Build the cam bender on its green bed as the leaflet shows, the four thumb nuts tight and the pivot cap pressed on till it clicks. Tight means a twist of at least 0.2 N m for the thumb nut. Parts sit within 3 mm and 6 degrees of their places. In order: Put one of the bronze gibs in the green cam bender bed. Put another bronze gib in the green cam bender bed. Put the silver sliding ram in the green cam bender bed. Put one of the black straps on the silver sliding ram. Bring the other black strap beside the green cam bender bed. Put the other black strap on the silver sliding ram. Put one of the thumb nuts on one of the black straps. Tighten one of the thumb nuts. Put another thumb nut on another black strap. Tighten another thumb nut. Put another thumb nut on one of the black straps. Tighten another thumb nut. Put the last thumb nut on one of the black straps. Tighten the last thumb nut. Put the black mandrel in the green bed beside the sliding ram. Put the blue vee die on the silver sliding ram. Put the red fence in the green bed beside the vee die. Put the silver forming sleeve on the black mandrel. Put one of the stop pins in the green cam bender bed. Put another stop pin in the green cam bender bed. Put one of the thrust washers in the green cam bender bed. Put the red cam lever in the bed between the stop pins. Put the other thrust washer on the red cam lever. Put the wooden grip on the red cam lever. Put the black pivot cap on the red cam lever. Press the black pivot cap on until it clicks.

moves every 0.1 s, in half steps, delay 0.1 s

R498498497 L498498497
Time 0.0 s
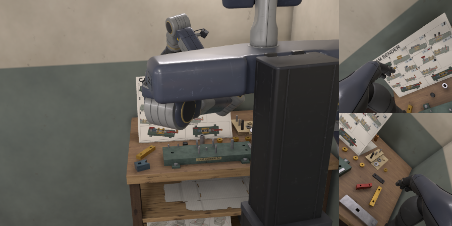C522 R627612546500600500479500598096t515488623i521606624m504606625r487607622l472604602e640628487 L502587570500600500521500402096t515512623i521394624m504394625r487393622l472396602e539587499

hold
Ri501500500r500489501l500498501
R499498498i502500500m501500500r500458494l502476507
Ri502500500m502500500r502437467l506446496
Rm502500500r503449447l507439468
Rr502476457l505461455
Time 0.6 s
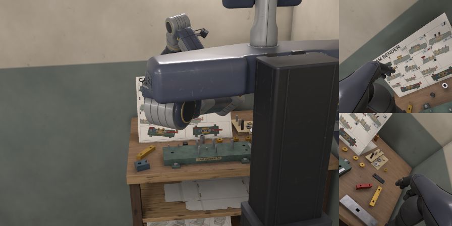C522 R627612547500600500479500598096t515488623i523605624m505606625r488563614l474577609e640628487 L502587570500600500521500402096t515512623i521394624m504394625r487393622l472396602e539587499

Rl501488464
Rl500500486
Rr500500498l501500496
R486494495508492501500r501500498l501500498e502502489
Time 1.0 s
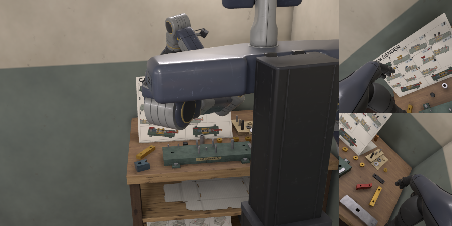C522 R627612547500600500479500598096t515488623i523606624m506606625r490539571l478538563e640628487 L502587570500600500521500402096t515512623i521394624m504394625r487393622l472396602e539587499

R470488489518480504500r501500498e507506473
R447480484526468508500r500500498e511508460
R426472482532458514500l500501499e505512459
R414466480533456518500e486518471
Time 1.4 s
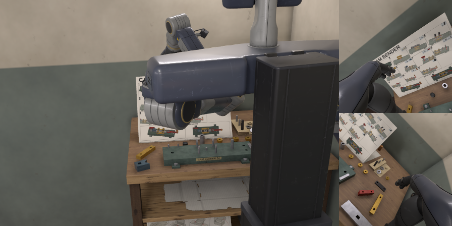C522 R623610546497600509470491595096t515488623i523606624m506606625r491539569l479538561e641629482 L502587570500600500521500402096t515512623i521394624m504394625r487393622l472396602e539587499

R410466481531456519500r500501499e469524485
R409466484531456522500l500500499
R409466484528456525500r500501499
R415468485526458526500r500501499
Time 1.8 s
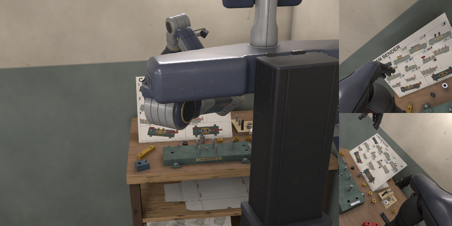C522 R604603543479593528444464575096t515488623i523606624m506606625r490539567l479539560e636633478 L502587570500600500521500402096t515512623i521394624m504394625r487393622l472396602e539587499

R422472485523458528500
R437478488519464526500
R458484493514472522500
R476490495508482514500
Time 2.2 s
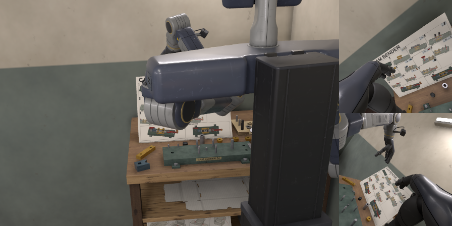C522 R583595541449579533434439543096t515488623i523606624m506606625r490540566l479539560e628638478 L502587570500600500521500402096t515512623i521394624m504394625r487393622l472396602e539587499

R490496497504492505500
R498498497501498502500
hold
hold
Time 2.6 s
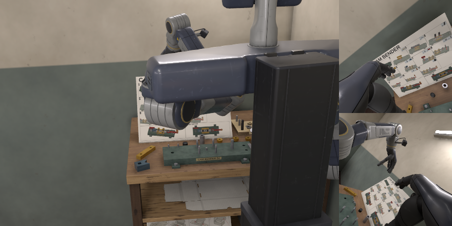C522 R580594540441574532434433535096t515488623i523606624m506606625r490540566l479539560e626638477 L502587570500600500521500402096t515512623i521394624m504394625r487393622l472396602e539587499

hold
R498500497
R496500495
hold
hold
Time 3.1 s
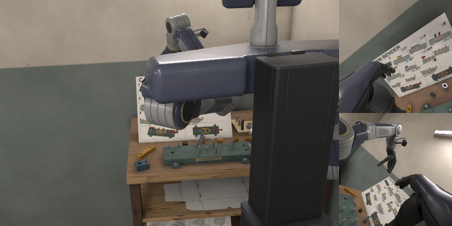C522 R580594540441574532435433535096t515488623i523606624m506606625r490540566l479539560e626639477 L502587570500600500521500402096t515512623i521394624m504394625r487393622l472396602e539587499

R498498497 L498502494503502500500
L498510480513506501500
L496520461525512504500
L493530439535518504500
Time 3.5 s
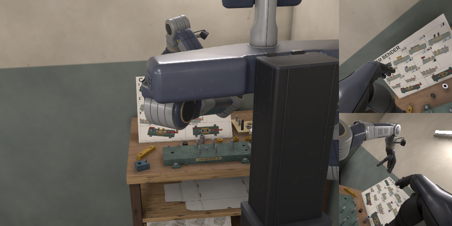C522 R580594540441574531435433535096t515488623i523606624m506606625r490540566l479539560e626639477 L502588569500600504519504402096t515512623i521394624m504394625r487393622l472396602e540590497

L489540424541520505500
L487542421541520502500
L486538426538520502500e498586425
L489528444532516499500
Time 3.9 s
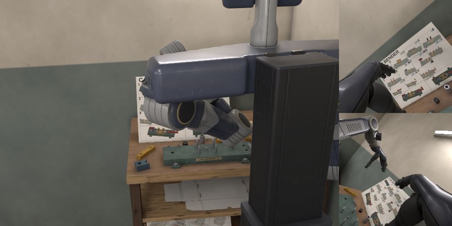C522 R580594540441574532435433535096t515488623i523606624m506606625r490540566l479539560e626639477 L500596555499594533504533406096t515512623i521394624m504394625r487393622l472396602e543610483

L493518463523512498500
L496508481512506499500
L498502494504502499500
hold
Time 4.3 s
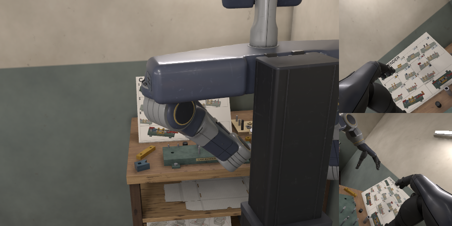C522 R580594540441574531435433535096t515488623i523606624m506606625r490540566l479539560e626639477 L499600547503587550495550413096t515512623i521394624m504394625r487393622l472396602e541621472

hold
hold
hold
L496498495
hold
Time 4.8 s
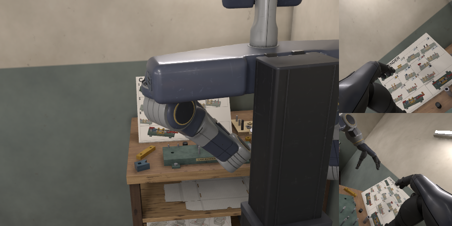C522 R580594540441574532435433535096t515488623i523606624m506606625r490540566l479539560e626639477 L499600547503587550495550414096t515512623i521394624m504394625r487393622l472396602e541621472

hold
hold
R499496498 L499496496
R499486498e504486499 L499486496e501486502
R498474497e503472498 L498474497e500472500
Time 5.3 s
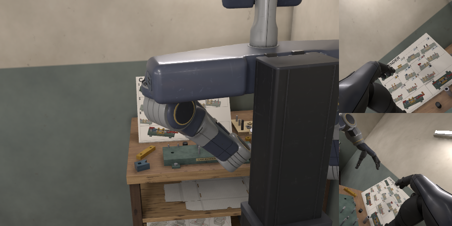C522 R580594540441574531435433535096t515488623i523606624m506606625r490540566l479539560e626639477 L499600547503587550495550414096t515512623i521394624m504394625r487393622l472396602e541621472

R498462497e502462499 L498464497e500462500
R498452497e504456505 L498454497e499456506
R498448497e509452509 L499446498e500450510
R498454497e505456504 L499452498e500454507
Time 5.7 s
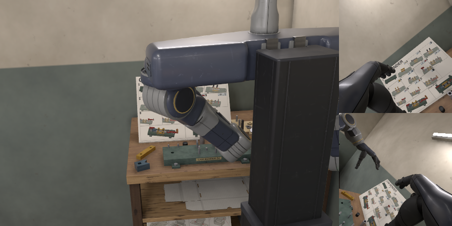C522 R580584540441574532435433535096t515488623i523606624m506606625r490540566l479539560e627631478 L499590547503587550495550414096t515512623i521394624m504394625r487393622l472396602e541613473

R498458497e501460502 L498460497e498460501
R498460497e498460501 L498462497e500462500
R498458497e500460503 L498460497e500460500
R499462496e497462500 L498462497e499462498
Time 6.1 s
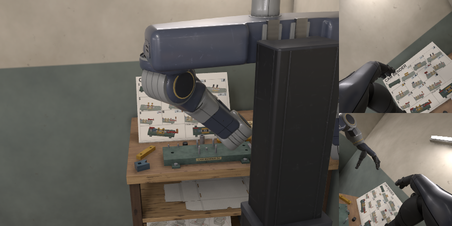C522 R580575540441574532435433535096t515488623i523606624m506606625r490540566l479539560e628621478 L499581547503587550495550414096t515512623i521394624m504394625r487393622l472396602e541604473

R500462497e499462498 L498462497e499462498
R499460498e500460500 L499460498e500462500
R498458497e501460502 L499458498e500460500
R498460497e500460500 L498460497e500460500
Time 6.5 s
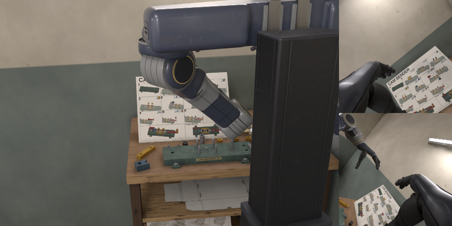C522 R580566540441574532435433535096t515488623i523606624m506606625r490540566l479539560e628613478 L499572547503587550495550414096t515512623i521394624m504394625r487393622l472396602e541595473

R498460497e500460500 L498460497e500460500
R498460497e498460501 L498460497e500460500
R498466497e495462496 L498466497e498464494
R498476497e491470491 L498476497e497474490
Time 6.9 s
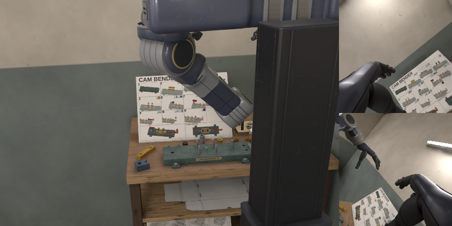C522 R580558540441574531435433535096t515488623i523606624m506606625r490540566l479539560e628604478 L499564547503587550495550414096t515512623i521394624m504394625r487393622l472396602e541586473

Re494484495 Le499488491
hold
hold
R499496498
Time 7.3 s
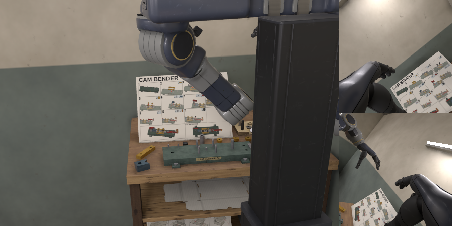C522 R580556540441574531435433535096t515488623i523606624m506606625r490540566l479539560e626600477 L499562547503587550495550414096t515512623i521394624m504394625r487393622l472396602e541583472

hold
hold
B505507494
B513519484
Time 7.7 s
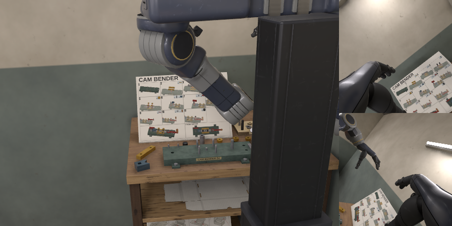C522 R580556540441574532435433535096t515488623i523606624m506606625r490540566l479539560e627600477 L499562547503587550495550414096t515512623i521394624m504394625r487393622l472396602e541583472

L493500500 B521531473
B527539467
B529541465
B525536469
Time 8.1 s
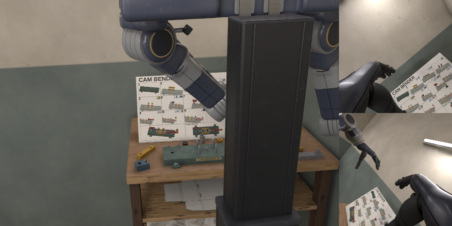C522 R573556544444574537438433540096t515488623i523606624m506606625r490540566l479539560e617600477 L493562558507586550488550414096t515512623i521394624m504394625r487393622l472396602e530583479

B517525478
B508512489
hold
hold
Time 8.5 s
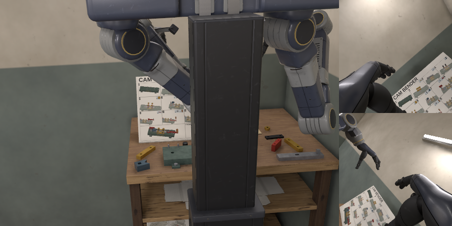C522 R568556548446574539440433544096t515488623i523606624m506606625r490540566l479539560e606600478 L488562567511587549483550415096t515512623i521394624m504394625r487393622l472396602e521583485

hold
hold
hold
hold
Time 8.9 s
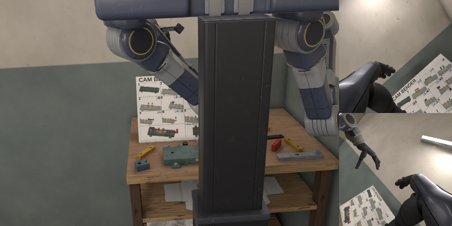C522 R571556546446574540441433544096t515488623i523606624m506606625r490540566l479539560e607600478 L492561565510587549483550415096t515512623i521394624m504394625r487393622l472396602e522583485

hold
hold
hold
R509512509496518495500t500502501i500496501m500498500 L494530505502498499500
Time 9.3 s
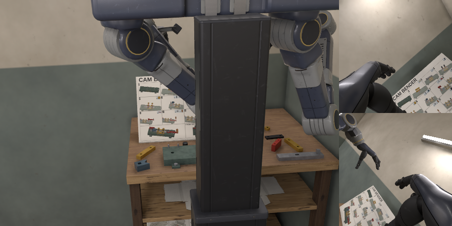C522 R569556547446574540440433544096t515488623i523606624m506606625r490540566l479539560e607600478 L490562565510587549483550415096t515512623i521394624m504394625r487393622l472396602e521583485

R517530527491536491500t500510501i500486501m500489500 L481566514502496499500
R525546541489548488500t500511501i500486501m500488500 L453584500503492500500e457558437
R535560549486556488500t500514501i501489500m500488500 L428584478504488499500e445560427
R542570548485558489500t500512500i501489500m500488500 L411570458506488498500e435556426
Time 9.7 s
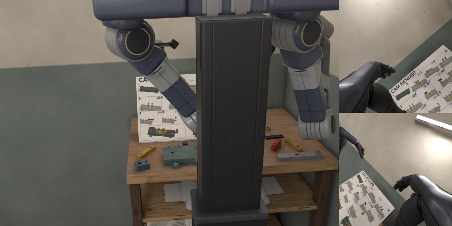C522 R574562553460579546449439560084t515496624i523593626m506597625r490540566l479539560e602602475 L486574567509586550486551415096t515512623i521394624m504394625r487393622l472396602e515591477

R546574546486558491500t500512500i500489500m500488500 L404552446507490500500e438544438
R549576544484556492500t500512500i500489500m500488500 L400532439507496500500e445532461
R546576540484554494500t500511500i500489500m500488500 L400516439507500500500
R538562532486544495500t500510500i500495500m500490500 L420500451506506498500
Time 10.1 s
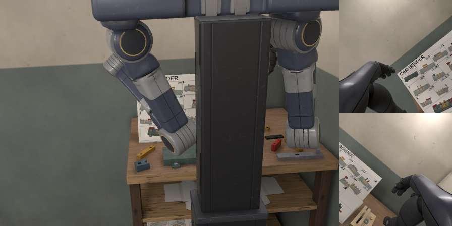C522 R587581565488588547481452586052t515513625i524579626m506581625r490540566l479539560e591606470 L462586555506583556492556418096t515512623i521394624m504394625r487393622l472396602e502601463

R525546521490532497500t500502500i500495500m500495500 L445488465504510499500
R522538514492526499500t500502500m500497500 L457482472504512499500
R521536512492526499500 L462480471504514499500
R520534510493524500500t500511498i499494499m500494499r500500498l500501498 L469480471504516499500e354502410
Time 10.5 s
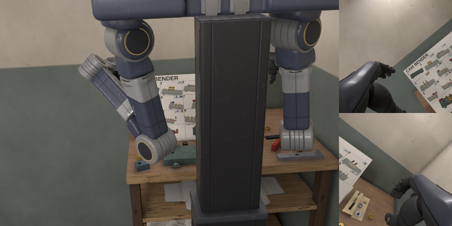C522 R594592570501591541502459591039t515518625i524572626m506573625r490540566l479539560e586607468 L450583548511580559486560421096t515512623i521394624m504394625r487393622l472396602e485606461

R517532507494522502500t500503499i500499499m500498499r500500499l500501500 L482474478503518498500e348482405
R517532507493522500500t500501500i500501500m500501500r499500500l500500501 L489468485503520498500e372470435
R519532509494520499500t500497501r500500501 L495464489503520498500
R521532509496520501500 L497466492503520498500
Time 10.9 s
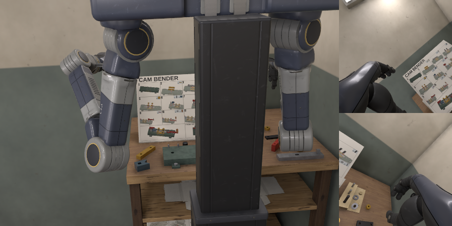C522 R597598571506593536517464592032t515523624i524570625m506571625r490540565l479539559e585607468 L447578544518579558477561424096t515512623i521394624m504394625r487393622l472396602e454603443

R523536508492524503500 L501462492504524499500
R534556510488536504500 L520442490506536498500
R544578510485550506500 L544426493508546497500
R547588508484558509500 L568430495506544495500
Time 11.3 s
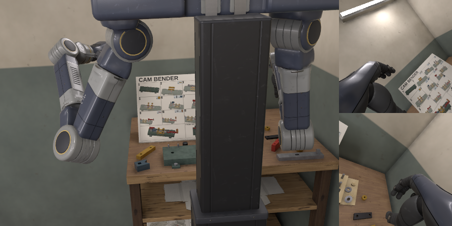C522 R603608574511595528536470588035t515522624i524572625m506572625r490540566l478539560e585607469 L448568542531577555463564432096t515512623i521394624m504394625r487393622l472396602e435595442

R550590504485560511500 L583446495505536496500
R549590497485560513500 L579466493503524498500e477488534
R549590489486560515500 L565484490502514499500e496500522
R544586483489560515500 L537494490
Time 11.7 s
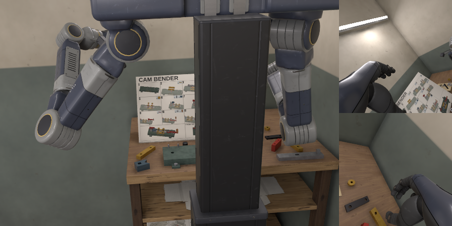C522 R615631574510599509577487563035t515522624i524572625m506572625r490540566l478539560e589606475 L466556541547575547447567448096t515512623i521394624m504394625r487393622l472396602e423588449

R535580480492556516500 L511498495
R524564482495546514500e517492530
R513544488497534510500
R507522493498518504500
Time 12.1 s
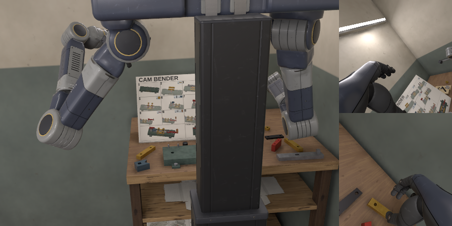C522 R621647570501600500596499529035t515522624i524572625m506572625r490540566l478539560e593604482 L469556541548574546446567448096t515512623i521394624m504394625r487393622l472396602e423588450

hold
hold
hold
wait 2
R501500502 L503500498
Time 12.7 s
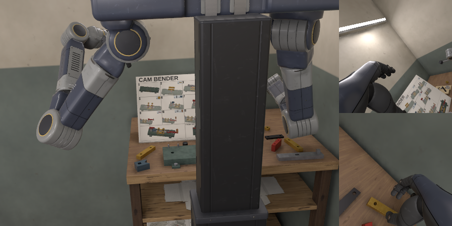C522 R622649570500600500597500525035t515522624i524572625m506572625r490540566l478539560e593603484 L469556541548574546446567448096t515512623i521394624m504394625r487393622l472396602e423588450

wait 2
L500498497
hold
R500502497
R500522497
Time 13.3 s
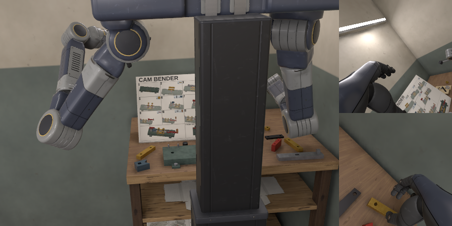C522 R622649570500600500597500525035t515522624i524572625m506572625r490540566l478539560e594603484 L469556541548574546446567448096t515512623i521394624m504394625r487393622l472396602e423589450

R500544497
R499552498501500502500
R500550500
R500542500502498499500
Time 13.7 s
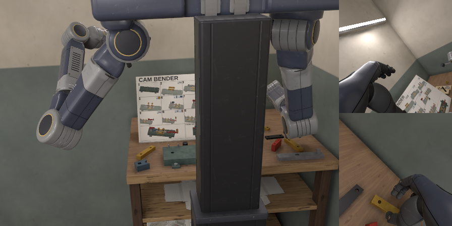C522 R622657570500600500597500525035t515522624i524572625m506572625r490540566l478539560e593603484 L469556541548574546446567448096t515512623i521394624m504394625r487393622l472396602e423589450

R499530498502498499500
R500516497
R500504497
hold
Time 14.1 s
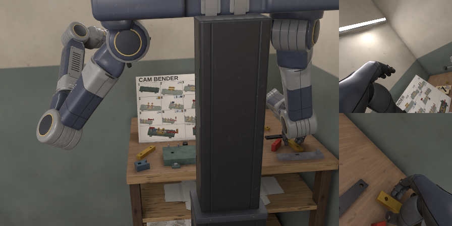C522 R621664570500600500597500526035t515522624i524572625m506572625r490540566l478539560e593604484 L469556541548574546446567448096t515512623i521394624m504394625r487393622l472396602e423588450

Rt500505500i500496500m500496500
Rt500506500i500495500m500495500
Ri500495500m500495500
Rt500505500i500495500m500495500
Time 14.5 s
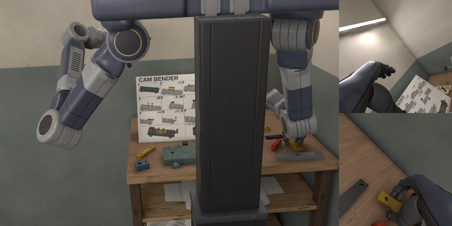C522 R621664570500600501597500526027t515526624i524568626m506569625r490540566l478539560e593604484 L469556541548574546446567448096t515512623i521394624m504394625r487393622l472396602e423589450

Rt500504500i500495500m500495500
Rt500504500i500494500m500495500
Rt500499500i500497500m500495500
Rt500505499i500497499m500498499l500500499
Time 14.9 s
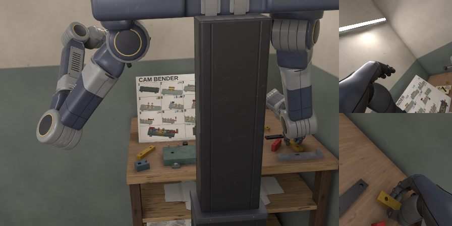C522 R621664570500600501597500526020t515529625i524564626m506564626r490540566l478539560e593604484 L469556541548574546446567448096t515512623i521394624m504394625r487393622l472396602e423589450

Rt501514496i499494498m500495498r500500497l501500498
Rt502523492i498491497m500492496l501500497
Rt502524491i498490496r500500497
R502494499i498488496m499490496r500500497l501500497
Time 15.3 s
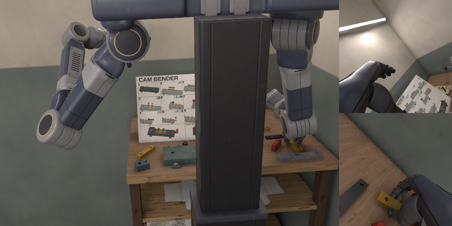C522 R621664570500600501597500526017t515530624i524562626m506563625r490540564l479539558e593604484 L469556541548574546446567448096t515512623i521394624m504394625r487393622l472396602e423589450

R502488499t502522492m499489495r500500497
R502476499r500500497l501500498
R500468497r500500497l500500498
R500462497
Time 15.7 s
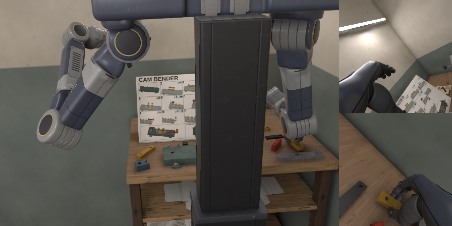C522 R622662570500600501597500526017t515531624i523563625m506563625r490540561l480539555e592604484 L469556541548574546446567448096t515512623i521394624m504394625r487393622l472396602e423589450

R500462497r500501497l500500498
R499476498
R500490500
Rr499501499l500501499
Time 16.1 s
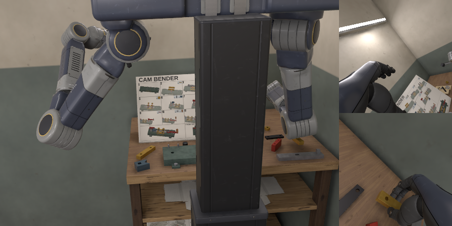C522 R621655570500600501597500526017t515531624i523563625m506563625r491541557l479539553e592604483 L469556541548574546446567448096t515512623i521394624m504394625r487393622l472396602e423588450

hold
R495496496500498500500
R474490494500484500500r500501499l500501499
R446482490500468500500
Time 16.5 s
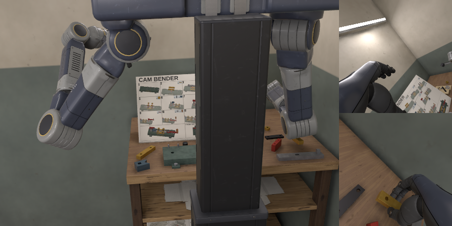C522 R620655570500600501596500528017t515531624i523563625m506563625r490541557l479540552e592604483 L469556541548574546446567448096t515512623i521394624m504394625r487393622l472396602e423589450

R417474488500458500500
R399470487498456501500
R391470485498456501500
R388470485500456500500
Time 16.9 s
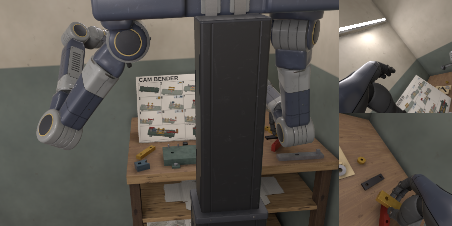C522 R604650568500600500585500552017t515531624i523563625m506563625r490542556l478541551e587606475 L469556541548574546446567448096t515512623i521394624m504394625r487393622l472396602e423589450

R389470486500458500500
R389470486498458501500
R389472484498458501500e503500498
R388474485500460500500e506498505
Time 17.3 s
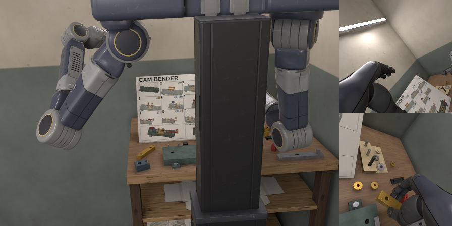C522 R576644565500600499560501580017t515531624i523563625m506563625r490542556l478541551e583607470 L469556541548574546446567448096t515512623i521394624m504394625r487393622l472396602e423588450

R391478485498460501500e506498515
R388480485498458501500
R389484486500456500500
R389490486500456500500
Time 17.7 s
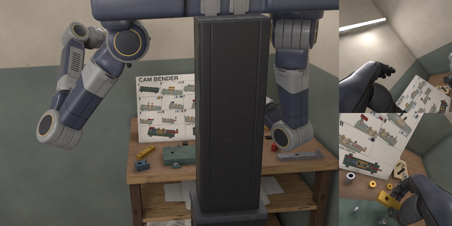C522 R551639562500600499532501595017t515531624i523563625m506563625r490542556l478541551e584607472 L469556541548574546446567448096t515512623i521394624m504394625r487393622l472396602e423589450

R395502484500454500500
R406516486498456501500
R436530490498466501500
R466538495500478500500
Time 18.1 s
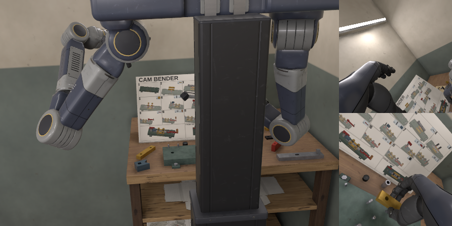C522 R529641560502600498500502600017t515531624i523563625m506563625r490542556l478541551e585606480 L469556541548574546446567448096t515512623i521394624m504394625r487393622l472396602e423588450

R488526497500488500500
hold
R503498498
hold
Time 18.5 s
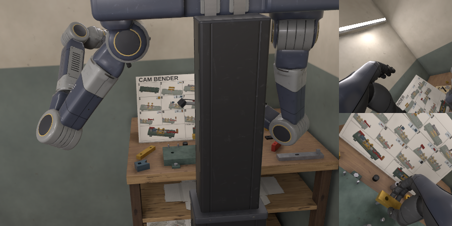C522 R526646560502600498492502600017t515531624i523563625m506563625r490542556l478541551e585606481 L469556541548574546446567448096t515512623i521394624m504394625r487393622l472396602e423588450

hold
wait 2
R504496499
hold
hold
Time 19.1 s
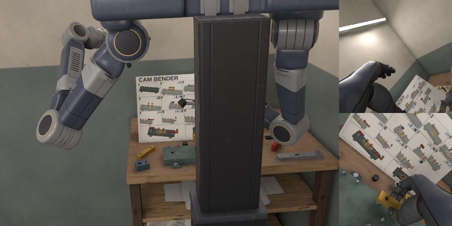C522 R526646560502600498492502600017t515531624i523563625m506563625r490542556l478541551e585606480 L469556541548574546446567448096t515512623i521394624m504394625r487393622l472396602e423588450

hold
R499500496503500500500
R499502496504500499500
R500504497
R502506499
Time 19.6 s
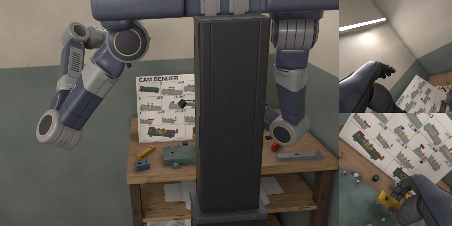C522 R526647559502600499492501600017t515531624i523563625m506563625r490542556l478541551e585606479 L469556541548574546446567448096t515512623i521394624m504394625r487393622l472396602e423588450

R502508499
R502508499
R500504497
hold
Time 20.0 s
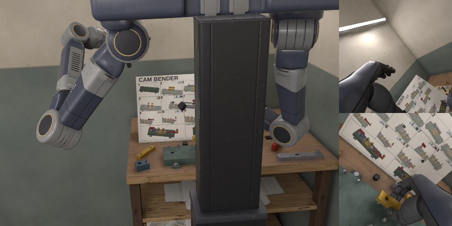C522 R526649560502600500492500600017t515531624i523563625m506563625r490542556l478541551e584606479 L469556541548574546446567448096t515512623i521394624m504394625r487393622l472396602e423588450

hold
hold
hold
R502504499e505498506
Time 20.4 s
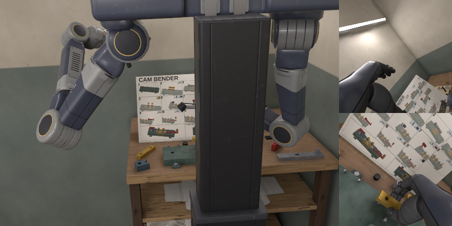C522 R526649559502600500492500600017t515531624i523563625m506563625r490542556l478541551e584606479 L469556541548574546446567448096t515512623i521394624m504394625r487393622l472396602e423588450

R502508499e506498505
R502508499
R502504499
R502504499
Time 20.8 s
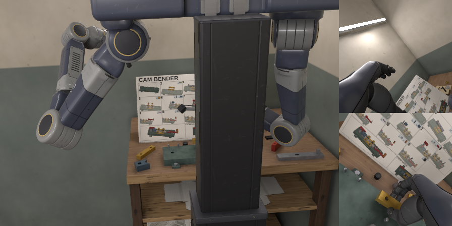C522 R526651560502600500492500600017t515531624i523563625m506563625r490542556l478541551e585606479 L469556541548574546446567448096t515512623i521394624m504394625r487393622l472396602e423588450

R502508496
hold
hold
hold
R503504498497498500500
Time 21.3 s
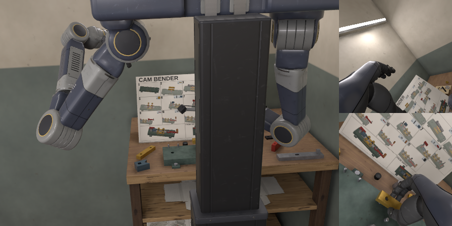C522 R526651560502600500492500600016t515531624i523563625m506563625r490542556l478541551e585606479 L469556540548574546446567448096t515512623i521394624m504394625r487393622l472396602e423588450

R505502496499496498500
R504500499500500500500
R502498499500506500500
R500496500500506500500
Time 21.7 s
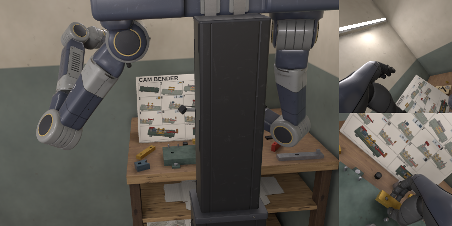C522 R526652560502600500490500600017t515531624i523563625m506563625r490542556l478541551e585606479 L469556541548574546446567448096t515512623i521394624m504394625r487393622l472396602e423588450

R499496498
R500496497500496500500
R499496496500492500500
hold
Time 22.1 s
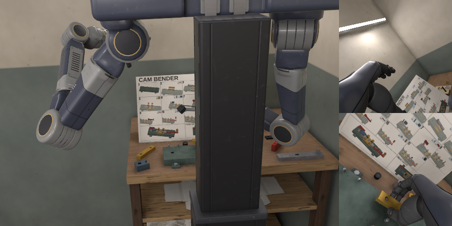C522 R526652560502600499492501600017t515531624i523563625m506563625r490542556l478541551e585606480 L469556541548574546446567448096t515512623i521394624m504394625r487393622l472396602e423588450

R499498496501502502500
R501498494501506502500
R501498494500506500500
R502498496500502500500t502521493r500501500l500501500
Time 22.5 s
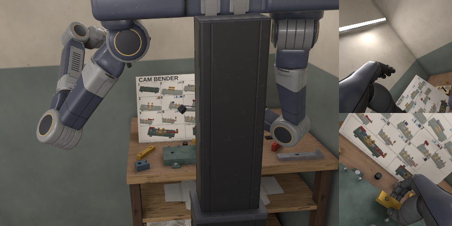C522 R526652559502600500492500600017t515531624i523563625m506563625r490542556l478541551e585606479 L469556541548574546446567448096t515512623i521394624m504394625r487393622l472396602e423588450

R504496495500496500500
R505496496500492500500
R503498498
R502500499500500500500
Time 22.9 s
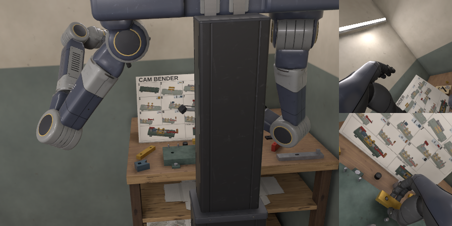C522 R526652559502600500491500600017t515531624i523563626m506563625r490543556l478542551e585606478 L469556541548574546446567448096t515512623i521394624m504394625r487393622l472396602e423588450

R500502497500504500500
hold
hold
hold
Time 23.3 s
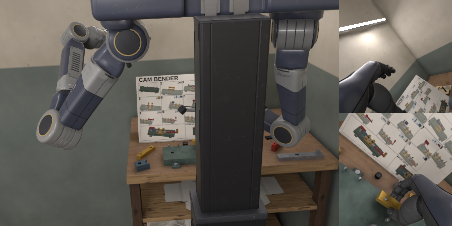C522 R526652559501600500492500600017t515531624i523563626m506563625r490543556l478542551e585606478 L469556541548574546446567448096t515512623i521394624m504394625r487393622l472396602e423588450

R500498497
hold
R502504499
R502512499
R500516497
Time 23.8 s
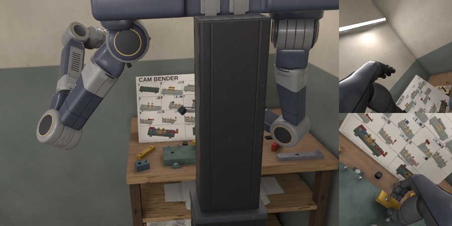C522 R526653560502600500492500600017t515531624i523563625m506563625r490543556l478542551e585606478 L469556541548574546446567448096t515512623i521394624m504394625r487393622l472396602e423588450

R502514496
R502510496
R502508499t501516495i499491497m500491496
Rt500506499i500497499m500497499
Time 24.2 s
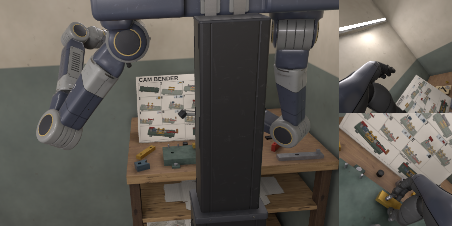C522 R526657559502600500492500600017t515531624i523563625m506563625r490543556l478542551e585606478 L469556541548574546446567448096t515512623i521394624m504394625r487393622l472396602e423588450

Rt500499500i500501500m500501500
Rt500498500i500502500m500502500
Rt500497500i500503500m500503500
Rt500496500i500504500m500504500
Rt500496500i500505500m500505500r500498503l501498502
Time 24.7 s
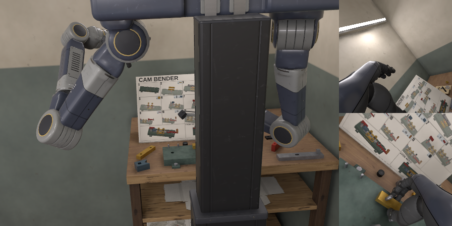C522 R526657560502600500492500600022t515528625i524565626m506565625r490543556l478542551e585606478 L469556541548574546446567448096t515512623i521394624m504394625r487393622l472396602e423588450

Rr500498506l500499503
Rr500500505l501498506
Rr500499503l500499504
R502496496r500500502
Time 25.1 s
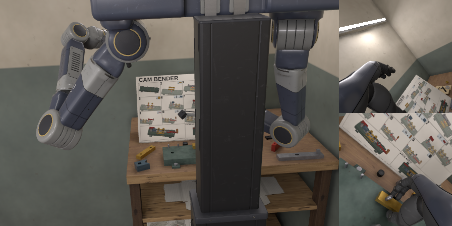C522 R526657560502600500492500600030t515524625i524570626m506570625r490541561l478540554e585606478 L469556541548574546446567448096t515512623i521394624m504394625r487393622l472396602e423588450

R502478496r500500502l500500502
R500456497t500497500i500503500m500502500r500500502
R490446500500492500500r500500502
R476448500500482500500i500502500m500502500r500500502l501500501
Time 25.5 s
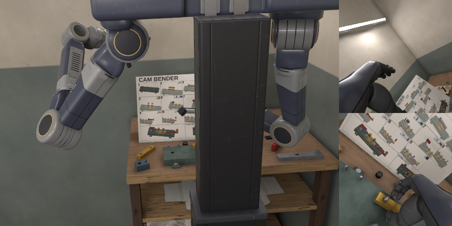C522 R526652559502600500492500600032t515524625i524570626m506570625r490541563l478539558e585606478 L469556541548574546446567448096t515512623i521394624m504394625r487393622l472396602e423588450

R440458502500468500500r500500502
R406472503500456500500r500499501l500500501e500474589
R387484505501452502500r500499501
R383492505500454503500
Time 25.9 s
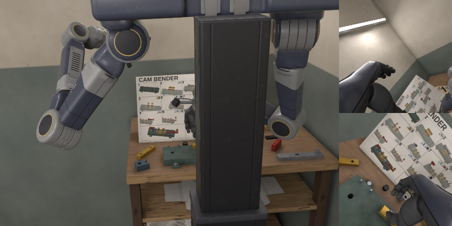C522 R516644560502600500474500597036t515521624i524572626m506572625r490541566l479539559e585603491 L469556540548574546446567448096t515512623i521394624m504394625r487393622l472396602e423588450

R382496504500454503500
R382502504500452503500
R385510501500452503500
R394516503500454503500
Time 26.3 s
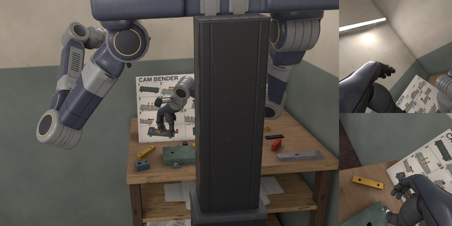C522 R490643561501600500441501581036t515521624i524572626m506572625r490540566l478539559e575594509 L469556541548574546446567448096t515512623i521394624m504394625r487393622l472396602e423588450

R421524503500462503500
R451528503501472504500
R480520502501484504500
hold
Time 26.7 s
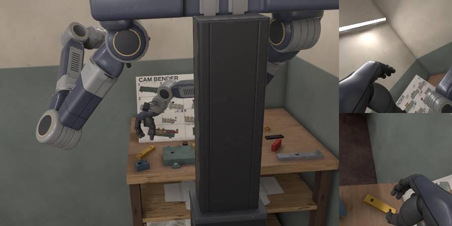C522 R468648562501600500418501557036t515521624i524572626m506572625r490540566l478539559e561585517 L469556541548574546446567448096t515512623i521394624m504394625r487393622l472396602e423588450

R504500499
hold
hold
hold
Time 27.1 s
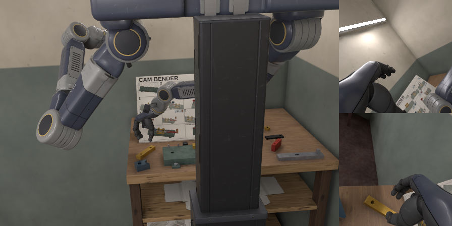C522 R467649563499600500416499555036t515521624i524572626m506572625r490540566l478539559e560585517 L469556541548574546446567448096t515512623i521394624m504394625r487393622l472396602e423588450

R503522498e494496502
R503546498502502499500e485498496
R503554498e477502492
R502552496
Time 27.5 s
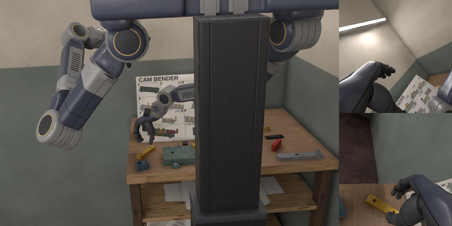C522 R468654563500600500417500556036t515521624i524572626m506572625r490540566l478539559e559585516 L469556541548574546446567448096t515512623i521394624m504394625r487393622l472396602e423588450

R502542496
R502530496500500500500
R502516499
hold
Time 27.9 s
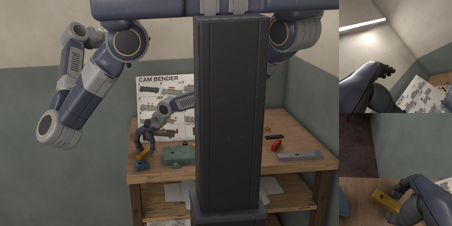C522 R467664562500600500417500556036t515521624i524572626m506572625r490540566l478539559e555585514 L469556541548574546446567448096t515512623i521394624m504394625r487393622l472396602e423588450

hold
Rt500505500i500495500m500496500
Rm500495500
Rt500505500i500494500m500495500
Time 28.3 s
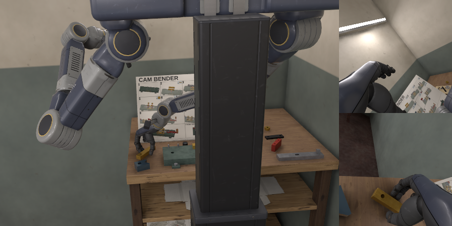C522 R467664562500600500417500556034t515522625i524571626m506571625r490540566l478539559e554585514 L469556541548574546446567448096t515512623i521394624m504394625r487393622l472396602e423588450

Rt500505500i500494500m500495500
Rt500505500i500494500m500495500
Rt500505500i500494500m500495500
Rt501500500i500499500m500495500
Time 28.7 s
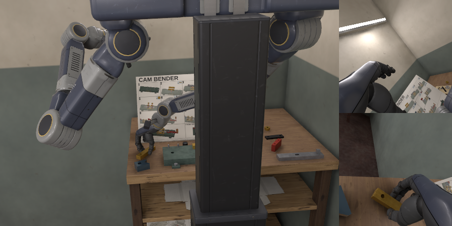C522 R467664562500600500417500556020t515528625i524563626m506564625r490540566l478539559e554585514 L469556541548574546446567448096t515512623i521394624m504394625r487393622l472396602e423588450

Rt501504499i500497499m500498499
Rt501514496i499493497m500495497r500500498l501500499
Rt502523493i498489497m500492496r500500497l501500497
R502496496t502524491i498488496m500491496
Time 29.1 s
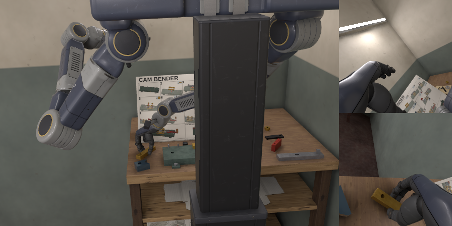C522 R467664562500600500417500556018t515529624i524562625m506562625r490540565l479539559e554585514 L469556541548574546446567448096t515512623i521394624m504394625r487393622l472396602e423588450

R502492496m499490496r500500497
R502486499t502523492i498487496r500500497l500500498
R502476499l500500498
R502466499r500500497l500501498
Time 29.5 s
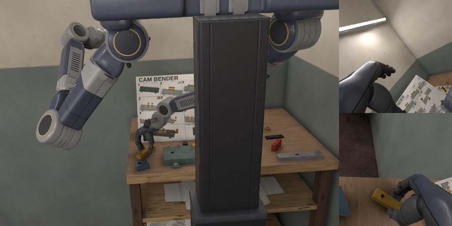C522 R467663562500600500417500556017t514531624i524562626m506562625r491540561l479540556e555585514 L469556541548574546446567448096t515512623i521394624m504394625r487393622l472396602e423588450

R502460496
R503462498t503523492r500500497l500501498
R503476498
hold
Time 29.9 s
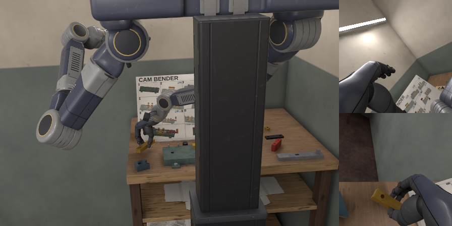C522 R467656562500600500417500556017t514530624i524562626m506562625r491540558l479541553e558585516 L469556541548574546446567448096t515512623i521394624m504394625r487393622l472396602e423588450

R500496497r499501499l500501498
hold
hold
Ri498487495r500501499
hold
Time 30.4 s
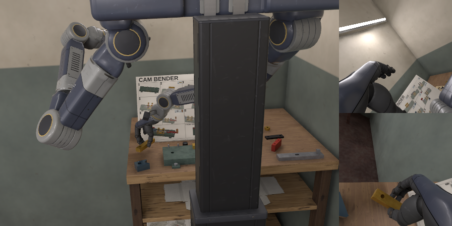C522 R467656562500600500417500556017t514530624i524562626m506562625r490541557l478542551e558585516 L469556541548574546446567448096t515512623i521394624m504394625r487393622l472396602e423588450

R502496496
Rr500502499
hold
hold
R517486510500518500500
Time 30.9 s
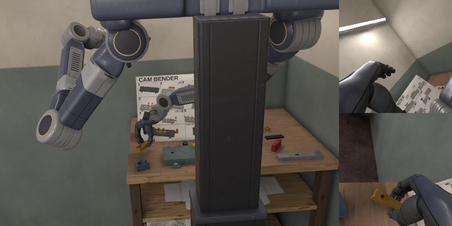C522 R467656562500600500417500556017t514530624i524561626m506562625r490543556l478542551e558585516 L469556541548574546446567448096t515512623i521394624m504394625r487393622l472396602e423588450

R534476520500536500500
R563468516500546500500
R586464507500550500500e564532479
R601464493501548502500e570540464
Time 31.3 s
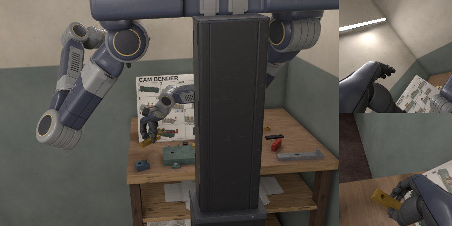C522 R474652565500600500431500573017t514530624i524561626m506562625r490543556l478542551e564588514 L469556541548574546446567448096t515512623i521394624m504394625r487393622l472396602e423588450

R605466478500542500500e567544446
R607472467500538500500e560544432
R607478460500536500500
R606484453499532498500
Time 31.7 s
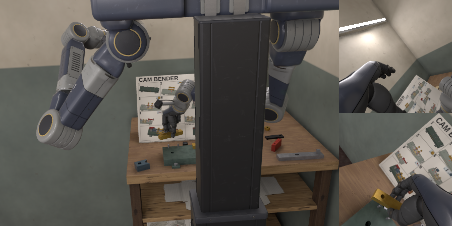C522 R497645562499600501459499591017t514530624i524561626m506562625r490543556l478542551e579598502 L469556541548574546446567448096t515512623i521394624m504394625r487393622l472396602e423589450

R603490448499530498500
R599498446499530498500
R590504447499528498500
R568514458500522497500
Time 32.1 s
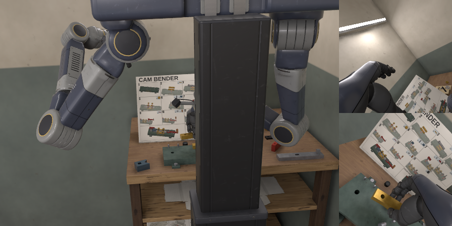C522 R519642552499600501483499599017t514530624i524561626m506562625r490543556l478542551e584607475 L469556541548574546446567448096t515512623i521394624m504394625r487393622l472396602e423589450

R545522470500516497500
R523518484499508498500
R508506494
hold
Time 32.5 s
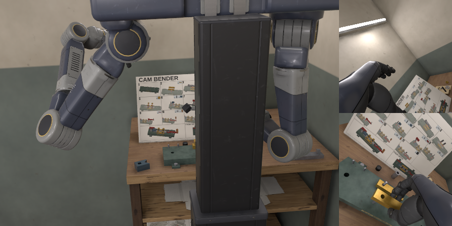C522 R530646545500600501496499600017t514530624i524561626m506562625r490543556l478542551e577607455 L469556540548574546446567448096t515512623i521394624m504394625r487393622l472396602e423588451

hold
hold
hold
R501498494
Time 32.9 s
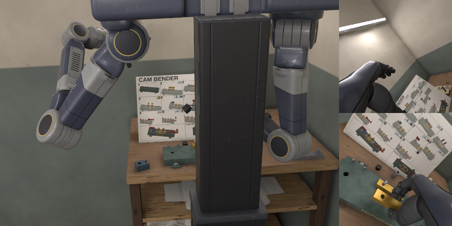C522 R530646546500600501496499600017t514530624i524561626m506562625r490543556l478542551e577607455 L469556541548574546446567448096t515512623i521394624m504394625r487393622l472396602e423588451

hold
hold
hold
R501500502
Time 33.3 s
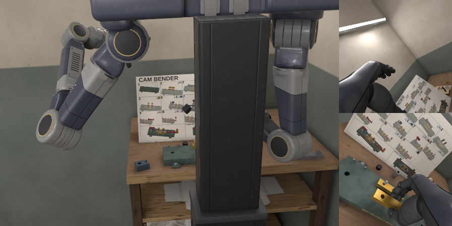C522 R530646545500600500496500600017t514530624i524561626m506562625r490543556l478542551e577607455 L469556541548574546446567448096t515512623i521394624m504394625r487393622l472396602e423588451

R502502503501500502500
R502504503
R502506499
R502508499
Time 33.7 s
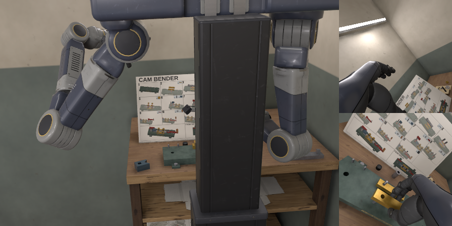C522 R530647546499600501496499600017t514530624i524561626m506562625r490543556l478542551e577607455 L469556541548574546446567448096t515512623i521394624m504394625r487393622l472396602e423588451

R503510498
hold
Rt504523492
hold
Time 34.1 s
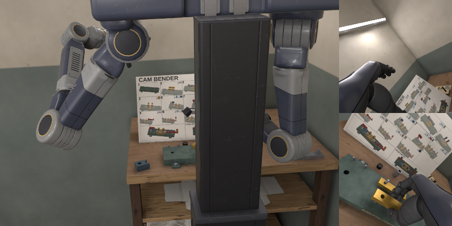C522 R530649546499600501496499600017t514530624i524561626m506562625r490543556l478542551e577607455 L469556541548574546446567448096t515512623i521394624m504394625r487393622l472396602e423588450

hold
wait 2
R502498499
R503498500
hold
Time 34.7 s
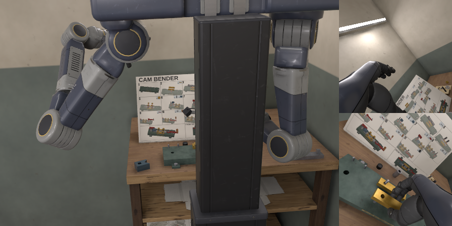C522 R530649546499600501496499600017t515530624i524562626m506562625r490543556l478542551e577607455 L469556541548574546446567448096t515512623i521394624m504394625r487393622l472396602e423588451

R502496499
hold
R502498499
R502502499
R502508499
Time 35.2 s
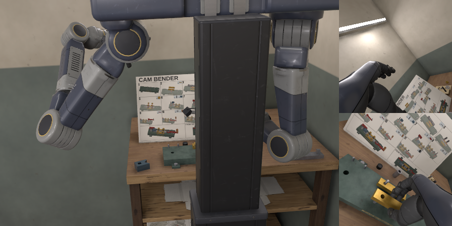C522 R530650546499600501496499600017t515530624i524561626m506562625r490543556l478542551e577607455 L469556541548574546446567448096t515512623i521394624m504394625r487393622l472396602e423588451

R502508499
R503506498
R503506498
R502506499
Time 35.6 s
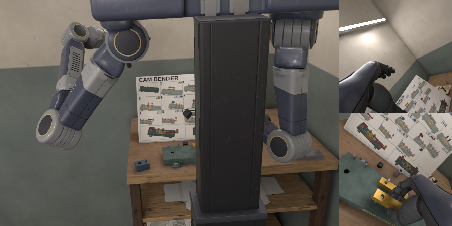C522 R530652546499600501496499600017t515530624i524561626m506562625r490543556l478542551e577607455 L469556541548574546446567448096t515512623i521394624m504394625r487393622l472396602e423588451

hold
hold
R502500499
hold
hold
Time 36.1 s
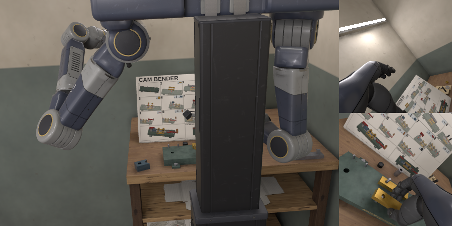C522 R530652546499600501496499600016t514530624i524561625m506562625r490543556l478542551e576607454 L469556541548574546446567448096t515512623i521394624m504394625r487393622l472396602e423588451

R503500498500496500500
hold
R503496500502502499500
R503496500503506500500
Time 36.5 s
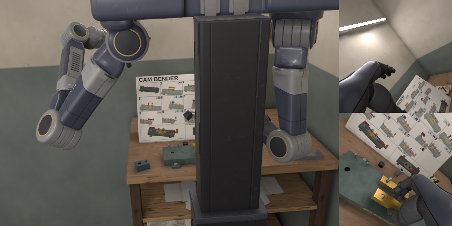C522 R530653546499600501494499600017t515530624i524561625m506562625r490543556l478542551e576607454 L469556541548574546446567448096t515512623i521394624m504394625r487393622l472396602e423588451

R501496502501506502500
R498496501500502500500
R498496501500496500500
R500498500500492500500
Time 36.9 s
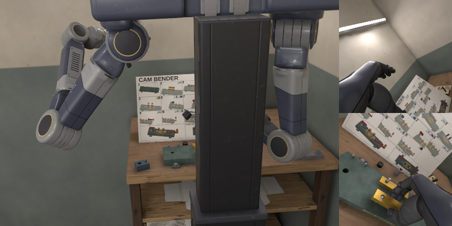C522 R530653546499600501497499600017t514530624i524561625m506562625r490543556l478542551e577607455 L469556540548574546446567448096t515512623i521394624m504394625r487393622l472396602e423588451

R500496497
R499496496501502502500
R501498494501506502500
R502498496500506500500
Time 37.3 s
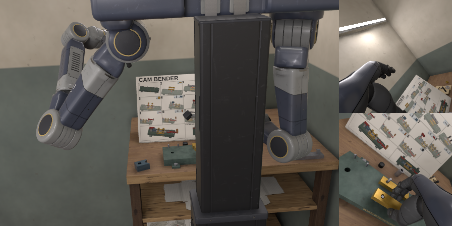C522 R530653546499600501495499600017t515530624i524561625m506562625r490543556l478542551e576607454 L469556541548574546446567448096t515512623i521394624m504394625r487393622l472396602e423588451

R502496496500502500500
R505496496500496500500
R504498499500494500500
R503498500500494500500
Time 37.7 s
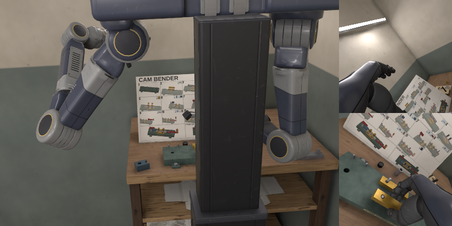C522 R530652546499600501496499600017t515530624i524561625m506562625r490543556l478542551e576606454 L469556541548574546446567448096t515512623i521394624m504394625r487393622l472396602e423588450

R502498499500500500500
R502496499500504500500
hold
R502498499
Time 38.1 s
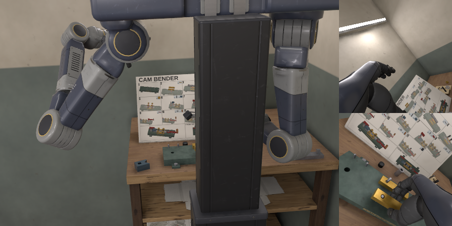C522 R530653546499600501495499600017t515530624i524561625m506562625r490543556l478542551e576607454 L469556541548574546446567448096t515512623i521394624m504394625r487393622l472396602e423588451

hold
hold
R502506499
R500514497
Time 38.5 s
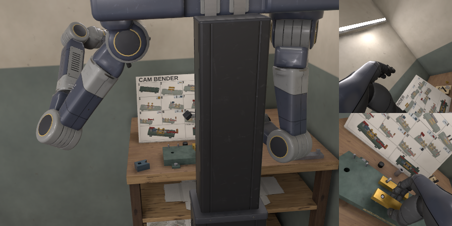C522 R530653546499600501495499600017t515530624i524561625m506562625r490543556l478542551e576607454 L469556541548574546446567448096t515512623i521394624m504394625r487393622l472396602e423588451

R502518499
R502516499
R502510499
R502508499t502518495i498490497m500493497
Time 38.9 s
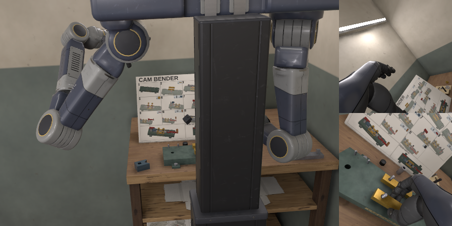C522 R530657546499600501495499600017t515530624i524561625m506562625r490543556l478542551e576607454 L469556541548574546446567448096t515512623i521394624m504394625r487393622l472396602e423588451

Rt501506499i499497499m500497499
Rt500499500i500501500m500501500
Rt500498500i500502500m500502500
Rt500497500i500503500m500504500
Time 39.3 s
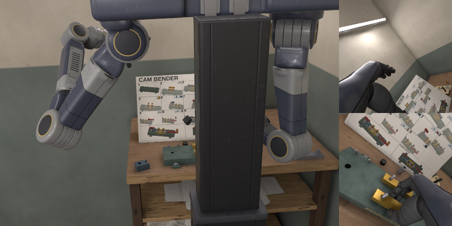C522 R530657546499600501495499600019t514528625i524562626m506563625r490543556l478542551e576607454 L469556541548574546446567448096t515512623i521394624m504394625r487393622l472396602e423588451

R502502496t500497500i500504500m500505500
Rt500497500
Rt500496500i500504500m500503500
R502498499m500502500
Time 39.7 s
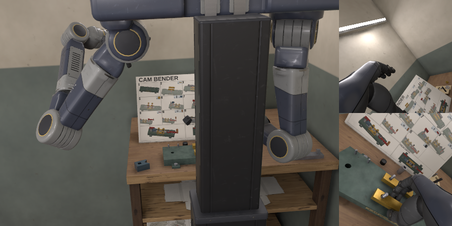C522 R530657546499600501495499600024t514526624i524565625m506567625r490543556l478542551e576607454 L469556541548574546446567448096t515512623i521394624m504394625r487393622l472396602e423588451

R502478499t501496500
R504456499t501494500i501509501m500506501r500499502l500499501
R510448497t500492500i500512500m500510501r500497503l501497503
R526448496t500494500i500509500r500498506l500498505
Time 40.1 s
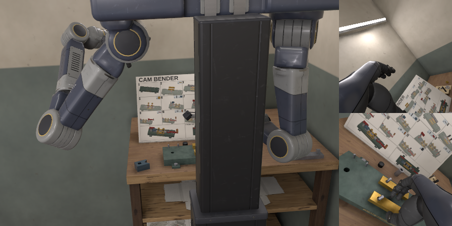C522 R530651546499600501495499600035t515521624i524571626m506571625r490542557l478541551e577607454 L469556541548574546446567448096t515512623i521394624m504394625r487393622l472396602e423588451

R564458496m501505500r500499504l500499503e467490455
R603472495l500500502
R625482496r500500502l501500502
R633488496
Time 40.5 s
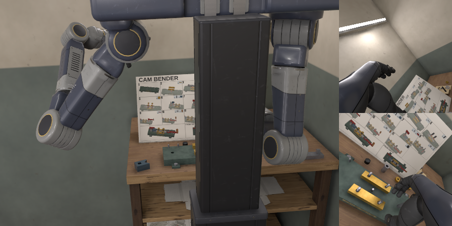C522 R543644546499600501496499600047t515516624i524578625m506578626r490541561l478539555e570604446 L469556541548574546446567448096t515512623i521394624m504394625r487393622l472396602e423589451

R633494496r500500502
R633498496499500498500r500500502l500500502
R633500496r500500502
R633500496r500500502l500500502
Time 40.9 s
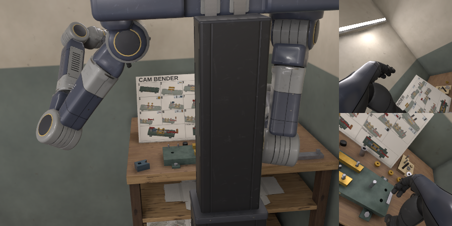C522 R576642545499600501496499600047t515516624i524578625m507578625r490540564l479539558e566603443 L469556541548574546446567448096t515512623i521394624m504394625r487393622l472396602e423588451

R631504494r500500502
R630506495
R627512495
R620516495
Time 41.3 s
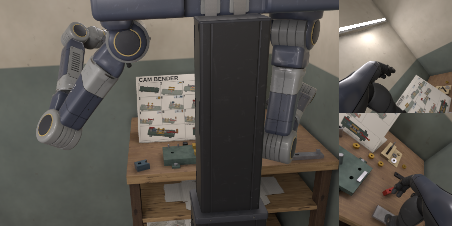C522 R604643544499600501496499600047t515516624i524578625m507578625r490540566l479539559e567606452 L469556541548574546446567448096t515512623i521394624m504394625r487393622l472396602e423588451

R593524495
R562528497
R530518498
hold
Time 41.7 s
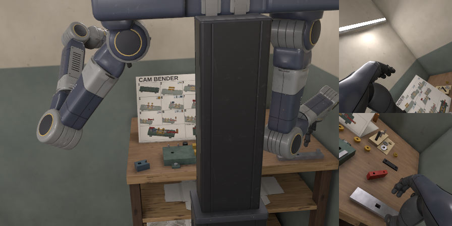C522 R622649544499600500496500600047t515516624i524578625m507578625r490540566l479539559e574607463 L469556541548574546446567448096t515512623i521394624m504394625r487393622l472396602e423588451

hold
hold
hold
hold
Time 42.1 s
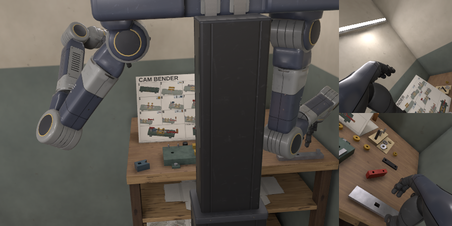C522 R622649544500600500496500600047t515516624i524578625m507578625r490540566l479539559e574607463 L469556541548574546446567448096t515512623i521394624m504394625r487393622l472396602e423588451

hold
R499502498
hold
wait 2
R500520497
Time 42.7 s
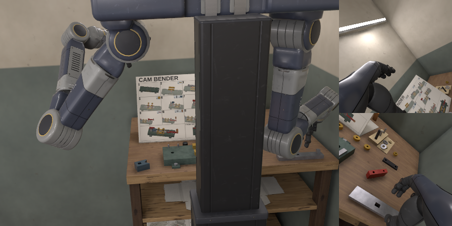C522 R622649544500600500496500600047t515516624i524578625m507578625r490540566l479539559e574607463 L469556541548574546446567448096t515512623i521394624m504394625r487393622l472396602e423588451

R502544496
R502552496
R500550497499500498500
R502540499
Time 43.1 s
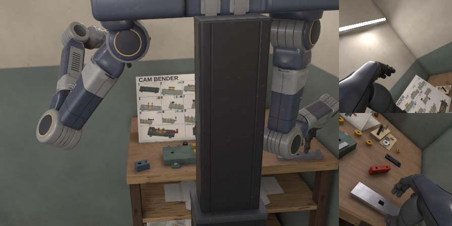C522 R622657543500600500496500600047t515516624i524578625m507578625r490540566l479539559e573607462 L469556541548574546446567448096t515512623i521394624m504394625r487393622l472396602e423588451

R502530499
R502514499
R500504497
hold
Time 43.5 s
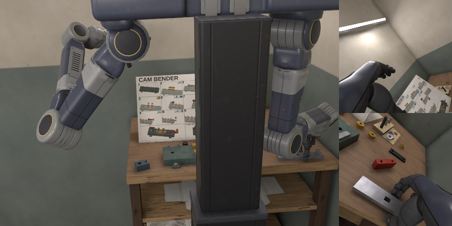C522 R622664543500600500496500600047t515516624i524578625m507578625r490540566l479539559e574607463 L469556541548574546446567448096t515512623i521394624m504394625r487393622l472396602e423588451

Rt500505500i500495500m500495500
hold
Rt500505500i500495500m500495500
Rt500504500i500495500m500495500
Rt500504500i500495500m500495500
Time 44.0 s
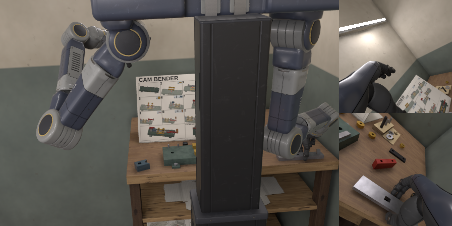C522 R622664543500600500496500600038t515520624i524573625m506573625r490540566l479539559e573607463 L469556541548574546446567448096t515512623i521394624m504394625r487393622l472396602e423588451

Rt500504500i500495500m500495500
Rt500504500i500499500m500499500
Rt500504500
Rt500506499i499496499m500496499
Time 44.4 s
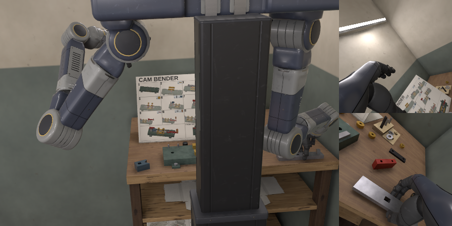C522 R622664543500600500496500600030t515524625i524569626m507570626r490540566l479539559e574607463 L469556541548574546446567448096t515512623i521394624m504394625r487393622l472396602e423588451

Rt501518495i499489497m499489496r500500497l500500498
Rt503529489i498482495m499483493l501500497
Rt503532487i498481494m499482492r500500497
Rm499482493r500500497l501501497
R500496497r500500497
R499494498r500500497l500500498
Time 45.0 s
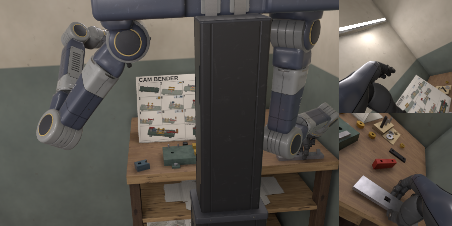C522 R622664543500600500496500600026t515527624i524568625m506568625r490540563l479539557e573607463 L469556541548574546446567448096t515512623i521394624m504394625r487393622l472396602e423588451

R500490500r500500497l500500498
R500482500
R502468499r500501497l500501498
R500462497
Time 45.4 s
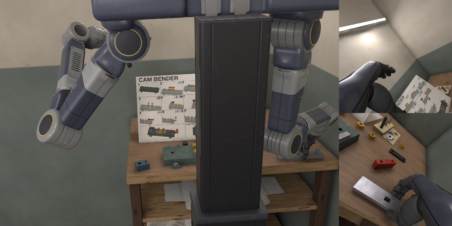C522 R622663543500600499496501600026t515526624i524567625m506567625r491540559l479540553e573607462 L469556541548574546446567448096t515512623i521394624m504394625r487393622l472396602e423588451

R500456497
R499464498r499501499l500501499
R500480500
hold
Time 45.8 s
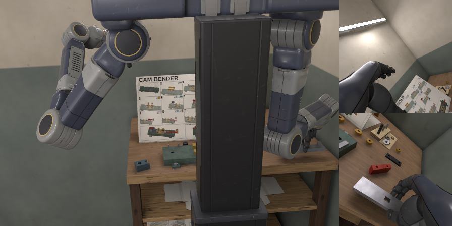C522 R622655543500600500496500600026t515526624i524567625m506567625r490541557l479541552e573607462 L469556541548574546446567448096t515512623i521394624m504394625r487393622l472396602e423588450

Rr500501499
hold
R490486500500494500500
R470472507500482500500
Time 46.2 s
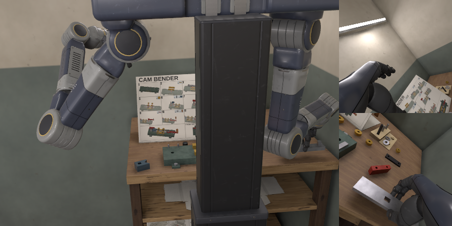C522 R622655543500600500496500600026t515526624i524567625m506567625r490542556l478542551e573607462 L469556541548574546446567448096t515512623i521394624m504394625r487393622l472396602e423588451

R447462511502468499500
R427464511502458499500
R415470509502456499500
R411474510502454499500
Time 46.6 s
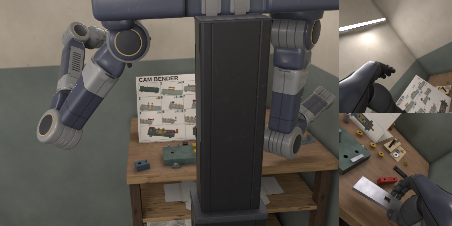C522 R612649546501600500474500597026t515526624i524567625m506567625r490543556l478542551e574607462 L469556541548574546446567448096t515512623i521394624m504394625r487393622l472396602e423588450

R411476507502454499500
R411478507502454499500
R410482506500454500500
R411484507500452500500
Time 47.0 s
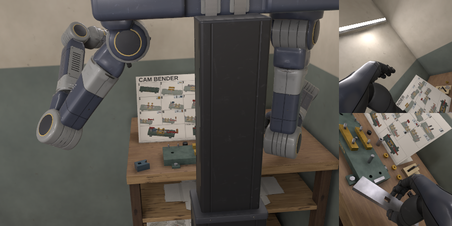C522 R592645548503600502442500582026t515526624i524567625m506567625r490543556l478542551e574607461 L469556541548574546446567448096t515512623i521394624m504394625r487393622l472396602e423588450

R413486506502452499500
R415486505503450500500
R415486505503450500500
R416488504503448500500
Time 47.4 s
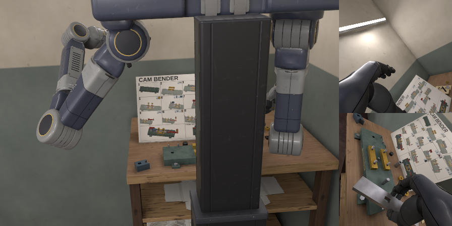C522 R572643550503600503416500555026t515526624i524567625m506567625r490543556l478542551e577607465 L469556541548574546446567448096t515512623i521394624m504394625r487393622l472396602e423588450

R419490504503448500500e526496543
R424490503503448500500
R431490503503448500500
R432492502503446500500
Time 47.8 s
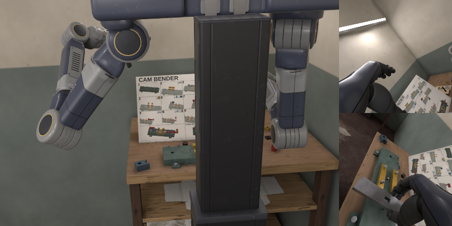C522 R554641552501600506402500518026t515526624i524567625m506567625r490543556l478542551e582607473 L469556541548574546446567448096t515512623i521394624m504394625r487393622l472396602e423588450

R438492503503446500500
R442494502503448500500
R448494503501448502500
R454496501502446503500
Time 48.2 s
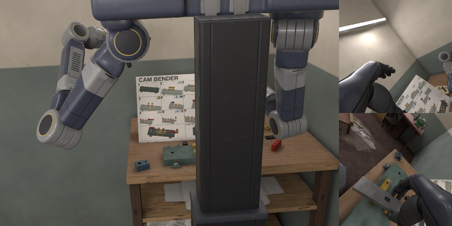C522 R540641553499600508403501477026t515526624i524567625m506567625r490543556l478542551e585604487 L469556541548574546446567448096t515512623i521394624m504394625r487393622l472396602e423588450

R458496500502446503500
R464496499501448502500
R471498501503448500500
R477500499504448502500
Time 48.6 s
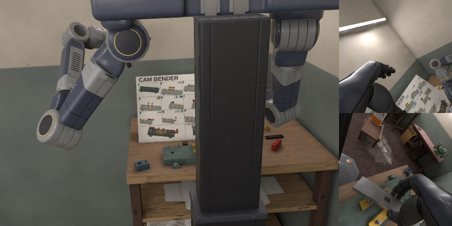C522 R530641554494600508420500440026t515526624i524567625m506567625r490543556l478542551e583598501 L469556541548574546446567448096t515512623i521394624m504394625r487393622l472396602e423588450

R482500498502446503500
R489502498501446502500
R496504498501448502500
R503506498501448504500
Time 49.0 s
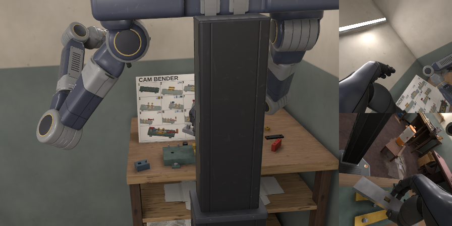C522 R525643554490599506451501413026t515526624i524567625m506567625r490543556l478542551e579592512 L469556541548574546446567448096t515512623i521394624m504394625r487393622l472396602e423589450

R510508497501448504500
R516512496501448502500
R521514495501456502500
R524514495501468502500
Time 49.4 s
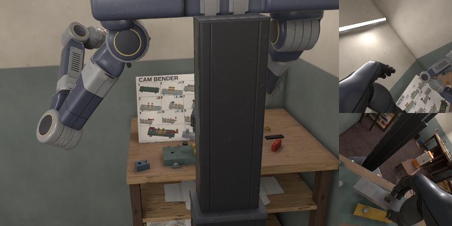C522 R526646554486599502489500401026t515526624i524567625m506567625r490543556l478542551e575586518 L469556541548574546446567448096t515512623i521394624m504394625r487393622l472396602e423589450

R519510496500480500500
R510502497
R505496496500498500500
hold
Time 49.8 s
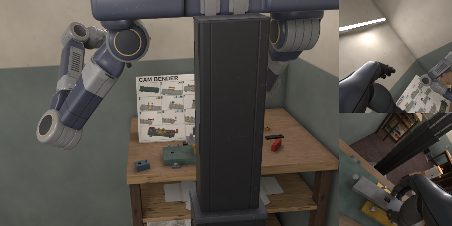C522 R530649553485599499506500400026t515526624i524567625m506567625r490543556l478542551e574585519 L469556541548574546446567448096t515512623i521394624m504394625r487393622l472396602e423589450

hold
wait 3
R502494496
R502494496502500499500
hold
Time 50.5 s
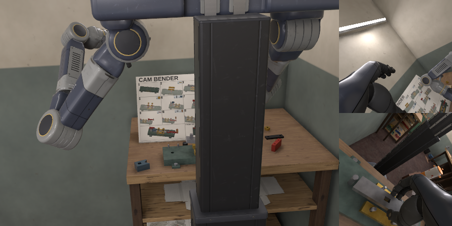C522 R530649553485599499506500400026t515526624i524567625m506567625r490543556l478542551e574585519 L469556541548574546446567448096t515512623i521394624m504394625r487393622l472396602e423589450

hold
R503498498
R503500498499498498500
R502502496
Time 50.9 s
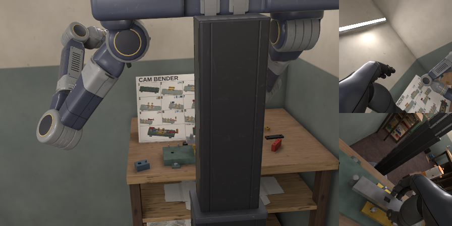C522 R530649553486599500506500400026t515526624i524567625m506567625r490543556l478542551e574585519 L469556541548574546446567448096t515512623i521394624m504394625r487393622l472396602e423589450

R500502497
R502506499
R502506499
R503506498
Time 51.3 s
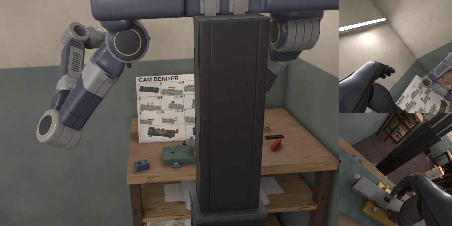C522 R530651553487599499507500400026t515526624i524567625m506567625r490543556l478542551e573585519 L469556541548574546446567448096t515512623i521394624m504394625r487393622l472396602e423589450

R502508496
R502504496
hold
hold
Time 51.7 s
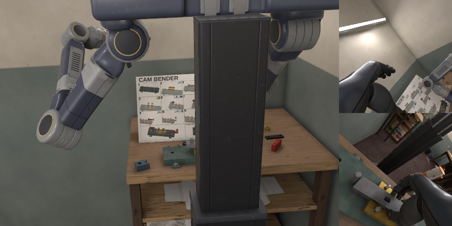C522 R530653553487599499507500400026t515526624i524567625m506567625r490543556l478542551e572585520 L469556541548574546446567448096t515512623i521394624m504394625r487393622l472396602e423589450

R503496498502500503500
R503498498502500506500t501525492i498486496m500487495
Rt500509498i499495499m500496499
Rt500499500i500501500m500501500
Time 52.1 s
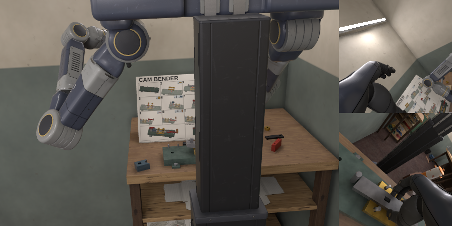C522 R530653553484599500507501400026t515526624i524567625m506567625r490543556l478542551e573585519 L469556541548574546446567448096t515512623i521394624m504394625r487393622l472396602e423589450

Rt500498500i500503500m500502500
Rt500498500i500504500m500503500
Rt500497500i500505500m500504500
Rt500492499i500507500m500507499r500500503l500499501
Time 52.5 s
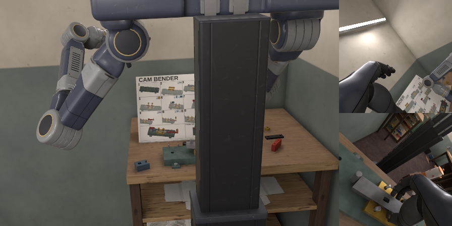C522 R530653553484599500507501400032t515523624i524570625m506570626r490543556l478542551e573585519 L469556541548574546446567448096t515512623i521394624m504394625r487393622l472396602e423589450

Rt500494500i500505500m500506500r500499504l501498505
Rt500497500r500498507l500499504
Rm500501500r500499504l500499503
R500498497i500501500r500501503l500500502
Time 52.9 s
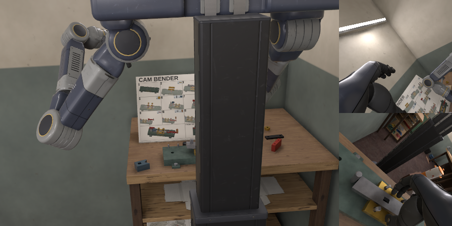C522 R530653553484599500507501400044t515517624i524576625m506576626r490541562l478540555e573585519 L469556541548574546446567448096t515512623i521394624m504394625r487393622l472396602e423589450

R500490497r500500502
R502482499r500500502l500500502
R502474499
R498468497r500500502l500500502
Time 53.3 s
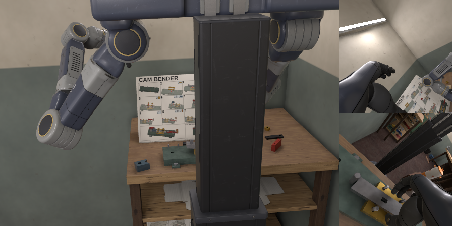C522 R530651553484599500507501400044t515517624i524576625m506576625r490541564l478540558e574585519 L469556541548574546446567448096t515512623i521394624m504394625r487393622l472396602e423589450

R486472495r500499501l501500501
R472478495r500499501l501500501
R455488496
R445498495l500499501
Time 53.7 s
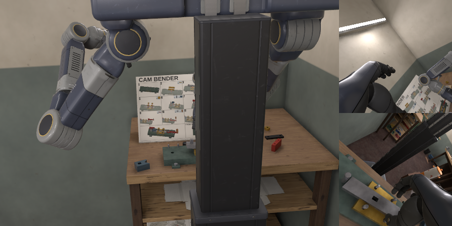C522 R525645552484599500507501400044t515517624i524576625m506576625r490540566l479540559e573585519 L469556541548574546446567448096t515512623i521394624m504394625r487393622l472396602e423589450

R449506495499500498500
R462510495
R478508496
R490506497
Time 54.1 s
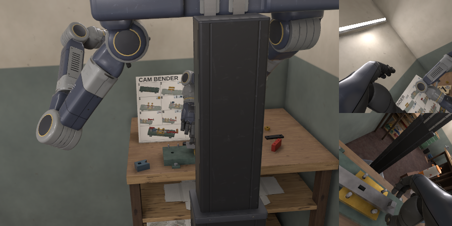C522 R515647552485599499507500400044t515517624i524576625m506576625r490540566l478539560e563581522 L469556541548574546446567448096t515512623i521394624m504394625r487393622l472396602e423588450

hold
hold
hold
hold
R503506498
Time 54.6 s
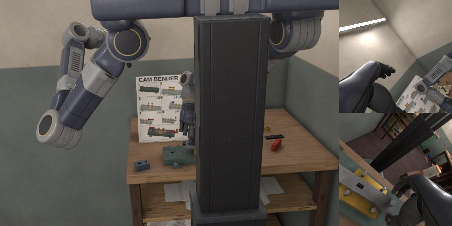C522 R514648552485599499507500400044t515517624i524576625m506576625r490540566l478539560e562580522 L469556541548574546446567448096t515512623i521394624m504394625r487393622l472396602e423588450

R503512498499500498500
R503514498499498498500
R503512498
R503512498
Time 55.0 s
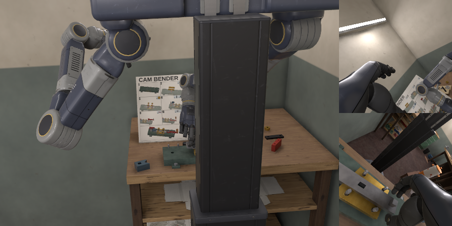C522 R514650552486599499507499400044t515517624i524576625m506576625r490540566l478539560e560579522 L469556541548574546446567448096t515512623i521394624m504394625r487393622l472396602e423588450

R503508498502500499500
hold
R503500498500500500500
hold
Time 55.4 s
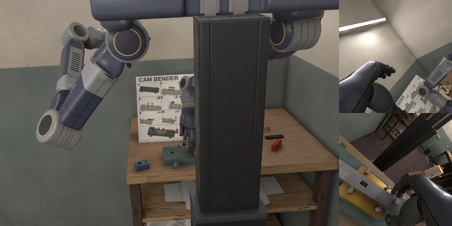C522 R514652552486599499508500400044t515517624i524576625m506576625r490540566l478539560e559579522 L469556541548574546446567448096t515512623i521394624m504394625r487393622l472396602e423588450

Rt500505500i500495500m500495500
hold
Rt500505500m500495500
Rt500504500i500496500m500495500
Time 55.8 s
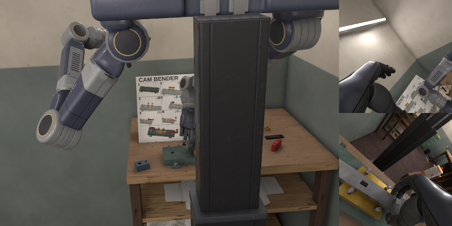C522 R514652552486599499508500400037t515520624i524573625m506573625r490540566l478539560e559579522 L469556541548574546446567448096t515512623i521394624m504394625r487393622l472396602e423588450

Rt500504500i500496500m500495500
Rt500504500i500496500m500495500
Rt500499500i500496500m500501500
Rt500503499i500499500m500498499
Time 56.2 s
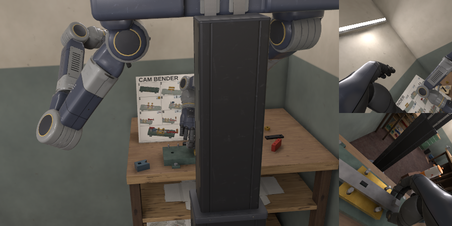C522 R514652552486599499508500400030t515523625i524568625m506568626r490540566l478539560e559579522 L469556541548574546446567448096t515512623i521394624m504394625r487393622l472396602e423588450

Rt501512497i499496499m500495498r500500498l501501498
Rt502520495i499493498m500491497r500500497
R499498496t502521495i499491498m500490497l501500497
R494494495501502504500r500500497l501500497
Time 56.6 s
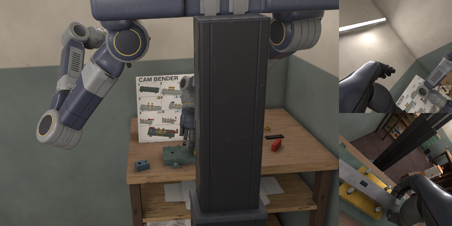C522 R514652552486599499507500400027t515525624i524568625m506568625r490540564l479540558e559579522 L469556541548574546446567448096t515512623i521394624m504394625r487393622l472396602e423588450

R488494494t501519495r500500497
R484496494i498490497m499489496r500500497l500500498
R482498496r500500497l500500498
R482500496500500497500
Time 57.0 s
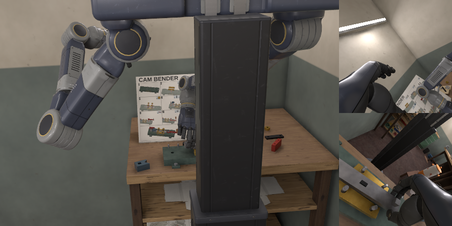C522 R511652551485599499507500400027t515526624i524568625m507568625r490540560l479539555e558579522 L469556541548574546446567448096t515512623i521394624m504394625r487393622l472396602e423588450

R488506497501500494500r500501497l500501498
R492512496500500490500
R498508497501500492500
R500498497502500496500r499501499l500501498
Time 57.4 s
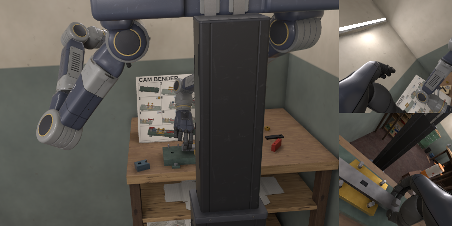C522 R509654551490600499507500400027t515526624i524568625m506568625r491541558l479540553e550573523 L469556541548574546446567448096t515512623i521394624m504394625r487393622l472396602e423589450

R505496496
hold
Rr500501499
hold
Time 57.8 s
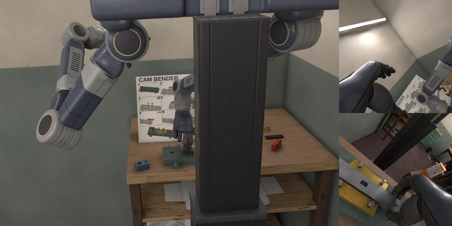C522 R509655551491600500507500400027t515526624i523568625m506568625r490541557l478541551e548572522 L469556541548574546446567448096t515512623i521394624m504394625r487393622l472396602e423588450

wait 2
R503496493500500497500
hold
R502496496
hold
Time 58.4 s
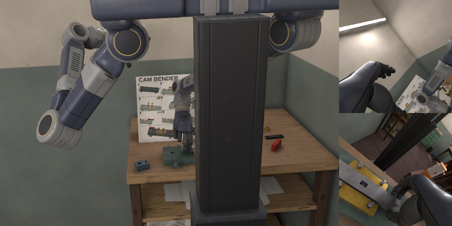C522 R509655551492600500507500400027t515526624i523567625m506567625r490542556l478541551e548572522 L469556541548574546446567448096t515512623i521394624m504394625r487393622l472396602e423588450

hold
hold
hold
R506486495499500508500
R511476495499500516500t501515496i499493498m500492497r500501500
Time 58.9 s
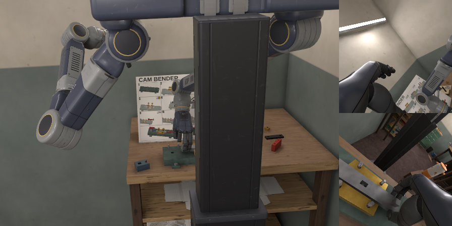C522 R509655551492600500507500400027t515526624i523567625m506567625r490542556l478541551e547572522 L469556541548574546446567448096t515512623i521394624m504394625r487393622l472396602e423588450

R512480496499500513500t500506499i500497499m500497499
Rt500499500i500501500m500501500r500499500
Rt500498500i500502500m500502500r500499500
Rt500497500i500503500m500503500
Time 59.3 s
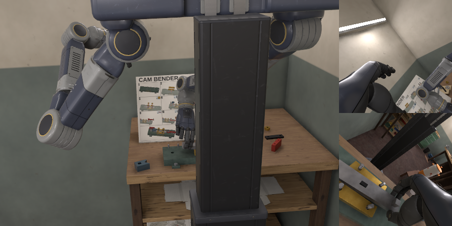C522 R510652551485599499507500400028t514525624i524568625m506568626r490543556l478541551e557578522 L469556541548574546446567448096t515512623i521394624m504394625r487393622l472396602e423588450

Rt500492500i500508500m500508500r500500503l500500502
Rr500499504l500499503
Rt501496500r500497504l501498506
Rr500499506l500499504
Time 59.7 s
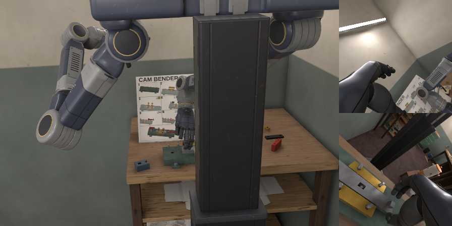C522 R509652551485599499507500400039t514520624i524574625m506574626r490542558l478541552e556578522 L469556541548574546446567448096t515512623i521394624m504394625r487393622l472396602e423589450

R502498496l500500503
Rl500500502
R503488498r500500502
R506476498l500500502
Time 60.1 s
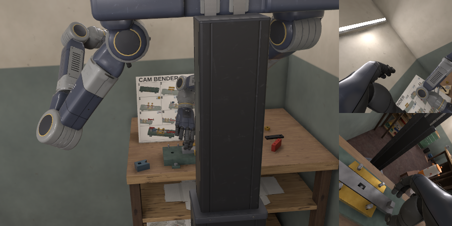C522 R510652551485599499507500400044t515517624i524576625m506576625r490540564l478540557e556578522 L469556541548574546446567448096t515512623i521394624m504394625r487393622l472396602e423588450

R516472498e530508503
R524472500r500500501l501500501e535508504
R519480499e521504502
Re504498499
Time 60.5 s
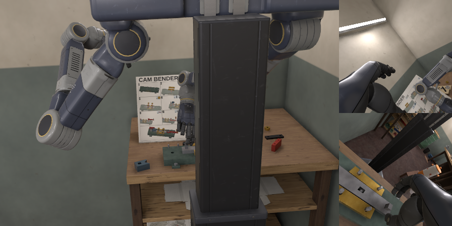C522 R512646551485599499507500400044t515517624i524576625m506576625r490540566l478540559e562580522 L469556541548574546446567448096t515512623i521394624m504394625r487393622l472396602e423589450

hold
hold
hold
Rt500497500i500504501m500497498
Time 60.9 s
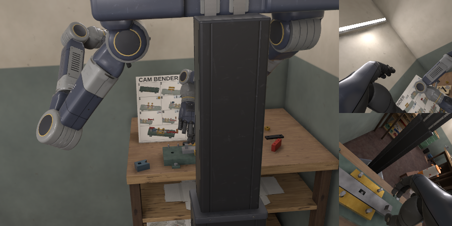C522 R513645551485599499507500400044t515517624i524576625m506576625r490540566l479540559e563580522 L469556541548574546446567448096t515512623i521394624m504394625r487393622l472396602e423589450

Rt500489501i498513502m499483489
Rt500479501i495522501m499470470
Rt500475499i494523498m500472461
Rt500481497i494515496m501487466
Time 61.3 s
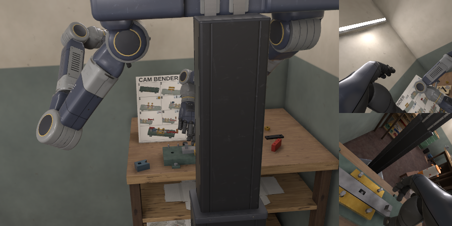C522 R513645551485599499507500400053t515506626i522590627m505558612r490540566l479540559e563580522 L469556541548574546446567448096t515512623i521394624m504394625r487393622l472396602e423589450

Rm501498481
Rt500496499m500499490
Rm500499495
hold
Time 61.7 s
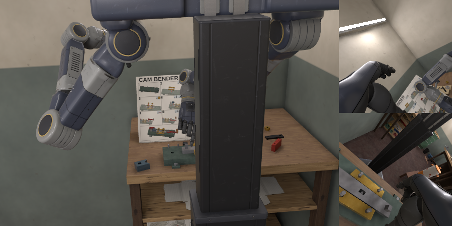C522 R513645551485599499507500400070t515488623i516602625m506545578r490540566l479540559e563580522 L469556541548574546446567448096t515512623i521394624m504394625r487393622l472396602e423589450

R507500500500508500500t500511501i499494500
R517500503502526499500t500512501i499489500
R531498509502542499500t500513501
R551500515499556498500t500510496
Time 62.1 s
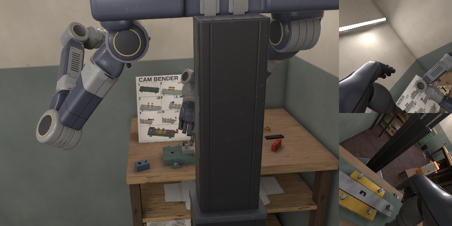C522 R514645552485599501498501400058t515496624i515594627m506544575r490540566l479540559e566582521 L469556541548574546446567448096t515512623i521394624m504394625r487393622l472396602e423589450

R562500522498564497500t500511490i500493488
R569500524498566497500t501513483i501489482
R573500526500566497500t501510486i502490484
R576500527500566497500t500507494i501495495
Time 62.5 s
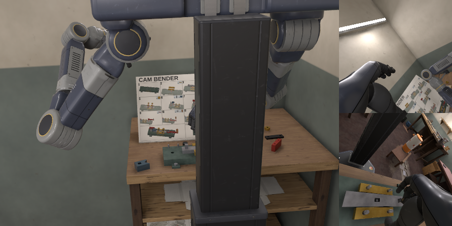C522 R527645557489599506453500412036t516511615i515581616m506544575r490540566l479540559e579590514 L469556541548574546446567448096t515512623i521394624m504394625r487393622l472396602e423589450

R577500528498566497500t499503499i500498501m500500499r500500499
R578500530496564498500t500502499i500497499r499500500
R579502531497564500500i500498498
R582502532499566498500i500499498
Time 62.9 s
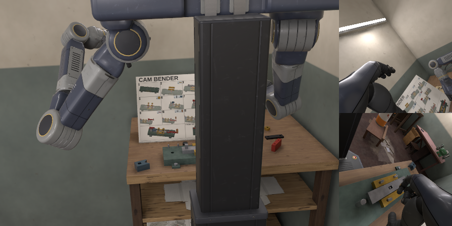C522 R544646563495600508416500445027t516518608i516576610m506544574r490540566l479540559e588596505 L469556541548574546446567448096t515512623i521394624m504394625r487393622l472396602e423589450

R582502532498566497500t500501499i500497499
R582502532497564500500t500505498i501493498m500500498r500501498l500500498
R582502532497564500500t500500499i500499500m500500501r501500500l500499500
R582502532497566500500t501500500m500500501
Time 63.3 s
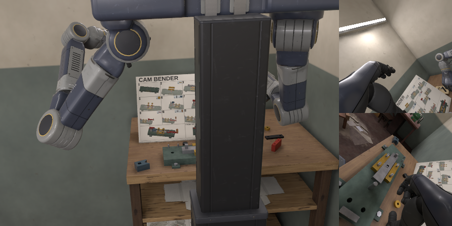C522 R560646570499600508401500487024t516519607i516573607m506544574r489540566l479540559e591599497 L469556541548574546446567448096t515512623i521394624m504394625r487393622l472396602e423589450

R582504532497566500500t500499501r500500501l500500501
R582504532497566500500
R579504531498566501500
R577506531498566501500
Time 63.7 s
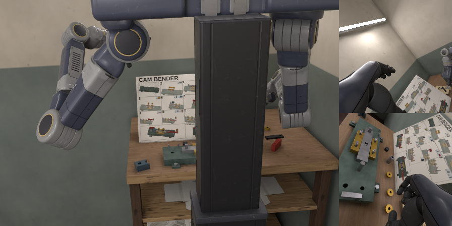C522 R581647578502600504409500542023t516521607i516573608m506544574r490540566l478539559e593600493 L469556541548574546446567448096t515512623i521394624m504394625r487393622l472396602e423589450

R577508531498564501500
R575508529498564501500
R569510527498566501500
R561512523500564503500e501502494
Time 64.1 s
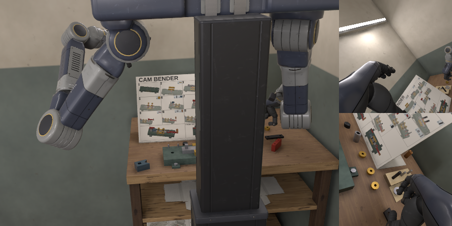C522 R595649584502600501436500577023t516521607i516573608m506544574r490540566l478539559e593601492 L469556541548574546446567448096t515512623i521394624m504394625r487393622l472396602e423589450

R548516519501556502500
R533518511500544500500
R516514506500530500500
R507506503
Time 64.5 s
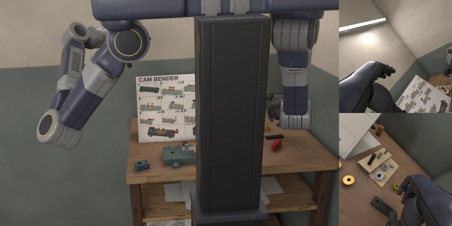C522 R608653590500600500480500598023t516521607i516573608m506544574r490540566l478539559e592601491 L469556541548574546446567448096t515512623i521394624m504394625r487393622l472396602e423589450

R502502499500504500500
hold
hold
hold
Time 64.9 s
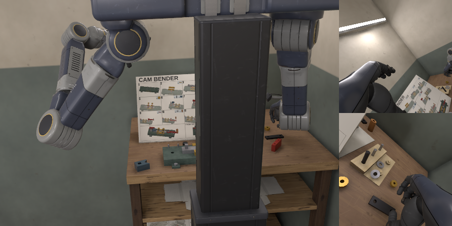C522 R610654590500600500486500599023t516521607i516573608m506544574r490540566l478539559e592601491 L469556541548574546446567448096t515512623i521394624m504394625r487393622l472396602e423589450

hold
R497498500
hold
R499500498
R500500497
hold
R500500497
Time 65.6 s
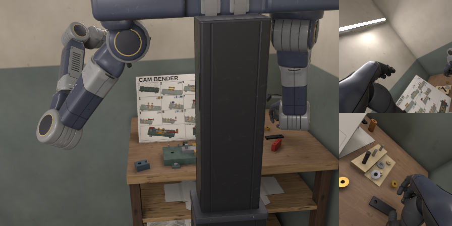C522 R609654590500600500486500599023t516521607i516573608m506544574r490540566l478539559e592601491 L469556541548574546446567448096t515512623i521394624m504394625r487393622l472396602e423589450

R500518497
R500540497
R500552497
R502554499
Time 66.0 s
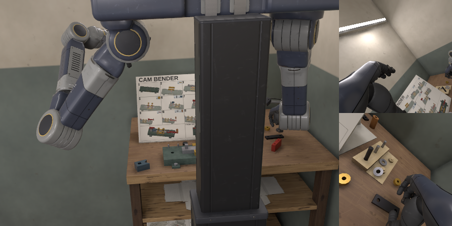C522 R609659590500600500486500599023t516521607i516573608m506544574r490540566l478539559e592601491 L469556541548574546446567448096t515512623i521394624m504394625r487393622l472396602e423589450

R502546499502500499500
R500534497
R500518497
hold
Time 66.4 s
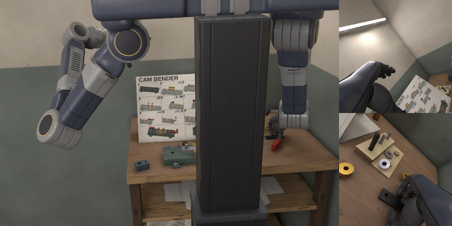C522 R609669590500600500486500599023t516521607i517573607m506544574r490540566l478539559e592601493 L469556541548574546446567448096t515512623i521394624m504394625r487393622l472396602e423589450

R500502497
Rt500503500i500498501
Rt501505500i501496501
Ri501495501
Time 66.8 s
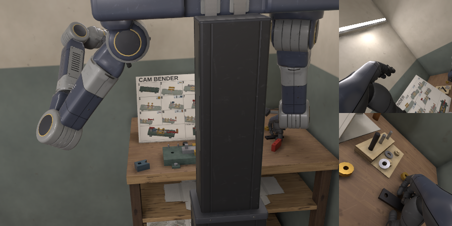C522 R609669590500600501486499599022t516521607i517573607m506544574r490540566l478539559e592601493 L469556540548574546446567448096t515512623i521394624m504394625r487393622l472396602e423589450

Rt501503500i501495500
Rt500502500i500495500
Ri500495500
Rt500502500i500495500
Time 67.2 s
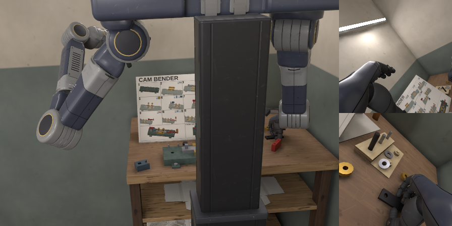C522 R609669590500600501486499599014t517526606i518566607m506544574r490540566l478539559e592601493 L469556541548574546446567448096t515512623i521394624m504394625r487393622l472396602e423589450

Rt500503500i500496501
Rt501504500i500501500
Rt500502499i500498499
Rt501505498i501495498m500500497r500500497l501500498
Rt501507497i502491496
Rm500500497r500500497l501501497
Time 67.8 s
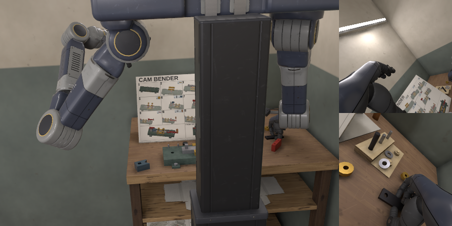C522 R609669590500600500486500599011t517528606i518564607m506544574r490540566l478539559e592601493 L469556541548574546446567448096t515512623i521394624m504394625r487393622l472396602e423589450

R498498497t501508497i502490496m500500497r500500497
R498492497i501490496m500500497l501500498
R500482497m500500497r500500497l500500498
R502470499
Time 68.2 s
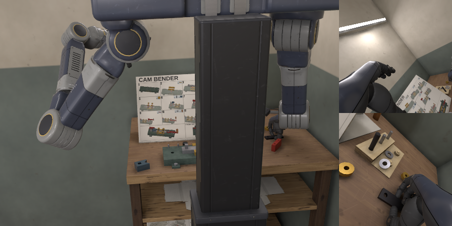C522 R609669590500600500486500599010t518529607i518563608m506544569r490540562l479540556e592601493 L469556541548574546446567448096t515512623i521394624m504394625r487393622l472396602e423589450

R502464499t500509496m500500497r500501497l500500498
R500462497
R500474497m500500497r500501497l500501498
hold
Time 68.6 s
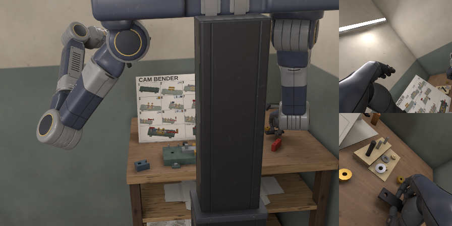C522 R609662590500600500486500599010t518529607i518563608m506544566r490541559l479540553e591602491 L469556541548574546446567448096t515512623i521394624m504394625r487393622l472396602e423589450

Rm500501498r500501498l500501498
hold
R499496498500498500500
R480490490500486500500t499508496m500500499r499502499
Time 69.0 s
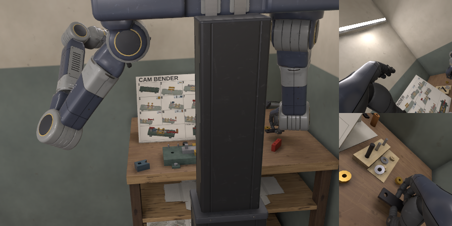C522 R609661590500600500486500599010t518529607i518563608m506545563r490542556l478541551e591602491 L469556541548574546446567448096t515512623i521394624m504394625r487393622l472396602e423589450

R456482480500468500500
R431476469500456500500
R410470461500452500500
R398470455497452500500
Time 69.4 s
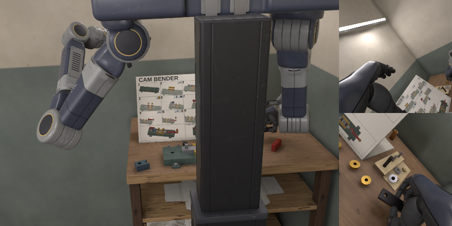C522 R598657585501600500462500592010t517529607i518564608m506545563r490543556l478541551e590603489 L469556541548574546446567448096t515512623i521394624m504394625r487393622l472396602e423589450

R396470454497452500500
R396470454498452501500
R397470453498454501500
R396472454500454500500
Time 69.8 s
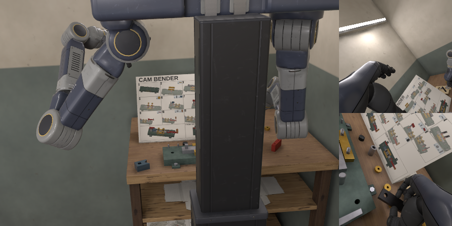C522 R575651576501600500431501573010t517529607i518564608m506545563r490543556l478541551e587605484 L469556541548574546446567448096t515512623i521394624m504394625r487393622l472396602e423589450

R397472456500454500500
R397474453498454501500
R397478453498454501500
R396484454500452500500
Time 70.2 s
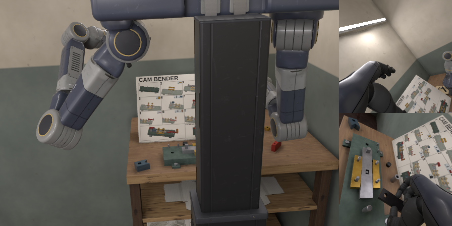C522 R552645566502600500410502544010t517529607i518564608m506545563r490543556l478541551e584605482 L469556541548574546446567448096t515512623i521394624m504394625r487393622l472396602e423588450

R396486454500452500500
R401500455498450501500
R409512460498450501500e496488540
R433528469500460500500e497488534
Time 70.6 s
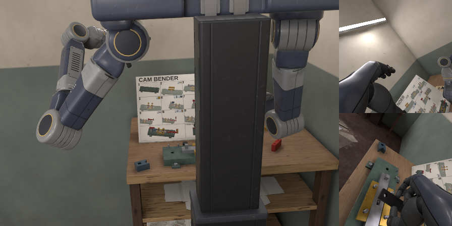C522 R529644556502600500400502508010t517529607i518564608m506545563r490543556l478541551e583604487 L469556541548574546446567448096t515512623i521394624m504394625r487393622l472396602e423588450

R464538481500474500500
R486530491500486503500
hold
hold
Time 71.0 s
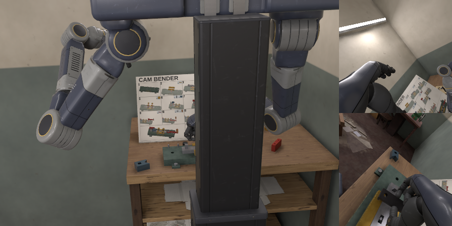C522 R521651553503600500401503490010t517529607i518564608m506545563r490543556l478541551e582602492 L469556541548574546446567448096t515512623i521394624m504394625r487393622l472396602e423588450

hold
R502498499
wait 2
R502500499499504498500
R502504499496506498500
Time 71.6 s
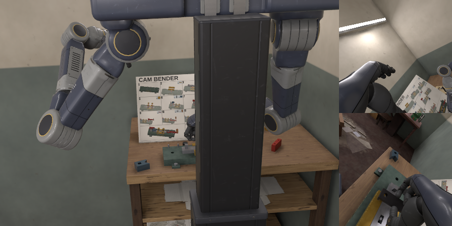C522 R521651553502600500401502490010t517529607i518564608m506545563r490543556l478541551e582602492 L469556541548574546446567448096t515512623i521394624m504394625r487393622l472396602e423588450

R500506497
R502508499
R503510498
R503510498
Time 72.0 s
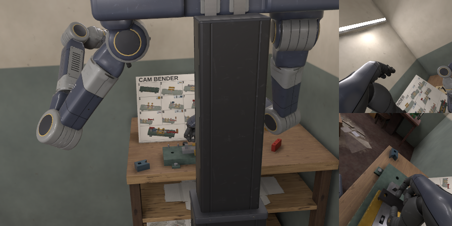C522 R521652553503600499400503493010t517529607i518564608m506545563r490543556l478541551e582602492 L469556541548574546446567448096t515512623i521394624m504394625r487393622l472396602e423588450

hold
hold
hold
hold
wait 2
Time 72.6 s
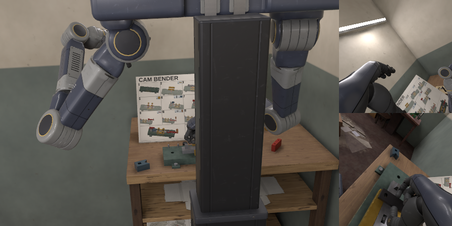C522 R521654553503600498400503493010t517529607i518564608m506545563r490543556l478541551e582602492 L469556541548574546446567448096t515512623i521394624m504394625r487393622l472396602e423588450

hold
R503502498
R504506499
R504508499
R503508498
R503508498
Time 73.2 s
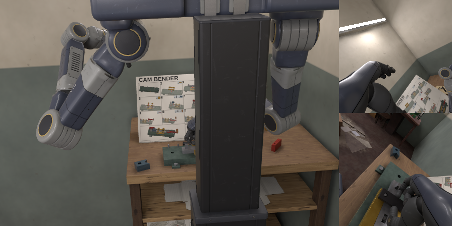C522 R521655553503600499400503493010t517529607i518564608m506545563r490543556l478541551e582602492 L469556541548574546446567448096t515512623i521394624m504394625r487393622l472396602e423588450

R503508498
hold
hold
R504504499500496500500
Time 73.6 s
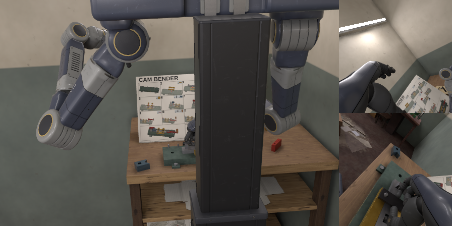C522 R521656553503600499400503493010t517529607i518564608m506545563r490543556l478541551e582602492 L469556541548574546446567448096t515512623i521394624m504394625r487393622l472396602e423588450

hold
R504504499500500500500
R503502500500506500500
hold
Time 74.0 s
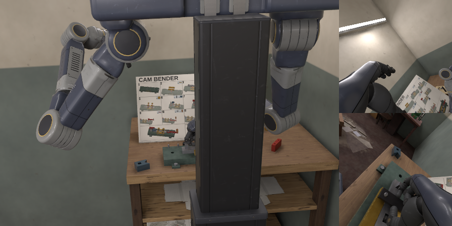C522 R521656553502600499400502491010t518529606i518564608m506545563r490543556l478541551e582602492 L469556541548574546446567448096t515512623i521394624m504394625r487393622l472396602e423588450

R500504500
R500504500500498500500
R499502498500494500500
hold
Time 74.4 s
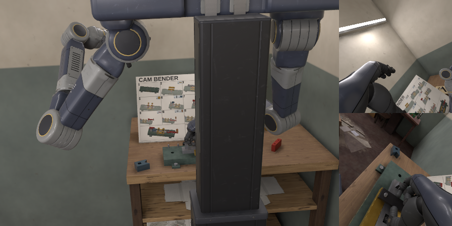C522 R521656553502600499400502493010t517529607i518564608m506545563r490543556l478541551e582602492 L469556540548574546446567448096t515512623i521394624m504394625r487393622l472396602e423588450

R500502497499500498500
R502502496500506500500
R504502495500508500500
R504502495500502500500
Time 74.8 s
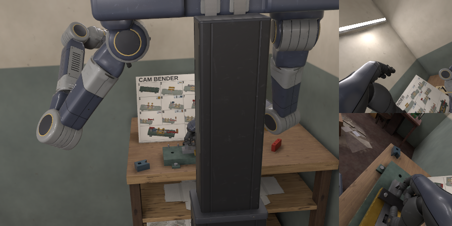C522 R521656553502600499400502493010t517529607i518564608m506545563r490543556l478541551e582603492 L469556541548574546446567448096t515512623i521394624m504394625r487393622l472396602e423588450

R505502496500494500500
R504500499500492500500
hold
R502500499
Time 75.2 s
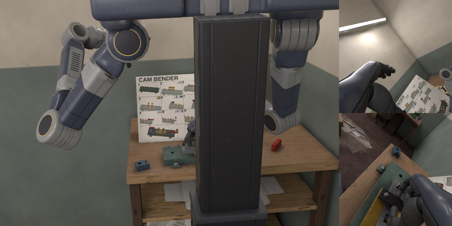C522 R521657553502600498400502491010t517529606i518564608m506545563r490543556l478541551e582602492 L469556541548574546446567448096t515512623i521394624m504394625r487393622l472396602e423588450

R502500499502504499500
hold
hold
R502500499
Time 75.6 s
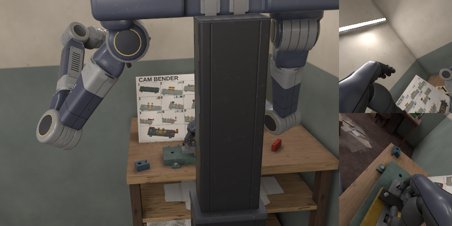C522 R521657553502600499400502492010t517529607i518564608m506545563r490543556l478541551e582603492 L469556541548574546446567448096t515512623i521394624m504394625r487393622l472396602e423588450

R502500499
L503504500
R502504499 L503530510
R502508499500496500500t500506498i502491496 L505560521498498501500
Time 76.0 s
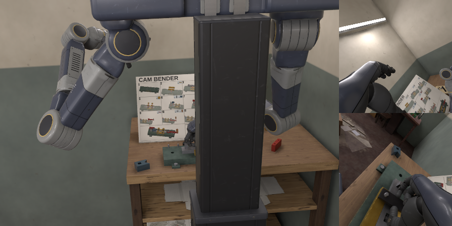C522 R521657553503600499400503493010t517529607i518564608m506545563r490543556l478541551e582603492 L469557541548574546446567449096t515512623i521394624m504394625r487393622l472396602e423589450

R502506499500476500500t500502499i501497499 L528580529492486503500
R500504497499456498500t500499500i500501500 L552590534485476506500e567544494
R500500497499448498500t499498500i499502500 L568586532481470508500e574544501
R502500496500452500500t498496500i499504500 L572580532480466507500e573538506
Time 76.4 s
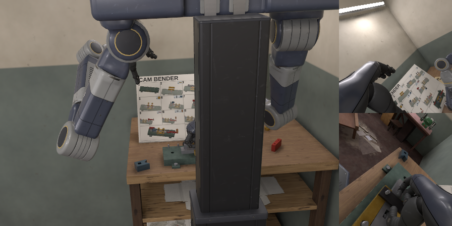C522 R521658553503600499403503476011t518529607i518564608m506545563r490543556l478541551e581600497 L474573547542578546450562440096t515512623i521394624m504394625r487393622l472396602e435596449

R502500496500470500500t499495501i500504500 L571570533479462505500e566532516
Rt499494500i499506500m500499505r500498504l500500503 L565562532479462505500
R500496497t500497499i499505499m500498507r500499504l500499503 L546542523484472504500
R502492499i499504499m500498508r500498507l501498506 L524522512490482503500
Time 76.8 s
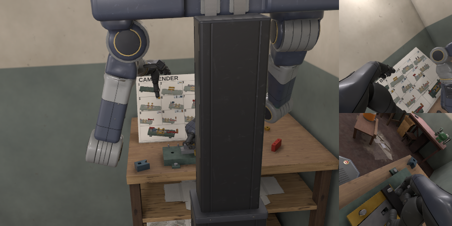C522 R521658553503600500411503454020t516522607i517570608m506544565r490542558l478541552e580597504 L490591556526587541469548418096t515512623i521394624m504394625r487393622l472396602e451604452

R502490499t500501500i500501500m500500506r500499504l501499503 L510514507494488502500
R499490498t500501500i500499500m500501504r500500504l500500503 L506512505494492499500
R499490498m500501503r500500502l500500502 L506510505494492499500
R500490497r500500502 L508512504496490501500e516502508
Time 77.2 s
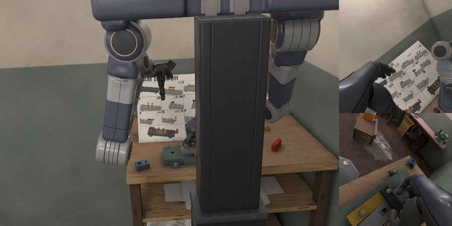C522 R521656553503600500411503454020t517522606i517572608m506543573r490541563l478540557e580597504 L492594558522590538476543413096t515512623i521394624m504394625r487393622l472396602e457606456

R502490499i500499500r500500502 L505530494491490501500e578510485
R503492498r500500502l501500501 L507534493488490501500e652508482
R503490498r500499501 L514502509497492500500e681492512
R503490498r500499501 L516486518500494500500e630484527
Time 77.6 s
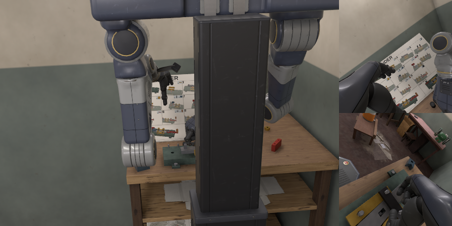C522 R521655553503600500411503454019t517523606i517571607m506543574r490541566l478539559e580597504 L493600558519592534483537409096t515512623i521394624m504394625r487393622l472396602e474607454

R500492500 L511496515497492500500e567486521
R497490500 L505508511494488499500
R496472498 L502522526483474497500
R498450497 L499532543471458494500
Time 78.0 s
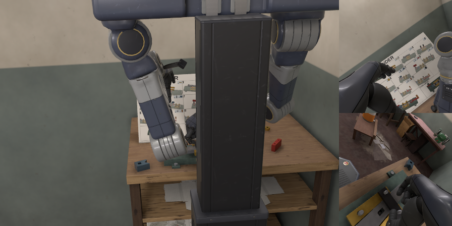C522 R521652553503600500411503454019t517523606i517571607m506543574r490540566l479540559e580597504 L495600562517593532491534406096t515512623i521394624m504394625r487393622l472396602e494604458

R503426500500502503500 L485526555467450489500
R506410505498506504500 L464516563467448485500
R507396510496510505500 L437504563468450483500
R507386513496514508500 L416492558472454481500e528420628
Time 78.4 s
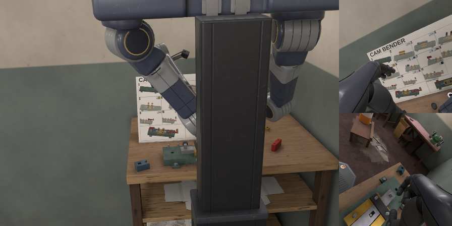C522 R522635554501600499410501457019t517523606i517571607m506543574r490540566l479540559e581596505 L490605575518597513529508405096t515512623i521394624m504394625r487393622l472396602e515592475

R510382517495518511500 L403482553476458480500
R516386518495522514500 L399476548480462480500
R525388521494524516500 L398472547483466480500
R534390523496526518500 L398468547486470481500
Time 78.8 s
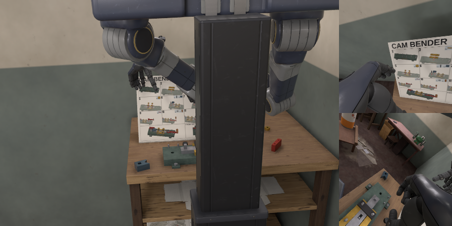C522 R525610558491600497405491471019t517523606i517571607m506543574r490540566l479540559e583593509 L470601587531595503556484419096t515512623i521394624m504394625r487393622l472396602e516575503

R541396520495530521500e523486515 L398464547488470479500e422428593
R549400517496534522500 L400462545488470479500e411428582
R557406508498536524500 L412460549489470478500e403428567
R563412499500538527500 L431462552491470477500e403430553
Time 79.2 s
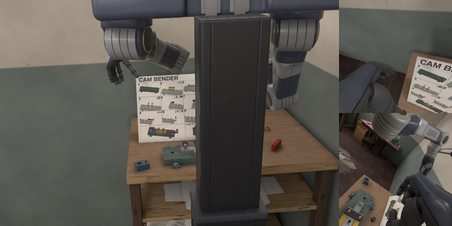C522 R534587563474597498403474495019t517523606i517571607m506543574r490540566l479540559e587591512 L449593598546589501569466436096t515512623i521394624m504394625r487393622l472396602e499560524

R571418486503540528500 L477472544493476480500
R577424477504540526500 L519486530496486488500
R581432466506540525500 L528494515499494496500
R583440455507540527500 L515496504
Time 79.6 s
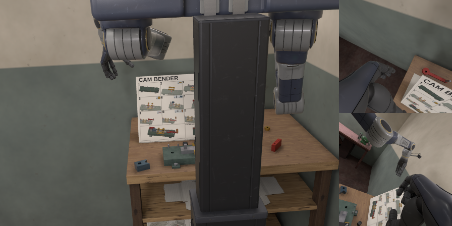C522 R549569560456589511413455522019t517523606i517571607m506543574r490540566l479540559e592594506 L445588607556583505572454448096t515512623i521394624m504394625r487393622l472396602e485549531

R579448448509538526500
R569456445511536522500
R551468451510530517500
R536478461509524513500
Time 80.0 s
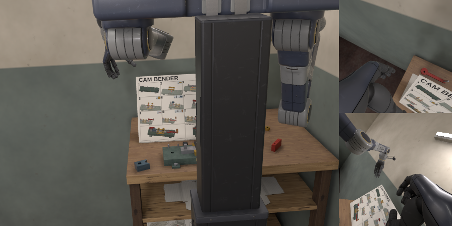C522 R566557550447579532433438540019t517523606i517571607m506543574r490540566l479540559e593599496 L447588607556583505572454448096t515512623i521394624m504394625r487393622l472396602e486548531

R519490479506514508500
L500500497
hold
hold
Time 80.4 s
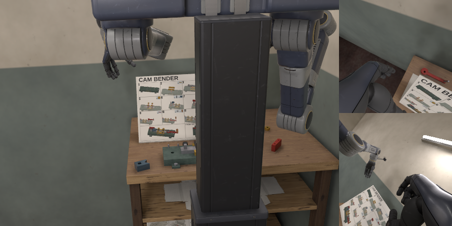C522 R569555547446575540440433544019t517523606i517571607m506543574r490540566l479540559e592602490 L446588607556583505572454448096t515512623i521394624m504394625r487393622l472396602e486548531

hold
R499498496
L499498496
R499498496 L499498496
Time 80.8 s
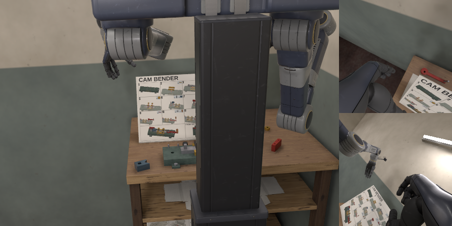C522 R569555547446575539439434544019t517523606i517571607m506543574r490540566l479540559e592602490 L447588607556583505572454448096t515512623i521394624m504394625r487393622l472396602e486548531

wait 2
R498498497 L498498497
R498490497e500492500 L498490497e498490501
R500474497e500476500 L498474497e498474501
R500458497e500462503 L500458497e498460501
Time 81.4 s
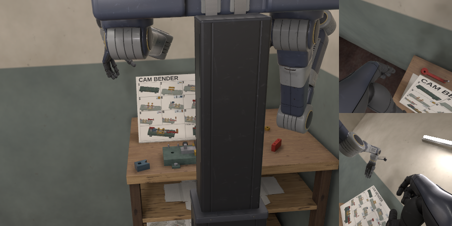C522 R569555547446575539440434544019t517523606i517571607m506543574r490540566l479540559e592601490 L446588607556583505572454448096t515512623i521394624m504394625r487393622l472396602e486548531

R499452496e501456504 L500450497e497456502
R499452496e501456504 L500452497e496456501
R500460497e499460498 L499460496e497458500
R499474498e494470492 L499474496e497470500
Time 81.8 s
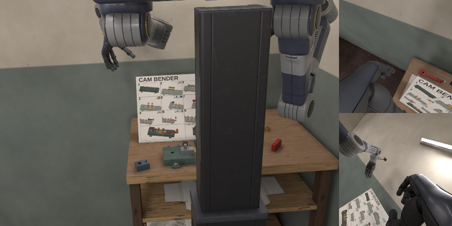C522 R569545547447575540440433544019t517523606i517571607m506543574r490540566l479540559e592592491 L446578607556583505572454448096t515512623i521394624m504394625r487393622l472396602e486538531

hold
hold
hold
hold
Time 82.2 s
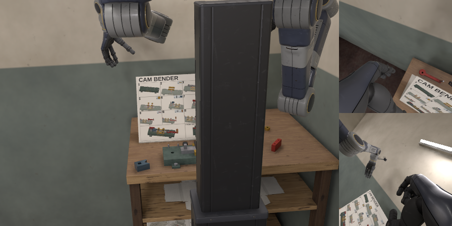C522 R569542547446575539439434544019t517523606i517571607m506543574r490540566l479540559e591588490 L446575607556583505572454448096t515512623i521394624m504394625r487393622l472396602e486535531

hold
B500502499
B498507496
B495516492
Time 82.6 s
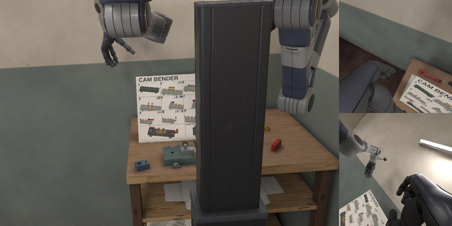C522 R569542547446575540440433544019t517523606i517571607m506543574r490540566l479540559e591588490 L446574607556583505572454448096t515512623i521394624m504394625r487393622l472396602e486535531

B492527487
B490536482
L485500493 B487544478
B485550474
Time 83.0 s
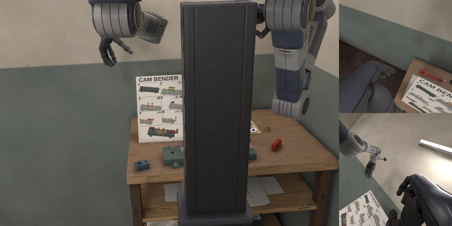C522 R565542543447574541441433546019t517523606i517571607m506543574r490540566l479540559e583588484 L444574607556583503571455446096t515512623i521394624m504394625r487393622l472396602e479535529

B484556471
B484560469
B483563468
B482564467
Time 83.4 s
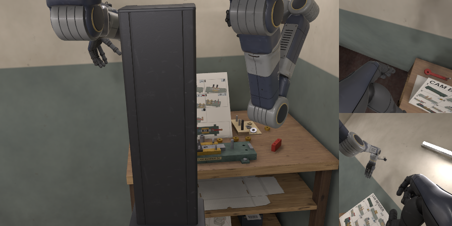C522 R549542531451575545445433550019t517523606i517571607m506543574r490540566l479540559e562588471 L434574605556583499566454440096t515512623i521394624m504394625r487393622l472396602e462535525

B482564467
B483563468
B484560470
B485554472
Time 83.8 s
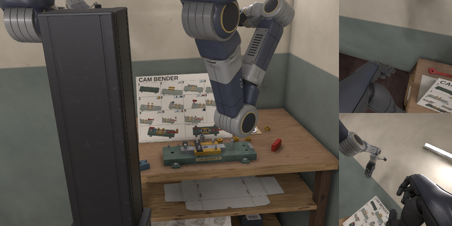C522 R527541518457575551451433556019t517523606i517571607m506543574r490540566l479540559e537588458 L421574604556583492559454433096t515512623i521394624m504394625r487393622l472396602e443535521

B486548475
B488541478
B490533483
B493524488
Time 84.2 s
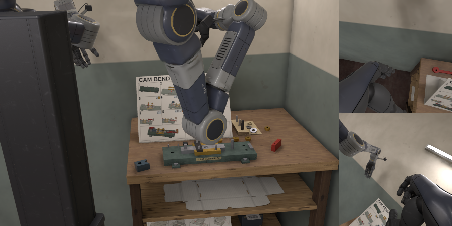C522 R511541511461575554455434560019t517523606i517571607m506543574r490540566l479540559e517588450 L412575605555583488553454429096t515512623i521394624m504394625r487393622l472396602e428535521

B496514493
B498506496
B500504496
B502507491
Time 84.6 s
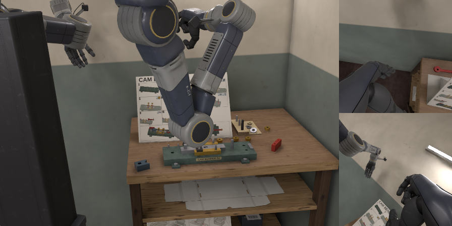C522 R506541508463575555457434561019t517523606i517571607m506543574r490540566l479540559e510588447 L409575605555583487551454427096t515512623i521394624m504394625r487393622l472396602e423535520

B503513484
B503520477
B504526471
B505531465
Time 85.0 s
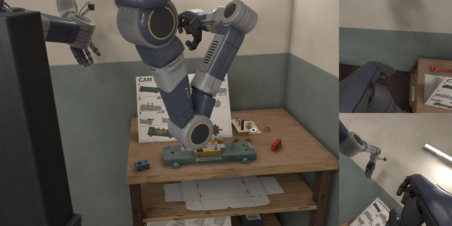C522 R507542507464574556460433563019t517523606i517571607m506543574r490540566l479540559e506588446 L415574608553583484548455425096t515512623i521394624m504394625r487393622l472396602e423535523

B507535459
B508539454
B509543449
B510547444
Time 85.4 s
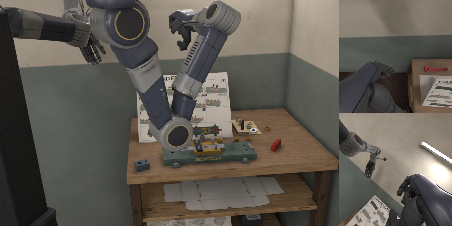C522 R501541504472575560468433567019t517523606i517571607m506543574r490540566l479540559e494588444 L423574616552583478539454420096t515512623i521394624m504394625r487393622l472396602e421535531

B511551439
B512555435
B513558432
B514561429
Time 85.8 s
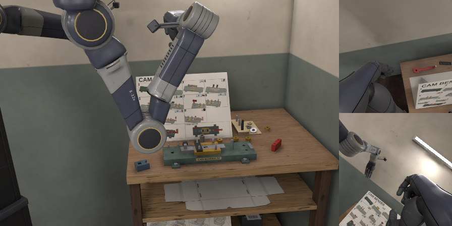C522 R497542501482575564479433572019t517523606i517571607m506543574r490540566l479540559e477588443 L437574624547583470525454415096t515512623i521394624m504394625r487393622l472396602e421535542

B514563426
B515565424
B515566422
B516567420
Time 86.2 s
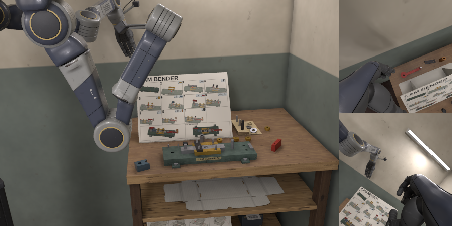C522 R487542500498575567498433575019t517523606i517571607m506543574r490540566l479540559e456588447 L460574634538583459503454411096t515512623i521394624m504394625r487393622l472396602e424535556

B516567420
B516568420
B515568420
B515567421
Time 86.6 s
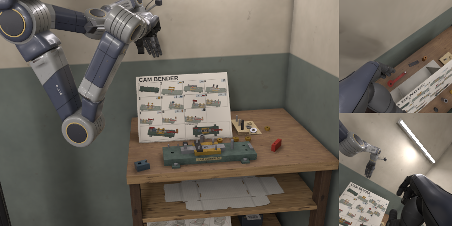C522 R479541500513575565514433573019t517523606i517571607m506543574r490540566l479540559e435588457 L481574636528583452484454412096t515512623i521394624m504394625r487393622l472396602e430535570

B515565423
B515564424
B515562426
B514559430
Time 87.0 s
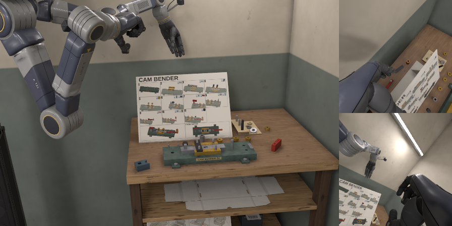C522 R469541503530575559533433567019t517523606i517571607m506543574r490540566l479540559e417588470 L507574634514583446461454420096t515512623i521394624m504394625r487393622l472396602e439535582

B512557433
B511554437
B511550441
B510546446
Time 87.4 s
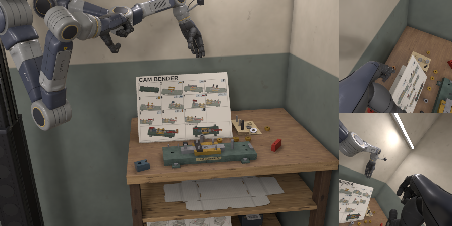C522 R462542506542575552546434559019t517523606i517571607m506543574r490540566l479540559e405588486 L527575626503583444445454430096t515512623i521394624m504394625r487393622l472396602e450535590

B508542450
B507537456
B507533461
B506528467
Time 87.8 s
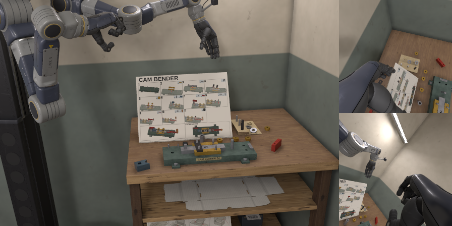C522 R458542510549575545555434551019t517523606i517571607m506543574r490540566l479540559e398588498 L541575619494583444435454439096t515512623i521394624m504394625r487393622l472396602e458535594

B504523473
B503517480
B502512486
B501506492
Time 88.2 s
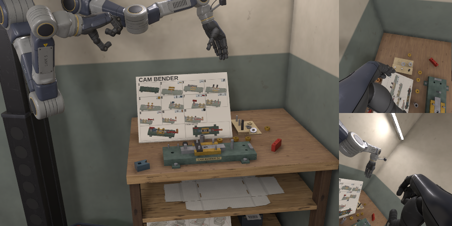C522 R456542512553575540559434546019t517523606i517571607m506543574r490540566l479540559e395588506 L548575613489583445430454445096t515512623i521394624m504394625r487393622l472396602e463535596

hold
hold
hold
hold
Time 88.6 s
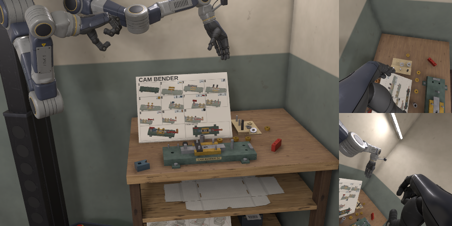C522 R455542512553575540559434545019t517523606i517571607m506543574r490540566l479540559e394588507 L548575612489583445429454446096t515512623i521394624m504394625r487393622l472396602e464535596

hold
hold
Lm500501500
Li498500500m500512501r500507501l500501501
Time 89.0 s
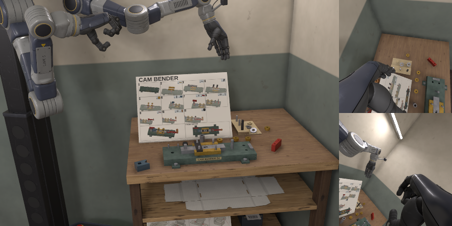C522 R455542512553575540559434545019t517523606i517571607m506543574r490540566l479540559e394588507 L548575612489583445429454446096t515512623i521394624m504394625r487393622l472396602e464535596

Li496500500m500543488r500533498l502518507
Li495500500m501558464r502561474l505549500
Lm502544455r502555453l507562474
Li498500500m502520466r504530452l505543454
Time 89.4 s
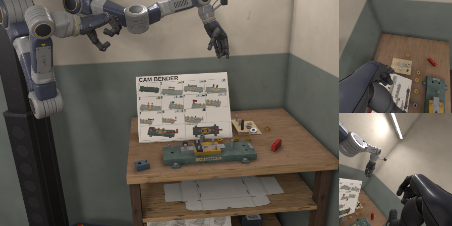C522 R455542512553575540559434545019t517523606i517571607m506543574r490540566l479540559e394588507 L548574612489583445429454446081t515512623i517394624m504437612r486430618l473418609e464535596

Lm501504485r502505472
Lm500502493r500501488l501500480
Lm500500495r500500495
Ll501500496e503506508
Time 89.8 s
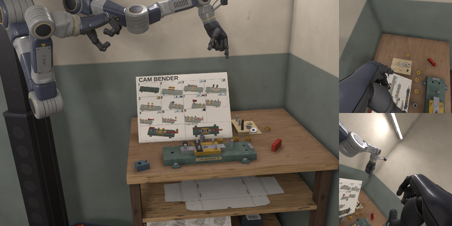C522 R455542512553575540559434545019t517523606i517571607m506543574r490540566l479540559e394588507 L548574612489583445429454446071t515512623i516395624m506456579r490459570l478461565e464535596

Ll500500498e502524516
Lr500500499e502538526
Le502538530
Le502536533
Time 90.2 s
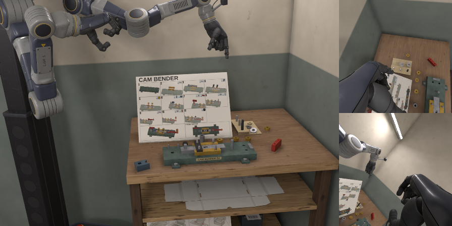C522 R455542512553575540559434545019t517523606i517571607m506543574r490540566l479540559e394588507 L548574612489583445429455446072t515512623i515394624m506456574r490460566l479461560e464540599

Le501534536
Le503530538
Le503526538
Le502524540
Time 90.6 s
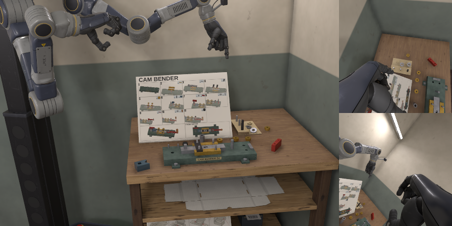C522 R455542512553575540559434545019t517523606i517571607m506543574r490540566l479540559e394588507 L548575612489583445429455446072t515512623i515394624m506456574r490460566l479461560e464547606

Le502520540
Le503516542
Le502514543
Le502508533
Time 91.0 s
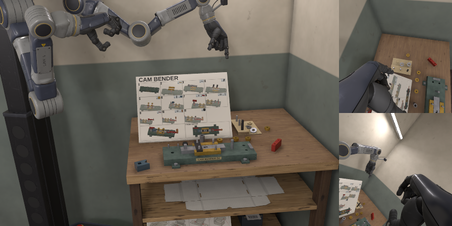C522 R455542512553575540559434545019t517523606i517571607m506543574r490540566l479540559e394588507 L548574612489583445429454446072t515512623i515394624m506456574r490460566l479461560e464552615

hold
hold
hold
hold
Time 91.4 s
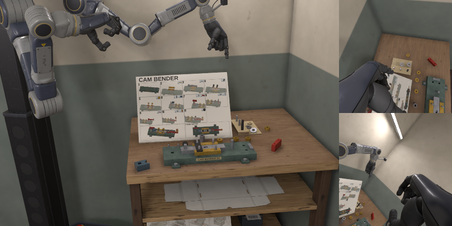C522 R455542512553575540559434545019t517523606i517571607m506543574r490540566l479540559e394588507 L548575612489583445429454446072t515512623i515394624m506456574r490460566l479461560e464554619

L498496501
L501490502500500497500e504498512
L506484501499500496500e504498526
L507482503499500496500e503498535
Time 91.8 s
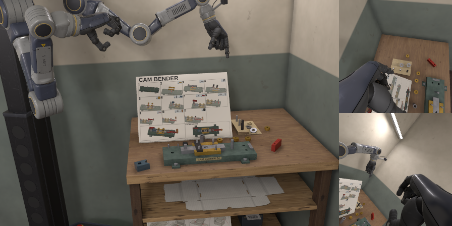C522 R455542512553575540559434545019t517523606i517571607m506543574r490540566l479540559e394588507 L549574612489583445429455446072t515512623i515394624m506456574r490460566l479461560e465554620

L506482501501500494500e504498539
L503486500499500496500e503498542
L499492498e503496545
L496500498e502494548
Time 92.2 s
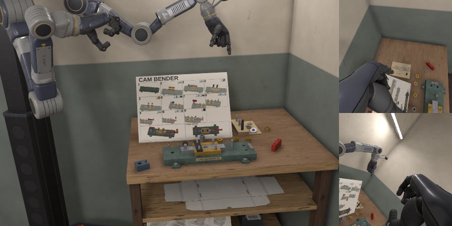C522 R455542512553575540559434545019t517523606i517571607m506543574r490540566l479540559e394588507 L551570612492583445427457446072t515512623i515394624m506456574r490460566l479461560e465554628

L493508500500500503500e501494546
L488514501501500504500e499494540
L487514502501500504500e499494533
L490512503498500504500e499494526
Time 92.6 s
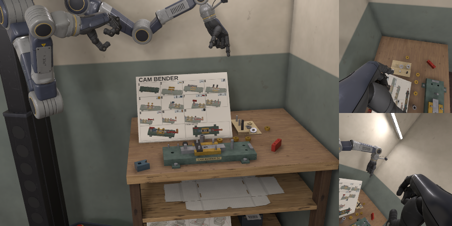C522 R455541512553575540559434545019t517523606i517571607m506543574r490540566l479540559e394588507 L549573611490583446429456446072t515512623i515394624m506456574r490460566l479461560e465553638

L491508501498500504500e501496514
Le502496506
hold
hold
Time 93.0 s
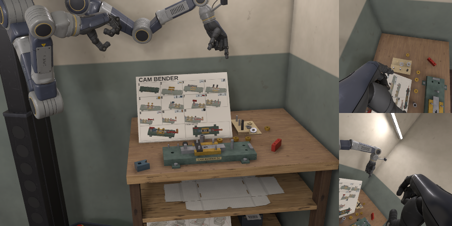C522 R455542512553575540559434545019t517523606i517571607m506543574r490540566l479540559e394588507 L548574612488583445430454446072t515512623i515394624m506456574r490460566l479461560e465553642

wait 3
L497500500
hold
hold
L516516523503492498500t500498500i500501500
L533536550504480495500t500490501i500509501
L533550570507464493500t500487501i500512501
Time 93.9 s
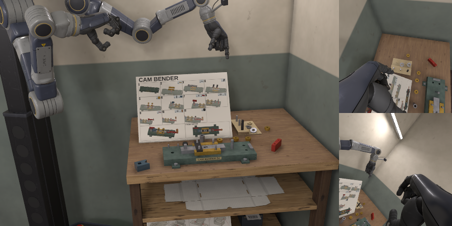C522 R455542512553575540559434545019t517523606i517571607m506543574r490540566l479540559e394588507 L550576613490583446431455444071t515512623i515395624m506456574r490460566l479461560e465552642

L525562578512452489500t500487499i500516495
L506572580513448488500t500488493i500514489
L483580576516452488500t500487485i500514483
L462586567517464490500t501489485i500505491
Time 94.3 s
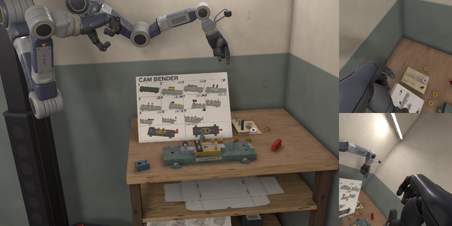C522 R455542512553575540560434545019t517523606i517571607m506543574r490540566l479540559e394588507 L557590630513587452450464421044t515495622i516415620m506456574r490460566l479461560e461559645

L447590560517474493500t500496491i500503493
L434594552517486493500t500498498i500501500e427566515
L427596545515496494500t500493500i501507499m500500498r500500498l500500498e416566514
L422596539514508495500t500498500i500502500m500500499r500501500l501500500e407564505
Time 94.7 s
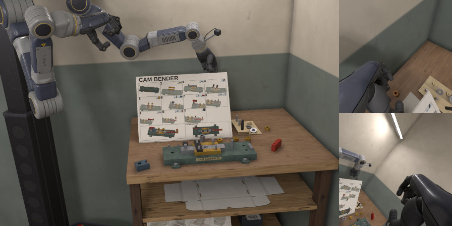C522 R455542512553575540559434545019t517523606i517571607m506543574r490540566l479540559e394588507 L549607643526590466465476409031t516485609i516421608m506456574r490460566l479461560e447574648

L420596533514516495500t500493498i501506497m500500498r500500498l500500499e402558497
L420596526515522494500t500502498i500498499m500500501r500500501l500500501e399550489
L425596519514526492500
L439598514513532493500
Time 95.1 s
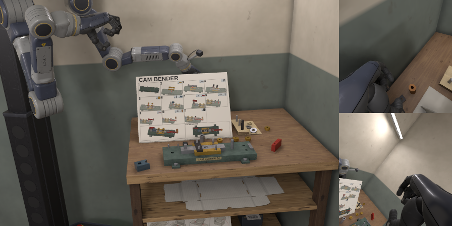C522 R455542512553575540559434545019t517523606i517571607m506543574r490540566l479540559e394588507 L530632652528593475455489411023t516480608i517427607m506456573r490460565l478461559e424587648

L458596510513534493500i500498500
L496574508508528494500
L527546503504516495500
L527518503503508498500
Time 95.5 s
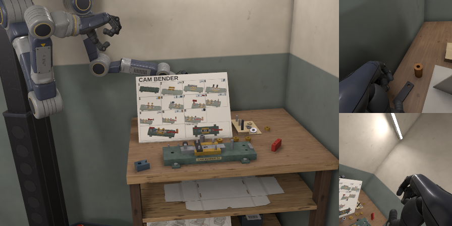C522 R455541512553575540559433545019t517523606i517571607m506543574r490540566l479540559e394588507 L522652654527593476436499423028t516483607i516423608m506456574r490460566l478461559e413591645

hold
hold
Ll501500500
L497500502
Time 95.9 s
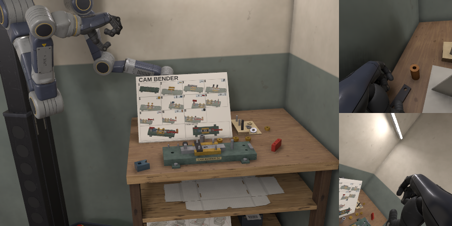C522 R455542512553575540560434545019t517523606i517571607m506543574r490540566l479540559e394588507 L525654655527594477433500426028t516483607i516423607m506456574r490460566l478461559e416590646

L498522501
L498546501
L498554501497500500500
L497552500
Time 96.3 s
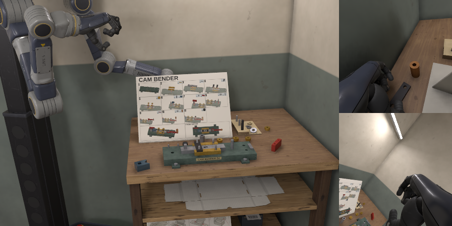C522 R455542512553575540559433545019t517523606i517571607m506543574r490540566l479540559e394588507 L525659655526594477433501426028t516483607i516423607m506456574r490460566l479461559e418589646

L498544501
L497532500l500501500
L498514501
L496506501
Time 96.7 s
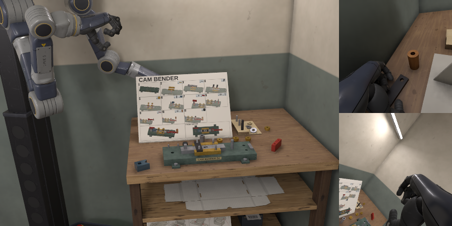C522 R455542512553575540559434545019t517523606i517571607m506543574r490540566l479540559e394588507 L525669654527593476433500425028t516483607i516423607m506456574r490460566l479461559e422588646

Lt500494500i500505500
Lt500494500l500499500
Li500505500
Lt500497500i501505500
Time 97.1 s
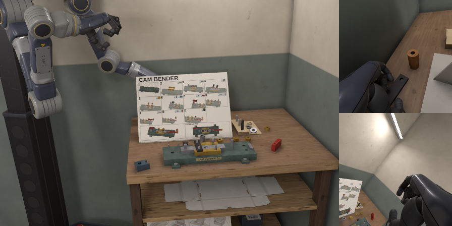C522 R455542512553575540559433545019t517523606i517571607m506543574r490540566l479540559e394588507 L525669654527593476433500426023t517480607i516426607m506456574r490460566l479461559e423588646

Li501505500
Lt499500500i501505500
Lt499503500i499500500
Lt499497500i500504499m500500499r500500499l500500499
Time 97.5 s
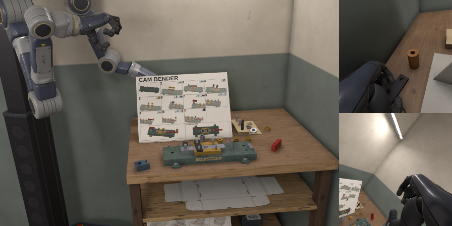C522 R455542512553575540559433545019t517523606i517571607m506543574r490540566l479540559e394588507 L525669654527593476433500426019t517478606i517432607m506456574r490460566l479461560e423588646

Lt500493499i501507498m500500497r500500497l500500497
Lt500490498i501509497l501500497
L497500502i501507497m500500497r500500497
L497494502t500491499i501507498m500500497r500500497l501499498
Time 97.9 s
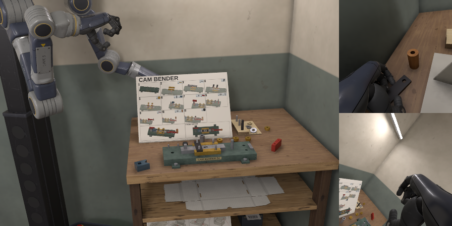C522 R455542512553575540559433545019t517523606i517571607m506543574r490540566l479540559e394588507 L525669654527593476433500425013t518475605i518437606m506456571r490460563l479461557e423588646

L498484501i501507498m500500497l500500498
L498472501t501492498i501508497m500500497r500500497l500500498
L498464501t502491496i502510496m500500497r500500497l500500498e486502508
L496462501499500498500m500500497l500499498e486502508
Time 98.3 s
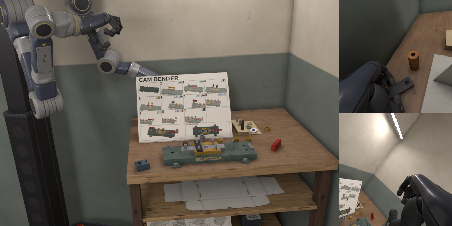C522 R455542512553575540560434545019t517523606i517571607m506543574r490540566l479540559e394588507 L525667654526593476433500425010t517472607i518437607m506456568r490460561l479460555e421589646

L497470502t501492496m500500497r500499498l500499498
L498484501
Li502511495m500499498r500499498l500499498
hold
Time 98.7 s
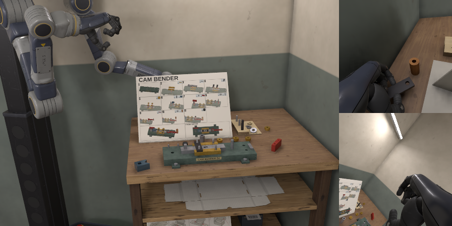C522 R455542512553575540559434545019t517523606i517571607m506543574r490540566l479540559e394588507 L525661654527593476434500425010t518471607i518437608m506456564r490459558l479459552e418589647

hold
Lr499498499
Le503502488
Le502504476
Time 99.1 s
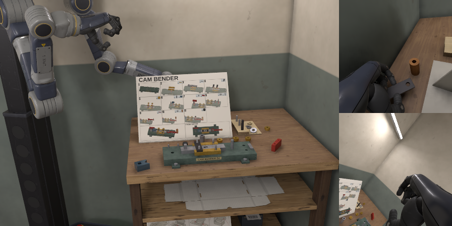C522 R455542512553575540559434545019t517523606i517571607m506543574r490540566l479540559e394588507 L525661654527593476434500425010t518471607i519437608m506455563r490459556l478458551e418589647

Le502504476
Le504504478
Le505504479
Le505502479
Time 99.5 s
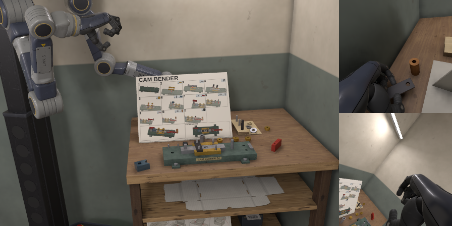C522 R455542512553575540559434545019t517523606i517571607m506543574r490540566l479540559e394588507 L525661654527593476434500425010t518471607i519437608m506455563r490457556l478458551e418590641

Le506502481
L498496501e503502480
L487472502500498500500e486506483
L471438504500496500500
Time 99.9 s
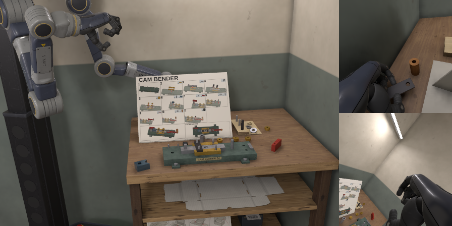C522 R455542512553575540559434545019t517523606i517571607m506543574r490540566l479540559e394588507 L525661654527593476434500425010t518471607i519437608m506455563r490457556l478458551e418591637

L444418504498490501500
L415414502498486501500
L394424497498482501500
L384438493498480501500
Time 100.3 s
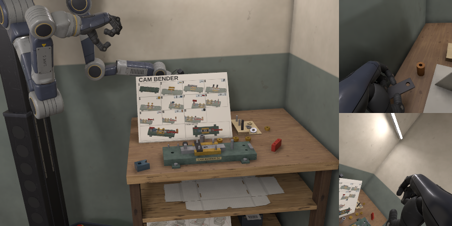C522 R455542512553575540560434545019t517523606i517571607m506543574r490540566l479540559e394588507 L514646654528593478439500421010t518471607i519437608m506455563r490457556l478458551e405593632

L381454485497480502500
L379464479497480502500
L377472470497480502500
L377478463498480501500
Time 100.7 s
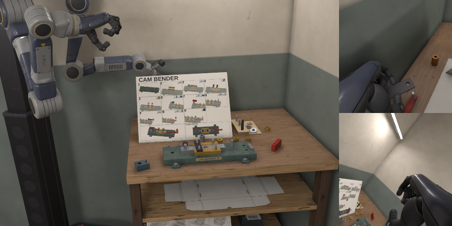C522 R455541512553575540559434545019t517523606i517571607m506543574r490540566l479540559e394588507 L489635652530594482452499412010t518471607i519437608m506455563r490457556l478458551e382591626

L380482456500478503500
L381488448497478502500
L387494439497480502500e406434489
L392500430497480502500e418436510
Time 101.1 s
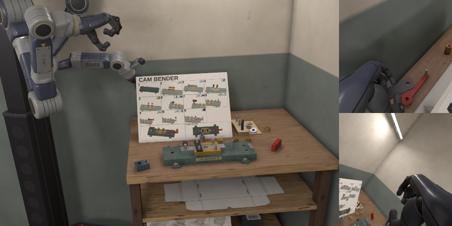C522 R455542512553575540559434545019t517523606i517571607m506543574r490540566l479540559e394588507 L462631644532594486467498406010t518471607i519437608m506455563r490457556l478458551e358581620

L405506416497482502500t502492496e441448513
L420512403497484502500e464468511
L446518388497488502500e497498510
L473522377497494502500e528528502
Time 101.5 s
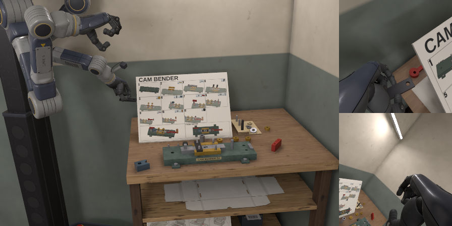C522 R455542512553575540559433545019t517523606i517571607m506543574r490540566l479540559e394588507 L442632626532594490480496402010t519471607i519437608m506455563r490457556l478458551e344569622

L501528376495498504500e557552491
L525534381e579562480
L544540390497504502500
L553542400497506502500
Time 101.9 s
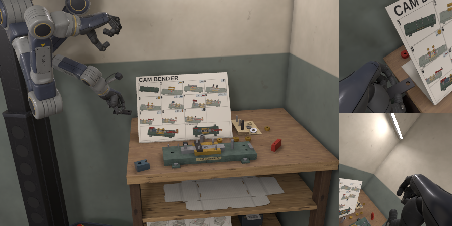C522 R455542512553575540559434545019t517523606i517571607m506543574r490540566l479540559e394588507 L441638599531595489483494402010t519472607i519437608m506455563r490457556l478458551e355579620

L555544416497506502500e574526439
L556548430497506502500e559506428
L556550435
L559562438497506500500
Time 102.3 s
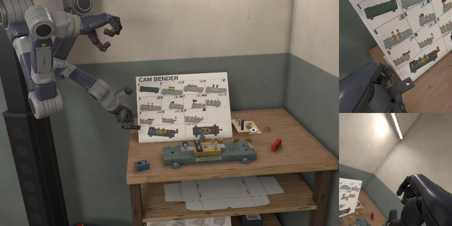C522 R455542512553575540560434545019t517523606i517571607m506543574r490540566l479540559e394588507 L453648580529595487480493402010t519472607i519437608m506455563r490457556l478458551e372585608

L558574443497506500500
L547570459
L533558474
L515540487497502500500
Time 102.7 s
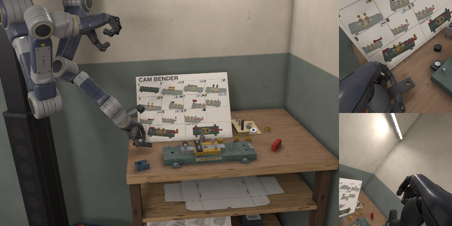C522 R455542512553575540560434545019t517523606i517571607m506543574r490540566l479540559e394588507 L464663568528595486478492403010t519472607i519437608m506455563r490457556l478458551e387582593

L502520499
L497508502
hold
hold
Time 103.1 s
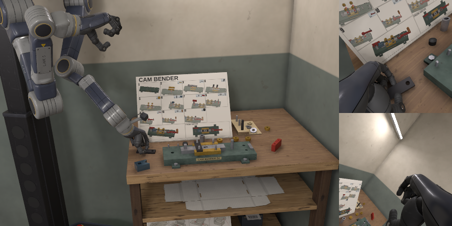C522 R455542512553575540559433545019t517523606i517571607m506543574r490540566l479540559e394588507 L467668566528595485477491403010t519471607i519437608m506455563r490457556l478458551e392582590

hold
Lt500494497i501508496
Lt500498499i500503499
Lt500501500i500499500
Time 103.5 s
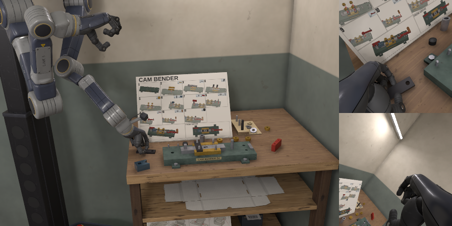C522 R455542512553575540559433545019t517523606i517571607m506543574r490540566l479540559e394588507 L466668566528595485477491403010t519471607i519437608m506455563r490457556l478458551e392582590

Lt500503500i500498500
Lt500504500i500496500
Lt500505501i500495500
Lt499504500i499494500m500501505r500500503l500501504
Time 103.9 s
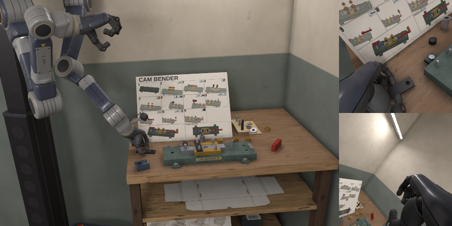C522 R455542512553575540559433545019t517523606i517571607m506543574r490540566l479540559e394588507 L466669566528595485477491403012t519473607i519435608m506455563r490457556l478458551e392582590

Lt498502499m500502507r500501504l500501503
Li499498499m500502508r500502507l501502506
Li499499499m500500506r500501504l500501503
L500496503t499500500m500499504r500499504l500500503
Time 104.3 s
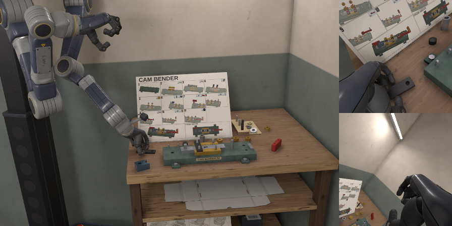C522 R455542512553575540559433545019t517523606i517571607m506543574r490540566l479540559e394588507 L466669566528595485477491403019t518477606i518429608m506457570r490459560l478460555e392582590

L500480503i499500500r500500502l500500502
L498462501r500500502
L498446501m500500501
L497438502r500501501l501500501
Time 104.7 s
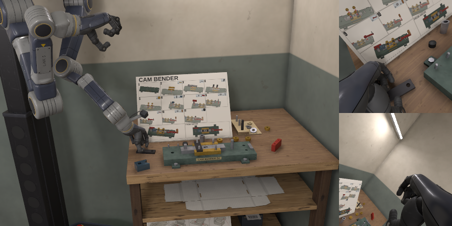C522 R455542512553575540559433545019t517523606i517571607m506543574r490540566l479540559e394588507 L467666566528595485477491403019t517477606i517429608m506456574r490459564l478460558e389581591

L497442502r500501501
L500452503
L500472503r500500501
L498490501
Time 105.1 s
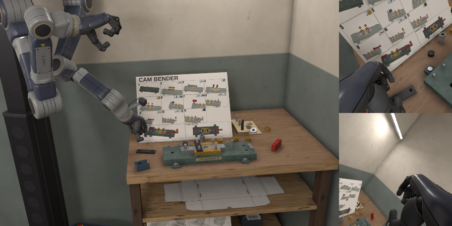C522 R455542512553575540559433545019t517523606i517571607m506543574r490540566l479540559e394588507 L466652566528595485477491403019t517477606i517429608m506456574r490460565l479461559e384581591

hold
hold
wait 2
L501500504
hold
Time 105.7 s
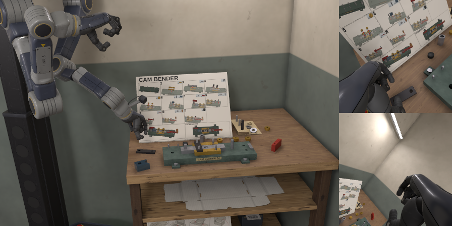C522 R455542512553575540559433545019t517523606i517571607m506543574r490540566l479540559e394588507 L466651566528595485477491403019t517477606i517429608m506456574r490460566l479460559e383580591

hold
hold
B500499501
B500497504
B499493510
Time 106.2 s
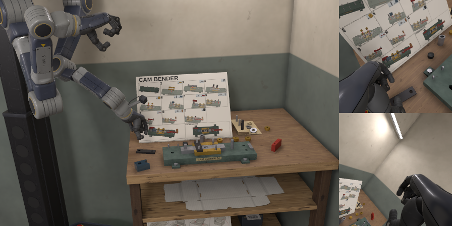C522 R455542512553575540559433545019t517523606i517571607m506543574r490540566l479540559e394588507 L467651566528595485477491403019t517477606i517429608m506456574r490460566l479460559e384580591

B498489515
B498485520
B498482525
B498478530
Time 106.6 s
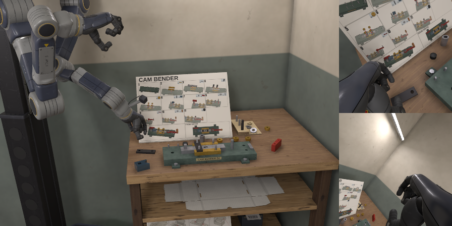C522 R456542512552575541558434547019t517523606i517571607m506543574r490540566l479540559e396588504 L466651567528595486480491402019t517477606i517429608m506456574r490460566l479460559e382580587

B498475534
B497472539
B497469543
B497466547
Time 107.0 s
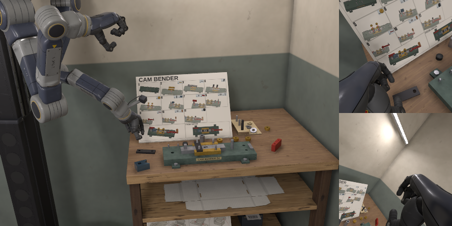C522 R460542511547575547552434553019t517523606i517571607m506543574r490540566l479540559e401588497 L464651566530595489491491401019t517477606i517429608m506456574r490460566l479460559e378580578

B497463552
B497460556
B497457559
B496454563
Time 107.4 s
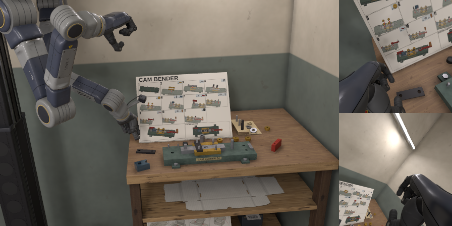C522 R466541511539575554543434561019t517523606i517571607m506543574r490540566l479540559e410588487 L461651566531595494507491401019t517477606i517429608m506456574r490460566l479460559e374580564

B496452567
B497450570
B497447572
B496445574
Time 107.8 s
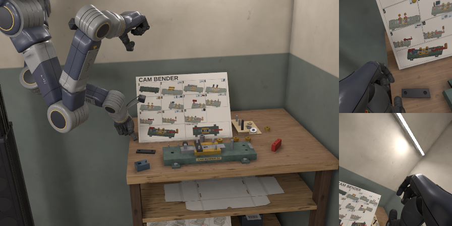C522 R472542511529575560532433568019t517523606i517571607m506543574r490540566l479540559e423588477 L457651565532595499524491403019t517477606i517429608m506456574r490460566l479460559e373580546

B496444577
B497443579
B497442581
B497441582
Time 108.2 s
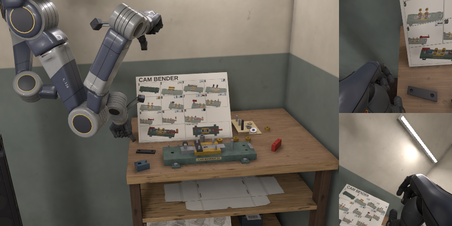C522 R481542514512575565513433574019t517523606i517571607m506543574r490540566l479540559e440588469 L453651562531595508549491413019t517477606i517429608m506456574r490460566l479460559e375580524

B497440584
B497439584
B496438585
B496438585
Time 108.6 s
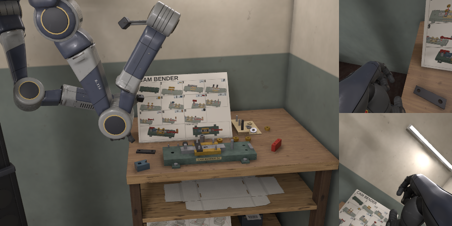C522 R489542520495575566494434574019t517523606i517571607m506543574r490540566l479540559e461588466 L449651559528595515569491428019t517477606i517429608m506456574r490460566l479460559e384580502

B497438585
B497439585
B497439584
B497440583
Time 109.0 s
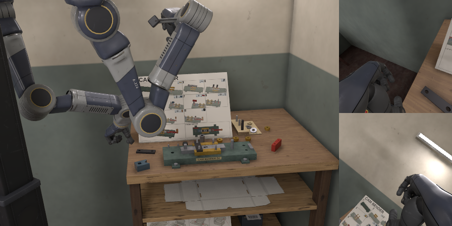C522 R495541526478575563475433570019t517523606i517571607m506543574r490540566l479540559e482588467 L447651554523595522586491449019t517477606i517429608m506456574r490460566l479460559e399580482

B497441582
B496442580
B496443578
B497445576
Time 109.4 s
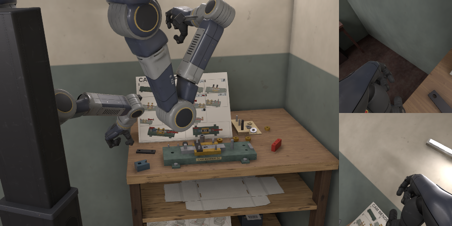C522 R499542534465575556460433563019t517523606i517571607m506543574r490540566l479540559e502588474 L446651550517595526595491469019t517477606i517429608m506456574r490460566l479460559e417580468

B497447574
B497448572
B497450569
B497453565
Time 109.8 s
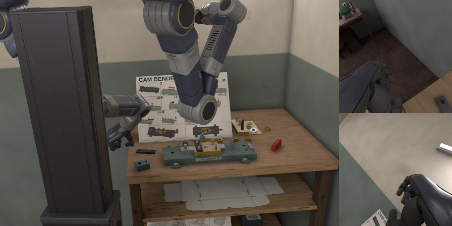C522 R501542543451575545445433550019t517523606i517571607m506543574r490540566l479540559e517588485 L445651545510595530599491495019t517477606i517429608m506456574r490460566l479460559e436580459

B496456561
B496458558
B497461555
B497464551
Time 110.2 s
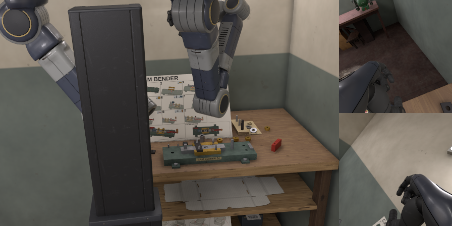C522 R501542550443575535436433539019t517523606i517571607m506543574r490540566l479540559e528588496 L446651541504595531599491514019t517477606i517429608m506456574r490460566l479460559e454580455

B497467546
B497469542
B497473537
B497477532
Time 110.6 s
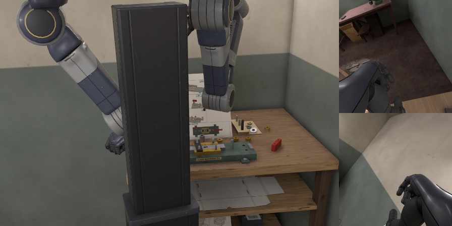C522 R500542556439575526431434529019t517523606i517571607m506543574r490540566l479540559e535588505 L447651539499595532596491528019t517477606i517429608m506456574r490460566l479460559e467580454

B498480528
B499483524
B499487518
B499491513
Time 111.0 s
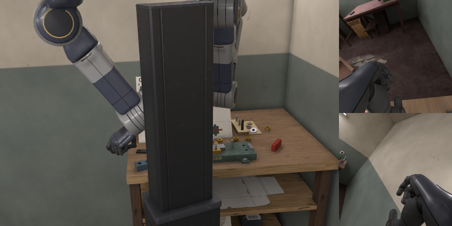C522 R499542558437575521429433523019t517523606i517571607m506543574r490540566l479540559e538588512 L448651537496595531593491537019t517477606i517429608m506456574r490460566l479460559e475580455

B499494508
B499497503
B498494499
B495484498
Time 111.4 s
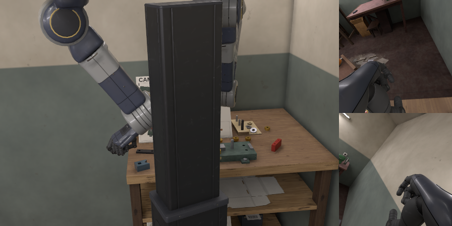C522 R499542560436575519428433521019t517523606i517571607m506543574r490540566l479540559e539588514 L448651537496595531592491539019t517477606i517429608m506456574r490460566l479460559e478580455

B492472497
B489462495
B487454494
B485449494
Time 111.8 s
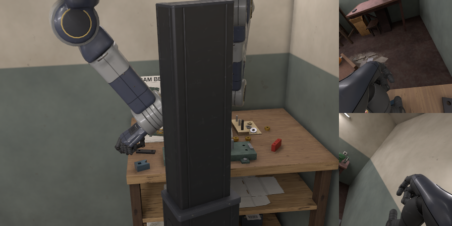C522 R510541560437575520428434522019t517523606i517571607m506543574r490540566l479540559e551588515 L459651538497595531592491538019t517477606i517429608m506456574r490460566l479460559e489580457

B484446494
B484447493
B485449493
B486454494
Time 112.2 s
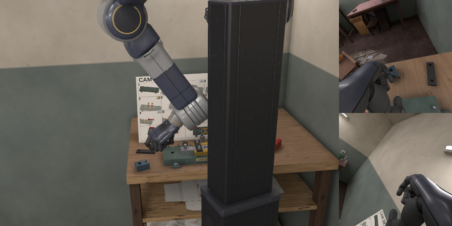C522 R539542563437575521429433523019t517523606i517571607m506543574r490540566l479540559e577588516 L487651542496595531593492536019t517477606i517429608m506456574r490460566l479460559e514580460

B488461495
B491470496
B494481498
B498492499
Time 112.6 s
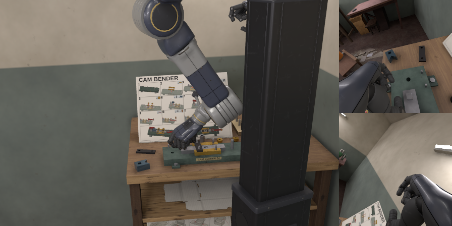C522 R559542565437574522430433524019t517523606i517571607m506543574r490540566l479540559e596588517 L507651544497595531593492535019t517477606i517429608m506456574r490460566l479460559e532581461

hold
hold
hold
hold
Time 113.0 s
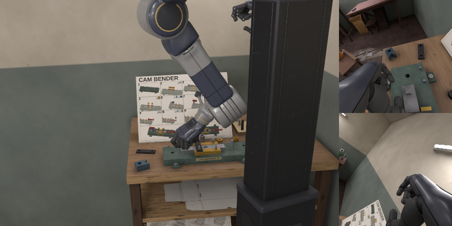C522 R559542565437575522429434524019t517523606i517571607m506543574r490540566l479540559e598588517 L508651544497595531593491535019t517477606i517429608m506456574r490460566l479460559e534581462

hold
hold
hold
hold
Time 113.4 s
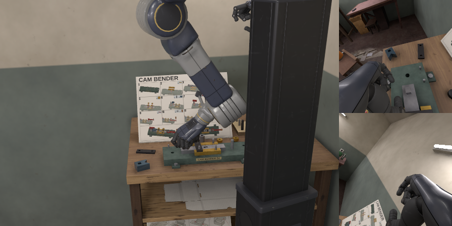C522 R561542565437575522430433524019t517523606i517571607m506543574r490540566l479540559e598588517 L509651544497595531593491535019t517477606i517429608m506456574r490460566l479460559e534580462

hold
L489498491497520500500t500502500i500498500
L481498487494540499500
L468496483491554501500i500498500
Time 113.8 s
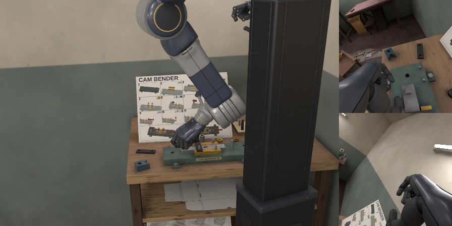C522 R560542565437575522429434524019t517523606i517571607m506543574r490540566l479540559e598588517 L508651544499595531595491529020t517478606i517429608m506456574r490460566l479460559e533581460

L457494484490564503500
L449494490490566503500e405538447
L446496497491566504500e394534458
L446496507492568506500e410522471
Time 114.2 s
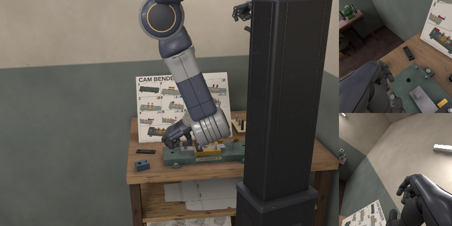C522 R561542565437575522429433524019t517523606i517571607m506543574r490540566l479540559e598588517 L500650541510597521599494485022t517479606i517427608m506456574r490460566l479460559e518589447

L447494516492568506500e447510484
L448494523492568506500
L445496527493568507500
L446496534497568510500
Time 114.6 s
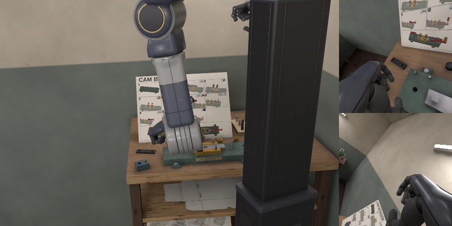C522 R560542565437575522429434524019t517523606i517571607m506543574r490540566l479540559e598588517 L488650544514599509579495438022t517479606i517427608m506456574r490460566l479460559e503592444

L445500540498568511500
L447502546498568511500
L449506552500568510500
L454510553500566510500e379478555
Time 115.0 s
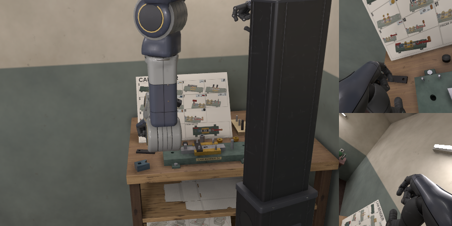C522 R560542565437575522429433524019t517523606i517571607m506543574r490540566l479540559e598588517 L476649553508600501538498408022t517479606i517427608m506456574r490460566l479460559e488593450

L459514549501562509500
L470520537502550506500
L484522522501536504500
L495514506500520503500
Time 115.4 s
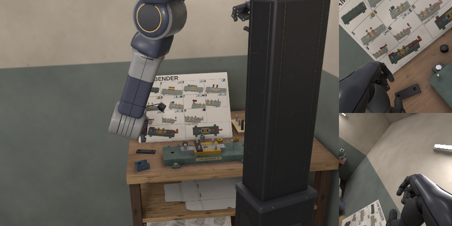C522 R560542565437575522429434524019t517523606i517571607m506543574r490540566l479540559e598588517 L466652565502600500494500400022t517479606i517427608m506456574r490460566l479460559e465587462

hold
L502500496
hold
L500506497
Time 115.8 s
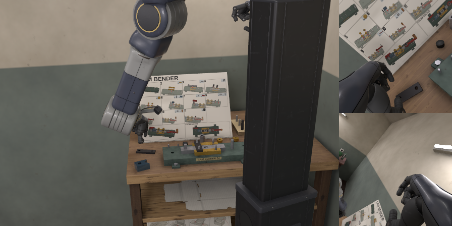C522 R560542565437575522429433524019t517523606i517571607m506543574r490540566l479540559e598588517 L465654566500600500486500401022t517479606i517427608m506456574r490460566l479460559e462586465

L503534498
L508560497503502500500
L505558496
L502544496
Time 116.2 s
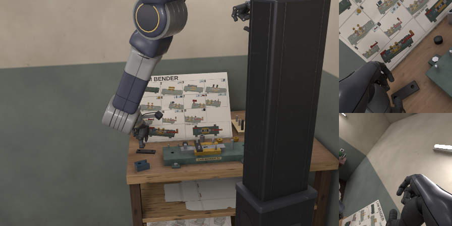C522 R560542565437575522429434524019t517523606i517571607m506543574r490540566l479540559e598588517 L466661566500600500485500401022t517479606i517427608m506456574r490460566l479460559e463586467

L500532497
L500524497500500500500
L500512497
hold
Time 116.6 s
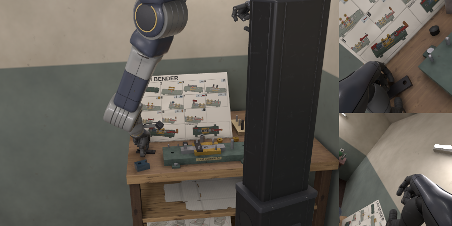C522 R560542565437575522429434524019t517523606i517571607m506543574r490540566l479540559e598588517 L466669566500600501485501401022t517479606i517427607m506456574r490460566l479460559e463585470

hold
Lt500496501i500503501
Li500504501
Lt500495500
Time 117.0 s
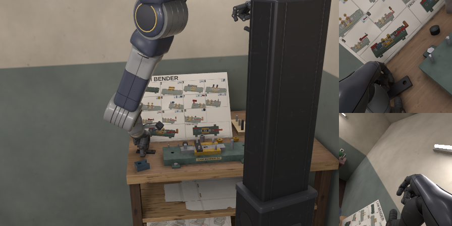C522 R560542565437575522429433524019t517523606i517571607m506543574r490540566l479540559e598588517 L466669566500600501485501401020t517478606i517428607m506456574r490460566l479460559e463585470

Li500505501
L502504496i500505500
Lt500498500
Lt500498500i500504500
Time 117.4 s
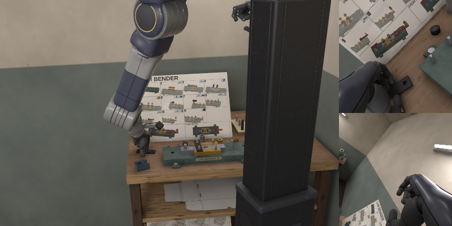C522 R560542565437575522429434524019t517523606i517571607m506543574r490540566l479540559e598588517 L466669566500600501485501401014t517474606i517434607m506456574r490460566l479460559e463585471

Lt500502501i500504501
Li500504501
Lt500499500i500501500
Lt501494498i501503498m500500498r500500498l500500499
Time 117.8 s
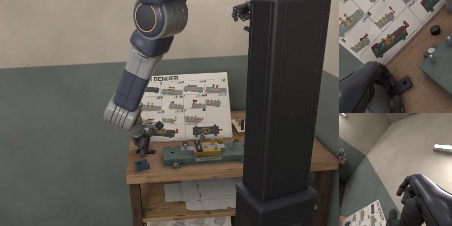C522 R560542565437575522429433524019t517523606i517571607m506543574r490540566l479540559e598588517 L466669566500600501485501401013t517475606i518437608m506456574r490460566l479460559e463585471

Lt501490497i501506497m500500497r500500497l500500497
Li501507496m500500497
L502498496t501491497i502509496m500500497r500500497
L502492496m500500497r500500497l501499498
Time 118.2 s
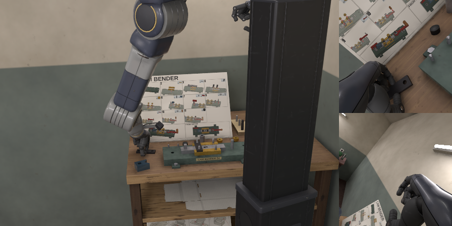C522 R560542565437575522429434524019t517523606i517571607m506543574r490540566l479540559e598588517 L466669566500600501485501401010t517472606i518436607m506456571r490460563l479460556e463585471

L502480496m500500497l501499498
L500468497i501510496m500500497r500500497l501499498
L500464497m500500497l500500498
L500464497m500500497r500499497l500500498
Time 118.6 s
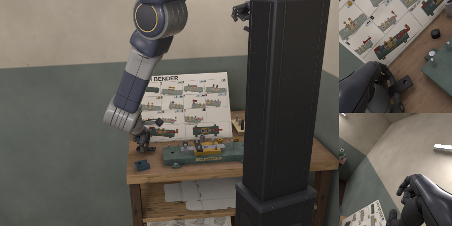C522 R560542565437575522429434524019t517523606i517571607m506543574r490540566l479540559e598588517 L466665566500600500485500401009t518471607i518436608m506456567r490460560l479459554e463586468

L500476497
Lt500492496m500500497r500499498l500499498
hold
hold
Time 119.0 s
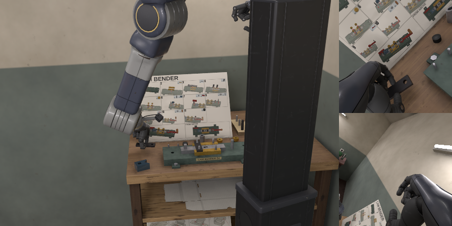C522 R560542565437575522429434524019t517523606i517571607m506543574r490540566l479540559e598588517 L466661566500600500485500401009t518471607i518436608m506456564r490459557l478459552e463586466

Lm500499499r499499499
hold
L503498498
hold
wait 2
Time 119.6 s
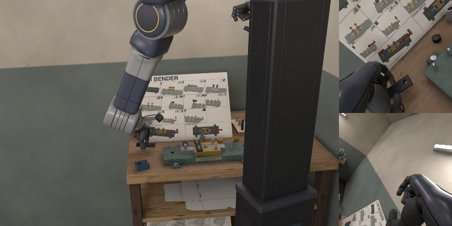C522 R560542565437575522429434524019t517523606i517571607m506543574r490540566l479540559e598588517 L467661566500600500485500401010t518471607i518436608m506455563r490458556l478458551e463586466

L512470496500510500500e488496497
L527442493500522500500
L553436489500536500500
L580444484498548501500
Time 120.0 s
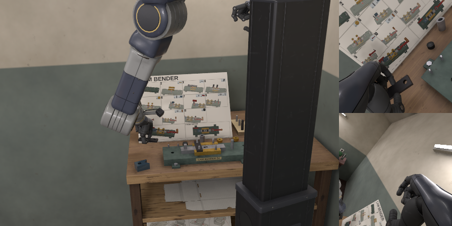C522 R560542565437575522429434524019t517523606i517571607m506543574r490540566l479540559e598588517 L471654565500600500474500404010t518471607i518436608m506455563r490458556l478458551e462586465

L592458483498552501500
L599470483497552500500
R502500499 L603478482497550500500
L605484481497550500500e492486540
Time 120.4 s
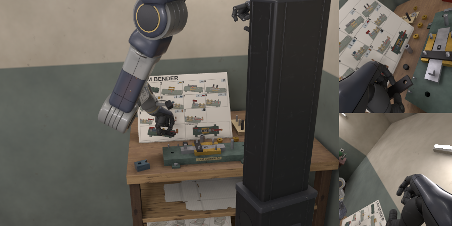C522 R560542565437575522429434524019t517523606i517571607m506543574r490540566l479540559e598588517 L491645562499600499439499421010t518471607i518436608m506455563r490458556l478458551e460584467

L605488481499550498500e495482548
L604494480500550500500
L602500481500550500500
L602504481498552501500
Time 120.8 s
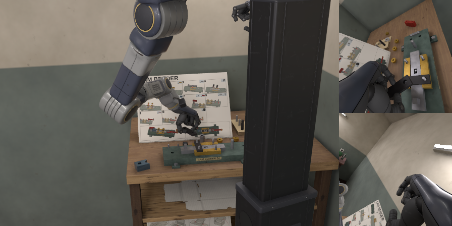C522 R560542565437575522429434524019t517523606i517571607m506543574r490540566l479540559e598588517 L515644558498600499413498450010t518471607i518436608m506455563r490458556l478458551e460581477

L596510483498552501500
L585518485500548500500
L562526487502540499500
L537530490500528500500
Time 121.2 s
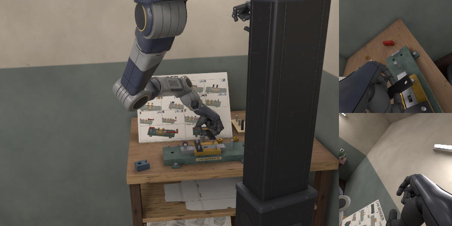C522 R560542565437575522429434524019t517523606i517571607m506543574r490540566l479540559e598588517 L535647555496600499401496486010t518471607i518436608m506455563r490458556l478458551e467577491

L514518495499514498500
L502504496t499493497i502510495r500499499
L498498497502500499500
hold
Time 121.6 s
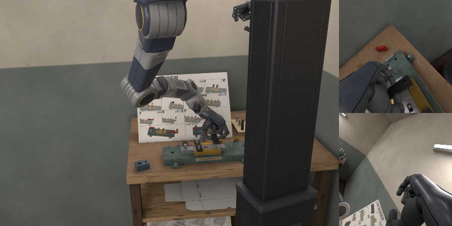C522 R560542565437575522429433524019t517523606i517571607m506543574r490540566l479540559e598588517 L538651554497600499400497496010t517471607i518436608m506455563r490458556l478458551e472576496

hold
L497500500497498500500
L496502501494498499500
L497504500496500498500
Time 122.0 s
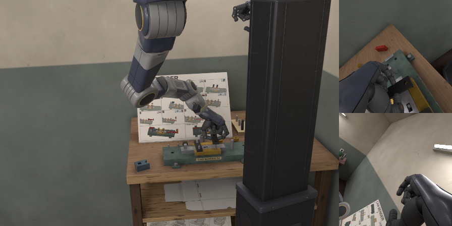C522 R560542565437575522429433524019t517523606i517571607m506543574r490540566l479540559e598588517 L538651554497600498400497495010t517471607i519436608m506455563r490457556l478458551e473576496

L498508497
L498510497
L499510498
hold
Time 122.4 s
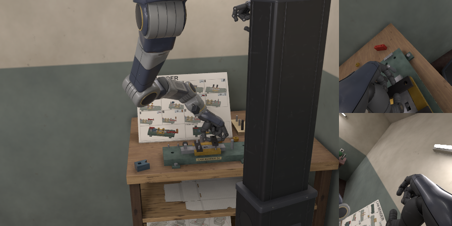C522 R560542565437575522429433524019t517523606i517571607m506543574r490540566l479540559e598588517 L537653554498600496400498495010t517471607i519436608m506455563r490457556l478458551e474576497

hold
hold
hold
hold
L498498497
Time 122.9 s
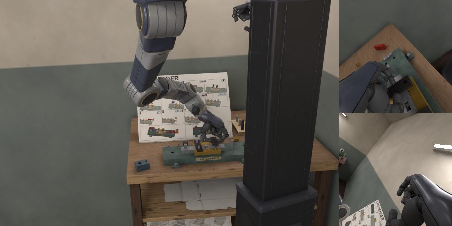C522 R560542565437575522429433524019t517523606i517571607m506543574r490540566l479540559e598588517 L537654554498600496400498495010t517471607i519436608m506455563r490457556l478458551e474576497

hold
hold
hold
L498504497
L498510497
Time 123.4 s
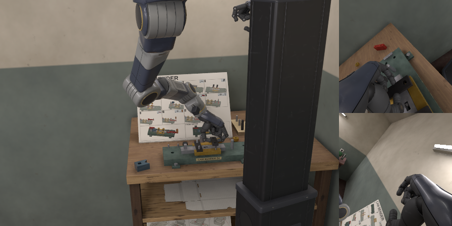C522 R560542565437575522429433524019t517523606i517571607m506543574r490540566l479540559e598588517 L537654554498600496400498495010t517471607i519436608m506455563r490457556l478458551e474576497

L499510496
L498508497
L498512497
L498516497
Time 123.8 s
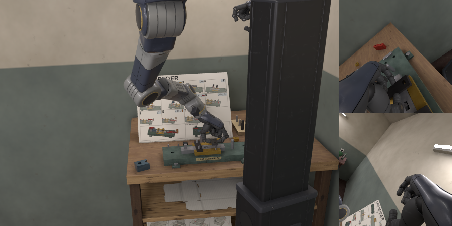C522 R560542565437575522429433524019t517523606i517571607m506543574r490540566l479540559e598588517 L537655554498600496400498495010t517471607i519437607m506455563r490457556l478458551e475576497

hold
Lt501493498i500508498
L499508496
hold
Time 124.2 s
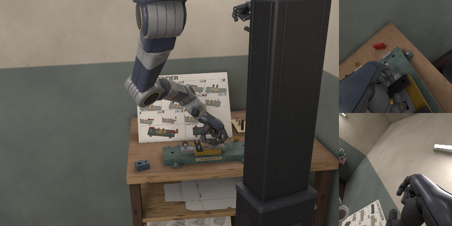C522 R560542565437575522429433524019t517523606i517571607m506543574r490540566l479540559e598588517 L537656554498600496400498495009t517471606i519438606m506455563r490457556l478458551e476576497

hold
L499506496500498503500
L502502496500496503500
L500502497500500500500
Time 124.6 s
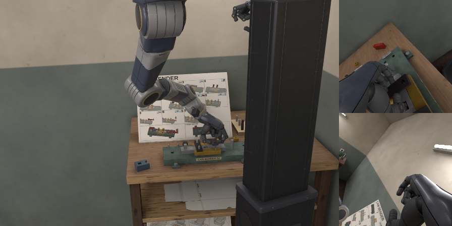C522 R560542565437575522429434524019t517523606i517571607m506543574r490540566l479540559e598588517 L537656554498600496400498495009t517471606i518437606m506455563r490457556l478458551e475576497

L499504498500506500500
L497498500500506500500t501493496i502510495
hold
L496496498500496500500e491496501
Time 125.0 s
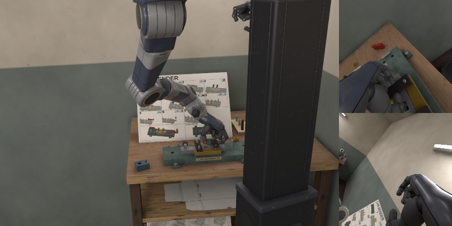C522 R560542565437575522429433524019t517523606i517571607m506543574r490540566l479540559e598588517 L537657554497600496400497497009t518470607i518437608m506455563r490457556l478458551e476576497

L495496496500492500500
Li502509496
L495498494500502500500
L496500495500506500500
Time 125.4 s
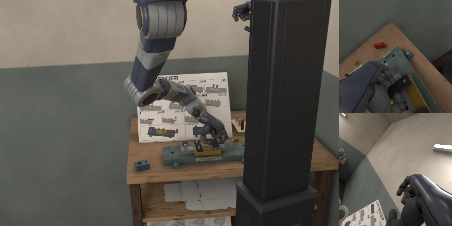C522 R561542565437575522429433524019t517523606i517571607m506543574r490540566l479540559e598588517 L537656554498600496400497494009t518470606i518437608m506455563r490457556l478458551e475576497

L498500494500508500500
L498498494500502500500
L499498496500496500500
L499498496500494500500
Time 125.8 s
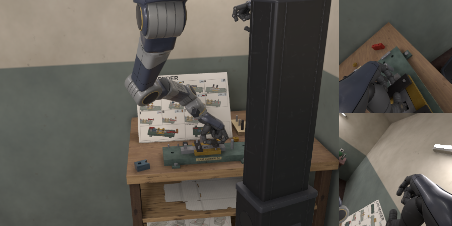C522 R561542565437575522429433524019t517523606i517571607m506543574r490540566l479540559e598588517 L537656554497600496400497497009t518470606i519436608m506455563r490457556l478458551e475576498

L500498497500494500500
L498502497500500500500
L498504497502504499500
hold
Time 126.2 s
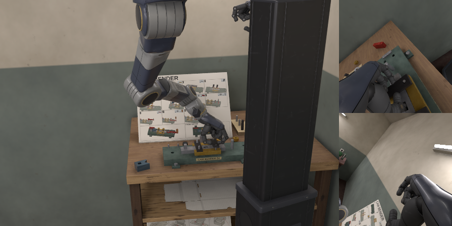C522 R560542565437575522429433524019t517523606i517571607m506543574r490540566l479540559e598588517 L537657554497600496400497494009t518470606i519436608m506455563r490457556l478458551e475576497

L498500497500502500500
hold
hold
L500498497500498500500
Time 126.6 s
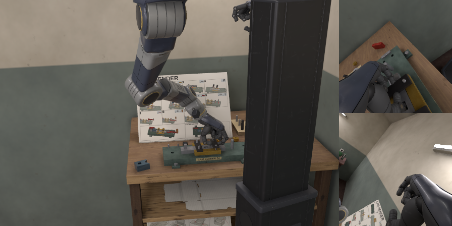C522 R561542565437575522429433524019t517523606i517571607m506543574r490540566l479540559e598588517 L537657554498600496400497495009t518470606i519436608m506455563r490457556l478458551e476576497

L500498497500496500500
L502498499i501510495
L500498500500502500500
L497496500502506499500
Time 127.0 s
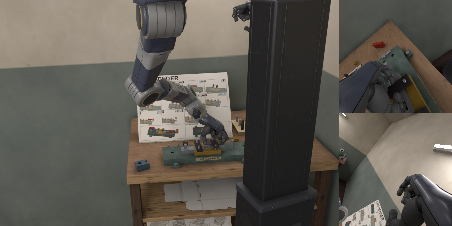C522 R560542565437575522429433524019t517523606i517571607m506543574r490540566l479540559e598588517 L537657554498600496400497494009t518470606i518437608m506455563r490457556l478458551e476576497

L496496501502506499500
L494498499500502500500
L493498497500496500500
L494498495500492500500
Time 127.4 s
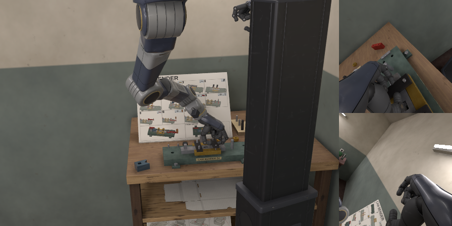C522 R561542565437575522429433524019t517523606i517571607m506543574r490540566l479540559e598588517 L537657554498600496400498497009t518470606i518436608m506455563r490457556l478458551e476576498

L495498494
L495498494500502500500
L498498494500506500500t500494498
L501500494500506500500
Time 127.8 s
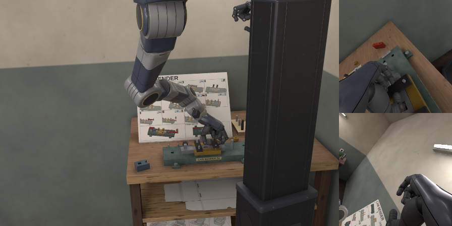C522 R561542565437575522429433524019t517523606i517571607m506543574r490540566l479540559e598588517 L537657554498600496400498495009t517470606i518436608m506455563r490457556l478458551e475577497

L501498494500502500500
L500498497500496500500
L502498499500492500500
L499498498500496500500
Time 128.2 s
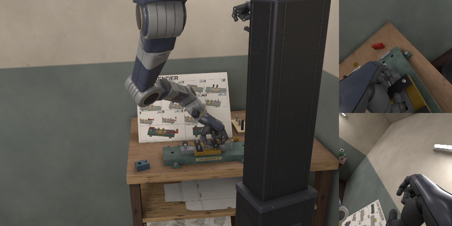C522 R560542565437575522429434524019t517523606i517571607m506543574r490540566l479540559e598588517 L537657554498600496400497495009t517470607i518437608m506455563r490457556l478458551e476577497

L496498498500502500500
L496498498500504500500
hold
hold
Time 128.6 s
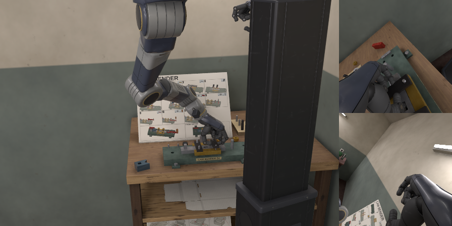C522 R561542565437575522429433524019t517523606i517571607m506543574r490540566l479540559e598588517 L537657554498600496400497495009t517470607i518437608m506455563r490457556l478458551e476576497

hold
L498498497
L499498498
L499498498500498500500
L497498500502496499500
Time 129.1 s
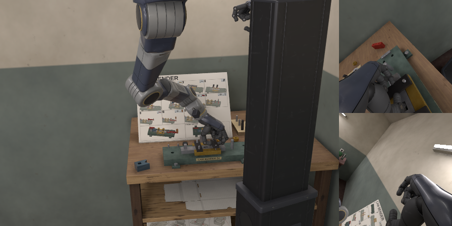C522 R560542565437575522429433524019t517523606i517571607m506543574r490540566l479540559e598588517 L537657554497600496400497495009t517471607i518437608m506455563r490457556l478458551e476576497

L497498500502500499500
L496498498500506500500
L496498498500506500500
hold
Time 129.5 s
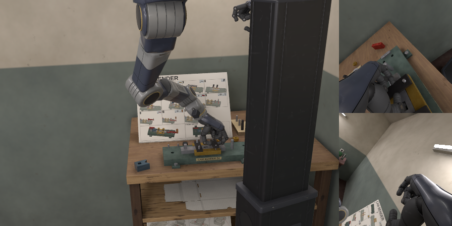C522 R561542565437575522429433524019t517523606i517571607m506543574r490540566l479540559e598588517 L537657554498600496400497496009t517471607i518437608m506455563r490457556l478458551e476576497

L495498496500496500500
L496498495500492500500
L496498495
L496498495500502500500
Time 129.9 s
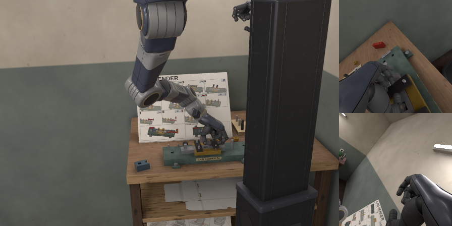C522 R561542565437575522429433524019t517523606i517571607m506543574r490540566l479540559e598588517 L537657554498600496400497493009t517470607i518437608m506455563r490457556l478458551e475577497

L499498496500506500500
L499498496500508500500
L499498498500502500500
L499498498500496500500
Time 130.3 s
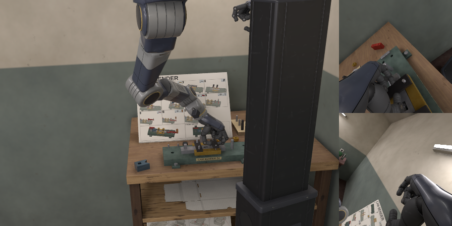C522 R560542565437575522429433524019t517523606i517571607m506543574r490540566l479540559e598588517 L537657554497600496400497497009t517471607i518437608m506455563r490457556l478458551e476576497

L498498497
hold
L496498498
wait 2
L496496498
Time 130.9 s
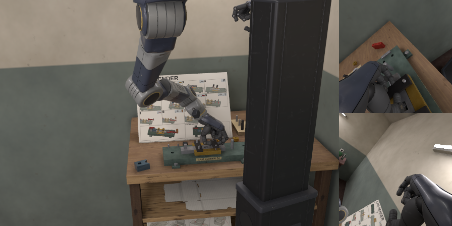C522 R561542565437575522429433524019t517523606i517571607m506543574r490540566l479540559e598588517 L537657554497600496400497495009t517471607i518437607m506455563r490457556l478458551e476577497

L496494498
L496490498
L496488498
L496486498e490494503
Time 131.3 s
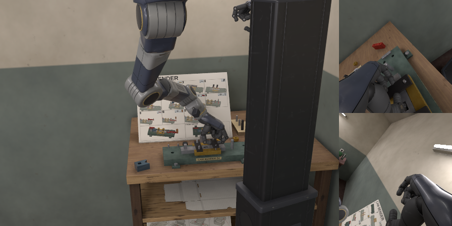C522 R561542565437575522429433524019t517523606i517571607m506543574r490540566l479540559e598588517 L537656554497600496400497495009t517471607i518437608m506455563r490457556l478458551e475577497

L496486498e490494503
L496484498e493496500
L496484498e493496500
L498486497e493496500
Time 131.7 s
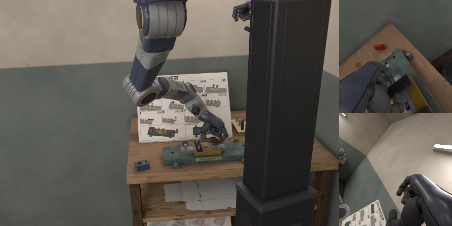C522 R561542565437575522429433524019t517523606i517571607m506543574r490540566l479540559e598588517 L537653554497600496400497495009t517471607i518437607m506455563r490457556l478458551e474576497

L498486497
L500486497
L500486497
L500486497
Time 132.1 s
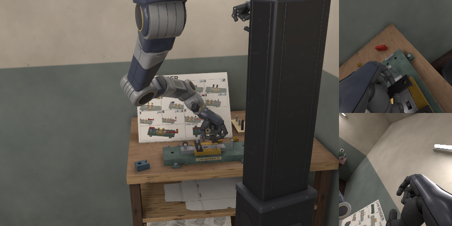C522 R560542565437575522429434524019t517523606i517571607m506543574r490540566l479540559e598588517 L537651554497600496400497495009t517471607i518437607m506455563r490457556l478458551e472576497

L500488497
hold
L498496497
hold
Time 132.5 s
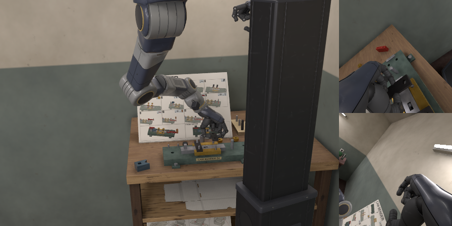C522 R560542565437575522429433524019t517523606i517571607m506543574r490540566l479540559e598588517 L537649554497600496400497495009t517471607i518437607m506455563r490457556l478458551e471575497

hold
L502502496508498501500
L502506496516494501500
L501508494517494500500t500493496
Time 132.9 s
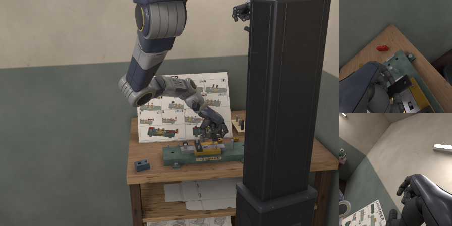C522 R560542565437575522429433524019t517523606i517571607m506543574r490540566l479540559e598588517 L537650554497600500400497494009t517471607i518437607m506455563r490457556l478458551e471576496

L501506494516494501500
hold
L500500497503500500500
hold
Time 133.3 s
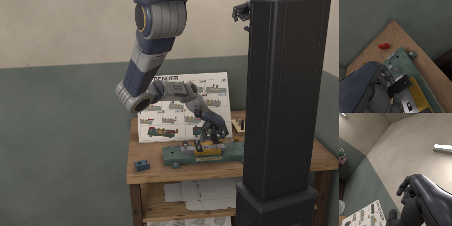C522 R560542565437575522429433524019t517523606i517571607m506543574r490540566l479540559e598588517 L537651554496600509401497490009t517470607i518437607m506455563r490457556l478458551e469579491

hold
L499498498502498499500
L499500498
L499504496
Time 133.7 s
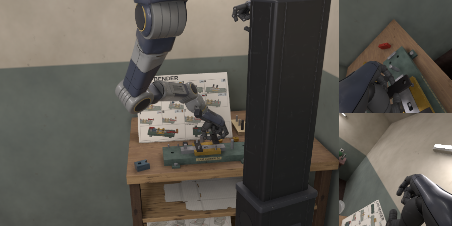C522 R560542565437575522429433524019t517523606i517571607m506543574r490540566l479540559e598588517 L537651554497599509401498490009t517470607i518437607m506455563r490457556l478458551e469579490

L499508496
L500510497
L500510497
L499506498
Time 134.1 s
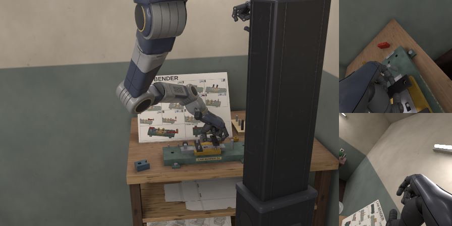C522 R560542565437575522429433524019t517523606i517571607m506543574r490540566l479540559e598588517 L537654554497600509401498490009t517470607i518437607m506455563r490457556l478458551e470579490

hold
hold
L499504498
L500508497
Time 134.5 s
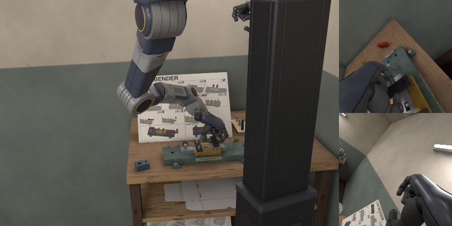C522 R560542565437575522429433524019t517523606i517571607m506543574r490540566l479540559e598588517 L537654554497599509401498490009t516470606i518437607m506455563r490457556l478458551e470580490

L499508496
L498506497
L499506498
L499506498
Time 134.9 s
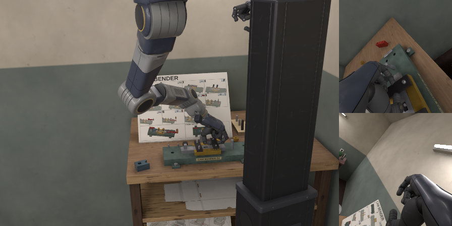C522 R560542565437575522429433524019t517523606i517571607m506543574r490540566l479540559e598588517 L537656554497599509401498490009t516470606i518437607m506455563r490457556l478458551e471580490

L500504497
hold
hold
L498498497
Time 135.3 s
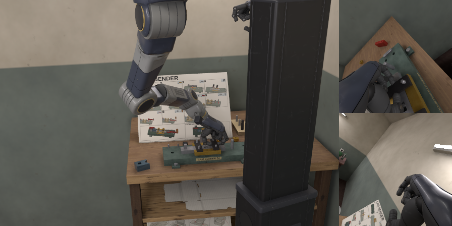C522 R560542565437575522429433524019t517523606i517571607m506543574r490540566l479540559e598588517 L537658554497600509401498490009t516470606i518437607m506455563r490457556l478458551e472580490

hold
Rt501498504i500504506m500500504
Rt501489513i501514515m499505522
Rt502477517i502526517m499528544
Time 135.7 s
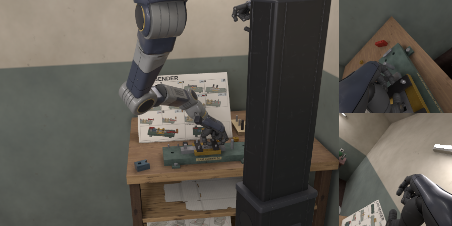C522 R560542565437575522429433524020t517522607i517572609m506543575r490540566l479540559e598588517 L537658554497599509401498490009t516470606i518437607m506455563r490457556l478458551e472580490

Rt498470512i506526510m500552544
Rt499476504i506518502m501555527
Rt498488499i505508498m502537507
Rt499495499m501517500
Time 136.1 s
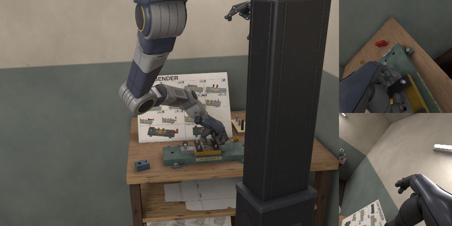C522 R560542565437575522429433524095t516490624i522604625m506596626r490540566l479540559e598588517 L537658554497599509401498490009t516470606i518437607m506455563r490457556l478458551e472580490

hold
hold
R487526517497492492500t499505501i500501500m500499500 L499500498
R475556540496484484500t500515502i500493500m500490500 L499504498t501495497i501507497
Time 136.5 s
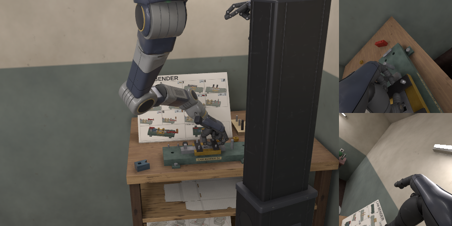C522 R560542565438575522429434524096t515487623i523601626m507606625r490540566l479540559e598588517 L537658554496599509401497490009t516470606i518437607m506455563r490457556l478458551e472580490

R467580553495480479500t500516501i500491500m500488500 Lt500498499i500502499
R465598557496480478500t500513500i500491499m500488500 L499496498t500501500i500499500
R467608553496480478500t500510500i500491499m500488500 L499476496t500503500i500498500
R470612547498480477500t500514500i500490500m500488500 L499456496t499504500i500498500
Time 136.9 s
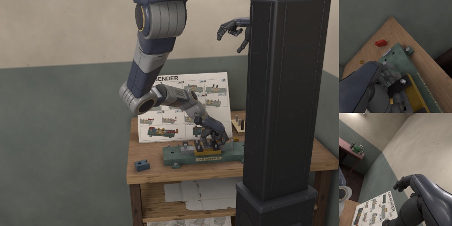C522 R554562577448585509417447515072t515505624i523591625m506593625r490540566l479540559e597587519 L537657554496600509401497490011t517471607i518435608m506455563r490457556l478458551e472580490

R471614538499482478500t500514500i500488500m500488500 L496444495502498499500t499505500i500497500e475492496
R475616533499482478500i500488500m500488500 L490438493501494494500t500504500i499495500m500501505r500502504l500500503e469494488
R477620526501480477500t500502500i500494500m500493500 L472424488499486488500m500501506r500501504l500501503
R480620520502480476500t500502500i500495500m500495500 L453410482500478483500m500499507r500502507l501502506
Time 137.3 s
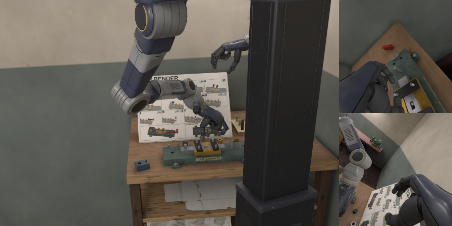C522 R548589586462592500408462502043t515519624i523577625m506578625r490540566l479540559e596586521 L536645554499599510401501486018t516476607i517431608m506456565r490458558l478459552e466579488

R484622512502482476500t500501500i500499500m500499500 L439402477502476482500m500500506
R487622502504480478500t500507499i500496500m500496499r500500498l500500499 L434398474503476480500m500500505r500500504l500500503e472514417
R491622494504480478500t500501500i500498500m500498500r500501500l500500501 L432398470503476480500m500501504r500500502l500500502e480512421
R495622489505480476500t500507499i500495499m500495499r500500499l500500499 L430398472503478480500r500500502
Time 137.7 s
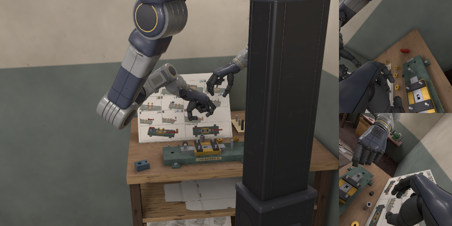C522 R546616588479598497403479487036t515522624i523573625m506574625r490540565l479540559e595585523 L523623549512598513406515469019t516477607i517429608m506456573r490459564l478460558e459583471

R499620481506480478500t500497500i500501500m500500501r500500501l500500501 L431398473503478480500
R502612476508480480500m500501500 L428400473504478482500r500500501l501500501
R504592478506484484500 L430400472504478482500r500500501
R504566482505488486500 L430400472507478483500e496496461
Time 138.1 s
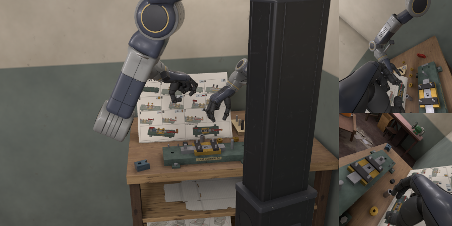C522 R546643585495600498404495471037t515521624i523573625m506573625r490540566l478539559e594585524 L508600544523595520416530454019t516477607i517429608m506457574r490460565l479460559e459585455

R502534489 L429400470507478483500
L427400471507478483500
L430400472510478483500
R502498499500500500500 L430402472511478485500
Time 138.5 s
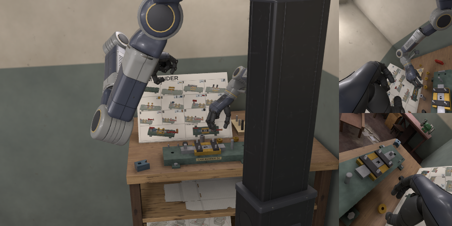C522 R546649583500600500405500467038t515520624i523574625m506573625r490540566l478540560e593585524 L492578539530590531430543443019t516477607i517429608m506457574r490460566l479460559e459585447

L430402472511476485500e478484479
L430402472513476483500e473482480
L433406472514476485500e477484482
L438412473514476485500e483486483
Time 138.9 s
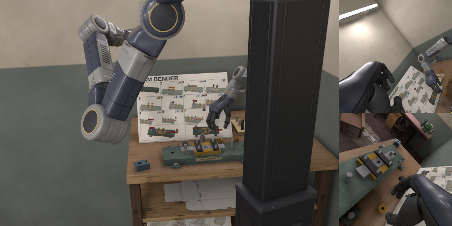C522 R547649583500600500405500467038t515520624i523574625m506573625r490540566l478540560e593585524 L478559534534584543445555437019t516477607i517429608m506457574r490460566l479460559e455582442

L449428477514476485500e494492485
L466450483513480488500
L484474492508490494500
hold
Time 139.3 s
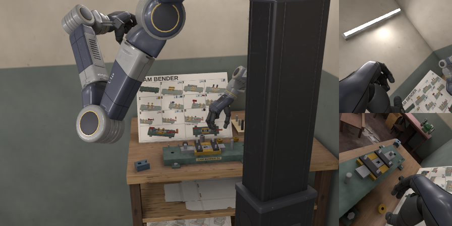C522 R546649583500600500405500467038t515520624i523574625m506573625r490540566l478540560e593585524 L467543529533575557462566435019t516477607i517429608m506457574r490460566l479460559e454581438

hold
L502500499
hold
hold
R502498499 L503498498
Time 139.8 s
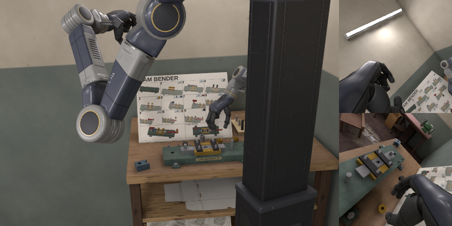C522 R546649583500600500405500467038t515520624i523574625m506573625r490540566l478540560e593585524 L466542529533574558463567435019t516477607i517429608m506457574r490460566l479460559e454581438

L505498496
R503500500
hold
R502498499
hold
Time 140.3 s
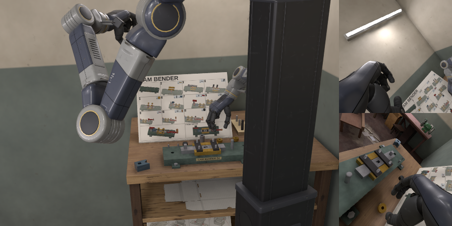C522 R547649583500600500405500467038t515520624i523574625m506573625r490540566l478540560e593585524 L467542529533574558463567435019t516477607i517429608m506457574r490460566l479460559e454581438

R500512497
R503534498
R503548498
R502550499
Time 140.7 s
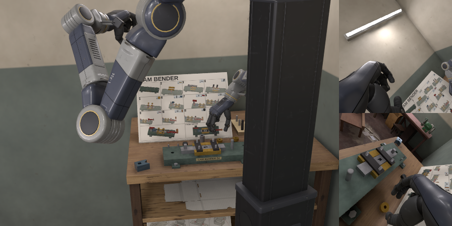C522 R547654583500600500405500467038t515520624i523574625m506573625r490540566l478540560e592585525 L466542529533574558463567435019t516477607i517429608m506457574r490460566l479460559e454581438

R502546499
R503536498
R503522498
R502508499
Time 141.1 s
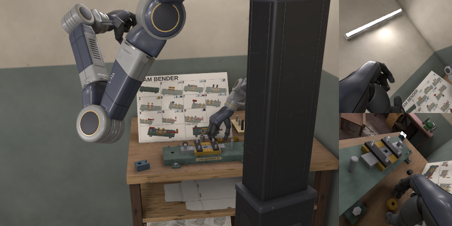C522 R547664583500600500405500467038t515520624i523574625m506573625r490540566l478540560e590583528 L466542529533574558463567435019t516477607i517429608m506457574r490460566l479460559e454581438

hold
hold
Rt500504500i500495500m500495500
hold
Rt500504500i500495500m500495500
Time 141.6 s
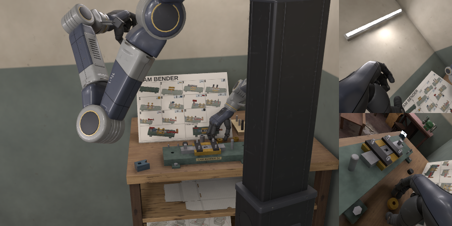C522 R547664583500600500405500467037t515521624i523573625m506573625r490540566l478540560e590582529 L467542529533574558463567435019t516477607i517429608m506457574r490460566l479460559e454581438

Rt500503500i500495500m500495500
Rt500503500i500495500m500495500
Rt500503500i500495500m500495500
Rt500503500i500495500m500495500
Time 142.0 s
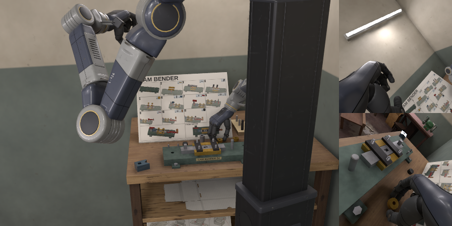C522 R547664583500600500405500467025t515525624i523566626m506566625r490540566l478540560e590582529 L466542529533574558463567435019t516477607i517429608m506457574r490460566l479460559e454581438

Rt500504500i500495500m500495500
Rt499500500i500499500m500499500
Rt500508498i500496498m500497498r500500499l501500499
Rt501517495i499493497m499494497r500500497l501500497
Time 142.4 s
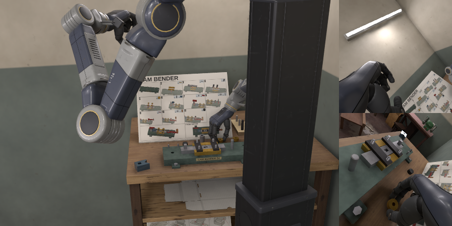C522 R547664583500600500405500467020t515526625i524562626m506562626r490540566l478540560e590582529 L466542529533574558463567435019t516477607i517429608m506457574r490460566l479460559e454581438

Rt502523492i498490496m499490495
R502496499r500500497
R502490499t503521493i498489496m500489495r500500497l501500498
R502482496i499488496m500489496l501501498
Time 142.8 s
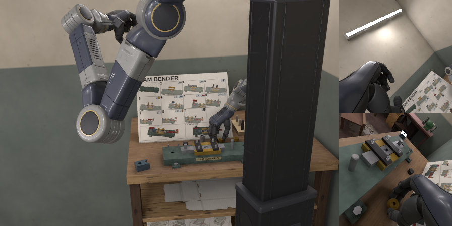C522 R547664583500600500405500467017t515529623i523562625m506561625r490540563l479540557e590582529 L466542529533574558463567435019t516477607i517429608m506457574r490460566l479460559e454581438

R500474497r500500497l500500498
R502468499t502521493m500490496r500500497l500500498
R502464499
R500472497r500501497l500501498
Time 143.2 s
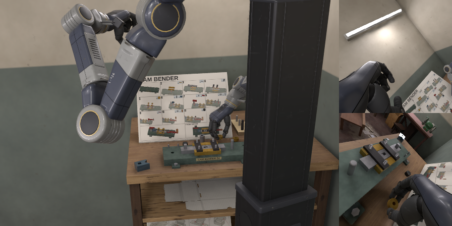C522 R547660583500600500405500467017t516529624i524561625m506561625r490540560l479540555e591584527 L466542529533574558463567435019t516477607i517429608m506457574r490460566l479460559e454581438

R500486497
R502496499 L502500499
Rr500501499l500501499
hold
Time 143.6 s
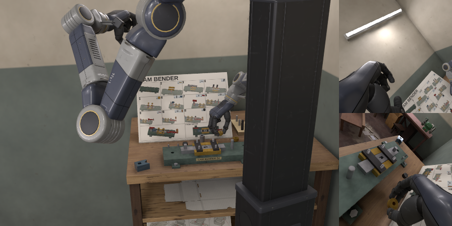C522 R547655583500600500405500467017t516529624i525561625m506561625r490541557l478541552e592584525 L466542529533574558463567435019t516477607i517429608m506457574r490460566l479460559e454581438

hold
R486482473500488500500r500501499l500500499
R467464447500476500500
R453452425501472502500
R445446414501470502500
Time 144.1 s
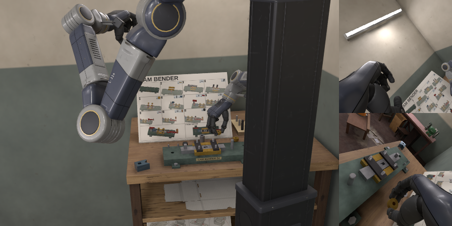C522 R543652578500600500409500459017t516529624i525561625m506561625r490542556l478542551e592586522 L467542530533574558463567435019t516477607i517429608m506457574r490460566l479460559e454581438

R441448407500468500500
R439456406500468500500
R441476407500466500500
R446498415498468501500
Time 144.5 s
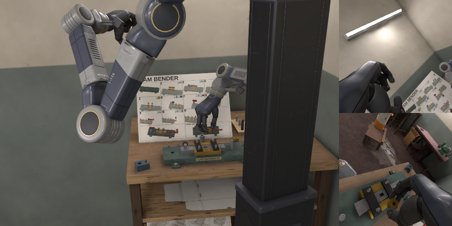C522 R530641558500600501421500439017t516529624i525561625m506561625r490542556l478542551e590589514 L466542529533574558463567435019t516477607i517429608m506457574r490460566l479460559e454581438

R465524441498476501500
R483540470500486503500e497498507
R496530491500494503500
R502510499500498500500
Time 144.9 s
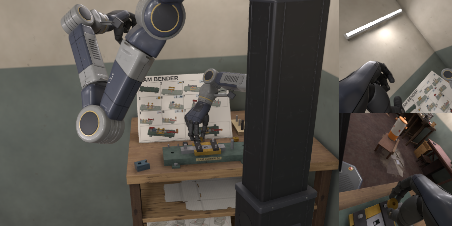C522 R521645545499600501434500425017t516529624i525561625m506561625r490542556l478542551e589590512 L466542529533574558463567435019t516477607i517429608m506457574r490460566l479460559e454581438

hold
hold
R503500498500502503500
R504502499
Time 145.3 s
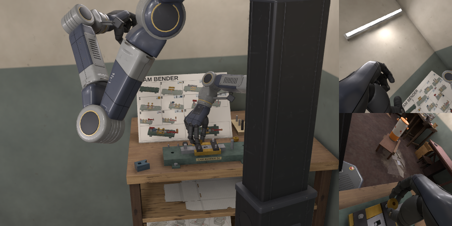C522 R521646545499600501434500424017t516529624i525561625m506561625r490542556l478542551e588590513 L466542529533574558463567435019t516477607i517429608m506457574r490460566l479460559e454581438

R504506499
R504508499
R502508499
R502510499
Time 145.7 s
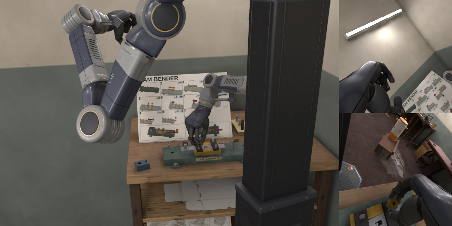C522 R522648545498600500434499425017t516529624i525561625m506561625r490542556l478542551e589590512 L466542529533574558463567435019t516477607i517429608m506457574r490460566l479460559e454581438

R502510499
R502510499
R502506499
hold
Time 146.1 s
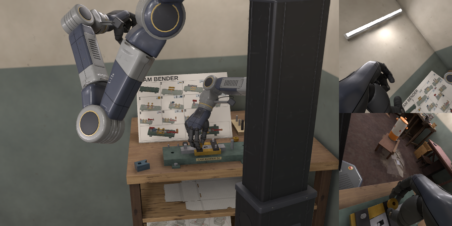C522 R521650545498600500434499425017t516529624i525561625m506561625r490542556l478542551e588590513 L466542529533574558463567435019t516477607i517429608m506457574r490460566l479460559e454581438

hold
R503500498500548500500t504530488i496484494m499485493r499501500
R503500498500598500500t504532487i496483494m499484492
R503500498500616500500t505534486i496482493m499483492
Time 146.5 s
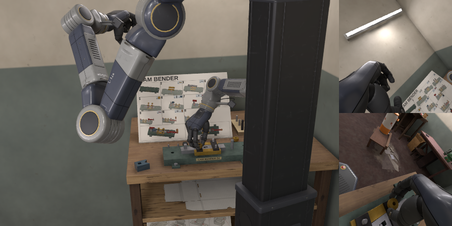C522 R521651545499600501424499435017t516529624i524561625m507561625r490542556l478542551e590591508 L466542530533574558463567435019t516477607i517429608m506457574r490460566l479460559e454581438

R504500499502616499500
R504500499502608499500
R504502499500602500500
R506502498500594500500e501490426
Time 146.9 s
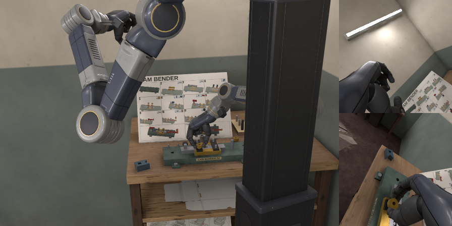C522 R522650545500600501403500523017t516529624i523561625m507561625r490543556l478542551e595593483 L466542529533574558464567435019t516477607i517429608m506457574r490460566l479460559e454581438

R506502495500586500500e480488428
R505502496500582500500e463486435
R504502495500582500500
R504502495500582500500e442480453
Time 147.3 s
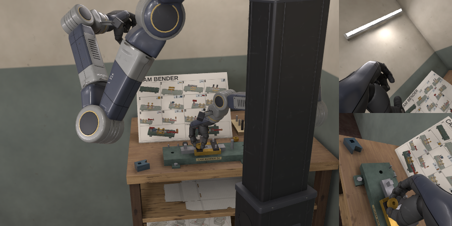C522 R522651545501600501437500577017t517530624i523562625m507561625r490543556l478542551e591591469 L466542529533574558463567435019t516477607i517429608m506457574r490460566l479460559e453581438

R504502495500584500500
R504502495499594498500
R502502496499602498500t502533486i497480493
R502502496499608498500
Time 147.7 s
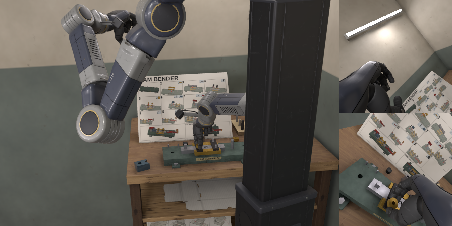C522 R522651545501600500499500600017t518530624i523562626m507561625r490543556l478542551e575585459 L466542529533574558463567435019t516477607i517429608m506457574r490460566l479460559e454581438

R502502496500614500500
R502502496502616499500
R500500497499616498500
R502498499499582498500
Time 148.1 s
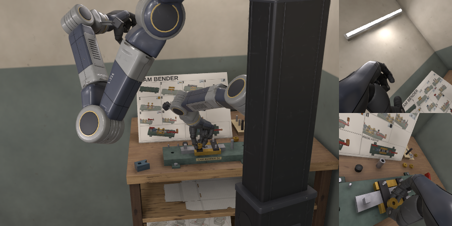C522 R522651545501600499574500567017t518530624i523562626m507561625r490543556l478542551e548575464 L466542529533574558463567435019t516477607i517429608m506457574r490460566l479460559e454581438

R502498499500536500500
hold
hold
R502500499500498500500t501530488i498482493m498484492
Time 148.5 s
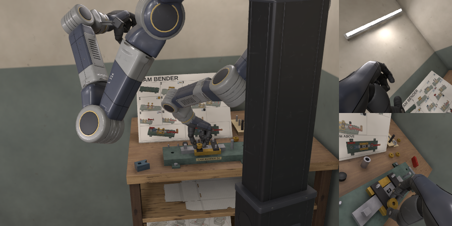C522 R522651545501600499589500545017t516530624i523562626m507561625r490543556l478542551e539570473 L466542530533574558463567435019t516477607i517429608m506457574r490460566l479460559e454581438

R502500499500488500500t500514496i499492497m499493497
R502498496500452503500t500499500i500501500m501500500
R502498496501412504500t500498500i499502500m501502500
R502498496501392502500t500497500i499502500m501503500
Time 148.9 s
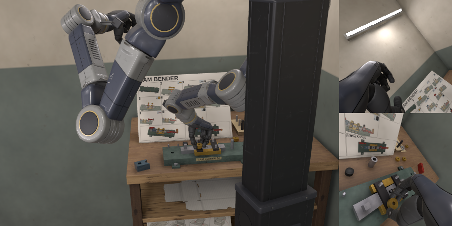C522 R522651545500600499581500559019t517529624i523563626m507562625r490543556l478542551e543572468 L466542530533574558463567435019t516477607i517429608m506457574r490460566l479460559e454581438

R502500496501388502500t499496500i499503500m500503500e619550453
R502500499501390502500t499496500i500504499m500505499r500499502l500499501
R502498499500392500500t499498500i501503499m499505499r500500504l501498506
R503498500500400500500i501501499r500499504l500499504
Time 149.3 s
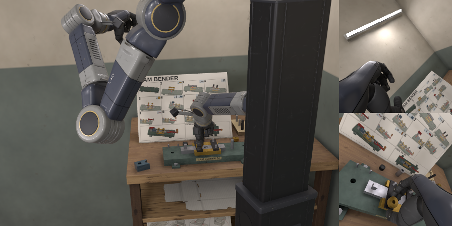C522 R522651544500600500501500600029t516524624i522569626m507568625r490542557l478541551e568582458 L467542529533574558463567435019t516477607i517429608m506457574r490460566l479460559e453581438

R503498500500408500500m499501500r500498506l501499503
R502498499500412500500t499501500i501499500m500499500r500498505l500500502
R502500499498414501500r500499504
R503500498498416501500
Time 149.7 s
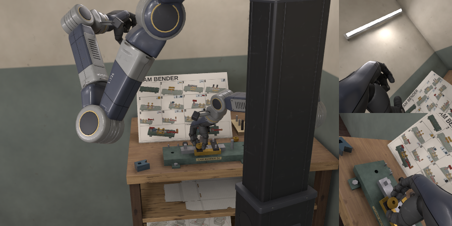C522 R522650545500600500437500578030t515525624i524569625m507569625r490540564l478540556e589590466 L466542529533574558463567435019t516477607i517429608m506457574r490460566l479460559e453581438

R502500496500412500500r500500502l501500502e527514565
R500500497500406500500
R498500497498400501500
R502502499498392501500l500500501
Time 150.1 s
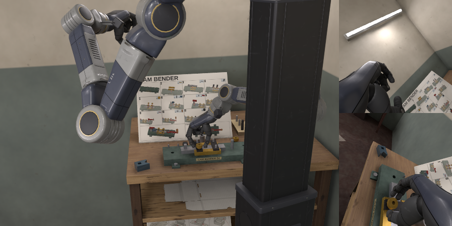C522 R522650545500600501402500520029t515525624i524569625m507569625r490540566l478540558e595593480 L466542529533574558463567435019t516477607i517429608m506457574r490460566l479460559e453581438

R503500498498388501500
R505500496497386500500
R504502495499386498500t500504500i500495500m500496501
R505504496499386498500
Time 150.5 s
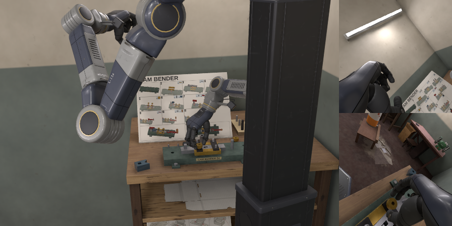C522 R521650546499600501420500440029t515525624i524569625m507569625r490540566l478540559e591592504 L466542530533574558463567435019t516477607i517429608m506457574r490460566l479460559e453581438

R506504498499404498500t500504500i500495500m500495500
R506502498500448500500t500502500i499499500m499499500
R506502498500500500500t501512497i499494498m499495498r500500498l501500499
R506500498499556498500t502522492i498488496m499490495r500500497l501500498
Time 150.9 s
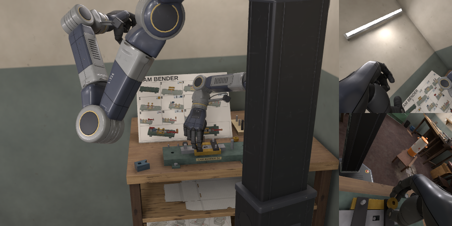C522 R521651545499600500463500407022t515528624i524565626m506565625r490540566l478540559e584585523 L466542530533574558464567435019t516477607i517429608m506457574r490460566l479460559e454581438

R505500496500596500500t503525491i498487496m500489495l501501497
R505500496500610500500t503517494i498491497m500494497r500500497
R504500495500612500500t505518494i498490497m500493497r500500497l501500498
R504500495500612500500t505519493r500500497l500500498
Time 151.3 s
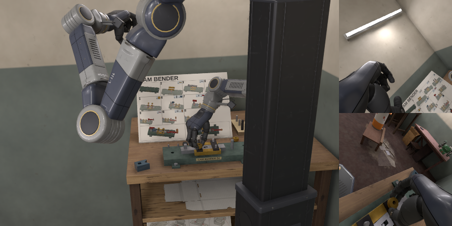C522 R522651546500600500412500452017t513531623i524564625m506563624r490540563l479540556e591592506 L467542529533574558463567435019t516477607i517429608m506457574r490460566l479460559e454581438

R504500495500610500500t506520493i498489497m500492497r500500497l500500498
R504500495500606500500l500500498
R504500495500602500500t506519494r500501497l500501498e508490413
R504502495500594500500e493488426
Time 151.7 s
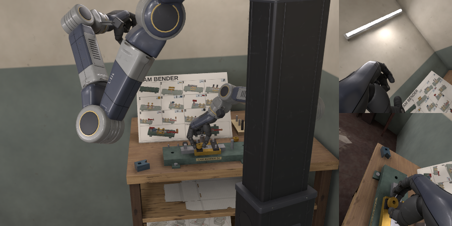C522 R522651545500600500405500531017t514532623i523565625m506563624r490540560l478540553e595593482 L466542529533574558463567435019t516477607i517429608m506457574r490460566l479460559e454581438

R501502494500586500500t505517494r500501498l500501498e472486431
R501500494500584500500
R499500496500582500500t503516495m499493497r500501498e448482449
R499502496502582499500t503515495i499489496
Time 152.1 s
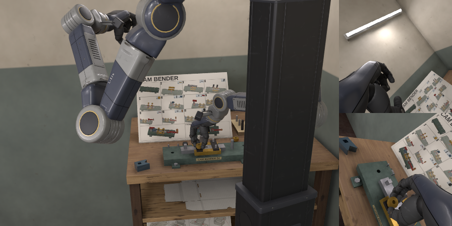C522 R522651545500600499444500583017t515532623i523565626m506563624r490541557l478541551e590590467 L466542529533574558463567435019t516477607i517429608m506457574r490460566l479460559e453581438

R499502496500588500500r500501499
R499500496500596500500t503516494i499488496r500502499
R498500497499604498500t504518494
R499500498502608499500t504519493i497486496m500492497
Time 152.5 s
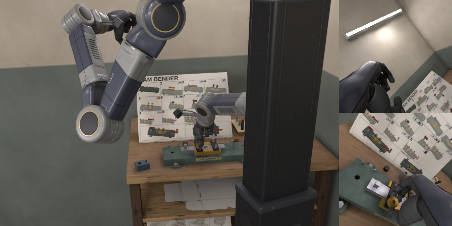C522 R522651545499600499509501600017t515532623i525565625m505562624r490543556l478541551e571583458 L466542529533574558463567435019t516477607i517429608m506457574r490460566l479460559e453581438

R499498498502610499500t504520493
R498498501500612500500
R500498503500588500500
R500496503502540499500t504519493m501493498
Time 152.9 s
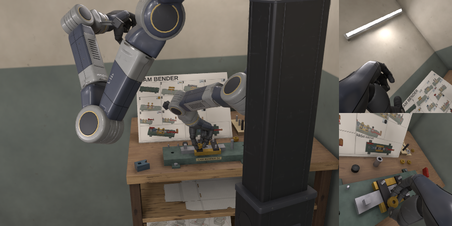C522 R522651544499600499578501562017t514532623i524565625m505562624r490543555l478542551e546573465 L466542529533574558463567435019t516477607i517429608m506457574r490460566l479460559e453581438

R501498502502510499500
hold
Rt505517494i498488496m500494497
R501498502t503509498i499494499m500497499
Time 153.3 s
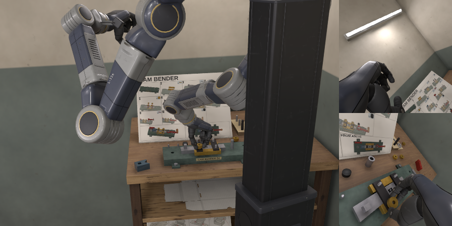C522 R522651544500600500584500554017t514532623i524565625m506562624r490544555l478542551e541571470 L466542529533574558463567435019t516477607i517429608m506457574r490460566l479460559e453581438

R502500499500496500500t499500500i500499500m499500500
R502498499500472500500t500499500i500502500m500502500
R502498499498430501500t500498500i500503500m500503500
R504498499500402503500t500498500i500503500m501503500
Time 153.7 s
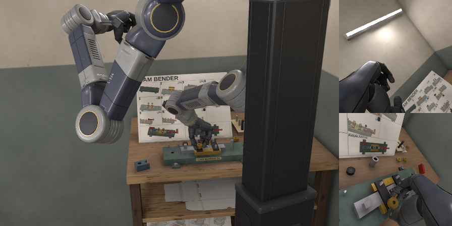C522 R522651545500600499575500566021t514530624i524567625m505564625r490544555l478542551e543572468 L466542530533574558463567435019t516477607i517429608m506457574r490460566l479460559e453581438

R504496499501392502500t500498500
R504496499501394502500i500500499m500501500e610542475
R504498499500402500500i500499500e616546503
R503500500502408499500
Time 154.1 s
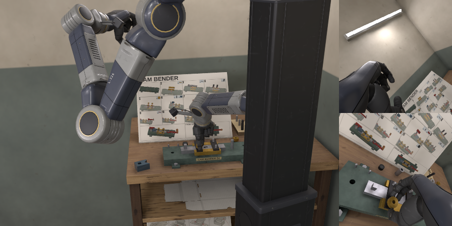C522 R522650544499600499505501600025t514528624i524568625m506567625r490544555l478542551e565581457 L466542529533574558463567435019t516477607i517429608m506457574r490460566l479460559e453581438

R501500502500412500500t500499500r500499501l500499501
R502500499498414501500t501498500m500501500r500499502l501498502
R500498497498416501500r500498506l501498505
R502500496500416500500t501498501i500501500m500502501r500499504l500500504
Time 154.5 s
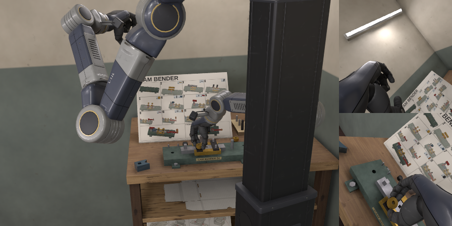C522 R522651545500600500443500582026t514527624i524568626m506567625r490542557l478540552e588589465 L466542530533574558463567435019t516477607i517429608m506457574r490460566l479460559e453581438

R502500496500416500500r500498506l500500503e532514558
R500500497498412501500r500499505l500500502
R499498498498404501500
R502500499498398501500l500500502
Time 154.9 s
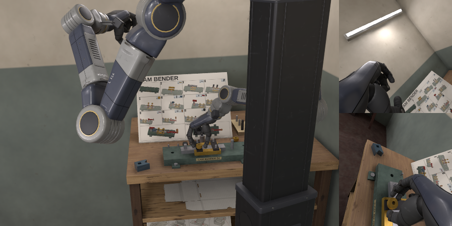C522 R522650545500600500405500530029t514525625i524569626m506569626r490540564l478540557e595592477 L466542529533574558463567435019t516477607i517429608m506457574r490460566l479460559e454581438

R502502496498392501500r500500501
R504502495500390500500l500500502
R505502496499390498500t501502500i500498500m501498500
R505502496499390498500t501506500i500494500m501494500
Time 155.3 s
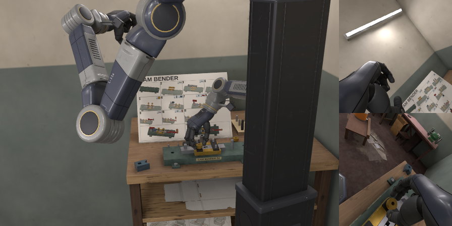C522 R521650546499600501408500461029t514525625i524569626m506569626r490540566l478540558e593593500 L466542530533574558463567435019t516477607i517429608m506457574r490460566l479460559e453581438

R505504496499390498500l501500501
R506504498499418498500t500506499i499497499m500497499l501500500
R504500499500462500500t501513496i499495498m499496497r500500498l501500498
R505500496500518500500t501518494i498492497m499493496r500500497
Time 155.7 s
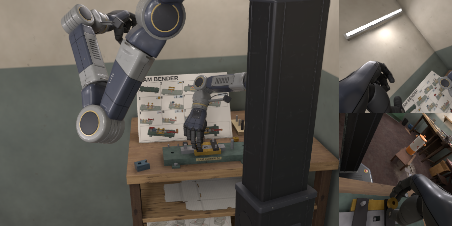C522 R521651546500600500463500407020t516529625i524565625m507564625r490540566l479539559e585585523 L466542530533574558463567435019t516477607i517429608m506457574r490460566l479460559e454581438

R506500495500572500500t500516495l500500497
R505500496500602500500t501519493i498490497m500492497r500500497
R505500496500612500500t503521493i499490497r500500497l501500498
R502500496500614500500t504522493i499489497m500490497l501501498
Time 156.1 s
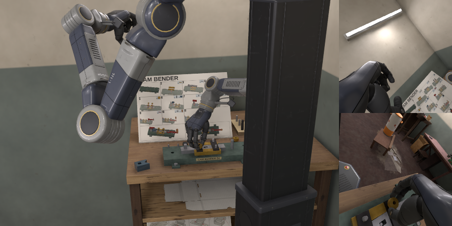C522 R522651545500600500420500440018t514531624i523564625m506563624r491540562l479540556e590590511 L467542529533574558463567435019t516477607i517429608m506457574r490460566l479460559e454581438

R502500496500614500500r500500497l500501498
R502500496500612500500t504521493l500500498
R505502496500610500500t504519494i498491498m500492497r499501497l500500498
R505502496500602500500t504515496i498493498m500494498l500501498e500488414
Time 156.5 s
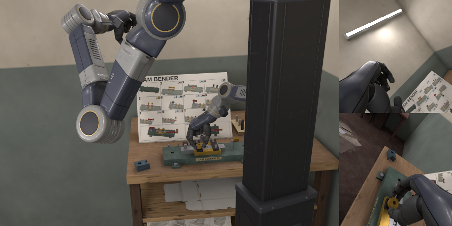C522 R522651545500600500402500519017t513531624i524563625m506563625r491540559l479540554e594593485 L466542529533574558463567435019t516477607i517429608m506457574r490460566l479460559e454581438

R504502495500592500500t504513496i498494498l500501498e481486422
R502502496500586500500t504510497i499494498m499495498r500501499e466484433
R502502496500584500500t503509497r500501499l500501499
R502502496500584500500t502510497i499492498m500494498e441480449
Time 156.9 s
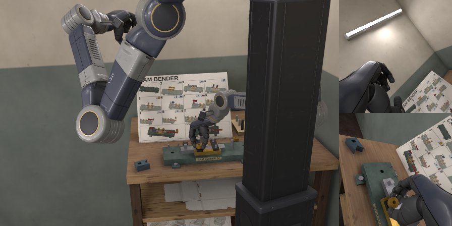C522 R522651545500600499436501577018t515531624i524565625m506564625r490541557l478541552e591590469 L466542529533574558463567435019t516477607i517429608m506457574r490460566l479460559e454581438

R502502496500586500500t502513496i498491497m500493497r500501499
R500502497500592500500t502516495i498490497m500492497r500501499
R500500497500600500500t502517495i498489497m500491497
R500500497500606500500t503518494i498488497
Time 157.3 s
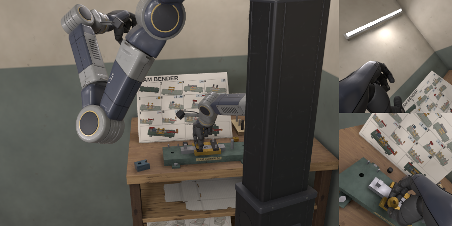C522 R522651545500600499497501600017t515532624i524565625m506563624r490542556l478542551e574585458 L466542529533574558463567435019t516477607i517429608m506457574r490460566l479460559e453581438

R499500498502610499500
R500500500502612499500
R501500502500608500500t502516495i497489496m499492497
R501498502500570500500t502515495
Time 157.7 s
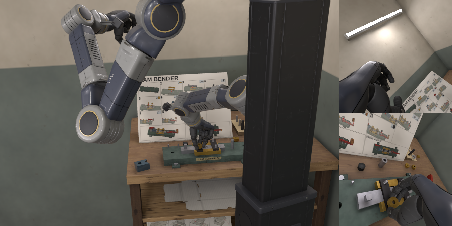C522 R522651544500600499570501571017t515532624i525564625m507563625r490543556l478542551e549575463 L466542529533574558463567435019t516477607i517429608m506457574r490460566l479460559e453581438

R501498502502528499500t502514496i498491497m500493498
Rm500494498
Rt503516495m500493498
hold
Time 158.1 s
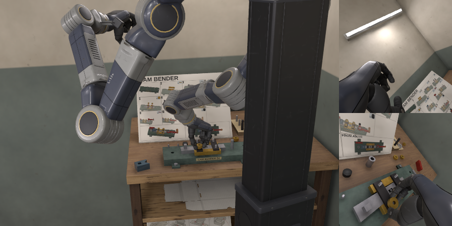C522 R522651545500600500584500554018t515531624i524564625m506563625r490543556l478542551e541571470 L466542529533574558463567435019t516477607i517429608m506457574r490460566l479460559e453581438

hold
hold
R502498503t502515496m500494498
hold
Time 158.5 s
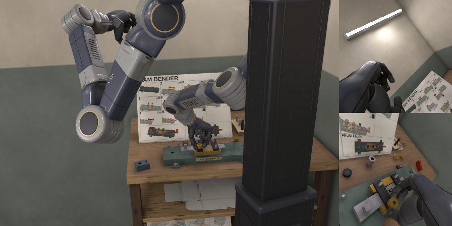C522 R522651545500600500584500554018t515531624i524564625m506563625r490543556l478542551e541571470 L466542529533574558463567435019t516477607i517429608m506457574r490460566l479460559e453581438

R503500500501500502500i498492498
Rt503514496i499493498m500495498
Rt503513496
Rt501507498i499496499m500497499
R503500500500498500500t500501500i499500500m500499500
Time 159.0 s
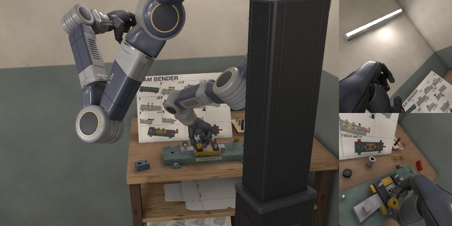C522 R522651545500600500584500554018t515530624i524564625m506563625r490543556l478542551e541571470 L466542529533574558463567435019t516477607i517429608m506457574r490460566l479460559e453581438

R503500500500476500500t500499500i500502500m500501500
R502498499500436500500t500498500i500503500m500503500
R503498498500404500500t500497500i500504500m500504500
R505498496500392503500m500503500
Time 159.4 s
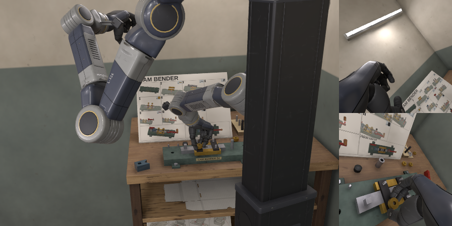C522 R521651545500600500562500578023t514528624i524566625m506566625r490543556l478542551e547573465 L466542530533574558463567435019t516477607i517429608m506457574r490460566l479460559e453581438

R504498499501394502500t500497500i500501500m500502500r500500501
R506498501502400499500r500497503l500500503e607542494
R504498499500404500500t501499500m500501500r500498506l501498505
R503500500500408500500r500499504l501498506
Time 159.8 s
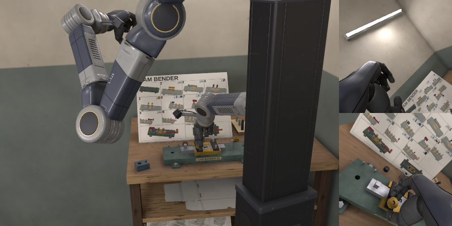C522 R522651545500600500489500599028t514525624i524568625m506568625r490541558l478542553e570583457 L466542529533574558463567435019t516477607i517429608m506457574r490460566l479460559e453581438

R502500499500410500500r500500503l500499503
R502500499498412501500r500500502l500500502
R502500499498414501500i500501500r500500502l500500502
R502500496499414498500r500500502e533516563
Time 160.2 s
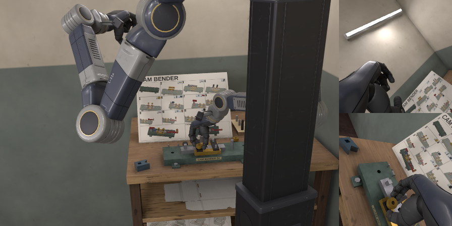C522 R522651546500600501429499571029t515525624i524568625m506569625r490540562l478540557e590590468 L466542529533574558463567435019t516477607i517429608m506457574r490460566l479460559e453581438

R501502494499408498500r500500502
R499500496498402501500r500500502l500499501
R502500499498396501500r500500502
R503500498498392501500
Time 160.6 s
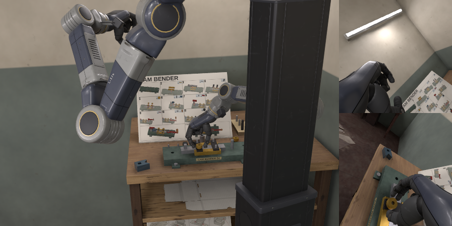C522 R522650546500600501400500508029t515525624i524569625m506569625r490540565l478540559e594593483 L466542529533574558463567435019t516477607i517429608m506457574r490460566l479460559e453581438

R505502496497390500500
R505504494499388498500t500503500i500498500m500497500l501500500e473478623
R506504495499388498500t500505500i500496500m500495500
R505504496499394498500t500505500i500496500m500495500
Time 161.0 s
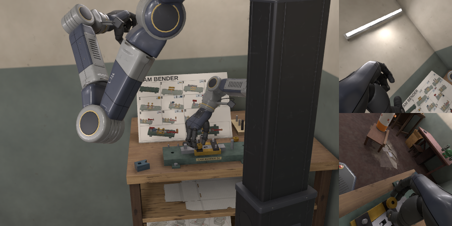C522 R521651546499600501428500431026t515526624i524568625m506567625r490540566l479539559e591591508 L466542530533574558463567435019t516477607i517429608m506457574r490460566l479460559e453581438

R506502498499428498500t500504500i500496500m500496500
R506502498499472498500t500505499i500498500m500498499
R506502498500530500500t501515495i499492498m500493497r500500498l500500498
R508502497500580500500t502520493i498490497m500492496r500500497
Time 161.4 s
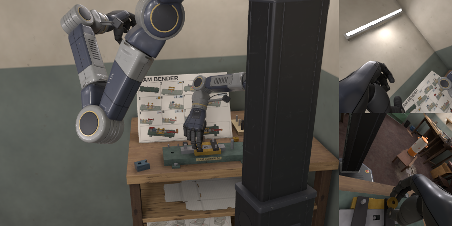C522 R521651546500600500460500408020t515530624i524566626m506563625r490540566l479539559e584585523 L466542529533574558464567435019t516477607i517429608m506457574r490460566l479460559e454581438

R508500497500604500500t502515495i499493497m500494497l501500497
R505500496500610500500t503517495i499491498m500491497r500500497
R502500496500612500500t503518494i499490497m500489496r500500497l501500498
R502500496500612500500t504520493i498488497r500500497l500500498
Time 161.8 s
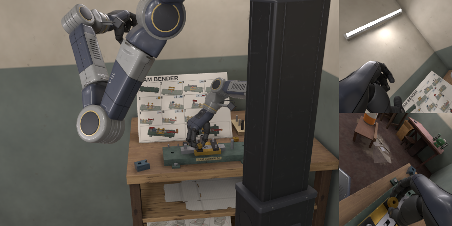C522 R522651546500600500407500462018t514532624i524565625m506563625r490540562l479539556e592592503 L467542529533574558463567435019t516477607i517429608m506457574r490460566l479460559e454581438

R502500496500608500500t504519493i498490497r500500497l500500498
R505502496500604500500t504518494i498491497m499491496l500500498
R504502495500598500500t504517495i498492498m499492497r500501497l500501498e499488420
R502502496500590500500t503516495l500501498e479486426
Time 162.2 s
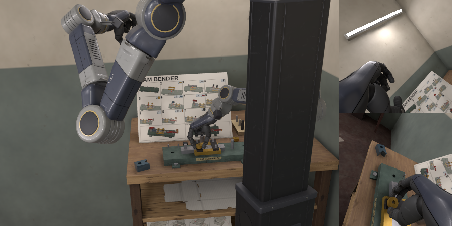C522 R522651546500600500408500540017t515532624i524565625m506563625r491540559l479540554e595593480 L466542529533574558463567435019t516477607i517429608m506457574r490460566l479460559e453581438

R500502497500584500500t502515495e459484433
R499502496502582499500r499501499l500501499
R499502496502584499500e430476444
R500502497500588500500
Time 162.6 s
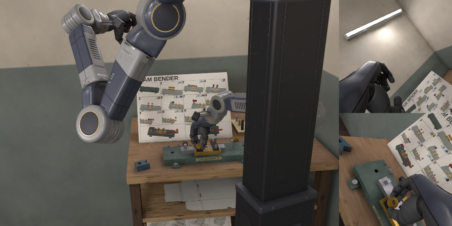C522 R522651545500600500451500587017t515531624i524565625m506562625r490541557l479541552e588589465 L466542529533574558463567435019t516477607i517429608m506457574r490460566l479460559e454581438

R499502498500592500500t502515496m500493498r500501499l500501499
R499502498499596498500
R499500498499602498500
R499500498502608499500r500501499
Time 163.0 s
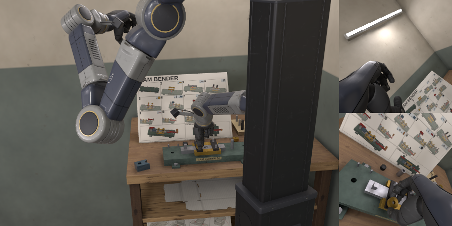C522 R522651545499600498519502598018t515531624i524565625m506562625r490542556l478542551e564580456 L466542529533574558463567435019t516477607i517429608m506457574r490460566l479460559e453581438

R498502501502610499500t502514496i499493498m500494498
R500500503502604499500t502512496
R500498503502564499500t503511497i499494498m500495498
R502498503502522499500
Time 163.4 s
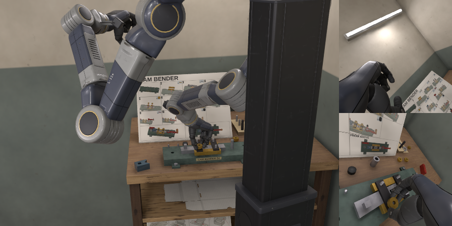C522 R522651545499600500578501562018t514531624i524564625m506562625r490543555l478542551e543571467 L466542529533574558463567435019t516477607i517429608m506457574r490460566l479460559e453581438

R501498502t504512497i499495499
Rt504513496
Rt503510497i499496499m500496498
R501500502500498500500t501503499i500498499m500499499
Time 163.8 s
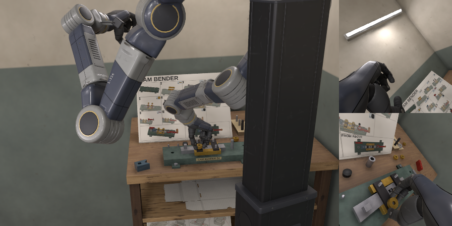C522 R522651545500600500584500554018t514530624i524564625m506562625r490543555l478542551e540570470 L467542529533574558463567435019t516477607i517429608m506457574r490460566l479460559e453581438

R504500502500490500500t500499500i500500499m500501500
R503498500500452500500t500498500i500502500m500502500
R502498499500414500500t500497500i500504500m500504500
R503498498500396500500t500497500
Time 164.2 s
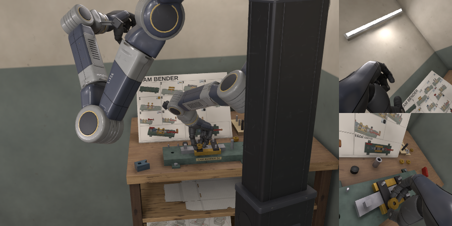C522 R521651545500600500568500573023t514528624i524566625m506565625r490543555l478542551e544572466 L466542530533574558464567435019t516477607i517429608m506457574r490460566l479460559e453581438

R505498496501392502500i500501500m500502500
R504498499501400502500m500502500r500499504l500498503
R504498502500410500500t501499500l500499503e602544505
R503500500500414500500i500501500m501501500r500498507l501498506
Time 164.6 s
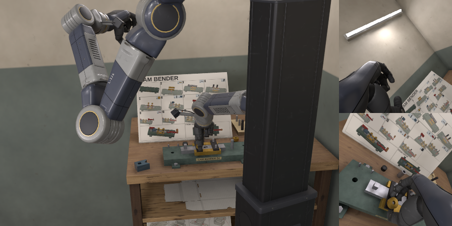C522 R522651545499600500506500600027t514525624i524568625m506567625r490542556l478542551e565580456 L467542529533574558463567435019t516477607i517429608m506457574r490460566l479460559e453581438

R502500499500414500500t501500500r500499504l500499503
R502500499500412500500l500500503
R503500498500412500500r500500502l500500502
R503500498498414501500
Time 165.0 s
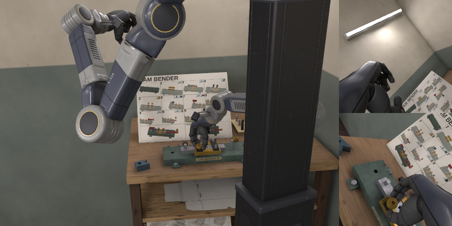C522 R522651546500600501437500578028t515525624i524569625m507568625r490541562l478540557e588589465 L466542529533574558463567435019t516477607i517429608m506457574r490460566l479460559e453581438

R502500496497414500500r500500502e530514569
R500500497497406500500r500500502l501500501
R498500497498400501500
R500500497498396501500
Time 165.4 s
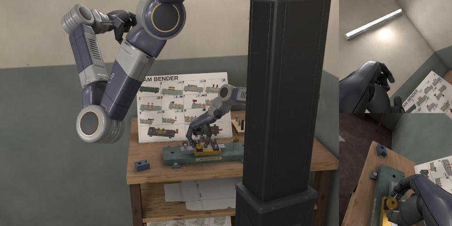C522 R522651546500600500402500521028t515525624i524569625m507568625r490541565l479540558e595593480 L466542529533574558463567435019t516477607i517429608m506457574r490460566l479460559e454581438

R504502495500390500500l500499501
R505502496500388500500
R505502496499390498500t500505500i500496500m500496500
R506504495499390498500
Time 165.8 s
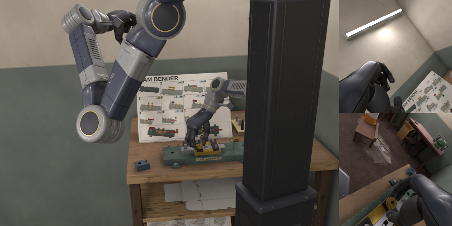C522 R521650546499600501418500442028t515525624i524569625m507568625r490541566l479539560e592592504 L466542529533574558463567435019t516477607i517429608m506457574r490460566l479460559e454581438

R506506495499400498500m500496500
R506504498499438498500t501500500i500501500m500501500
R506502498499488498500t501513496i499494498m499495498r500500499l500501499
R506500498499546498500t502525491i498487496m499489495r500500497l501500497
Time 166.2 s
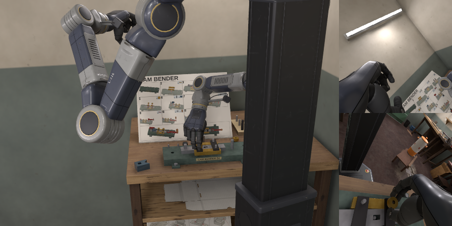C522 R521651546499600500463500407022t515529624i524567625m506565625r490541566l479539560e584585524 L466542530533574558464567435019t516477607i517429608m506457574r490460566l479460559e454581438

R508500497500590500500t503527490i498486496m499487495
R505500496500608500500t504527489i498486496m500488495r500500497l501501497
R504500495500612500500t504523491i498488496m500490496r500500497l501500497
R502500496500612500500t504524490i498487496m500489495l500500498
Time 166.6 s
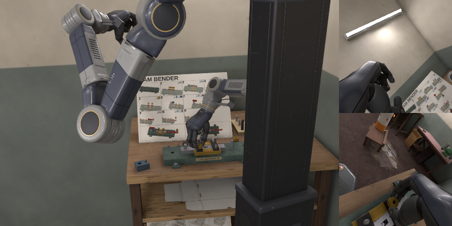C522 R522651546500600500420500440017t514532624i524565625m506563624r490540563l479539557e591591508 L467542529533574558463567435019t516477607i517429608m506457574r490460566l479460559e454581438

R502500496500612500500t505525490r500500497l500500498
R502500496500608500500t504523491i498488496m500490496l500500498
R502502496500604500500t504521492i499489497m500491497r500501497l500501498e504492406
R502502496502596499500t503520493m500492497l500501498e489488419
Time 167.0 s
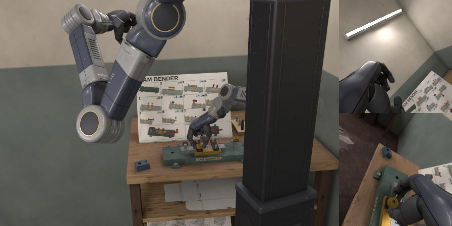C522 R522651546500600499404500529017t515532623i523565625m506563624r491540559l479540553e594593483 L466542529533574558463567435019t516477607i517429608m506457574r490460566l479460559e454581438

R500500497502588499500t503519493i498490497e475486432
R499500496500584500500t503518494i498490497r499501499l500501499
R500502497500582500500t503517494m500493497r499501499l500501499e457484454
R500502497502580499500
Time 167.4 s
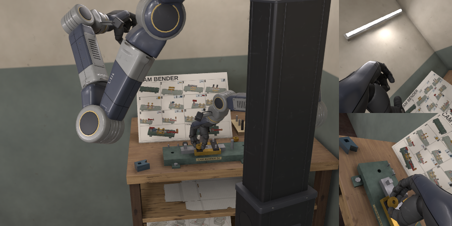C522 R522651545500600499443501582017t515532624i524565625m506563624r490542557l478541552e590590468 L466542529533574558463567435019t516477607i517429608m506457574r490460566l479460559e453581438

R500502497502586499500i498491497r500501499
R499502498500594500500
R499500498499602498500t504520493i498489497m499492497
R499500498499608498500t504522492m499491497
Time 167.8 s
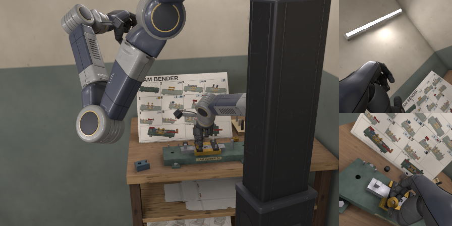C522 R522652545499600499497501600018t515532623i524565625m506563624r490542556l478542551e573584459 L466542529533574558463567435019t516477607i517429608m506457574r490460566l479460559e454581438

R498500501502610499500t504523491i498488496m499490496
R500500503502610499500
R500498503502588499500m500491496
R502498503502546499500
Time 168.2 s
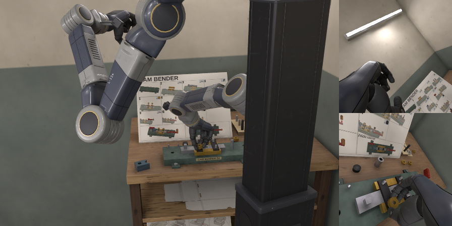C522 R522652545499600500577501564017t514532623i523564625m505563624r490543556l478542551e547574465 L466542529533574558463567435019t516477607i517429608m506457574r490460566l479460559e454581438

hold
Ri499490497
Rt506522492
Rt503513496i499495498m500495498
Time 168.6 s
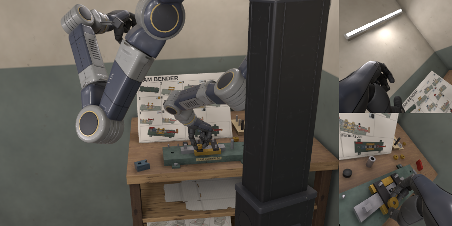C522 R521651545499600501584500554017t513531623i523564624m505563624r490543556l478542551e542572470 L466542529533574558463567435019t516477607i517429608m506457574r490460566l479460559e453581438

R501500502500496500500t500501500i499499500m500499500
R503500500500474500500t500499500i500501500m500501500
R503498500498432501500t500498500i500503500m500503500
R503498498497398500500t500498500
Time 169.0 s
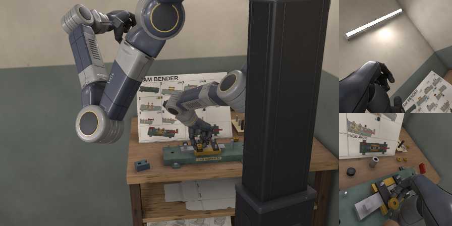C522 R521651545499600500576501565021t513529624i523565625m505564624r490543556l478542551e544573468 L466542530533574558463567435019t516477607i517429608m506457574r490460566l479460559e453581438

R506498495500386500500
R506498498502388499500i500498500
R504498499502394499500t501498500i500499500m500501500r500498502l500499502e614544501
R503500500500402500500i500500501r500497503l501497503
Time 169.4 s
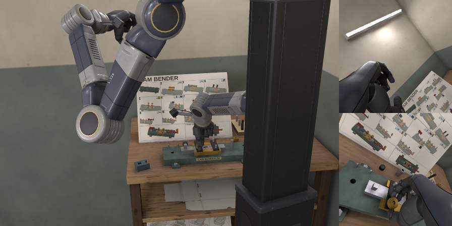C522 R522651545500600500502500600024t513527624i523567625m505566624r490543556l478541551e566582458 L467542529533574558463567435019t516477607i517429608m506457574r490460566l479460559e454581438

R503500500500410500500
R502500499500414500500r500500502l501499502
R500500497498416501500i500501500m501501501r500501505l500500502
R502500496498416501500l500501504
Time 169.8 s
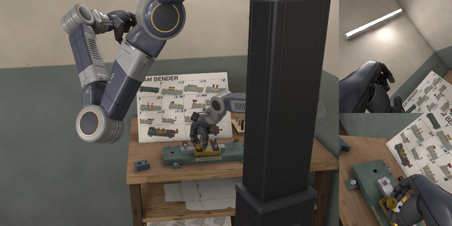C522 R522651546500600500439500579026t514526624i523567625m505567624r490540560l479539554e588590466 L466542530533574558463567435019t516477607i517429608m506457574r490460566l479460559e453581438

R502500496498416501500t501499501m501501501r500500504l500500503e529514561
R500500497498412501500m500501500l500500503
R498500497498404501500r500500502
R500500497500396500500l500500502
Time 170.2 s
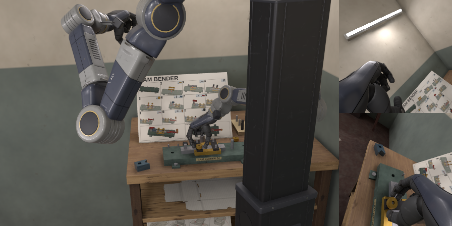C522 R522651546500600500403500526029t515525625i523568625m506568625r490540564l478539558e595593479 L466542529533574558463567435019t516477607i517429608m506457574r490460566l479460559e453581438

R502500496500388500500
R505500496497384500500r500500501
R505502496499384498500
R505504496499384498500t500507499i500495500m500495500
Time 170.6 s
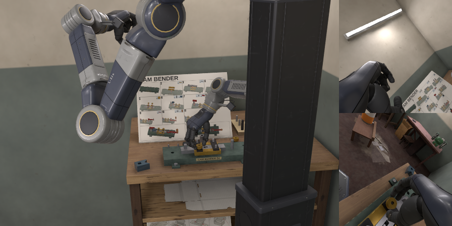C522 R521651546499600501417500445029t515525625i523568625m506569625r490540566l478539560e592592503 L466542529533574558463567435019t516477607i517429608m506457574r490460566l479460559e453581438

R506504495499384498500
R508502497499398498500i500495500m500495500
R507502500499440498500t501504499i500497499m500499499
R506502498500494500500t501514495i499493497m500495497r500500497l501500498
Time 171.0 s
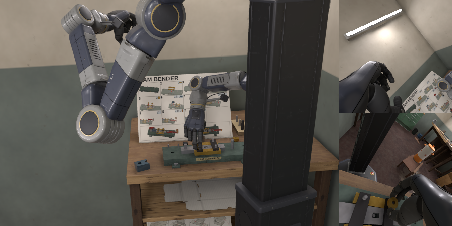C522 R521651546500600500480500402021t515529624i524566626m506564625r490540566l478539560e582583526 L466542529533574558463567435019t516477607i517429608m506457574r490460566l479460559e454581438

R506502498500554500500t502522492i498488496m500491496
R508500497500598500500t501518494i499490497m500493497r500500497l501501497
R505500496500614500500t503520493i499489497m500492497r500500497l501501497
R502500496500616500500t504524491i498488496m499489496r500500497
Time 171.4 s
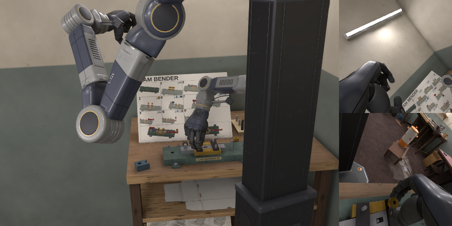C522 R522651546500600500438500422018t513532623i524564625m506564624r490540563l479540557e587588519 L466542530533574558463567435019t516477607i517429608m506457574r490460566l479460559e454581438

R502500496500616500500t506526490i498487496m499488495r500500497l500500498
R502500496500616500500t506525491r500500497l500500498
R500500497500612500500t505523491i498488496m500490496l500500498
R500500497500606500500t506527489i497487495m500489495r500501497l500501498
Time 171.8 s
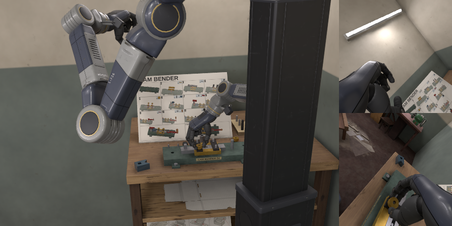C522 R522651545500600500401500487017t514532623i524564625m505563624r490540560l479540554e593593492 L467542529533574558463567435019t516477607i517429608m506457574r490460566l479460559e454581438

R502500496502596499500t506530487i497485494m500487494l500501498e504490420
R500502497502586499500t506532486i497483494m500485494e490488431
R499500498502576499500i497482494r499501499l500501499e476488443
R499500498503556500500l500501499
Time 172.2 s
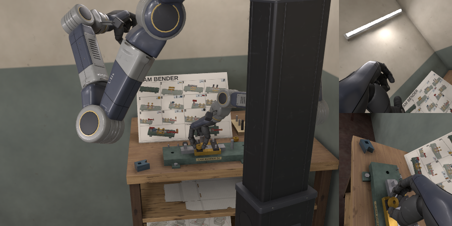C522 R522652545500600499422501563016t514532623i524564625m506563624r490541557l479541552e594592473 L466542529533574558463567435019t516477607i517429608m506457574r490460566l479460559e453581438

R499500498501538502500
R500500500500530500500t507533485r500501499
R500500500500530500500
R500500500500530500500
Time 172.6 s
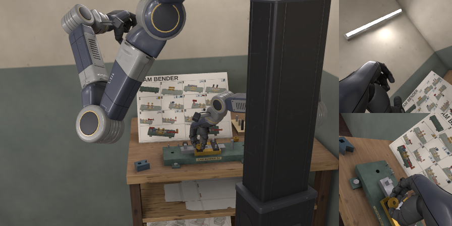C522 R522651545500600500444500583016t513532624i524563625m506563624r490542556l478542551e590590467 L466542529533574558463567435019t516477607i517429608m506457574r490460566l479460559e453581438

R500500500500528500500
R502500499500528500500t509533485e474492484
R502500499500530500500
R500500500500530500500
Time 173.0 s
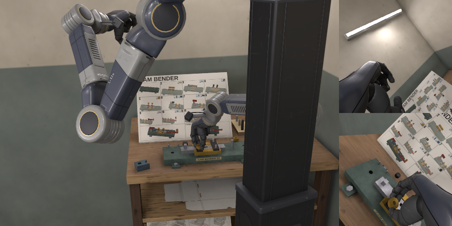C522 R522651545499600500464500593016t512532624i524563625m506563625r490543556l478542551e586589464 L466542529533574558463567435019t516477607i517429608m506457574r490460566l479460559e453581438

R500500500500530500500
R503500500500530500500
R503500500500530500500t511533485m499485493
R501500502500530500500
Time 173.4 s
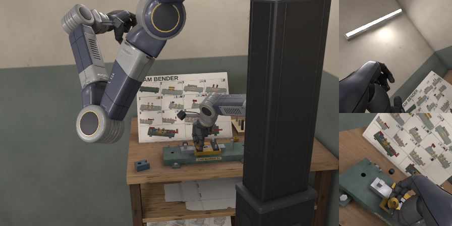C522 R522651545499600500485500599016t512532624i524563625m506563625r490543556l478542551e579587461 L466542529533574558463567435019t516477607i517429608m506457574r490460566l479460559e454581438

R501500502500526500500
R503500500502516499500
hold
Rt512534484
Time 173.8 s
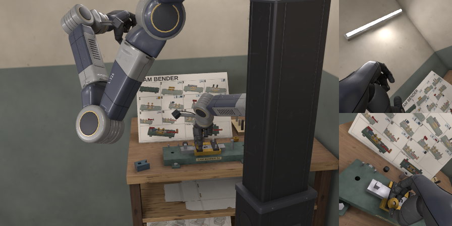C522 R522651545500600500501500600016t512532624i524562625m506563624r490543556l478542551e573585460 L466542529533574558463567435019t516477607i517429608m506457574r490460566l479460559e453581438

hold
R503500500500502500500
R501500502500514500500
R501500502498524501500t513534484
R501500502498528501500
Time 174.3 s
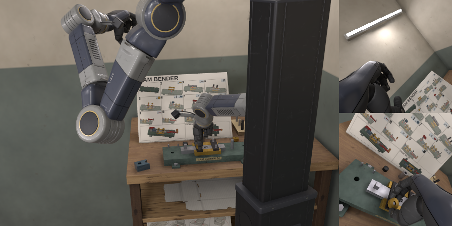C522 R522652545500600500505500600016t512531624i524562625m506563624r490543556l478542551e571584460 L466542529533574558463567435019t516477607i517429608m506457574r490460566l479460559e453581438

R501500502500528500500
R501500502500528500500
R501500502500526500500t515534484
R501500502500516500500
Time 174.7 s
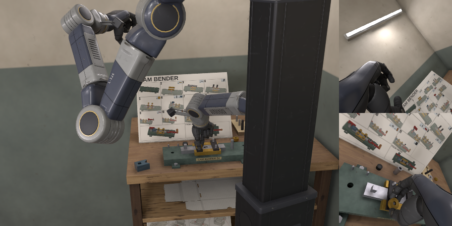C522 R521652545500600500525500597016t511531624i524562625m506563624r490543556l478542551e564582460 L466542529533574558463567435019t516477607i517429608m506457574r490460566l479460559e453581438

hold
hold
Rt513525490i497489496m500489495
R503496500t504508498i499497499m500497499
R502480499500496500500t500499500i500501500m500501500
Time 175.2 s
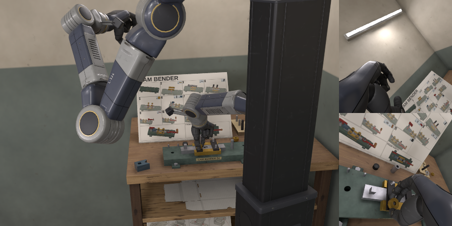C522 R521652545500600500531500595016t511531624i524562625m506563625r490543556l478542551e562581460 L466542529533574558463567435019t516477607i517429608m506457574r490460566l479460559e453581438

R499464498500488500500t500498500i500502500m500502500
R489462495500470500500t500498500i500503500m500503500
R484474492500452500500t501491500i500509500m500509500r500499502l500499502
R486482495500440500500t503491500i500509500r500499504l501498503
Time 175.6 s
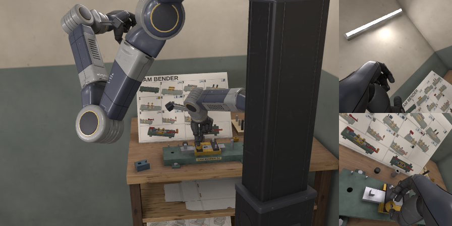C522 R520646545500600500520500598021t511529624i524564625m506566625r490543556l478542551e565581458 L466542530533574558463567435019t516477607i517429608m506457574r490460566l479460559e453581438

R491488501500436500500t503493500m500505500r500497505l501498506
R500492510500436500500i500503501r500499506l500500504
R508494519500436500500t501499501r500500504l500500503
R520496525498436501500r500501503l500500502
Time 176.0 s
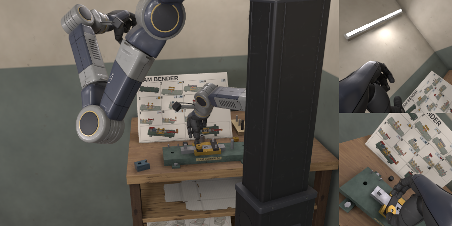C522 R518643546500600500474500596038t514520624i524573625m506573625r490540562l479540556e577587462 L466542529533574558463567435019t516477607i517429608m506457574r490460566l479460559e454581438

R529498531498436501500r500500502
R542498538498436501500t501501500r500500502l500500501
R552500544500436500500l500500501
R561502550501434502500r500500501
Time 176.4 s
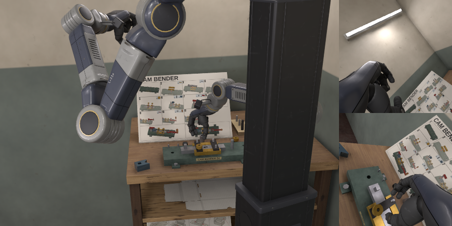C522 R522642552500600500436500577038t514520625i524573626m506573625r490541565l478540558e590592474 L466542529533574558463567435019t516477607i517429608m506457574r490460566l479460559e454581438

R570504556500434503500
R576504561498438501500l501499501
R582506562500440500500
R586510561501442502500e549486605
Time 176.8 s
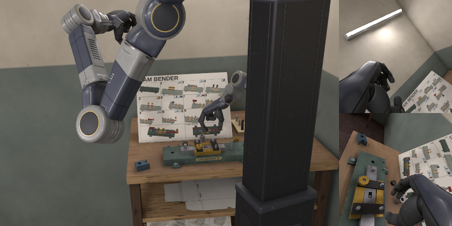C522 R538643565500600500406500533037t515521625i524573626m506573625r490540566l478540559e595593490 L466542529533574558463567435019t516477607i517429608m506457574r490460566l479460559e454581438

R585510560501444502500
R584512558500448500500
R576516554500452500500
R559518541500460500500
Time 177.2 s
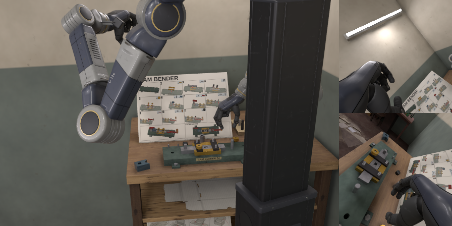C522 R557646579500600500400500491037t515521625i524573626m506573625r490540566l479539560e605588513 L467542529533574558463567435019t516477607i517429608m506457574r490460566l479460559e454581438

R539518526500468500500
R520512510
R506504501502496499500
hold
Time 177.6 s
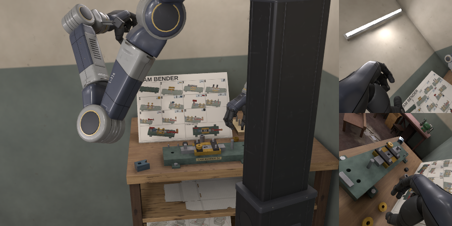C522 R566649586499600500405499468037t515521625i524573626m506573625r490540566l479539560e608582526 L467542530533574558463567435019t516477607i517429608m506457574r490460566l479460559e454581438

R500498497
R500498497500500500500
hold
R499524498
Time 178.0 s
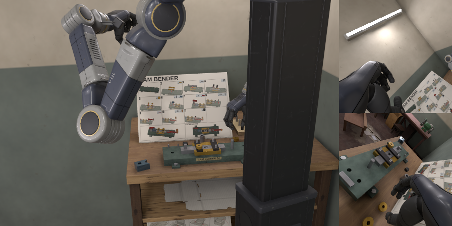C522 R566649586500600500405500468037t515521625i524573626m506573625r490540566l479539560e608582526 L467542529533574558463567435019t516477607i517429608m506457574r490460566l479460559e454581438

R498566497500498500500
R498578497
R500554497
R502526499
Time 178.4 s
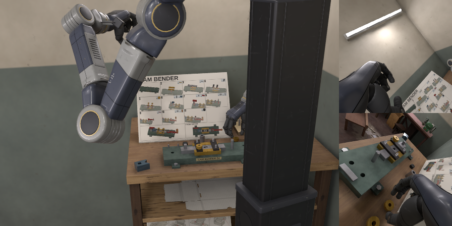C522 R565659585500600500406500467037t515521625i524573626m506573625r490540566l479539560e604580530 L467542529533574558463567435019t516477607i517429608m506457574r490460566l479460559e454581438

hold
R500500497500500500500
Rt500505500i500494500m500497501
Rm500496501
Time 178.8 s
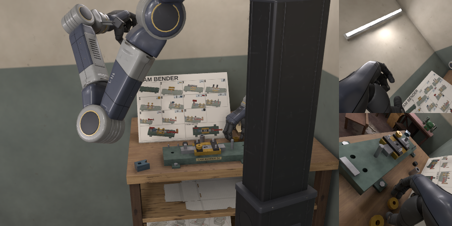C522 R565664586500600500406500467037t515521625i524573626m506573625r490540566l479539560e603580531 L467542529533574558463567435019t516477607i517429608m506457574r490460566l479460559e454581438

Rt500505500i500493500m500495500
Rt500505500i500493500m500494500
Rt500505500i500493500m500494500
Rt500505500i500493500m500495500
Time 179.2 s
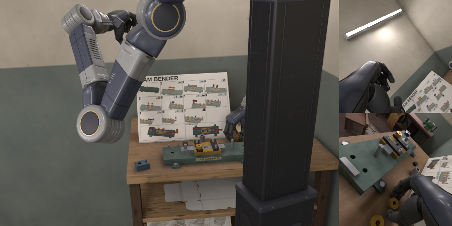C522 R565664586500600500406500467025t515526625i524565626m506568625r490540566l479539560e603580531 L467542529533574558463567435019t516477607i517429608m506457574r490460566l479460559e454581438

Rt500500499i500498500m500494500
Ri499499499m500494500
Rt501507498i499494498m500498499
Rt501517496i499491497m500497497r500500498l500500498
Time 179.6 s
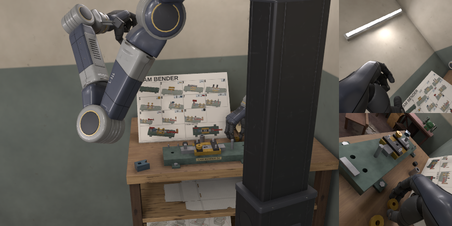C522 R565664586500600500406500467021t515526624i524562626m506562626r490540566l479539560e603580531 L467542529533574558463567435019t516477607i517429608m506457574r490460566l479460559e454581438

R500498497t502521495i499489497m500495497r500500497
R500494497t502519495i498490497m500493497l501500497
R500488497i497489497r500500497
R502478499r500500497l501501497
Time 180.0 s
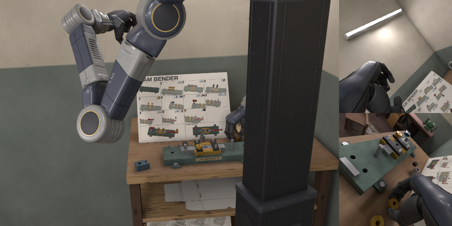C522 R565664585500600500406500467017t514529624i525561626m506563625r490540563l479539557e603580531 L467542530533574558463567435019t516477607i517429608m506457574r490460566l479460559e454581438

R502470499r500500497
R500464497
R500464497r500500497l500500498
R502478499
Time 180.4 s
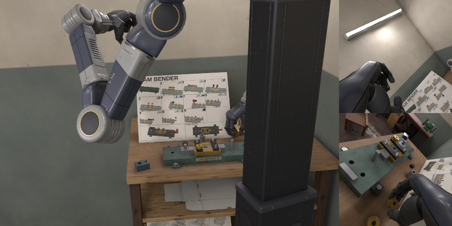C522 R565658585500600500406500467018t514529624i524561626m506562625r490540560l479540555e605581528 L467542529533574558463567435019t516477607i517429608m506457574r490460566l479460559e454581438

hold
Rt503517495r499501498l500501498
hold
R500498497
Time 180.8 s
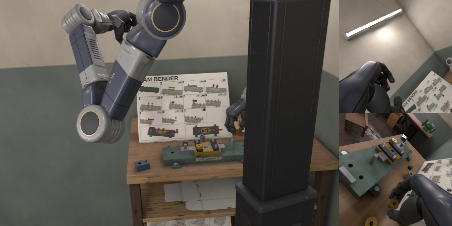C522 R565656586500600500406500467018t514529624i524561626m506562625r491540558l479540553e606581528 L467542529533574558463567435019t516477607i517429608m506457574r490460566l479460559e454581438

Rr500501499l500501499
R491492484500496500500
R475482462500492500500
R460470438500488500500r500502499e505524452
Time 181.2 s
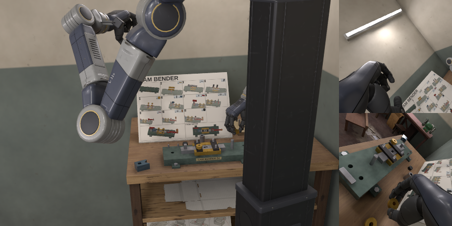C522 R564655584500600500406500466018t515529624i524561626m506562625r490542556l478542551e606582527 L467542530533574558463567435019t516477607i517429608m506457574r490460566l479460559e454581438

R448462417500484500500e501528440
R441460407500484500500t503518495i498488496e492528437
R438462407500486500500t503521494i498487495m499491496
R437470410500486500500t503523493i497486495m499490496
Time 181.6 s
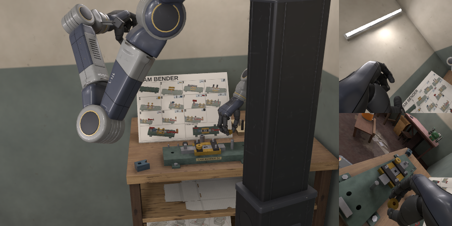C522 R553648568500600500410500456017t515529624i524561626m506562625r490543556l478542551e605588514 L467542529533574558463567435019t516477607i517429608m506457574r490460566l479460559e454581438

R440478410500484500500t503524492i497486495m499489495
R451496425498484501500
R468518449498488501500m500490496
R485522472
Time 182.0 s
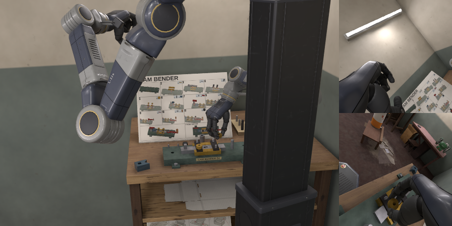C522 R540643550500600500416500446017t514529624i525560626m505562625r490543556l478542551e601592503 L466542529533574558463567435019t516477607i517429608m506457574r490460566l479460559e453581438

R495512489
hold
hold
hold
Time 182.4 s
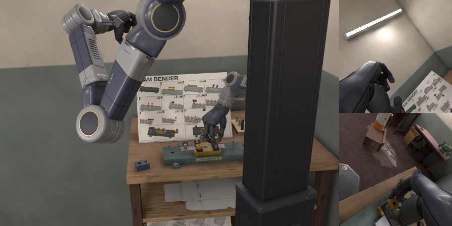C522 R538647546500600500417500444017t514529624i525560626m506562625r490543556l478542551e600592501 L466542529533574558463567435019t516477607i517429608m506457574r490460566l479460559e453581438

R504498499501498502500
R506500501
R503504500
R502508499
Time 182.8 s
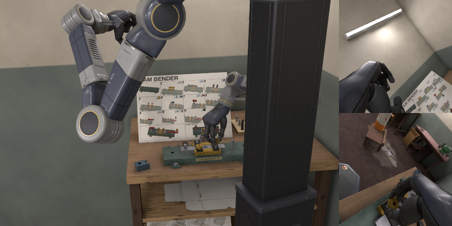C522 R538647546499600500417499444017t514529624i525560626m506562625r490543556l478542551e600592501 L466542529533574558463567435019t516477607i517429608m506457574r490460566l479460559e453581438

R502510499
R502510499
R502510499
R502510499
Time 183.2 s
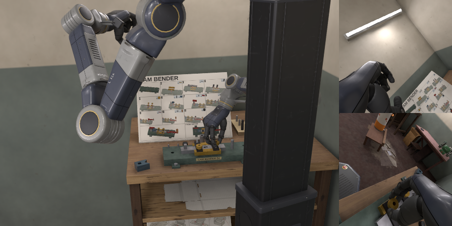C522 R538649546499600500417499444017t514529624i525560626m506562625r490543556l478542551e600592501 L466542529533574558463567435019t516477607i517429608m506457574r490460566l479460559e453581438

R502506499
hold
hold
Rt505528490i496484494m500488495
Rt506534485i496480492m499485492e493500497
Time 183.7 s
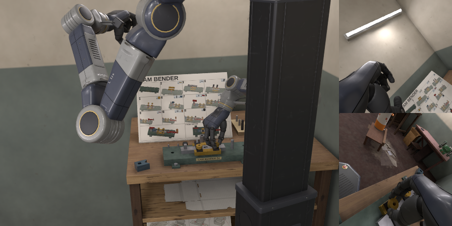C522 R538650546499600500417499444017t514529624i525560626m506562625r490543556l478542551e600592502 L466542529533574558463567435019t516477607i517429608m506457574r490460566l479460559e453581438

Rt506535485e484502492
Rm499484492e480504490
R502498499e480504490
Re483502490 L503498498
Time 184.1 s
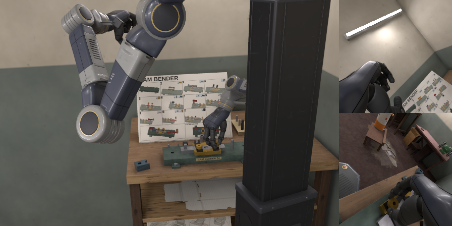C522 R538650546499600500417499444015t515530624i527560626m505561625r490543556l478542551e597593500 L466542529533574558463567435019t516477607i517429608m506457574r490460566l479460559e454581438

hold
Re485500493
Ri493480491m500485493
Re485502493
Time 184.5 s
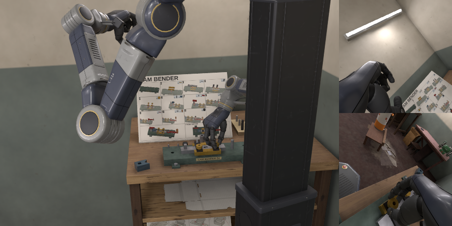C522 R538650546499600500417499444015t515530624i527560626m505561625r490543556l478542551e594593498 L467542529533574558463567435019t516477607i517429608m506457574r490460566l479460559e454581438

Rt505528489i495483493m501489495
Rt504527490e485500493
R502498499502526499500t503529489i498481493
R502500499502572499500t503532487i496479492m500487494
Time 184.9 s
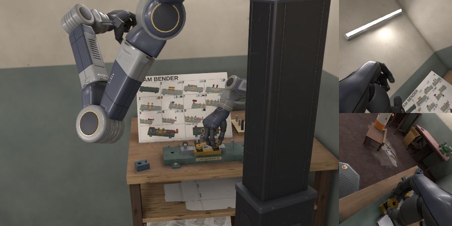C522 R538650546499600500417499444016t516530625i524561626m506561625r490543556l478542551e591593497 L466542529533574558463567435019t516477607i517429608m506457574r490460566l479460559e453581438

R503500498500606500500i496480492
R503498498501616502500t504534485i496479491
R504500499501610502500t504535485m499485493
R503500500501596502500
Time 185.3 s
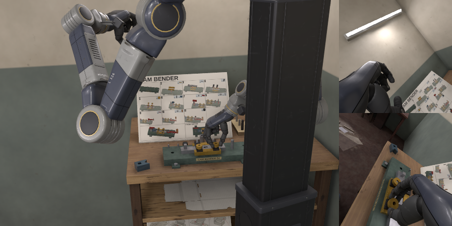C522 R538650546500600500400500509016t514530624i525560626m506562625r490543556l478542551e595592478 L467542529533574558463567435019t516477607i517429608m506457574r490460566l479460559e454581438

R503500500500588500500t507534485m499484492
R503500500500584500500t507532486
R503500498500582500500e479484454
R503500498500580500500m500485493
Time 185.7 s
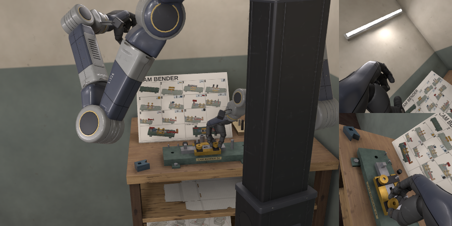C522 R538651546500600500435500576015t514530624i526560626m506562625r490543556l478542551e598589464 L466542529533574558463567435019t516477607i517429608m506457574r490460566l479460559e453581438

R503500498500580500500t505526490i494483493m500488495
R503500498500582500500t506528489i494482493e435486471
R503500498500584500500t506527490i495483493
R503500498500586500500t506530488i496481492m500487494e439496507
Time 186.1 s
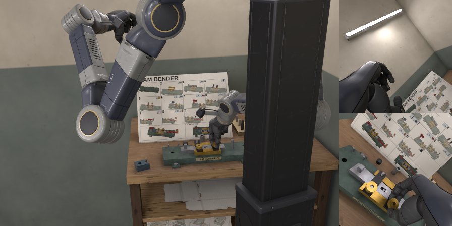C522 R538651546499600500490500600016t514530624i525561626m506562625r490543556l478542551e587585456 L466542529533574558463567435019t516477607i517429608m506457574r490460566l479460559e453581438

R503500498500588500500t506533486i495479491m500485493
R503500498500592500500t506534485i495478491
R503500498500598500500
R503500498500602500500
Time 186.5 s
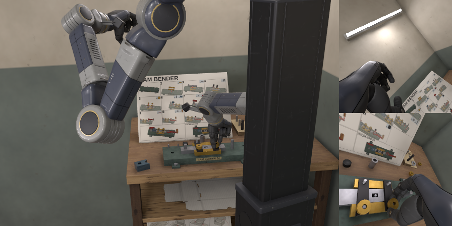C522 R538651546499600501555500583016t515530624i524561626m507562625r490543556l478542551e572584459 L467542529533574558463567435019t516477607i517429608m506457574r490460566l479460559e453581438

R502500499500608500500
R503498500500598500500
R503498500500556500500
R503498500501518502500m498484492
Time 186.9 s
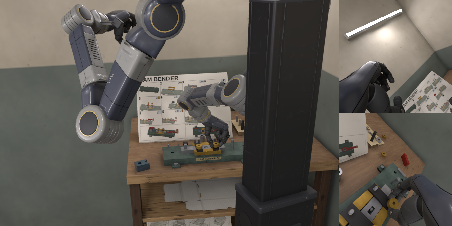C522 R538651546501600501597499526016t513530624i526560626m507563625r490543556l478542551e547576471 L466542529533574558464567435019t516477607i517429608m506457574r490460566l479460559e453581438

hold
Rt509534485m498483492
R503498498498498501500t506523492i496486495m499489495
R503498500500498500500t501506499i499497499m500497499
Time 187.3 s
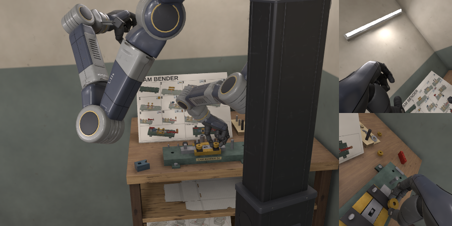C522 R538650546500600501597499523016t514530624i525560626m506562625r490543556l478542551e545575472 L467542529533574558463567435019t516477607i517429608m506457574r490460566l479460559e453581438

R502498499500484500500t499499500i500501500m501502500
R502496496500442500500t499498500i500502500m501503500
R504496495498406501500t500497500i500503500m501503500
R504498495498394501500t500496499i500505499m500505500r500499501l500500501e608534437
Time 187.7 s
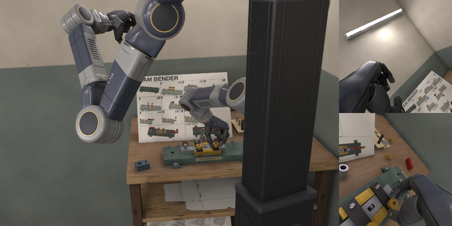C522 R538650546500600501586499550022t513528625i526563627m507565626r490543556l478542551e550578468 L466542530533574558463567435019t516477607i517429608m506457574r490460566l479460559e453581438

R503500498498398501500t501496500i499507499m500506500r500498504l500499504
R504498499500410500500t501498500i499506498m500502500l500499503e608526479
R501498502502422499500t502500500i498502499r500498506l501498505
R500500500500426500500i499499500r500500504l500499503
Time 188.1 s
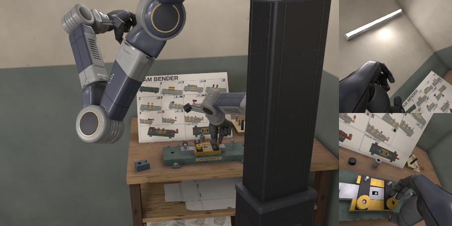C522 R538650546500600501531500595031t514524624i525570625m507570626r490541559l478541554e574584458 L467542529533574558463567435019t516477607i517429608m506457574r490460566l479460559e453581438

R503500498499424498500r500500504l500500503
R503498498500420500500m499500500r500500502l500500502
R505500496500418500500r500500502
R506500498500418500500r500500502l501500501
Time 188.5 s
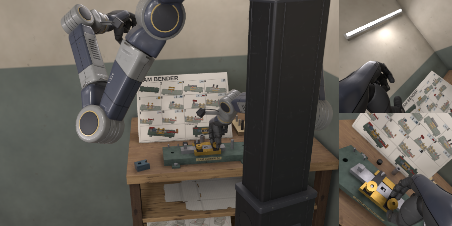C522 R538650546500600500473500596029t515525624i524569625m506569626r490541564l478540558e588586457 L466542529533574558463567435019t516477607i517429608m506457574r490460566l479460559e453581438

R504500499500420500500l501500501
R502500499500420500500r500499501
R502500499500418500500l500499501
R500498500500414500500
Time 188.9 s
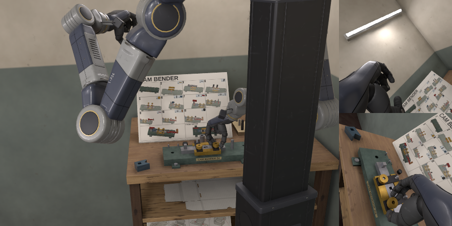C522 R539650546500600500423500563029t515525624i524569625m506569626r490540566l479540559e598589464 L467542529533574558463567435019t516477607i517429608m506457574r490460566l479460559e453581438

R499498498500408500500
R500500497500398500500
R502500499500388500500
R503498500500384500500
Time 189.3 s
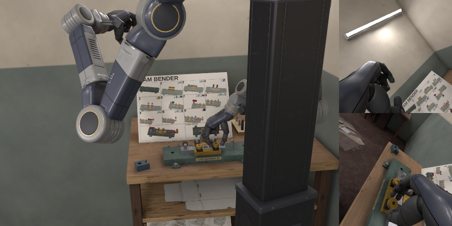C522 R538650546500600501400500506029t515525624i524569625m506569626r490540566l478539559e595593478 L466542529533574558463567435019t516477607i517429608m506457574r490460566l479460559e453581438

R502500499500382500500t500504500i500495500m500495500
R503504498499382498500
R503504498500402497500t500504500i500495500m500494500
R504500499499446498500t500504500i500499500
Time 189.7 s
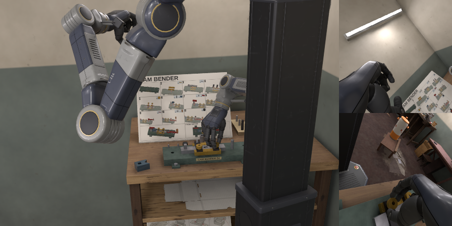C522 R538650547499600501439500421022t515528624i524565626m506565626r490540566l478539559e587592501 L466542530533574558463567435019t516477607i517429608m506457574r490460566l479460559e453581438

R506500498499498498500t501508498i499495498m500496498
R505500496500556500500t501516495i498490497m500493496r500500497l501500497
R505500496500596500500t501517494m500492496
R503500498500610500500t502518494i499490497m500492496r500500497
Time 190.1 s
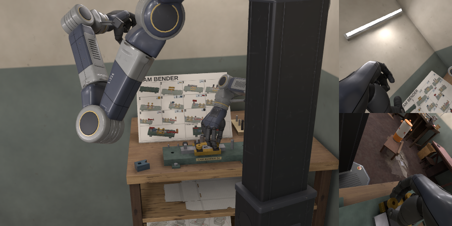C522 R538650547500600500429500430018t514530624i524563625m506562625r490540564l479539558e587592503 L466542529533574558463567435019t516477607i517429608m506457574r490460566l479460559e454581438

R503500498500612500500t504519493m500491496r500500497l501501497
R503500498500612500500t504521493i498489497m500490496r500500497
R503500498501610502500t505520493r500500497
R503500498503606500500t504519494i498490497r500500497l500500498e530480409
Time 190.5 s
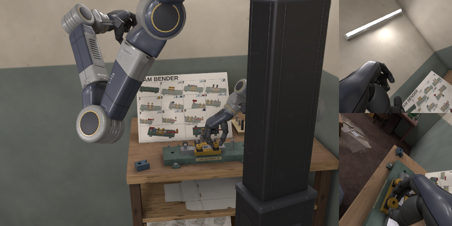C522 R538651547500600500400500506017t514531623i524563625m506563625r490540561l479540554e594593482 L467542529533574558463567435019t516477607i517429608m506457574r490460566l479460559e454581438

R505500496502602499500t504517495m499491497l500500498e508478418
R502500496500592500500t503515495i498491497m499492497r500501498
R502500496501584502500t503514496l500501499e483482446
R502500496501580502500t503512496i498491497m500493497r499501499l500501499
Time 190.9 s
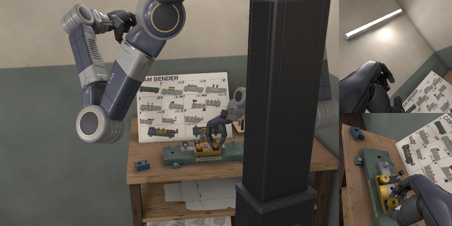C522 R539651546500600500429501571017t515531623i524564625m506563625r491540558l479540552e597589465 L466542529533574558463567435019t516477607i517429608m506457574r490460566l479460559e454581438

R500500497500580500500r499501499
R500500497500580500500l500501499
R499500496502580499500t502514496m500493497r500501499e427484474
R498500497502578499500t502516495i498490497m500492497r500501499e439492494
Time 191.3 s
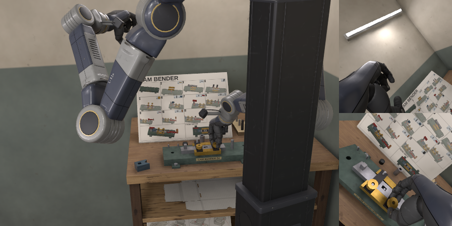C522 R539651546500600500482500598018t516531623i524564625m506563625r490541557l478541551e588586456 L466542529533574558463567435019t516477607i517429608m506457574r490460566l479460559e454581438

R499500498500578500500t502518494i498489496m500491496r500502499e456502517
R500500497501578502500
R502500499500578500500e421488517
R502500499500578500500t504519494i498489497
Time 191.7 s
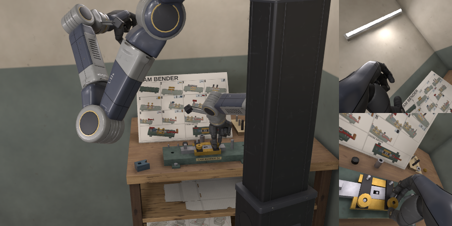C522 R538651546499600500540500592017t515531623i524564625m506563624r490543556l478542551e576585458 L467542529533574558463567435019t516477607i517429608m506457574r490460566l479460559e453581438

R500500497500588500500
R500500500500598500500t503515496i498491498m499493498
R500498503500570500500t502514496
R501498502500528500500t502515495i498490497
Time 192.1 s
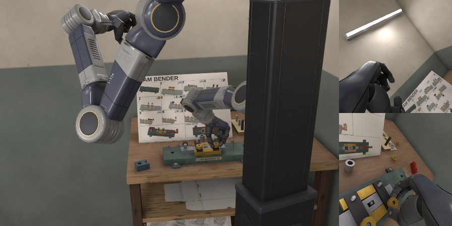C522 R538651546500600500588500547018t515531624i524564625m506563625r490543556l478542551e553578465 L466542529533574558463567435019t516477607i517429608m506457574r490460566l479460559e453581438

Rt503516495m500492497
Rt503515495
Rt503512496i499492497m500494497
Rt503508498i499494498m500496498
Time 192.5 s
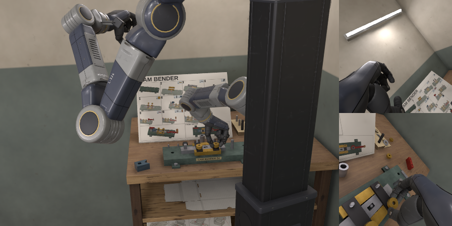C522 R538651546500600500591500542018t515531624i523564625m506563625r490543556l478542551e549577468 L467542529533574558463567435019t516477607i517429608m506457574r490460566l479460559e453581438

Re516512506
Rt502510498e527520510
Rt501505499i500497499m500498499
R502498499500496500500t500500499i501500500m500499500
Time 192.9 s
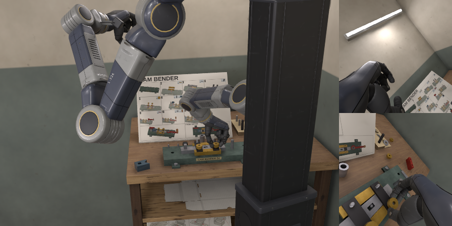C522 R538651546500600500591500542018t515530624i524564625m506563625r490543556l478542551e552579469 L466542529533574558463567435019t516477607i517429608m506457574r490460566l479460559e454581438

R502498499500468500500t500498500i500502500m500501500
R503498498500428500500t500497500i500503500m500503500e580528457
R503496498501412502500e583518448
R504496499501418502500e572508456
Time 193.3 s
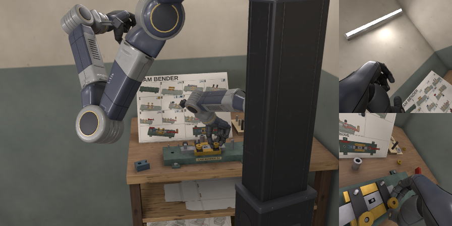C522 R538650546500600500570500571024t515527624i524567625m505566625r490543556l478542551e561583464 L466542529533574558464567435019t516477607i517429608m506457574r490460566l479460559e454581438

R504498499500424500500m500501500e582514478
R502500499500420500500t500499500m500502500r500498503l500500502
R502500499500412500500i500501500r500497504l500499503
R504500499499410498500m501501500r500500505l501498506
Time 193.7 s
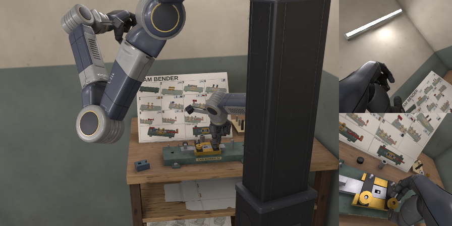C522 R538650546499600500516500599026t515526624i524567625m505567625r490542558l478541552e579585458 L466542529533574558463567435019t516477607i517429608m506457574r490460566l479460559e454581438

R504500499502414499500t500499500m501501500r500499503
R503500498502418499500l500500503
R506500498500420500500r500500502l500500502
R504500499500422500500r500500502l500500502
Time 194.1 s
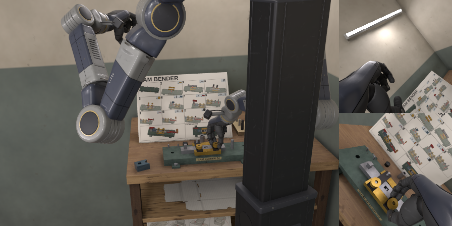C522 R538650546500600501453500588028t514526624i524568625m506569625r490540562l479540557e593587459 L466542529533574558463567435019t516477607i517429608m506457574r490460566l479460559e454581438

R502498499500422500500r500500502
R502500499499418498500r500500502
R502500499500412500500r500500502l500499501
R499498498500404503500r500500502
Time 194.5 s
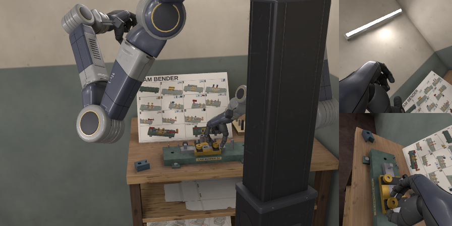C522 R539650546501600501411501546028t514525624i524568625m506569625r490541564l479540559e599590468 L467542529533574558463567435019t516477607i517429608m506457574r490460566l479460559e454581438

R499498498498396501500
R502498499500392500500
R502500499500390500500
R503500498499390498500t501503500i500495500m500496500
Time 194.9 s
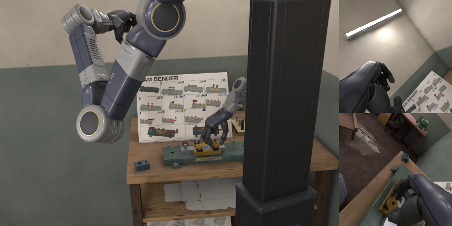C522 R538650547499600501405500470028t514525624i524568625m506569625r490540566l478539560e593593485 L466542529533574558463567435019t516477607i517429608m506457574r490460566l479460559e454581438

R503502498500390497500
R504504499500406497500m500496500e478486585
R504502499499448498500t500503500i499500500m500496500
R506500498500500500500t500508499i499495499m500496499r500500499l501500499
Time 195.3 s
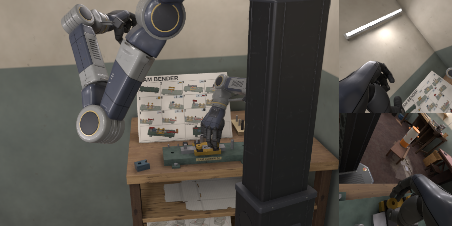C522 R538650547500600501450500414022t515528624i524565626m506565625r490540566l478539560e586592506 L466542529533574558463567435019t516477607i517429608m506457574r490460566l479460559e454581438

R505500496500556500500t501518494i498489496m499492496r500500497l501500497
R503500498500596500500t502521492i498487496m499491495
R503500498500610500500t504522493m499490496r500500497l501500497
R503500498501612502500t504523492i498487496m500489496r500500497l501501497
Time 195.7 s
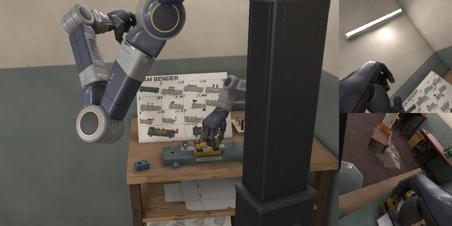C522 R538651547500600500415500447017t514530623i524563625m506563624r490540563l479539557e589593498 L467542529533574558463567435019t516477607i517429608m506457574r490460566l479460559e454581438

R503500498501612502500t505525491i498486496m500488496
R503500498500608500500t505524491r500500497l500500498
R503500498500604500500t504521493i498487496m500490496r500500497l500500498
R503502498502600499500t504518494i498488496m500491496l500500498e509478420
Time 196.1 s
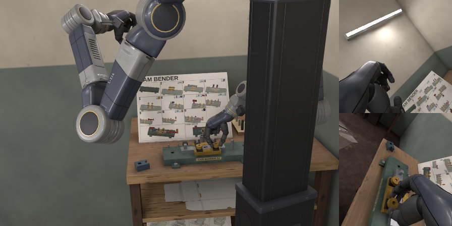C522 R538651546500600500404500526017t514531623i524563626m506563625r490540560l479539554e596592476 L466542529533574558463567435019t516477607i517429608m506457574r490460566l479460559e454581438

R502502496502592499500t503516495i498490497m500492497r500501498l500501498
R502502496500586500500t503514496i498491497m499493497e476482443
R502502496501582502500t503512497i498492498m499494498r499501499l500501499
R502502496502582499500t503511497r499501499l500501499
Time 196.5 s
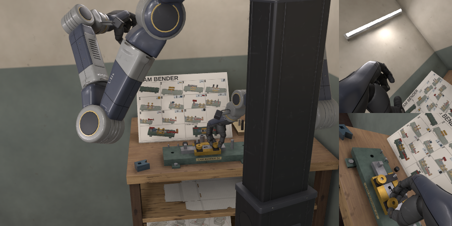C522 R539651546500600500442500582018t515531624i524564626m506563625r491541557l479540552e595588462 L466542529533574558463567435019t516477607i517429608m506457574r490460566l479460559e454581438

R502502496502582499500m500495498
R500502497500580500500t502511497r500501499l500501499e433486482
R499500498500578500500e457500509
R499500498500576500500e471508528
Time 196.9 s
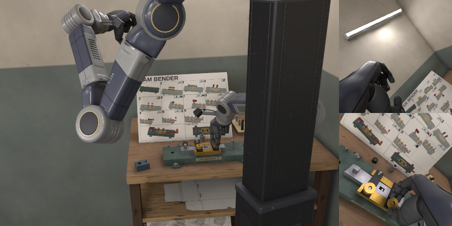C522 R538651546499600500500500600018t515530624i524564626m506563625r490542556l478542551e582584454 L466542529533574558463567435019t516477607i517429608m506457574r490460566l479460559e453581438

R500502497500582500500
R502502496499592498500
R500502497499598498500t503511497r500501499
R500500500499602498500
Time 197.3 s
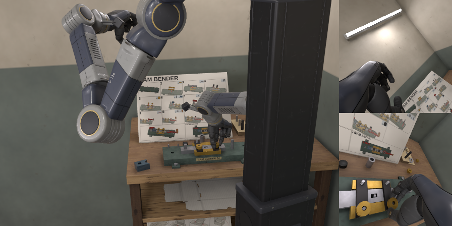C522 R538651546499600500561501579018t515530624i524563626m506563625r490542556l478542551e571584460 L467542529533574558463567435019t516477607i517429608m506457574r490460566l479460559e454581438

R500498500499584498500
R500498500502542499500
hold
R502500499500500500500
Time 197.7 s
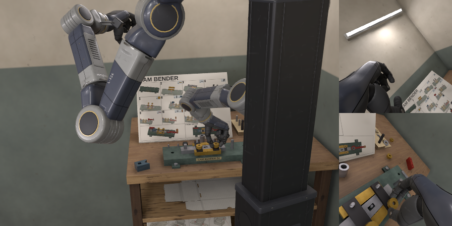C522 R538651546500600501591500542018t514530624i524563626m506563625r490543555l478542551e551578468 L466542529533574558464567435019t516477607i517429608m506457574r490460566l479460559e454581438

hold
hold
hold
R502498499500498500500t503509498i499494498m500496499
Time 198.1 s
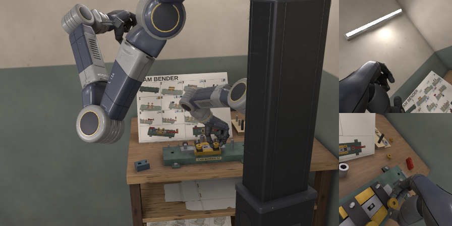C522 R538651546500600501591500542018t514530624i524563626m506563625r490543555l478542551e551578468 L466542529533574558463567435019t516477607i517429608m506457574r490460566l479460559e454581438

R502498499501488502500t501503499i500498499m500498499
R503498498500452500500t500499500i500501500m500501500
R503498498499414498500t500498500i500502500m500502500e589530453
R503498498500400500500t500497500i500503500m500503500e606528453
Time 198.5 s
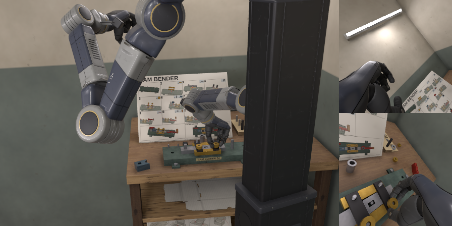C522 R538651546500600501578500563021t515529624i524565626m506564625r490543555l478542551e556580465 L466542529533574558463567435019t516477607i517429608m506457574r490460566l479460559e454581438

R503498498500400500500t500497500i500503500m500503500
R503498500500402500500e598514479
R503500500500402500500t500499500r500500501
R504500499500408500500i500501500m500501500r500499502l500499501
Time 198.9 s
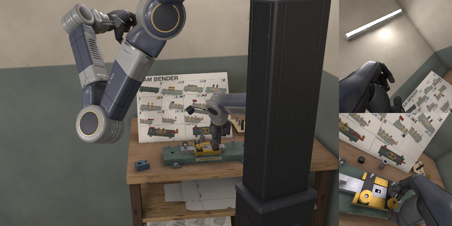C522 R538650546499600500522500598027t514526624i524568626m506567625r490543555l478542551e579585457 L467542529533574558463567435019t516477607i517429608m506457574r490460566l479460559e453581438

R504498499502416499500t500499500r500498506l501498505
R504498499502420499500r500499504l500498504
R503500498499420498500r500499506l501499506
R503500498499420498500m501500500r500499505
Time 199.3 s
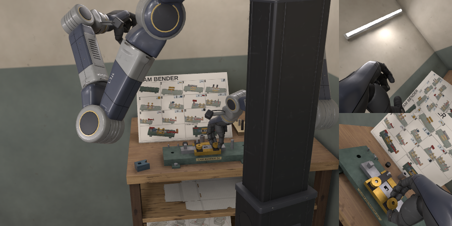C522 R538650546500600501458499591028t514525624i524569626m506568625r490541560l478540554e593587459 L466542529533574558463567435019t516477607i517429608m506457574r490460566l479460559e453581438

R502500499500420500500r500499505l501500504
R502500499498416501500r500500502l500500502
R502500499498412501500r500500501
R499498498501404502500
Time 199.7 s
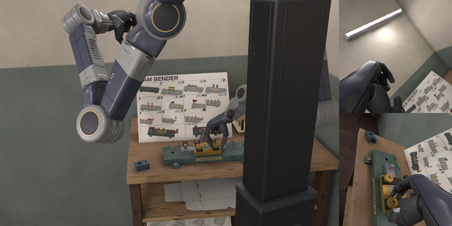C522 R539650546501600500409500542028t514525624i524569626m507568625r490540566l479539559e599590468 L467542529533574558463567435019t516477607i517429608m506457574r490460566l479460559e454581438

R499498498501396502500
R502498499500392500500
R502500499499390498500
R502502499499388498500t501504500i500493499m500495500
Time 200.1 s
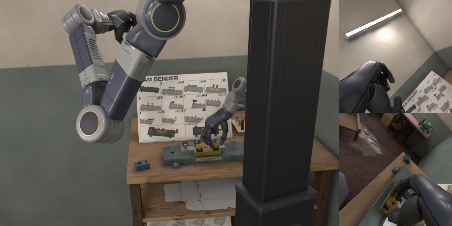C522 R538650547499600501406500466028t514525624i524569626m507568625r490540566l479539559e593593486 L467542529533574558463567435019t516477607i517429608m506457574r490460566l479460559e454581438

R504502499499388498500
R504502499502414499500m500495500
R504502499502458499500t500499500i499500500m499500500
R506502498500512500500t501511497i498493498m499495498r500500499l500500499
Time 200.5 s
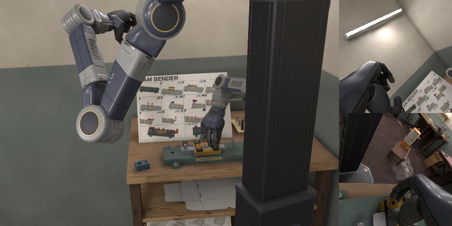C522 R538651547499600501450500413021t515528624i524565625m507564625r490540566l479539559e585591506 L466542530533574558463567435019t516477607i517429608m506457574r490460566l479460559e454581438

R506500498500568500500t502523492i498487496m499489495r500500497l500500497
R504500499500602500500t504530488i498483494m500485493l501500497
R503500498500610500500t504528489m500487494r500500497
R503500498500610500500m500486494r500500497l501501498
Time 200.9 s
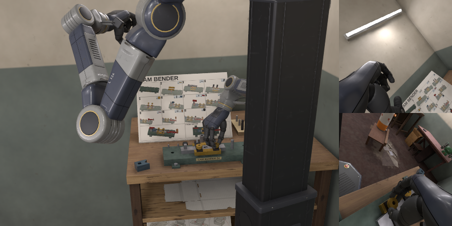C522 R538651547500600501413500450017t514531623i525563625m506563625r490540563l479539557e589593497 L467542529533574558463567435019t516477607i517429608m506457574r490460566l479460559e454581438

R503500498500612500500t504525491i497486496m499487495l500500498
R504500495500610500500t504522492i497487496m499488495r500500497l500500498
R504500495501604502500t504519493i497489496m499490496r500500497l500500498
R505502496501598502500t504515496i497491497m500492497l500501498e507480421
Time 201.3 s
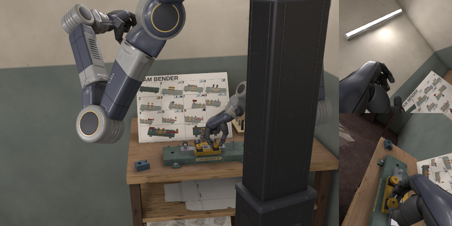C522 R538651547501600500405501530017t514531623i525563625m506563625r490540560l479540554e597592476 L466542529533574558463567435019t516477607i517429608m506457574r490460566l479460559e454581438

R502502496500590500500t504513496m500493497r500501498l500501498
R502502496500584500500t503512497i498490497l500501498e474482447
R501502494502580499500t501513496r499501498
R501502494502578499500r499501499l500501499
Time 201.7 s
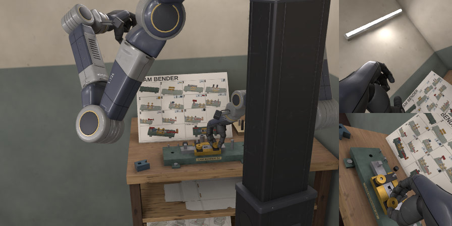C522 R539651546500600500444500583018t516530624i524564625m506563625r491541557l478541552e596588462 L466542529533574558463567435019t516477607i517429608m506457574r490460566l479460559e453581438

R499502496500578500500t501515495i498489497m500492497
R499500496500580500500t502516495r500502499
R498500497500580500500t502517495i498488497m500491497e447496501
R499500498500580500500
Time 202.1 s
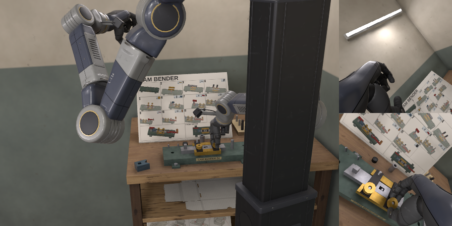C522 R538651546500600500500500600018t515531623i524564626m506563625r490542556l478542551e584585455 L466542529533574558463567435019t516477607i517429608m506457574r490460566l479460559e454581438

R500502497500586500500i498489497
R500502497500592500500t503516495i498490497m499492497
R500502497500598500500t503514496i498491497m499493497
R499500498500602500500t502513496i499492497m500494497
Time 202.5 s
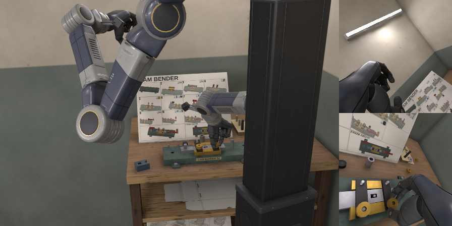C522 R538651546499600500554501584018t515530624i524563626m506562625r490543556l478542551e569584460 L467542529533574558463567435019t516477607i517429608m506457574r490460566l479460559e453581438

R498498501502580499500t501512497m500495498
R498498501502540499500
R500498500500510500500t503514496i498491497m500493497
Rt504515496m500492497
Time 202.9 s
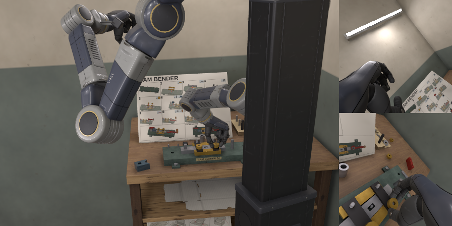C522 R538651546500600501591500542018t514530624i524563625m506563625r490543556l478542551e551578468 L466542529533574558464567435019t516477607i517429608m506457574r490460566l479460559e453581438

hold
Rt502508498i499496499m500496499
R502498499500496500500t499500500i501500500m500501500
R502498499500472500500t499498500i500501500m500502500
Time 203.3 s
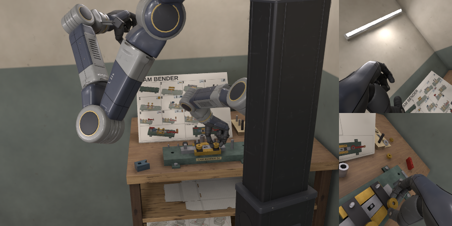C522 R538651546500600500591500542018t515530624i524563625m506563625r490543556l478542551e550578468 L467542529533574558463567435019t516477607i517429608m506457574r490460566l479460559e453581438

R503500498500432500500t499497500i500502500m500503500
R503498498500412500500t500497500i500503500m500503500e595528451
R503496498500416500500t500498500
R506498498500424500500
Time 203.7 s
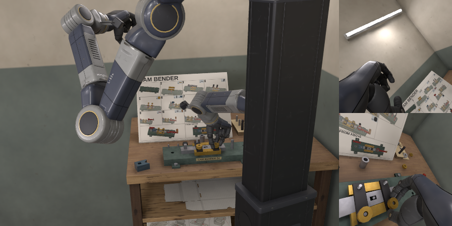C522 R538651546500600500559500581025t514527624i524567626m506567625r490543556l478542551e564582461 L466542529533574558463567435019t516477607i517429608m506457574r490460566l479460559e453581438

R503500500500422500500m500501500r500499502l500499501
R500500500500412500500t501499500r500498506l501498505
R502500499500408500500i499501500r500499505l500499504
R504498499500414500500r500499503l501498504
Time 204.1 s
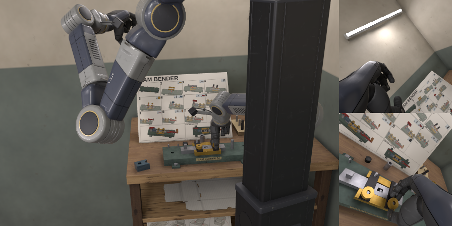C522 R538651546500600500500500600027t514526624i524568626m506568625r490541560l478540554e582585457 L466542529533574558463567435019t516477607i517429608m506457574r490460566l479460559e453581438

R506498498502420499500r500500502l501498503
R506500498502420499500r500500502l501499503
R504502499500420500500r500500502
R502500499500422500500r500500502
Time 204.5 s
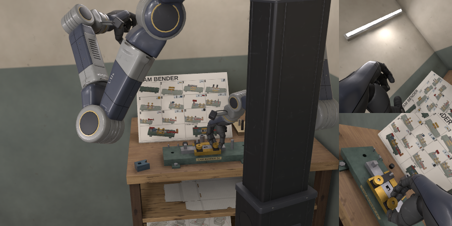C522 R539650546500600501442499582028t515526624i523569626m506568625r490541563l479539558e595587460 L466542529533574558463567435019t516477607i517429608m506457574r490460566l479460559e453581438

R502500499499418498500r500500502l500500501
R502500499499412498500l500500501
R499498498498406501500r500499501l500500501
R499498498500398503500r500499501
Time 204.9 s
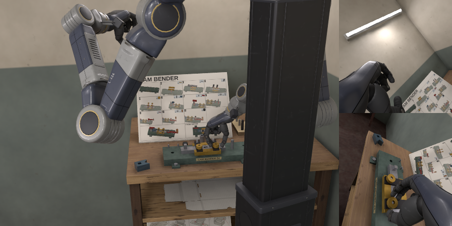C522 R539651547501600501405501531028t515526624i523569626m506568625r490541565l479539559e598591471 L467542529533574558463567435019t516477607i517429608m506457574r490460566l479460559e453581438

R502498499500392500500
R502500499500390500500
R502500499499390498500t500504501i500494500m500495500
R503502498499390498500
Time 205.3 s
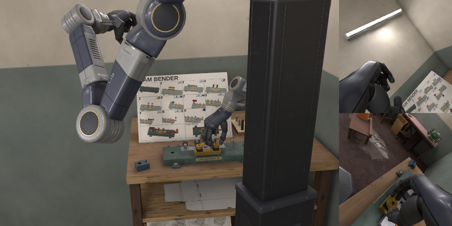C522 R538650547499600501412500452028t515526624i523569626m506568625r490540566l479539559e591593490 L467542529533574558463567435019t516477607i517429608m506457574r490460566l479460559e453581438

R504504499499402498500t500504500m500495500
R504502499500442500500t501507498i500496499m500497499
R506500498502494499500t502517494i499490496m500493496r500500498l500501498
R505500496502552499500t502522492i498487495m500491495r500500497l501500497
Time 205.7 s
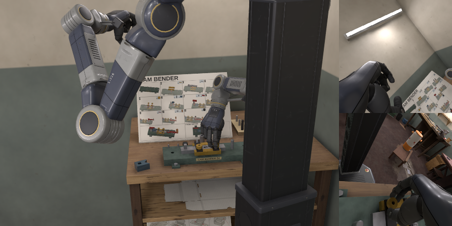C522 R538651547499600500451500413020t515529624i524565626m506563625r490540566l479539559e585591507 L466542530533574558463567435019t516477607i517429608m506457574r490460566l479460559e454581438

R505500496500594500500t501517495i498490497m500493497l501501497
R505500496498610501500t503519494i498490497m499493497r500500497l501501497
R505500496498612501500t504520493m499492497r500500497
R503500498500612500500t504519494l500500498
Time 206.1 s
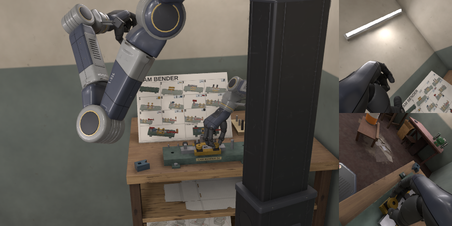C522 R538651547500600500407500463018t513530624i524563625m506563624r490540562l479540555e590593493 L467542529533574558463567435019t516477607i517429608m506457574r490460566l479460559e454581438

R503500498500612500500t504518494m500492497r500500497l500500498
R503500498501608502500l500500498
R505500496503602500500t504517494m500493497r500501497l500501498e512478417
R502500496500594500500t504517495l500501498
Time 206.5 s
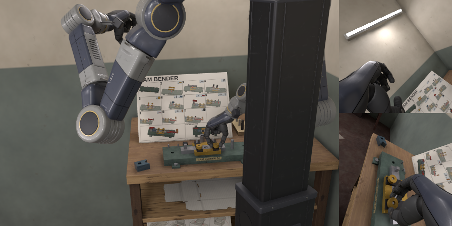C522 R539651547500600500409500542017t514531624i524564625m506563624r490540559l479540553e598591473 L466542529533574558463567435019t516477607i517429608m506457574r490460566l479460559e454581438

R502500496500586500500t503516495e482482444
R501500494501580502500r499501499l500501499
R499500496501580502500
R499500496500580500500
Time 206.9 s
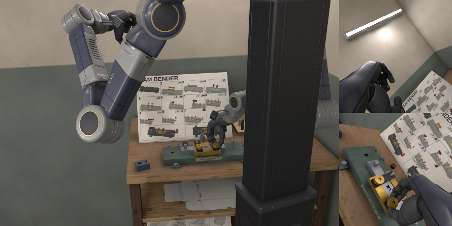C522 R539651546500600500452500588017t515531624i524565625m506563624r490541557l478542551e595587460 L466542529533574558463567435019t516477607i517429608m506457574r490460566l479460559e454581438

R499500496500580500500i498488496r500502499e427484474
R499500498501584502500e433490492
R499500498501586502500e450502516
R499498498502582499500
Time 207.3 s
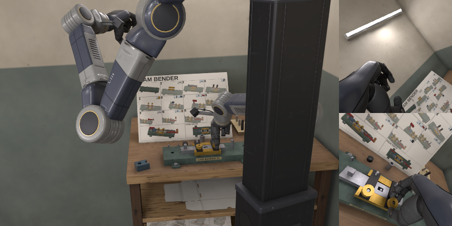C522 R538651546500600500512500599017t515531624i524564625m506563624r490543556l478542551e581585455 L466542529533574558463567435019t516477607i517429608m506457574r490460566l479460559e453581438

R502500499502578499500t503518494m500492497e422488519
R500500500501576502500
R500498500500586500500
R500498500500598500500
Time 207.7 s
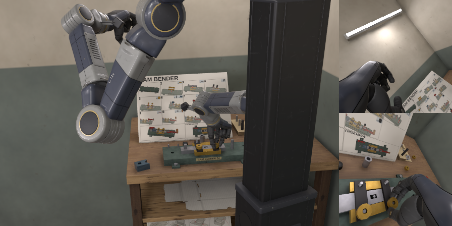C522 R538651546500600500566500575017t515531624i524564625m506563624r490543556l478542551e566583460 L466542529533574558463567435019t516477607i517429608m506457574r490460566l479460559e454581438

R501498502501570502500
R501498502501528502500
hold
hold
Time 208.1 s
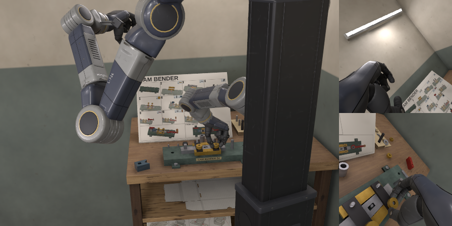C522 R538651546500600500591500542017t514531624i524564625m506563624r490543556l478542551e550577468 L466542529533574558463567435019t516477607i517429608m506457574r490460566l479460559e454581438

Rt504517494
hold
Re516514506
Rt504517495i498489497m500493497e527522510
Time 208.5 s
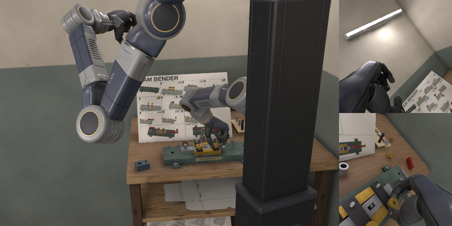C522 R538651546500600500591500542017t514531624i524564625m506563624r490543556l478542551e550577468 L466542529533574558463567435019t516477607i517429608m506457574r490460566l479460559e454581438

Rt502508498i499495499m500497499
R503498500500496500500t500499500i500501500m500501500
R502498499500468500500t500499500i500502500m500502500e543520484
R502498499500426500500t500498500i500503500m500503500e581528459
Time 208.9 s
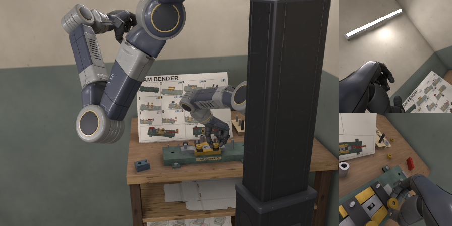C522 R538651546500600500589500546020t514529624i524565625m506564625r490543556l478542551e553580469 L466542529533574558463567435019t516477607i517429608m506457574r490460566l479460559e453581438

R503496498501410502500t500498500m500502500e574510442
R505496496501416502500t500498500e561500448
R506498498500424500500e576512475
R504500499499426498500m500501500r500499501l500500501
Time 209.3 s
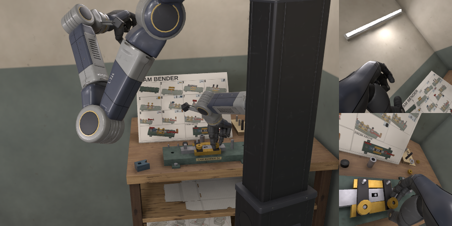C522 R538651546499600500545500589025t514527624i524567625m506567625r490543556l478542551e569583458 L467542529533574558463567435019t516477607i517429608m506457574r490460566l479460559e453581438

R502500499499420498500t500499500r500499502
R502500499500414500500t501498500i500501500r500500504l500500503
R504500499500414500500r500499504l501498505
R504500499502416499500m501501500l500498503
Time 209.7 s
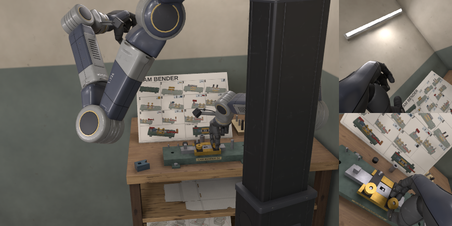C522 R538651546500600500485500599027t514526624i524568625m506567625r490542559l478542553e586586456 L466542529533574558463567435019t516477607i517429608m506457574r490460566l479460559e453581438

R504498499500418500500r500497504l500500503
R504498499500420500500r500498504l500500502
R502500499500420500500
R502502499500418500500t500500501r500500502l500500501
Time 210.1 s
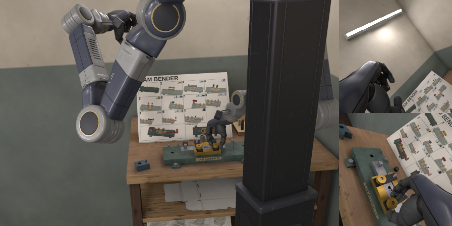C522 R539651546500600501430500572028t515525624i524568625m507568625r490540564l478540557e597588462 L467542529533574558463567435019t516477607i517429608m506457574r490460566l479460559e453581438

R502500499500410500500l500500501
R500498497500400500500r500501501
R499498498498392501500l501499502
R500498500498386501500
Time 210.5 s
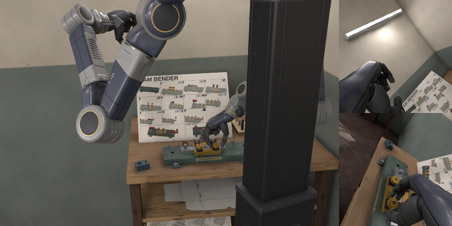C522 R538651546500600501400500509028t515525625i524568625m507568625r490540565l478540558e597592475 L467542529533574558463567435019t516477607i517429608m506457574r490460566l479460559e453581438

R502498499500384500500l501499501
R503500498500384500500t500503500i500498500m500499501
R505502496499384498500t500506500i500495500m500496501
R506504498500384497500i500495500m500495500e473480599
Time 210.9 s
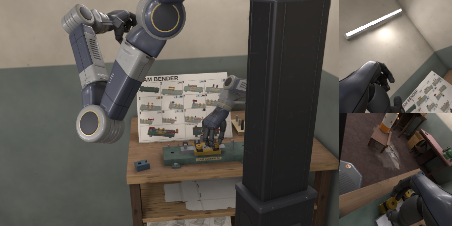C522 R538651547499600501429500430026t515527625i524567625m507568625r490540566l479539560e589593498 L466542530533574558463567435019t516477607i517429608m506457574r490460566l479460559e453581438

R507502500500418497500t500503499i500499500m500499499
R507500500499466498500t501509497i499498499m500498498r500500499l500500499
R505500496500524500500t501514495i499493497m499494497r500500497l500500497
R504500495500580500500t501512497i499493498l501500497
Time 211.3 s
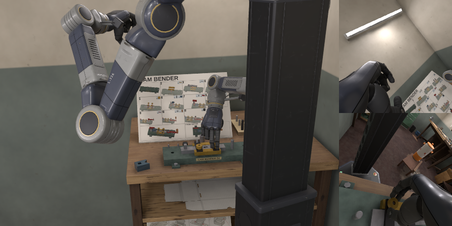C522 R538651547500600500467500405020t515530624i524565625m507566625r490540565l479539559e584590512 L466542529533574558464567435019t516477607i517429608m506457574r490460566l479460559e453581438

R504500495500610500500t502517494i499492497m499492497r500500497
R502500496500616500500t503522492i498490497m500491496r500500497l501501498
R502500496500618500500t504525491i498489497m500489496l500500498
R500500497500618500500t505525490i498489496r500500497l500500498
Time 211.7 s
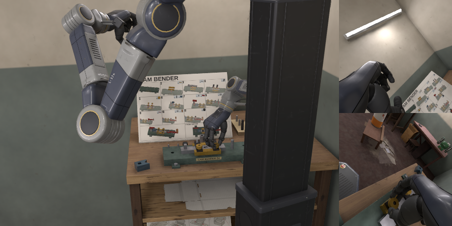C522 R539651546500600500415500448018t514531624i524563624m506564624r490540562l479539556e590593495 L467542529533574558463567435019t516477607i517429608m506457574r490460566l479460559e454581438

R500498497501616502500t505524491r500500497l500500498
R500500497501614502500t505523492m500490496l500501498
R500500497501606502500t505528488i498486495m500486494r500501498l500501498e515478415
R500498497503590500500t506530487i498485495l500501498
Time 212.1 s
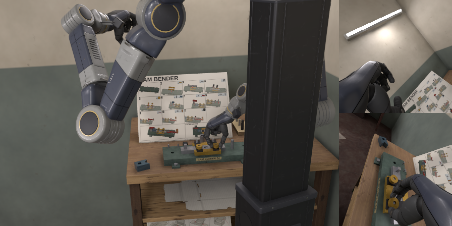C522 R539651546500600500409500540017t514532624i524564624m506564624r490540558l479540553e597591472 L467542529533574558463567435019t516477607i517429608m506457574r490460566l479460559e453581438

R499500498500582500500t506531486i497483494m499484493r499501498
R499498498501566502500r499501499l500501499e480486462
R499498498503546500500l500501499
R500500500501534502500r500502499
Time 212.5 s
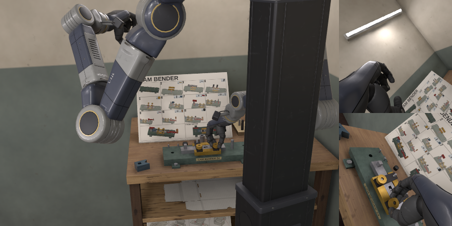C522 R538651546500600500443500582016t513532623i524563624m506564624r490541557l478541551e596588461 L466542529533574558463567435019t516477607i517429608m506457574r490460566l479460559e453581438

R501500502501530502500
R503498500500530500500t509532486m500484493
R503498500500530500500
R501500502500530500500
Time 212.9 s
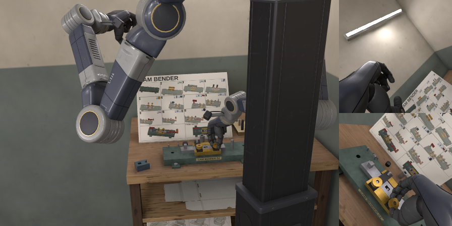C522 R538651546500600500461500592016t511532623i524562624m506564624r490543556l478542551e591586457 L466542529533574558463567435019t516477607i517429608m506457574r490460566l479460559e453581438

R503500500500530500500
R503498500500530500500t511533486
R503500500500530500500
R503500500500530500500
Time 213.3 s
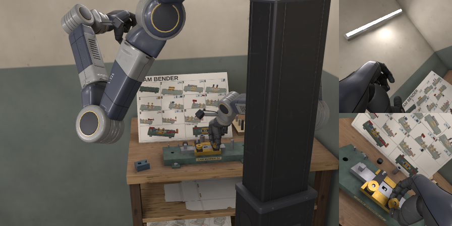C522 R538651546500600500482500598016t511532623i524562624m506564625r490543556l478542551e586585456 L466542529533574558463567435019t516477607i517429608m506457574r490460566l479460559e453581438

R503498500500530500500
R503500500501530502500t513533485m499483493
R503500500501532502500e489502508
R504498499500524500500t515533485
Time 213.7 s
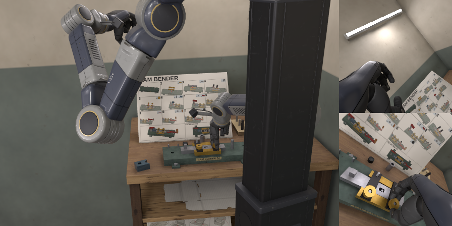C522 R537651546500600501507499600016t509532623i524561624m507565625r490543556l478542551e580584455 L466542529533574558463567435019t516477607i517429608m506457574r490460566l479460559e453581438

hold
Rt516533485i497486495m498482492
hold
Rt517533485
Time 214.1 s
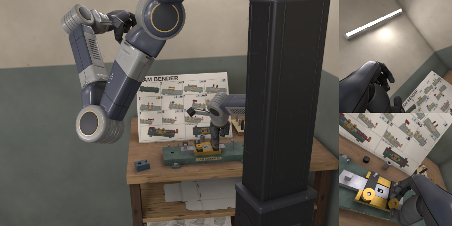C522 R537651546500600500514500599016t509532623i524561624m506565625r490543556l478542551e580585456 L466542529533574558463567435019t516477607i517429608m506457574r490460566l479460559e454581438

R504500499500508500500
R504498502500520500500
R503498500500526500500t517534484i497485494m500483492
R503500500500526500500
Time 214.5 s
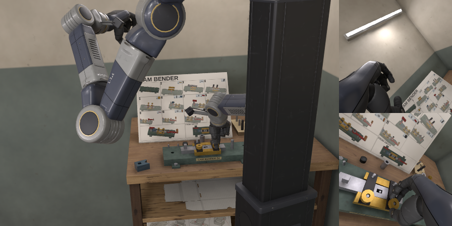C522 R538651546500600500522500598016t510532624i524561625m505564625r490543556l478542551e578585457 L466542529533574558463567435019t516477607i517429608m506457574r490460566l479460559e454581438

R503498500501520502500
hold
R504498499500504500500
Rt519534484
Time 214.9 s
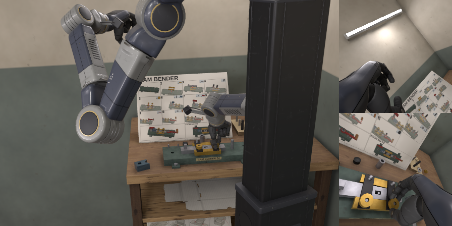C522 R537651546500600501532499595016t510532624i524561624m506564625r490543556l478542551e575584458 L466542529533574558463567435019t516477607i517429608m506457574r490460566l479460559e454581438

Rt516533485
Rt510516495i499493498m500492497
R503498500501500502500t499500500i500501500m500500501
R506486501501496502500t500498500i500502500m500502500e517506503
R512464503500494500500t501498500i500503500m500503500e523506501
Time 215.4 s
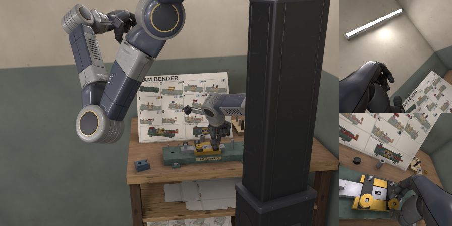C522 R538651546500600501531499595019t509529624i524562625m506565626r490543556l478542551e575584458 L466542529533574558463567435019t516477607i517429608m506457574r490460566l479460559e454581438

R534458517500484500500t501498500i500503500m500504500e524502495
R562468534498472501500t502491500i500509500m500508500r500498502l500499502e529500492
R585478550500464500500t503491500m500506500r500499504l500499503e529504499
R597486559500462500500t504494501i500506501r500497504l501498506e527510513
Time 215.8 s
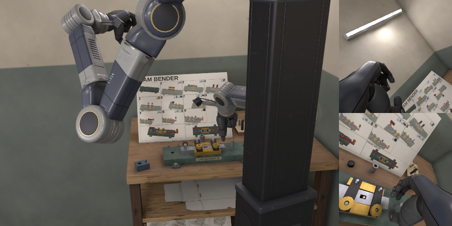C522 R547643552499600501516500599031t511524624i524569625m506571625r490542557l478541552e581585457 L466542529533574558463567435019t516477607i517429608m506457574r490460566l479460559e454581438

R601492565500464500500t503498500r500499506l500499504e523516528
R601496565500466500500r500500504l500500503
R598498567502466499500r500500504l500500502
R596500569502466499500
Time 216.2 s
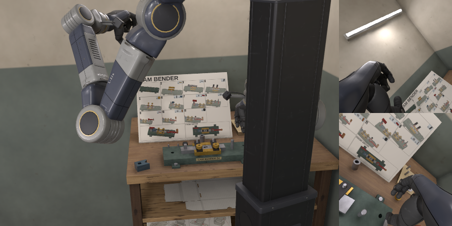C522 R566642564499600500492500600038t514520624i524573626m506574625r490540563l478540557e586588462 L466542529533574558463567435019t516477607i517429608m506457574r490460566l479460559e453581438

R596504571500466500500r500500502
R591506575500468500500l501500501
R587508580500470500500r500500501
R584512585500470500500
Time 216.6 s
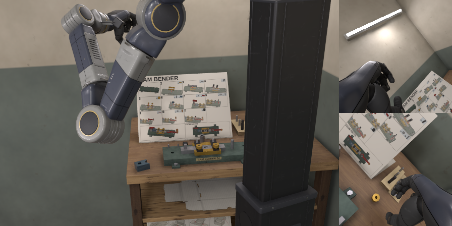C522 R587643581499600500468499595038t515520624i524573626m506574625r490540565l478540558e589593480 L467542529533574558463567435019t516477607i517429608m506457574r490460566l479460559e453581438

R572514589502472499500l500499501
R561518592502476499500
R545518583502482499500
R526516567502488499500e537470579
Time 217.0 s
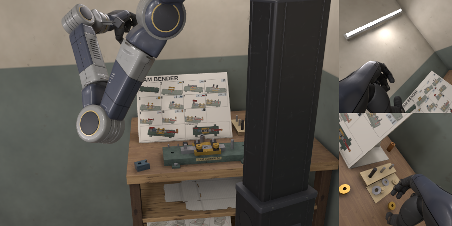C522 R603646601499600500449499586038t515520624i524573626m506574625r490540566l479539559e597591506 L467542530533574558463567435019t516477607i517429608m506457574r490460566l479460559e453581438

R511510539
R505504514
R499500498500500500500
hold
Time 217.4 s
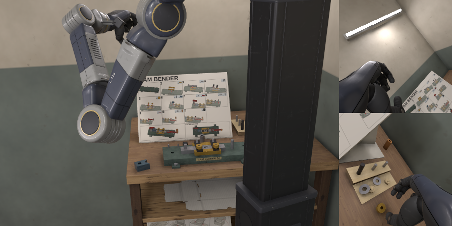C522 R606649611499600500444499583038t515520624i524573626m506574625r490540566l479539559e602587518 L467542530533574558463567435019t516477607i517429608m506457574r490460566l479460559e454581438

hold
R500530497
R499574496
R499580496500500497500
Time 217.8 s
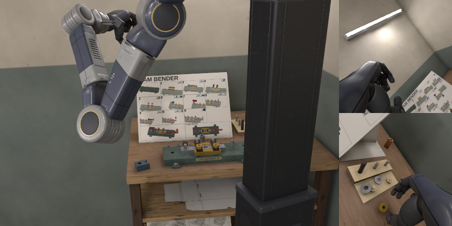C522 R606651611499600500444499583038t515520624i524573626m506574625r490540566l479539559e603587518 L467542529533574558463567435019t516477607i517429608m506457574r490460566l479460559e454581438

R499554496
R500524497
hold
hold
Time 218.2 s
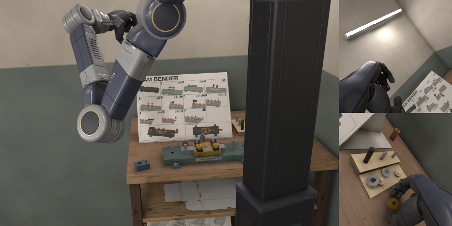C522 R606664610501600500444500583038t515520624i524573626m506574625r490540566l479539559e603585522 L467542530533574558463567435019t516477607i517429608m506457574r490460566l479460559e454581438

Rt500504501i500494500m500495500
hold
Rt500505500i500493500m500495500
Rt500506500i500493500m500495500
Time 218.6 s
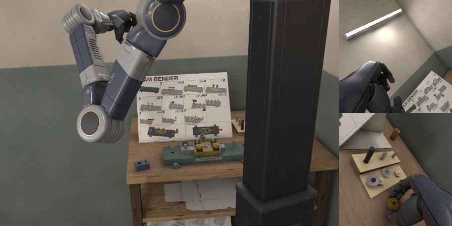C522 R606664610501600500444500583030t515523625i524568626m506569625r490540566l479539559e603585521 L467542529533574558463567435019t516477607i517429608m506457574r490460566l479460559e454581438

Rt500506500i500494500m500495500
Rt500505500i500493500m500495500
Rt500501500i499498500m500495500
Ri499499499m500495500
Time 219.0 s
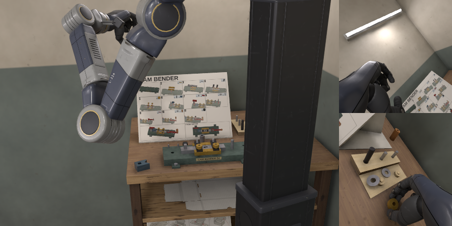C522 R606664610501600500444500583021t514528625i525562626m506564625r490540566l479539559e603585521 L467542529533574558463567435019t516477607i517429608m506457574r490460566l479460559e454581438

Rt501505499i499495499m500499500
Rt501515496i499491498m500497498r500500499l500500499
Rt502522493i498488496m500493496r500500497l501500497
Rt502523493i498487496m500492496
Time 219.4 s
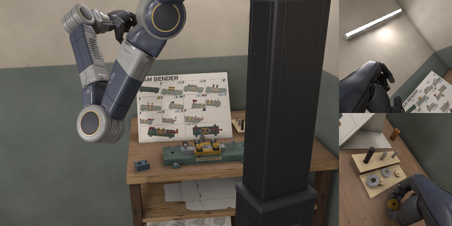C522 R606664610501600500444500583018t514528625i524561626m506562625r490540565l478539559e603585521 L467542529533574558463567435019t516477607i517429608m506457574r490460566l479460559e454581438

Ri498487495m500491496r500500497l501501497
R502494499t503523493r500500497l501501497
R500486497
R500476497t504524492m499491496r500500497l500500498
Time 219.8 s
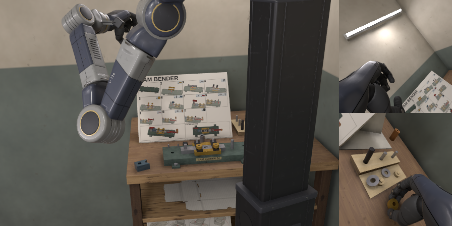C522 R606663610501600500444500583017t514529625i525560626m507562625r490540561l479540555e603585521 L467542530533574558463567435019t516477607i517429608m506457574r490460566l479460559e454581438

R500470497m499490496r500500497l500500498
R500464500t504524492i496487496l500500498
R500468500t504525491i496486495r500501498l500501498
R500480497
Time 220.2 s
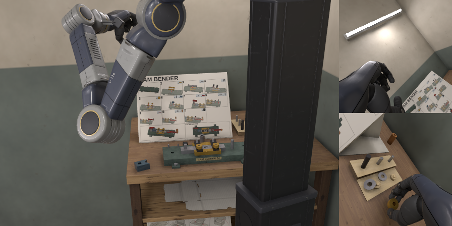C522 R606657610501600501444500583017t514529625i524561626m506562625r490540558l479540552e602587519 L467542529533574558463567435019t516477607i517429608m506457574r490460566l479460559e454581438

hold
Rt503524492r499501499l500501499
hold
R502496499500496500500
R503492490500480500500r500501499
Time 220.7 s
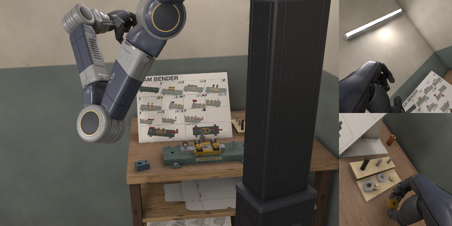C522 R606656610501600500444500583017t514529624i524561626m506562625r490541557l478541551e602587518 L467542529533574558463567435019t516477607i517429608m506457574r490460566l479460559e454581438

R499484478501464502500
R479476461500450503500
R459470446498444501500
R436472438500446500500
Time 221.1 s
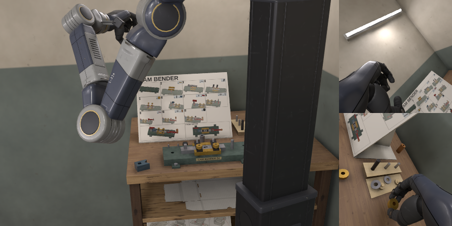C522 R604652606500600501425499567017t514529624i524561626m506562625r490542556l478542551e604586519 L467542530533574558463567435019t516477607i517429608m506457574r490460566l479460559e454581438

R419474435500450500500
R410478437498456501500
R407480439498462501500
R403484441498466501500
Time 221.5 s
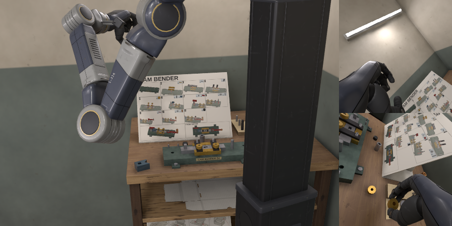C522 R588647593500600501406500534017t514529624i524561626m506562625r490542556l478542551e600589512 L467542529533574558463567435019t516477607i517429608m506457574r490460566l479460559e454581438

R402486443498468501500
R400488444498470501500
R399488445500470500500
R400490447501472502500
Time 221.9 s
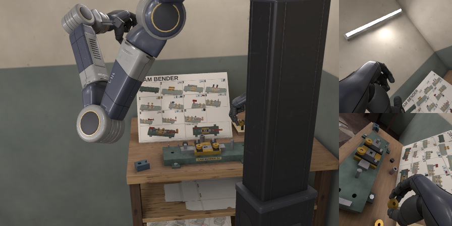C522 R566644580500600500400500510017t514529624i524561626m506562625r490542556l478542551e596591506 L467542529533574558463567435019t516477607i517429608m506457574r490460566l479460559e454581438

R398494448500474503500
R397496449498474501500
R398498448498474501500
R403502451501474502500
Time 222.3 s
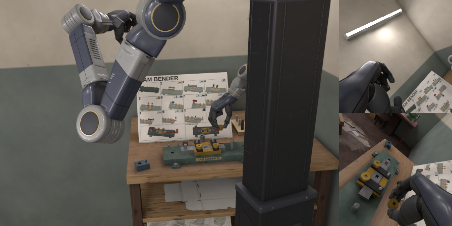C522 R543642569500600500401500488017t514529624i524561626m506562625r490542556l478542551e593592504 L467542529533574558463567435019t516477607i517429608m506457574r490460566l479460559e454581438

R411508458501476502500
R432516468500480500500
R456520477498484501500
R480512490
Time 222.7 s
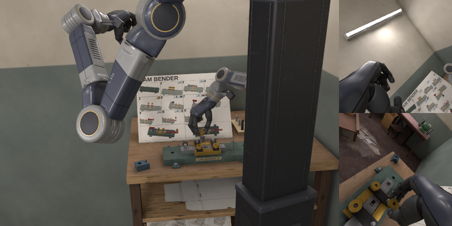C522 R524645560501600500404500471017t514529624i524561626m506562625r490542556l478542551e590591508 L466542529533574558463567435019t516477607i517429608m506457574r490460566l479460559e454581438

R498502497501498502500
hold
hold
R502498499
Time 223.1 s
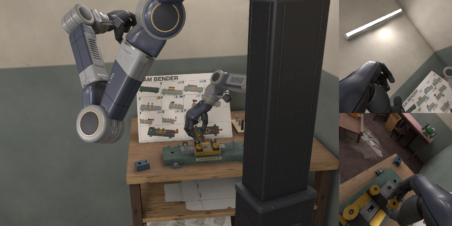C522 R521646559500600500406500467017t514529624i524561626m506562625r490542556l478542551e590591510 L466542529533574558463567435019t516477607i517429608m506457574r490460566l479460559e454581438

hold
R500500500
R500502503
R500506503498502501500
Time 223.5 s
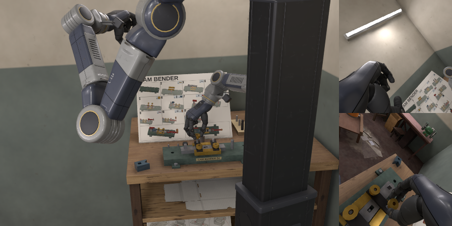C522 R520646559500600500406500467017t514529624i524561626m506562625r490542556l478542551e590591510 L466542529533574558463567435019t516477607i517429608m506457574r490460566l479460559e454581438

R503508500
R503508498500500500500
R503510498
R502510499
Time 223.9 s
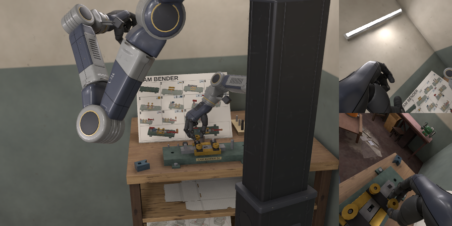C522 R520648559500600499405499468017t514529624i524561626m506562625r490542556l478542551e589590510 L466542529533574558463567435019t516477607i517429608m506457574r490460566l479460559e454581438

R502512499
R502508499
Rt502524492r500501500
hold
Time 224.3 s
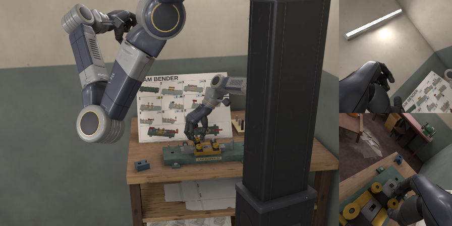C522 R521650559500600499405499468017t514529625i524561626m506562625r490543556l478542551e589590511 L467542529533574558463567435019t516477607i517429608m506457574r490460566l479460559e454581438

hold
R500500500500544500500t502528490i497483494m500489495
R500500500499588498500t503534486i497480492m500486493
R502500499500602500500t504536485
R502500499502598499500t505536484m499485493
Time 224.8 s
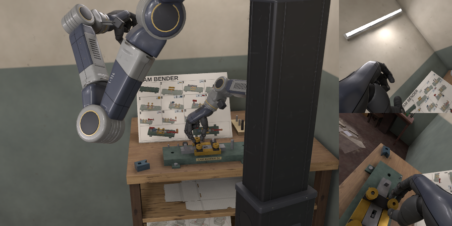C522 R520650559500600498400500509016t513529624i526559626m507562625r490543556l478542551e591592501 L467542529533574558463567435019t516477607i517429608m506457574r490460566l479460559e454581438

R502500499502588499500i494484493
R503500500500578500500t509535485m498483492
R503500500500572500500
R503500500500570500500t509530489i496484494m500486494r500500499
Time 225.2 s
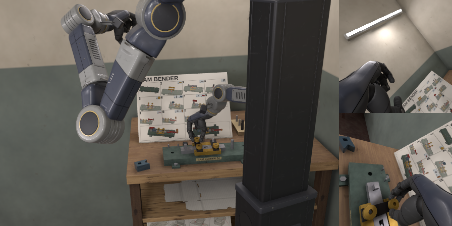C522 R520650559499600499425501566016t511530624i525559626m505562625r490543556l478542551e594593488 L466542529533574558463567435019t516477607i517429608m506457574r490460566l479460559e454581438

R503500500500570500500t508529489i497484494m501487494
R502500499500570500500t507530488i497483493
R502502499500574500500t507534486i496481492m500485493
R502500499500582500500t507535485i495481492
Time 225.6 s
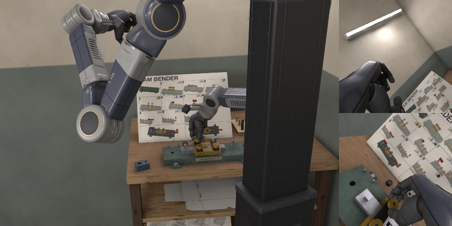C522 R520650559499600499469500595016t513530624i526559626m506562625r490543556l478542551e594593488 L467542529533574558463567435019t516477607i517429608m506457574r490460566l479460559e454581438

R502500499502592499500t507535484m499484492
R502500499500600497500t508535484
R502500499499604498500e422478586
R502500499497606500500
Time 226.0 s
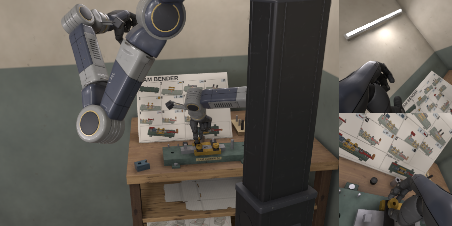C522 R520651559499600501538500593015t513530624i527559626m505562625r490543556l478542551e586592501 L467542529533574558463567435019t516477607i517429608m506457574r490460566l479460559e454581438

R503500500497608500500
R502500499499608498500
R502498499499590498500
R500498497497548500500t509535485i493481492
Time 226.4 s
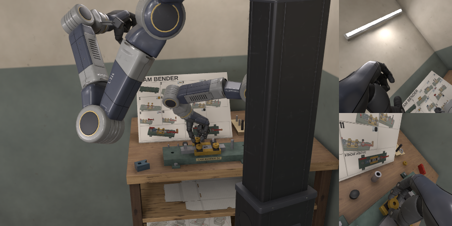C522 R521651559500600502589499546015t512530624i527559626m504562625r490543556l478542551e566585514 L466542529533574558463567435019t516477607i517429608m506457574r490460566l479460559e454581438

hold
Rt509534485i494479491
R502498496498502501500
R500500497498502501500i498476490m501486494
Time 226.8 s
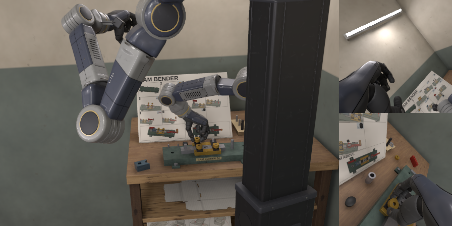C522 R521650559500600501596499527016t517530624i521562627m504560624r490543556l478542551e561582516 L467542529533574558463567435019t516477607i517429608m506457574r490460566l479460559e454581438

Rt503535485
Rt500535485m501488494
Rt498521493i504483495m501493497
R500498500500496500500t498503499i502496499m500499499
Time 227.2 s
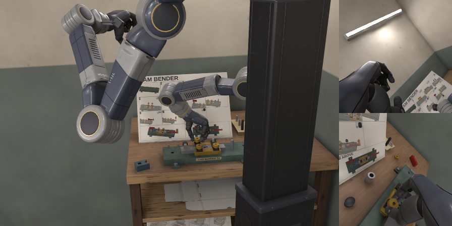C522 R521651559500600501597499526016t521531624i516563626m504559624r490543556l478542551e561582516 L467542529533574558463567435019t516477607i517429608m506457574r490460566l479460559e454581438

R500498500500480500500t498498500i500501500m500501500
R500498500498442501500t499497500i499502500m500502500
R499496498497410502500t499497500i499503500m500503500
R500496497498398501500t499495500i499506499m500506500r500499501l500499501
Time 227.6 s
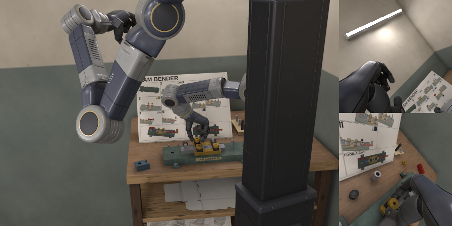C522 R520650559500600500585500553022t520528625i518566627m504563625r490543556l478542551e566584514 L466542529533574558464567435019t516477607i517429608m506457574r490460566l479460559e454581438

R503498498500396500500t497496500i501505499m501507500r500499502
R505500496500396500500t497498500i504502499m502506500r500499505l500499504
R503500498500398500500t497500500m502501500r500499504l500499504
R503500498501404502500t498501500i503498500r500499507l501499506
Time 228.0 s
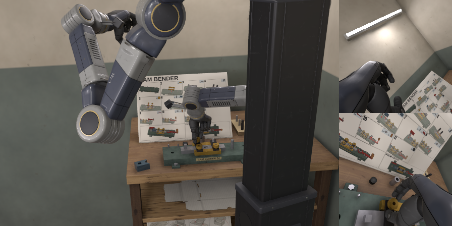C522 R520650559500600499531501595031t517524625i520571626m505570625r490542558l478540552e585592503 L467542529533574558463567435019t516477607i517429608m506457574r490460566l479460559e454581438

R503502498501410502500i502499500
R504502499500420500500r500499504l501499504
R506500501500426500500l500500502
R506500501501430502500r500500501
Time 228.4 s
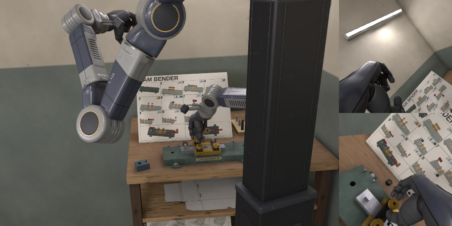C522 R520650559501600499458501591029t516525625i523569626m506569625r490540565l479539559e594593489 L466542529533574558463567435019t516477607i517429608m506457574r490460566l479460559e454581438

R503500500501430502500
R503500500500430500500
R503500500501428502500
R502498499501420502500
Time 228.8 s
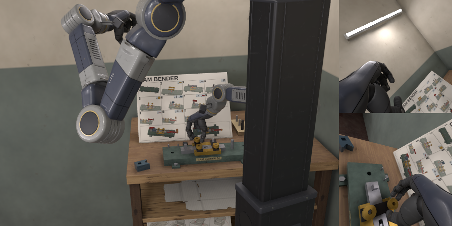C522 R521650559500600499418501557029t516525625i523569626m506569625r490540566l479539559e594593487 L466542529533574558463567435019t516477607i517429608m506457574r490460566l479460559e454581438

R502498499500412500500
R502498499500404500500
R502500499500398500500
R502500499498396501500
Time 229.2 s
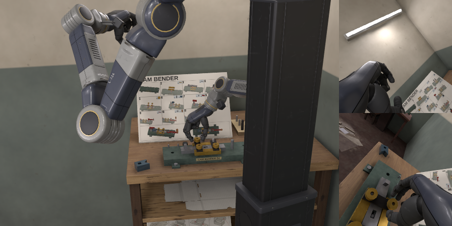C522 R521650559500600500400500493029t516525625i523569626m506569625r490540566l479539559e592593500 L466542529533574558463567435019t516477607i517429608m506457574r490460566l479460559e454581438

R502498499498394501500t499501500i500498500
R502500499500394500500t499505500i500494500m500496501
R502502499500394500500t500505500
R502500499500422500500t500505500i500495500m500495500
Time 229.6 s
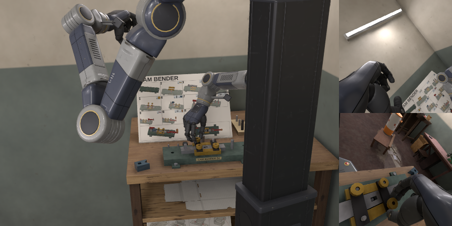C522 R520650559500600500436500424024t515527625i523566626m506567625r490540566l479539559e585585524 L467542530533574558463567435019t516477607i517429608m506457574r490460566l479460559e454581438

R502498499500464500500t501506499i500496499m500498499
R505500496500518500500t501514495i499491497m500495497r500500498l500500498e519510492
R505500496500572500500t501512496i499492497m500496498r500500497l501500497
R505500496500604500500t501507498i499495498m500499499
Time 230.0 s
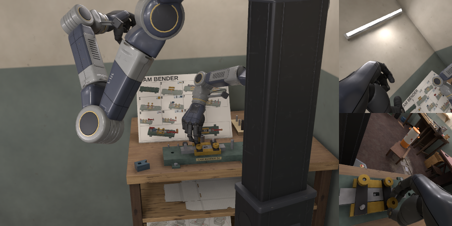C522 R520651560500600500444500417019t514530624i524564626m506563624r490540565l478539558e580580531 L466542529533574558464567435019t516477607i517429608m506457574r490460566l479460559e454581438

R503498498501614502500t503509498i499495499r500500497l501501497
R502498496500614500500t504512497i499493498m500497499r500500497
R500500497500614500500t504516495i499491497m500495498l500500498
R500500497500606500500t504517495i498490497m500493498r500500497l500500498
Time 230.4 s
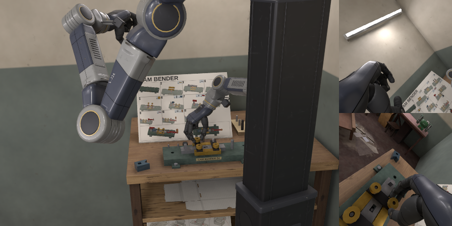C522 R521651559500600499401500486019t513530624i524564625m506563624r491540561l479540555e591591509 L467542529533574558463567435019t516477607i517429608m506457574r490460566l479460559e454581438

R500498497502594499500t505519494i498490497l500500498
R500498497502586499500t505519494m500493498r499501497l500501498
R500498497501578502500l500501498
R500498497501572502500t505518494m500494497
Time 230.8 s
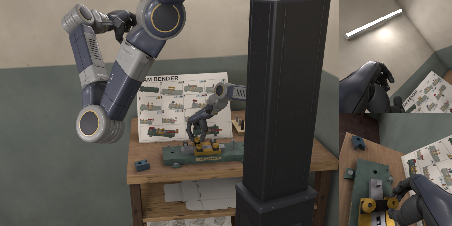C522 R521651559500600499415501553018t513530624i524563625m506563624r490541558l479541553e593594490 L467542529533574558463567435019t516477607i517429608m506457574r490460566l479460559e453581438

R499498496502570499500t505517495i498491497r500501499l500501499
R499498496502570499500t505516495l500501499
R499498496500570500500m499494498r500501499
R498498497500570500500r500501499
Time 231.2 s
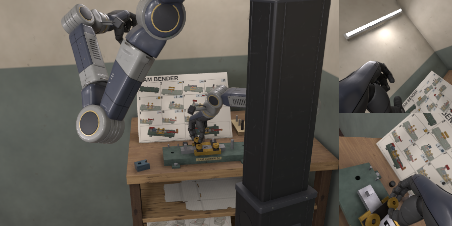C522 R521651559500600499454501589018t514531624i523564625m506563624r490542557l478542551e595593487 L467542529533574558463567435019t516477607i517429608m506457574r490460566l479460559e453581438

R499498498502576499500t505517495i499489497r500502499
R499498498502588499500
R499498498502598499500
R497498500502604499500
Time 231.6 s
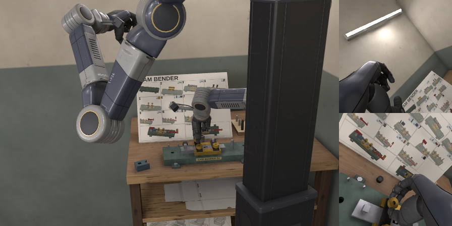C522 R521651559499600499513501599017t514531624i524564626m505563624r490543556l478542551e591593497 L467542529533574558463567435019t516477607i517429608m506457574r490460566l479460559e453581438

R498498501502610499500
R498498501500614500500t505516495i498490497
R498498501500604500500t505515495i498491497m500495498
R499496498499562498500m500496498
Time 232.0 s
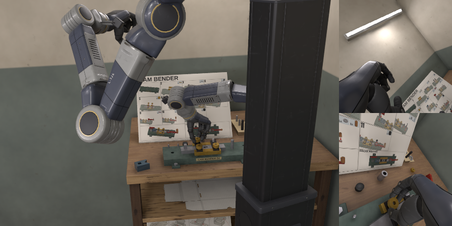C522 R521651559499600500582500558017t514530624i524563625m505563624r490543556l478542551e572588512 L466542529533574558463567435019t516477607i517429608m506457574r490460566l479460559e453581438

Rt506514496i498492497
Rt505514496i498490497
Rt505516495i498489496m500494497
Rt503512497i499492498m500496499
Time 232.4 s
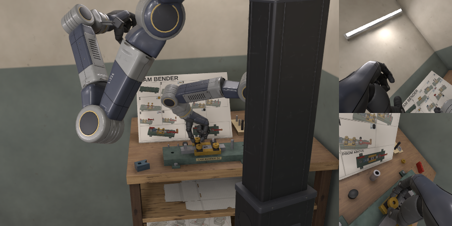C522 R520651559500600500590500543018t516531624i524564625m505563624r490543556l478542551e565584515 L467542529533574558463567435019t516477607i517429608m506457574r490460566l479460559e453581438

R500498500500498500500t501504499i500498499m500499500
R500498500500486500500t500499500i500501500m500501500
R501496502501448502500t500498500i500502500m500502500
R504496502501412502500t500497500i500503500m500503500
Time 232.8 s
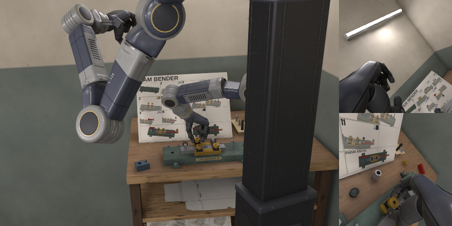C522 R520651559500600499586500551021t515530624i524566626m505565624r490543556l478542551e566585514 L466542529533574558463567435019t516477607i517429608m506457574r490460566l479460559e453581438

R504496499501394502500i500502500
R505498496500390500500
R504500495500394500500m500499500
R503500498501400502500t500499500i500501500m500499500r500499502l500499501
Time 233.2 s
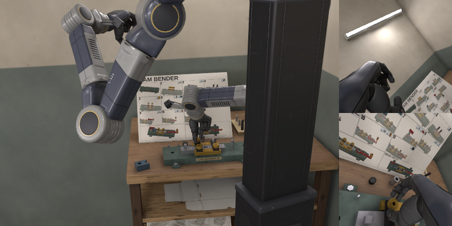C522 R520650559500600499524501597025t515527624i524568626m505567624r490543556l478542551e585592504 L467542529533574558463567435019t516477607i517429608m506457574r490460566l479460559e453581438

R502500499501410502500m501501500r500498504l500498504
R502500499501422502500r500499504l500499503
R504500499501428502500t500499500r500500503l500500503
R506500501501428502500r500500503l500500502
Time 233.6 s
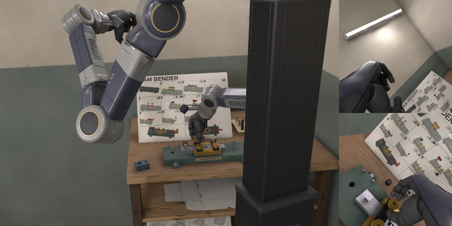C522 R520650559500600499466501594027t515526624i524569626m506567624r490542559l478540554e594594489 L467542529533574558463567435019t516477607i517429608m506457574r490460566l479460559e453581438

R503500500501430502500m500501501
R503500500503430500500l500500502
R503500500502426499500r500500502
R502498499500420500500l501500502
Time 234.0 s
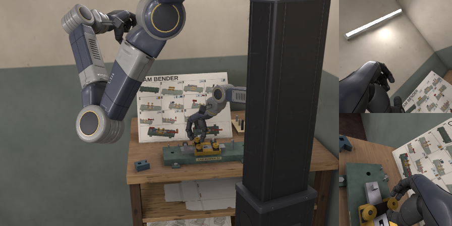C522 R521650559500600500419500559028t515526624i524569626m506569625r490542562l478541556e594593487 L466542529533574558463567435019t516477607i517429608m506457574r490460566l479460559e453581438

R502498499498416501500t500499501r500500502
R502500499500406500500r500498503l501498502e492492585
R502500499501396502500
R503498500500390500500r500499501l500499501
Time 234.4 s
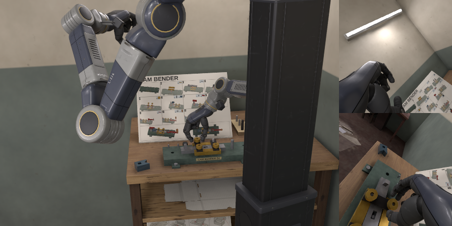C522 R520650559500600500400500505029t515525625i524569626m506569625r490541565l479540558e592593500 L466542529533574558463567435019t516477607i517429608m506457574r490460566l479460559e453581438

R502498499500386500500t500504500i500497500m500497500
R502500499498386501500t500506500i500494500m500495500
R500502497498390501500i500494500m500495500
R500500497500426500500t500507498i499496499m500497499
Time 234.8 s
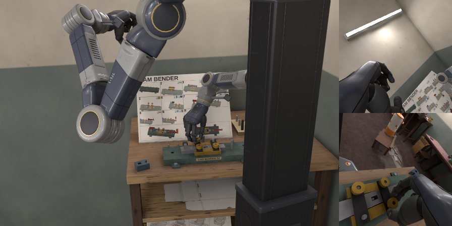C522 R521651560500600500437500422022t515529625i524566626m506565626r490540566l478539559e586584525 L467542530533574558463567435019t516477607i517429608m506457574r490460566l479460559e454581438

R502498499500472500500t501514496i499494498m500495498r500500497l501501498
R503498498500530500500t501515495
R505500496500580500500i499493498m500495498r500500497l501501497
R504498495500606500500r500500497
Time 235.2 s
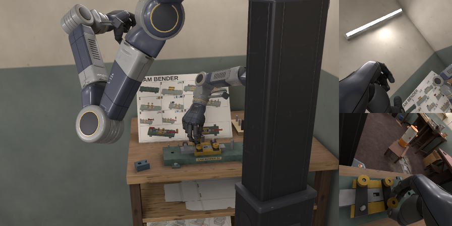C522 R520651560500600500441500419018t515531624i524565625m506563625r490540563l479540557e581580531 L466542529533574558463567435019t516477607i517429608m506457574r490460566l479460559e454581438

R502498496500614500500t502514496r500500497l500500498
R500498497502616499500t503515496i499493498r500500497l500500498
R499498496502614499500r500500497l500500498
R500498497500606500500l500501498
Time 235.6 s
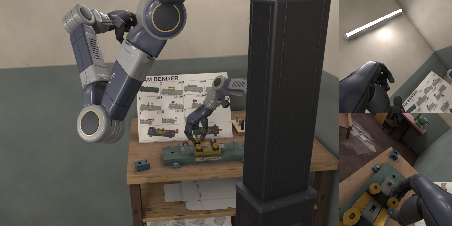C522 R521651559501600500400501491018t514531624i524564625m506563625r490540560l479540554e591591507 L467542529533574558463567435019t516477607i517429608m506457574r490460566l479460559e454581438

R500498497501596502500t504514496i499494498r500501498l500501498
R500498497503586500500
R500498497501578502500t504513496i499495498m500496498r499501498l500501498
R499498498500572500500r499501499
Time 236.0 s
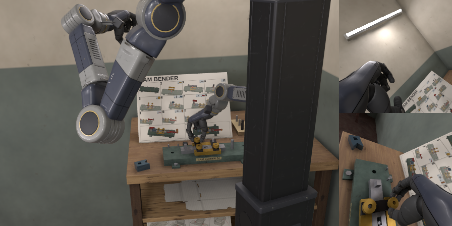C522 R521651559500600499414501550018t514531624i524564625m506564625r491541558l479541552e594593489 L467542529533574558463567435019t516477607i517429608m506457574r490460566l479460559e453581438

R498498497500570500500t504513496
R498498497502570499500t505516495i498493498m499494498r500502499
R498498497502570499500t505519494i498492498m499492497
R499498498503572500500t505520493i498490497
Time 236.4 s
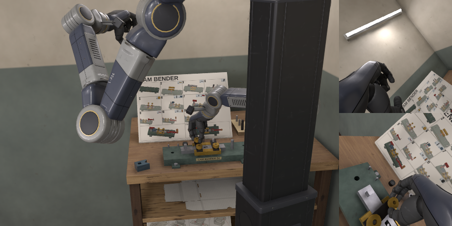C522 R521651559501600499457501590018t514531624i524564625m506564624r490542556l478542551e595593487 L467542529533574558463567435019t516477607i517429608m506457574r490460566l479460559e453581438

R499498498503580500500m500491497
R497498500500590500500
R498498501500600500500m500492497
R498498501502608499500
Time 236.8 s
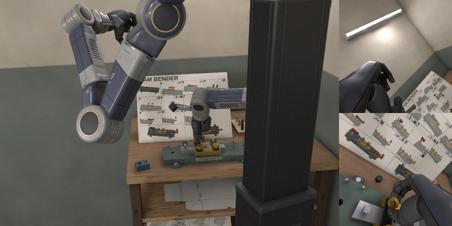C522 R521651559500600499509501600017t515532624i524564625m506563624r490543556l478542551e590593498 L467542529533574558463567435019t516477607i517429608m506457574r490460566l479460559e453581438

R500496503502612499500
R500496503502614499500
R498496501500594500500
R500496500500548500500
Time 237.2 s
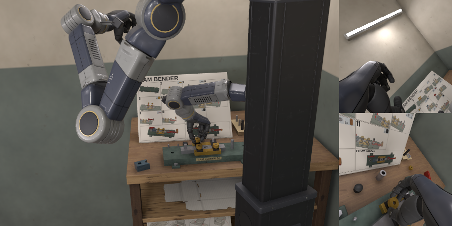C522 R520651559500600500584500554017t515531624i524564625m506563624r490543556l478542551e570587513 L466542529533574558464567435019t516477607i517429608m506457574r490460566l479460559e453581438

Rt504518494
hold
hold
Rt502510498i499495499m500496499
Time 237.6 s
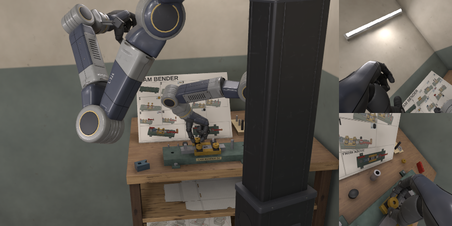C522 R520651559500600499590500543017t515531624i524564625m506563624r490543556l478542551e565584515 L467542529533574558463567435019t516477607i517429608m506457574r490460566l479460559e453581438

R500498500500490500500t500501500i500499500m500499500e507500507
R501496502500452500500t500499500i500501500m500501500
R504496502501412502500t500497500i500502500m500502500
R504496499501394502500i500503500m500503500
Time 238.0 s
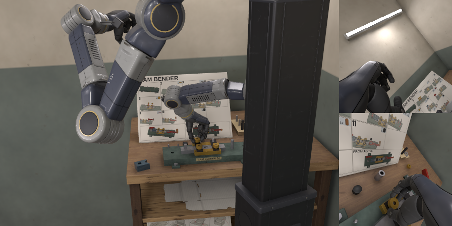C522 R520651559500600499577500564021t514529624i524565625m505565625r490543556l478542551e569586515 L466542529533574558463567435019t516477607i517429608m506457574r490460566l479460559e454581438

R504498495501390502500i500502500
R504498495501394502500t500500499
R502498496500400500500
R502500499500410500500t500499500r500499501l500500501
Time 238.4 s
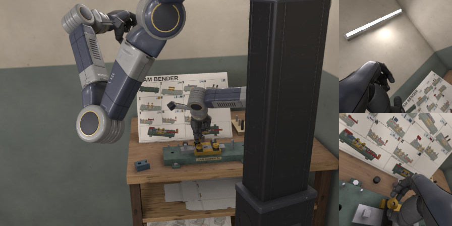C522 R521650559500600499517501599025t515527624i524567625m505567625r490543556l478542551e589593501 L467542529533574558463567435019t516477607i517429608m506457574r490460566l479460559e454581438

R503500500501420502500t500498500r500498504l500498504
R502500499501426502500i500501500m501501500r500499503l500499503
R504500499501428502500r500499506l501498505
R504500499501430502500r500499505l500500503
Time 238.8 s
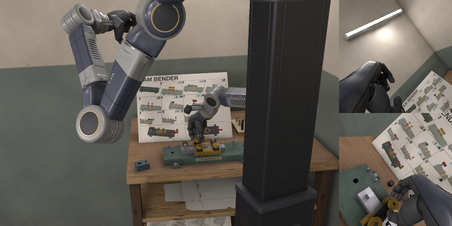C522 R520650559500600499455501589027t515526624i524568625m506567625r490541559l478540554e595593488 L466542529533574558463567435019t516477607i517429608m506457574r490460566l479460559e453581438

R503500500501430502500r500500504l500500503
R503500500500426500500t500499501r500500502l500500502
R503498500500420500500r500500502
R502498499501414502500
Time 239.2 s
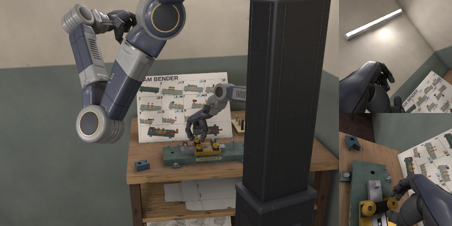C522 R521650559500600499412501547028t515525624i524568625m506568625r490541564l478540558e594593489 L466542529533574558463567435019t516477607i517429608m506457574r490460566l479460559e453581438

R502500499501404502500l501500501
R502500499500394500500
R502498499500388500500
R502498499498386501500t500504500i500498500m500498500l500499501
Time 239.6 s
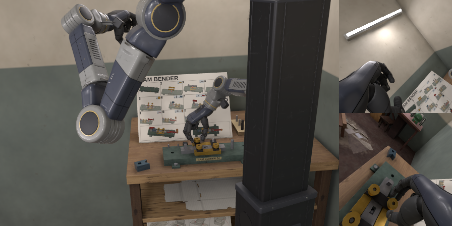C522 R521651559500600500401500485029t515525625i524568625m506568625r490541565l479540559e592592506 L466542529533574558463567435019t516477607i517429608m506457574r490460566l479460559e453581438

R502500499498386501500t500506500i500496500m500495500
R500502497500390500500t500506500i500496500
R500500497500426500500i500496500m500496500
R502498499500472500500t501509497i499497499m500498498l500500499
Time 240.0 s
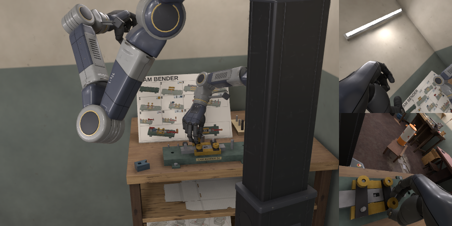C522 R520651560500600500452500412021t515529625i524566625m506564625r490541566l479539560e582581531 L466542530533574558463567435019t516477607i517429608m506457574r490460566l479460559e454581438

R503500498500530500500t501518494i498493498m500494497r500500497l501500497
R505500496500580500500t501520493i498492497m500494497
R504498495500606500500r500500497l501501497
R502498496500614500500t503519493i499491497m499493497r500500497l501501497
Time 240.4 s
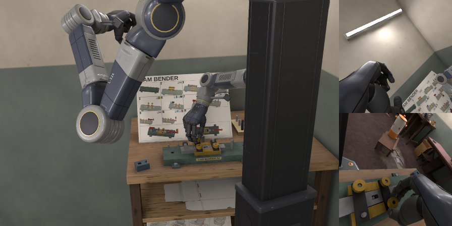C522 R521651560500600500426500433018t514531624i523565625m507563624r490541563l479539557e585583527 L467542529533574558463567435019t516477607i517429608m506457574r490460566l479460559e454581438

R501498494500616500500
R499498496502614499500r500500497l500500498
R499498496502606499500t505520493m500492497r500500497l500500498
R500498497501596502500t505522492i498491497l500500498
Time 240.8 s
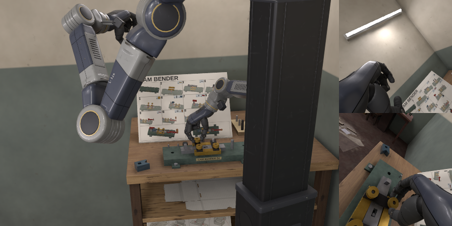C522 R521651559501600500401501511017t513531624i524564625m506563624r490540560l479540554e592593501 L467542529533574558463567435019t516477607i517429608m506457574r490460566l479460559e454581438

R500498497501586502500t506523492i498490497m500491497r500501498l500501498
R498496497500578500500
R498498497500572500500t505522492r499501498l500501499
R498498497502570499500
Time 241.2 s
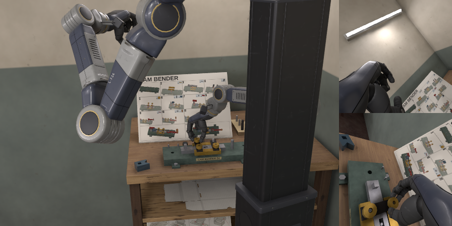C522 R521651559500600499426501567017t514531624i523564625m506563624r490541557l479541552e594593487 L467542529533574558463567435019t516477607i517429608m506457574r490460566l479460559e453581438

R498498497502570499500t504520493i499491497m500493497r499501499l500501499
R498498497501570502500
R499498498501572502500t504519494r500502499
R499498498502580499500i498492498
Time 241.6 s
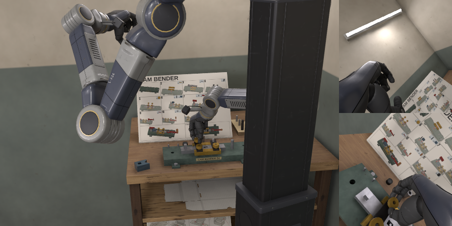C522 R521651559500600499463501593017t514531624i524564625m506563624r490542556l478542551e595593488 L467542529533574558463567435019t516477607i517429608m506457574r490460566l479460559e453581438

R497498500502590499500t505519494
R497498500502600499500e439484593
R498498501500608500500
R500498503500612500500
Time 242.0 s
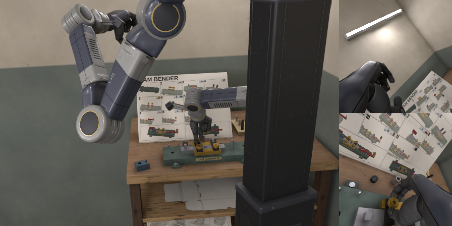C522 R521651559500600499538501593018t514531624i523565625m506563624r490543556l478542551e586592504 L467542529533574558463567435019t516477607i517429608m506457574r490460566l479460559e453581438

R498496501502614499500m500494498
R498496501502592499500
R500496500500548500500t504518494
hold
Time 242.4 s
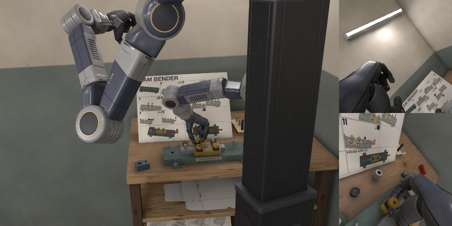C522 R520651559500600500589500545018t514531624i523565625m506563624r490543556l478542551e567584515 L466542529533574558464567435019t516477607i517429608m506457574r490460566l479460559e454581438

Rt504516495m500494498
hold
Rt502509498i500495499m500497499
R500498500500498500500t500501500i500499500m500499500
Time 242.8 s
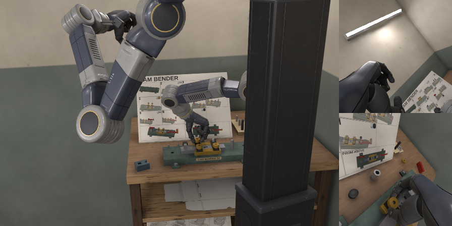C522 R520651559500600499590500543018t514531624i523565625m506563625r490543556l478542551e565584516 L467542529533574558463567435019t516477607i517429608m506457574r490460566l479460559e454581438

R501498502500476500500t500499500i500501500m500501500
R502496503501436502500t500498500i499503500m500503500
R503496500501404502500t500497500i500504500m500503500
R505498496501390502500i500502500
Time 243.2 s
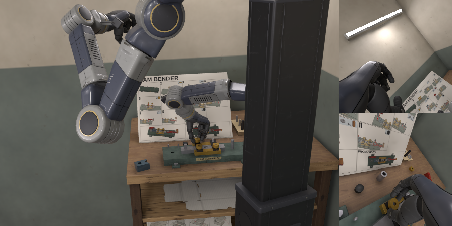C522 R520651559500600500578500562023t514528625i523566625m506566625r490543556l478542551e571586514 L466542529533574558463567435019t516477607i517429608m506457574r490460566l479460559e454581438

R505498494500390500500i500499500
R504498495500396500500
R500500497501404502500t500499500i500499500r500499502l500499501
R502500499501416502500i500501500m500501500r500496504l501497503
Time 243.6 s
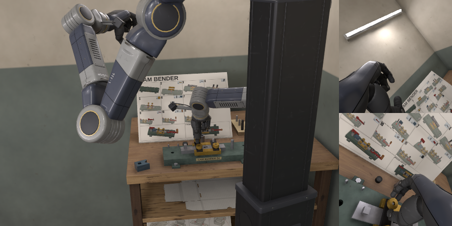C522 R521650559500600499500501600026t514527624i523567625m506567625r490543556l478542551e590593499 L467542529533574558463567435019t516477607i517429608m506457574r490460566l479460559e454581438

R502500499501426502500t501499500r500499505l501498505
R503502500501430502500t501499500r500499503
R504502499501430502500r500501505l500500502
R504498499501430502500l500500502
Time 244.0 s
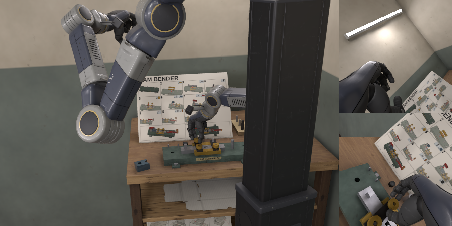C522 R520651559500600499452501587028t515526625i523568625m506568625r490541561l479539555e595593487 L466542529533574558463567435019t516477607i517429608m506457574r490460566l479460559e454581438

R504498499500430500500
R503500500500424500500r500500502l500500502
R501500502501416502500
R502498499501412502500r500499501l501500502
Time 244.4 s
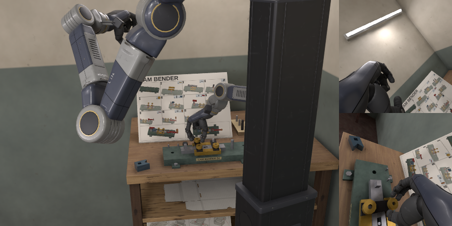C522 R521651559500600499410501543028t515525624i523568625m506568625r490541565l478539558e594593489 L466542529533574558463567435019t516477607i517429608m506457574r490460566l479460559e454581438

R502498499500402500500r500499501e497488596
R502500499500392500500
R503500500500388500500
R500498497498386501500t500505500i500495500m500496500
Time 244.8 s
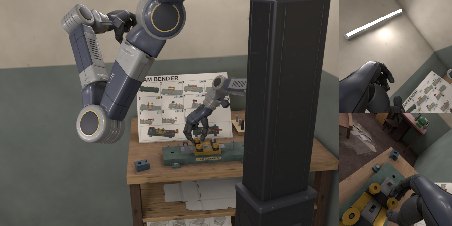C522 R521651560500600500402500479028t515525624i523568625m506568625r490540566l479539559e593591509 L466542529533574558463567435019t516477607i517429608m506457574r490460566l479460559e454581438

R502500499498386501500
R502502499500398500500t500505500i500495500m500496500
R500500497500438500500t500506498i500497499m500498499
R502498496500488500500t501518494i499491497m500493497r500500497l500500498
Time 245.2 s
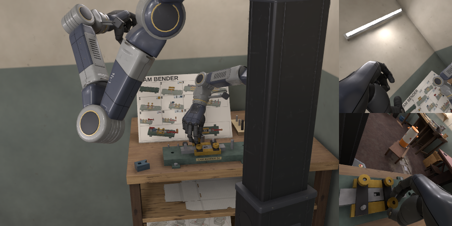C522 R520651560500600500454500411021t515529625i524566626m506564625r490540566l479539559e582579532 L466542530533574558463567435019t516477607i517429608m506457574r490460566l479460559e454581438

R505498496500546500500t502523491i498488496m500491496
R505500496500592500500t501517494i499492497m500495498r500500497l501500497
R502498496500610500500t503518494i499491497m500494498r500500497
R502498496500614500500t504520493i499490497m500493497r500500497l501501498
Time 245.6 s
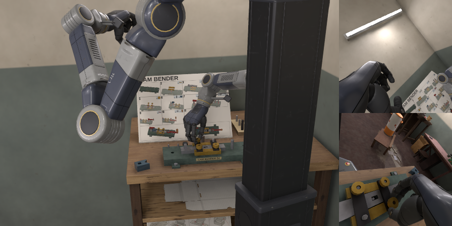C522 R521651560500600500422500438018t514531624i524564625m506563624r490540563l479539557e587584526 L467542530533574558463567435019t516477607i517429608m506457574r490460566l479460559e454581438

R502498496502616499500t505523492i498489497m500491497r500500497l500500498
R499498496502614499500t505522492r500500497l500500498
R499498496500602500500t505523492i498488496m499490496l500500498
R500498497501592502500t505523492m499491496r500501497l500501498
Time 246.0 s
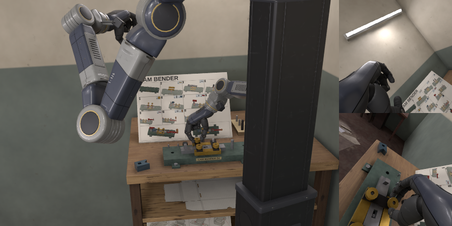C522 R521651559501600500400501507017t514531624i524564625m506563624r490540560l479540554e593593500 L467542529533574558463567435019t516477607i517429608m506457574r490460566l479460559e454581438

R500498497501586502500t505521493i498490497m500492497l500501498
R500498497500578500500t505520494i498491498m500493498
R499498496500572500500t505519494r499501499l500501499
R499498496502570499500t505517495m500494498
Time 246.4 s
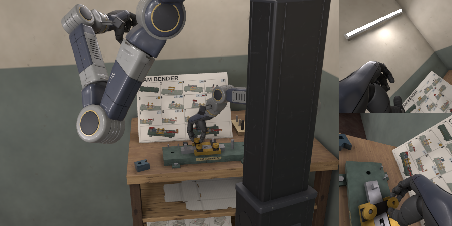C522 R521651559500600499424501565017t514531624i524564625m506563624r490541557l479541552e594593487 L467542529533574558463567435019t516477607i517429608m506457574r490460566l479460559e454581438

R498498497502570499500t504515495i499492497r500501499l500501499
R498500497501570502500t504514496m500495498r500502499
R498498497501574502500t504513497i499493498
R499498498500582500500t504514496
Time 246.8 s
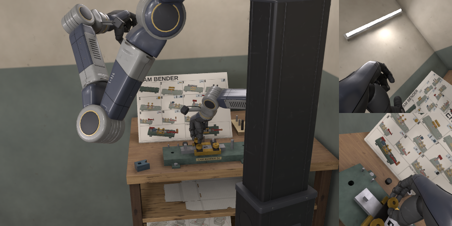C522 R521651559500600499473501596018t514531624i524564625m506563624r490543556l478542551e594593489 L467542529533574558463567435019t516477607i517429608m506457574r490460566l479460559e454581438

R499498498502590499500t505516496i498492498m500494498
R497498500503600500500
R498498501501608502500t504514496m500495498
R498498501500612500500
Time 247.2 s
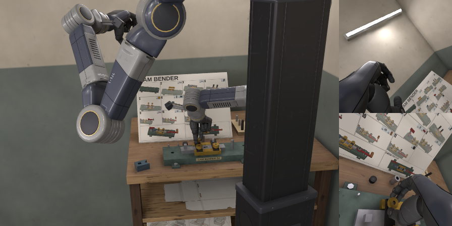C522 R521651559500600499532501595018t515531624i524564625m506563624r490543556l478542551e586592505 L467542529533574558463567435019t516477607i517429608m506457574r490460566l479460559e454581438

R498498501500614500500t504513496i499493498m500496498
R497498500500584500500t504513496i499494498m500497499
R499496498500538500500
Ri499492498m500495498
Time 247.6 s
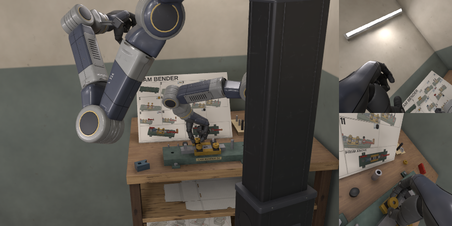C522 R520651559500600499590500544018t515531624i524565625m506564625r490543556l478542551e566584516 L466542529533574558463567435019t516477607i517429608m506457574r490460566l479460559e454581438

R501498502t504514495i499490497m500493497
Rt503515495
Rt503513496i498491498m500494498
Rt501507498i499496499m500497499
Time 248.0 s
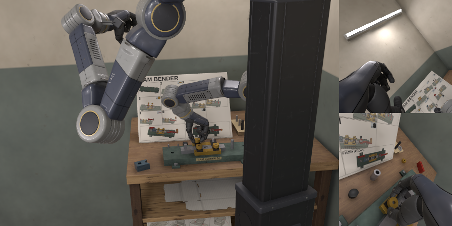C522 R520651559500600499590500543018t515531624i524565625m506563624r490543556l478542551e565584516 L467542529533574558463567435019t516477607i517429608m506457574r490460566l479460559e454581438

R500498500500498500500t500499500i500501500m500501500
R500496500500470500500t500498500i500502500m500502500e527510500
R501496502501430502500t501497500i500503500m500503500
R504496499501406502500t500497500i500503500m500502500
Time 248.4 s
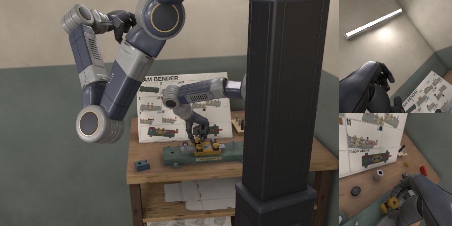C522 R520651559500600499582500557022t515529624i524567626m506566625r490543556l478542551e567584516 L466542529533574558464567435019t516477607i517429608m506457574r490460566l479460559e454581438

R505498496501398502500t500498500i500502500
R505500496501396502500t500498500
R503500498500398500500r500499502l500499501
R503500498500406500500m500501500r500498506l501498505
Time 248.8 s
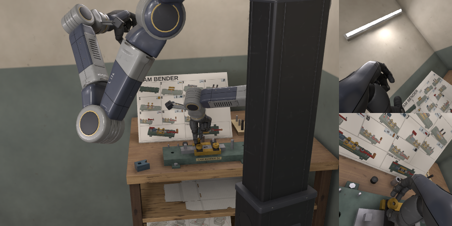C522 R520651559500600499519501598027t515526624i524569626m506567625r490543556l478542551e587592505 L467542529533574558463567435019t516477607i517429608m506457574r490460566l479460559e454581438

R502500499501416502500r500498504l500498504
R502500499501422502500r500498506l501499506
R504500499501426502500m500501501r500499505
R506500501501428502500l501500504
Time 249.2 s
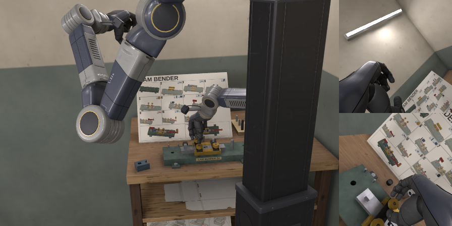C522 R520651559500600499457501590028t515526624i524569626m506568625r490540562l478539557e595593489 L466542529533574558463567435019t516477607i517429608m506457574r490460566l479460559e454581438

R504500502501430502500l500500502
R503500500500428500500r500500501
R502498499501426502500r500500501
R502498499501422502500
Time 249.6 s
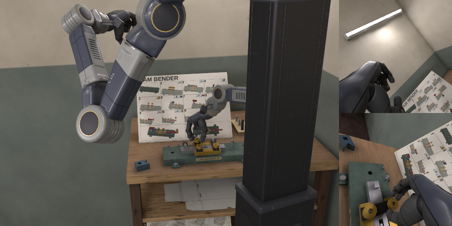C522 R521651559500600499417501555028t515526624i524569626m506569626r490540566l478539559e594593488 L466542529533574558463567435019t516477607i517429608m506457574r490460566l479460559e453581438

R502500499500412500500
R502500499500400500500
R503498500501396502500
R502498499500394500500
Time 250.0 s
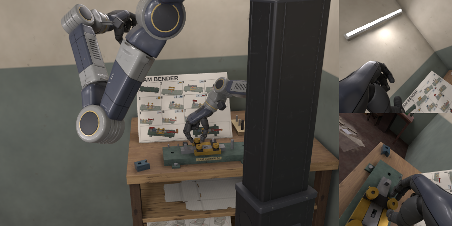C522 R521651559500600500401500490028t515526624i524569626m506569626r490540566l478539559e593592502 L466542529533574558463567435019t516477607i517429608m506457574r490460566l479460559e454581438

R502500499500394500500
R502500499498394501500t500502501i500496500m500496500
R503500498498394501500t500504501i500494500m500494500
R503500498500400500500t500504500i500494500
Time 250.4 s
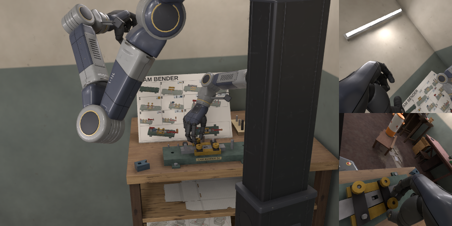C522 R521651560500600500438500421026t515526625i524567626m506567626r490540566l478539559e587583527 L467542530533574558463567435019t516477607i517429608m506457574r490460566l479460559e454581438

R503500498500434500500t500503499i500498499m500498499
Rt500509497i499495498m500496498r500500498l501500498
R505500496500530500500t501514495i499493497m500495497r500500497e532516487
R506500495500576500500t501519494i498490497m500492497l501500497
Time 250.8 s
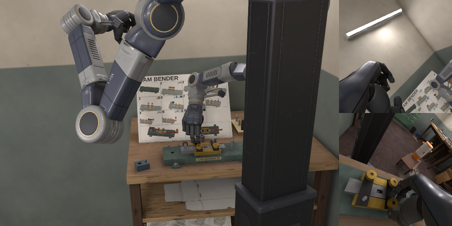C522 R520651559500600500473499404020t516529624i524565625m506564625r490540566l479539559e575574537 L466542529533574558464567435019t516477607i517429608m506457574r490460566l479460559e454581438

R506498495500596500500t503524492i498488497m500490496r500500497
R504498495500600500500t505526490i498488496m500489495r500500497l500500498
R501498494500602500500t506525491i498487496m500487495r500500497l500500498
R499498496500602500500t506523492i498489496m500488495r500500497l500500498
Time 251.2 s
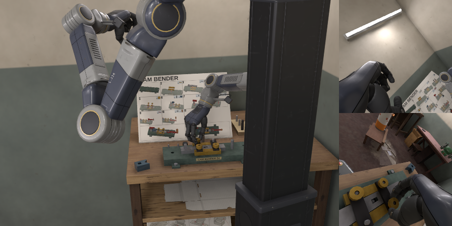C522 R521651559500600500415500447017t513531624i524563625m506564625r490540561l479540556e590586523 L467542530533574558463567435019t516477607i517429608m506457574r490460566l479460559e454581438

R499498496500600500500t506521493i498490497m499489496l500501498
R499498496502600499500t506519494i499492498m499491497r500501497l500501498
R499498496502596499500t506517495i499493498m499493497l500501498
R499498496500588500500t505515495i499493498l500501498
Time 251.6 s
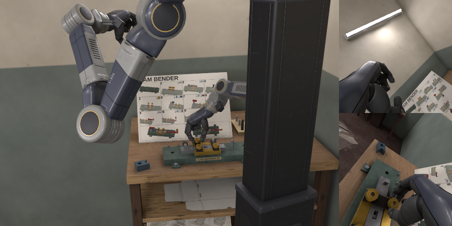C522 R521651559500600500402501519018t514530624i524563625m506563625r490540558l479541553e594593499 L467542529533574558463567435019t516477607i517429608m506457574r490460566l479460559e454581438

R499498496501580502500t506524491i498489496m500489495r500501499
R498498497500574500500t507532486i497484494m500485493
R498498497500572500500t507533486r499501499
R498498497503560500500i497483494m500484493r499501499
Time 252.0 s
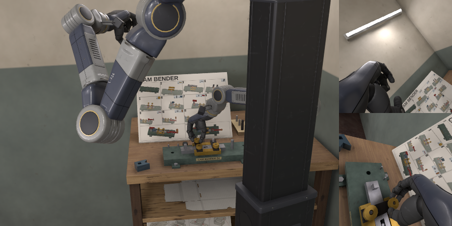C522 R521651559500600499425501566017t514531624i524563625m506563625r490541557l478541551e594593487 L467542529533574558463567435019t516477607i517429608m506457574r490460566l479460559e454581438

R498498497503544500500t508533485
R498498497500534500500r500501499
R498498497500530500500
R496498498502528499500
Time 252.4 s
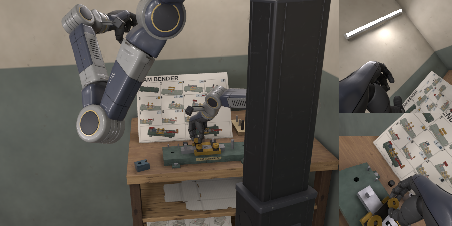C522 R521651559500600499456501590016t513531624i524562625m507563625r490542556l478541551e595593487 L467542529533574558463567435019t516477607i517429608m506457574r490460566l479460559e454581438

R497498500502530499500
R499498498501530502500t511534485m498483492
R499498498501530502500
R499498498500530500500
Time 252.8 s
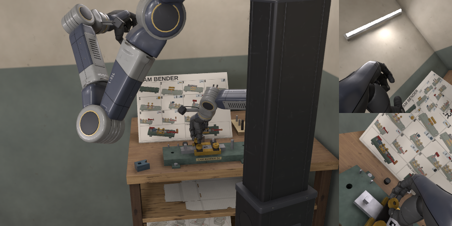C522 R521651559500600500476500597016t512531624i524562625m506563625r490543556l478541551e594593491 L467542529533574558463567435019t516477607i517429608m506457574r490460566l479460559e454581438

R499498498500530500500
R498498501500530500500
R500498500500530500500t513533485
R500498500500524500500
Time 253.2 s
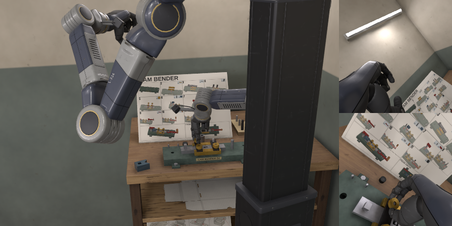C522 R520651559500600500495500600016t512531624i524561625m505563625r490543556l478541551e592593496 L467542529533574558463567435019t516477607i517429608m506457574r490460566l479460559e454581438

hold
hold
R500498500501504502500t514534484
R500498500500514500500
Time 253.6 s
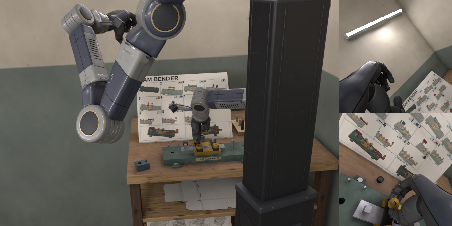C522 R520651559500600500506500600016t512531624i524561625m505563625r490543556l478541551e591593499 L467542529533574558463567435019t516477607i517429608m506457574r490460566l479460559e454581438

R500498500500522500500
R500498500500516500500e490496524
R500498500500508500500t515534484
hold
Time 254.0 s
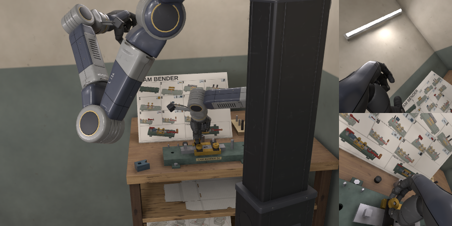C522 R520651559500600500516500599016t512531624i524561625m505563625r490543556l478541551e589592502 L466542529533574558463567435019t516477607i517429608m506457574r490460566l479460559e454581438

hold
R500498500500512500500
R498498501500522500500
R498498501500526500500
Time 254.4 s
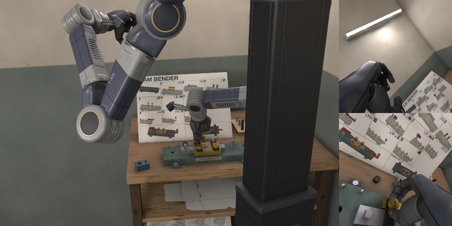C522 R520651559500600499522500598016t513531624i524561625m505563625r490543556l478541551e588592504 L467542529533574558463567435019t516477607i517429608m506457574r490460566l479460559e454581438

R498498501501526502500t515534484
R500498500501516502500
hold
Rt492516493i498487495m500483493
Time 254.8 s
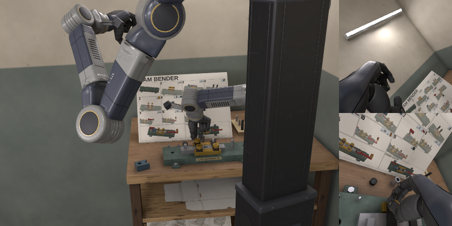C522 R520652560500600500535500594000t528552616i523557624m505560624r490543556l478541551e585591508 L466542530533574558463567435019t516477607i517429608m506457574r490460566l479460559e454581438

Rt491511495
R500496490t491512494i498487495m500485493
R502496496t492513493i497486494m500484492
R502494503
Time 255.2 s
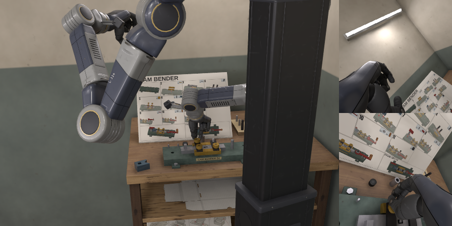C522 R520651561499600500535500594000t527552617i523557624m504558624r490543556l478541551e585591508 L467542530533574558463567435019t516477607i517429608m506457574r490460566l479460559e454581438

R504488505i498485494
R502480503t496512493m502488493
R500476497t494503499i500490497m502495497r500499502l500500501
R499476491500492500500t491485505i501503500m502510502r500498506l501497503
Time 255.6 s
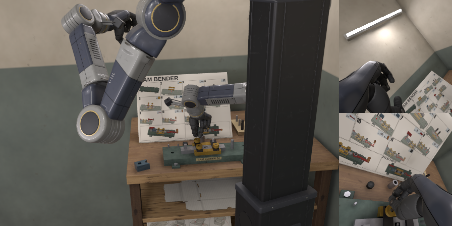C522 R521649562499600500535500594000t526553617i522558625m505547619r490543556l478541551e585591508 L467542529533574558463567435019t516477607i517429608m506457574r490460566l479460559e454581438

R502486486500456500500t489472507i502512501m501523507l501498507
R504494482500418500500t490472506i502513500m501521505
R506496484500410500500r500500502l500500504
R505496494501418502500r500500502
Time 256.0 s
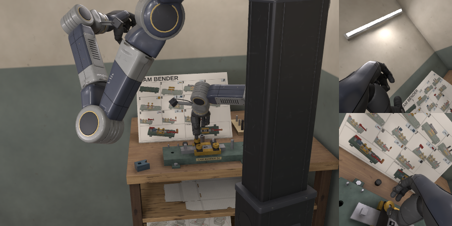C522 R520646560500600499504501600022t516530624i523567625m506566625r490541562l479539557e592593499 L466542529533574558464567435019t516477607i517429608m506457574r490460566l479460559e454581438

R504500499501424502500r500500502l500500502
R503500500500426500500r500500502
R501498502503428500500r500500502
R501498502503428500500r500500502
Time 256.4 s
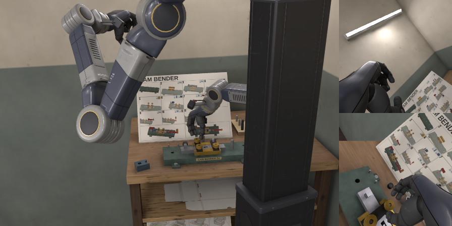C522 R521646559500600499442501581033t515522624i524571625m506570625r490541564l478539560e595593487 L466542529533574558463567435019t516477607i517429608m506457574r490460566l479460559e453581438

R503500498500424500500
R503500498500418500500
R503498500501418502500
R502500499500442503500
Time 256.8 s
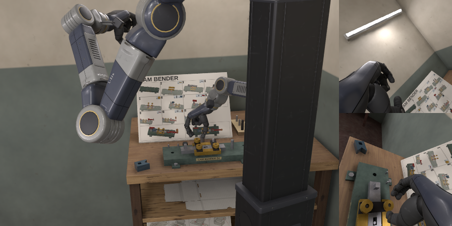C522 R521646559501600500410501543033t515522624i524571625m506570625r490540566l478539560e594593491 L466542529533574558463567435019t516477607i517429608m506457574r490460566l479460559e454581438

R501502494498474501500
R501508492500492500500
R503514493
R502518496
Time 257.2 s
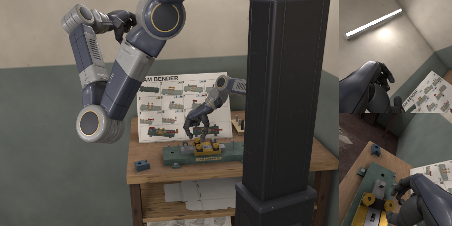C522 R521647559500600500401500517033t515522624i524571625m506570625r490540566l478539560e594593496 L466542529533574558463567435019t516477607i517429608m506457574r490460566l479460559e454581438

R502518499
R502514499
R500508500t500502500i500499500m500498500
R502504499t500504500i500497500m500495500
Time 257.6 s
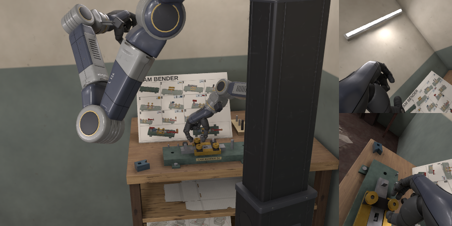C522 R521651559500600500401500517033t515522624i524571625m506570625r490540566l478539560e594593497 L466542529533574558463567435019t516477607i517429608m506457574r490460566l479460559e454581438

Rt500504500
Rt500504500i500497500m500495500
Rt500504500i500497500m500495500
Ri500497500m500495500
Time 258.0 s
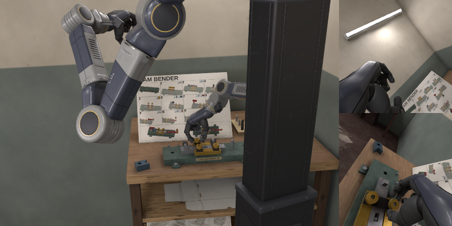C522 R521651558500600500401500517024t515527624i524567625m506565625r490540566l478539560e594593497 L466542529533574558463567435019t516477607i517429608m506457574r490460566l479460559e454581438

Rt500499500i500497500m500500499
Ri500497500m500501499
Ri500497500
Ri500497500
Ri500497500
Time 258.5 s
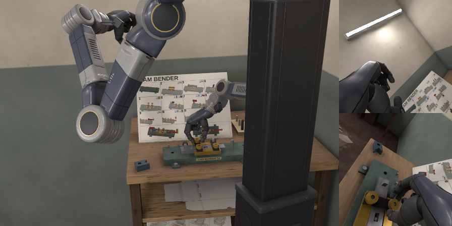C522 R521651559500600500401500517023t515526624i524563625m506566625r490540566l478539560e594593497 L466542529533574558463567435019t516477607i517429608m506457574r490460566l479460559e454581438

Ri500496500
Rt501509498i499497499m500496499r500500499l500500499
Rt502522493i498491497m500490496r500500497l501500497
Rt503528490i498488495m499487495
R503500500500510500500t502522493i498490497m499490496r500500497
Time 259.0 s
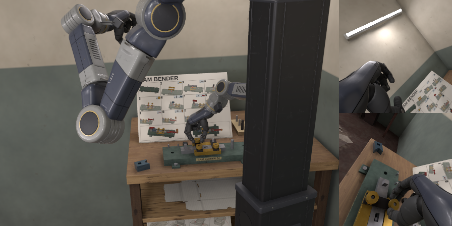C522 R521651558500600500401500517018t516530623i523561625m506564625r490540564l479539558e594593497 L466542529533574558463567435019t516477607i517429608m506457574r490460566l479460559e454581438

R500500500500524500500t501521493i498489496m499489496r500500497l501500497
R500498500500530500500t501523492i498488496m500488495
R501498502501530502500t502527489i498488495m500486494r500500497
R502500503501530502500t503529488i498488495m500485493r500500497l500500498
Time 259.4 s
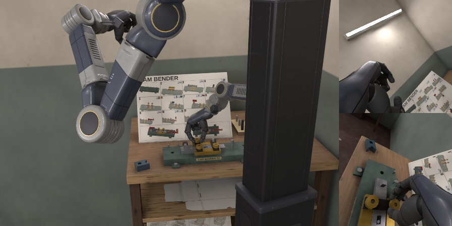C522 R520651558500600499405500531016t515531624i523559624m506564625r490540561l479539555e594593493 L467542529533574558463567435019t516477607i517429608m506457574r490460566l479460559e454581438

R502498503500530500500t504531487i498487495m499484493l500500498
R502498503502532499500i498488495r500501497l500500498
R502500503502532499500t507531487l500501498
R504498505500532500500i497490496m500483492
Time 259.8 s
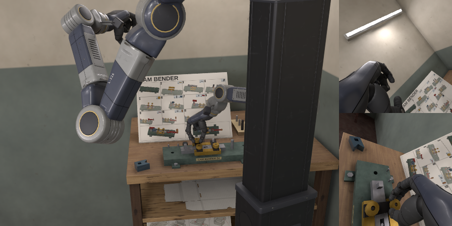C522 R520651558500600500414500551015t511531623i524557624m506565625r490540558l479539553e594593489 L466542529533574558463567435019t516477607i517429608m506457574r490460566l479460559e453581438

R504498505500530500500
R504498505503520500500t511532486m499482492r499502499l500501499
R504498505503510500500
hold
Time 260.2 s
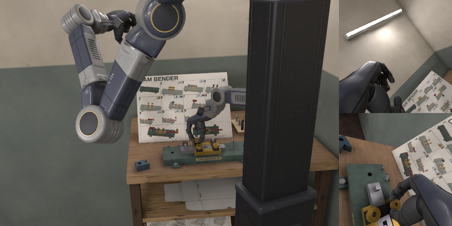C522 R520651558500600500426500567015t509531623i523556624m507565625r490542556l478541551e594593486 L466542529533574558463567435019t516477607i517429608m506457574r490460566l479460559e453581438

Rt514532486i498492496m498481491l500501500
Rt512528489i498493497m499484493
R502498503t505512497i499497499m500493498
R500496500500500500500t500499500i500501500m501500500l500499500
R504482502500498500500t500498500i500502500m500502500
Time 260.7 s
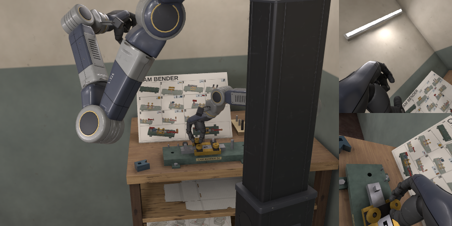C522 R520651558500600500426500567016t508530623i523556624m507566625r490543556l478542551e595593486 L466542529533574558463567435019t516477607i517429608m506457574r490460566l479460559e453581438

R511462505500494500500t501498500i500503500m500503500
R539456516500482500500t500497500i500503500m500504500
R572466527498470501500t503491500i501512501m500508500r500500503l501500501
R594478538498464501500t504492501i501513502m500505500r500499504l501499505
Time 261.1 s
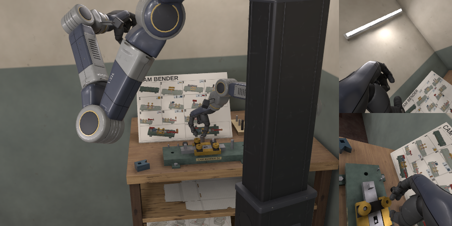C522 R525644561500600500420500560023t509527623i523560624m507570625r490543556l478541551e594593485 L466542529533574558463567435019t516477607i517429608m506457574r490460566l479460559e454581438

R602488545500462500500t505495501i500510501r500498507l501499504
R604496548500462500500
R606500547500462500500t502500500i500502500m499500500r500500503l501498503
R606504547502464499500r500500502
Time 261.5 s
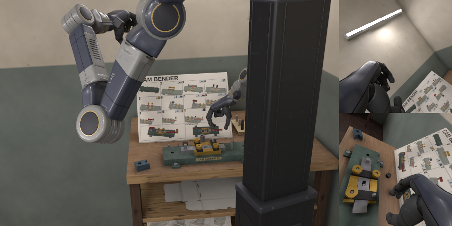C522 R547642571499600499407499536038t514520624i523572625m507574625r490541563l478540555e593593489 L467542529533574558463567435019t516477607i517429608m506457574r490460566l479460559e454581438

R606506547502464499500t501500500r500500502l501499503e527492575
R602512545500462500500t501500500
R596518541499464498500r500500502
R572524532500470500500r500499501l500501501
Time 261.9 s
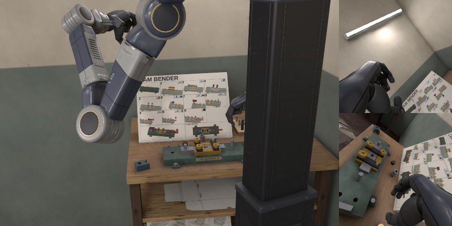C522 R570644581499600500400499508038t515520624i524573625m506574625r490541565l479538559e598592505 L467542529533574558463567435019t516477607i517429608m506457574r490460566l479460559e453581438

R550528521502476499500
R524520510502486499500
R507506500
hold
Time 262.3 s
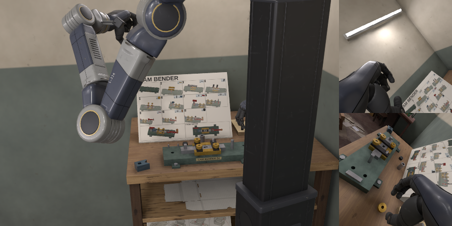C522 R579649585499600500400499494038t515520624i524573625m506574625r490540566l479539559e602588516 L467542530533574558463567435019t516477607i517429608m506457574r490460566l479460559e453581438

R500498497
R502500499
R500518500499498498500
R500542500
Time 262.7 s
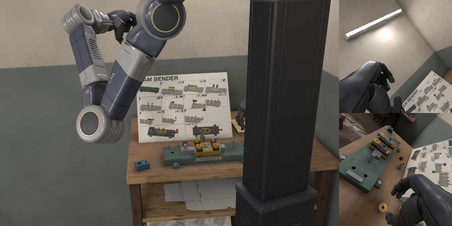C522 R579649585499600500400499494038t515520624i524573625m506574625r490540566l479539559e602588516 L467542529533574558463567435019t516477607i517429608m506457574r490460566l479460559e454581438

R499552498
R499552496
R500542497
R502532499
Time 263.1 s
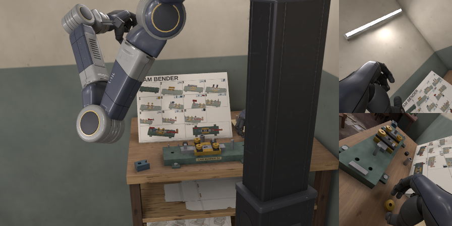C522 R578661585500600499400500493038t515520624i524573625m506574625r490540566l479539559e602587519 L467542530533574558463567435019t516477607i517429608m506457574r490460566l479460559e453581438

R500518497502500499500
R500506497
hold
Rt500502500i500498500m500497500
Rt500505500i500495500m500495500
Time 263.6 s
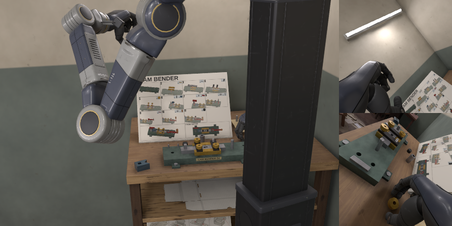C522 R578664585501600500400501493038t515520624i524573625m506574625r490540566l479539559e602586520 L467542529533574558463567435019t516477607i517429608m506457574r490460566l479460559e454581438

Rm500495500
Rt500504500i500495500m500495500
Rt500504500i500495500m500495500
Rt500504500i500495500m500495500
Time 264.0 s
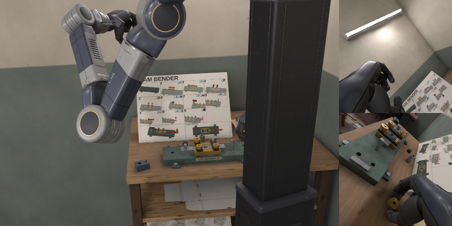C522 R578664585501600500400501493027t515525624i524567625m506567625r490540566l479539559e602586520 L467542529533574558463567435019t516477607i517429608m506457574r490460566l479460559e454581438

Rt500504500i500495500m500495500
Rt500504500i500495500m500495500
Rt500503499i500498499m500499499
Rt501512497i499495498m500496498r500501498l500500499
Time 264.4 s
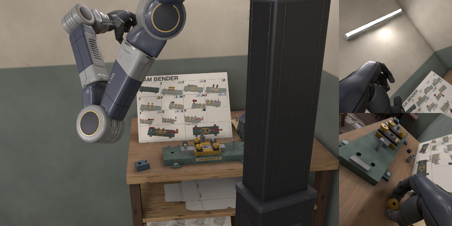C522 R578664585501600500400501493021t515527625i524562626m506563626r490540566l479539559e602586520 L467542529533574558463567435019t516477607i517429608m506457574r490460566l479460559e453581438

Rt502521493i498492497m500492496r500500497l501500497
Rt502523492i498490496m500490495
Rt502521493i498489497r500500497l501501497
R500494497t501521493i498488496m500489495r500500497
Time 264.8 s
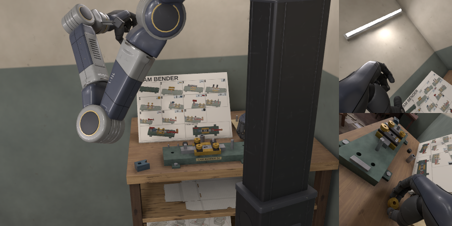C522 R578665585501600500400501493018t516530624i524563625m506563625r490540563l479539557e602586520 L467542529533574558463567435019t516477607i517429608m506457574r490460566l479460559e453581438

R500488497m499489496l500500498
R502480499r500500497l500500498
R502472499
R499466498m500490496r500501497l500501498
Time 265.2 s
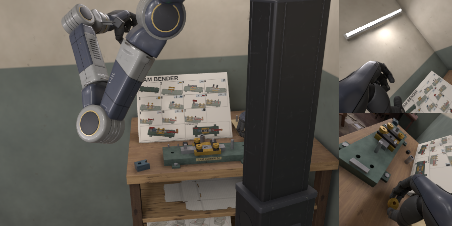C522 R579661585501600500400501493017t516530624i524562625m505562625r490540560l479540554e602587519 L467542529533574558463567435019t516477607i517429608m506457574r490460566l479460559e453581438

R499464498
R500476497
Rr500501498l500501498
R502498499
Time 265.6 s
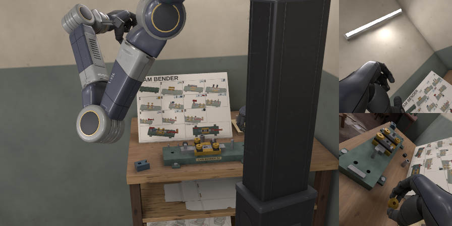C522 R578656585501600500400501493017t516530624i524562625m505562625r490541558l478541552e602588517 L467542529533574558463567435019t516477607i517429608m506457574r490460566l479460559e453581438

hold
R499498498r500502499
R479490485501490502500
R456478470501480502500
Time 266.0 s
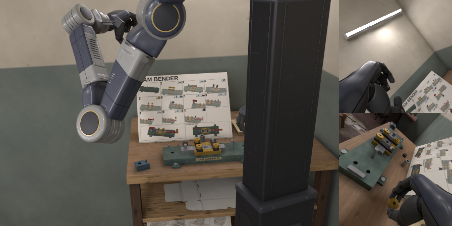C522 R578656585501600500400501493017t516530624i524562625m505562625r490542556l478542551e602588517 L467542530533574558463567435019t516477607i517429608m506457574r490460566l479460559e453581438

R431468456500474500500
R414462446500470500500
R406460442500468500500
R405462440500468500500
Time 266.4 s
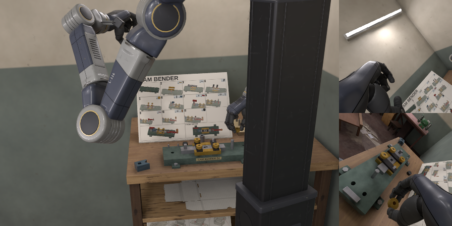C522 R564649577500600500403500474017t516530624i524562625m505562625r490543556l478542551e599590512 L467542529533574558463567435019t516477607i517429608m506457574r490460566l479460559e453581438

R408472441500470503500
R413482444500470503500
R432502458498474501500
R456520473498480501500
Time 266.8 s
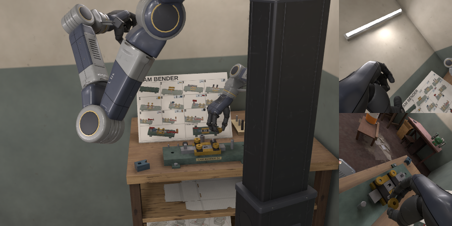C522 R541643563500600500414500450017t516530624i524562625m505562625r490543556l478542551e595591510 L467542529533574558463567435019t516477607i517429608m506457574r490460566l479460559e453581438

R479520485500490503500
hold
R503500498501500502500
Rt500521493
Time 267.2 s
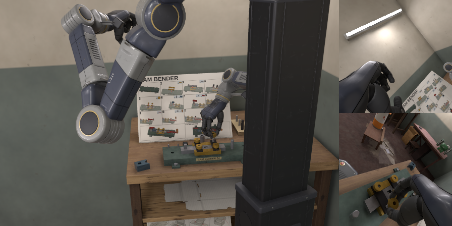C522 R537646560499600500417499444017t516530624i524562625m505562625r490543556l478542551e593590512 L466542530533574558463567435019t516477607i517429608m506457574r490460566l479460559e453581438

hold
hold
R500502500
R501504502499500498500
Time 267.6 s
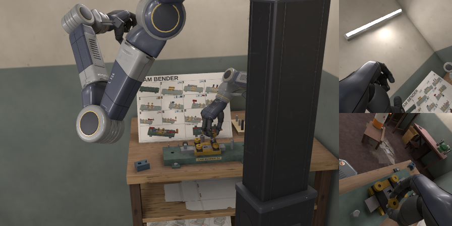C522 R537646560499600500417499444017t515530624i524562625m506562625r490543556l478542551e594590512 L467542529533574558463567435019t516477607i517429608m506457574r490460566l479460559e454581438

R501506502
R502508499
R502508496
R502510496
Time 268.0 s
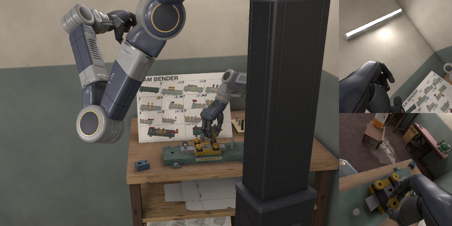C522 R537648561500600500417500444017t515530624i524562625m506562625r490543556l478542551e593590513 L467542529533574558463567435019t516477607i517429608m506457574r490460566l479460559e453581438

R502510499
R502510499
R502506499
hold
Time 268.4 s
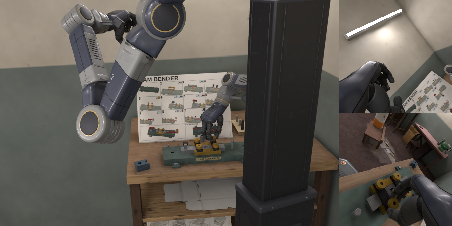C522 R537651560500600500417500444017t515530624i524562625m506562625r490543556l478542551e593590513 L467542529533574558463567435019t516477607i517429608m506457574r490460566l479460559e453581438

hold
R502500499500544500500t502530488i497484495m500486494
R502500499500588500500t502532486i497483494m500485493
R502500499500606500500t503533486i497482494m500484493
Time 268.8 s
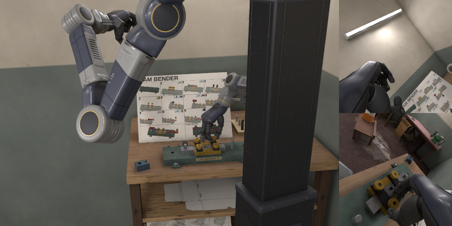C522 R537651560500600499411500455017t515530624i524562625m506562625r490543556l478542551e593591509 L467542530533574558463567435019t516477607i517429608m506457574r490460566l479460559e453581438

R502500499502608499500i497482493
R502500499502604499500
R502500499502600499500
R502500499502590499500
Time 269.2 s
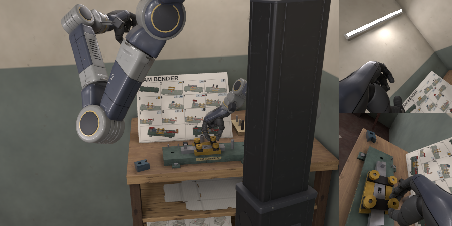C522 R537651560500600500405500532017t513530624i524561625m507562625r490543556l478542551e593593485 L467542529533574558463567435019t516477607i517429608m506457574r490460566l479460559e453581438

R502500499501580502500e495490449
R503500498501574502500t506534485
R503500498500572500500
R500500497499570498500
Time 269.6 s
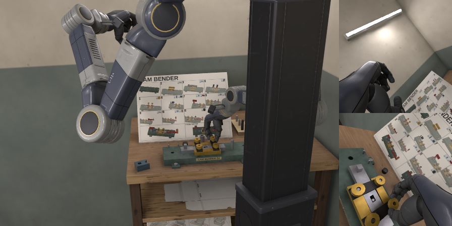C522 R537651560500600500448500585017t513530624i523561625m507562625r490543556l478542551e592591473 L466542529533574558463567435019t516477607i517429608m506457574r490460566l479460559e454581438

R500500497500572500500
R500500497500574500500
R500500497500574500500
R500502497499578498500t507533485m498482491
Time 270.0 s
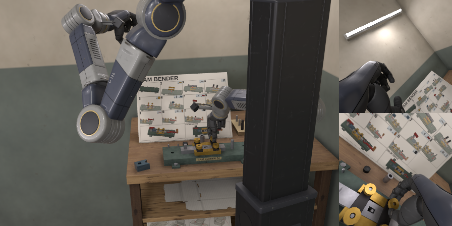C522 R537651560500600500500500600017t513530624i523561625m507563626r490543556l478542551e593592476 L467542529533574558463567435019t516477607i517429608m506457574r490460566l479460559e454581438

R502502499499584498500
R504502499499588498500
R503500500499594498500
R500500500497602500500m500484492
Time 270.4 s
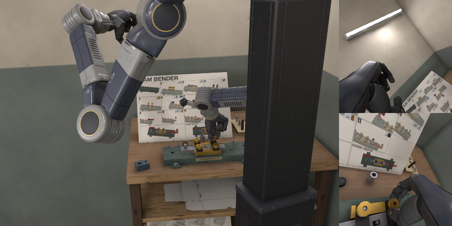C522 R537651560500600501559499581017t515530624i523561625m506561625r490543556l478542551e594592504 L467542529533574558463567435019t516477607i517429608m506457574r490460566l479460559e454581438

R500498500497606500500
R500498500497604500500
R499498498497572500500
hold
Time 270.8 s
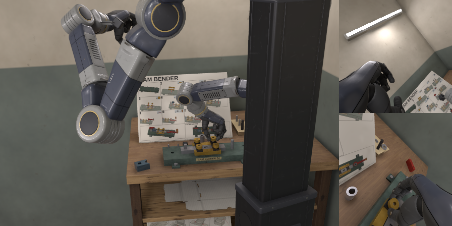C522 R537651560501600501597499525017t514530624i523561625m507562625r490543556l478542551e578586519 L466542529533574558463567435019t516477607i517429608m506457574r490460566l479460559e454581438

R499498498498506501500
hold
Rt507534485
Rt506529489i498485495m498486494
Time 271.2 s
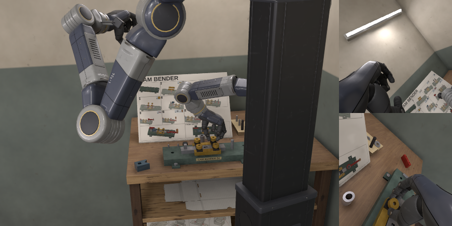C522 R537651560501600501599499513017t514530624i523561625m507562625r490543556l478542551e576585521 L467542529533574558463567435019t516477607i517429608m506457574r490460566l479460559e454581438

R500498500498498501500t502513497i499494498m499494498
R500498500500494500500t499499500i499500500m501500500
R500498500500460500500t499498500i500502500m501502500e528510495
R500496500497416502500t499497500i500503500m501503500
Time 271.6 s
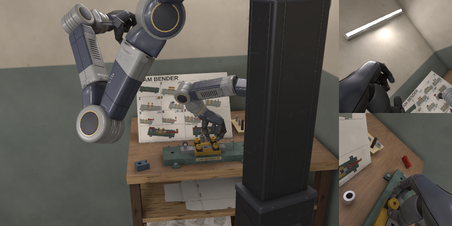C522 R537651561501600501598499518020t515528624i523563626m507564625r490543556l478542551e576585520 L466542529533574558463567435019t516477607i517429608m506457574r490460566l479460559e454581438

R503496498496396501500t500496499i500503499m500503499
R504498495498394501500t500496500i500504500m500504500r500498504l500499503
R503500493500400500500t500498500m500503500
R501500494500412500500r500498507l501498506
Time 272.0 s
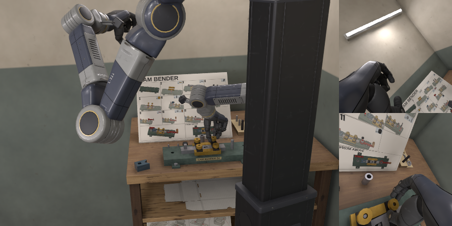C522 R537650560500600499558501581028t514524624i523567625m507568625r490542558l478541552e591591510 L467542529533574558463567435019t516477607i517429608m506457574r490460566l479460559e453581438

R500498497500418500500t501501501i500501500l500499504
R500498500501420502500l500500503
R502500499501420502500r500500502l500500502e473488391
R506502498502420499500m499500500r500500502e495490442
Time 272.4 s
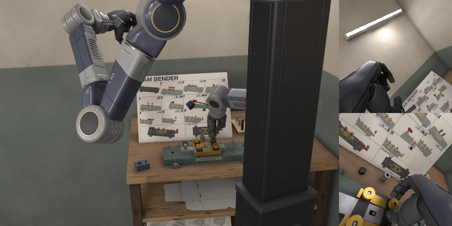C522 R536650560500600499499501600029t515525625i523568626m507569625r490541563l478540557e594593481 L467542529533574558463567435019t516477607i517429608m506457574r490460566l479460559e453581438

R509502499502424499500e512496479
R508502501501428502500r500500502l501500501e516500501
R506500501501430502500
R506500501500428500500
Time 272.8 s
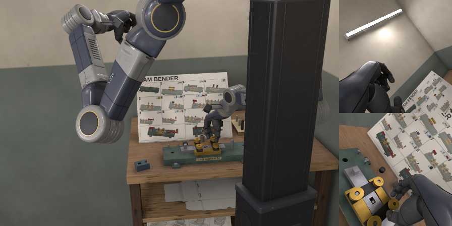C522 R537650560500600499446501584029t515525625i523568626m506569625r490541566l479539559e594592474 L466542529533574558463567435019t516477607i517429608m506457574r490460566l479460559e453581438

R503500500500424500500l500500501
R499498498501420502500
R500498497501410502500
R503498500500396500500
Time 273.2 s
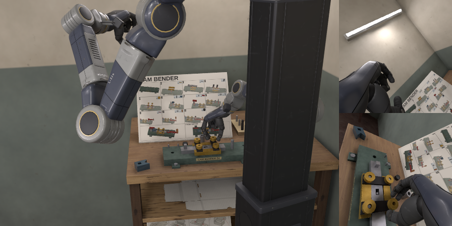C522 R537650560501600500408501540029t515525625i523568626m506569625r490541566l479539560e594593481 L466542529533574558463567435019t516477607i517429608m506457574r490460566l479460559e453581438

R501498502500386500500
R501500502498382501500t500502500i500499500m500499500
R502502499498382501500t500506500i500495500m500495500
R503502498499384498500
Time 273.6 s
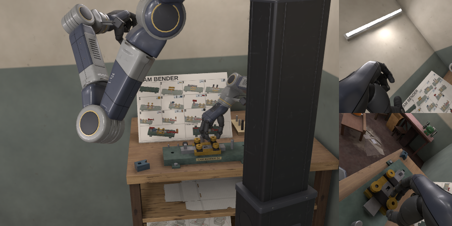C522 R537650561500600500406500467028t515525625i523568626m506569625r490541566l479539560e591592504 L467542529533574558463567435019t516477607i517429608m506457574r490460566l479460559e453581438

R503500498499414498500t500502500i500495500m500495500
R503498498500460500500t500506498i500497499m500499499r500500499
R503500498500518500500t501514496i499493498m500496498r500500497l500500498
R503500498500572500500t501519494i499492497m500495497l501500497
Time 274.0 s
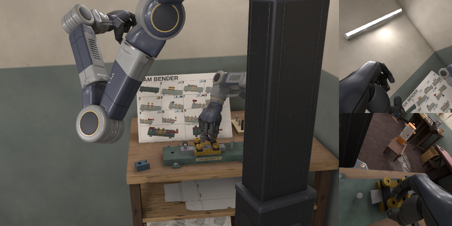C522 R537651561500600500442500419021t516529625i524565626m506563625r490541566l479539560e587587521 L466542530533574558463567435019t516477607i517429608m506457574r490460566l479460559e454581438

R503500498500602500500t501516495r500500497
R502500496502610499500t502518494i499491497m500494498r500500497l501501497
R502498496502612499500
R500498497500612500500t504519494i498490497m500493497r499500497l500500498
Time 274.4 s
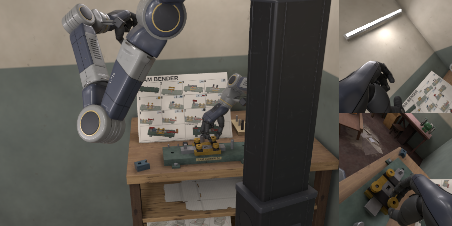C522 R537651561501600500404500471018t513531624i524564625m506563624r491541562l479540556e591592503 L467542529533574558463567435019t516477607i517429608m506457574r490460566l479460559e454581438

R500500497500604500500t505518494r499500497l500500498
R500500497503594500500l500500498
R500500497503586500500t505517495i498491498m500494498r500501497l500501498
R499498496500580500500
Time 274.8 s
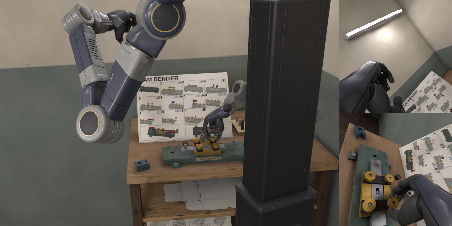C522 R538651560501600500416501554017t514531624i524564625m506563624r490540559l479540553e594593482 L467542529533574558463567435019t516477607i517429608m506457574r490460566l479460559e453581438

R498498497500574500500
R498500497502570499500t504516495r500501499l500501498
R498500497503568500500t504515495i499491497m500495498
R498500497501568502500t504514496i499492497r500501499
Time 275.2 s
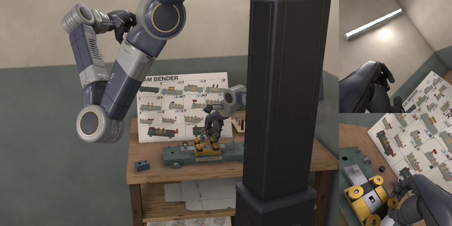C522 R538651560501600499456501590018t515531624i524564626m506563624r490542557l478542551e596592475 L467542529533574558463567435019t516477607i517429608m506457574r490460566l479460559e453581438

R496500498500570500500t504513497r500501499
R496500498500576500500
R496500498502584499500t504515496
R497500500502592499500
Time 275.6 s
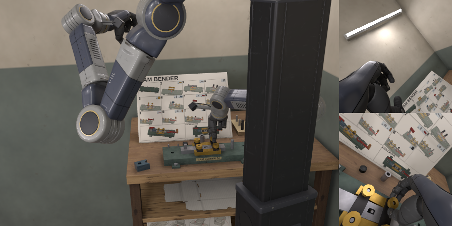C522 R537651560500600499510501599018t514530624i524564625m506563624r490543556l478542551e596593481 L467542529533574558463567435019t516477607i517429608m506457574r490460566l479460559e453581438

R498500501502602499500t505515495
R498500501502608499500e442480628
R498498501502610499500
R498496501499598498500t505516495i498492498m500494498
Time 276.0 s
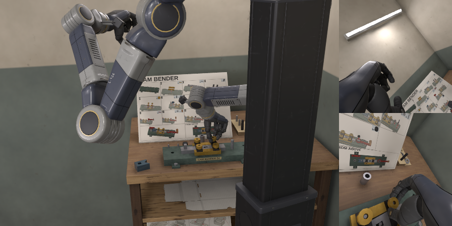C522 R537651560500600500577500564018t515530624i524564625m506563624r490543556l478542551e588592505 L467542529533574558463567435019t516477607i517429608m506457574r490460566l479460559e453581438

R498496501499556498500t506519494i498491498m499493498
R500496500500518500500t505519494i498490497
hold
R501498502t504517495
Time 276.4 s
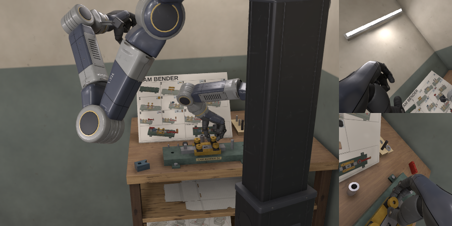C522 R537651560501600500594499534018t516531624i524565625m505563624r490543556l478542551e579588515 L466542529533574558463567435019t516477607i517429608m506457574r490460566l479460559e454581438

Rt502511497i499493498m500496498
R500498500500498500500t500503500i500499500m500499500
R500498500500484500500t500499500i500501500m500501500
R501498502500444500500t500498500i500502500m500503500
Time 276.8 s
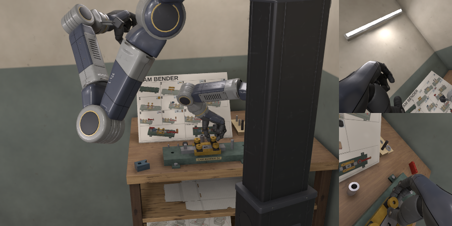C522 R537651560501600499593500535019t516530625i524566626m505563625r490543556l478542551e579588515 L466542529533574558463567435019t516477607i517429608m506457574r490460566l479460559e454581438

R504496502501408502500t500497500i500503500m500504500
R504498499500394503500
R504498495500394503500t500498499m500501500
R502498496501402502500
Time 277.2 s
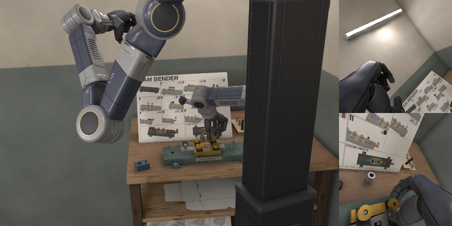C522 R537651560500600498551501586026t516527625i524569626m505567625r490543556l478542551e591592502 L466542529533574558463567435019t516477607i517429608m506457574r490460566l479460559e454581438

R500498497503410500500t500499500r500499502l500499501
R502500499503418500500t500499500m501501500r500497503l501497503
R503500500501426502500r500498506l500499504
R503500500501430502500r500499504l500499503
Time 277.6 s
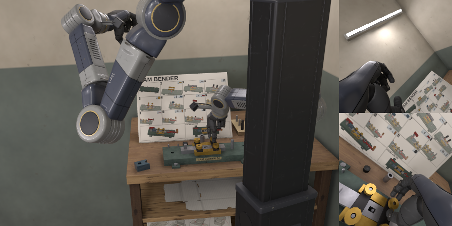C522 R537650560500600499488501599028t516526624i524569626m506568625r490540558l478540553e595593479 L466542529533574558463567435019t516477607i517429608m506457574r490460566l479460559e454581438

R504500499503430500500r500500503l500501504
R506500498502432499500r500500502l501499505
R504500499500432500500r500500502
R502500499500428500500r500500502
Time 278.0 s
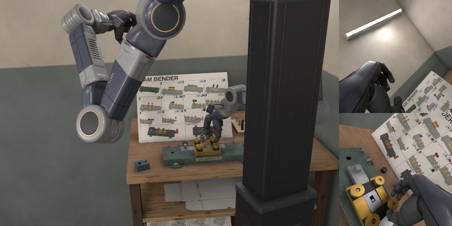C522 R537650560501600500445501584028t516526624i524569626m506568625r490540562l478540557e595592474 L466542529533574558463567435019t516477607i517429608m506457574r490460566l479460559e454581438

R501498502500420500500r500500502
R500498500501412502500r500500502
R500498500500404503500
R502500499498396501500r500500501
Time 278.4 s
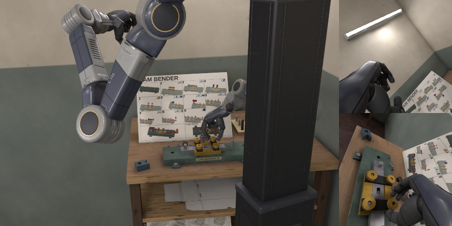C522 R537651560501600500405500530028t516526624i524569626m506568625r490540565l479539559e593593483 L466542529533574558463567435019t516477607i517429608m506457574r490460566l479460559e454581438

R502498499500390500500
R502498499500390500500t499501501i500496500m500498501
R502500499500390500500t499503501i500494500m500496501
R502502499500392500500t500504500m500495500
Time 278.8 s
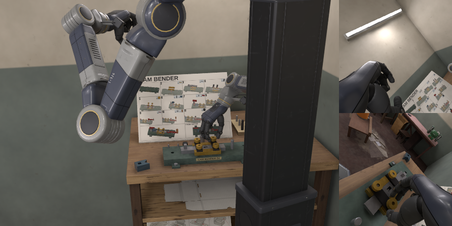C522 R537650561500600500413500451026t515526624i524567626m506567625r490540566l479539559e591592506 L467542530533574558463567435019t516477607i517429608m506457574r490460566l479460559e454581438

R503502498499426498500m500498499
R504500499499472498500t501510497i499494498m500496498r500500499l500500499
R503500498500530500500t501516495i498491497m500494497r500500497l500500497
R503500498501580502500t501516495i498490497m500493498l501500497
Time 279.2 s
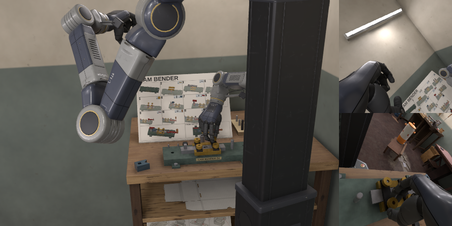C522 R537651561501600500439500421019t516530624i524564626m506563625r490540565l479539559e587586521 L466542530533574558463567435019t516477607i517429608m506457574r490460566l479460559e454581438

R503498498501604502500t502518495i498490497m500494498r500500497
R502498496500610500500t503520493i498488496m500493497r500500497l501501498
R500500497500612500500t503519494i499489497l500500498
R500500497500610500500t504517495i499490497r500500497l500500498
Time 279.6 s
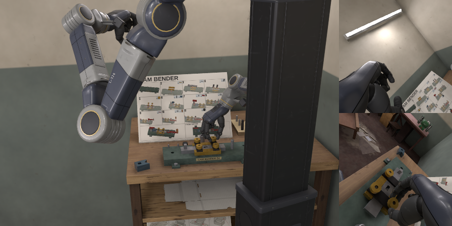C522 R537651561500600500401500486018t514530624i524563625m506563624r490540561l479540555e591592501 L467542529533574558463567435019t516477607i517429608m506457574r490460566l479460559e454581438

R500500497502602499500t504516495m500494498r500500497l500500498
R500500497502592499500t504515495i498492497l500501498
R500500497500584500500t504514496i498493497m499495498r500501498l500501498
R500500497500576500500t504513496
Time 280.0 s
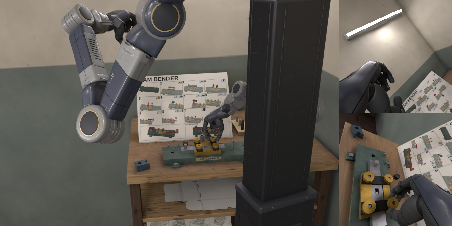C522 R537651560501600499418501557018t514530624i524563625m507563624r491540558l479540553e594593481 L466542529533574558463567435019t516477607i517429608m506457574r490460566l479460559e454581438

R499500496502570499500t504514496i498492498l500501499
R498500497502568499500t503517495i498490498m500494498r499501499l500501499
R498500497502568499500t503518494i498489497m500493497
R498500497500568500500r499501499l500501499
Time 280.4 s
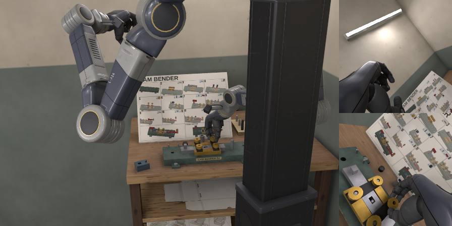C522 R537651560500600499453501588018t514530624i524564625m505562624r490541557l478541552e596592475 L467542529533574558463567435019t516477607i517429608m506457574r490460566l479460559e454581438

R499500498500570500500t504516495i499490496m500494497r500502499
R499500498502578499500i499491497m500494498
R499500498502586499500t505515495
R499500498500594500500t505517495i498491497m500493498
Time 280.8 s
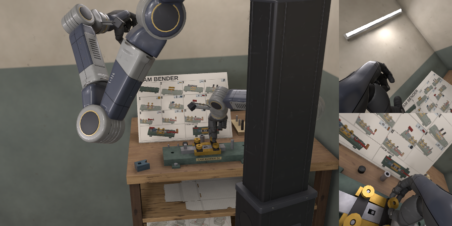C522 R537651560499600499514501599017t514531624i524563625m506563624r490543556l478542551e596593482 L467542529533574558463567435019t516477607i517429608m506457574r490460566l479460559e454581438

R500500500499602498500m500493497e458492634
R498500501500608497500
R500498503500610497500
R498496501499590498500t505518494i498490497
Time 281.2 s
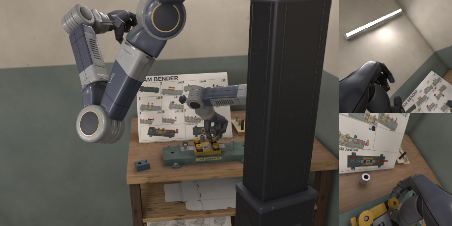C522 R537651560499600501580500561017t514530624i524563625m506562624r490543556l478542551e588591507 L467542529533574558463567435019t516477607i517429608m506457574r490460566l479460559e453581438

R499496498497546500500
Rm500493497
Rm500492497
hold
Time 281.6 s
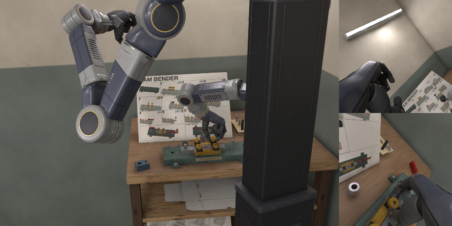C522 R537651560500600500594500533017t515531624i524564625m506563624r490543556l478542551e579588514 L466542529533574558463567435019t516477607i517429608m506457574r490460566l479460559e453581438

R500498500t502510497i499494498m500496498
R500498500500498500500t500501500i500499500m500499500
R500498500500476500500t500499500i500501500m500501500
R503496500500436500500t500497500i500502500m500502500
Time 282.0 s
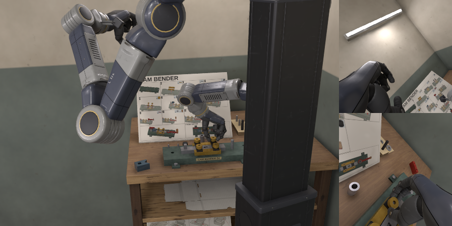C522 R537651560500600500593500536019t514530624i524565626m505564625r490543556l478542551e579588515 L466542529533574558463567435019t516477607i517429608m506457574r490460566l479460559e454581438

R503496500500406500500t500497500i500503500m500503500
R503498498500394500500i500502500
R502500496500394500500
R502500496501402502500t500499500i500501500r500499502l500499501
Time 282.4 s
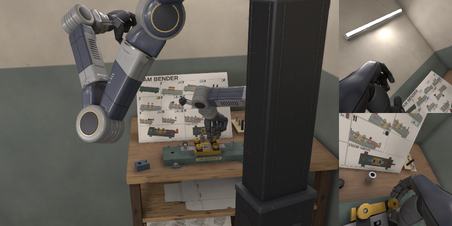C522 R537651560500600499548501588025t515527624i524568626m505567625r490543556l478542551e591593501 L466542529533574558463567435019t516477607i517429608m506457574r490460566l479460559e454581438

R502498496501410502500t500499500m501501500r500498506l501498505
R502498499501420502500r500499505l500498504
R503500500501426502500t500499501m501501501r500499503
R504502499503430500500r500500502l500500502
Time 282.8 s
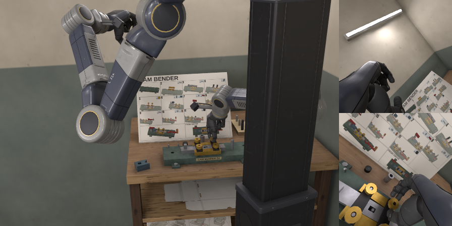C522 R537650560500600499485501599027t514526624i524569626m506568625r490541561l478540555e595593479 L466542529533574558463567435019t516477607i517429608m506457574r490460566l479460559e453581438

R506500501503432500500r500500502
R504500499500432500500r500500502
R504500499500432500500r500500502l500500502
R503500498500426500500r500500502
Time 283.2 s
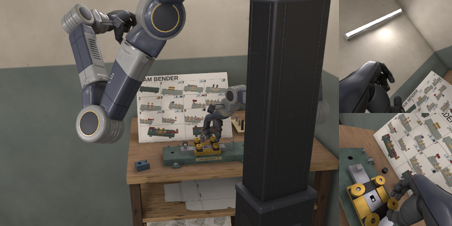C522 R537651560500600499438501578028t514525625i524569626m507568626r490541563l478540557e595592475 L466542529533574558463567435019t516477607i517429608m506457574r490460566l479460559e453581438

R502498499500418500500r500500502
R500498500501412502500l501500501
R500498500501402502500r500499501
R500498500500394500500r500499501
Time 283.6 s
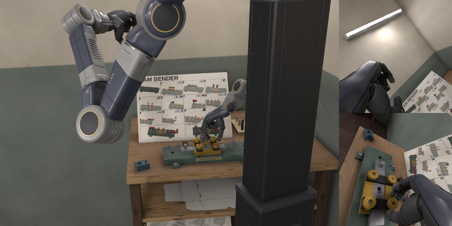C522 R537651560501600500404500527028t514525625i524569626m507568626r490541565l478540558e593593484 L466542529533574558463567435019t516477607i517429608m506457574r490460566l479460559e453581438

R500498500498390501500l500499501
R502500499498390501500t501506500i500495500m500495500
R503502498500390500500i500494500m500494500
R503502498500396500500t501502499i500499499m500499499
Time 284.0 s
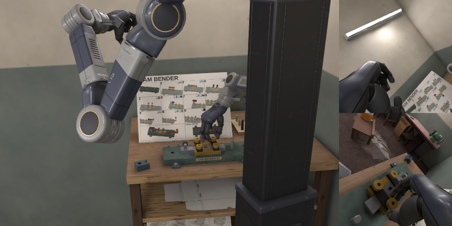C522 R537651561500600500410500457026t515526625i524568626m507567626r490540566l479539559e591591507 L467542530533574558463567435019t516477607i517429608m506457574r490460566l479460559e454581438

R502500499500434500500t501507498i499498499m500499499r500500499l500500499
R502500499500484500500t500512496i499496498m499497498r500500497l501500497
R503500498500542500500t500517495i499492498m499493497
R502500496500586500500t501518494i499491497m499493497r500500497l501501497
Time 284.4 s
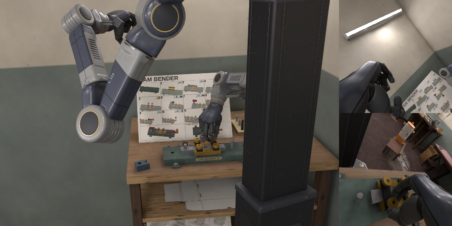C522 R537651561500600500437500422019t516530624i524565625m506564625r490540564l479539558e588587521 L466542530533574558463567435019t516477607i517429608m506457574r490460566l479460559e454581438

R502500496500608500500t502520493i498490497m500492497r500500497l501501498
R500498497500612500500t503523492i498489497m500492497r500500497l500500498
R500498497502612499500t504525490m500491496r500500497l500500498
R500500497502612499500t505524491r500500497l500500498
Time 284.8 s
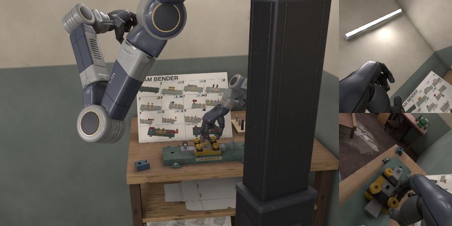C522 R537651561500600500401500489017t513531624i524564625m506563624r490540561l479540555e591593500 L467542529533574558463567435019t516477607i517429608m506457574r490460566l479460559e454581438

R500498497500602500500t505523491l500501498
R500500497500592500500t504522492m500492497r500501498l500501498
R500500497503586500500t504519493i498490497
R499498498503578500500t504519494i498491497m500493497r499501499l500501499
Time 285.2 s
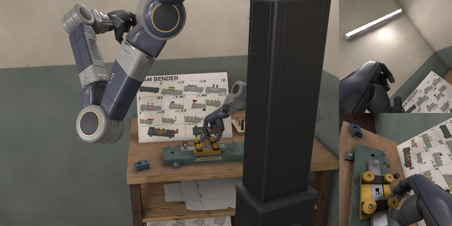C522 R538651560501600499419501558017t514531624i524564625m506563624r491540558l479541552e594593481 L467542529533574558463567435019t516477607i517429608m506457574r490460566l479460559e453581438

R498500497501572502500t504518494r499501499l500501499
R498500497501570502500t503517494i499492497m500494497
R499498498500570500500m500494498r500501499
R499498498500570500500t504519494i499491498m500493498r500502499
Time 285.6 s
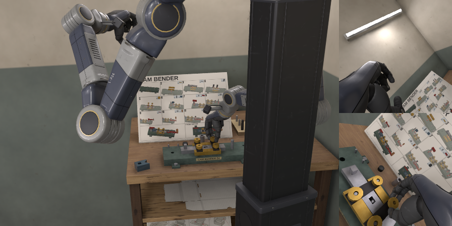C522 R537651560500600499460501592018t514531624i524564625m506563624r490541557l478542551e596592475 L467542529533574558463567435019t516477607i517429608m506457574r490460566l479460559e453581438

R497498500503572500500t505523492i498489497m500491497
R497498500503580500500t505524491m500490496
R497500500501588502500i498488496m500489495
R498500501500598500500t505523492m500490496
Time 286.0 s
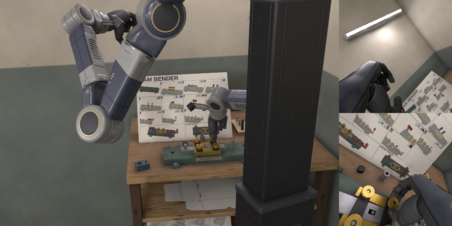C522 R537651560500600499516501599017t513532624i524564625m506563624r490543556l478542551e596593483 L467542529533574558463567435019t516477607i517429608m506457574r490460566l479460559e453581438

R500500500502606499500e456488633
R500498503502610499500t505522493i498489497
R500498503500612500500t505521493i498490497m499491497
R498496501500584500500t506521493m499492497
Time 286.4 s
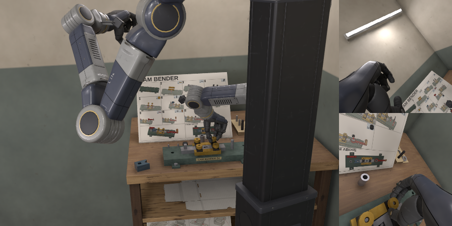C522 R537651560500600500582500558017t513531624i523563625m506563624r490543556l478542551e587591508 L466542529533574558463567435019t516477607i517429608m506457574r490460566l479460559e453581438

R499496498500538500500t506519494i499492498m500493498
Rt505517494
R501498502501502502500t504516495
R501498502t503515495m500493497
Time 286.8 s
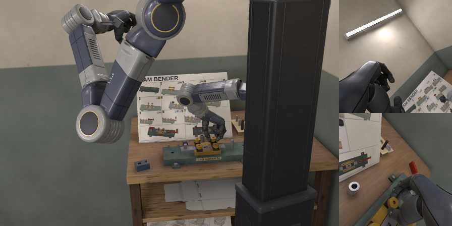C522 R537651560501600499594500534018t515531624i524565625m506563625r490543556l478542551e579588515 L467542529533574558463567435019t516477607i517429608m506457574r490460566l479460559e454581438

Rt503513496i498492497
Rt502507499i499496499m500497499
R500500500500496500500t501500500i500501500m500500501
R500498500500468500500t500499500i500502500m500502500
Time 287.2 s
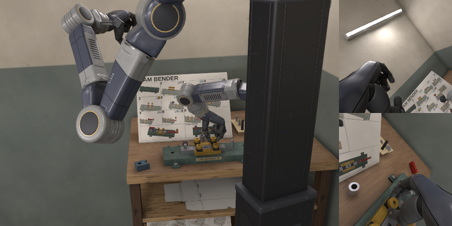C522 R537651560501600499594500534019t515530624i524565625m506564625r490543556l478542551e579588515 L466542529533574558463567435019t516477607i517429608m506457574r490460566l479460559e454581438

R503496500501428502500t500498500i500503500m500503500
R503498500500402503500t500497500i500503500m500503499
R503500498500394503500i500502500
R502498496501396502500
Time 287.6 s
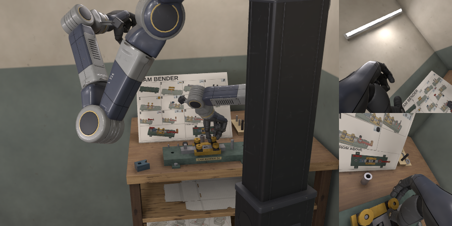C522 R537651560500600499561501579025t515527624i524568625m506567625r490543556l478542551e588592506 L466542529533574558463567435019t516477607i517429608m506457574r490460566l479460559e454581438

R502496496501404502500t500498500r500498503l500499503
R502498499501412502500r500497504
R502500499504422502500m500501501r500498506l501498506
R503500500503428500500
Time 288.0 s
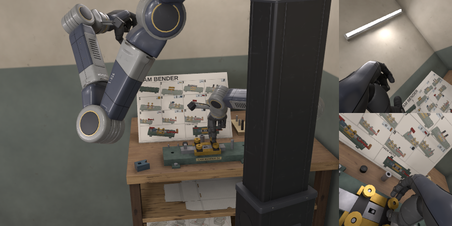C522 R537651560501600498495502600028t515526624i524569625m506568625r490541559l478541554e595593482 L467542529533574558463567435019t516477607i517429608m506457574r490460566l479460559e454581438

R504500499501432502500l500500503
R504500499501432502500r500500502l500500502
R504500499500432500500r500500502l500500502
R503498500500430500500r500500502
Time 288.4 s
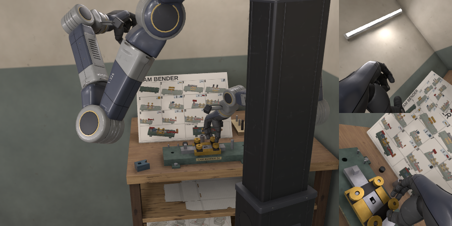C522 R537651560500600499452501588028t515525624i524569625m506569626r490540563l478540558e595592474 L466542529533574558463567435019t516477607i517429608m506457574r490460566l479460559e453581438

R503498500500424500500r500500502
R502500499501418502500
R500498500501410502500
R500498500500400500500
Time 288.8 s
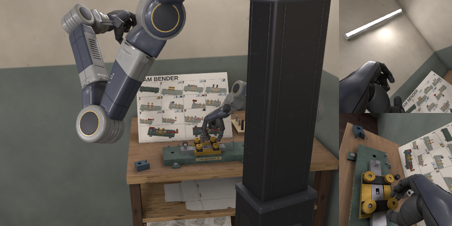C522 R537651560501600500409501541028t515525624i524569625m506569626r490540566l478540559e594593481 L466542529533574558463567435019t516477607i517429608m506457574r490460566l479460559e453581438

R502498499498392501500
R502500499498390501500
R503500500500390500500t500505500i500495500m500494500
R502500499500390500500
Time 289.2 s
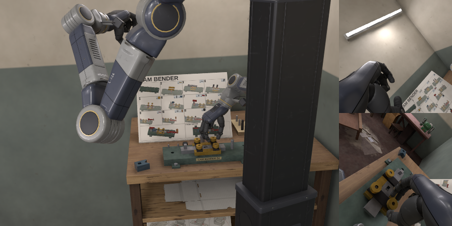C522 R537651561500600500407500462028t515525624i524568625m506569626r490540566l478540559e591592502 L467542529533574558463567435019t516477607i517429608m506457574r490460566l479460559e453581438

R502502499500404500500t500505500i500495500
R502500499500444500500t501508498i499497499m500496498
R503500498500494500500t502519494i498491497m500492496r500500497l501500498
R503500498500552500500t502521492i498489496m500491495
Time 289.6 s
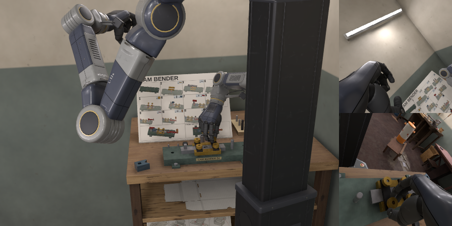C522 R537651561500600500441500419020t515529625i524565626m506563625r490540566l478540559e588587521 L466542530533574558463567435019t516477607i517429608m506457574r490460566l479460559e454581438

R505500496500592500500t502520494i499489497m499492497r500500497l501500497
R504498495500608500500t502520493m499492497r500500497
R502498496500612500500t503521493i498489497m499491497l500500498
R500500497500612500500t504520494i498490497r500500497l500500498
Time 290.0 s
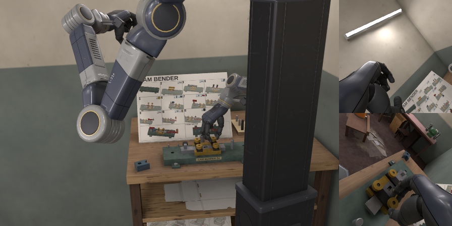C522 R537651561500600500404500473017t513531624i524564625m506562625r490540562l479540556e591592505 L467542529533574558463567435019t516477607i517429608m506457574r490460566l479460559e454581438

R500500497500608500500t505518494i498491497m500492497l500500498
R500500497502598499500t505516495i499492498m500494498r500501497l500501498
R502500496502590499500t504515496i499493498l500501498
R502500496503582500500t504514496m500495498r500501498l500501498
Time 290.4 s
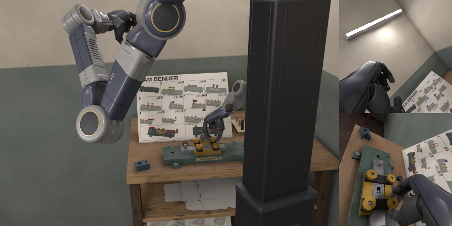C522 R537651561501600499409501541018t514530624i524564625m506562625r490540559l479540554e593593483 L467542529533574558463567435019t516477607i517429608m506457574r490460566l479460559e454581438

R499500496501576502500t503513496i499493498r500501498l500501498
R499500496500572500500t503512497
R498500497500570500500m500495498r499501499
R498500497500568500500r499502499
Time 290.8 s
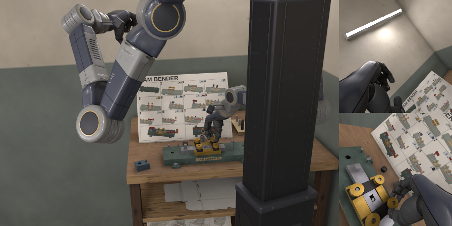C522 R538651560500600499452501588018t514530624i524564625m506562625r490542556l478541551e595592475 L467542529533574558463567435019t516477607i517429608m506457574r490460566l479460559e453581438

R498500497502568499500
R498500497502572499500
R498500497500580500500
R496500498500586500500
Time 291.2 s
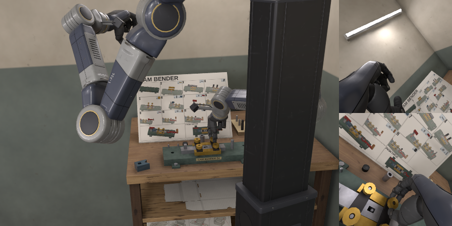C522 R537651560500600499503501600018t513530624i524564625m506563625r490543556l478542551e596593480 L467542529533574558463567435019t516477607i517429608m506457574r490460566l479460559e453581438

R497500500502594499500
R500500500502604499500e453486630
R498500501502610499500
R498498501502610499500
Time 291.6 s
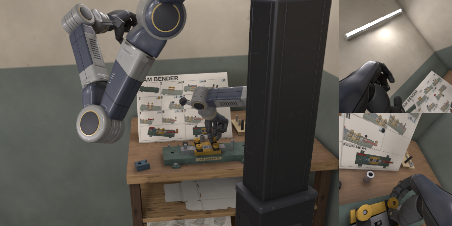C522 R537652560500600499562501579018t513530624i524564625m506562625r490543556l478542551e590592503 L467542529533574558463567435019t516477607i517429608m506457574r490460566l479460559e453581438

R497496500500578500500t505513496i499495498m501496499
R497498500500534500500
R500498500
Rt505513497i498491498m500493498
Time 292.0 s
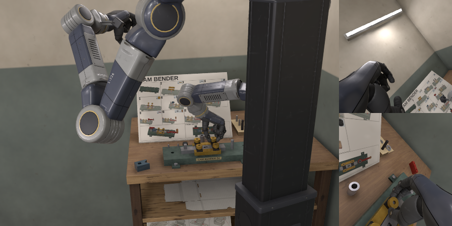C522 R537652560501600500594499534018t514531624i524565625m507563625r490543556l478542551e579588515 L466542529533574558463567435019t516477607i517429608m506457574r490460566l479460559e454581438

Rt504514496m499493497
R500498503500498500500t501507498i499496499m500497499
R500500500500496500500t499500500i501500500m500501500
R501498502500464500500t499498500i501502500m501503500
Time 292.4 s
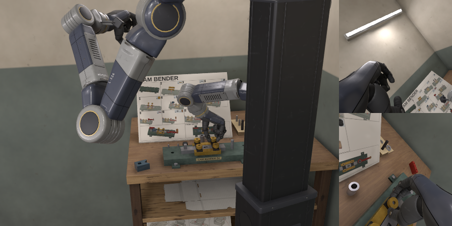C522 R537651560501600500594499534019t514530624i524565625m506563625r490543556l478542551e579588515 L466542529533574558463567435019t516477607i517429608m506457574r490460566l479460559e454581438

R502496503500420503500t500497500i500503500m500504500
R503496500500396503500i500503500
R504498495501390502500i500501500
R502498496501394502500t500499500
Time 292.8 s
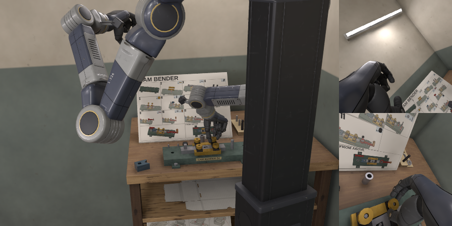C522 R537651560500600499558501582026t514527624i524568625m506567625r490543556l478542551e589592505 L466542529533574558463567435019t516477607i517429608m506457574r490460566l479460559e454581438

R500498497501402502500m500502500r500499501l500499501
R502500499503410500500r500499502
R502500499503420500500t501499500m500501500r500498506l501498505
R503500500503428500500t501499500i499501500r500499504l501499504
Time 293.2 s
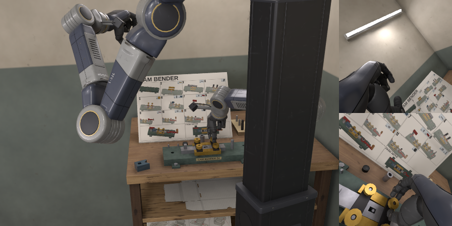C522 R537651560500600499490501599027t514526624i524568625m506569625r490542557l478541552e595593480 L467542529533574558463567435019t516477607i517429608m506457574r490460566l479460559e454581438

R506500501501432502500r501497504
R504500499500432500500r500498503l500500502
R504498499500432500500r500499503
R503498500501430502500r500500502l500500502
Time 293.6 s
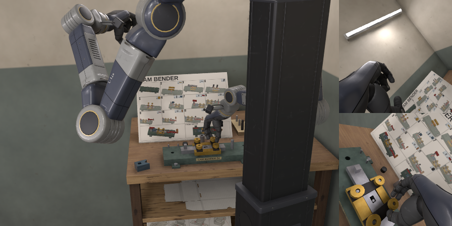C522 R537651560501600499442501581028t515526624i523569625m506569625r490539563l478540556e595592474 L466542529533574558463567435019t516477607i517429608m506457574r490460566l479460559e454581438

R502500499501428502500r500500502
R502500499500418500500r500500502l501500502
R500498500500410500500r500501501
R500498500501400502500r500501501
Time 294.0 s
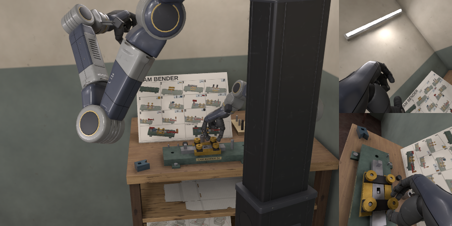C522 R537651560501600500407501536028t515526624i523569625m506569625r490539565l479539559e593593482 L466542529533574558463567435019t516477607i517429608m506457574r490460566l479460559e454581438

R502500499498390501500
R503498500498384501500
R502498499500384500500t500501500i500498500m500498500
R503500498500384500500t500504500i500495500m500495500
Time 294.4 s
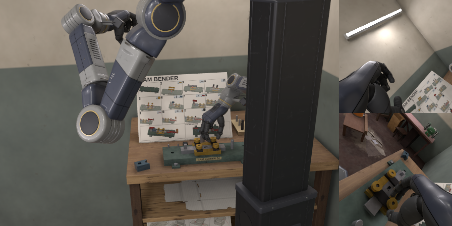C522 R537651561500600500410500455028t515526624i523569625m506569625r490540566l479540559e591592504 L467542529533574558463567435019t516477607i517429608m506457574r490460566l479460559e454581438

R505502496500386500500m500495500
R506502498500418500500t500504500i500496500m500495500
R504500499500464500500t501507499i500496499m500497499
R505500496500524500500t502519494i499490497m499491496r500500497l500500498
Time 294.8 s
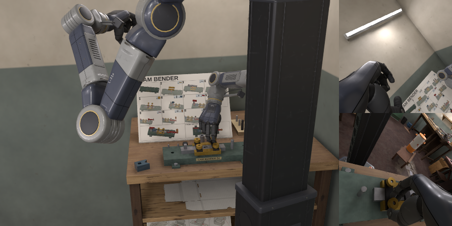C522 R537651561500600500460500408021t515529624i524565626m506564626r490540566l479540559e586584525 L466542530533574558463567435019t516477607i517429608m506457574r490460566l479460559e454581438

R504500495500580500500t503527490i498486495m499487494
R504500495500610500500t502521492i498490496m500490495r500500497l501500497
R501500494500616500500m500491496r500500497
R499500496500618500500t504518493i499492497r500500497l501501498
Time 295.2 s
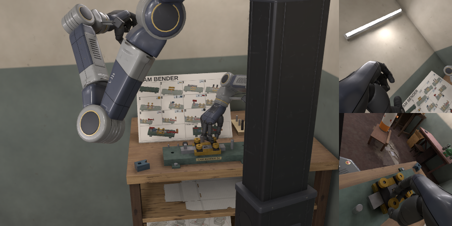C522 R537652560500600500416500446017t513531624i523563625m506564625r490540563l479540557e590590513 L467542530533574558463567435019t516477607i517429608m506457574r490460566l479460559e454581438

R499500496500618500500m500491497r500500497l500500498
R499498496500614500500t505519494r500500497l500500498
R498498497500606500500
R498498497500596500500t506528489i498487496m499486494r500501498l500501498
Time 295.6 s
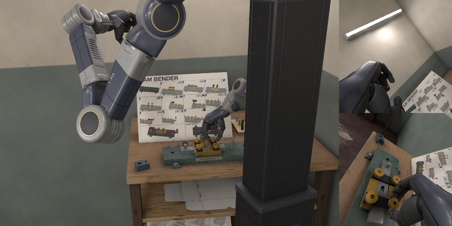C522 R537652560501600499404501529018t513531623i524563624m506564625r490540559l479540554e593593488 L467542529533574558463567435019t516477607i517429608m506457574r490460566l479460559e454581438

R498498497502584499500t507531487i497486495m499485493r500501498l500501498
R498498497503574500500t507532486i497484495m499483493e504494460
R498498497501566502500t507532486r499501499l500501499
R496498498501552502500
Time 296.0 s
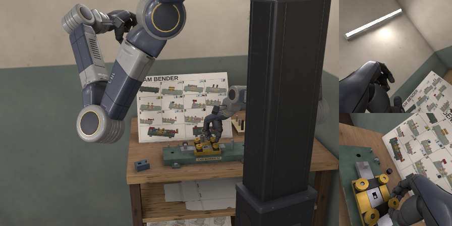C522 R537652560501600499433501574017t513531623i524562625m506563625r491541557l479541552e595592476 L467542529533574558463567435019t516477607i517429608m506457574r490460566l479460559e454581438

R497498500503538500500
R499500498501532502500r500501499l500500499
R499500498500532500500t510533485
R499500498500532500500
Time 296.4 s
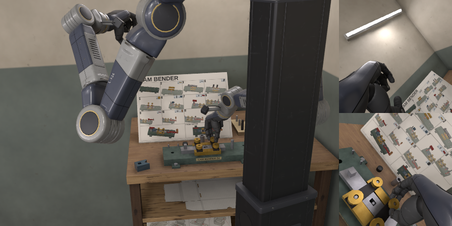C522 R537652560500600500462500593016t511531623i524561625m506563625r490542556l478542551e595592474 L467542529533574558463567435019t516477607i517429608m506457574r490460566l479460559e453581438

R499500498500530500500
R499500498500530500500t512533486m499483492r500501499
R499500498500532500500
R500500500501532502500
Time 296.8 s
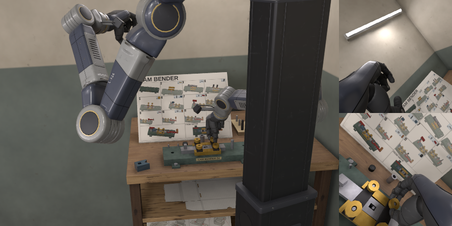C522 R537652560501600500484500599016t510531623i524561625m506563625r490542556l478542551e595592477 L467542529533574558463567435019t516477607i517429608m506457574r490460566l479460559e453581438

R500498500501530502500t514533485
R500498500500530500500
R500498500500532500500
R500498500500532500500
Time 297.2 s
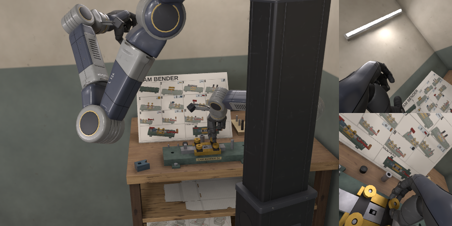C522 R537652560501600500506500600016t510531623i524560625m505563625r490543555l478542551e595593482 L467542529533574558463567435019t516477607i517429608m506457574r490460566l479460559e453581438

R500498500500528500500t516533485m500482491
R500498500501518502500
hold
Rt518534484
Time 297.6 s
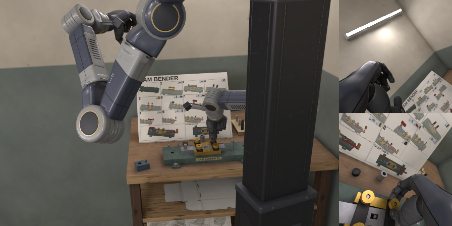C522 R536652560500600501522499598016t509531623i524560625m506564625r490543555l478542551e595593488 L466542529533574558463567435019t516477607i517429608m506457574r490460566l479460559e453581438

hold
R500498500498504501500
R500498500498514501500t519534484i497486494
R500498500500522500500
R500498500500526500500
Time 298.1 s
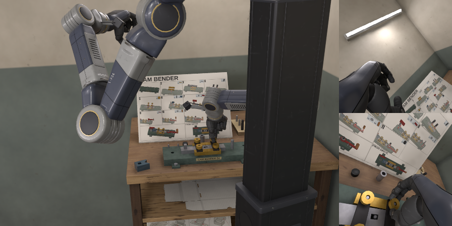C522 R536652560500600500525500597016t509531623i524560625m506564625r490543555l478542551e595593490 L467542529533574558463567435019t516477607i517429608m506457574r490460566l479460559e453581438

R500498500500526500500t520535484
R505500496499518498500t494524489i498487495m499481492
R502498489t491511495
Rt491511495
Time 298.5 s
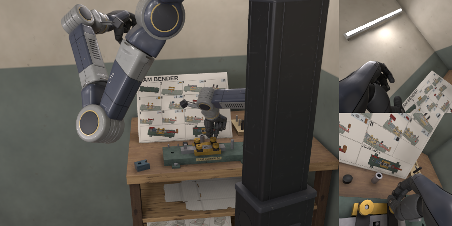C522 R536652562501600501541499591000t529552616i523555623m506559624r490543555l478542551e594593496 L466542530533575558463567435019t516477607i517429608m506457574r490460566l479460559e454581438

Rt492513494i498487496m499485493
Ri497486495m499484493
R500498497t492513493m500483492
R504494505t493514492i497484493m501482491
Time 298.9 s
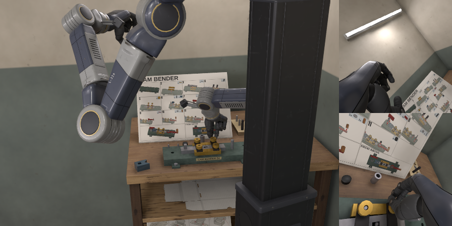C522 R536651562500600501541499591000t527552617i523557625m505559625r490543555l478542551e593593497 L467542530533574558463567435019t516477607i517429608m506457574r490460566l479460559e454581438

R504486505500500500500i498483493
R501478502t496514493m496487493
R499476498t495505498i499491496m497494496r500499502l500499501
R500478493498494501500t491486504i501504499m499508501r500499504l501499503
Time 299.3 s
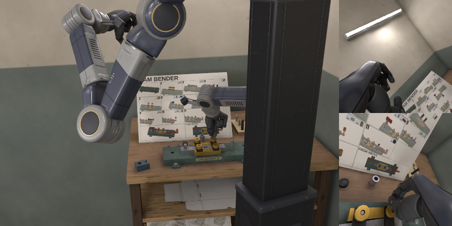C522 R537649564501600501541499591000t526552618i521556625m508550622r490543555l478542551e593593497 L467542529533574558463567435019t516477607i517429608m506457574r490460566l479460559e454581438

R501486487498462501500t489473506i502513501m501525507r500498508l501498507
R503496480498428501500t489472506i502513501m500523506r500499505l501499505
R503498480500418500500t495482503
R505496489501422502500i501504500r500500502l500500502
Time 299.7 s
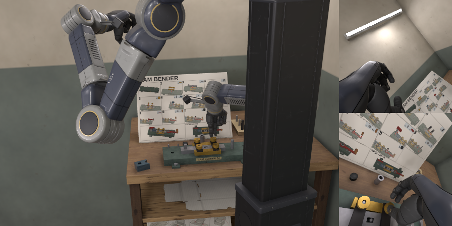C522 R536646561500600499514501599022t517530624i523567625m506566625r490541562l479539556e595593486 L466542529533574558463567435019t516477607i517429608m506457574r490460566l479460559e454581438

R505498496501426502500e506494461
R504500502502428499500r500500502l500500502
R501500502502428499500r500500502
R506500501500428500500l500500501
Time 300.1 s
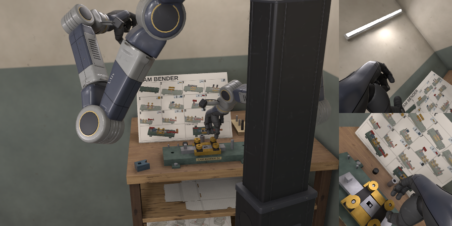C522 R537646560501600499459501591033t515523624i524571625m506571626r490541564l479539558e596592475 L466542529533574558463567435019t516477607i517429608m506457574r490460566l479460559e453581438

R504498499500426500500
R502498499501420502500
R500498497500418503500
R500500497500442503500
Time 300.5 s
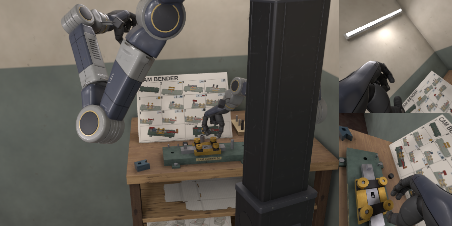C522 R537646560501600500421501561033t515523624i524571625m506571626r490541566l478539559e594593479 L466542529533574558463567435019t516477607i517429608m506457574r490460566l479460559e453581438

R499502496501474502500
R500510493500492500500
R501516494
R500518497
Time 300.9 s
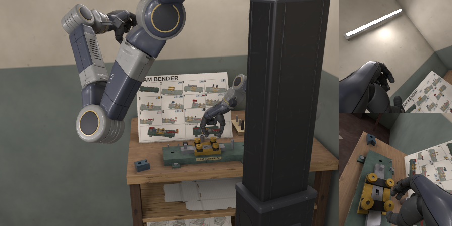C522 R537647560500600500405500530033t515523624i524571625m506571626r490541566l478539559e593593485 L466542530533574558463567435019t516477607i517429608m506457574r490460566l479460559e453581438

R502518499
R502514499
R502508499t500502500i500497500m500497500
Rt500505500i500495500m500494500
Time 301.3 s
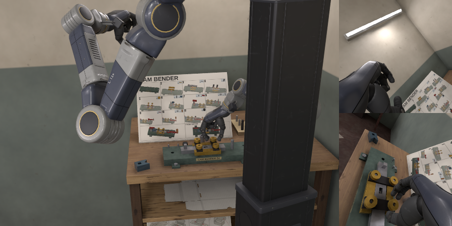C522 R537651560500600500405500530033t515523624i524571625m506571626r490541566l478539559e593593485 L467542529533574558463567435019t516477607i517429608m506457574r490460566l479460559e453581438

Ri500495500
Rt500504500i500495500m500494500
Rt500504500i500495500m500494500
Rt500504500i500495500m500499499
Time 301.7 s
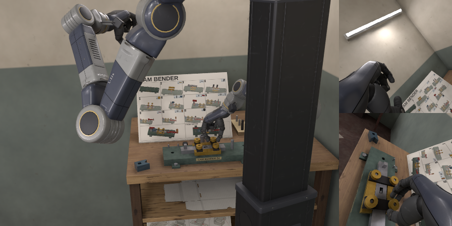C522 R537651560500600500405500530023t515527624i524565625m506565626r490541566l478539559e593593485 L466542529533574558463567435019t516477607i517429608m506457574r490460566l479460559e453581438

Rt500499500i500495500
Ri500494500
Rt501511497i499495498m500493498
Rt502523493i498491496m500488496r500500497l501500498
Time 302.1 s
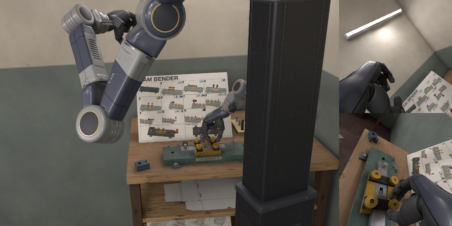C522 R537651560500600500405500530021t515527625i524560626m506565625r490541566l478539559e593593485 L466542529533574558463567435019t516477607i517429608m506457574r490460566l479460559e453581438

R504500499t502523493i498491496
R503500500500510500500t502525492i498489496m500487495r500500497l501500497
R503500500500524500500r500500497
R503500500502530499500t503527489i497488495m499485493l500500498
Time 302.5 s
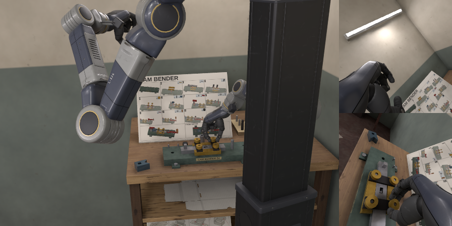C522 R537651560500600499406500533016t515530624i524559625m507564625r490541563l479539557e593593484 L466542529533574558463567435019t516477607i517429608m506457574r490460566l479460559e453581438

R501500502502530499500t504530488i497487495m498483492r500500497l500500498
R501500502501530502500t506533485i497486494m498481491r500500497l500501498
R502500503501532502500l500501498
R502500503500532500500t509533486i497488495r500501497l500501498
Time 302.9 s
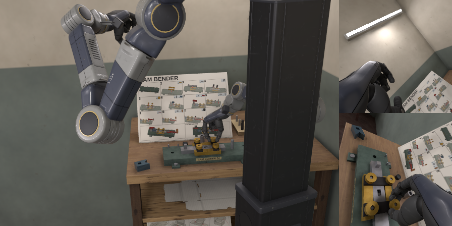C522 R537651559500600500414501550016t512530624i524557625m506564625r490540560l479540555e594593480 L466542529533574558463567435019t516477607i517429608m506457574r490460566l479460559e453581438

R502500503500532500500m499480491l500501498
R502500503502532499500t511533485l500501498
R504498505502530499500t507532486i497490496m500479490r499501499
R506498505501520502500
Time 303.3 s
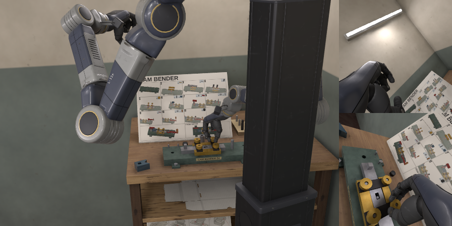C522 R536652559500600499428500569013t515532624i524555624m505564625r490541557l478541552e596592476 L466542529533574558463567435019t516477607i517429608m506457574r490460566l479460559e453581438

R510498507500510500500t498525488i498491496m500480491r499501499
hold
Ri498489495r500501499
Rt496523489m497481492
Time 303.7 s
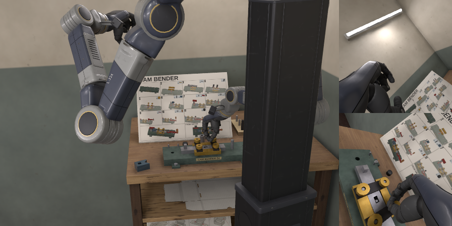C522 R535652559499600500436500577000t524542621i523553623m508562625r490542556l478542551e596592476 L466542529533574558464567435019t516477607i517429608m506457574r490460566l479460559e453581438

R505498504
R499494506500500500500t496523488i498488495m498480491
R498488504i497487495
R501482502t497517491i497484494m500484492
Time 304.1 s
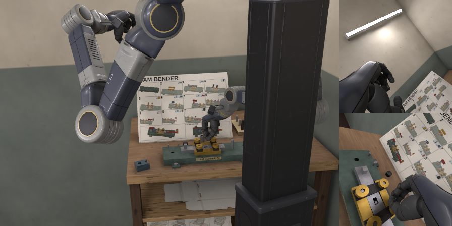C522 R534651560499600500436500577000t523549619i523555624m505557625r490543556l478542551e596592477 L466542529533574558463567435019t516477607i517429608m506457574r490460566l479460559e453581438

R503476498t496510495i497489496m501491495r500500501l500500501
R506478491499498498500t495492502i500501498m501506500r500498506l500500503
R513484493499474498500t494476505i500512500m501522505r500498505l500499505
R522494499500446500500t495475505i501514500m501523505r500498508l501498507
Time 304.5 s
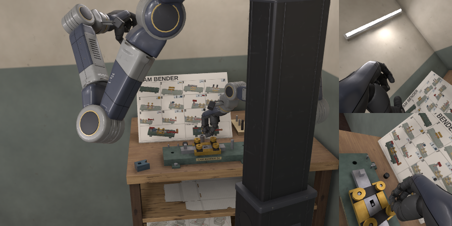C522 R534647560500600499436500577000t520548619i523557625m505548620r490542557l478542552e596592477 L467542529533574558463567435019t516477607i517429608m506457574r490460566l479460559e454581438

R517498503500432500500m501514503l501498505
R507498503500428500500r500500504
R502498499501448502500
R502502496501478502500l500500501
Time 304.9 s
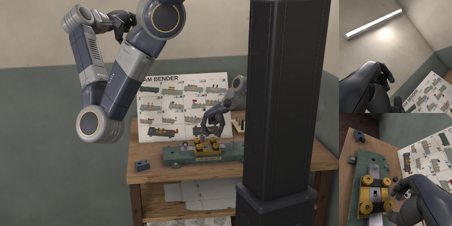C522 R537646560501600499408501540031t515524624i524570625m506570625r490540565l479539559e594593483 L466542529533574558463567435019t516477607i517429608m506457574r490460566l479460559e453581438

R503510493500494500500t500499500
R504516495
R502518499
R500518500
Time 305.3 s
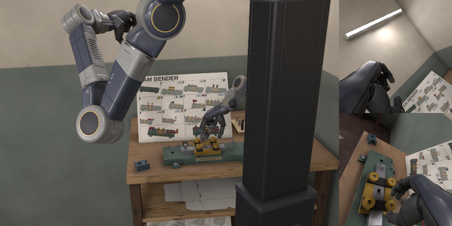C522 R537648560500600500405500530033t515523624i524571625m506571625r490540566l478539560e593593485 L467542529533574558463567435019t516477607i517429608m506457574r490460566l479460559e453581438

R502514499
R502508499t500502500i500498500m500497500
Rt500505500i500496500m500495500
Ri500496500m500495500
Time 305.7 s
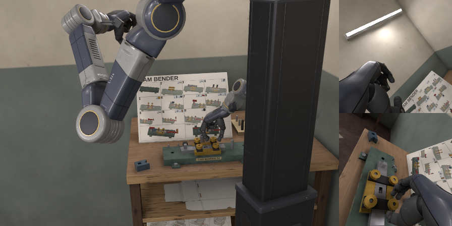C522 R537651560500600500405500530032t515523624i524570625m506570625r490540566l478539560e593593485 L466542530533574558463567435019t516477607i517429608m506457574r490460566l479460559e453581438

Rt500504500i500496500m500495500
R502500499t500504500i500496500m500495500
Ri500496500m500498500
Rt500499500i500496500m500500499
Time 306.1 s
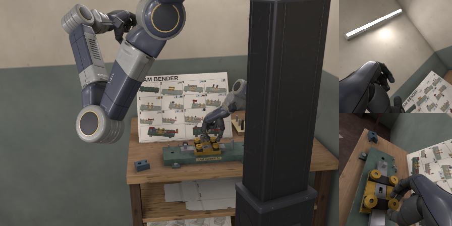C522 R537651560500600500405500530023t515527624i524566625m506565626r490540566l478539560e593593485 L467542529533574558463567435019t516477607i517429608m506457574r490460566l479460559e453581438

Ri500496500
Ri500495500
Rt501511498i499496499m500494499r500500499l500500499
Rt502521494i498492497m499490497r500500497l501500497
Rt501519495i498493497m499491497
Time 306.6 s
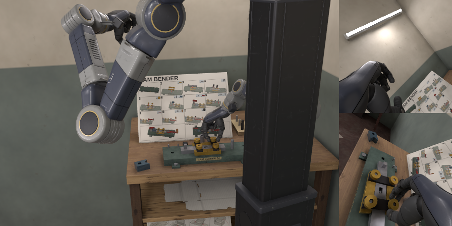C522 R537651560500600500405500530020t515527624i524561626m506564625r490540566l478539560e593593485 L466542529533574558463567435019t516477607i517429608m506457574r490460566l479460559e453581438

Rt502521493i498491496m499490496r500500497l501501497
R502500499500510500500t502524492i498489496m500488495r500500497l501500498
R502500499500522500500l500500498
R502500499502530499500t502523492r500500497l500500498
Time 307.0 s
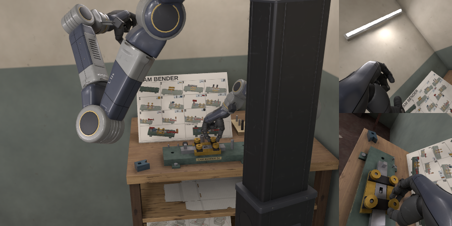C522 R537651560500600499406500533017t515530624i524561625m506563625r490540562l479540556e593593484 L467542529533574558463567435019t516477607i517429608m506457574r490460566l479460559e453581438

R502500499502530499500l500500498
R502500499501530502500
R501500502501530502500t506525491m499487494r500501498l500501498
R501500502500530500500t508528489i498489496m499485493r500501498
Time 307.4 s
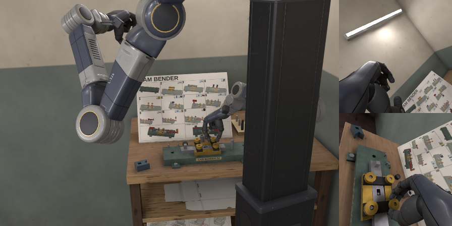C522 R537652560500600500415500553017t511530624i524560625m506564625r490540559l479540554e594593480 L466542529533574558463567435019t516477607i517429608m506457574r490460566l479460559e453581438

R501500502500530500500t509531487i497488495m499483492l500501498
R501500502500532500500t511533486i497487495r500501498
R501498502500532500500l500501499
R502498503500522500500t514533486m499482491r499501499
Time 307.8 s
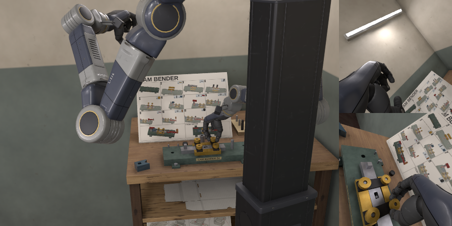C522 R537652560500600500427500569016t509531624i524559624m506564625r490541557l478541552e596592477 L466542529533574558463567435019t516477607i517429608m506457574r490460566l479460559e453581438

hold
Rt517533485i498490495r500502500
hold
Rt518534485i497490496m499481491
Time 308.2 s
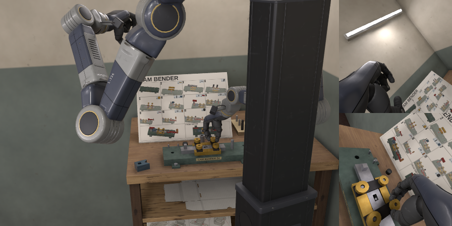C522 R536652560500600499436500577015t507531623i524557624m506564625r490542556l478542551e596592476 L466542529533574558463567435019t516477607i517429608m506457574r490460566l479460559e453581438

R505498504502510499500
R506498505502520499500t505530486m499480490
R511500502500526500500t493516493i498489496m499482493
R513500498500526500500i499488495
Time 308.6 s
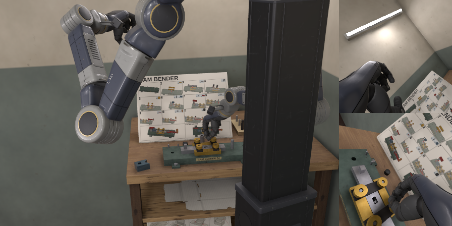C522 R535651560500600500440500580000t526551617i522555623m507561624r490544556l478542551e596592476 L466542529533574558464567435019t516477607i517429608m506457574r490460566l479460559e453581438

R514498495499518498500i499487495
R515500497t494515492i498485494m497483492
hold
Rm498482491
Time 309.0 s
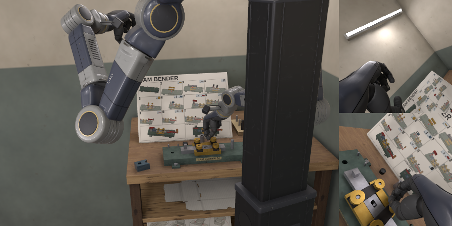C522 R535651560499600500452500588000t526551618i523557624m507560625r490544556l478542551e596592476 L466542529533574558464567435019t516477607i517429608m506457574r490460566l479460559e453581438

hold
R507498500m501482491
R500494503500500500500
R498488504i499483493
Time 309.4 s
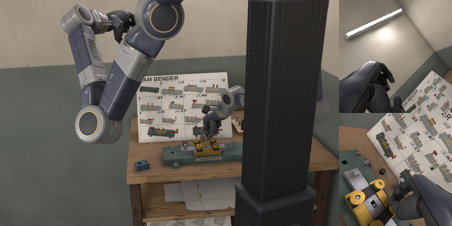C522 R535651561499600500452500588000t525551618i521556625m505558625r490544556l478542551e596592476 L466542529533574558464567435019t516477607i517429608m506457574r490460566l479460559e453581438

R500482500t496514492
R501478494t495508496i500487495m500494496r500499501l500500501
R503476493t493496502i501494498m500501500r500498504l500500503
R512464499500504500500t491479506i502507500m501519506r500498506l501497506
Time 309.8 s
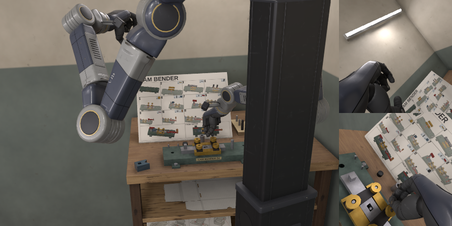C522 R535648562499600500452499588000t524551618i521557625m505545618r490543556l478542551e596592477 L467542530533574558463567435019t516477607i517429608m506457574r490460566l479460559e454581438

R527454510500510500500t491478506i502508500m501519506r500498508l501498504
R559458527499518498500
R592468542499524498500r500499503l500500502
R607480553500526500500r500500502
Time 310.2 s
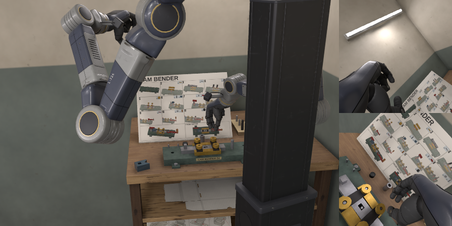C522 R541639564499600500459499591019t516531624i524564625m506565625r490540565l479539556e596592476 L466542529533574558463567435019t516477607i517429608m506457574r490460566l479460559e453581438

R610488561500526500500
R604496573500526500500l500500502
R594506583499526498500
R573514595499522498500
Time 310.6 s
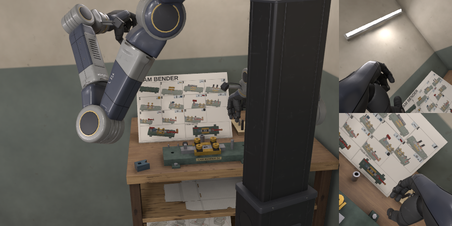C522 R564636578499600500478500598022t515528624i524565625m506566625r490540566l478539558e593593479 L467542529533574558463567435019t516477607i517429608m506457574r490460566l479460559e453581438

R552520603502518499500
R530520592502512499500
R510518572502506499500
R499510540
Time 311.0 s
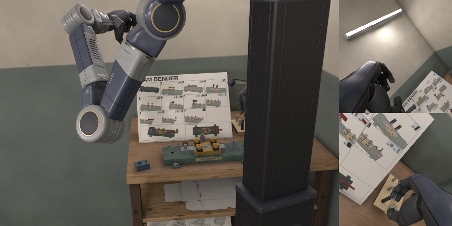C522 R576640597500600499491501600022t515528624i524565625m506566625r490540567l478539559e592593497 L467542530533574558463567435019t516477607i517429608m506457574r490460566l479460559e453581438

hold
hold
hold
hold
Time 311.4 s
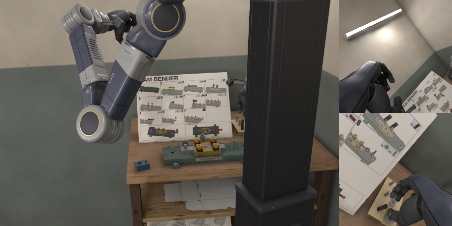C522 R576642605500600500493500600022t515528624i524565625m506566625r490540567l478539559e591593502 L467542529533574558463567435019t516477607i517429608m506457574r490460566l479460559e454581438

hold
hold
R502500499
hold
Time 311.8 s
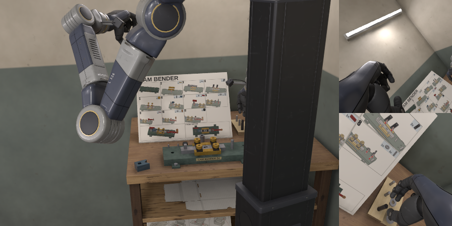C522 R576642605500600500493500600022t515528624i524565625m506566625r490540567l478539559e591593502 L467542529533574558463567435019t516477607i517429608m506457574r490460566l479460559e453581438

hold
R501524494500502500500
R500548493
R499554496
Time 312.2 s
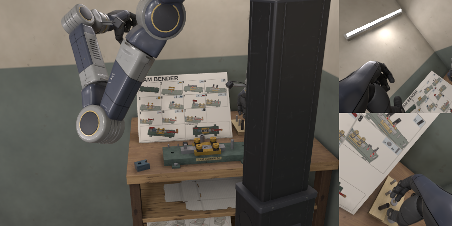C522 R576646604500600500493500600022t515528624i524565625m506566625r490540567l478539559e591593501 L467542529533574558463567435019t516477607i517429608m506457574r490460566l479460559e453581438

R500548497
R502538499
R502528499
R502514499
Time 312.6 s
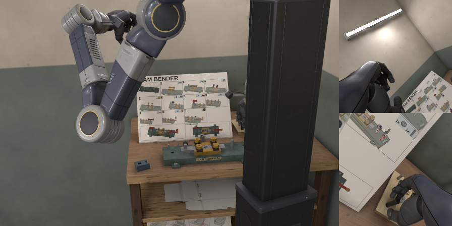C522 R576656604500600500493500600022t515528624i524565625m506566625r490540567l478539559e591593502 L467542529533574558463567435019t516477607i517429608m506457574r490460566l479460559e453581438

hold
hold
Rt500504500i500496500m500496500
Rt500505500m500495500
Ri500495500m500495500
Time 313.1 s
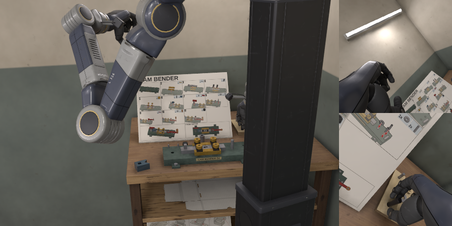C522 R576657604500600500493500600019t515530624i524563625m506564625r490540567l478539559e591593502 L467542529533574558463567435019t516477607i517429608m506457574r490460566l479460559e453581438

Rt500504500i500495500m500495500
Rt500504500i500495500m500495500
Rt500504500i500495500m500495500
Rt500504500i500495500m500494500
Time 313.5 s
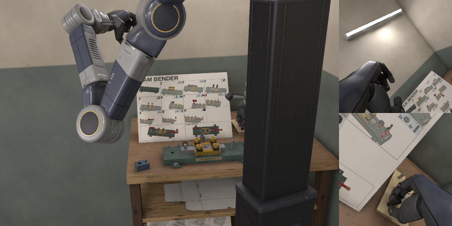C522 R576657604500600500493500600007t515535624i524557625m506558626r490540567l478539559e591593502 L467542529533574558463567435019t516477607i517429608m506457574r490460566l479460559e453581438

Rt500499500m500499500
R500500497t500504498i499498499m500498498r500500499
Rt501510496i499498498m500497497r500500497l501500498
Rt501512496i499498498m500496497
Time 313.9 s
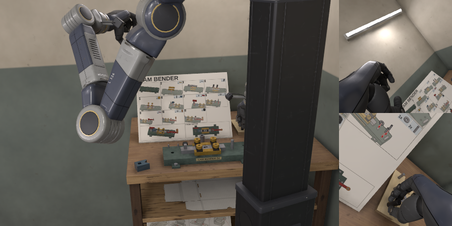C522 R576657604500600500493500600005t515535624i524555625m506556625r490540566l478539559e591593502 L467542529533574558463567435019t516477607i517429608m506457574r490460566l479460559e453581438

R502494499t501508498m500496499r500500497l501500497
R502486499t500506499i499496499r500500497
R502474499m499495498l500500498
R500466497t500507498r500500497l500500498
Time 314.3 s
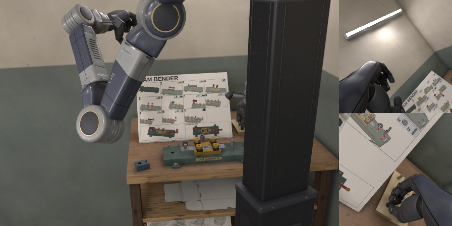C522 R576655604500600500493500600004t515537624i524556625m507556626r491540562l479539556e591593502 L467542529533574558463567435019t516477607i517429608m506457574r490460566l479460559e453581438

R500460497l500500498
R502462499t501509497i499495498r499500497l500501498
R502476499t501510496l500501498
R502490499r500501497l500501498
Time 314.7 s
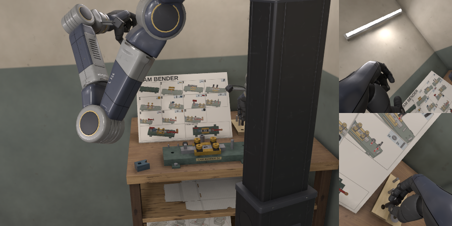C522 R576647604500600500493500600003t515538624i524556625m506555625r490540559l479540554e591593501 L467542529533574558463567435019t516477607i517429608m506457574r490460566l479460559e453581438

Rt500509497r500501498l500501498
hold
R502496496
R500484483501494502500i498494498r500501499l500501499
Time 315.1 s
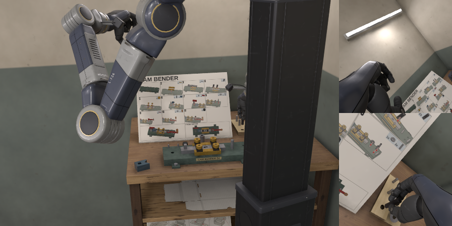C522 R576647604500600500493500600003t515538624i524556625m506555625r490541557l478541552e591593501 L467542529533574558463567435019t516477607i517429608m506457574r490460566l479460559e453581438

R494472467501486502500
R460466452501482502500
R422470440501480502500r499502499
R401476438500482500500
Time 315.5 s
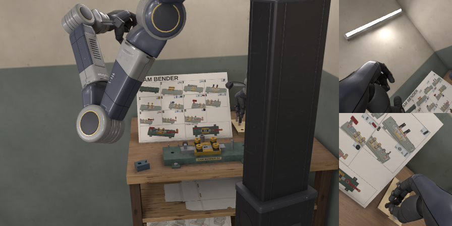C522 R569641596499600501483499599003t515538624i524556625m506555625r490542556l478542551e592593495 L467542529533574558463567435019t516477607i517429608m506457574r490460566l479460559e453581438

R398480441500484500500
R397486443500484503500
R396490444500484503500
R396492444500484500500
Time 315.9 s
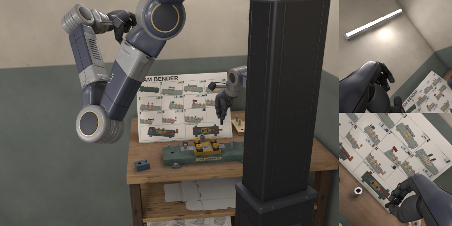C522 R546637583498600501471499596003t515538624i524556625m506555625r489543555l478542551e592594489 L466542529533574558463567435019t516477607i517429608m506457574r490460566l479460559e453581438

R397496443500484500500
R397500443500484503500
R397502443500484503500
R398508441500484503500
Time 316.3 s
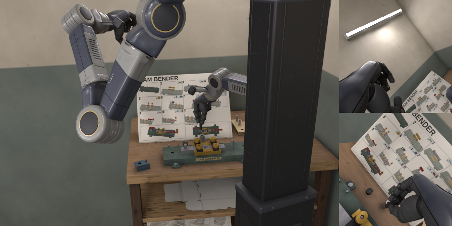C522 R523637571498600501459498591003t515538624i524556625m506555625r489543555l478542551e592594492 L467542529533574558463567435019t516477607i517429608m506457574r490460566l479460559e453581438

R401514438500482503500
R410520437501482502500
R421526439501486502500
R446528443498490501500
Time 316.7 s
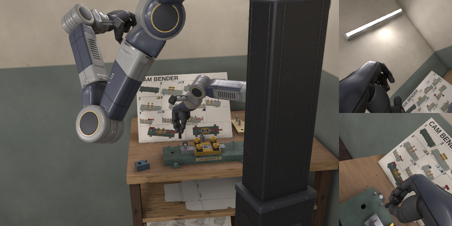C522 R501641558497600501448498585003t515538624i524556625m506555625r489543555l478542551e588593499 L466542529533574558463567435019t516477607i517429608m506457574r490460566l479460559e453581438

R472526454498494501500
R491516474
hold
hold
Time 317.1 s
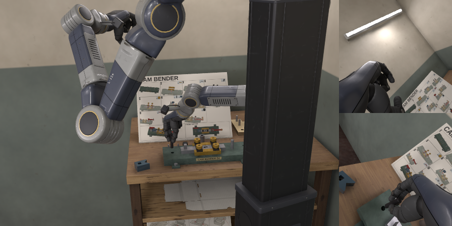C522 R495646550497600500445498583003t515538624i524556625m506555625r489543555l478542551e586593501 L466542529533574558463567435019t516477607i517429608m506457574r490460566l479460559e453581438

hold
hold
R502498499
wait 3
R504506499500498500500
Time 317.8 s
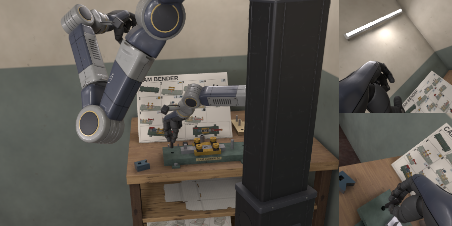C522 R495646550497600500445498583003t515538624i524556625m506555625r489543555l478542551e586593500 L466542529533574558463567435019t516477607i517429608m506457574r490460566l479460559e453581438

R506516498
R505518496
R502514499
R502510499
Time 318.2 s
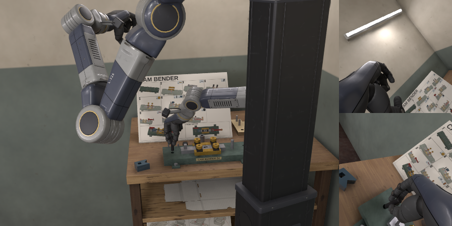C522 R496649550497600500444498583003t515538624i524556625m506555625r489543555l478542551e586593500 L466542529533574558463567435019t516477607i517429608m506457574r490460566l479460559e453581438

R502506499
R502506499
R503504500
R504504499
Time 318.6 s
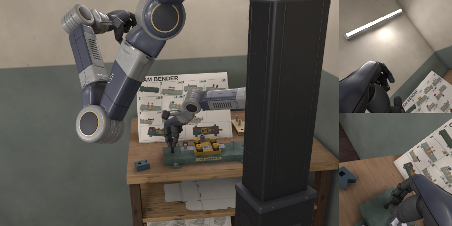C522 R495651550497600500444498583003t515538624i524556625m506555625r489543555l478542551e586593500 L466542529533574558463567435019t516477607i517429608m506457574r490460566l479460559e453581438

R503506498499500498500
hold
hold
hold
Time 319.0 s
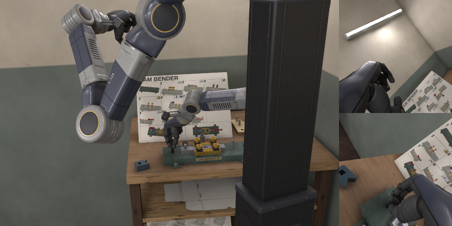C522 R495652550498600499444499583003t515538624i524556625m506555625r489543555l478542551e586593501 L466542529533574558463567435019t516477607i517429608m506457574r490460566l479460559e453581438

R504508499
R504518499
R502516499
R502508499t500506498i499495498m500497499
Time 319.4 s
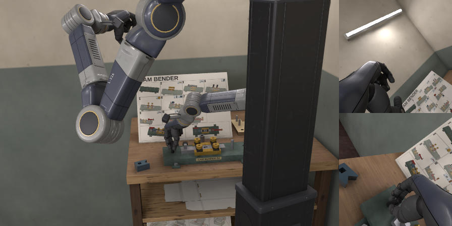C522 R496655550498600499444499583003t515538624i524556625m506555625r489543555l478542551e586593501 L466542529533574558463567435019t516477607i517429608m506457574r490460566l479460559e453581438

R502502499t500502499i500498499m500499499
Rt500499500i500501500m500501500
Rt500498500i500503500m500502500
Rt500497500i500504500m500504500
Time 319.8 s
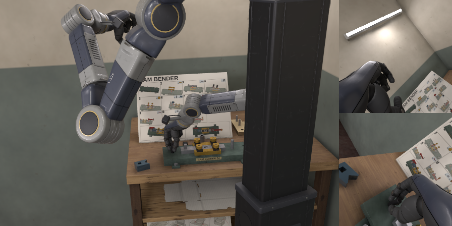C522 R496655550498600499444499583005t515536624i524557625m506556625r489543555l478542551e585592501 L466542529533574558463567435019t516477607i517429608m506457574r490460566l479460559e453581438

Rt500496500i500504500m500505500
Ri500505500m500505500r500498504l501498503
Rt500497500i500503500l501497505
R503496500m501502500r500498507l500499503
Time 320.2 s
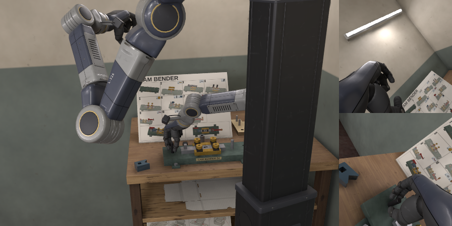C522 R495655550498600499444499583015t515532624i524562625m506562625r490542557l478541552e585592501 L466542529533574558463567435019t516477607i517429608m506457574r490460566l479460559e453581438

R504476499r500500504l501498503
R503454498r500500502l501499504
R503440498r500500502l501499504
R502432499r500500502
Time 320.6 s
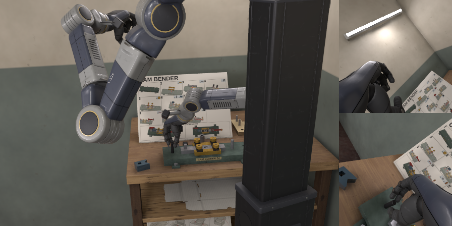C522 R496649550497600499444499583017t515531624i524563625m507563625r490541562l479539557e586593500 L466542529533574558463567435019t516477607i517429608m506457574r490460566l479460559e453581438

R502430499r500500502
R502434499r500500502l500500501
R502460499
Rr500499501
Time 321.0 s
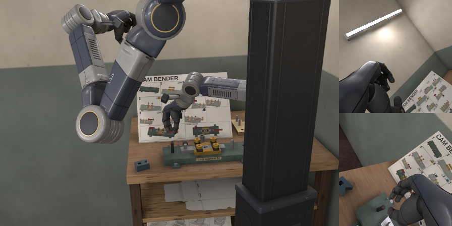C522 R496634550497600500444499583017t515531624i524563625m507563625r490541565l478539559e586593501 L466542529533574558463567435019t516477607i517429608m506457574r490460566l479460559e453581438

R503498498
hold
B500500501
B498499508
B495497521
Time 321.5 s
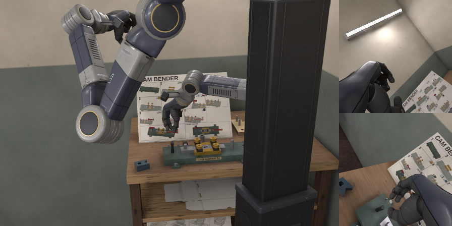C522 R495634549498600499444499583017t515531624i524563625m507563625r490540566l478539560e586593501 L466542529533574558464567435019t516477607i517429608m506457574r490460566l479460559e453581438

B492494536
B489492548
R505498496 B487491559
B485490566
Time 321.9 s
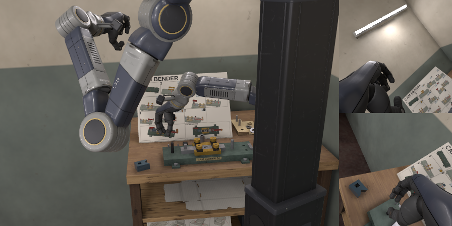C522 R489634542498600499436499577017t515531624i524563625m507563625r490540566l478539560e584593502 L462542519527574561470567432019t516477607i517429608m506457574r490460566l479460559e459581427

B484489570
B484489571
B486490569
B487491563
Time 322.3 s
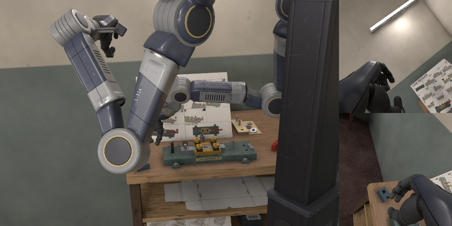C522 R479634522498600499421499562017t515531624i524563625m507563625r490540566l478539560e580593504 L457542494514574566485567427019t516477607i517429608m506457574r490460566l479460559e473581404

B488492553
B490494542
B494496529
B497498514
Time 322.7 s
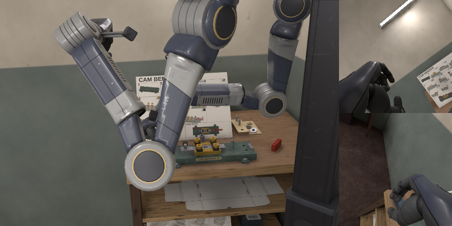C522 R473634505498600498412499547017t515531624i524563625m507563625r490540566l478539560e576592505 L457542473502574567498567426019t516477607i517429608m506457574r490460566l479460559e487581388

hold
hold
hold
hold
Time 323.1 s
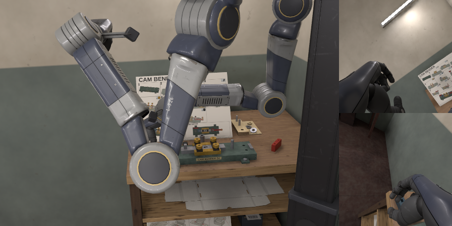C522 R473634504498600498411499545017t515531624i524563625m507563625r490540566l478539560e575592505 L457542472501574567499567426019t516477607i517429608m506457574r490460566l479460559e490581386

hold
R524482522502496499500
R544468547503492498500
R558458567503490498500
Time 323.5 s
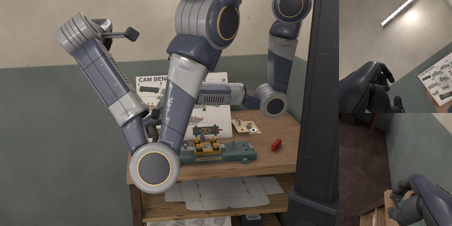C522 R476632507499600499410500544017t515531624i524563625m507563625r490540566l478539560e577593504 L457542472501574567499567426019t516477607i517429608m506457574r490460566l479460559e490581386

R568450577505488496500
R571446582505488496500
R571446582505490496500
R571446582505490496500
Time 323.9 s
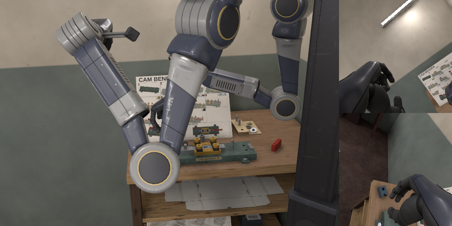C522 R490621524501600502407500536017t515531624i524563625m507563625r490540566l478539560e586594500 L457542472501574567499567426019t516477607i517429608m506457574r490460566l479460559e490581386

R573446581505490496500
R573446581505490496500
R571448582505490496500
R572448583505490496500
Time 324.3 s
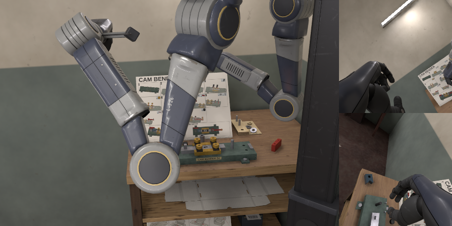C522 R506609542503600506404501529017t515531624i524563625m507563625r490540566l478539560e588594497 L457542472501574567499567426019t516477607i517429608m506457574r490460566l479460559e490581386

R572446583505490496500
R571446582505488496500
R570446580505488496500
R571448577505490496500
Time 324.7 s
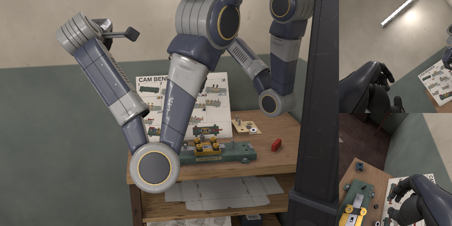C522 R521597561504599510402502521017t515531624i524563625m507563625r490540566l478539560e582593504 L457542472501574567499567426019t516477607i517429608m506457574r490460566l479460559e490581386

R567452572505490496500
R552462559505490496500
R538472542503492498500
R522484521502496499500
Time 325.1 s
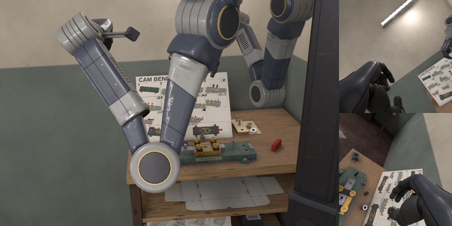C522 R534588575505599514401503514017t515531624i524563625m507563625r490540566l478539560e577590518 L457542472501574567499567426019t516477607i517429608m506457574r490460566l479460559e490581386

R509494506
hold
hold
hold
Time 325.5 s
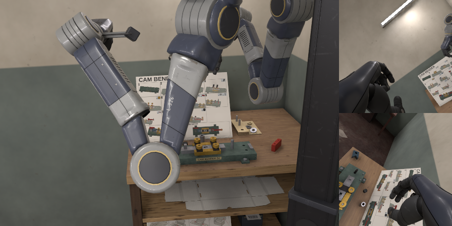C522 R536587577505599514401503513017t515531624i524563625m507563625r490540566l478539560e576589521 L457542472501574567499567426019t516477607i517429608m506457574r490460566l479460559e490581386

hold
hold
R500500497
hold
R502500499
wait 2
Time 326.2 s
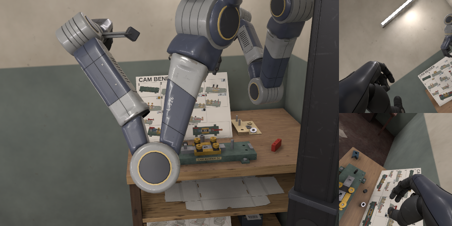C522 R535587577505599514401503513017t515531624i524563625m507563625r490540566l478539560e576589521 L457542472501574567499567426019t516477607i517429608m506457574r490460566l479460559e490581386

R479516485498514501500t500490500i500510500m500509500
R456534470497526502500t500483500i500517500m500516500
R438548458497532502500
R425558451497534502500t500491500
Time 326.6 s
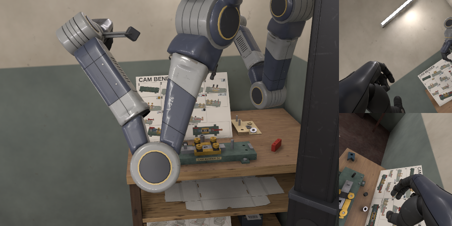C522 R529592573506599511403503525040t515520624i524575625m507575625r490540566l478539560e577591516 L457542472501574567499567426019t516477607i517429608m506457574r490460566l479460559e490581386

R418562448497534502500
R418564448498532504500
R420564447498530504500
R421566449498530504500
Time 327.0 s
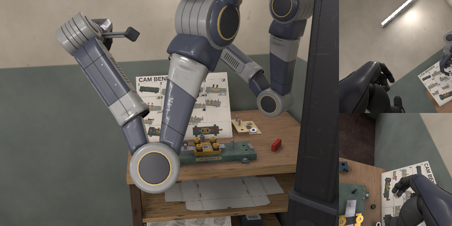C522 R513604563507599508411503546050t515514624i524580625m507579625r490540566l478539560e581593505 L457542472501574567499567426019t516477607i517429608m506457574r490460566l479460559e490581386

R419566450496532505500
R421566449496532505500
R421564449499530506500
R419566450499530506500
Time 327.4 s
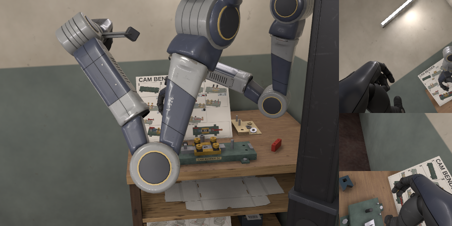C522 R493621550506600504426502567051t515514624i524580625m507579625r490540566l478539560e580593504 L457542472501574567499567426019t516477607i517429608m506457574r490460566l479460559e490581386

R422568450497532507500
R425568451497532507500
R429568453497532507500
R436566460499532506500
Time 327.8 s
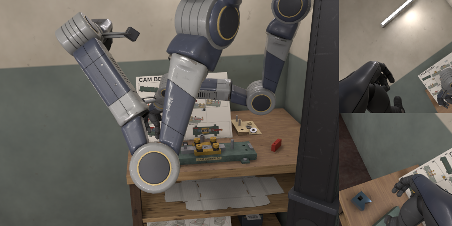C522 R477634541503600502441500581051t515514624i524580625m507579625r490540566l478539560e569591507 L457542472501574567499567426019t516477607i517429608m506457574r490460566l479460559e490581386

R453558470498526504500
R473546480498520504500
R491526491500512503500
hold
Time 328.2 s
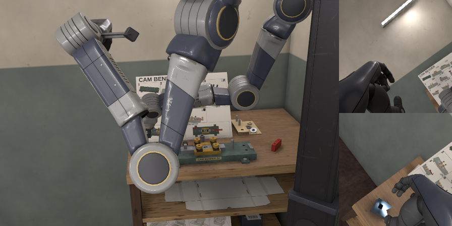C522 R465648533500600500459500591051t515514624i524580625m507579625r490540566l478539560e556587508 L457542472501574567499567426019t516477607i517429608m506457574r490460566l479460559e490581386

hold
R503498500
hold
R502504499
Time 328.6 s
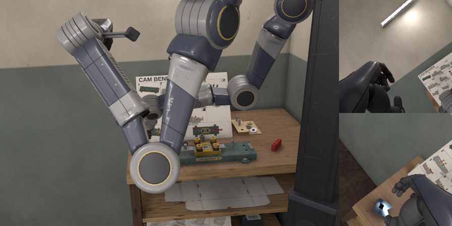C522 R465648533500600501460499592051t515514624i524580625m507579625r490540566l478539560e555586508 L457542472501574567499567426019t516477607i517429608m506457574r490460566l479460559e490581386

R503522500
R503542500498500501500
R503550500
R503548500
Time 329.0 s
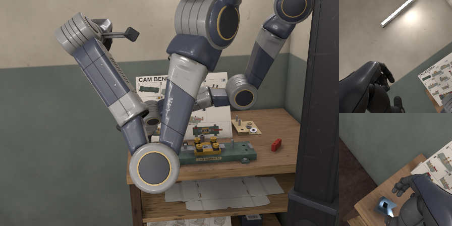C522 R465655533500600500460500592051t515514624i524580625m507579625r490540566l478539560e554586508 L457542472501574567499567426019t516477607i517429608m506457574r490460566l479460559e490581386

R503540500
R500530500
R502514499
hold
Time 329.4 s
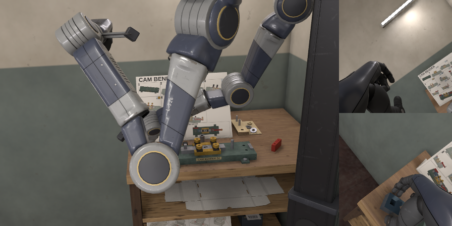C522 R465663533500600500460500592051t515514624i524580625m507579625r490540566l478539560e550584508 L457542472501574567499567426019t516477607i517429608m506457574r490460566l479460559e490581386

hold
Rt500505500i500496500m500496500
Rt500506500i500495500m500495500
Ri500495500
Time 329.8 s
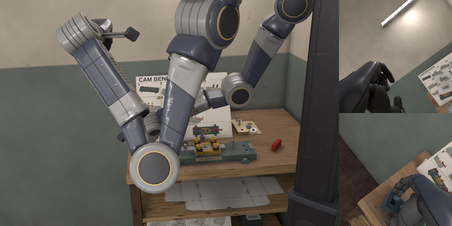C522 R465663533500600500460500592046t515516624i524578625m507577625r490540566l478539560e550584508 L457542472501574567499567426019t516477607i517429608m506457574r490460566l479460559e490581386

R503500500t500504500i500495500m500495500
R503500500500498500500t500503500i500495500m500495500
Rt500503500i500495500m500495500
R503498500t500503500i500495500m500495500
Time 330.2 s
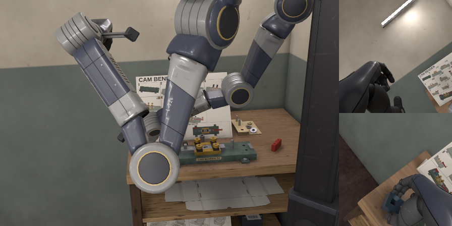C522 R465663533500600500459500591035t515521624i524571625m507571625r490540566l478539560e550584508 L457542472501574567499567426019t516477607i517429608m506457574r490460566l479460559e490581386

Rt500503500i499500500m500501500
Rt501507499i499497499m500497499
Rt501516496i499494498m499493497r500500497l501501498
R503498500t502522494i499489497m499489496
R503492500r500500497l501501497
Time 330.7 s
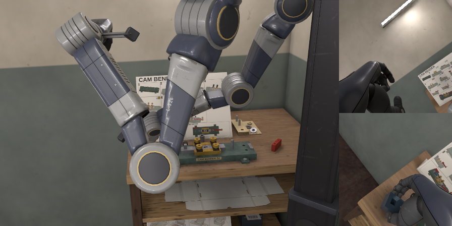C522 R465663533500600500459500591031t515523624i523570625m506570625r490540564l479539558e550584508 L457542472501574567499567426019t516477607i517429608m506457574r490460566l479460559e490581386

R503486500i499488498m500489497r500500497
R501476502l501500498
R503468500t502521494r500500497l500500498
R502462499
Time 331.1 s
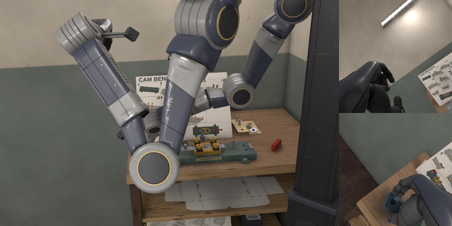C522 R465661533500600500459500591031t515523624i524569625m506569625r490540561l479540556e552585508 L457542472501574567499567426019t516477607i517429608m506457574r490460566l479460559e490581386

R503462500m499489496r500501497l500500498
R503476500
Rt501521494r500501498l500501498
hold
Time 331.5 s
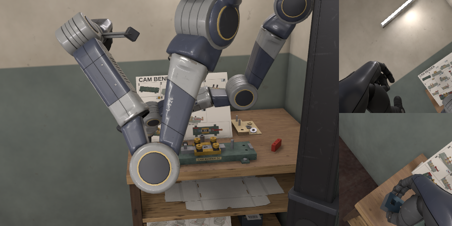C522 R465654533500600500459500591031t515523624i524569626m506569625r490541558l479540553e554586508 L457542472501574567499567426019t516477607i517429608m506457574r490460566l479460559e490581386

hold
R506462501500488500500r500501499l500501498
R510428503500474500500
R520418508498456501500
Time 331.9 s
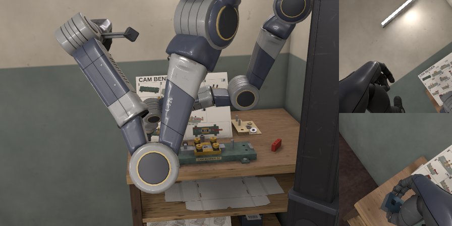C522 R465649533500600500453500588031t514523624i524569626m506569625r490542557l478541551e555587508 L457542472501574567499567426019t516477607i517429608m506457574r490460566l479460559e490581386

R530426511500440500500r500501499
R535440514501434502500
R538456515500432500500
R539470516500430500500
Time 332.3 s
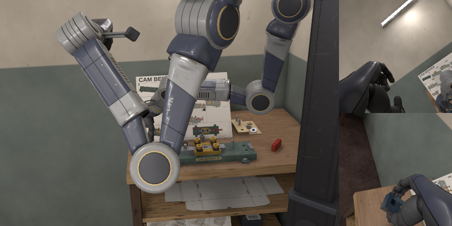C522 R471635536500600499420500560031t514523624i524569626m506569625r490543556l478542551e569591508 L457542472501574567499567426019t516477607i517429608m506457574r490460566l479460559e490581386

R539478516501430502500
R541486515501430502500
R542492514501430502500
R543496516500430500500
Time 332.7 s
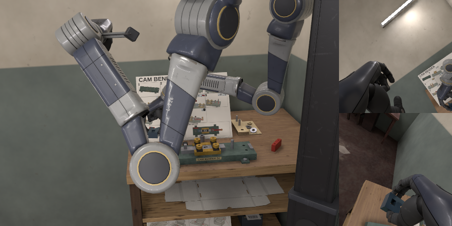C522 R479631539499600500401500512031t514523624i524569626m506569625r490543556l478542551e576592508 L457542472501574567499567426019t516477607i517429608m506457574r490460566l479460559e490581386

R543500516500432500500
R542504517500432500500e490490541
R543508516500430500500
R543508518500430500500
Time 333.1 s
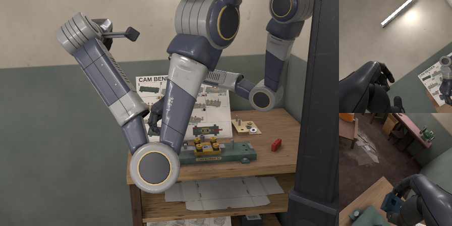C522 R487632542500600499405499467031t514523624i524569626m506569625r490543556l478542551e575591514 L457542472501574567499567426019t516477607i517429608m506457574r490460566l479460559e490581386

R543510516500430500500
R542514514500432500500
R541516515500432500500
R538518515500432500500
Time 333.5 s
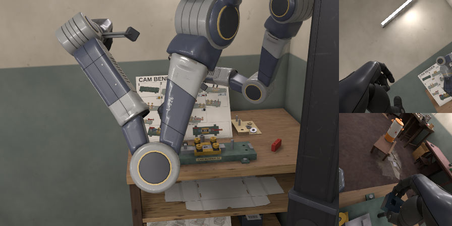C522 R497636547500600499440499420031t514523624i524569626m506569625r490543556l478542551e572588524 L457542472501574567499567426019t516477607i517429608m506457574r490460566l479460559e490581386

R538522515500432500500
R535526511500434500500
R530528511500438500500
R522528506500448500500
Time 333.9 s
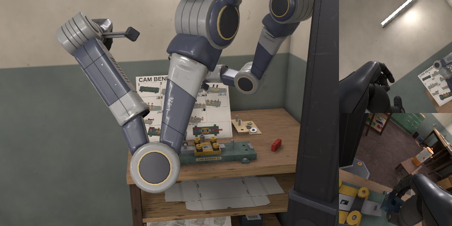C522 R505641550500600499486499401031t514523624i524569626m506569625r490543556l478542551e566582533 L457542472501574567499567426019t516477607i517429608m506457574r490460566l479460559e490581386

R512526503500464500500
R507514500500482500500
R504502499500494500500
hold
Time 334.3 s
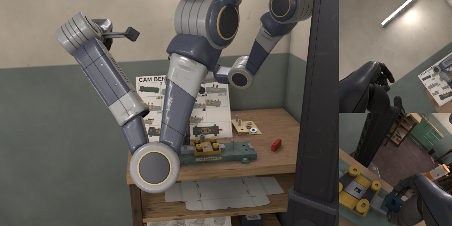C522 R507646551500600498509498400031t514523624i524569626m506569625r490543556l478542551e561578537 L457542472501574567499567426019t516477607i517429608m506457574r490460566l479460559e490581386

hold
R502500499
R502502499502502499500
R502504499
R502506499
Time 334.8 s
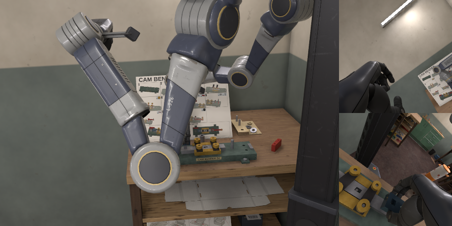C522 R507647551501600499509499400031t514523624i524569626m506569625r490543556l478542551e561578537 L457542472501574567499567426019t516477607i517429608m506457574r490460566l479460559e490581386

R502506499
R503506498
R503506498
R503504498
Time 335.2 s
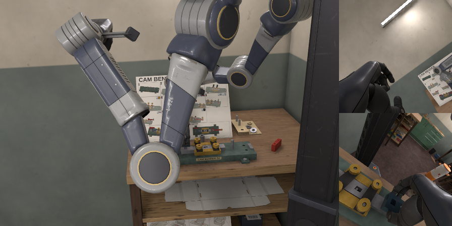C522 R507649550501600499509499400031t514523624i524569626m506569625r490543556l478542551e560577537 L457542472501574567499567426019t516477607i517429608m506457574r490460566l479460559e490581386

hold
R503498500
hold
hold
hold
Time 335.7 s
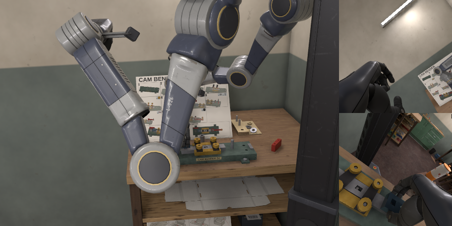C522 R507650550501600499509499400031t514523624i524569626m506569625r490543556l478542551e560577537 L457542472501574567499567426019t516477607i517429608m506457574r490460566l479460559e490581386

hold
hold
R503496498
hold
R504496499
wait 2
R504506502
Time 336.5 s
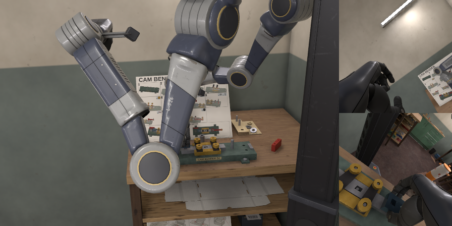C522 R507649550501600499509499400031t514523624i524569626m506569625r490543556l478542551e560577537 L457542472501574567499567426019t516477607i517429608m506457574r490460566l479460559e490581386

R505516504
R505514504
R502508503t502516496i499491497m500492497
Rt501505499i500497499m500497499
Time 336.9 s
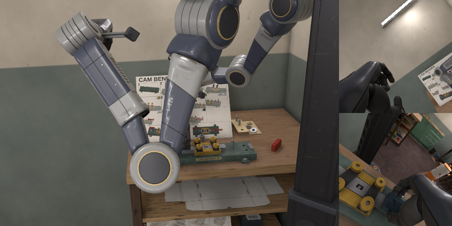C522 R508652551501600499509499400031t514523624i524569626m506569625r490543556l478542551e559577537 L457542472501574567499567426019t516477607i517429608m506457574r490460566l479460559e490581386

Rt500499500i500501500m500501500
Rt499498500i500502500m500502500
R503500500t499497500i500503500m500503500
Rt500496500i500504500m500504500
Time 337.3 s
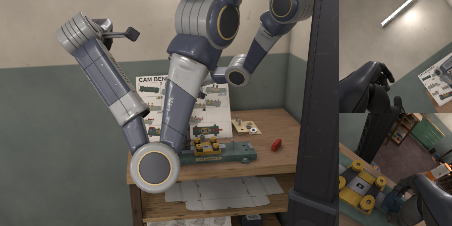C522 R507652551501600499509499400034t514522624i524571626m506571626r490543556l478542551e558576537 L457542472501574567499567426019t516477607i517429608m506457574r490460566l479460559e490581386

Rt501496500i500506500m500505500r500500503l500499503
Ri500504500r500499504
Rr500498507l501498506
Rr500499504l501499503
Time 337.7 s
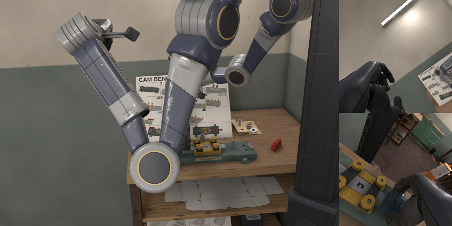C522 R507653551501600499509499400044t515518624i524577626m506576626r490542558l478541553e558576537 L457542472501574567499567426019t516477607i517429608m506457574r490460566l479460559e490581386

R503494498t500504501i500495500m500495500r500499506l501499506
R504476499501502502500t500505501
R510460500501506502500t500505500i500494500m500495500l500500503
R527462503501526502500t500502500i500499500m500499500
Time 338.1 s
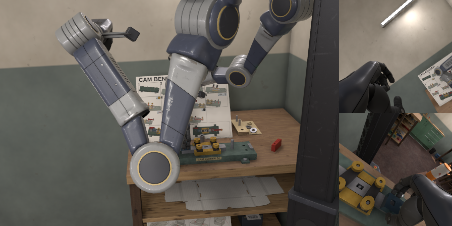C522 R508650551501600499508499400038t515520625i524573626m506573626r490540565l479539559e560577537 L457542472501574567499567426019t516477607i517429608m506457574r490460566l479460559e490581386

R550470504503546500500t501507498i499496499m500496499r500500499l500500499
R571476506504558499500t500502500i500498500m500498500r499500500l501500500
R587482508504564499500t500506499i500496499m500496499r500500499l500500499
R597486511503566498500t500498500i500501500m500501500r500500501l500500501
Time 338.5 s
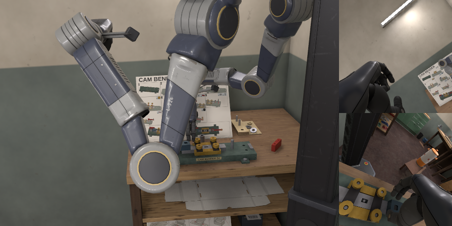C522 R515644552500600501484501401030t515525624i523570625m506570625r490540566l479539559e575586528 L457542472501574567499567426019t516477607i517429608m506457574r490460566l479460559e490581386

R600490512503564498500t500498500i500501500m500501500
R600492512503564498500m500501501 L500500500
R600494512505564496500
R601496513504562495500
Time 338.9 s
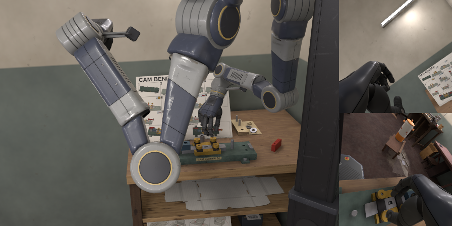C522 R539641555502600503434504425030t515525624i524570625m506570625r490540566l478539560e586593509 L457542472501574567499567426019t516477607i517429608m506457574r490460566l479460559e490581386

R604498514501562494500l500500499
R604500514501562494500
R601500513504562495500
R601500513503562493500
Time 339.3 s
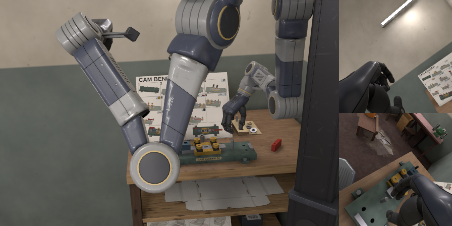C522 R562641558507600502407507465031t515524624i524570625m506570626r490540567l478539560e586594495 L457542472501574567499567426019t516477607i517429608m506457574r490460566l479460559e490581386

R601502513501562494500
R599506515499564496500
R598510513499564496500
R590512512498562494500
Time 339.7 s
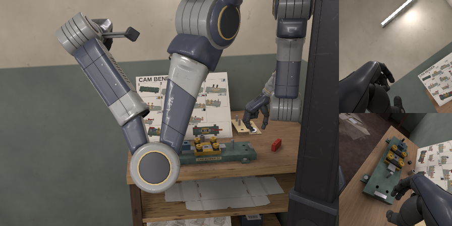C522 R584641561511599498401511513031t515524624i524570625m506570626r490540567l478539559e583593490 L457542472501574567499567426019t516477607i517429608m506457574r490460566l479460559e490581386

R577516511498560494500
R555520507499548496500
R532520504500534497500
R516512501500518497500
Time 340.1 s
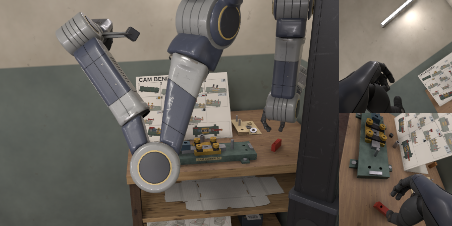C522 R599644563512599492415514551031t515524624i524570625m506570626r490540567l478539559e582593490 L457542472501574567499567426019t516477607i517429608m506457574r490460566l479460559e490581386

hold
hold
hold
hold
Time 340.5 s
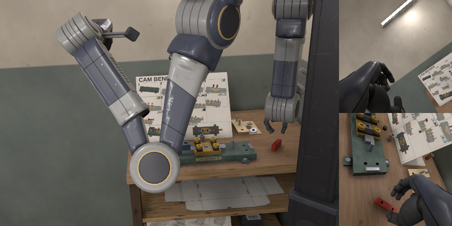C522 R602646563512599491422515560031t515524624i524570625m506570626r490540567l478539559e581593489 L457542472501574567499567426019t516477607i517429608m506457574r490460566l479460559e490581386

hold
R500500500
hold
hold
R502500499
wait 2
R502522499
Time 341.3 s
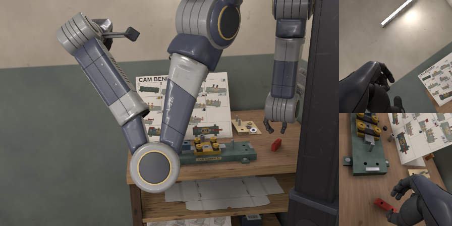C522 R602647563513599491421515560031t515524624i524570625m506570626r490540567l478539559e581593489 L457542472501574567499567426019t516477607i517429608m506457574r490460566l479460559e490581386

R502546499
R502552499498500501500
R502550499
R503542500
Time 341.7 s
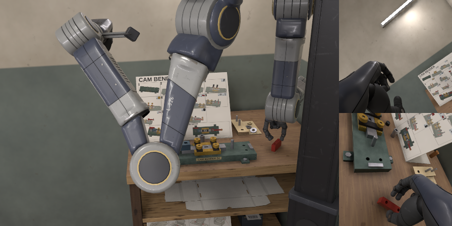C522 R602656563512599490421516560031t515524624i524570625m506570626r490540567l478539559e582593490 L457542472501574567499567426019t516477607i517429608m506457574r490460566l479460559e490581386

R502530499
R502514499
R502504499
hold
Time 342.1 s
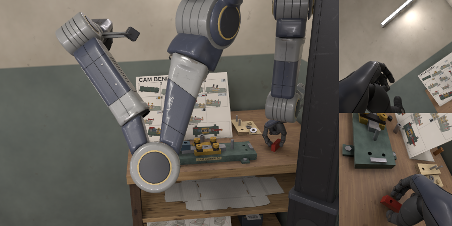C522 R602661563512599490421516560031t515524624i524570625m506570626r490540567l478539559e582593491 L457542472501574567499567426019t516477607i517429608m506457574r490460566l479460559e490581386

Rt500503500i500497500m500495499
Rt500504500i500496500m500494499
Ri500496500
Rt500503500i500496500m500495500
Rt500503500i500496500
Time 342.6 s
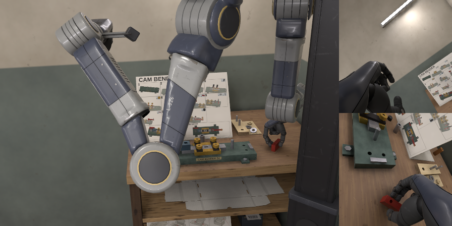C522 R602661563512599490421516560023t515527624i524566625m506564625r490540567l478539559e582593491 L457542472501574567499567426019t516477607i517429608m506457574r490460566l479460559e490581386

Ri500496500m500496500
Rt500503500i500496500m500495500
Rt500503500i500496500m500501500
Rt500504500i500496500
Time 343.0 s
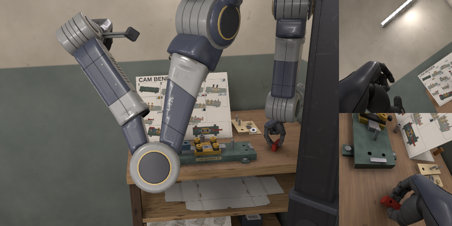C522 R602661563512599490421516560015t515530624i524561625m506560626r490540567l478539559e582593491 L457542472501574567499567426019t516477607i517429608m506457574r490460566l479460559e490581386

Rt500499500i500495500m500502500
Rt500504499i499498499m500496499r500500499
Rt501511497i499496498m500492498r500500497l501500498
Rt502519494i498494497m499490496
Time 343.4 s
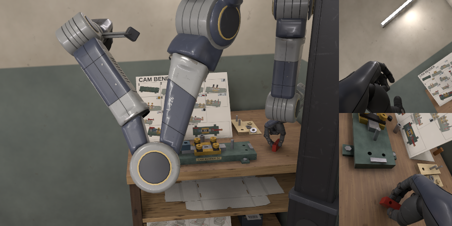C522 R602661563512599490421516560014t515530624i524559625m506560625r490540566l478539559e582593491 L457542472501574567499567426019t516477607i517429608m506457574r490460566l479460559e490581386

Rt502519494i499493497r500500497l501501497
Ri499492497r500500497
R502494499m500492497r500500497l501500498
R502488499r500500497l500500498
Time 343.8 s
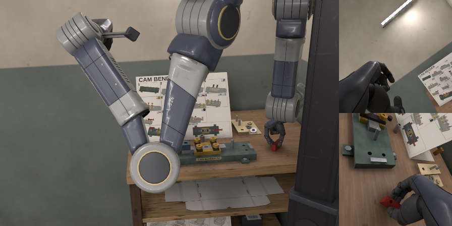C522 R602661563512599490421515560011t515532624i524559625m506559625r490540562l479540556e582593491 L457542472501574567499567426019t516477607i517429608m506457574r490460566l479460559e490581386

R502478499r500500497l500500498
R502470499
R502462499r500501497l500501498
R502464499
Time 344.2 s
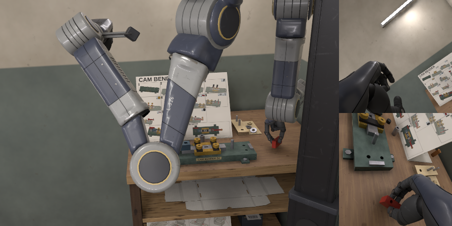C522 R602657563512599490421516560011t515533624i524559625m506559625r490540559l479540554e582593490 L457542472501574567499567426019t516477607i517429608m506457574r490460566l479460559e490581386

R500478500
Rm499491495r499501498l500501498
hold
R503498500
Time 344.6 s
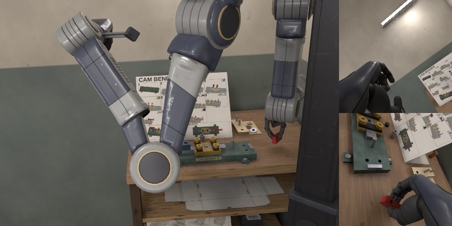C522 R602653563512599490421516560011t515533624i524559625m506559625r490542557l478541551e582593490 L457542472501574567499567426019t516477607i517429608m506457574r490460566l479460559e490581386

R500492500
R486470498500506500500
R465448496503512500500
R433442496503520500500e483492453
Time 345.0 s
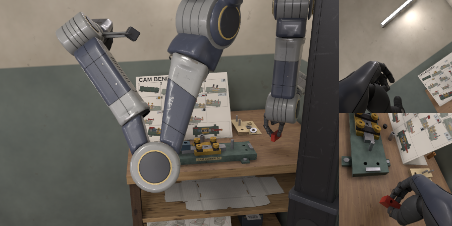C522 R599649563512599490423515562011t515533624i524559625m506559625r490542556l478542551e581593489 L457542473501574567499567426019t516477607i517429608m506457574r490460566l479460559e490581386

R406448496502524499500
R390460495502524499500
R386470496503524500500
R386478496503524500500
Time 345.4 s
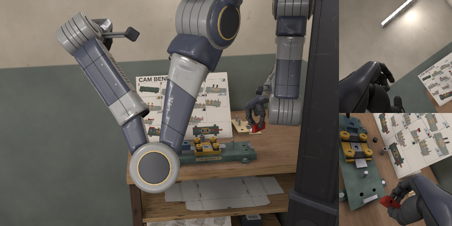C522 R578639563511599490435515575011t515533624i524559625m506559625r490542556l478542551e579591477 L457542472501574567499567426019t516477607i517429608m506457574r490460566l479460559e490581386

R384484497503524500500
R384488497503524500500
R384492497503524500500e515504511
R384494497503524500500
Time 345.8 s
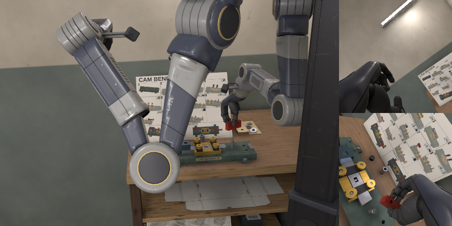C522 R552636562510599490449514585011t515533624i524559625m506559625r490542556l478542551e583589472 L457542472501574567499567426019t516477607i517429608m506457574r490460566l479460559e490581386

R383496498503524500500
R380500495501524502500
R383506495501526502500
R387512498502526499500
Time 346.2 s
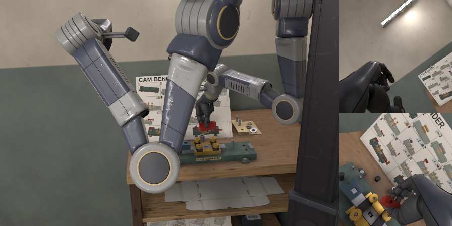C522 R529636562509599490463513592011t515533624i524559625m506559625r490542556l478542551e588593487 L457542472501574567499567426019t516477607i517429608m506457574r490460566l479460559e490581386

R390518498502526499500
R394526500503526500500
R403534499501526502500
R432540495501520502500
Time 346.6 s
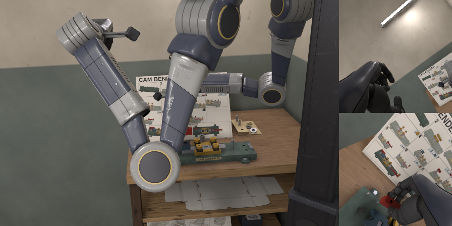C522 R502642562509599490484511598011t516533624i524559625m506559625r490542556l478542551e582589523 L457542473501574567499567426019t516477607i517429608m506457574r490460566l479460559e490581386

R464540494501512502500
R488524497501506502500t500517494m500491496r500501500
hold
hold
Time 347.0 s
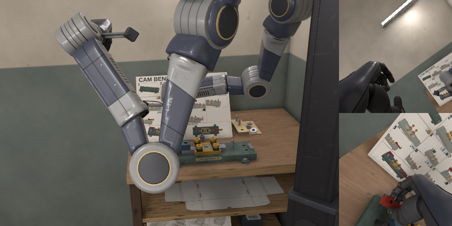C522 R494649561508599491492510599011t515533624i524559625m506559625r490542556l478542551e571585529 L457542472501574567499567426019t516477607i517429608m506457574r490460566l479460559e490581386

R503498500
hold
R500500500500502500500
R501504502502502499500
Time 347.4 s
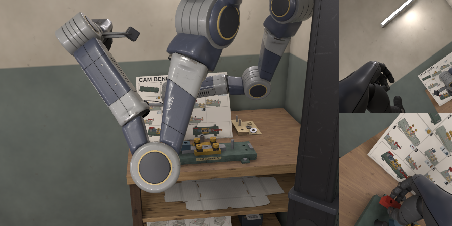C522 R494649561507599490492510599011t515533624i524559625m506559625r490543556l478542551e571585529 L457542472501574567499567426019t516477607i517429608m506457574r490460566l479460559e490581386

R503506500
R503506500
R503506500
R502508499
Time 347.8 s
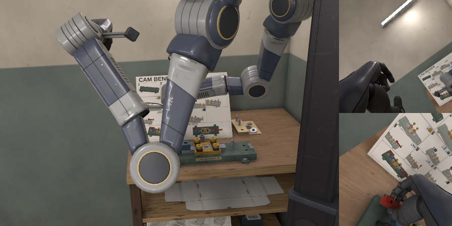C522 R494651562508599491493510599011t515533624i524559625m506559625r490543556l478542551e570585529 L457542472501574567499567426019t516477607i517429608m506457574r490460566l479460559e490581386

R502512499
R503512500
R503506500
hold
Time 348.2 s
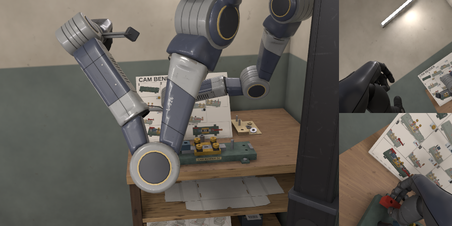C522 R494654562508599491493510599011t515533624i524559625m506559625r490543556l478542551e569585528 L457542472501574567499567426019t516477607i517429608m506457574r490460566l479460559e490581386

hold
hold
hold
R502502499
R502506499t501513496i499494498m500493497
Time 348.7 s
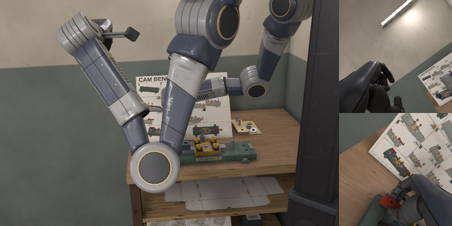C522 R494654562508599491493510599011t515533624i524559625m506559625r490543556l478542551e569585528 L457542472501574567499567426019t516477607i517429608m506457574r490460566l479460559e490581386

R502504499t500504499i500498499m500497499
Rt500499500i500501500m500501500
Rt500498500i500502500m500502500
Rt500497500i500504500m500504500
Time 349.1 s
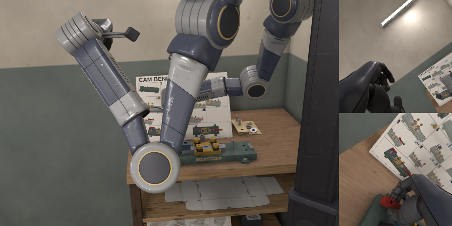C522 R494654561508599491493509599012t515532624i524559625m506559625r490543556l478542551e569585528 L457542472501574567499567426019t516477607i517429608m506457574r490460566l479460559e490581386

Rt500497500i500505500m500505500
Rt500497500
Rt500499500i500503500m500504500r500500503l500499503
R503496500t500497500i500504500m500505500r500499504
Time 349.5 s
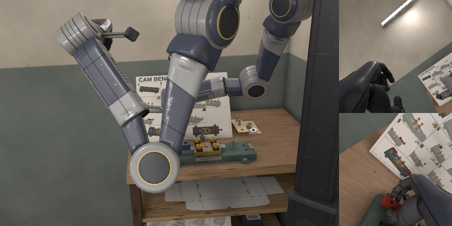C522 R494655561508599491493510599022t515528624i524564625m506564625r490543556l478542551e569585528 L457542472501574567499567426019t516477607i517429608m506457574r490460566l479460559e490581386

R503478500t500495500i500506500m500506500r500498507l501498506
R507460503500504500500l500499504
R524454512501516502500r500500504l500500503
R542454524502532503500r500500502l500500502
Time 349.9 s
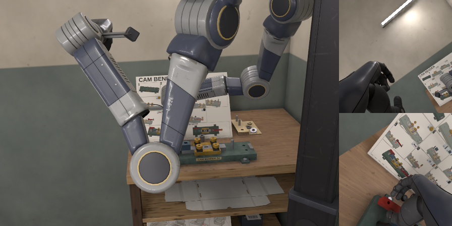C522 R494651562508599491494510599032t515524624i524570625m506571625r490541563l478540556e570585528 L457542472501574567499567426019t516477607i517429608m506457574r490460566l479460559e490581386

R563460536505542504500r500500502
R579470544507546503500e531508495
R584480548507550503500r500500502l501500501
R584488548507550503500
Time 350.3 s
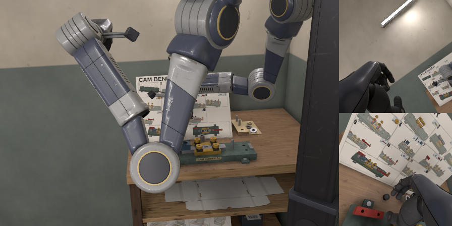C522 R506642569503600493523506597034t515523624i524571625m506571625r490541565l478540558e576587527 L457542472501574567499567426019t516477607i517429608m506457574r490460566l479460559e490581386

R581498548507548500500
R572508542507544500500l500499501
R553518529506536501500
R533524518504526499500
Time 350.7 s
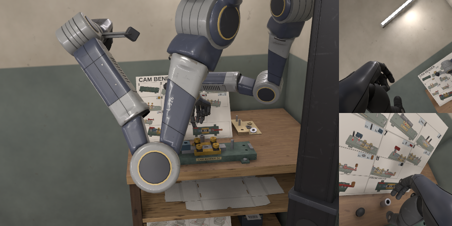C522 R523641580500600498556502583034t515523624i524571625m506571625r490541566l479539559e580588525 L457542472501574567499567426019t516477607i517429608m506457574r490460566l479460559e490581386

R516516508
R506504501502504499500
hold
hold
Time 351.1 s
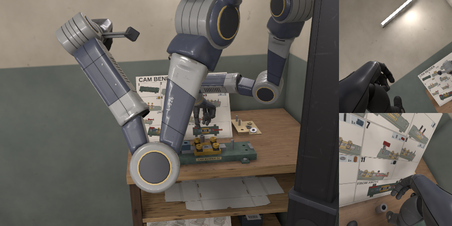C522 R528645582500600500566500575034t515523624i524571625m506571625r490541566l478539560e580588525 L457542472501574567499567426019t516477607i517429608m506457574r490460566l479460559e490581386

R500522500
R499544498
R499552498
R500548500501498502500
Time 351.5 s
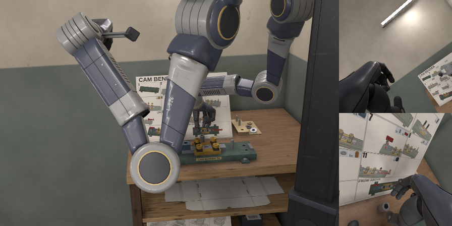C522 R527650582500600500566500575034t515523624i524571625m506571625r490541566l478539560e579588525 L457542472501574567499567426019t516477607i517429608m506457574r490460566l479460559e490581386

R502540499
R503530498
R502516499
hold
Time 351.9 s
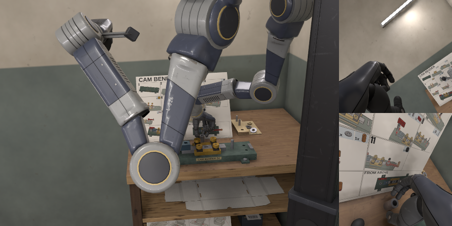C522 R527659582500600500565500576034t515523624i524571625m506571625r490541566l478539560e577588525 L457542472501574567499567426019t516477607i517429608m506457574r490460566l479460559e490581386

hold
Rt500504500i500497500m500496500
Rm500495500
Rt500504500i500497500m500495500
Rt500504500i500497500m500495500
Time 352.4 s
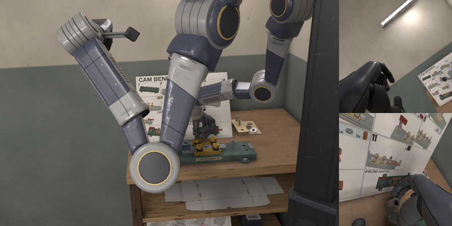C522 R527660582499600500565500576028t515525624i524569625m506568625r490541566l478539560e577588525 L457542472501574567499567426019t516477607i517429608m506457574r490460566l479460559e490581386

Ri500497500m500495500
Rt500503500i500497500m500495500
Rt500504500i500497500m500495500
Ri500497501m500499500
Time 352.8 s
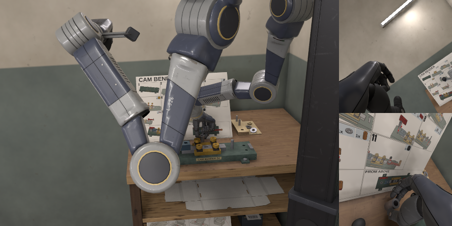C522 R527660582500600500565500576020t515529624i524565625m506562626r490541566l478539560e577588525 L457542472501574567499567426019t516477607i517429608m506457574r490460566l479460559e490581386

Rt500499500i500497500
Ri500496500
Ri500495500
hold
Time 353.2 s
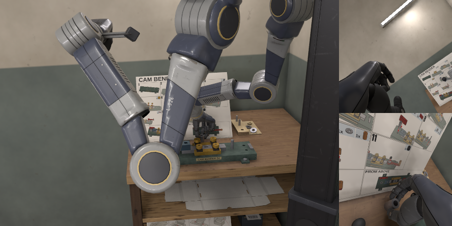C522 R527660582500600500565500576018t515529624i524562625m506562626r490541566l478539560e577588525 L457542472501574567499567426019t516477607i517429608m506457574r490460566l479460559e490581386

hold
Rt501507499i499498499m500497499r500500499l500500499
Rt501511497i499497498m500495498r500500497l501500497
hold
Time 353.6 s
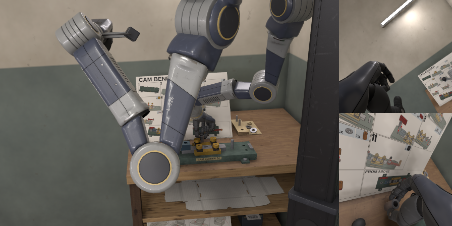C522 R527660582500600500565500576016t515529624i524559626m506561625r490541566l478539559e577588525 L457542472501574567499567426019t516477607i517429608m506457574r490460566l479460559e490581386

Rt501511497i499495498m500495498r500500497l501501497
R502494499t501511497i499493498m499494497r500500497l501501497
R503486500t501512497m499493497e505498506
R504478499r500500497l500500498
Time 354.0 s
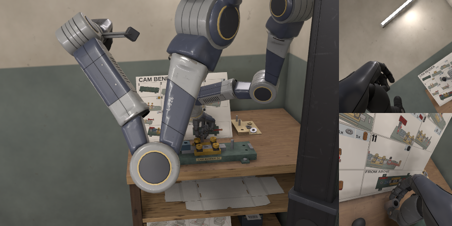C522 R527659582500600500565500576014t515530624i524559625m506560625r490541562l479540555e577588525 L457542472501574567499567426019t516477607i517429608m506457574r490460566l479460559e490581386

R502470499t501513497m500494498r500500497l500500498
R502466499l500500498
R502466499t501514496i498493498r500501497l500501498
R502478499t501516495i498492497m500492497
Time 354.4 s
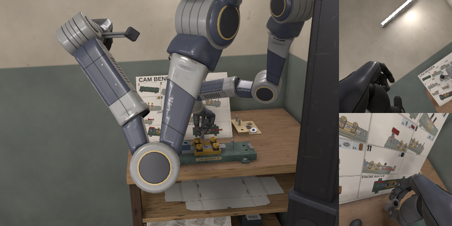C522 R527654582499600500565500576014t515531624i524559625m506560625r490540559l479540553e579588525 L457542472501574567499567426019t516477607i517429608m506457574r490460566l479460559e490581386

Rt501517494i498491497m500491496l500501499
R503498500t501518494r500501499l500501499
hold
hold
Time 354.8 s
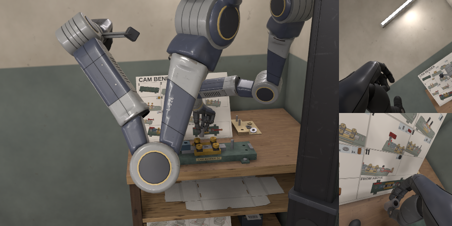C522 R527651582500600500565500576013t515531624i524559625m507560625r490541557l478541551e579588525 L457542472501574567499567426019t516477607i517429608m506457574r490460566l479460559e490581386

R502498499r499501499
R492492489500492500500
R473480470500476500500
R455468451500462500500
R439460436500456500500
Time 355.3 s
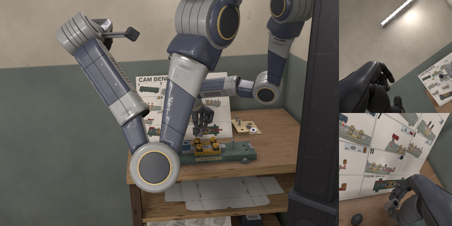C522 R524649579500600500559500581013t515531624i524559625m507560625r490543556l478542551e580589523 L457542472501574567499567426019t516477607i517429608m506457574r490460566l479460559e490581386

R427456427502454499500e496500498
R425456423502454499500
R427462427500454500500
R429474425500452500500
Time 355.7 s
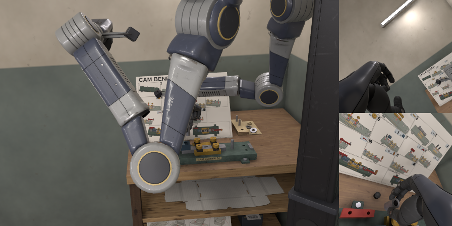C522 R511641566500600501532499595013t515531624i524559625m507560625r490543556l478542551e579589522 L457542472501574567499567426019t516477607i517429608m506457574r490460566l479460559e490581386

R443492438500458500500
R462514458500468500500
R479520478501480502500
R494512492
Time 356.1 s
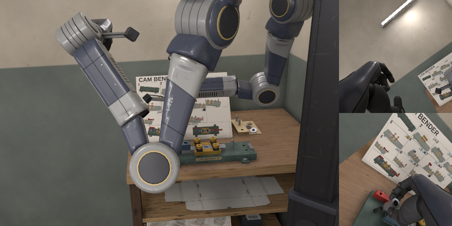C522 R496638551501600502497499600013t515531624i524559625m507560625r490543556l478542551e576589522 L457542472501574567499567426019t516477607i517429608m506457574r490460566l479460559e490581386

R502502499498498501500
hold
hold
R503500500502500499500
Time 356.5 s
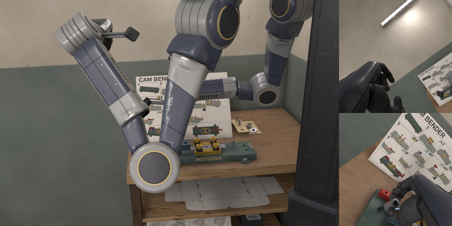C522 R495640550500600501493499600013t515531624i524559625m507560625r490543556l478542551e576589521 L457542472501574567499567426019t516477607i517429608m506457574r490460566l479460559e490581386

R503502500
R503506500
R503508500
R504510499
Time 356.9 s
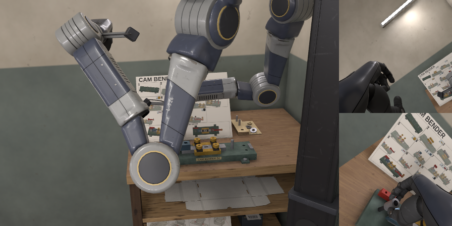C522 R495641550501600502493498600013t515531624i524559625m507560625r490543556l478542551e576589521 L457542472501574567499567426019t516477607i517429608m506457574r490460566l479460559e490581386

R504508499e499498508
R503506500e497496510
R501504502e498498504
hold
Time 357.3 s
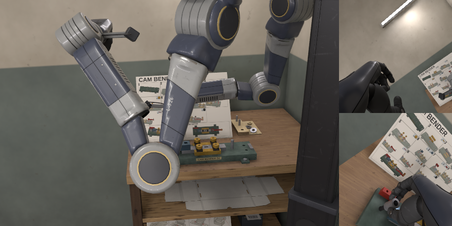C522 R495643550501600502493498600013t515531624i524559625m507560625r490543556l478542551e576589522 L457542472501574567499567426019t516477607i517429608m506457574r490460566l479460559e490581386

hold
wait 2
R504498499
hold
hold
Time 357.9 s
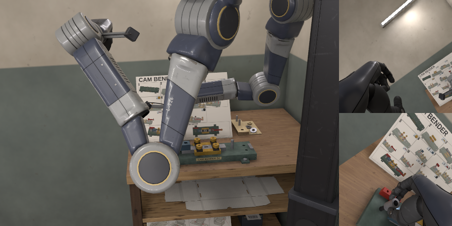C522 R495643550501600502493498600013t515531624i524559625m507560625r490543556l478542551e576589522 L457542472501574567499567426019t516477607i517429608m506457574r490460566l479460559e490581386

R503498500
hold
hold
R503510500
R503520500
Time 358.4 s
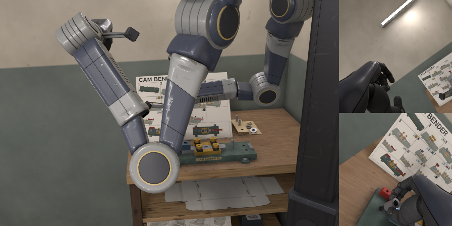C522 R495643550501600502493498600013t515531624i524559625m507560625r490543556l478542551e576589522 L457542472501574567499567426019t516477607i517429608m506457574r490460566l479460559e490581386

R504526499
R502528499
R502526499
R503522500
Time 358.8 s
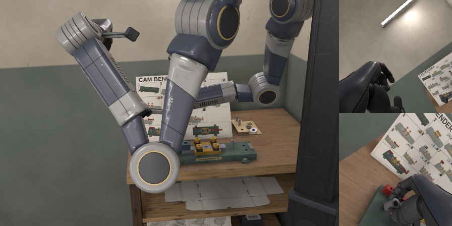C522 R495650550501600502493498600013t515531624i524559625m507560625r490543556l478542551e576589522 L457542472501574567499567426019t516477607i517429608m506457574r490460566l479460559e490581386

R504516499t499512497i499494498m499493497
R502508499500500500500t500509498i499496499m499495498
R502504499t500503499i500498499m500498499
R503500500t501500500i500501500m501501500
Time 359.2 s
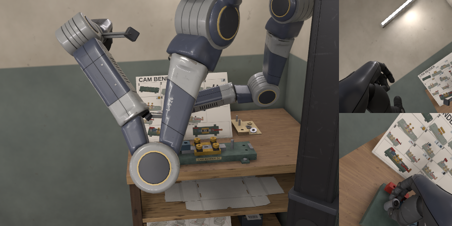C522 R495653550501600502493498600014t514531624i524559625m506560625r490543556l478542551e575589521 L457542472501574567499567426019t516477607i517429608m506457574r490460566l479460559e490581386

Rt501498500i500502500m501502500
Rt500497500i500504500m500503500
Rt500496500i500504500m500504500
Rt500495500i500507500m500506500r500500503l500500503
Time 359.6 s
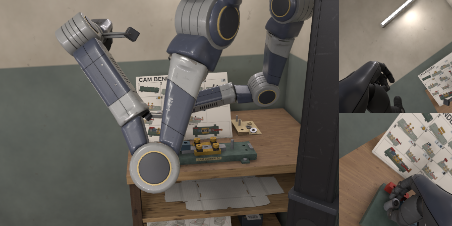C522 R495653550501600502493498600020t515528624i524562625m507563625r490543556l478542551e575589522 L457542472501574567499567426019t516477607i517429608m506457574r490460566l479460559e490581386

Rt500498500m500505500r500499504l500499503
Rr500498507l501498506
Rm499503500r500499504l500499503
R503496500r500501503l500500503
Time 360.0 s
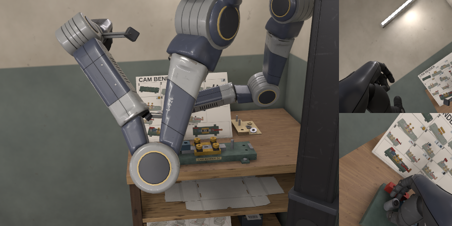C522 R495653550501600502493498600028t515525624i524568625m507568625r490541562l478540556e575589522 L457542472501574567499567426019t516477607i517429608m506457574r490460566l479460559e490581386

R503478500r500500502l500500502
R507460503t500504500i499496500m500497500r500499503l501499503
R524458512
R547464528m500496500
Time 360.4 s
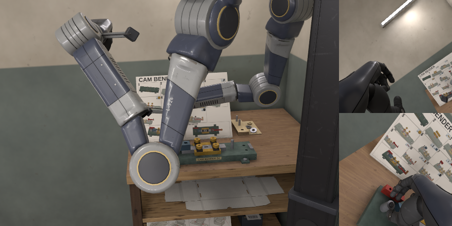C522 R496647551501600502493498600026t515527624i524567625m506568625r490541565l478539559e576589521 L457542472501574567499567426019t516477607i517429608m506457574r490460566l479460559e490581386

R579474541t500503500m500499500
R604482548t501509498i500496499m500497499r500500498l500500498
R612486550t500502500i500499500m500499500r501500500l501500500
R612488552500498500500t500498500i500501500r500500501l500500501
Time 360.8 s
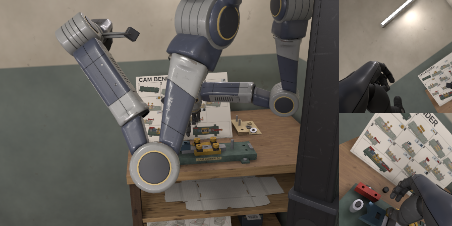C522 R514642560501600501493499600016t515533624i523563625m506565625r490540565l478539559e588593507 L457542472501574567499567426019t516477607i517429608m506457574r490460566l479460559e490581386

R613490557
R613492557
R612494560
R610494564500498500500
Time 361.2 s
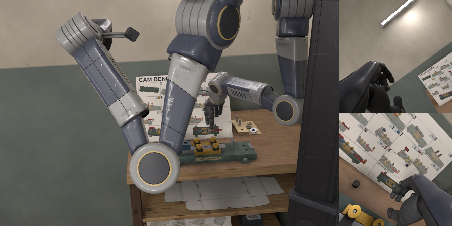C522 R538640572501600501492499600020t515529624i523565625m506565625r490540566l478539560e587592483 L457542472501574567499567426019t516477607i517429608m506457574r490460566l479460559e490581386

R608494565
R608494568500498500500
R603494571500496500500
R597494576500494500500
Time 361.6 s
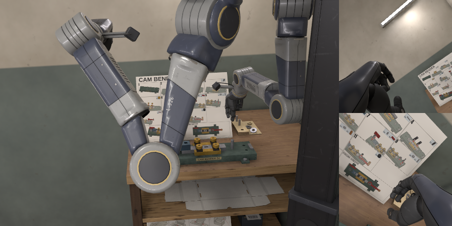C522 R562639587500600501491499600020t515529624i523565625m506565625r490540566l478539560e585592484 L457542472501574567499567426019t516477607i517429608m506457574r490460566l479460559e490581386

R588494584500492500500
R578496594500492500500
R556498605500488500500e543490607
R525500610500484500500e548480614
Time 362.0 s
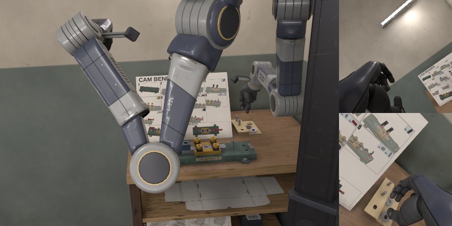C522 R580638607500600500485500599021t515529624i523565625m506565625r490540566l478539560e588593501 L457542472501574567499567426019t516477607i517429608m506457574r490460566l479460559e490581386

R484506601502482499500e533472607
R446512583500482500500e513468594
R456520552500484500500e505474565
R480524524502488499500
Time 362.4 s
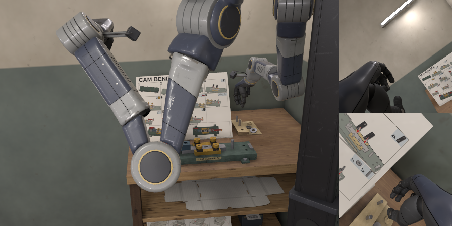C522 R576640628500600499472501596021t515529624i523565625m506565625r490540566l478539560e596588525 L458542473501574567499567426019t516477607i517429608m506457574r490460566l479460559e490581386

R495516506502492499500
hold
R499498496501500502500
R499500496
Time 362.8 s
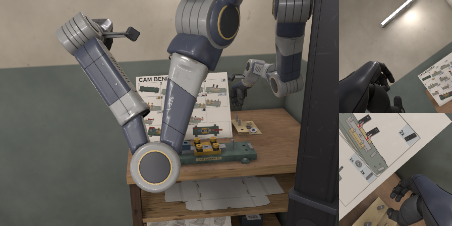C522 R575643630500600500467500594021t515529624i523565625m506565625r490540566l478539560e596585530 L457542472501574567499567426019t516477607i517429608m506457574r490460566l479460559e490581386

R500504497
R498526497502500499500
R495546494
R497546492
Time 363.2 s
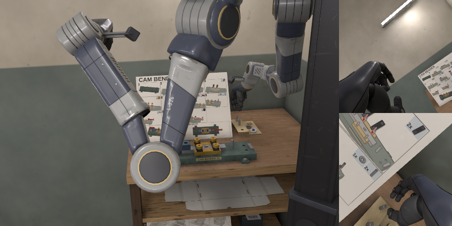C522 R574647629500600500467500595021t515529624i523565625m506565625r490540566l478539560e596586529 L457542472501574567499567426019t516477607i517429608m506457574r490460566l479460559e490581386

R499536496
R500536497
R500536497
R500524497
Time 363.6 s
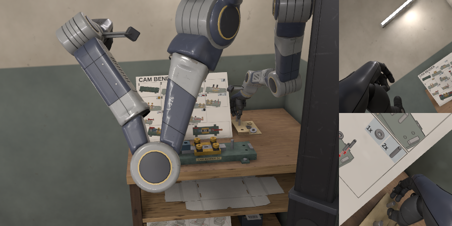C522 R574656629500600500468500595021t515529624i523565625m506565625r490540566l478539560e595585530 L457542472501574567499567426019t516477607i517429608m506457574r490460566l479460559e490581386

hold
R502498499
Rt500503500i500497500m500496500
Rt500504500i500496500
Rt500504500i500496500m500495500
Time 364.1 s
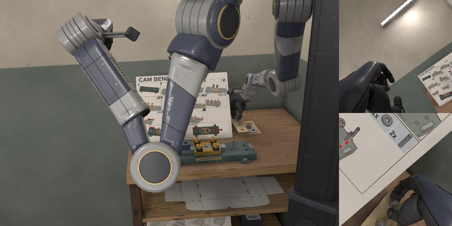C522 R574658629500600500468500595019t515530624i523564625m506564625r490540566l478539560e595585531 L457542472501574567499567426019t516477607i517429608m506457574r490460566l479460559e490581386

Rt500504500i500495500m500495500
Rt500503500i500496500m500495500
Rt500503500i500495500m500495500
Rt500504500i500495500m500495500
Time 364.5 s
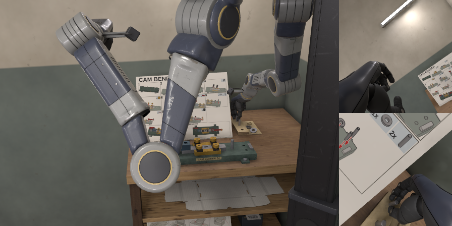C522 R574658629500600500468500595008t515535624i523558625m506558625r490540566l478539560e595585531 L457542472501574567499567426019t516477607i517429608m506457574r490460566l479460559e490581386

Ri500495500m500495500
Rt500499500i500495500m500501500
Rt500503498i500499499m500498498r500500499l501500499
Rt500508497i499498498m500496497r500500497l501501498
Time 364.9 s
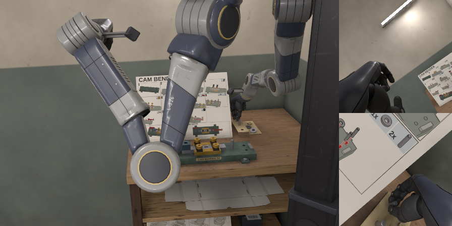C522 R574658629500600501468500595003t515536625i524554626m506555626r490540566l478539560e595585531 L457542472501574567499567426019t516477607i517429608m506457574r490460566l479460559e490581386

Rl501500497
Rr500500497l501500497
R500492497r500500497l501500497
R500486497r500500497
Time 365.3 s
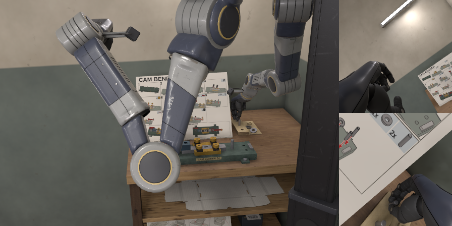C522 R574658629500600500468500595002t515538624i523554625m506555625r490540563l479539557e595585531 L457542473501574567499567426019t516477607i517429608m506457574r490460566l479460559e490581386

R500474497r500500497l500500498
R500466497r500500497l500500498
R502460499
R502460499r500501498l500501498
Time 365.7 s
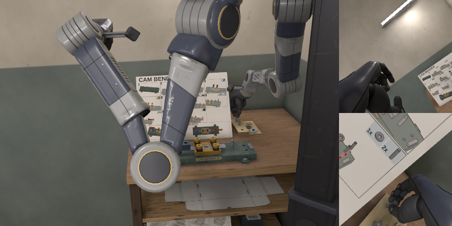C522 R573653629500600501467500595002t515538624i523554625m506555625r490540560l479539554e595586529 L457542472501574567499567426019t516477607i517429608m506457574r490460566l479460559e490581386

R502474499
hold
Rr500501499l500501499
hold
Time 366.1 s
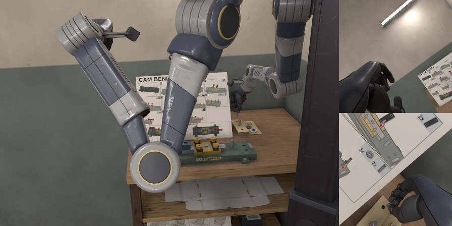C522 R574648629500600501468500595002t515538624i523554625m506555625r490541558l478540552e595586528 L457542472501574567499567426019t516477607i517429608m506457574r490460566l479460559e490581386

hold
Rr499501499
R500498497
R498498497
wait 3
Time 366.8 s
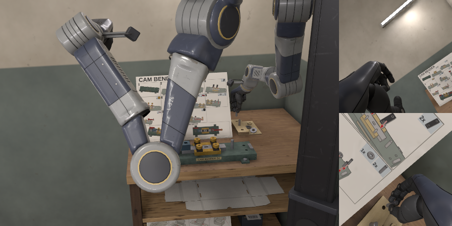C522 R573648629500600500468500595002t515538624i523554625m506555625r489542557l478541552e595586528 L457542472501574567499567426019t516477607i517429608m506457574r490460566l479460559e490581386

R512470476501502502500
R527444451500504500500
R546442427500508500500
R560454410497512500500t500508498i499497499m500495498r500501499
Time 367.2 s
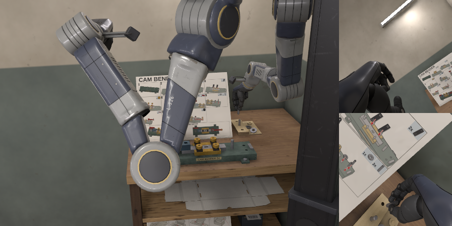C522 R575644625500600501468499595002t515538624i523554625m506555625r489542557l478541552e595589522 L457542473501575567499567425019t516477607i517429608m506457574r490460566l479460559e490581386

R558480392496510501500i499496499m500494498
R543504382t500509497m499494497l500501499
R523520375497500500500
R505524373497496500500
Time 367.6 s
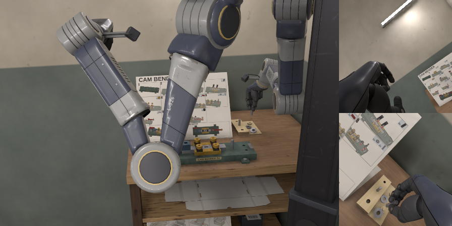C522 R587637601499600500475500597001t516538624i523554625m506554625r490543556l478542551e589593501 L458542472501574567499567426019t516477607i517429608m506457574r490460566l479460559e490581386

R486524375497492500500
R469526379497492500500e429472401
R449528391497492500500e436464408
R433526410497494500500e454462420
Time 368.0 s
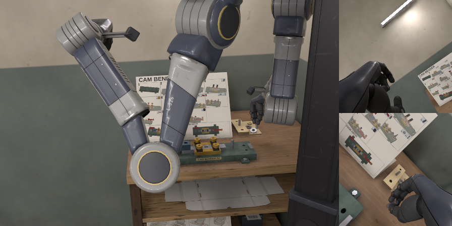C522 R584643574500600498471502596000t516539623i523554625m505554625r490543556l478542551e574590477 L457542472501574567499567426019t516477607i517429608m506457574r490460566l479460559e490581386

R432520440497496500500t499505499i500497499m500496499e473468443
R442516468498496501500e484478467
R469508488e492490486
R492504496i499498499m500496498
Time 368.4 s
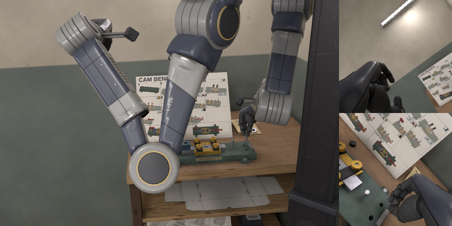C522 R571647561500600497468503595001t515538624i524554625m505554625r490543556l478542551e567583464 L457542472501574567499567426019t516477607i517429608m506457574r490460566l479460559e490581386

Rt500507498i499497499m500495497
hold
hold
hold
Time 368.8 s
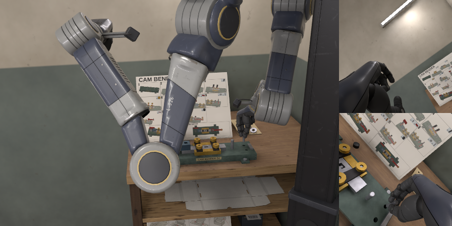C522 R568648560500600497467503594001t515538624i524553625m506554625r490543556l478542551e566582463 L457542472501574567499567426019t516477607i517429608m506457574r490460566l479460559e490581386

R504500502
hold
hold
hold
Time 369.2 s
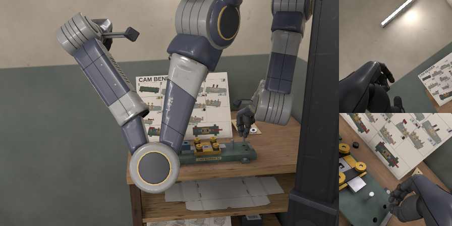C522 R568648560500600497467503594000t515538624i524553625m506554625r490543556l478542551e567583464 L457542472501574567499567426019t516477607i517429608m506457574r490460566l479460559e490581386

R506508498492502520500
R509516499484504536500
R507514503490502527500
R504510502
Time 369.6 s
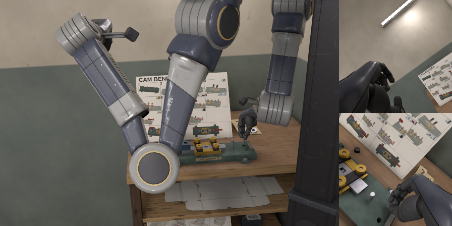C522 R569650560484598490468504595000t515538624i524553625m506554625r490543556l478542551e569585467 L457542472501574567499567426019t516477607i517429608m506457574r490460566l479460559e490581386

R502508499
R502506499
R502506499
R502506499
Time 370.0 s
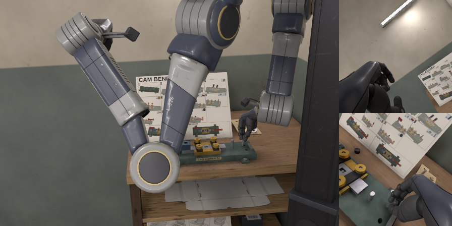C522 R568652560482598490468504595000t515538624i524553625m506554625r490543556l478542551e570586468 L457542472501574567499567426019t516477607i517429608m506457574r490460566l479460559e490581386

R503506500
R503508500
Rt499508497i499496499m500495498
Rt500510497m500494498
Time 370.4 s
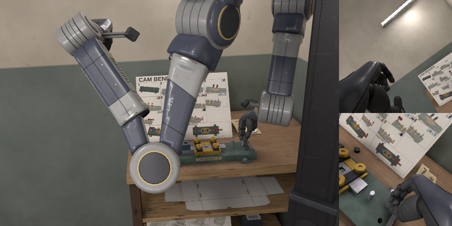C522 R569653560482598490468504595000t515538624i524553625m506553625r490543556l478542551e570586469 L457542472501574567499567426019t516477607i517429608m506457574r490460566l479460559e490581386

hold
hold
R500498497
R500488497
R502478499t499509497m500495498
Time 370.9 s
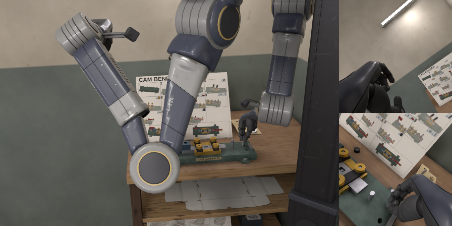C522 R569652560482598490468504595000t515538624i524553625m506553625r490543556l478542551e570586469 L457542472501574567499567426019t516477607i517429608m506457574r490460566l479460559e490581386

R503470500t499507498i499498499m500496498
R504480499
hold
R502498499l501499501
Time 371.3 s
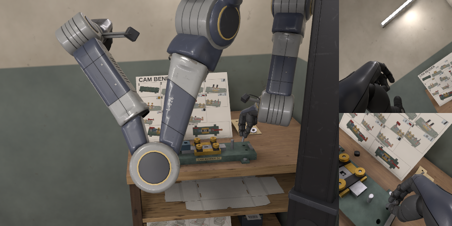C522 R569648560483598490468504595000t515538624i523553625m506554625r490543556l478542551e570586468 L457542472501574567499567426019t516477607i517429608m506457574r490460566l479460559e490581386

hold
R500502500
R500510500500498500500
R499514498499498498500
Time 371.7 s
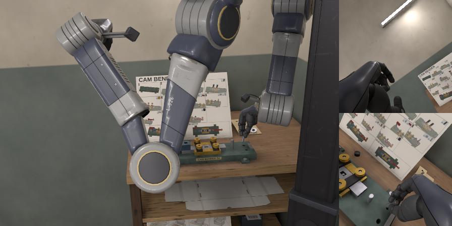C522 R569648560483598490468504595000t515538624i523553625m506554625r490543556l478541551e570586468 L457542472501574567499567426019t516477607i517429608m506457574r490460566l479460559e490581386

R500514500
R500512500
R502508499
R502506499
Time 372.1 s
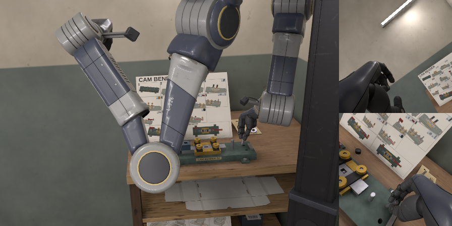C522 R568651560483598489467505594000t515538624i523553625m506554625r490543556l478541551e570586468 L457542472501574567499567426019t516477607i517429608m506457574r490460566l479460559e490581386

R503506500
R503506500
R502506499
R502506499
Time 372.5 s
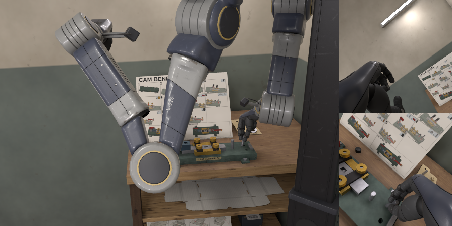C522 R568652560483598489467505594000t515538624i523553625m506554625r490543556l478541551e570586468 L457542472501574567499567426019t516477607i517429608m506457574r490460566l479460559e490581386

R502506499
Rt499509497i499496499m500495498
Rt499510496
Ri499496498m500494497
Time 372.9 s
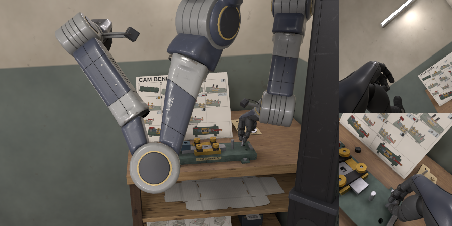C522 R568653560483598490467504594000t515538624i523553625m506554625r490543556l478541551e570586469 L457542472501574567499567426019t516477607i517429608m506457574r490460566l479460559e490581386

R502504499l500501499
R502498499
R502488499e493498500
R502476499t499509497i500497499m500495498e492498499
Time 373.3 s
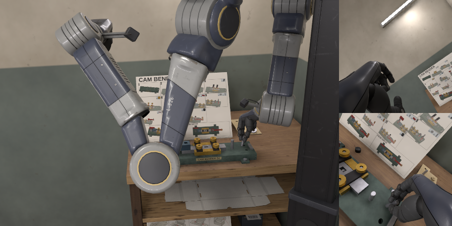C522 R568653560483598490467505594000t515538624i523553625m506554625r490543556l478542551e570586469 L457542472501574567499567426019t516477607i517429608m506457574r490460566l479460559e490581386

R503470498t499507498i500498500m500496499e495498496
R503480498l501499501e499498498
Rm500495498
hold
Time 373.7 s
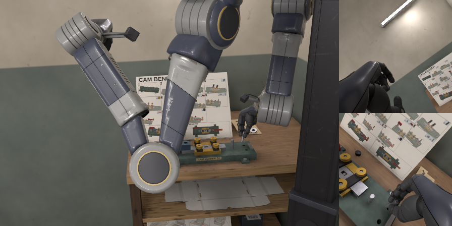C522 R568648560483598490467504594001t515538624i524553625m506554626r490543556l478542551e569586468 L457542472501574567499567426019t516477607i517429608m506457574r490460566l479460559e490581386

R503500500
hold
R504508499501500502500
R506514498501500504500
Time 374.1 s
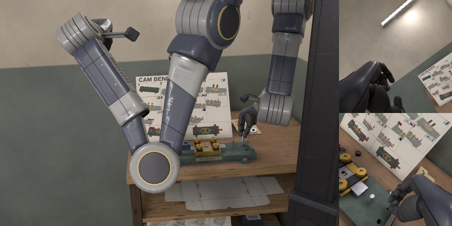C522 R568648560483598489467505594001t515538624i524553625m507554626r490543556l478541551e569586468 L457542472501574567499567426019t516477607i517429608m506457574r490460566l479460559e490581386

R504514499
R503512500
R503510500
R503506500
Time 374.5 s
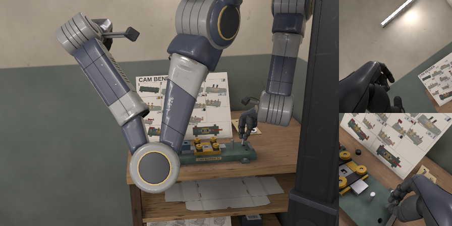C522 R568651560482598490467504594001t515538624i524553625m507554626r490543556l478541551e570586469 L457542472501574567499567426019t516477607i517429608m506457574r490460566l479460559e490581386

R503506500
R502506499
R502506499t500507498m499494497
R502506499
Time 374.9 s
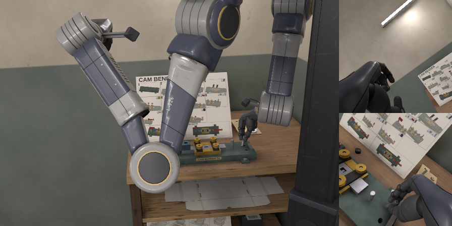C522 R568652560482598490467504594001t515538624i524553625m507554626r490543556l478541551e570586469 L457542472501574567499567426019t516477607i517429608m506457574r490460566l479460559e490581386

hold
Rt501509497i499497499
Rt501510497
Rt501511496i499496498m499493496
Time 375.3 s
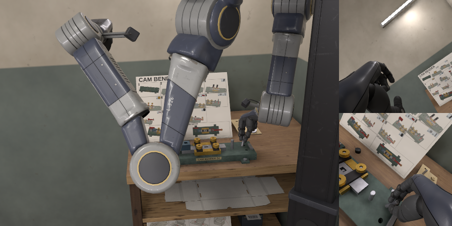C522 R568653560482598490467504594000t515538624i524553625m506554625r490543556l478541551e570586469 L457542472501574567499567426019t516477607i517429608m506457574r490460566l479460559e490581386

hold
R502496499m500493497
R502486499i498495498m500495498
R502474499t500507498i498495499m500496499
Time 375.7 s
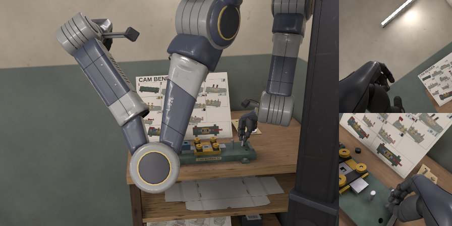C522 R568653560482598490467504594000t516540624i524553625m505553625r490543556l478541551e570586469 L457542472501574567499567426019t516477607i517429608m506457574r490460566l479460559e490581386

R502470499t500506499i499496499m500497499
R504480499t500506498
hold
Rm500497498
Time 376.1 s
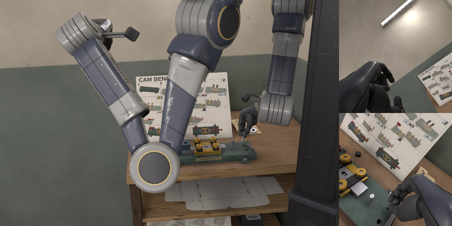C522 R568647560482598490467504594000t516539624i524554626m506553625r490543556l478541551e570586468 L457542472501574567499567426019t516477607i517429608m506457574r490460566l479460559e490581386

hold
hold
R500508500504502499500
R500516500507502500500
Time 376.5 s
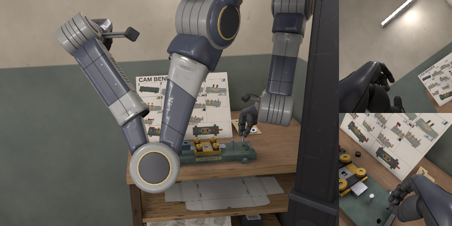C522 R568647560482598490467504594000t516539624i524554626m506553625r490543556l478541551e570586468 L457542472501574567499567426019t516477607i517429608m506457574r490460566l479460559e490581386

R500518497
R502514499
R503510500
R503506500
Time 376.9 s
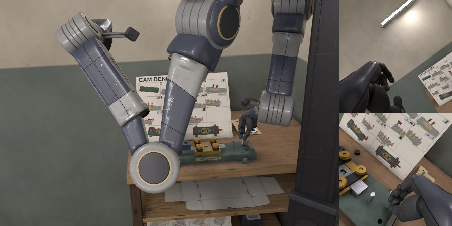C522 R568651560482598493468501595000t516539624i524554626m506553625r490543556l478541551e569585467 L457542472501574567499567426019t516477607i517429608m506457574r490460566l479460559e490581386

R502506499
R502506499
R502506499
R503506500
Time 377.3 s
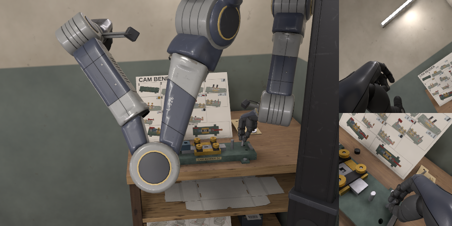C522 R568653560482598493468501595000t516539624i524554626m506553625r490543556l478541551e570585467 L457542472501574567499567426019t516477607i517429608m506457574r490460566l479460559e490581386

Re492500503
Rt500508497i498496498m500496498
Rt500509497i498495498
Rm500495498
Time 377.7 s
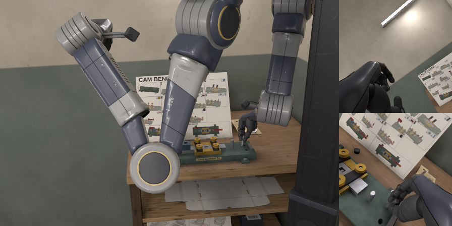C522 R568653560482598493468501595000t516539624i524553626m506553625r490543556l478541551e569585468 L457542472501574567499567426019t516477607i517429608m506457574r490460566l479460559e490581386

Rt500509497
R503496498
R502488496
R502476499t500507498m500496498
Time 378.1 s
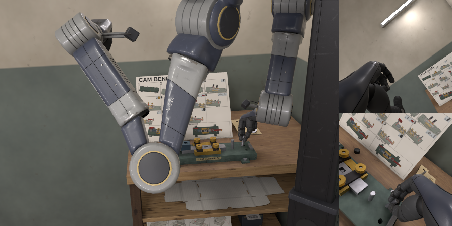C522 R568653560482598493468501595000t516539624i524554626m506552625r490543556l478541551e569585468 L457542472501574567499567426019t516477607i517429608m506457574r490460566l479460559e490581386

R502470499t500506498i499496498m500497498
R503480500
Rm500497499
R503498500
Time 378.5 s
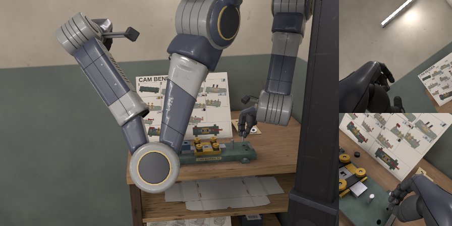C522 R568648560482598493468501595000t516539624i524554625m506553625r490543556l478541551e568585467 L457542472501574567499567426019t516477607i517429608m506457574r490460566l479460559e490581386

hold
R502502499
R502508496
R504516495497500500500
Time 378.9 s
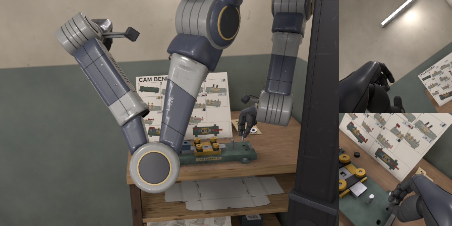C522 R568648560482598493468501595000t516539624i524554625m506553625r490543556l478541551e568585467 L457542472501574567499567426019t516477607i517429608m506457574r490460566l479460559e490581386

R503516498
R503512500
R502508499
R502506499
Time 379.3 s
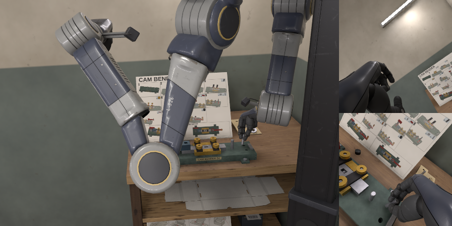C522 R568651559482598492468502595000t516539624i524554625m506553625r490543556l478541551e569585467 L457542472501574567499567426019t516477607i517429608m506457574r490460566l479460559e490581386

R502508499
R502508499
R503506500
R503504500
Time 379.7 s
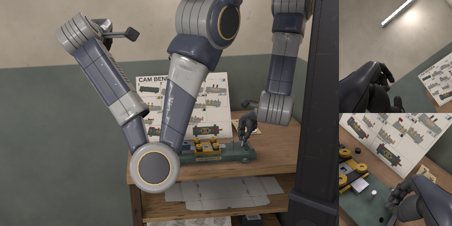C522 R568653559482598492468502595000t516539624i524554625m506553625r490543556l478541551e569585467 L457542472501574567499567426019t516477607i517429608m506457574r490460566l479460559e490581386

R502504499
Rt500507498
Rt500508498i498495499m500496498
Rt500509497i498494498m499495497
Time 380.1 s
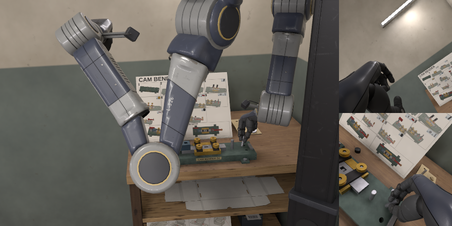C522 R568653559482598492468502595000t516539624i524554625m506553625r490543556l478541551e569585468 L457542472501574567499567426019t516477607i517429608m506457574r490460566l479460559e490581386

hold
R503496498
R503488498
R503476500t500507497i499495498m500497498
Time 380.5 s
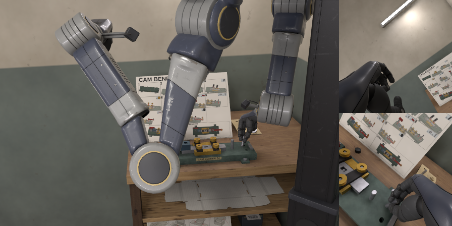C522 R568653559482598492468502595000t516539624i524554625m505552625r490543556l478541551e569585467 L457542472501574567499567426019t516477607i517429608m506457574r490460566l479460559e490581386

R502470499t500506498i499496499m501497499
R502480499
hold
hold
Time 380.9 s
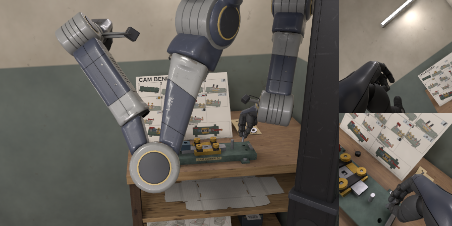C522 R568648559482598492468502595000t516539624i524554626m506553625r490543556l478541551e569585466 L457542472501574567499567426019t516477607i517429608m506457574r490460566l479460559e490581386

hold
R502506503
R502514503501500502500
R501516502
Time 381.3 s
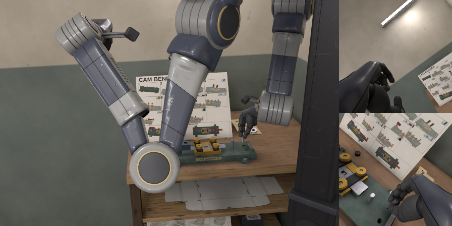C522 R568649559482598492468502595000t516539624i524554626m507553625r490543556l478541551e569585467 L457542472501574567499567426019t516477607i517429608m506457574r490460566l479460559e490581386

R502512499
R502508499
R503506500
R503506500
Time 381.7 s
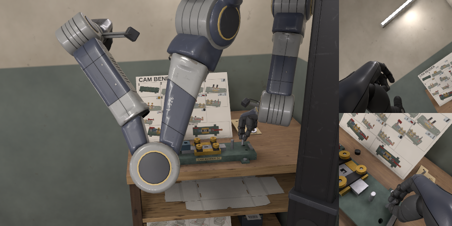C522 R568651559482598492468502595000t516539624i524554626m507553625r490543556l478541551e569585467 L457542472501574567499567426019t516477607i517429608m506457574r490460566l479460559e490581386

R502508499
R502508499e492500503
R502506499
R502504499
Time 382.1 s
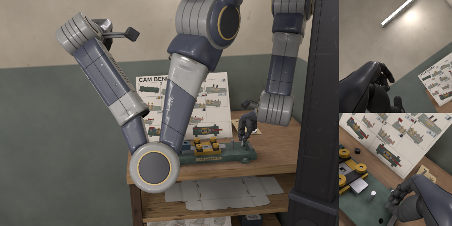C522 R568653560482598492468501595000t516539624i524554626m507552625r490543556l478541551e569585468 L457542472501574567499567426019t516477607i517429608m506457574r490460566l479460559e490581386

Rt500507498
Rt500509497i498495498m499496498
Rt500510497
R502502499
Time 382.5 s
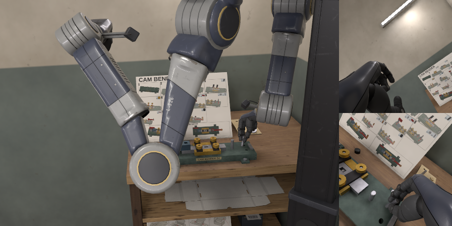C522 R568653560482598492468501595000t516539624i524554626m506552625r490543556l478541551e569586468 L457542472501574567499567426019t516477607i517429608m506457574r490460566l479460559e490581386

R502496499
R502486499i499494498
R502476499t500507497i499495498
R503472498t500505498i499496498m500497498
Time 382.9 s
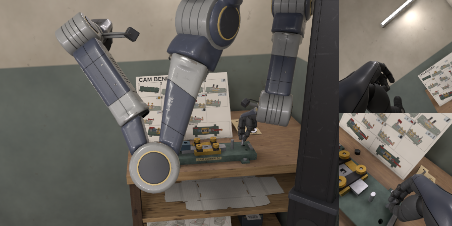C522 R568651560482598492468502595000t516540624i524554626m506552625r490543556l478541551e569585468 L457542472501574567499567426019t516477607i517429608m506457574r490460566l479460559e490581386

R504480499
R503492500t500506498
hold
hold
R503508498
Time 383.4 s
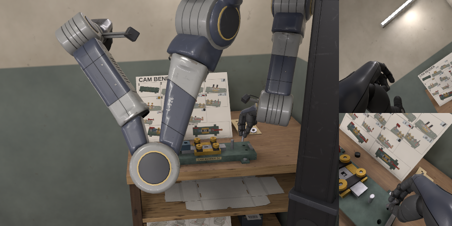C522 R568648560482598492468502595000t516539624i524554625m506552624r490543556l478541551e569585467 L457542472501574567499567426019t516477607i517429608m506457574r490460566l479460559e490581386

R505516496
R505518496
R504514499
R503510500
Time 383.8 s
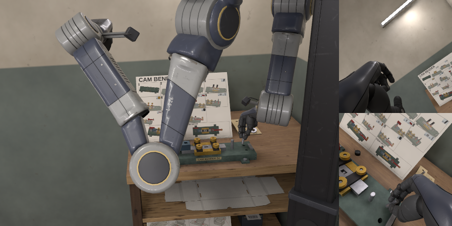C522 R569650559482598492468502595000t516539624i524554625m506552624r490543556l478541551e569585467 L457542472501574567499567426019t516477607i517429608m506457574r490460566l479460559e490581386

R503506500
R502506499
R502506499
R502506499
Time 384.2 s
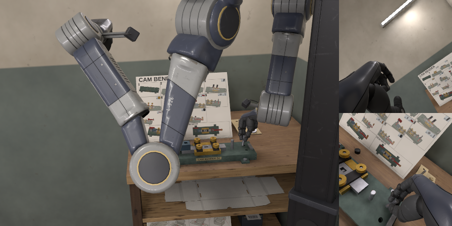C522 R569652559482598492468502595000t516539624i524554625m506552624r490543556l478541551e569585467 L457542472501574567499567426019t516477607i517429608m506457574r490460566l479460559e490581386

R502506499
hold
Rt500507498i499495499
Rt500508498m500496499
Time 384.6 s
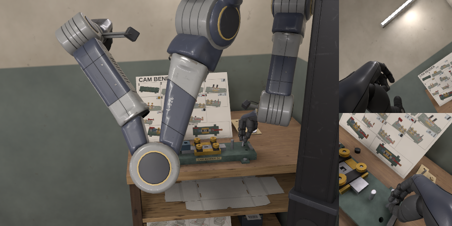C522 R569653559482598492468501595000t516539624i524554625m506552624r490543556l478541551e569585468 L457542472501574567499567426019t516477607i517429608m506457574r490460566l479460559e490581386

Rt500509497i498494498
hold
R502496499m500496498
R503488498
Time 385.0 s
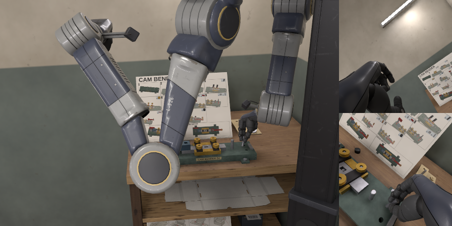C522 R569653559482598492468501595000t516540624i524554626m506552625r490543556l478541551e569585468 L457542472501574567499567426019t516477607i517429608m506457574r490460566l479460559e490581386

R502476499t500507497i499495498
R502470499t500506498i499496498m500497498
R502480499
hold
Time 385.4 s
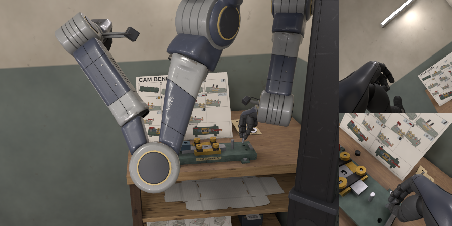C522 R569648559482598492468502595000t516539624i524554625m506552625r490543556l478541551e569585467 L457542472501574567499567426019t516477607i517429608m506457574r490460566l479460559e490581386

Rt500506498i499496499m500497499
hold
hold
R504506502
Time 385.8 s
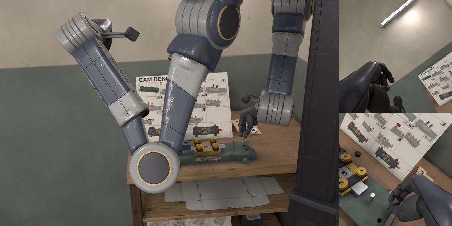C522 R568648559482598492468502595000t516539624i524554626m506552625r490543556l478541551e569585466 L457542472501574567499567426019t516477607i517429608m506457574r490460566l479460559e490581386

R502514503502500499500
R502516503
R503512500
R502510499
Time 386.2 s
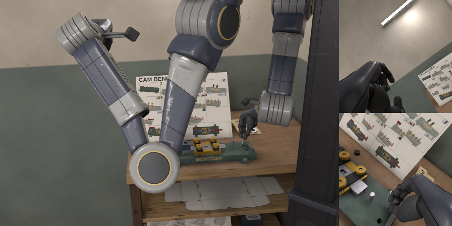C522 R569650560482598493468501595000t516539624i524554626m506552625r490543556l478541551e569585467 L457542472501574567499567426019t516477607i517429608m506457574r490460566l479460559e490581386

R502508499
R502506499e494500505
R503506500
R502506499
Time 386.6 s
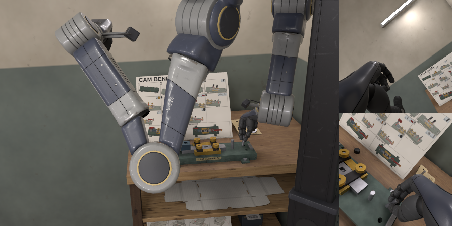C522 R569652560482598493468501595000t516539624i524554626m506552625r490543556l478541551e569585468 L457542472501574567499567426019t516477607i517429608m506457574r490460566l479460559e490581386

R502506499
hold
Rt500507498i498495498
Rt500508498m500496498
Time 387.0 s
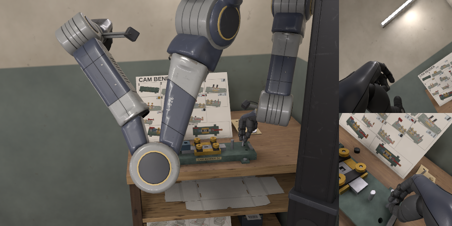C522 R569653560482598493468501595000t516539624i524554626m506552625r490543556l478541551e569585468 L457542472501574567499567426019t516477607i517429608m506457574r490460566l479460559e490581386

Rt500509497i498494498
R503502500
R502496499
R502488499
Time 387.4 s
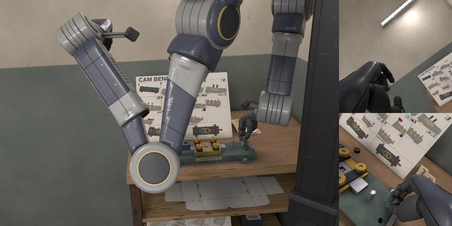C522 R569653560482598493468501595000t516540624i524554626m506552625r490543556l478541551e569585468 L457542472501574567499567426019t516477607i517429608m506457574r490460566l479460559e490581386

R503476500t500507498i499494498
R504470499t500505498i499495498m500497499
R503478498
R502492499t500506498i499496498
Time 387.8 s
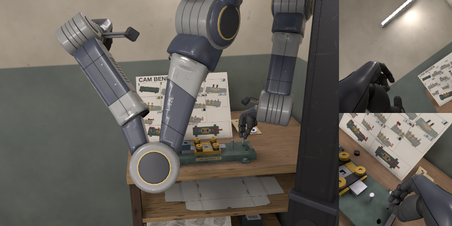C522 R569649560482598493468501595000t516539624i524554626m506552625r490543556l478541551e569585467 L457542472501574567499567426019t516477607i517429608m506457574r490460566l479460559e490581386

hold
hold
R502508499507498490500
R500516497516498478500
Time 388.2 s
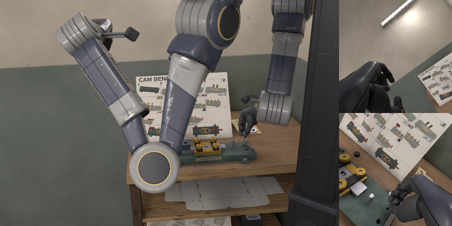C522 R569648560482598493468501595000t516539624i524554625m506552625r490543556l478541551e569585467 L457542472501574567499567426019t516477607i517429608m506457574r490460566l479460559e490581386

R499518496520500476500
R498514497518500480500
R499508498510498490500
R502502499
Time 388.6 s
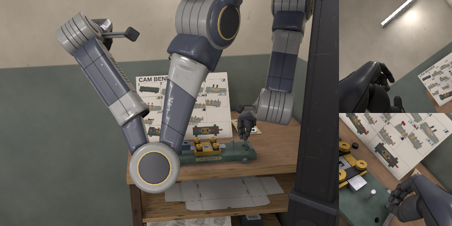C522 R569651560498600505467495594000t516539624i524554625m506552625r490543556l478541551e567581461 L457542472501574567499567426019t516477607i517429608m506457574r490460566l479460559e490581386

hold
hold
R503500500502502499500e492496499
R504502499504502499500e493496497
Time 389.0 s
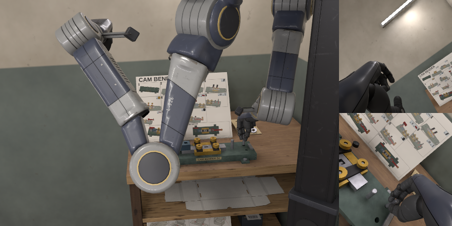C522 R569652560499600506466494594000t516539624i524554625m506552625r490543556l478541551e567581460 L457542472501574567499567426019t516477607i517429608m506457574r490460566l479460559e490581386

R503504498
R502504499
R503504500
R503506500
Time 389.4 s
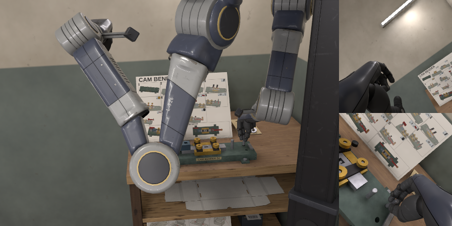C522 R569652560500600508467492594000t516539624i524554625m506552625r490543556l478541551e566580460 L457542472501574567499567426019t516477607i517429608m506457574r490460566l479460559e490581386

R503506500
R502504499
R502504499
Rt500507498
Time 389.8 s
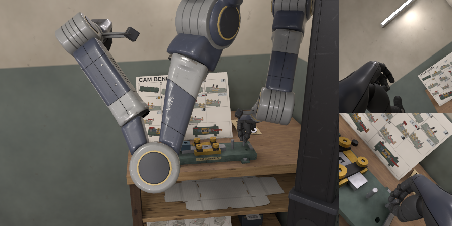C522 R569653560500600509467492594000t516539624i524554625m506552625r490543556l478541551e567581460 L457542472501574567499567426019t516477607i517429608m506457574r490460566l479460559e490581386

R503504498t500508497i498495498m500496498
Rt500509497i498494498
hold
R502498499
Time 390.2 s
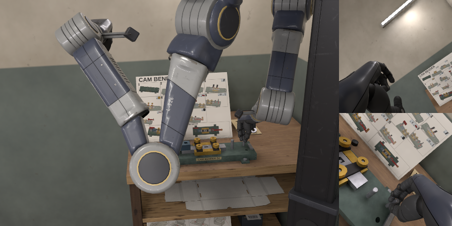C522 R569653560500600509467492594000t516540623i524554625m506552625r490543556l478541551e567581460 L457542472501574567499567426019t516477607i517429608m506457574r490460566l479460559e490581386

R502494499
R503494500t500507498i499495498m500497498
R504498502t500505498i499496498
hold
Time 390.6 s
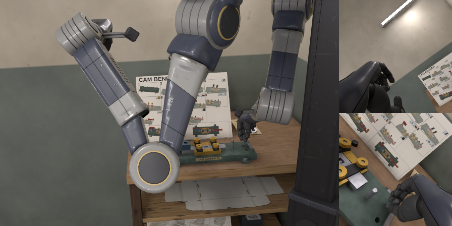C522 R569652560500600508467492594000t516540624i524554625m506552625r490543556l478541551e567581460 L457542472501574567499567426019t516477607i517429608m506457574r490460566l479460559e490581386

R503504500
R503506500
R503506500
hold
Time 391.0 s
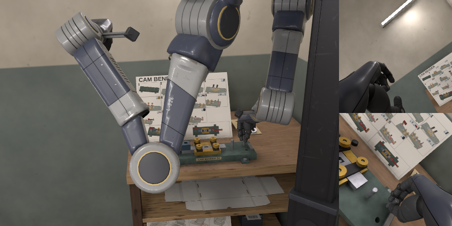C522 R569653560500600508467492594000t516539623i524554625m506552624r490543556l478541551e567581460 L457542472501574567499567426019t516477607i517429608m506457574r490460566l479460559e490581386

hold
hold
R502512499
R502522499
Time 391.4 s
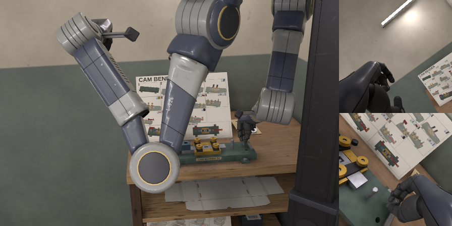C522 R569654560500600508467492594000t516539623i524554625m505552624r490543556l478541551e567581460 L457542472501574567499567426019t516477607i517429608m506457574r490460566l479460559e490581386

R503518500
R503510500i499496499m500498499
Rt500503499i499499499m501501499r500499502l500500501
Rt499497500i500504500m501506500r500498506l500499503
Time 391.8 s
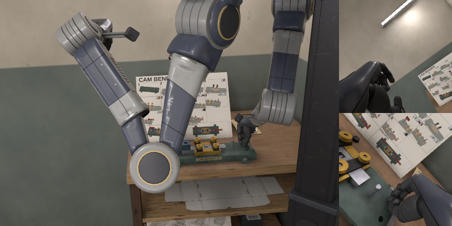C522 R569657560500600508467492594000t516539623i524554625m506552624r490543556l478541551e568582461 L457542472501574567499567426019t516477607i517429608m506457574r490460566l479460559e490581386

Rt499493501i500507500m501509501r500499506l500499505
Rt499492501i500506500m500509501r500499504l500499504
Ri499504500m500506501r500500502
R503498500m500502500r500500502l500500502
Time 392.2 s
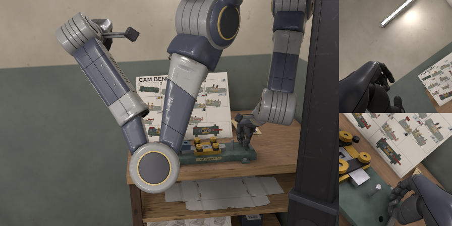C522 R569657560500600508467492594013t515533624i524561625m506561625r490541562l478540556e568582461 L457542472501574567499567426019t516477607i517429608m506457574r490460566l479460559e490581386

R503480498r500500502
R503460500t500497500i500502500m500502500r500500502l501500502
R510446510498506501500e477494502
R516440525496512501500r500499501
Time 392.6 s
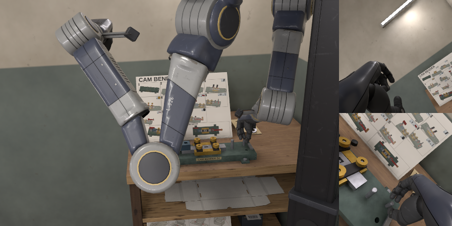C522 R569651560500600508467492594018t515530624i523563625m506563625r490541564l478540558e567581460 L457542472501574567499567426019t516477607i517429608m506457574r490460566l479460559e490581386

R521448559494516499500r500499501l500499501
R523462594494516499500
R522474612496516501500e565554594
R517482616497514502500l501500500
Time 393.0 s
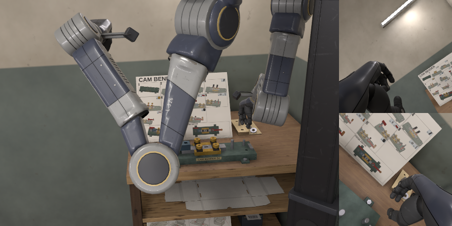C522 R573641575501600504479496598020t515529624i523564625m506565625r490540566l478539559e567586470 L457542472501574567499567426019t516477607i517429608m506457574r490460566l479460559e490581386

R510490616497512502500
R509494615498512501500
R505500610498512501500
R500506603498510501500
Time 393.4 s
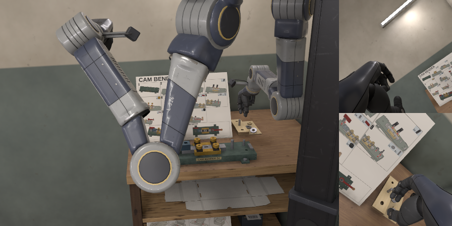C522 R576640601501600501488499599020t515529624i523564625m506565625r490540566l479539559e587594494 L457542472501574567499567426019t516477607i517429608m506457574r490460566l479460559e490581386

R499512580498508501500
R497518554501506502500
R499512526
hold
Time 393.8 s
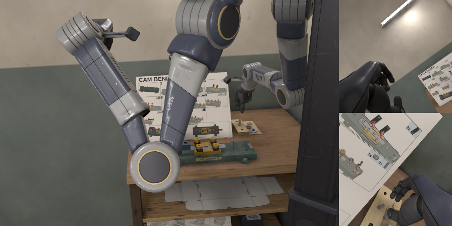C522 R575643617501600500493500600020t515529624i523564625m506565625r490540566l479539559e598591514 L457542473501574567499567426019t516477607i517429608m506457574r490460566l479460559e490581386

R499498496501500502500
hold
R500504497
R499526498
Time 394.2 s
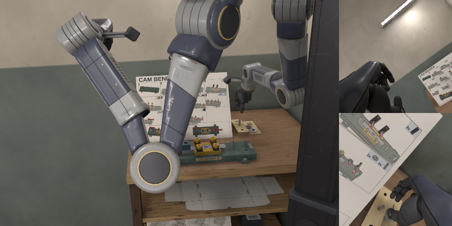C522 R575643617500600500493500600020t515529624i523564625m506565625r490540566l479539559e598591515 L457542472501574567499567426019t516477607i517429608m506457574r490460566l479460559e490581386

R498548497
R498546494
R499536496
R500536497
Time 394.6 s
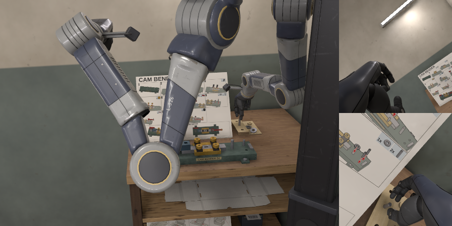C522 R575652616500600500493500600020t515529624i523564625m506565625r490540566l479539559e597591515 L457542473501574567499567426019t516477607i517429608m506457574r490460566l479460559e490581386

R500538497
R500524497
hold
hold
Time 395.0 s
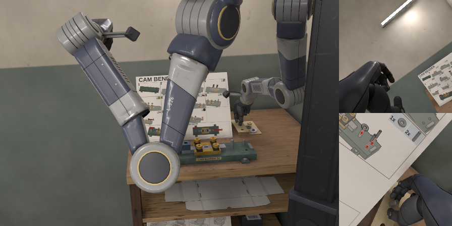C522 R574658616500600500493500600020t515529624i523564625m506565625r490540566l479539559e597590516 L457542472501574567499567426019t516477607i517429608m506457574r490460566l479460559e490581386

Rt500504500i500497500m500496500
Ri500496500m500495500
Rt500504500i500496500m500495500
Rt500504500i500496500m500495500
Rt500504500i500496500m500495500
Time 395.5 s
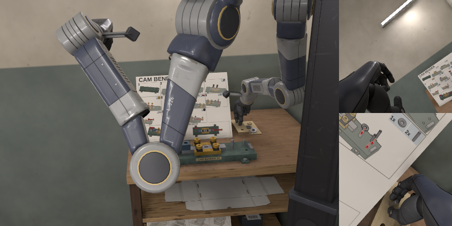C522 R574658616500600500493500600013t515533624i523560625m506560625r490540566l479539559e597591516 L457542472501574567499567426019t516477607i517429608m506457574r490460566l479460559e490581386

Rt500504500i500496500m500495500
Rt500504500i500496500m500495500
Rt500499500i500496500m500500499
Rt500499500i500495500
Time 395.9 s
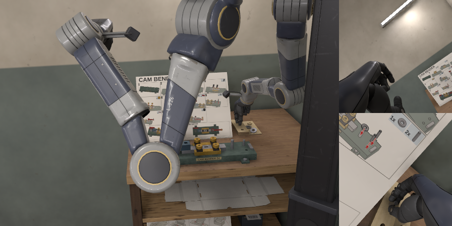C522 R574658616500600500493500600005t515536625i524556625m506556626r490540566l479539559e597591516 L457542472501574567499567426019t516477607i517429608m506457574r490460566l479460559e490581386

Rt500503499i500499500m500497499
Rt501508498i499498499m500494499r500500499l500500499
Rr500500497l500500497
Rt500508498m499494498
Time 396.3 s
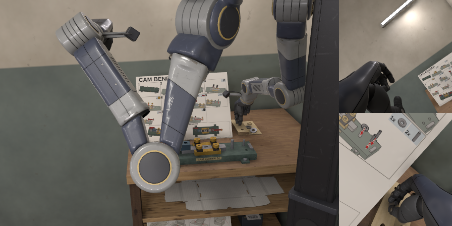C522 R574658616500600500493500600003t515536624i524553625m507555626r490540566l479539559e597590516 L457542472501574567499567426019t516477607i517429608m506457574r490460566l479460559e490581386

R502494499i499497498r500500497
R502486499r500500497l501501498
R502474499l501501498
R502466499i500498499m500495497r500500497l501501498
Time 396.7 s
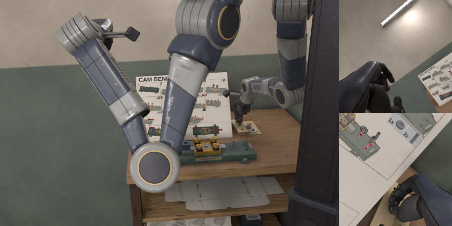C522 R574657616500600500493500600001t516538624i523553625m506554626r490540562l479540556e597591516 L457542472501574567499567426019t516477607i517429608m506457574r490460566l479460559e490581386

R502460499r500501497l500500498
R502460499
R502476499r500501498l500501498
hold
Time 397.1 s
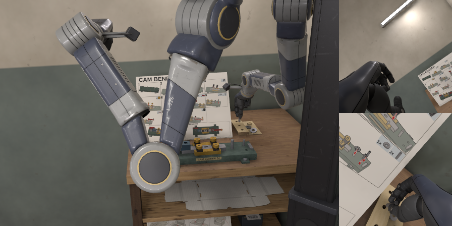C522 R574649616500600501493499600001t516538624i524553624m506554626r490541558l479540553e597591514 L457542472501574567499567426019t516477607i517429608m506457574r490460566l479460559e490581386

R502498499
Rt499507498r500501499
R501498492500498500500
R504496460498492501500
R506496427498486501500
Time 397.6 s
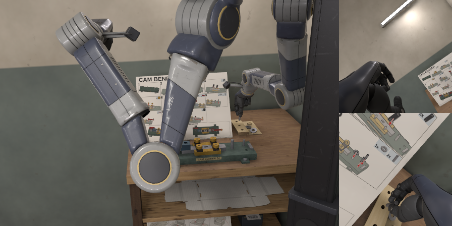C522 R575648616500600500493500600001t516538624i524553624m506554626r490542557l479541552e597591514 L457542472501574567499567426019t516477607i517429608m506457574r490460566l479460559e490581386

R508492398500482500500
R507490379500480500500t498508497m500493497r500501499l500500499
R506488372499480498500t498509497
R506490372497478500500t499510496i499497499m499492496
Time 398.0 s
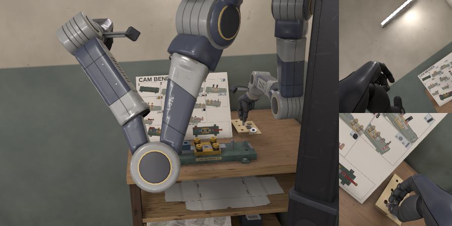C522 R576647595500600500480500598001t516538624i524553624m506554626r490542557l478541552e586594493 L458542472501574567499567426019t516477607i517429608m506457574r490460566l479460559e490581386

R505490373497476500500
R503490374497474500500
R500490374496468498500t498509497
R495490380496462498500
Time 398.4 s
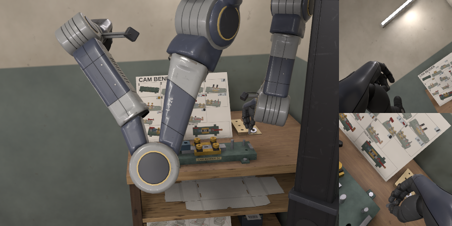C522 R576644567500600499464501593000t516539624i523553625m505554625r490543556l478541551e567586471 L457542472501574567499567426019t516477607i517429608m506457574r490460566l479460559e490581386

R482494410496452498500
R471502447496446498500
R473520487496454498500
R482532516497470500500t498507498i500499500
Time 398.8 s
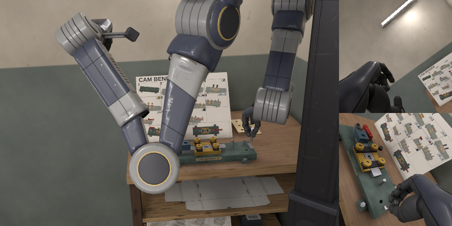C522 R573642548503600498439503579000t515539624i523553624m505554625r490543556l478541551e566581460 L457542472501574567499567426019t516477607i517429608m506457574r490460566l479460559e490581386

R491524519497486500500t498505498m500493496
hold
Rm500494497
R503498498501500502500t498507498
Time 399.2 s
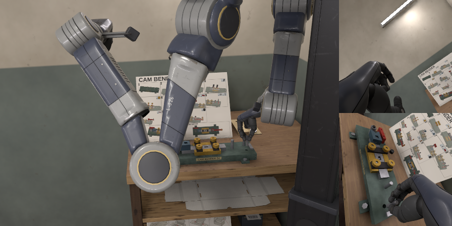C522 R569647550504600497425505565001t515538624i524553625m506554625r490543556l478541551e570584464 L457542473501574567499567426019t516477607i517429608m506457574r490460566l479460559e490581386

hold
hold
R501510502e494500505
R501520502501500502500
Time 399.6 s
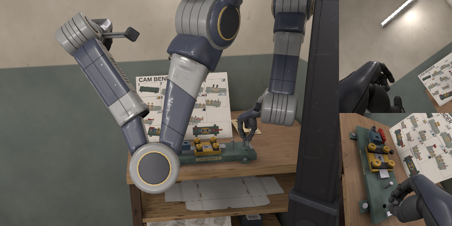C522 R569647550504600498424504565001t515538624i524553625m506554625r490543556l478541551e570584464 L457542472501574567499567426019t516477607i517429608m506457574r490460566l479460559e490581386

R503518500
R503514500501500502500
R502510499
R502508499
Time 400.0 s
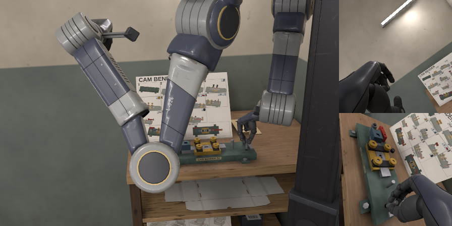C522 R569651550503600498424503565001t515538624i524553625m506554625r490543556l478541551e570584465 L457542472501574567499567426019t516477607i517429608m506457574r490460566l479460559e490581386

R502506499
R503506500t497506498
R503506500
R503506500
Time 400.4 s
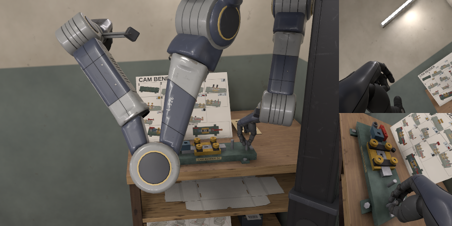C522 R569653550503600498424503565001t515538624i524553625m506554625r490543556l478541551e570584465 L457542472501574567499567426019t516477607i517429608m506457574r490460566l479460559e490581386

hold
hold
hold
R502510499
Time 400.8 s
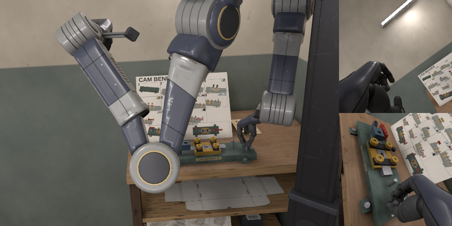C522 R569654550503600498424503565001t515538624i524553625m506554625r490543556l478541551e570585465 L457542472501574567499567426019t516477607i517429608m506457574r490460566l479460559e490581386

R502520499
R502516499
R503508500t498505499m500495498
R503504500t499502499i500499500m500498499
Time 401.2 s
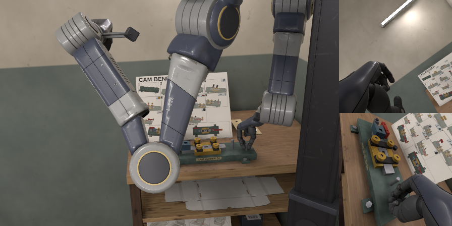C522 R569656550503600498424503565001t515538624i524553625m506554625r490543556l478541551e570585466 L457542472501574567499567426019t516477607i517429608m506457574r490460566l479460559e490581386

Rt500499500i500501500m500501500
Rt500498500i500503500m500502500
Rt500497500i500504500m500504500
Rt500496500i500505500m500505500
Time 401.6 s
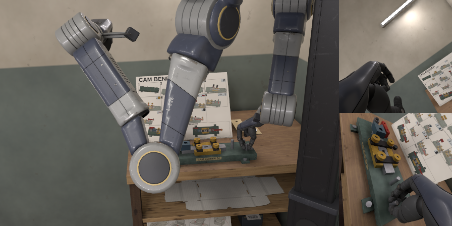C522 R569657550503600498424503565003t514536624i524553625m506555625r490543556l478541551e571585466 L457542472501574567499567426019t516477607i517429608m506457574r490460566l479460559e490581386

Rt500496500i500506500m500506500r500500503l500500503
Rt501498500r500499504l500499503
Rr500498507l501498506
Ri500501501m501500500l500499504
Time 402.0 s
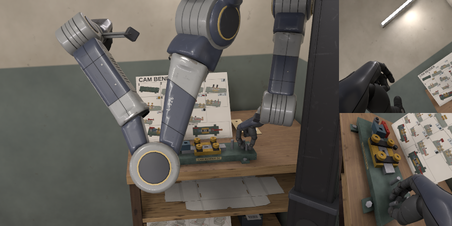C522 R569657550503600498424503565014t514532624i524561625m506562625r490542558l478541553e571585466 L457542472501574567499567426019t516477607i517429608m506457574r490460566l479460559e490581386

R502496499r499500503l500500503
R502476499r500500502l500500502
R502456499r500500502
R503452500
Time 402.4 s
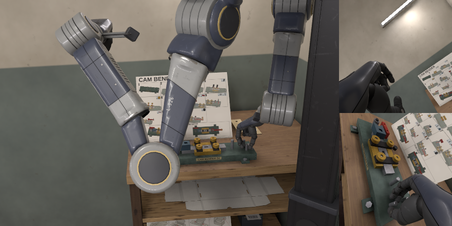C522 R569656550503600498424503565015t515532624i524562626m507562625r490541563l478540557e570585465 L457542472501574567499567426019t516477607i517429608m506457574r490460566l479460559e490581386

R504460499l501500501
R503476498r500499501e493498500
hold
hold
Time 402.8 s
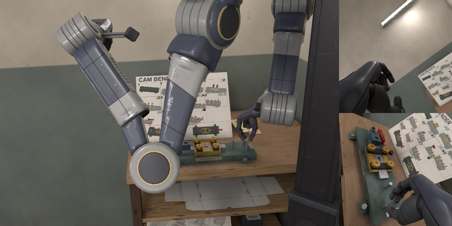C522 R569647550503600498424503565015t515532624i524562626m507562625r490541565l479540559e570584464 L457542472501574567499567426019t516477607i517429608m506457574r490460566l479460559e490581386

hold
Rt500498500i500503500
R503500500t499489502i499513502m499493494
Rt500474502i497528502m498482476
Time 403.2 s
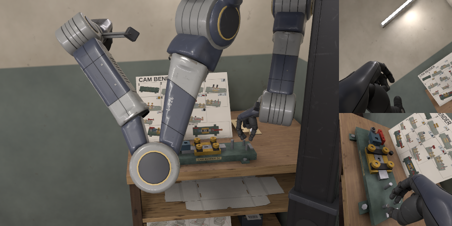C522 R569647550503600498424503565016t515531624i524563626m507561625r490540566l479540559e569584464 L457542472501574567499567426019t516477607i517429608m506457574r490460566l479460559e490581386

Rt500465500i493536499m499482460
Rt501467497i494530496m500490462
Ri495517496m501499477
Ri497506498m501501489
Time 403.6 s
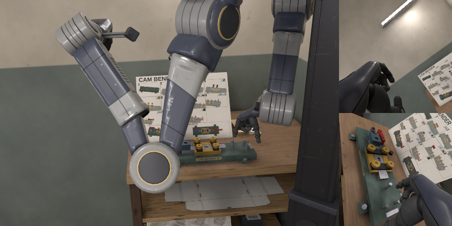C522 R569647550503600498424503565064t515494625i517602625m505542582r490540566l479540559e569584464 L457542472501574567499567426019t516477607i517429608m506457574r490460566l479460559e490581386

Rm501501494
hold
R511498519503502500500t500507501i500492501
R523498552508508501500t500511501i500488501
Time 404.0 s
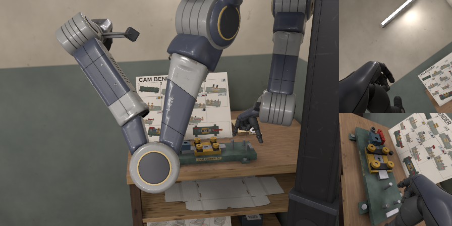C522 R569647551503600498424503565071t515488623i515604624m506543574r490540566l479540559e569584464 L457542472501574567499567426019t516477607i517429608m506457574r490460566l479460559e490581386

R533498587512510503500t500514501i500488501
R541498608515512504500t500511496i500493498
R547498619517512503500t500511490i500491489
R546500622517512503500t500512483i500489483
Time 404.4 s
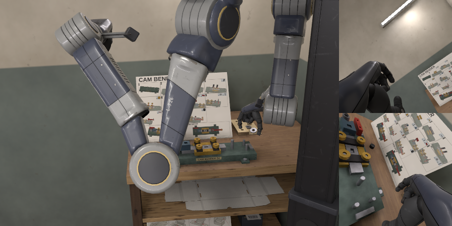C522 R577646571501600508430495571047t516505623i515590625m506543574r490540566l479540559e575590475 L457542472501574567499567426019t516477607i517429608m506457574r490460566l479460559e490581386

R545504620516512501500t500510486i501490485
R544510616516512501500t499503498i500500501
R537518599516510501500t500505498i500497501m500500498r500501498l500500499
R526528570513508501500t500499500i500500499m499500500r499500500l500499500
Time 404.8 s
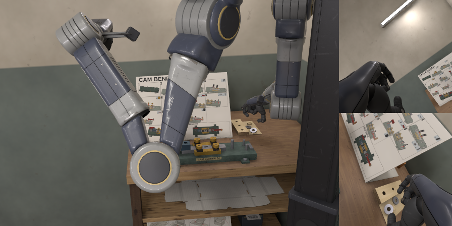C522 R585647595501598518436487576031t516516609i516579611m506543574r490540566l479540559e585594494 L457542472501574567499567426019t516477607i517429608m506457574r490460566l479460559e490581386

R515526538510506500500t500502498i501496495m500500499r500500499
R507512513t500503499i501496497m500500497r500500497l500500498
R502502499t500505499i501495498l501500497
Rm500500497r500500497
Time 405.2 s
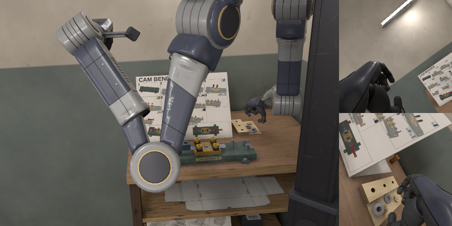C522 R589652606502597524439482577026t516518608i516575609m506544571r490540563l479539558e589593502 L457542472501574567499567426019t516477607i517429608m506457574r490460566l479460559e490581386

Rt501498498i500503499m500500504r500500502l500500502
Rm500500504r500500502l500500502
R502504499t500497499r500500502
R502522499499498498500r500500502l500500502
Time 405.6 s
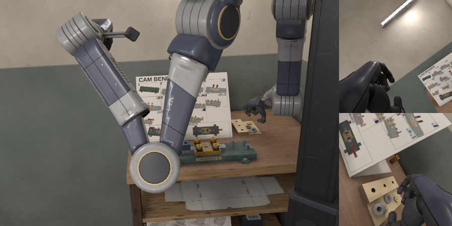C522 R589652606502597524439482577027t517518607i516576608m506543574r490540564l479539558e589593502 L457542472501574567499567426019t516477607i517429608m506457574r490460566l479460559e490581386

R500542497499494498500
R500550497499492498500l500500501
R500550497499494498500
R500542497500496500500
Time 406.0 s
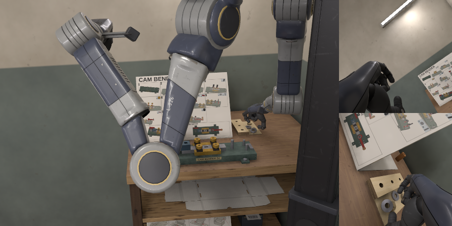C522 R589660605502597523436483575028t516518607i516577608m506544574r490540566l479539560e590593504 L457542472501574567499567426019t516477607i517429608m506457574r490460566l479460559e490581386

R500530497500496500500
R500514497e512498506
hold
hold
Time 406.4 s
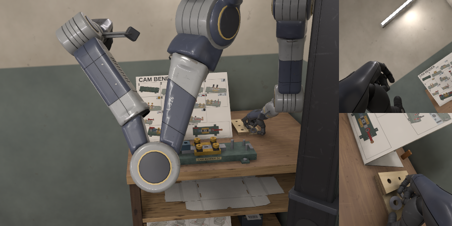C522 R589667605502597523434484573028t516518607i516577608m506544574r490540566l479539560e592593507 L457542472501574567499567426019t516477607i517429608m506457574r490460566l479460559e490581386

Rt501504500i500496500
Rt501505500i500495500
Ri501495500
R502500499i500495500
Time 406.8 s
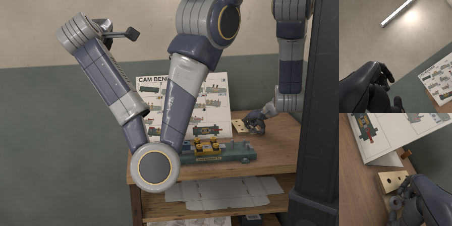C522 R589667605502597523434484573022t517521607i516573608m506544574r490540566l479539560e592593507 L457542472501574567499567426019t516477607i517429608m506457574r490460566l479460559e490581386

Rt500501500i500495500
Rt500501500i500495500
Rt500496500i501495500
Ri501495500
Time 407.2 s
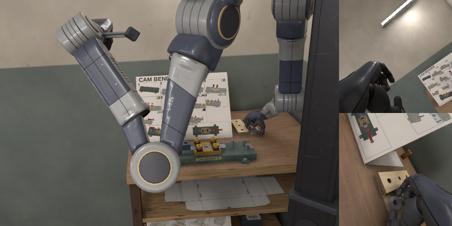C522 R589667605502597523434484573017t517523607i517567608m506544574r490540566l479539560e592593507 L457542472501574567499567426019t516477607i517429608m506457574r490460566l479460559e490581386

Ri501495500
Ri500495500
Ri500495500
Ri501495500
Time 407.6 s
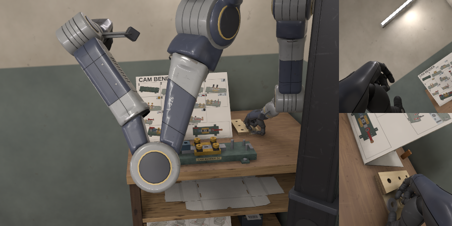C522 R589667605502597523434484573018t517519607i518561608m506544574r490540566l479539560e592593507 L457542472501574567499567426019t516477607i517429608m506457574r490460566l479460559e490581386

Ri501495500
Ri501495500
Ri500495500
hold
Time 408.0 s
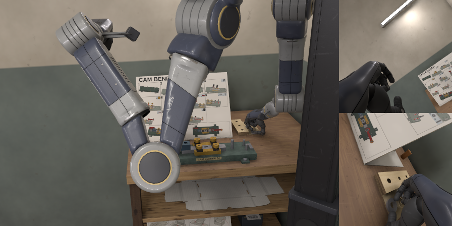C522 R589667605502597523434484573016t517519607i519556608m506544574r490540566l479539560e592593507 L457542472501574567499567426019t516477607i517429608m506457574r490460566l479460559e490581386

Rt500503499i500499498l500500499
Rt500505499i501498498m500500497r500500497l501500497
Rt500506499i501497498
R500494500t500505499m500500497r500500497l501500497
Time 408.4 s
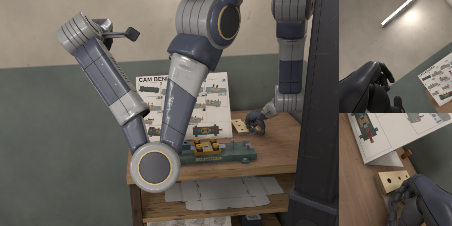C522 R589667605502597523434484573011t517522606i520552606m506544572r490540564l479539558e592593507 L457542472501574567499567426019t516477607i517429608m506457574r490460566l479460559e490581386

R500486500t500502501i499499502m500500503r500500502l500500502
R502478499t501504501i499500502m500500503r500500503
R502474499t501504501
R502482499t501505500
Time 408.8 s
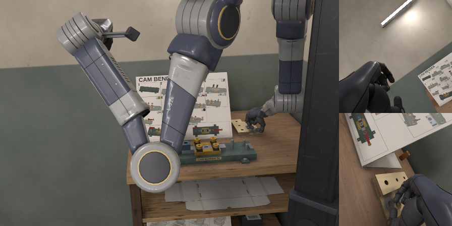C522 R589664605502597523434484573005t517527607i519551608m506543574r490540565l479539559e591593506 L457542472501574567499567426019t516477607i517429608m506457574r490460566l479460559e490581386

Rt500505500
Rt500505500
R502494499497504500500t500499500i499513500
R499482498488516501500t499490500i497520499
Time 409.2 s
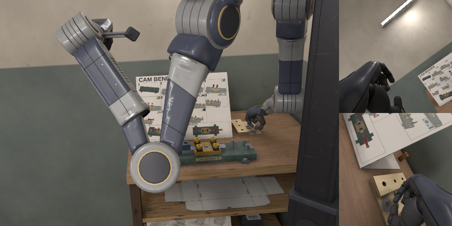C522 R589662605502597523434484574000t517533607i519551608m506543574r490540566l479539559e591593505 L457542472501574567499567426019t516477607i517429608m506457574r490460566l479460559e490581386

R499468498482526503500t499488501i498520500
R500458497477534506500t499491501
R500460497477536506500t500496499
R499478498480528507500
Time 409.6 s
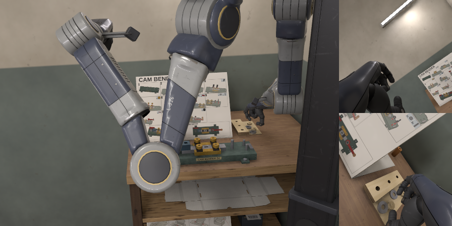C522 R589656604503599511448492585021t517522608i517572608m506544574r490540566l479539559e590593504 L457542472501574567499567426019t516477607i517429608m506457574r490460566l479460559e490581386

R500494500486520505500
hold
hold
hold
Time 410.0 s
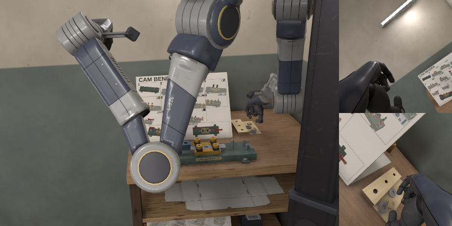C522 R588653604500600500463500593023t517520606i517573608m506544574r490540566l479539559e590593505 L457542472501574567499567426019t516477607i517429608m506457574r490460566l479460559e490581386

hold
hold
R500498497
R499498496
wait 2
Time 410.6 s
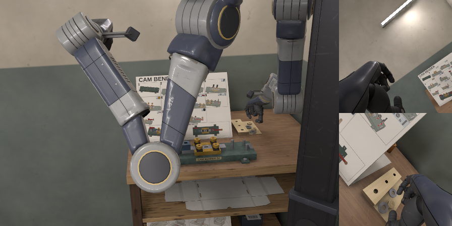C522 R588653604500600500462500593023t517520606i517573608m506544574r490540566l479539559e590593505 L457542472501574567499567426019t516477607i517429608m506457574r490460566l479460559e490581386

hold
R502522499
R502546499498500501500
R503556500
R503554500
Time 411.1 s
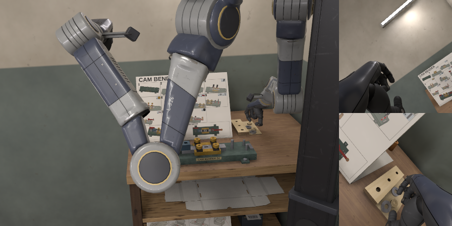C522 R588658604500600500462500593023t517520606i517573608m506544574r490540566l479539559e590593506 L457542472501574567499567426019t516477607i517429608m506457574r490460566l479460559e490581386

R503544498
R503530498
R502516499
hold
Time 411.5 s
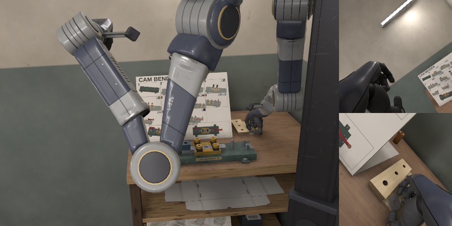C522 R588668604500600499462501593023t517520606i517573608m506544574r490540566l479539559e591592509 L457542472501574567499567426019t516477607i517429608m506457574r490460566l479460559e490581386

hold
Rt500504500i500496500
Rt500505500
Ri500496500
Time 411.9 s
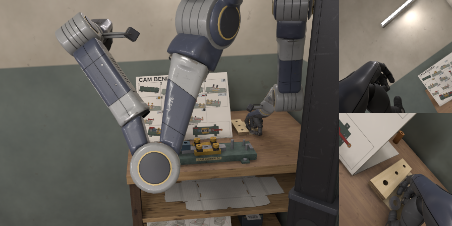C522 R588668604500600500462500593022t517521606i517572607m506544574r490540566l479539559e591592509 L457542472501574567499567426019t516477607i517429608m506457574r490460566l479460559e490581386

Rt500501501i500496501
Rt499497500i500496501
Ri500496501
Ri501496501
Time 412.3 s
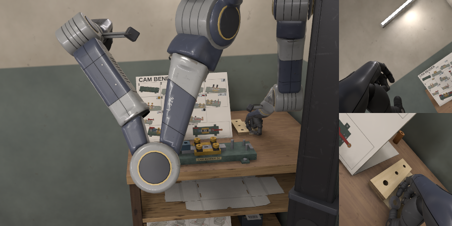C522 R588668604500600500462500593016t517524606i517568607m506544574r490540566l479539559e591592509 L457542472501574567499567426019t516477607i517429608m506457574r490460566l479460559e490581386

Rt500499500i500496501
Ri500496501
Ri500496500
Rt500501500i500499500
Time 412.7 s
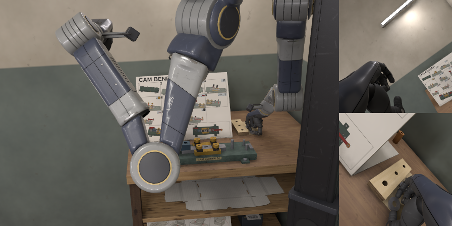C522 R588668604500600500463500593018t516521606i518563607m506544574r490540566l479539559e591592509 L457542472501574567499567426019t516477607i517429608m506457574r490460566l479460559e490581386

Rt500503499i500498499m500500499r500500499
Rt501506499i501496499m500500497r500500497l500500498
Rt501506499i501495498l501500497
Rt500504499i500496499m500500497r500500497
R500500497i501494498m500500497r500500497l501501497
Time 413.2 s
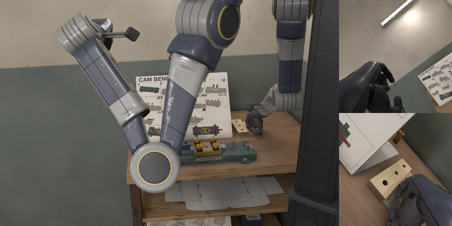C522 R588668604500600500462500593015t517524607i518564608m506544572r490540564l479539558e591592509 L457542472501574567499567426019t516477607i517429608m506457574r490460566l479460559e490581386

R500492497m500500497r500500497
R500482497i501493497m500500497r500500497l500500498
R503470498t500501499i501495498m500500497r500500497l500500498
R503464498t499499499i500497498m500500497r500501498
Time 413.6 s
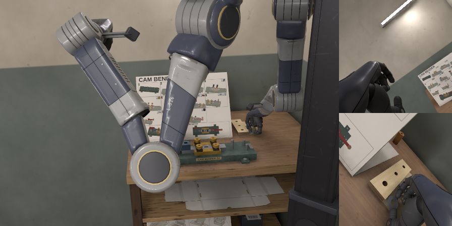C522 R588667604500600500462500593014t517525607i518563608m506544568r490540561l479540555e591593508 L457542472501574567499567426019t516477607i517429608m506457574r490460566l479460559e490581386

R502466499t500502499i501496499m500501498l500501499
R502478499i500498500m500501500r499502500
Rt501503499i500498500l500501500
Rt501504501i500497502m500499509r500499508l500499507
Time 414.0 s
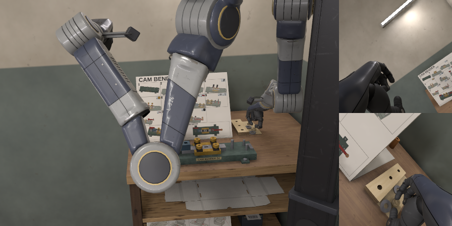C522 R588660604500600500462500593010t517526606i519558606m506544565r490541558l479540553e590593506 L457542472501574567499567426019t516477607i517429608m506457574r490460566l479460559e490581386

R500500500t500504501
Rt500504501i500496501r500499506
Rt500505500i501495500
Rt500505500
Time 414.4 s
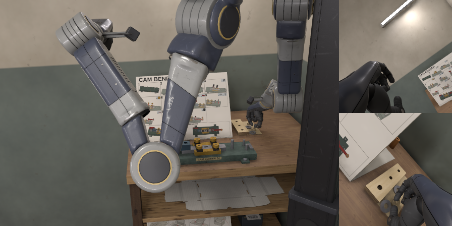C522 R588660604500600499462500593004t517531606i519555608m507543574r490540566l479539560e590593506 L457542472501574567499567426019t516477607i517429608m506457574r490460566l479460559e490581386

Rt500505500
R502492499500502503500t500496500i498512500
R499474496499508508500t499487501i497520500
R499464491497514512500t497483500i497520499
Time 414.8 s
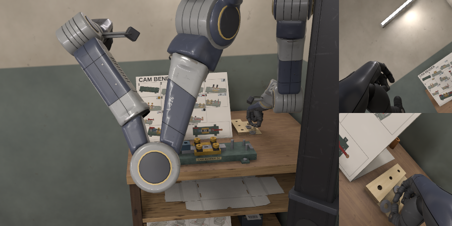C522 R588660604499600499463500593000t517535607i519554608m507543574r490540566l479539560e590593506 L457542472501574567499567426019t516477607i517429608m506457574r490460566l479460559e490581386

R497470490495514514500t498487500i498514499
R500480493495510511500
R500490497499506506500t501497500
hold
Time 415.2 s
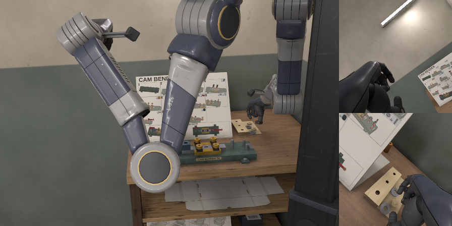C522 R587653602490599497472500596026t515518607i516576607m507543574r490540566l479539560e589593504 L457542472501574567499567426019t516477607i517429608m506457574r490460566l479460559e490581386

hold
R500524497
R500546497
R500554497
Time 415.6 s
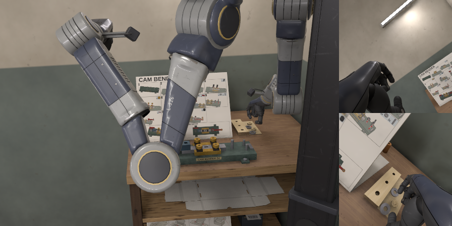C522 R587654602490599498473499596028t516517607i516576607m507543574r490540566l479539560e589593504 L457542472501574567499567426019t516477607i517429608m506457574r490460566l479460559e490581386

R502550499
R502542499
R502532499499498498500
R502516499
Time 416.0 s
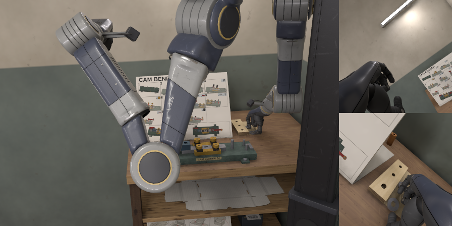C522 R587666602489599497473500596028t516517607i516576607m507543574r490540566l479539560e590593507 L457542472501574567499567426019t516477607i517429608m506457574r490460566l479460559e490581386

hold
R500500497
Rt500505500i500496501
Rt500506500
Ri501495500
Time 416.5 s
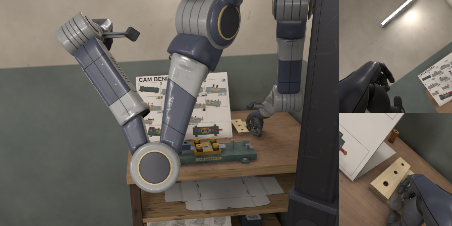C522 R587668602490599497472500596027t516518607i516576607m507543574r490540566l479539560e591593508 L457542472501574567499567426019t516477607i517429608m506457574r490460566l479460559e490581386

Ri501495500
Ri501495500
Ri500495500
Rt500496499i500495500
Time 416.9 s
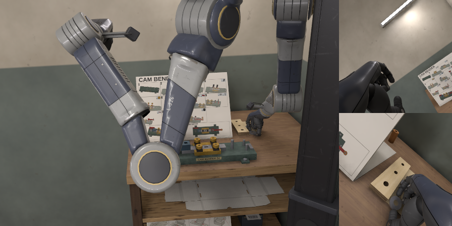C522 R587668602490599497472500596018t516523607i517569607m507543574r490540566l479539560e590593508 L457542472501574567499567426019t516477607i517429608m506457574r490460566l479460559e490581386

Ri500495500
Ri501495501
Rt500498500i501495500
Ri501495500
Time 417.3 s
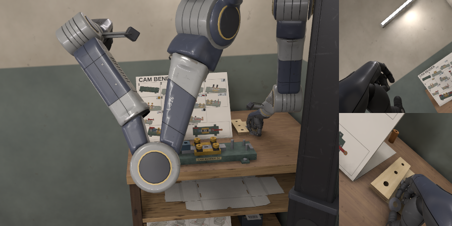C522 R587668602490599497472500596019t516520606i518563608m507543574r490540566l479539560e590593508 L457542472501574567499567426019t516477607i517429608m506457574r490460566l479460559e490581386

Ri500495500
Rt500501500i500499499
Rt500504499i500498498m500500498r500500498l500500498
Rm500500497r500500497
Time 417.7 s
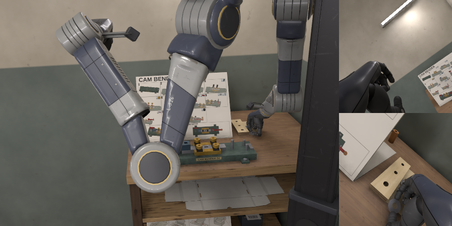C522 R587668602490599497472500596018t516518606i518559608m507543574r490540566l479539560e590593508 L457542472501574567499567426019t516477607i517429608m506457574r490460566l479460559e490581386

R502494499t500504499i500497499m500500497l501500497
R502488499i501495498m500500497r500500497
R503478500t500504499i501494498m500500497r500500497l501501498
R501470502t500502499m500500497l500500498
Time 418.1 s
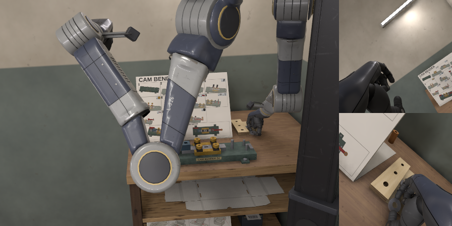C522 R587667602490599496472501596016t517521607i518561608m507543571r490540563l479539557e590593507 L457542472501574567499567426019t516477607i517429608m506457574r490460566l479460559e490581386

R502466499t500500499i501496498m500500497r500500497l500500498
R500466497t499500499r500501498l500500498
R500478497
Rr500502499l500501499
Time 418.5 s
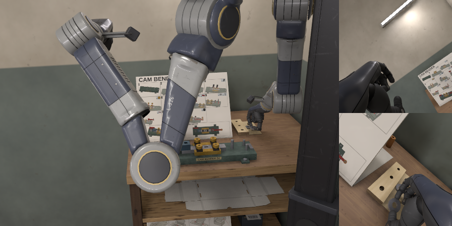C522 R587660602490599497472500596017t517520607i518561608m507544567r490540560l479540554e590593505 L457542472501574567499567426019t516477607i517429608m506457574r490460566l479460559e490581386

hold
hold
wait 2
R503498500
hold
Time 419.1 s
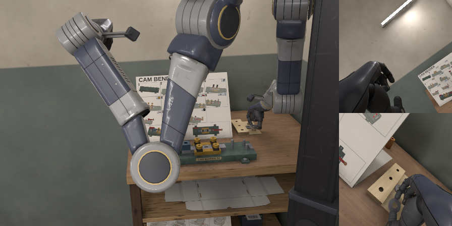C522 R587660602490599497472501596017t516520607i518561608m507544567r490542559l478541553e590593505 L457542472501574567499567426019t516477607i517429608m506457574r490460566l479460559e490581386

hold
hold
R485490476501490502500
R468480452501480502500
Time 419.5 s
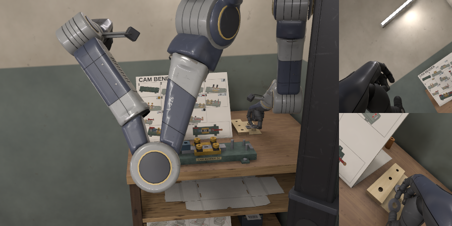C522 R587659602490599497471500596017t516520607i518561608m507544567r490542559l478541553e590593505 L457542472501574567499567426019t516477607i517429608m506457574r490460566l479460559e490581386

R454472432500474500500
R444468419498472501500t500502499
R440468413498472501500t500503499i500496499m500501499
R438468411498474501500t500504498i500495498m500501498r499500499l500501499
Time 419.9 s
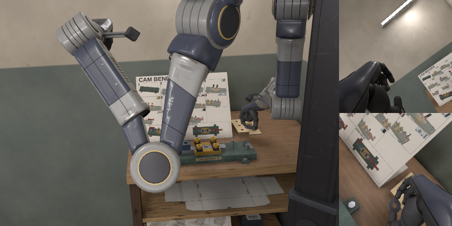C522 R576653586491599495453500588017t516520607i518561608m507544567r490542559l478541553e585593494 L457542472501574567499567426019t516477607i517429608m506457574r490460566l479460559e490581386

R438472411498472501500t500504498m500501498r499501498l500501498e472488434
R440476413498472501500t500504498i501493497m500501498
R443484418497472502500t500504498m500500498r500501498
R447494423496472501500
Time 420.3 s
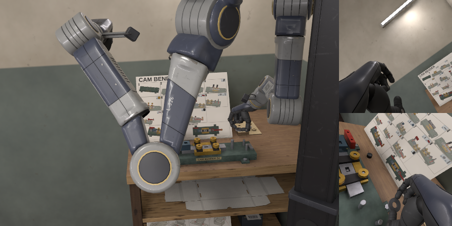C522 R562647567492599492436501577017t517522607i518562609m507545564r490543557l478542552e579591479 L457542472501574567499567426019t516477607i517429608m506457574r490460566l479460559e490581386

R462512444498478501500m500500499
R477524465498484501500t499501498i501494497
R491518484i501495497
R499506496t499500499m500500501r500500501l501500501
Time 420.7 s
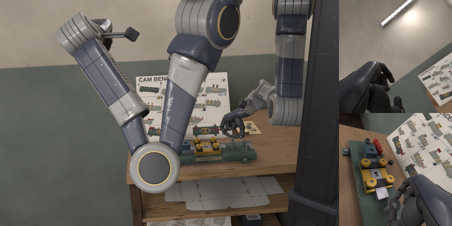C522 R554650556493599490425502566016t517522607i518562609m507545563r490543556l478542551e578588471 L457542472501574567499567426019t516477607i517429608m506457574r490460566l479460559e490581386

Ri501496498m500499502r500499502l501499501
Rm500499503l501499502
Rr500499502
hold
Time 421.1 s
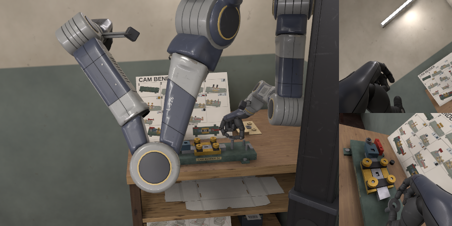C522 R554651556493599489425502566017t516521607i518561608m507544565r490542558l479541553e578588471 L457542472501574567499567426019t516477607i517429608m506457574r490460566l479460559e490581386

R503502500502498499500
R504504499505498496500
R504504499
R503506500502500499500
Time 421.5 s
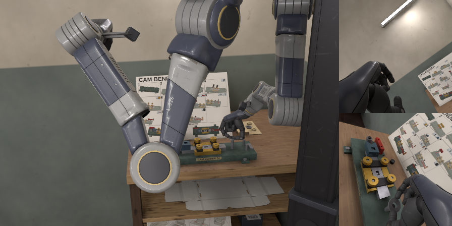C522 R554651556494599491424502565017t516521607i518561608m507544566r490542559l479541553e578588470 L457542472501574567499567426019t516477607i517429608m506457574r490460566l479460559e490581386

R503510500
R502510499
R502508499
R501506502
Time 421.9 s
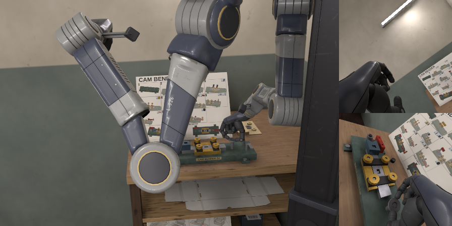C522 R555653556495600492424502565017t516521607i518561608m507544566r490542559l479541553e578588470 L457542472501574567499567426019t516477607i517429608m506457574r490460566l479460559e490581386

hold
R502500499
R502500499
hold
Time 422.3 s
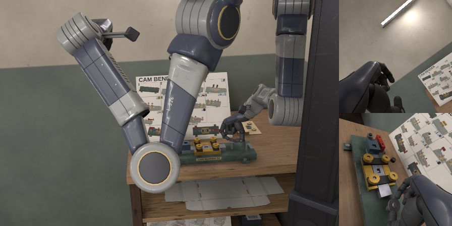C522 R555654556495600492424502565017t516521607i518561608m507544566r490542559l479541553e578588471 L457542472501574567499567426019t516477607i517429608m506457574r490460566l479460559e490581386

hold
R503504500490500507500
R503506500483500514500
R503502500487500512500
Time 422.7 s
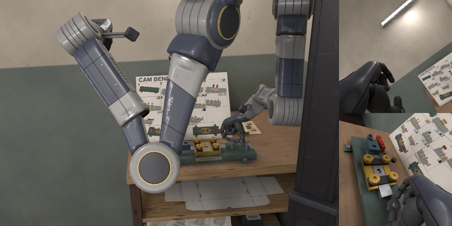C522 R554655556491599487424502565017t516521607i518561608m507544566r490542559l479541553e579589472 L457542472501574567499567426019t516477607i517429608m506457574r490460566l479460559e490581386

hold
hold
R502500499
hold
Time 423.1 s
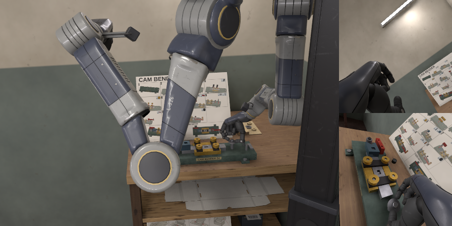C522 R554655556488598483424502565017t516521607i518561608m507544566r490542559l479541553e579590475 L457542472501574567499567426019t516477607i517429608m506457574r490460566l479460559e490581386

R502508499
R502518499
R502522499
R502522499
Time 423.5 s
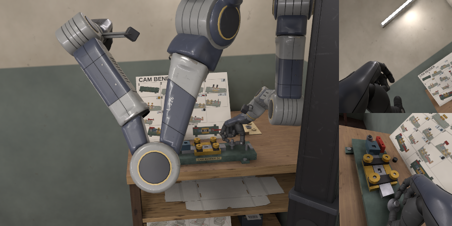C522 R554657556488598483424502565017t516521607i518561608m507544566r490542559l479541553e580590475 L457542472501574567499567426019t516477607i517429608m506457574r490460566l479460559e490581386

R502522499
R502520499
R502514499
R502508499i500498500m500500501
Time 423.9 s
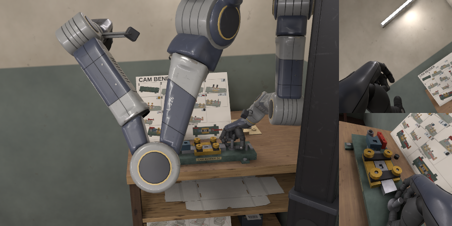C522 R554662556488598483424502565017t516521607i518561608m507544566r490542559l479541553e580590477 L457542472501574567499567426019t516477607i517429608m506457574r490460566l479460559e490581386

R502506499t500501500i500499500m500500501
Rt500499500i500501500m500500499
Rt499498500i500502500m500500499
Rt499496500i500504500
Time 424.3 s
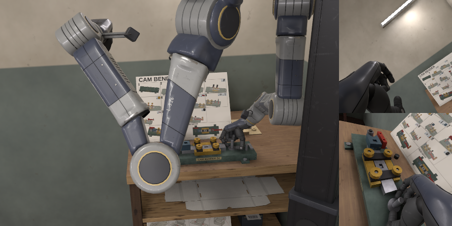C522 R554662556488598483424502565017t516521607i518561607m507544567r490542559l479541553e580590477 L457542472501574567499567426019t516477607i517429608m506457574r490460566l479460559e490581386

Rt498495501i499505500
Rt497490508i498517500m500500504r500500502l500499502
Rt498489508i498513500m500500506l500499504
Rt499488508m500500506
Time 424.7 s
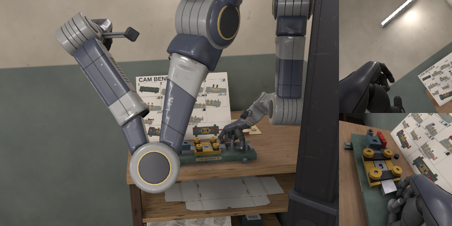C522 R554662556488598483424502565024t515518607i517569608m507544567r490542560l479540554e580590477 L457542472501574567499567426019t516477607i517429608m506457574r490460566l479460559e490581386

Rt497487506m500500504r500500502l500499504
R504510495t497486505m500500503r500500502l501499502
R505496494t496486504r500500502l501500502e490498493
R505478494t496487503r500500502
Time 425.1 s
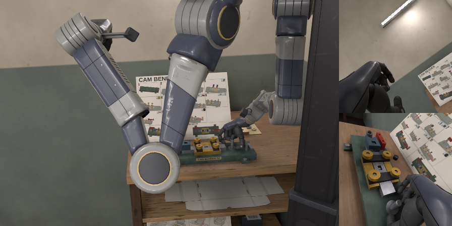C522 R554660556488598483424502565031t515514613i516577608m507544573r490541562l478539559e580590477 L457542472501574567499567426019t516477607i517429608m506457574r490460566l479460559e490581386

R502462496r500500502
R504452499t502505497
R503452498t504511493r500499501
R502448499t504512493r500499501
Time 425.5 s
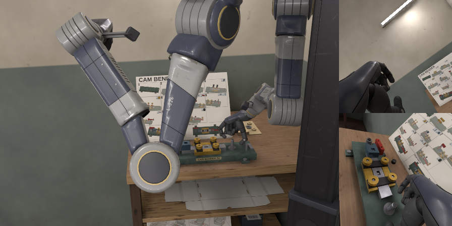C522 R555652556488598483424502565040t513506615i516577608m507544574r490541565l479539560e579590475 L457542472501574567499567426019t516477607i517429608m506457574r490460566l479460559e490581386

R500434500t502508494
R500420500
R502408499
R504404499
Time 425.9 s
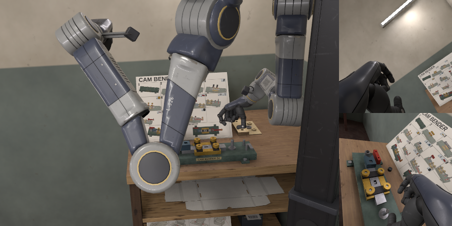C522 R554636555488598483424502565030t516516607i516577608m507544574r490540566l479539560e579589473 L457542472501574567499567426019t516477607i517429608m506457574r490460566l479460559e490581386

R504420499
R502442499
R500470500
hold
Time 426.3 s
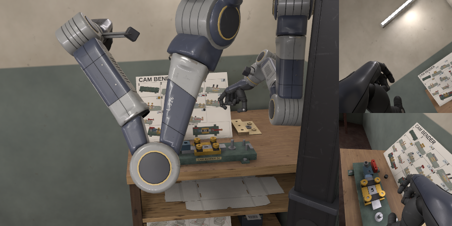C522 R554621555488598483424502565029t516516607i516577608m507544574r490540566l479539560e580590475 L457542472501574567499567426019t516477607i517429608m506457574r490460566l479460559e490581386

R503500500
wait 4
R503500500
hold
hold
hold
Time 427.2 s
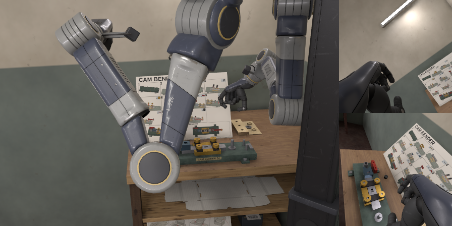C522 R554621555488598483424502565029t516516607i516577608m507544574r490540566l479539560e580590476 L457542472501574567499567426019t516477607i517429608m506457574r490460566l479460559e490581386

B501501499
B503505495
B505511490
B508517485
B512523481
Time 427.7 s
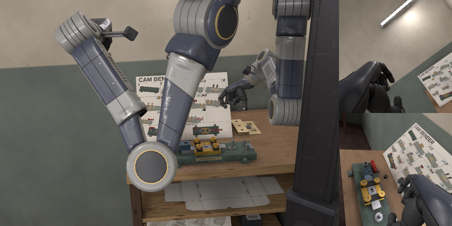C522 R554621555487598483425502566029t516516607i516577608m507544574r490540566l479539560e579590475 L456542473502574567498567426019t516477607i517429608m506457574r490460566l479460559e486581386

B515528476
B518533471
R499500498 B520537467
B523542463
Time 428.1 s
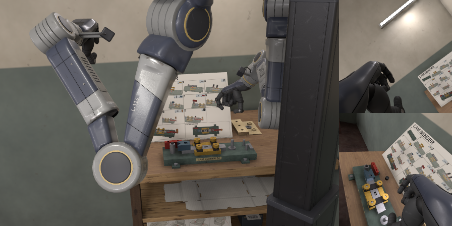C522 R549621551486598484430502571029t516516607i516577608m507544574r490540566l479539560e568590469 L445542476507574566493567426019t516477607i517429608m506457574r490460566l479460559e470581388

B525546459
B528549456
B530552453
B531556450
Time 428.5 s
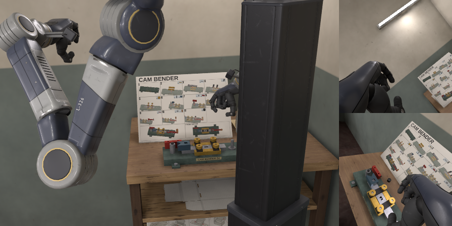C522 R541621544484598486439502580029t516516607i516577608m507544574r490540566l479539560e550590461 L429542483515574565484567427019t516477607i517429608m506457574r490460566l479460559e442581392

B532558448
B534560446
B535561445
B535562444
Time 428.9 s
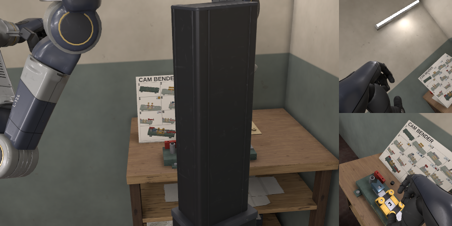C522 R531621539483598488451502587029t516516607i516577608m507544574r490540566l479539560e525590455 L411542494524574563474567430019t516477607i517429608m506457574r490460566l479460559e408581404

B536562444
B536562444
B535562445
B534561445
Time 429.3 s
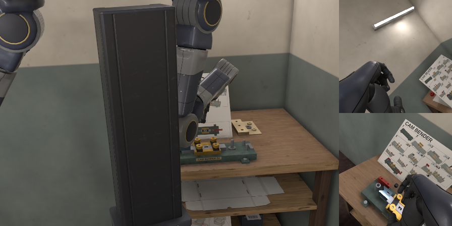C522 R516620533481598492469502595029t516516607i516577608m507544574r490540566l479539560e497590452 L389542512535574557461567437019t516477607i517429608m506457574r490460566l479460559e373581422

B534559447
B533557449
B531554451
B528551453
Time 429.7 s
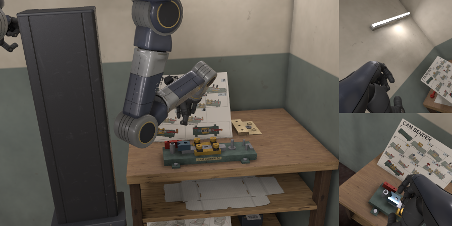C522 R502620531480598495485502599029t516516607i516577608m507544574r490540566l479539560e470590454 L374542531544574550451567444019t516477607i517429608m506457574r490460566l479460559e343581445

B526548457
B524545461
B522540464
B520536468
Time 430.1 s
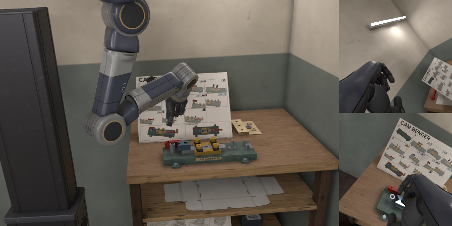C522 R491621531479598498498502600029t516516607i516577608m507544574r490540566l479539560e449590459 L364542549551574544444567451019t516477607i517429608m506457574r490460566l479460559e322581467

B517531473
B513526478
B510520482
B508515487
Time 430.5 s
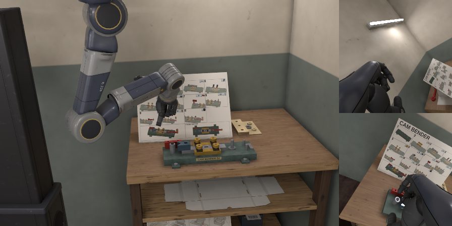C522 R484621532479598499507502600029t516516607i516577608m507544574r490540566l479539560e436590464 L359542561554574539440567456019t516477607i517429608m506457574r490460566l479460559e310581483

B505509492
B502504496
B505505494
B514512487
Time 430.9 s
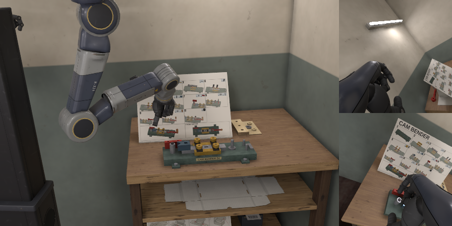C522 R482621532479598500510502600029t516516607i516577608m507544574r490540566l479539560e432590465 L357542564555574538439567458019t516477607i517429608m506457574r490460566l479460559e306581488

B525520478
B534528470
B541534464
B546537460
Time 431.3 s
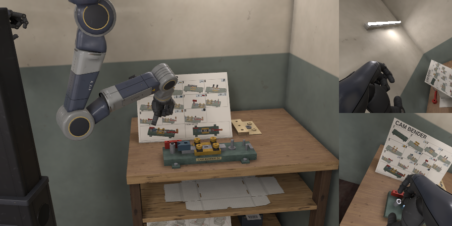C522 R480621536479598502516501599029t516516607i516577608m507544574r490540566l479539560e425590474 L359541575557574535436567462019t516477607i517429608m506457574r490460566l479460559e301581504

B548538458
B547538458
B544536460
B539532464
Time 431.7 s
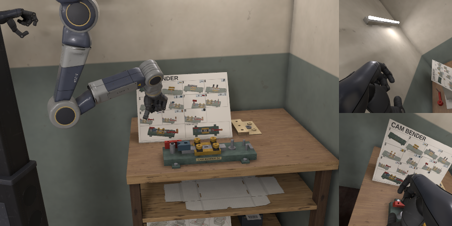C522 R474621550480598504528502596029t516516607i516577608m507544574r490540566l479539560e413590493 L358542604561574526432567470019t516477607i517429608m506457574r490460566l479460559e293581539

B532526471
B523519479
B514511488
hold
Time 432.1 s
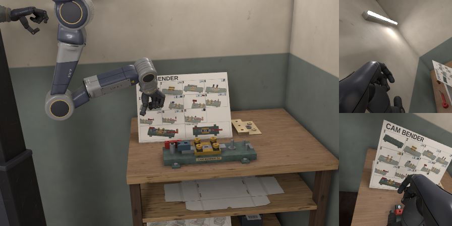C522 R472621558480598506537502593029t516516607i516577608m507544574r490540566l479539560e405590507 L361542624564574520429567476019t516477607i517429608m506457574r490460566l479460559e291581564

hold
hold
hold
hold
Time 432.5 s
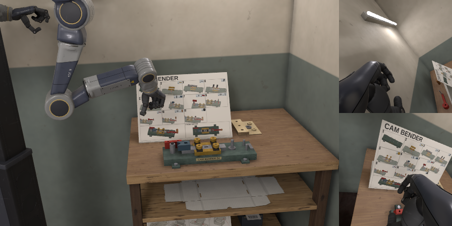C522 R472621557480598506538502593029t516516607i516577608m507544574r490540566l479539560e405590508 L363542623564574521429567477019t516477607i517429608m506457574r490460566l479460559e291581565

hold
hold
hold
hold
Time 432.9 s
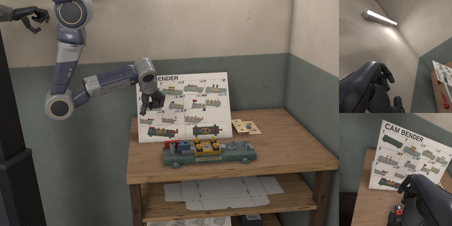C522 R472621559480598506538502593029t516516607i516577608m507544574r490540566l479539560e405590508 L362542625564574520429567477019t516477607i517429608m506457574r490460566l479460559e291581566

R501500494
R500506497e502506499 L500504497e500506500
R500518500e502520499 L500518500e500518503
R500532500e501534502 L500534500e498534501
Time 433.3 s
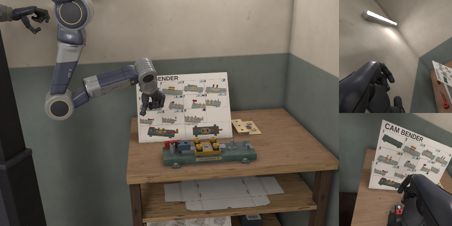C522 R472621558480598506538502593029t516516607i516577608m507544574r490540566l479539560e405591508 L362542624564574521429567477019t516477607i517429608m506457574r490460566l479460559e291581566

R500544497e498542501 L500544497e503544498
R500554497e497542500 L500552497e509550491
R500550497e497540500 L499550496e507548493
R500540497e500540500 L499540496e502542499
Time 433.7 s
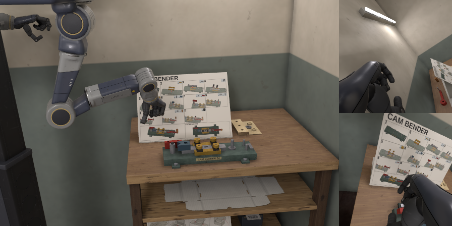C522 R472631558480598506538502593029t516516607i516577608m507544574r490540566l479539560e405599508 L362552624564574520429567477019t516477607i517429608m506457574r490460566l479460559e292590565

R500536497e500540500 L500536497e498538504
R499538498e500540500 L500538497e497538502
R499540498e500540500 L500540497e498540501
R499540498e502542499 L500538497e498540501
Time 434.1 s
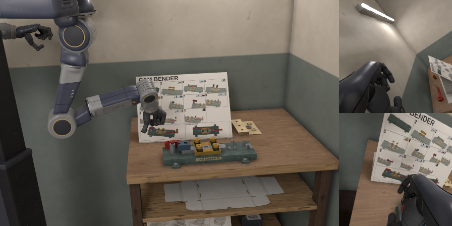C522 R472640558480598506538502593029t516516607i516577608m507544574r490540566l479539560e405608508 L362562624564574520429567477019t516477607i517429608m506457574r490460566l479460559e292600564

R500536497e502542499 L500534497e496538505
R500526497e506542501 L500524497e488530511
L500512497
hold
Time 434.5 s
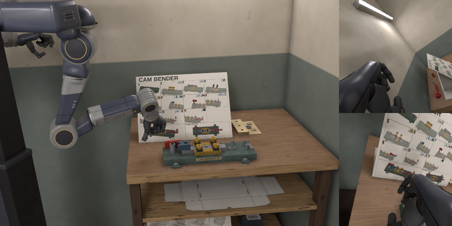C522 R472648558480598506538502593029t516516607i516577608m507544574r490540566l479539560e405617508 L362569624564574521429567477019t516477607i517429608m506457574r490460566l479460559e291608566

hold
hold
hold
hold
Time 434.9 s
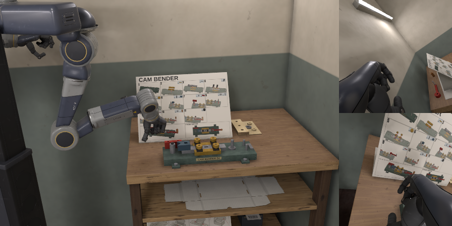C522 R472648558480598506538502593029t516516607i516577608m507544574r490540566l479539560e405618508 L362569624564574521429567477019t516477607i517429608m506457574r490460566l479460559e291608566

Rt511506502i500506502m499500505r500500501
Rt537524502i501525508m498508528r500500516l500499503
Rt550544491i505550500m497548550r497519544l497505526
Rt542560476i506554488m498593533r492569550l488535544
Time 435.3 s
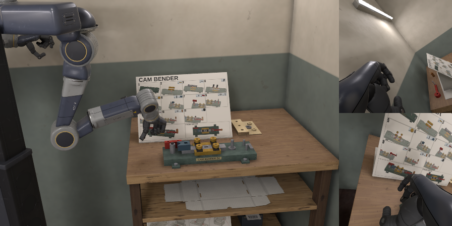C522 R472648558480598506538502593026t540529611i516594614m505546593r490539576l479539562e405618508 L362570624564574520429567477019t516477607i517429608m506457574r490460566l479460559e291608566

Rt512562467i508535485m500595502r492600517l477571528
Rt490548471i507517488m501559481r496579491l482573502
Rt488524484m501520486l493541490
Rt491505499i499495506m500498501r501507494l500513492
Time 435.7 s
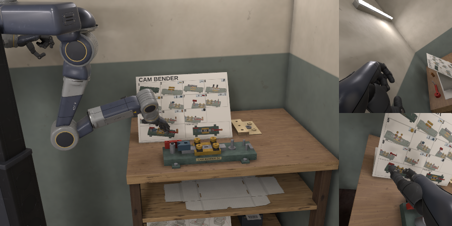C522 R472648558480598506538502593030t565599575i525641599m504646609r482636606l458611596e405618508 L362570624564574520429567477019t516477607i517429608m506457574r490460566l479460559e291608566

Rt495487511i492465525m499466516r501483510l501498501
Rt489473515i491432529m500417506r503436514l506471511
Rt478461509i495419517m502408470r506407483l515433497
Rt467456496i498443503m503438453r506426451l517431469
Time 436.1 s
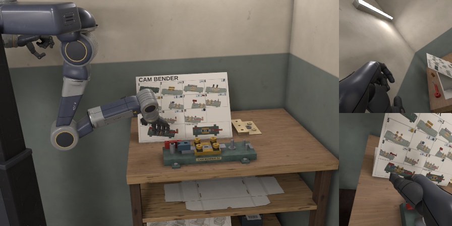C522 R472648558480598506538502593000t553584587i517594627m503585623r485595620l463596602e405618508 L362570624564574520429567477019t516477607i517429608m506457574r490460566l479460559e291608566

Rt475469494i500473497m502477464r504466454l508458457
Rt485482495i500491498m501496487r501494478l505489472
Rt493494497i501496499m500498493r500499493l503500490
R503496498r500500495l501500496
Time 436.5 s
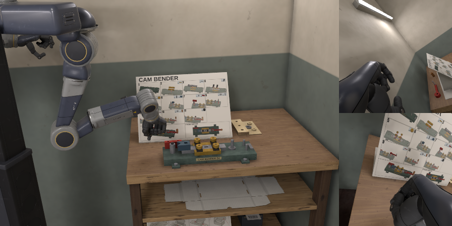C522 R472648558480598506538502593000t524546582i517552626m506544578r490540570l477538563e405618508 L362570624564574520429567477019t516477607i517429608m506457574r490460566l479460559e291608566

R518472504t498498499i500497499m500500497
R533440511t498499499
R516420535 L500498497
R484412563
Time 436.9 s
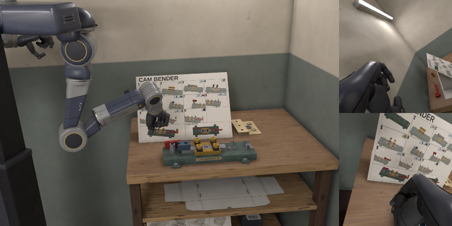C522 R476639561480598506538502593000t521544581i517548625m506544574r490540566l477539560e412619508 L362570624564574520429567477019t516477607i517429608m506457574r490460566l479460559e291608566

R450428581502502499500
R426448588505506496500
R413466592506510495500
R411478592506510495500
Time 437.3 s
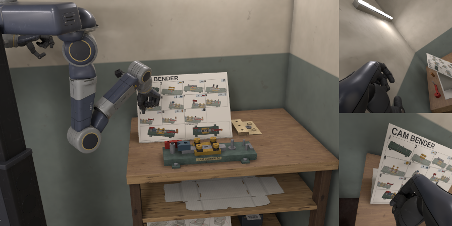C522 R465625579482598508540500592000t521544580i517548625m506544574r490540566l477539560e421621507 L362570624564574520429567477019t516477607i517429608m506457574r490460566l479460559e291608566

R411486592508510494500
R411494592508512494500
R412500593508514494500
R416504595509514491500
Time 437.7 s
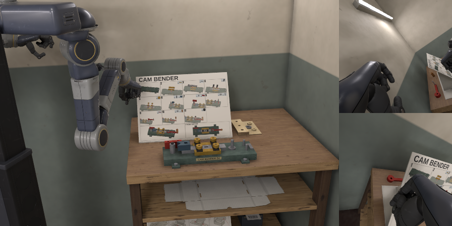C522 R445623600488598514547494588000t521544580i517548625m506544574r490540566l477539560e428621507 L362569624564574520429567477019t516477607i517429608m506457574r490460566l479460559e291608566

R421510599510514490500e581486585
R426514603510516490500e568474604
R441520607510520490500
R454528610511522487500
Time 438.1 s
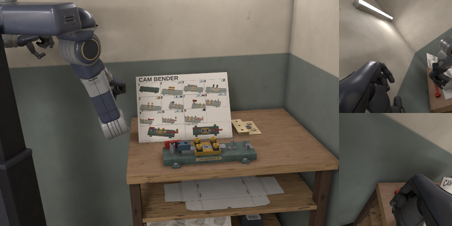C522 R428626624498598521556484581000t521544580i517548625m506544574r490540566l477539560e444618525 L362569624564574520429567477019t516477607i517429608m506457574r490460566l479460559e291608566

R484538608513524483500
R517544602513526481500
R559546581512526482500
R591548555512524482500
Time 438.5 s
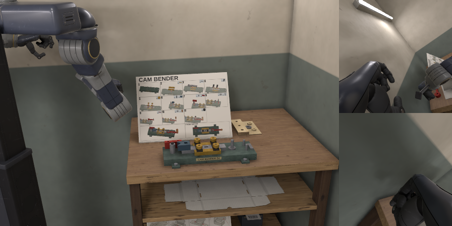C522 R426633645514595527565471570000t521544580i517548625m506544574r490540566l477539560e444609547 L362570624564574520429567477019t516477607i517429608m506457574r490460566l479460559e291608566

R614548529508522484500e517490510
R625544506507520485500e525496497
R624542484505518486500e525506480
R611542469505516486500e522512469
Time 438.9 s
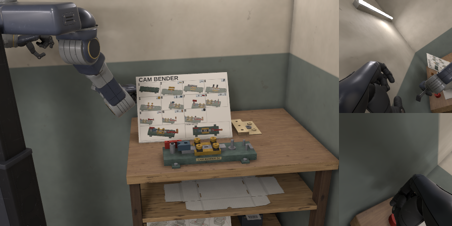C522 R452643654533590529571456556000t521544580i517548625m506544574r490540566l477539560e447606551 L362569624564574520429567477019t516477607i517429608m506457574r490460566l479460559e291608566

R581536459505512489500
R549532455503508493500
R522518469500506497500
hold
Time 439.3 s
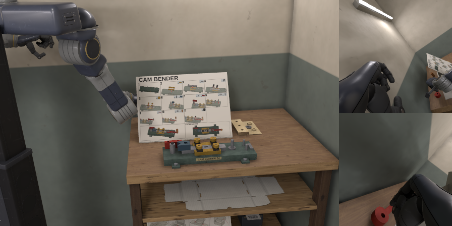C522 R468651646541587528572450549000t521544580i517548625m506544574r490540566l477539560e450610543 L362569624564574520429567477019t516477607i517429608m506457574r490460566l479460559e291608566

hold
hold
hold
hold
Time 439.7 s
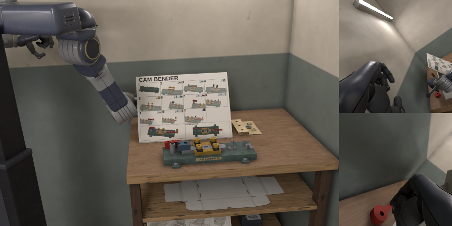C522 R468651645541587528572450548000t521544580i517548625m506544574r490540566l477539560e450610542 L362570624564574520429567477019t516477607i517429608m506457574r490460566l479460559e291608566

R500520497
R502540496
R502542499502498499500
R502536499
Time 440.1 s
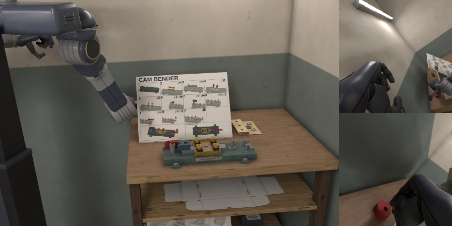C522 R468656645541587528572450548000t521544580i517548625m506544574r490540566l477539560e449610543 L362569624564574520429567477019t516477607i517429608m506457574r490460566l479460559e291608566

R500528497
R499518498500500500500
R491508501
R479504505
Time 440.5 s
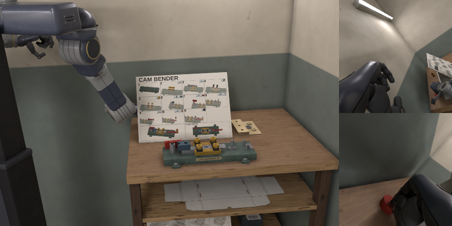C522 R468662645542586529571449548000t521544580i517550625m506544574r490540566l477539560e448610544 L362569624564574520429567477019t516477607i517429608m506457574r490460566l479460559e291608566

R474502509
R473500510i501497499
R471500511
R471500511i501496499
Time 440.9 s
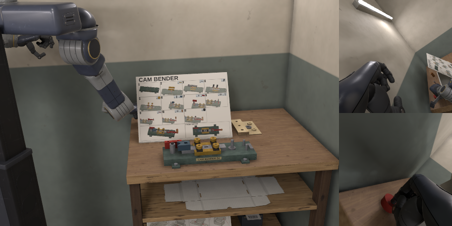C522 R463662648542586528572449548000t521544580i516553626m506544574r490540566l477539560e446608547 L362570624564574520429567477019t516477607i517429608m506457574r490460566l479460559e291608566

R473500510i501494498
R473500510
R473500510
R471500508i501493498
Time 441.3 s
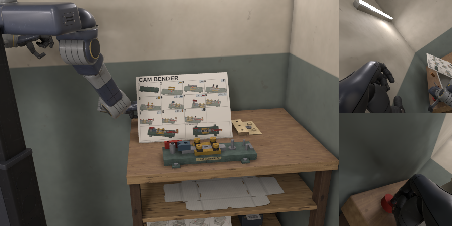C522 R458663650542586528571449548000t521544580i517552626m506544574r490540566l477539560e443607551 L362569624564574520429567477019t516477607i517429608m506457574r490460566l479460559e291608566

R471500511i501493498
R474500509
R482496506i502490497
R493490500i502490496
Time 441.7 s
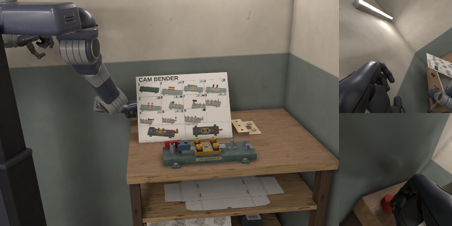C522 R453662652542586528571449548000t521544580i517550625m506544574r490540566l477539560e439605555 L362570624564574520429567477019t516477607i517429608m506457574r490460566l479460559e291608566

R497476500
R499462498i501493497
R502448496i500499500
R501442494i499503502e519498496
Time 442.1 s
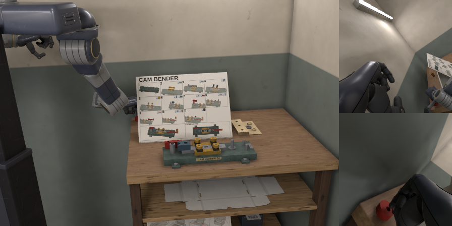C522 R452656653541586528571450549000t521544580i519541622m506544574r490540566l477539560e440605554 L362570624564574520429567477019t516477607i517429608m506457574r490460566l479460559e291608566

R502460496i499504502e513496501
Ri499503501
hold
Ri500503501
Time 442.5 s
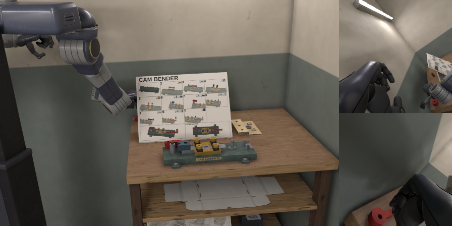C522 R452650653542586528571450549000t521544580i518546624m506544574r490540566l477539560e443605553 L362570624564574520429567477019t516477607i517429608m506457574r490460566l479460559e291608565

hold
Rt500500508i499510503
Rt498492529i497528504
Rt496468543i497545502l501500500
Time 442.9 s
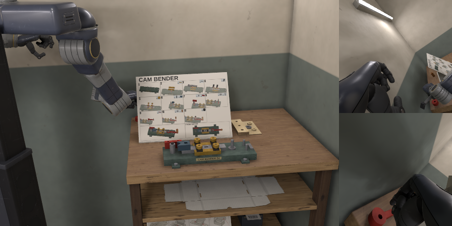C522 R452650653542586528571450549000t521544585i517553626m506544574r490540566l477539560e443605553 L362570624564574520429567477019t516477607i517429608m506457574r490460566l479460559e291608566

Rt495449534i499546497
Rt497454515i500534495l501500500
R500498497t498472500
Rt499489497
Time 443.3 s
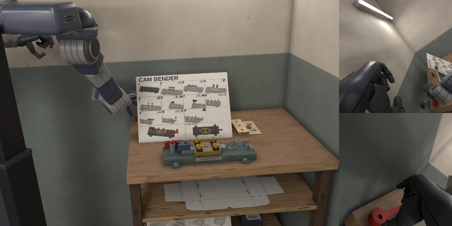C522 R452650653542586528571450549058t516499626i515600626m506544574r490540566l478539560e443605553 L362570624564574520429567477019t516477607i517429608m506457574r490460566l479460559e291608566

hold
R502498496498498501500t500505501i500496502
R508498497490490503500t500514501i500489501
R516498498479478505500t500515499i500488501
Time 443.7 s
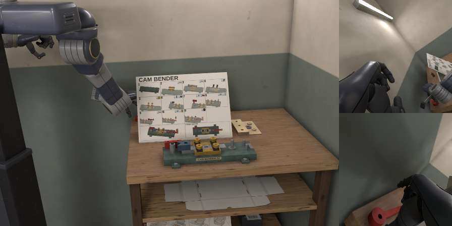C522 R452650652541587528571451551067t515491624i515602625m506544574r490540566l478539560e443605553 L362570624564574520429567477019t516477607i517429608m506457574r490460566l479460559e291608566

R524496500469468508500t500512495i500487495
R530496498463462507500t500510489i500487488
R532498499461458504500t501511484i501487483
R532500499458458500500t501511487i501490487
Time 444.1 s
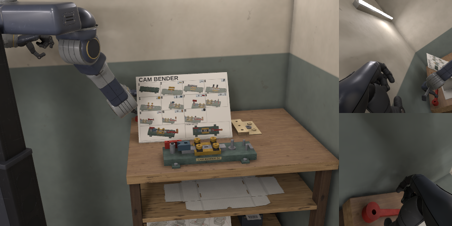C522 R457650652531594514557470577039t515510617i515583617m506544574r490540566l478539560e450606549 L362570624564574520429567477019t516477607i517429608m506457574r490460566l479460559e291608566

R529504499460460496500t501512492i501490494
R524508500464462494500t499502499i499500501
R518514497471470494500t500503499i500497500e520476520
R510514497481478494500t500500499
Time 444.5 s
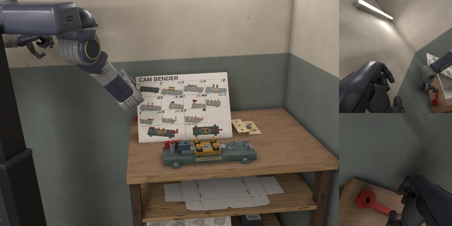C522 R462651652532595497534492594023t516520607i516573608m506544574r490540566l478539560e456602551 L362570624564574520429567477019t516477607i517429608m506457574r490460566l479460559e291608566

R506510498489488495500t501503499i501494498m500500498r500501498l501501498
Rt501500500i500499499m500499500r500501500l501500500
Rt500501500i500497499m500500499l501500500
Ri500500501m500500501r500500501l500500501
R500502497t500501500i500498500
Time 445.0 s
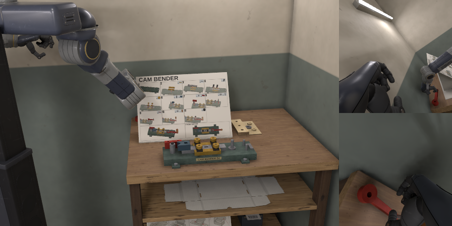C522 R464653652535593491524500597021t517521606i517571607m506543574r490541565l479539559e457599554 L362569624564574520429567477019t516477607i517429608m506457574r490460566l479460559e291608566

R500522497501500502500t500501500i500501500
R499542496i500501500
R499552496500498503500
R498550497
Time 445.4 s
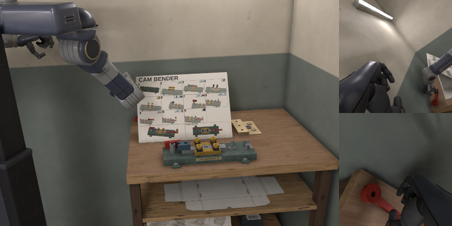C522 R464657652534593492524500597019t517523606i517570607m506544574r490541566l479539560e456600553 L362570624564574520429567477019t516477607i517429608m506457574r490460566l479460559e291608566

R499540498501500502500
R500530497501500502500
R500516497
hold
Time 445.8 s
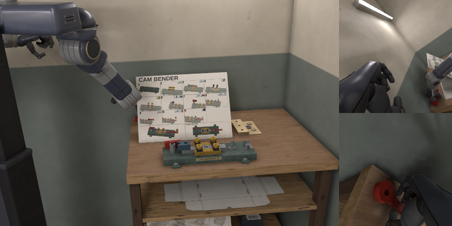C522 R464668652533594492523501597019t517523606i517571608m506544574r490541566l479539560e454601554 L362570624564574520429567477019t516477607i517429608m506457574r490460566l479460559e291608566

hold
Rt501504500i501496500
Ri501495500
Rt501504500
Rt500503500i500495500
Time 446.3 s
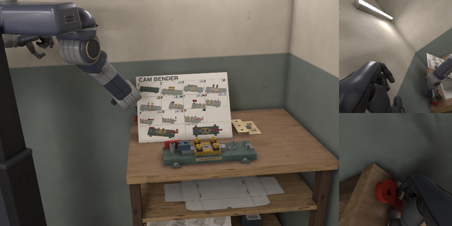C522 R464669652533594492523500597017t517525606i517569608m506544574r490541566l479539560e454601554 L362570624564574520429567477019t516477607i517429608m506457574r490460566l479460559e291608566

Ri500495500
Rt500502500i500495500
Rt500502500i500495500
R500498497t500503500i500495500
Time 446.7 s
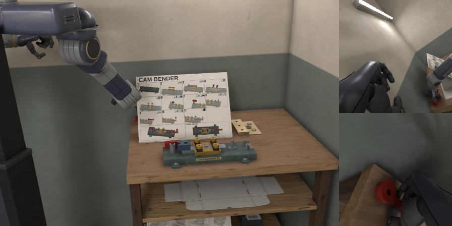C522 R464669652533594492523500597010t517529606i518563608m506544574r490541566l479539560e454601554 L362570624564574520429567477019t516477607i517429608m506457574r490460566l479460559e291608566

Rt500504500i500499500
Rt501502499i501497498
Rt501508496i502491495m500500497r500500498l500500498
Rt502513493i503486491r500500497l501500497
Rt502514493i503485491m500500497
Rt501515493i503484491m500500497r500500497l501501497
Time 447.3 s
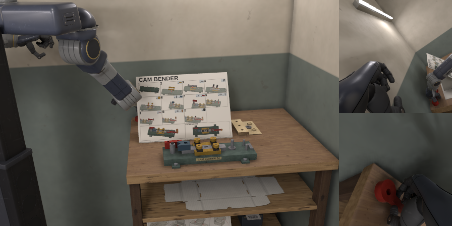C522 R464668652533594492523500597006t518531606i519560608m506544572r490541564l479539558e454601554 L362570624564574520429567477019t516477607i517429608m506457574r490460566l479460559e291608566

R500496497m500500497r500500497
R500492497m500500497l500500498
R500488497t501515492m500500497r500500497l500500498
R500476500
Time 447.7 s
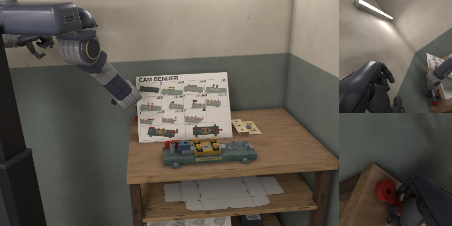C522 R464668651533594492523501597005t518532607i518560609m506544568r490541561l479540555e454601554 L362570624564574520429567477019t516477607i517429608m506457574r490460566l479460559e291608566

R499466498i504484489m500500497r500501497l500501498
R499460498
R499460498
R500472497m500501498r499501498l500501498
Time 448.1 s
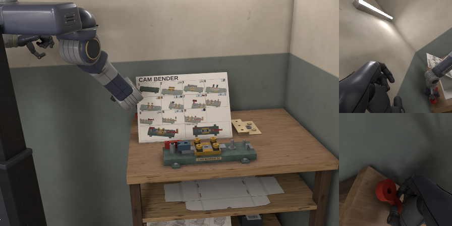C522 R464663651533594492523500597005t518532607i518560609m506544565r490541558l479541553e455601553 L362570624564574520429567477019t516477607i517429608m506457574r490460566l479460559e291608566

hold
hold
hold
hold
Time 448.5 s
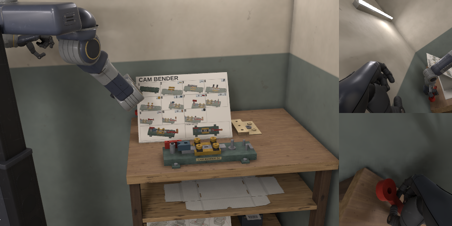C522 R464660651533594492523501597006t518532607i518560609m506545563r490542556l478542551e456601553 L362570624564574520429567477019t516477607i517429608m506457574r490460566l479460559e291608566

R499494498
R497494500
hold
R499494498
R500494497
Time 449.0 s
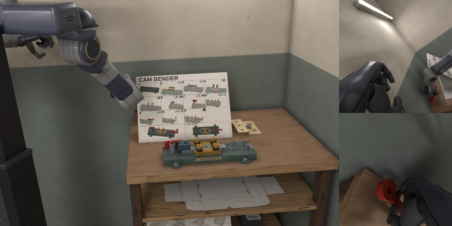C522 R463660652533594492523501597006t518532607i518560609m506545563r490542556l478542551e456601553 L362570624564574520429567477019t516477607i517429608m506457574r490460566l479460559e291608566

hold
R498492497
R489466495e508494501
R480436492e513492501
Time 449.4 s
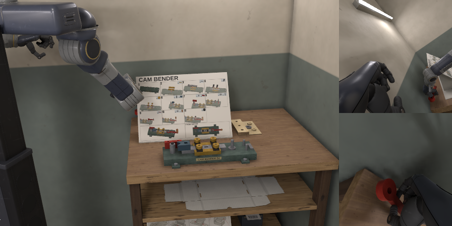C522 R463659652533594492523500597006t518532607i518560609m506545563r490542556l478542551e456601553 L362570624564574520429567477019t516477607i517429608m506457574r490460566l479460559e291608566

R477412492e512490503
R477400489e512488506
R483392487e515482511
R492388486500498500500e517478513
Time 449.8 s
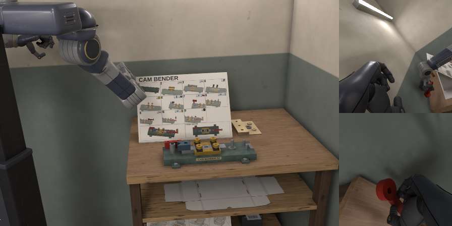C522 R459642650533594492523500597006t518532607i518560609m506545563r490542556l478542551e459599553 L362570624564574520429567477019t516477607i517429608m506457574r490460566l479460559e291608566

R503388483e519474513
R515390479e522472514
R527394476e528470512
R537396473e530468508
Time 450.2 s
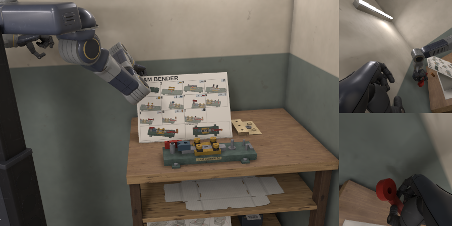C522 R459619647533594493522500598006t518532607i518560609m506545563r490542556l478542551e463595555 L362570624564574520429567477019t516477607i517429608m506457574r490460566l479460559e291608566

R549402469499498498500e533468501
R559410465t500514492i504483488r500501500e538470495
R567420459500498500500e539474486
R574428456500498500500e539478479
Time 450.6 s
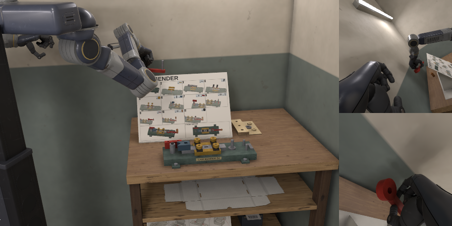C522 R467601642534594493521500598006t518532607i518560609m506545563r490542556l478542551e470588555 L362570624564574520429567477019t516477607i517429608m506457574r490460566l479460559e291608566

R579440453500498500500e540480474
R584450449500496500500
R586460445502496499500
R587470442500496497500
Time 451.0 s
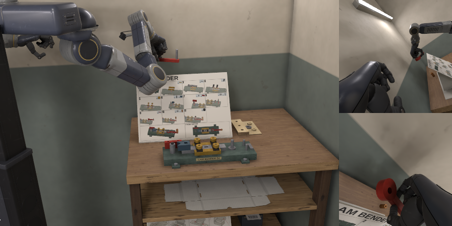C522 R487586631534594494518499598006t518532607i518560609m506545563r490543556l478542551e479584549 L362570624564574520429567477019t516477607i517429608m506457574r490460566l479460559e291608566

R587482440499496498500
R586492435500494500500
R584504432502494499500
R580514430502494499500e513518436
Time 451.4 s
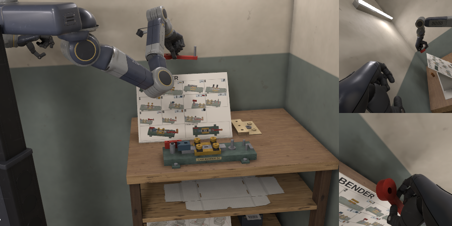C522 R504582620535594495515499599006t518532607i518560609m506545563r490543556l478542551e485585538 L362569624564574520429567477019t516477607i517429608m506457574r490460566l479460559e291608566

R576524428500494500500e508520435
R572534429499492498500e499524441
R566542430500492497500e492530444
R560548429502492499500t499514492
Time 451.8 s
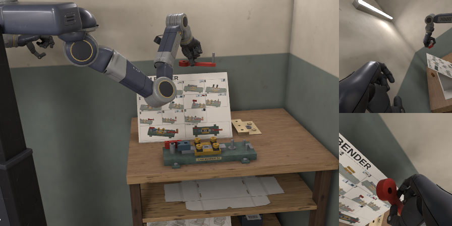C522 R524588603536593498509499600006t518532607i518560609m506545563r490543556l478542551e486590524 L363569624564574520429567477019t516477607i517429608m506457574r490460566l479460559e291608566

R555552429500492500500
R553558430500492500500
R550564432502492499500
R545568433500492497500
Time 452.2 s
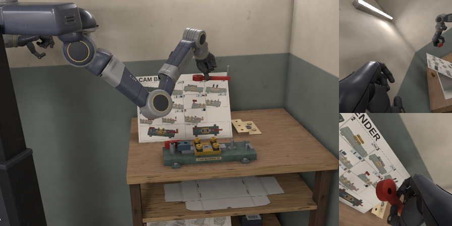C522 R537600588536593501503498600006t518532607i518560609m506545563r490543556l478542551e482597513 L363569624564574520429567477019t516477607i517429608m506457574r490460566l479460559e291608566

R543570437499492498500
R542572438500494500500
R539574442500494500500
R541576444502494499500
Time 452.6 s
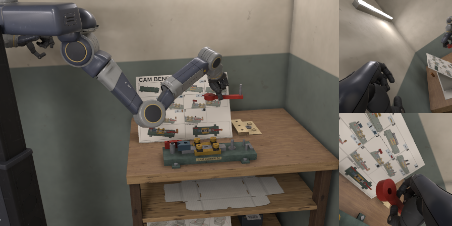C522 R548617574536593503498498600006t518532607i518560609m506545563r490543556l478542551e477602506 L363569624564574520429567477019t516477607i517429608m506457574r490460566l479460559e291608566

R543578447500494497500
R545578450499494498500
R546576457e518484494
R545570460502496499500
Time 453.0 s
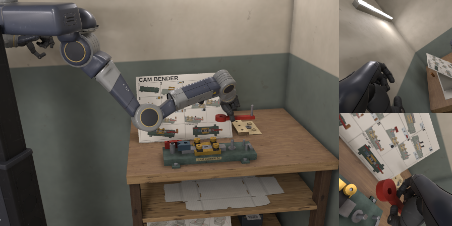C522 R558636562536593505493498600006t518532607i518560609m506545563r490543556l478542551e476603504 L363569624564574520429567477019t516477607i517429608m506457574r490460566l479460559e291608566

R538556468
R528536480
R513516491
R502500496499500498500
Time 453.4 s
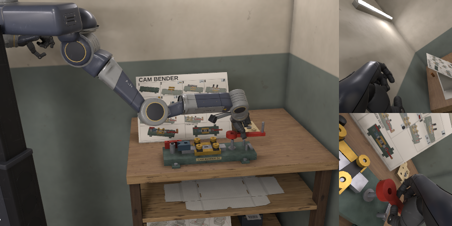C522 R566649556536593506491497600006t518532607i518560609m506545563r490543556l478542551e481598505 L363569624563575520429567477019t516477607i517429608m506457574r490460566l479460559e291608566

hold
hold
hold
hold
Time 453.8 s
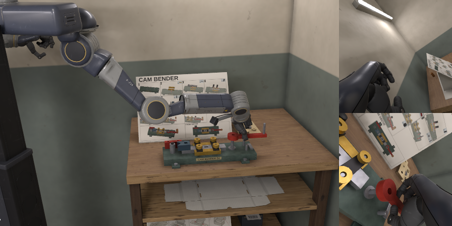C522 R568650555537593506491497600006t518532607i518560609m506545563r490543556l478542551e481598505 L363569624564574520429567477019t516477607i517429608m506457574r490460566l479460559e291608566

hold
R496494501
hold
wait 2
R494494499501502494500
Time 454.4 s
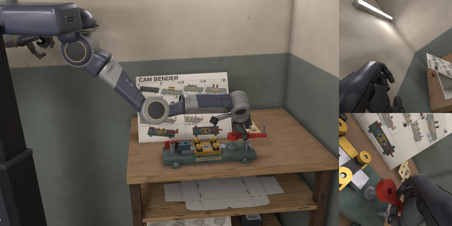C522 R567650555537593506491497600006t518532607i518560609m506545563r490543556l478542551e481598505 L363569624563574520429567477019t516477607i517429608m506457574r490460566l479460559e291608566

R492492499502504489500
R493494497501504492500
R496498498
R497502500
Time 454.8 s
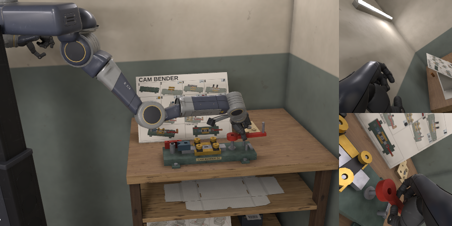C522 R567650555542591505493497600006t518532607i518560609m506545563r490543556l478542551e478601504 L363569624564574520429567477019t516477607i517429608m506457574r490460566l479460559e291608566

R496502501
R497500500
R497502500
R497502500
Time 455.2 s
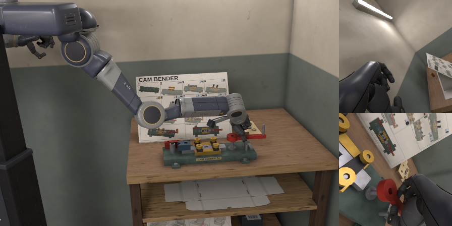C522 R567652555541591505493497600006t518532607i518560609m506545563r490543556l478542551e478601504 L363569624563575520429567477019t516477607i517429608m506457574r490460566l479460559e291608566

R496502498
hold
Rt499514493i504482487
hold
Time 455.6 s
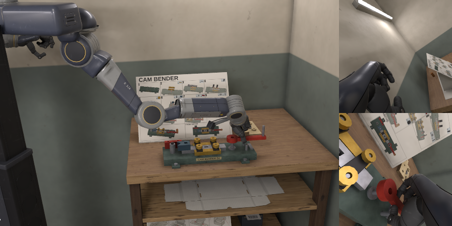C522 R567653555541591505493497600006t518532607i518560609m506545563r490543556l478542551e478601505 L363569624563575520429567477019t516477607i517429608m506457574r490460566l479460559e291608566

hold
R496502498500498497500
R496508498501498494500
R496514498
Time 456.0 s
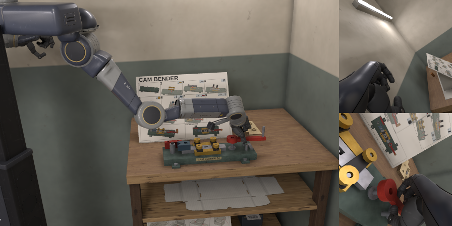C522 R567654556543590506493497600006t517532607i518560609m506545563r490543556l478542551e478601505 L363569624563575520429567477019t516477607i517429608m506457574r490460566l479460559e291608566

R496516498
R496520498
R496522498500500500500
R498520497
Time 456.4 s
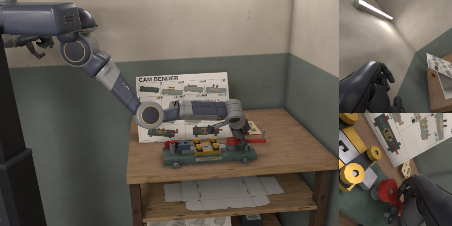C522 R567656556544590506493497600006t516532607i518560609m506545563r490543556l478542551e477602505 L362569624564574521429567477019t516477607i517429608m506457574r490460566l479460559e291608566

R498516497
R498510497499500506500
R499506498499500508500
R499504498500498507500
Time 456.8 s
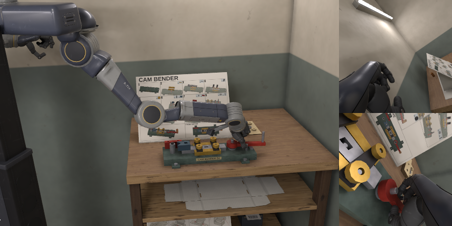C522 R567659556542591506493497600006t516532607i518560609m506545563r490543556l478542551e478601506 L362570624564574520429567477019t516477607i517429608m506457574r490460566l479460559e291608566

hold
R498498497500500500500
hold
hold
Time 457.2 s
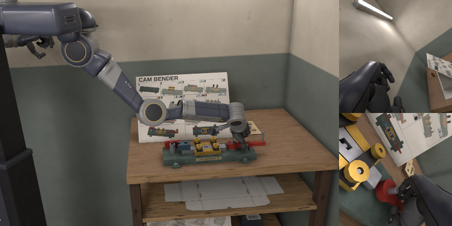C522 R567660556540592506493497600006t516532607i518560609m506545563r490543556l478542551e479600507 L363569624564574520429567477019t516477607i517429608m506457574r490460566l479460559e291608566

R499500498t501510495i503486491
Rt500504498i501495497
Rt499499500i498501500
Rt499497500i495503500
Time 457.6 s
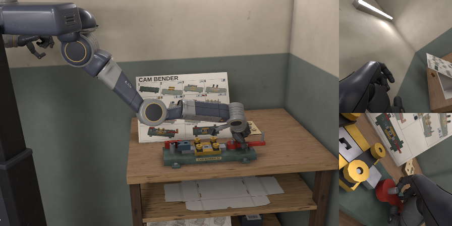C522 R567660556540592506493497600006t517532607i522560609m506545563r490543556l478542551e479600507 L362569624564574520429567477019t516477607i517429608m506457574r490460566l479460559e291608566

Rt499496500i498503500
Rt500495502i499504500
R499498498t501498500i499505499m500499505r500500503l500499504
Ri499503499m500498507r500499504l500499503
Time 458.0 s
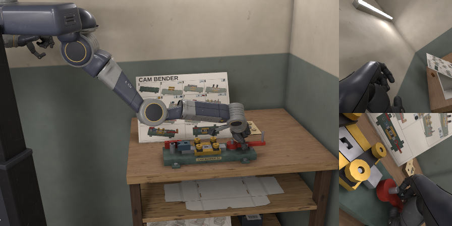C522 R567660556540592506493497600013t516527608i518564609m506545563r490543556l478542551e479600507 L363569624564574520429567477019t516477607i517429608m506457574r490460566l479460559e291608566

R497494500t501501499m500498507r500498507l501498505
R497476500m500500506r500499504l500500503
R496456498m500501504r500501503l500501503
R498446497i500499500m500501503r500500502l500500502
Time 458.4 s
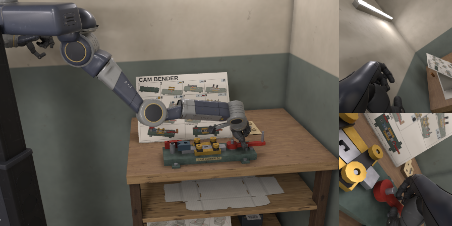C522 R567657556540591506493497600012t517527607i517567608m506543572r490541562l478540556e479600506 L363569624564574520429567477019t516477607i517429608m506457574r490460566l479460559e291608566

R494444502r500500502
R477440509502500503500
R454438521507502507500r500500501l501500501e478516484
R429436531510502510500r500499501
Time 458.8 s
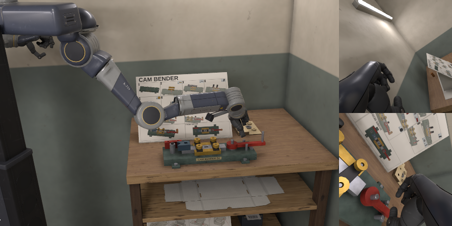C522 R564644557539592507493495600012t517528607i517566608m506543574r490541564l478540558e477601504 L363569624564574520429567477019t516477607i517429608m506457574r490460566l479460559e291608566

R409434541513502511500
R401436547513502511500r500499501l500499501
R399438548510500510500
R397438549510500510500
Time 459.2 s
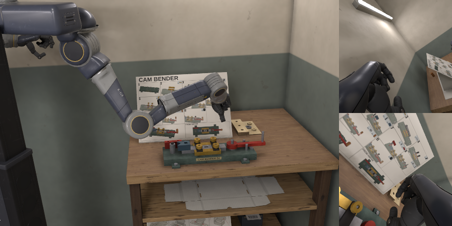C522 R544630567532594515496486599012t517528607i517566608m506543574r490540566l479539559e468608502 L362569624564574520429567477019t516477607i517429608m506457574r490460566l479460559e291608566

R397440549511502509500
R398442547511502509500
R398442547510500510500e473514507
R396442548510500510500e479510508
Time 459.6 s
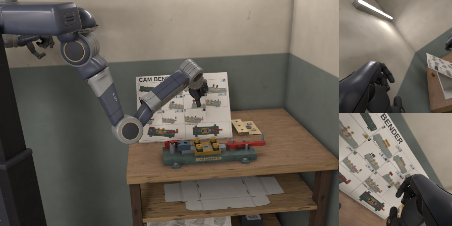C522 R521617578526594522498478598012t517528607i517566608m506543574r490540566l478539559e459614505 L362570624564574520429567477019t516477607i517429608m506457574r490460566l479460559e291608566

R396442548511502509500e479510512
R396444548511502509500
R399444548511500509500
R399444548510500507500
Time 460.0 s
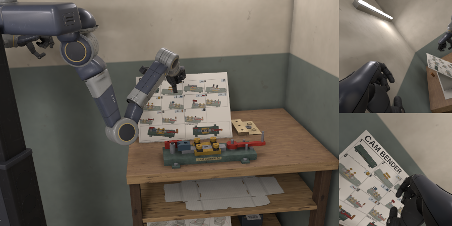C522 R501606588521594528500471596012t517528607i517566608m506543574r490540566l478539559e454616507 L362570624564574520429567477019t516477607i517429608m506457574r490460566l479460559e291608566

R396446548511502509500
R396446548511502509500
R396446548511502509500
R398444547511502509500e530484538
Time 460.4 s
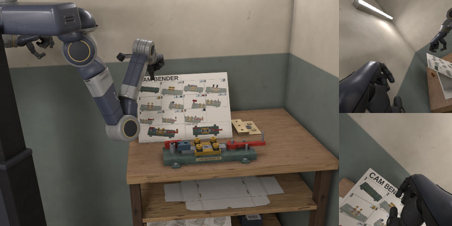C522 R478594599516592535503464593012t517528607i517566608m506543574r490540566l478539559e454616512 L362569624564574520429567477019t516477607i517429608m506457574r490460566l479460559e291608566

R398446547511500509500
R401448544514500509500
R406450543514502509500
R424458535511502509500
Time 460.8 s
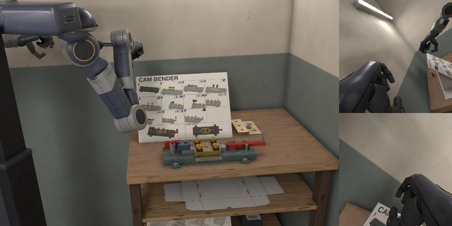C522 R456583611510590543507456590012t517528607i517566608m506543574r490540566l478539559e460612523 L362570624564574520429567477019t516477607i517429608m506457574r490460566l479460559e291608566

R443470524510502507500
R470486509
R491494501504500502500
hold
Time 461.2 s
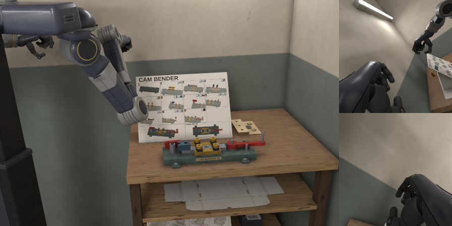C522 R442576617507587549510450586012t517528607i517566608m506543574r490540566l478539559e461609533 L362570624564574520429567477019t516477607i517429608m506457574r490460566l479460559e291608566

hold
R502500496
hold
B498499502
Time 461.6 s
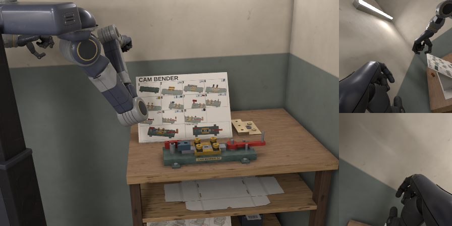C522 R443576617506587550510450586012t517528607i517566608m506543574r490540566l478539559e461609532 L362569624564574520429567477019t516477607i517429608m506457574r490460566l479460559e291608566

B490495507
B480489515
B469484522
B460479529
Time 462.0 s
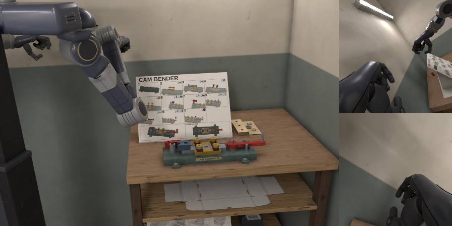C522 R441576615505587549508450586012t517528607i517566608m506543574r490540566l478539559e461609529 L360570621563575521430567475019t516477607i517429608m506457574r490460566l479460559e290608559

B453475534
B448472538
B445470541
B444469542
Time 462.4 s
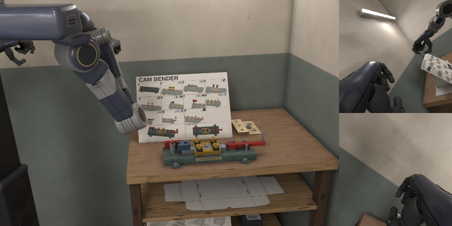C522 R432576595499586550498450586012t517528607i517566608m506543574r490540566l478539559e461609516 L351569591560574529433567467019t516477607i517429608m506457574r490460566l479460559e289608528

B445469541
B448471539
B452474536
B458478531
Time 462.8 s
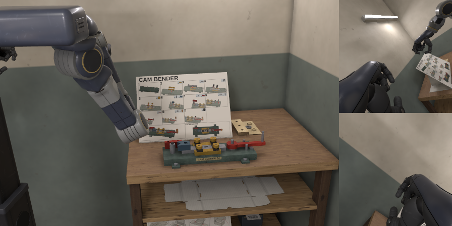C522 R425576575493586550488450586012t517528607i517566608m506543574r490540566l478539559e464609500 L345569561556574537438567459019t516477607i517429608m506457574r490460566l479460559e291608490

B466482525
B476487518
B487493510
B496497503
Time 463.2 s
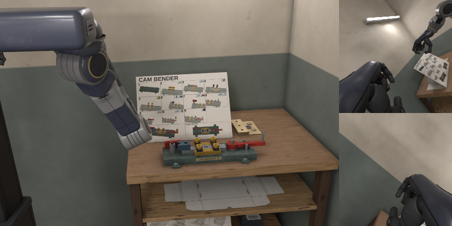C522 R423575562489586549482449584012t517528607i517566608m506543574r490540566l478539559e467609490 L344569543553574541441567455019t516477607i517429608m506457574r490460566l479460559e295608467

B500496500
B501489501
B500482502
B500475503
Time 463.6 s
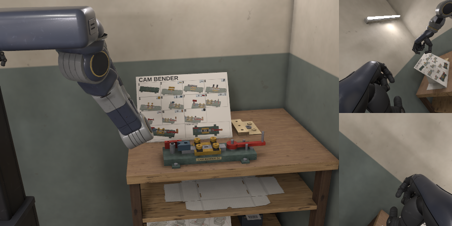C522 R423576564490587549481450585012t517528607i517566608m506543574r490540566l478539559e469609490 L345570545554574540441567455019t516477607i517429608m506457574r490460566l479460559e298608465

B500468503
B500462504
B500457505
B501452506
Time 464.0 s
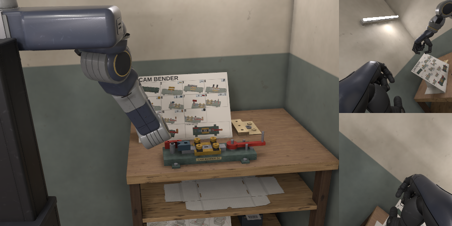C522 R439576563489586549481450584012t517528607i517566608m506543574r490540566l478539559e482609489 L360569542553574541441567454019t516477607i517429608m506457574r490460566l479460559e311608463

B501447506
B501443506
B501439507
B501436508
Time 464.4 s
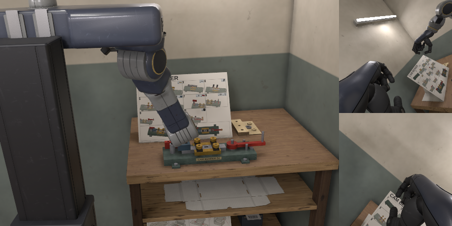C522 R456576564488587549479450584012t517528607i517566608m506543574r490540566l478539559e504609491 L379570542552574542442567453019t516477607i517429608m506457574r490460566l479460559e334608461

B501433508
B501431507
B501430507
B501430508
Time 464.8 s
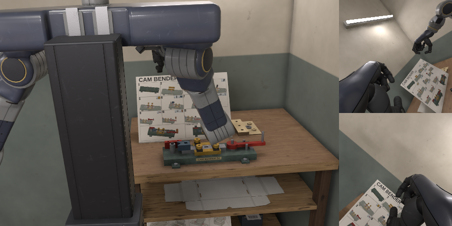C522 R487576564487587548477450583012t517528607i517566608m506543574r490540566l478539559e532609493 L410570540551574543443567452019t516477607i517429608m506457574r490460566l479460559e363608459

B501430508
B501430508
B501431508
B501433508
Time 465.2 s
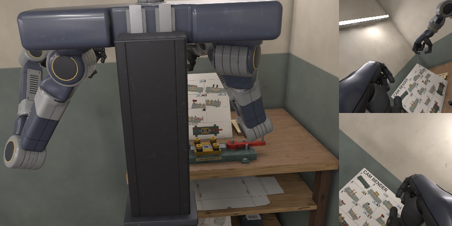C522 R515576566485587548475450583012t517528607i517566608m506543574r490540566l478539559e562609495 L439569540550574544445567450019t516477607i517429608m506457574r490460566l479460559e393608458

B501436507
B501439507
B501443507
B501447506
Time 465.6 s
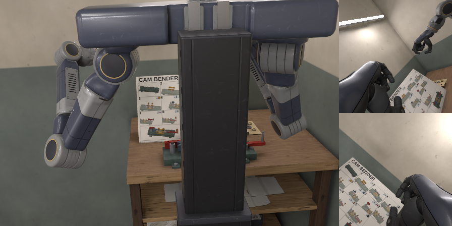C522 R541576568484586548473450582012t517528607i517566608m506543574r490540566l478539559e589609498 L465569540549574546446567449019t516477607i517429608m506457574r490460566l479460559e421608457

B500452505
B500457505
B500462504
B501468504
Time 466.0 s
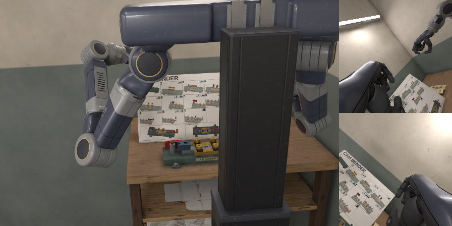C522 R559576569483586547472450582012t517528607i517566608m506543574r490540566l478539559e610609501 L484569541548575546446567448019t516477607i517429608m506457574r490460566l479460559e443608457

B501475503
B500482502
B500488501
B500494501
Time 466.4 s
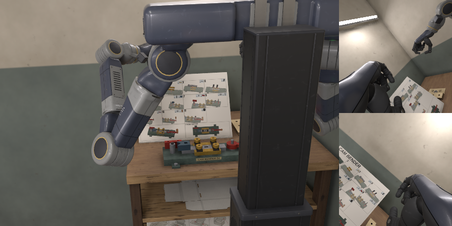C522 R569576571483587547471450582012t517528607i517566608m506543574r490540566l478539559e621609503 L493569541548575547447567448019t516477607i517429608m506457574r490460566l479460559e454608457

hold
hold
hold
hold
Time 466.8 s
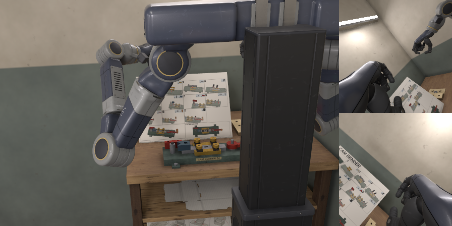C522 R569576571483586547471450581012t517528607i517566608m506543574r490540566l478539559e623609503 L493569541548574547447567448019t516477607i517429608m506457574r490460566l479460559e456608457

hold
hold
Rt508504502i500505503m500500504
Rt531519501i498526510m499506525r500498510l500500502
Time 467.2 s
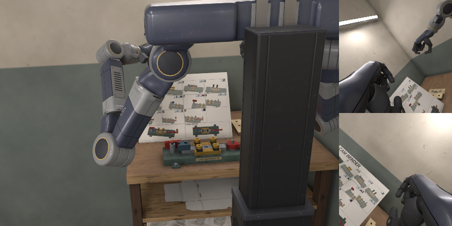C522 R569576571483587547471450581012t517528607i517566608m506543574r490540566l478539559e623609503 L493570541548574547447567448019t516477607i517429608m506457574r490460566l479460559e456608457

Rt545538491i501554504m497543550r497519544l499503522
Rt540552477i506565488m498596532r492568551l489533544
Rt515556467i510549480m499601501r493600521l482571532
Rt490543473i509524484m501567477r496582492l483575506
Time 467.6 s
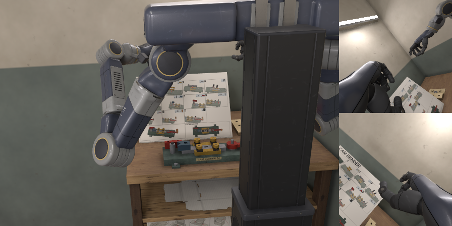C522 R569576571483587547471450581026t563561601i518618614m504586625r487558611l478543585e623609503 L493570541548574547447567448019t516477607i517429608m506457574r490460566l479460559e456608457

Rt490523482i505505495m501515490r500539481l488547486
Rt492506497i499494506r500512490l498516489
Rt499489508i492467524m499469517r500488508l499502498
Rt492474515i491436528m500421508r503439517l504471513
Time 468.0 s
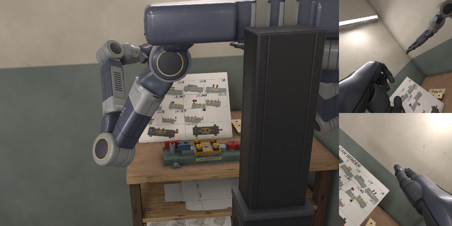C522 R569576571483587547471450581025t559603573i526639601m504646609r483640602l460617591e623609503 L493570541548574547447567448019t516477607i517429608m506457574r490460566l479460559e456608457

Rt481461511i494425519m501407475r506405488l513432501
Rt468455499i498442504m502431455r507420455l517427472
Rt474466494i500469497m502474463r504462450l510455458
Rt485481494i500490498l506488468
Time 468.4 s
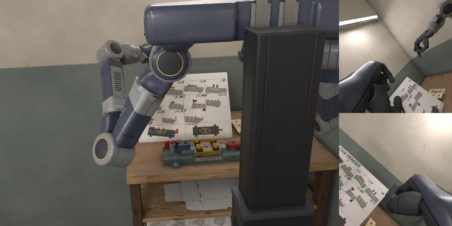C522 R569576571483587547471450581000t539565587i517563628m505549594r489547595l471551593e623609503 L493570541548574547447567448019t516477607i517429608m506457574r490460566l479460559e456608457

Rt494495497i500497499m500498493r500500492
R502500499t497498499i500497499m500500494r500500497l501500496
R505520511494506499500t497497499i501495499
R511544529488514497500
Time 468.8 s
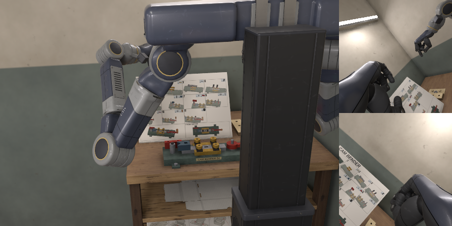C522 R569576571483586547471450581000t523547581i517552626m506543576r490540567l477539561e623609503 L493570541548574547447567448019t516477607i517429608m506457574r490460566l479460559e456608457

R516568545484518494500i500497499
R519584558481520494500
R521592564480520497500
R523594562482520496500
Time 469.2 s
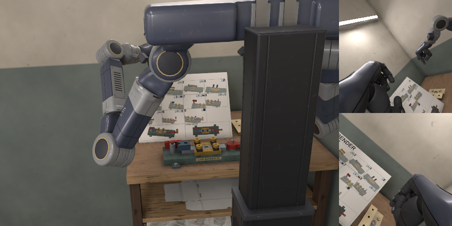C522 R573593582493593536482463591000t521544580i517546624m506544574r490540566l478539560e621611501 L493570541548574547447567448019t516477607i517429608m506457574r490460566l479460559e456608457

R523594560483518497500e498498504
R523594560484518499500e501494512
R524594561484518499500
R523594562483518500500
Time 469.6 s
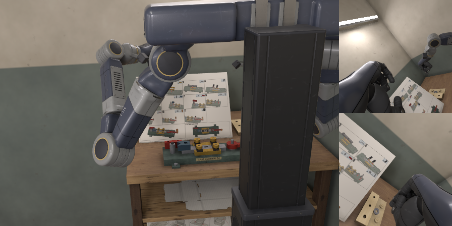C522 R578614595498597524494476597000t521544580i517546624m506544574r490540566l478539560e620611502 L493570541548574547447567448019t516477607i517429608m506457574r490460566l479460559e456608457

R523594562483518500500
R522596561483518500500
R521594556484518502500
R520588552485518503500
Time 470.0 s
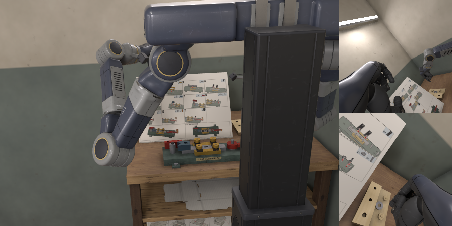C522 R583636609501600509507491599000t521544580i517546624m506544574r490540566l478539560e617607509 L493570541548574547447567448019t516477607i517429608m506457574r490460566l479460559e456608457

R515574538488516501500
R510558525491512501500
R505532511497508502500
R501508502
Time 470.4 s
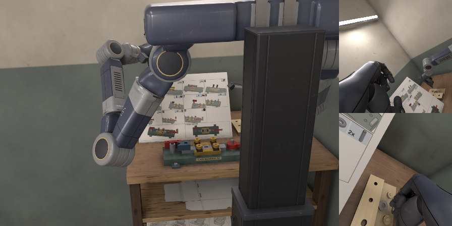C522 R585652616500600500518500598000t521544580i517546624m506544574r490540566l478539560e613602517 L493570541548574547447567448019t516477607i517429608m506457574r490460566l479460559e456608457

R500498497500500500500
hold
hold
R500498500
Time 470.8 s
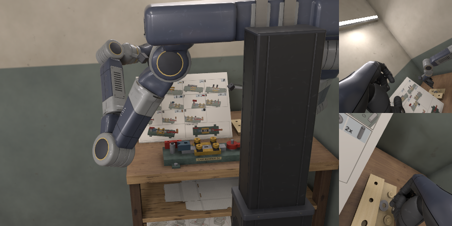C522 R585652616500600500519500598000t521544580i517546624m506544574r490540566l478539560e613602517 L493569541548574547447567448019t516477607i517429608m506457574r490460566l479460559e456608457

hold
R502506499
R500526497
R500542497
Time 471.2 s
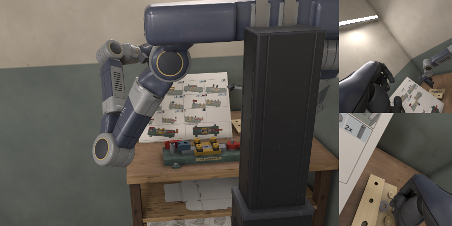C522 R585653616500600500519500598000t521544580i517546624m506544574r490540566l478539560e612602517 L493570541548574547447567448019t516477607i517429608m506457574r490460566l479460559e456608457

R502542499
R502534499
R500524497
R506516498
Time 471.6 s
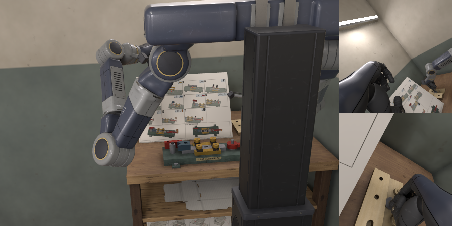C522 R585662616500600500519500598000t521544580i517546624m506544574r490540566l478539560e611602517 L493570541548574547447567448019t516477607i517429608m506457574r490460566l479460559e456608457

R519506499e511496502
R530502501
R533502501
R531498502
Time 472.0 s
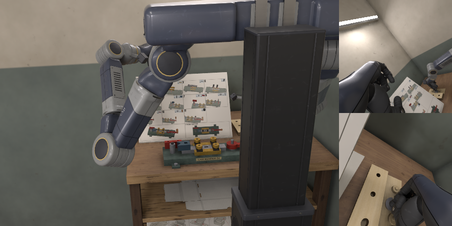C522 R588664616500600500519500598000t521544580i518546624m506544574r490540566l478539560e612602517 L493570541548574547447567448019t516477607i517429608m506457574r490460566l479460559e456608457

R530498501i500503501
R530498501
R524500500
R520502500i499503501
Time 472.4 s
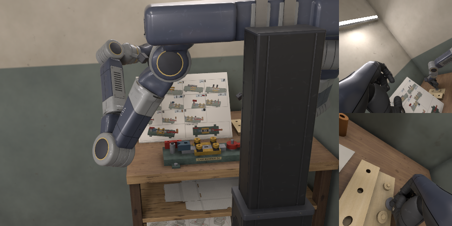C522 R596664617500600500519500598000t521544580i518547624m506544574r490540566l478539560e615602517 L493570541548574547447567448019t516477607i517429608m506457574r490460566l479460559e456608457

R517502500
R516504498
R516504498
R519502499
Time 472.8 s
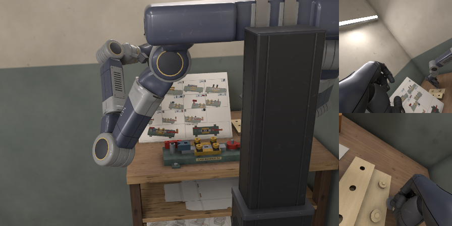C522 R599664618500600500519500598000t521544580i517548625m506544574r490540566l478539560e616602516 L493569541548574547447567448019t516477607i517429608m506457574r490460566l479460559e456608457

R524502500
R524500500
R514494499
R504484499
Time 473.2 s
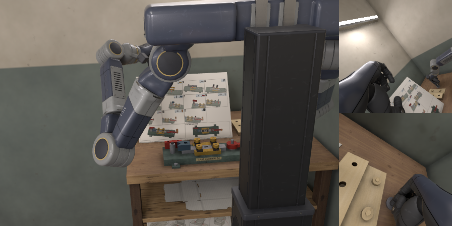C522 R604665618500600500519500598000t521544580i517549625m506544574r490540566l478539560e617602516 L493570541548574547447567448019t516477607i517429608m506457574r490460566l479460559e456608457

R502470499
R500456497i500499500
R499444496
R500446497
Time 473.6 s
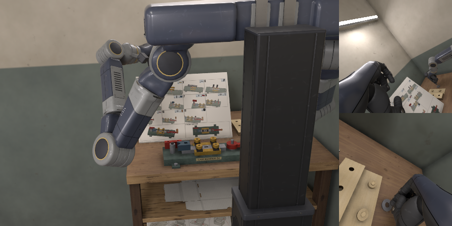C522 R604657618500600500519500598000t521544580i517549625m506544574r490540566l478539560e619602515 L493570541548574547447567448019t516477607i517429608m506457574r490460566l479460559e456608457

R502468499
hold
hold
hold
hold
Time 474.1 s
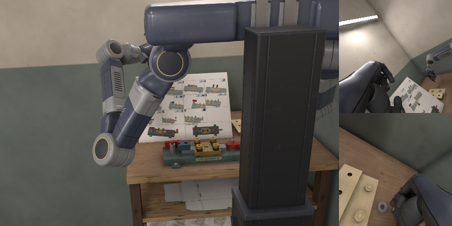C522 R604652618500600500519500598000t521544580i517548625m506544574r490540566l478539560e620602516 L493569541548574547447567448019t516477607i517429608m506457574r490460566l479460559e456608457

hold
hold
R500500497
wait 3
Rt500501501i500501501
Rt499500513i498513503
Rt497486535i497533504
Rt495459542i498548501l501500500
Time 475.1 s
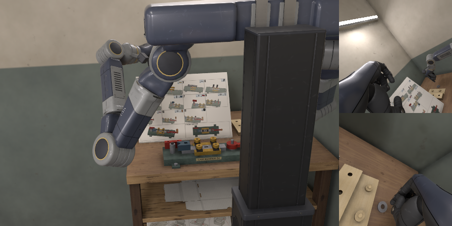C522 R604652618500600500519500598000t521544588i516554626m506544574r490540566l478539560e620602515 L493569541548574547447567448019t516477607i517429608m506457574r490460566l479460559e456608457

Rt495447528i500545496
Rt498460510
Rt499480498
Rt500492498
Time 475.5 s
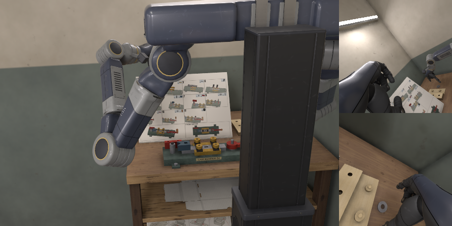C522 R604652618500600500519500598065t516493625i515602625m506544574r490540566l478539560e620602515 L493570541548574547447567448019t516477607i517429608m506457574r490460566l479460559e456608457

hold
R502498499502498499500t500505501i500497501
R502500499502484499500t500513501i500488501
R502502499500466500500
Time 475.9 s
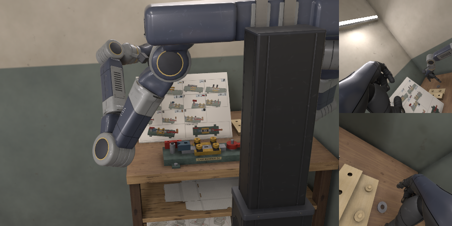C522 R604652618500600500516499599066t515492624i515601625m506544574r490540566l478539560e620602515 L493570541548574547447567448019t516477607i517429608m506457574r490460566l479460559e456608457

R502506499500452500500t500510498i500490497
R502506503501444502500t500509492i500491489
R502506503501450502500t500513484i500489482e519478516
R501504502500462500500t500511484i500491485
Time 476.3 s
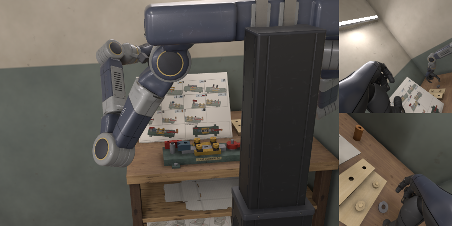C522 R604654619500600501480499598041t516508620i516583619m506544574r490540566l478539560e623600516 L493569541548574547447567448019t516477607i517429608m506457574r490460566l479460559e456608457

R500504497500478500500t499504491i500497492
Rt499501498i500500501
R500498497t501506498i501495498m500500498r500500498l501500498
Rt500502500i500498499m500499500r500500499l501500500
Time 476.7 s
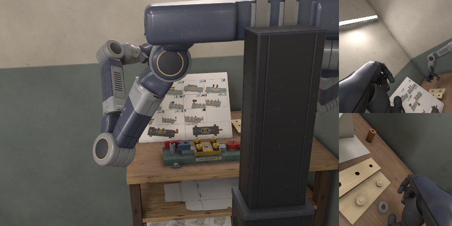C522 R604654619500600501467499594031t515515608i516578609m506544574r490540566l478539560e625598518 L493570541548574547447567448019t516477607i517429608m506457574r490460566l479460559e456608457

R500502497t501506499i501493497m500500498r500500498l500500498
R500520497t500499500i500502501m500500501r500500501l500500501
R499542498m500500501
R498552497t500497499
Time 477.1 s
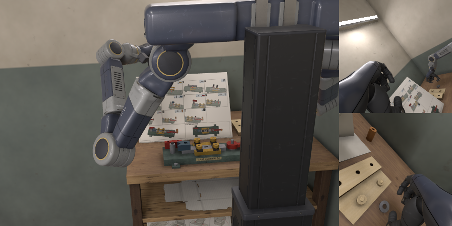C522 R604658619500600500467500594025t516519607i517574607m506544573r490540565l479539559e624598518 L494569541548574547447567448019t516477607i517429608m506457574r490460566l479460559e456608457

R500552497
R500544497
R500532497
R500516497
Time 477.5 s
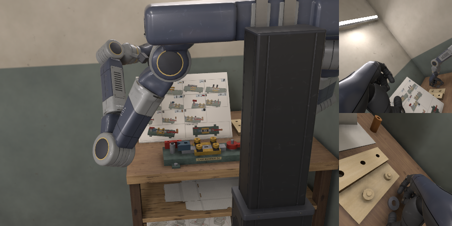C522 R604668619500600500467500594028t516517606i516576608m506543574r490540566l479539560e621598519 L493570541548574547447567448019t516477607i517429608m506457574r490460566l479460559e456608457

hold
hold
Rt500503500i500497500
Rt500505500i500495500
hold
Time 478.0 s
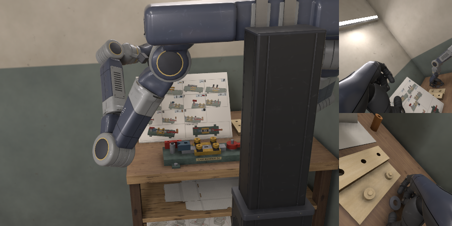C522 R604669619500600501467499594027t516518606i517576607m506543574r490540566l479539560e620597520 L493569541548574547447567448019t516477607i517429608m506457574r490460566l479460559e456608457

Rt501503500i501496500
Rt501502500i501496500
Ri501496500
Rt500497501i500496501
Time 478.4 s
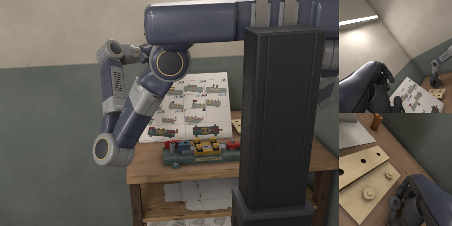C522 R604669619500600501467499594020t516522606i517570607m506543574r490540566l479539560e620597520 L493570541548574547447567448019t516477607i517429608m506457574r490460566l479460559e456608457

Ri500496501
Ri500496501
Rt500498500i500495500
Ri500495500
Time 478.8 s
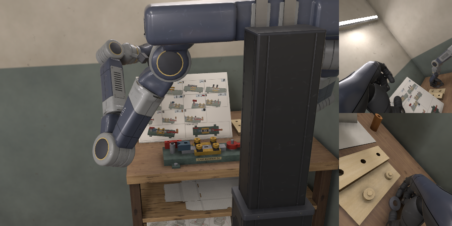C522 R604669619500600501467499594019t516521606i518565607m506543574r490540566l479539560e620597520 L493570541548574547447567448019t516477607i517429608m506457574r490460566l479460559e456608457

Ri500495500
Ri500496500
Rt500502500i500499500
Rt500505500i500498499m500500498r500500498l500500498
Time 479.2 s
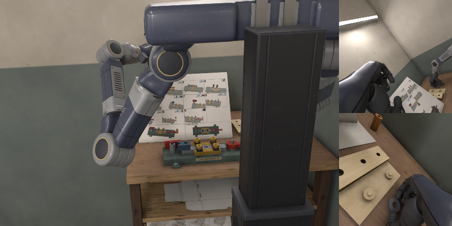C522 R604669619500600501467499594018t516519606i518561607m506543574r490540566l479539560e620597520 L493569541548574547447567448019t516477607i517429608m506457574r490460566l479460559e456608457

Rt501507499i501496498m500500497r500500497l501500497
Rt501505499i501496498m500500497
R500498497i501494497m500500497r500500497l501501497
R500492497t499502498m500500497r500500497
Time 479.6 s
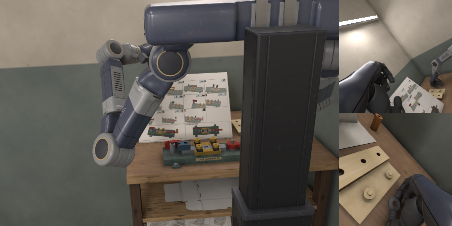C522 R604669619500600501467499594015t517523607i518563608m506543571r490540564l479539557e620597520 L493569541548574547447567448019t516477607i517429608m506457574r490460566l479460559e456608457

R500482497m500500497l500500498
R500470497m500500497r500500497l500500498
R500462497
R499464496m500500497r500500497l500501498
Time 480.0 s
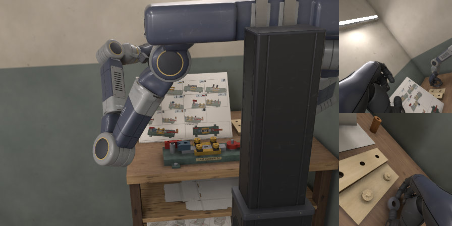C522 R604666619500600501467499594015t517523607i518563608m506544568r491540560l479540555e621598519 L493570541548574547447567448019t516477607i517429608m506457574r490460566l479460559e456608457

R499478496
R500492497m500500497r499501498l500501498
hold
hold
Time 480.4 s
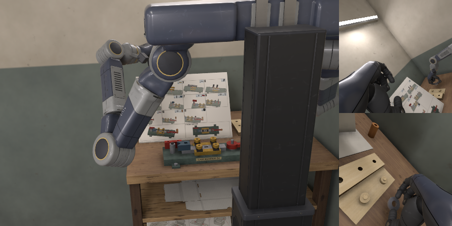C522 R604661619500600501467499594015t517523606i518563608m506544565r490540558l479541552e622598518 L493569541548574547447567448019t516477607i517429608m506457574r490460566l479460559e456608457

R480490472499484498500m500501499r500501499l500501499
R459480443497466500500
R444474422497460500500e516530457
R432470409499458498500t498502499m500501500r500502499e512532452
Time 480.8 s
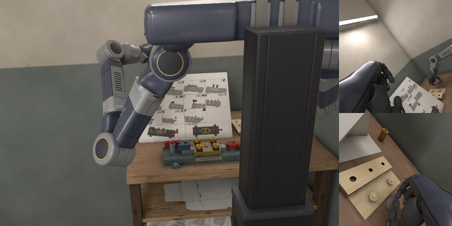C522 R599659613501600500456501590015t517523606i518563608m506544563r490541556l478542551e624601514 L494570541548574547447567448019t516477607i517429608m506457574r490460566l479460559e456608457

R424470402499456498500
R424470402497458500500
R424470402497458500500
R424472402497458500500
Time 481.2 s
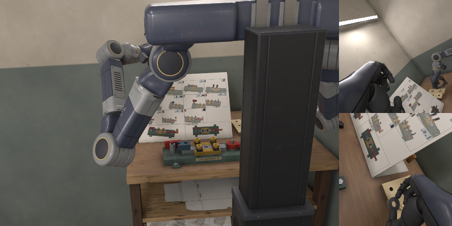C522 R584653593502600499430502572016t516523607i518562608m506545563r490543556l478542551e625609503 L493569541548574547447567448019t516477607i517429608m506457574r490460566l479460559e456608457

R426476401497458500500
R426480401497458500500
R426486401499458498500
R431494407499458498500e492508486
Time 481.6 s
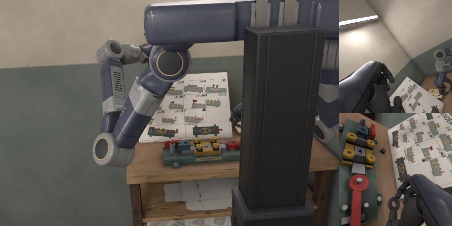C522 R567648572503600499411503546016t516523607i518562608m506545563r490543556l478542551e622613495 L493570541548574547447567448019t516477607i517429608m506457574r490460566l479460559e456608457

R447510430497464500500
R467522455497472500500
R486518478500484500500
R497506492
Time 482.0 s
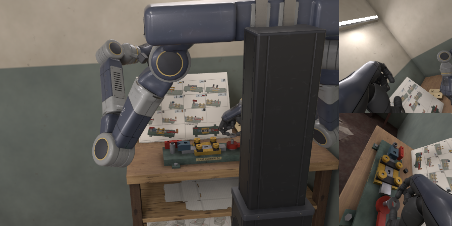C522 R555649556505600500402505521016t516523607i518562608m506545563r490543556l478542551e620615492 L493569541548574547447567448019t516477607i517429608m506457574r490460566l479460559e456608457

R500500497498500501500
hold
hold
R502502499502500499500
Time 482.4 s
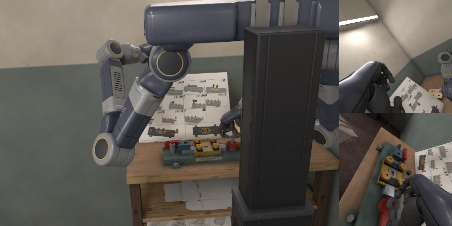C522 R554650556504600499402504519016t516523607i518562608m506545563r490543556l478542551e620615492 L493570541548574547447567448019t516477607i517429608m506457574r490460566l479460559e456608457

R503504500504500499500
R502506499
R503508498
R503510498
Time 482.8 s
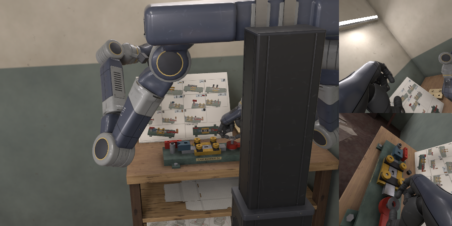C522 R554651556505600501402504519016t516523607i518562608m506545563r490543556l478542551e620615491 L493570541548574547447567448019t516477607i517429608m506457574r490460566l479460559e456608457

R502510499
R502506499
R502504499
hold
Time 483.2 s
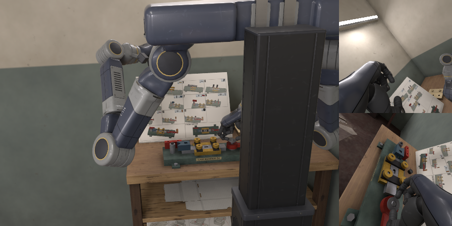C522 R555653556505600501402505519016t516523607i518562608m506545563r490543556l478542551e619616490 L493570541548574547447567448019t516477607i517429608m506457574r490460566l479460559e456608457

hold
hold
R500508497
R500516497
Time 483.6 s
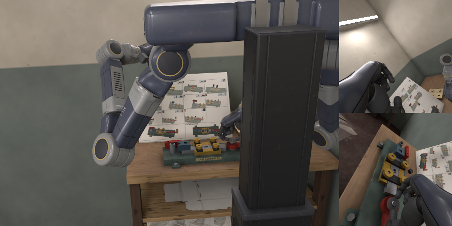C522 R555654556505600501402504519016t516523607i518562608m506545563r490543556l478542551e619616490 L493570541548574547447567448019t516477607i517429608m506457574r490460566l479460559e456608457

R502514499
R502506499t500502499i501495498
R502506499t500501500i500498500
Rt500499500i500501500
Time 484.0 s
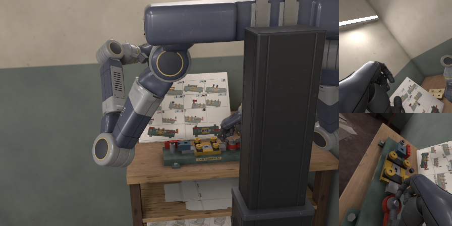C522 R555656556505600501402504519016t516523607i518562607m506545563r490543556l478542551e619616490 L493569541548574547447567448019t516477607i517429608m506457574r490460566l479460559e456608457

Rt500497500i500502500
Rt499496500i499504500
Rt498495500i499505500
Rt499494501i498515501m500499505r500498504l500498504
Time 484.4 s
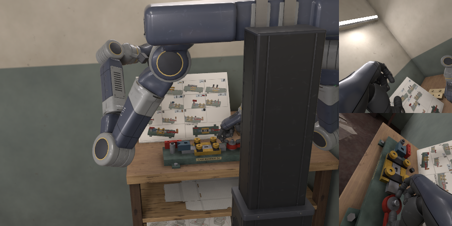C522 R555657556505600501402504519020t515520607i518563606m506545563r490543556l478542551e619616490 L493570541548574547447567448019t516477607i517429608m506457574r490460566l479460559e456608457

Rt501498500i498516501m500498507l500499503
Rt502501499i498514501m500498507r500498507l501498506
Ri499502500m500500506l500500503
Ri500497500m500500504r500500504l500500503
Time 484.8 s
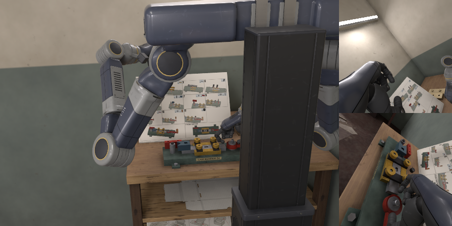C522 R555657556505600501402505519030t516517607i516580607m506543570r490541561l479540556e619616490 L493570541548574547447567448019t516477607i517429608m506457574r490460566l479460559e456608457

Rt500502500m500500503r500500502l500500502
R500494497t500501500r500500502
R500476497t501502500i500499500r500500502
R500458497t500501500l501500501
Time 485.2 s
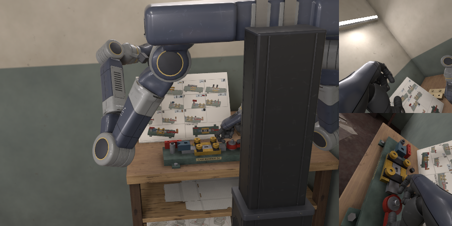C522 R555656556505600501402504519027t516518607i516576607m506543574r490540565l478540558e619616490 L493569541548574547447567448019t516477607i517429608m506457574r490460566l479460559e456608457

R502448496
R506446491
R518436470t500499500l500499501
R532428445
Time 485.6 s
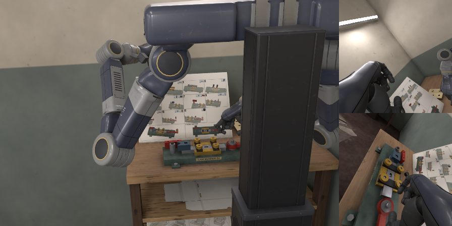C522 R555646555505600501402504519026t516519607i516576607m506543574r490541566l479540559e620615492 L493570541548574547447567448019t516477607i517429608m506457574r490460566l479460559e456608457

R542432425
R544442417
R537456429
R529470447
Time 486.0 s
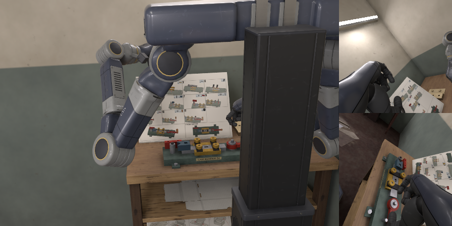C522 R564630539504600502402504519026t516518607i516576607m506543574r490541566l479539560e618618480 L493569541548574547447567448019t516477607i517429608m506457574r490460566l479460559e456608457

R516486471
Re507498500
hold
hold
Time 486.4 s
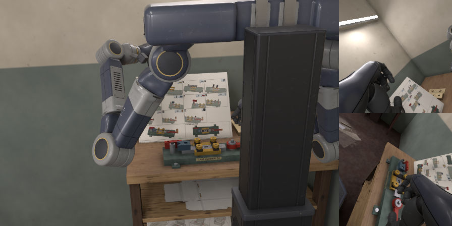C522 R566628534505600502402504519026t516518607i516576607m506543574r490541566l479539560e615619475 L493570541548574547447567448019t516477607i517429608m506457574r490460566l479460559e456608457

hold
B499499506
B498496516
B497493527
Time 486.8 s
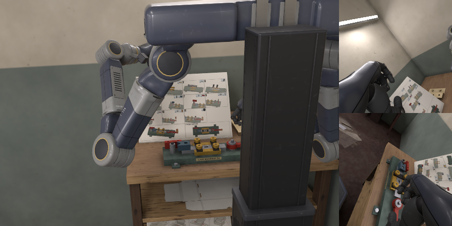C522 R566628534505600501402505517026t516518607i516576607m506543574r490541566l479539560e616619476 L492570540547574547448567447019t516477607i517429608m506457574r490460566l479460559e456608456

B496490538
B495487548
B494484556
B493483563
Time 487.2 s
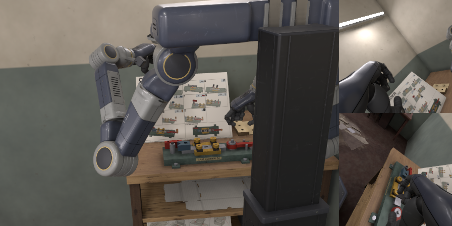C522 R559628534505600502400505505026t516518607i516576607m506543574r490541566l479539560e616619481 L486570530541574553455567441019t516477607i517429608m506457574r490460566l479460559e460608444

B493482569
B493480573
B492479576
B492479577
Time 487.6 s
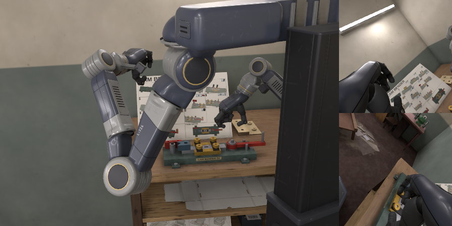C522 R549628531504600503401505483026t516518607i516576607m506543574r490541566l479539560e616619492 L477570512529574560469567433019t516477607i517429608m506457574r490460566l479460559e470608423

B492480577
B493480574
B493481570
B493483564
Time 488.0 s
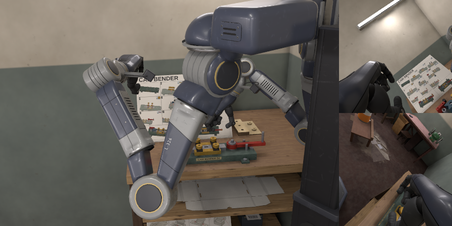C522 R538628526503600504408505461026t516518607i516576607m506543574r490541566l479539560e612619503 L473569491514574565485567427019t516477607i517429608m506457574r490460566l479460559e487608402

B494485557
B495487549
B496490540
B497493529
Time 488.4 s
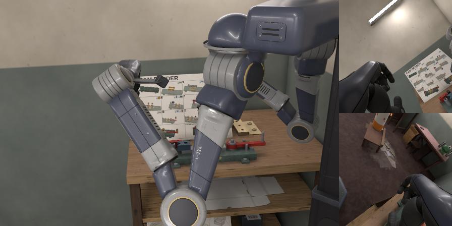C522 R531628521503600504416505446026t516518607i516576607m506543574r490541566l479539560e608619511 L473569476503574567497567426019t516477607i517429608m506457574r490460566l479460559e502608390

B498495518
hold
hold
hold
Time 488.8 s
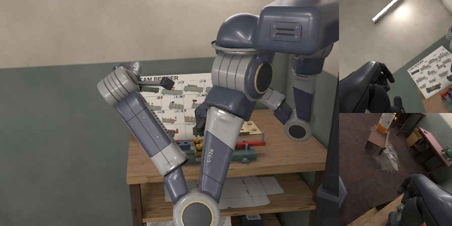C522 R530628519503600504418505443026t516518607i516576607m506543574r490541566l479539560e606619514 L474569471500574567501567426019t516477607i517429608m506457574r490460566l479460559e508608386

hold
hold
hold
hold
R503502500 L503502500
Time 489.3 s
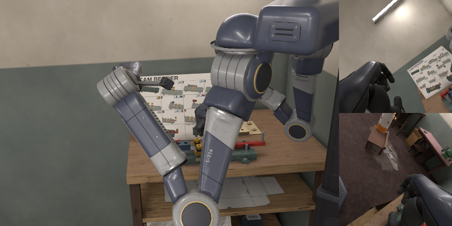C522 R530628519503600504418505443026t516518607i516576607m506543574r490541566l479539560e606619514 L474569471500574567501567426019t516477607i517429608m506457574r490460566l479460559e508608386

R502514499e500514503 L503514500e500514500
R502528499e500530503 L502528499e497530500
R503542500e499540498 L502540499e500540500
R503550500e502542489 L503550500e508546504
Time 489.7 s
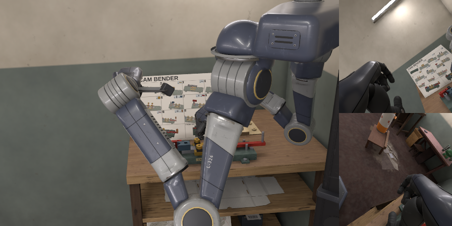C522 R529632519502600504418505443026t516518607i516576607m506543574r490541566l479539560e606623513 L474574471500574567501567426019t516477607i517429608m506457574r490460566l479460559e508612386

R502550499e500542490 L503550500e509546506
R502542499e499540498 L503540498e501542502
R503536500e501540504 L503536498e497538500
R503538500e500540503 L503538500e497540500
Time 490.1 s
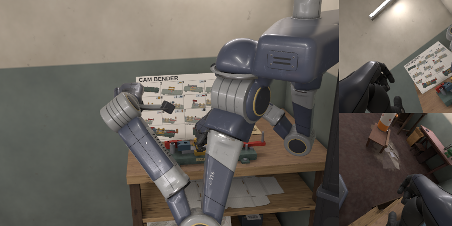C522 R529642519503600504418505443026t516518607i516576607m506543574r490541566l479539560e606632511 L474584471500574567501567426019t516477607i517429608m506457574r490460566l479460559e510622387

R503540500e500540503 L503538500e497540500
R502540499e500540503 L503538500e497540500
R502536499e501540504 L502536499e497538500
R503532500e499538508 L502532499e492536496
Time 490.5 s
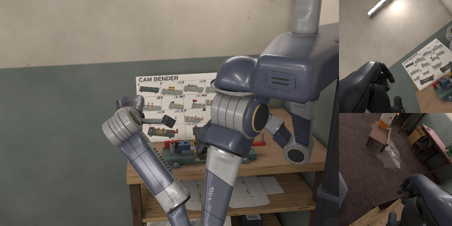C522 R529651519503600504418505443026t516518607i516576607m506543574r490541566l479539560e606641512 L474592471500574567501567426019t516477607i517429608m506457574r490460566l479460559e509630387

R503522500e497532517 L503522500e487526492
hold
hold
L503498498
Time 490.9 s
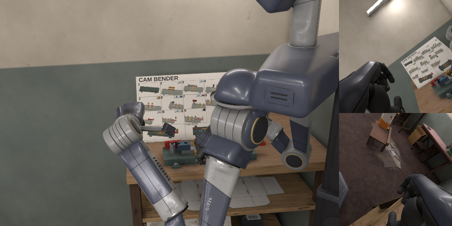C522 R529656519503600504418505443026t516518607i516576607m506543574r490541566l479539560e606647514 L473597472500574567501567426019t516477607i517429608m506457574r490460566l479460559e507636386

L503500498
hold
Ri500500501
Rt501498506i500504508m500500507
Rt503489514i502515516m499507527
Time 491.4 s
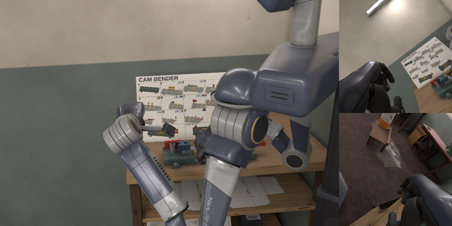C522 R529656519502600504418505443027t516518607i516576608m506543574r490541566l479539560e606647514 L474597471500574567501567426019t516477607i517429608m506457574r490460566l479460559e508636386

Rt500479516i503524515m499533546
Rt498474510i506520508m501556542
Rt498481503i504510502m502551523
Rt498490499m500532505
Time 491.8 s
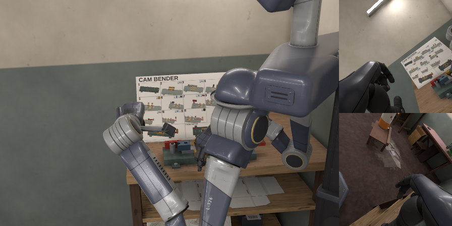C522 R529656519503600504418505443073t517498624i520600625m506572621r490541566l479539560e606647514 L474597471500574567501567426019t516477607i517429608m506457574r490460566l479460559e508636386

Ri502503499m500514499
hold
hold
hold
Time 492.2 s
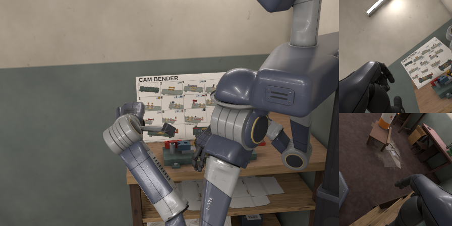C522 R529656519503600504418505443096t515488623i523602626m506605625r490541566l479539560e606647514 L474597471500574567501567426019t516477607i517429608m506457574r490460566l479460559e508636386

Rm500501500
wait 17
R481478514501500502500t500509502i501499500m500495501
R463456531504502502500t500517502i501491500m500487501
R480448561506504505500t500516501m500488500
R514450588509506509500t500511500i500494499m500489500
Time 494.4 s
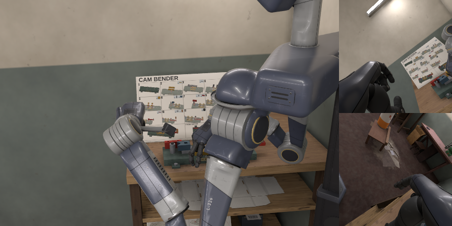C522 R525651522502600506418505443088t515496625i524598627m506601626r490541566l479539560e603644525 L474597471500574567501567426019t516477607i517429608m506457574r490460566l479460559e508636386

R545460600510506510500t500510500i500493499m500489500
R563470600509506509500t500513500i500490500m500488500
R570478597509506506500t500512500i500490500m500488500
R573484598509506506500t500509500i500489500m500488500e537490510
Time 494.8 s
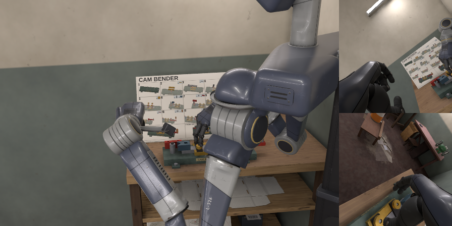C522 R532642543496599512415503447059t515512625i524586626m506585626r490541566l479539560e607641532 L474597471500574567501567426019t516477607i517429608m506457574r490460566l479460559e508636386

R575488597510506507500t500502500i500490500m500495500e545486514
R576490595512506506500t500502500i500494500m500495500e553482519
R578490594511506505500t500501499i500499499m500498499e554476520
R576492595509506506500t500507499i500498499m500494499r500500498l500501498e556470519
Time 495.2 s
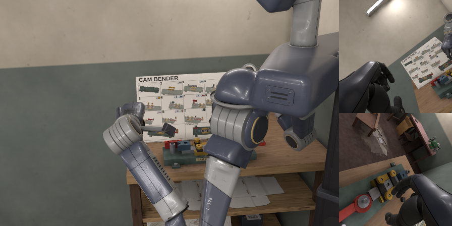C522 R548639565491598520413502451041t515519625i524574626m506576626r490541566l479539560e616639534 L474597472500574567501567426019t516477607i517429608m506457574r490460566l479460559e508636386

R575494597510506507500t500501500i500499500m500499500r500499500l500501500e547474518
R573496598512506506500t500499500r500500501e534478517
R570494597512506506500l500500501
R567494600512506506500
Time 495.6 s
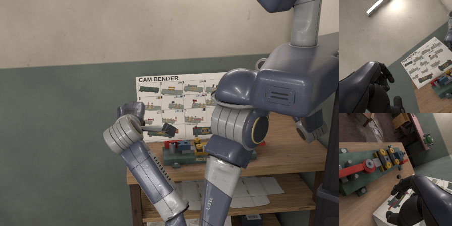C522 R565638587488595528411501455036t515522624i524573625m506572625r490540566l478540559e627633538 L474597472500574567501567426019t516477607i517429608m506457574r490460566l479460559e508636386

R561498602515508507500
R553498605515510507500
R540498610516510506500
R519500612517508507500e499462540
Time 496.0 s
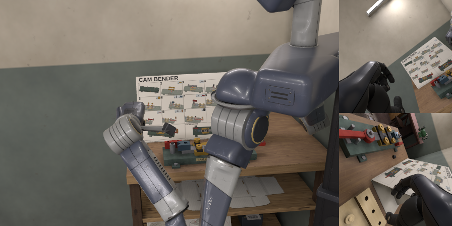C522 R578637611484591537408500461038t515520624i524573626m506573625r490540566l478540560e630627544 L474597472500574567501567426019t516477607i517429608m506457574r490460566l479460559e508636386

R483502606517508507500e476466545
R446504596515508507500
R412508576510506503500
R393510557
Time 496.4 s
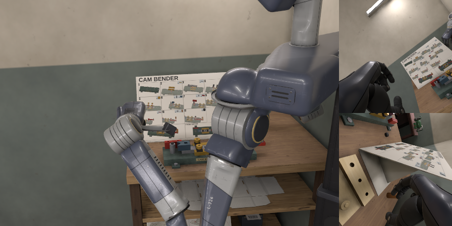C522 R576638635482586548406499466038t515520624i524573626m506573625r490541566l478540560e625619554 L474597472500574567501567426019t516477607i517429608m506457574r490460566l479460559e508636386

R387512545
R394514537
R415516532
R440516526
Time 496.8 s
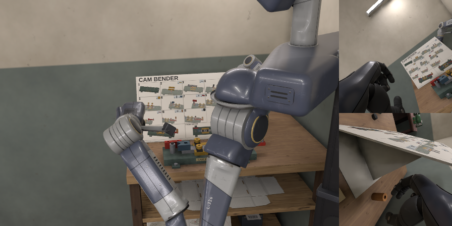C522 R556640646483585549405500467038t515520624i524573626m506573625r490541566l478540560e611611563 L474597472500574567501567426019t516477607i517429608m506457574r490460566l479460559e508636386

R467510512
R488502501
hold
hold
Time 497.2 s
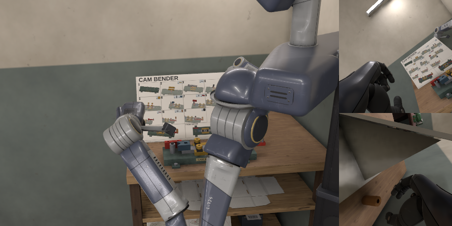C522 R545643651483585550405500468038t515520624i524573626m506573625r490541566l478540560e604607566 L474597472500574567501567426019t516477607i517429608m506457574r490460566l479460559e508636386

hold
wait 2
R499498496
hold
R500498497
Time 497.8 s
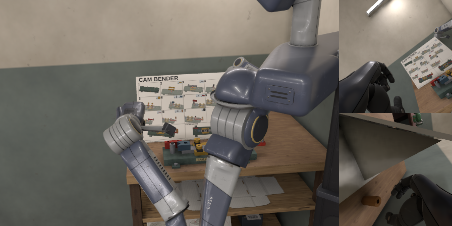C522 R545643651483585550405500468038t515520624i524573626m506573625r490541566l478540560e604607566 L474597472500574567501567426019t516477607i517429608m506457574r490460566l479460559e508636386

hold
hold
R502532496
R504566495
R504570495500498500500
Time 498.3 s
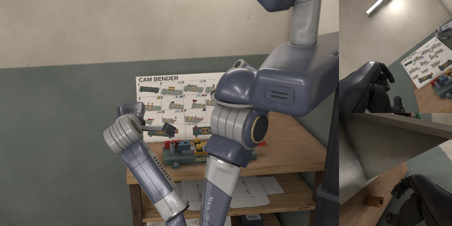C522 R545646651483585550405500467038t515520624i524573626m506573625r490541566l478540560e604608566 L474597472500574567501567426019t516477607i517429608m506457574r490460566l479460559e508636386

R502552496
R500528497
hold
hold
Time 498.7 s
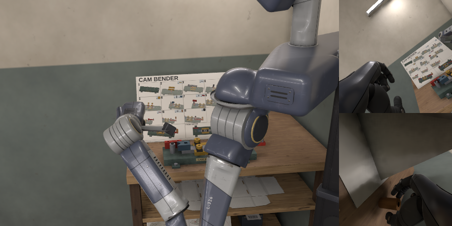C522 R545658650482585550406500467038t515520624i524573626m506573625r490541566l478540560e601611564 L474597472500574567501567426019t516477607i517429608m506457574r490460566l479460559e508636386

Rt500504500i500495500m500495500
Ri500494500
Rt500504500i500494500m500495500
Rt500503501i500494500m500495500
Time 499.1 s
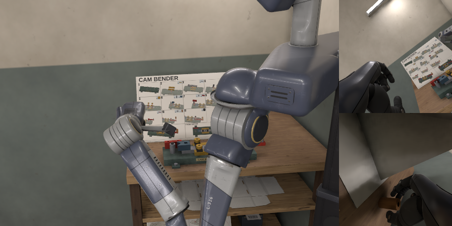C522 R545658650482585550406500467030t515524624i524568626m506569625r490541566l478540560e601611564 L474597472500574567501567426019t516477607i517429608m506457574r490460566l479460559e508636386

Rt500503500i500494500m500495500
Rt500504500i500494500m500494500
Rt500505500i500494500m500494500
Rt500501500i500499500m500494500
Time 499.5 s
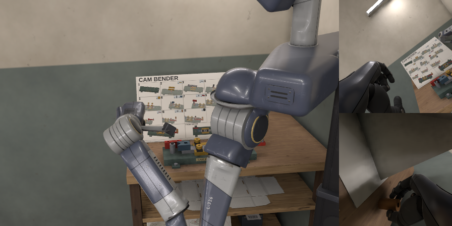C522 R545658650482585550406500467022t515526625i524563626m506563626r490541566l478540560e601611564 L474597472500574567501567426019t516477607i517429608m506457574r490460566l479460559e508636386

Rt500505499i499496499m500498499r500500499
Rt501514496i499493497m500496497r500500497l501500498
Rt502520494i498491497m499494496
Rt501516495i499493497m499494497r500500497l501500497
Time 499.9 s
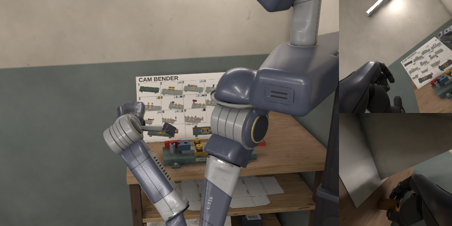C522 R545658650482585550406500467020t515527624i524561626m506561625r490541565l479540559e601611564 L474597472500574567501567426019t516477607i517429608m506457574r490460566l479460559e508636386

Rt501514496i499492497r500500497
R502492499l500500498
R502486499r500500497l500500498
R500476497
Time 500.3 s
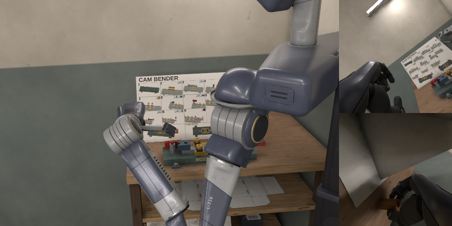C522 R545657650482585550406500467019t515527624i524562625m506561625r490540561l479540556e601611564 L474597472500574567501567426019t516477607i517429608m506457574r490460566l479460559e508636386

R500470497r500500497l500501498e512492503
R500466497
R500464497t502515496r500501497l500501498
R502478496i498491497l500501498
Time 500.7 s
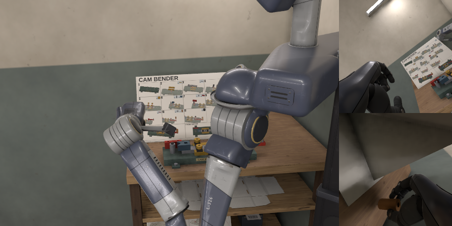C522 R545651650482585550406500467019t515527624i524562625m506561625r491540559l479541554e604609565 L474597472500574567501567426019t516477607i517429608m506457574r490460566l479460559e508636386

Rt502516496r499501498l500501498
R500498497m500493497r499501499
Ri498490497
Rt502517495r500502499
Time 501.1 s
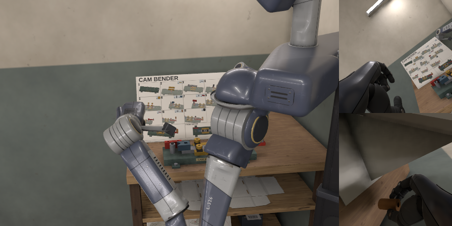C522 R545649650482585550406500467019t515528624i524562625m506561625r490542556l478542551e604609565 L474597472500574567501567426019t516477607i517429608m506457574r490460566l479460559e508636386

hold
R507478503
R515444511
R530414521498502501500
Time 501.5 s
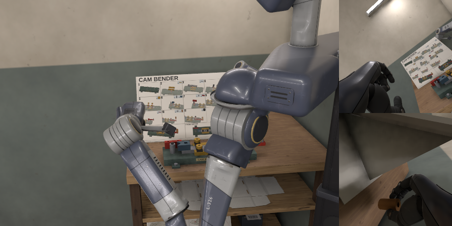C522 R546646651482585550406500467019t515528624i524562626m506561625r490543556l478542551e604608566 L474597472500574567501567426019t516477607i517429608m506457574r490460566l479460559e508636386

R547396520497506502500
R559386517494510505500
R564384510489514505500
R563386499487516507500
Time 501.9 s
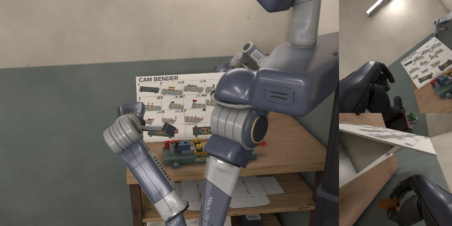C522 R557623655483586547404496472019t515528624i524562626m506561625r490543556l478542551e608598570 L474597472500574567501567426019t516477607i517429608m506457574r490460566l479460559e508636386

R558386488487518507500
R550384474486520508500e541460502
R538384460484522512500
R521392443485522513500
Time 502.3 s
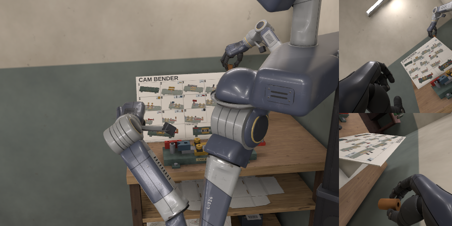C522 R569598652484590541402488487019t515528624i524562626m506561625r490543556l478542551e616588571 L474597472500574567501567426019t516477607i517429608m506457574r490460566l479460559e508636386

R502400427485520513500t502520494i498488496m500492496
R484410416483520514500
R467420406483518514500m500492497
R453434401486516515500e505514496
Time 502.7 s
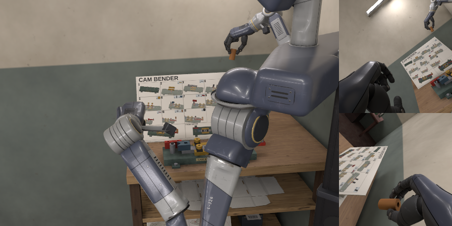C522 R568577636480592533403477504019t515528624i524562625m506561625r490543556l478542551e622588570 L474597472500574567501567426019t516477607i517429608m506457574r490460566l479460559e508636386

R443444398488514514500e498516497
R435458396489512513500e487516499
R430468395491512514500e477516502
R425478396491510514500e472516503
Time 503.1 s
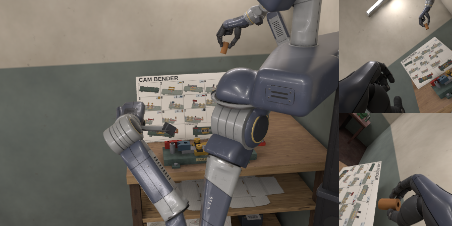C522 R554566613474592528407468517019t515528624i524562625m506561625r490543556l478542551e621591569 L474597472500574567501567426019t516477607i517429608m506457574r490460566l479460559e508636386

R423486397491508511500e471512504
R422494399491508511500
R420504400492508513500
R420514400494506512500
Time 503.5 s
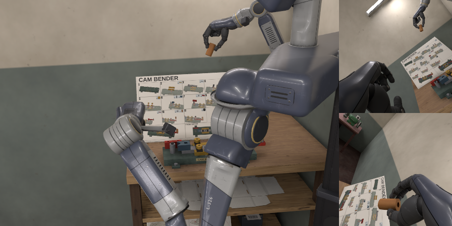C522 R536564591467591525411461525019t515528624i524562625m506561625r490543556l478542551e615594570 L474597472500574567501567426019t516477607i517429608m506457574r490460566l479460559e508636386

R420524400493506510500e453516500
R423534403493506510500e453520497
R428546407495504511500e451530491
R433560410495504511500e454542484
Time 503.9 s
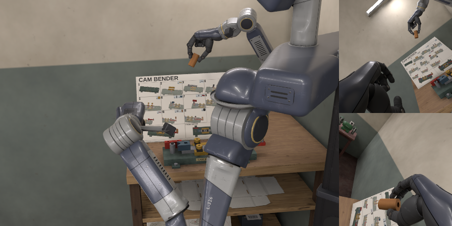C522 R518571570461589522416456531019t515528624i524562625m506561625r490543556l478542551e604598570 L474597472500574567501567426019t516477607i517429608m506457574r490460566l479460559e508636386

R439576416496504508500
R453588425496504508500
R468600439497504507500
R483594456499502506500e516582447
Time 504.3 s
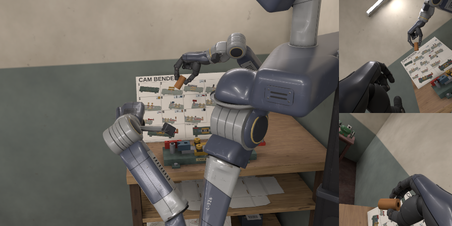C522 R507586554457588521419452535019t515528624i524562625m506561625r490543556l478542551e595610565 L474597471500574567501567426019t516477607i517429608m506457574r490460566l479460559e508636386

R496578471e528566453
R504552485e524542465
R504522495
R502502499498500501500
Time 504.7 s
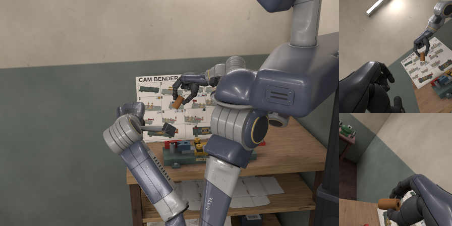C522 R504603547455587521421450536019t515528624i524562625m506561625r490543556l478542551e600624554 L474597471500574567501567426019t516477607i517429608m506457574r490460566l479460559e508636386

hold
hold
hold
R503500500
R505500504
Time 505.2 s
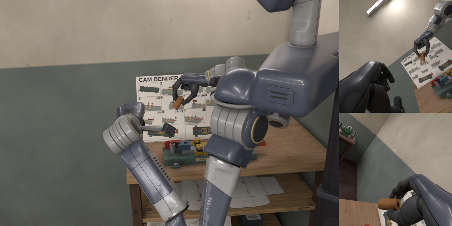C522 R504603547454587520421450536019t515528624i524562625m506561625r490543556l478542551e600625554 L474597471500574567501567426019t516477607i517429608m506457574r490460566l479460559e508636386

hold
hold
hold
Re491508491
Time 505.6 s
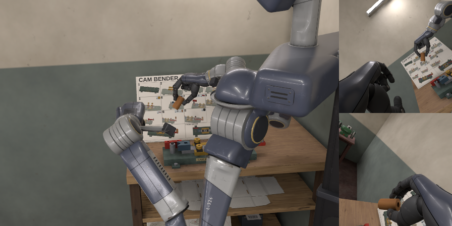C522 R505604547454587520421450536019t515528624i524562625m506561625r490543556l478542551e601625554 L474597471500574567501567426019t516477607i517429608m506457574r490460566l479460559e508636386

Re479528471
Re469540453
Re466542446
Re466536446
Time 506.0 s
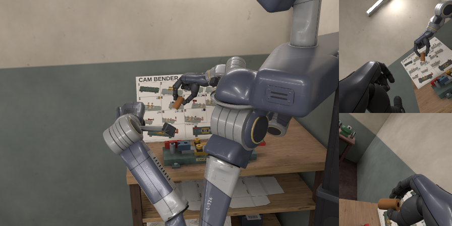C522 R504604547454587520421450536019t515528624i524562625m506561625r490543556l478542551e597631548 L474597471500574567501567426019t516477607i517429608m506457574r490460566l479460559e508636386

Re467530447
Re469526451
Re469522453
Re471516457
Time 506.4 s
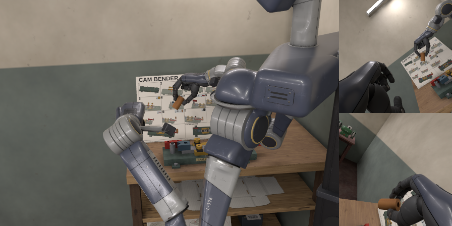C522 R504604547454587520421450536019t515528624i524562625m506561625r490543556l478542551e590638536 L474597471500574567501567426019t516477607i517429608m506457574r490460566l479460559e508636386

hold
hold
hold
B500501497
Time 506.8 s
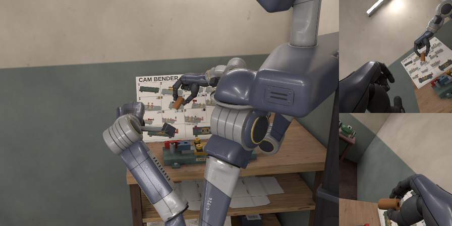C522 R504604547455587520421450536019t515528624i524562625m506561625r490543556l478542551e586640531 L474597471500574567501567426019t516477607i517429608m506457574r490460566l479460559e508636386

B498504487
B496508473
B494512460
B493515449
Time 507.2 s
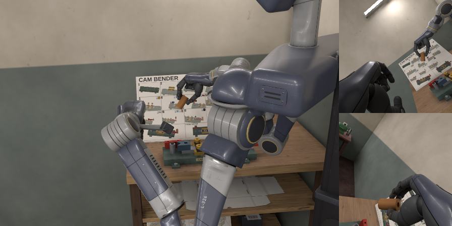C522 R510604549456587523423450540019t515528624i524562625m506561625r490543556l478542551e589640529 L475597475503574567496567426019t516477607i517429608m506457574r490460566l479460559e505636387

B492518439
B492520432
B491522428
B491522427
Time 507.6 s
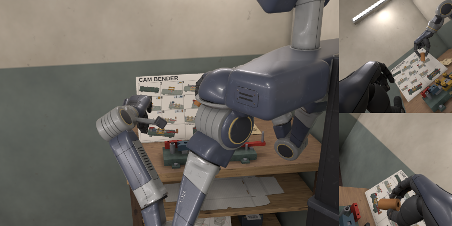C522 R528604553461587531433450554019t515528624i524562625m506561625r490543556l478542551e602640519 L480597487516574565482567428019t516477607i517429608m506457574r490460566l479460559e493636394

B491521429
B492520433
B492518440
B493515449
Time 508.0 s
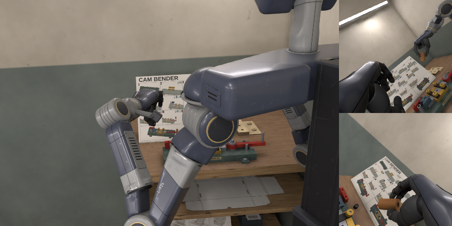C522 R546603553467587538444450566019t515528624i524562625m506561625r490543556l478542551e614640503 L486597497528574561469567432019t516477607i517429608m506457574r490460566l479460559e481636406

B495511461
B497508473
B498504487
hold
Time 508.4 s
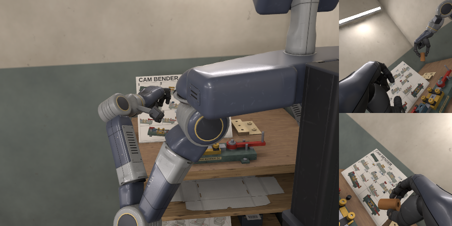C522 R559604551473587542453450573019t515528624i524562625m506561625r490543556l478542551e619640494 L492597504536574556460567437019t516477607i517429608m506457574r490460566l479460559e475636413

hold
hold
hold
hold
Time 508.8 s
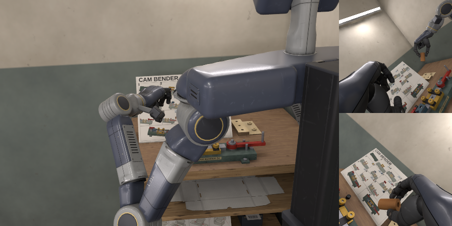C522 R559604551473587542453450573019t515528624i524562625m506561625r490543556l478542551e619640493 L492597504536574556460567437019t516477607i517429608m506457574r490460566l479460559e475636414

R514508502498488487500
R531520505497474472500
R549534509497464462500
R561546510500458456500
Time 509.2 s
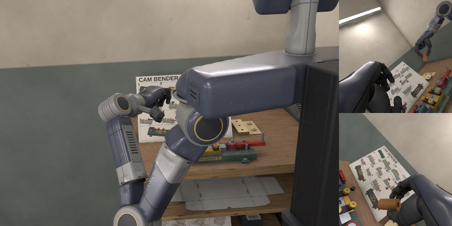C522 R563607552480590538438459566019t515528624i524562625m506561625r490543556l478542551e622639495 L492597504536574556460567437019t516477607i517429608m506457574r490460566l479460559e475636413

R567554511506454454500
R567560508512454455500
R562566507514456458500
R556570506516460461500
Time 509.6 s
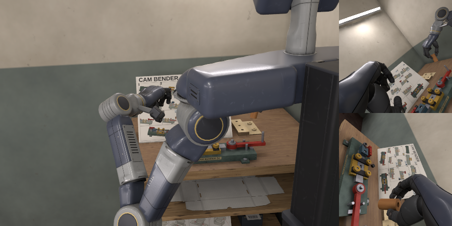C522 R579620554499592539409483539019t515528624i524562625m506561625r490543556l478542551e630638493 L492597504536574556460567437019t516477607i517429608m506457574r490460566l479460559e475636413

R540566504516470471500
R520552500512480482500
R507528500506490491500
R503508498
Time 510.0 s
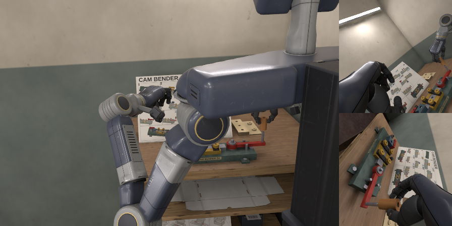C522 R586632556507587549402498518019t515528624i524562625m506561625r490543556l478542551e631642484 L492597504536574556460567437019t516477607i517429608m506457574r490460566l479460559e475636413

hold
hold
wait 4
R499500498
hold
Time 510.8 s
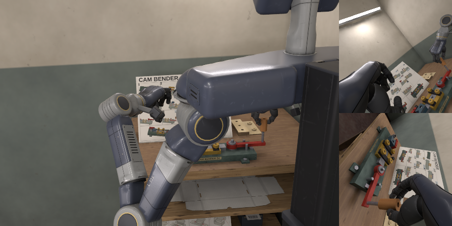C522 R586633556507587549402498518019t515528624i524562625m506561625r490543556l478542551e631643483 L492597504536574556460567437019t516477607i517429608m506457574r490460566l479460559e475636414

hold
R502498499
R503500500
R505502504497500502500
R505504504497498502500
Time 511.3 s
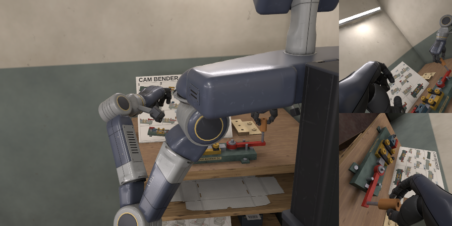C522 R586633556507587549402498518019t515528624i524562625m506561625r490543556l478542551e631643483 L492597504536574556460567437019t516477607i517429608m506457574r490460566l479460559e475636414

R503506500
R502508499
R500510497
R500508497
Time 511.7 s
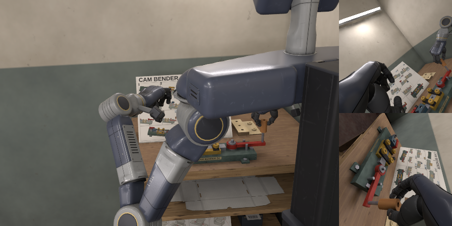C522 R586635556506588548402498517019t515528624i524562625m506561625r490543556l478542551e631643482 L492597504536574556460567437019t516477607i517429608m506457574r490460566l479460559e475636414

R502506499
hold
hold
R502500499
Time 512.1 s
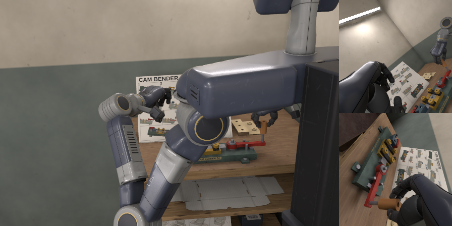C522 R586636556506588548402498517019t515528624i524562625m506561625r490543556l478542551e630644481 L492597504536574556460567437019t516477607i517429608m506457574r490460566l479460559e475636414

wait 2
R500510497
R500522497
R500528497
R500528497
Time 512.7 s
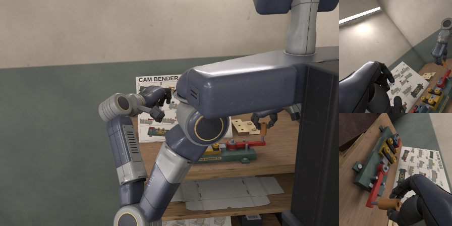C522 R586639556506588548402498517019t515528624i524562625m506561625r490543556l478542551e630644479 L492597504536574556460567437019t516477607i517429608m506457574r490460566l479460559e475636414

R502528496
R502524496
R500516497
R502508499t502515496i499492498m500494498
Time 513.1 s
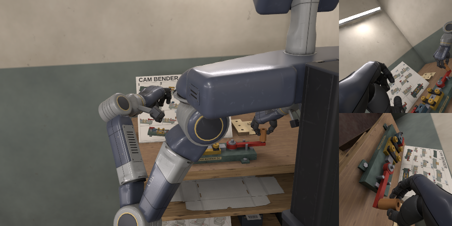C522 R586645556506588548402498517019t515528624i524562625m506561625r490543556l478542551e627646474 L492597504536574556460567437019t516477607i517429608m506457574r490460566l479460559e475636414

Rt501505499i500497499m500498499
R502500499t500499500i500501500m500501500
Rt500498500i500502500m500502500
Rt500497500i499503500m500503500
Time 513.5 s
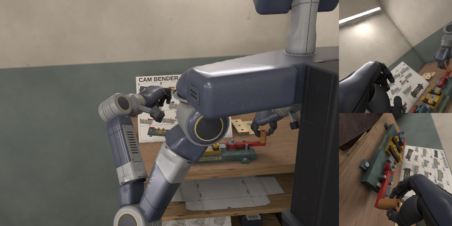C522 R586646556506588548402498517021t515526624i524562626m506562625r490543556l478542551e627646473 L492597504536574556460567437019t516477607i517429608m506457574r490460566l479460559e475636414

Rt500496500i500504500m500504500
Rt500495500i500507500m500507500r500498504l500499501
Rt500499500m500506500l501498505
Rr500498507l500499504
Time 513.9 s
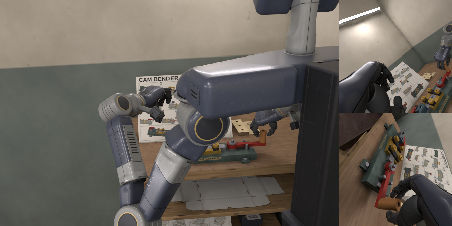C522 R586646556506588548402498517028t515523624i524566626m506566625r490543556l478542551e627646473 L492597504536574556460567437019t516477607i517429608m506457574r490460566l479460559e475636414

Rr500500504l500499503
R500496497r500500502l500500502
R500478497r500500502
R497458500498502501500l500500502
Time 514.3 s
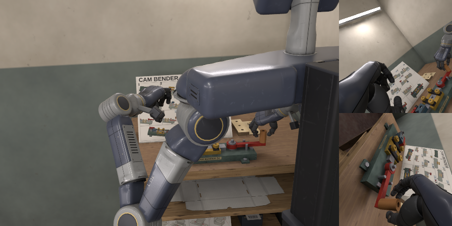C522 R586646556506588548402498517033t515523624i524571626m506571625r490541562l478540556e627646473 L492597504536574556460567437019t516477607i517429608m506457574r490460566l479460559e475636414

R471454508491504501500r500500502
R443462517487508502500r500500502l500500502
R413478526482510503500l501500501
R390492532481510504500r500499501l501500501e481458593
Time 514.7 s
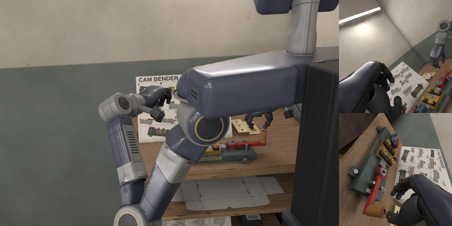C522 R580637558507590542402498521033t515523624i524571626m506571625r490541565l478540558e630642485 L492597504536574556460567437019t516477607i517429608m506457574r490460566l479460559e475636414

R381502534481512504500
R381506534481512504500l500499501
R381510534482510506500
R381514534483510507500
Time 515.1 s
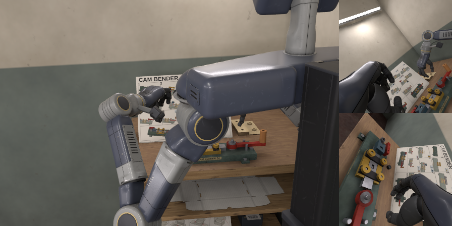C522 R558637564508595529404499528033t515523624i524571626m506571625r490540566l479540559e622632505 L492597504536574556460567437019t516477607i517429608m506457574r490460566l479460559e474636414

R383518533483510507500
R384520534483512507500
R389526534483512507500
R398530529484510509500
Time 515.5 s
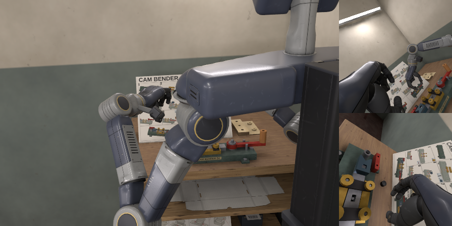C522 R528641572506599512407501537033t515523624i524571626m506571625r490540566l478539560e605622515 L492597504536574556460567437019t516477607i517429608m506457574r490460566l479460559e474636413

R425534522487508509500
R452536515490508507500
R479524508494504505500
hold
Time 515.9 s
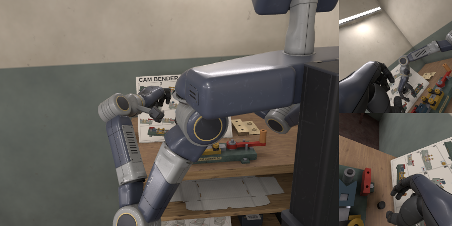C522 R511647577502600502410501543033t515523624i524571626m506571625r490540566l478539560e591613518 L492597504536574556460567437019t516477607i517429608m506457574r490460566l479460559e474636413

hold
hold
hold
hold
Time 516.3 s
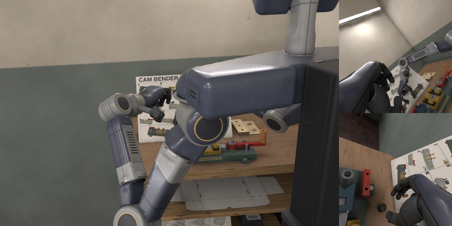C522 R509649578500600500410500543033t515523624i524571626m506571625r490540566l478539560e590612518 L492597504536574556460567437019t516477607i517429608m506457574r490460566l479460559e474636413

R504500499
hold
hold
hold
R502522499
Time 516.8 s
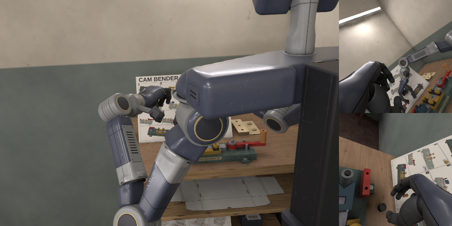C522 R509650578500600500410500543033t515523624i524571626m506571625r490540566l478539560e590612518 L492597504536574556460567437019t516477607i517429608m506457574r490460566l479460559e474636413

R502544499
R502552496500502500500
R503548498
R503540498
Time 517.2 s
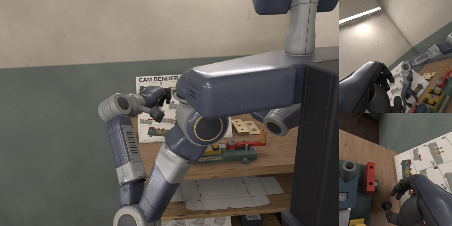C522 R509657578500600499410500544033t515523624i524571626m506571625r490540566l478539560e590614516 L492597504536574556460567437019t516477607i517429608m506457574r490460566l479460559e474636413

R502528499
R503516498
hold
hold
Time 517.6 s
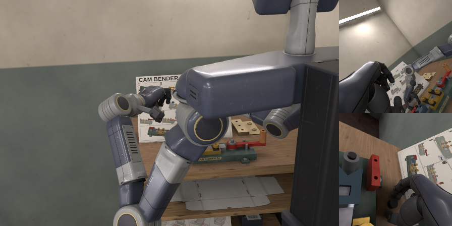C522 R509664578500600500410500544033t515523624i524571626m506571625r490540566l478539560e589616515 L492597504536574556460567437019t516477607i517429608m506457574r490460566l479460559e474636413

Rt500504500i500494500m500496500
Rt500505500m500495500
Ri500493500m500495500
Rt500504500i500493500m500495500
Rt500504500i500493500m500495500
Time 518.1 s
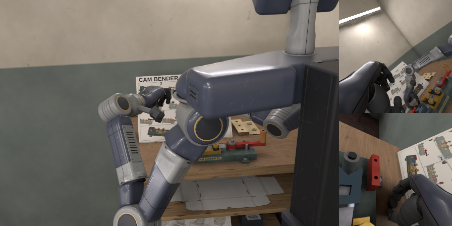C522 R509664578500600500410500544025t515527624i524566626m506567625r490540566l478539560e590616515 L492597504536574556460567437019t516477607i517429608m506457574r490460566l479460559e474636413

Rt500504500i500493499m500495500
Rt500499500i500497499m500495500
Rm500494500
Rt501506499i499496499m500498499
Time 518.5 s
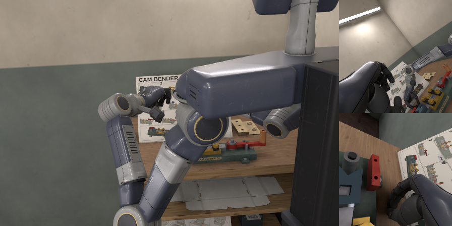C522 R509664578500600500410500544017t515529625i524560626m506561626r490540566l478539560e590616515 L492597504536574556460567437019t516477607i517429608m506457574r490460566l479460559e474636413

Rt501515496i498493498m500497497r500501498l501501498
R502498499m500498498r500500497
R502494499t501515496i498493498m499496498r500500497l501501497
R502486499i499492497m499494498r500500497
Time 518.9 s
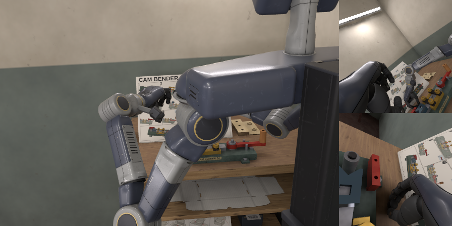C522 R509664578500600500410500544015t514530624i524559626m507560625r490540564l479540558e589616515 L492597504536574556460567437019t516477607i517429608m506457574r490460566l479460559e474636413

R503476498t503514496i499491497r500500497l500500498
R503468498t503514496m500493497r500500497l500500498
R503466498t503515496i498491497r500500497l500500498
R502466499l500501498
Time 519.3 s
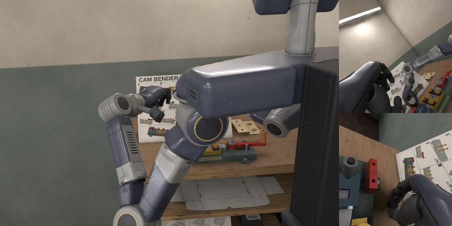C522 R509660578500600500410500544014t515531624i525558625m506560625r490540561l479540555e590615515 L492597504536574556460567437019t516477607i517429608m506457574r490460566l479460559e474636413

R503478500t502516495r500501497l500501498
Ri497490497l500501498
R503498498l500501498
Rt502517495m500493497r499501499l500501498
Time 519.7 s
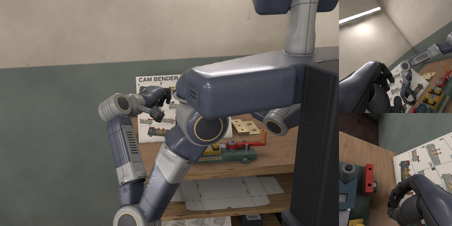C522 R509656578500600500410500544014t515531624i524559626m506560625r490541558l478541553e590614516 L492597504536574556460567437019t516477607i517429608m506457574r490460566l479460559e474636413

R504496499501502502500i498489496e506496505
R517484510500514503500r499501499
R536468516497526502500t502518494m500492497r500502499
R563458502495532504500
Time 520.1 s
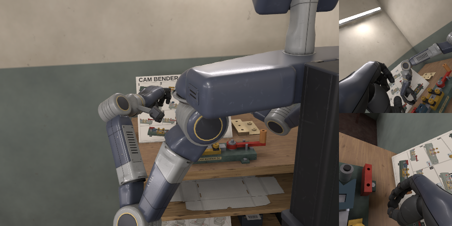C522 R510654579499600500412500548013t515531624i524558626m506560625r490542556l478542551e592614517 L492597504536574556460567437019t516477607i517429608m506457574r490460566l479460559e475636413

R585456481496532505500t502519494
R595462461498528504500m499491496
R597468447498526504500
R596478438497522502500
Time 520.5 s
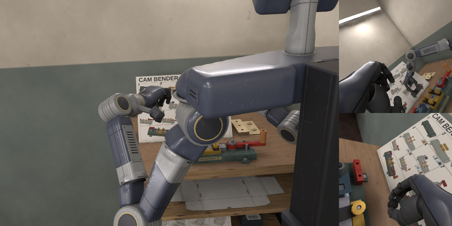C522 R527645576496600498426498567013t514531624i524558626m507560625r490543556l478542551e604623513 L492597504536574556460567437019t516477607i517429608m506457574r490460566l479460559e475636413

R594486435497520502500
R586494435497518502500
R579502438497516502500
R561514451497512500500i497488495m500492496
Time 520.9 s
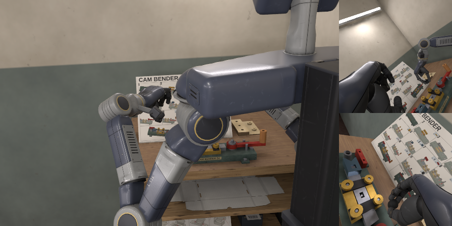C522 R546642562492600498438497578013t514531624i524558626m506560625r490543556l478542551e615636501 L492597504536574556460567437019t516477607i517429608m506457574r490460566l479460559e475636413

R540524466497508500500
R519518482499504498500
hold
hold
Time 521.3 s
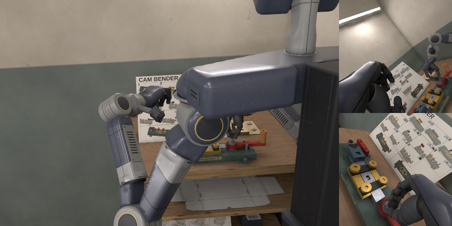C522 R556645554491600497444497583013t514531624i524558625m506560625r490543556l478542551e618642490 L492597504536574556460567437019t516477607i517429608m506457574r490460566l479460559e475636413

R502500499
hold
R502502499498500501500
R499506498
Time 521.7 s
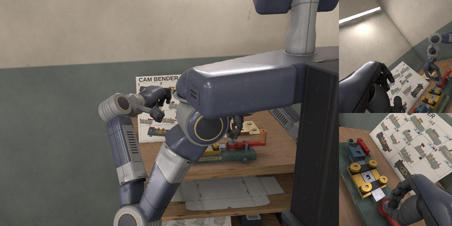C522 R556646554492600497444498583013t514531624i524558625m506560625r490543556l478542551e618642490 L492597504536574556460567437019t516477607i517429608m506457574r490460566l479460559e475636413

R499508498
R502508499
R502508499
R502508499
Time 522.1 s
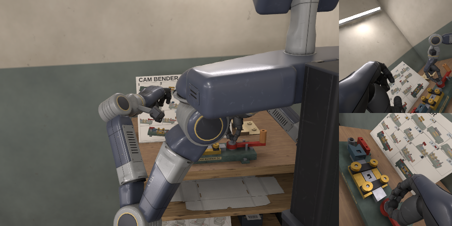C522 R555648554491600496444498583013t514531624i524558625m506560625r490543556l478542551e618642489 L492597504536574556460567437019t516477607i517429608m506457574r490460566l479460559e475636413

R502508499
R503508498
hold
hold
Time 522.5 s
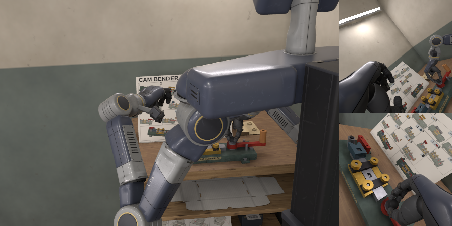C522 R555649554491600496444498583013t514531624i524558625m506560624r490543556l478542551e618642488 L492597504536574556460567437019t516477607i517429608m506457574r490460566l479460559e475636413

R500498497
hold
hold
hold
R500498497t504519494m500493498
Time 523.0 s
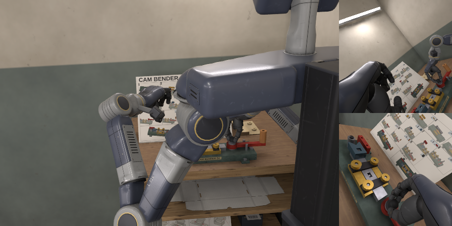C522 R555649554491600496444498583013t514531624i524558625m506560625r490543556l478542551e618643488 L492597504536574556460567437019t516477607i517429608m506457574r490460566l479460559e475636413

hold
R499498496
hold
hold
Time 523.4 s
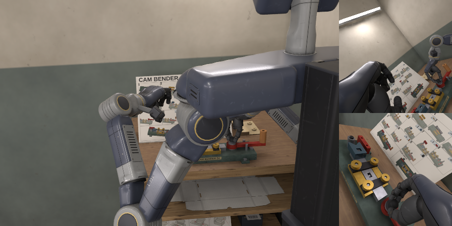C522 R555649554491600497444498583013t514531624i524558625m506561625r490543556l478542551e618643488 L492597504536574556460567437019t516477607i517429608m506457574r490460566l479460559e475636413

R500502497t505529488i496483493m499487494
R500504497t504527490i497485494m499488495
Rt501509497i499495498m500496498
R500502497t500498500i501501500m501501500
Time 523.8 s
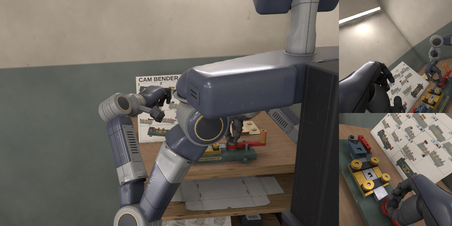C522 R555650554491600497444498583012t514532624i524558625m505560625r490543556l478542551e618643488 L492597504536574556460567437019t516477607i517429608m506457574r490460566l479460559e475636413

Rt500497500i500502500m501503500
Rt501496500i500503500m500503500
Rt501496500i500504500m500504500
Rt501495500i500509500m500506500r500498504l500498504
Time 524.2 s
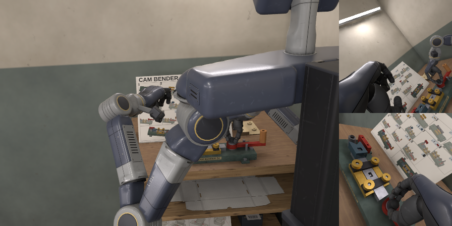C522 R555650554491600496444498583020t514528624i524561625m506564625r490543556l478542551e618643487 L492597504536574556460567437019t516477607i517429608m506457574r490460566l479460559e475636413

Rt501498500m500504500r500499503l500499503
Ri499505500r500498507l501498506
Rr500499504l500500503
R502496499r500500504l500500503
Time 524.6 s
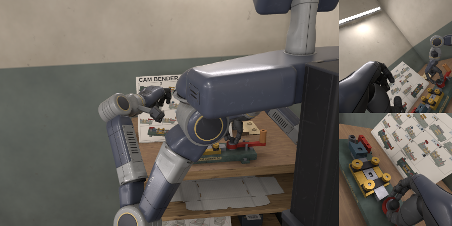C522 R555650554491600496444498583029t515525624i524569626m506568625r490541561l478540556e618643487 L492597504536574556460567437019t516477607i517429608m506457574r490460566l479460559e475636413

R502488499r500500502l500500502
R502482499502500499500r500500502
R503476498503500490500
R502476496506500484500r500500502l501500501
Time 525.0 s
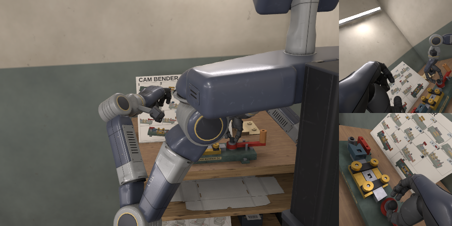C522 R555648554492600497444498583029t515525624i523569626m506568625r490541564l478540558e618642489 L492597504536574556460567437019t516477607i517429608m506457574r490460566l479460559e475636413

R502484496506500488500r500499501
Rr500499501
R502498499l500499501
Rt500503500i500495500m500496500
Rt500504500m500495500
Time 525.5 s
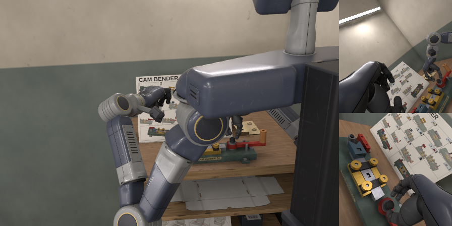C522 R555645554500600500444500583029t515525624i523569626m506568625r490540566l479540559e617641492 L492597504536574556460567437019t516477607i517429608m506457574r490460566l479460559e475636413

Ri500494500m500495500
Rt500503501i500494500m500495500
Rt500503501i500494500m500495500
Rt500504500i500494500m500495500
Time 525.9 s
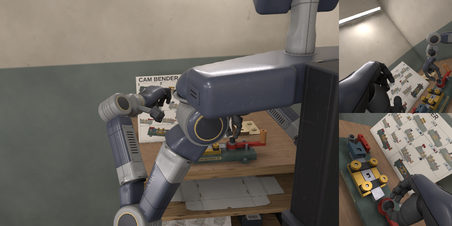C522 R555645554500600500444500583020t515529624i523563626m506563625r490540566l479539560e617641492 L492597504536574556460567437019t516477607i517429608m506457574r490460566l479460559e475636413

Rt500506500m500495500
Rt500506500
Rt500505500
Rt500503499i500498499m500498499
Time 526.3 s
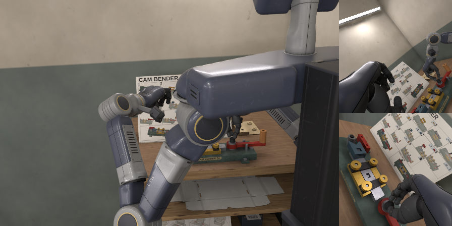C522 R555645554500600500444500583008t515534625i523557626m506557625r490540566l479539560e617641492 L492597504536574556460567437019t516477607i517429608m506457574r490460566l479460559e475636413

Rt500502500i500499500m500499500
R502504499
R502510499m500501500
R503512498
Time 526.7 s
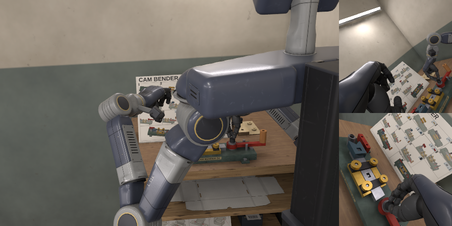C522 R555646554500600500444500583002t515538625i523555626m506555625r490540566l479539560e617641492 L492597504536574556460567437019t516477607i517429608m506457574r490460566l479460559e475636413

R502514496
R502516496m500502502
R502520499m501503503
R502524499m501505504
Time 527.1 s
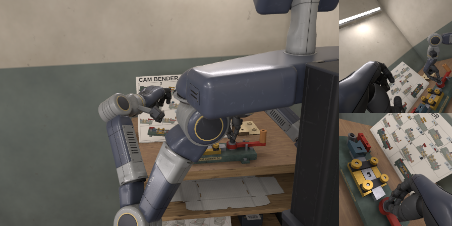C522 R555646554499600501444499583001t515538625i523555626m506552622r490540566l479539560e618641490 L492597504536574556460567437019t516477607i517429608m506457574r490460566l479460559e475636413

R502528499i500501500m501507505
R502528499m501509506
R500528497t500501499m501510506
Ri501501500m501511507
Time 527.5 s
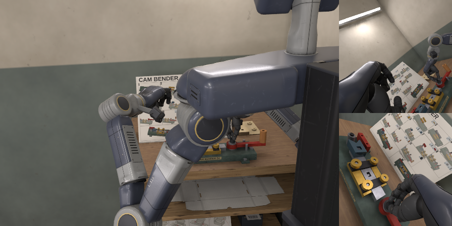C522 R555647554499600502444498583001t515537625i523555625m506550622r490540566l479539560e618642490 L492597503536574557460567437019t516477607i517429608m506457574r490460566l479460559e475636414

R502528496m501513508
Rm501514508
Ri500501500m501516509
Rt499502500m501517509
R502530496t500501500i499500500m501513507
Rt500505499i499497500m500506504r500500499l500500499
Rt501507498i499496499m500503503r500500497l501500497
Rm500503503
R503530498r500500497l501501497
Rr500500497l500500497
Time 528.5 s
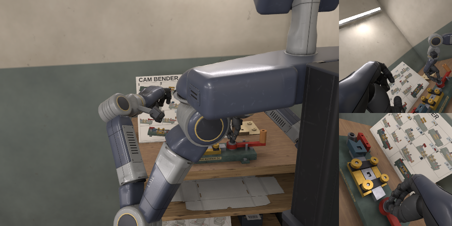C522 R555647554499600502444498583000t515537624i523555625m506550621r490540564l479539558e618642490 L492597503536574557460567437019t516477607i517429608m506457574r490460566l479460559e475636414

R503528498r500500497
R503516498l500501498
R503504498t501505498i500498499r500501498e504496509
R502494499i500498499l500501499
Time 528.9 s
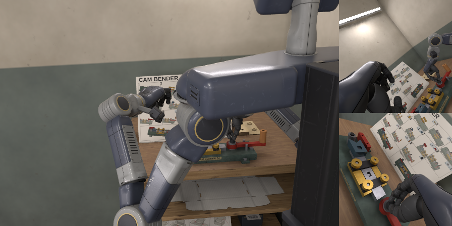C522 R555647554499600501444498583000t515538624i523555625m506551621r490540560l479539554e618642490 L492597503536574557460567437019t516477607i517429608m506457574r490460566l479460559e475636414

R503486498t500503499i500499499m500502501
R502486496t500499501i500500501m500500499r500500501
R502492496500500500500t499492502i500507501m500505500r500499503l500500502
Rt500485502i500514501m500514502r500498503l500500503
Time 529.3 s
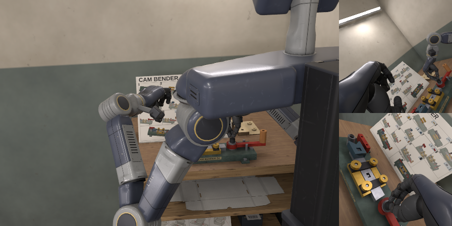C522 R555645554500600500444500583000t515540623i524554625m506552622r490540560l478540554e618641493 L492597504536574556460567437019t516477607i517429608m506457574r490460566l479460559e474636414

Rt500487501m501515503r500499503l500500503
Rt500491500r500500502
Ri500503500r500500502l500500502
Rr500500502
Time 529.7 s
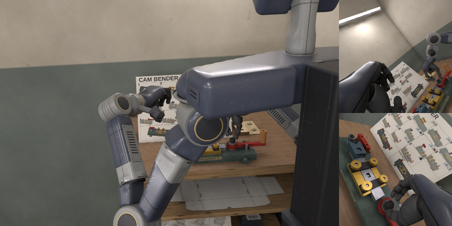C522 R555645554500600500444500583026t515526625i524568626m506567625r490539563l478540557e618640493 L492597504536574556460567437019t516477607i517429608m506457574r490460566l479460559e474636413

Rm500501500r500501502l501499502
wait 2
R502510499
R500520500
R500522500
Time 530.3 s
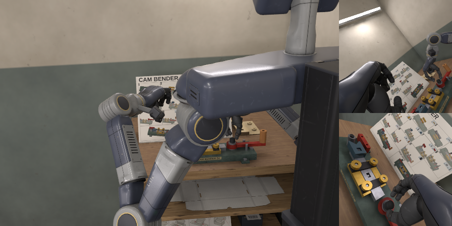C522 R555646554500600500444500583028t515525624i524568626m507568625r491540566l479539559e618641492 L492597504536574556460567437019t516477607i517429608m506457574r490460566l479460559e474636413

R502518499
R502512499
R502506499
R502502499
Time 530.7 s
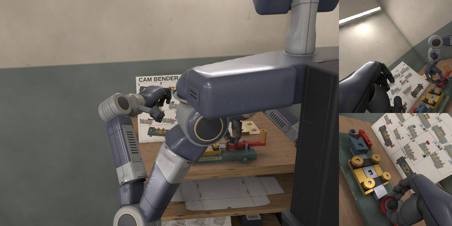C522 R555650554500600500444500583028t515525624i524568626m507568625r491540566l479539559e618642490 L492597504536574556460567437019t516477607i517429608m506457574r490460566l479460559e474636413

hold
Rt500505500i500495500m500495500
Ri500494500
Rt500505500i500494500m500495500
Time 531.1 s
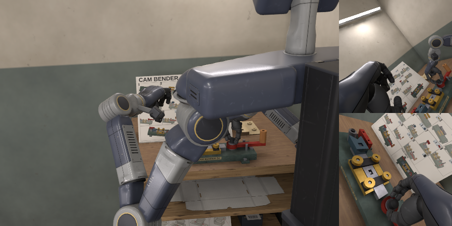C522 R555650554500600500444500583024t515527624i524566626m507566626r491540566l479539559e618642489 L492597504536574556460567437019t516477607i517429608m506457574r490460566l479460559e474636413

Rt500504500i500494500m500494500
Rt500504500i500494500m500497500
Rt500499500i500494500m500500499
Rt500504499i500498499m500497498
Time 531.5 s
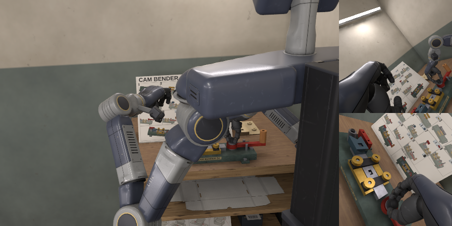C522 R555650554500600500444500583016t515530625i524560626m507563626r491540566l479539559e618642489 L492597504536574556460567437019t516477607i517429608m506457574r490460566l479460559e474636413

Rt500506498m499496498r499501498l500500498
Rr500500497
R503496498i499498499m500497499l500500497
R502494499t500504499r500500497
R502494499m500496499l500501498
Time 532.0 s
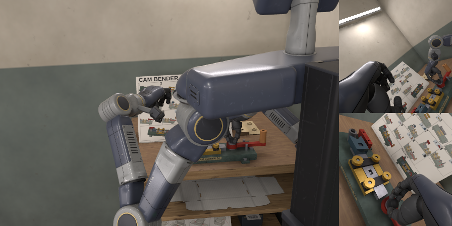C522 R555650554500600500444500583015t515531624i524560626m506563626r491540563l479539557e618642489 L492597504536574556460567437019t516477607i517429608m506457574r490460566l479460559e474636413

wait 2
Rt500503499m500497499
Rt500501500i500499500m500499500
Rt500499500i500501500m500501500
Rt500498500i500502500m500502500
Rt500497500i500504500m500503500
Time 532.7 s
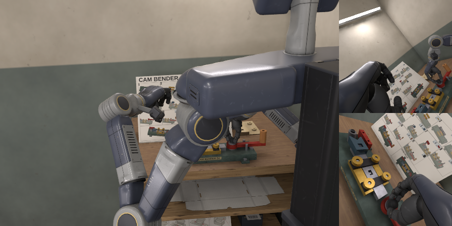C522 R555650554500600500444500583017t515530625i524561626m506563626r490540561l479540555e618642490 L492597504536574556460567437019t516477607i517429608m506457574r490460566l479460559e474636413

Rt500496500i500505500m500504500
Rt500494500i500509500m500507499r500500502l500500502
Rl500499503
Rr500499503
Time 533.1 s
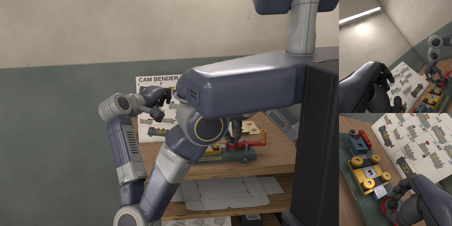C522 R555649554500600500444500583027t515526625i524567626m506568626r490540561l479540555e618642490 L492597504536574556460567437019t516477607i517429608m506457574r490460566l479460559e474636413

Rm500501500r500500502l500499503
R502496499r500500502
R502478499r500500502
R505456496501498502500
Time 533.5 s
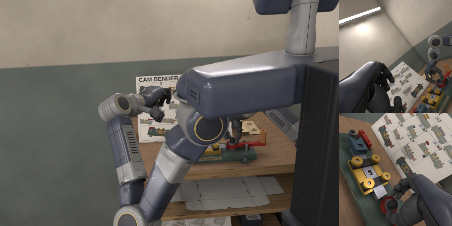C522 R555649554500600500444500583034t515523624i524571626m506572625r490540565l478539559e618642490 L492597504536574556460567437019t516477607i517429608m506457574r490460566l479460559e474636413

R516440488510492507500r500500501l501500500
R530430481518482514500
R547422469521476519500
R557416463524474522500
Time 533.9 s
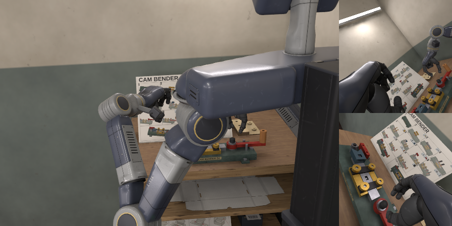C522 R559635552492599509437488577034t515523624i524571626m506572625r490540566l479539560e620641491 L492597504536574556460567437019t516477607i517429608m506457574r490460566l479460559e474636413

R564416462525472524500
R566420462523472525500t500496500i500504500m500503500
R568422461522472526500t500488500i500512500m500512500
R568422461521470529500t500487500i500512500m500512500
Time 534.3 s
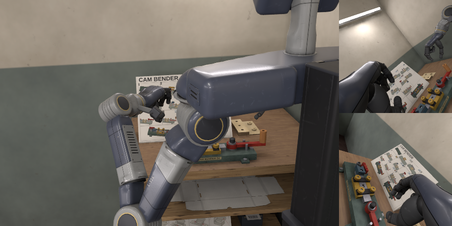C522 R571619545474594522428466561035t515522624i524572626m506572625r490540566l479539560e624644483 L492597504536574556460567437019t516477607i517429608m506457574r490460566l479460559e474636413

R566426462518470532500
R563432467515472531500t500496500
R548448475513474528500
R533466484508480521500
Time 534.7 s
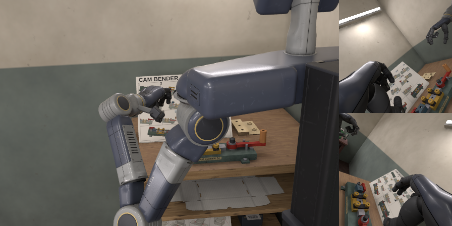C522 R584602537449581527428442538059t515510624i524584626m506584625r490540566l479539560e629644482 L492597504536574556460567437019t516477607i517429608m506457574r490460566l479460559e474636414

R517482493504488512500
hold
hold
R500500497
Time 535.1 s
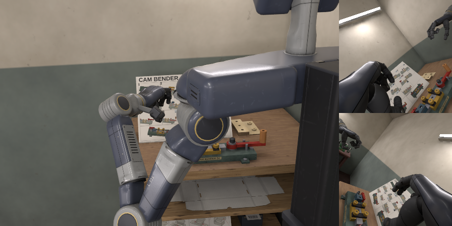C522 R588597535438575525431433528060t515509625i524584626m506584625r490540566l479539560e630643482 L492597504536574556460567437019t516477607i517429608m506457574r490460566l479460559e474636414

hold
hold
hold
hold
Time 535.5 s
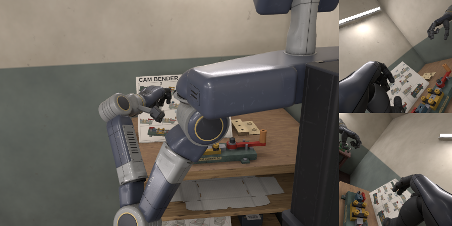C522 R588597535438575525431433528060t515509625i524584626m506584625r490540566l479539560e630643482 L492597504536574556460567437019t516477607i517429608m506457574r490460566l479460559e474636414

hold
hold
hold
hold
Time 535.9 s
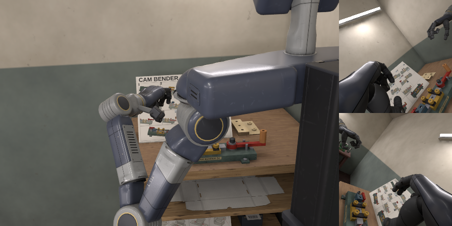C522 R588597535438575525431433528060t515509625i524584626m506584625r490540566l479539560e630643482 L492597504536574556460567437019t516477607i517429608m506457574r490460566l479460559e474636414

done
